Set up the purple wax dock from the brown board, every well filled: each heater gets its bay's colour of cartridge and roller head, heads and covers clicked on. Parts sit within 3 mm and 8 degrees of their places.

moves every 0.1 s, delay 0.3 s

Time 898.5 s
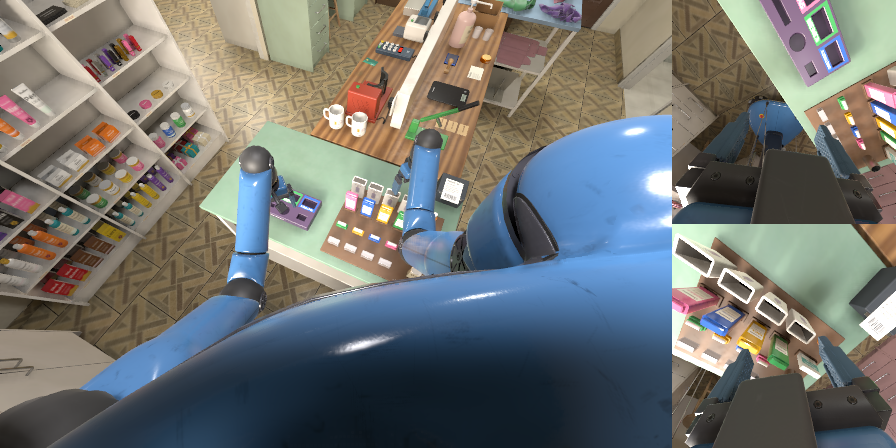C564 R563693375500600500593500538094e548644297 L449674341500600500593500538094e445640265

hold
B500500497
B501499489
B501497479
B501496469
B502495459
B503494449
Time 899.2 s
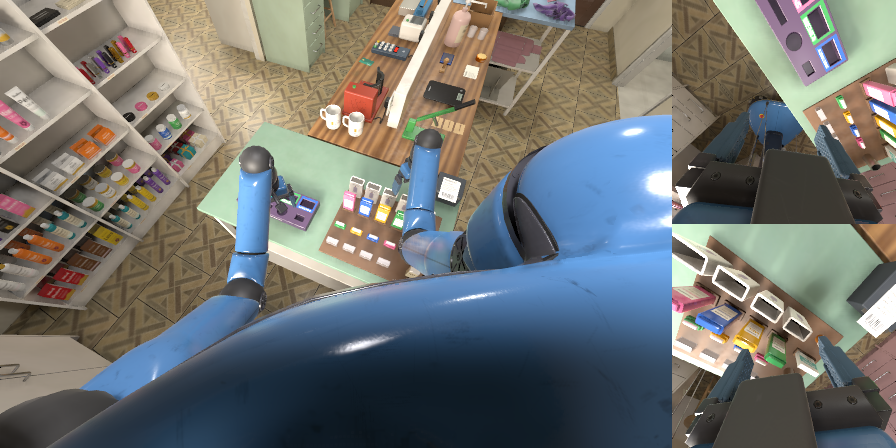C564 R564693375500600500593500538094e549644297 L450674341500600500593500538094e445640265

R501500500 B503493442
B503492436
B503492431
B503491426
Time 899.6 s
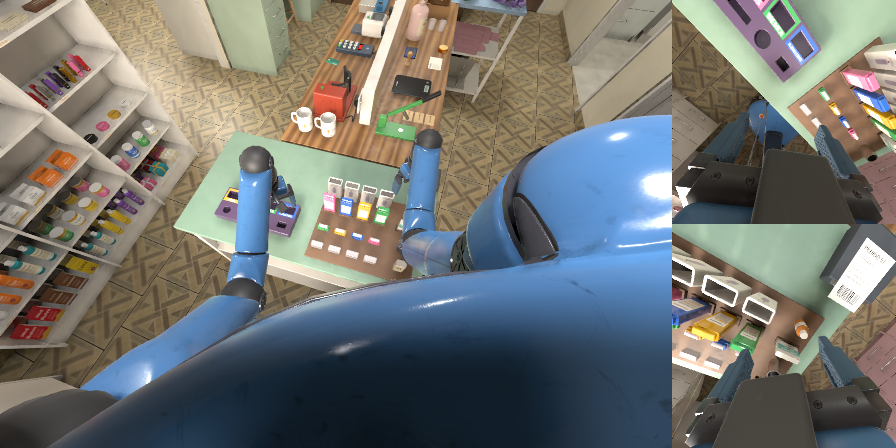C564 R563693375500600500593500538094e546644298 L449674341500600500593500538094e443640263

B503491424
L501499499 B503491423
B503491424
B503491426
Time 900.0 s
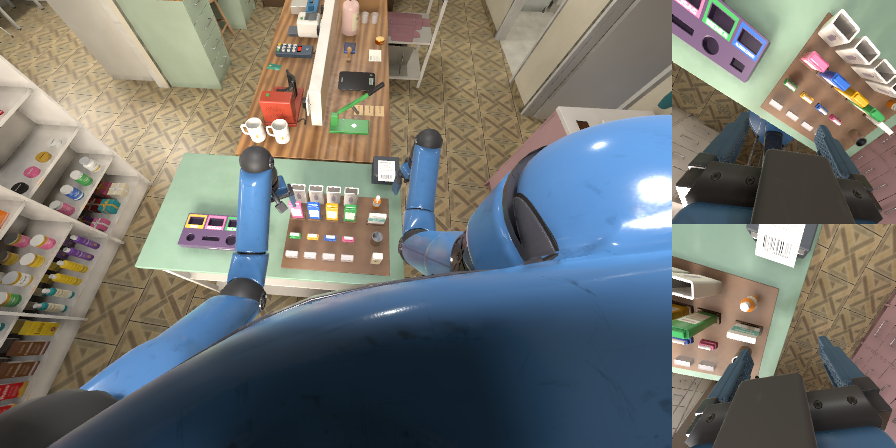C564 R564693375500600500593500538094e546644298 L449674341500600500593500538094e443640263

B503492430
B503492434
B503493441
B502494449
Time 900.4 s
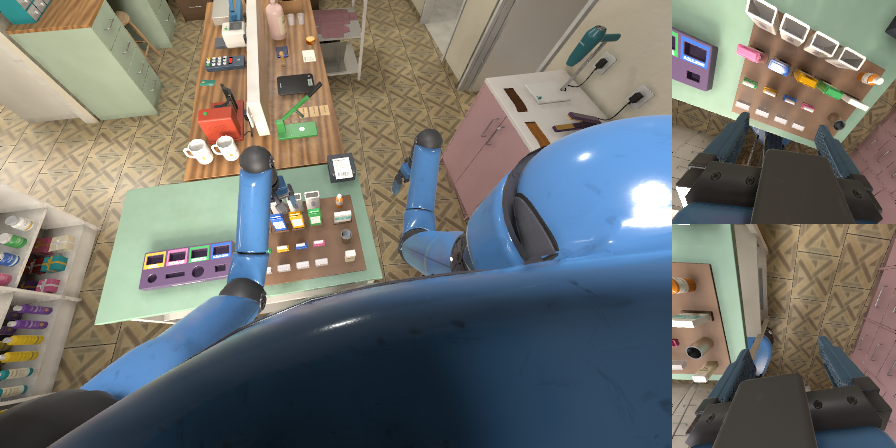C564 R563693375500600500593500538094e546644298 L449674341500600500593500538094e443640263

B502495457
B502496466
B501497477
B501498487
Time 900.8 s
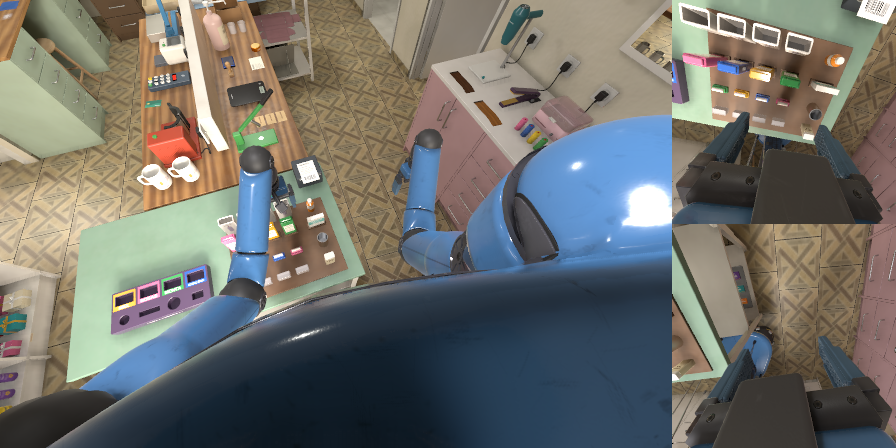C564 R563693375500600500593500538094e547644297 L449674341500600500593500538094e443640264

hold
hold
hold
hold
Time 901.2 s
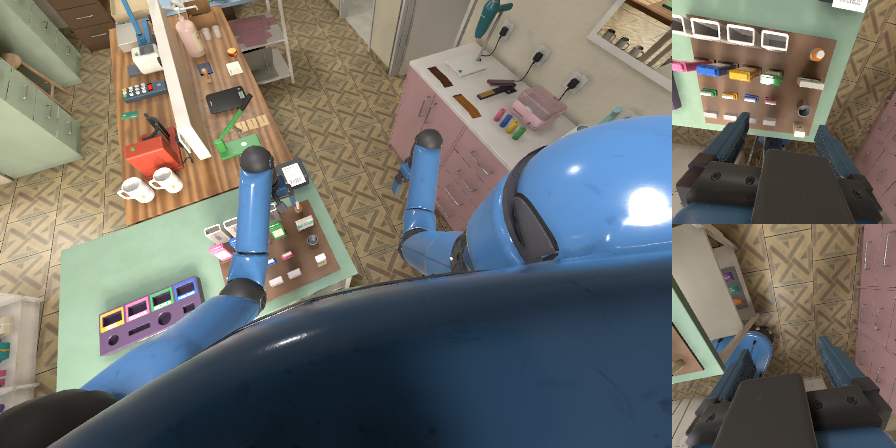C564 R563693375500600500593500538094e548644297 L449674341500600500593500538094e444640265

hold
hold
L492502500500497500460
L482504500500494501460
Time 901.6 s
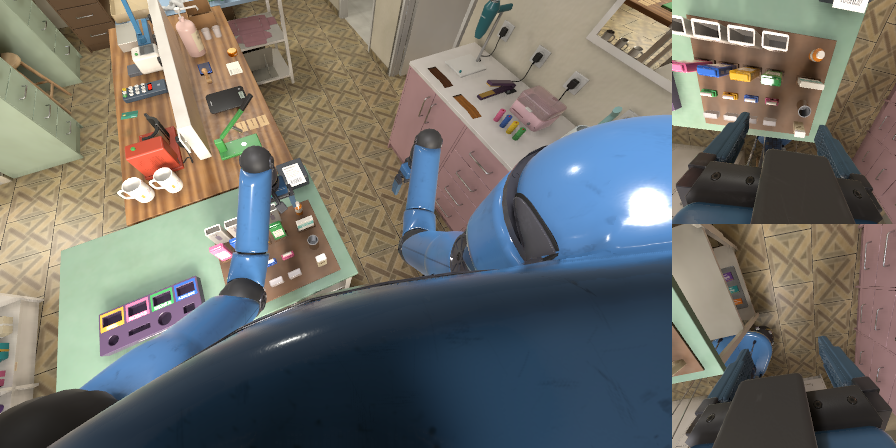C564 R563693375500600500593500538094e549644297 L449674341500600500593500538094e445640265

L476505499500489501460
L474506499501484501500
L473506499501482501467
L474506499500482502500
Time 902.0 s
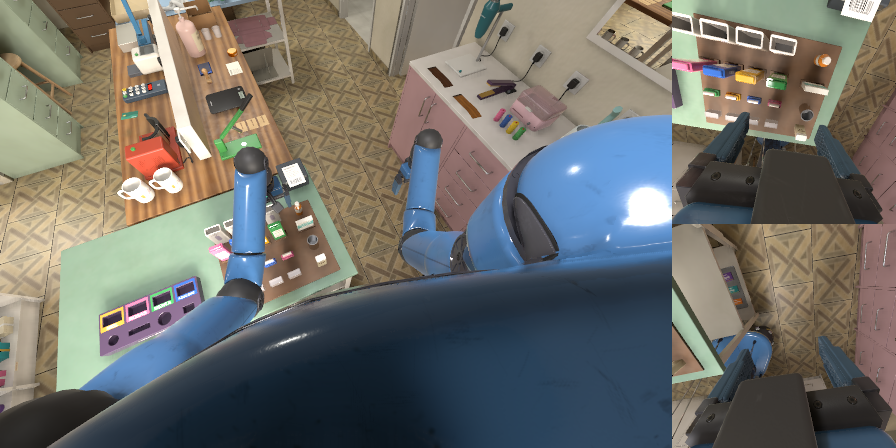C564 R563693375500600500593500538094e548644297 L444675341499600500590501544089e443640265

L474506500500483502500
L474506500501483502500
L474505500501483502500
L474506499501483501500
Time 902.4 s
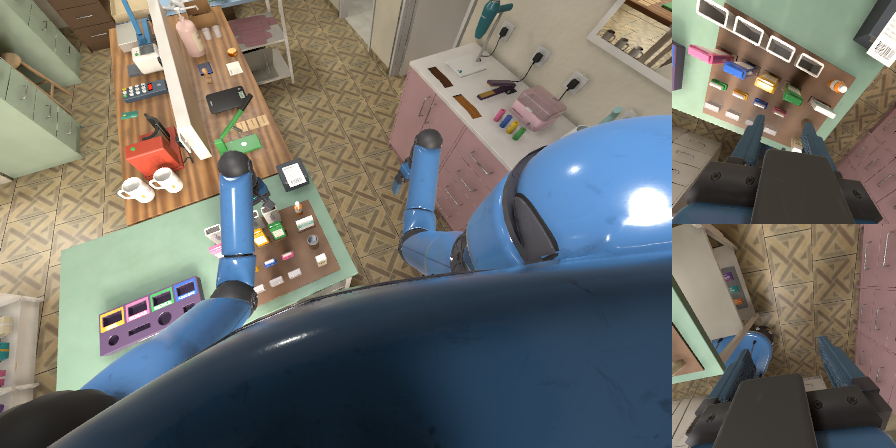C564 R563693375500600500593500538094e549644297 L432678341497600500575502567054e440641264

L474506499501482501500
L474506499500482502500
L474505500500483502500
L474505500501483502500
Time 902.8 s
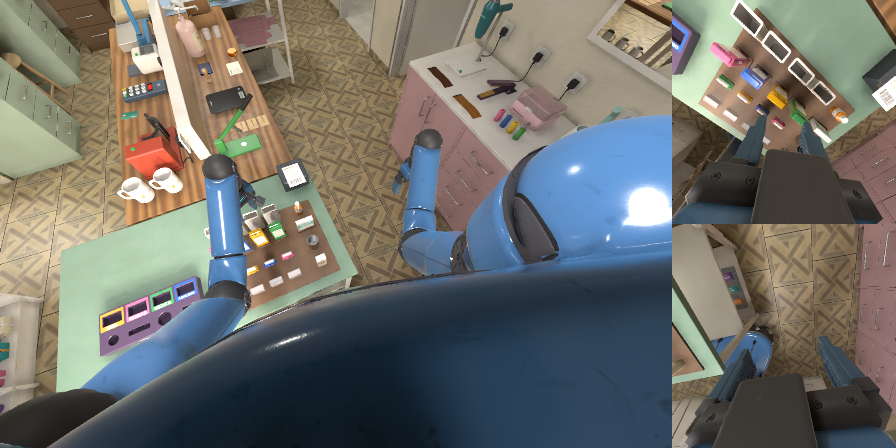C564 R563693375500600500593500538094e548644297 L420680341495600500554502584048e436641264

L474505500501482502500
L474506499501482501500
L474506499501483501500
L474505499501483502500
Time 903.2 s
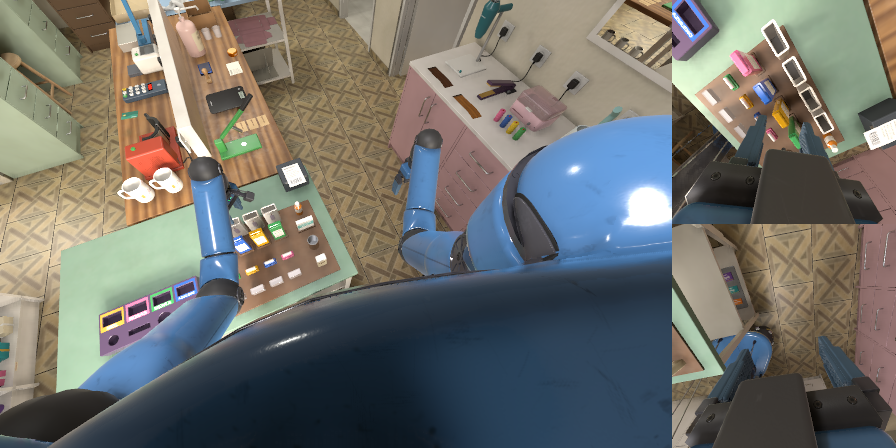C564 R563693375500600500593500538094e548644297 L409683341493600499529503596048e432640264

L474505499500483502500
L474506500500483502500
L474506499501482502500
L474505499501482502500
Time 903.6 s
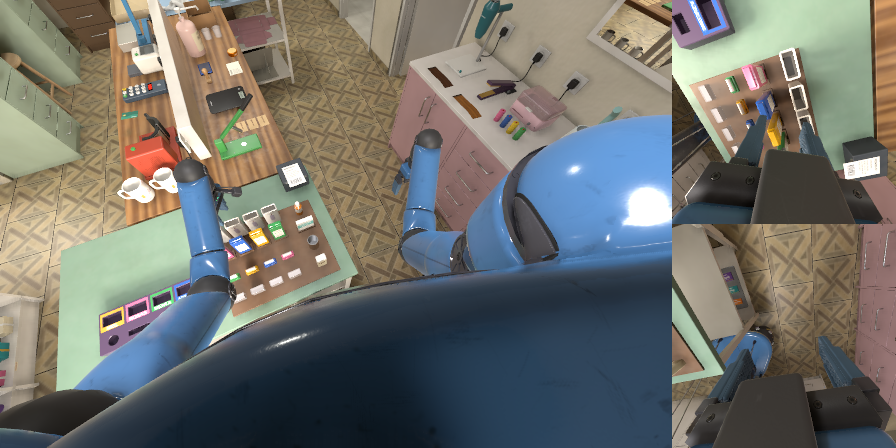C564 R563693375500600500593500538094e548644297 L397686340491600498502502600048e428639266

L474505499501483501500
L475505499501484501500
L478505499500487501500
L483504500500492501500
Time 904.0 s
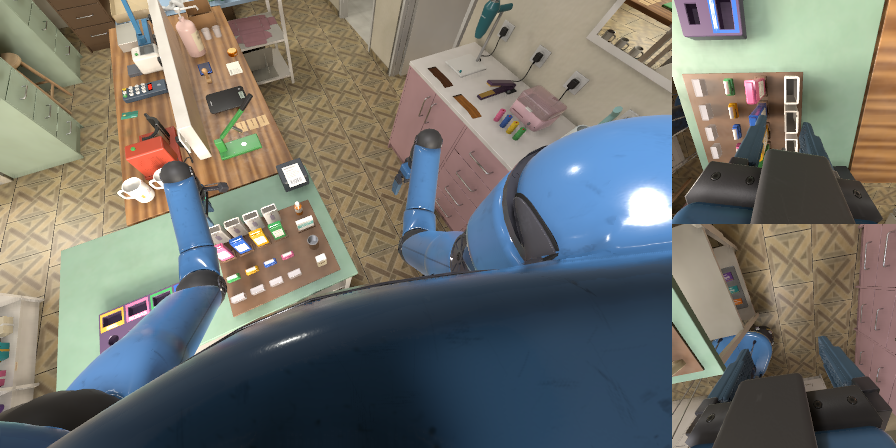C564 R563693375500600500593500538094e548644297 L385689340490599496474501597048e423636268

L491501500501496501500
L498500500
hold
hold
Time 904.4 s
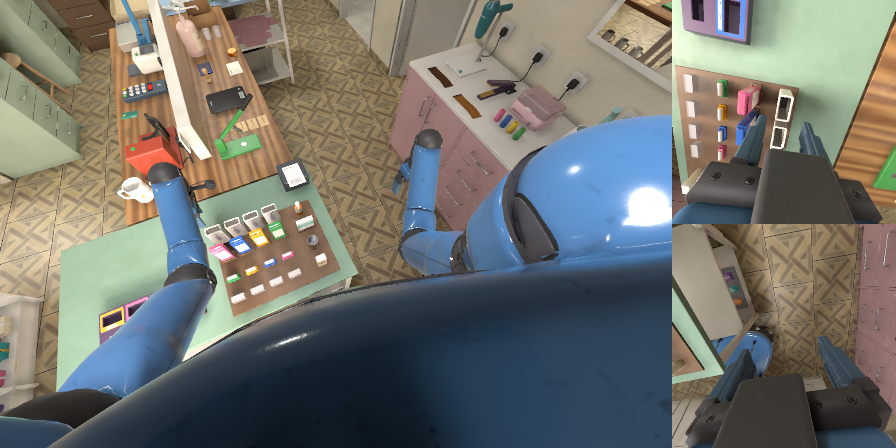C564 R563693375500600500593500538094e549644297 L376691340489599495458500591048e418633271

hold
hold
R500502500 L500502500
R500508500e500508500 L500508500e500508500
R500516500e500517500 L500516499e500517500
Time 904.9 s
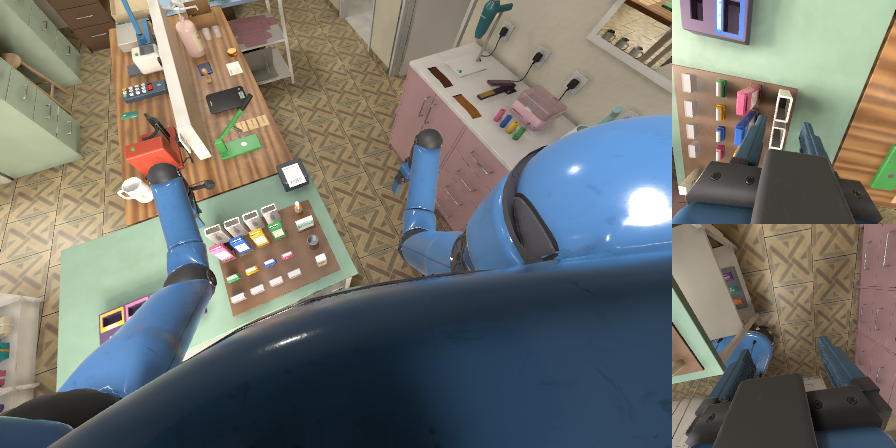C564 R563693375500600500593500538094e548644297 L376691340489599495458500591048e418633271

R500522500e500521500 L500522499e500521500
R500524500e500521499 L500524500e500520501
R500522500e500520499 L500522500e500519501
R500519500e500519500 L500519500e500519501
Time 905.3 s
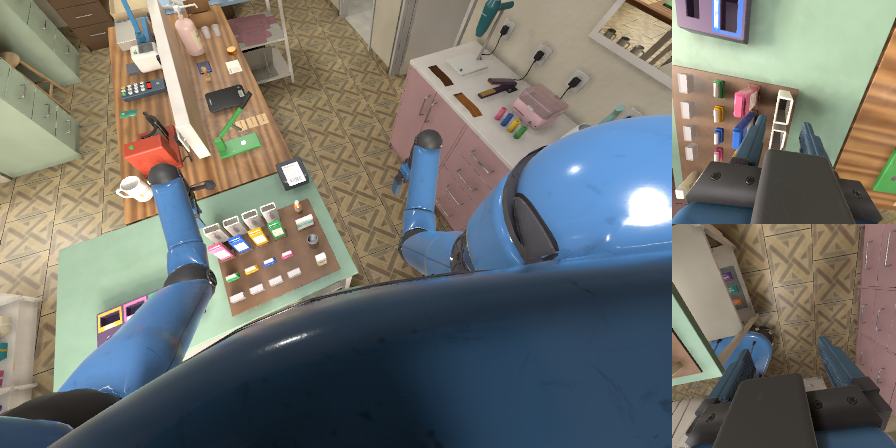C564 R563693375500600500593500538094e548644297 L376691340489599495458500591048e418633271

R500519499e500519500 L500519500e500519501
R500517499e500520500 L500517500e500519501
R500512500e500519501 L500511500e500519501
L500504500
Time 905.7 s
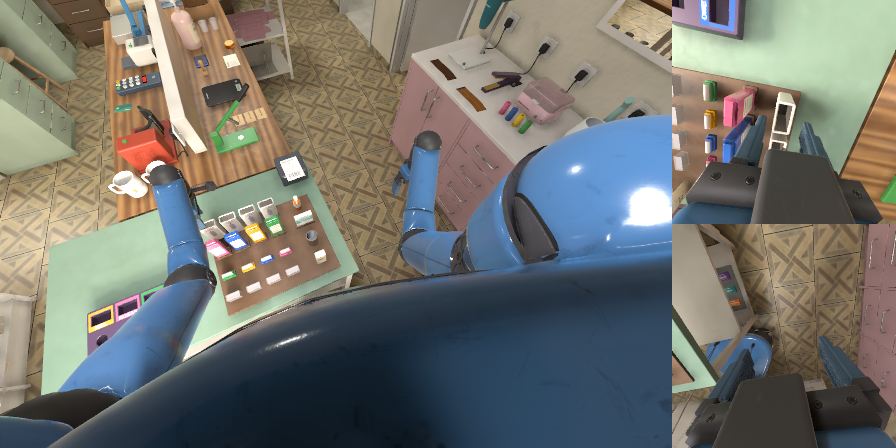C564 R563695375500600500593500538094e548644297 L376692340489599495458500591048e418633271

hold
hold
hold
hold
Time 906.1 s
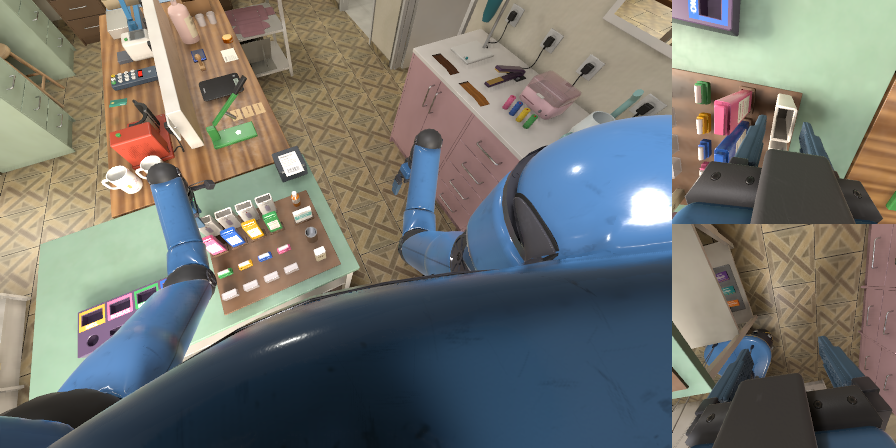C564 R563693375500600500593500538094e548644297 L376690340489599495458500591048e418633271

L502508500499500500500
L503516501
L502518501
L500516501
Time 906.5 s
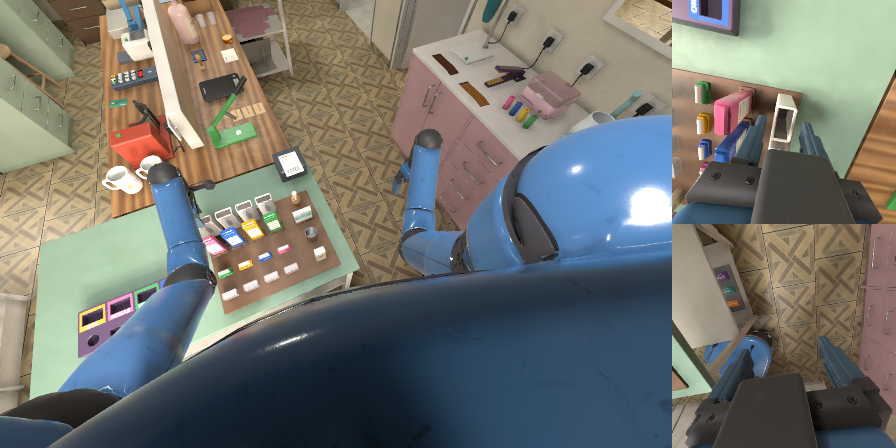C564 R563693375500600500593500538094e548644297 L376691340489599495458500591048e418633271

L500511500
L500506500
hold
hold
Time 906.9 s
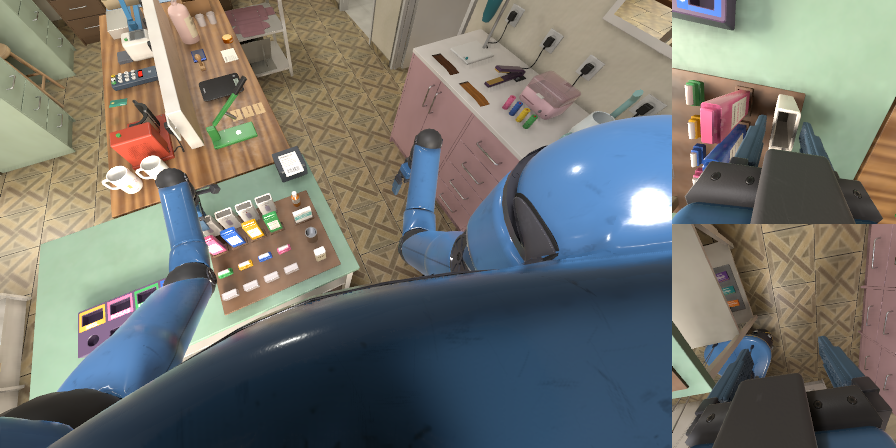C564 R563693375500600500593500538094e548644297 L377698340489599494458501591048e418632272

L500499500500500500460
L500500499500500500460
L500500500500500500460
hold
L500499500500500500462
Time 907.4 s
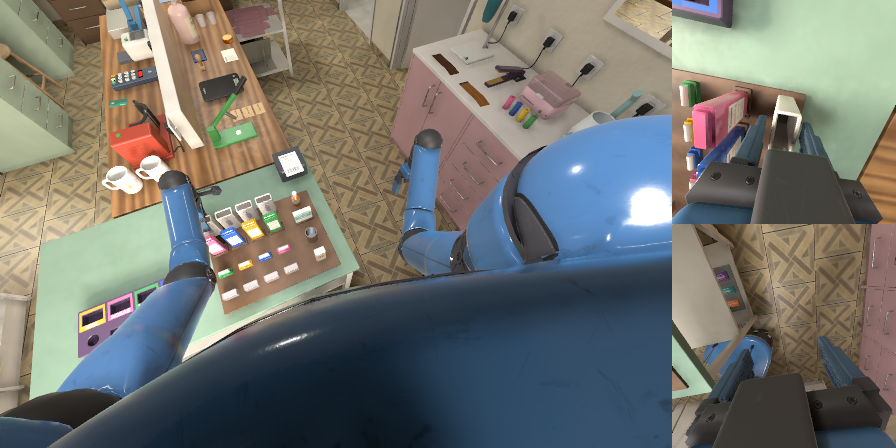C564 R563693375500600500593500538094e548644297 L377700340489599494458501591048e418632272

hold
L500498499
L499490498
L496481496
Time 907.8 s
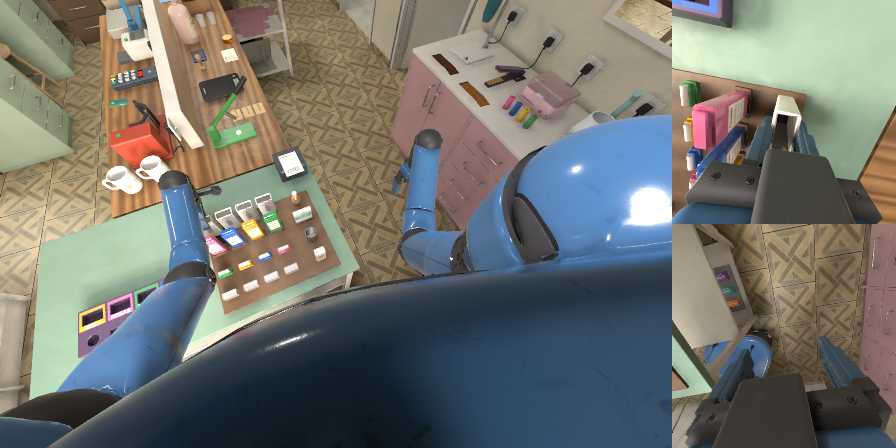C564 R563693375500600500593500538094e548644297 L377700340489599494458501591032e418632272

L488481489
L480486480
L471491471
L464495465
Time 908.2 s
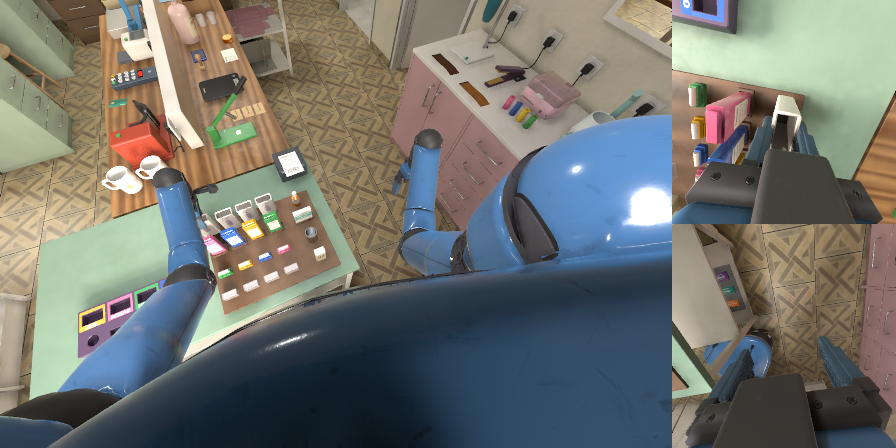C564 R563693375500600500593500538094e548644297 L375694339489599495458500591032e418633271

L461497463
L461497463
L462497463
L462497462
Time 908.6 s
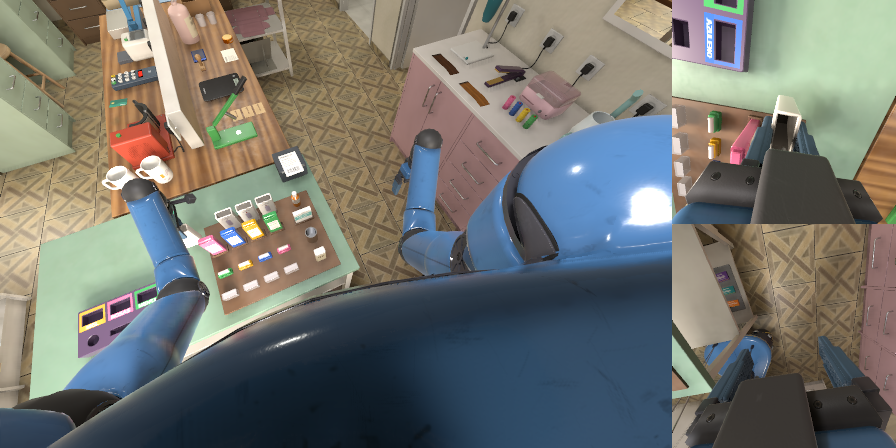C564 R563693375500600500593500538094e548644297 L362691325489599495458500591032e414636264

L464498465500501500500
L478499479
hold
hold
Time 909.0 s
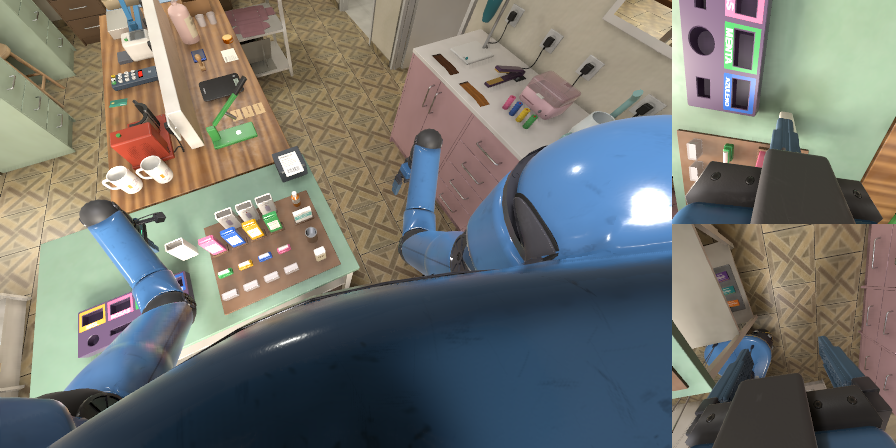C564 R563693375500600500593500538094e548644297 L344690309489599495458500591000e408637257

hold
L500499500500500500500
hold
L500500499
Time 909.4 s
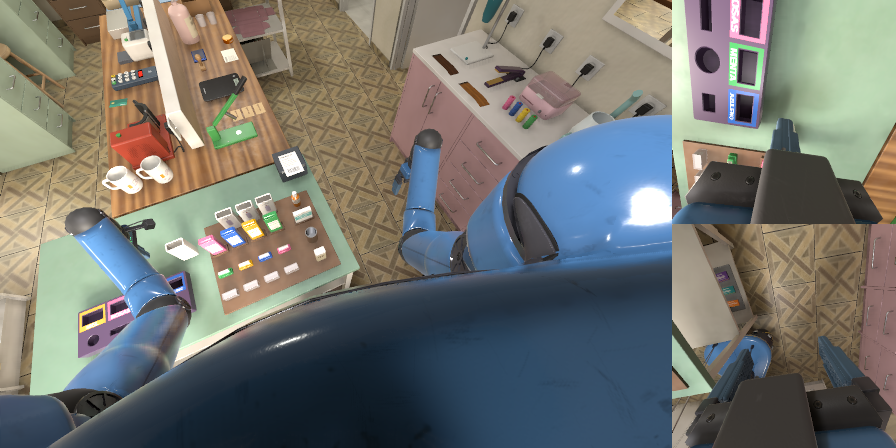C564 R563693375500600500593500538094e549644297 L341690305489599495459500591000e406637255

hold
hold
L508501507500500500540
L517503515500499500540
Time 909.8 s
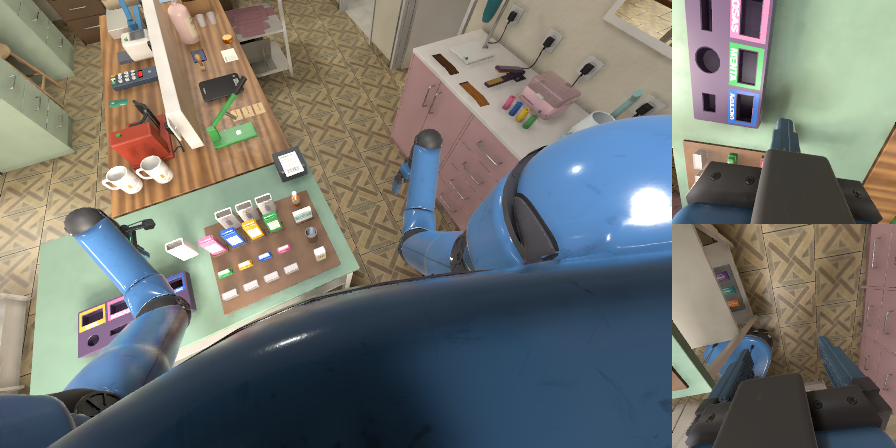C564 R563693375500600500593500538094e549644297 L341690305490599495459500591000e406637255

L525505522500498500540
L530506526500498501540
L526505522500498501540
L517503515500499500537
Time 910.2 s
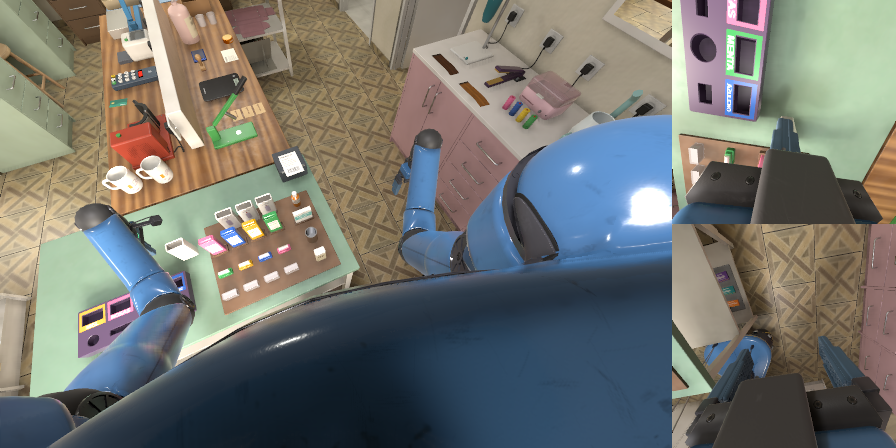C564 R563693375500600500593500538094e548644297 L346691310490599495458500591000e408637256

L508501507
hold
L500500500
hold
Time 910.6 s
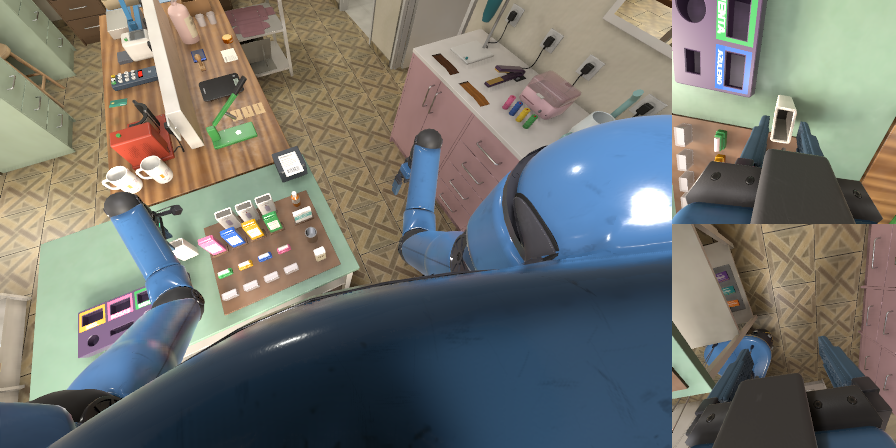C564 R563693375500600500593500538094e548644297 L355693318489599494456500590047e412638259

hold
L501507500501499500500
L502515501
L502518500500499500500
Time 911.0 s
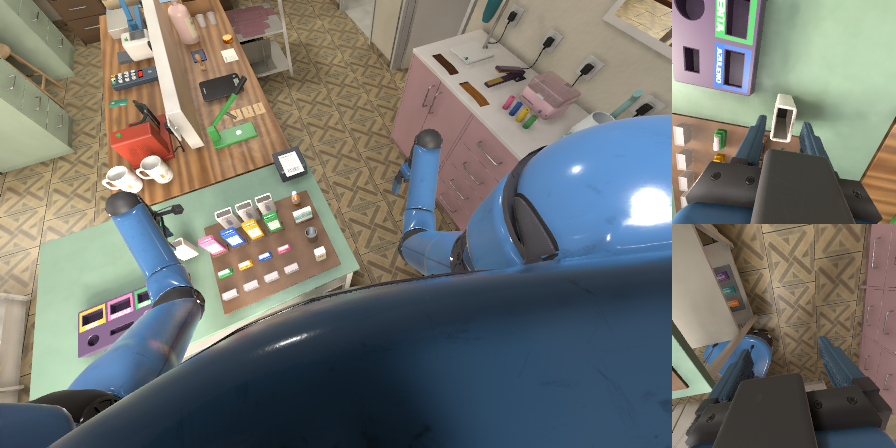C564 R563693375500600500593500538094e549644297 L356693319489599494456500590048e412638259

L501516500
L500511500
L500506500
hold
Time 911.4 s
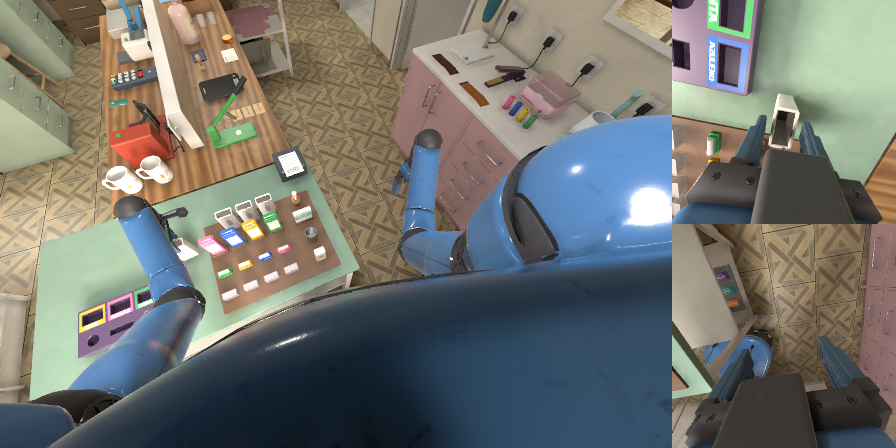C564 R563693375500600500593500538094e548644297 L356699319489599495455500589048e412638259

hold
L500500499500500500460
L500500499500500500460
L500500500500500500460
L500500500
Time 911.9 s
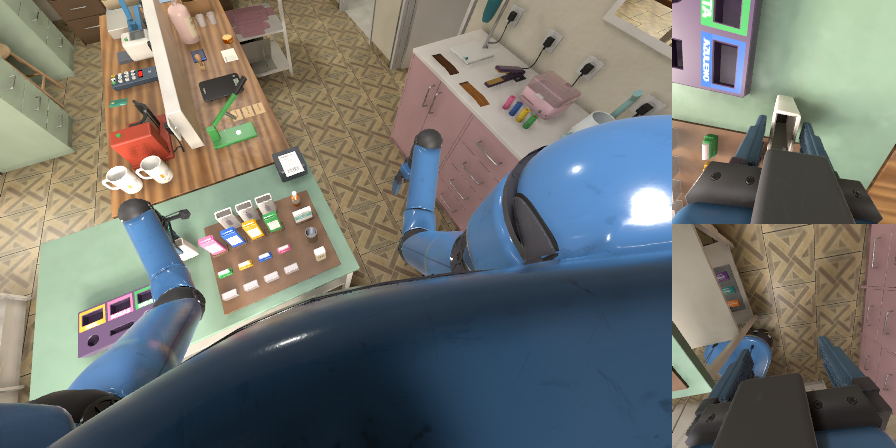C564 R563693375500600500593500538094e548644297 L356702319489599495455500589048e412638259

L500500500500500500460
hold
L500498500
L499489499
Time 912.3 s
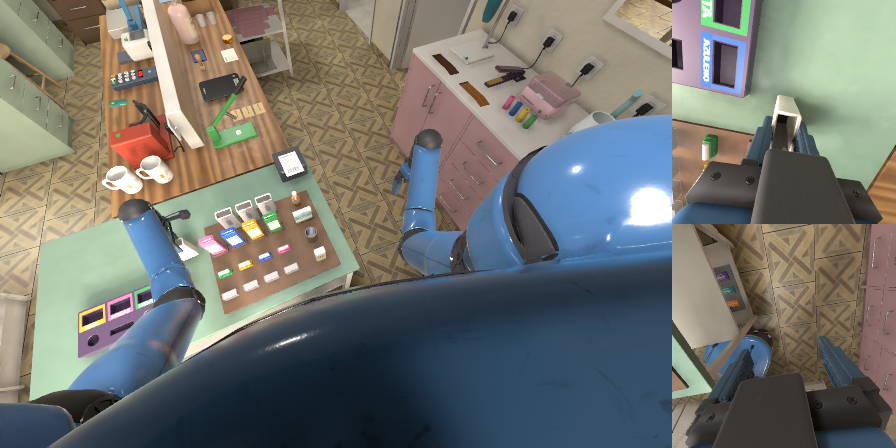C564 R563693375500600500593500538094e548644297 L356702319489599495455500589033e412638259

L498479498
L493474493
L487474487
L478481479
L471489472500501499500
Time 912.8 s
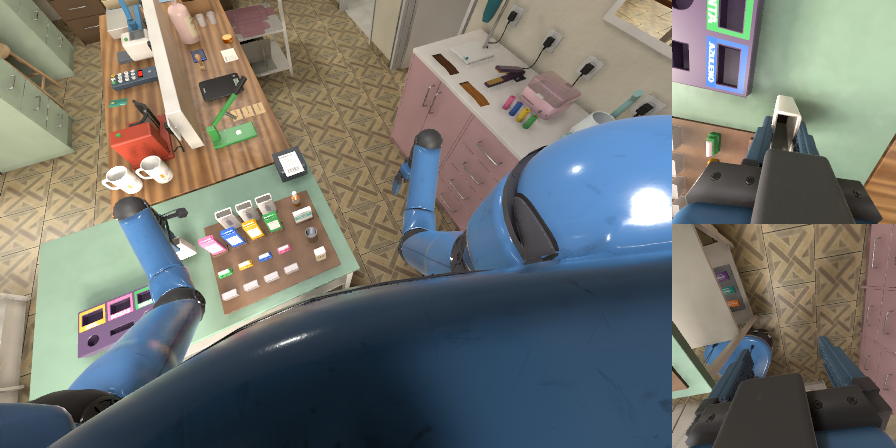C564 R563693375500600500593500538094e549644297 L356697318489599495455500589032e412638259

L465495467
L461497464
L461497463
L461497463500501501500
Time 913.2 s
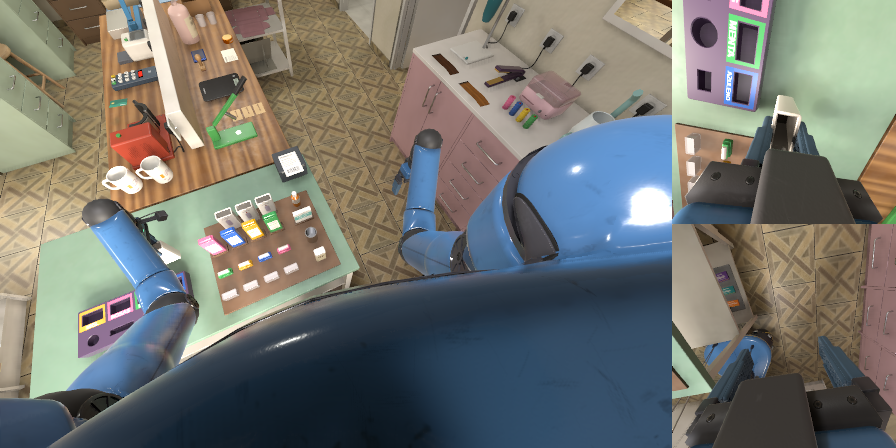C564 R563693375500600500593500538094e548644297 L347689310490599495455500589032e408638255

L462497464
L462497463
L461497464
L461498463500501500500
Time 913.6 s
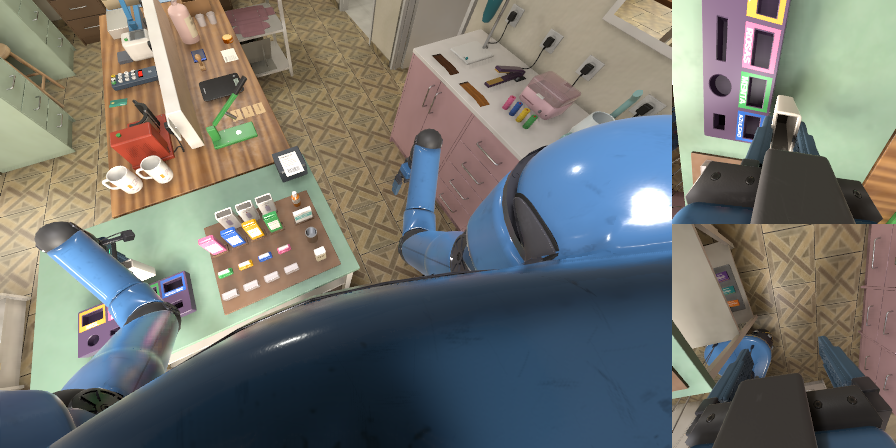C564 R563693375500600500593500538094e549644297 L329688293490599495456500590032e401636250

L461498463
L462497464
L466497468
L473499474
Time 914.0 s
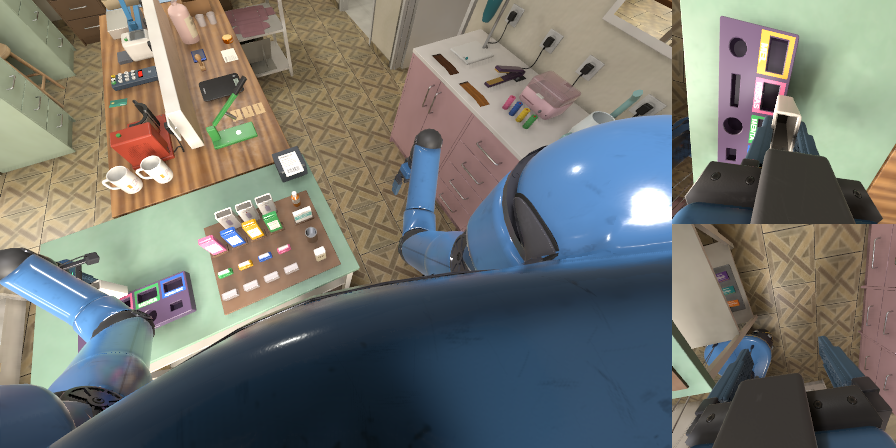C564 R563693375500600500593500538094e548644297 L312688277490599496457500590032e390631246

L483505484
L492509493
L498507498
hold
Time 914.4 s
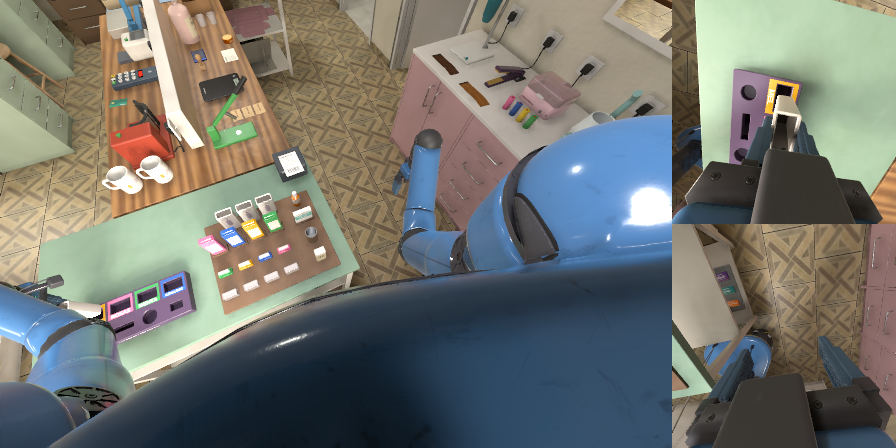C564 R563693375500600500593500538094e549644297 L297687263490599496457500590032e379623241

hold
hold
hold
L501503502500501500500
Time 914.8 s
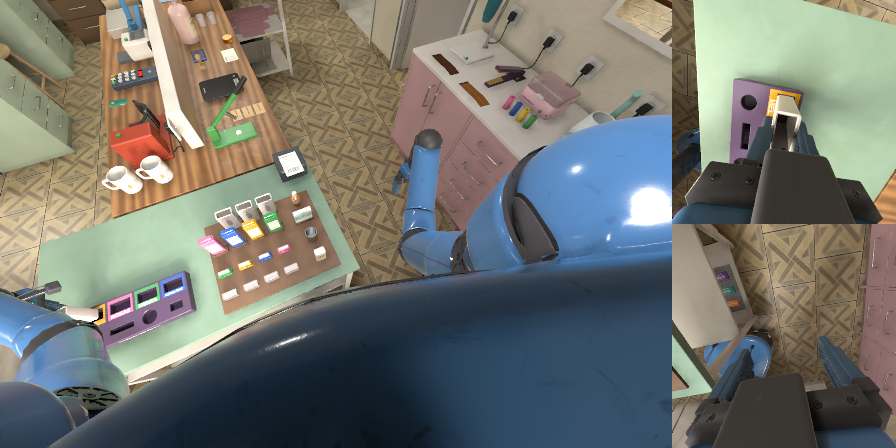C564 R563693375500600500593500538094e549644297 L295690260490599496457500590032e377621241

L502508503500502501500
L501512502
L500514501
L500513500
L500511500500500500500
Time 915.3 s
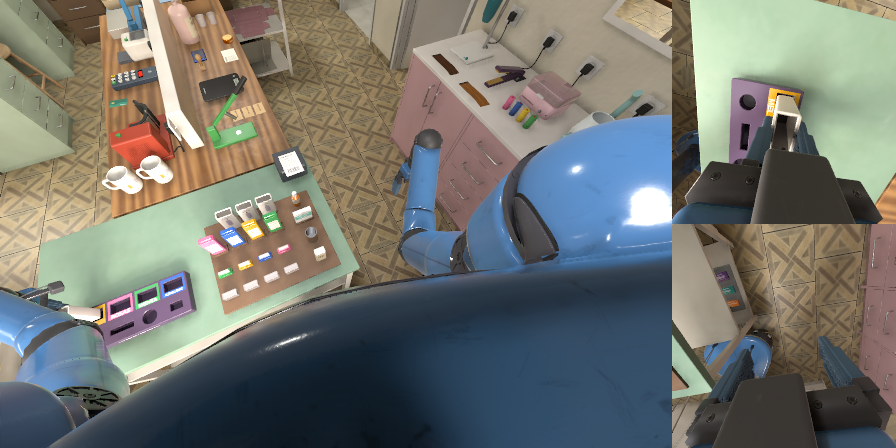C564 R563693375500600500593500538094e549644297 L295692261489599496459499591032e377621241

hold
L501501500
hold
hold
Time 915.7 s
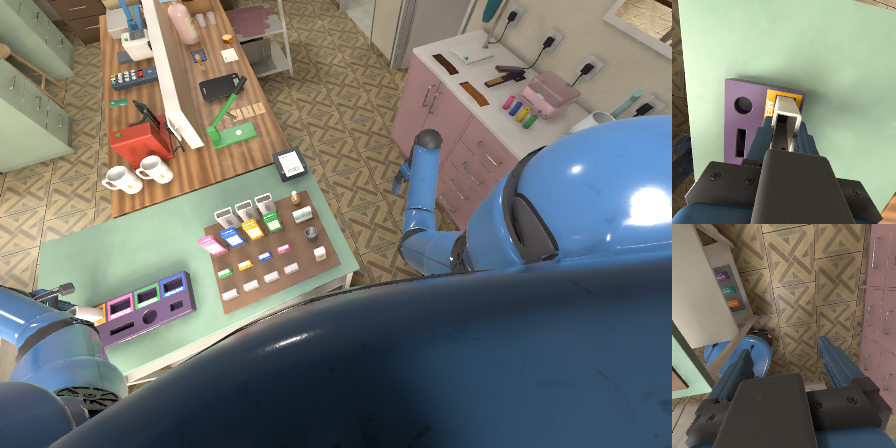C564 R563693375500600500593500538094e549644297 L295698261489599496459499591032e376619242

L500501500500500500516
hold
hold
hold
hold
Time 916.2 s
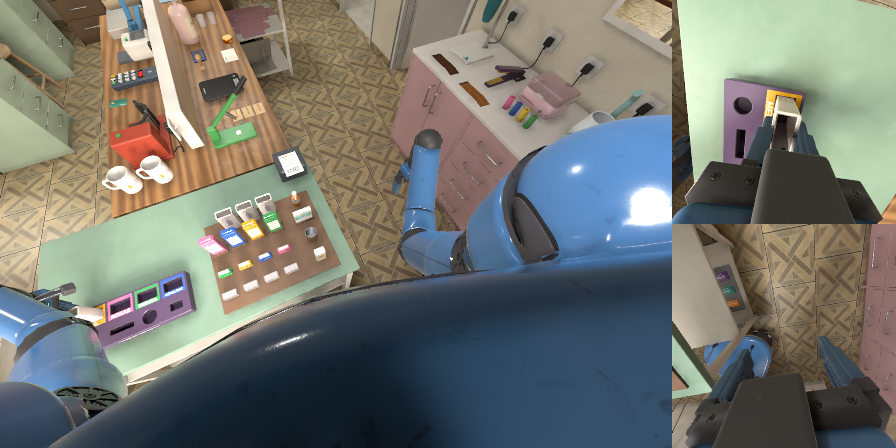C564 R563693375500600500593500538094e548644297 L295698261489599495459500591032e375619242

hold
L500494500
L500485500
L502478501
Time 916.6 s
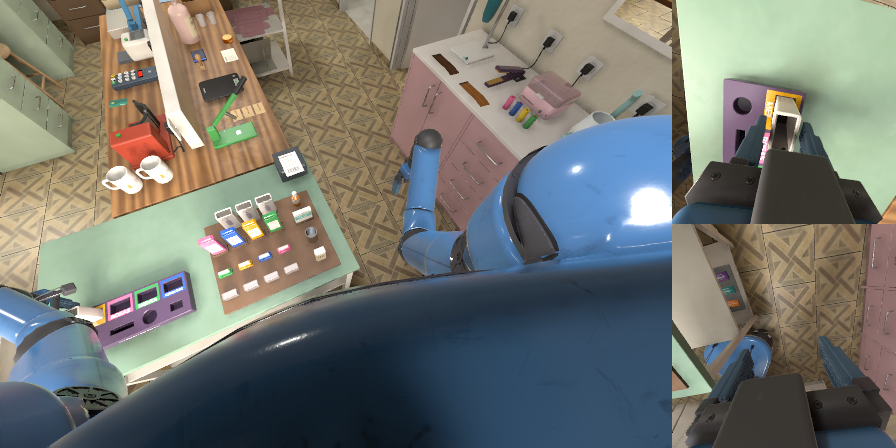C564 R563693375500600500593500538094e549644297 L295699261489599495459500591048e376619242

L505473503500500499500
L512476510
L522486519500500499500
L530494526
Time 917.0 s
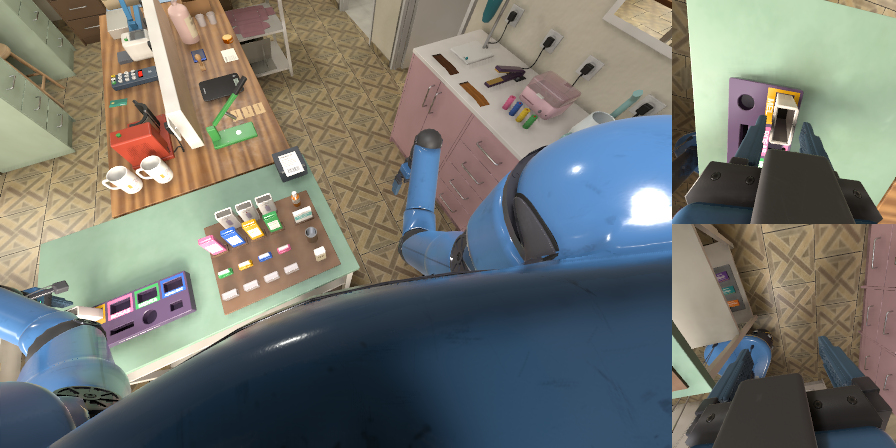C564 R563693375500600500593500538094e549644297 L296691262489599496459499591048e378622241

L535498531501500499500
L538499533501500498500
L538499533
L538499534
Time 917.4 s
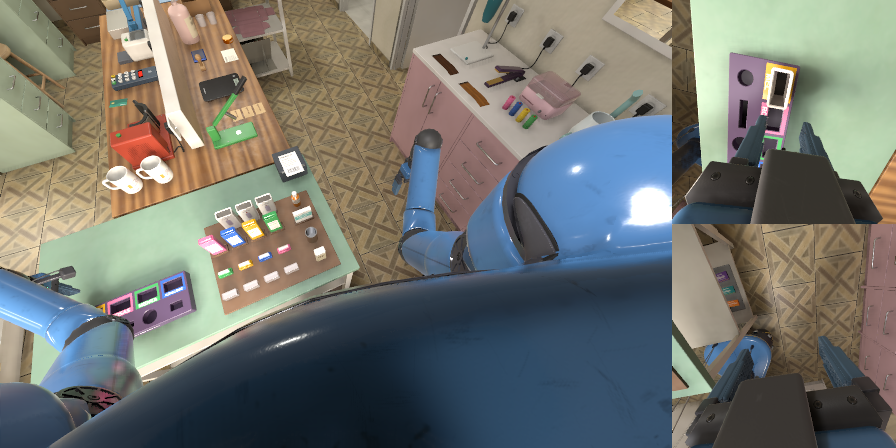C564 R563693375500600500593500538094e548644297 L306686271489599496459499591048e385628243

L539500534501500498500
L538499533
L538499533500500498500
L538499534
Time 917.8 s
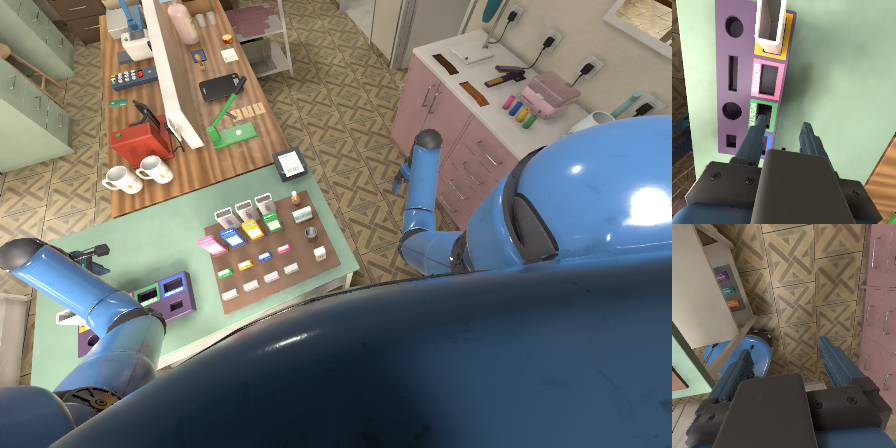C564 R563693375500600500593500538094e548644297 L323685286491600497459499591048e396635248

L539499533501500498500
L538499533
L538499533501500498500
L538499534
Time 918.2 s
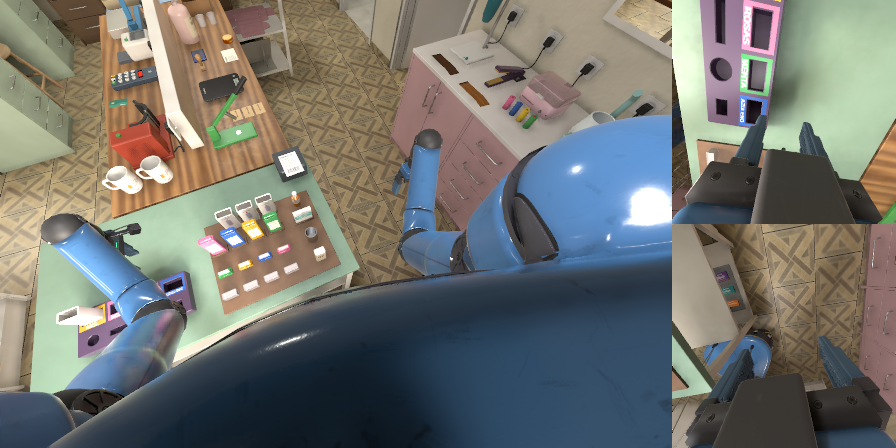C564 R563693375500600500593500538094e548644297 L341685302493600497459500591048e404637252

L538499534
L538499533501500498500
L538499533
L538498534
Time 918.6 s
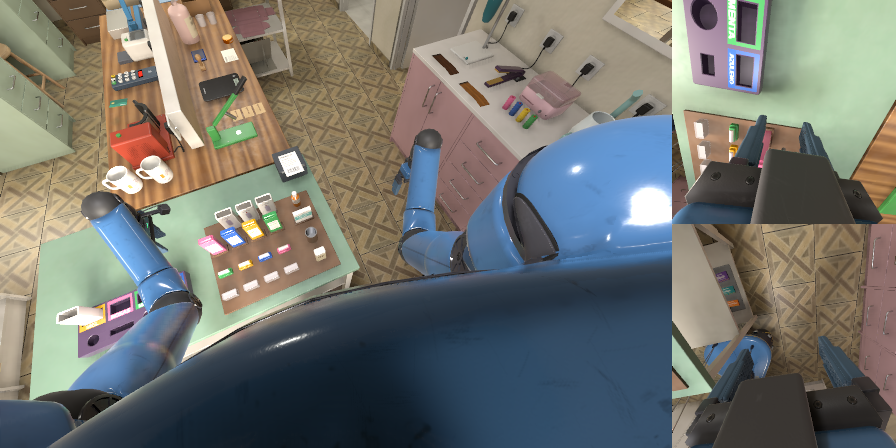C564 R563693375500600500593500538094e548644297 L358685317495600498459500591048e411638257

L538498534501500499500
L538499533501500498500
L538499532
L532502529501500498500
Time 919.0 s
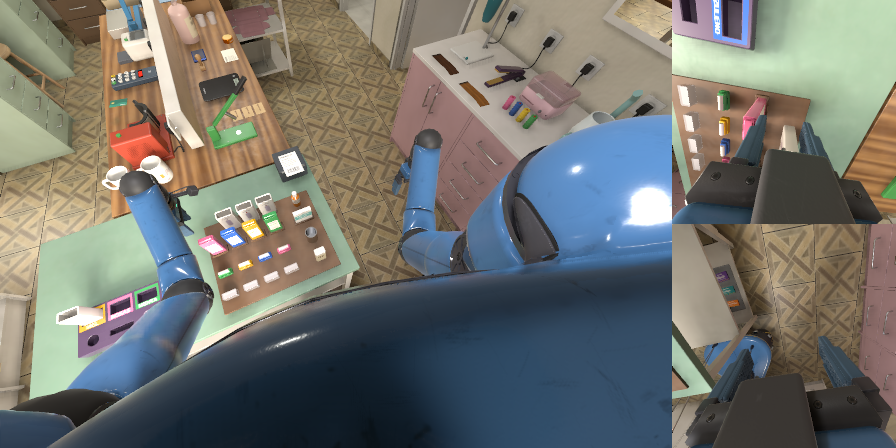C564 R563693375500600500593500538094e548644297 L375684332497600499459500591048e416637263

L525510522
L516515514
L508516506
L502511502
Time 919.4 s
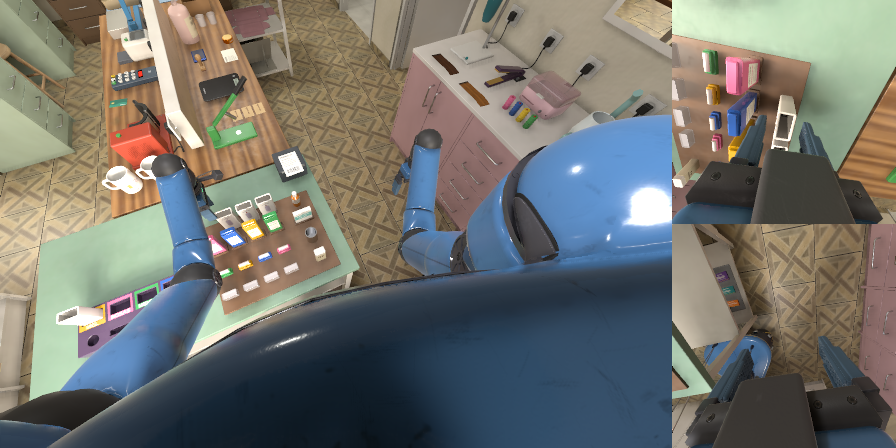C564 R563693375500600500593500538094e548644297 L390685345499600499459500591048e421634271

L500505500
hold
hold
hold
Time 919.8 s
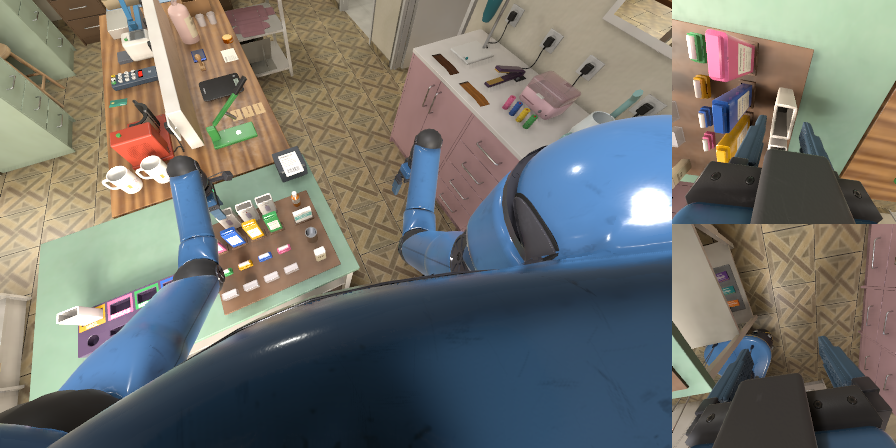C564 R563693375500600500593500538094e548644297 L393691348500600499459500591048e422632274

hold
L502507500
L503515500
L502517500
L501515500
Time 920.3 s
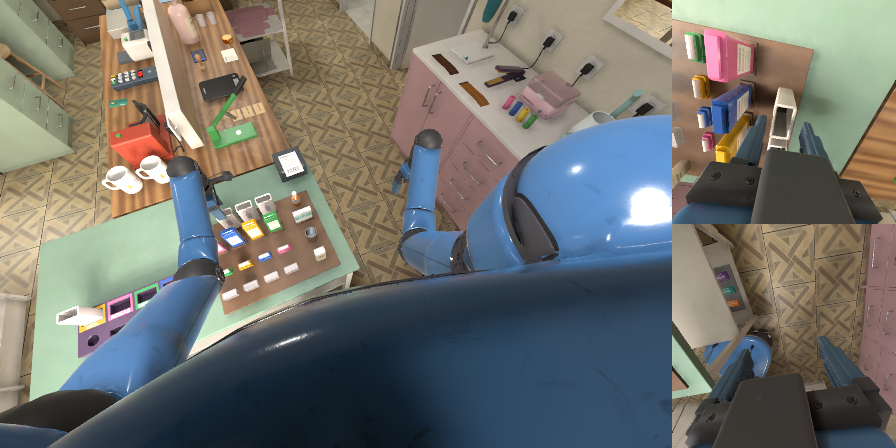C564 R563693375500600500593500538094e548644297 L393691348500600500459500591048e422632273

L500510500
L500506500
hold
hold
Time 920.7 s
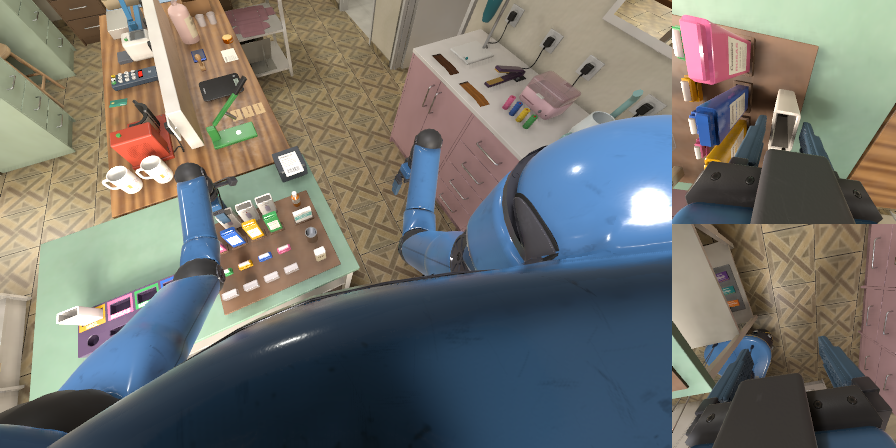C564 R563693375500600500593500538094e548644297 L394699348500600500459500591048e422632274

L500499499501500500460
L500500499500500500460
L500500500500499500460
L500499501500500500460
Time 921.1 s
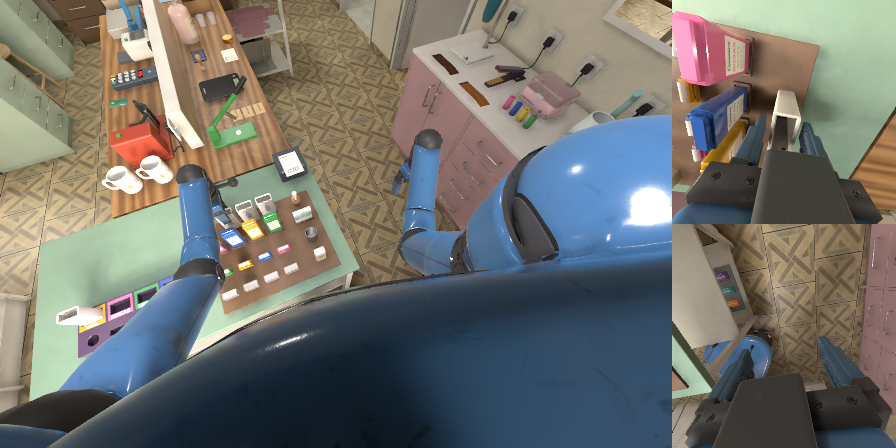C564 R563693375500600500593500538094e548644297 L394700348500600500459500591048e422632274

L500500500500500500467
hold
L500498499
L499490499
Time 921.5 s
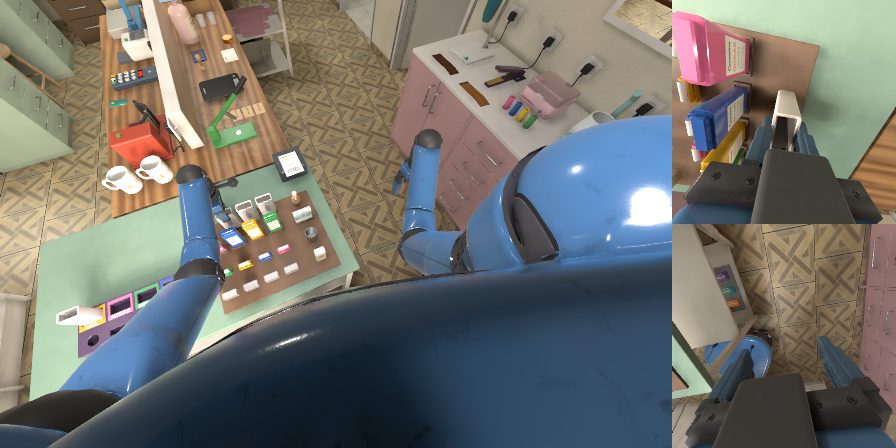C564 R563693375500600500593500538094e548644297 L394700348500600500458500591032e422632274

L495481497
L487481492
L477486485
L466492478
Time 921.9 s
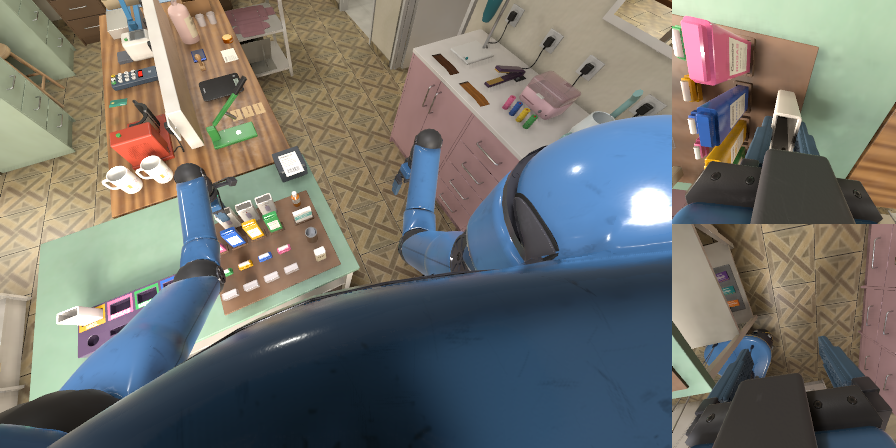C564 R563693375500600500593500538094e548644297 L394697348500600500458500591033e423633273

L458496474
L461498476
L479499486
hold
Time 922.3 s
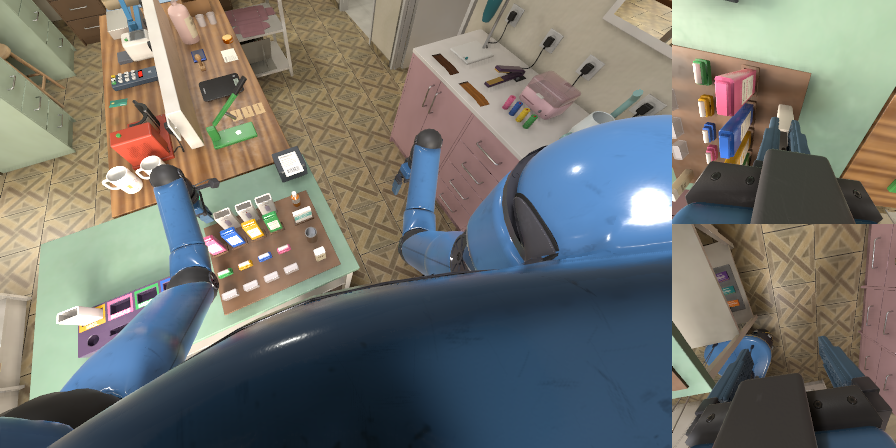C564 R563693375500600500593500538094e548644297 L381691340500600500458500591008e419634270

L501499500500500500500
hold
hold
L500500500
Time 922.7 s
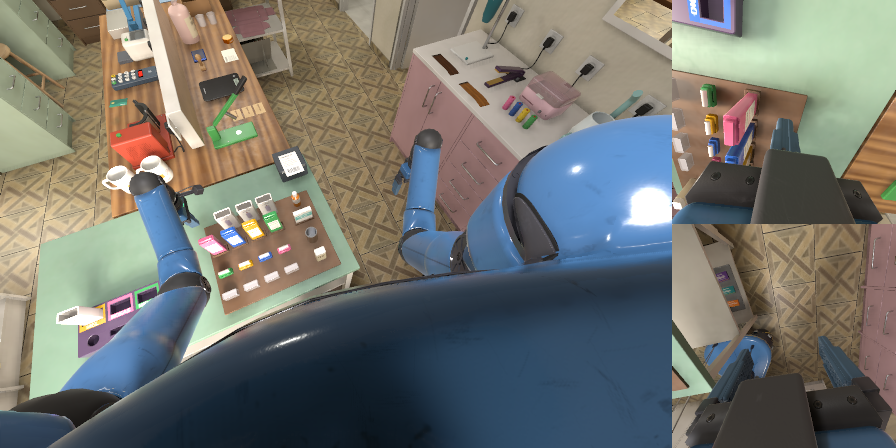C564 R563693375500600500593500538094e549644297 L374691335500600500458500591000e415635267

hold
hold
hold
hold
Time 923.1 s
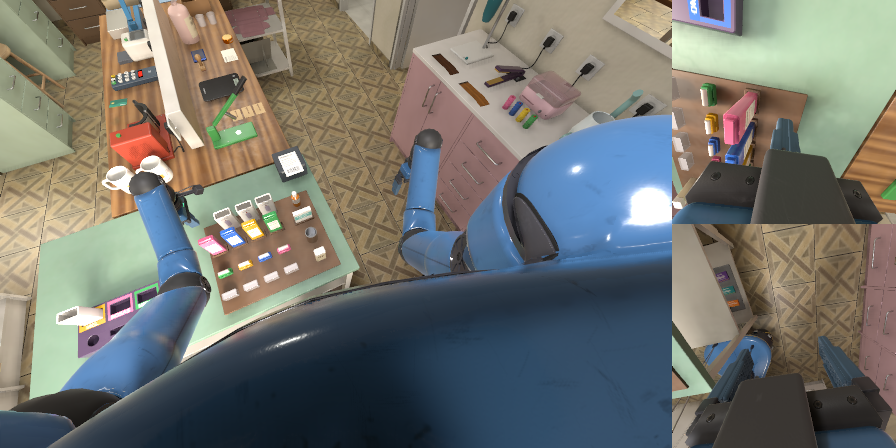C564 R563693375500600500593500538094e548644297 L374691335500600500458500591000e415635267

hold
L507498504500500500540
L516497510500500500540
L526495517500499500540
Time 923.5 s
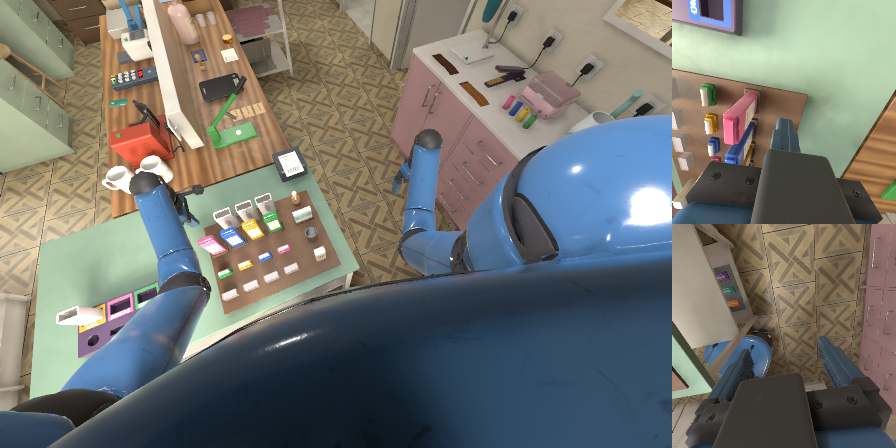C564 R563693375500600500593500538094e548644297 L374691335500600500458500591000e415635267

L533494521500498500540
L531496520500498500540
L525499516500499500539
L516504510500499500500
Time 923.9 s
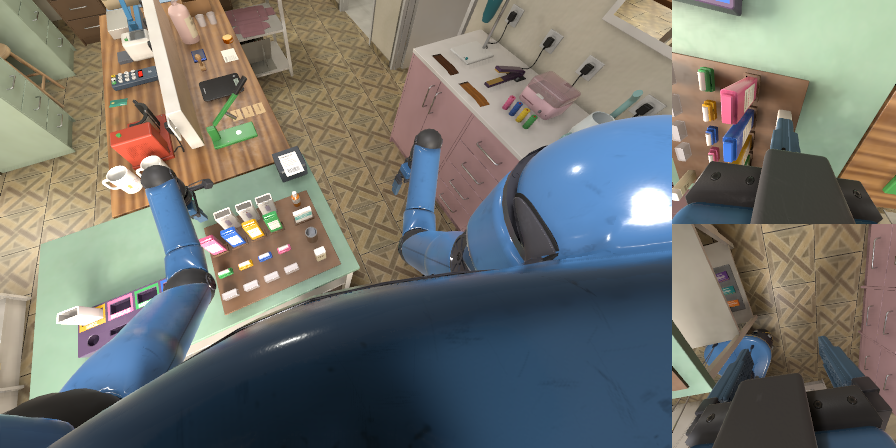C564 R563693375500600500593500538094e549644297 L383689341500600500457500590003e418634269

L507509504
L502506501
hold
hold
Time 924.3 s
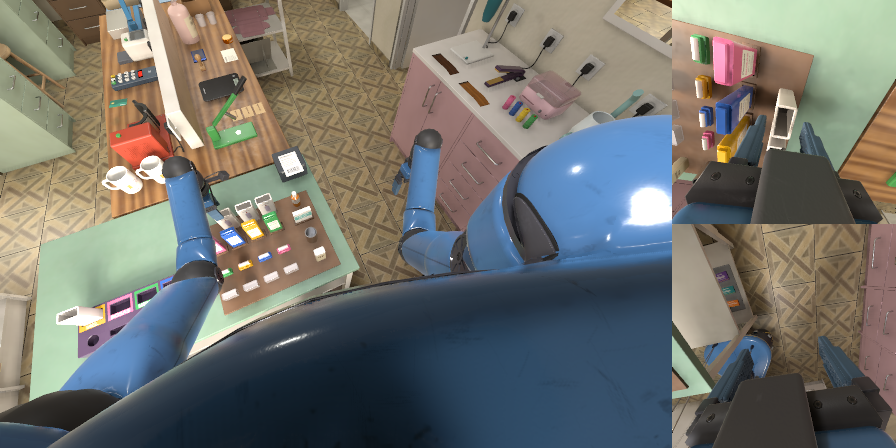C564 R563693375500600500593500538094e548644297 L392690347500600500455500589049e421633273

L500500500
hold
hold
L501506501
L503513502
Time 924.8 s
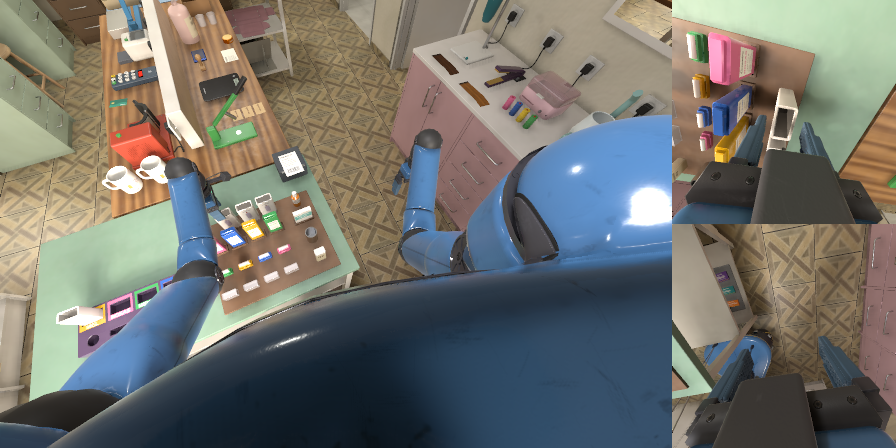C564 R563693375500600500593500538094e548644297 L392691347500600500455500589049e422633273

L503516501
L501515500
L500511500
L500506500
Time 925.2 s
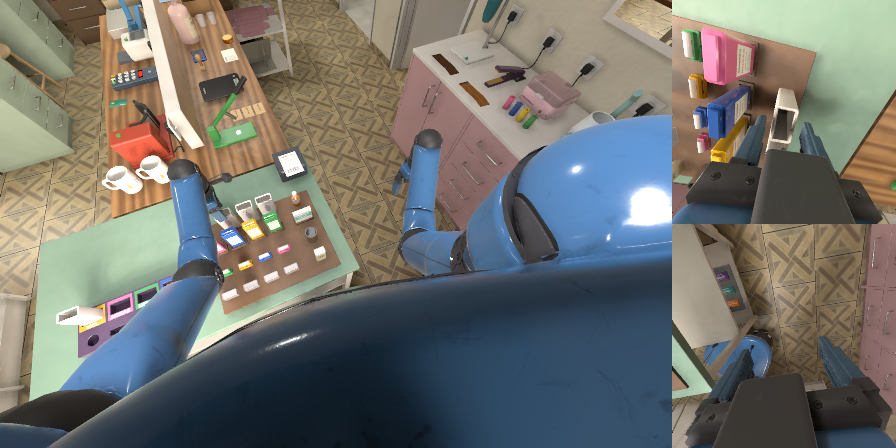C564 R563693375500600500593500538094e548644297 L393694348500600500455500589049e422632273

hold
hold
L500500500500500500460
L500500500500500500460
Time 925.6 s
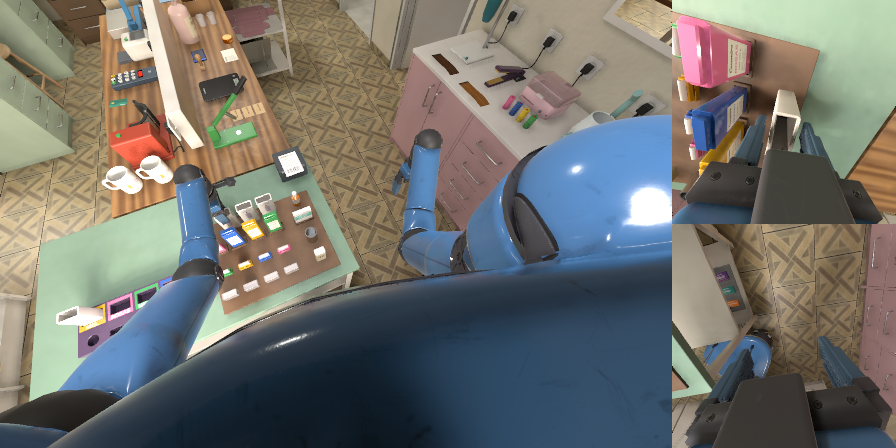C564 R563693375500600500593500538094e548644297 L393700348500600500455500589049e422632274

L500499500500500500460
L500500500500500500460
L500500500500500500467
hold
L500498500
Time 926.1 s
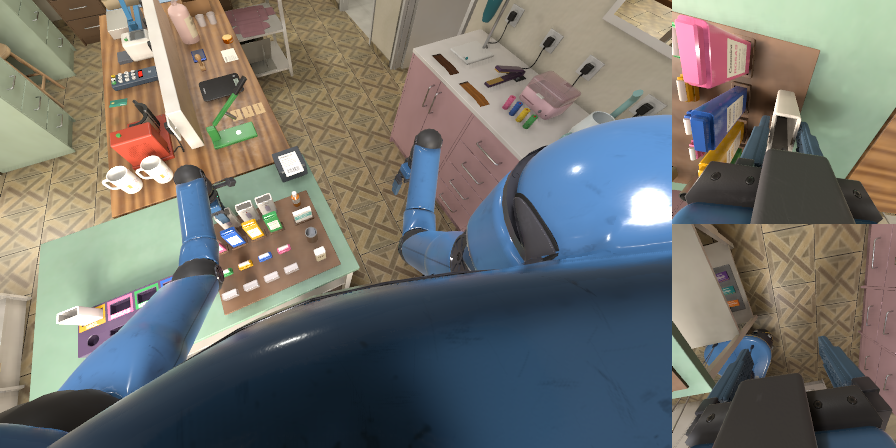C564 R563693375500600500593500538094e548644297 L393700348500600500455500589033e422632274

L499490499
L496482497
L487481491
L477485485
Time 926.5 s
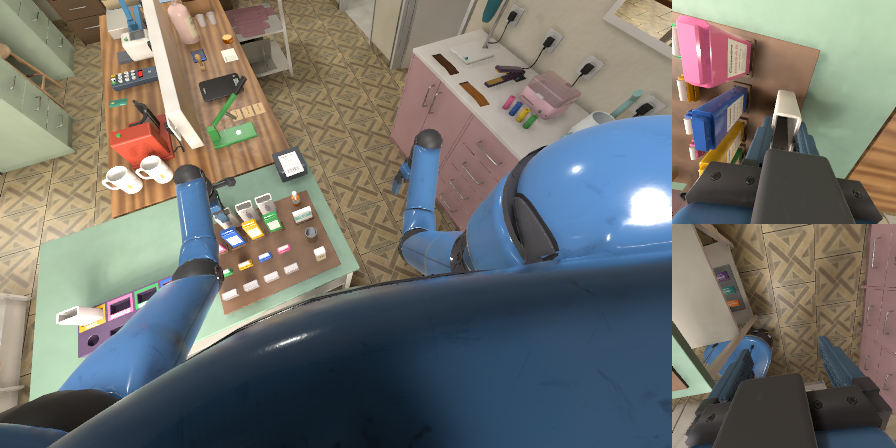C564 R563693375500600500593500538094e548644297 L393699348500600500455500589032e422632274

L466491479500501499500
L459495474
L456497472
L455497471
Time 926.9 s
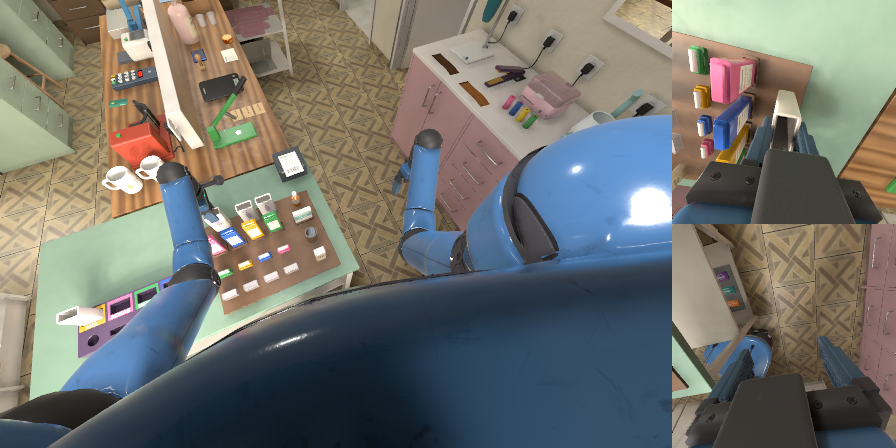C564 R563693375500600500593500538094e548644297 L385692343500600500455500590032e420633271

L457497469500501501500
L458496468
L460496467
L461496465
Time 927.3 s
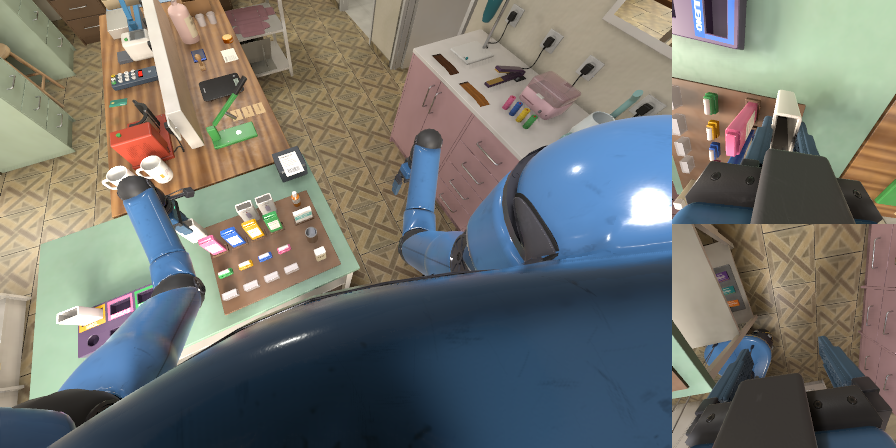C564 R563693375500600500593500538094e549644297 L366691330501600500456500590032e413634266

L462497463
L463497462500501500500
L465497461
L467497459
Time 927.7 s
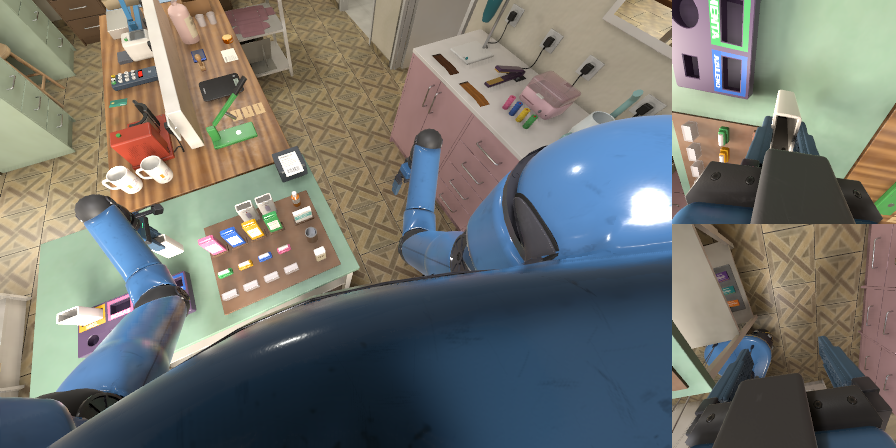C564 R563693375500600500593500538094e548644297 L346689313500600501457500590032e404635258

L469497458
L470496457
L471496456
L472497456500501500500
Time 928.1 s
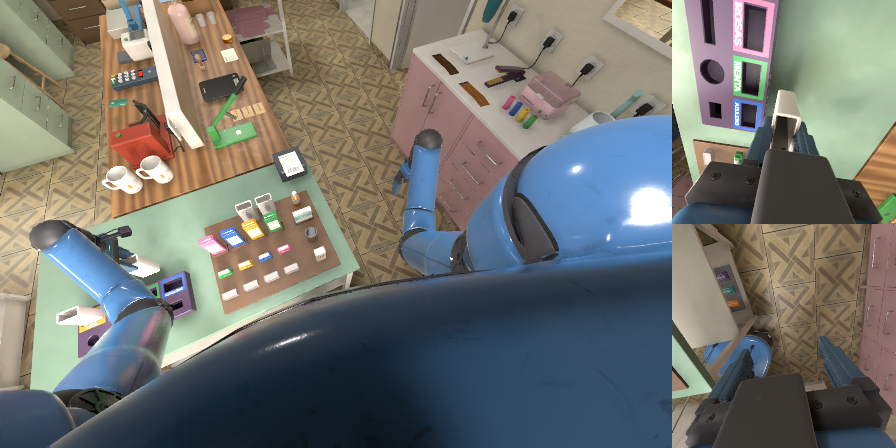C564 R563693375500600500593500538094e549644297 L332688297501600501458500591032e399634253

L476499462
L481500470
L488504481
L494508491
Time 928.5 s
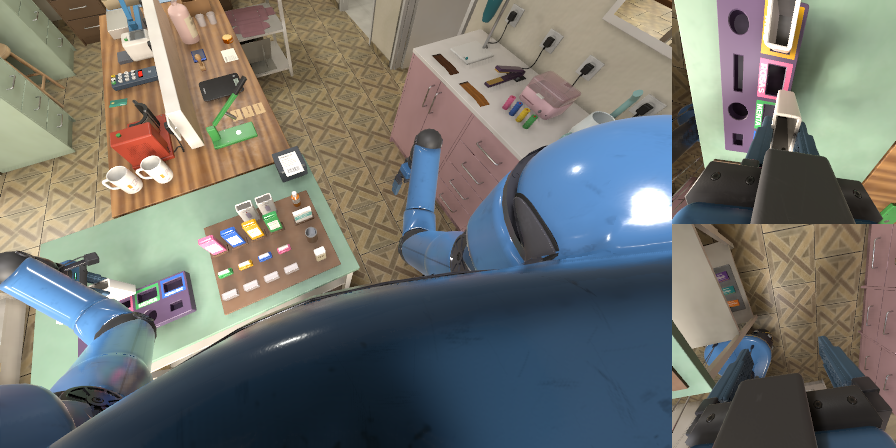C564 R563693375500600500593500538094e549644297 L319687278501600501458499591032e393633245

L499507497
hold
hold
L500499500
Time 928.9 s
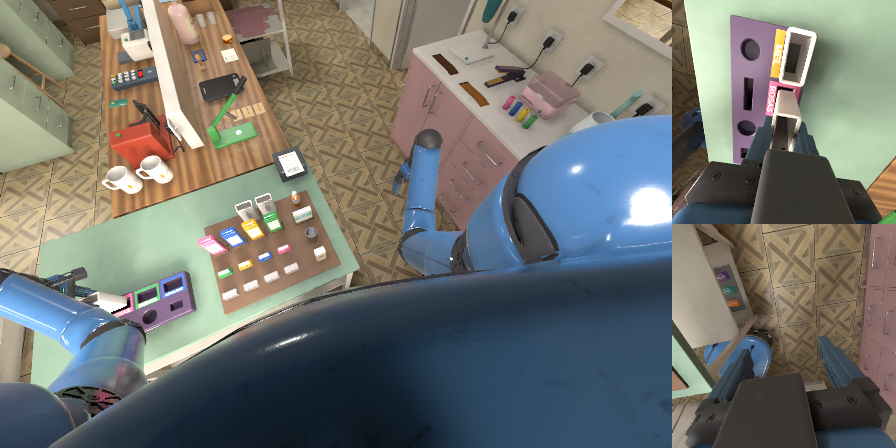C564 R563693375500600500593500538094e549644297 L315690270501600501458500591032e389632242

hold
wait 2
L501504499499500501500
L501509499
L501512500
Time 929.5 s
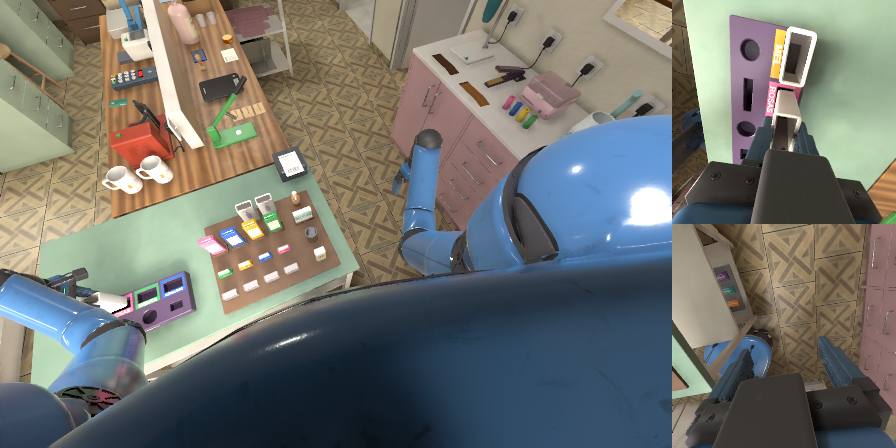C564 R563693375500600500593500538094e549644297 L315690271501600501458500591032e389632242

L500513500
L500513500
L500510500
L500504500
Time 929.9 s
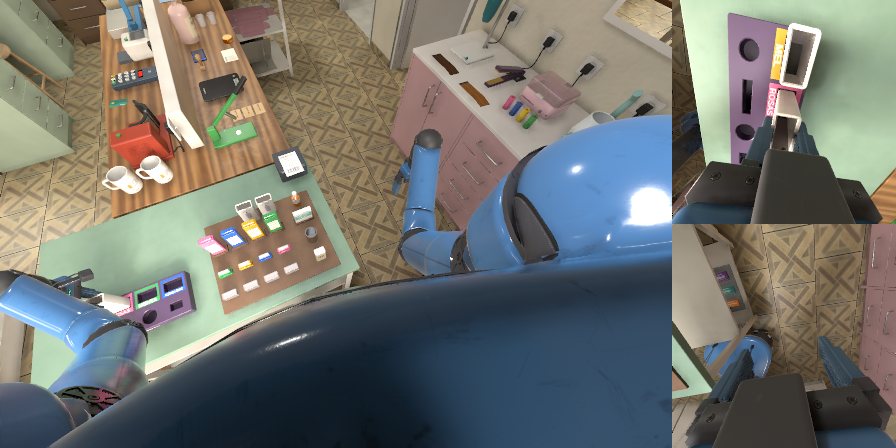C564 R563693375500600500593500538094e548644297 L315694270500600500458500591032e390632242

L501501499
hold
hold
L500501500499500500517
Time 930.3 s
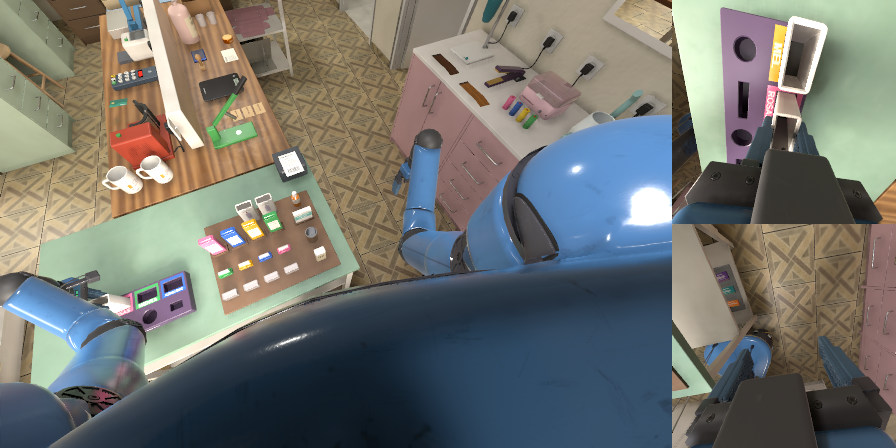C564 R563693375500600500593500538094e548644297 L315698271500600500458500591032e389632242

hold
hold
hold
hold
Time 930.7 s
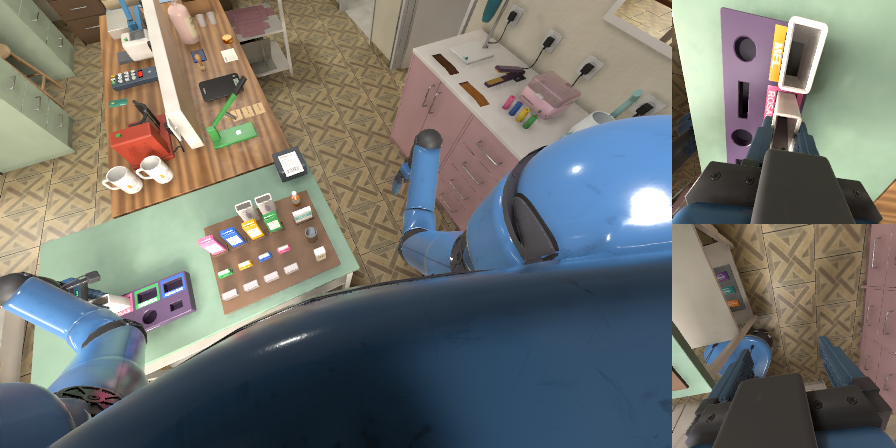C564 R563693375500600500593500538094e548644297 L315698270499600500458500591032e389632242

hold
L500498500
L500489499
L501479500
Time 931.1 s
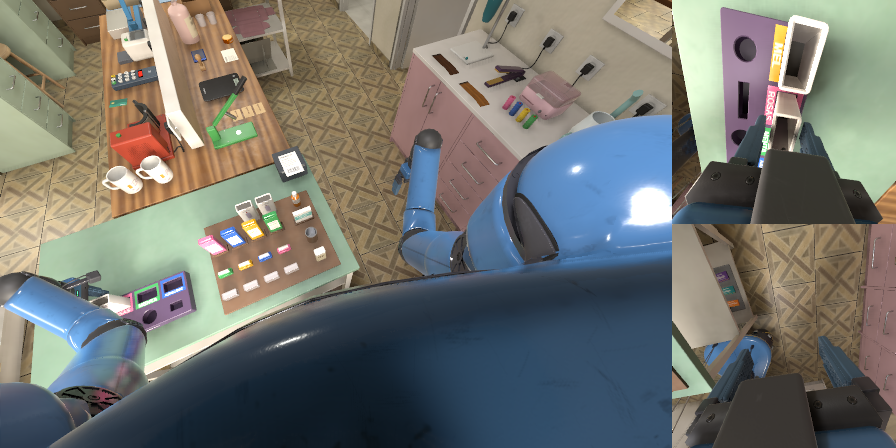C564 R563693375500600500593500538094e548644297 L315699270500600499458500591049e389632242

L505474504
L510474509
L520483517
L530493526
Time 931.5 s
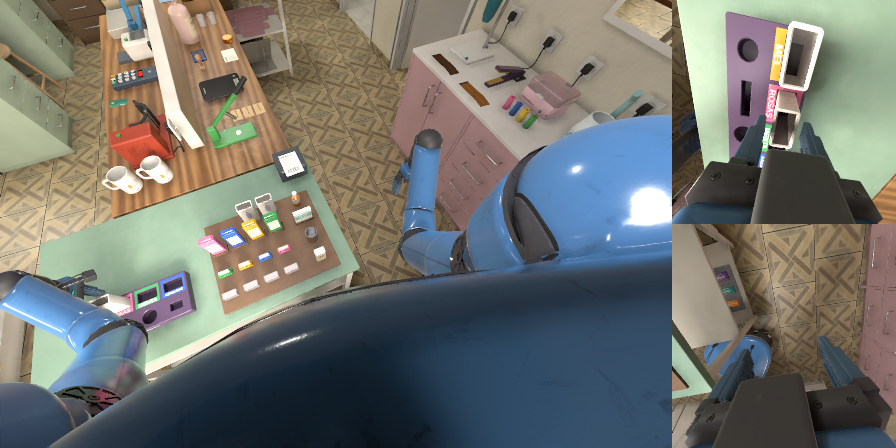C564 R563693375500600500593500538094e548644297 L315694270499600499458500591049e390632242

L536497532
L539498535
L540499535
L540499535501500499500
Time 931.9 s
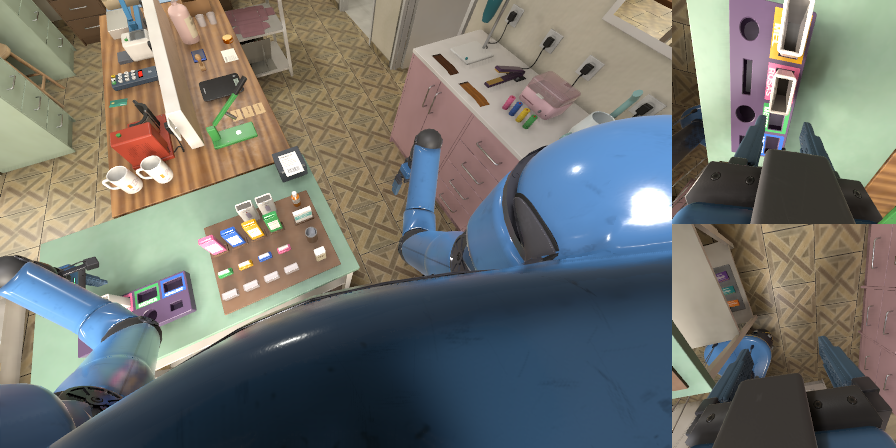C564 R563693375500600500593500538094e549644297 L323686278499600499458500591049e396636244

L540499535
L540499535
L540499536
L540499536
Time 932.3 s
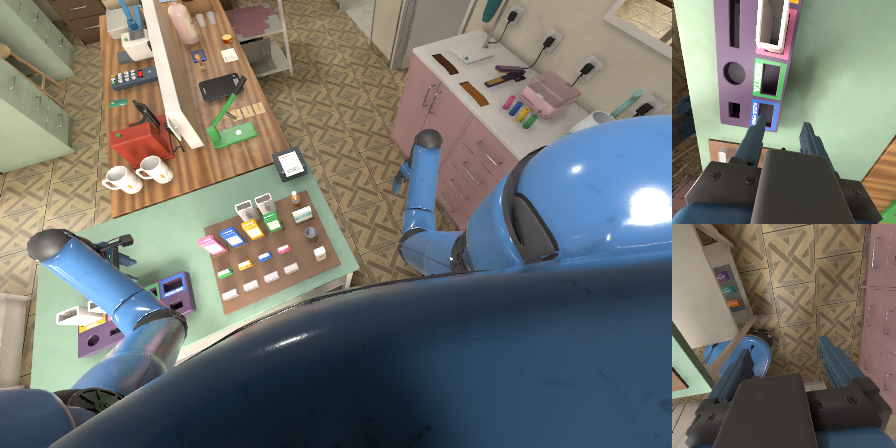C564 R563693375500600500593500538094e548644297 L341686294499600500458500591049e406640248

L540499535
L540499535
L539498535
L539498535
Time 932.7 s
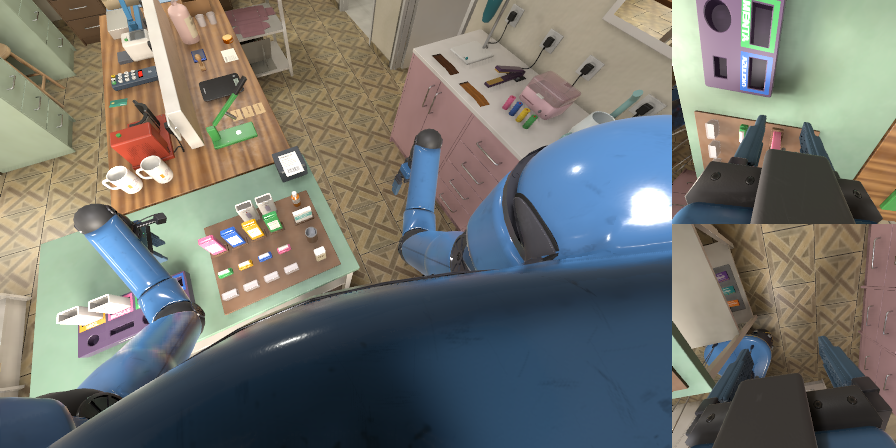C564 R563693375500600500593500538094e548644297 L359685310500600500458500591049e413641252

L540499535
L540499536
L540498536
L540498535
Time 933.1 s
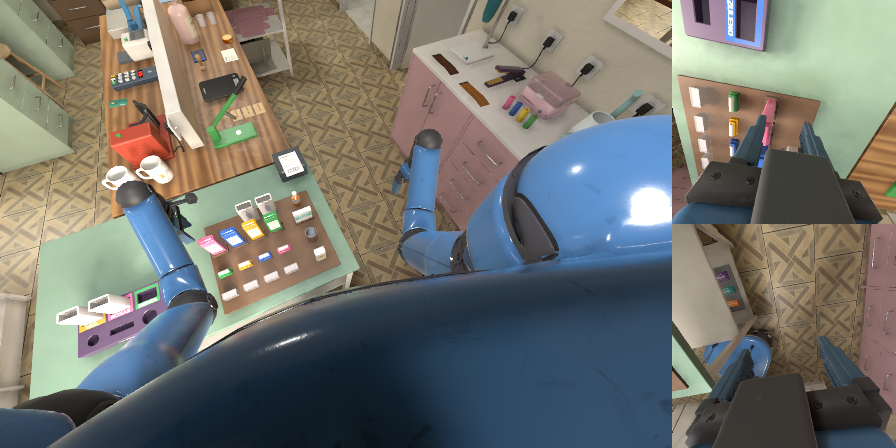C564 R563693375500600500593500538094e548644297 L377685326500600500458500591049e419640259

L539499534
L537499534
L531504528
L523511520
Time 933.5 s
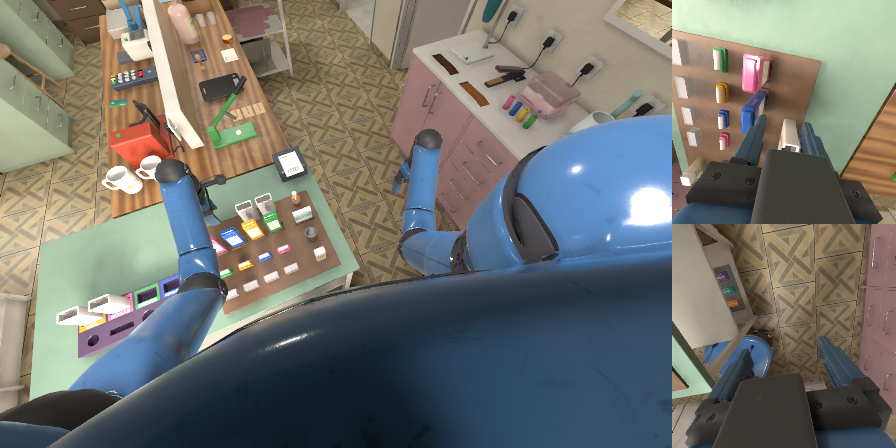C564 R563693375500600500593500538094e548644297 L395684342500600500458500591049e424636268

L513516511
L505516505501499499500
L501509501
L500502500
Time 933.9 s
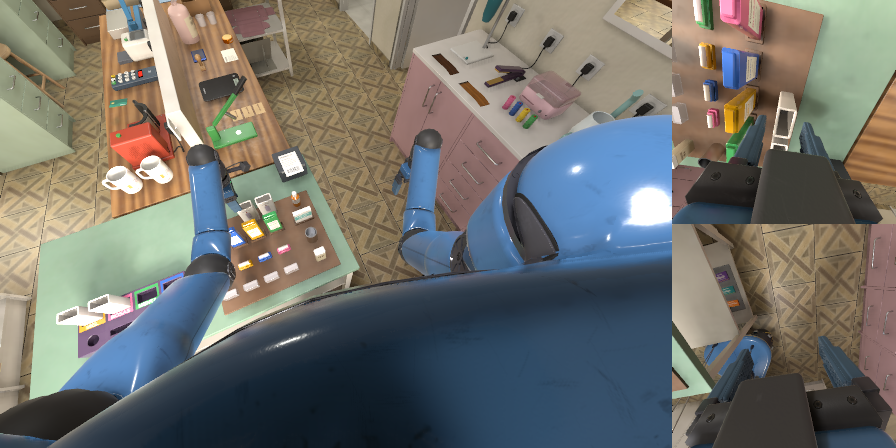C564 R563693375500600500593500538094e548644297 L409687354500600500458500591049e428631277

hold
hold
hold
L502507500500501501500
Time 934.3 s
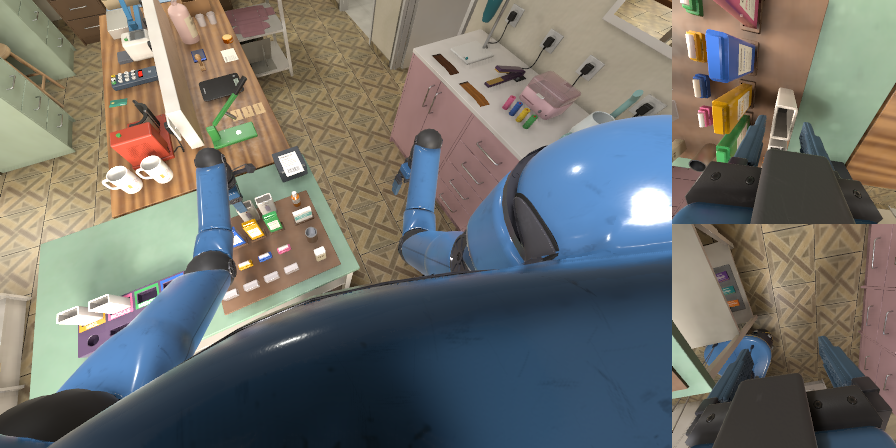C564 R563693375500600500593500538094e549644297 L410691356501600500458500591049e429631278

L503514501
L502516500
L500515500
L500511500
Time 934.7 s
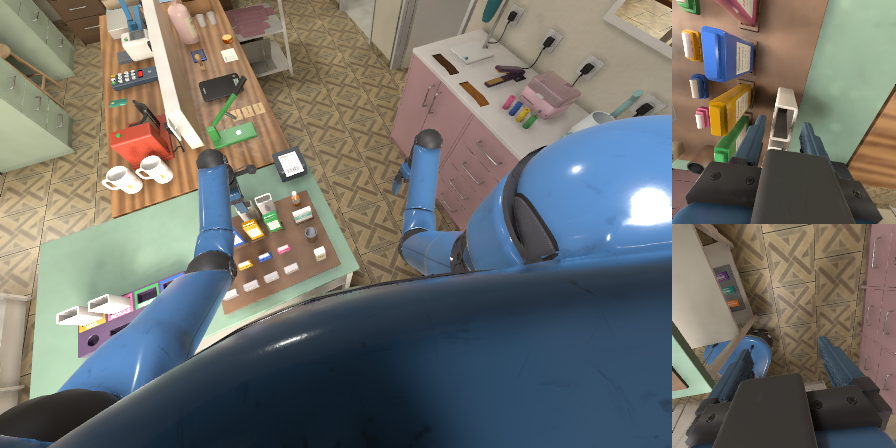C564 R563693375500600500593500538094e548644297 L411693356500600500458500591049e429631278

L500506500
hold
hold
L500500500500500500460
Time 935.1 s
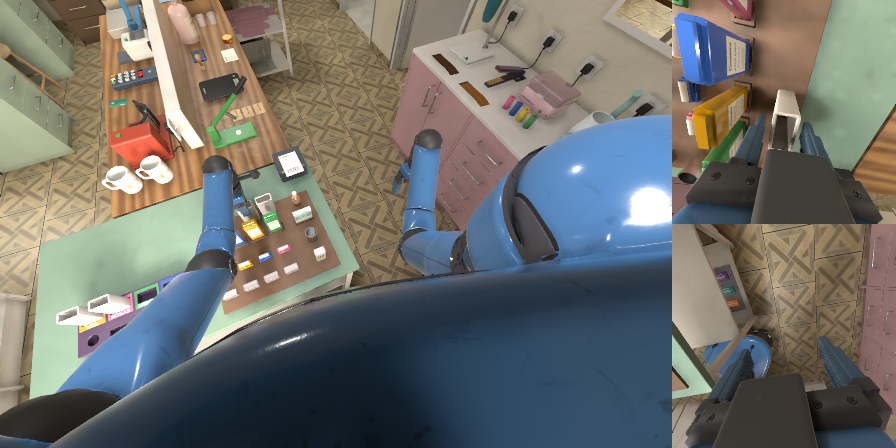C564 R563693375500600500593500538094e548644297 L411699356500600500458500591049e429630278

L500500500499500500460
L500500500500500500460
hold
hold
L500499500500500500461
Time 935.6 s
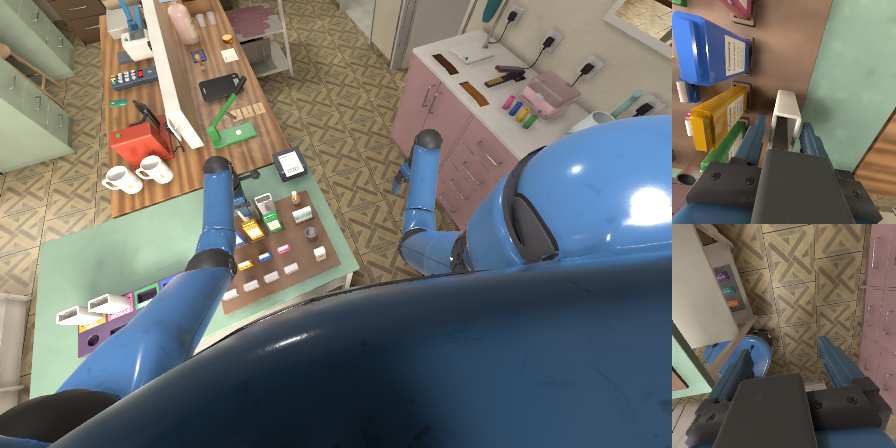C564 R563693375500600500593500538094e548644297 L411700356500600500458500591049e429630279

hold
hold
L500498499
L499490499
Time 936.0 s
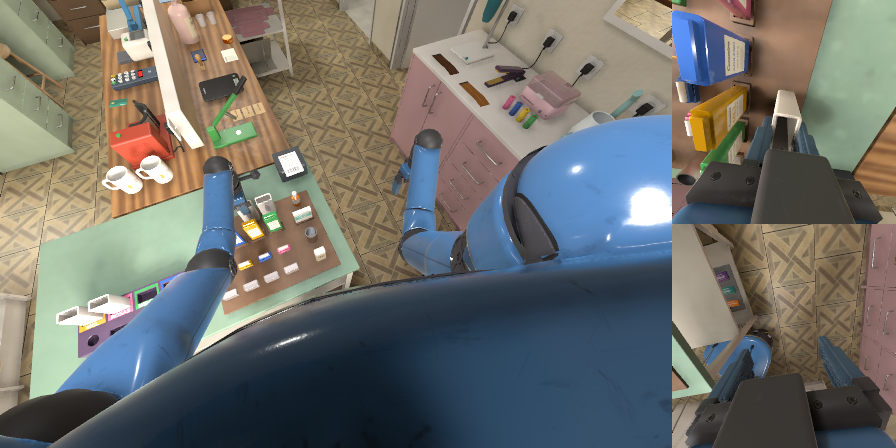C564 R563693375500600500593500538094e548644297 L411700356500600500458500591032e429630279

L496482498
L487481495
L477485491
L466490487
L457495484
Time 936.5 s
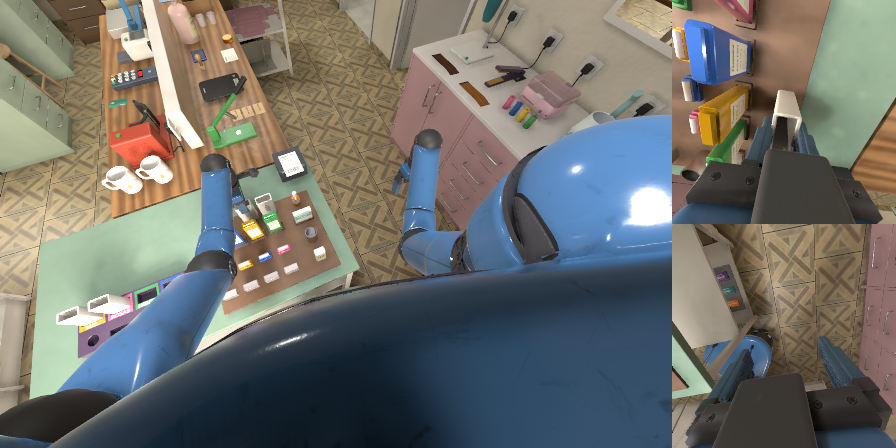C564 R563693375500600500593500538094e548644297 L411696356500600500458500591032e429631278

L453498483
L453497482
L454496480
L456496478
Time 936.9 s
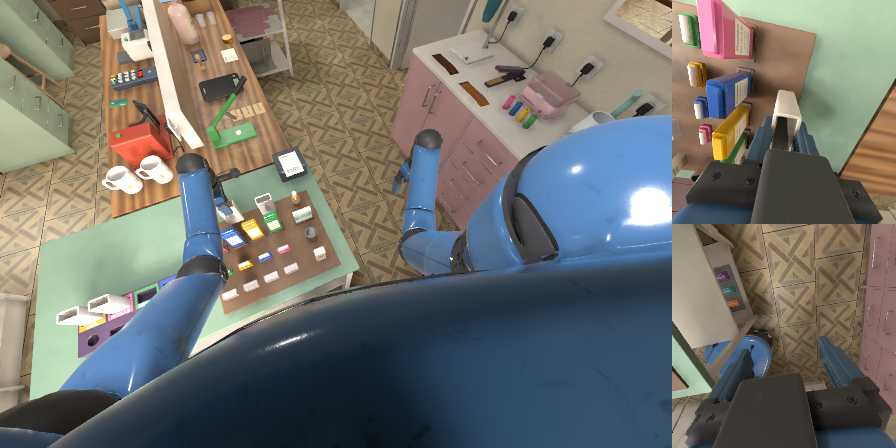C564 R563693375500600500593500538094e548644297 L396691350500600500458500591032e423632275

L459497475
L461497473
L464497470
L466497467
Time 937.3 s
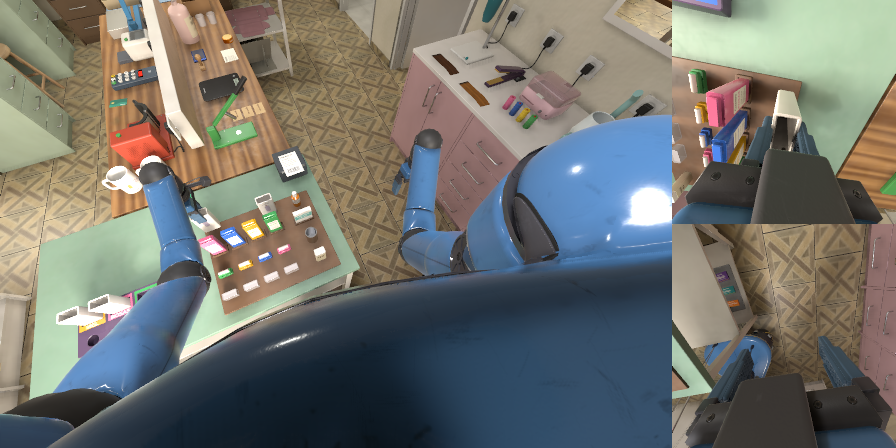C564 R563693375500600500593500538094e549644297 L375690341500600500458500591032e414631271

L468497464
L470496461
L473497459
L476497457
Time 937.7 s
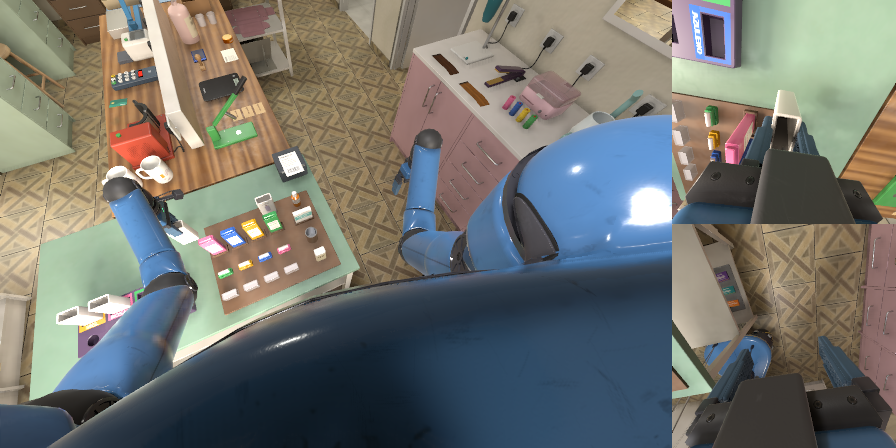C564 R563693375500600500593500538094e549644297 L359689328500600500458500591032e408633265

L479497455
L481497454
L482497453
L483497454
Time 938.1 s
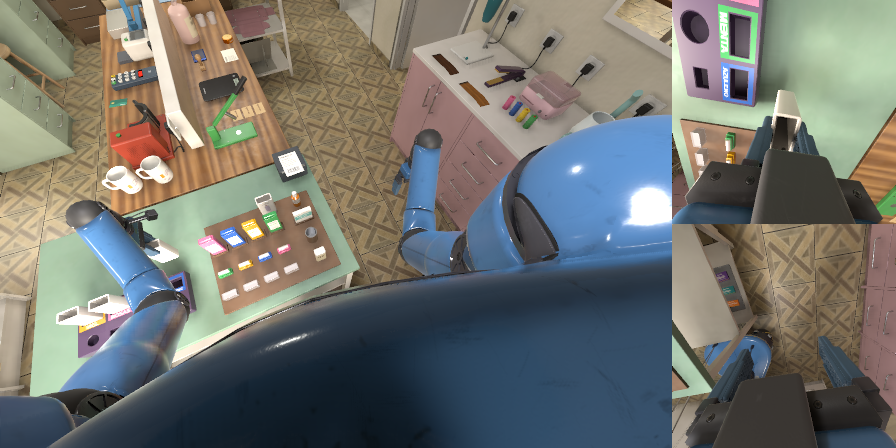C564 R563693375500600500593500538094e549644297 L346688310500600500458500591032e405636256

L486498460
L489501469
L493506481
L496509491
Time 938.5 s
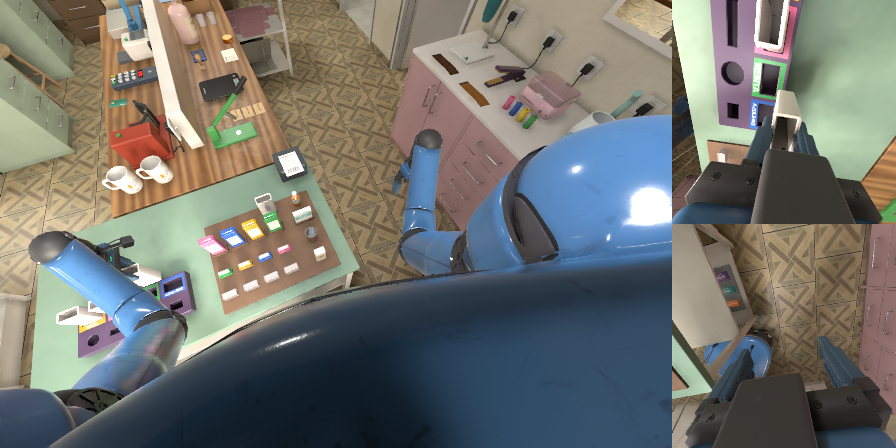C564 R563693375500600500593500538094e548644297 L338687289500600501458499591032e405640246

L499507497
hold
hold
hold
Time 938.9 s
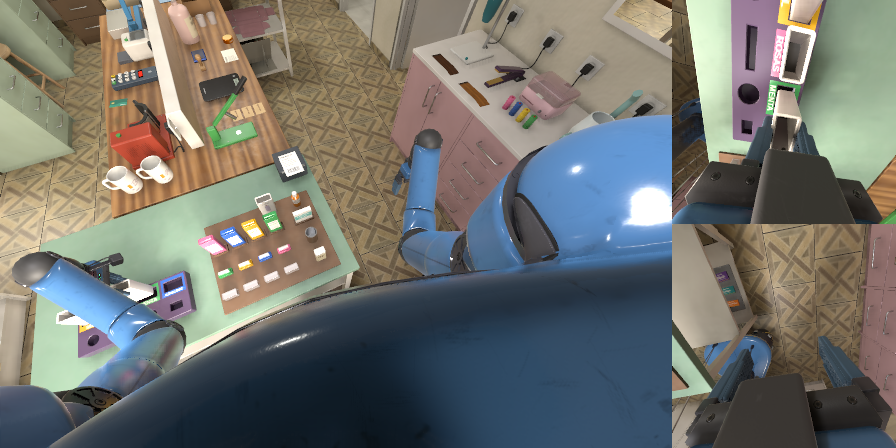C564 R563693375500600500593500538094e549644297 L334690280500600500458500591032e405641242

hold
L500504499
L500509499
L500513500
L501514500
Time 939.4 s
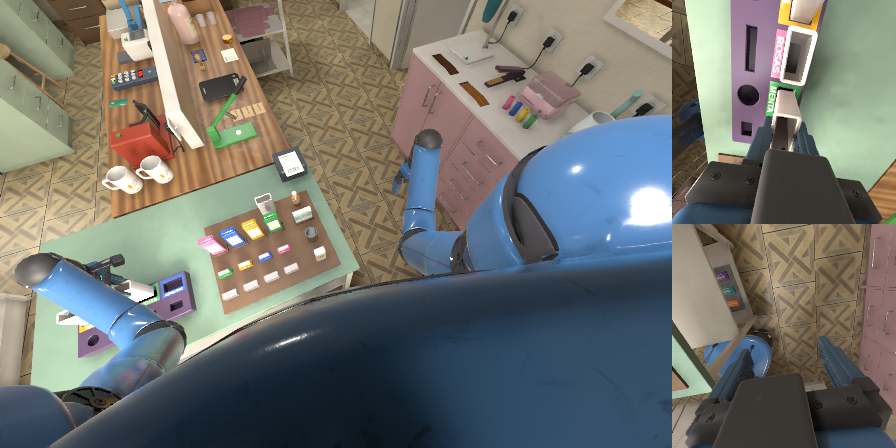C564 R563693375500600500593500538094e548644297 L335690280500600500458500591032e405641242

L500513500
L500511500
L500506500
hold
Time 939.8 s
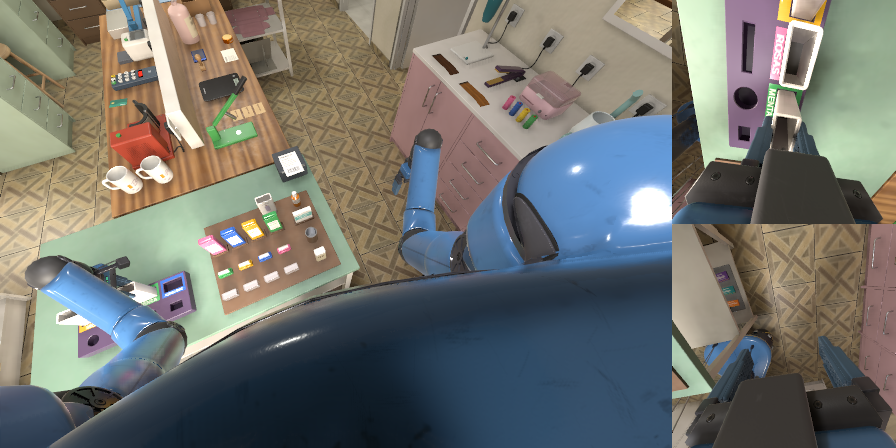C564 R563693375500600500593500538094e549644297 L335696279500600500458500591032e405641241

hold
hold
L500501500500500500516
hold
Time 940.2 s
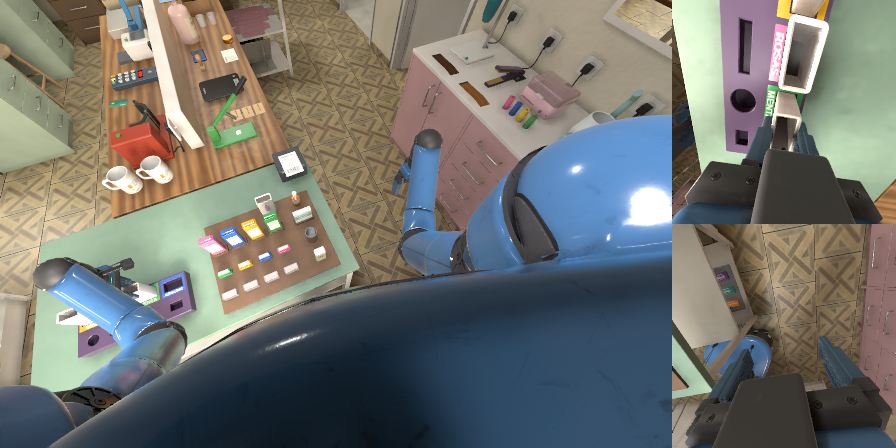C564 R563693375500600500593500538094e548644297 L334699279500600500458500591032e405641242

hold
hold
hold
hold
L501494500
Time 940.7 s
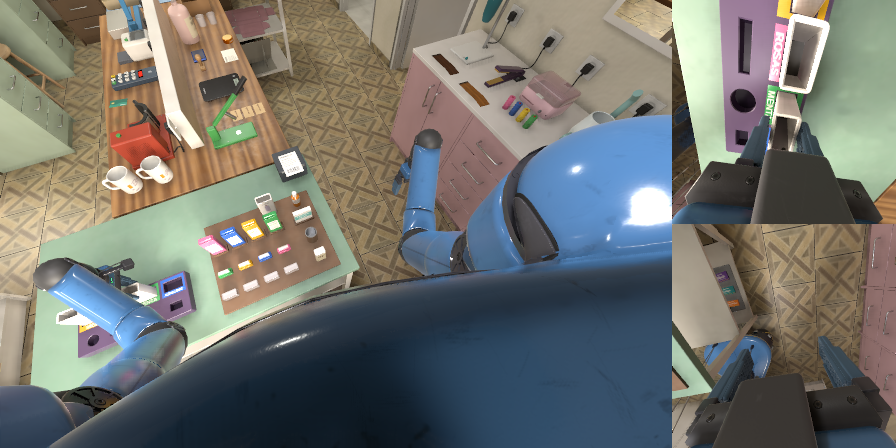C564 R563693375500600500593500538094e548644297 L334699279500600500458500591047e405641241

L501485500
L501476501
L503469503
L508470507
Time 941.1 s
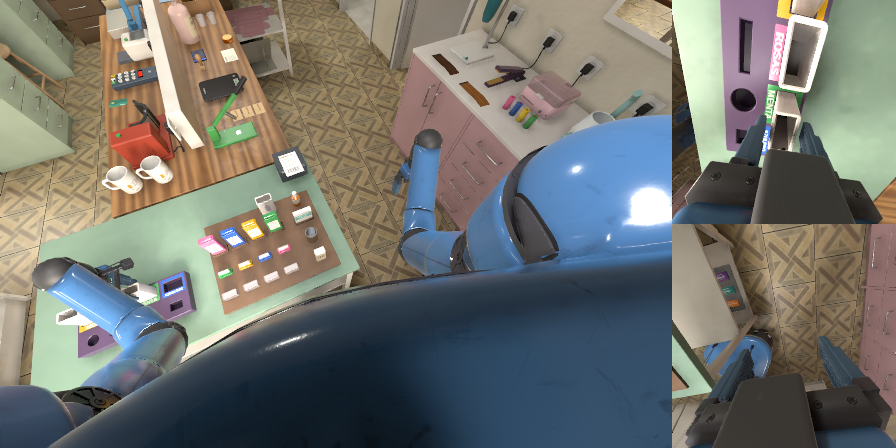C564 R563693375500600500593500538094e548644297 L335697279499600500458500591048e405641241

L514477512
L522486519
L528493525
L533498530
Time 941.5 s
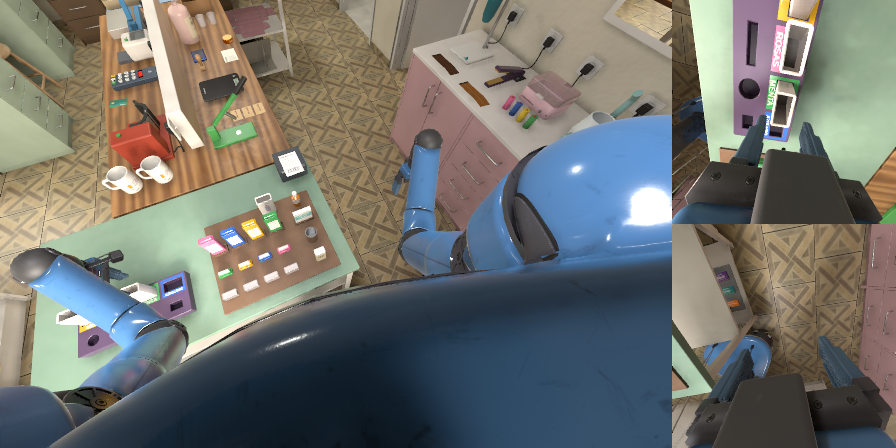C564 R563693375500600500593500538094e548644297 L337685282499600500458499591048e406641242

L536500532
L538501533
L538501534
L537501534
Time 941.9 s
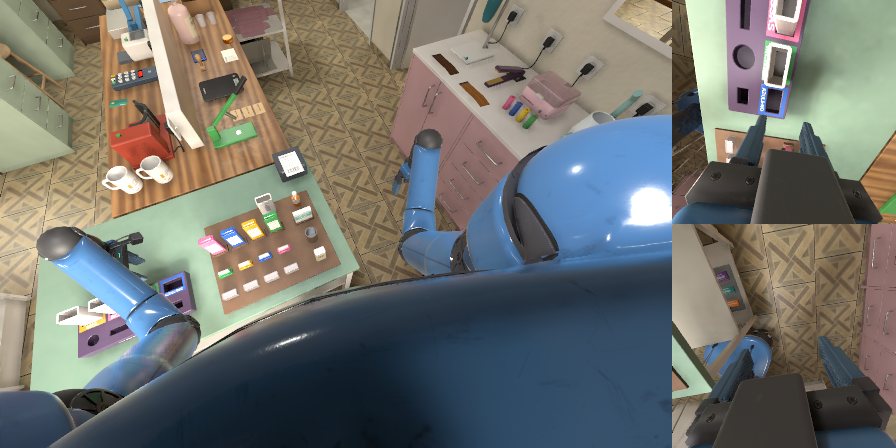C564 R563693375500600500593500538094e548644297 L350682294499600500458500591048e411643245

L537501533
L538501533
L538500534
L537500534
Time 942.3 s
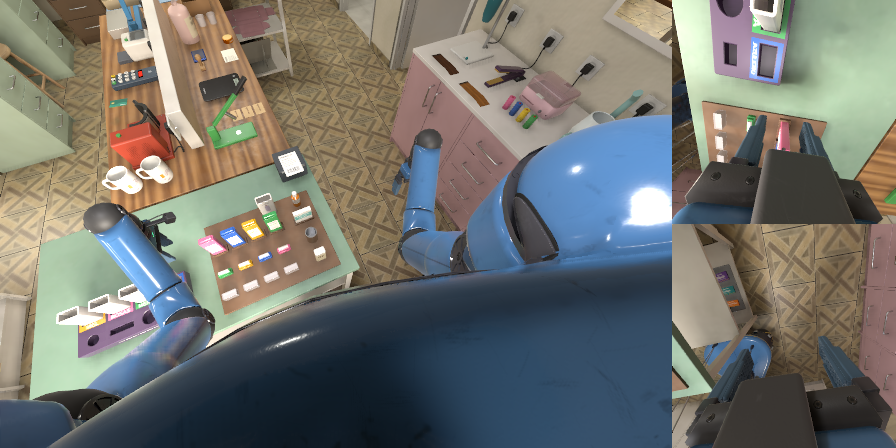C564 R563693375500600500593500538094e548644297 L367682309499600500458500591048e417643249

L537500534
L537500534
L537501533
L538500534
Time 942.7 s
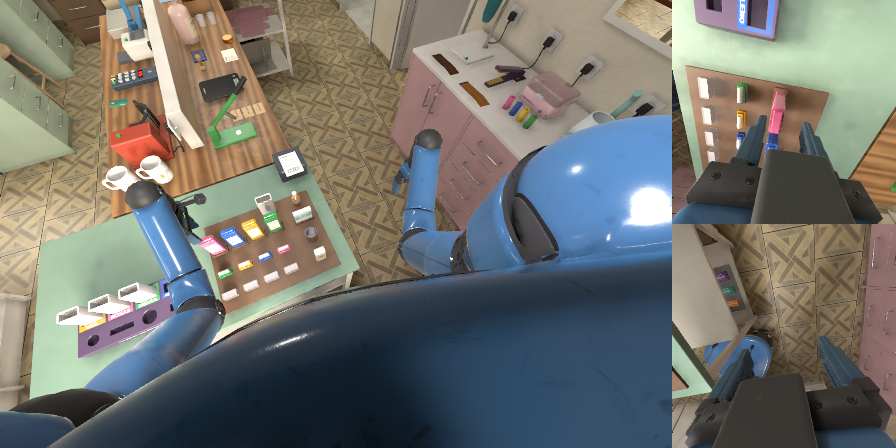C564 R563693375500600500593500538094e548644297 L384683324499600500458500591048e422643255

L538500534
L537500534
L537500533
L537500533
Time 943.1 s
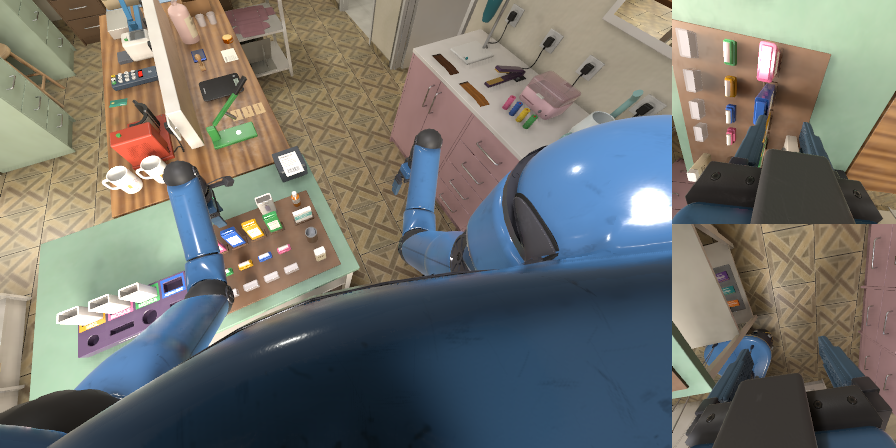C564 R563693375500600500593500538094e548644297 L401683340499600500458500591048e426639264

L536501533
L532504529
L525510522
L516515514
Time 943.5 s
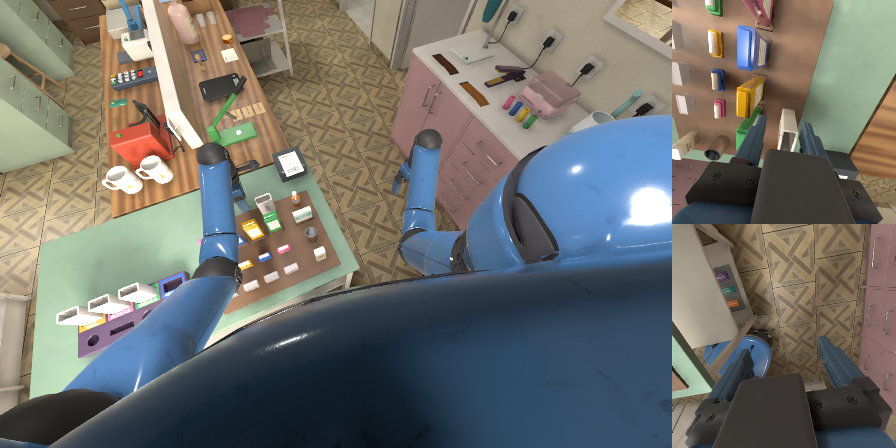C564 R563693375500600500593500538094e548644297 L418684355499600500458500591048e431633275

L507516506
L501512502
L499506500
hold
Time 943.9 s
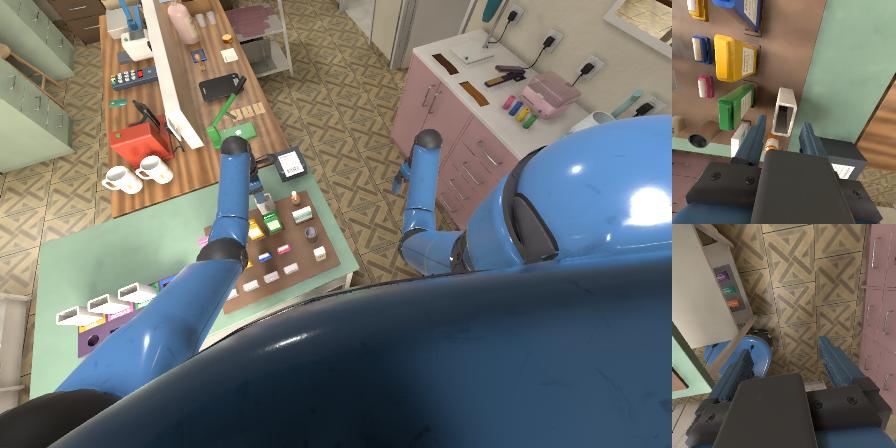C564 R563693375500600500593500538094e548644297 L427689363499600500458500591048e435627283

hold
hold
hold
L502507500
L503514500
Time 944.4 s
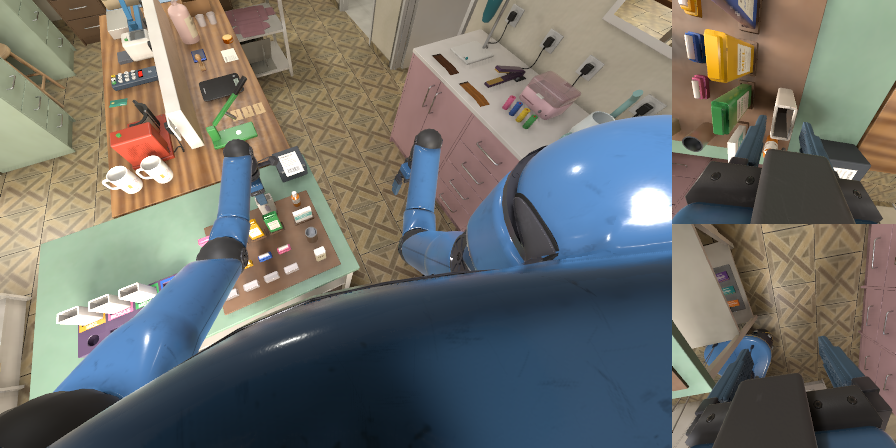C564 R563693375500600500593500538094e548644297 L428691364500600500458500591048e436626284

L502516500499500500500
L501514500
L500510500
L500506500
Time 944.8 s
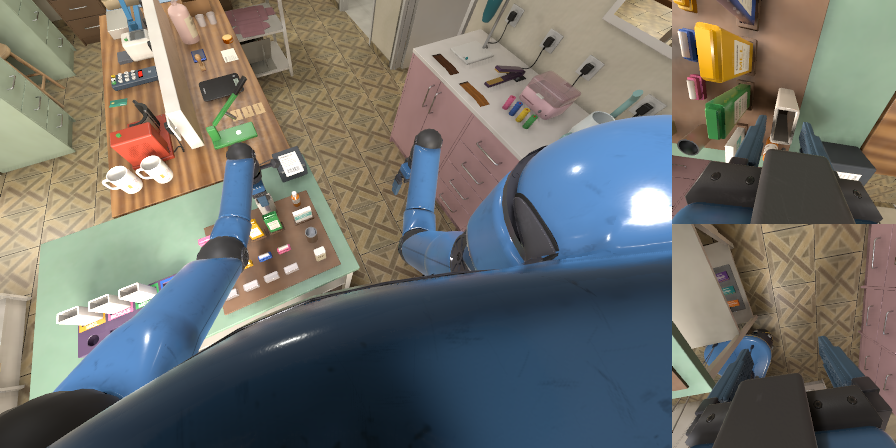C564 R563693375500600500593500538094e548644297 L428696364500600500458500591048e436626284

hold
L500500500
L500500500500500500460
L500500500500500500460
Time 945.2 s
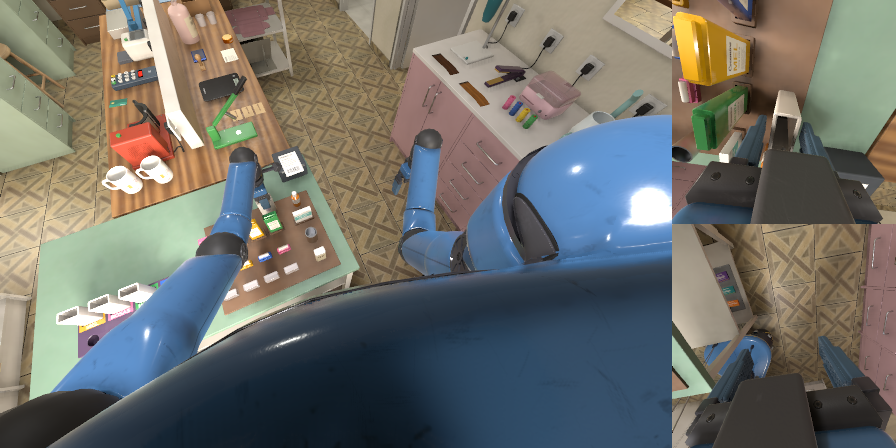C564 R563693375500600500593500538094e548644297 L428700364500600499458501591048e436624286

L500500500500500500460
hold
L500499499500500500460
L500499499500500500467
L500498500
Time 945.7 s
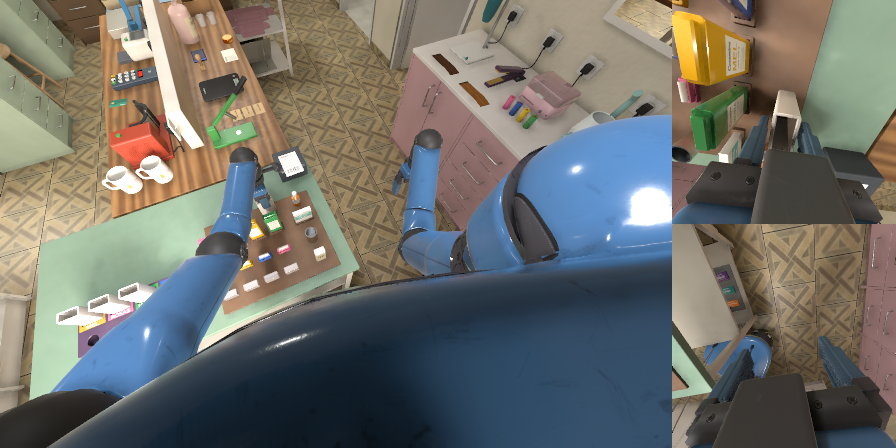C564 R563693375500600500593500538094e548644297 L428700364500600499458500591036e436624286

L499490500
L496481498
L487481493
L477485488
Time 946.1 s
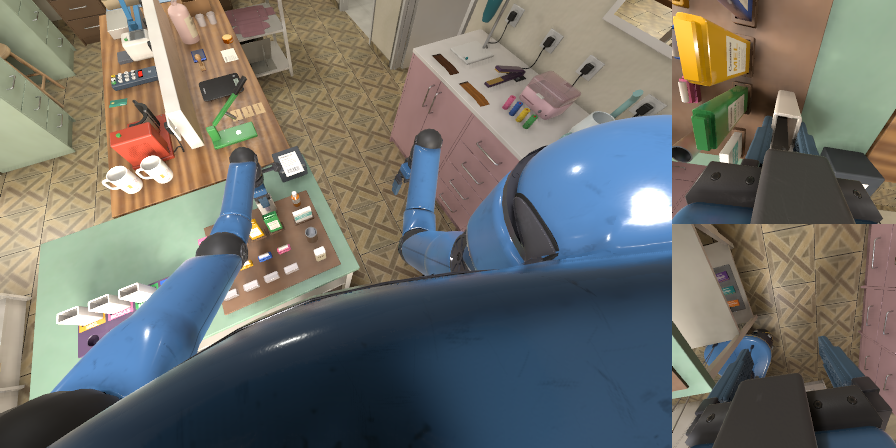C564 R563693375500600500593500538094e548644297 L428699364500600499458501591032e436624286

L466491482
L458495479
L455497477
L454497477500500500500
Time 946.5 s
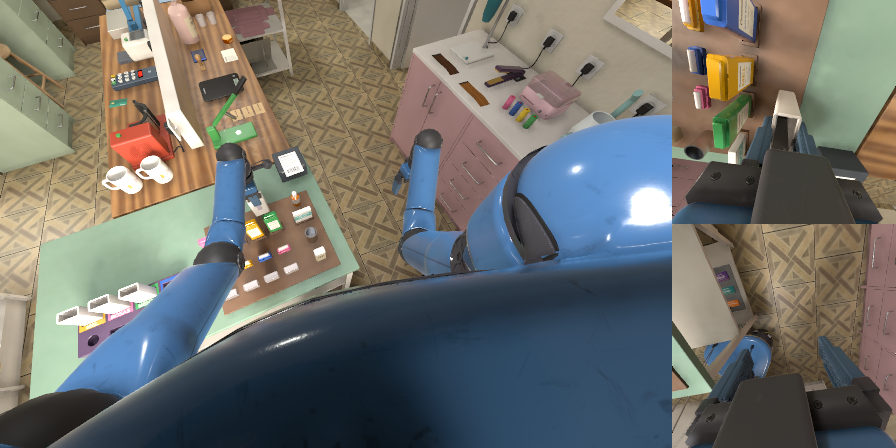C564 R563693375500600500593500538094e548644297 L421692360500600500458500591032e433628282

L455497477
L455497477
L456497476500500500500
L457497475
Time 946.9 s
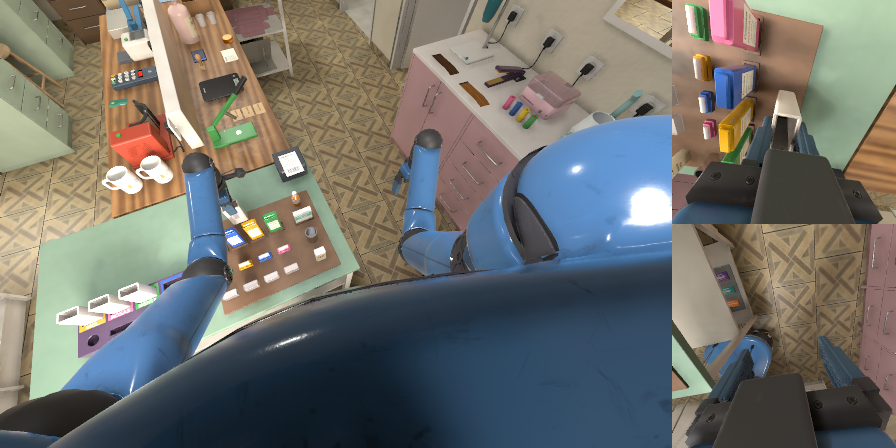C564 R563693375500600500593500538094e549644297 L401691350500600500458500591032e426633274

L460497474
L464497472
L467497469
L470497467
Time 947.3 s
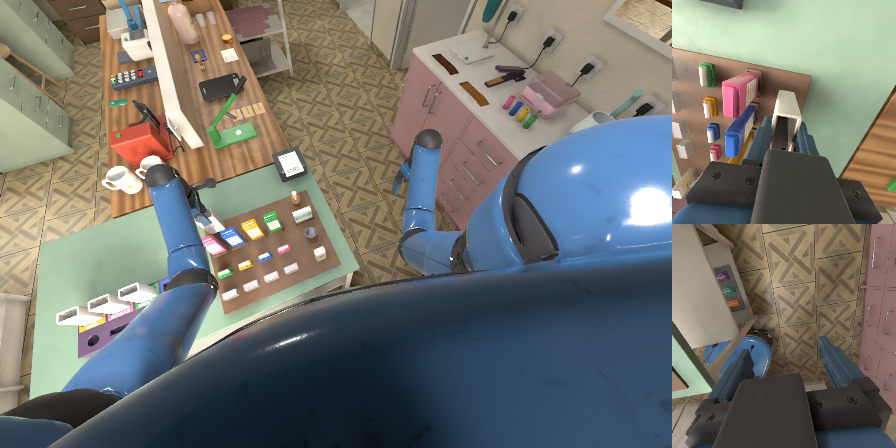C564 R563693375500600500593500538094e548644297 L381689339500600500458500591032e419635269

L473497465
L476497462
L479497460
L482497458
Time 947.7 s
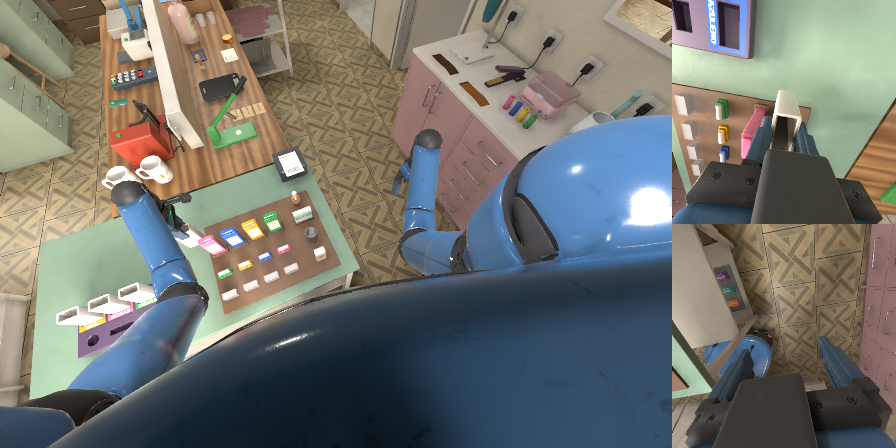C564 R563693375500600500593500538094e548644297 L365688323500600500458500591032e413638259

L486498456
L489498455
L492499459
L496500466
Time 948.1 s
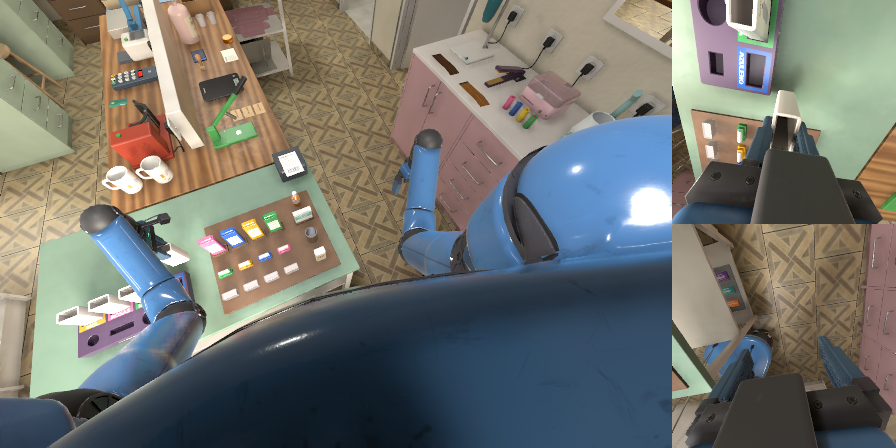C564 R563693375500600500593500538094e549644297 L357687306500600500458500591032e413641252

L498505479
L499510490
L499507497
hold
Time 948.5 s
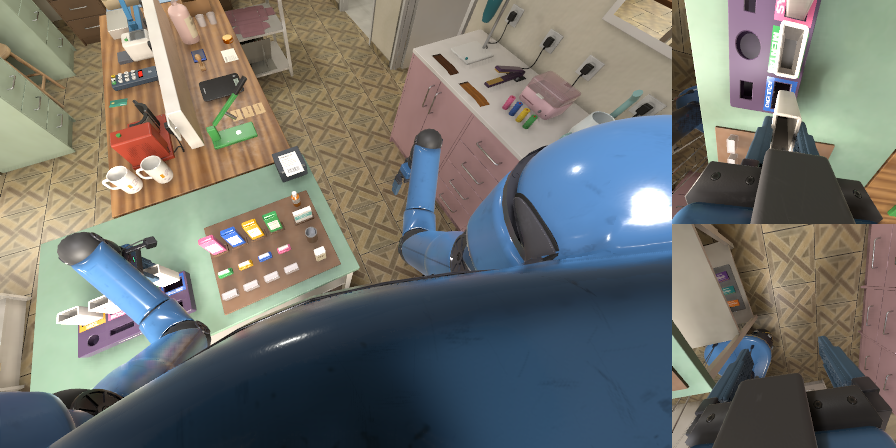C564 R563693375500600500593500538094e548644297 L354688290500600500458500591032e416645242

L500499500
hold
hold
hold
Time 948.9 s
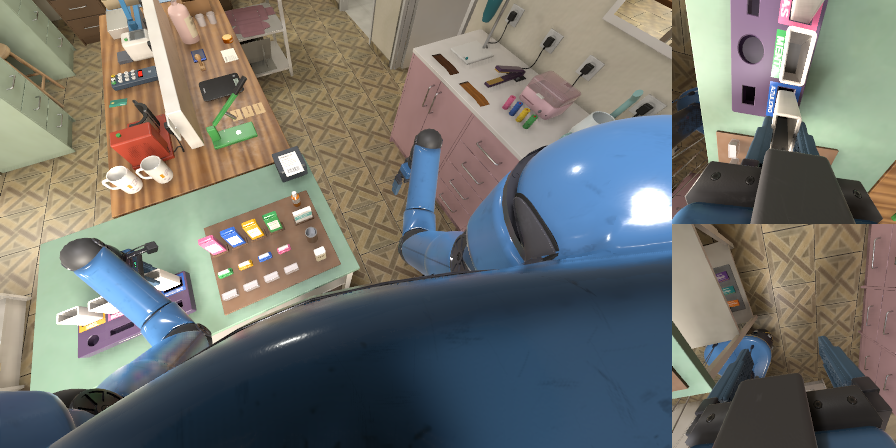C564 R563693375500600500593500538094e549644297 L354690288500600500458500591032e417646241

L500504500
L500510499500501501500
L501513499
L501514499
L500514500
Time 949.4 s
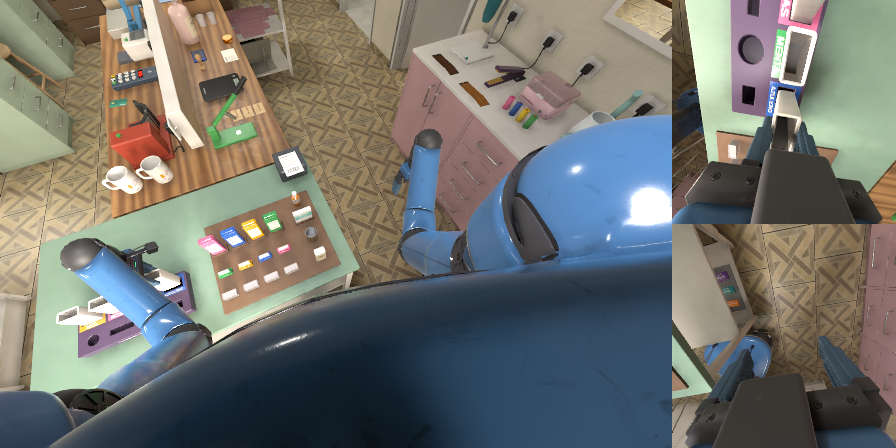C564 R563693375500600500593500538094e548644297 L354691288500600500458500591032e417646241

L500511500
L500505500
hold
hold
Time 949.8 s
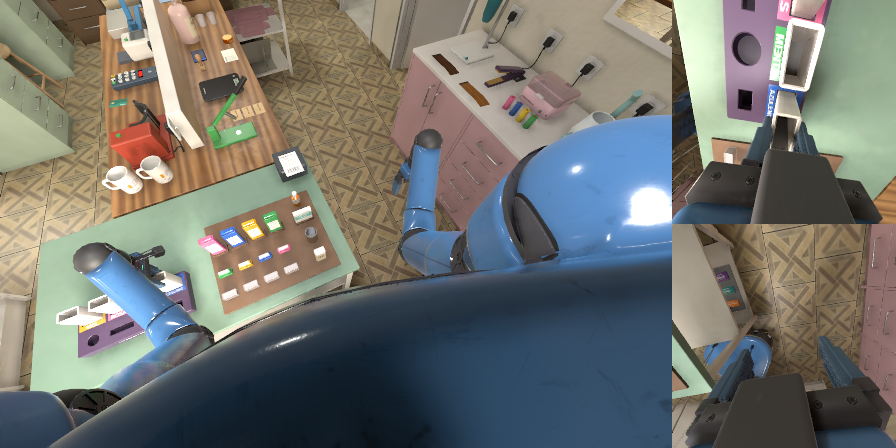C564 R563693375500600500593500538094e548644297 L354698288499600500459500591032e418646240

L500502500500500500517
hold
hold
hold
hold
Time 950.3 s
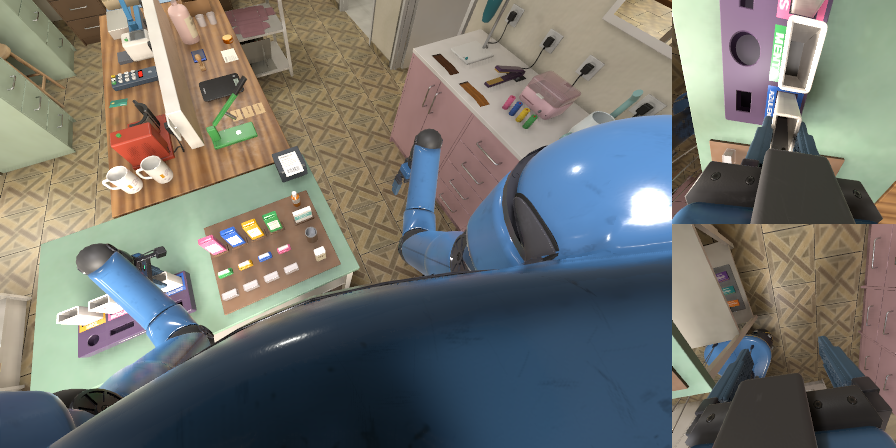C564 R563693375500600500593500538094e548644297 L354699288499600500459500591032e418646240

hold
L500494499
L500485499
L502477501500502500500
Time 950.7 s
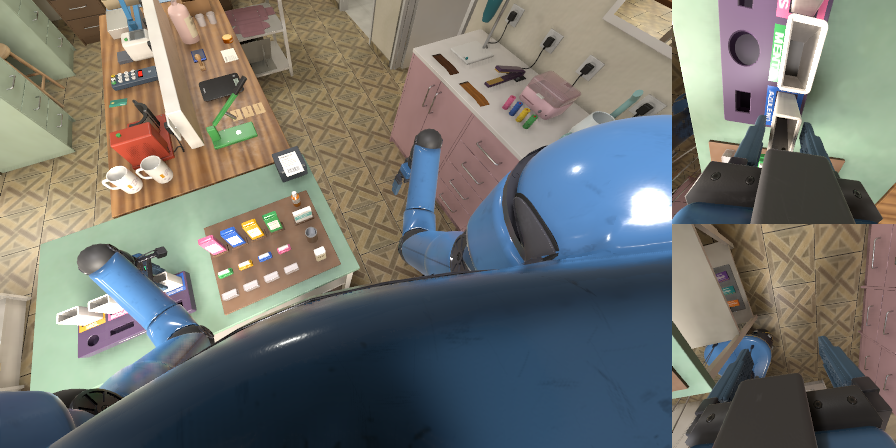C564 R563693375500600500593500538094e549644297 L354699288499600500459500591049e418646240

L506473505500505501500
L511477509501510502511
L518486514501514503500
L524493517501516503500
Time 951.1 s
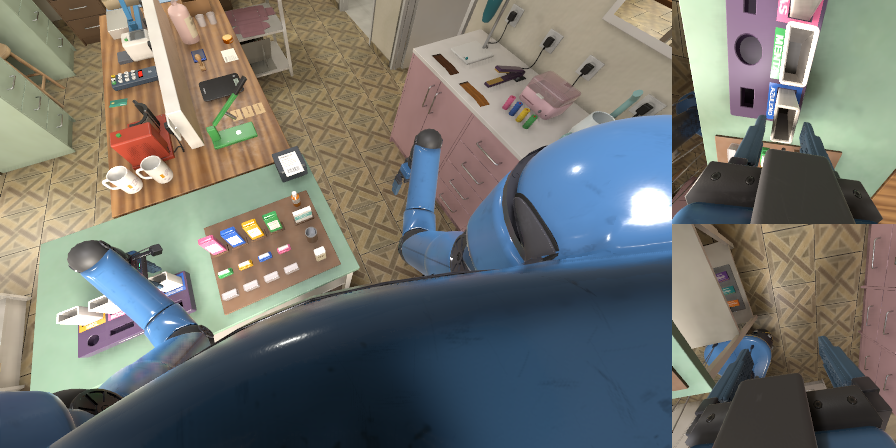C564 R563693375500600500593500538094e548644297 L355692289499600500461500592049e418646240

L526497518501517503500
L525498519501517503500
L525498519501517503500
L525498519502517503500
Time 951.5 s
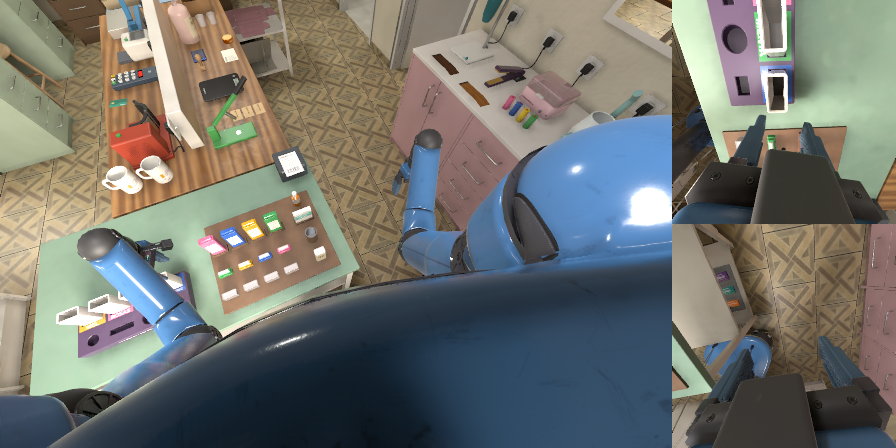C564 R563693375500600500593500538094e548644297 L363686295494600502482497598057e422647240

L525498518502517503500
L525498518501517503500
L525498519501517503500
L525497519501517503500
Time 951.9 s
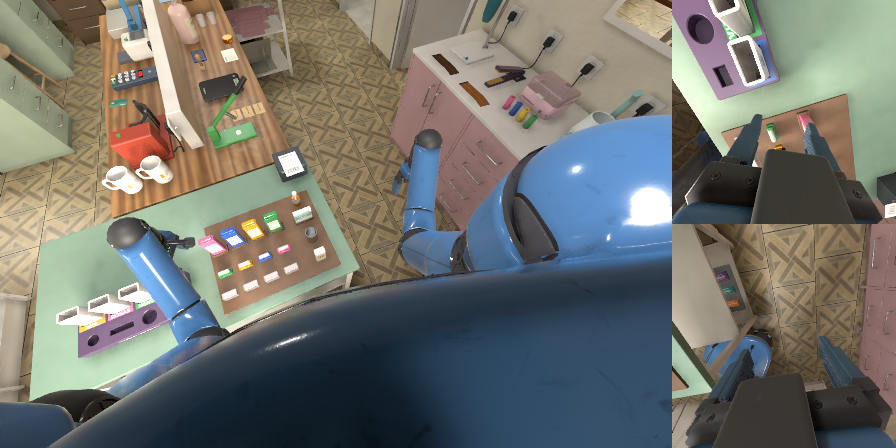C564 R563693375500600500593500538094e548644297 L375685304490599506509495599060e428648239

L525497519502517503500
L525498519502517502500
L526498519501516502500
L526498519501516503500
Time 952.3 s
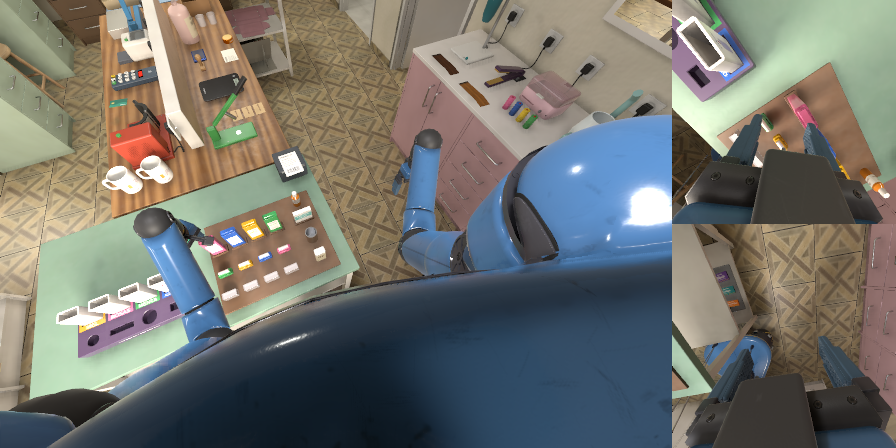C564 R563693375500600500593500538094e548644297 L386684312487599511535495593060e431649239

L525498519502517503500
L525497519502517503500
L525497519501517503500
L526498519501517503500
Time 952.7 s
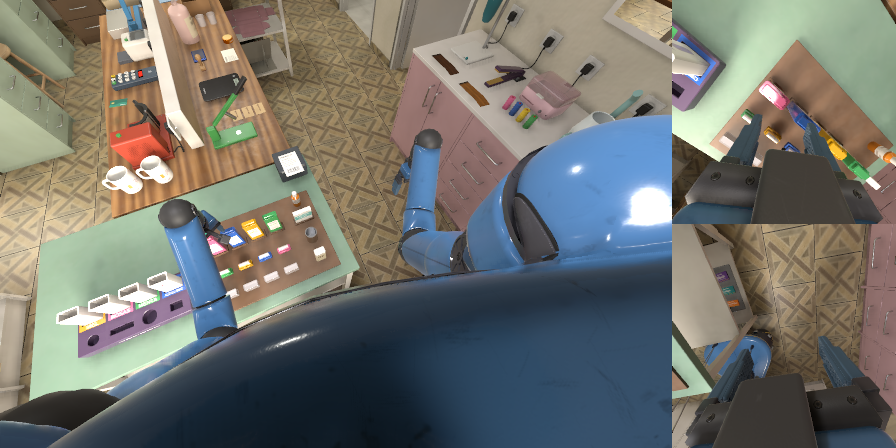C564 R563693375500600500593500538094e548644297 L398683321486598516558495581060e434649240

L526498519502517503500
L525498518502516503500
L524499518501516503500
L519503514501513502500
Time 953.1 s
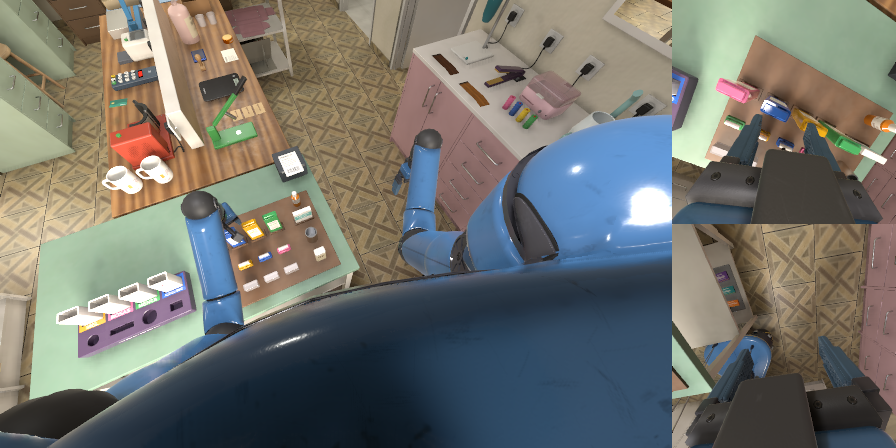C564 R563693375500600500593500538094e548644297 L409682330486597521578497563060e436649242

L511508508501508501500
L505509503500504500500
hold
hold
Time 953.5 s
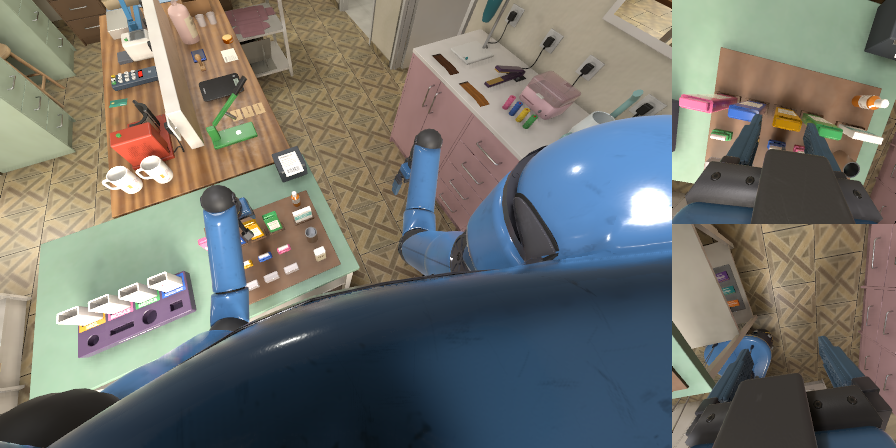C564 R563693375500600500593500538094e548644297 L418683337487596526590500545060e438648245

L499499500501500500500
hold
L500500499
hold
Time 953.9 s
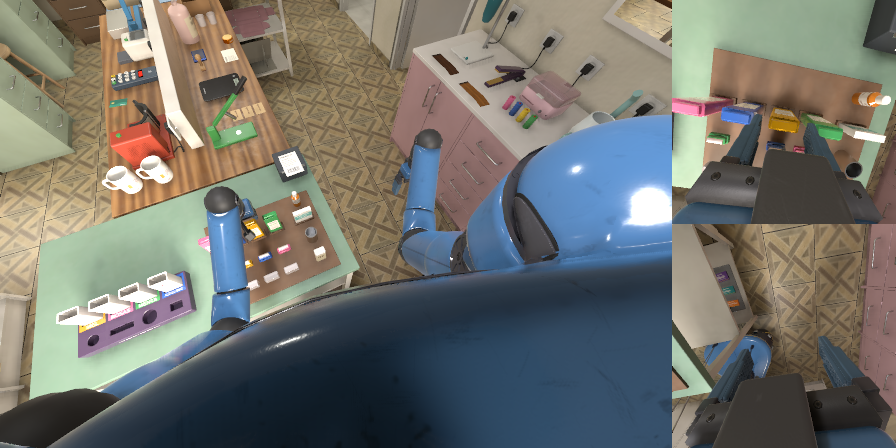C564 R563693375500600500593500538094e548644297 L419685337488596526590500543060e438648245

L500500500
hold
L501504500
L502513500500501500500
L502519499
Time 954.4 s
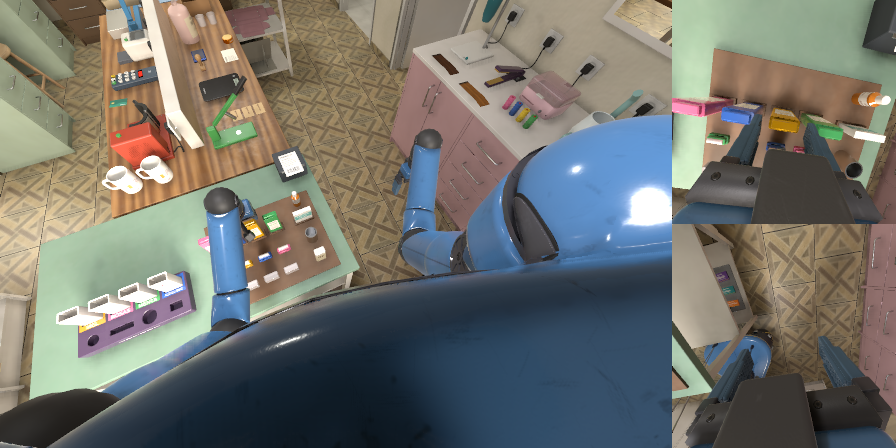C564 R563693375500600500593500538094e548644297 L419685337488596527590500543060e438648244

L502520499
L501516500
L500510500
L500505500
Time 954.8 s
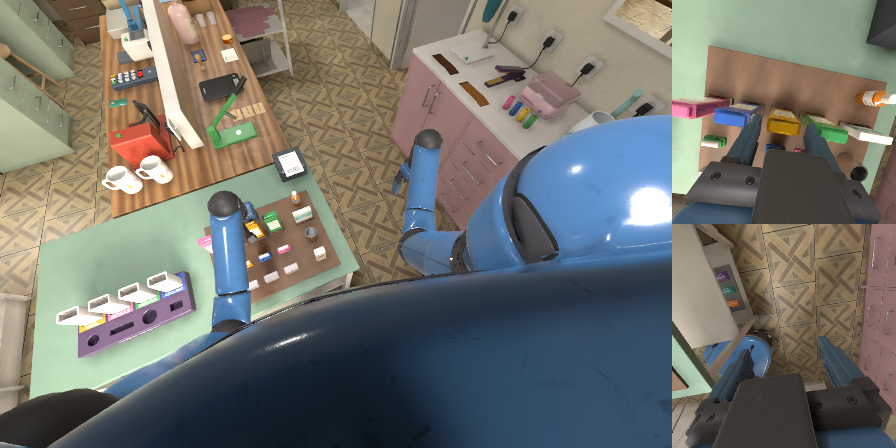C564 R563693375500600500593500538094e548644297 L420690337488596527591500542060e439649243

hold
hold
L500499500500501501460
L500500500500501501460
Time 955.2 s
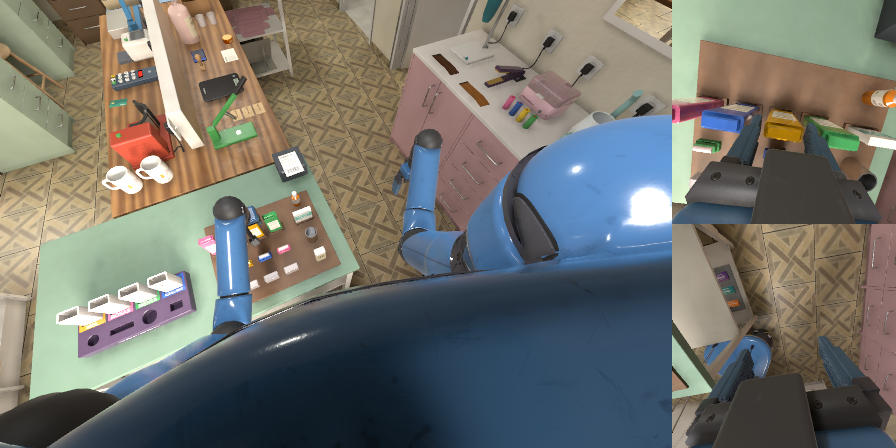C564 R563693375500600500593500538094e548644297 L420695337488596527591500542060e439649243

L500500500500500500460
L500500499500500499460
L500498499500500500490
L500490500500500500490
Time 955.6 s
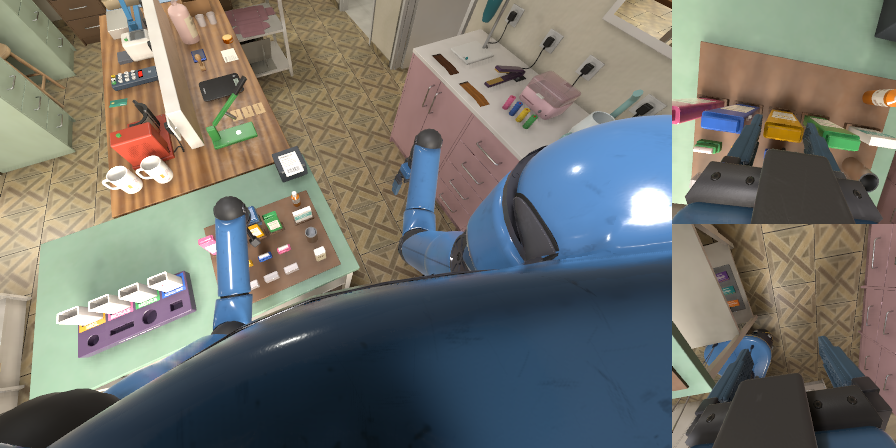C564 R563693375500600500593500538094e548644297 L420695337487595527591501541052e439649243

L500480500500500500490
L500468500
L500458500
L498453500
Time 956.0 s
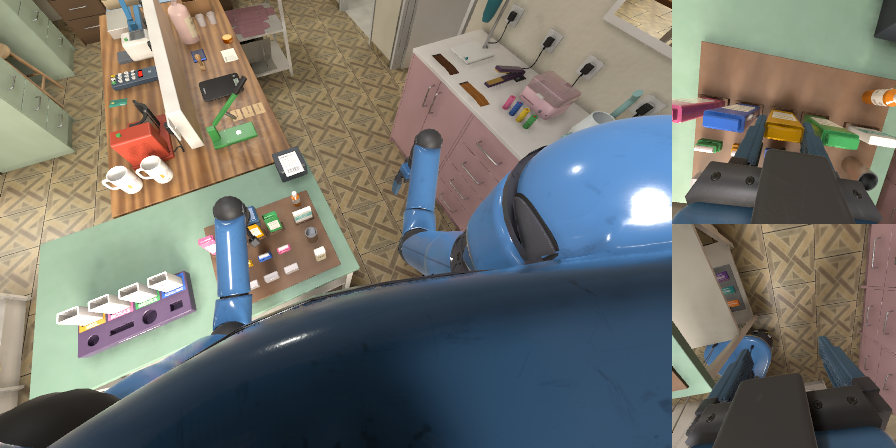C564 R563693375500600500593500538094e548644297 L420694337488595527591500541049e439649243

L496453499
L491459497
L485467496
L478475495
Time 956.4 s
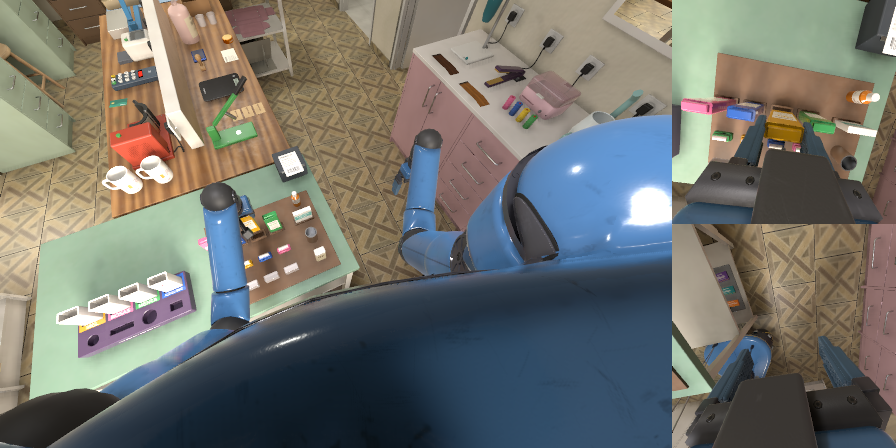C564 R563693375500600500593500538094e548644297 L419677337488595527591500541049e438648246

L473482493
L467489491
L461495489
L455498486
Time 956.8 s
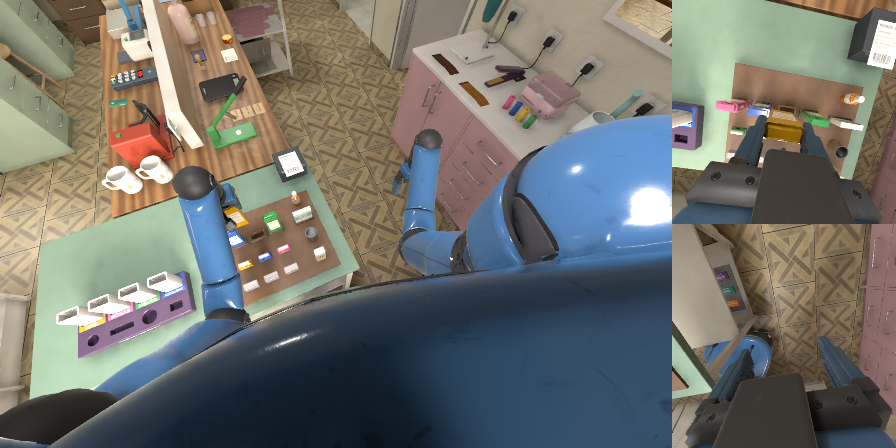C564 R563693375500600500593500538094e548644297 L413662335488596527591500541049e435646252

L452500483
L452500481
L453500479
L453500477
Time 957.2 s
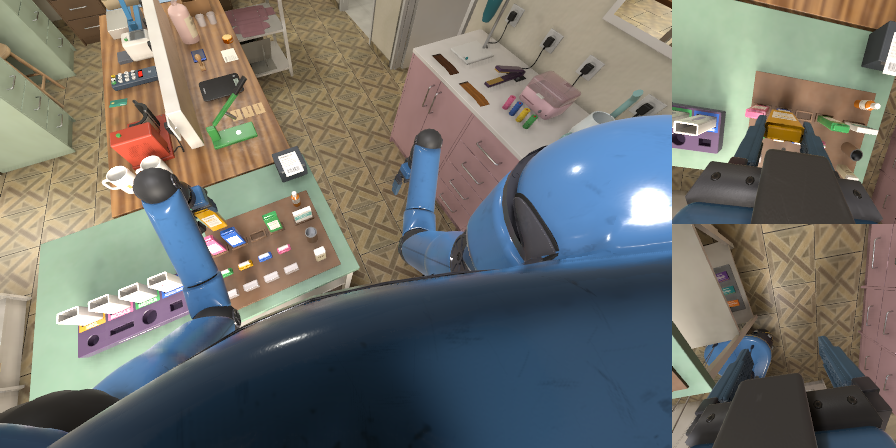C564 R563693375500600500593500538094e548644297 L396659330488596527591500541049e429645252

L454501475
L456501473
L457500472
L457500471
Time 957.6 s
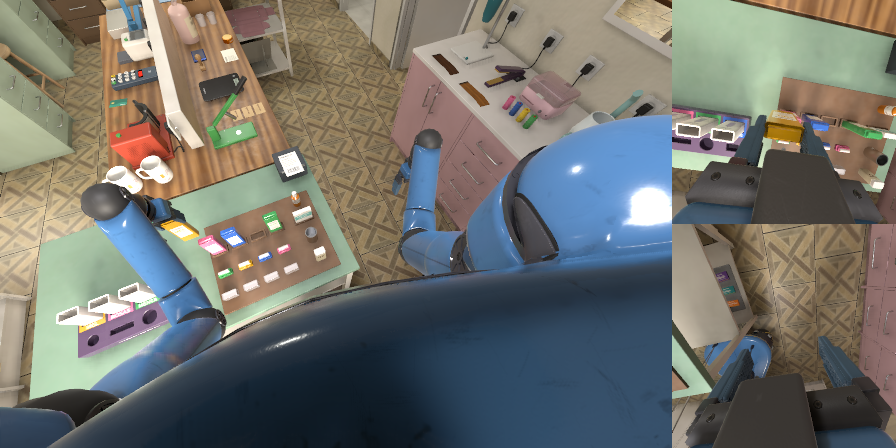C564 R563693375500600500593500538094e548644297 L374659321488595527591500541049e422645249

L458500469
L459500468
L459500468
L459501468
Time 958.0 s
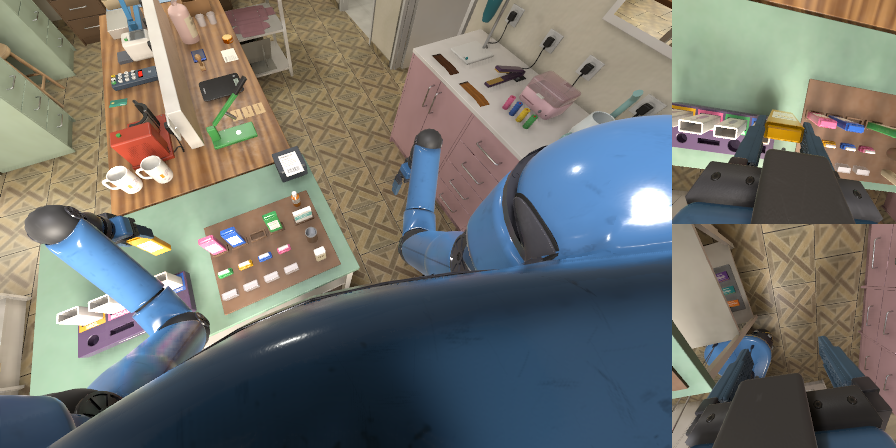C564 R563693375500600500593500538094e548644297 L355660308488595527591500541049e414643246

L459501468
L459500468
L459500468500500500500
L459500468
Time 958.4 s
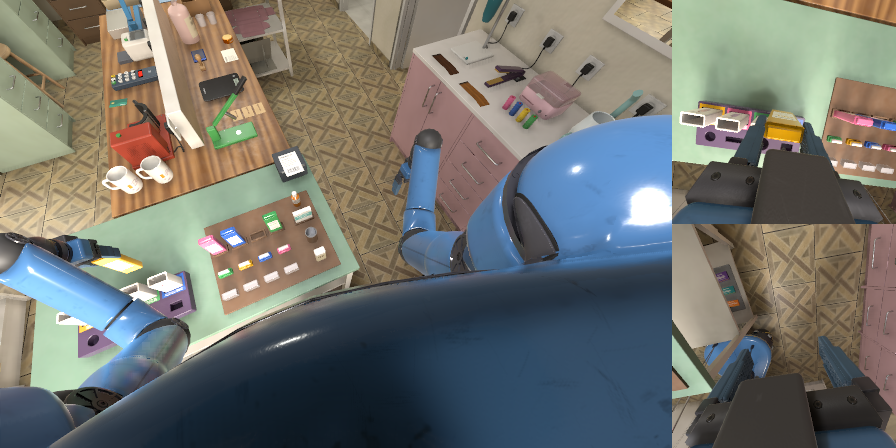C564 R563693375500600500593500538094e548644297 L336661294488595527591500541049e405641243

L459500468
L459500468
L460500468
L465500472
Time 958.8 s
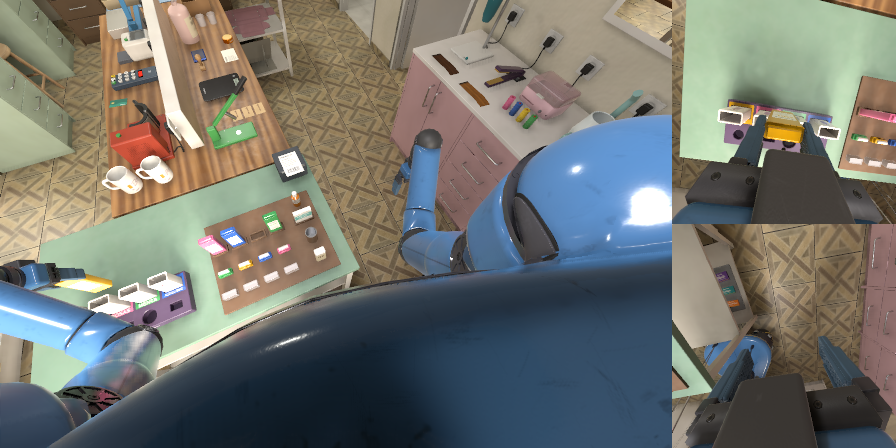C564 R563693375500600500593500538094e549644297 L317661280488595527591499541049e394636239

L472502478
L483506487
L492509494
L498507498
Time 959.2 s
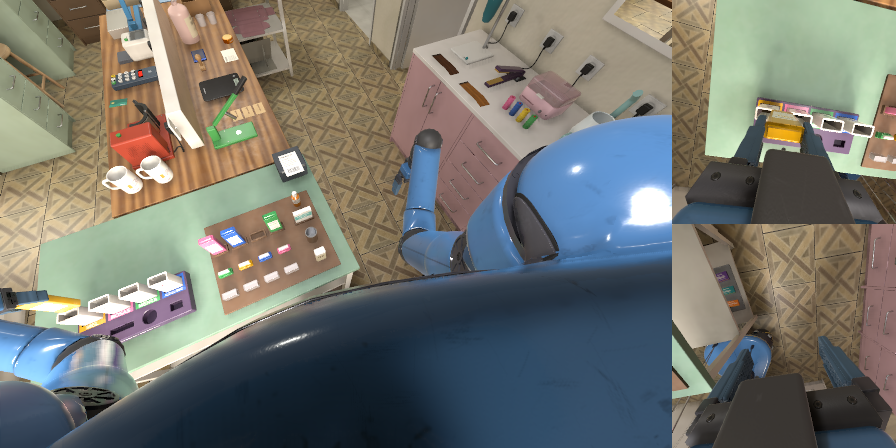C564 R563693375500600500593500538094e549644297 L300662266489595527591499541049e382628234

hold
hold
hold
hold
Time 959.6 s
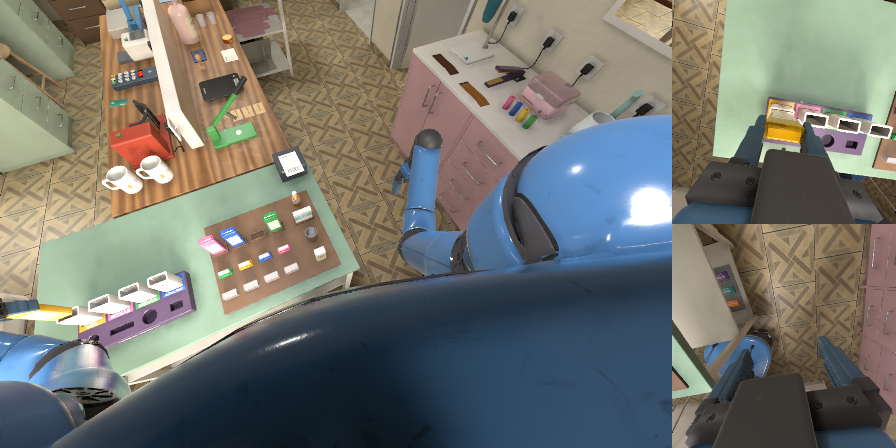C564 R563693375500600500593500538094e549644297 L295665262488595527591500541049e379625233

L500504500
L500509500
L501513499
L500517499
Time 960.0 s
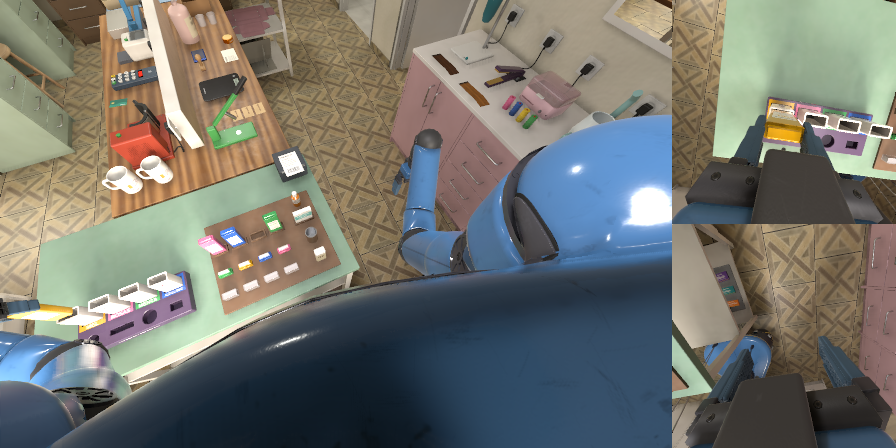C564 R563693375500600500593500538094e549644297 L295665262488595527591500541049e379625233

L500527500
L500536500
L501538500
L500534500
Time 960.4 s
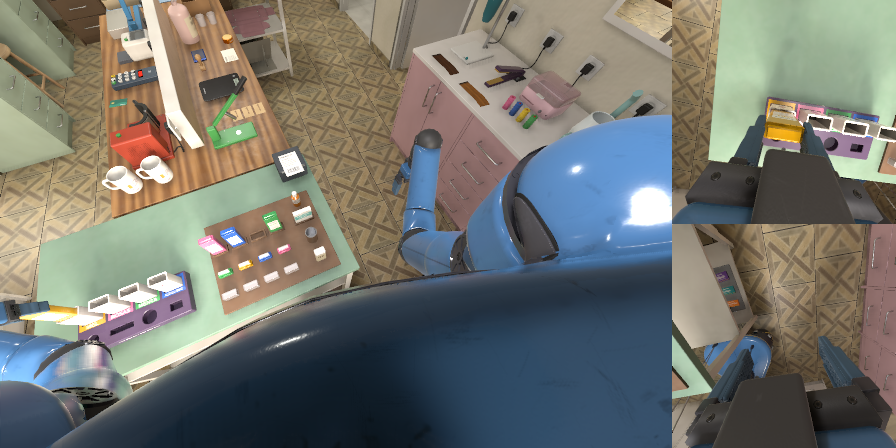C564 R563693375500600500593500538094e548644297 L295673262488595527591500541049e380626232

L500524500
L500513500
L501505500
hold
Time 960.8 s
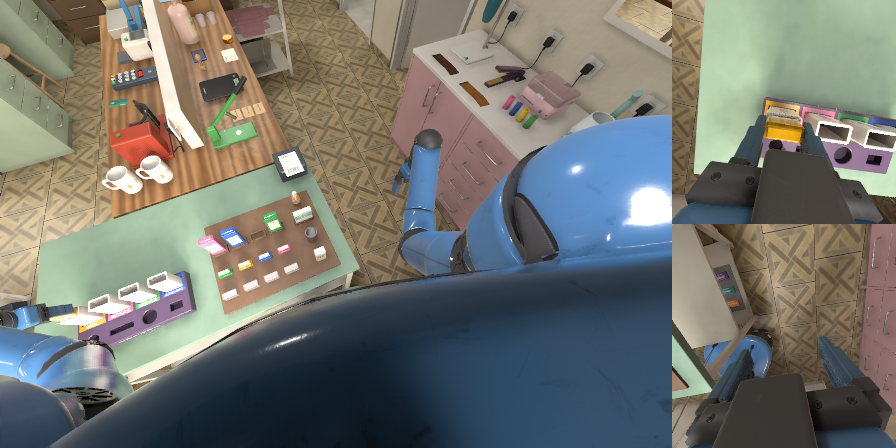C564 R563693375500600500593500538094e549644297 L295689262488596527591500541049e381627232

hold
hold
L500501500500500500511
hold
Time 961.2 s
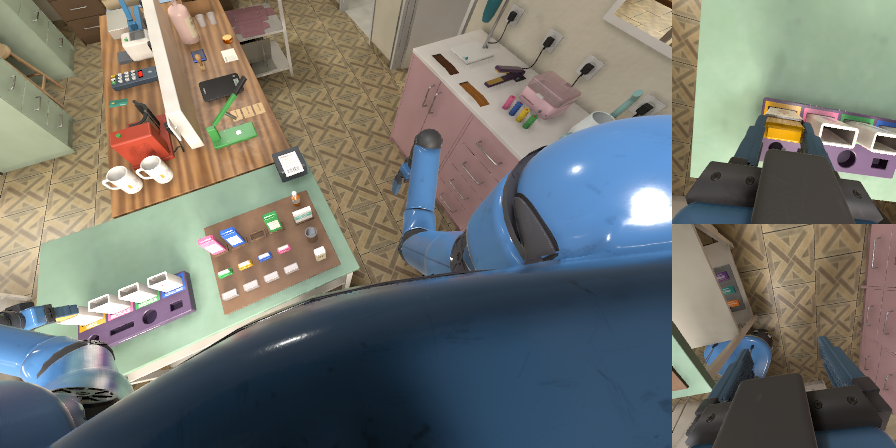C564 R563693375500600500593500538094e548644297 L295691262487595527591500541049e381627232

hold
hold
L500498500
L500490500
L500481500
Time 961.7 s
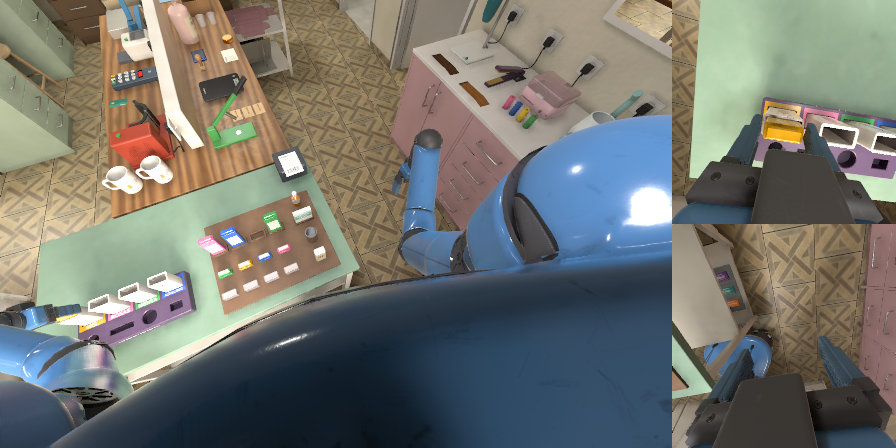C564 R563693375500600500593500538094e548644297 L295692262487595527591500541060e381627232

L502473501
L506470503
L515478509
L524490516
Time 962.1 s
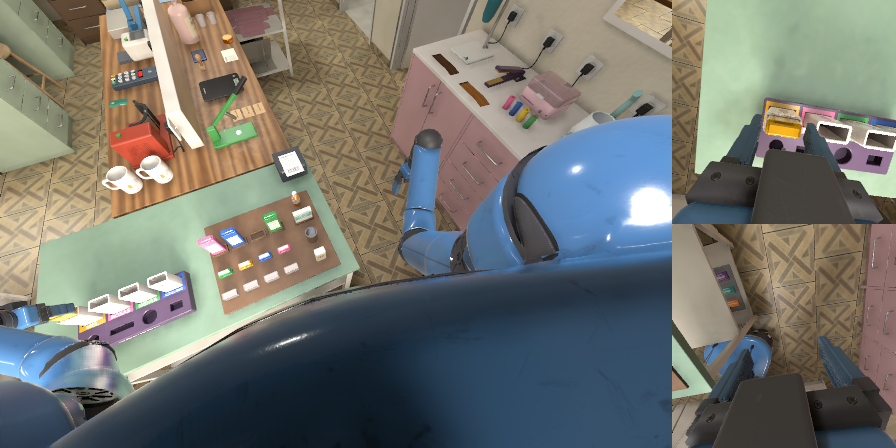C564 R563693375500600500593500538094e548644297 L295686262487595527591501541060e381627232

L533498522
L540501526
L543502528
L543502528
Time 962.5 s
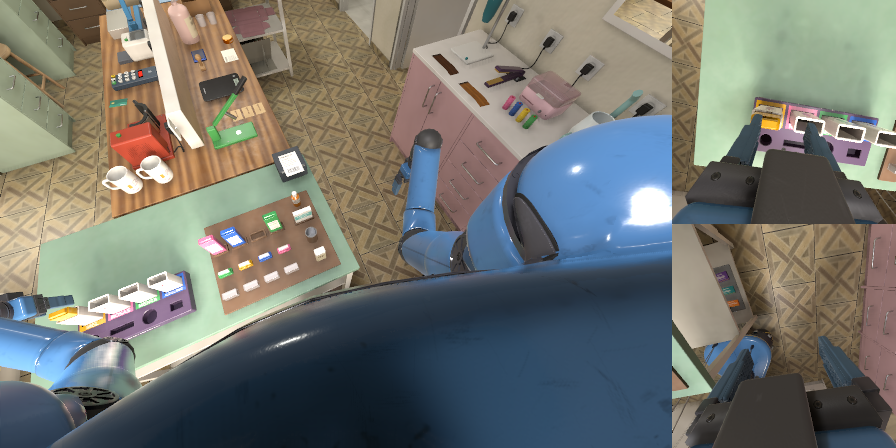C564 R563693375500600500593500538094e549644297 L303678268487595527591501541060e387632234

L542502527
L542502527
L542502528
L542502528
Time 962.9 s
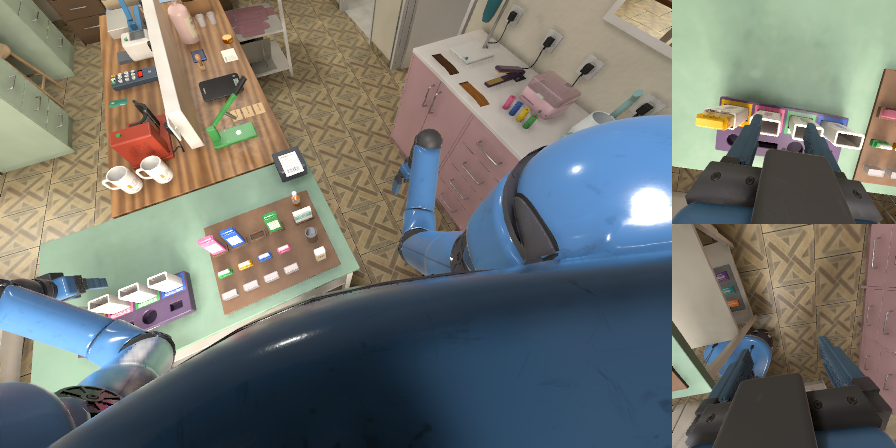C564 R563693375500600500593500538094e548644297 L322679280487595527591501541060e401640236

L542502528
L542502527500500499500
L542502527
L542502527
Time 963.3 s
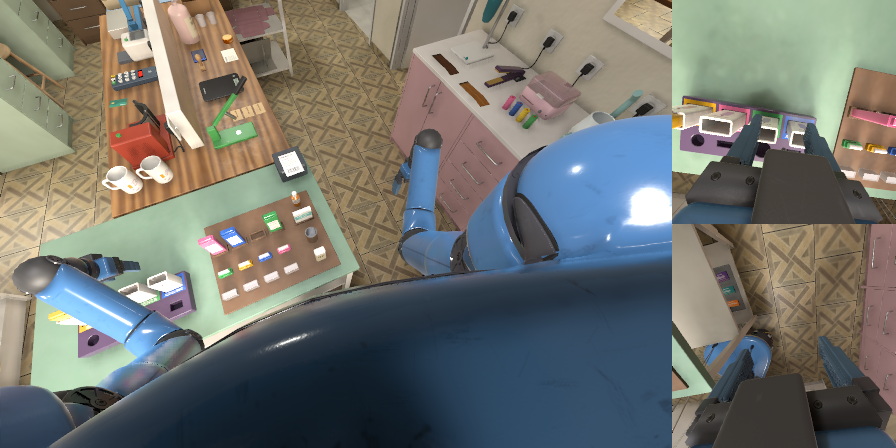C564 R563693375500600500593500538094e548644297 L341679292487595527591501541060e413645238

L542502528
L542502528
L542501527
L541501527
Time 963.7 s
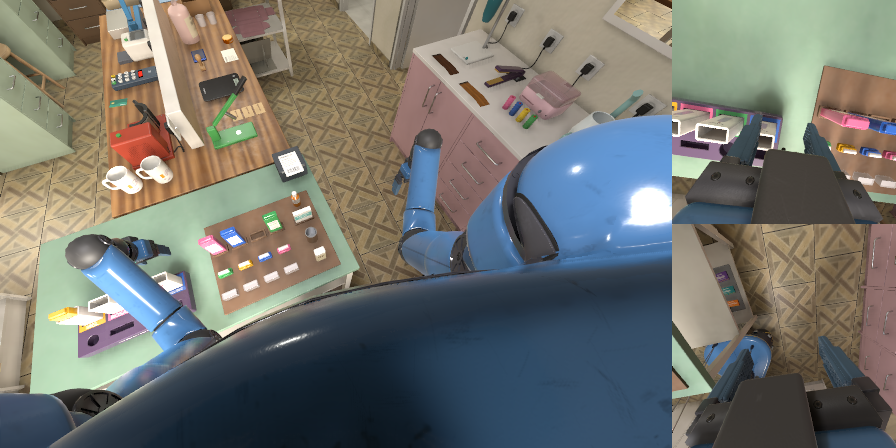C564 R563693375500600500593500538094e548644297 L360680305487596527591500541060e423648238

L535502524
L528504518
L518508511
L508511505
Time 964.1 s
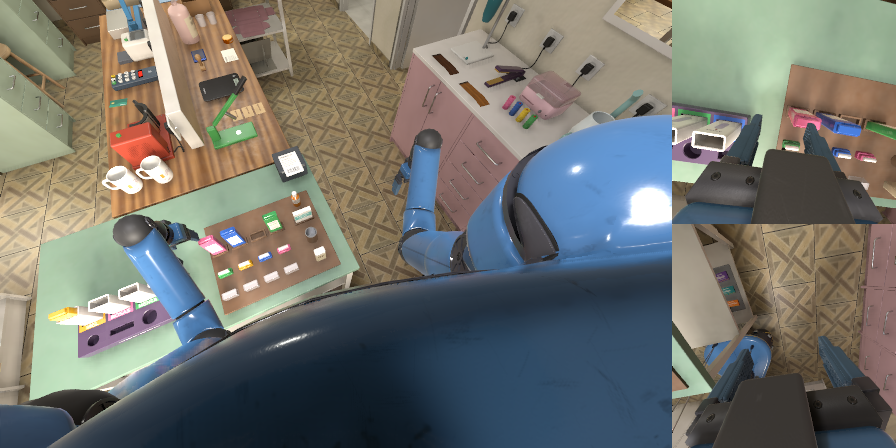C564 R563693375500600500593500538094e548644297 L378681317487596527591500541060e429649239

L502508501
L500502500
hold
hold
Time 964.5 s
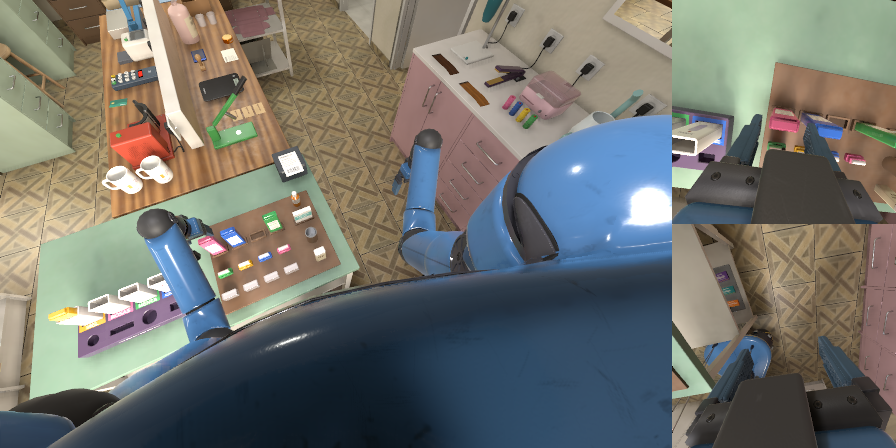C564 R563693375500600500593500538094e548644297 L385685322488596527591500541060e432649239

hold
L502508500
L503518500500499500500
L502521500
L500518500
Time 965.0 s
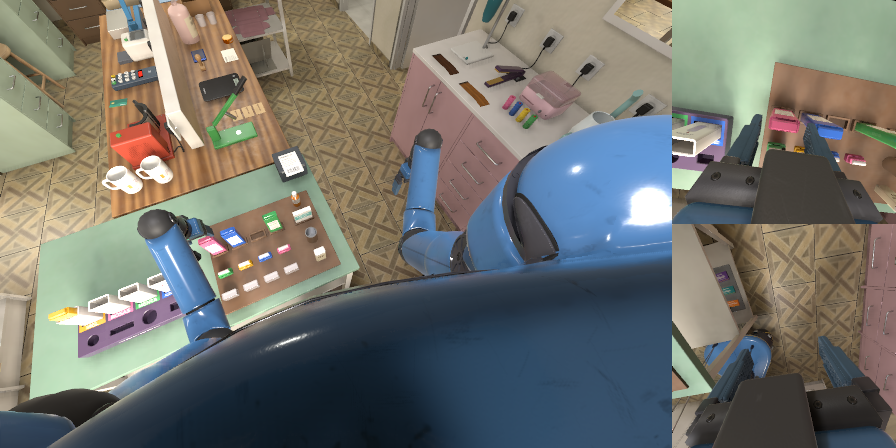C564 R563693375500600500593500538094e548644297 L385685322488595527591500541060e431649239

L500513500
L500508499
hold
hold
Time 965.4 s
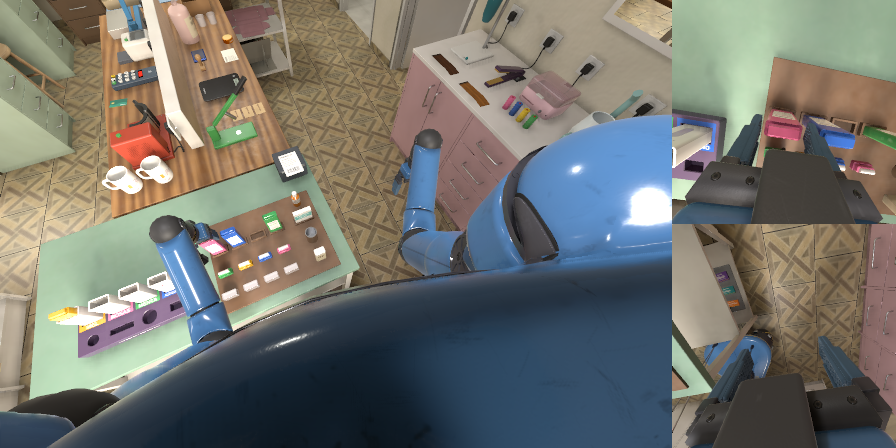C564 R563693375500600500593500538094e548644297 L386694322488596527591500542060e433649238

L500500500500500500460
L500500500500500500460
L500499500500500500460
L500499500500500500460
L500498500500500500490
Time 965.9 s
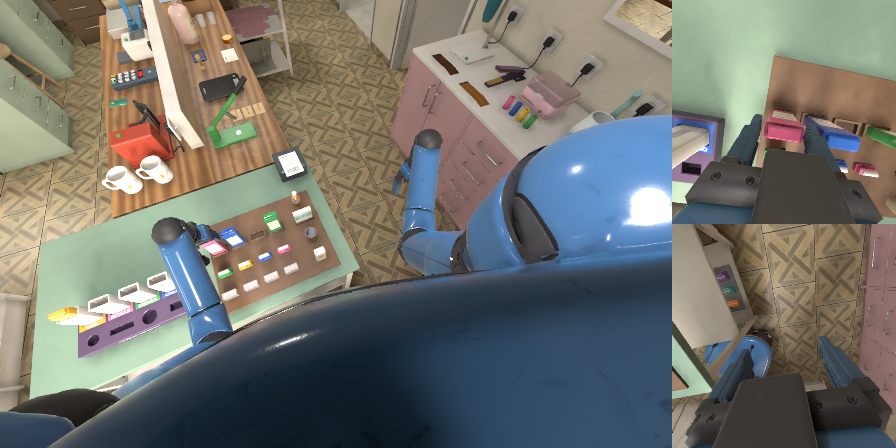C564 R563693375500600500593500538094e548644297 L386695322488596527591500542060e433650237

L500490500500500500490
L500479500500500500490
L500467499
L498460498
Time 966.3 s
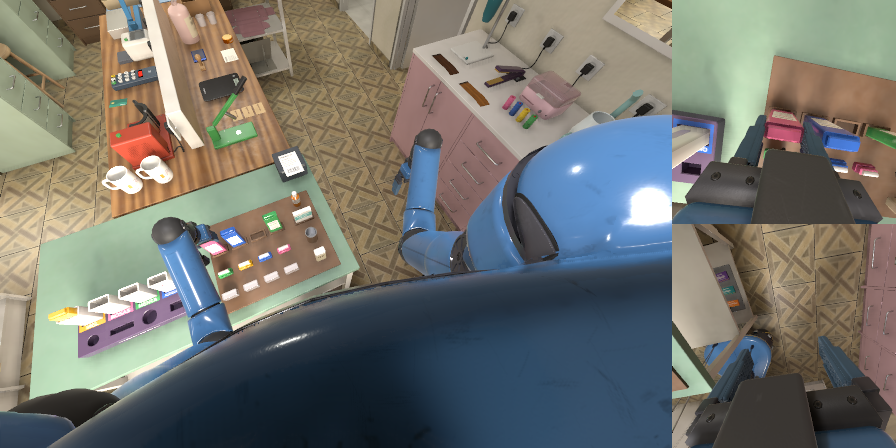C564 R563693375500600500593500538094e548644297 L386695322488596527591500542049e433649237

L494460496
L490463493
L485469489
L480475486
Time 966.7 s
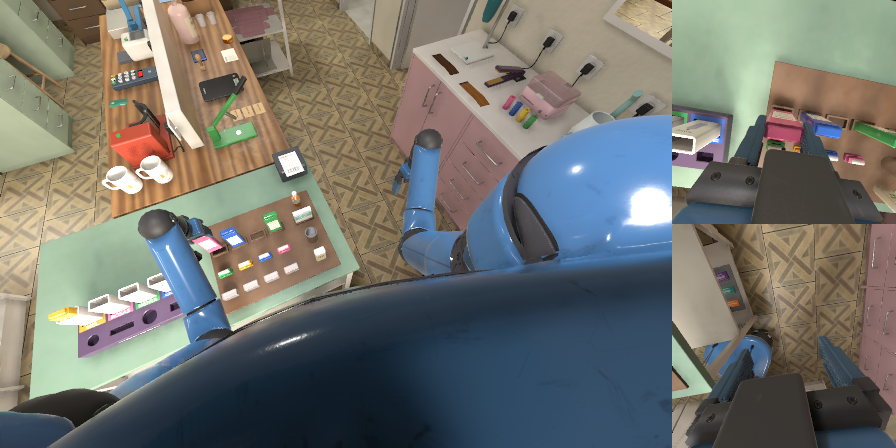C564 R563693375500600500593500538094e548644297 L385682321488596527591500542049e431649239

L474482482
L469487479
L464492474
L459495471
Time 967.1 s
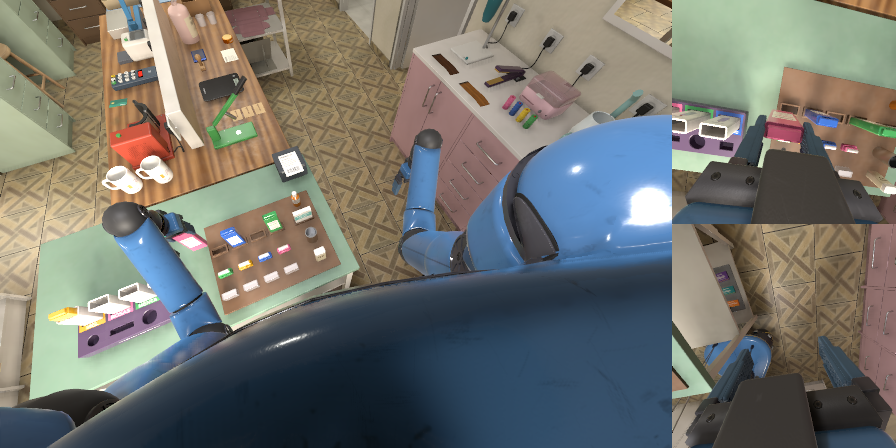C564 R563693375500600500593500538094e548644297 L379668316488596527591500542049e427648242

L457497470
L457497469500500500500
L457496469
L457496469
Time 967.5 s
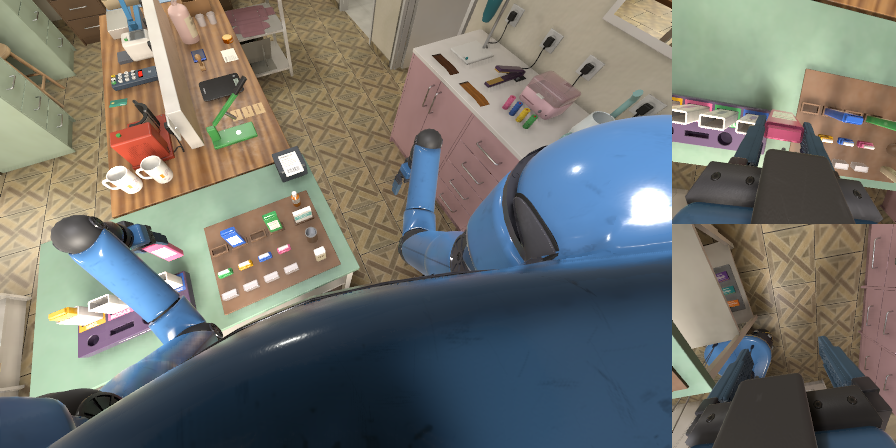C564 R563693375500600500593500538094e548644297 L363664305488596527591500542049e421647241

L457497469
L457497469
L457497469
L457496470
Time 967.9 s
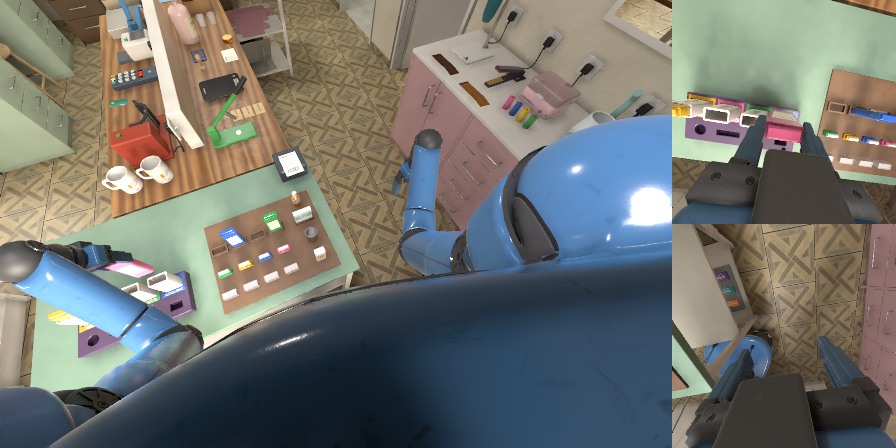C564 R563693375500600500593500538094e549644297 L343663291489596527591499542049e411644240

L463497474
L471500479
L482505487
L491508494
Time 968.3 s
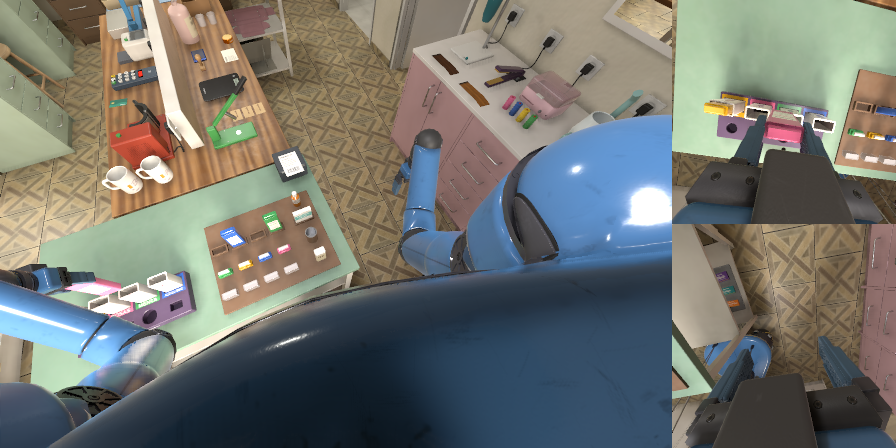C564 R563693375500600500593500538094e549644297 L324662278489596527591499542049e399639237

L498506498
L500502499
hold
hold
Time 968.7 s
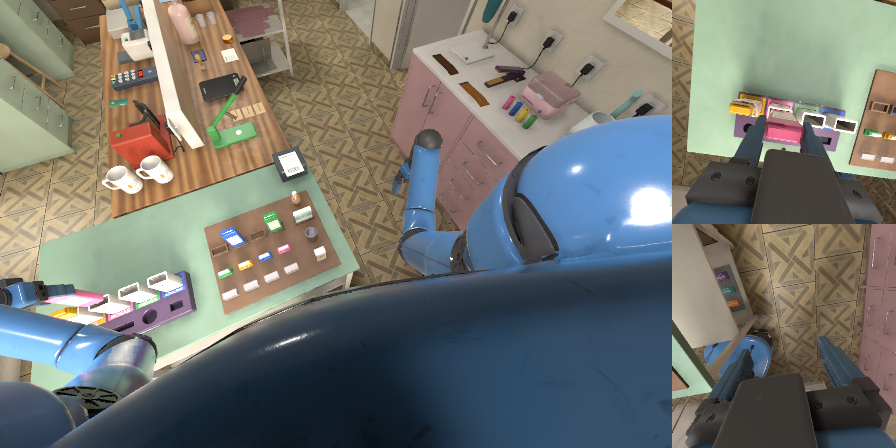C564 R563693375500600500593500538094e549644297 L315664271488596527591499542049e394636235

hold
L500504499
L499509499
L500512499
L500515500
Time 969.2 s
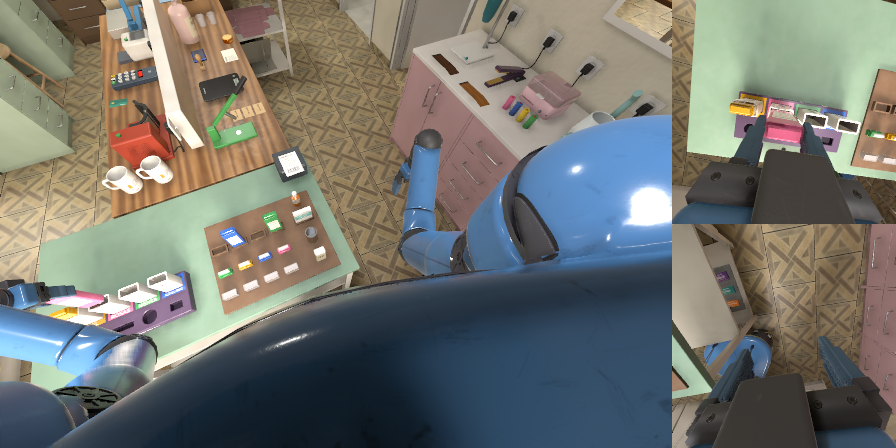C564 R563693375500600500593500538094e549644297 L315665271488596527591500542049e394637235

L500526500
L500535500
L500539500
L500537500
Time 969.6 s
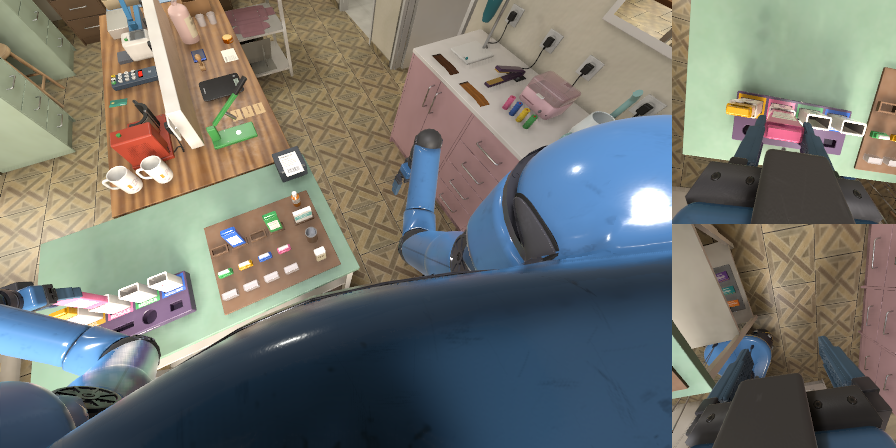C564 R563693375500600500593500538094e548644297 L314671271488596527591500542049e395637235

L501527499
L501515499
L501506500
hold
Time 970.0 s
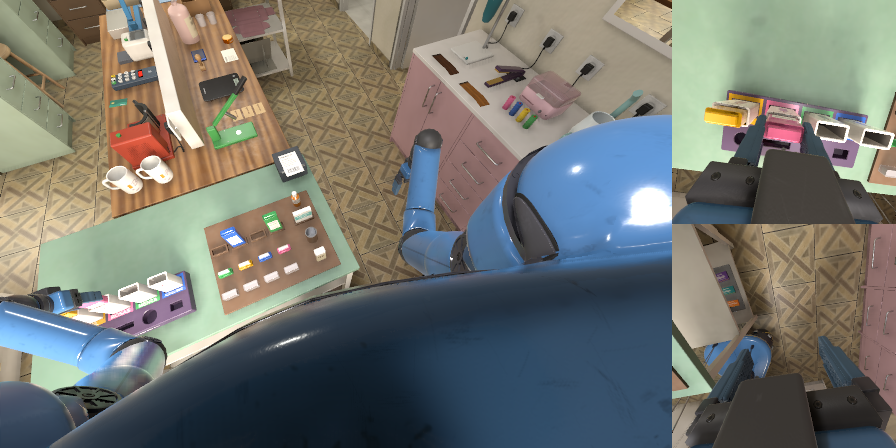C564 R563693375500600500593500538094e549644297 L314688271488596527591499542049e398639234

L500502500500500500500
hold
L500503500500500500511
hold
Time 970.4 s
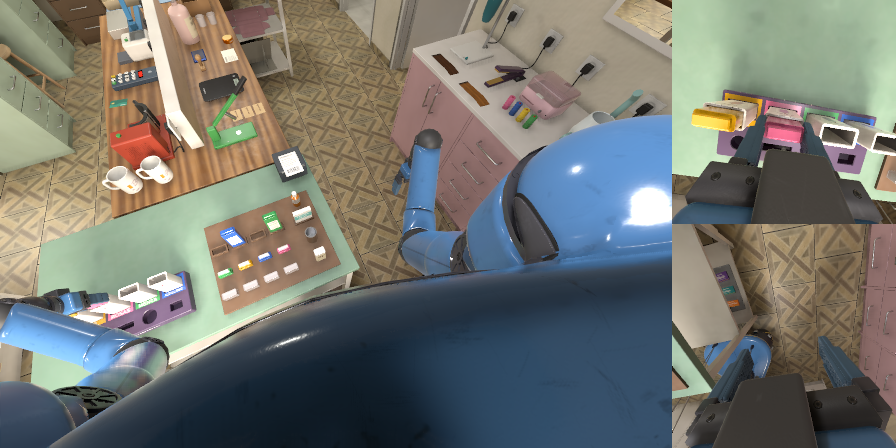C564 R563693375500600500593500538094e548644297 L314691271487595527591500542049e398639234

hold
hold
hold
hold
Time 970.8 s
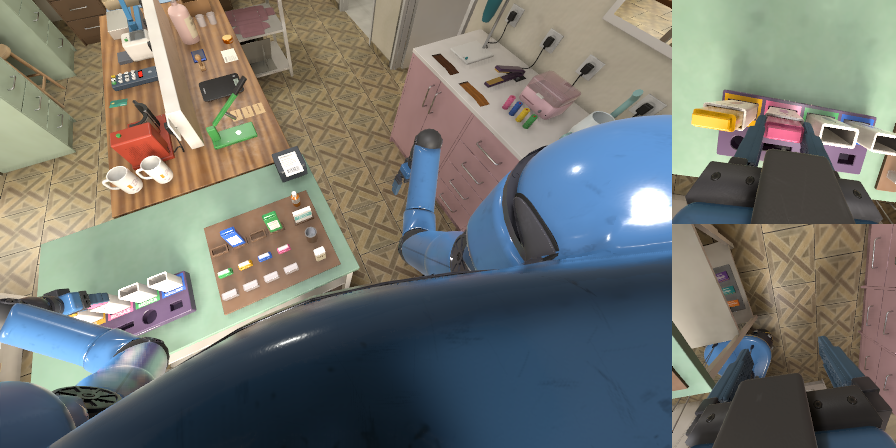C564 R563693375500600500593500538094e548644297 L314691271487595527591500542051e398639234

L501497500
L500488500
L500479500
L503472502
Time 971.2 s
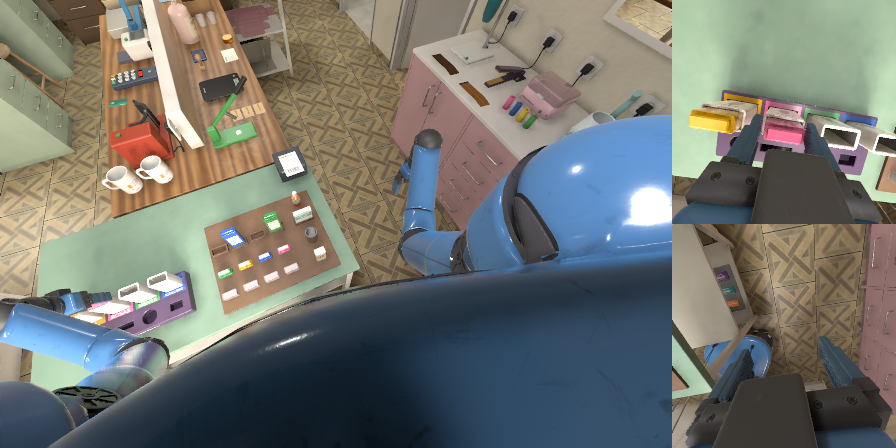C564 R563693375500600500593500538094e549644297 L314692271488596527591500542060e399640234

L509470505
L519480511
L530491518
L540498524
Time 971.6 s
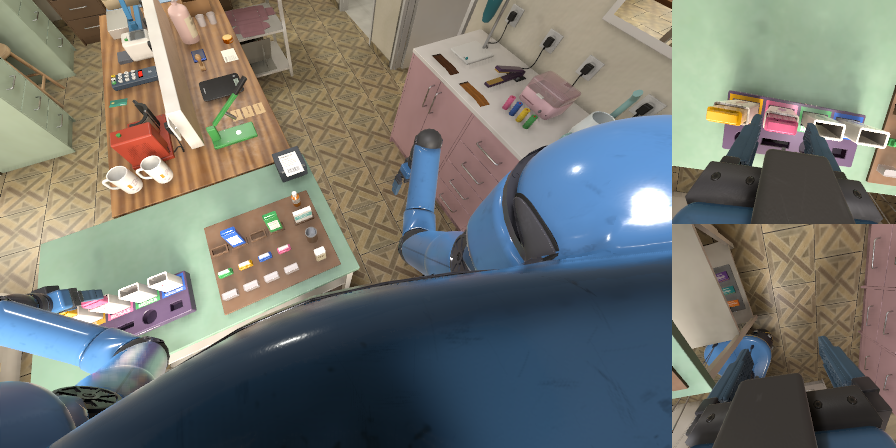C564 R563693375500600500593500538094e549644297 L315682272487595527591500542060e399639234

L545501527
L546501528
L546501528
L546502528
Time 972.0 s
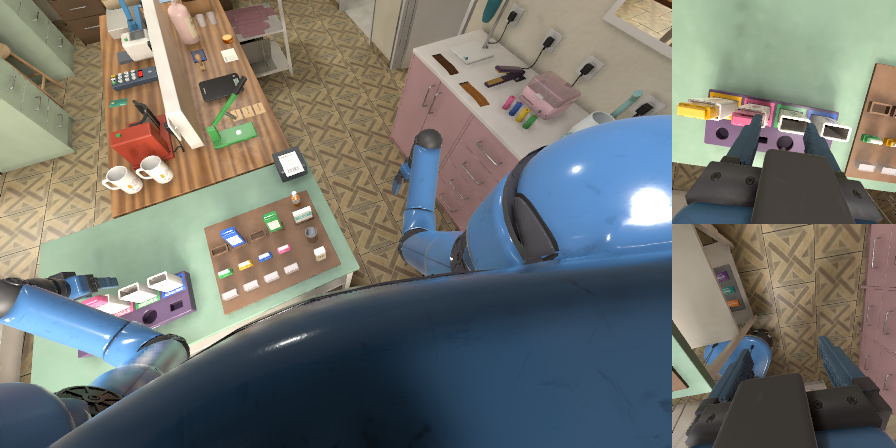C564 R563693375500600500593500538094e548644297 L330678280487595527591500542060e407643235

L546502527
L546501527
L546501528
L546501529
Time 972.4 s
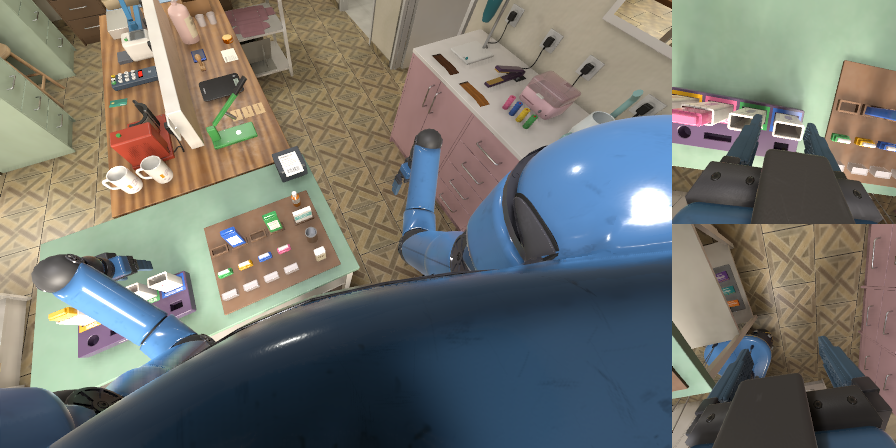C564 R563693375500600500593500538094e548644297 L351679293487596527591501542060e420648235

L546502528
L546502528
L546501528
L546501528
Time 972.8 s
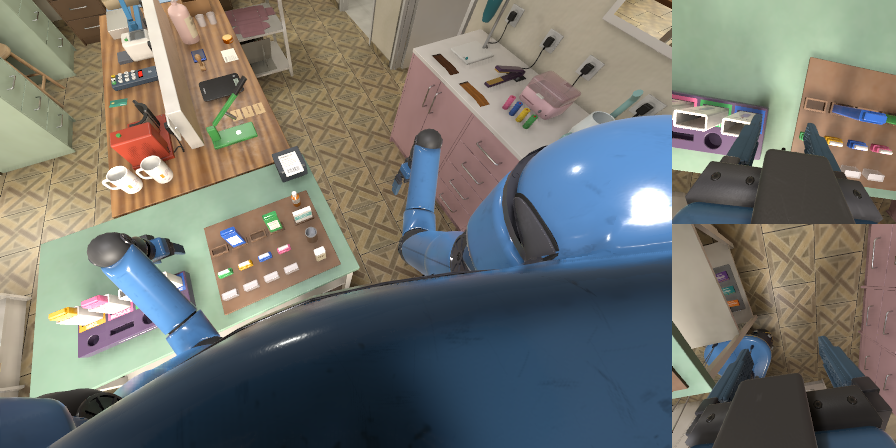C564 R563693375500600500593500538094e548644297 L371679306487596527591501542060e429650234

L546501528
L546501528
L546501528
L546501528
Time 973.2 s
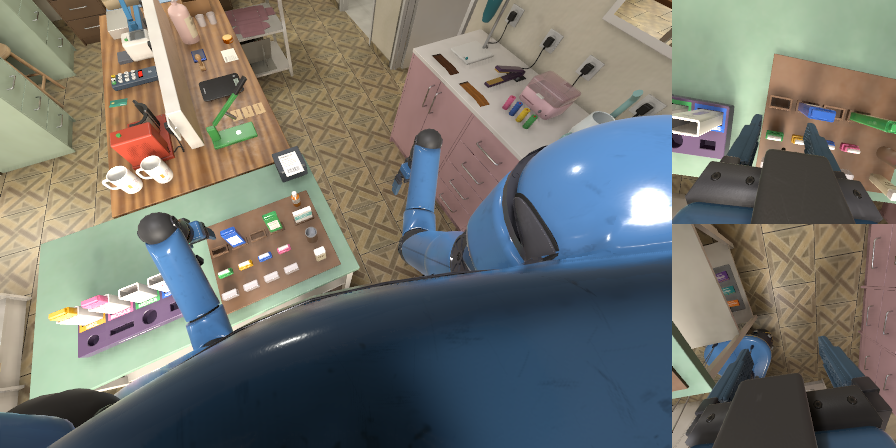C564 R563693375500600500593500538094e548644297 L392680318487596527591501542060e434650235

L546501528
L546501528
L545501528
L540502525
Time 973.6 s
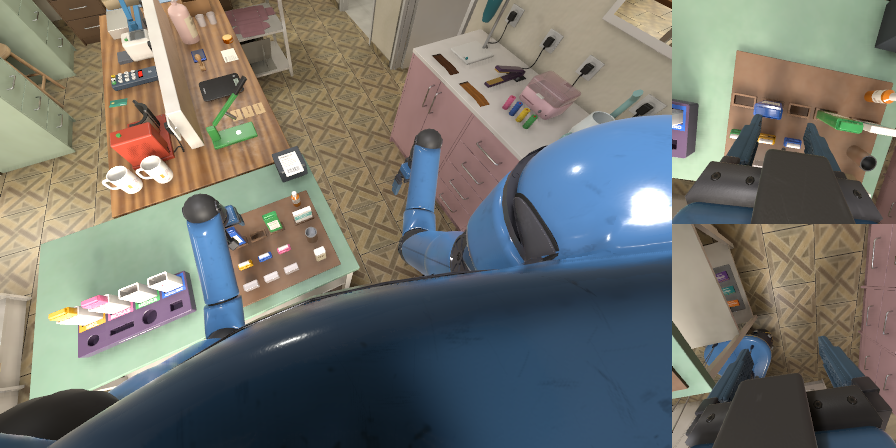C564 R563693375500600500593500538094e548644297 L413681331487596527591501542060e437649240

L533503520
L521507512
L510510505
L503507501
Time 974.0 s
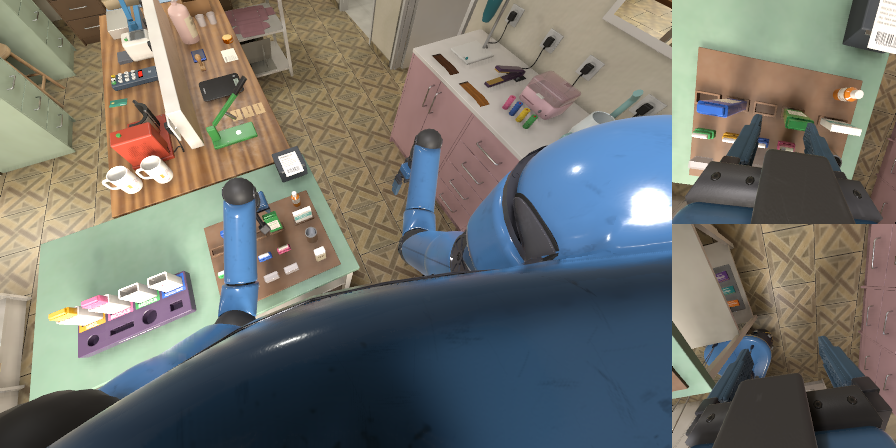C564 R563693375500600500593500538094e548644297 L432682343487595527591501542060e441647249

L500502500
L500500500500500500500
L500500500
hold
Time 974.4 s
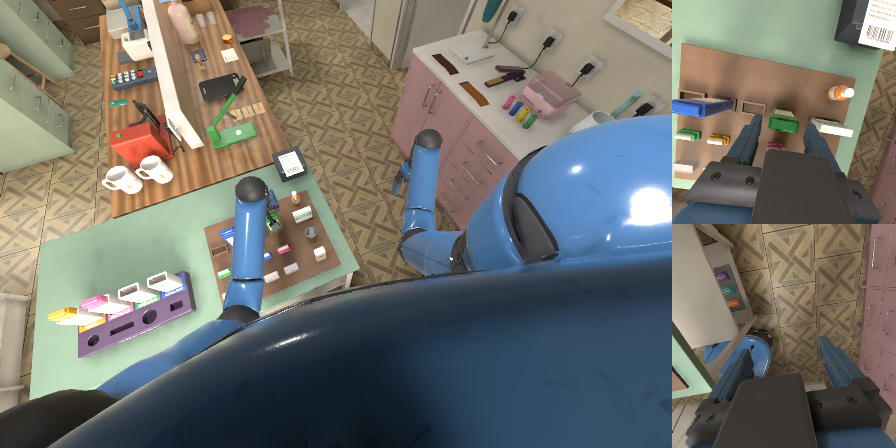C564 R563693375500600500593500538094e548644297 L436685345487596527591500542060e442646251

hold
L501508499
L502517499
L502521499500501499500
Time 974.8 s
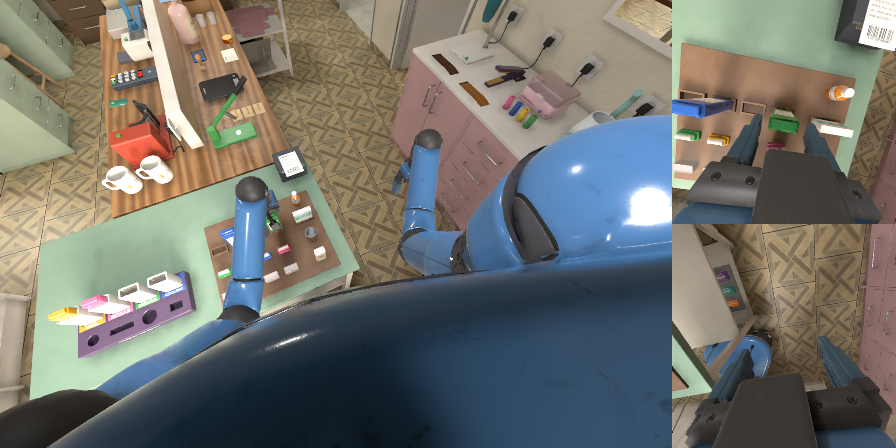C564 R563693375500600500593500538094e548644297 L436685345487596527591500542060e442646251

L500519500
L500513500
L500507500
L500503500
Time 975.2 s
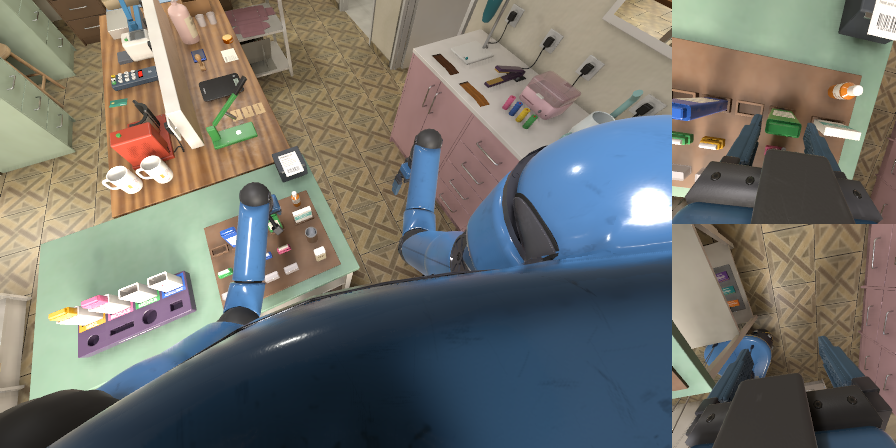C564 R563693375500600500593500538094e548644297 L437692345488596527591500541060e442647250

hold
hold
L500499500500500500460
L500500500500500500460
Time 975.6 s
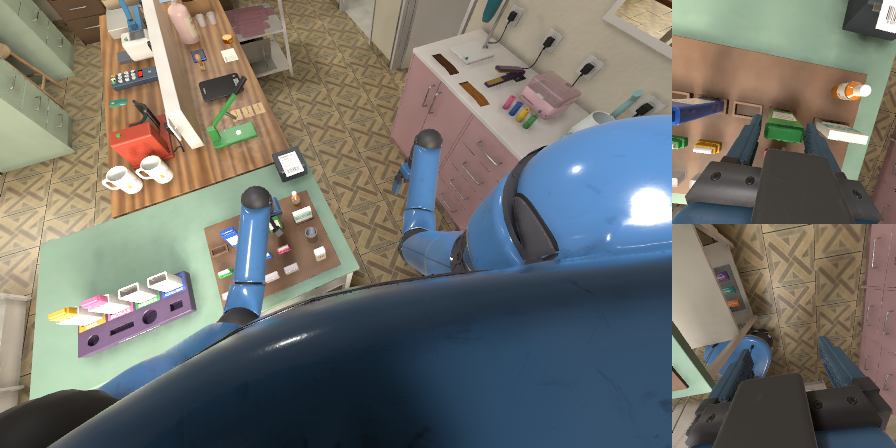C564 R563693375500600500593500538094e548644297 L437695345488596527591500541060e442647250

L500500500500500500460
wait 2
L500499499500500500460
L500498500500500500490
L500490500500500500490
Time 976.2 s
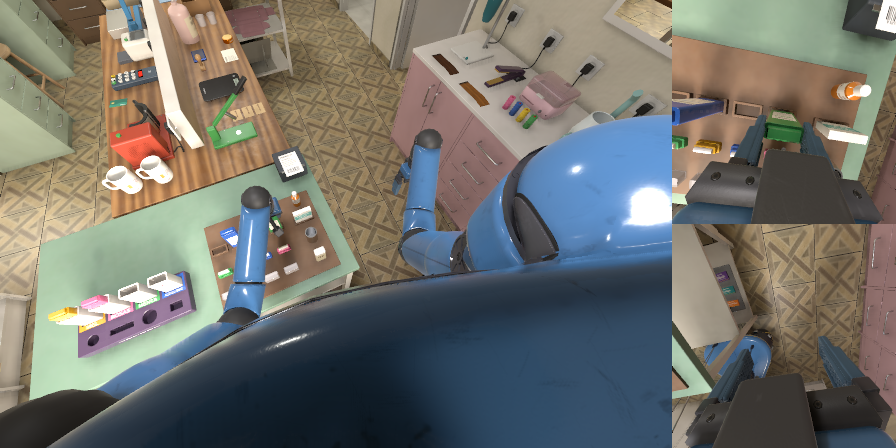C564 R563693375500600500593500538094e548644297 L437695345488596527591500541049e442647250

L500481499500500500490
L497473495
L491468488
L483469479
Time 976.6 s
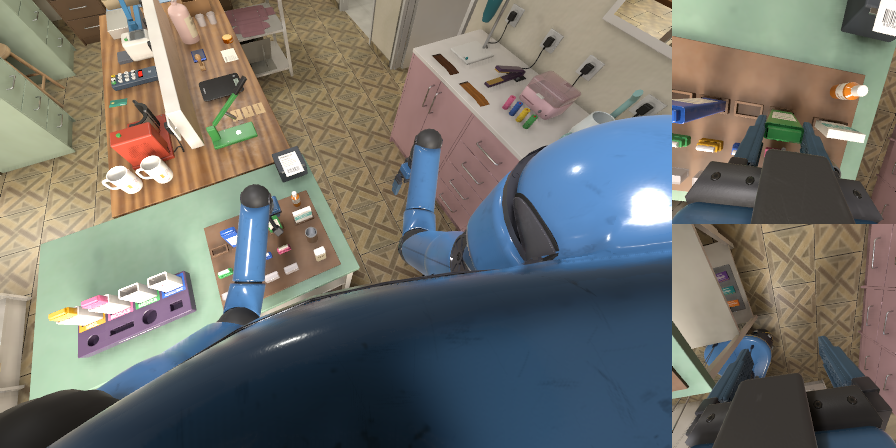C564 R563693375500600500593500538094e548644297 L437692345488596527591500541049e442647250

L476472471
L471475467
L468477466
L466479467
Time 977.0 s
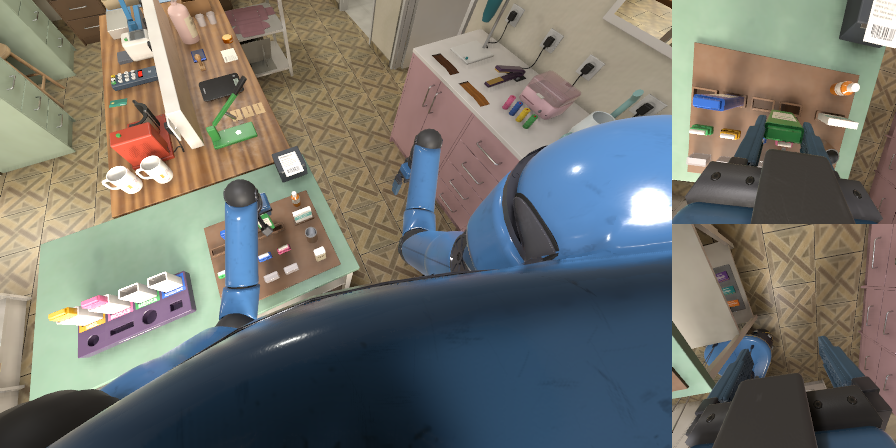C564 R563693375500600500593500538094e548644297 L431679338489596527591499541049e441648247

L464481468500499501500
L462484468
L460486470
L458488471
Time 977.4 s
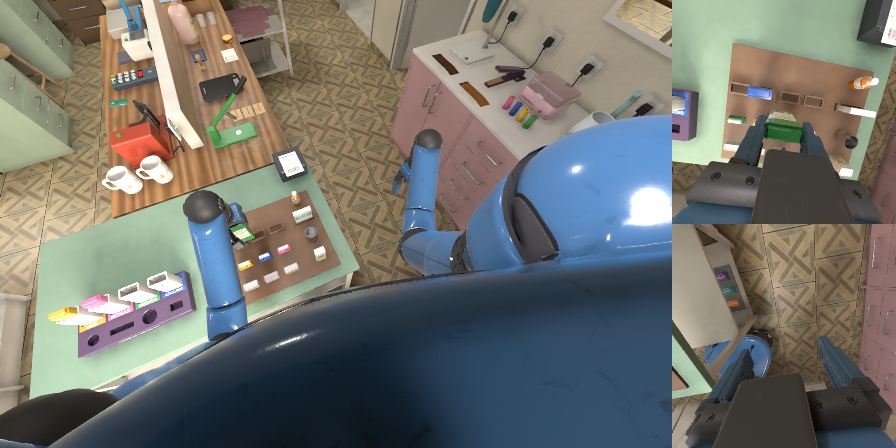C564 R563693375500600500593500538094e548644297 L417669324489596527591499541049e439650239

L456490472
L455493474
L454496476
L453498478
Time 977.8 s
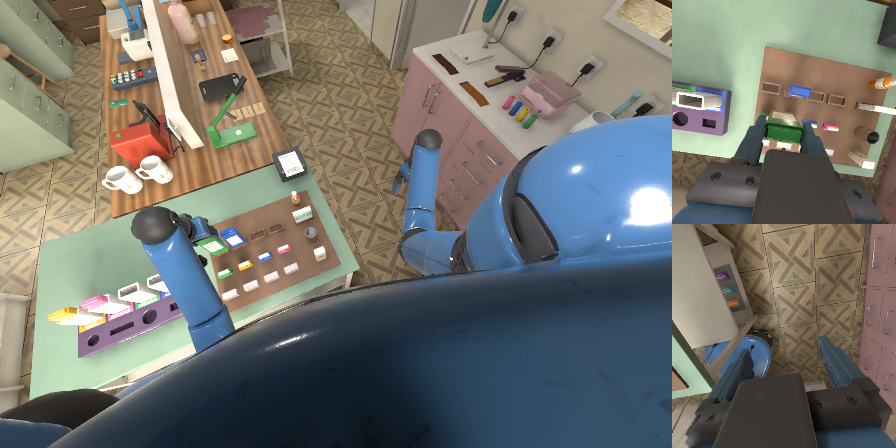C564 R563693375500600500593500538094e548644297 L399663310488595527591499541049e436650234

L452499479
L452499479
L452499478
L452500478
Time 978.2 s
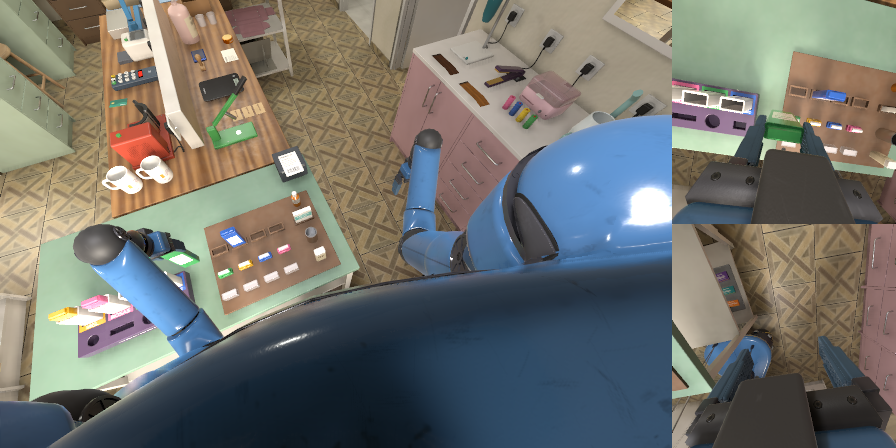C564 R563693375500600500593500538094e548644297 L379662300488595527591499541049e431650234

L452500479
L453499479
L454499479
L460501482
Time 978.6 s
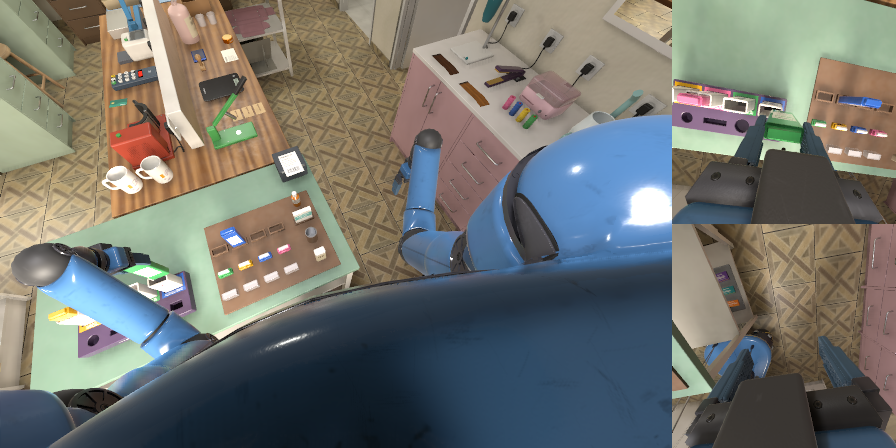C564 R563693375500600500593500538094e548644297 L358662290488596527591499541049e422648236

L468502486
L480506491
L491509496
L498507498
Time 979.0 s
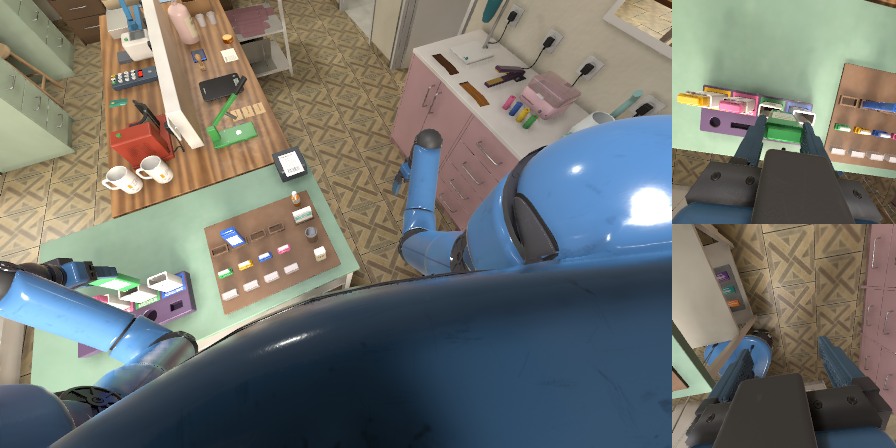C564 R563693375500600500593500538094e549644297 L339662282488596527591500541049e411644237

hold
hold
L500499500
hold
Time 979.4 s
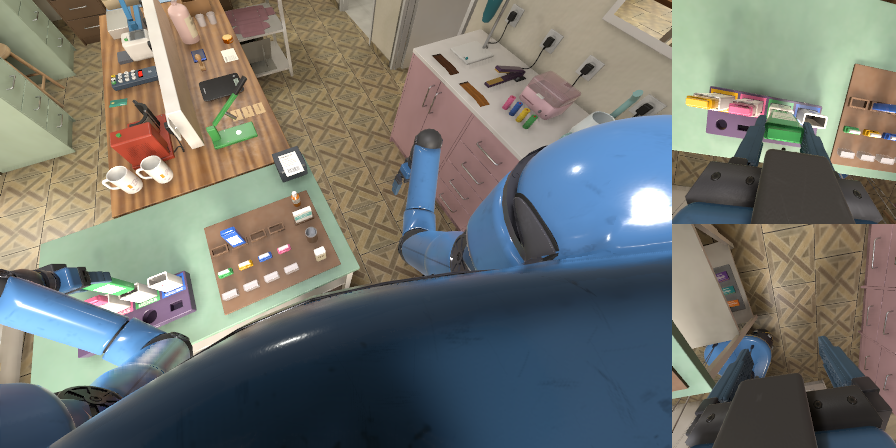C564 R563693375500600500593500538094e548644297 L334665280488596527591500542049e408644236

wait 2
L499504499
L498509499
L499513499
L500516499
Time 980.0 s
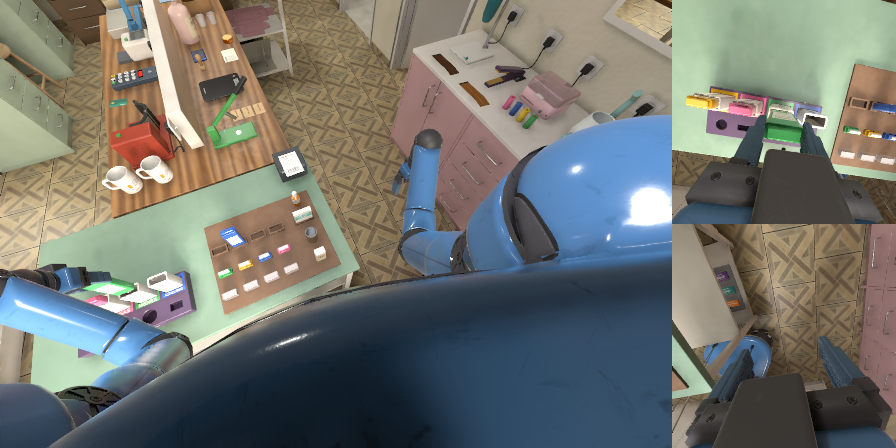C564 R563693375500600500593500538094e548644297 L334665280487595527591500542049e408644236

L500526500
L500536500
L501539500
L500536500500500500500
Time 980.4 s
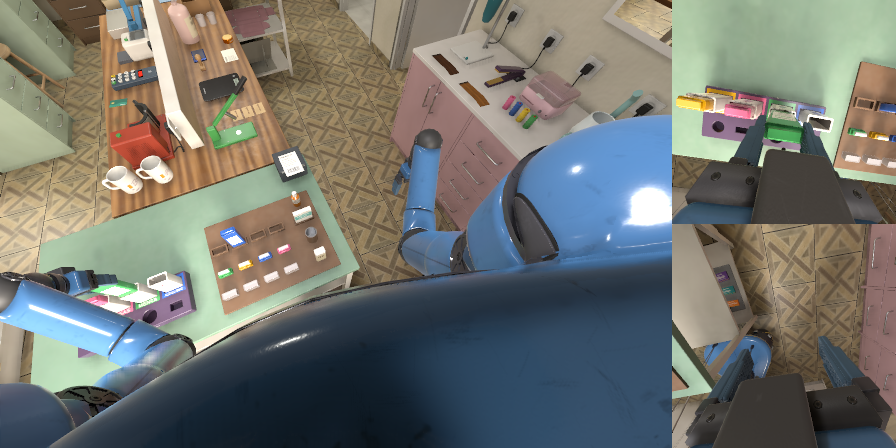C564 R563693375500600500593500538094e549644297 L334672280488596527591500542049e410644235

L500526500
L500515499
L501506499
hold
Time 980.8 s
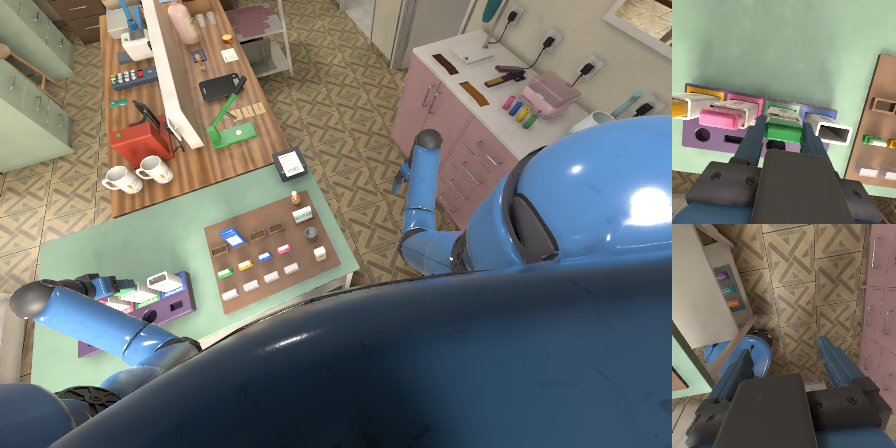C564 R563693375500600500593500538094e548644297 L334689280488596527591500542049e413646234

hold
L500502500
L500502500500500499511
hold
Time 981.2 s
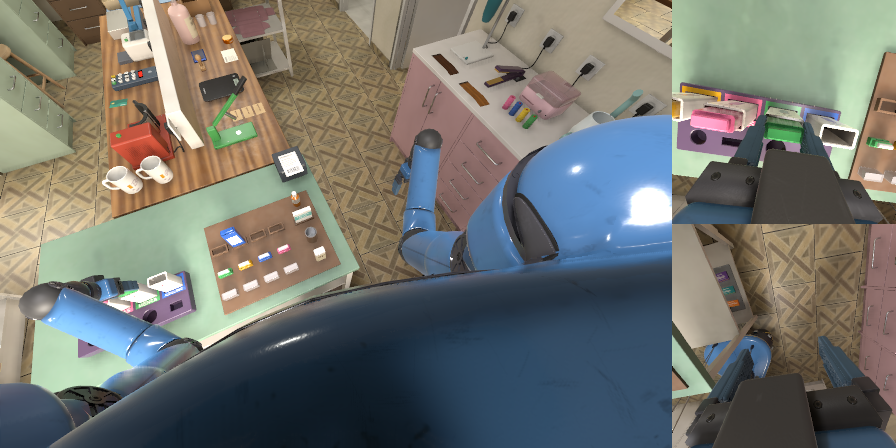C564 R563693375500600500593500538094e548644297 L333691280487595527591500542049e414646233

hold
hold
hold
hold
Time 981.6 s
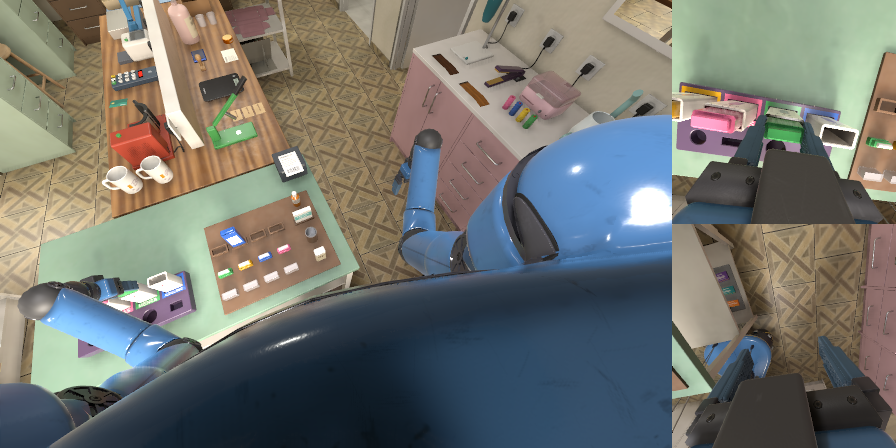C564 R563693375500600500593500538094e548644297 L334691280488595527591500542049e414646233

L500498500
L500490500
L501480500
L502473501
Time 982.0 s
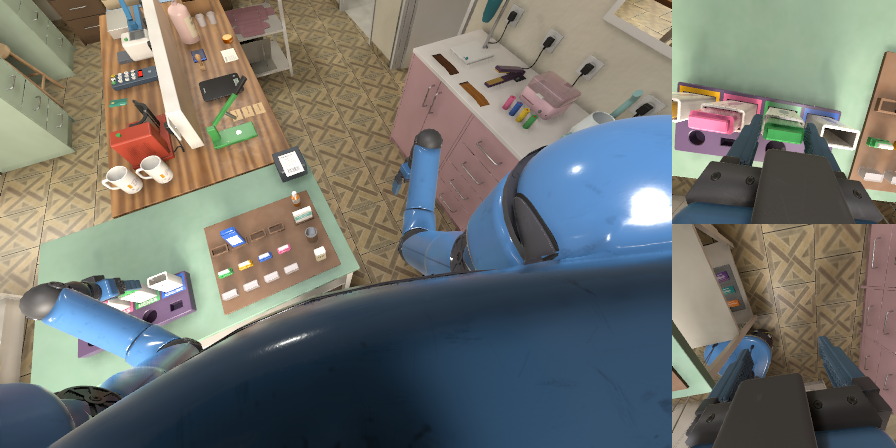C564 R563693375500600500593500538094e549644297 L334692280488596527591499542060e414646233

L505471504
L514479510500500500500
L523489516
L532497522501500501500
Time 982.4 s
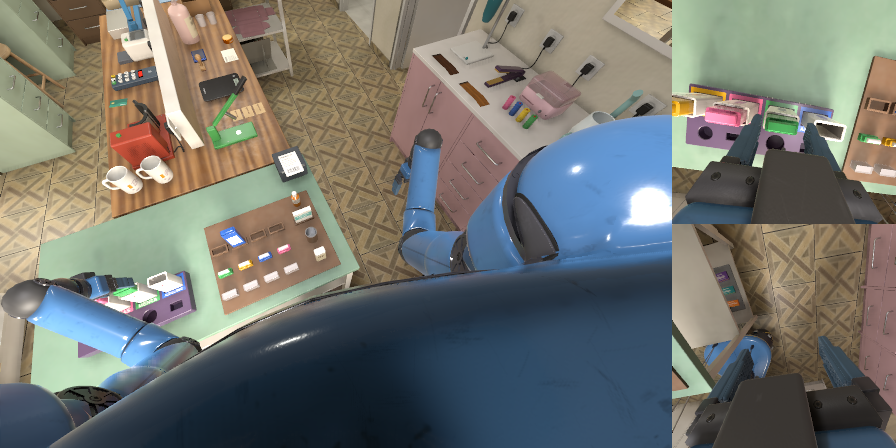C564 R563693375500600500593500538094e548644297 L334682280488595527591500542060e413646234

L538501527502500501500
L540502529502500500500
L540502530502500500500
L540502530502501501500
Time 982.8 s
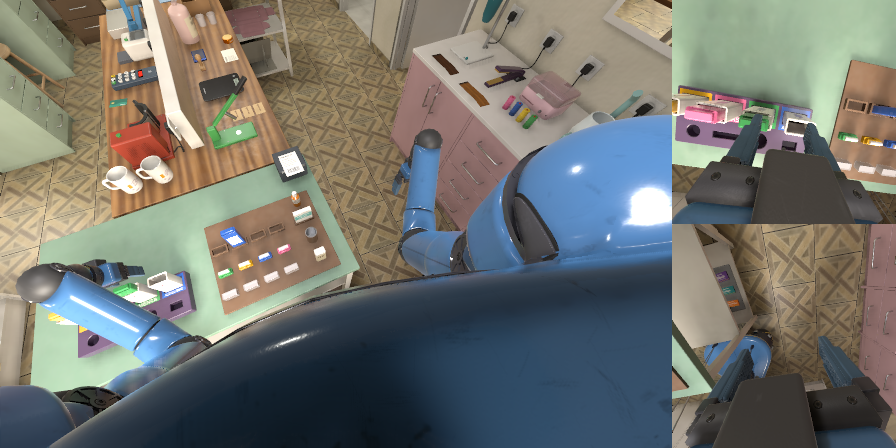C564 R563693375500600500593500538094e549644297 L346678289487595528591500542060e418647234

L541502529502501501500
L540502529502500500500
L540502529502500500500
L541502529502500500500
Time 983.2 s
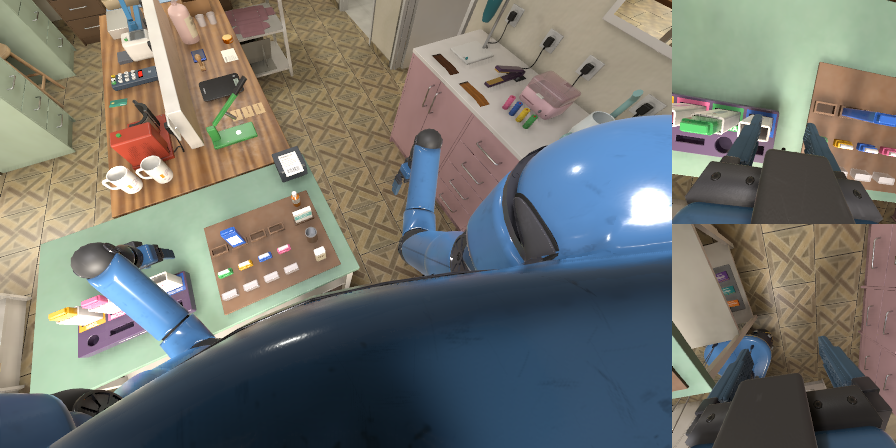C564 R563693375500600500593500538094e548644297 L364679302485594530591501542060e428649234

L541502529502500500500
L540501529502500501500
L539501528
L534503525501501500500
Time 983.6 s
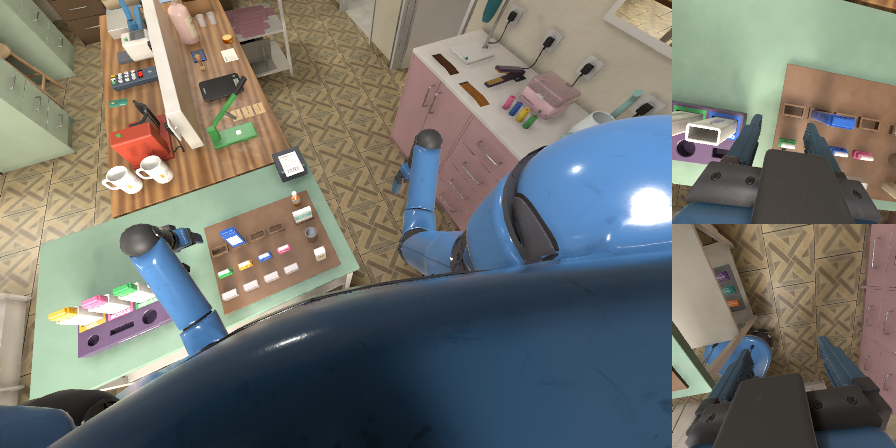C564 R563693375500600500593500538094e548644297 L385680317485593533591500542060e434650233

L527504520502501500500
L516507512
L507510505
L502507501
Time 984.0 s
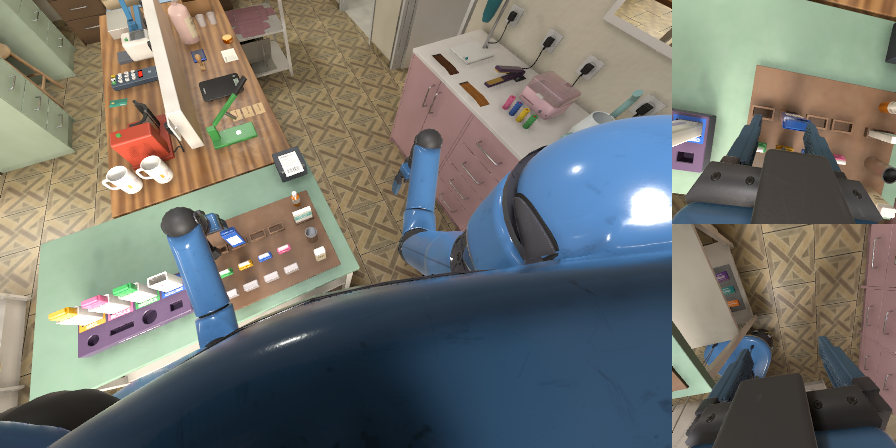C564 R563693375500600500593500538094e548644297 L398681327483592534591501542060e436650235

hold
hold
L500500500
hold
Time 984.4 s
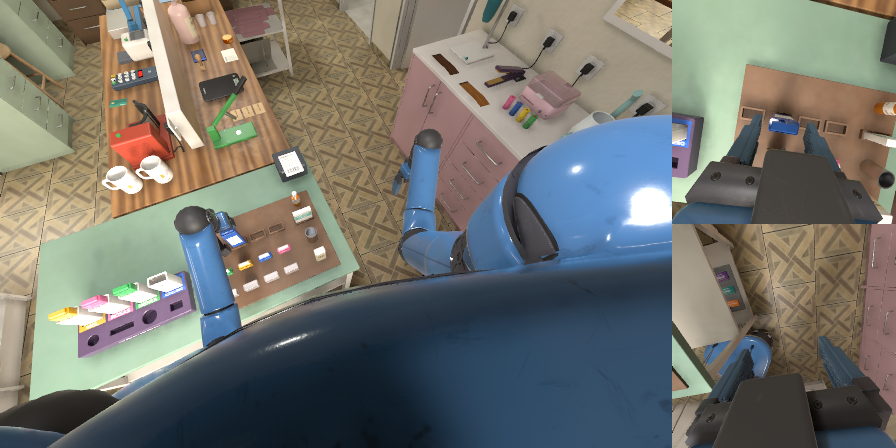C564 R563693375500600500593500538094e548644297 L402685329484592535591500542060e437650236

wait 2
L502508500
L503517500
L502521500
L501519500
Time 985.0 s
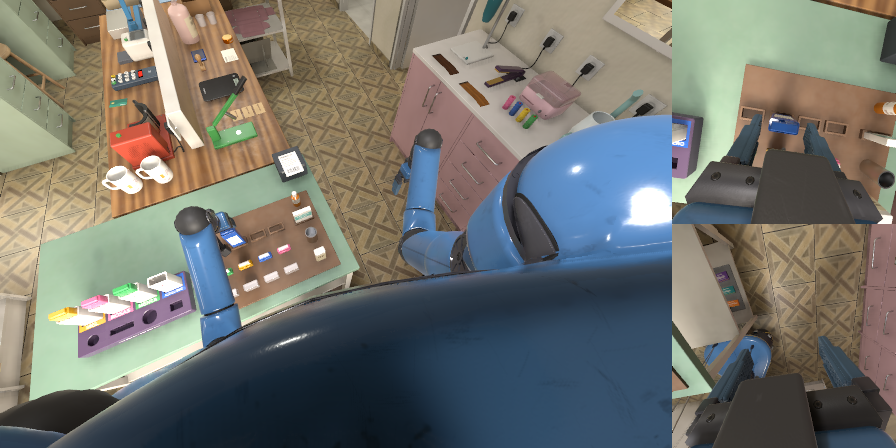C564 R563693375500600500593500538094e548644297 L402685330484592535591500541060e437650235

L500513500
L500507500
L500503499
hold
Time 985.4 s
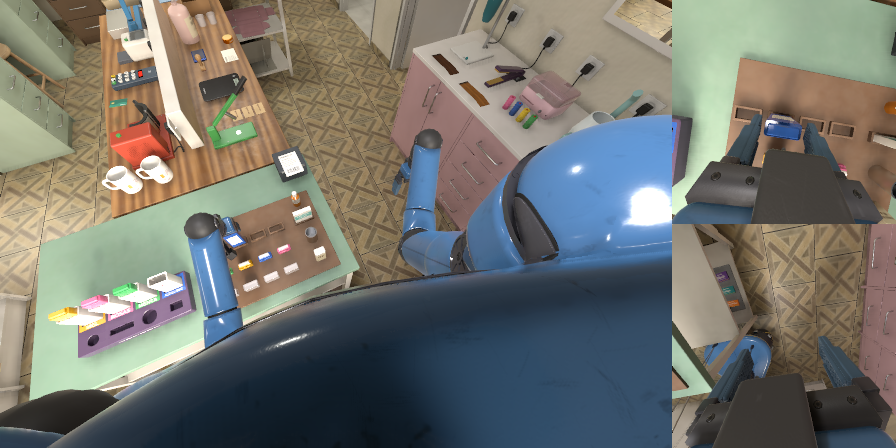C564 R563693375500600500593500538094e548644297 L403694330484592535591500542060e438650234

L500500500
L500500500500500500460
L500500500500500500460
L500499500500500500460
hold
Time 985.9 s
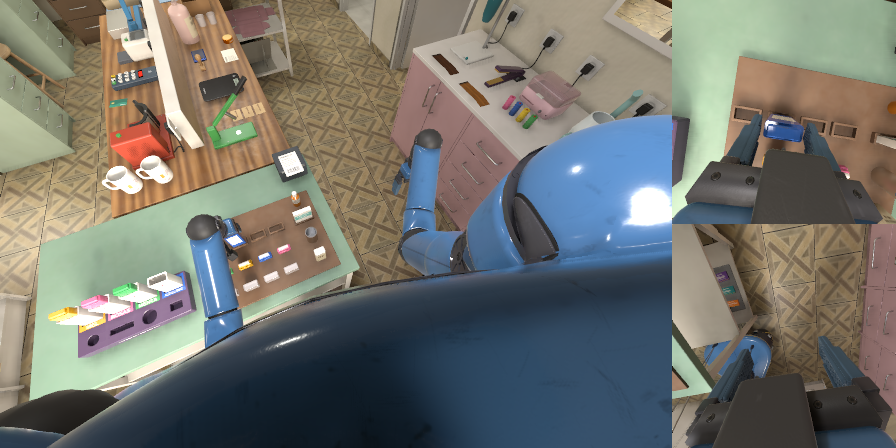C564 R563693375500600500593500538094e548644297 L403695330484592535591500541060e438650234

L500500500500500500460
L500500500500500500490
L500498500500500500490
L500491500500500500490
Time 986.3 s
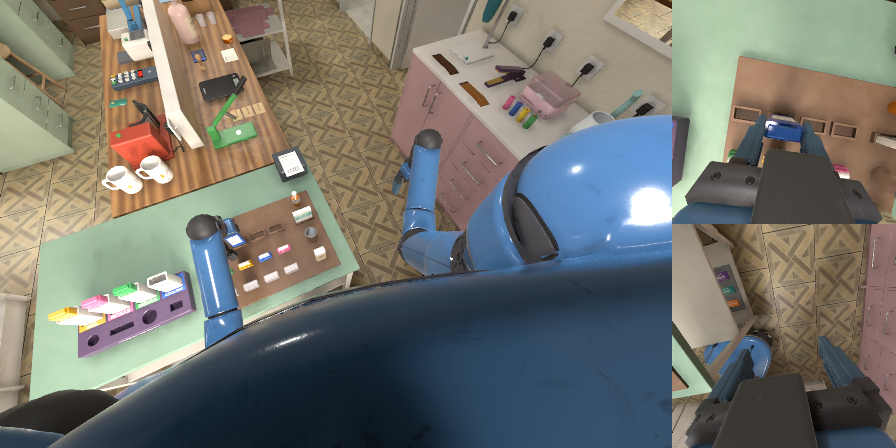C564 R563693375500600500593500538094e548644297 L403695330484592535591500541049e438650234

L499482500
L498473497
L495467495
L488468490
L481473484
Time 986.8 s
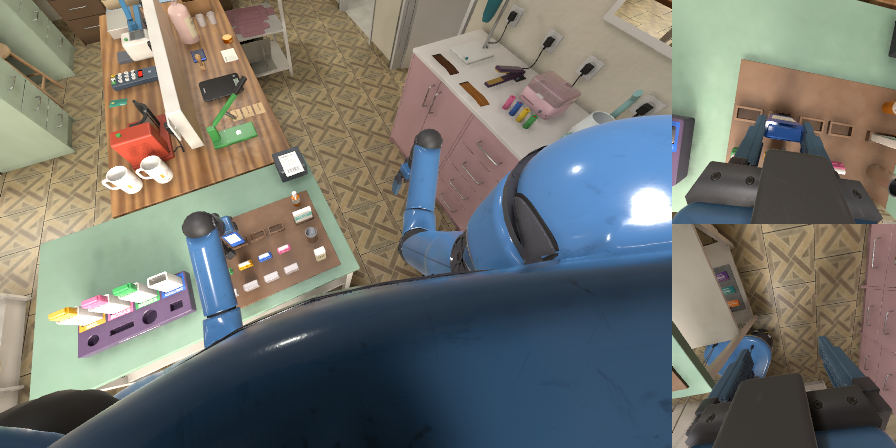C564 R563693375500600500593500538094e548644297 L402690329484592535591500541049e438650234

L474478478
L468482474
L465483472
L464483471
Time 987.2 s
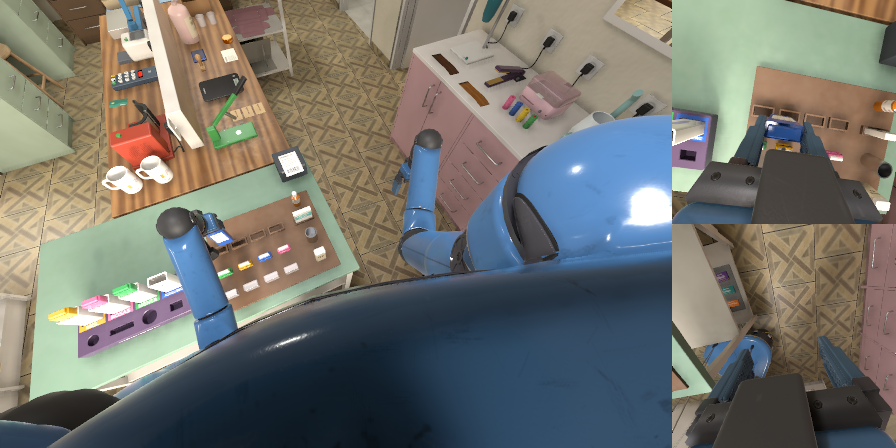C564 R563693375500600500593500538094e548644297 L396677324484592535591500541049e436650235

L464483470
L465484470
L464484471
L464484471
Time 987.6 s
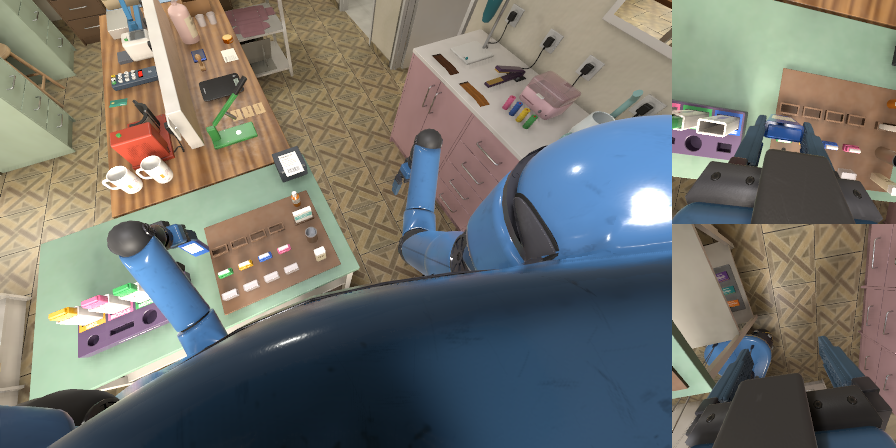C564 R563693375500600500593500538094e548644297 L380669311484592536591500541049e434650233

L466484472
L469487474
L475496479
L482505485
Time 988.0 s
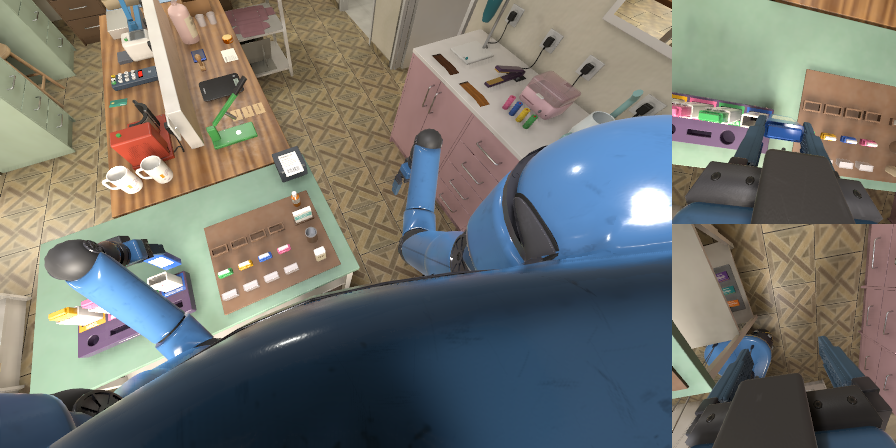C564 R563693375500600500593500538094e548644297 L365662298484592536591500541049e428649234

L490511492
L496513497
L499508499
hold
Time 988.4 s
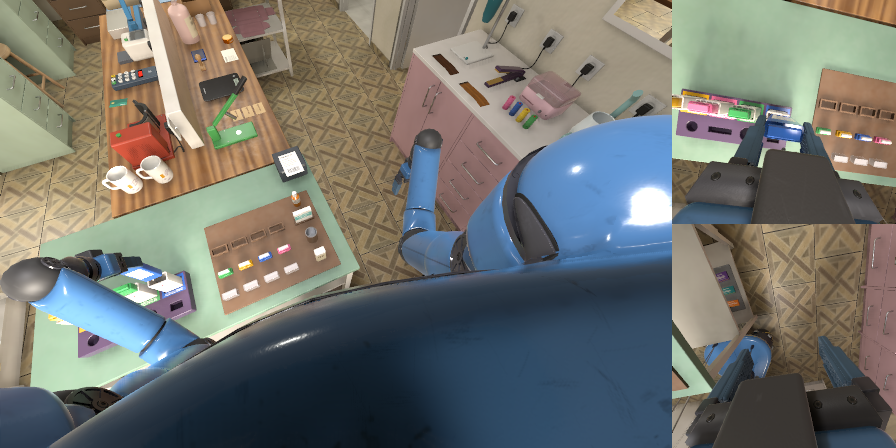C564 R563693375500600500593500538094e549644297 L355662290484592535591500541049e423648233

hold
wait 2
L500504499501500500500
L500509498
L500513498
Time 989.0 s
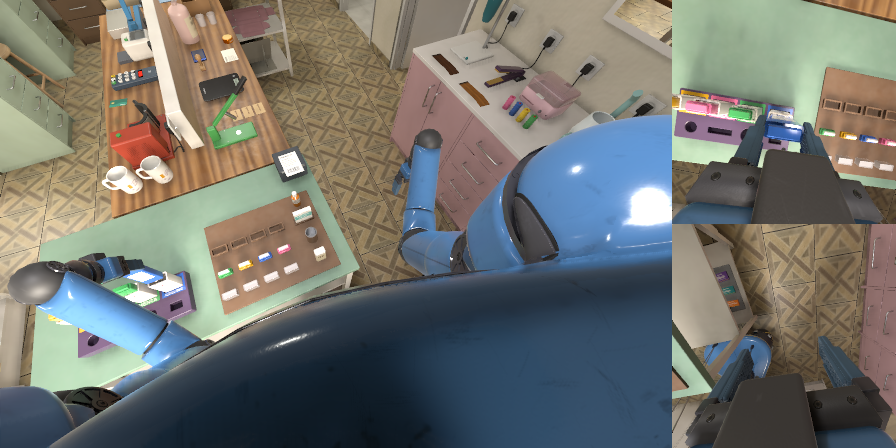C564 R563693375500600500593500538094e548644297 L354665289484592535591500541049e424649232

L500517499
L500527499500501500500
L500537499
L500539500
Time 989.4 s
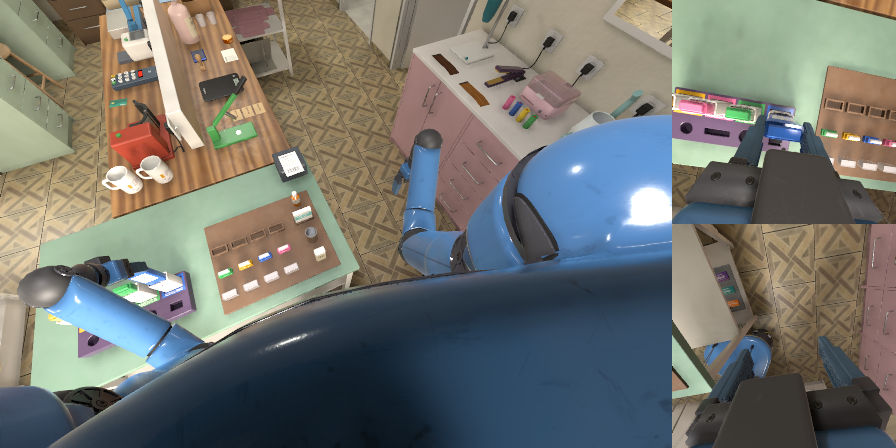C564 R563693375500600500593500538094e548644297 L354670289484592536591500541049e425649231

L501534500
L501524500
L500514499
L500506499
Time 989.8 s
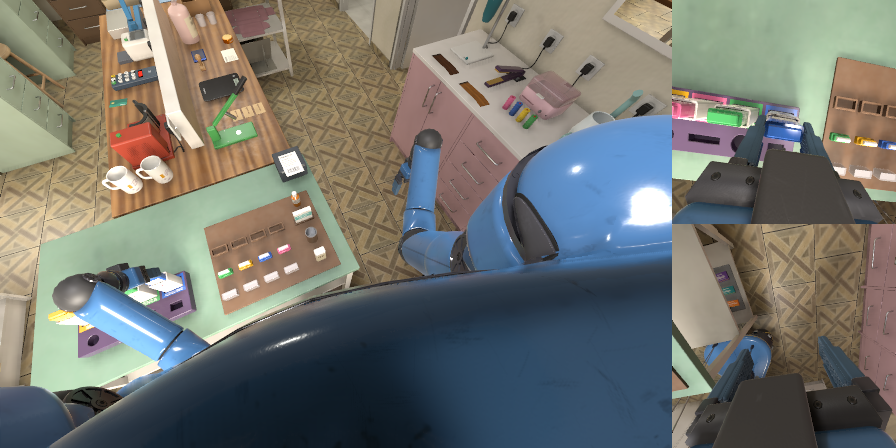C564 R563693375500600500593500538094e548644297 L354686289485592536591499541049e430650229

hold
L501501500
hold
L500501500500500499511
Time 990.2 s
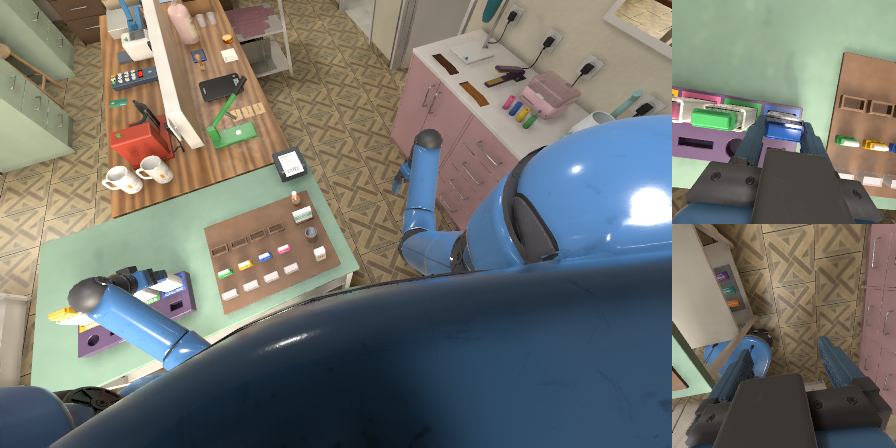C564 R563693375500600500593500538094e548644297 L353691289484592536591500541049e431650228

hold
hold
hold
L500498500
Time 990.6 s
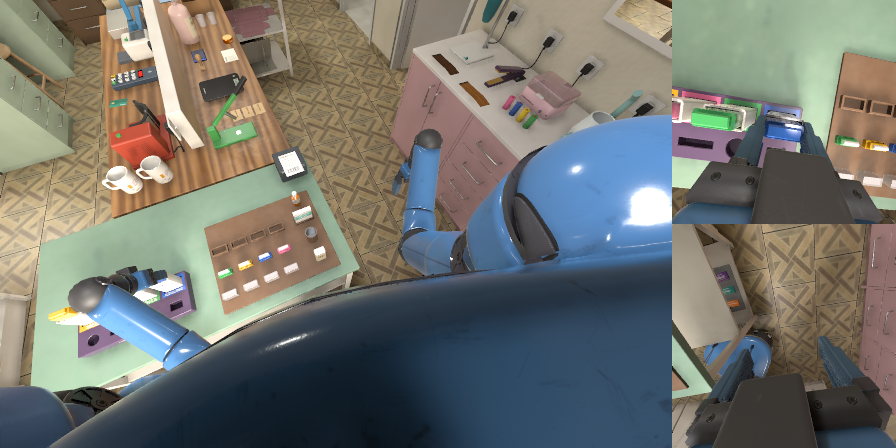C564 R563693375500600500593500538094e548644297 L353691289484592536591500541049e431650228

L500489500
L501479500
L504473501499500500500
L508472502
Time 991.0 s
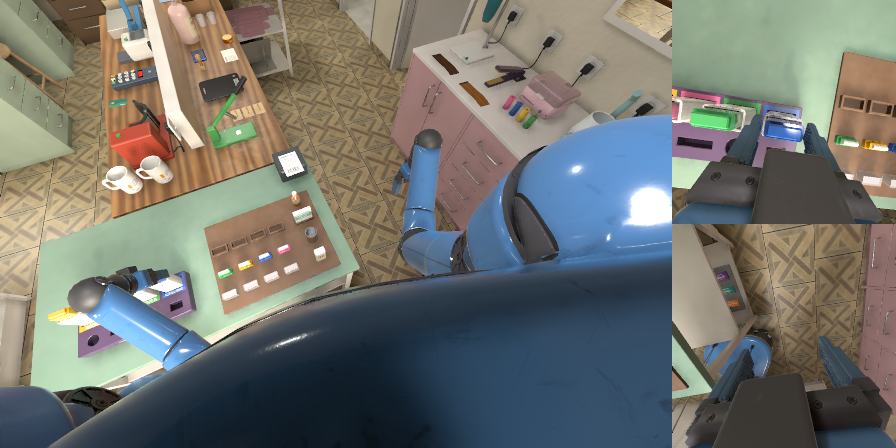C564 R563693375500600500593500538094e548644297 L354690289485592536591499541060e431650228

L519482506498500499500
L531495511496500498500
L542504514495500498500
L549508515495500498500
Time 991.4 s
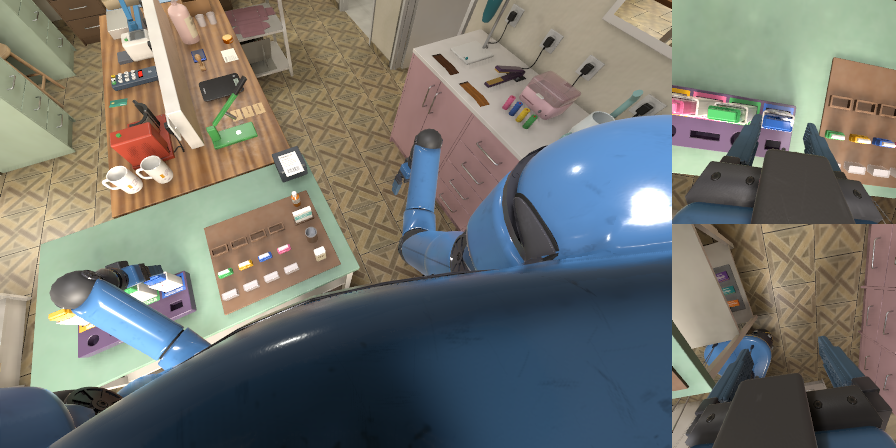C564 R563693375500600500593500538094e548644297 L357679289484592535591500541060e430650229

L551509516495500497500
L551510516494500497500
L549510516494500497500
L547510516495500497500
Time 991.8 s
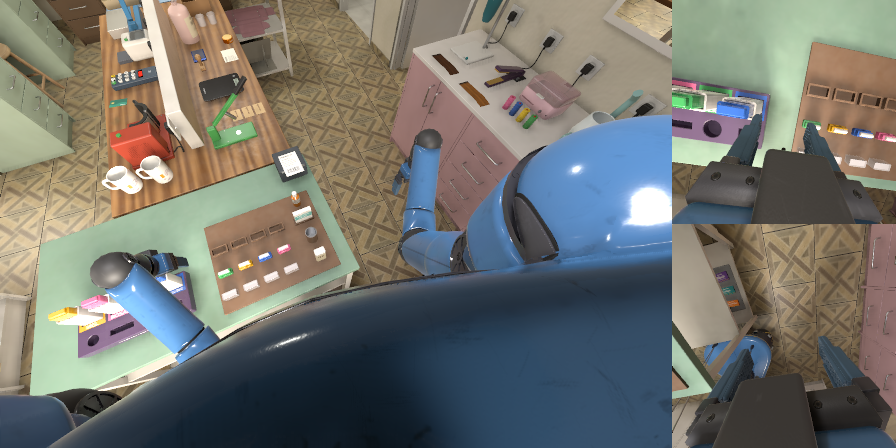C564 R563693375500600500593500538094e548644297 L376681296487595528591500541060e436651227

L542513514496500497500
L536517511496500497500
L529523509496500497500
L523528508496500498500
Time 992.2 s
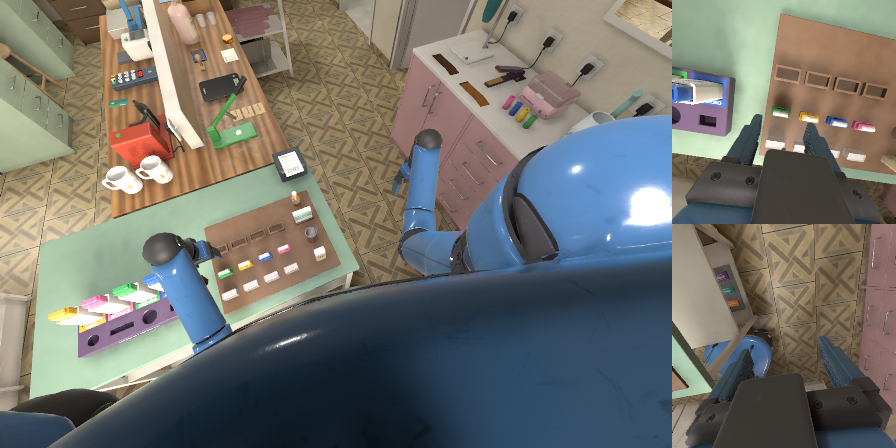C564 R563693375500600500593500538094e548644297 L398686303491598519591501541060e440651225

L517534505496500498500
L512536503497500498500
L506530501498500498500
L502521500
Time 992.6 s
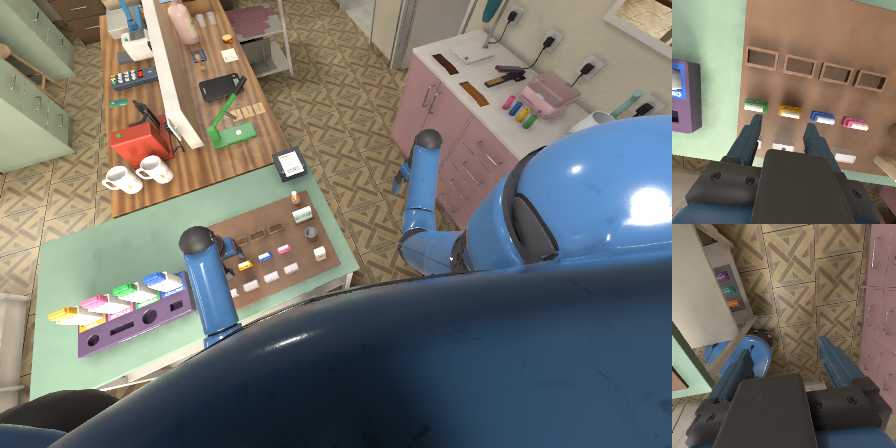C564 R563693375500600500593500538094e548644297 L410697307493599512591501542060e440651225

L500510500
L500502499500500500500
hold
hold
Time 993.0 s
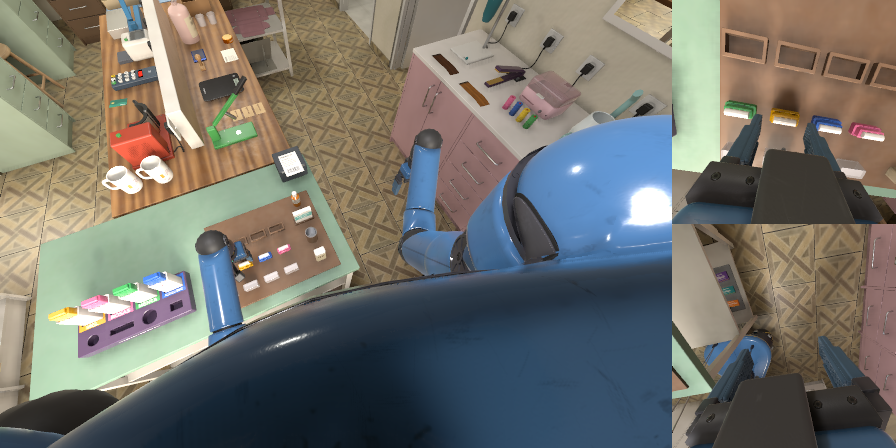C564 R563693375500600500593500538094e548644297 L412709307496599509591500542060e440651226

L500500500
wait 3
L501508500
L502517500500501499500
L502520500
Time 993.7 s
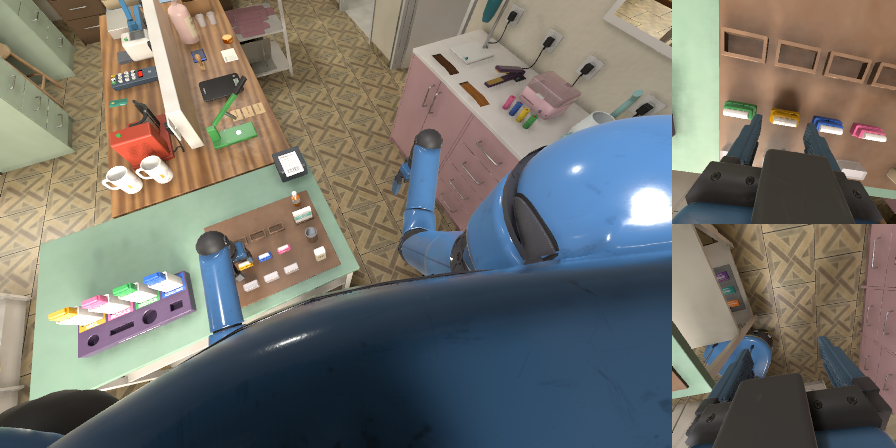C564 R563693375500600500593500538094e548644297 L412709307496599509591500542060e440651226

L500518500500500500500
L500512500
L500507500
hold
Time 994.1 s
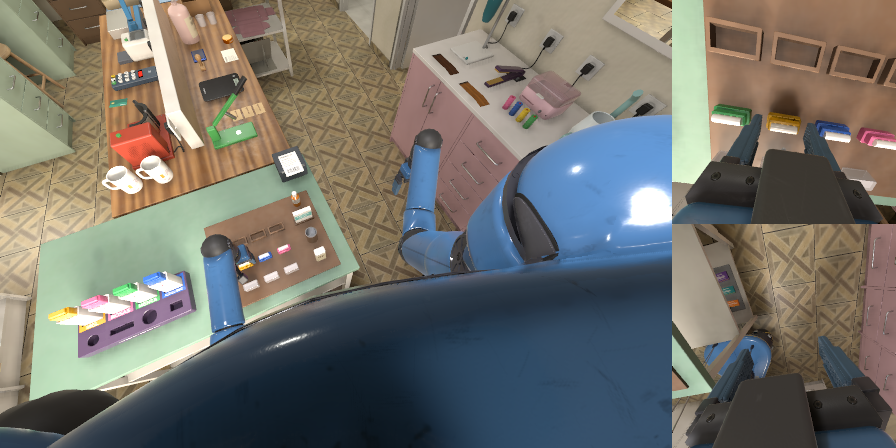C564 R563693375500600500593500538094e548644297 L413717307496600509591500541060e440651226

hold
L500499500500500500460
L500500500500500500460
L500500500500500500460
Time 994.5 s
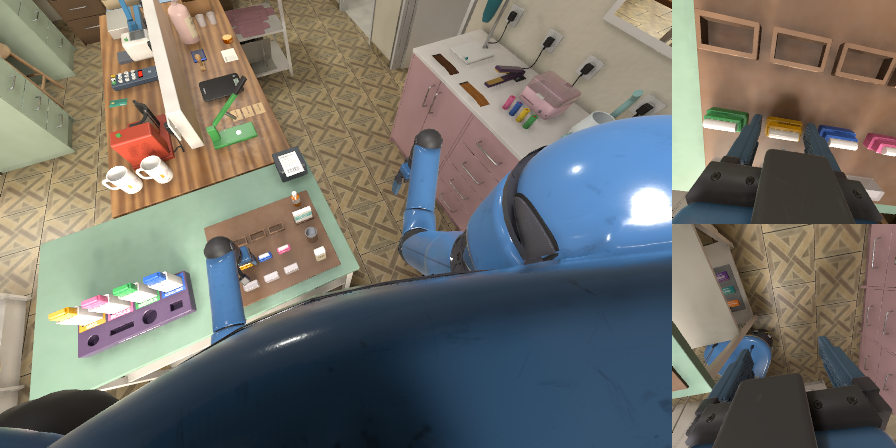C564 R563693375500600500593500538094e548644297 L413719307496600509591500541060e440651227

L500500500500500500460
L500499500500500500490
L500499500500500500490
L500498500500500500490
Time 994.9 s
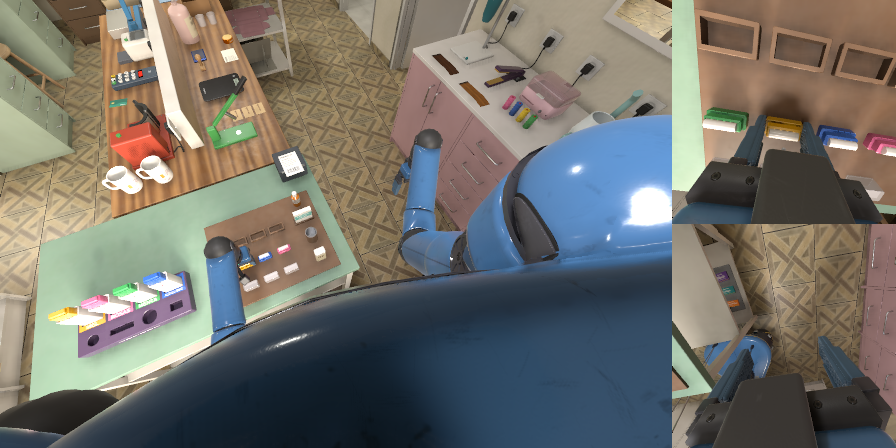C564 R563693375500600500593500538094e548644297 L413719307496600509591500541049e440651227

L499490499
L496481497
L488475492
L478473486
L469474480
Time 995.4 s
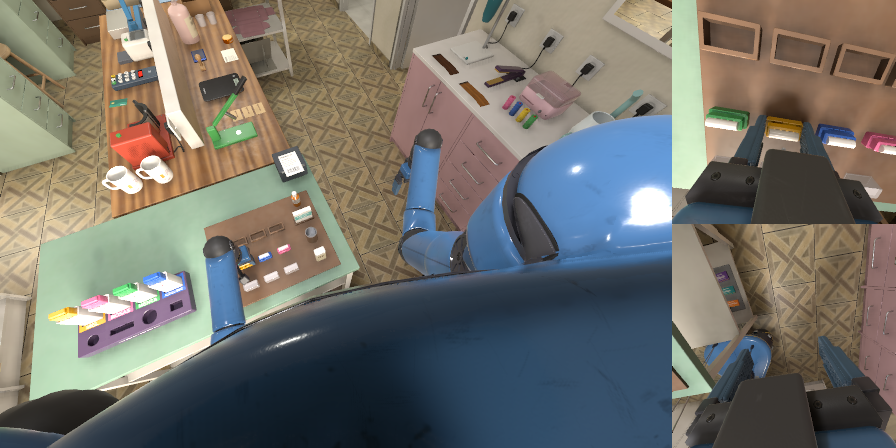C564 R563693375500600500593500538094e548644297 L413717307496600509591500541049e440651226

L463476476
L461476475
L460476475
L460476475
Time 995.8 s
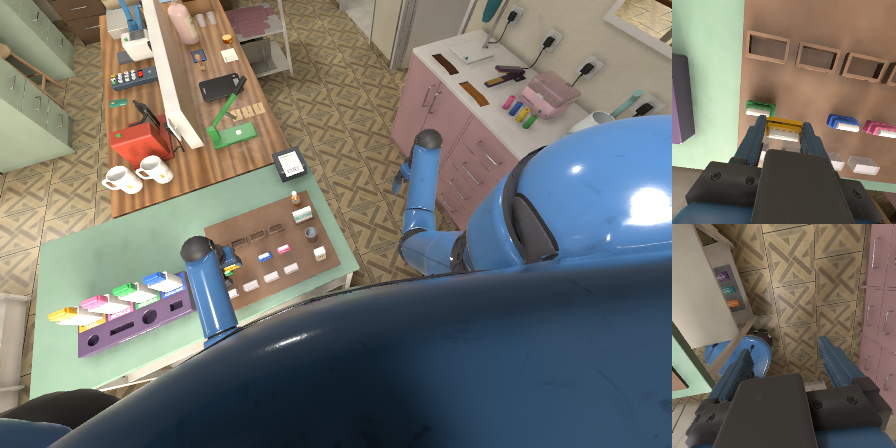C564 R563693375500600500593500538094e548644297 L403706301497599509591499541049e441651224

L460476476
L459477476
L457479477
L456481478
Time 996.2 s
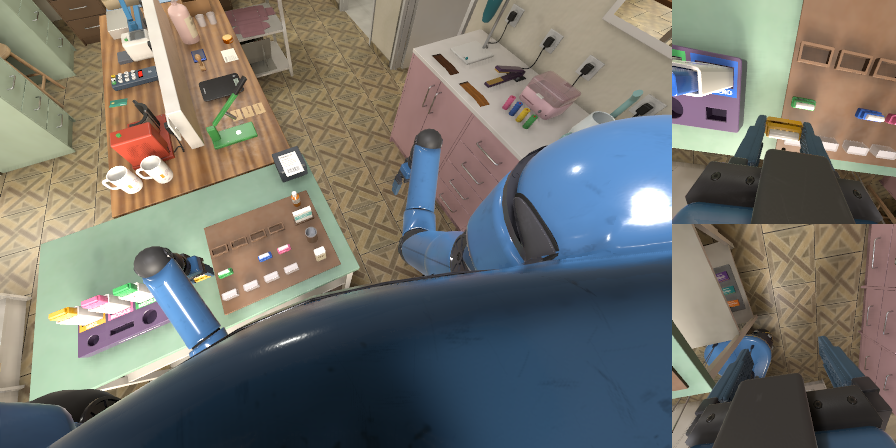C564 R563693375500600500593500538094e548644297 L386695290497599510591499541049e439651225

L454483479
L452485481
L452487483
L451490484
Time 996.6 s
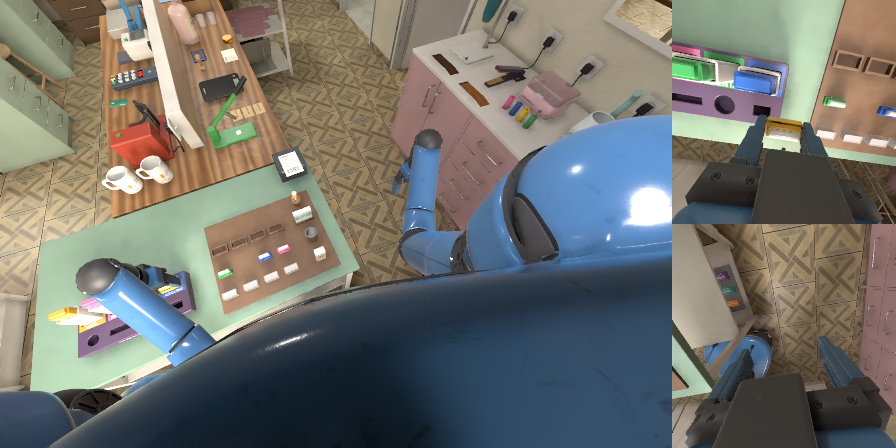C564 R563693375500600500593500538094e548644297 L367686280496599510591499541049e431650229

L450492485
L450493487
L449495489
L448498490
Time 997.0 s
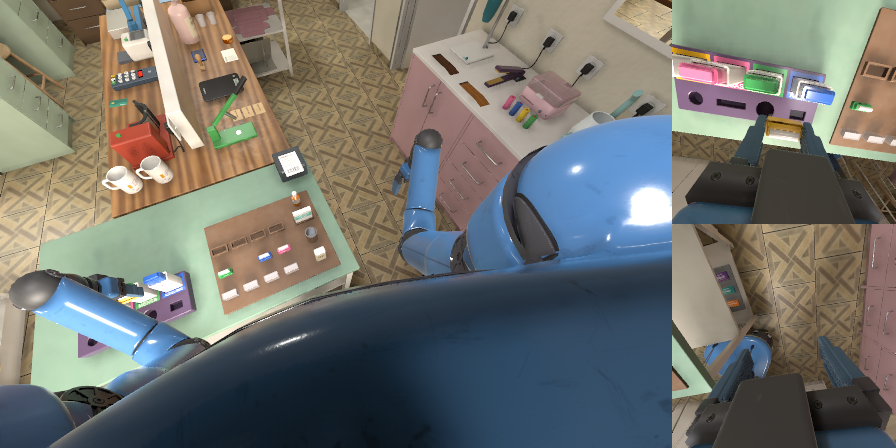C564 R563693375500600500593500538094e548644297 L346680272497600509591499541049e416647234

L448499490
L448499491
L449499492501500501500
L456500493
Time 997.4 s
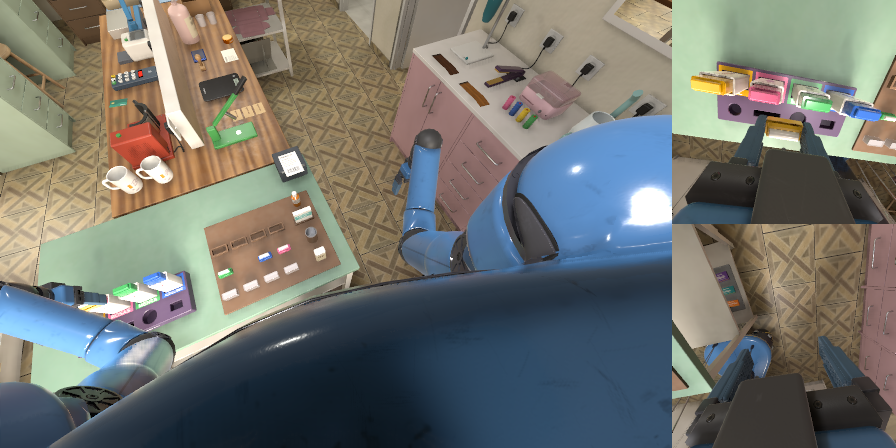C564 R563693375500600500593500538094e548644297 L323678266497600509591499541049e398639236

L464502494
L477506496
L490510499
L497507500
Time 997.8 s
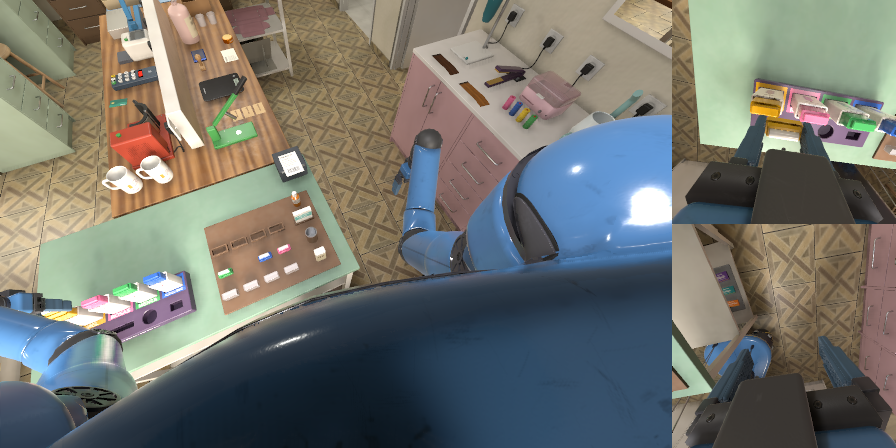C564 R563693375500600500593500538094e549644297 L301678263497599510591499541049e381626237

hold
L500500500
hold
hold
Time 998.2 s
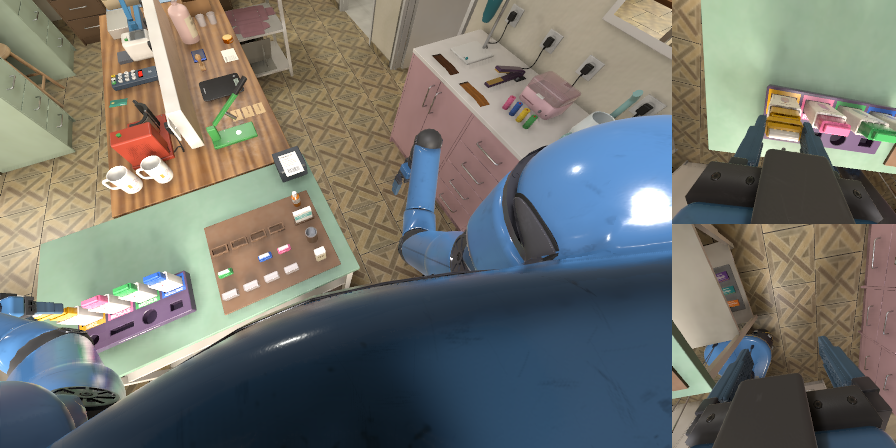C564 R563693375500600500593500538094e549644297 L295681261496599510591499541049e375620237

hold
L502504501499500500500
L503509501
L502512501
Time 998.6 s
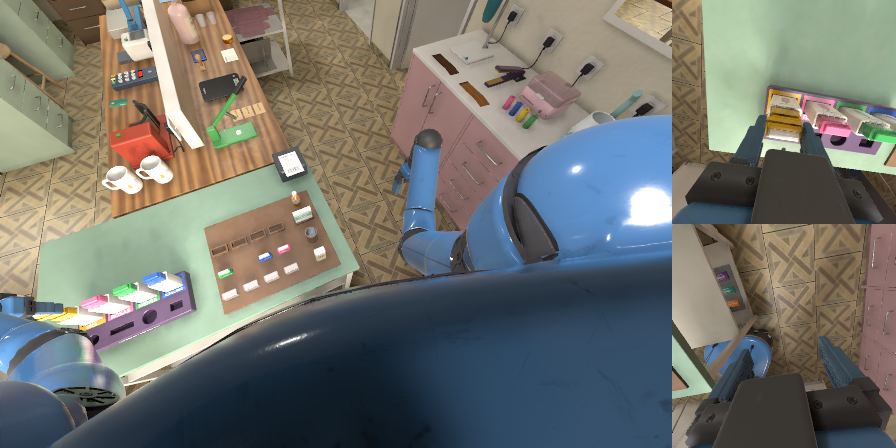C564 R563693375500600500593500538094e548644297 L295681261496599510591499541049e375620237

L500512501
L501514500
L501517500
L501516500
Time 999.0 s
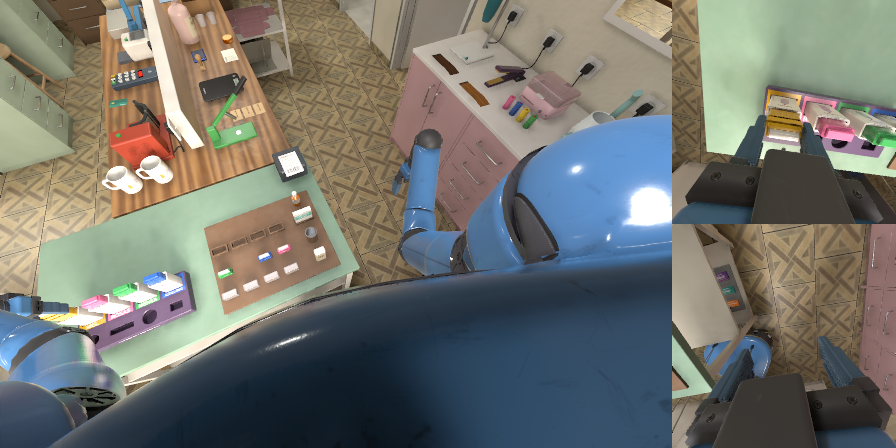C564 R563693375500600500593500538094e548644297 L295685262496600509591500541049e375620238

L500512501
L500505500
L501498500
L501497500
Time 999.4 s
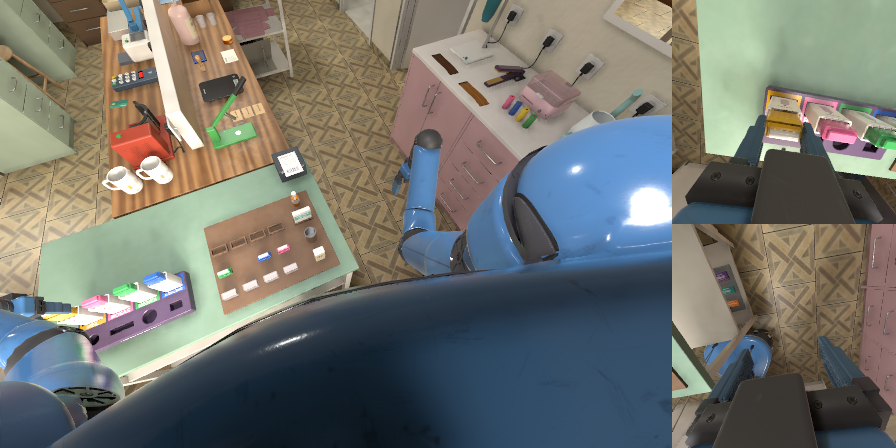C564 R563693375500600500593500538094e547644297 L294686262495599509591501541049e373619238

hold
L501497500
hold
hold
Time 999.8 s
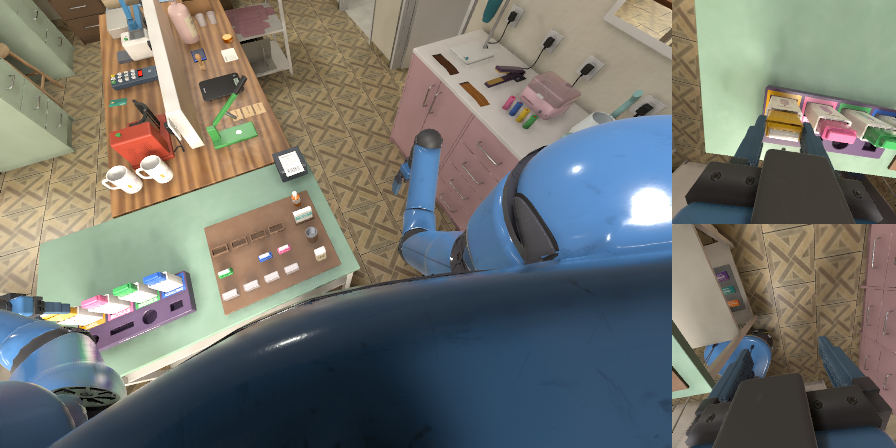C564 R564693375500600500593500538094e549644297 L296686262496600509591500541049e376620238

L500499500
hold
L500501500
L501503500500500500513
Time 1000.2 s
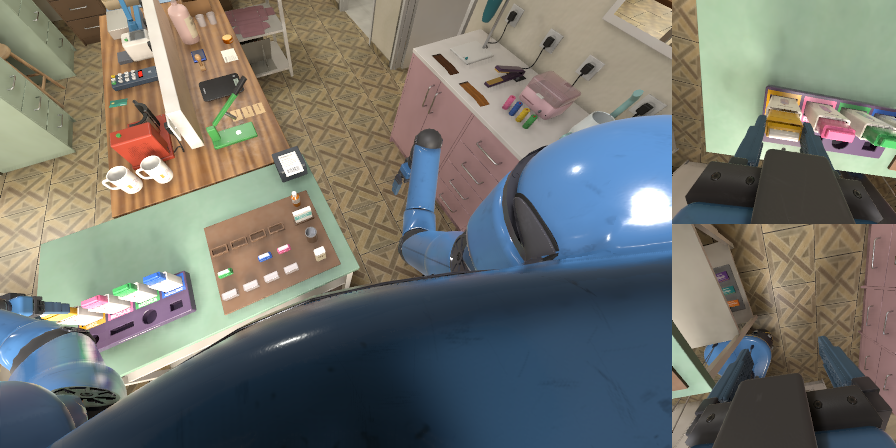C564 R563693375500600500593500538094e548644297 L295685262496600509591500541049e375620238

hold
hold
L500501500
hold
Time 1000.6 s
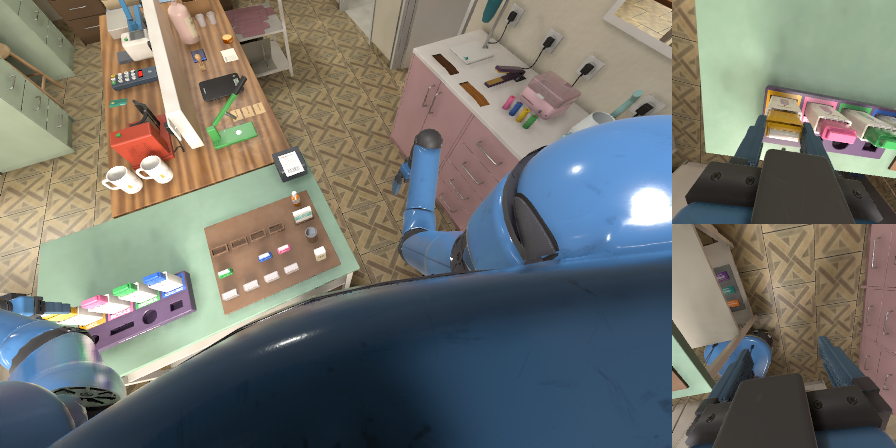C564 R563693375500600500593500538094e548644297 L295686262496600509591500541049e375620238

hold
L500498500
L501489499
L501480500
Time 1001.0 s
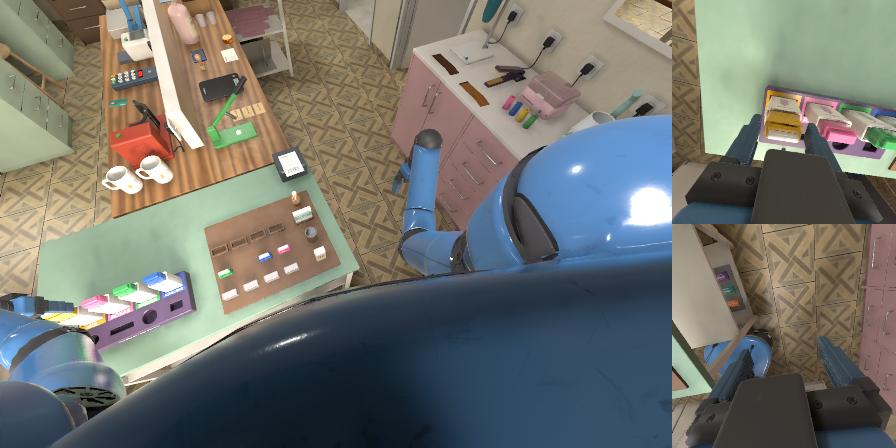C564 R563693375500600500593500538094e549644297 L295686262496600509591500541062e375620238

L503474501
L508472503
L518481507
L529493511
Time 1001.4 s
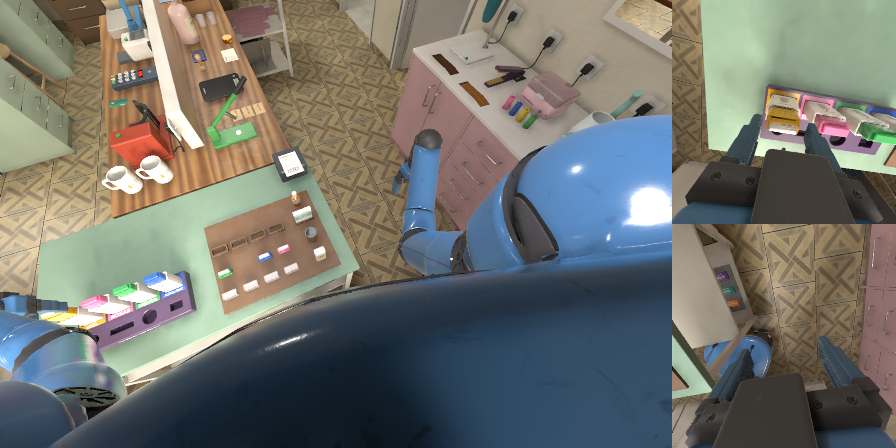C564 R563693375500600500593500538094e548644297 L296680262496600509591500541062e376621238

L539500515
L546504519
L549506520
L549506519
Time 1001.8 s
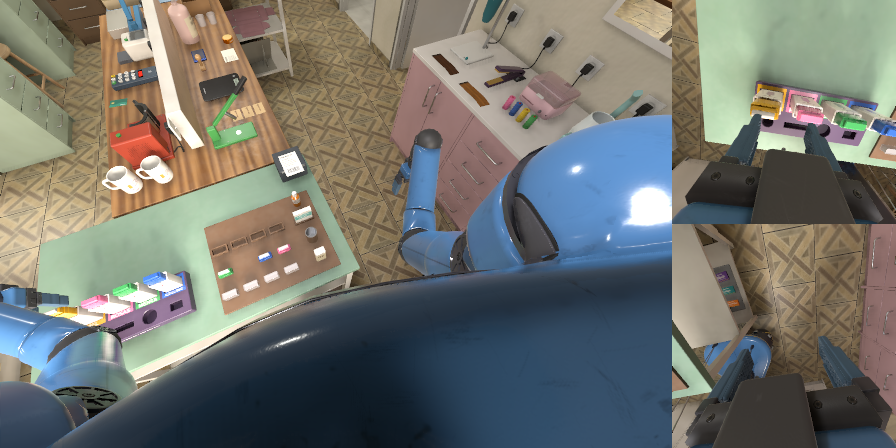C564 R563693375500600500593500538094e549644297 L305673266496600509591500541062e382627238

L549506519
L549506520
L549506520
L549505519
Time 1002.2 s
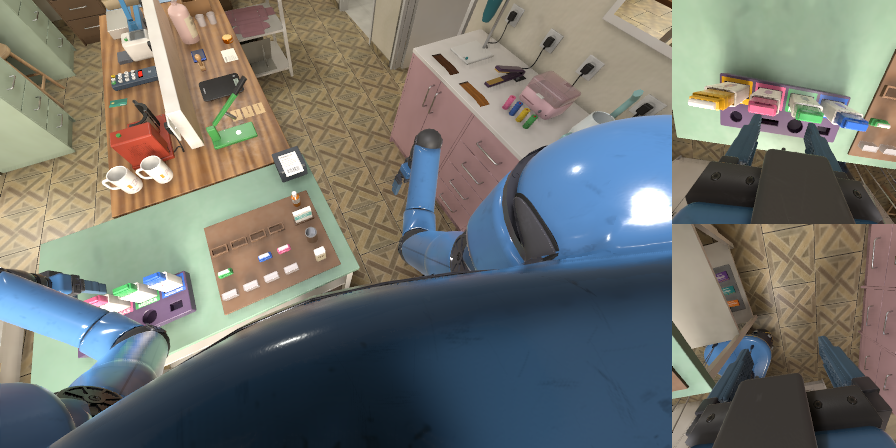C564 R563693375500600500593500538094e548644297 L326675274495600509591501541062e398638239

L549505519
L549506520
L548506519
L548505519
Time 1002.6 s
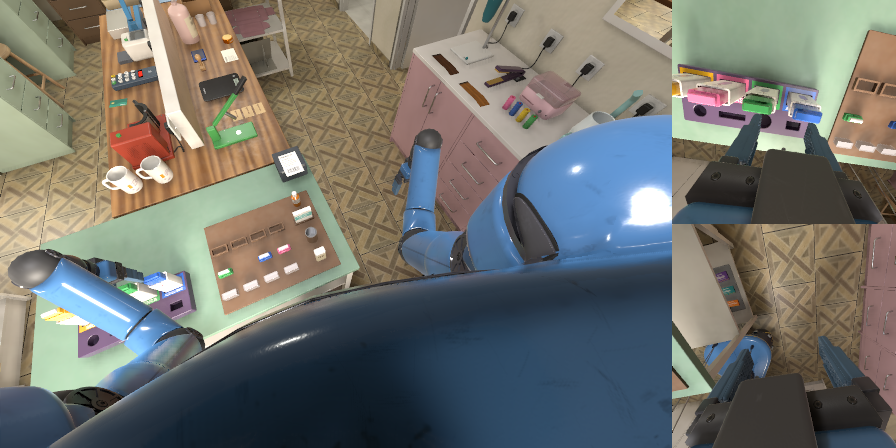C564 R563693375500600500593500538094e548644297 L348677283495600509591501541062e413645238

L548505520
L548505520
L548505520
L548506519
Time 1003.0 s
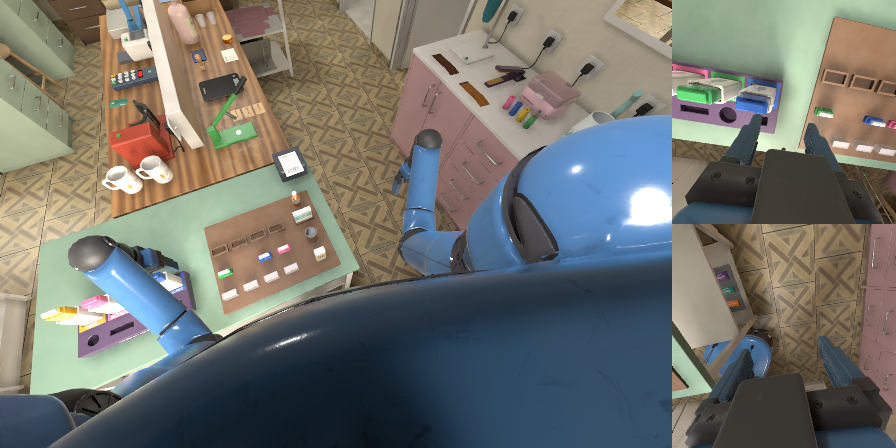C564 R563693375500600500593500538094e548644297 L370680292495600508591501541062e426649236

L548506519
L548505520
L549505520
L549505520
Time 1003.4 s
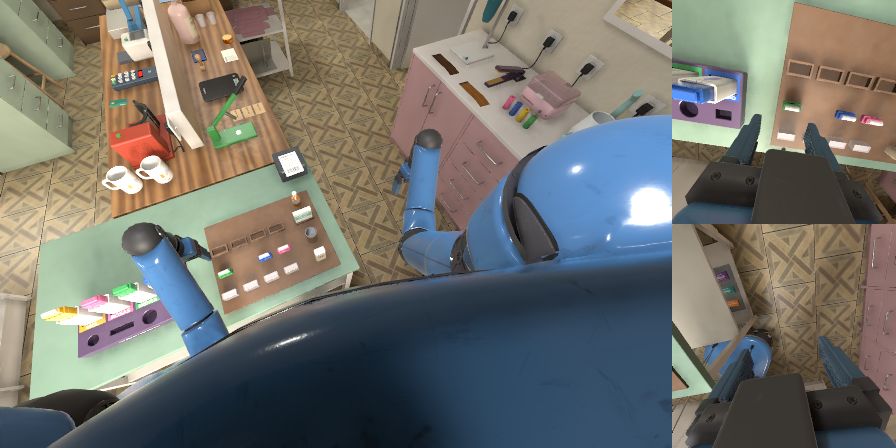C564 R563693375500600500593500538094e548644297 L392682301495600508591501541062e434650232

L548505520
L548505520
L547506520
L544508519
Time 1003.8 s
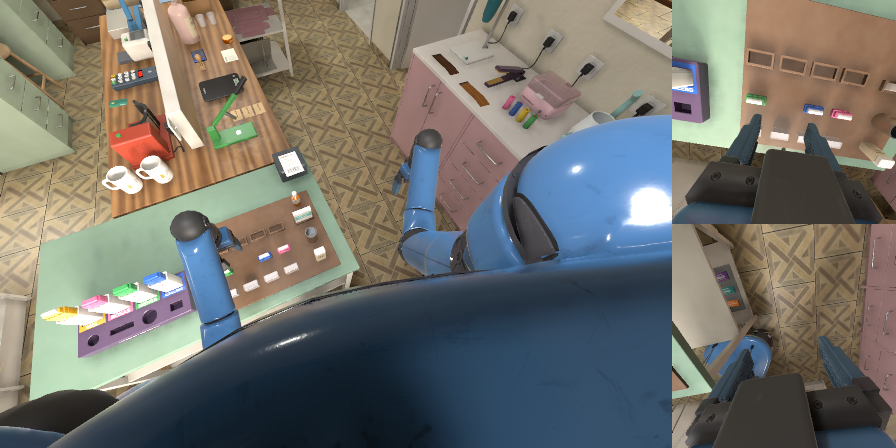C564 R563693375500600500593500538094e548644297 L413685309495600508591501541062e438651231

L538511516
L532515513
L526521511
L520526509
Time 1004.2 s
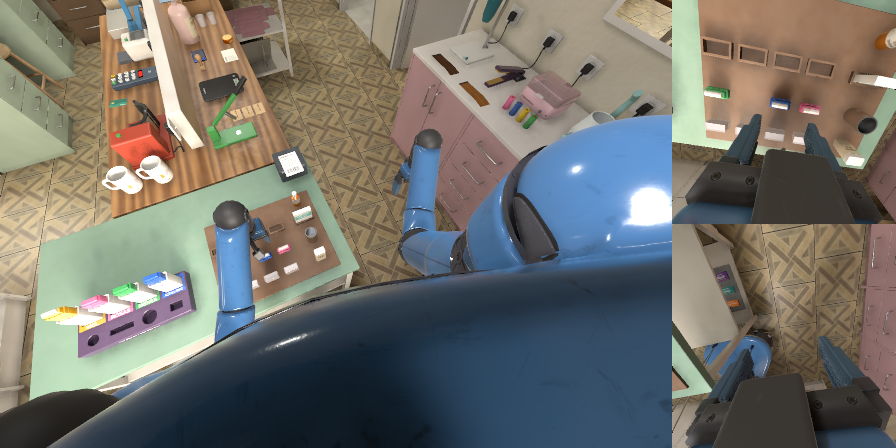C564 R563693375500600500593500538094e548644297 L433688318496600509591501541062e441650235

L514531507
L510534504
L505528502
L501519501
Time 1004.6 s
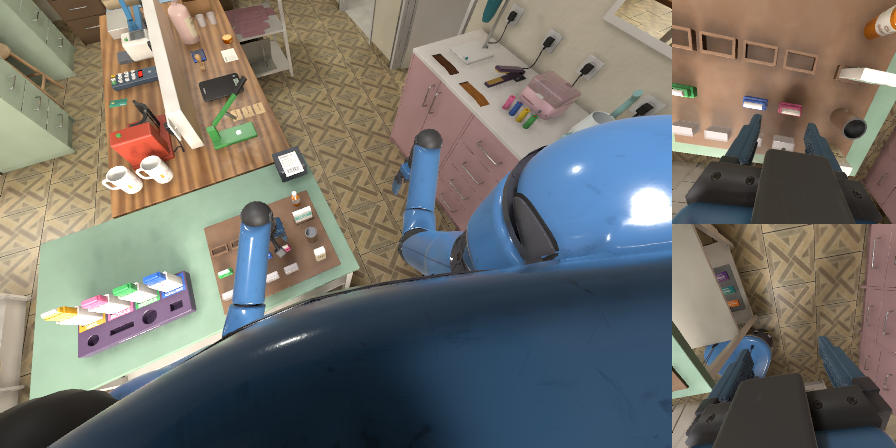C564 R563693375500600500593500538094e548644297 L444698322496600508591500541062e442650238

L500510501
hold
hold
hold
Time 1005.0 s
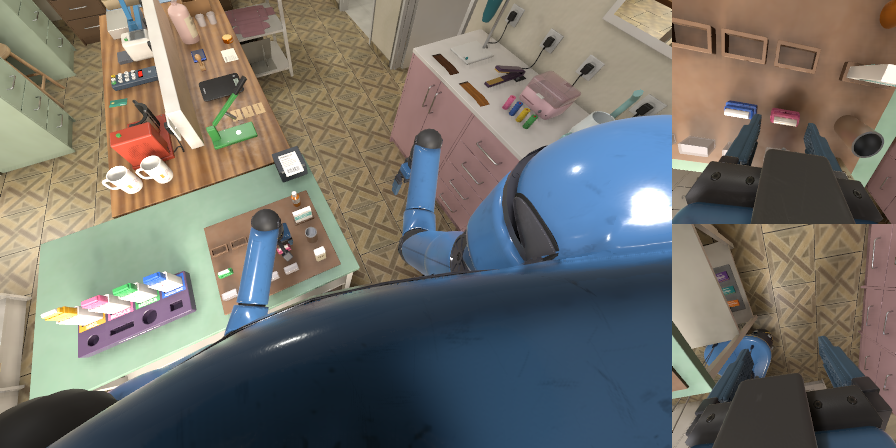C564 R563693375500600500593500538094e548644297 L446709323496600508591500541062e443650238

hold
L501508499500499500500
L503517499
L502520499
L501518500
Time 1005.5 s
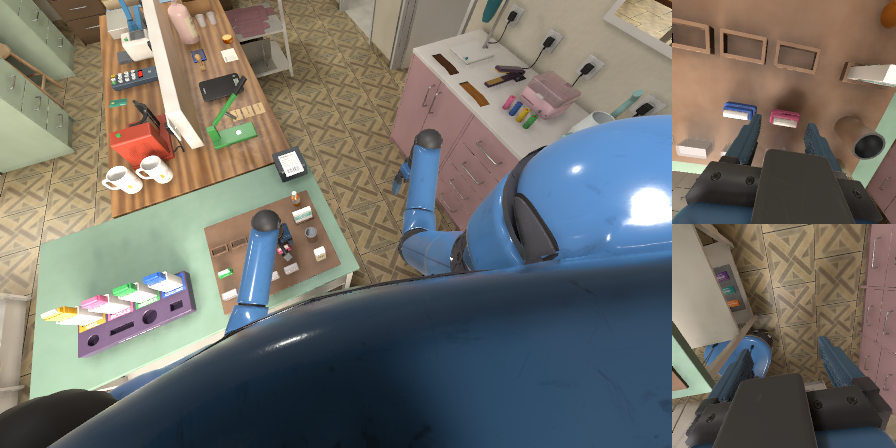C564 R563693375500600500593500538094e548644297 L446710323496600509591500541062e443650238

L500512500
L500506500
L500503500
hold
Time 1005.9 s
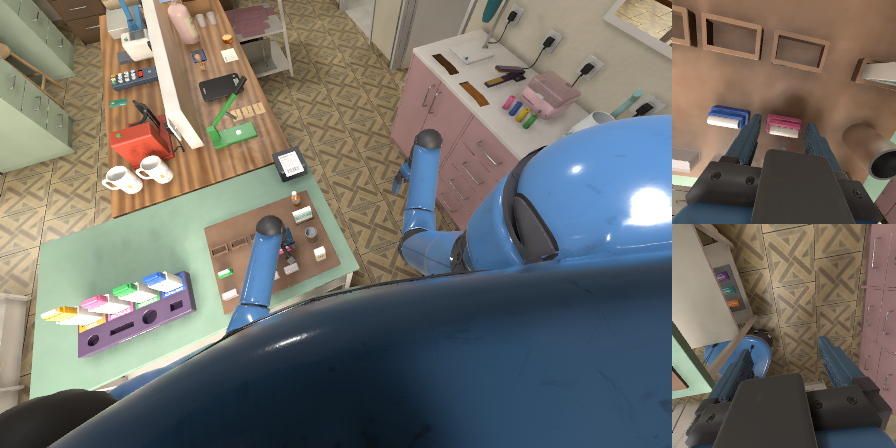C564 R563693375500600500593500538094e548644297 L447718323496600509591500542062e443650238

hold
L500499500500500500460
L500500499500500500460
L500500500500500500460
hold
L500499500500500500460
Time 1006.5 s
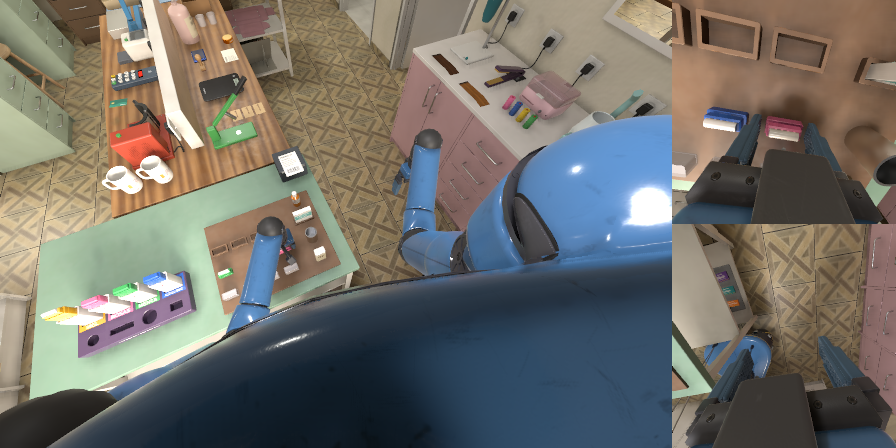C564 R563693375500600500593500538094e548644297 L447719323496600509591500542062e443650239

L500499499500500500490
L500498499500500500490
L499490499500500500490
L496481498
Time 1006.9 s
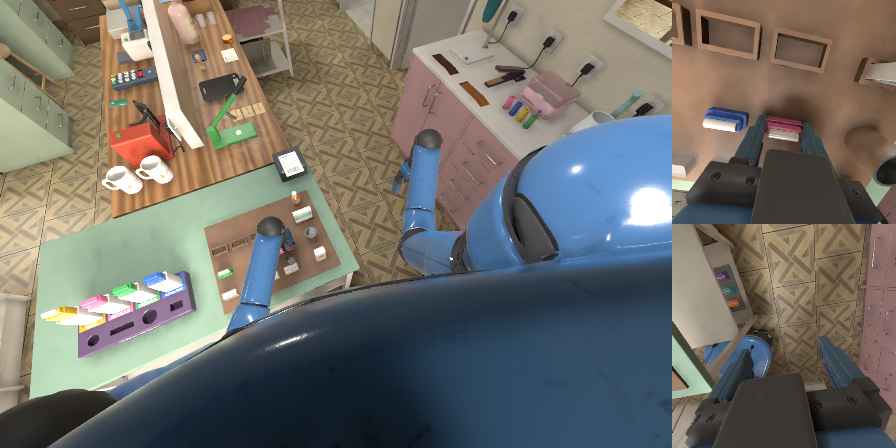C564 R563693375500600500593500538094e548644297 L447719323496600509591500542049e443650239

L486475495
L474474490
L464476485
L458477483
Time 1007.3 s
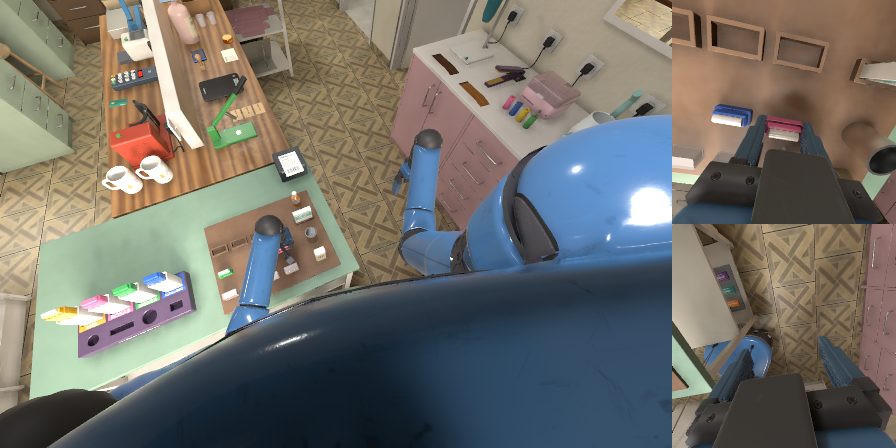C564 R563693375500600500593500538094e548644297 L446715322496600509591500542049e443650237

L455478482
L455478482500500501500
L455478482
L455477483
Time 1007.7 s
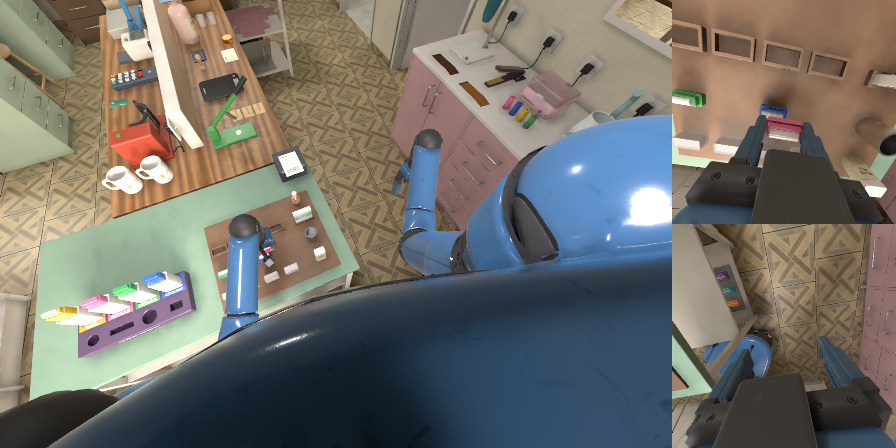C564 R563693375500600500593500538094e548644297 L431704316497600509591499542049e441651232

L455478482
L454480482
L453481482
L453483482
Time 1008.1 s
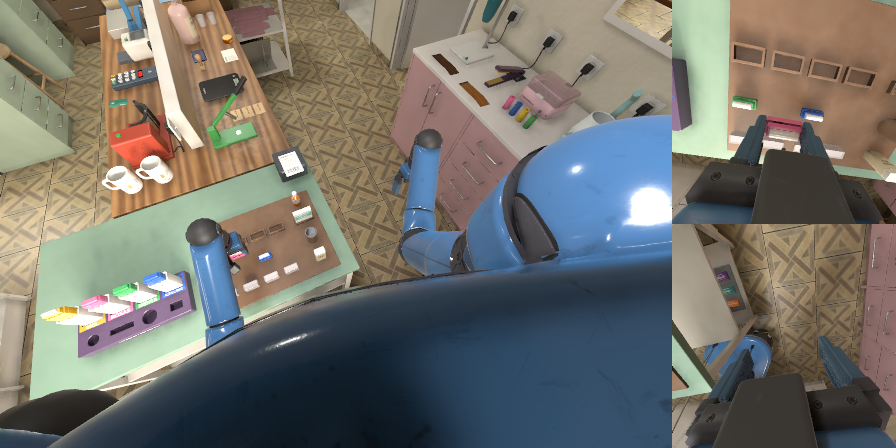C564 R563693375500600500593500538094e548644297 L409692308496599510591499542049e439651229

L452485482
L451486482
L451489481
L451491481
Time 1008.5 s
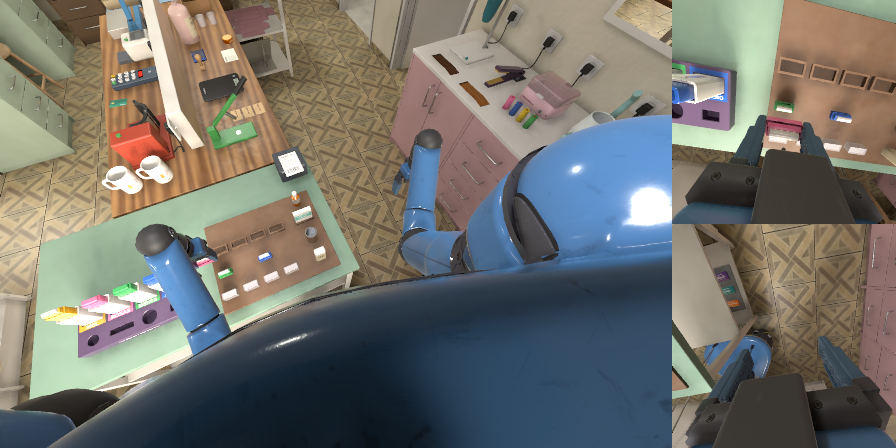C564 R563693375500600500593500538094e548644297 L391685300496599510591499542049e436651231

L450493481
L450494481
L450496481
L449498481
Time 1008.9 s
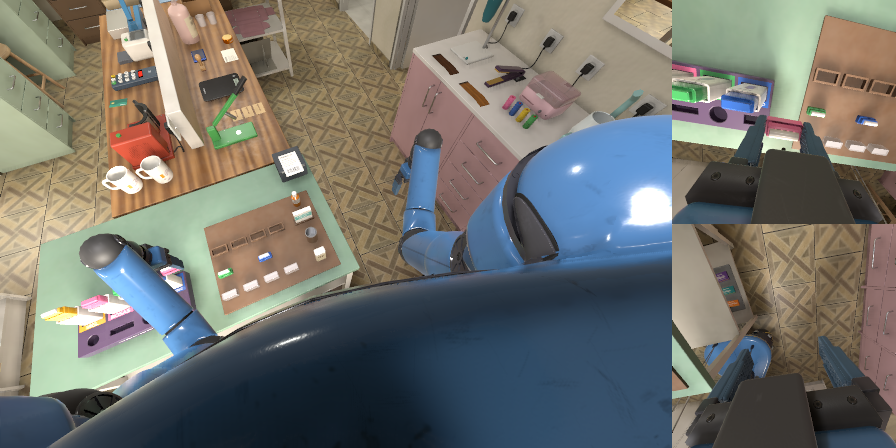C564 R563693375500600500593500538094e548644297 L369680292496599509591499542049e427649235

L450499480
L450499480
L450499481
L451500481
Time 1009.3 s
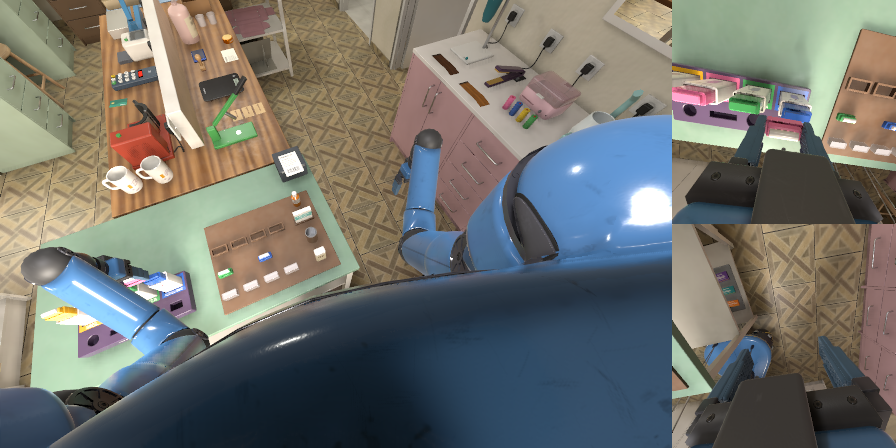C564 R563693375500600500593500538094e548644297 L347678283496599509591499542049e414645238

L456501483
L465502487
L478506492
L489509496
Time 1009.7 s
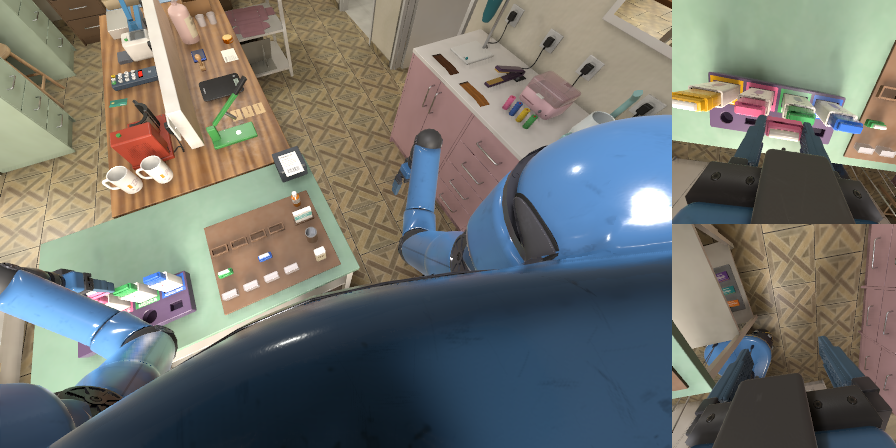C564 R563693375500600500593500538094e548644297 L325678274496600509591499542049e399639239

L496507499
hold
hold
L500500500500501500500
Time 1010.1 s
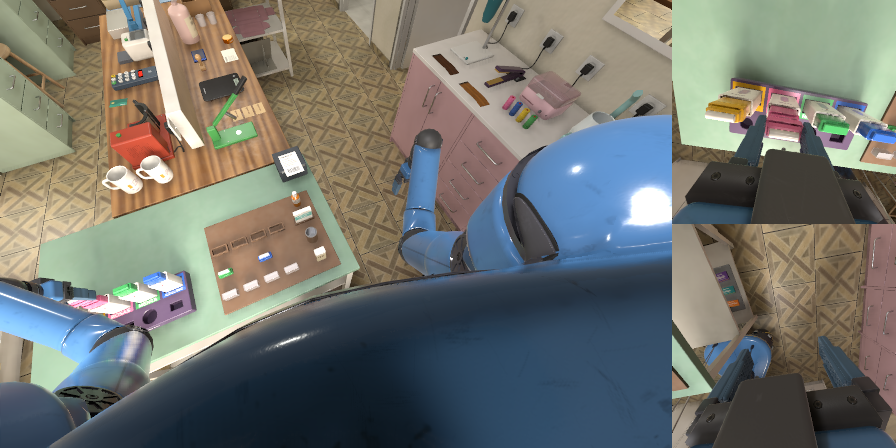C564 R563693375500600500593500538094e549644297 L315681270496600509591500542049e392634239

hold
hold
hold
L502503500
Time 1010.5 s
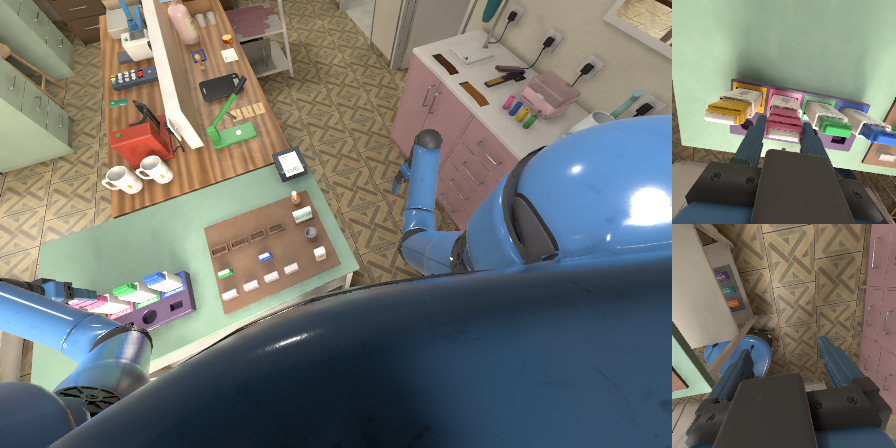C564 R563693375500600500593500538094e548644297 L314682270496599509591500541049e392634239

L502508500
L501511500
L500512500
L501513500
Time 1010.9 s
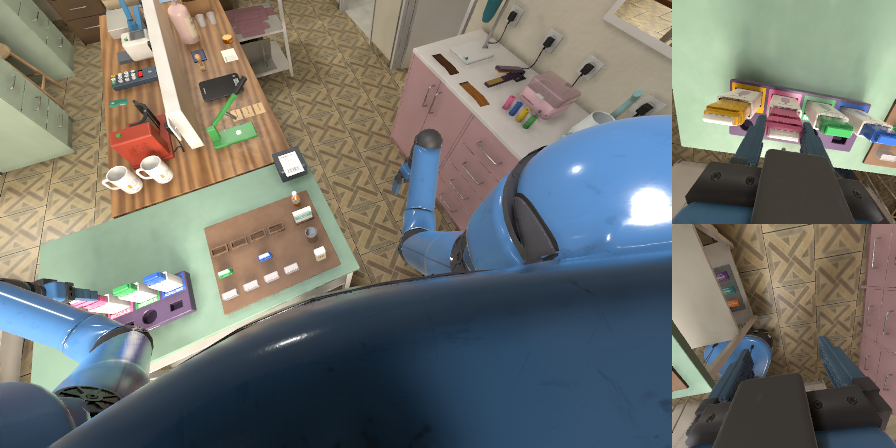C564 R563693375500600500593500538094e548644297 L314683270496599509591500541049e392634239

L501516499
L500516500
L500512500
L500504500
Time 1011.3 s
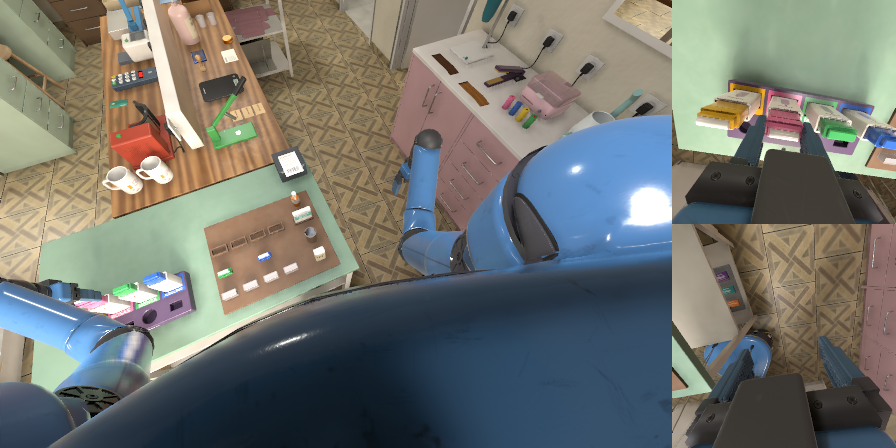C564 R563693375500600500593500538094e547644297 L313685271495599509591501541049e391635239

L501497499
L500496500
hold
hold
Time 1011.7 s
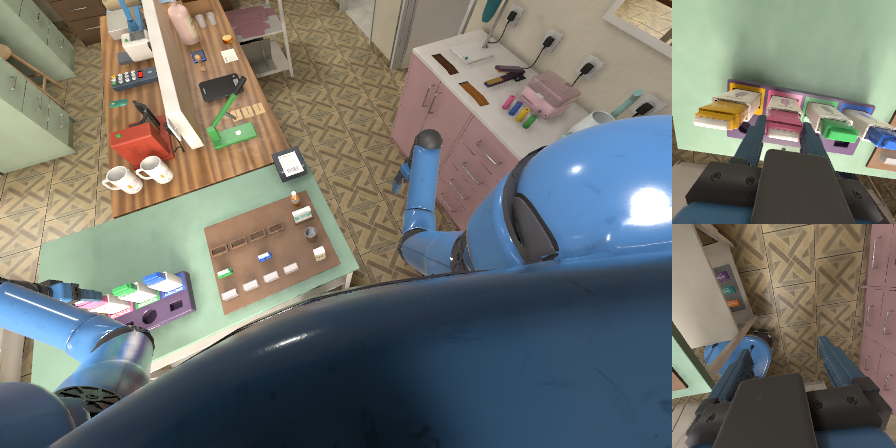C564 R563693375500600500593500538094e548644297 L314686270495599509591501541049e392635239

hold
hold
hold
L500502500
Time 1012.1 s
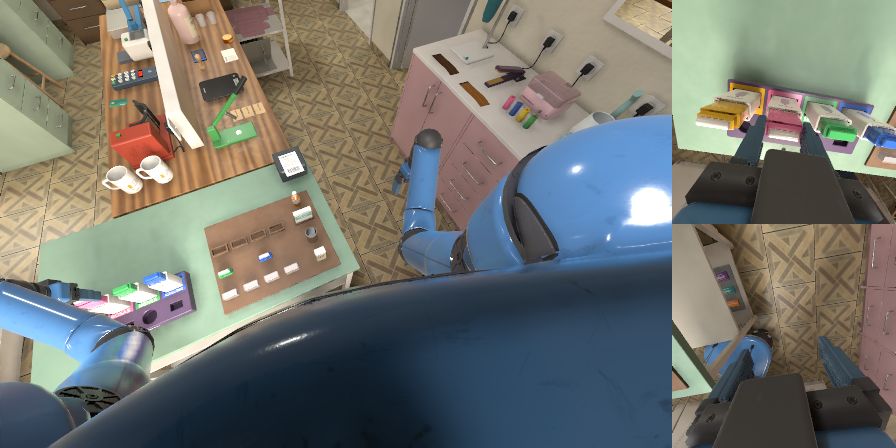C564 R563693375500600500593500538094e548644297 L314685270496599509591500541049e392635239

L500503500500500499513
hold
hold
hold
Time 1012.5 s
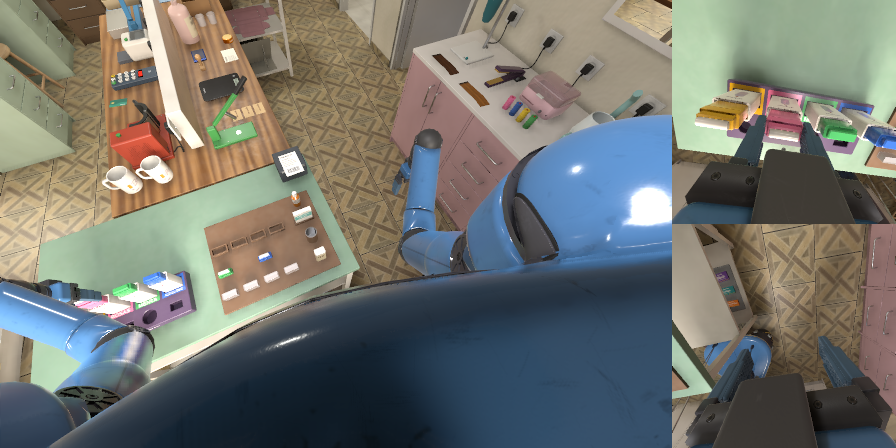C564 R563693375500600500593500538094e549644297 L315686270496600509591500541049e393635239

hold
hold
L500499499
L500491499
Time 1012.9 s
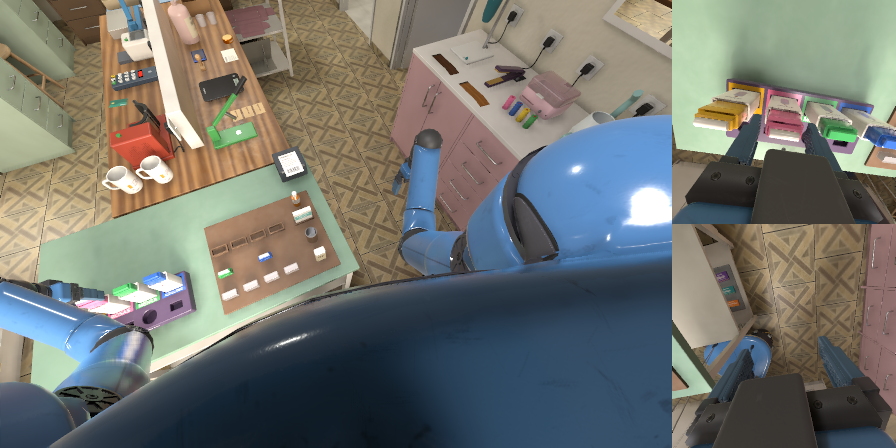C564 R563693375500600500593500538094e548644297 L315686270497600509591499541062e392635239

L501481500
L502472501
L506470502
L513479505
L522491508500500500500
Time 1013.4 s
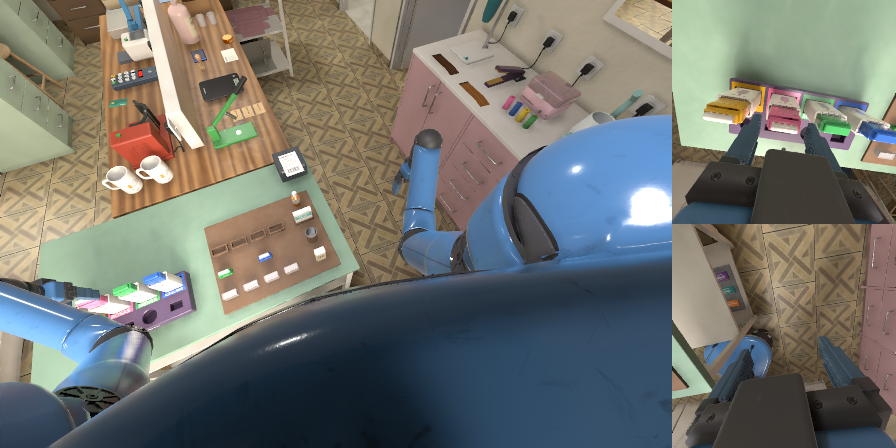C564 R563693375500600500593500538094e548644297 L315680270496600509591500541062e392634239

L533498512
L542502515
L547505516
L548507516
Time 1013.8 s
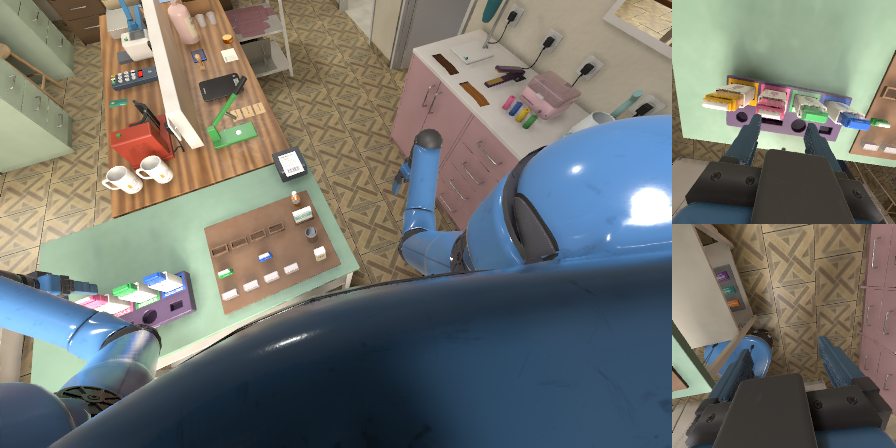C564 R563693375500600500593500538094e549644297 L322672273496599509591500541062e395636240

L547508517
L547509517
L547511517
L546512517
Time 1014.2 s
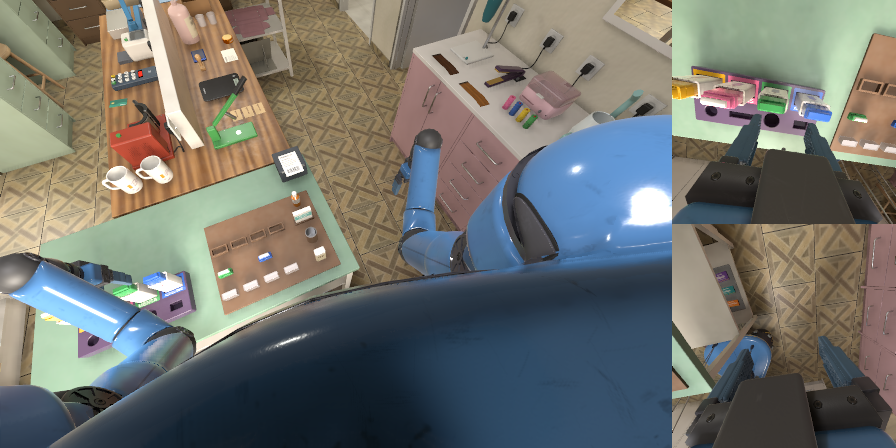C564 R563693375500600500593500538094e548644297 L343675280496599509591500541062e409644239

L546512516
L546512516
L544513516
L542515515
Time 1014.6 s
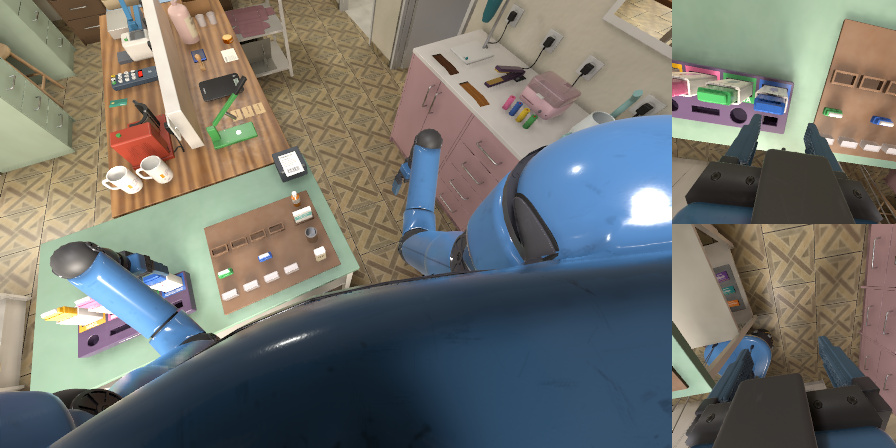C564 R563693375500600500593500538094e548644297 L364679288496600509591500541062e423648236

L536518513
L530521511
L524526509
L519530507
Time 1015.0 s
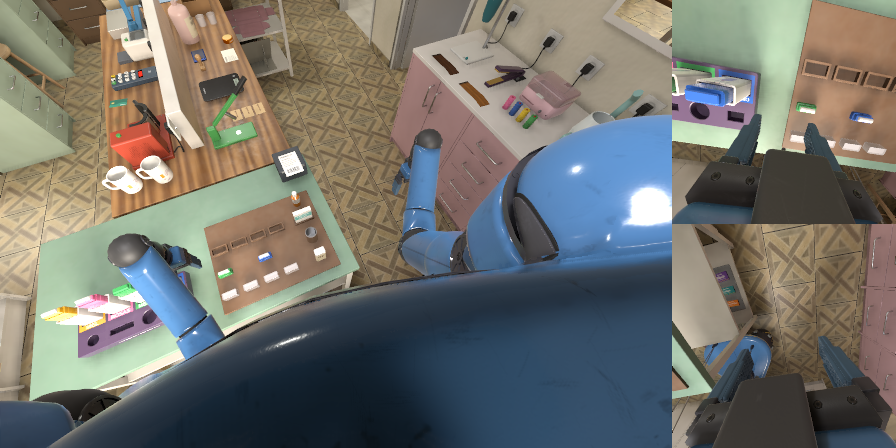C564 R563693375500600500593500538094e548644297 L383686295496600509591500541062e434650231

L513533505
L508534503
L504528501
L501519500
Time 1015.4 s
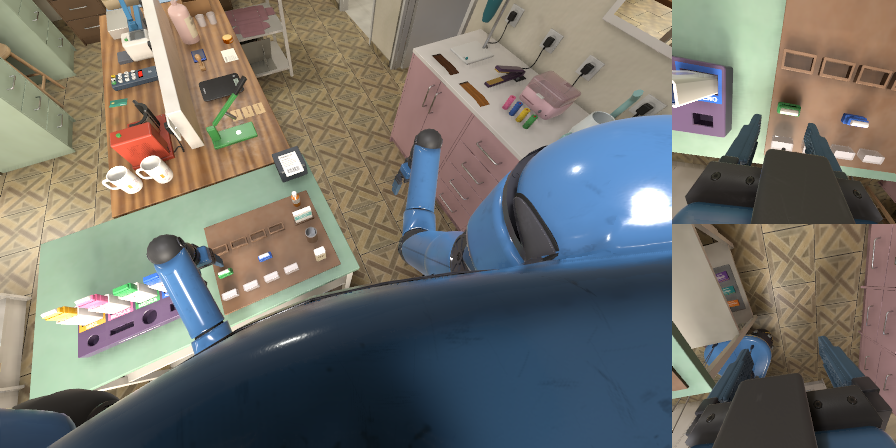C564 R563693375500600500593500538094e548644297 L393698299496600509591500541062e438651227

L500509500
hold
hold
hold
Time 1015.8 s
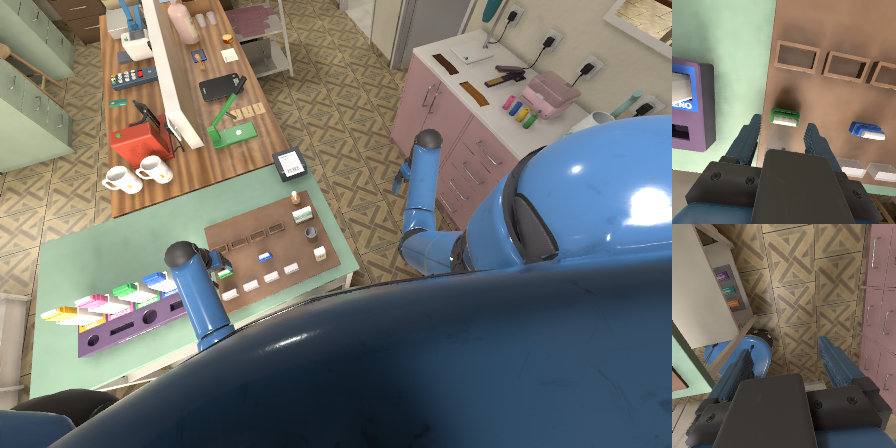C564 R563693375500600500593500538094e548644297 L395709299496600509591500541062e439651226

hold
L501508500500499500500
L502517500
L502520500
L501518500
L500512500
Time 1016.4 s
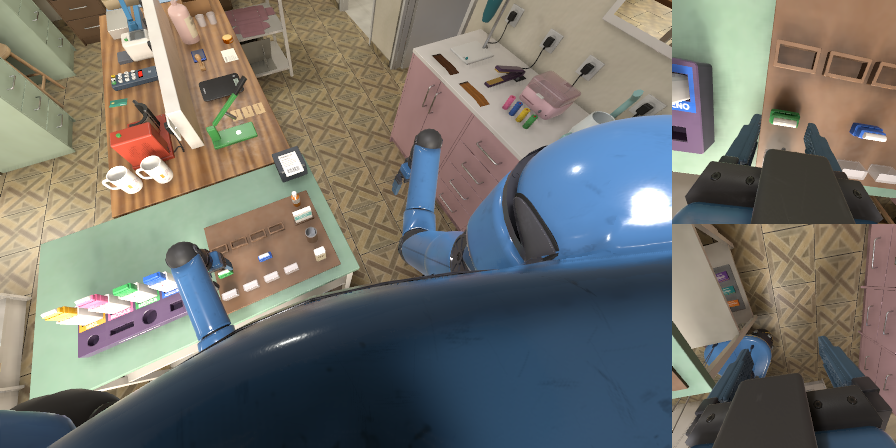C564 R563693375500600500593500538094e548644297 L395711300496600509591500542062e439651226

L500507500
hold
hold
L500499499500500500460
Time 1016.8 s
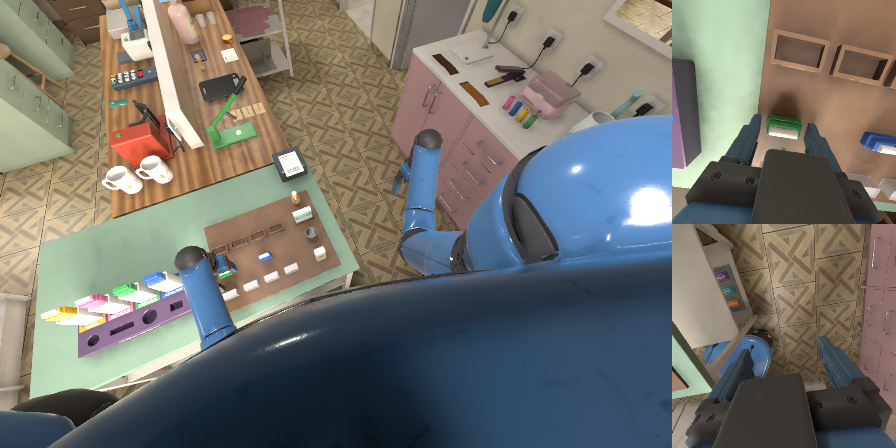C564 R563693375500600500593500538094e548644297 L396719300496600509591500542062e439651226

L500500499500500500460
L500500500500500500460
hold
L500500500500500500460
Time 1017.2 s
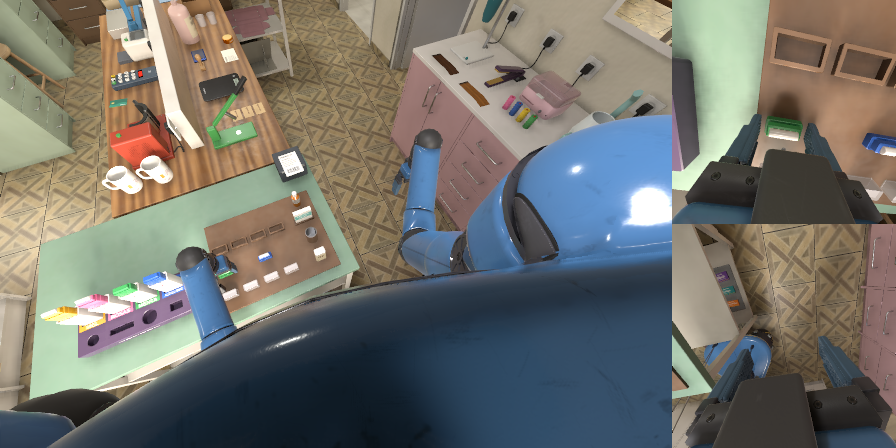C564 R563693375500600500593500538094e548644297 L396719299496600509591500542062e439651226

L500500500500500500490
L500498500500500500490
L500489500500500500490
L500478500
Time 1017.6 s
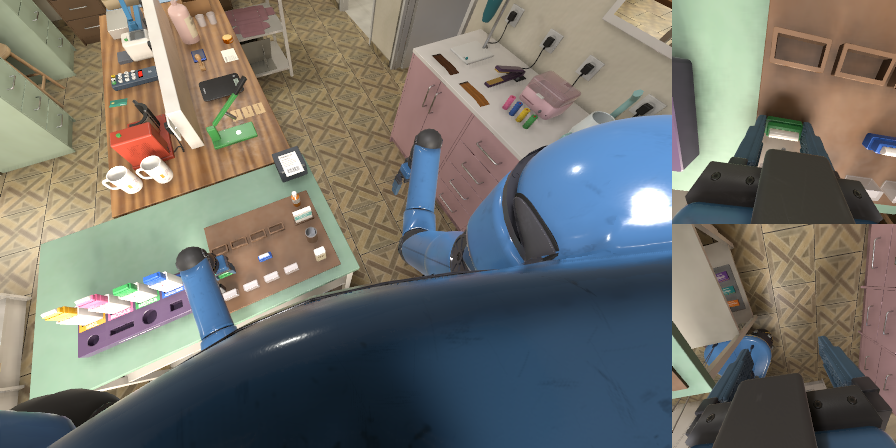C564 R563693375500600500593500538094e548644297 L396719300496600509591500542049e439651226

L499465499
L497455498
L493452497
L489454496
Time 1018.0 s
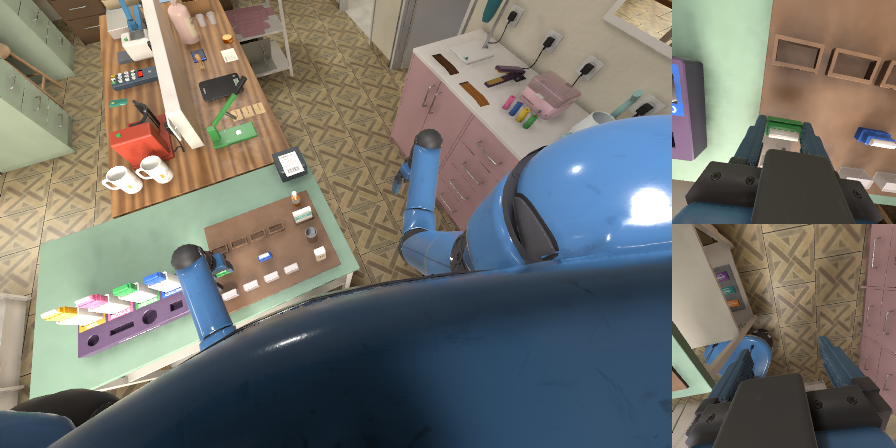C564 R563693375500600500593500538094e548644297 L396712299496599509591500542049e439651226

L482461494
L475470492
L466477490
L459480487
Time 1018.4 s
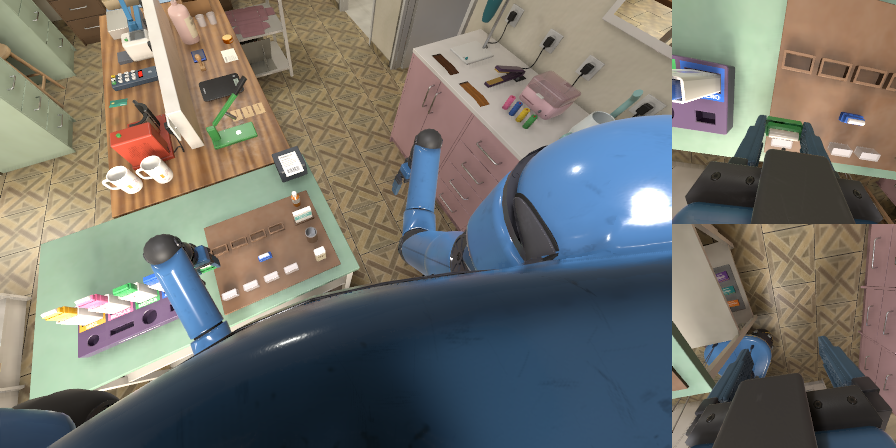C564 R563693375500600500593500538094e548644297 L392692298496599510591500542049e438651227

L454484485
L451489484
L450492484
L449494484
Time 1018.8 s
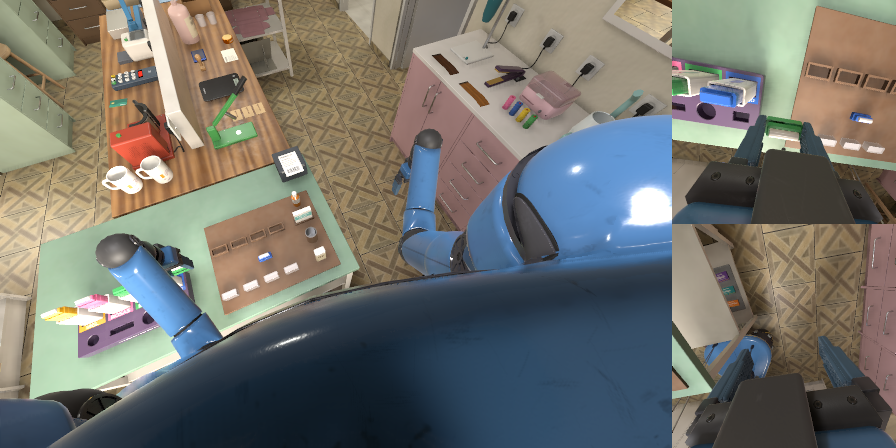C564 R563693375500600500593500538094e548644297 L376681293497599510591499542049e432650233

L449497483
L451499484
L457500486
L464501488
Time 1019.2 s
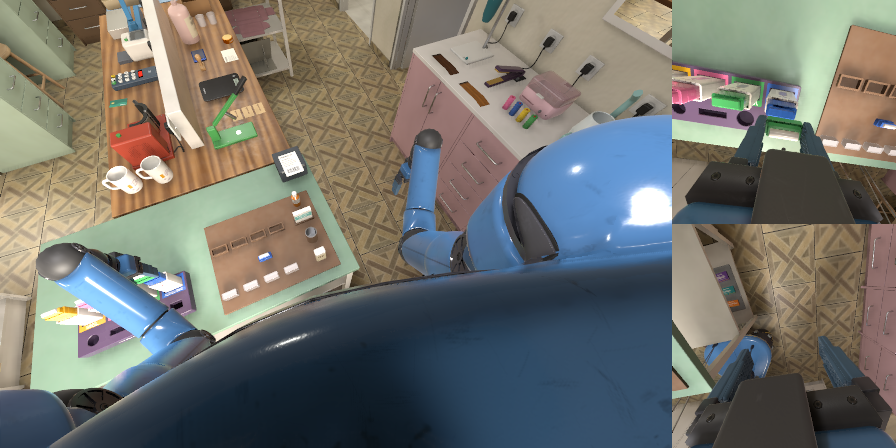C564 R563693375500600500593500538094e548644297 L353678286497600509591499542049e419647238

L477506493
L490510497
L497508499
hold
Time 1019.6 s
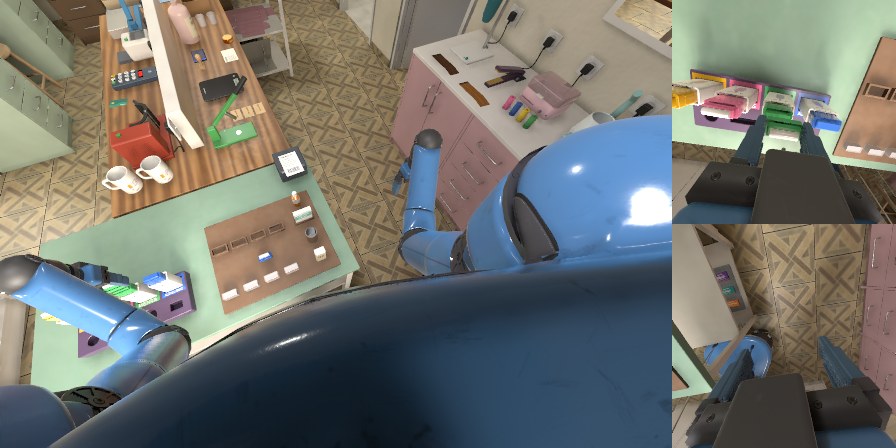C564 R563693375500600500593500538094e549644297 L335679280497600509591499542049e407642240

hold
hold
hold
L501504501
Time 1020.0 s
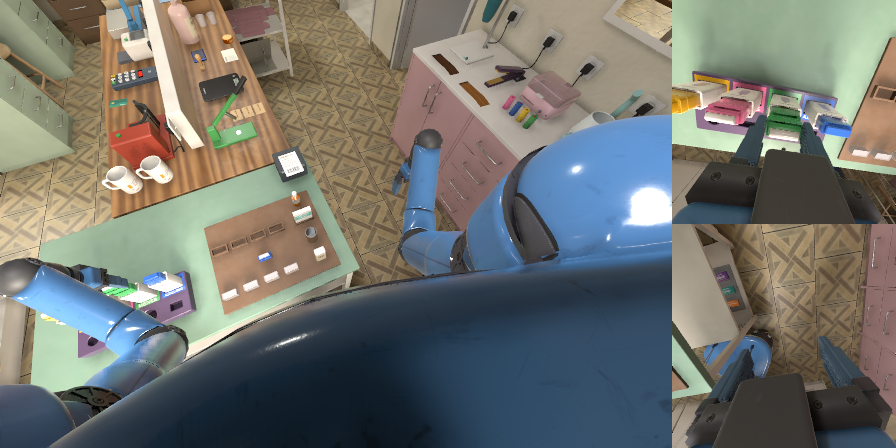C564 R563693375500600500593500538094e548644297 L334682279496600509591500542049e406642239

L501509501
L501511501
L500511501
L500514500
L500517500
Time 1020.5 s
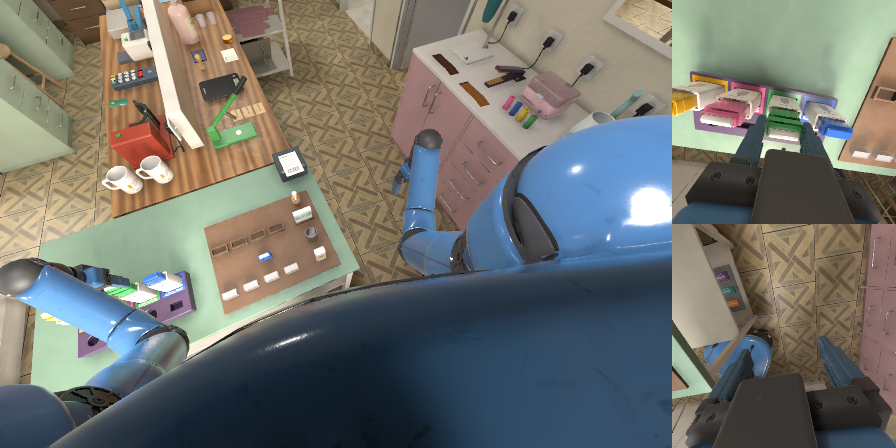C564 R563693375500600500593500538094e548644297 L334684279496600509591500542049e406642239

hold
L500512500
L500505500
L500498500
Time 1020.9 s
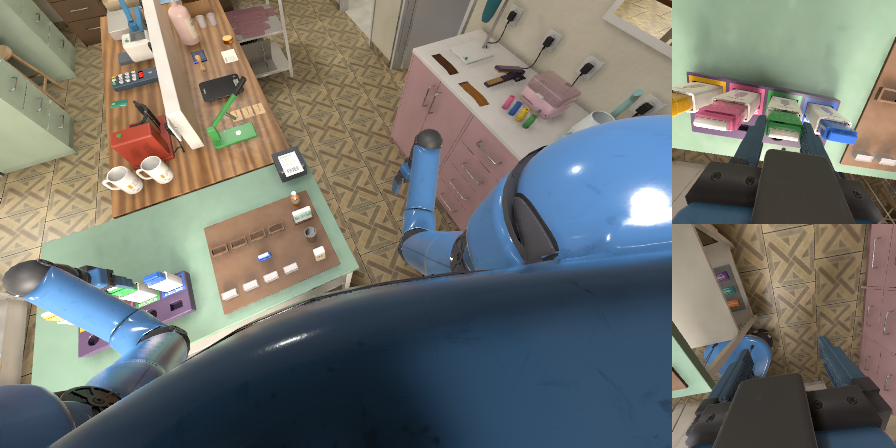C564 R563693375500600500593500538094e547644297 L333686280495599509591500542049e405642240

L500497500
L501497500
hold
L501497500
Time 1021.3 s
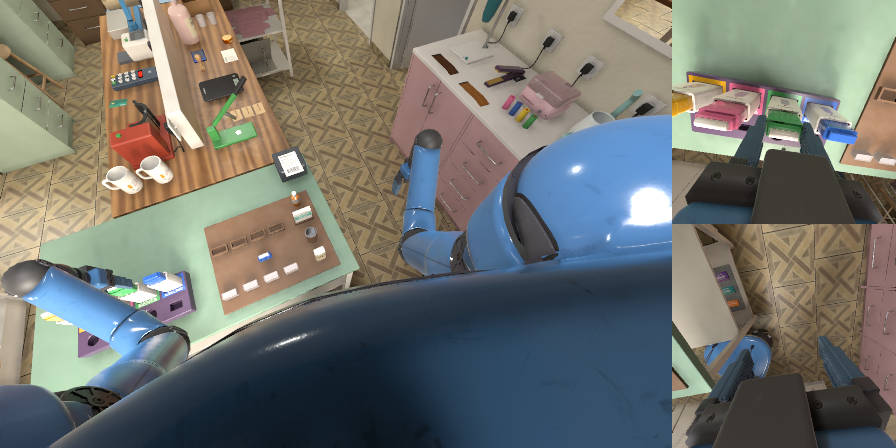C564 R563693375500600500593500538094e548644297 L334685279496600509591500542049e407642239

hold
hold
L499502500
L500504500500500500513
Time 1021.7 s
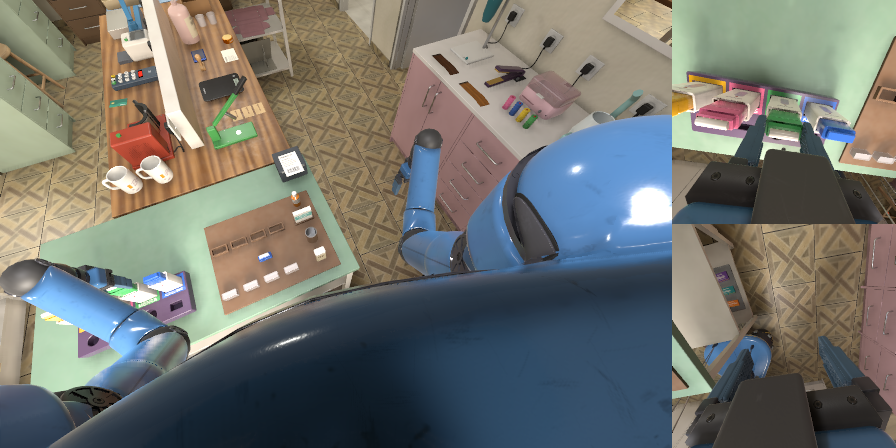C564 R563693375500600500593500538094e548644297 L334685280496600509591500542049e406642239

hold
hold
hold
hold
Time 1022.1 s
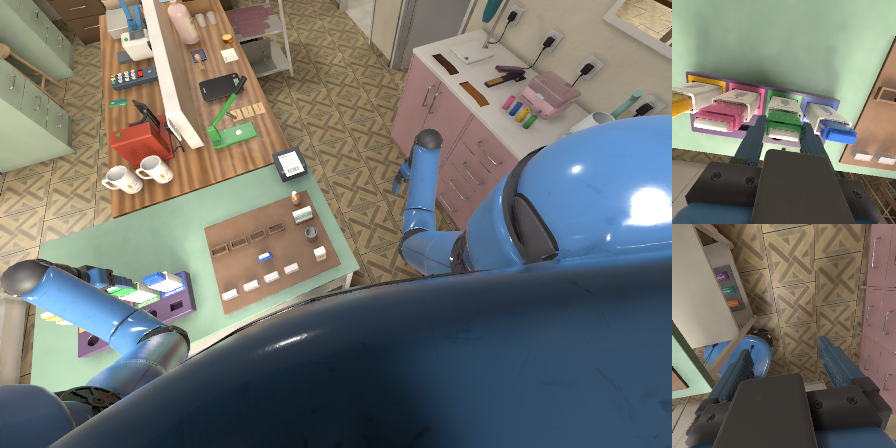C564 R563693375500600500593500538094e549644297 L334686280496600509591500542049e407642239

hold
L500498499
L500490499
L501481500
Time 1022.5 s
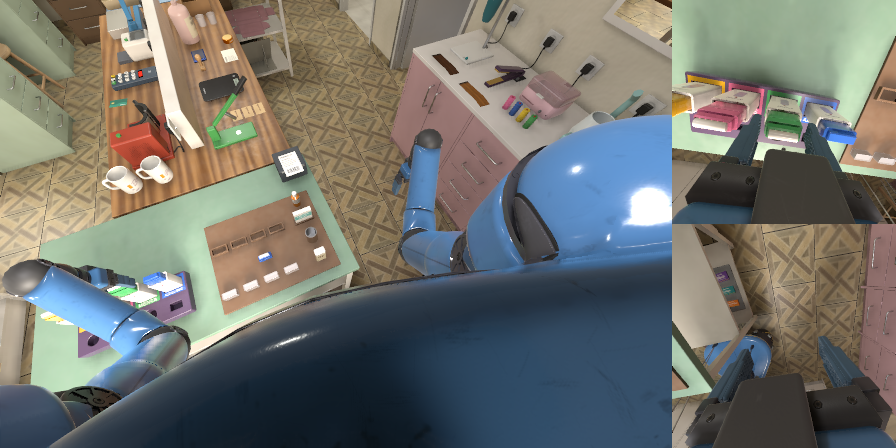C564 R563693375500600500593500538094e548644297 L334686280496600509591500542062e407642239

L503474501
L507472503
L516482506
L527494510
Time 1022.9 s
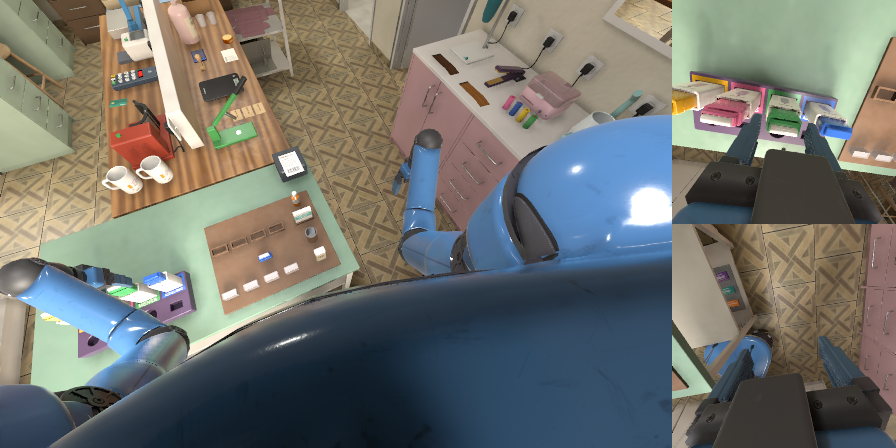C564 R563693375500600500593500538094e548644297 L334682280496600509591500542062e406642240

L538502514
L544506516
L547508517
L548508517
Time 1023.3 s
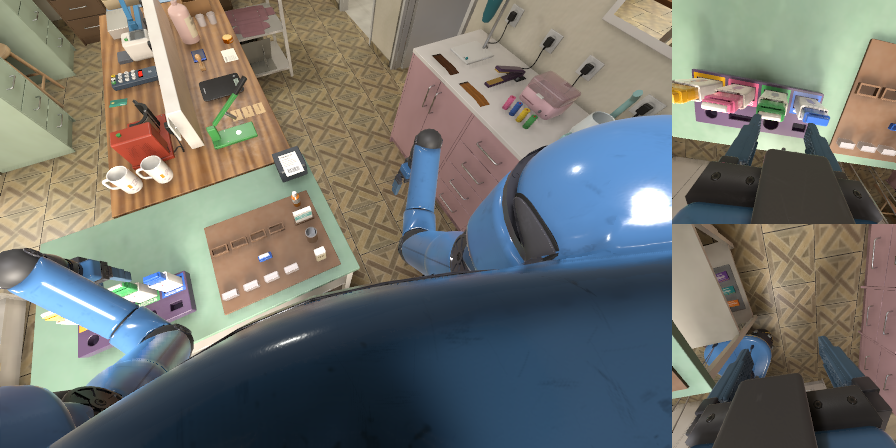C564 R563693375500600500593500538094e549644297 L342674282496600509591500542062e409643240

L548508517
L547508518
L547508518
L548508517
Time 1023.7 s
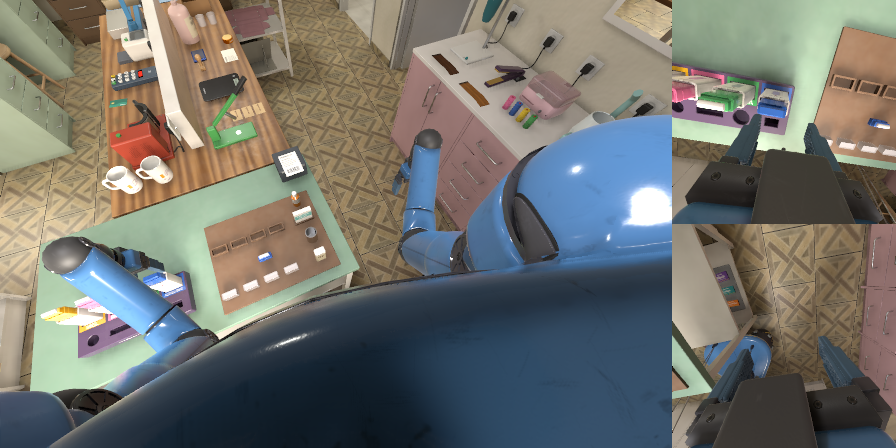C564 R563693375500600500593500538094e548644297 L362677290496600509591500542062e422648238

L548508517
L548508518
L547508518
L547508517
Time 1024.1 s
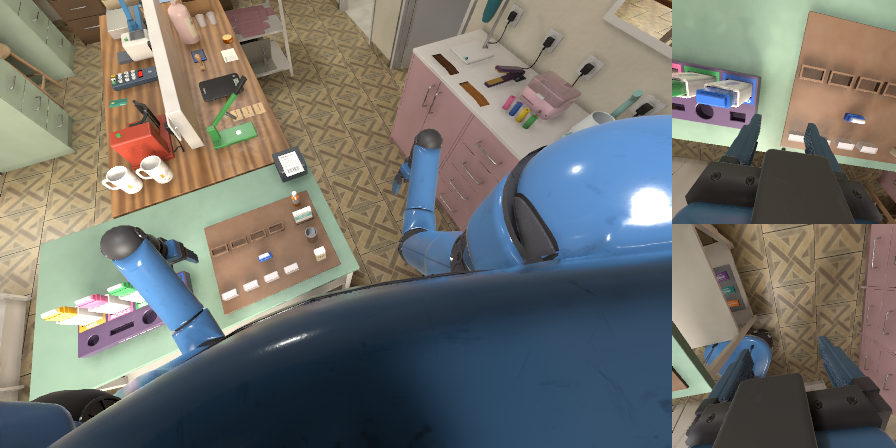C564 R563693375500600500593500538094e548644297 L383680298496600509591500542062e432650234

L546509517
L543510516
L537513514
L531517512
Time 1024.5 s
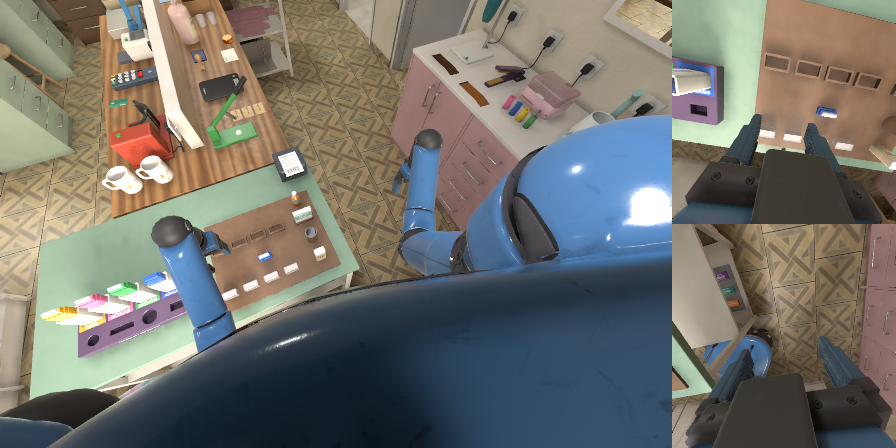C564 R563693375500600500593500538094e548644297 L405684306496600509591500542062e438651231

L526523510
L521528508
L514533506
L509535504
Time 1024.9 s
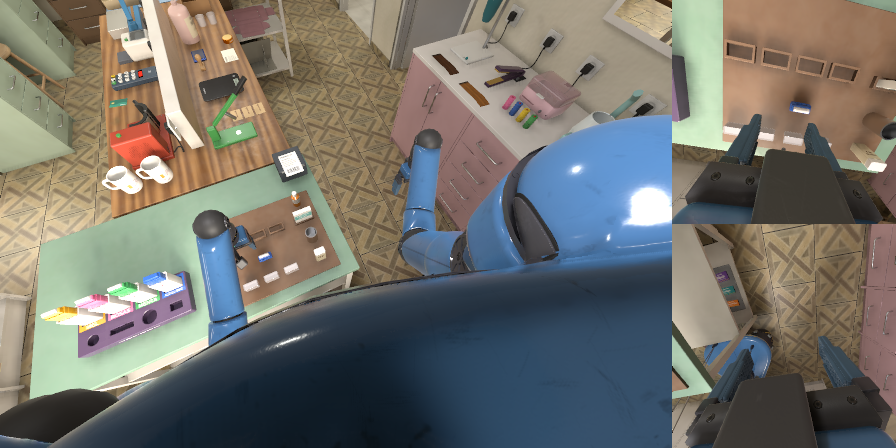C564 R563693375500600500593500538094e548644297 L422690312496600509591500542062e440651231

L505528502
L501519500
L500509500
L500502500
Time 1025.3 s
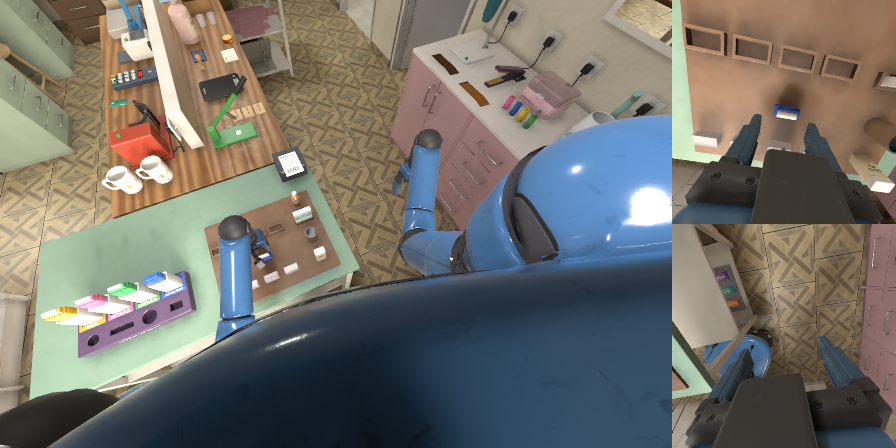C564 R563693375500600500593500538094e548644297 L429704315496600509591500542062e441651230

hold
hold
hold
L501509500
L502517500
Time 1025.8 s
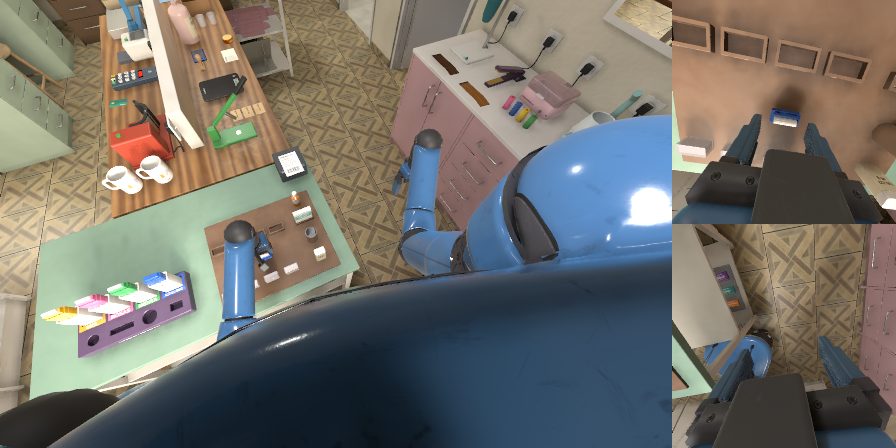C564 R563693375500600500593500538094e548644297 L429709315496600509591500542062e441651230

L502519500500500501500
L501518500
L500513500
L500507500
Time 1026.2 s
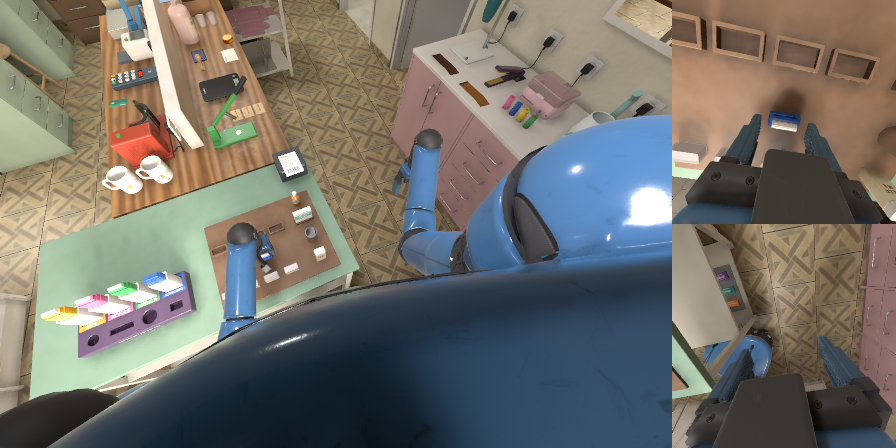C564 R563693375500600500593500538094e548644297 L430714315496600509591500542062e441651230

L500503500
hold
hold
L500500499500500500460
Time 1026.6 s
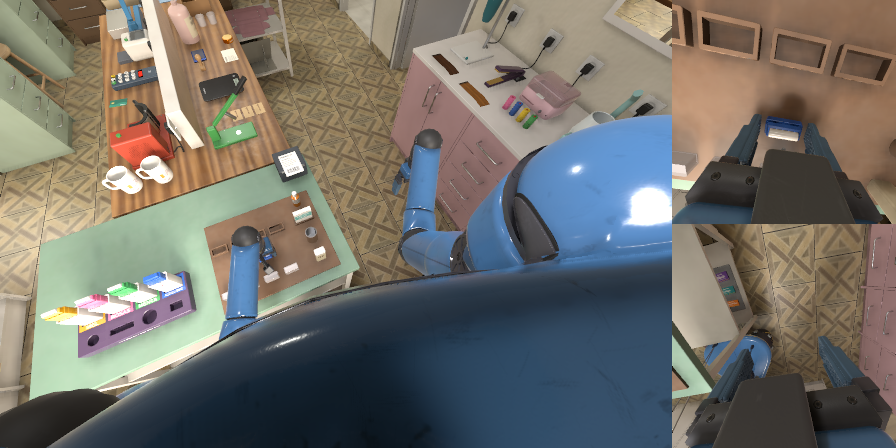C564 R563693375500600500593500538094e548644297 L430719315495599509591500542062e441651231

L500500499500500500460
L500499500500500500460
L500499500500500500460
L500500500500500500490
L500500500500500500490
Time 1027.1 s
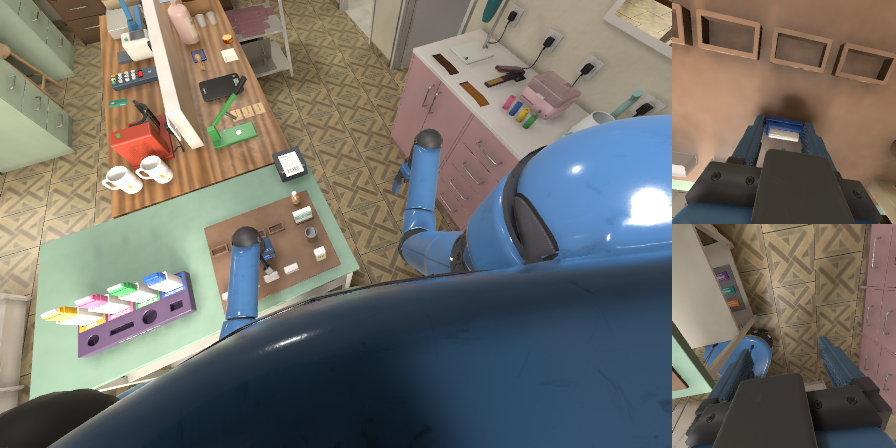C564 R563693375500600500593500538094e548644297 L430719315495599509591500542049e441651231

L500498500500500500490
L499490500
L498481499
L493473497
L485469494
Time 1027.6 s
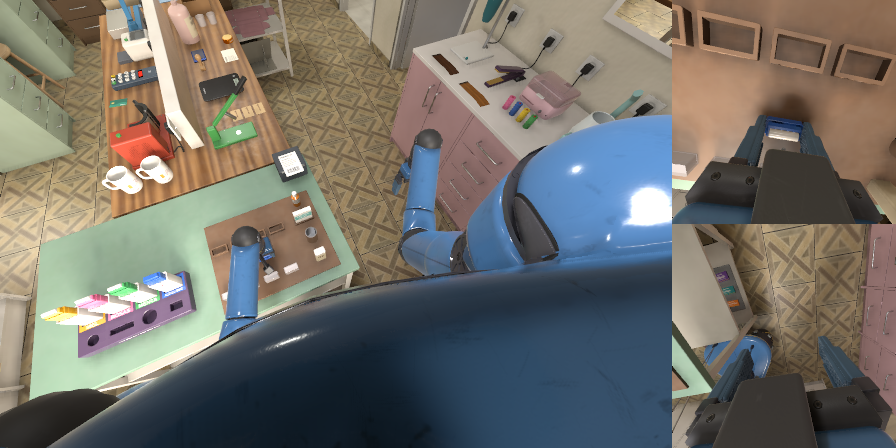C564 R563693375500600500593500538094e548644297 L430719315495600509591500542049e441651231

L476471491
L468476489
L461479487500500500500
L457481485
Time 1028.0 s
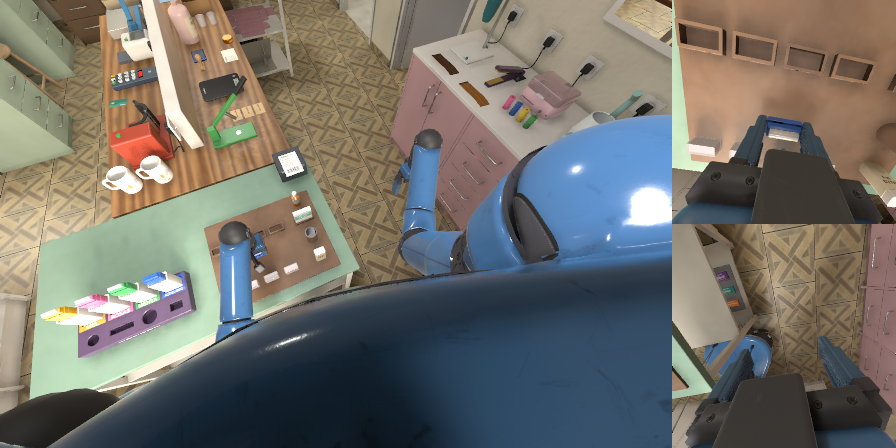C564 R563693375500600500593500538094e548644297 L425706313496599509591500542049e441651229

L455481484
L455481484
L455481484
L455481484
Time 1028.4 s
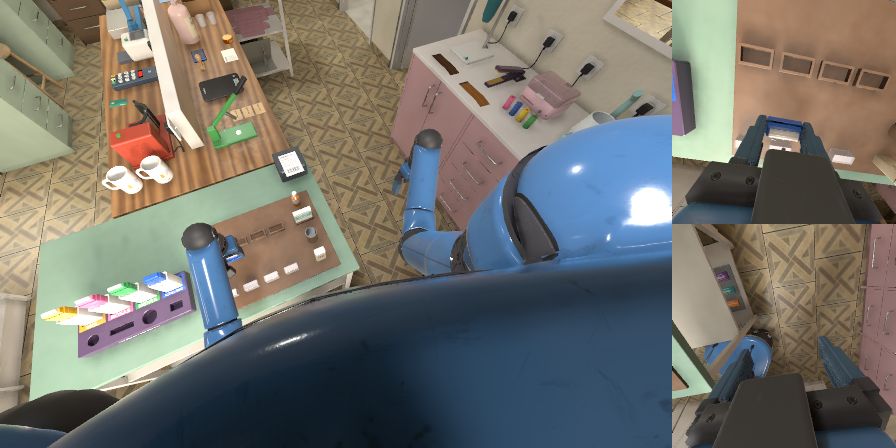C564 R563693375500600500593500538094e548644297 L407697307496599510591499542049e440651228

L455481484
L455481485
L455481485499501500500
L455481485
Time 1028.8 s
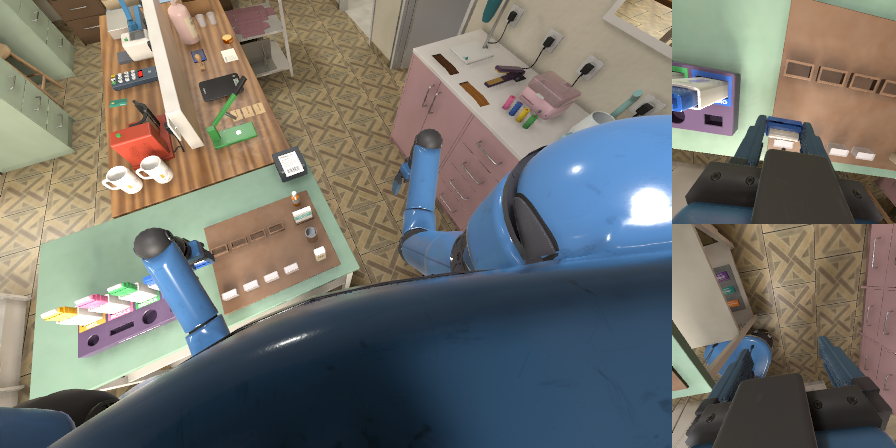C564 R563693375500600500593500538094e548644297 L387688300496599510591499542049e436651231

L456481485
L459484486
L468493488
L477502492
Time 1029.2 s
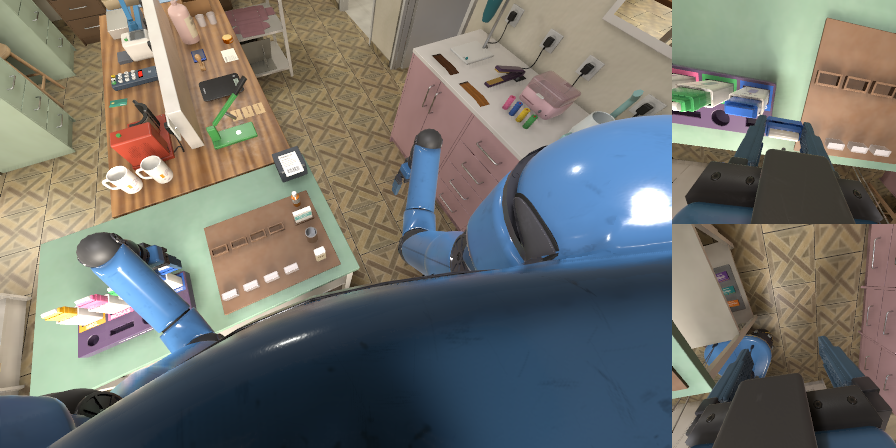C564 R563693375500600500593500538094e548644297 L367680293497600509591499541049e427649236

L487510496
L495513498
L498509499
hold
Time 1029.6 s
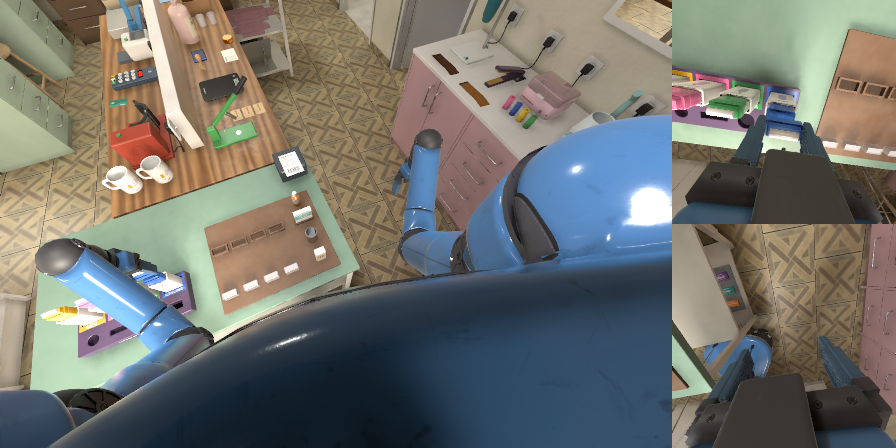C564 R563693375500600500593500538094e549644297 L354678288497600509591499541049e418646239

hold
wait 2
L501504500501500500500
L502509500
L501511500
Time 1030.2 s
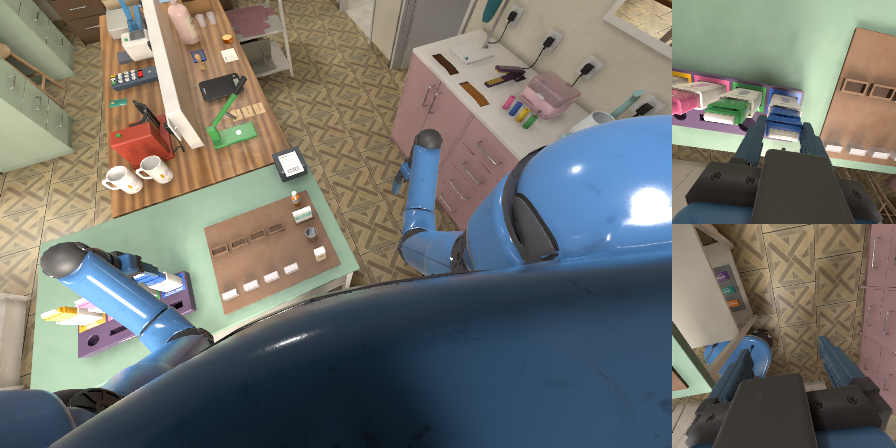C564 R563693375500600500593500538094e548644297 L353682288496600509591500541049e418647238

L500511500
L501513500
L500516500
L500515500
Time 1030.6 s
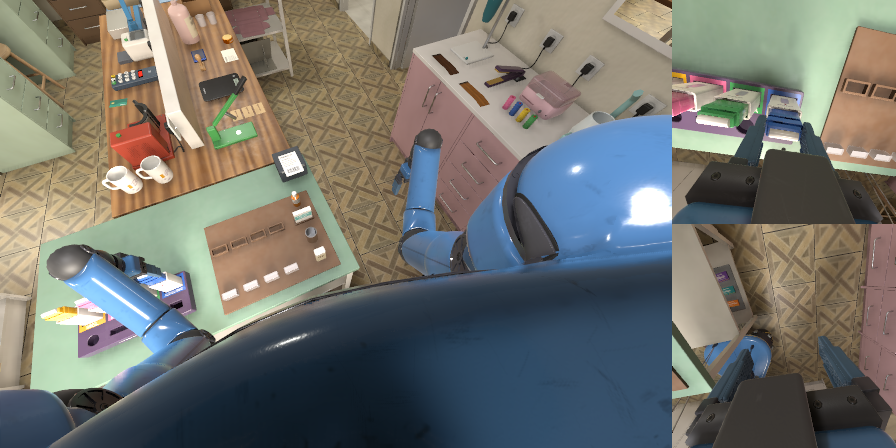C564 R563693375500600500593500538094e548644297 L354684288496599510591500541049e419647238

L500511500
L500504500
L500497500
L500496500
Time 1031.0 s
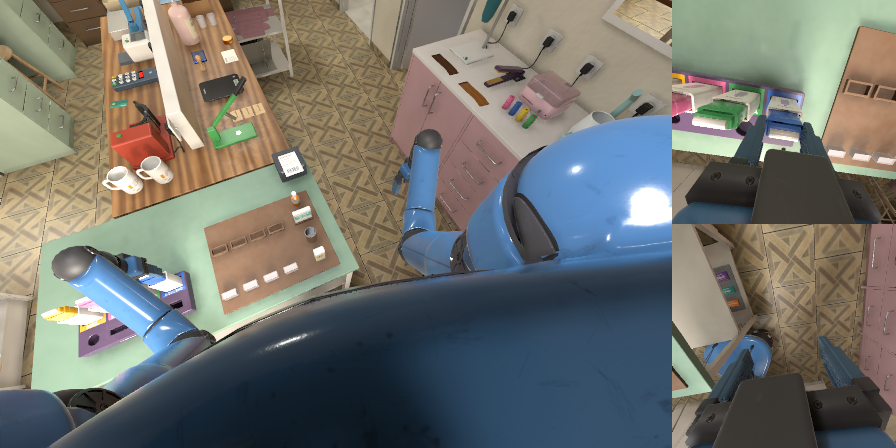C564 R563693375500600500593500538094e547644298 L353686289495599510591500541049e418647238

L500496500
hold
hold
hold
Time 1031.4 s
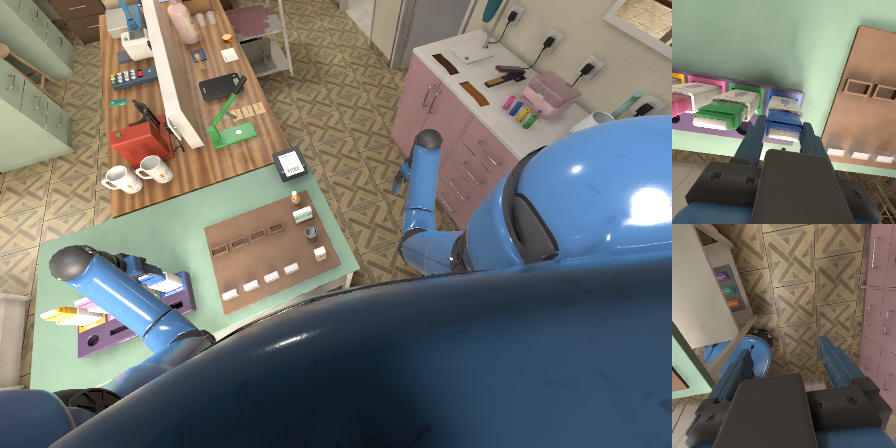C564 R564693375500600500593500538094e549644297 L354685288496599510591499541049e420647237

hold
L500502500
L500503500500500500513
hold
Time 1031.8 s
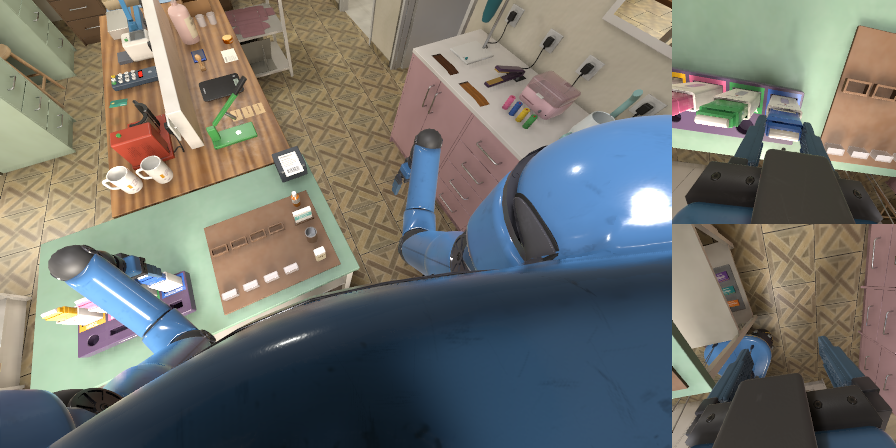C564 R563693375500600500593500538094e548644297 L354685288496599510591500541049e419647238

L501500499
hold
L500499500
L500490500
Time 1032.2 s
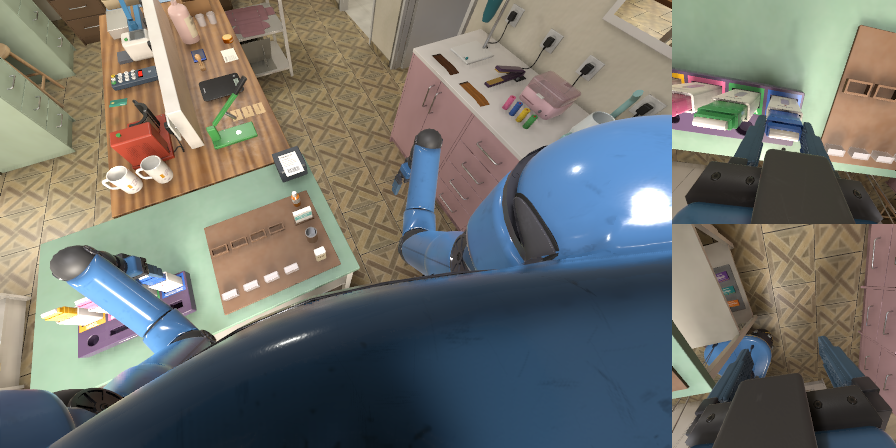C564 R563693375500600500593500538094e548644297 L354686288496599510591500541056e420647237

L500480501
L501474503
L504473506
L510483515501500500500
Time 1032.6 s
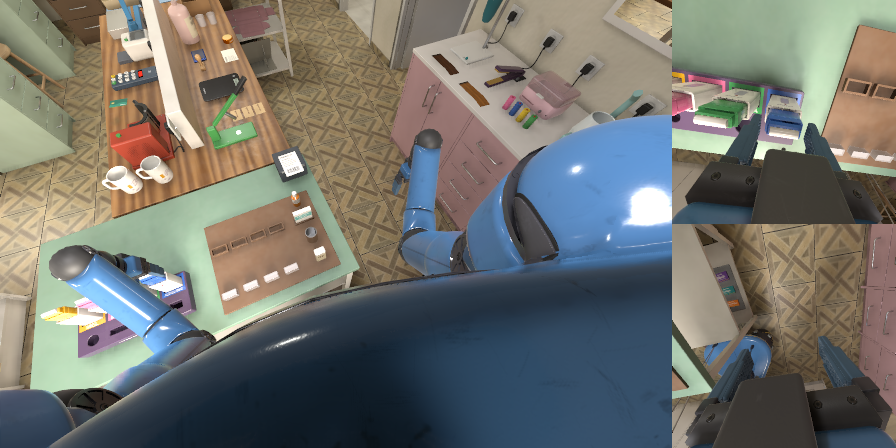C564 R563693375500600500593500538094e548644297 L354684288496599510591500541062e420647238

L515494525
L519503531
L523508533501500501500
L525510529
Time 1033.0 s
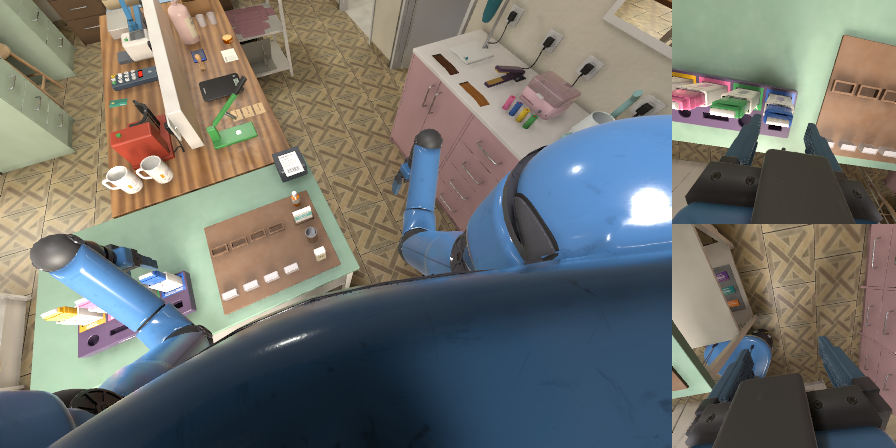C564 R563693375500600500593500538094e548644297 L356674292496599510591500541062e418646240

L526510524502500500500
L526510516502500500500
L525510509
L525511502501500500500
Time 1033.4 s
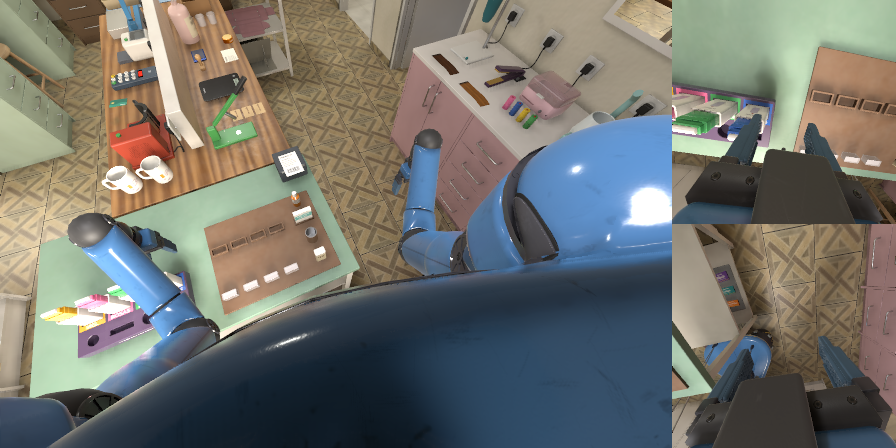C564 R563693375500600500593500538094e548644297 L366677305495599511591500541062e421646244

L526513496
L526514489501500500500
L525513483502500501500
L525513475
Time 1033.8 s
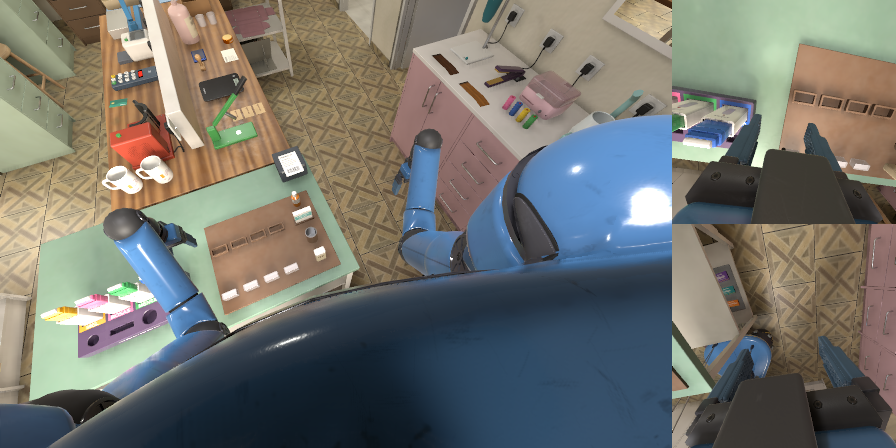C564 R563693375500600500593500538094e548644297 L377681310494599513591500541062e427648242

L525514469501500500500
L525515464501500500500
L525517462501500500500
L521520466501500501500
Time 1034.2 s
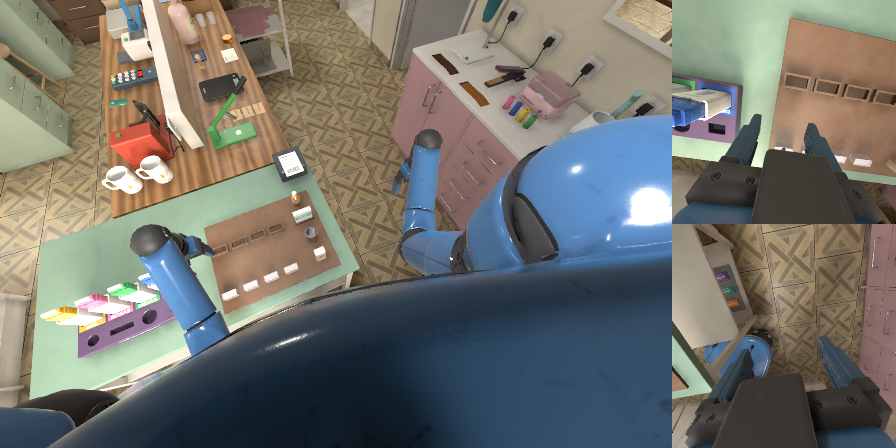C564 R563693375500600500593500538094e548644297 L389688303493599514591500541062e436651230

L517523472501500501500
L513528480501500500500
L508531487501500500500
L504527493
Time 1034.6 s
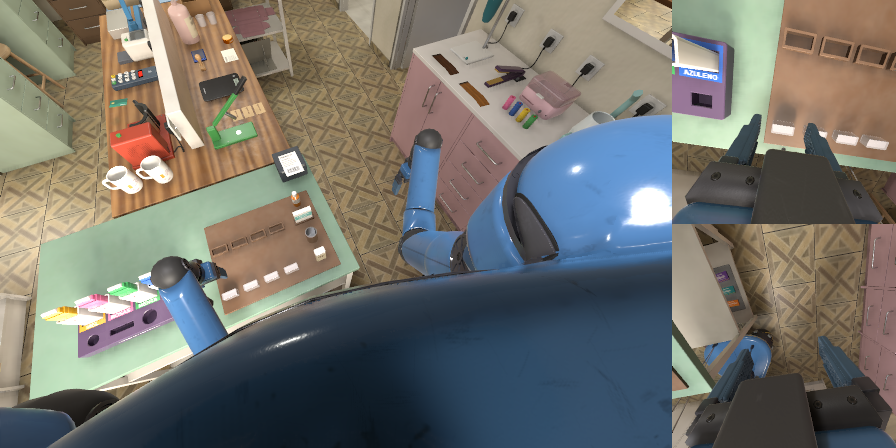C564 R563693375500600500593500538094e548644297 L399695287492598516591500541062e448651212

L502519497
L501509499
hold
L500500500
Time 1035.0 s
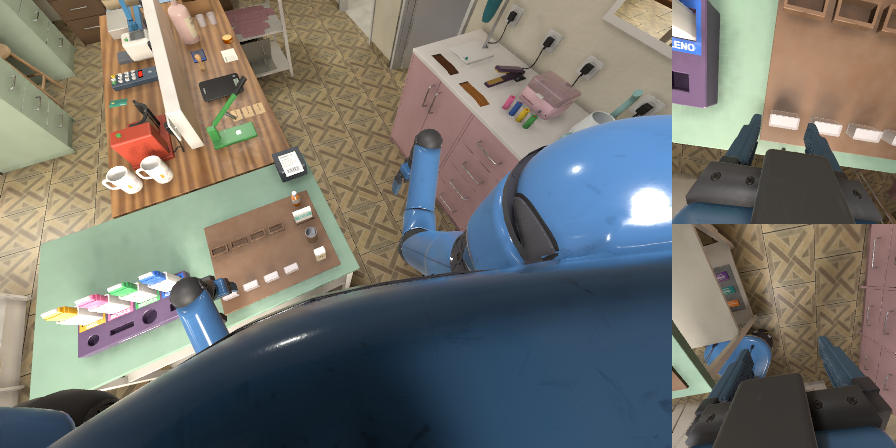C564 R563693375500600500593500538094e548644297 L404709281492598517591500541062e454649204

hold
hold
L501507500501500500500
L502515500501499500500
L502516499
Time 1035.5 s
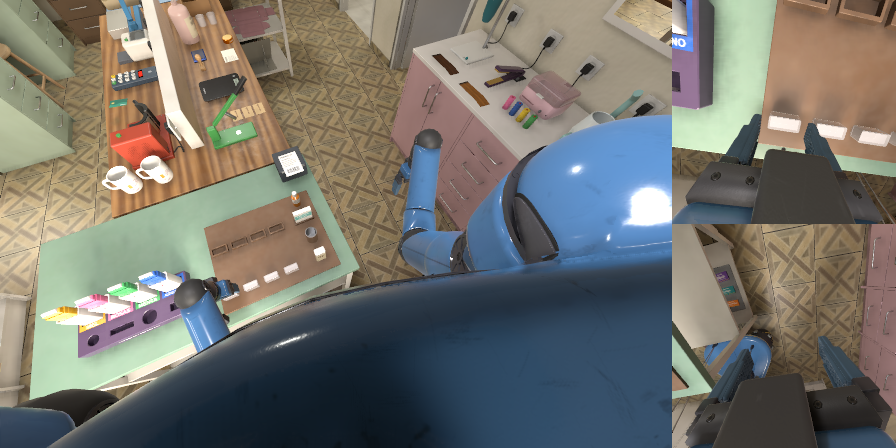C564 R563693375500600500593500538094e548644297 L404710280492598517591500541062e454649204

L501514500
L500510500
L500505500
L500502500
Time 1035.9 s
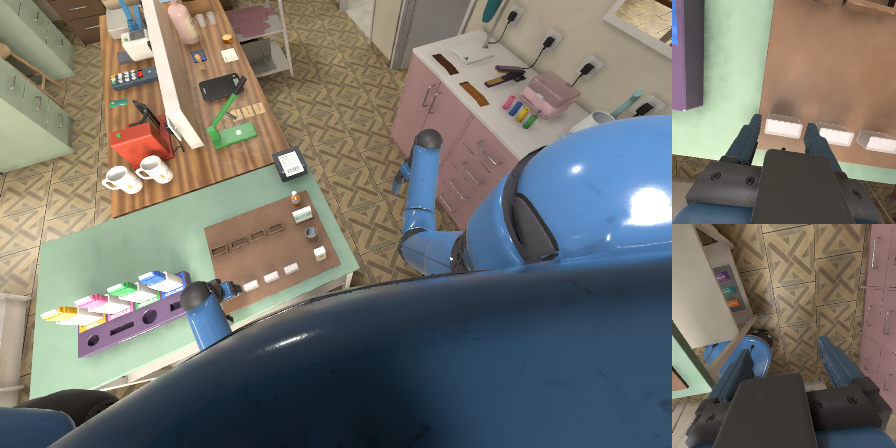C564 R563693375500600500593500538094e548644297 L404716280492598518591500542062e454649204

hold
hold
L500500500501500500460
L500500500500500500460
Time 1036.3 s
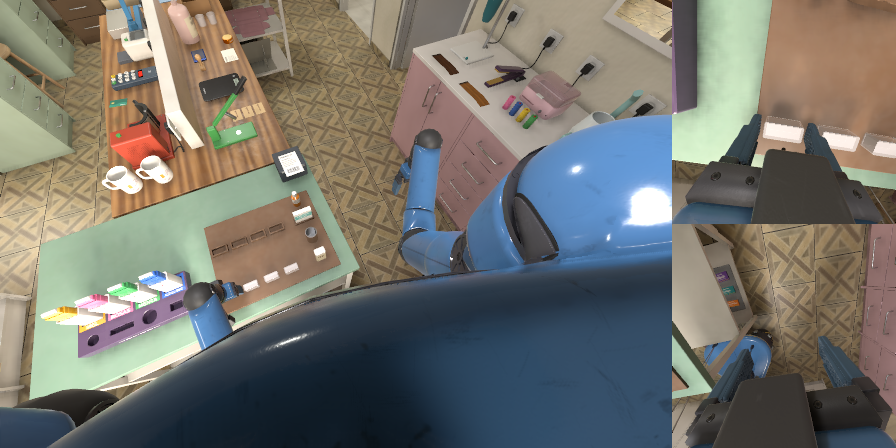C564 R563693375500600500593500538094e548644297 L404719280492598518591500542062e454649204

L500500499500500500460
L500500500500500500460
L500500500500500500490
L500500500500500500490
L500494500500500500490
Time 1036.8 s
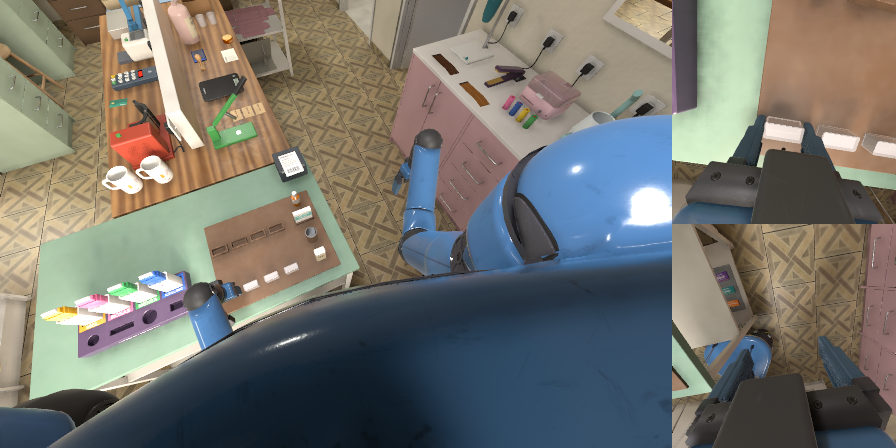C564 R563693375500600500593500538094e548644297 L404719280492598519591500542050e454649204

L499484499
L495475498
L488467498
L479465497
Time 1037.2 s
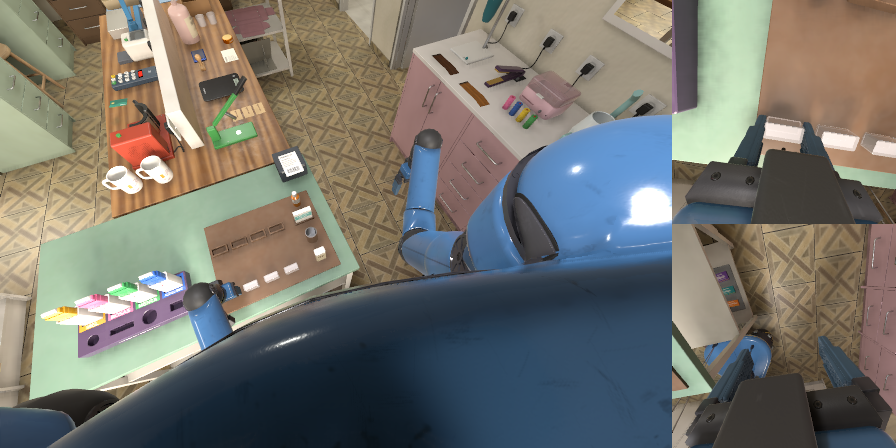C564 R563693375500600500593500538094e548644297 L404718281492598519591500542049e454649204

L470468495
L462471494
L457472494
L456473493
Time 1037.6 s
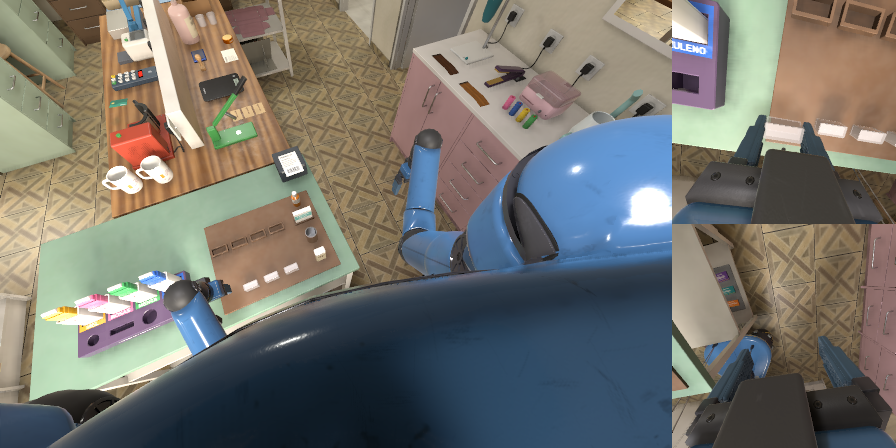C564 R563693375500600500593500538094e548644297 L399704279492598519591499542049e454649206

L455473493
L454474492
L453476492
L452478492
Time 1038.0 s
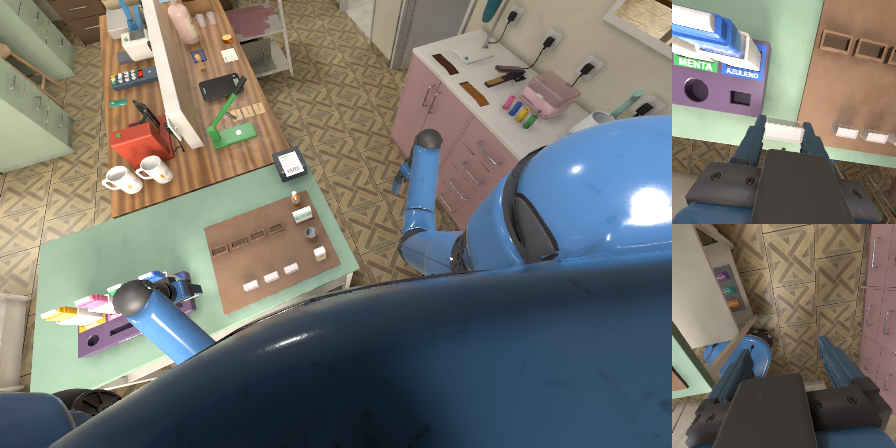C564 R563693375500600500593500538094e548644297 L381692276492598519591499542049e447651217

L451480492
L451483492
L450485492
L450487492
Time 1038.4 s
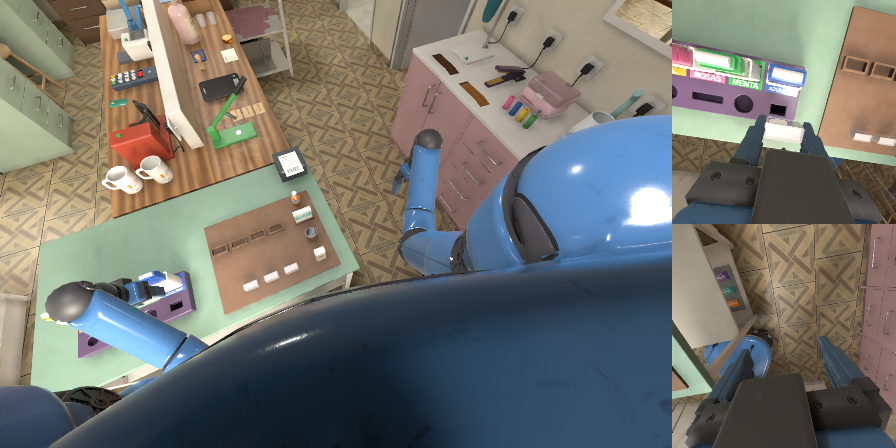C564 R563693375500600500593500538094e548644297 L360681273492598519591499542049e431651227

L450490492
L449493492
L448495491
L448497491
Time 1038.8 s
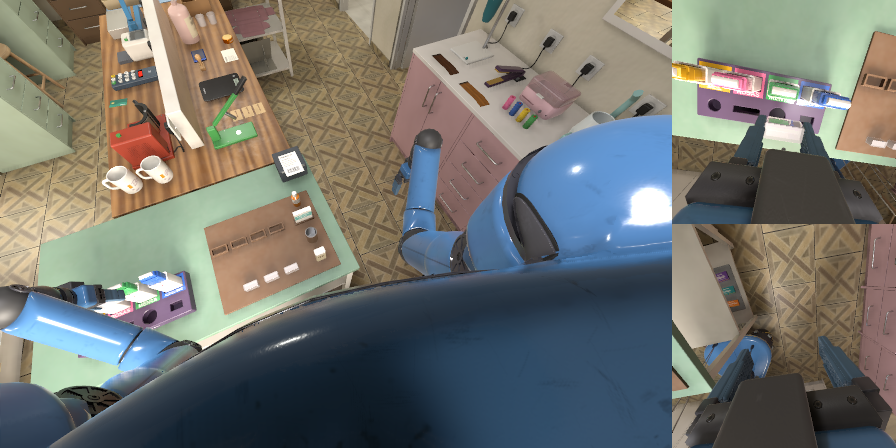C564 R563693375500600500593500538094e548644297 L338674269492598519591499542049e412646233

L448499492
L452500492
L459501493
L471504496500501501500
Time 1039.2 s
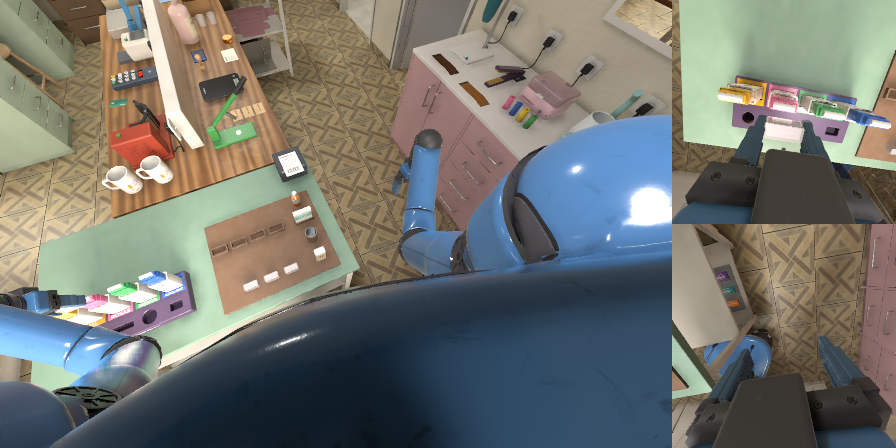C564 R563693375500600500593500538094e548644297 L315672265493598519591499542049e393636235

L484509498
L494509499
L499505500
hold
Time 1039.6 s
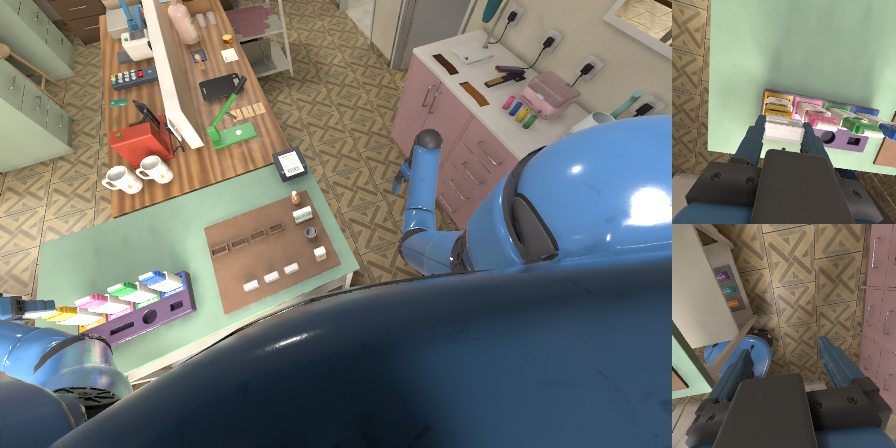C564 R563693375500600500593500538094e549644297 L297673262493598519591499541049e379624235

hold
hold
hold
L500504500502499501500
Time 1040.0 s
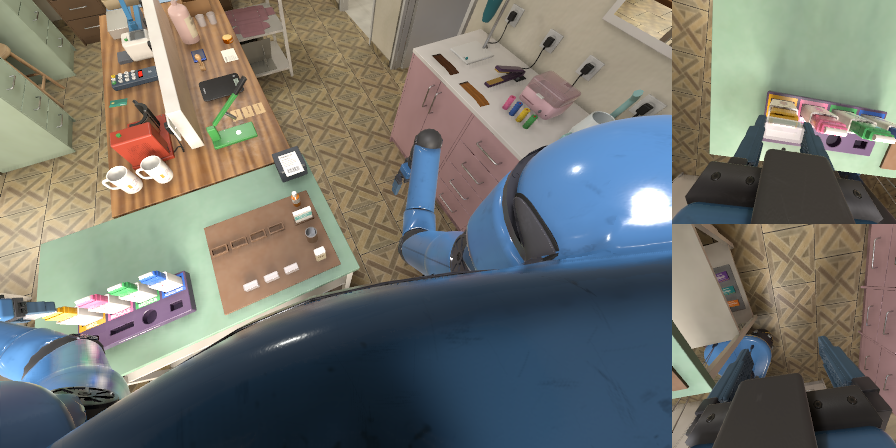C564 R563693375500600500593500538094e548644297 L295675262492598519591500541049e378623235

L501508501504499502500
L501511500
L501512500
L500512500
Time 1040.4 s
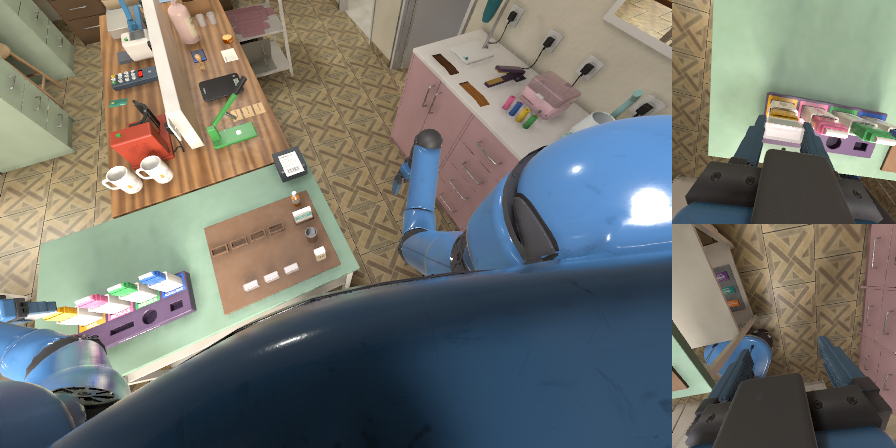C564 R563693375500600500593500538094e548644297 L295677262491597520591500542049e378624235

L500512501
L500512501
L500514501
L500515501
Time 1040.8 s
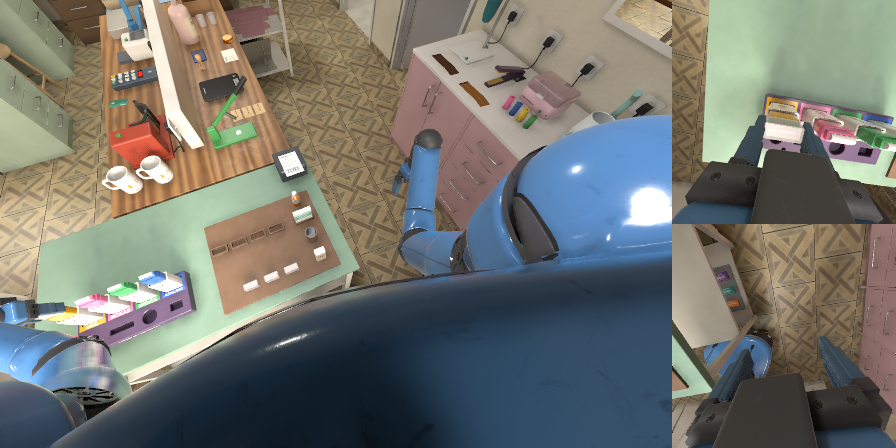C564 R563693375500600500593500538094e548644297 L295682262490597522591500542049e379625234

L499513502
L500505501
L500498500
L500497501
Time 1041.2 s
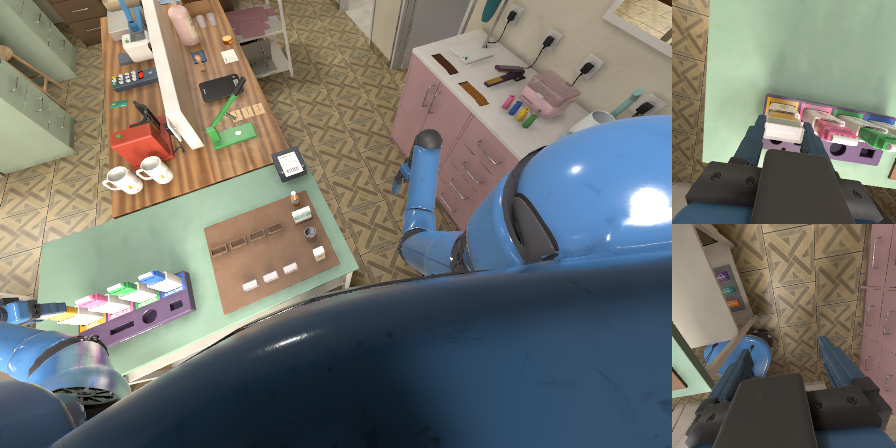C564 R562693375500600500593500538094e547644297 L293682263489597522591501542049e377625235

hold
L501497500501500501500
hold
hold
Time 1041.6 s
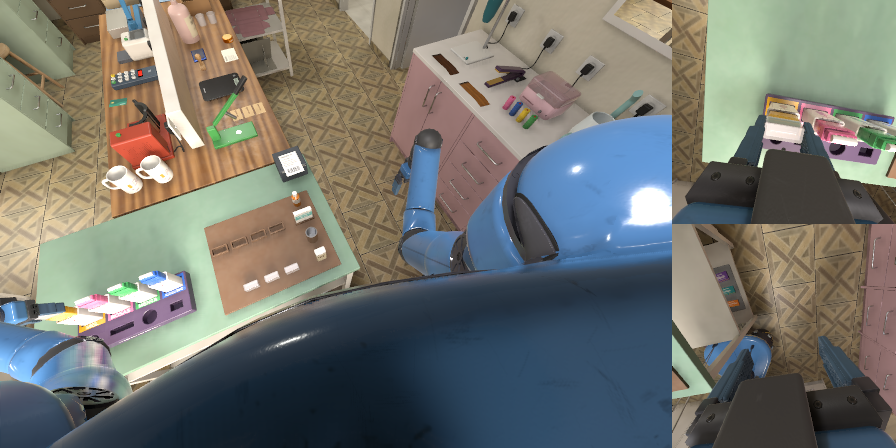C564 R564693375500600500593500538094e549644297 L296682262491597521591500542049e380625234

hold
L500502501
L500503500500500500512
L500502500
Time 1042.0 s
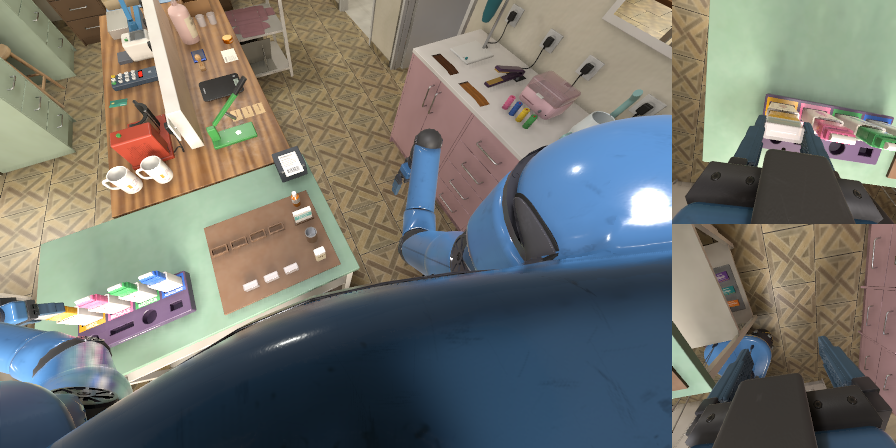C564 R563693375500600500593500538094e548644297 L295681262490597522591500542049e379626234

hold
hold
L500499500
L500490500
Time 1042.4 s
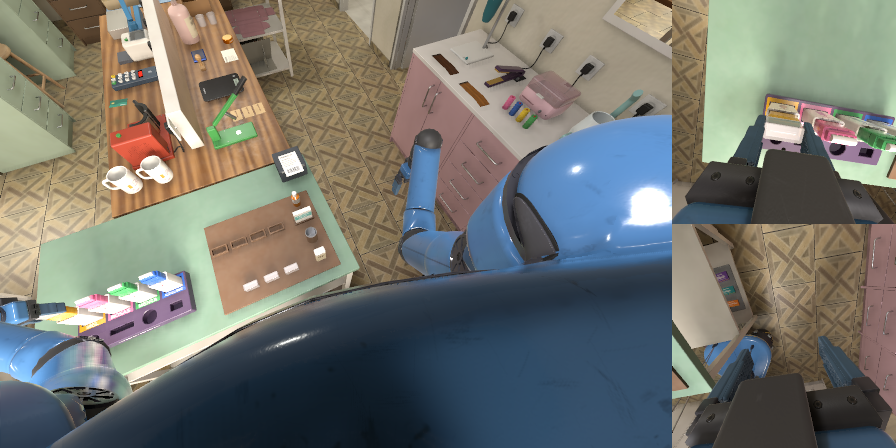C564 R563693375500600500593500538094e548644297 L295682262490597522591500542058e379625234

L501480500
L505475500
L512477502
L523487505
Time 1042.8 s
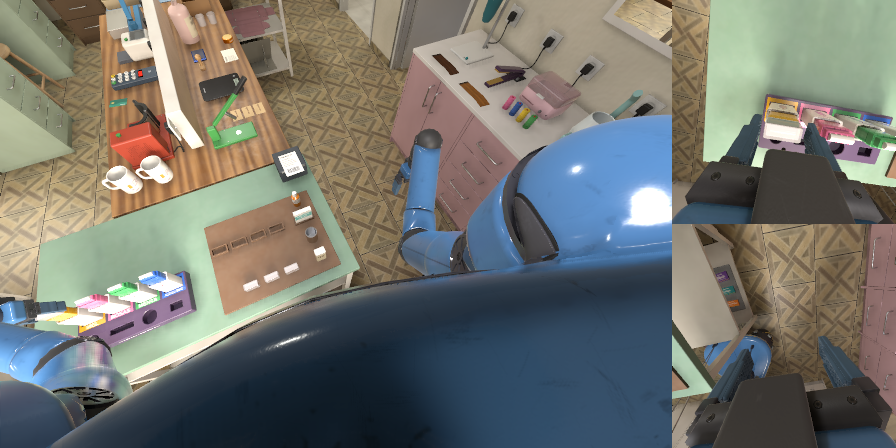C564 R563693375500600500593500538094e549644297 L295679262490597522591500542061e380626234

L534498507
L543505509
L548507510
L551508510499500499500
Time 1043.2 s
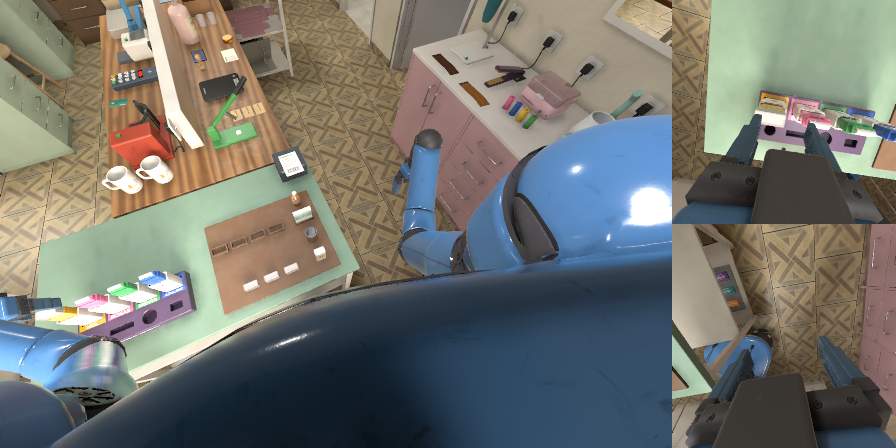C564 R563693375500600500593500538094e548644297 L303671264490597522591500542061e384629234

L551508510
L551509510
L551509510
L551508511
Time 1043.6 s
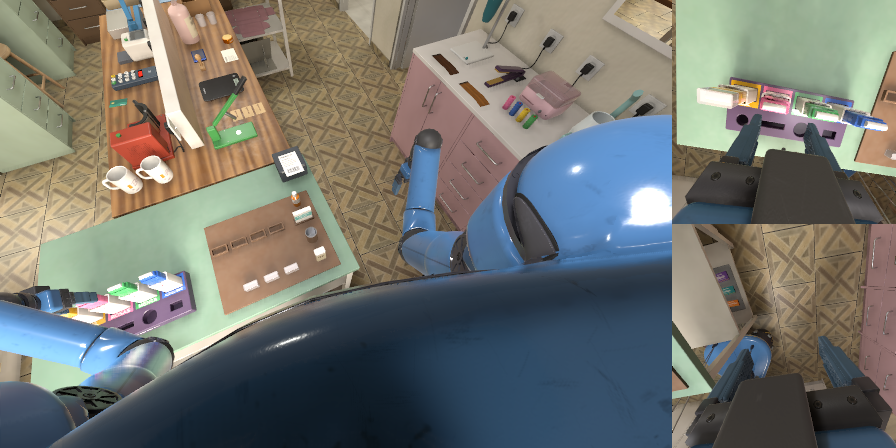C564 R563693375500600500593500538094e548644297 L324674268490597521591501542061e401641234

L551508511
L551508510500500499500
L551508510499500499500
L550508510
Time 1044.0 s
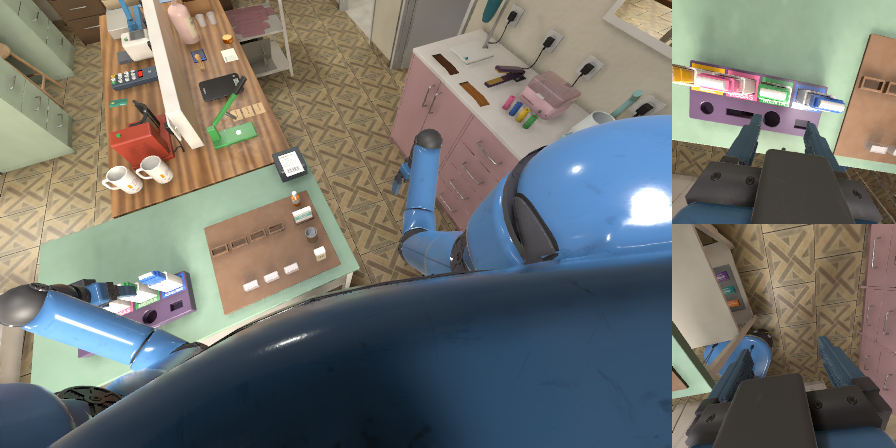C564 R563693375500600500593500538094e548644297 L347678273490597521591501542061e419648231

L550508510
L550508510
L550508510
L550508510500500499500
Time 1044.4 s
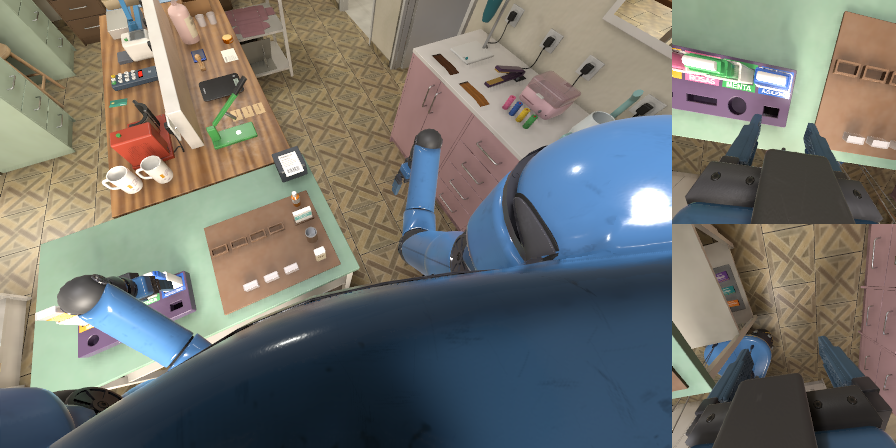C564 R563693375500600500593500538094e548644297 L369681278490598520591501542061e436651225

L550508510
L549509510
L546510510500501499500
L540513509
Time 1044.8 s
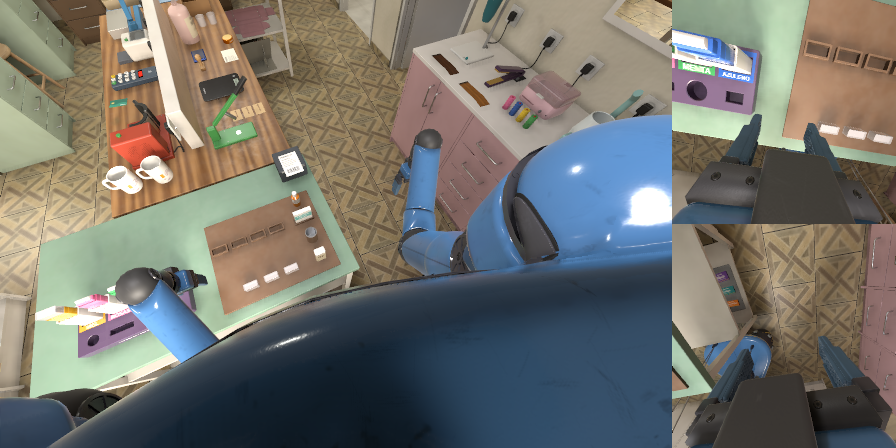C564 R563693375500600500593500538094e548644297 L392685282490598519591501542061e448651215

L534518507500500499500
L528523506
L522528505
L515533504500500499500
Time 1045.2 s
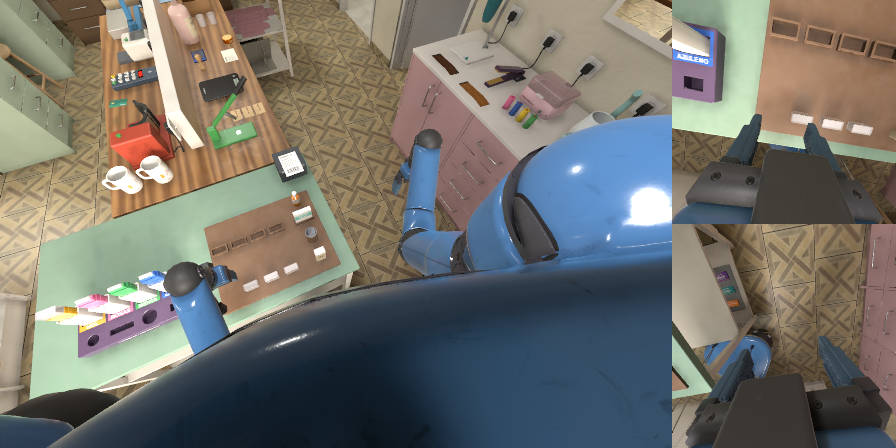C564 R563693375500600500593500538094e548644297 L411690286491598519591501542061e450649205

L510535502
L505529501
L502520500
L501509500
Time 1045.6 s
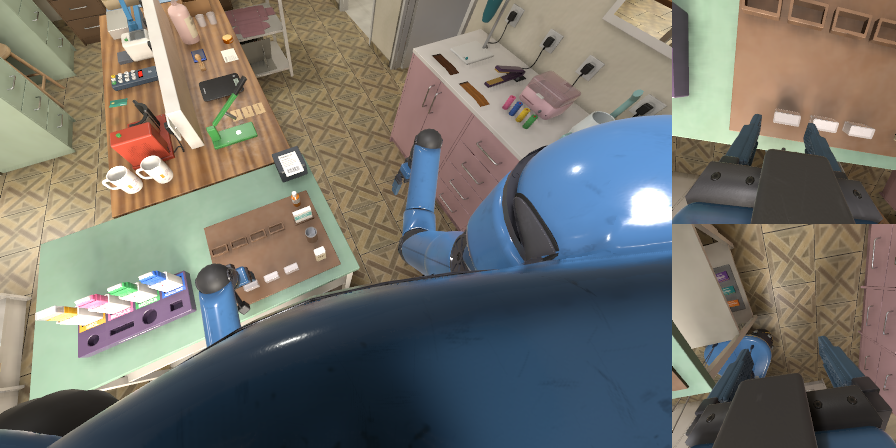C564 R563693375500600500593500538094e548644297 L420703288491598518591500542061e448649201

hold
L500500500
hold
hold
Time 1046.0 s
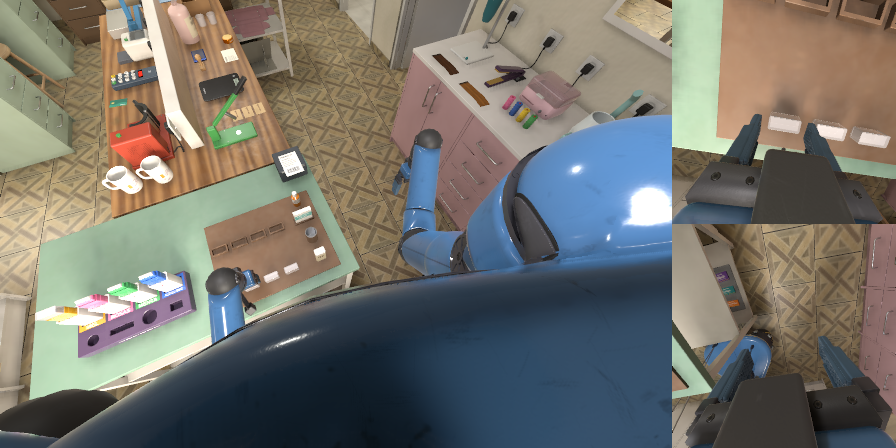C564 R563693375500600500593500538094e548644297 L421711288491598518591500542061e448649201

L501507499
L503514499499501500500
L502516499
L500514500
L500509500
L500505500
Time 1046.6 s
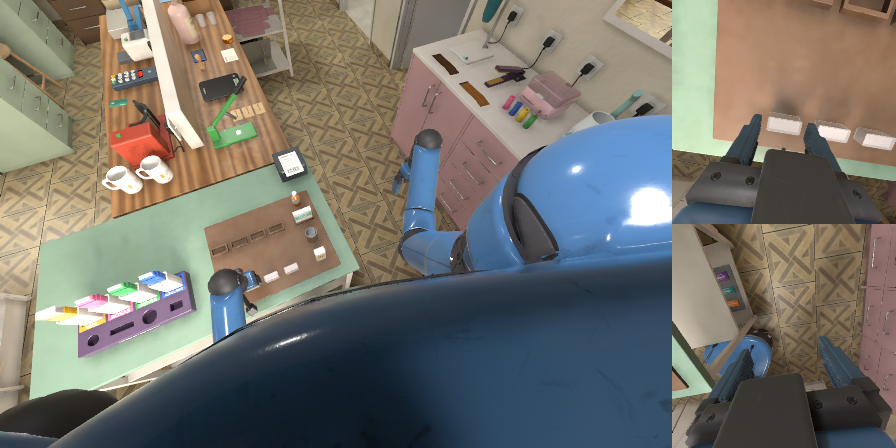C564 R563693375500600500593500538094e548644297 L421714288492598518591500541061e448649201

L500503500
hold
hold
L500499500500500500460
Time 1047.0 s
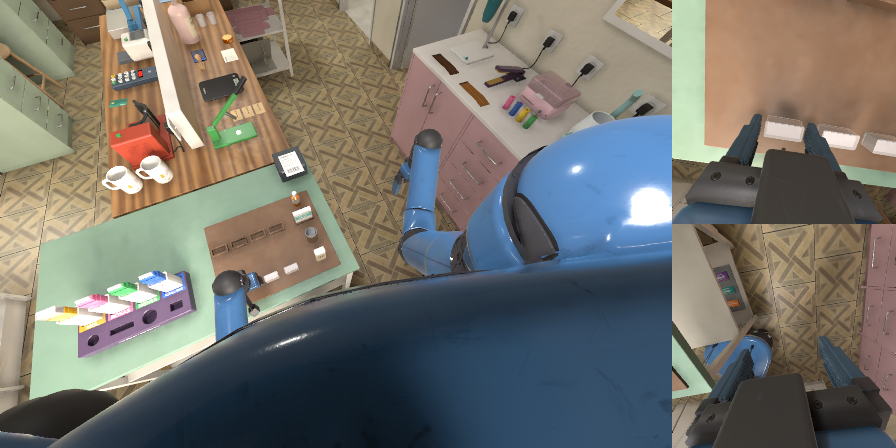C564 R563693375500600500593500538094e548644297 L421719288492598518591500541061e447649201

L500499500500500500460
L500500500500500500460
hold
L500500500500500500460
L500500500500500500490
L500498500500500500490
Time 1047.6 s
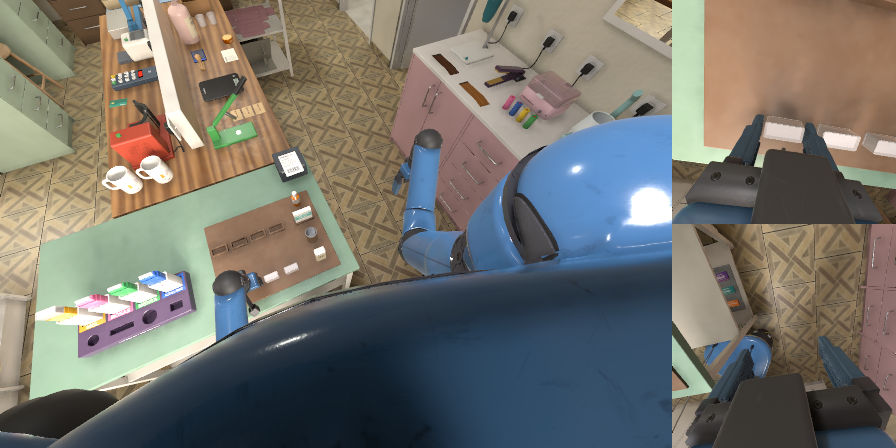C564 R563693375500600500593500538094e548644297 L421719288492598518591500541050e447649201

L500490500500500500490
L498480499
L492470498
L485465497
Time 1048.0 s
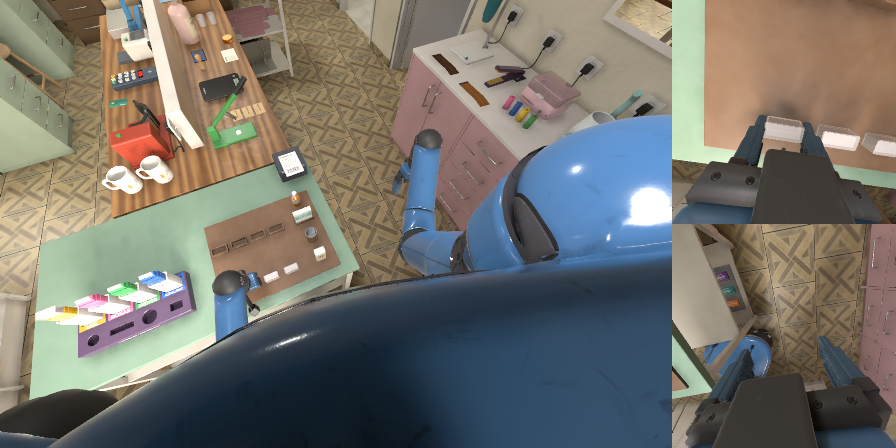C564 R563693375500600500593500538094e548644297 L421718288492598518591500541049e447649201

L475466496
L467470495
L461472494
L457472494500500500500
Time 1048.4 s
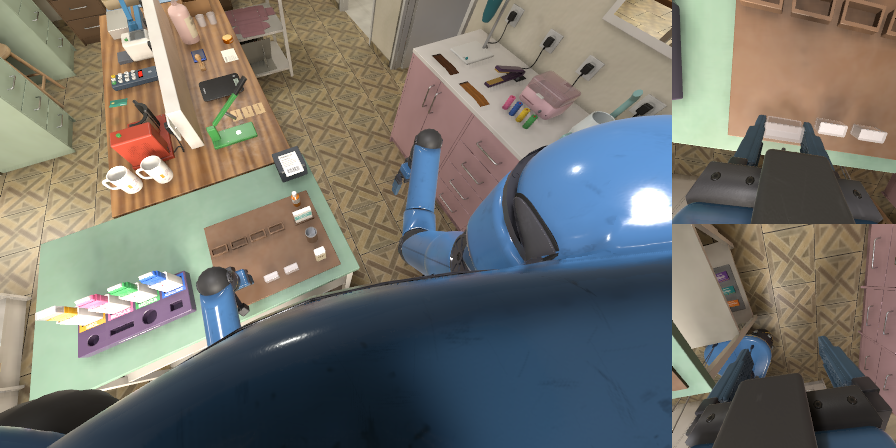C564 R563693375500600500593500538094e548644297 L416704287492598518591500541049e449649201

L456473493
L455474493
L454475493
L453477493
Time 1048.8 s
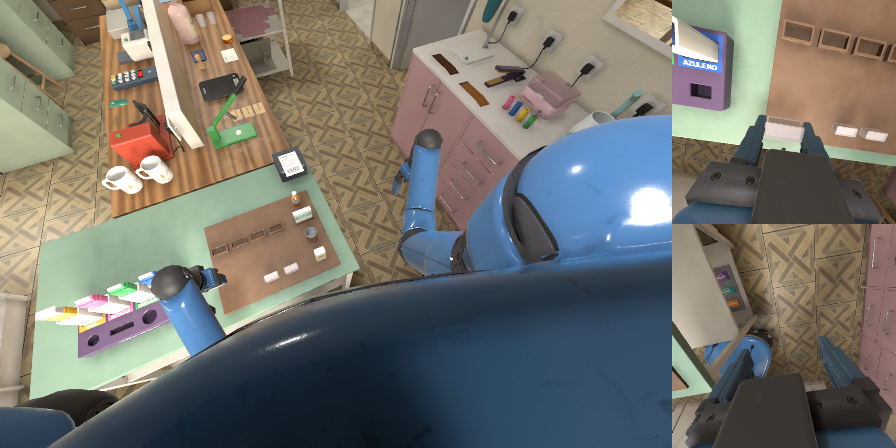C564 R563693375500600500593500538094e548644297 L396690284493598519591499541049e450650212

L452480492
L451482492
L451484493
L450486492
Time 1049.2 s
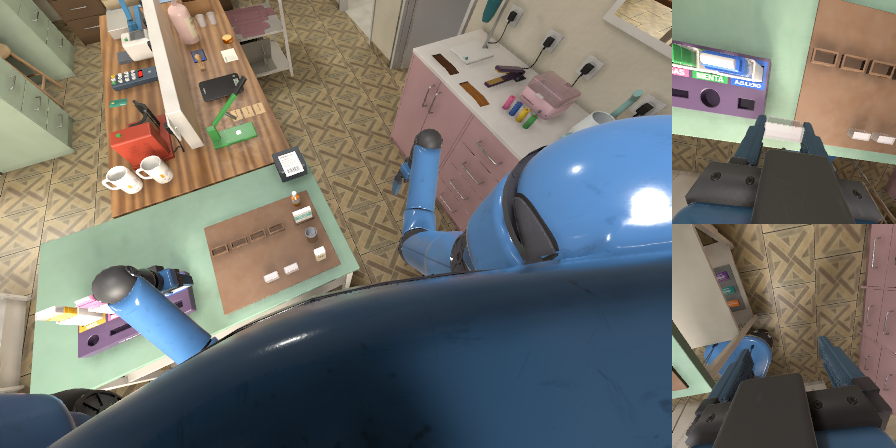C564 R563693375500600500593500538094e548644297 L378681281493598519591499541049e442651221

L450489492
L449492492
L449494492
L449496492
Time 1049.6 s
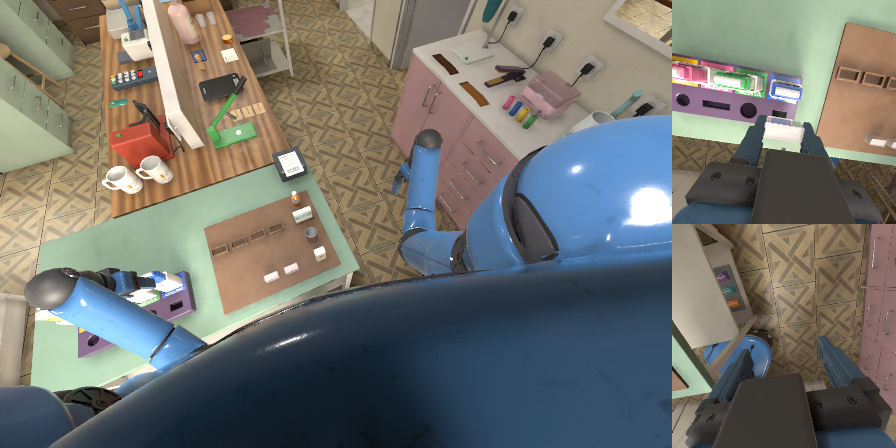C564 R563693375500600500593500538094e548644297 L356674277493598518591499541049e427650230

L449498492500500501500
L450499492
L456500493
L465502494
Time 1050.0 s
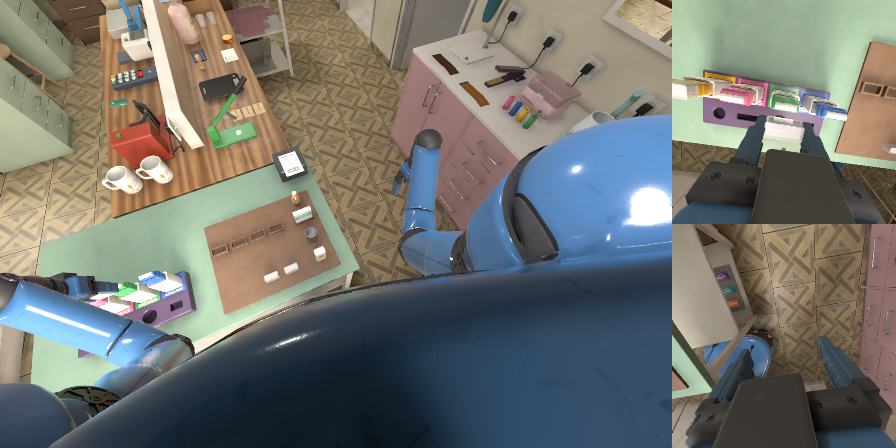C564 R563693375500600500593500538094e548644297 L333672274493598518591499541049e409644235

L478506497
L490510499
L497507500
L500502500
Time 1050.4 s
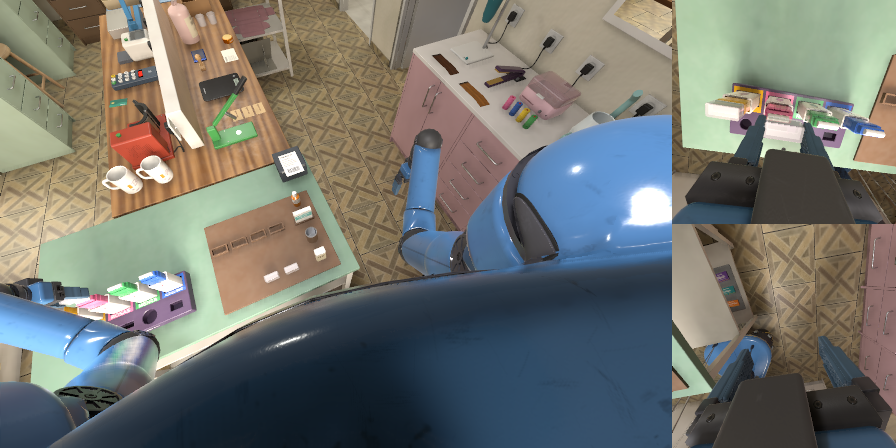C564 R563693375500600500593500538094e549644297 L316673271493598518591499541049e395637237

hold
hold
hold
L501503501502500501500
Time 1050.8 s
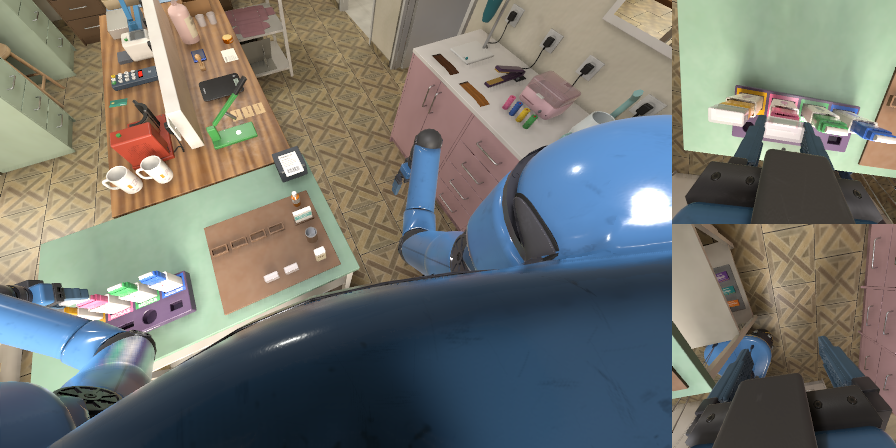C564 R563693375500600500593500538094e548644297 L314675270492598518591500541049e393636237

L503507501504500502500
L502511500
L501514500
L500514500
L500513500
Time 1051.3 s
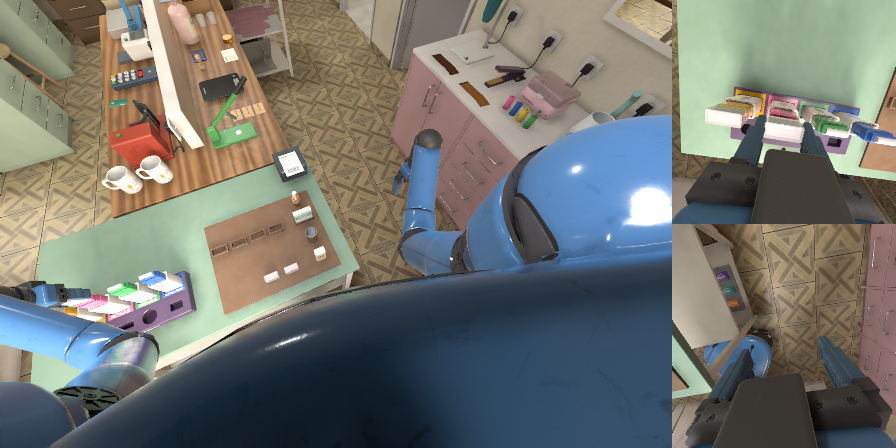C564 R563693375500600500593500538094e549644297 L315677271491597521591500541049e395637236

L499512501
L500514501
L500514501
L500513502
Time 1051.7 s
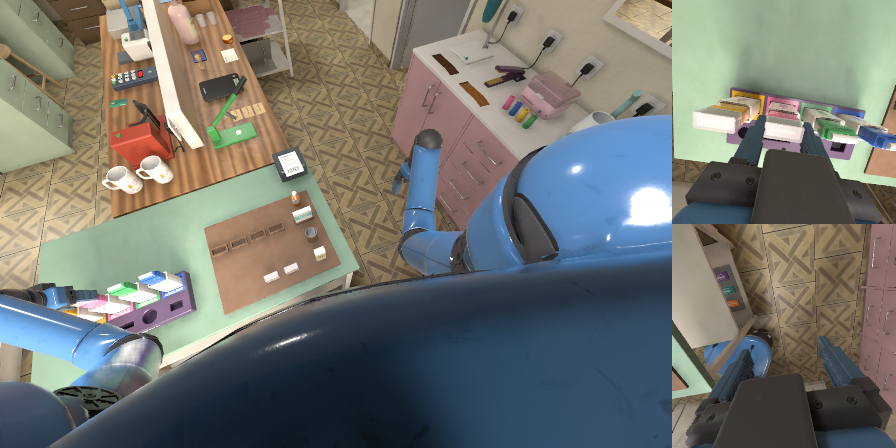C564 R563693375500600500593500538094e548644297 L314682271490597522591500541049e396638236

L500506501
L500498500
L500497500
hold
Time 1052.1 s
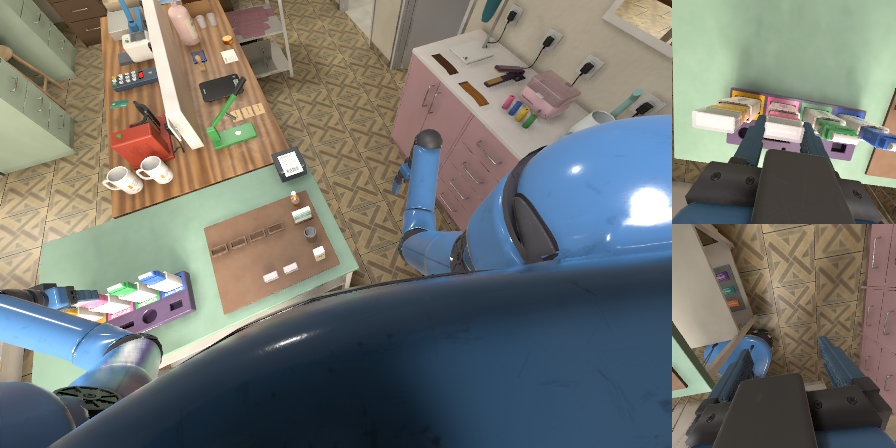C564 R563693375500600500593500538094e547644297 L313682271489597522591501541049e394638236

L501497500
L501497500501501501500
hold
L500500501501500500500
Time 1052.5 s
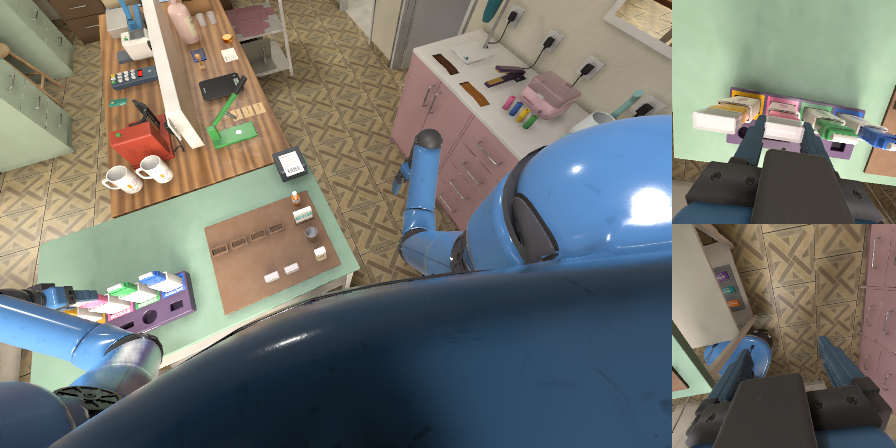C564 R564693375500600500593500538094e549644297 L315682271491597521591500541049e397638235

hold
L500502500
L500503500500500500512
hold
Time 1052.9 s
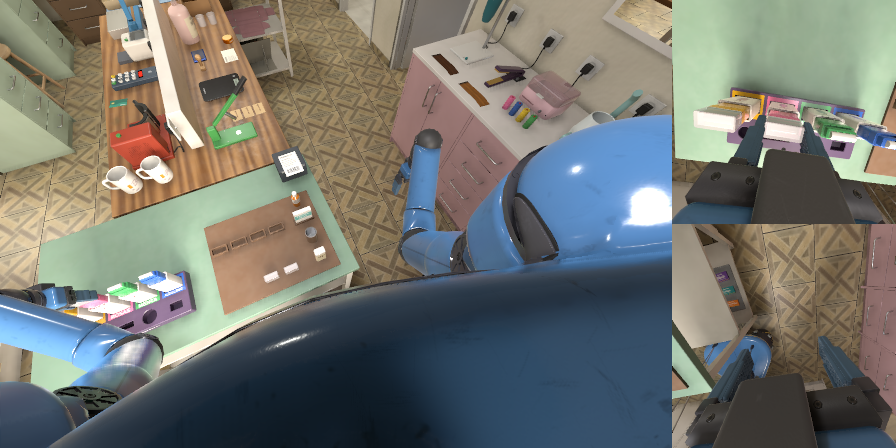C564 R563693375500600500593500538094e548644297 L315681271490597522591500540049e396638236

hold
hold
hold
hold
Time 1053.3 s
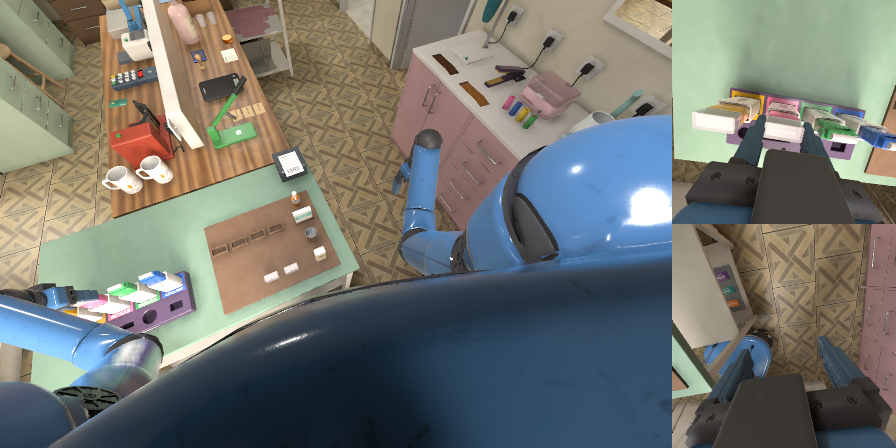C564 R563693375500600500593500538094e548644297 L314682271490597522591500540049e396638236

L501498500
L501490499
L501481500
L504476501
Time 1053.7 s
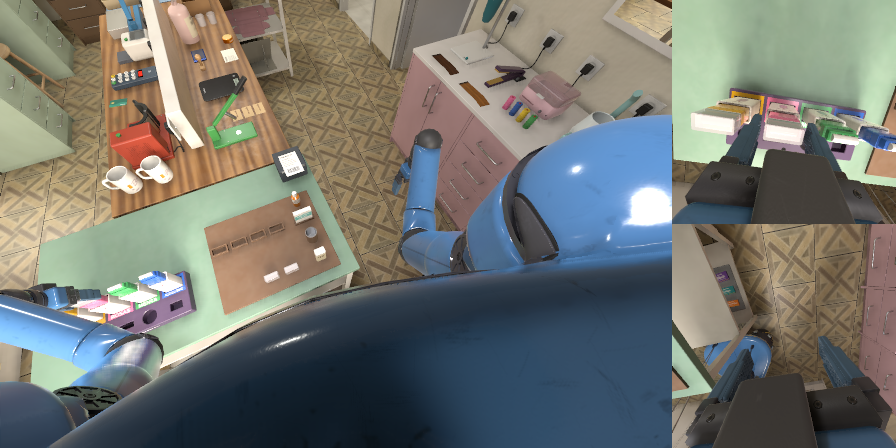C564 R563693375500600500593500538094e549644297 L315682271490597522591500540061e396638235

L510477502
L522486504
L533497507
L542504508
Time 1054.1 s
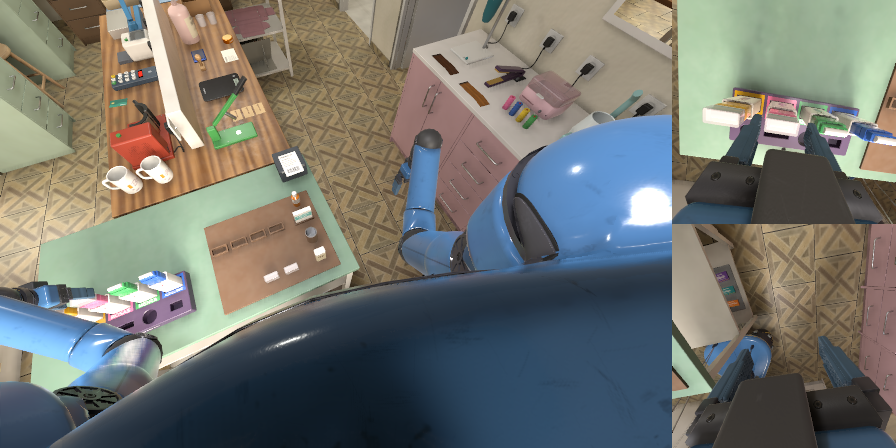C564 R563693375500600500593500538094e548644297 L316675271490597522591500541061e396638236

L548507509
L550508510
L550508510499500499500
L550508510
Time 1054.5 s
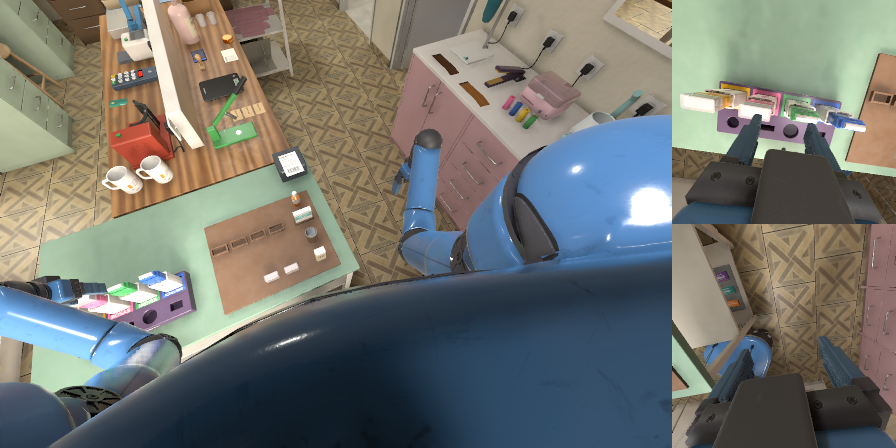C564 R563693375500600500593500538094e549644297 L329672274490597522591501541061e406643235

L549508510
L549508510
L550508510
L550508510500500499500
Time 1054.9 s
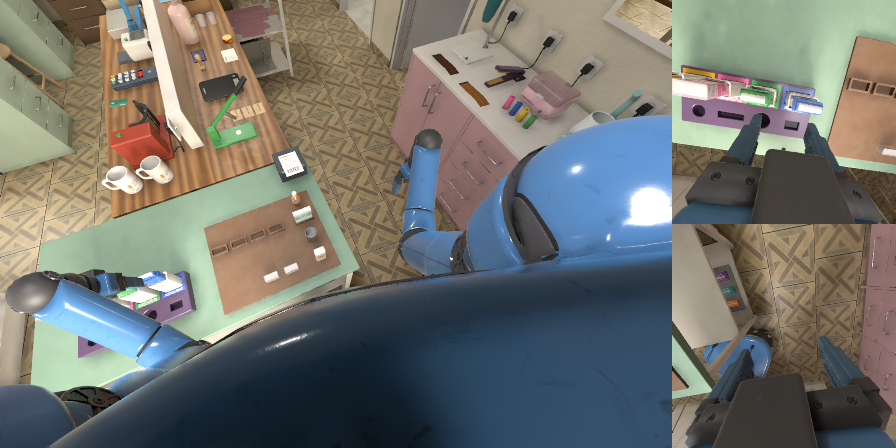C564 R563693375500600500593500538094e548644297 L352676278490597521591501541061e423649232

L549508509
L549507510
L549507510499501499500
L549508510
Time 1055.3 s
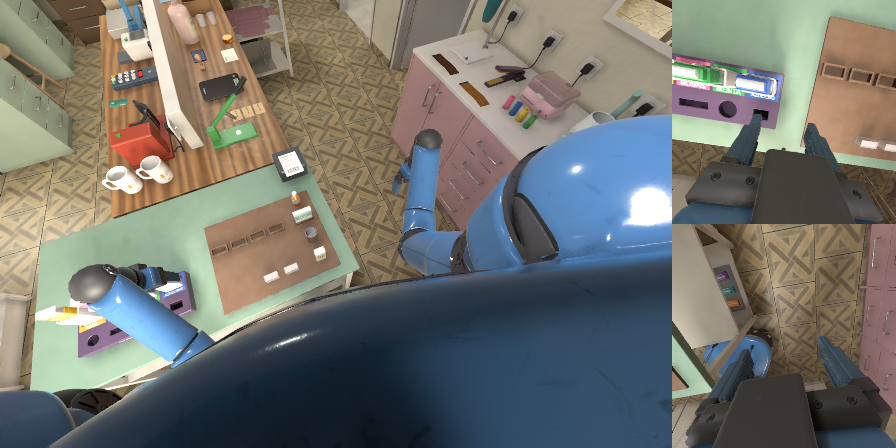C564 R563693375500600500593500538094e548644297 L374679283490597520591501541061e438651225

L549508510500500499500
L550508510
L550508510
L548509510500500499500
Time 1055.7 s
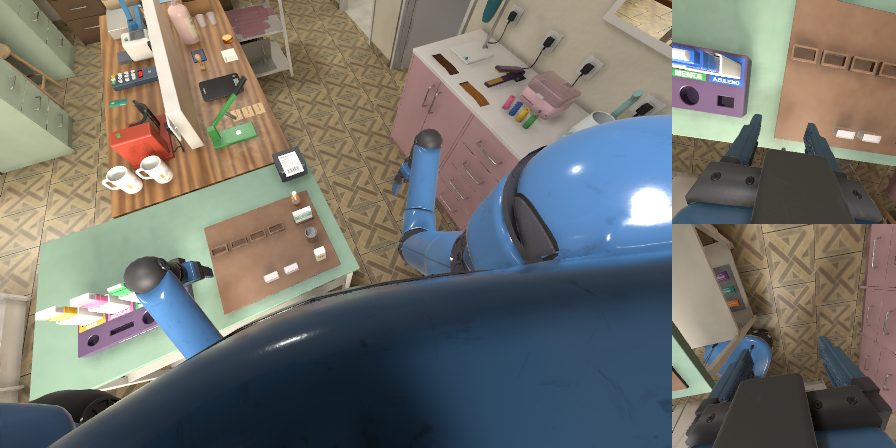C564 R563693375500600500593500538094e548644297 L396683287490598519592501540061e447651215

L545510510
L539513509
L533518507
L527523506
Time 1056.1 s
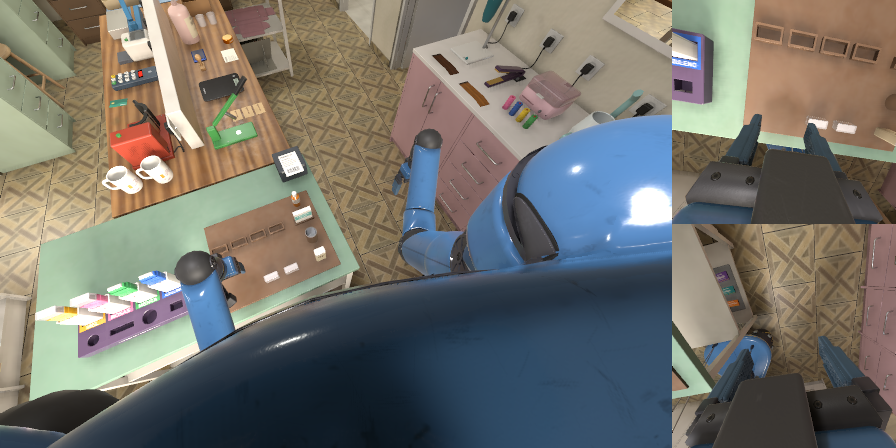C564 R563693375500600500593500538094e548644297 L418686292490598519591501541061e446650207

L521528505
L515533504499500499500
L510535503
L505528502
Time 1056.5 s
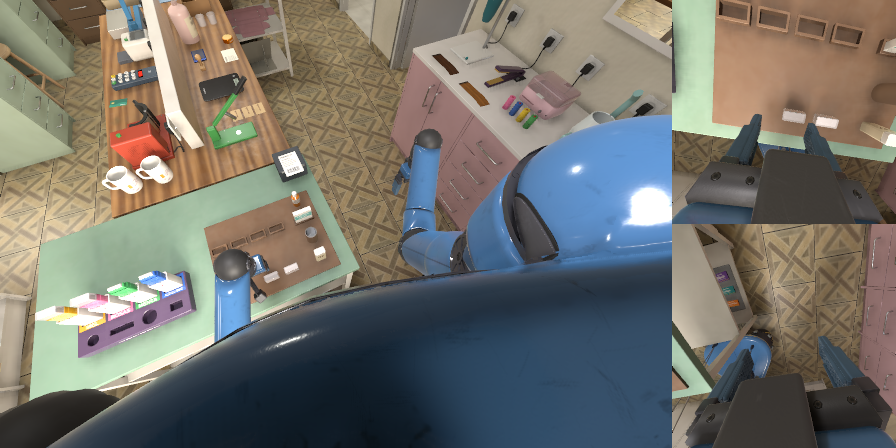C564 R563693375500600500593500538094e548644297 L433694295491598519591501541061e443650205

L502519500
L500509500
L500503499
hold
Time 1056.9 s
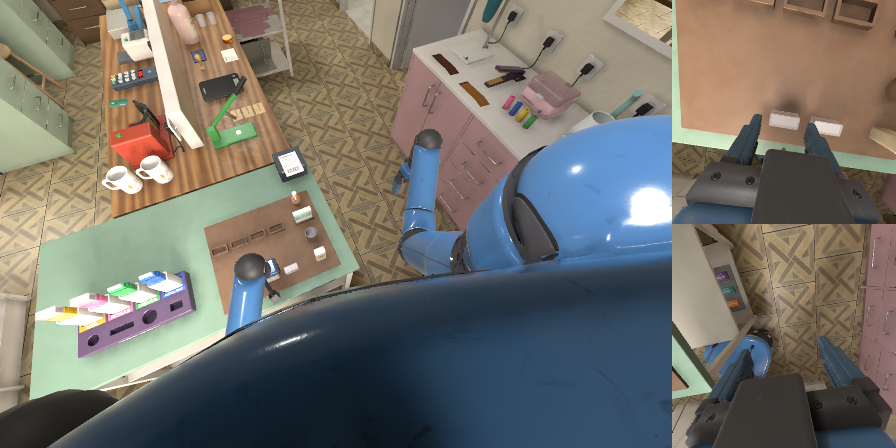C564 R563693375500600500593500538094e548644297 L438708296491598518591501541061e441650206

hold
hold
L501507500500500499500
L502514499
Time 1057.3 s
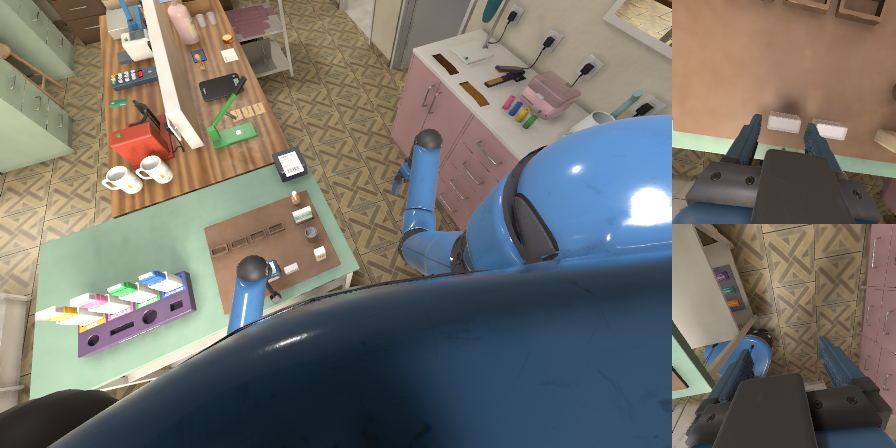C564 R563693375500600500593500538094e548644297 L438711296491598518591501541061e441650206

L501516499501499500500
L500514500
L500510500
L500505500
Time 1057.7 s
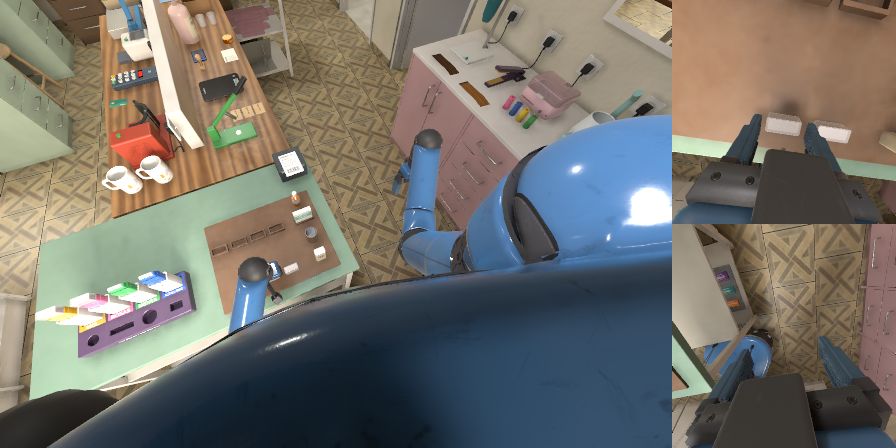C564 R563693375500600500593500538094e548644297 L439715296492598518591500541061e441650206

L500502500
hold
hold
L500500500500500499460
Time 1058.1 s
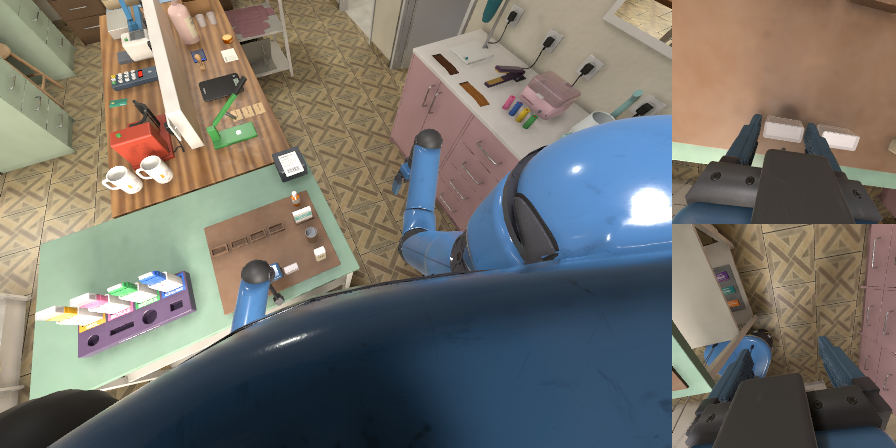C564 R563693375500600500593500538094e548644297 L439719296492598519591500542061e441650206

L500500500500500499460
L500500500500500500460
hold
L500499499500500500460
L500499499500500500490
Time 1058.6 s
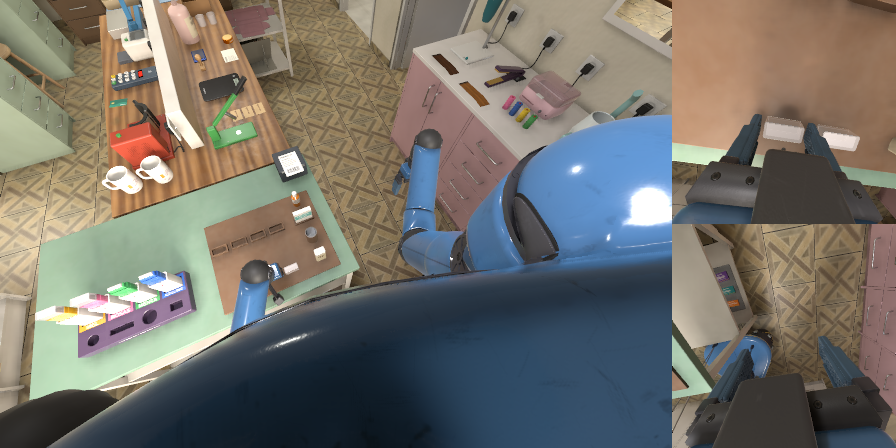C564 R563693375500600500593500538094e548644297 L439719296493598519591499542061e442650206

L500498500500500500490
L500490500500500500490
L498481500
L492472498
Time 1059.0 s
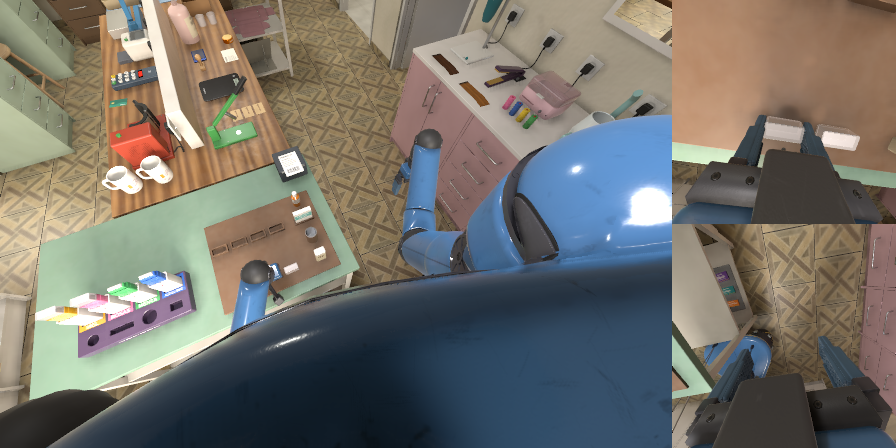C564 R563693375500600500593500538094e548644297 L439719296493598519591499542049e442650206

L485465497
L476465496
L468469495
L462471495
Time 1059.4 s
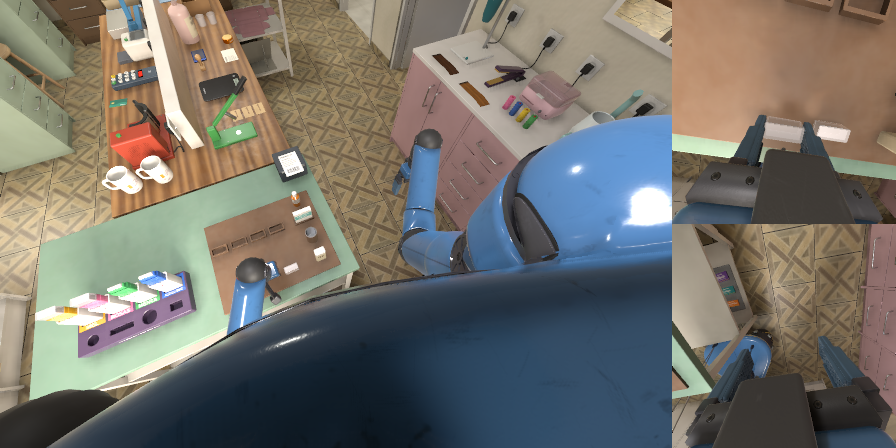C564 R563693375500600500593500538094e548644297 L437711295493598519591499542049e442650204

L458472495
L457473494499500501500
L456474493
L455475494
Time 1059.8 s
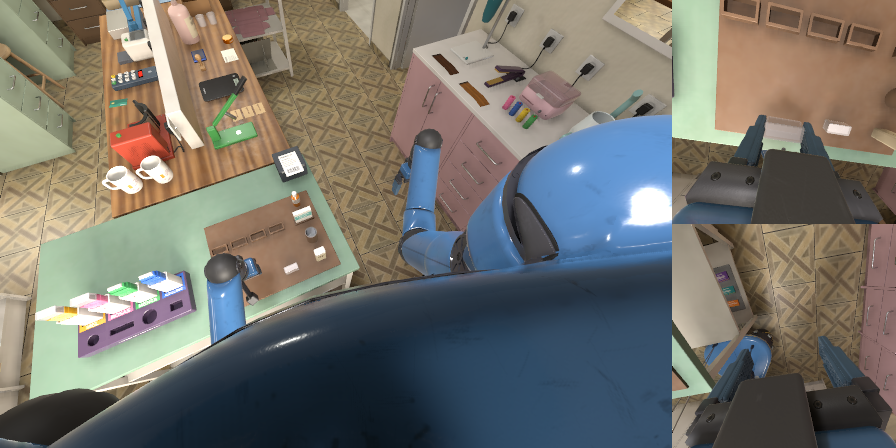C564 R563693375500600500593500538094e548644297 L424696293493598519591498541049e446650205

L454477494
L453480493
L452482493
L451484493
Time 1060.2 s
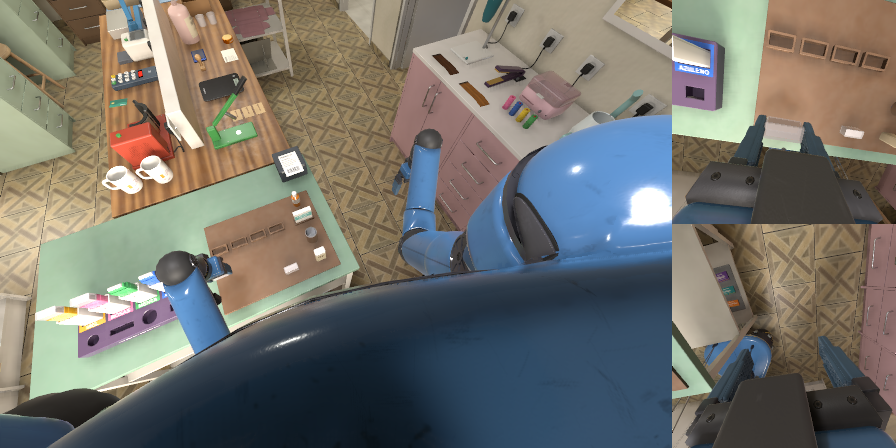C564 R563693375500600500593500538094e548644297 L404684290493598519591499541049e447651213

L450487493
L449489493
L450491493
L449494493
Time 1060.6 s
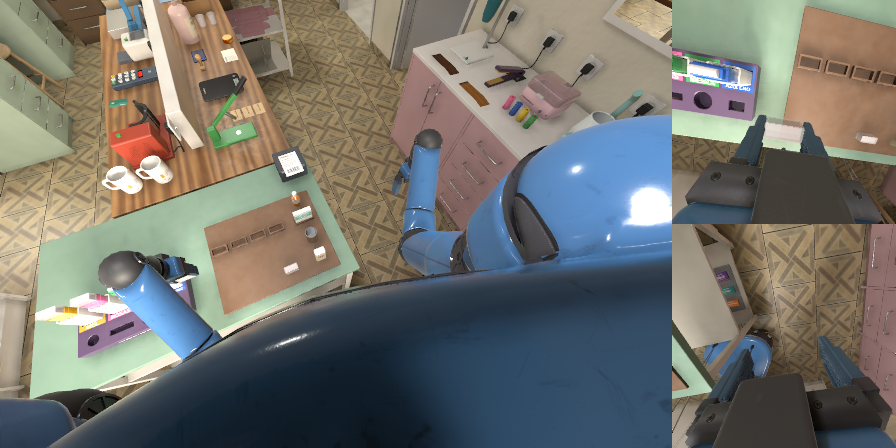C564 R563693375500600500593500538094e548644297 L383676287493598518591499541049e439651224

L449496492
L449497492
L451499493
L457501494
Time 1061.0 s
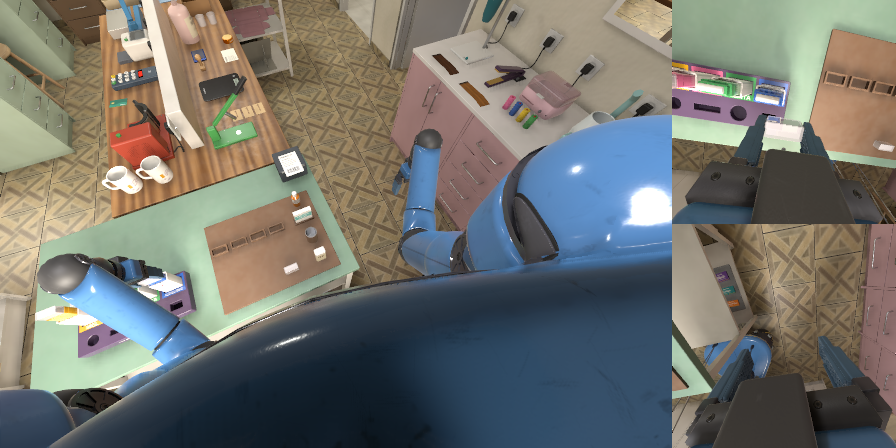C564 R563693375500600500593500538094e548644297 L361672284493598518591499541049e425649233

L466502495
L479506497
L490510499
L497507499
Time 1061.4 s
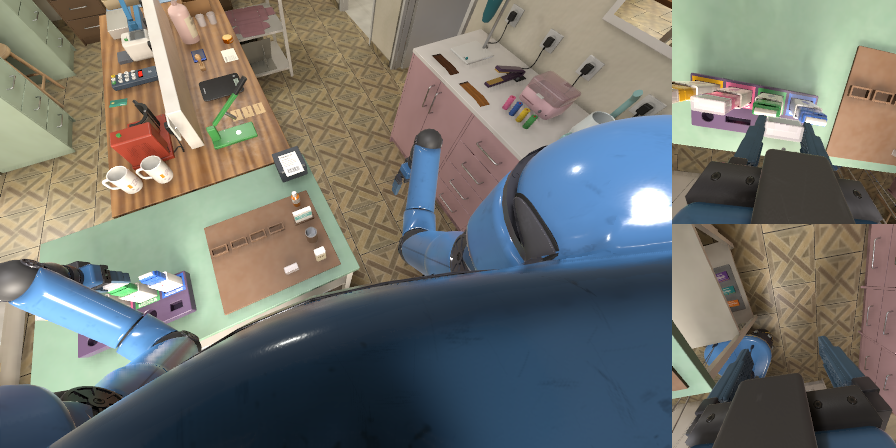C564 R563693375500600500593500538094e549644297 L340672281493598518591499541049e411644237

hold
hold
hold
hold
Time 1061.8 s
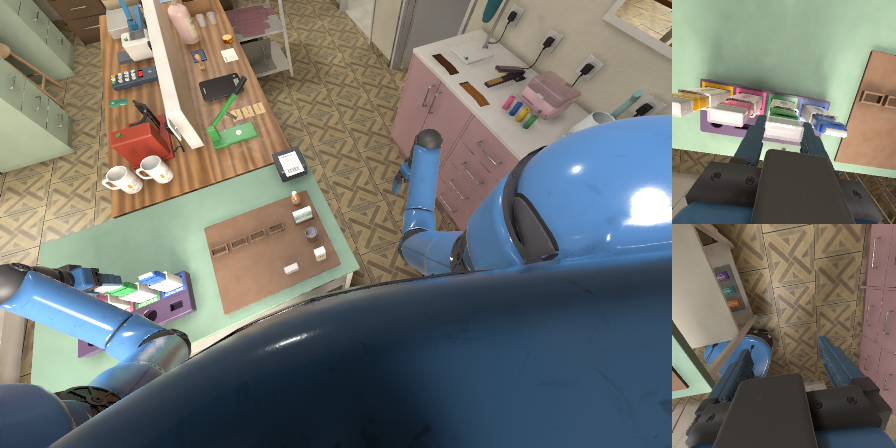C564 R563693375500600500593500538094e548644297 L334675280492598518591500541049e407643237

L500504500503499502500
L501507500505499503500
L501510500
L500512500
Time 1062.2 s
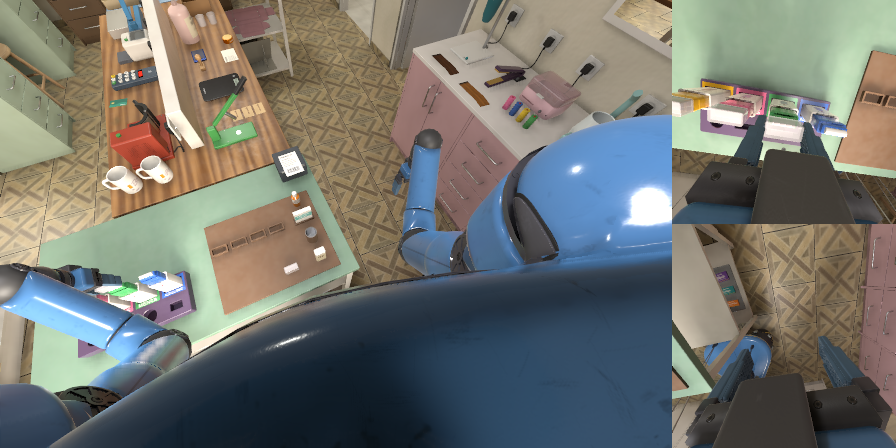C564 R563693375500600500593500538094e548644297 L334675280492598519591500542049e408643237

L500513500
L500512501
L500511501
L500514501
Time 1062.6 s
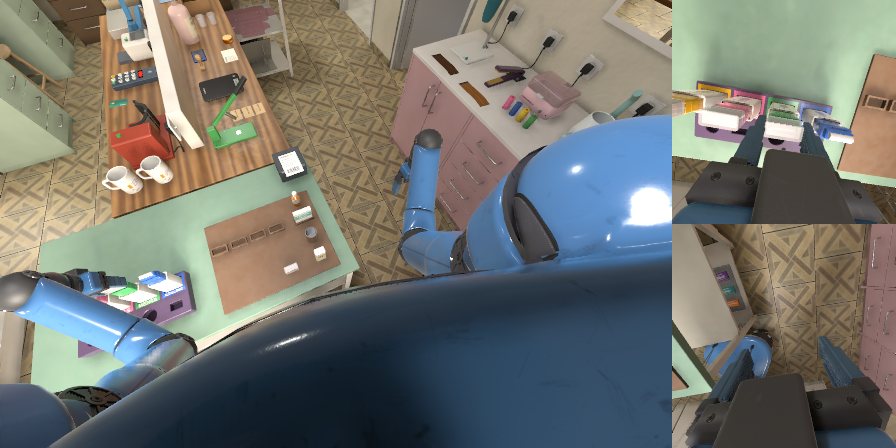C564 R563693375500600500593500538094e548644297 L334680280490597522591500542049e410645236

L500514501
L499513501
L499505501
L500498500
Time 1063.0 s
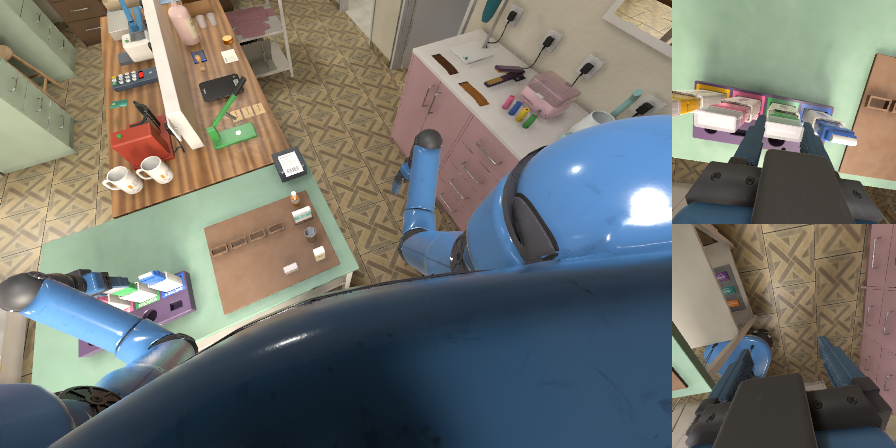C564 R563693375500600500593500538094e547644298 L332682280489597523591501542050e409645236

L500496501
hold
hold
hold
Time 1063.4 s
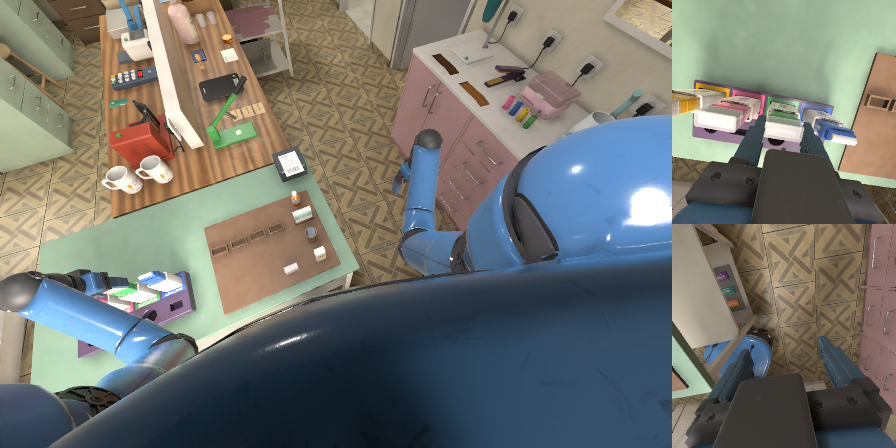C564 R564693375500600500593500538094e549644297 L334681280490597522591500542049e411645235

hold
L499500500
hold
L499502500
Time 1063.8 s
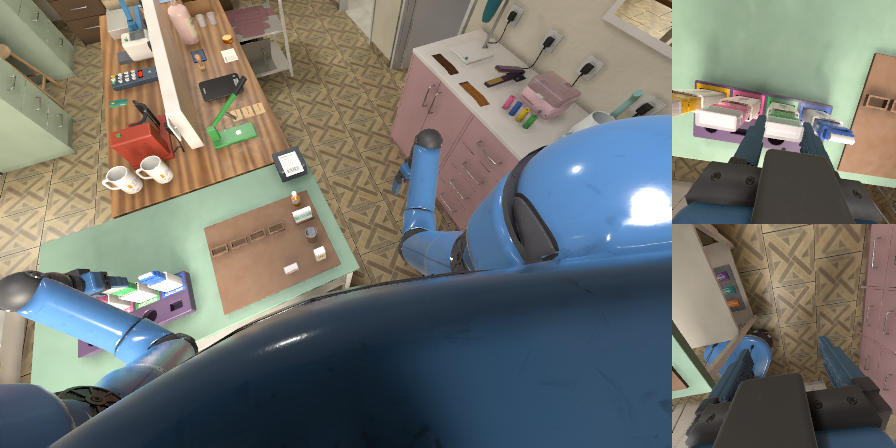C564 R563693375500600500593500538094e548644297 L334680280489597522591500542049e410645236

L500503500500500500512
hold
hold
hold
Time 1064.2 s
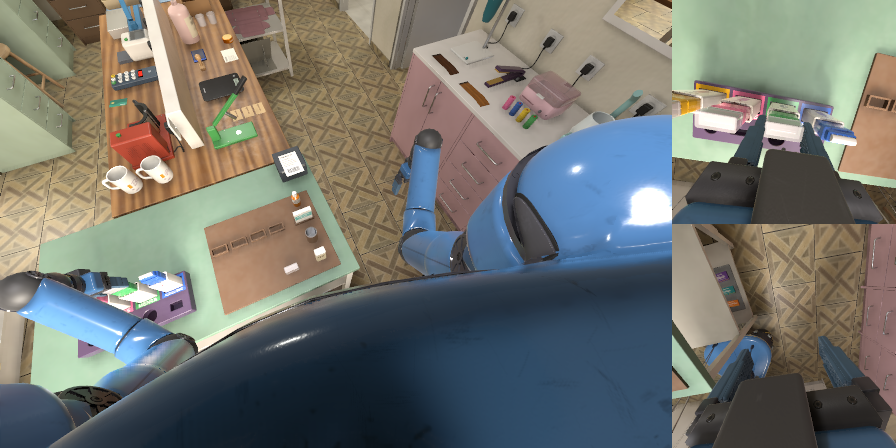C564 R563693375500600500593500538094e549644297 L334681280490597522591500542049e411645235

hold
hold
hold
hold
L500498500
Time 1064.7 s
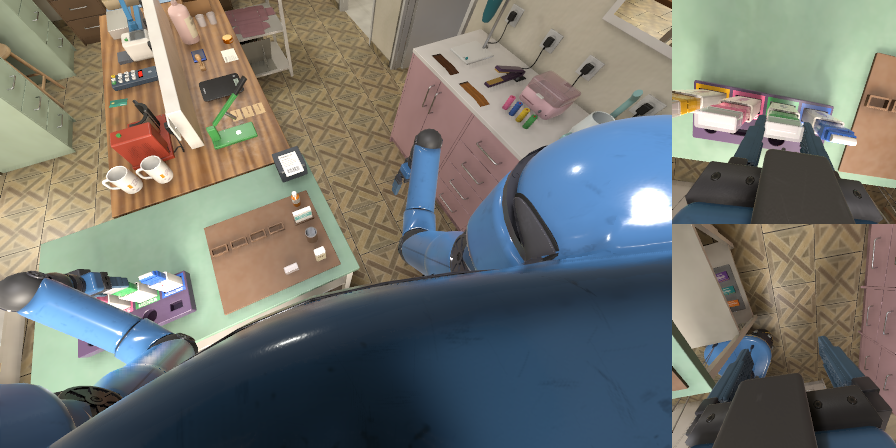C564 R563693375500600500593500538094e548644297 L334681280490597522591500542049e411645236

L500489499
L501480500
L506476501
L513477502
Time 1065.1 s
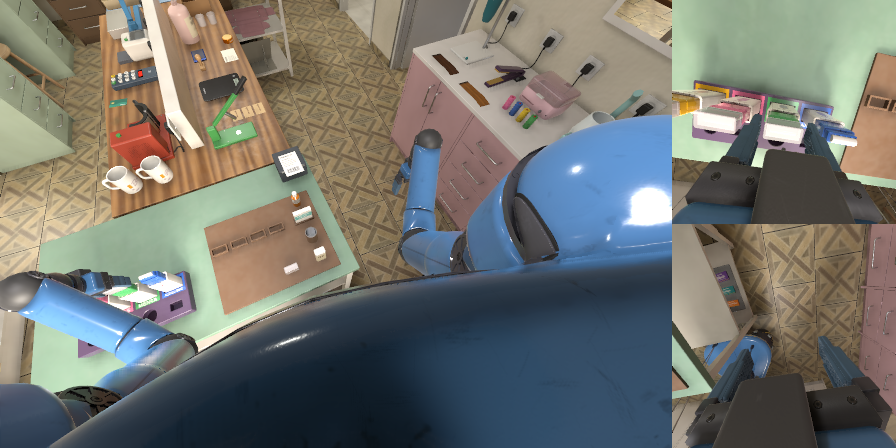C564 R563693375500600500593500538094e548644297 L334681280490597522591500542061e411645235

L525488505
L537499507
L546505509
L551508510
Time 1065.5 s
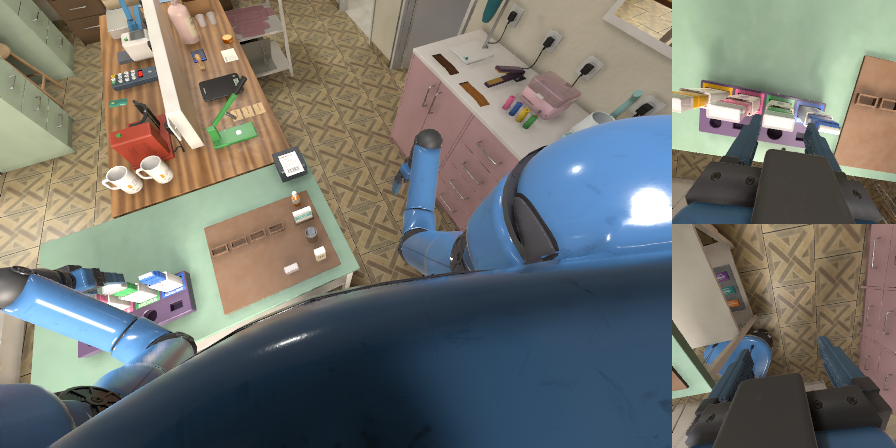C564 R563693375500600500593500538094e549644297 L337672280489597522591500542061e411644236

L553509510499501499500
L553508510
L552509510
L551509510
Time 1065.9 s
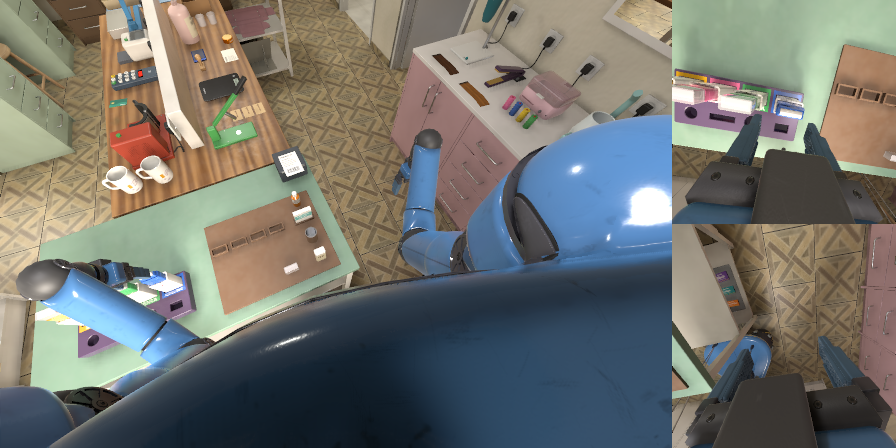C564 R563693375500600500593500538094e548644297 L356673284489597522591501542061e424649233

L552509510500500499500
L552509510
L552508510500500499500
L552508510
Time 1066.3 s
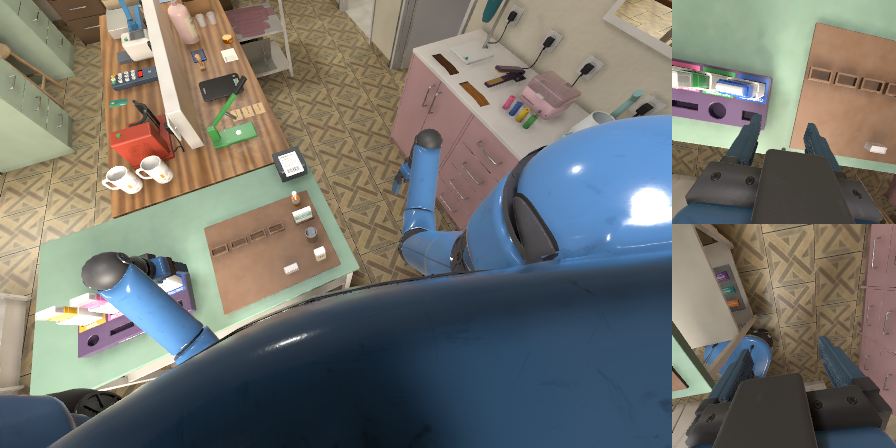C564 R563693375500600500593500538094e548644297 L380677289490597521591501542061e438651225

L553509511
L552509511500500499500
L552509510
L552509511499501499500
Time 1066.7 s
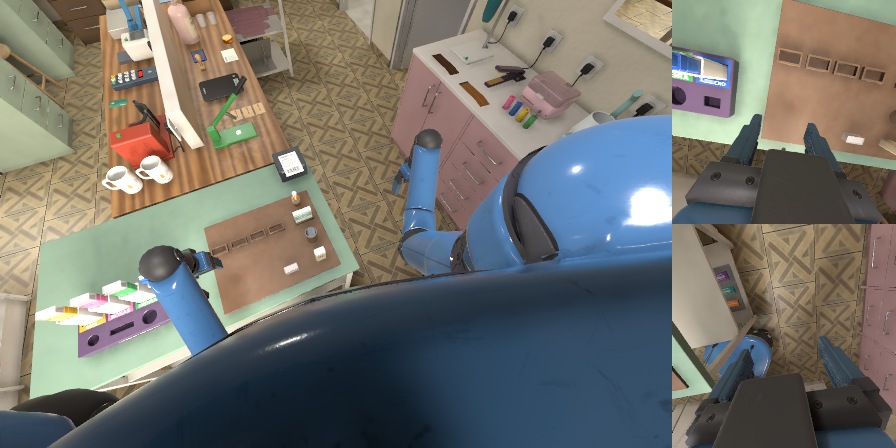C564 R563693375500600500593500538094e548644297 L403681293490597520591501542061e445651216

L551509511
L550509511
L544513509500500498500
L537517508
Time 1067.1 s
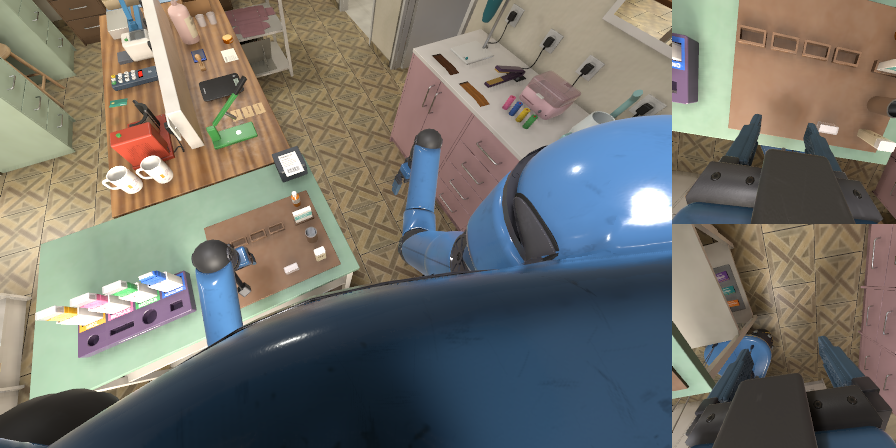C564 R563693375500600500593500538094e548644297 L426685298490598519591501542061e443651211

L530522507
L525528506
L518534504
L512536503
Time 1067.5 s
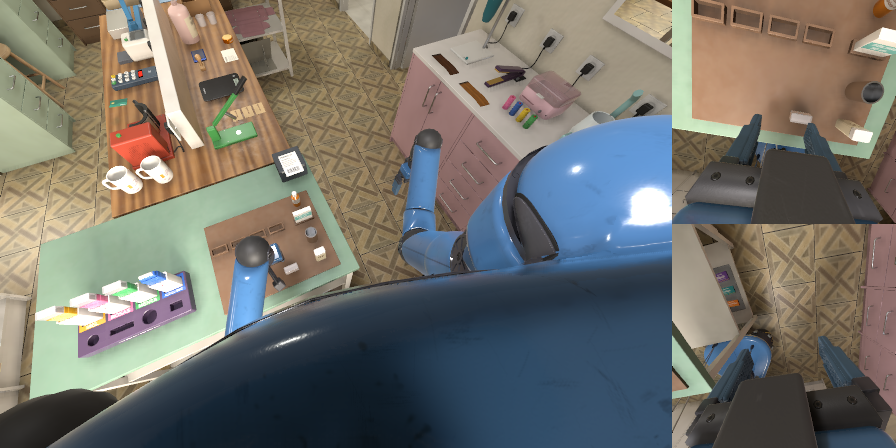C564 R563693375500600500593500538094e548644297 L446690302491598519591500542061e441651213

L506530502
L502521501
L500511500
hold
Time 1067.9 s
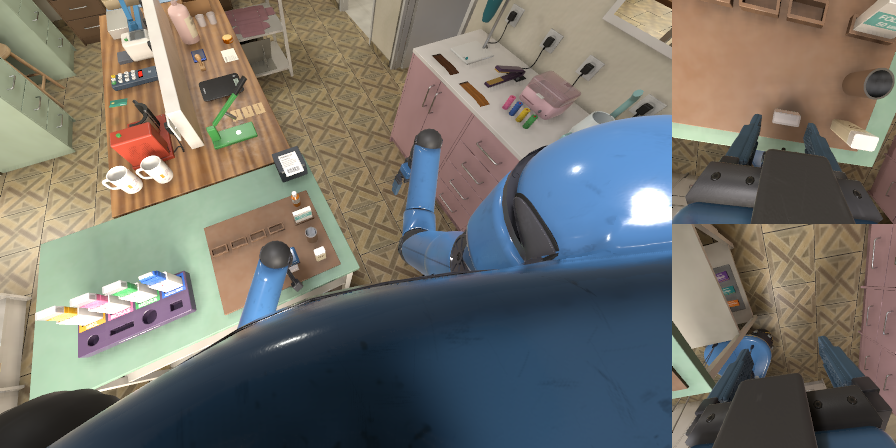C564 R563693375500600500593500538094e548644297 L454705304491598519591500542061e440651215

L500500500499500500500
hold
hold
hold
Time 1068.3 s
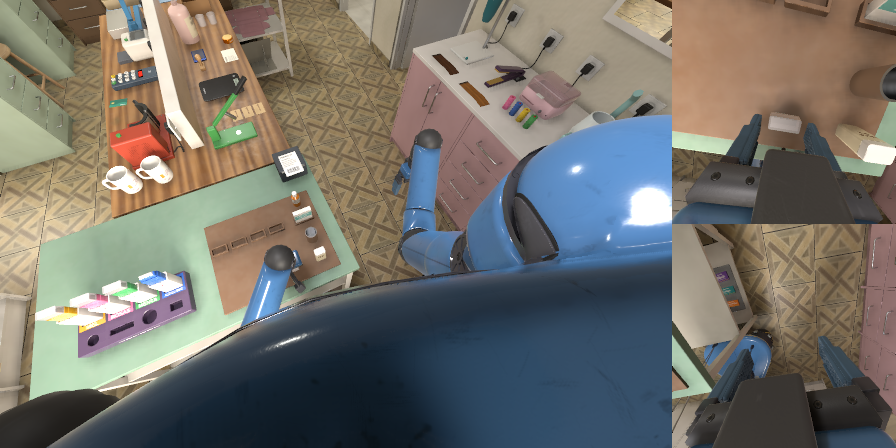C564 R563693375500600500593500538094e548644297 L455710304492598519591500542061e440651215

L502507500
L503514499501501499500
L502516499
L500514500500500500500
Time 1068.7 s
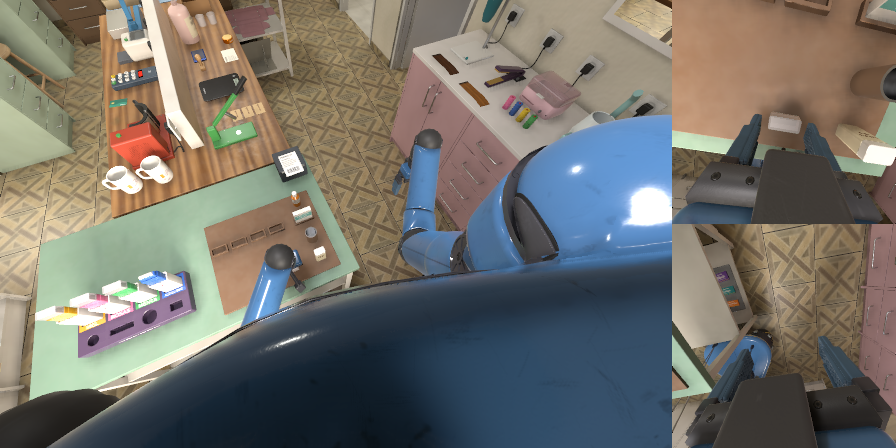C564 R563693375500600500593500538094e548644297 L455710304492598518591500542061e440651216

L500510500
L500506500
hold
L500500500
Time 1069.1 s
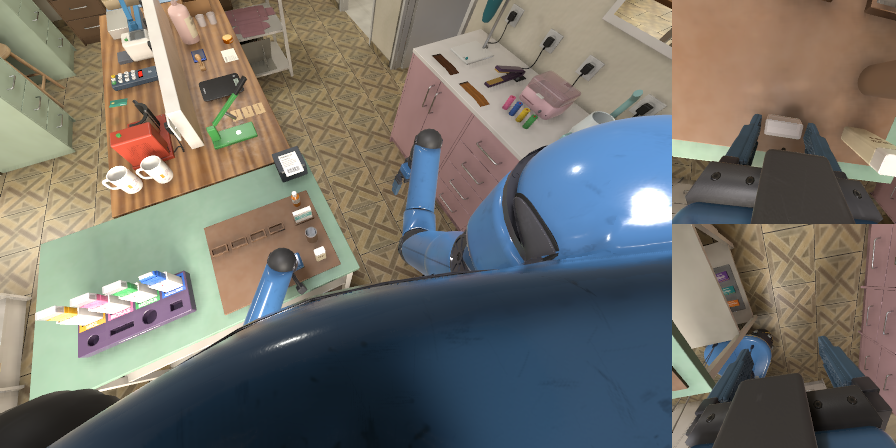C564 R563693375500600500593500538094e548644297 L456717304492598518591499541061e440651216

L500500499500500500460
L500500499500500500460
L500500500500500500460
hold
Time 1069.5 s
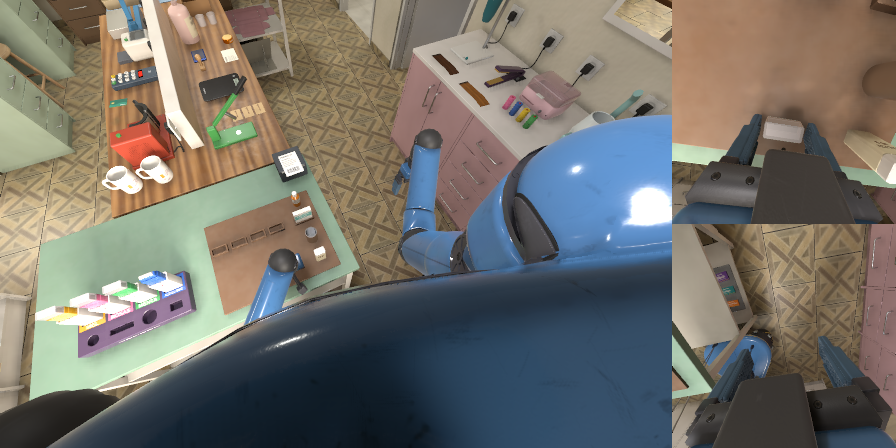C564 R563693375500600500593500538094e548644297 L456719304492598518591499541061e440651216

L500499500500500500460
L500499500500500500490
L500498500500500500490
L500490500500500500490
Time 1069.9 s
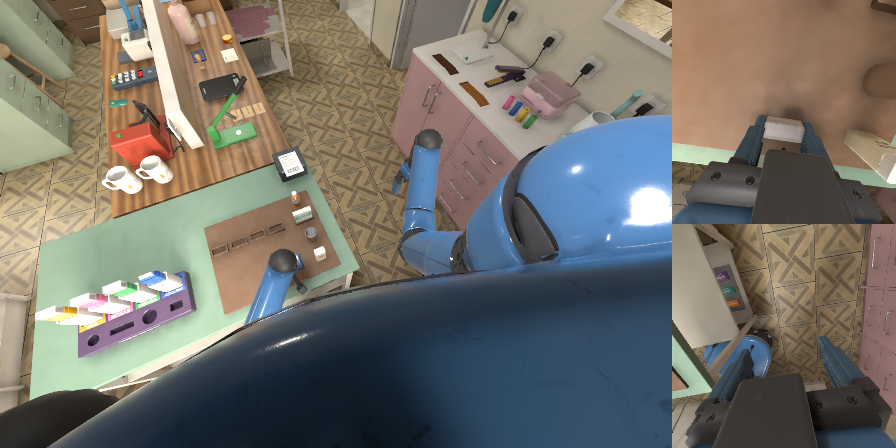C564 R563693375500600500593500538094e548644297 L456719304492598518591500541050e440651216

L498481499
L492474498
L484470498
L475472496
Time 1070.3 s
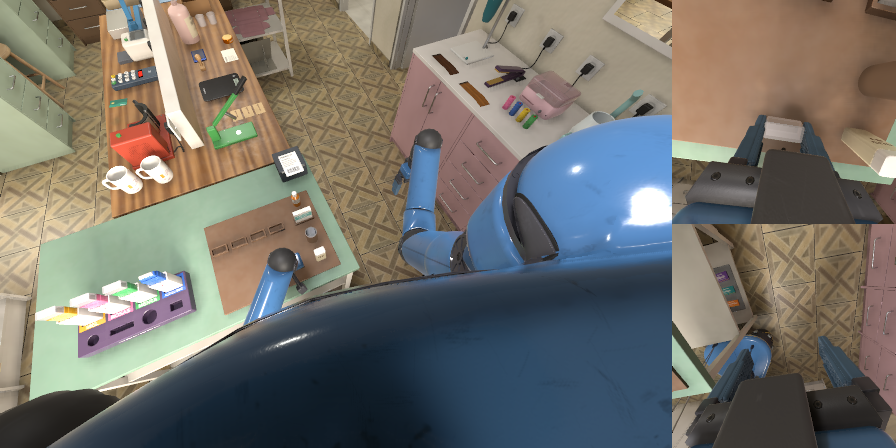C564 R563693375500600500593500538094e548644297 L456715304492598518591499541049e440651216

L466477494
L459481494
L454483493
L453483493
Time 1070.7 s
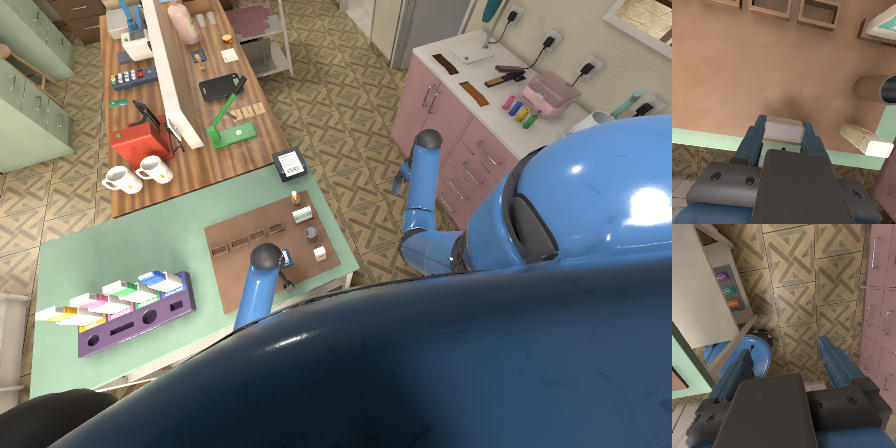C564 R563693375500600500593500538094e548644297 L447703302493598518591499541049e440651213

L453482493
L452482493
L452482494
L452483493
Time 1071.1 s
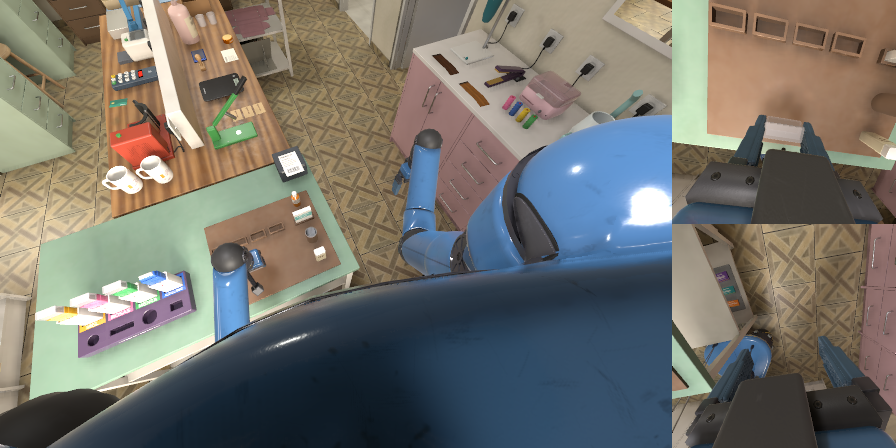C564 R563693375500600500593500538094e548644297 L427695299493598519591499541049e443651210

L452482493
L452482493
L451482494
L452483494
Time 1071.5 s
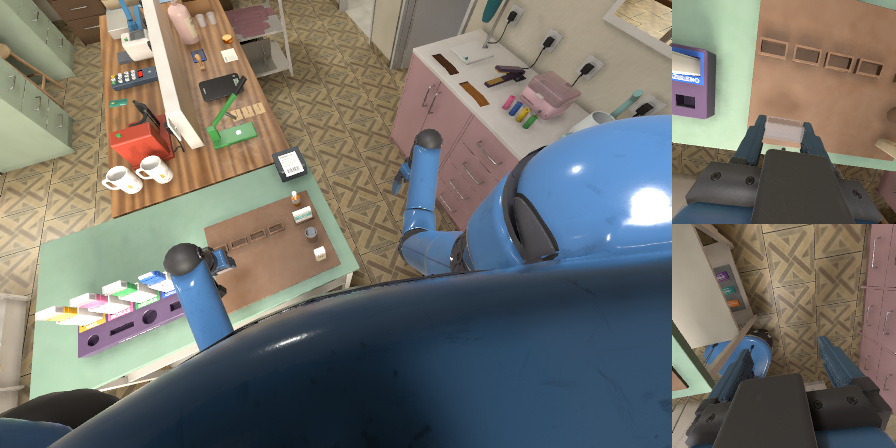C564 R563693375500600500593500538094e548644297 L405687296493598519591499541049e445651215

L452482493
L452482493
L452483494
L453483494
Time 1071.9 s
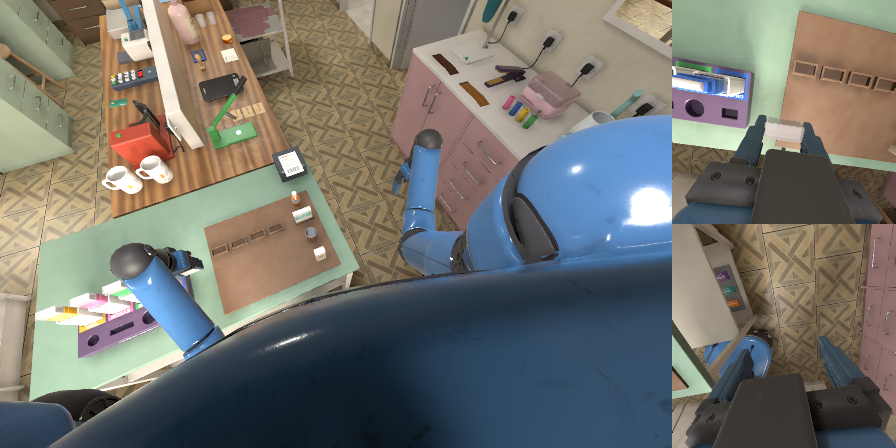C564 R563693375500600500593500538094e548644297 L384679293493598519591499541049e439651225

L457485494
L465493495
L475503496
L486510498500500501500
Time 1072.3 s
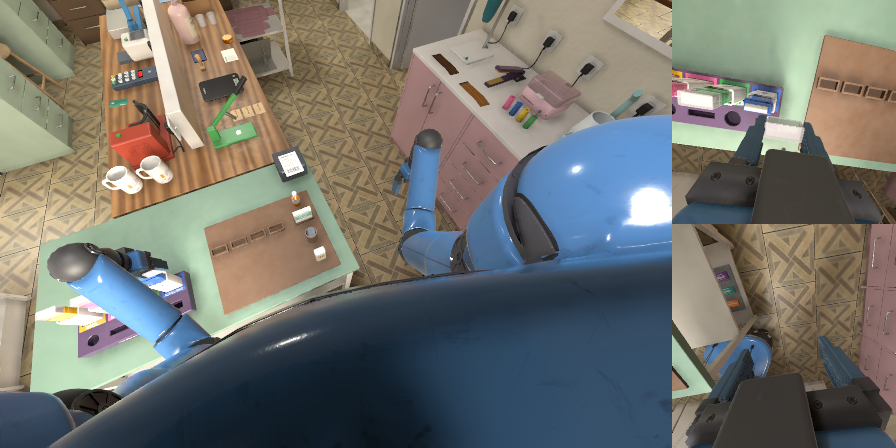C564 R563693375500600500593500538094e548644297 L363671290493598519591499541049e427649234

L494513499
L499509499
hold
L500500500
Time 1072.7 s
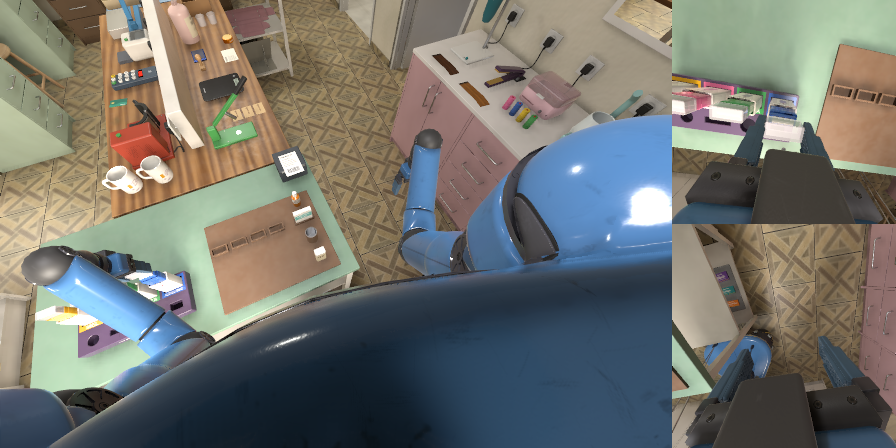C564 R563693375500600500593500538094e549644297 L354674288492598518591500541049e420647237

hold
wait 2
L501503500502500501500
L501508500504500502500
L501511500
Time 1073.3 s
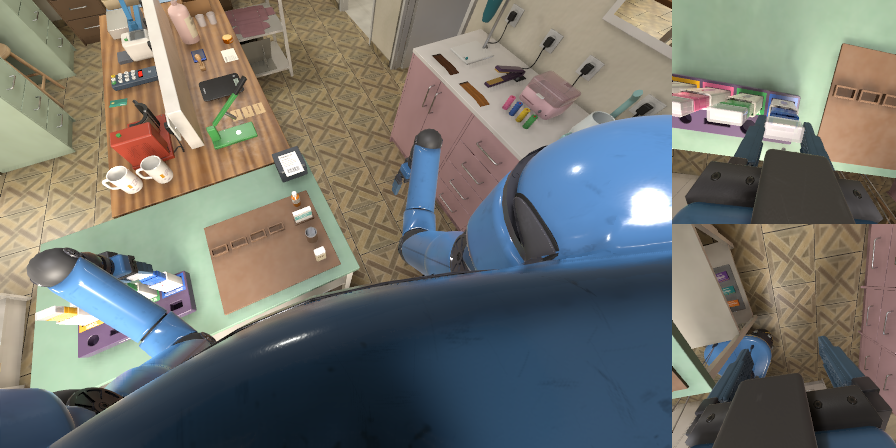C564 R563693375500600500593500538094e548644297 L353675288492598518591500541049e420647236

L501512500
L500513500501501500500
L499513501
L499511501
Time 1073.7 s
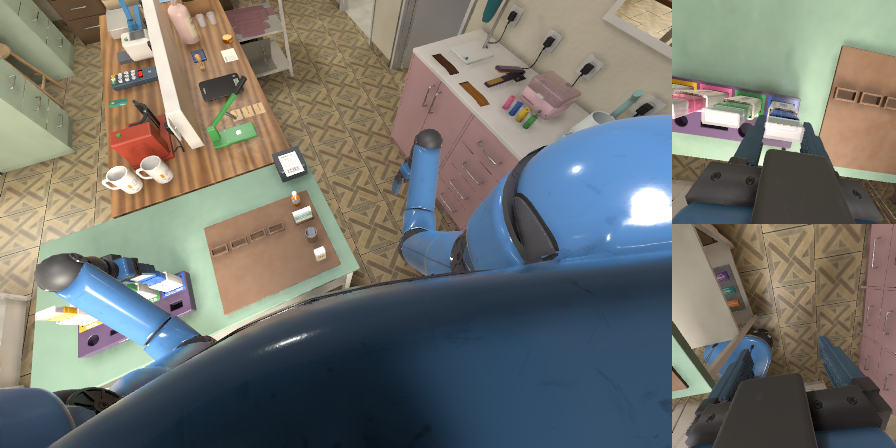C564 R563693375500600500593500538094e548644297 L354678288490597522591500541049e422648234

L500514501
L500514501
L499512501
L499505501
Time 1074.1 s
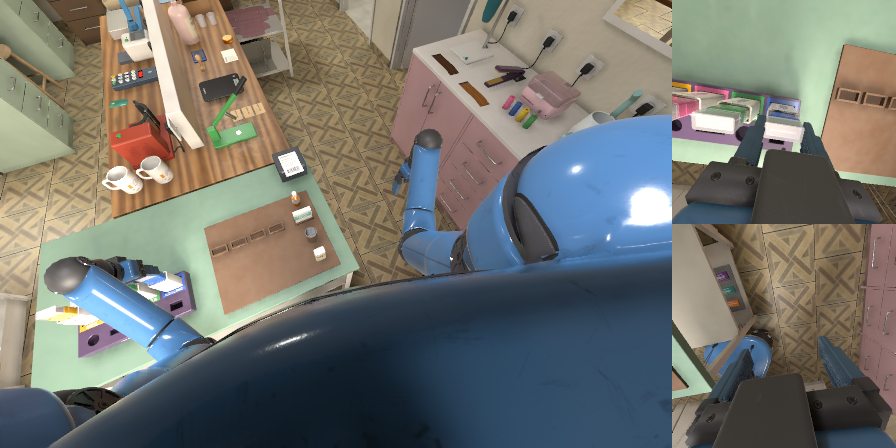C564 R563693375500600500593500538094e548644297 L353682289490597523592500540049e423649234

L499497500
L499496500
L500496500
hold
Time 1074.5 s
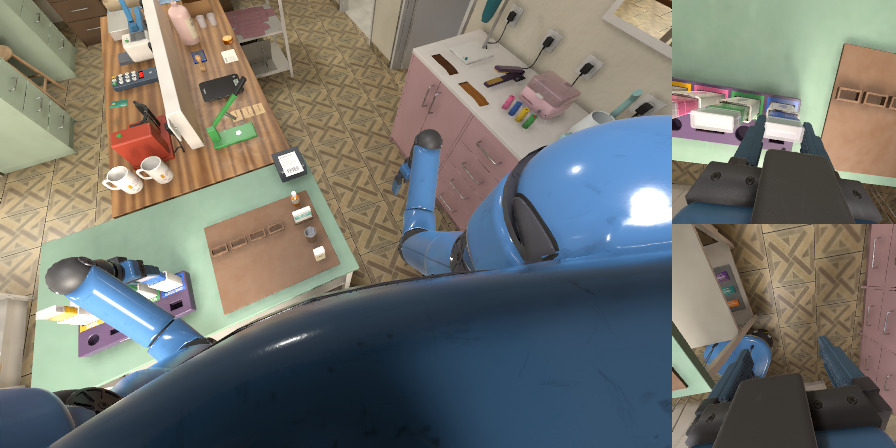C564 R563693375500600500593500538094e548644297 L353682289490597523592500540049e423649234

hold
hold
hold
hold
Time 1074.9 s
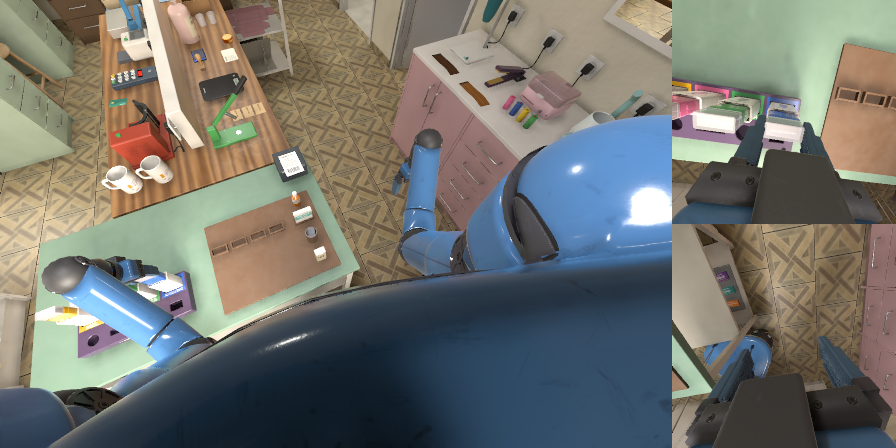C564 R563693375500600500593500538094e549644297 L354681288491597522592500540049e423649234

hold
hold
hold
L500499501
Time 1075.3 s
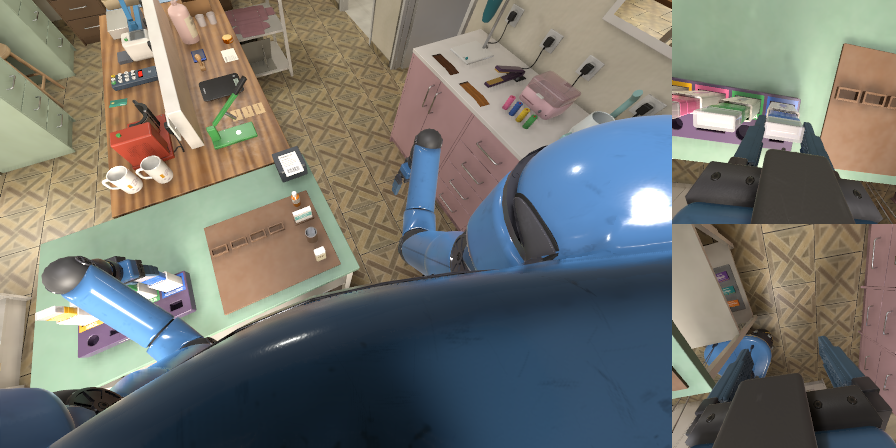C564 R563693375500600500593500538094e549644297 L354681288491597522592500540049e423649234

hold
hold
L500499500
L500500500
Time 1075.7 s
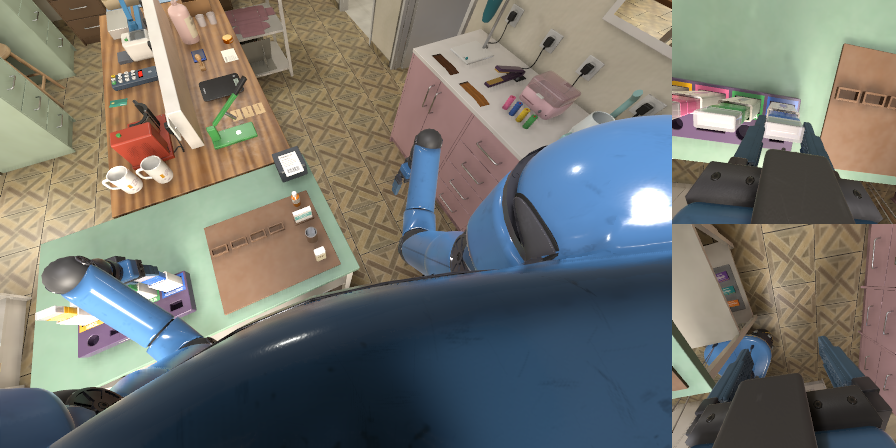C564 R563693375500600500593500538094e548644297 L354681289490597522592500540049e423649234

L500502500
L500503500500500500512
hold
hold
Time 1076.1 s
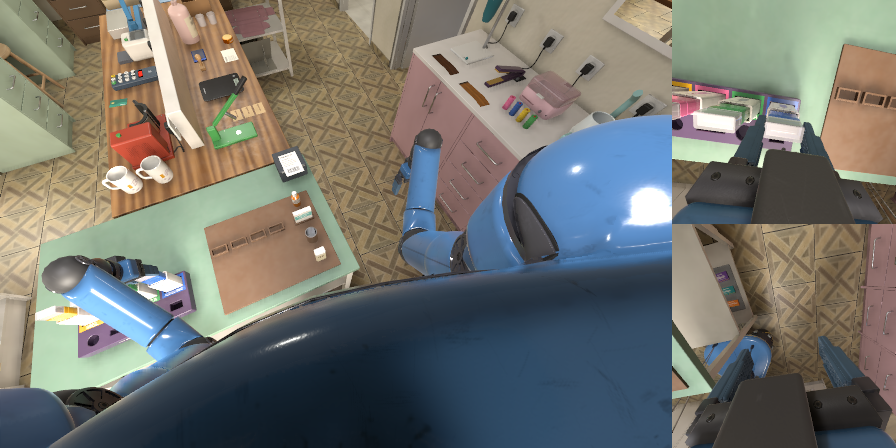C564 R563693375500600500593500538094e548644297 L354681289491597522592500540049e423649234

hold
hold
hold
L500494499
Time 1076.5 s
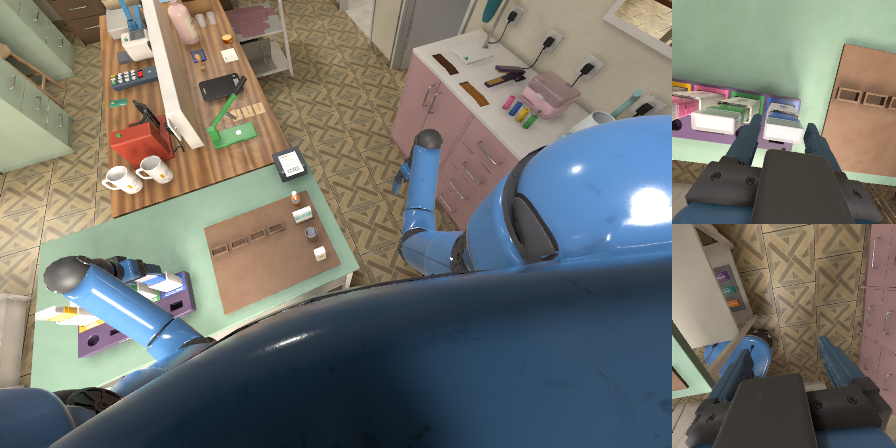C564 R563693375500600500593500538094e548644297 L354682289491597522592500540061e423649234

L500484499
L503477500
L509476502
L519484504499500500492
L532495506498500499500
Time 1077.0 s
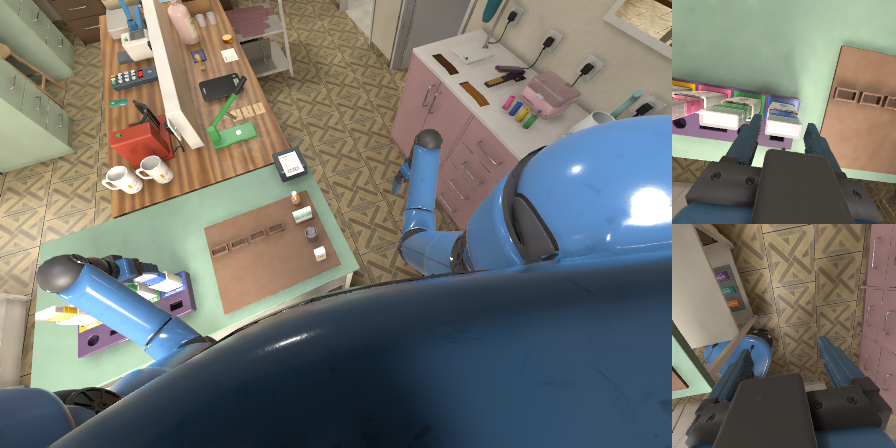C564 R563693375500600500593500538094e548644297 L354677289490597522592500540061e422648234

L543504509498500498500
L548509510498500499500
L551510510497500499500
L552510511497500498500
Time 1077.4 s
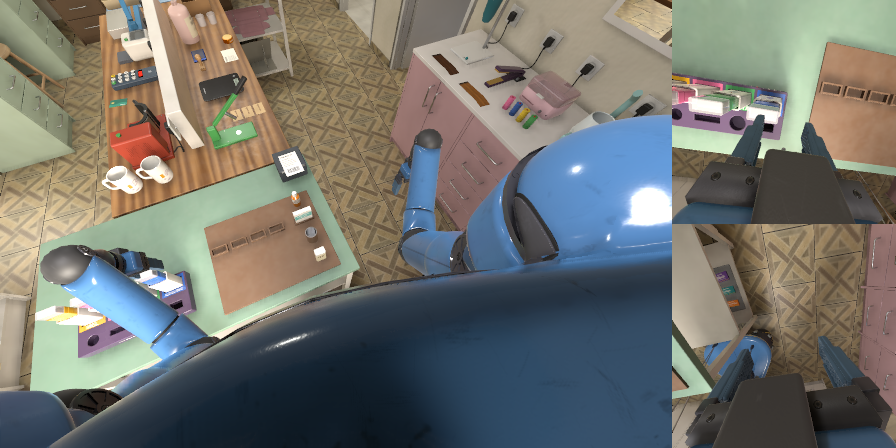C564 R563693375500600500593500538094e549644297 L365672291491597521592500540053e425649234

L552510511498500498500
L552511510498500498500
L552510511498500498500
L552510511498500498500
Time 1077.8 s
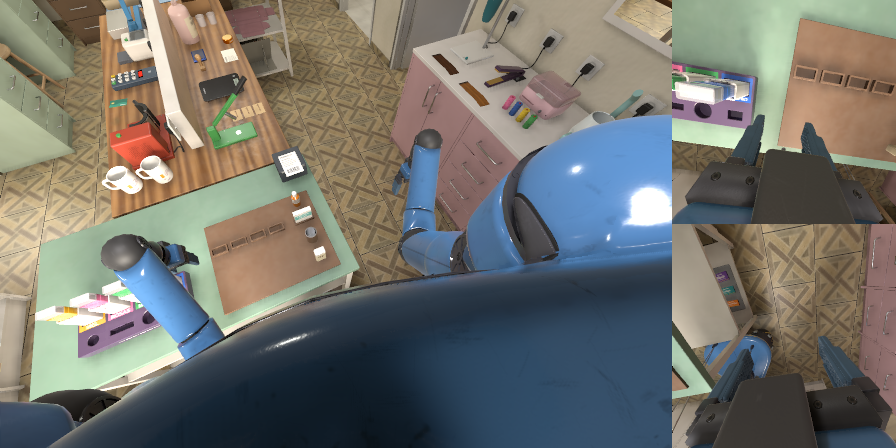C564 R563693375500600500593500538094e548644297 L387677296493598516591500541053e436651229

L552511511497500498500
L552511511
L552510511498500498500
L552510511497500498500
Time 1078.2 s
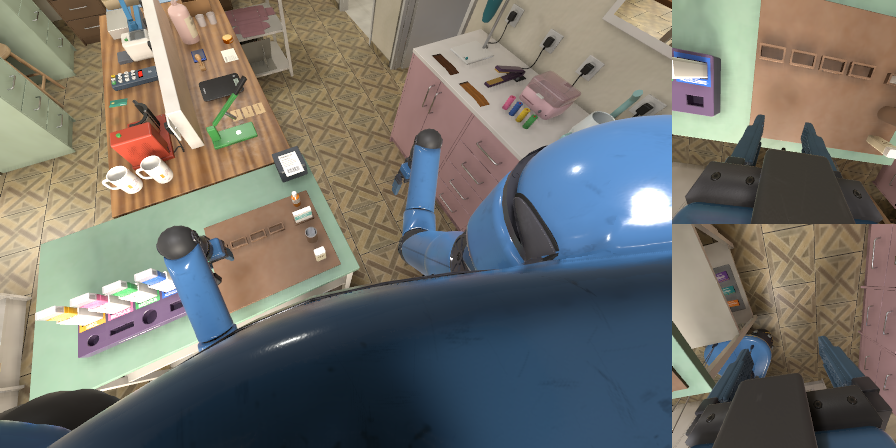C564 R563693375500600500593500538094e548644297 L411681300494599512591500541053e441651224

L552510512497500498500
L552510512498500498500
L552510512498500497500
L552510511498500497500
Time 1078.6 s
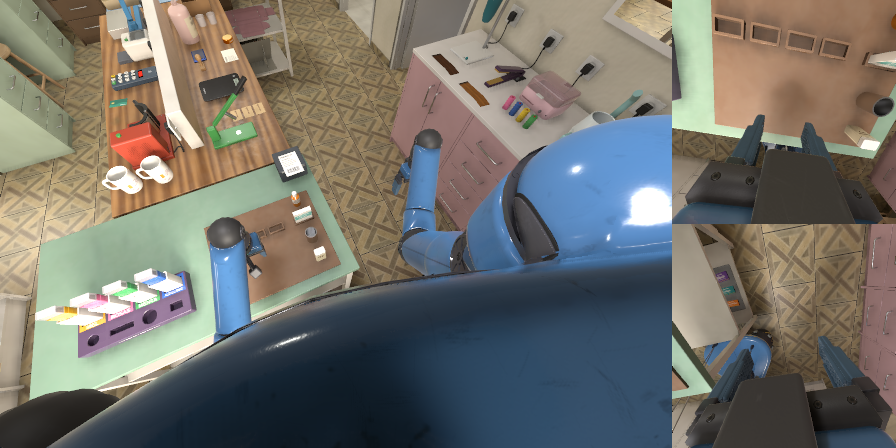C564 R563693375500600500593500538094e548644297 L434686305495600508591501541053e442651224

L553510512498500498500
L553510512497500498500
L549510511
L544509510498500498500
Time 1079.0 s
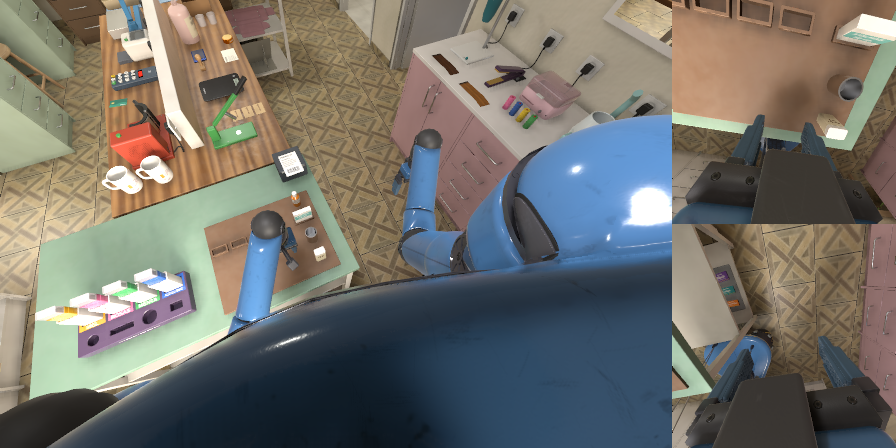C564 R563693375500600500593500538094e548644297 L457691310498600504591500541053e443651230

L533510508
L518512505499500498500
L507511502
hold
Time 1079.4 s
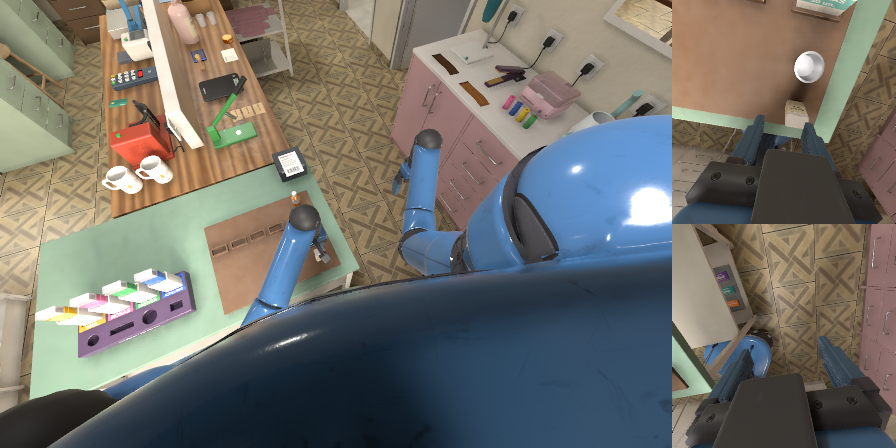C564 R563693375500600500593500538094e548644297 L478695314499600501591501541053e449649240

hold
hold
hold
hold
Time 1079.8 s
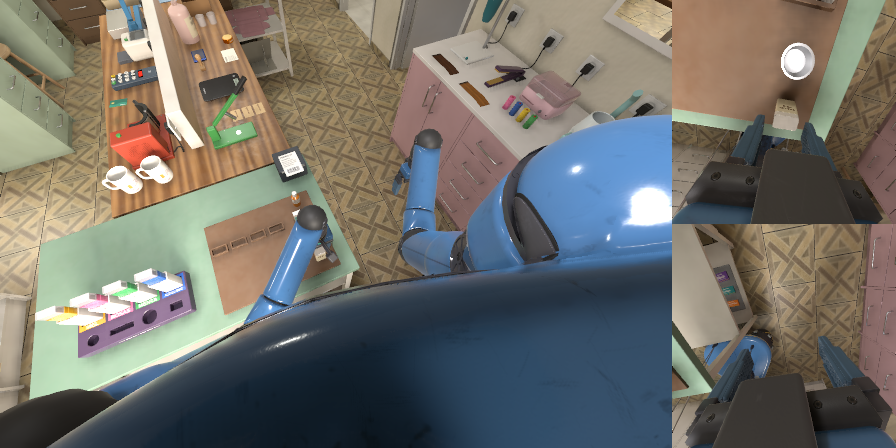C564 R563693375500600500593500538094e548644297 L481699315500600500591500541053e450649242

hold
L502507500
L503515499
L502517499
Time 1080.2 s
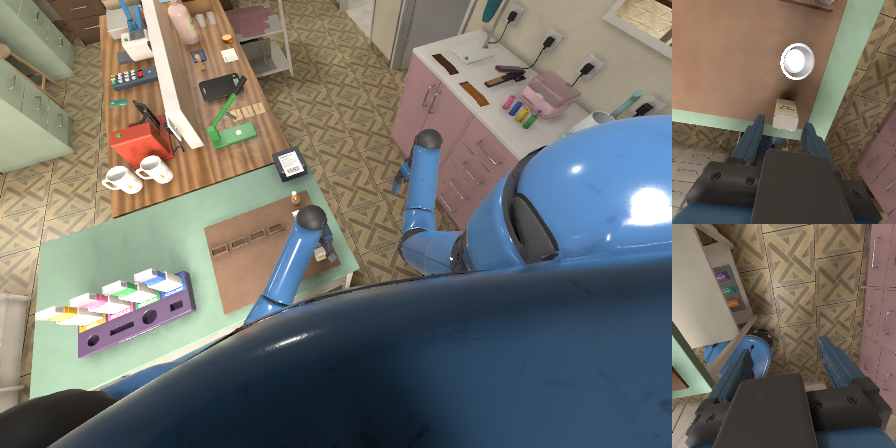C564 R563693375500600500593500538094e548644297 L481699315500600500591500541053e450649242

L501516500
L500511500
L500506500
L500503500
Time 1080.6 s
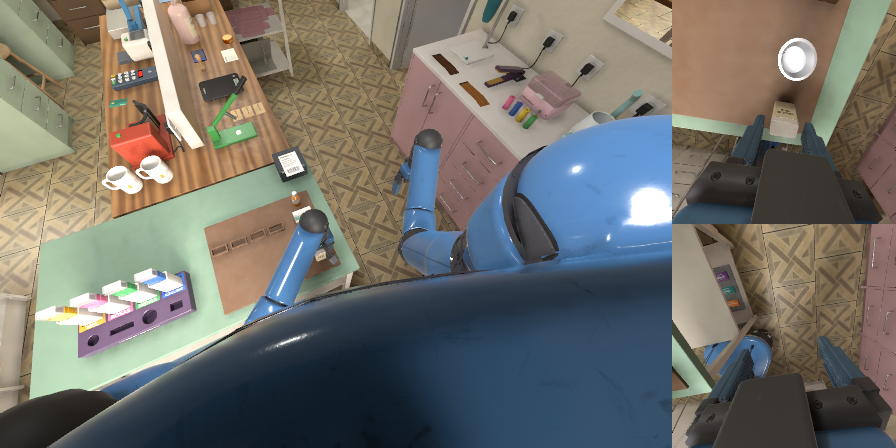C564 R563693375500600500593500538094e548644297 L482705315500600500591500541053e450649242

hold
hold
L500499500500500500460
L500500500500500500460
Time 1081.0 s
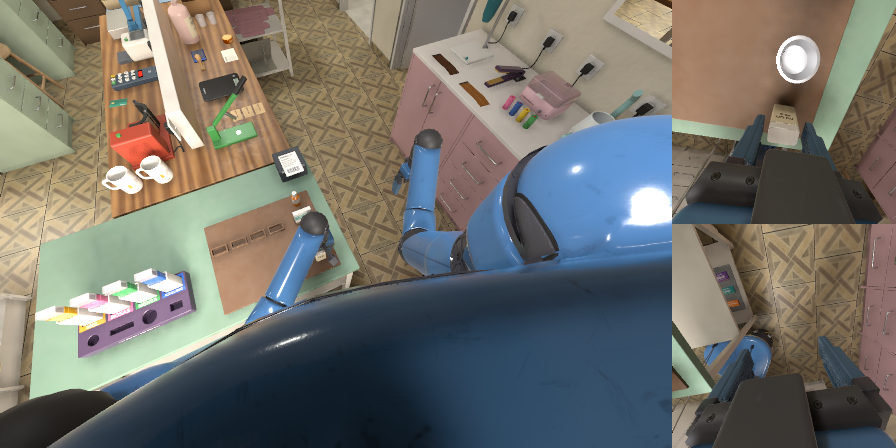C564 R563693375500600500593500538094e548644297 L482708315500600500591500541053e450649242

L500500500500500500460
hold
L500499500500500500460
L500499500500500500463
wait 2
L499495499
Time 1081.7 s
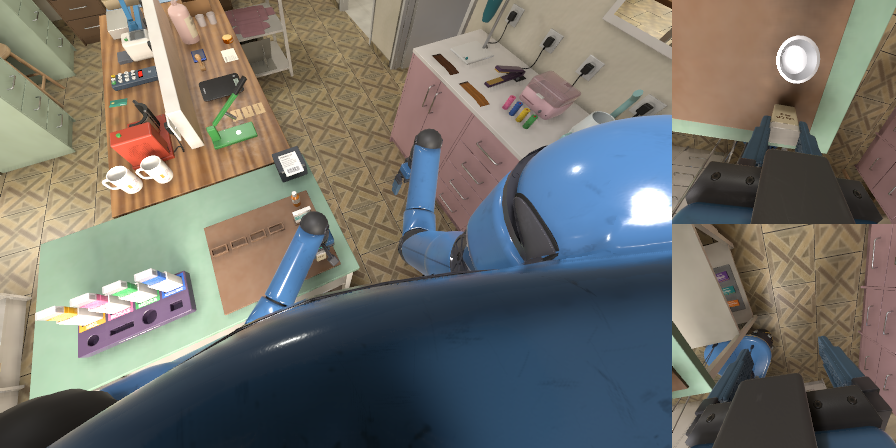C564 R563693375500600500593500538094e548644297 L482708315500600500591500541037e450649242

L498486499
L492482497
L483483493
L472488489
L461494486
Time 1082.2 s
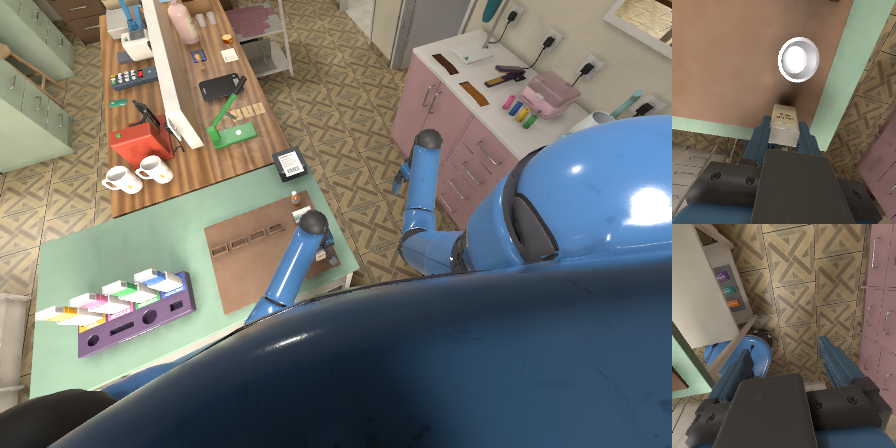C564 R563693375500600500593500538094e548644297 L482705315501600500591499541037e450649241

L455498483
L453498482
L453497482
L453498483
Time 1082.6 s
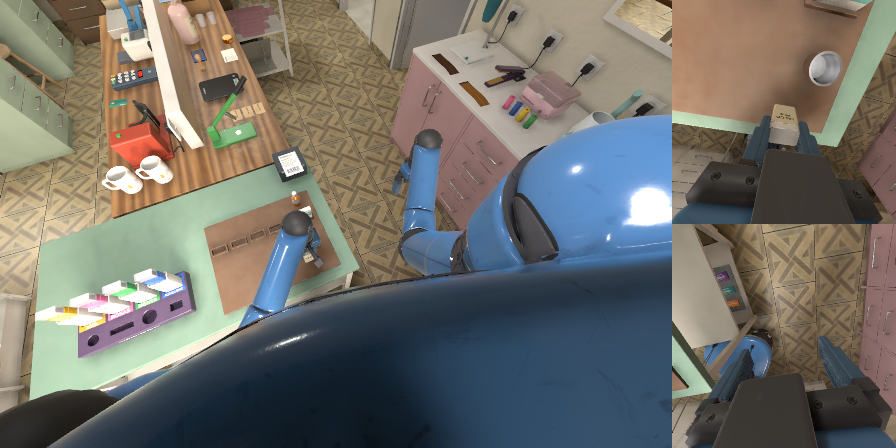C564 R563693375500600500593500538094e548644297 L470699311501600500591499541037e446650235

L452498483
L452498482
L452498482
L452498483
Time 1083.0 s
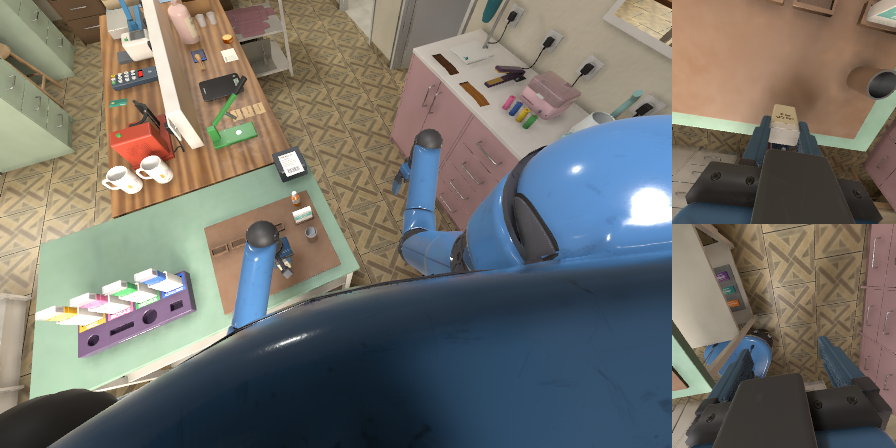C564 R563693375500600500593500538094e548644297 L446698302501600500591499541037e442651222

L452498483
L452497483
L453498483
L452498483
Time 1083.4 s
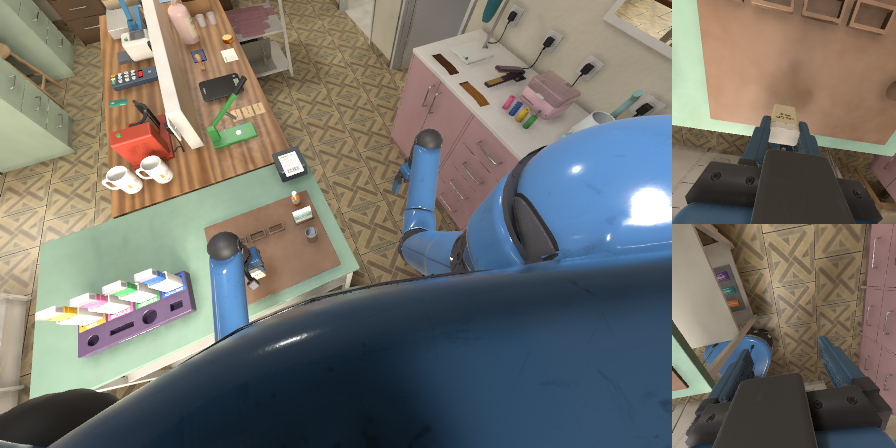C564 R563693375500600500593500538094e548644297 L427697295501600500591499541037e443651218

L452498483
L452498483
L452498483
L451497482
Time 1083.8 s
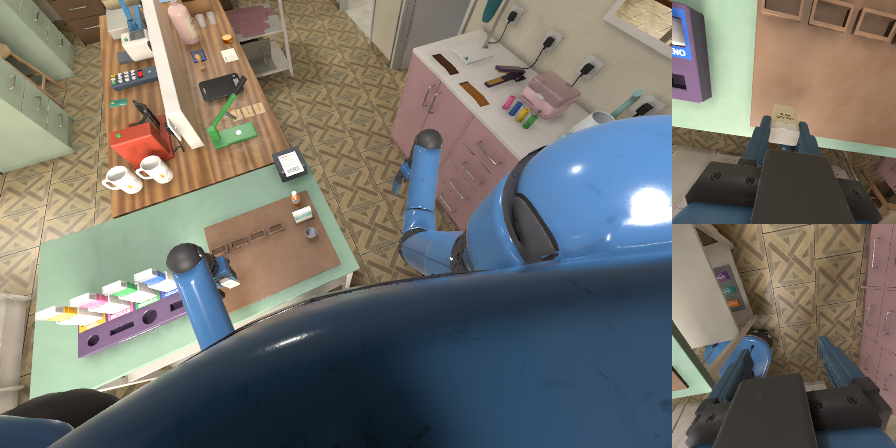C564 R563693375500600500593500538094e548644297 L406696287501600500591499541037e444651218

L451497483
L452498483
L456498484
L463499487
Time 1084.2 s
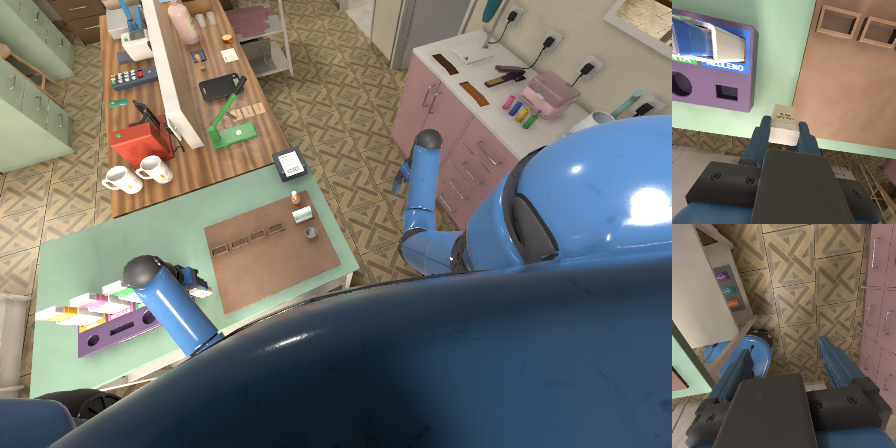C564 R563693375500600500593500538094e548644297 L385695279501600500591499541037e440651223

L474503491
L486508496
L494508499
L498504500
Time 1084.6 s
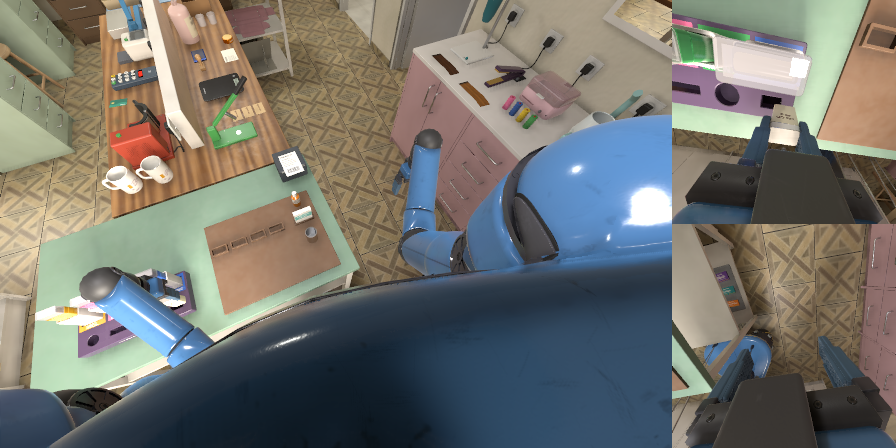C564 R563693375500600500593500538094e549644297 L366695272501600500591499541037e431650229

hold
hold
hold
hold
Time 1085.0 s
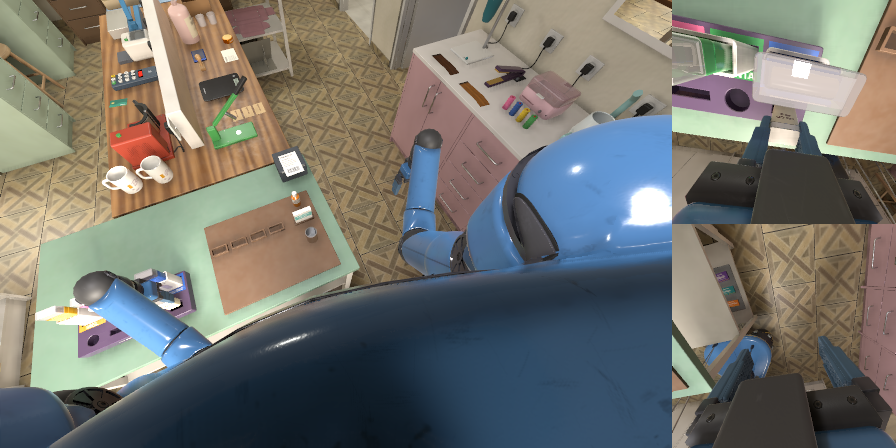C564 R563693375500600500593500538094e548644297 L362698271500600500591500541037e429650229

L499504498
L498510498
L499514499
L500515499
L500514499
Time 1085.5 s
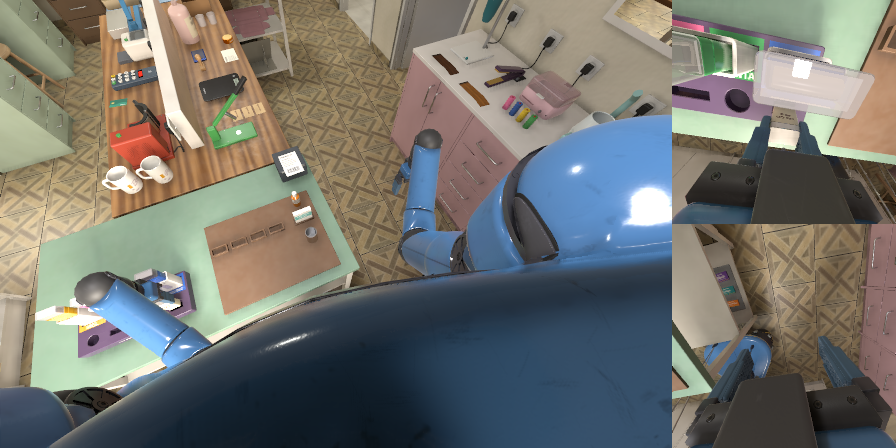C564 R563693375500600500593500538094e548644297 L362699271500600500591500541037e429650229

L500512500
L500507500
hold
hold
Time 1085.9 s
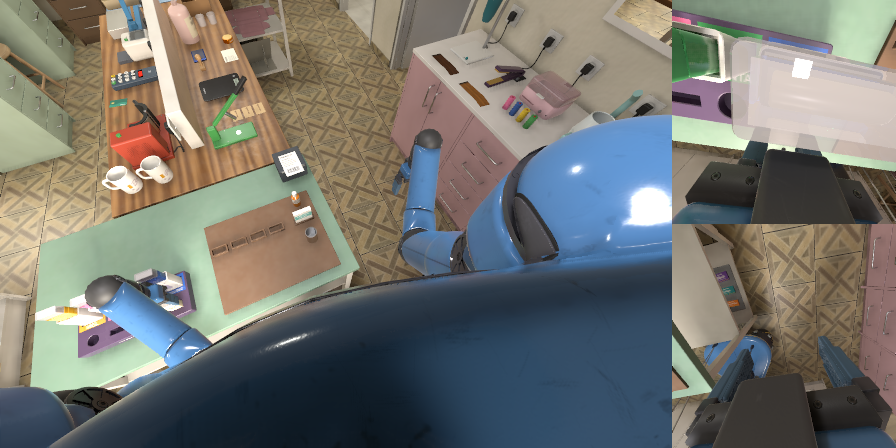C564 R563693375500600500593500538094e548644297 L362706271500600500591500541037e430650229

L500502500500499500500
hold
hold
L500502500500500500517
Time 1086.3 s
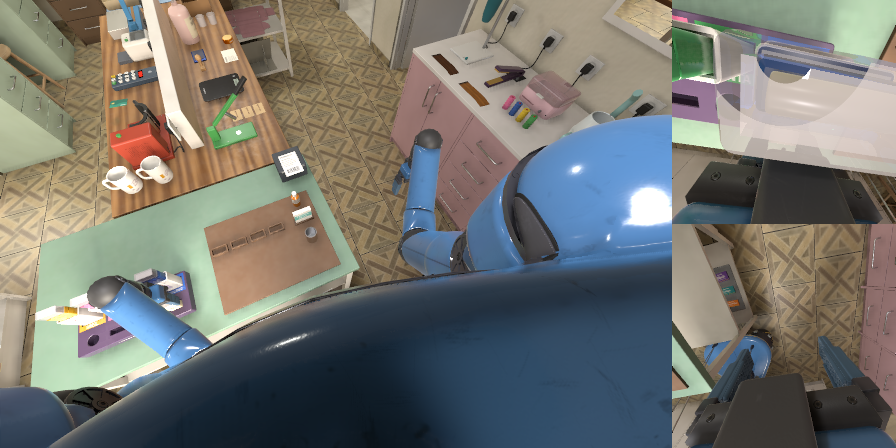C564 R563693375500600500593500538094e548644297 L361706271500600500591500541037e429650229

hold
hold
hold
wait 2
L501497500
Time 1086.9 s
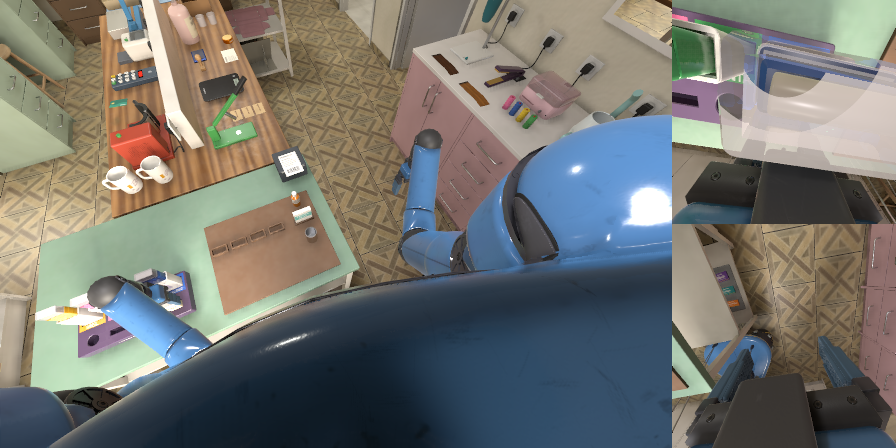C564 R563693375500600500593500538094e548644297 L361707271500600500591500542054e430650229

L501489500
L501480500
L504475502
L510475506500500500506
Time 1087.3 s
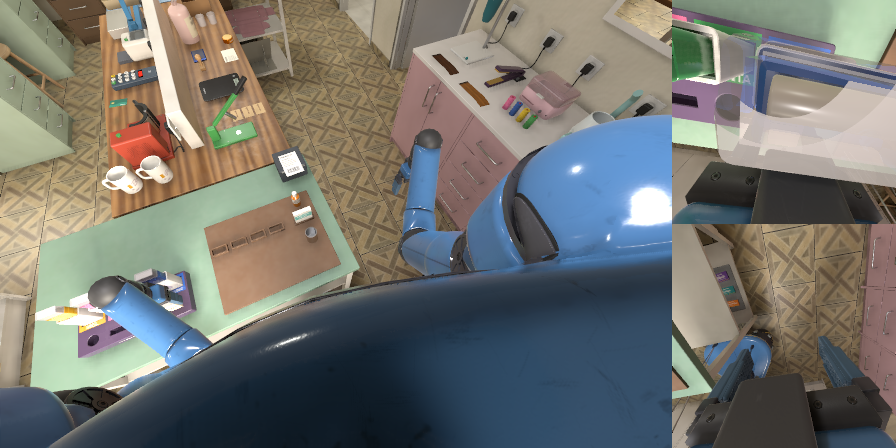C564 R563693375500600500593500538094e548644297 L362707271500600500591500542054e430650229

L521484512
L532494518
L540499523
L545501526
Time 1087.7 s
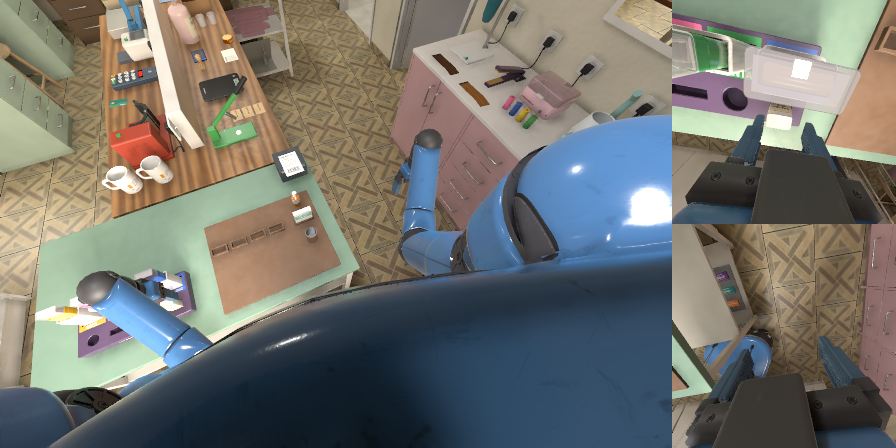C564 R563693375500600500593500538094e549644297 L364697272500600500591500542054e431650229

L546502526
L545502526
L546502526
L546502526
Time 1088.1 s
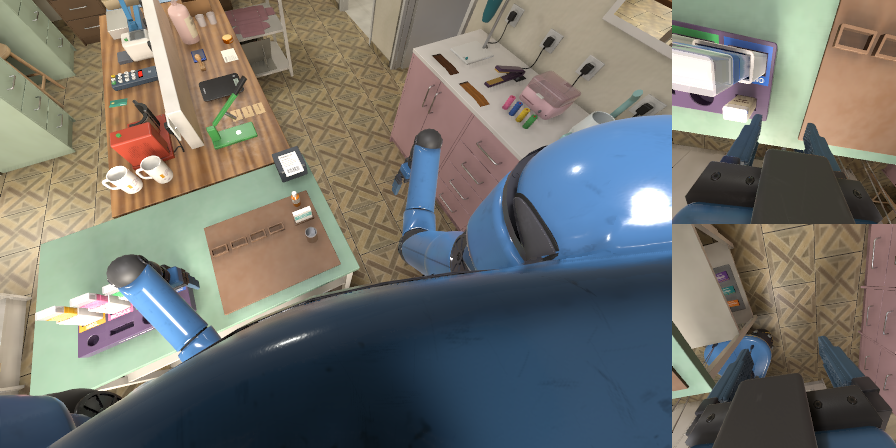C564 R563693375500600500593500538094e548644297 L381695282500600500591500542060e437651226

L546502526
L546502526
L545502527
L545502527
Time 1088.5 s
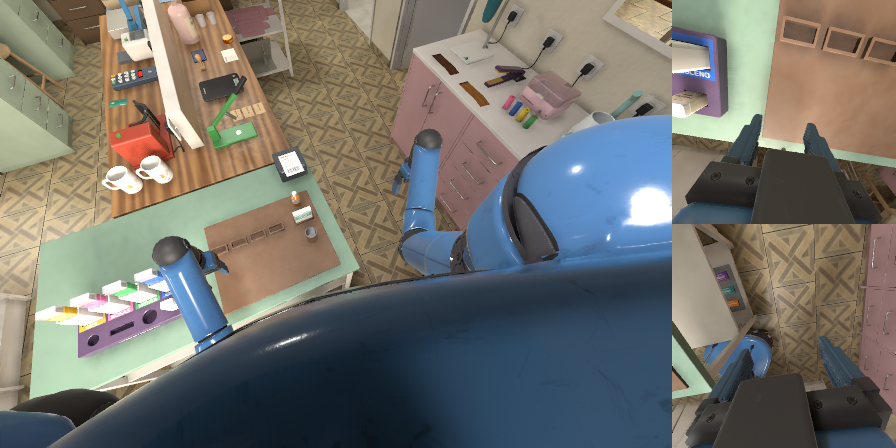C564 R563693375500600500593500538094e548644297 L401696294500600500591501542060e440651225

L545501527
L546502527
L546502527
L546501527
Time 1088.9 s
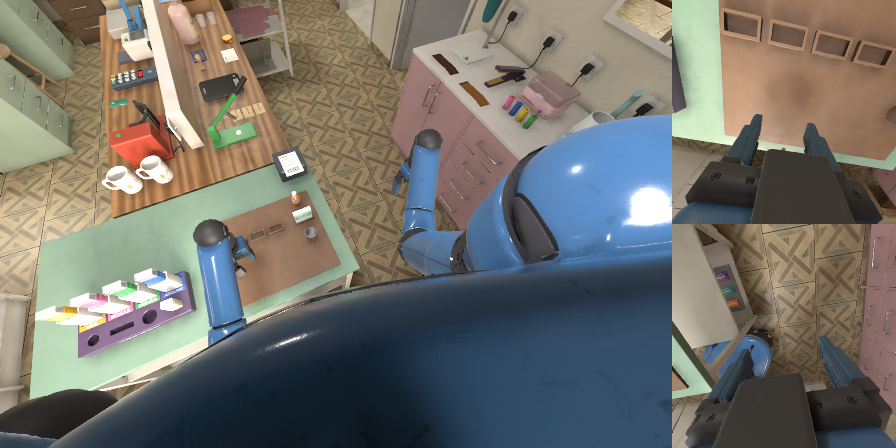C564 R563693375500600500593500538094e548644297 L422697305500600500591501542060e440651229

L546501527
L546502527
L546502527
L544501527
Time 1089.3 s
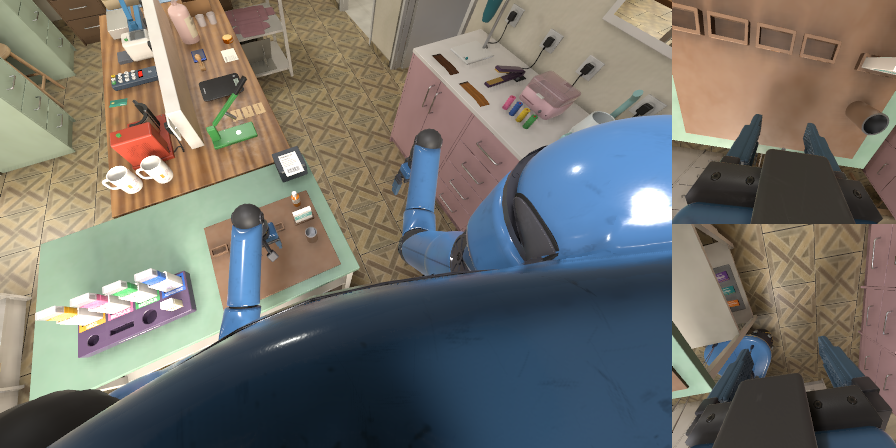C564 R563693375500600500593500538094e548644297 L442698317500600500591500542060e442650238

L539501524
L532503519
L520508512
L510510506
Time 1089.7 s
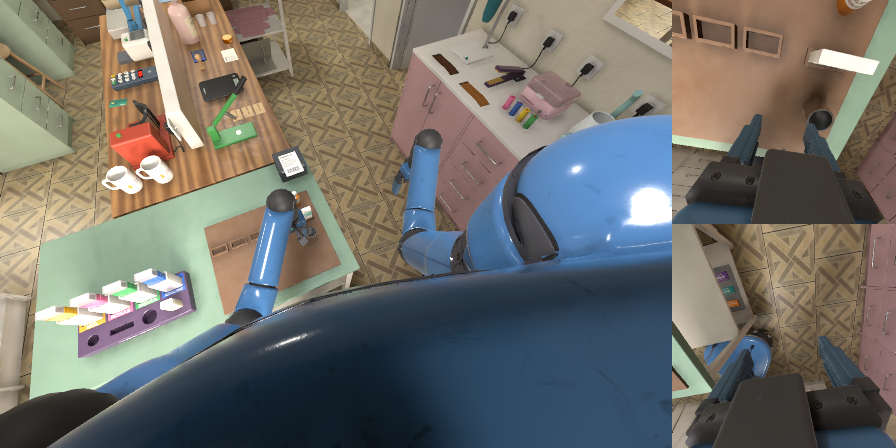C564 R563693375500600500593500538094e548644297 L462699329500600500591500542060e447646251

L503507502
hold
hold
hold
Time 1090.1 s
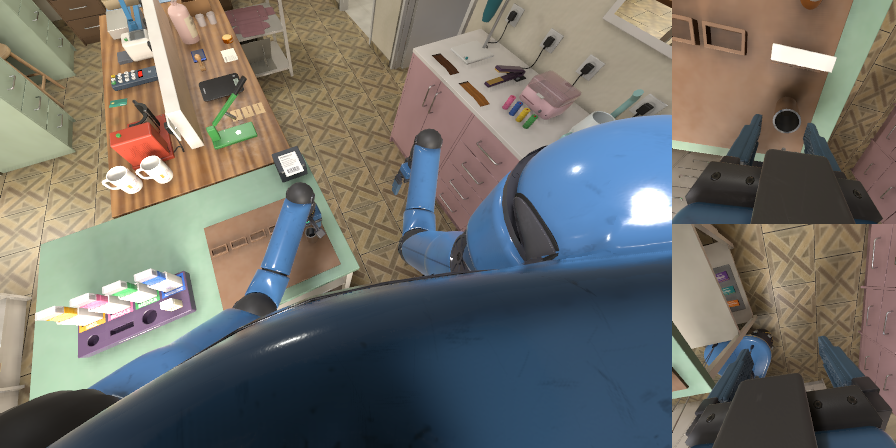C564 R563693375500600500593500538094e548644297 L472702334500600500591500542060e451643257

hold
hold
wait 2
L501500499
hold
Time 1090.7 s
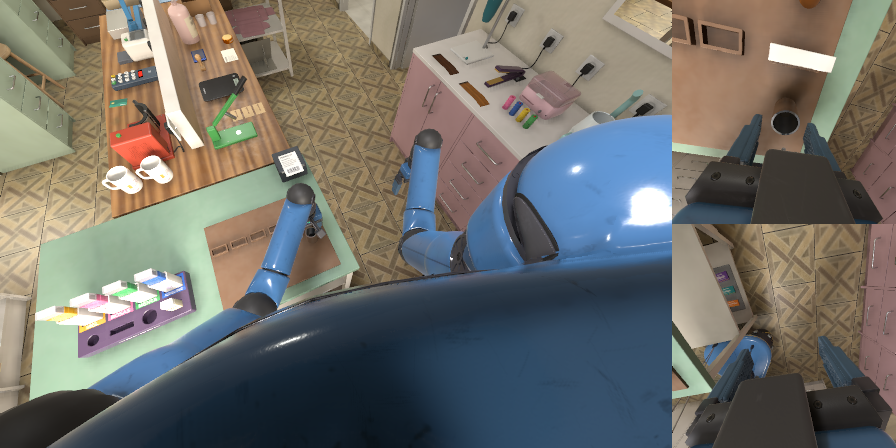C564 R563693375500600500593500538094e548644297 L472702335500600500591500542060e451643257

L500500500
hold
L500501500
L502507500
L503514500500501501500
L502516500
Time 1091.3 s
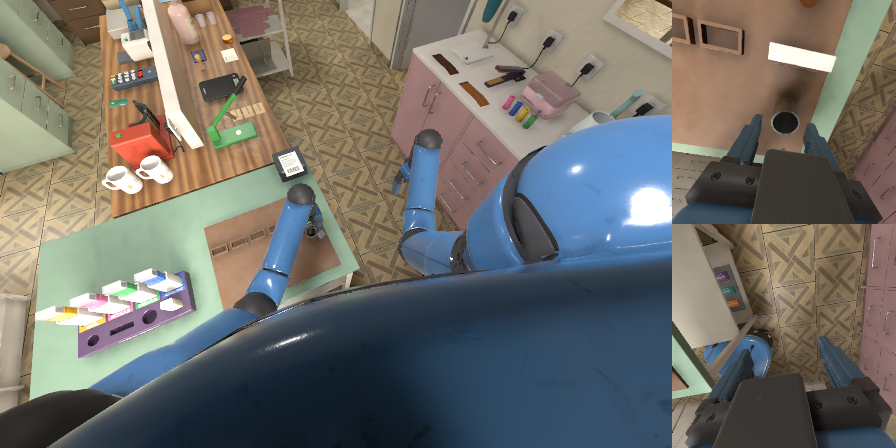C564 R563693375500600500593500538094e548644297 L472703335500600500591500542060e451644257

L501515500
L500511500
L500506500
hold
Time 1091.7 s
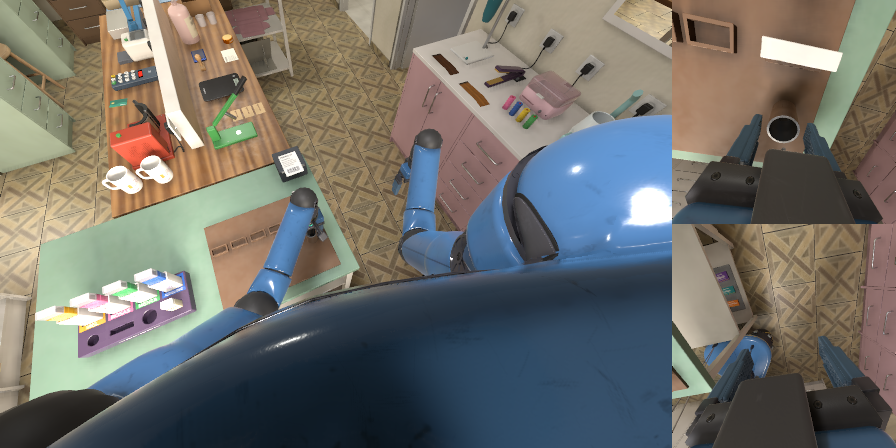C564 R563693375500600500593500538094e548644297 L473709335499600500591501541060e452643258

hold
L500500500500500500460
L500500499500500500460
L500499500500500500460
L500500500500500500460
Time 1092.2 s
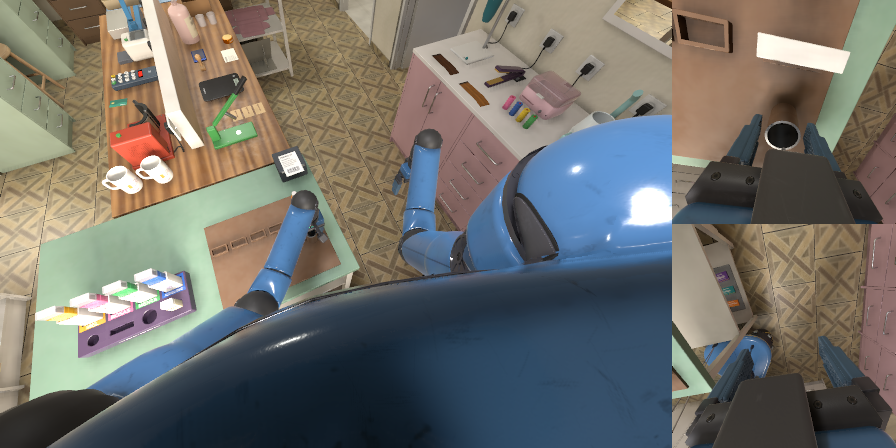C564 R563693375500600500593500538094e548644297 L473711335499600500591500541060e452643258

L500500500500500500490
L500500500500500500490
L500498500500500500490
L500490500
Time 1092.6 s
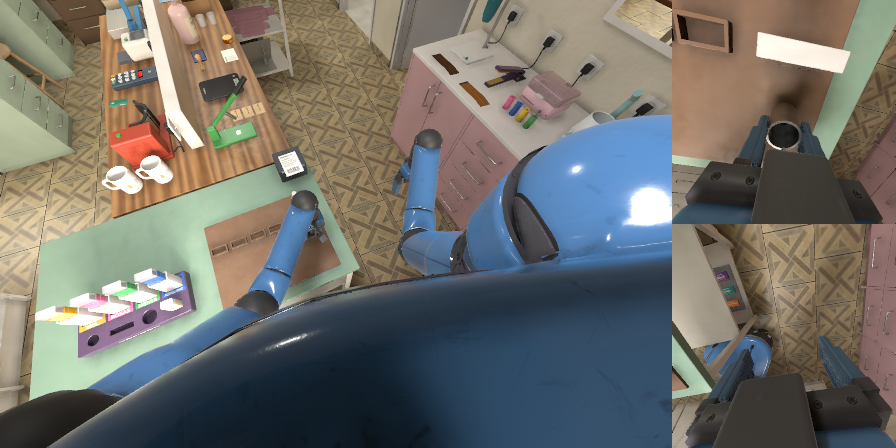C564 R563693375500600500593500538094e548644297 L473711335499600500591501541043e452643258

L499479499
L498469498
L496462497
L491463495
L486469492
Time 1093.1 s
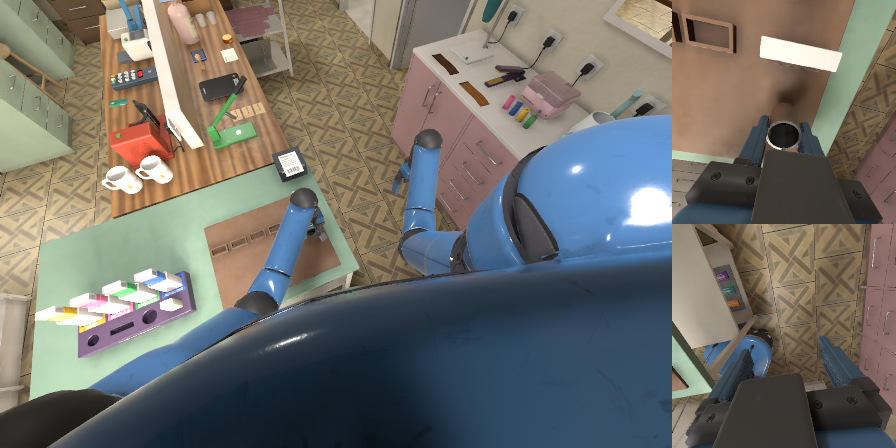C564 R563693375500600500593500538094e548644297 L473706334500600500591500541043e452643257

L480476488
L474482485
L468489482
L463494480
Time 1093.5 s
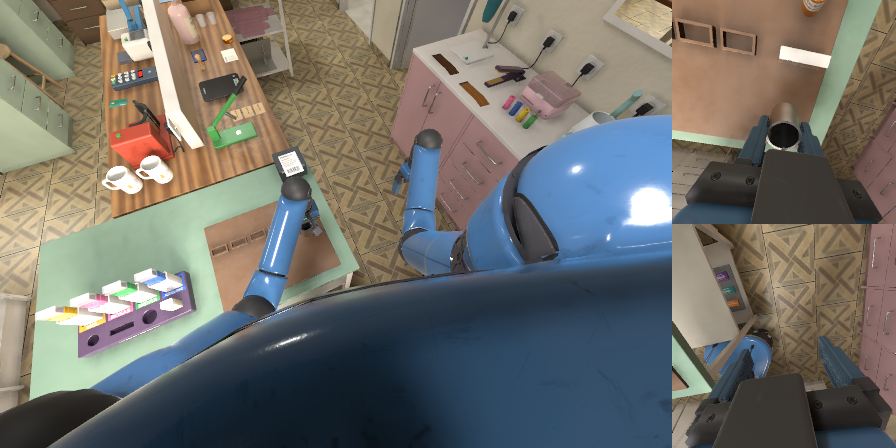C564 R563693375500600500593500538094e548644297 L469691332500600500591500541043e450644255

L458498477500500500500
L455500475
L455501474
L455501475
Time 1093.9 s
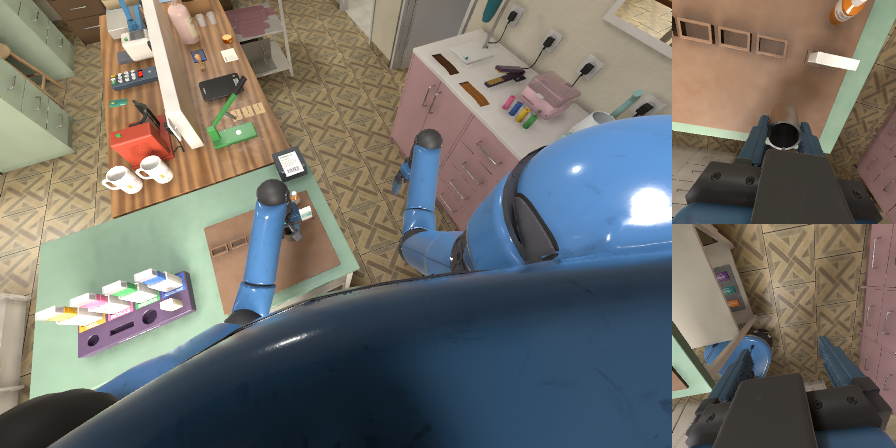C564 R563693375500600500593500538094e548644297 L456685325500600500591500541043e445647248

L454501475
L454501475
L454501475
L454501475
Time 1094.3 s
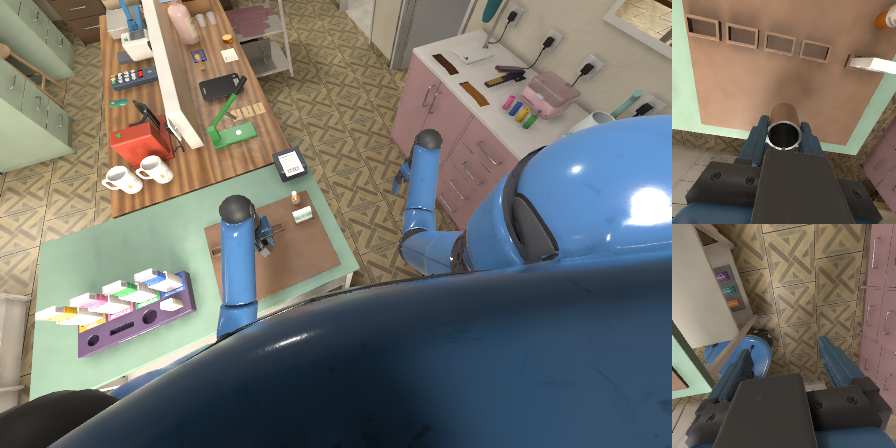C564 R563693375500600500593500538094e548644297 L435685313500600501591499541043e441650237

L454501474
L454501475
L454501475
L454501475
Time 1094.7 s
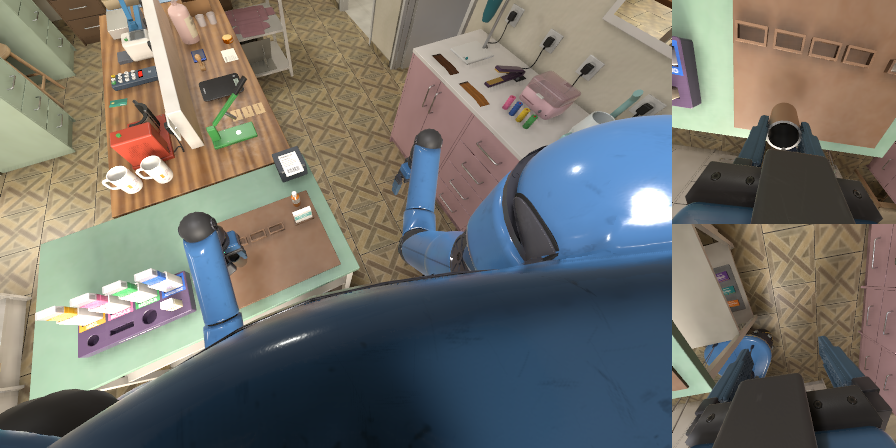C564 R563693375500600500593500538094e548644297 L415686302500600501591499541043e439651229

L453502475
L453501475
L453501475
L453501475
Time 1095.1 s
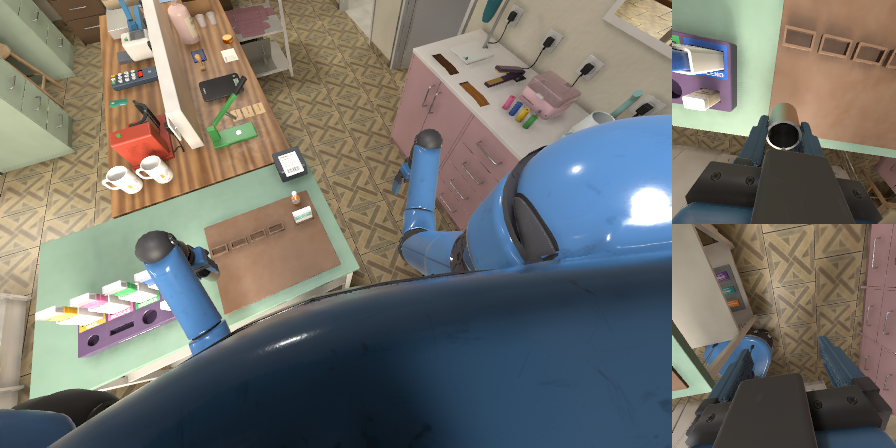C564 R563693375500600500593500538094e548644297 L395686290500600501591499541043e438651227

L453501475
L453500476
L454501476
L455502476
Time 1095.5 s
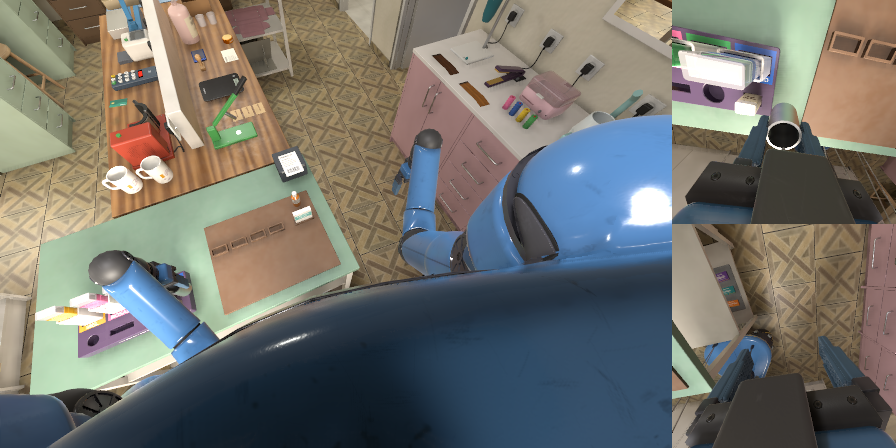C564 R563693375500600500593500538094e548644297 L374687279500600501591499541043e433651229

L460506479
L468512483
L476521488
L483526492
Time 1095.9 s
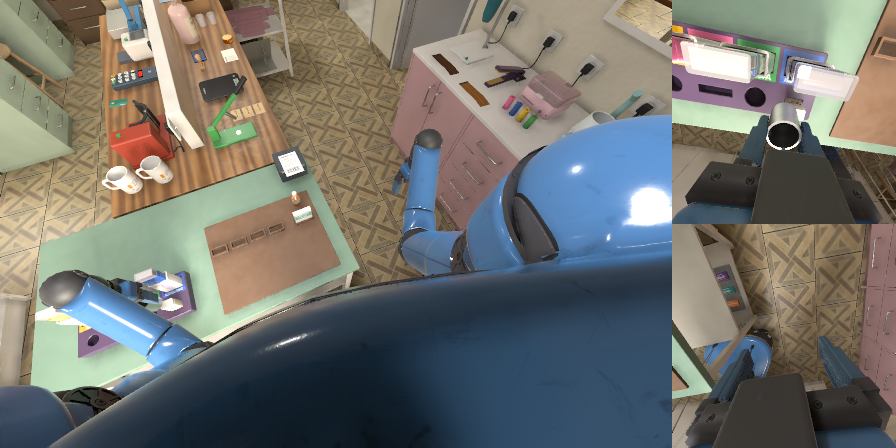C564 R563693375500600500593500538094e548644297 L354688268500600501591500541043e423649232

L491524496
L497518499
L499510500
hold
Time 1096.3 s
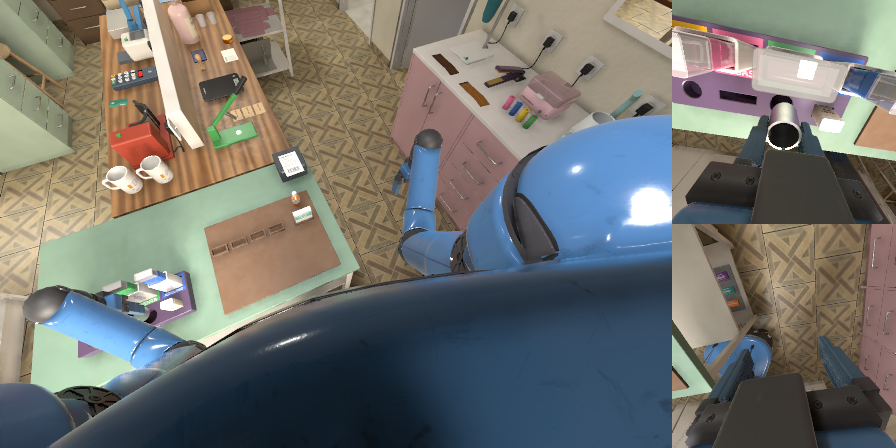C564 R563693375500600500593500538094e549644297 L343696262500600500591500541043e417647232

hold
hold
hold
L500504500500500499500
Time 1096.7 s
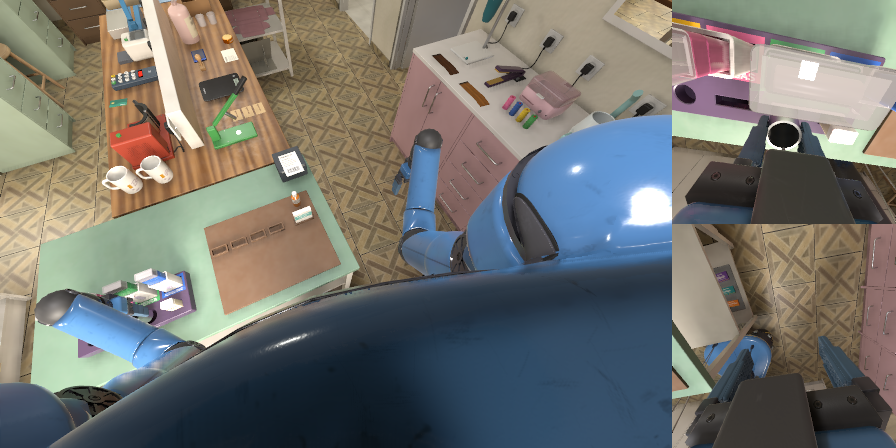C564 R563693375500600500593500538094e548644297 L342701261500600500591500541043e416647232

L501509500
L500513500
L500515500
L500513500
L500511499
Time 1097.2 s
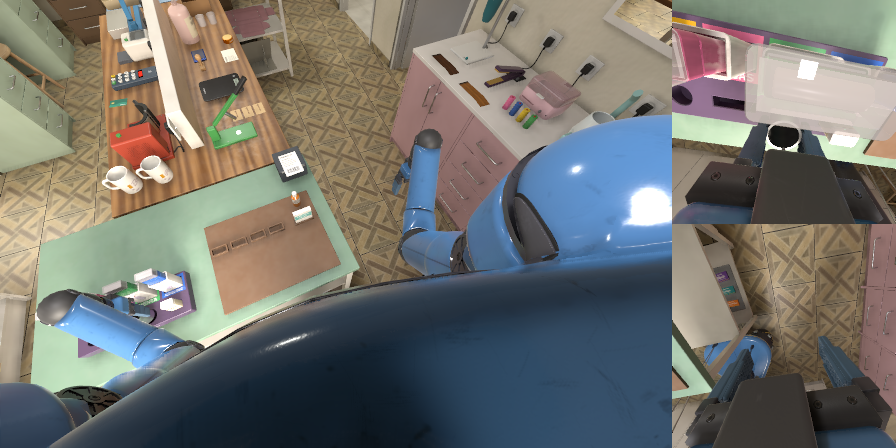C564 R563693375500600500593500538094e548644297 L342704262501600500591499541043e416647232

L500506499
hold
hold
L500501500500500500517
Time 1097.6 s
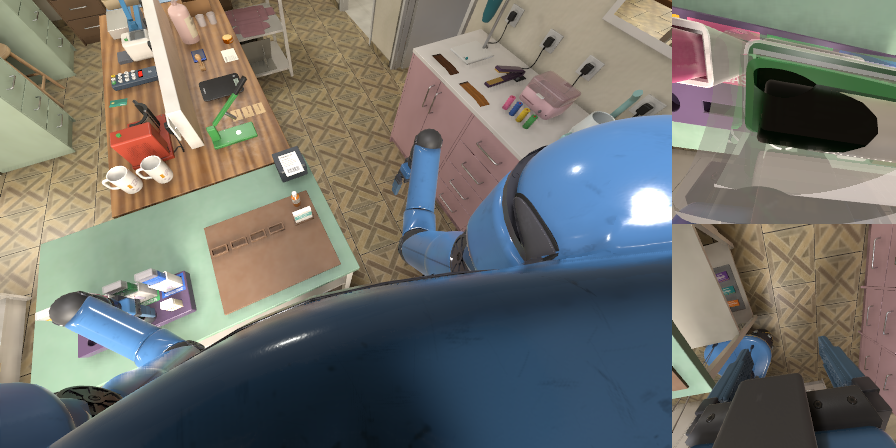C564 R563693375500600500593500538094e548644297 L342710261501600500591499541043e416647232

hold
hold
L500500500
hold
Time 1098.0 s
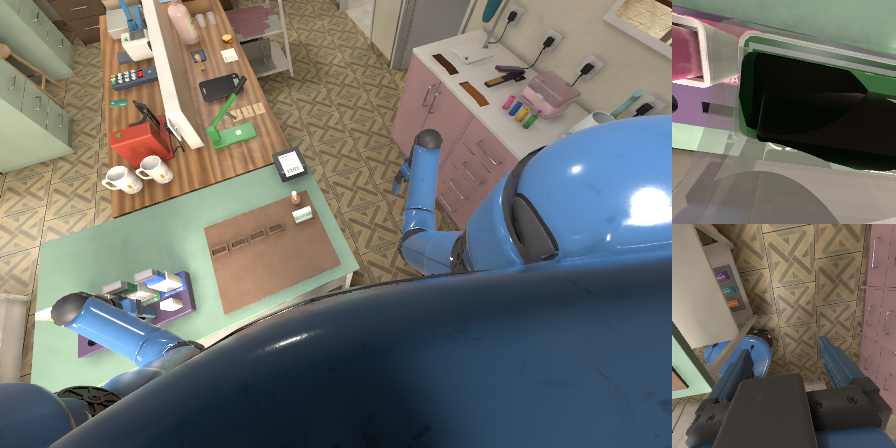C564 R563693375500600500593500538094e548644297 L342710261500600500591500541044e416647232

hold
L500494500
L500485500
L502476501
L504469502
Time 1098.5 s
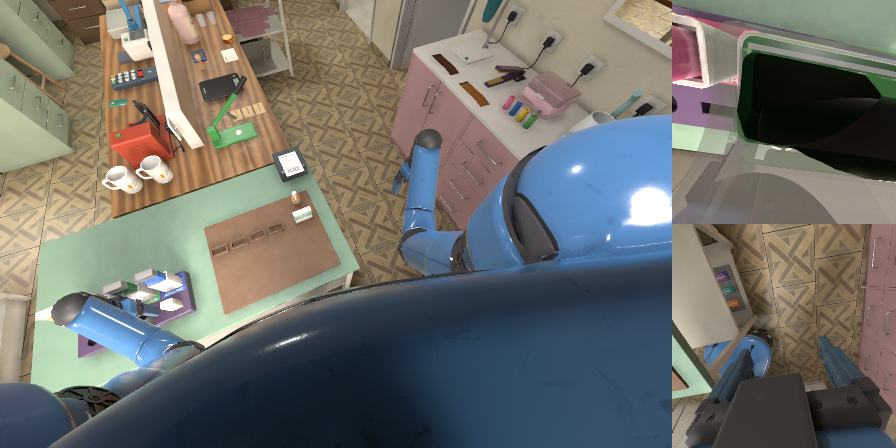C564 R563693375500600500593500538094e548644297 L342710261500600500591499541060e416647232

L510470505500500500524
L519477510
L528486515
L535494519
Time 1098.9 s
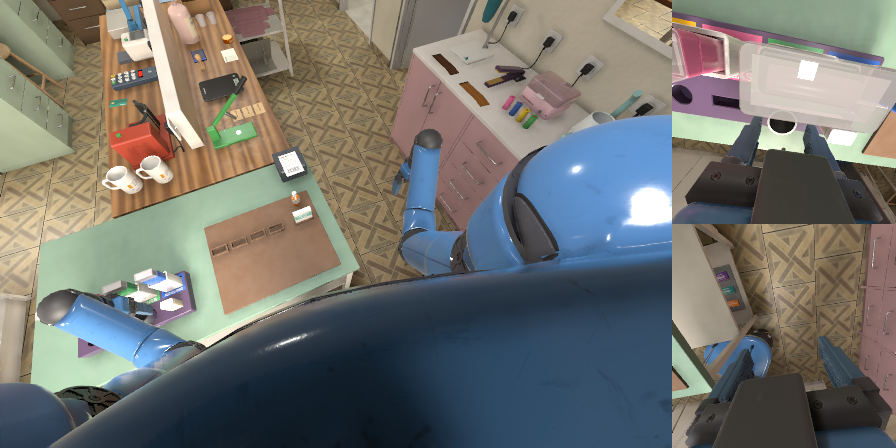C564 R563693375500600500593500538094e549644297 L343700262500600500591500541060e417647232

L541499522
L545500523
L545501524
L545501524
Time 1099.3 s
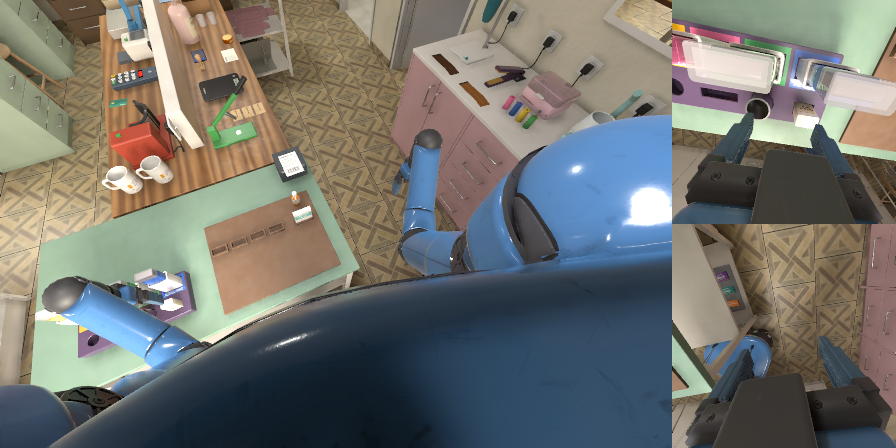C564 R563693375500600500593500538094e548644297 L354693268500600500591500541084e424649231

L545501524
L545501525
L545501526
L544501527
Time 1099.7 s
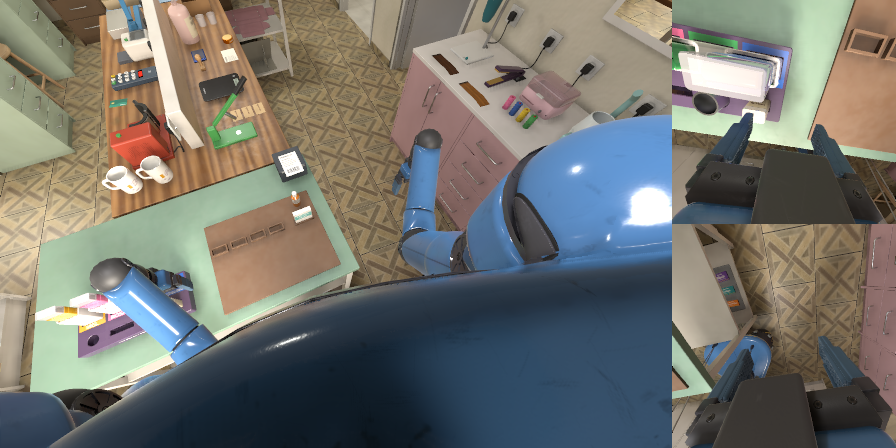C564 R563693375500600500593500538094e548644297 L374693279500600500591500541084e434651228

L543501529
L542501530
L541501531
L541501533
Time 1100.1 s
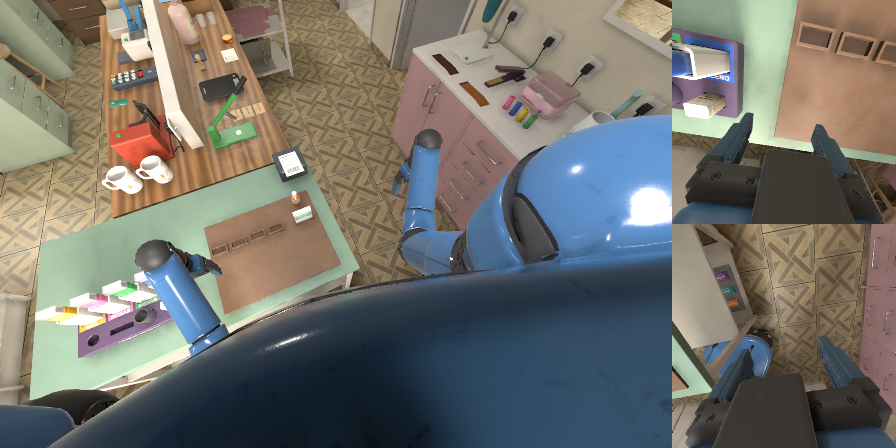C564 R563693375500600500593500538094e548644297 L394694291500600500591500541084e439651226

L540501534
L538501535
L538501536
L537500537
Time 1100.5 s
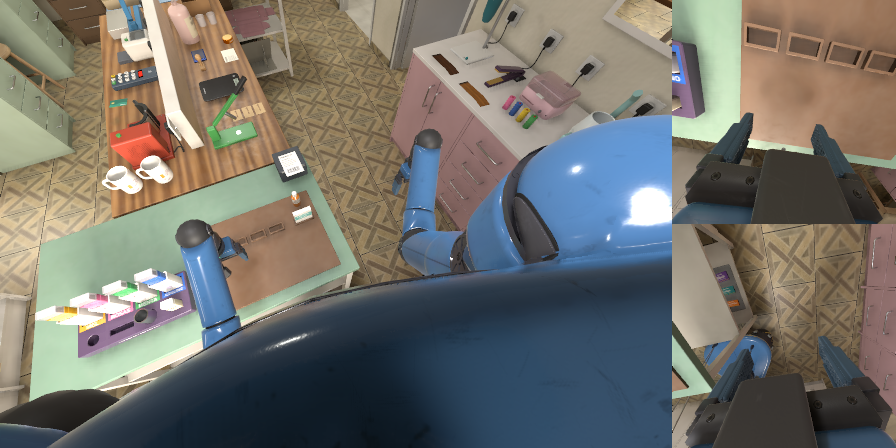C564 R563693375500600500593500538094e548644297 L413694304500600500591500541084e439651230

L536500537500501500500
L536501538
L536500539
L535500539
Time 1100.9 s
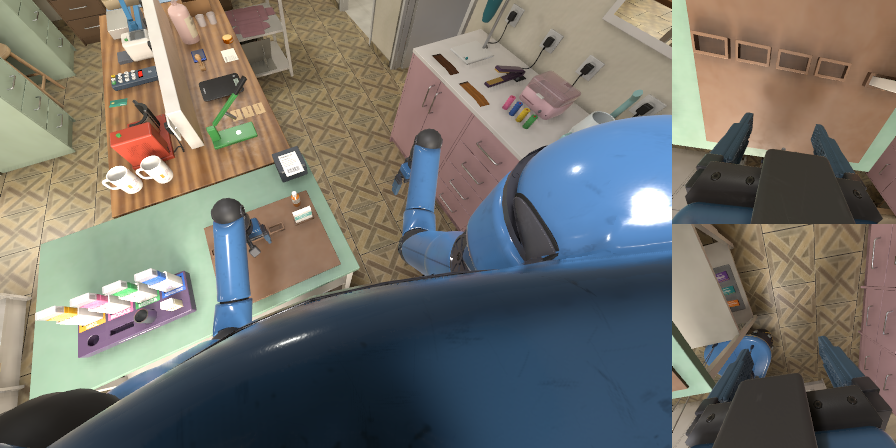C564 R563693375500600500593500538094e548644297 L430694320500600500591500541084e440649241

L535500539
L535500538
L532500535
L527501530
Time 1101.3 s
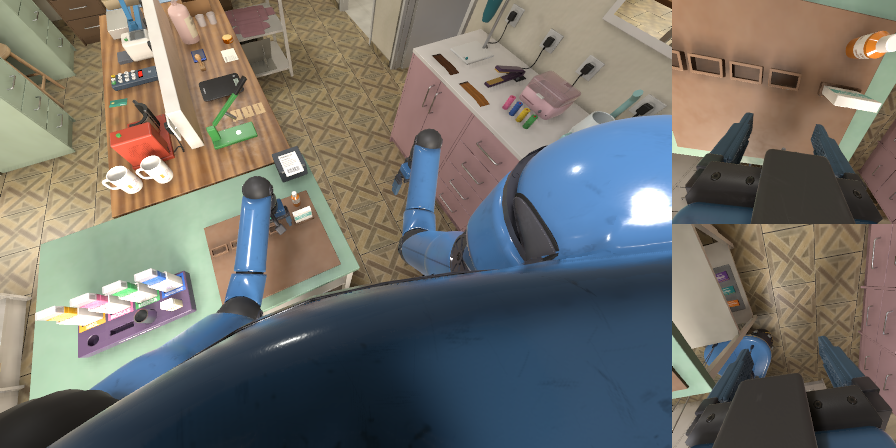C564 R563693375500600500593500538094e548644297 L446695337499600499591501540084e443644257

L519504521
L510509512
L504509505
L501504501
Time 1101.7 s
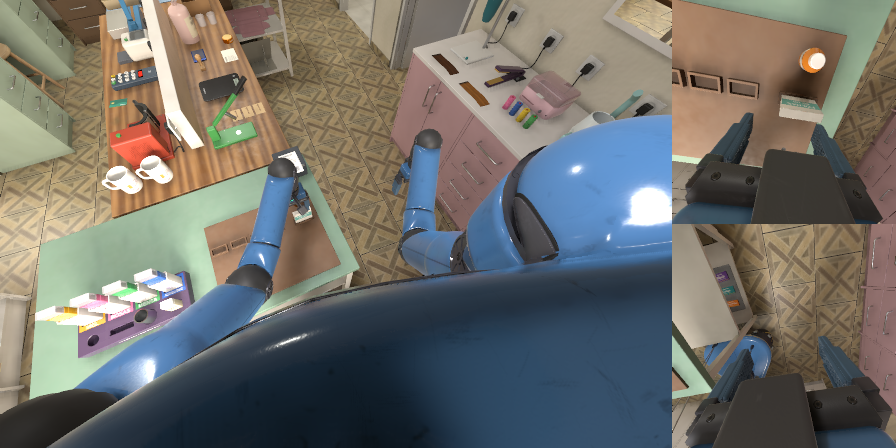C564 R563693375500600500593500538094e548644297 L460695352499600499591501540084e449635273

hold
hold
hold
hold
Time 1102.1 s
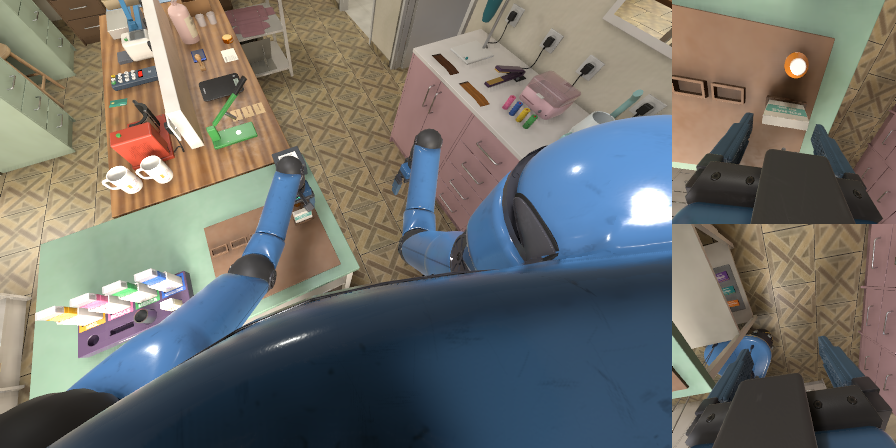C564 R563693375500600500593500538094e548644297 L463699355500600500591500540084e451632276

L501508501500499500500
L503515501
L502516500500499499500
L501515500
L500511500
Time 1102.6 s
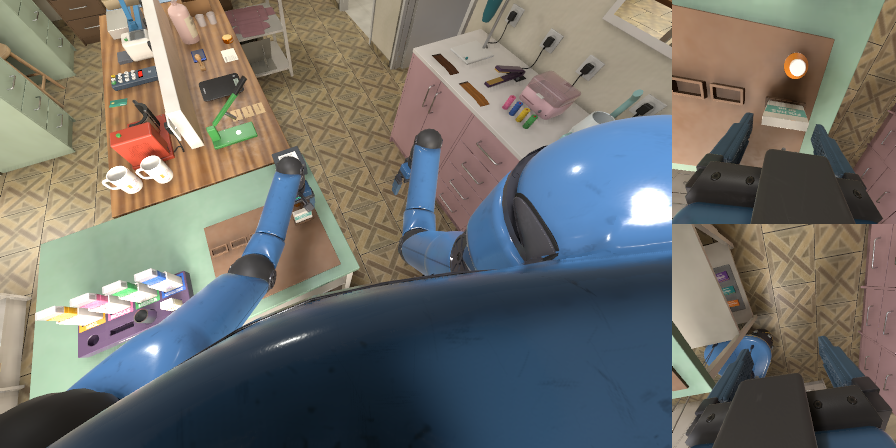C564 R563693375500600500593500538094e548644297 L463700355500600500591500541084e451632277

L500506500
L500502500
hold
L500500499501500500460
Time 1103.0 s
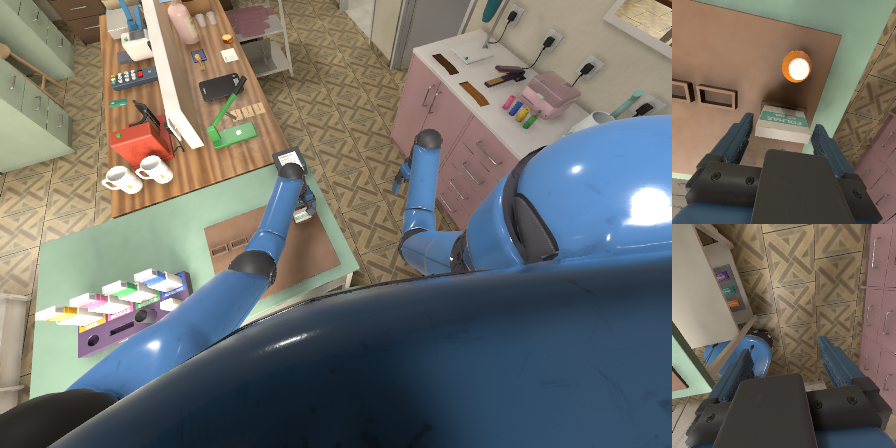C564 R563693375500600500593500538094e548644297 L464707355501600500591500542084e451631278

L500500499500500500460
L500500500500500500460
hold
L500499500500500500460
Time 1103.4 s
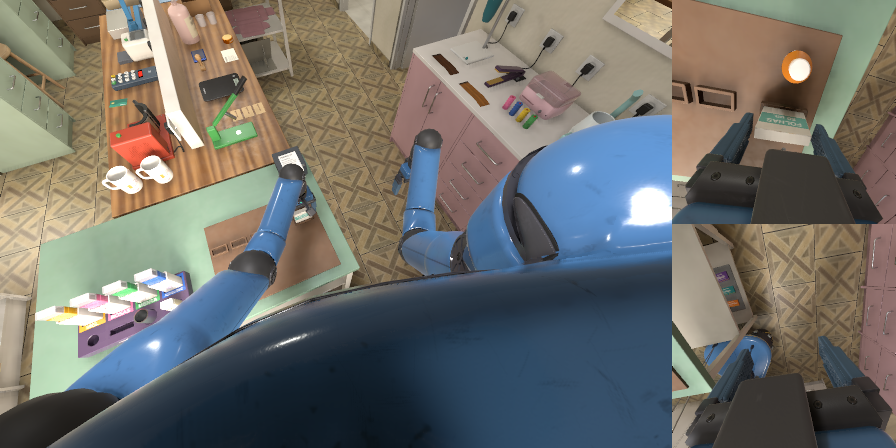C564 R563693375500600500593500538094e548644297 L464707355501600500591499542084e451631278

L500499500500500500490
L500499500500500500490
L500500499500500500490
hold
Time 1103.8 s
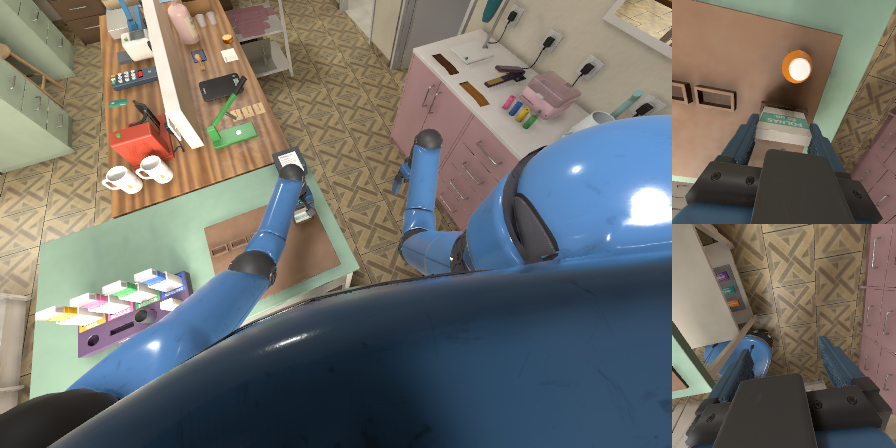C564 R563693375500600500593500538094e548644297 L464707355501600500591499542068e451631278

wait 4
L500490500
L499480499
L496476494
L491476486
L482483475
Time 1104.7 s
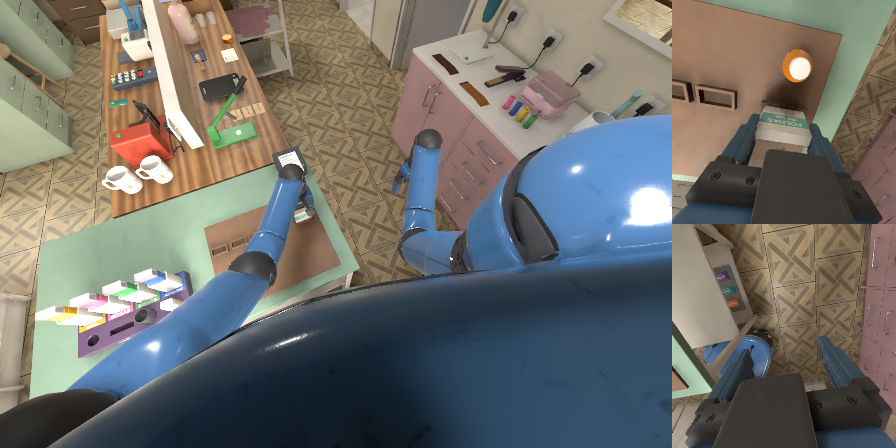C564 R563693375500600500593500538094e548644297 L464706355501600500591499542068e451632277

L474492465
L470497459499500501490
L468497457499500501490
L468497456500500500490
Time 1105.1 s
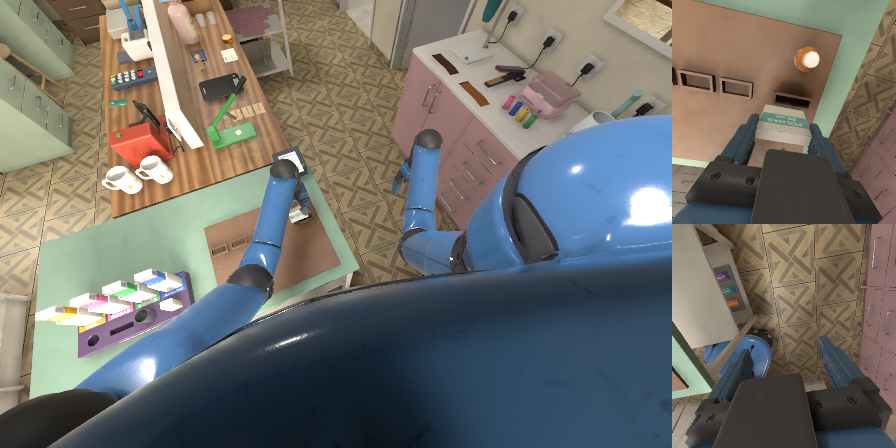C564 R563693375500600500593500538094e548644297 L459696349501600501591499542068e448637269

L468497456
L468497456
L468497456
L468497456
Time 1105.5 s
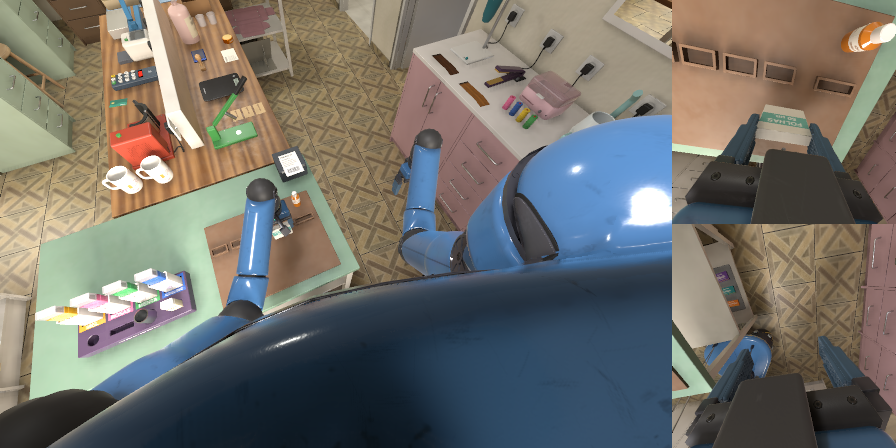C564 R563693375500600500593500538094e549644297 L446694331501600501591499542068e443646251

L468497456
L468497456
L469497456
L469497456
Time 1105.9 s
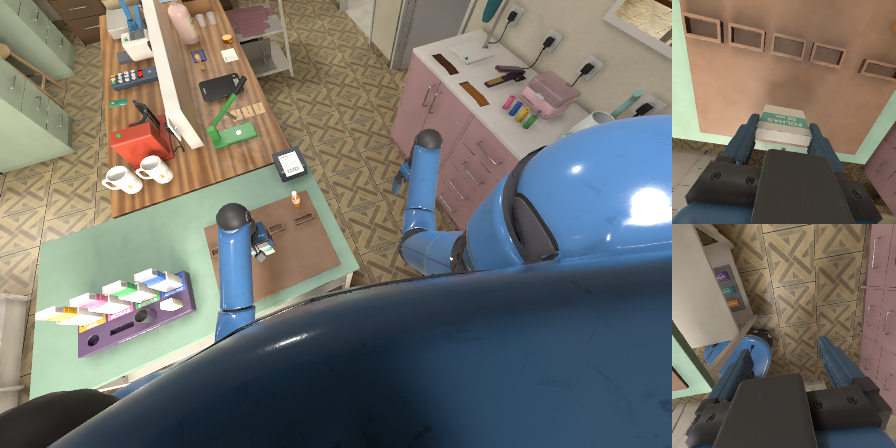C564 R563693375500600500593500538094e548644297 L432693311501600501591499542068e441651233

L468497456
L467497456
L467497457
L466497459
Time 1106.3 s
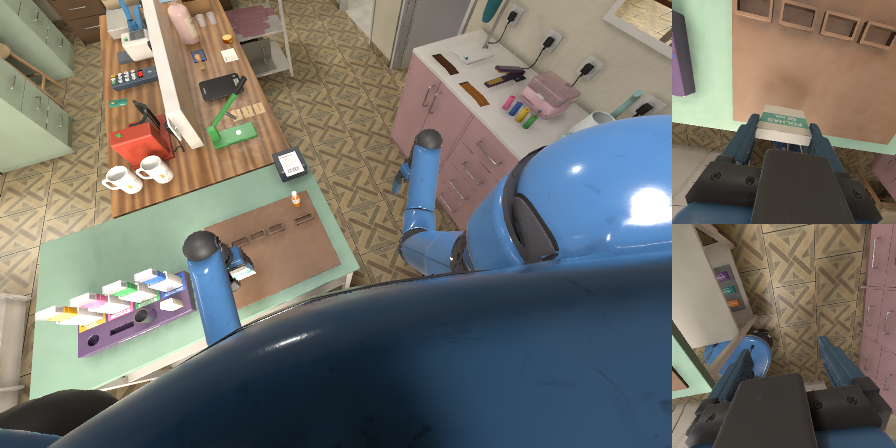C564 R563693375500600500593500538094e548644297 L418691292501600501591499542068e443651218

L464497462
L462497466
L460497469
L458497474
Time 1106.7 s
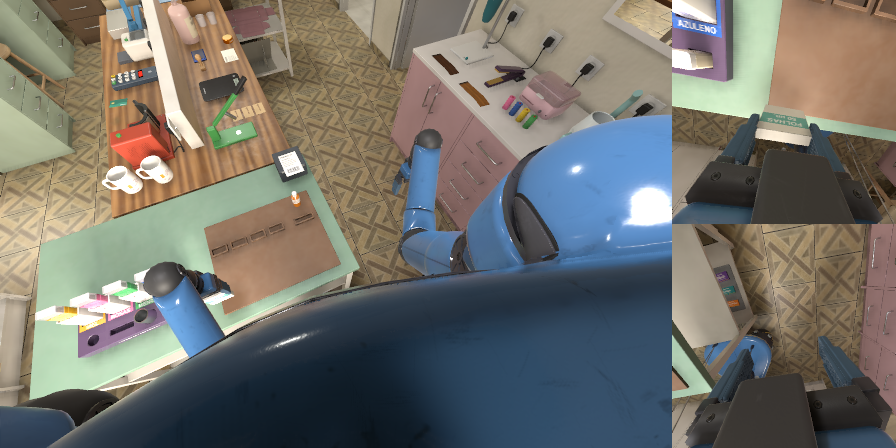C564 R563693375500600500593500538094e548644297 L403689273501600501591499542068e450650211

L456497478
L454497482
L453497485
L451497490
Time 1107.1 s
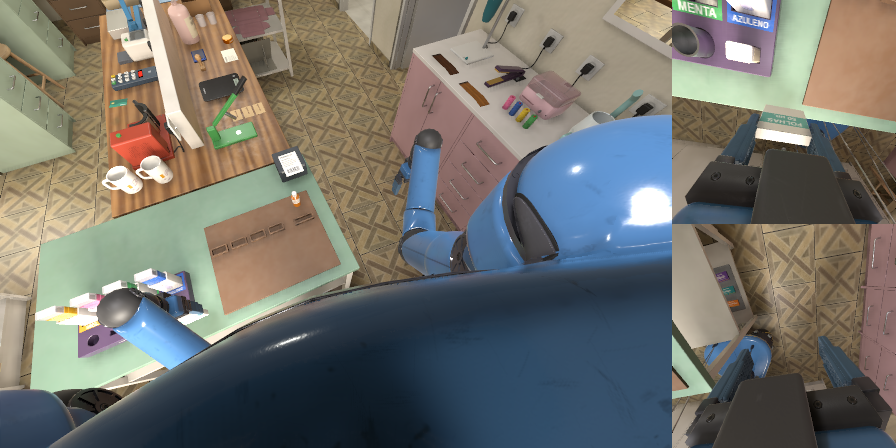C564 R563693375500600500593500538094e548644297 L386688260501600501591499542068e450651216

L449497493
L447497497
L446497500
L446496501
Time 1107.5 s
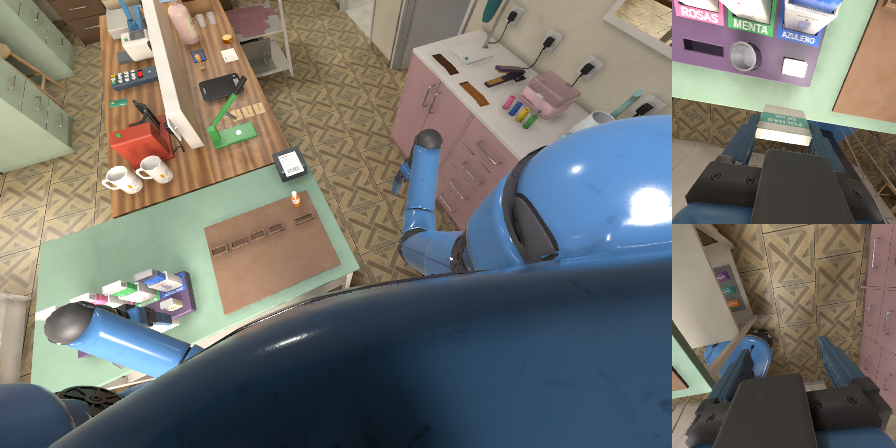C564 R563693375500600500593500538094e548644297 L366686253501600501591499542068e436651224

L448497501
L454502501
L462509501
L472518501
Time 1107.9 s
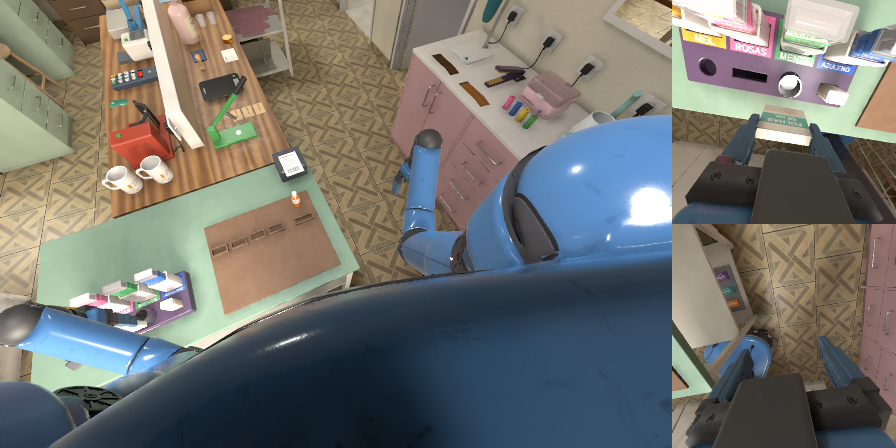C564 R563693375500600500593500538094e548644297 L342685252501600500591499542068e416647230

L481524501
L490523500
L496519500
L499511500
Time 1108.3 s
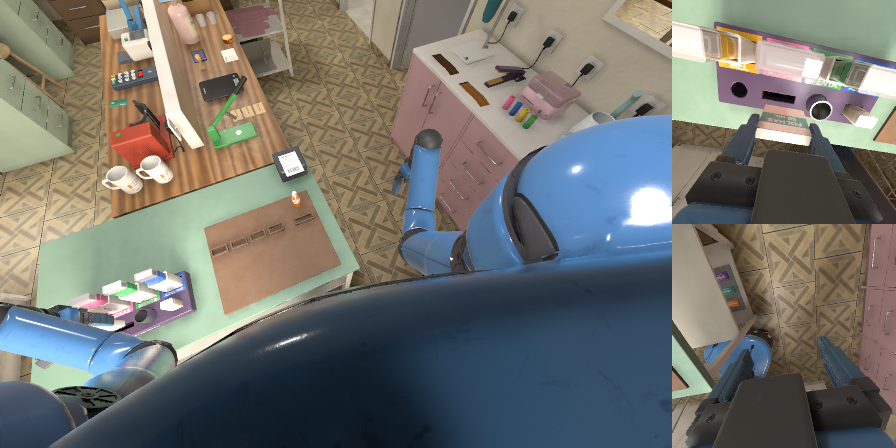C564 R563693375500600500593500538094e549644297 L325689253501600500591499542068e401641232

hold
hold
hold
hold
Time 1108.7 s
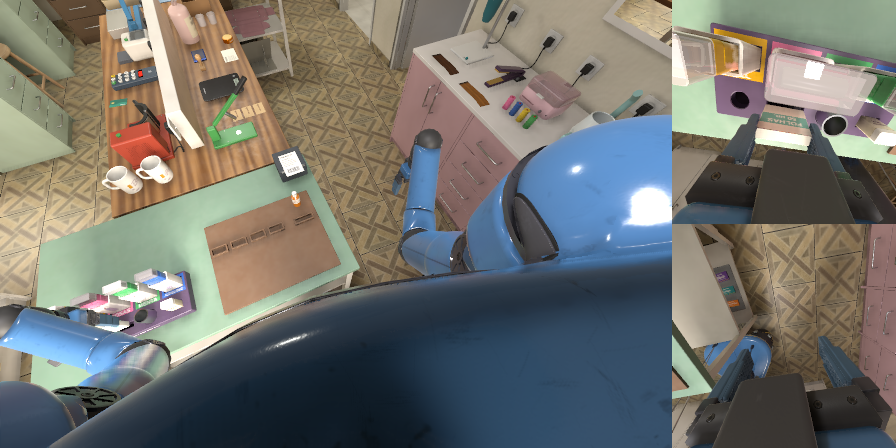C564 R563693375500600500593500538094e549644297 L322698253500600500591500542068e399640233

L501505500
L501510501500501500500
L501513501
L500515500
L500515500
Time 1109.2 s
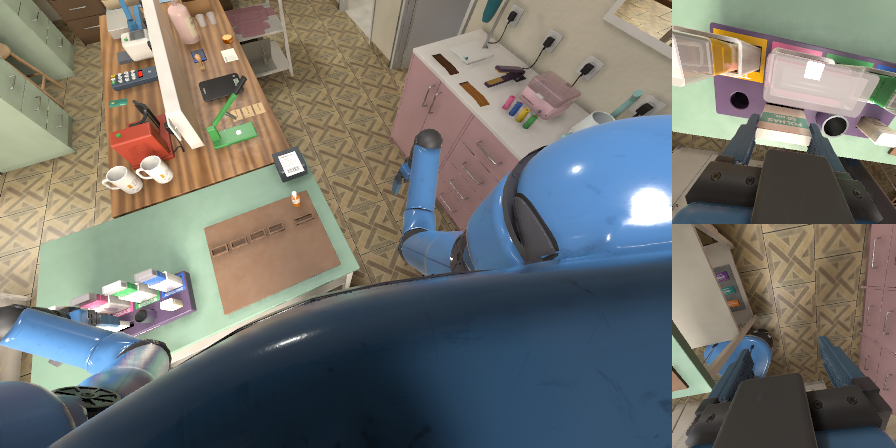C564 R563693375500600500593500538094e548644297 L322699253500600500591500542068e400640233

L500512500
L500506500
hold
hold
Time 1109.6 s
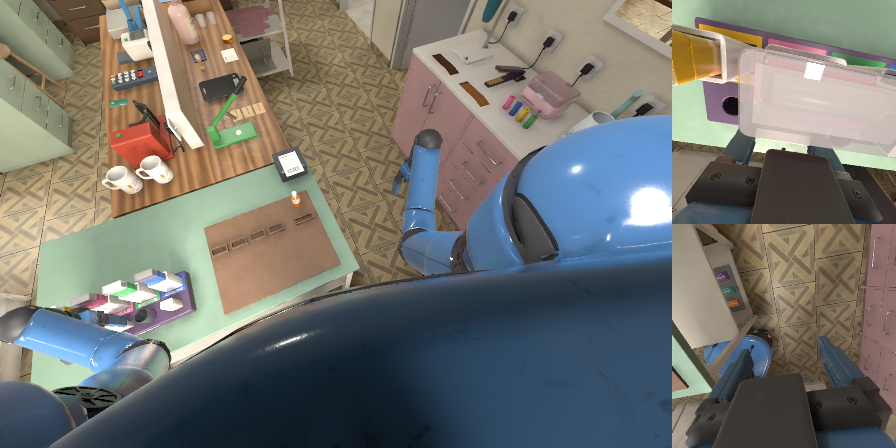C564 R563693375500600500593500538094e548644297 L322705253500600500591500541068e399640233

hold
L501503500500500500516
hold
hold
hold
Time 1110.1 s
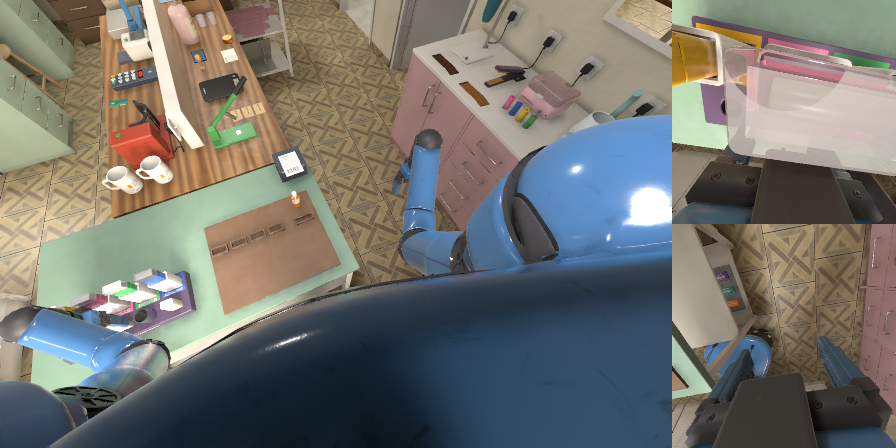C564 R563693375500600500593500538094e548644297 L322706253500600500591500541068e399640233

hold
hold
L500494499
L500484499
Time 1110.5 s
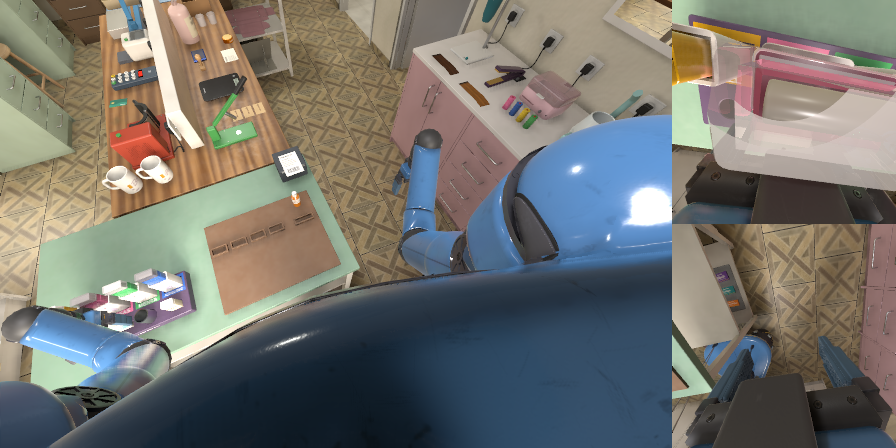C564 R563693375500600500593500538094e549644297 L323707253500600500591500541084e400640233

L502477501
L507474504
L516478508501500500466
L528487514502500501500
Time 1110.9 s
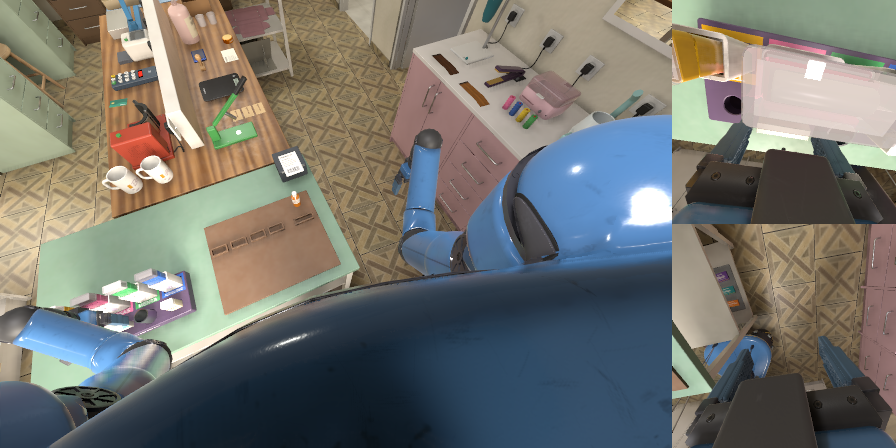C564 R563693375500600500593500538094e548644297 L322702253500600500591500541084e400640233

L537495519502500501500
L543498522502500501500
L546499523503500500500
L547500523503500500500
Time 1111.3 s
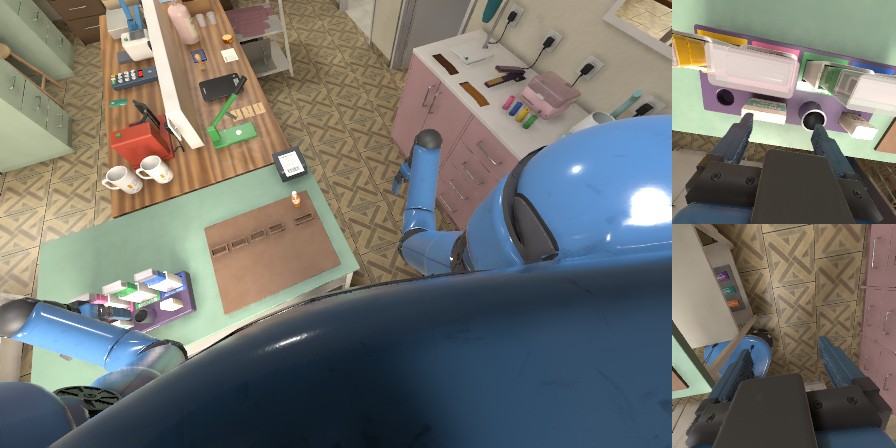C564 R563693375500600500593500538094e549644297 L332694258498600502591501541084e407644232

L547500523503500501500
L547500523503500501500
L546500523503500500500
L546500524503500500500
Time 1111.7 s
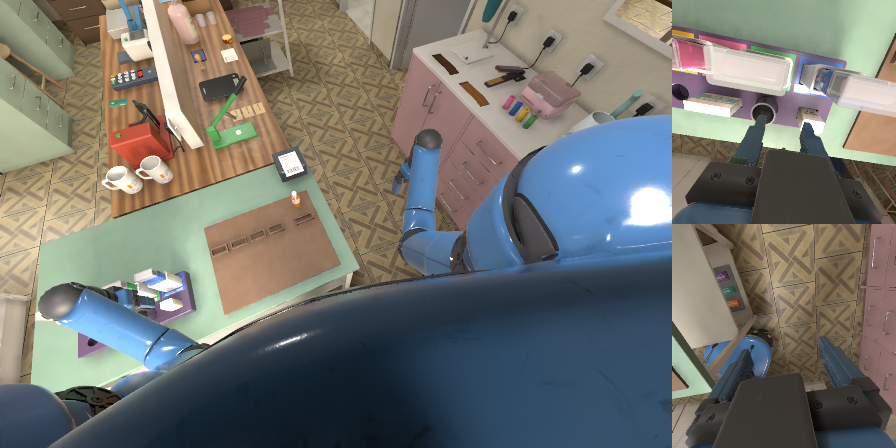C564 R563693375500600500593500538094e548644297 L352694268497600506591501541050e423649230

L546500524503500501500
L545499525503500501500
L544499527503500500500
L544500529503500500500
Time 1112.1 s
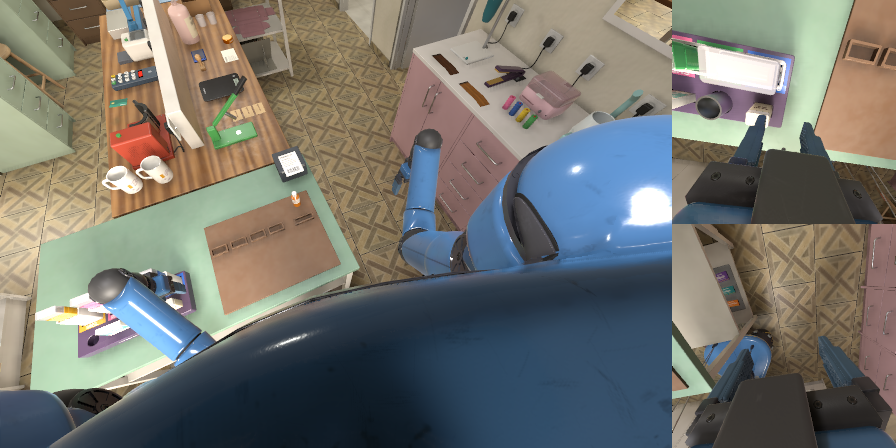C564 R563693375500600500593500538094e548644297 L373694279495599510591501541050e436651226

L542500531503500501500
L540499533503500501500
L539499535503500500500
L537499537503500500500
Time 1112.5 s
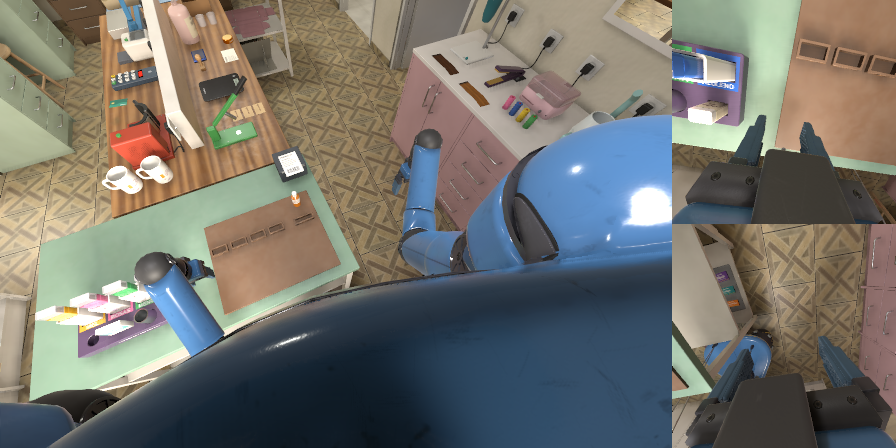C564 R563693375500600500593500538094e548644297 L393693291493599514591501542050e443651220

L535500539503500500500
L534499541503500501500
L532499542503500501500
L530499543503501500500
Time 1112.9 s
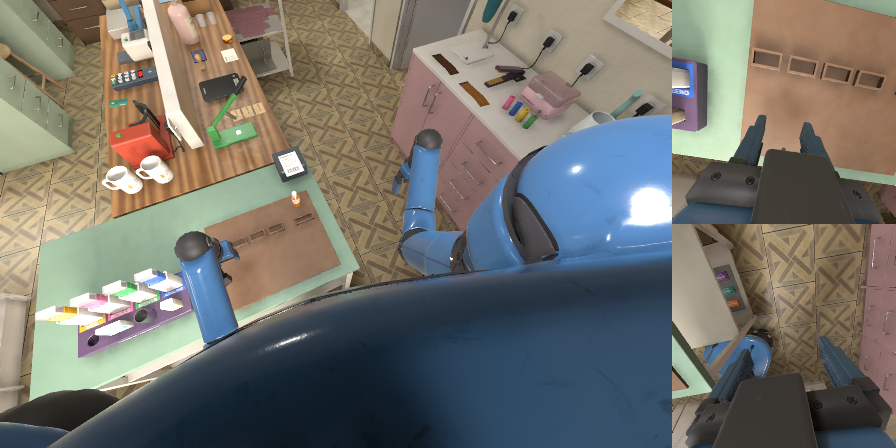C564 R563693375500600500593500538094e548644297 L410693306491598517591501542050e442651222

L529499545503501500500
L528499546503500501500
L528499545503500501500
L528498545504500501500
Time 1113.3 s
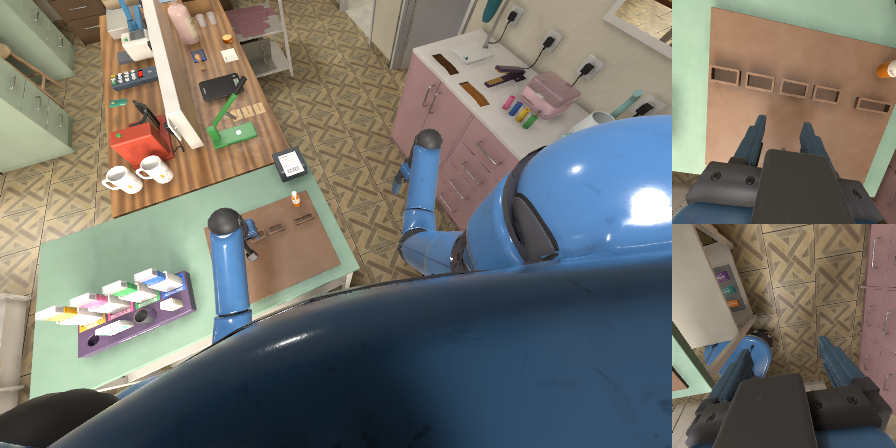C564 R563693375500600500593500538094e548644297 L424693325490597521591500541050e440651233

L527498546
L527498545503500500500
L528498545503500501500
L528498545503500501500
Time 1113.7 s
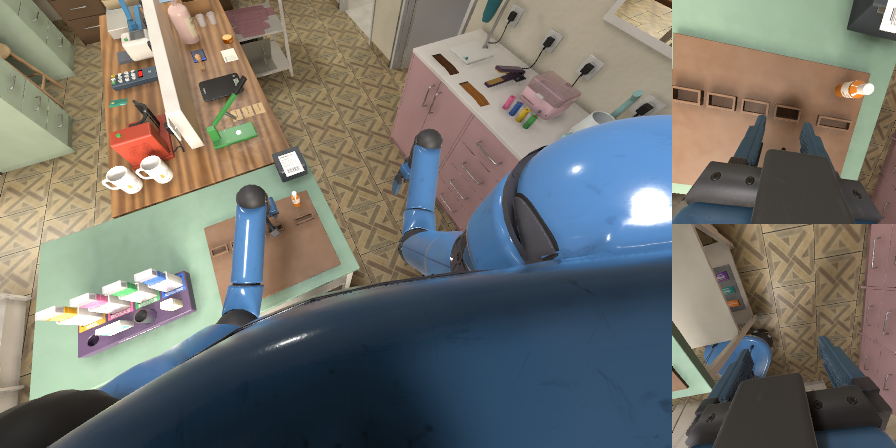C564 R563693375500600500593500538094e548644297 L436692345488596525591501542050e442647249

L525499541503500501500
L521500534503500501500
L515503525
L508508514
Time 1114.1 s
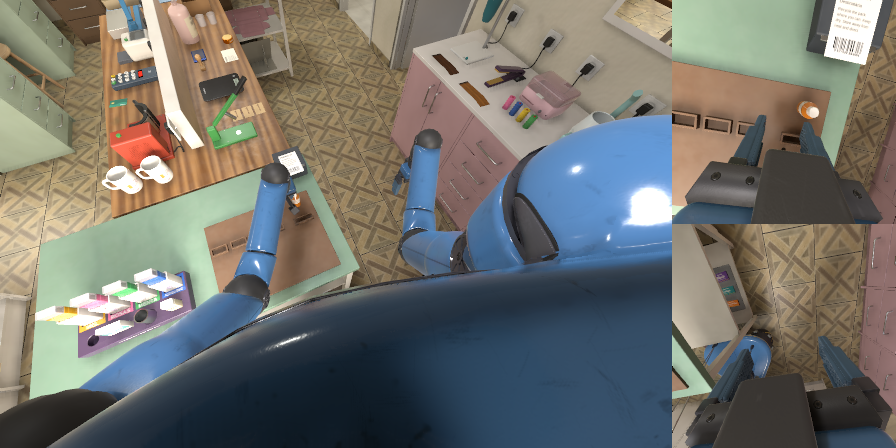C564 R563693375500600500593500538094e548644297 L449692365486595529591500542050e447639266

L503508506
L500504502
hold
hold
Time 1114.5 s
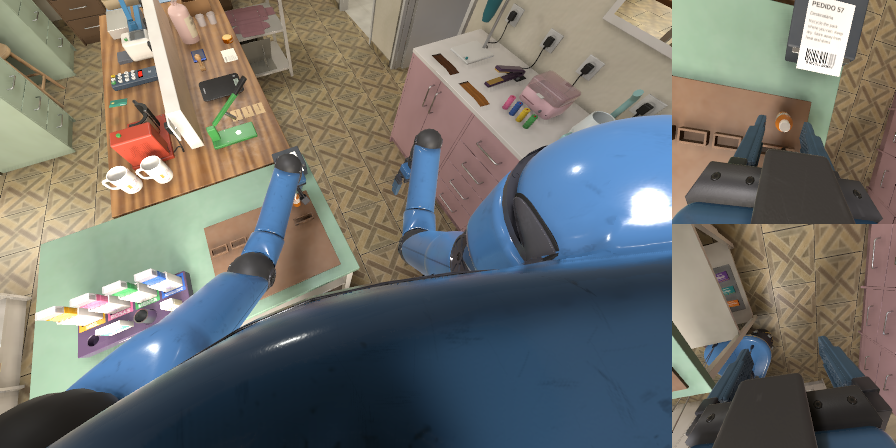C564 R563693375500600500593500538094e548644297 L454695374486594530591500542050e450632277

hold
hold
L501507499501501500500
L502516498
L502525498
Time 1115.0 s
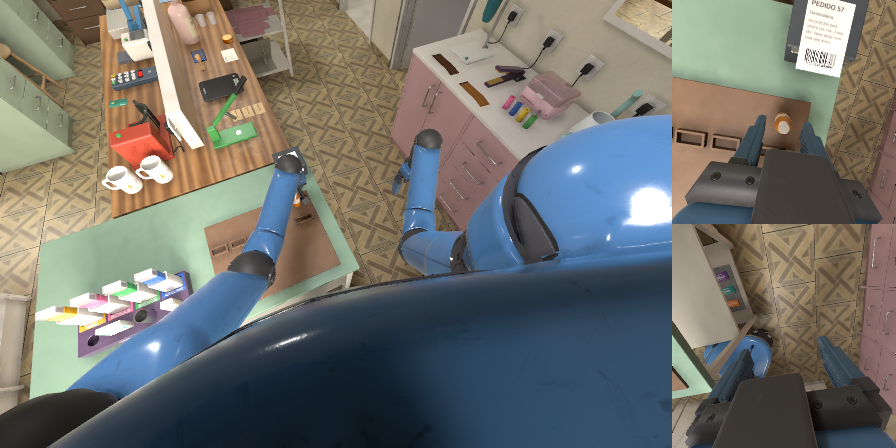C564 R563693375500600500593500538094e548644297 L454695375486594531591500542050e451631278

L501529500
L500525500
L500517500
L500511499
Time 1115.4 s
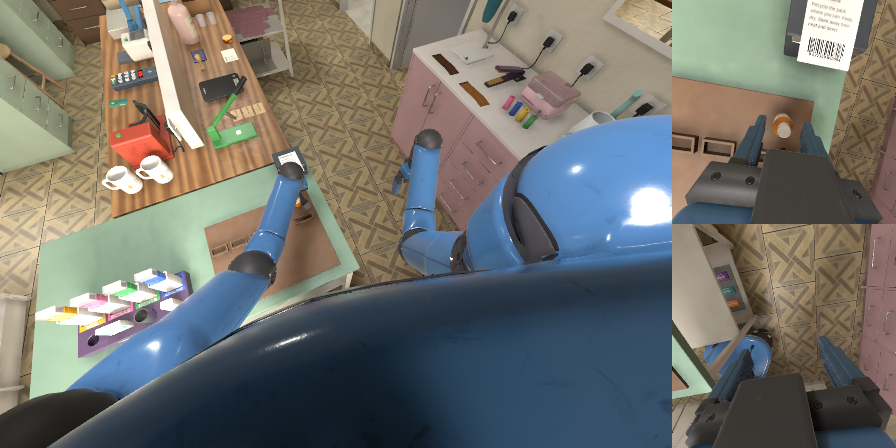C564 R563693375500600500593500538094e548644297 L455704374486594531591500541050e451631278

L500506500
L500502500
hold
L500500500500500500460
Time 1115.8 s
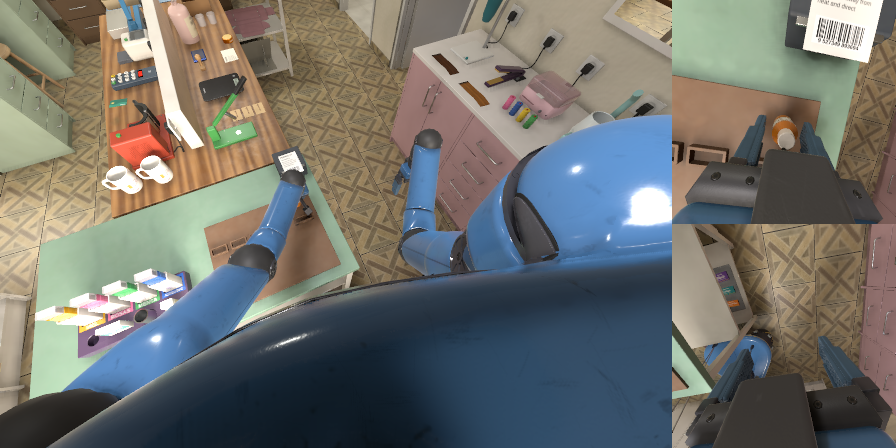C564 R563693375500600500593500538094e548644297 L455711374486594531591500541050e451629281

L500500500500500500460
L500499500501500500460
L500500499500500500460
L500500499500500500469
hold
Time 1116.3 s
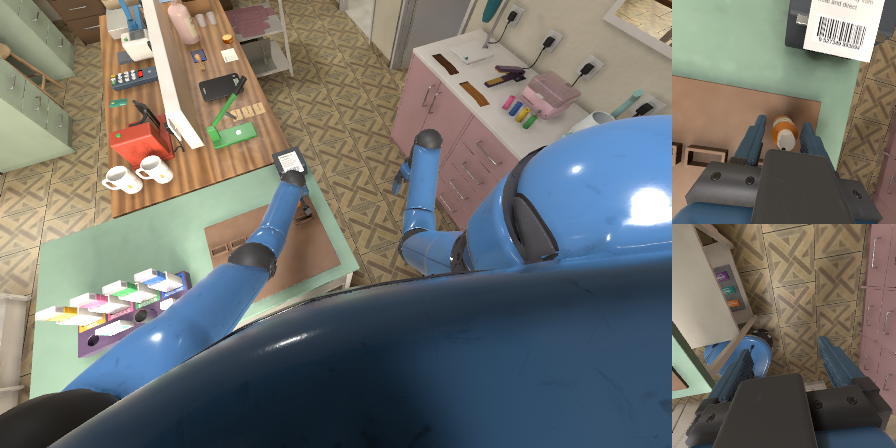C564 R563693375500600500593500538094e548644297 L455711374486594531591500541044e451628282

hold
hold
hold
hold
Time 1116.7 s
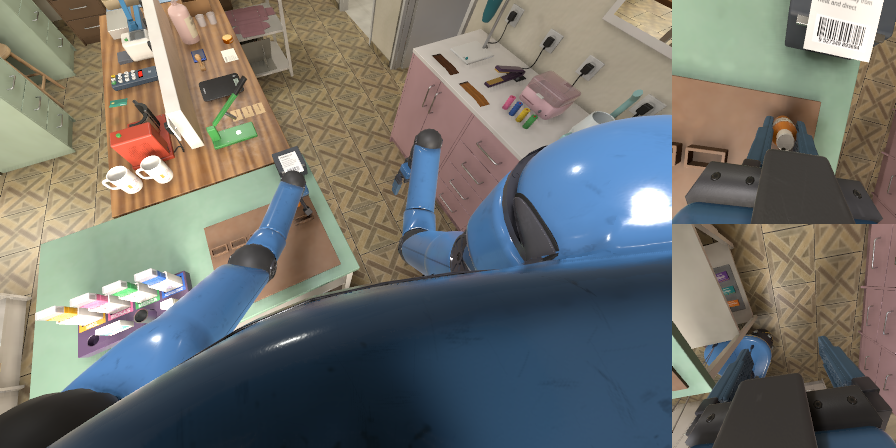C564 R563693375500600500593500538094e548644297 L455711374486594532591500541030e451629281

L499490499
L497481496
L492479488
L485481478
L477484468
L472487462
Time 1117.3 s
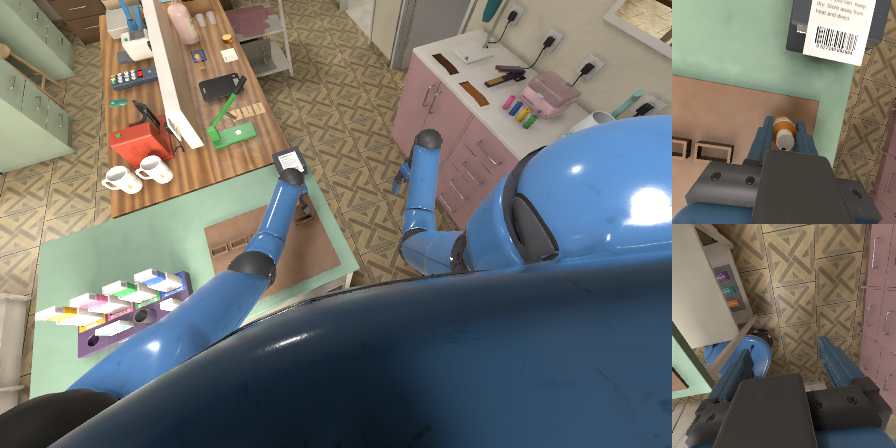C564 R563693375500600500593500538094e548644297 L454706372486594532591499541030e451631278

L470489459
L470489458
L469489458
L470489459
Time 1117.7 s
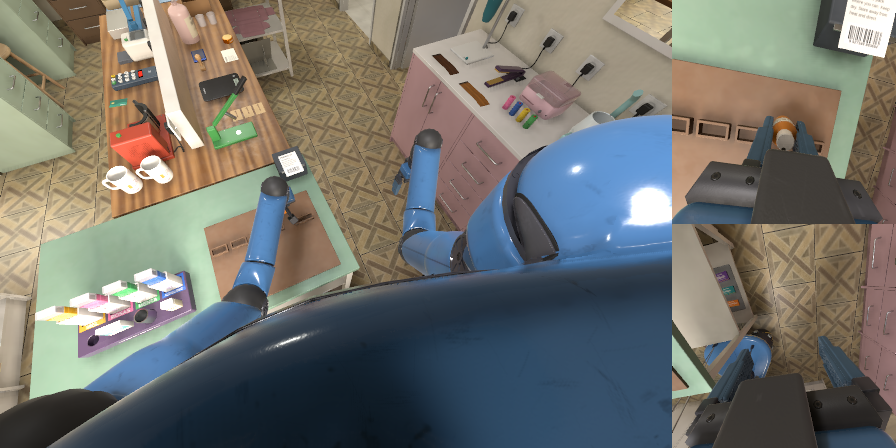C564 R563693375500600500593500538094e548644297 L444699358486594532591499541030e446642262

L470489459
L469489458
L470489458
L470489458
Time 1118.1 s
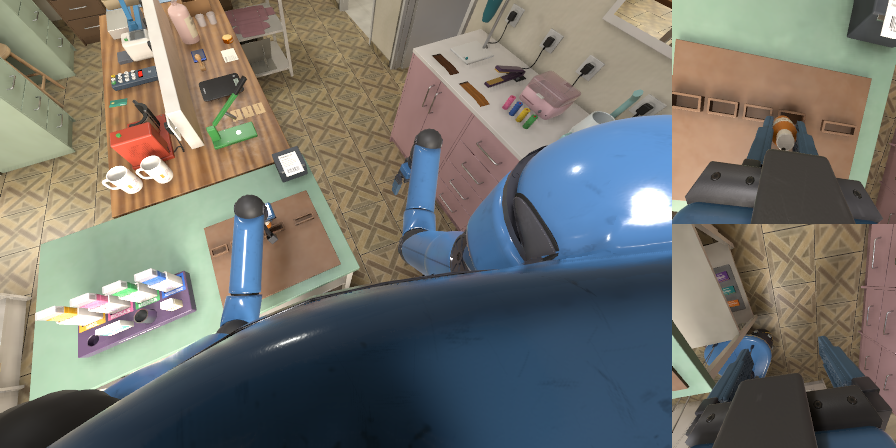C564 R563693375500600500593500538094e548644297 L430694340486594532591499541030e441649243

L469489459
L469489459
L468490460
L466491461
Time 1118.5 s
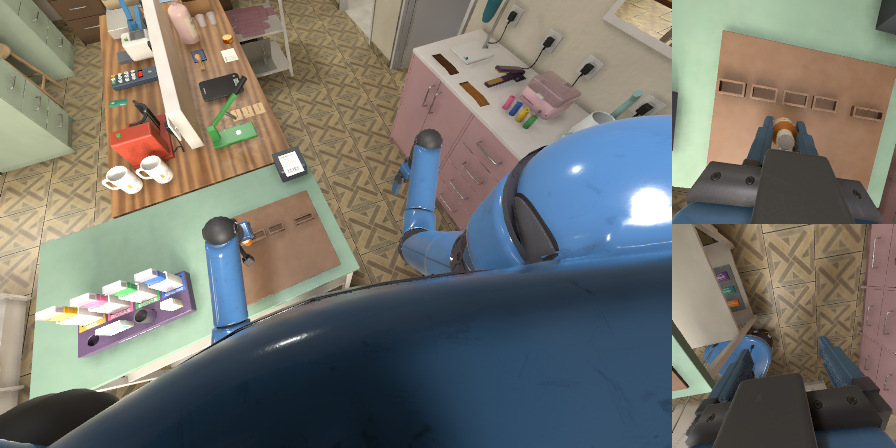C564 R563693375500600500593500538094e548644297 L417689321486594532591499541030e441651227

L464492462
L463493464
L461494466
L459494467
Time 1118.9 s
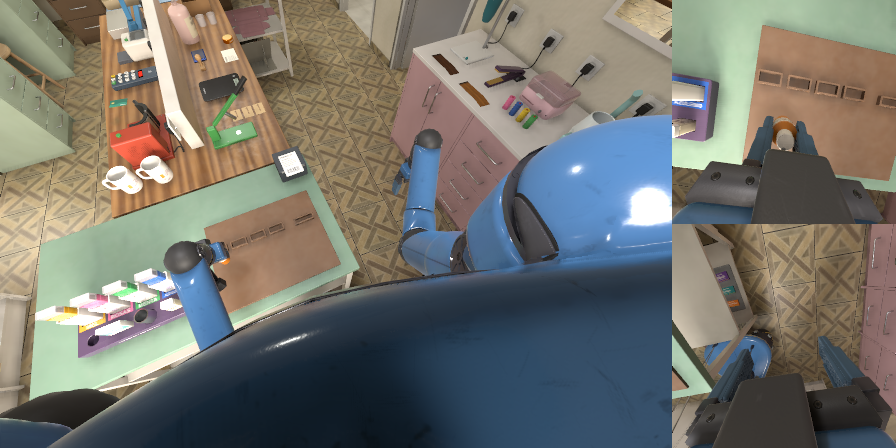C564 R563693375500600500593500538094e548644297 L402685303487594532591499541030e444651216

L458495468
L456497470
L454498472
L454498474
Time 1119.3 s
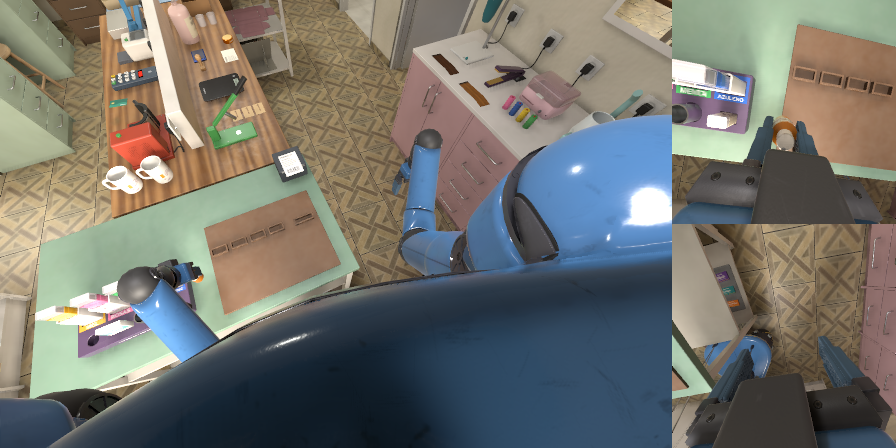C564 R563693375500600500593500538094e548644297 L385682288486594533591499541030e448651215

L453499475
L452500476
L452500477
L452500477
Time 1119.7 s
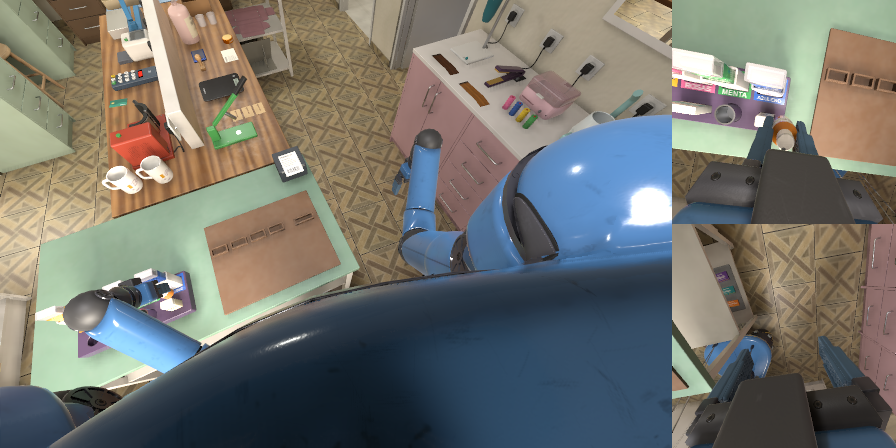C564 R563693375500600500593500538094e548644297 L365681276486594532591499541030e442651221

L452500476
L452499476
L452499477499500501500
L453500477
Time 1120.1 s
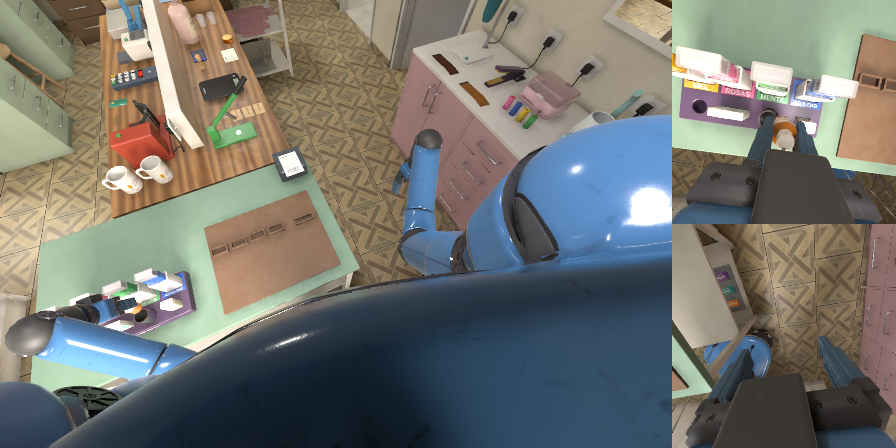C564 R563693375500600500593500538094e548644297 L344681266486594532591499541030e428650226

L454500478499499500500
L457502479
L463506481
L469511484
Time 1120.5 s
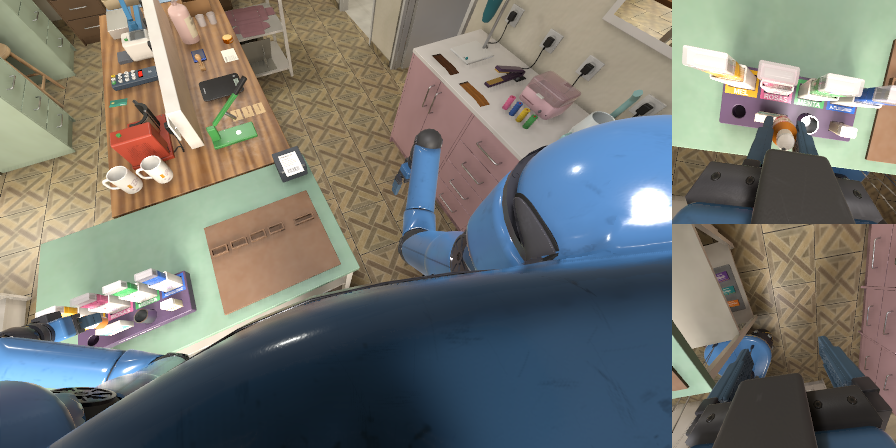C564 R563693375500600500593500538094e548644297 L324681255486594532591499541030e411646226

L475518488
L480524491
L485529493
L490532495
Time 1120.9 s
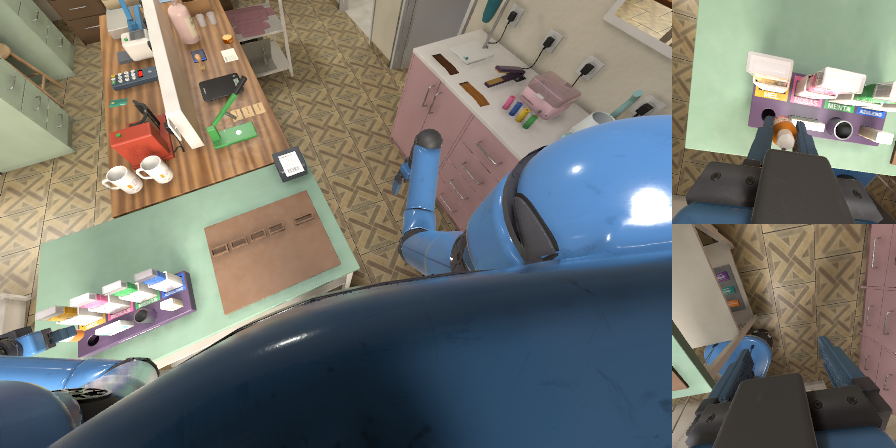C564 R563693375500600500593500538094e549644297 L308685248487594531591499541030e397639225

L496528498
L499519500
L500509500
hold
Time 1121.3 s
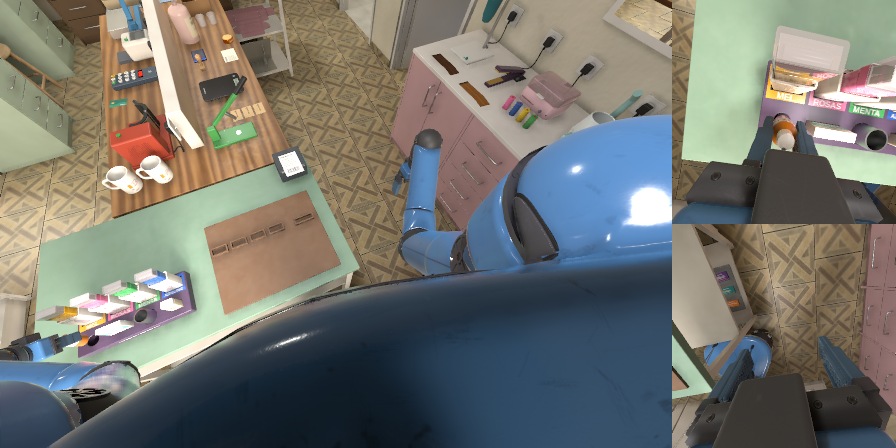C564 R563693375500600500593500538094e549644297 L302698245487594531591499541030e390635224

L500500500
hold
hold
hold
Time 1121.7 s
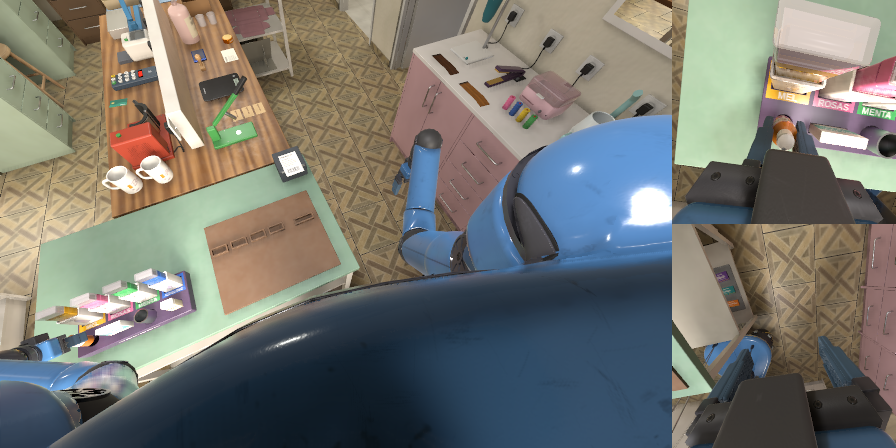C564 R563693375500600500593500538094e548644297 L302702245486594531591500541030e389635224

L501504500
L502509501
L502513501
L501515500
L500514500
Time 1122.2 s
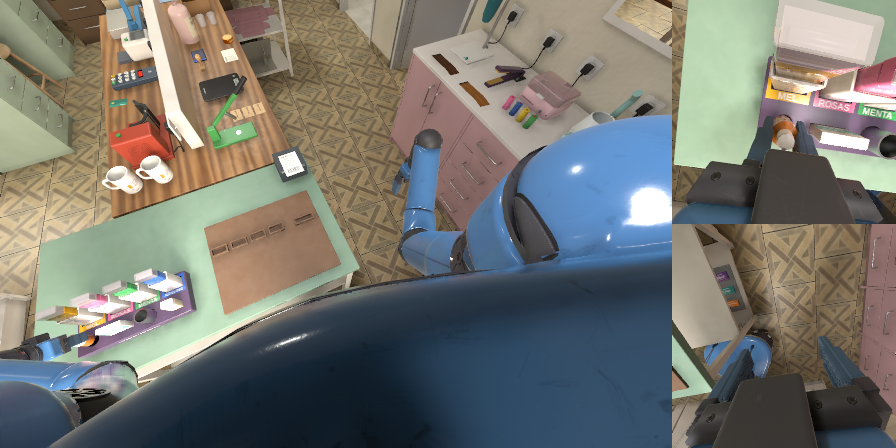C564 R563693375500600500593500538094e549644297 L302703245486594531591500542030e389635224

L500511500
L500506500
hold
L500503500500500500500
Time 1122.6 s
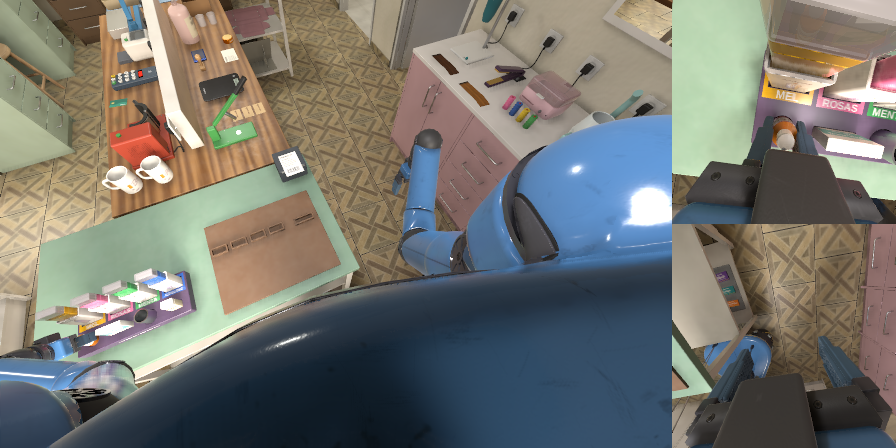C564 R563693375500600500593500538094e548644297 L302709245486594531591500541030e388634224

hold
L500503500500500500519
hold
hold
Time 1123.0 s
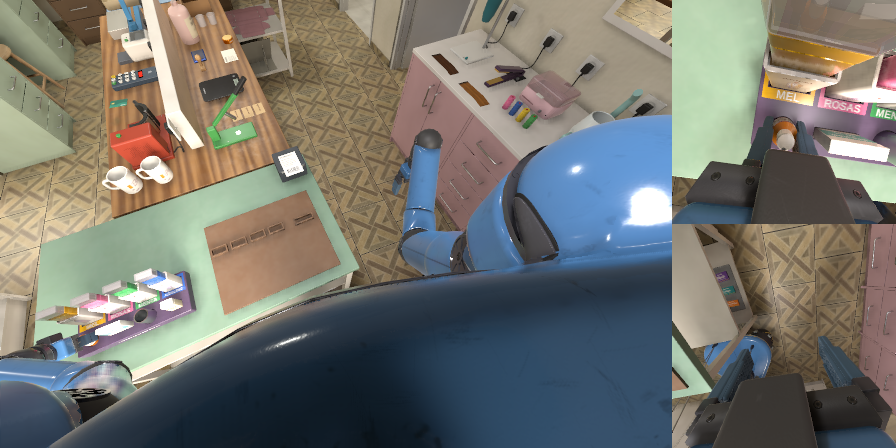C564 R563693375500600500593500538094e548644297 L302710245486594531591500541030e387633224

hold
hold
hold
L501498500
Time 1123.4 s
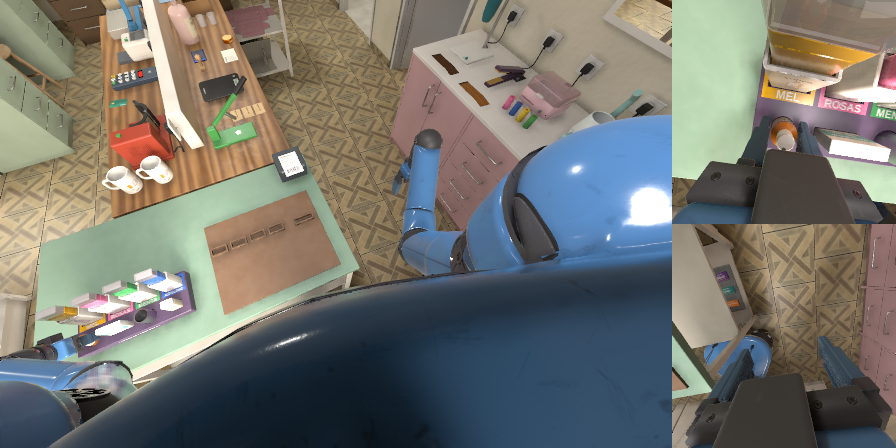C564 R563693375500600500593500538094e548644297 L302711245486594532591500541046e387633224

L501490500
L501481499
L500469499
L500461499
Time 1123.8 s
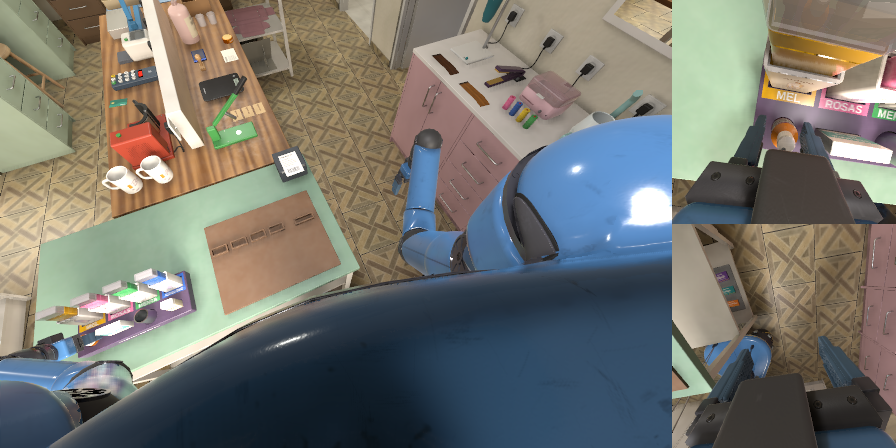C564 R563693375500600500593500538094e548644297 L302711245486594531591500542049e388633224

L503462494
L506468487
L510476478
L513485472
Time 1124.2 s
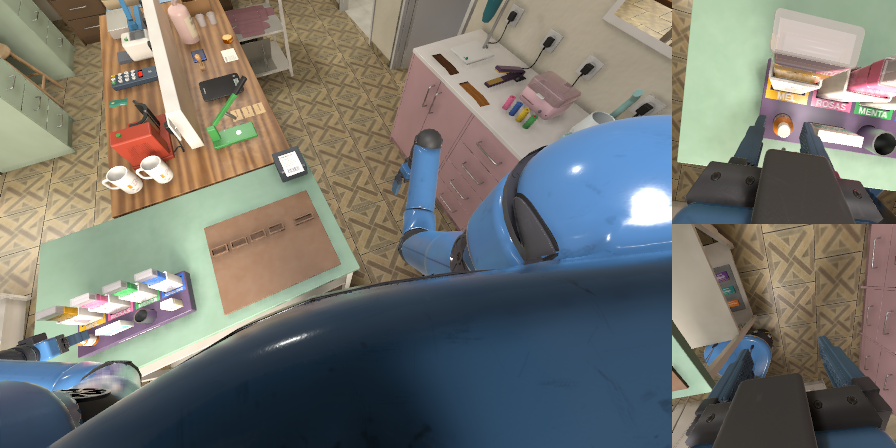C564 R563693375500600500593500538094e549644297 L302698245485594531591500542049e391636224

L511492475
L508496483
L504498492
hold
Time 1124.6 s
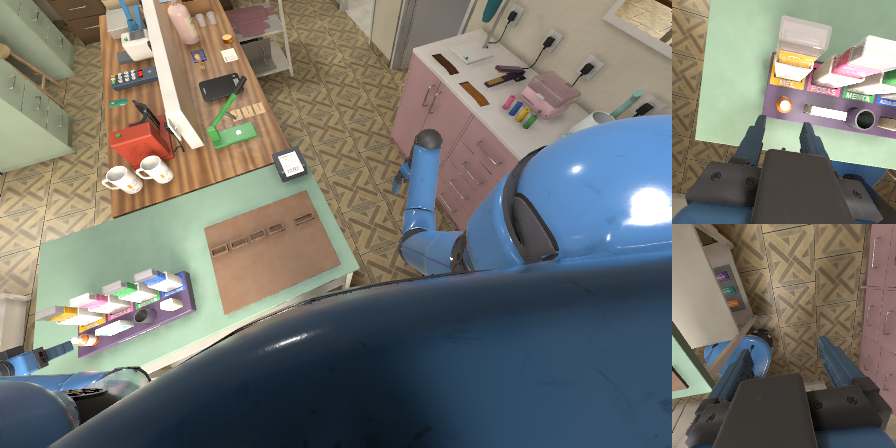C564 R563693375500600500593500538094e548644297 L306687236485594531591500542049e395638220

hold
hold
hold
hold
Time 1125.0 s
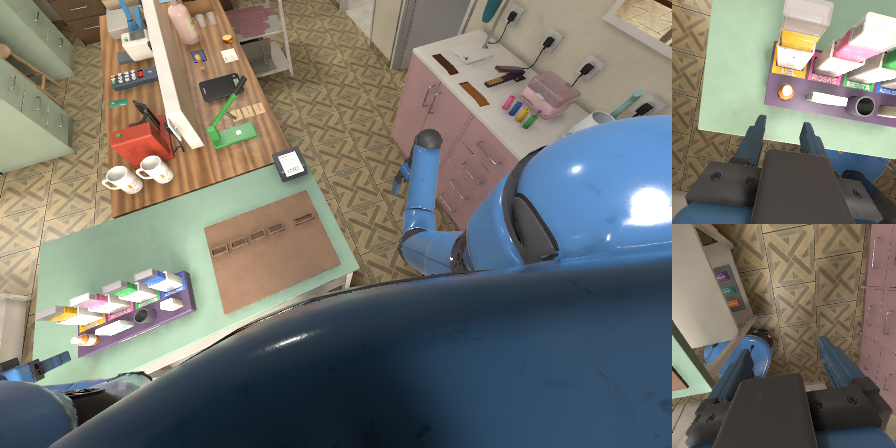C564 R563693375500600500593500538094e548644297 L309686231486594532591500541049e397639219

hold
hold
hold
hold
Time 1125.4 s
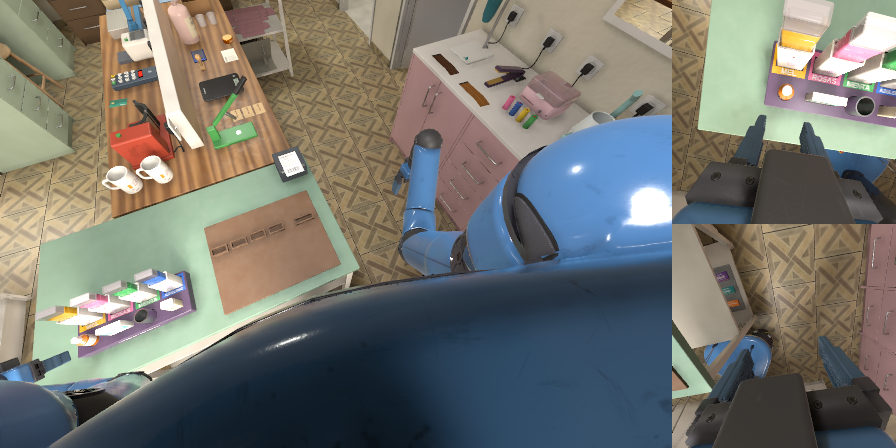C564 R563693375500600500593500538094e548644297 L309686232486594531591500541049e397639219

hold
hold
hold
hold
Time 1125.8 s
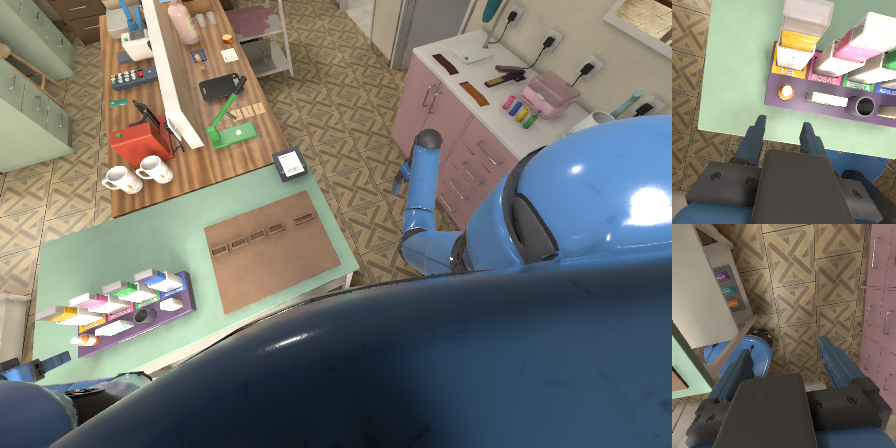C564 R563693375500600500593500538094e548644297 L309686231486594531591500541049e397639218

hold
hold
hold
hold
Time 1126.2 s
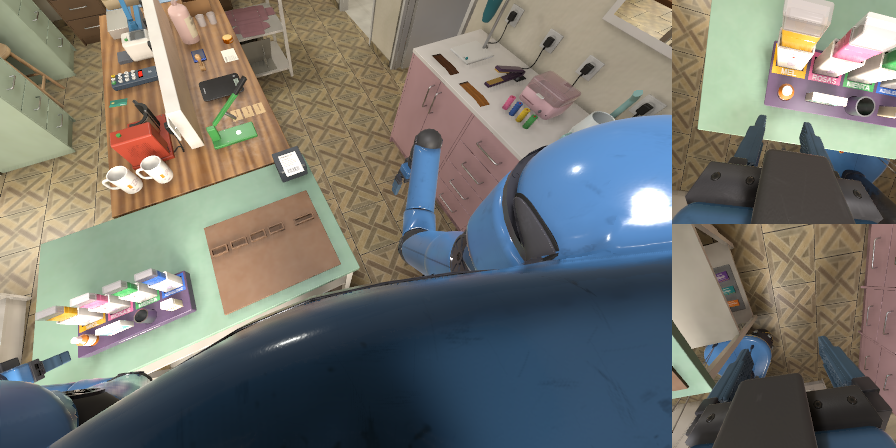C564 R563693375500600500593500538094e548644297 L309686231486594531591500541049e397639219

done
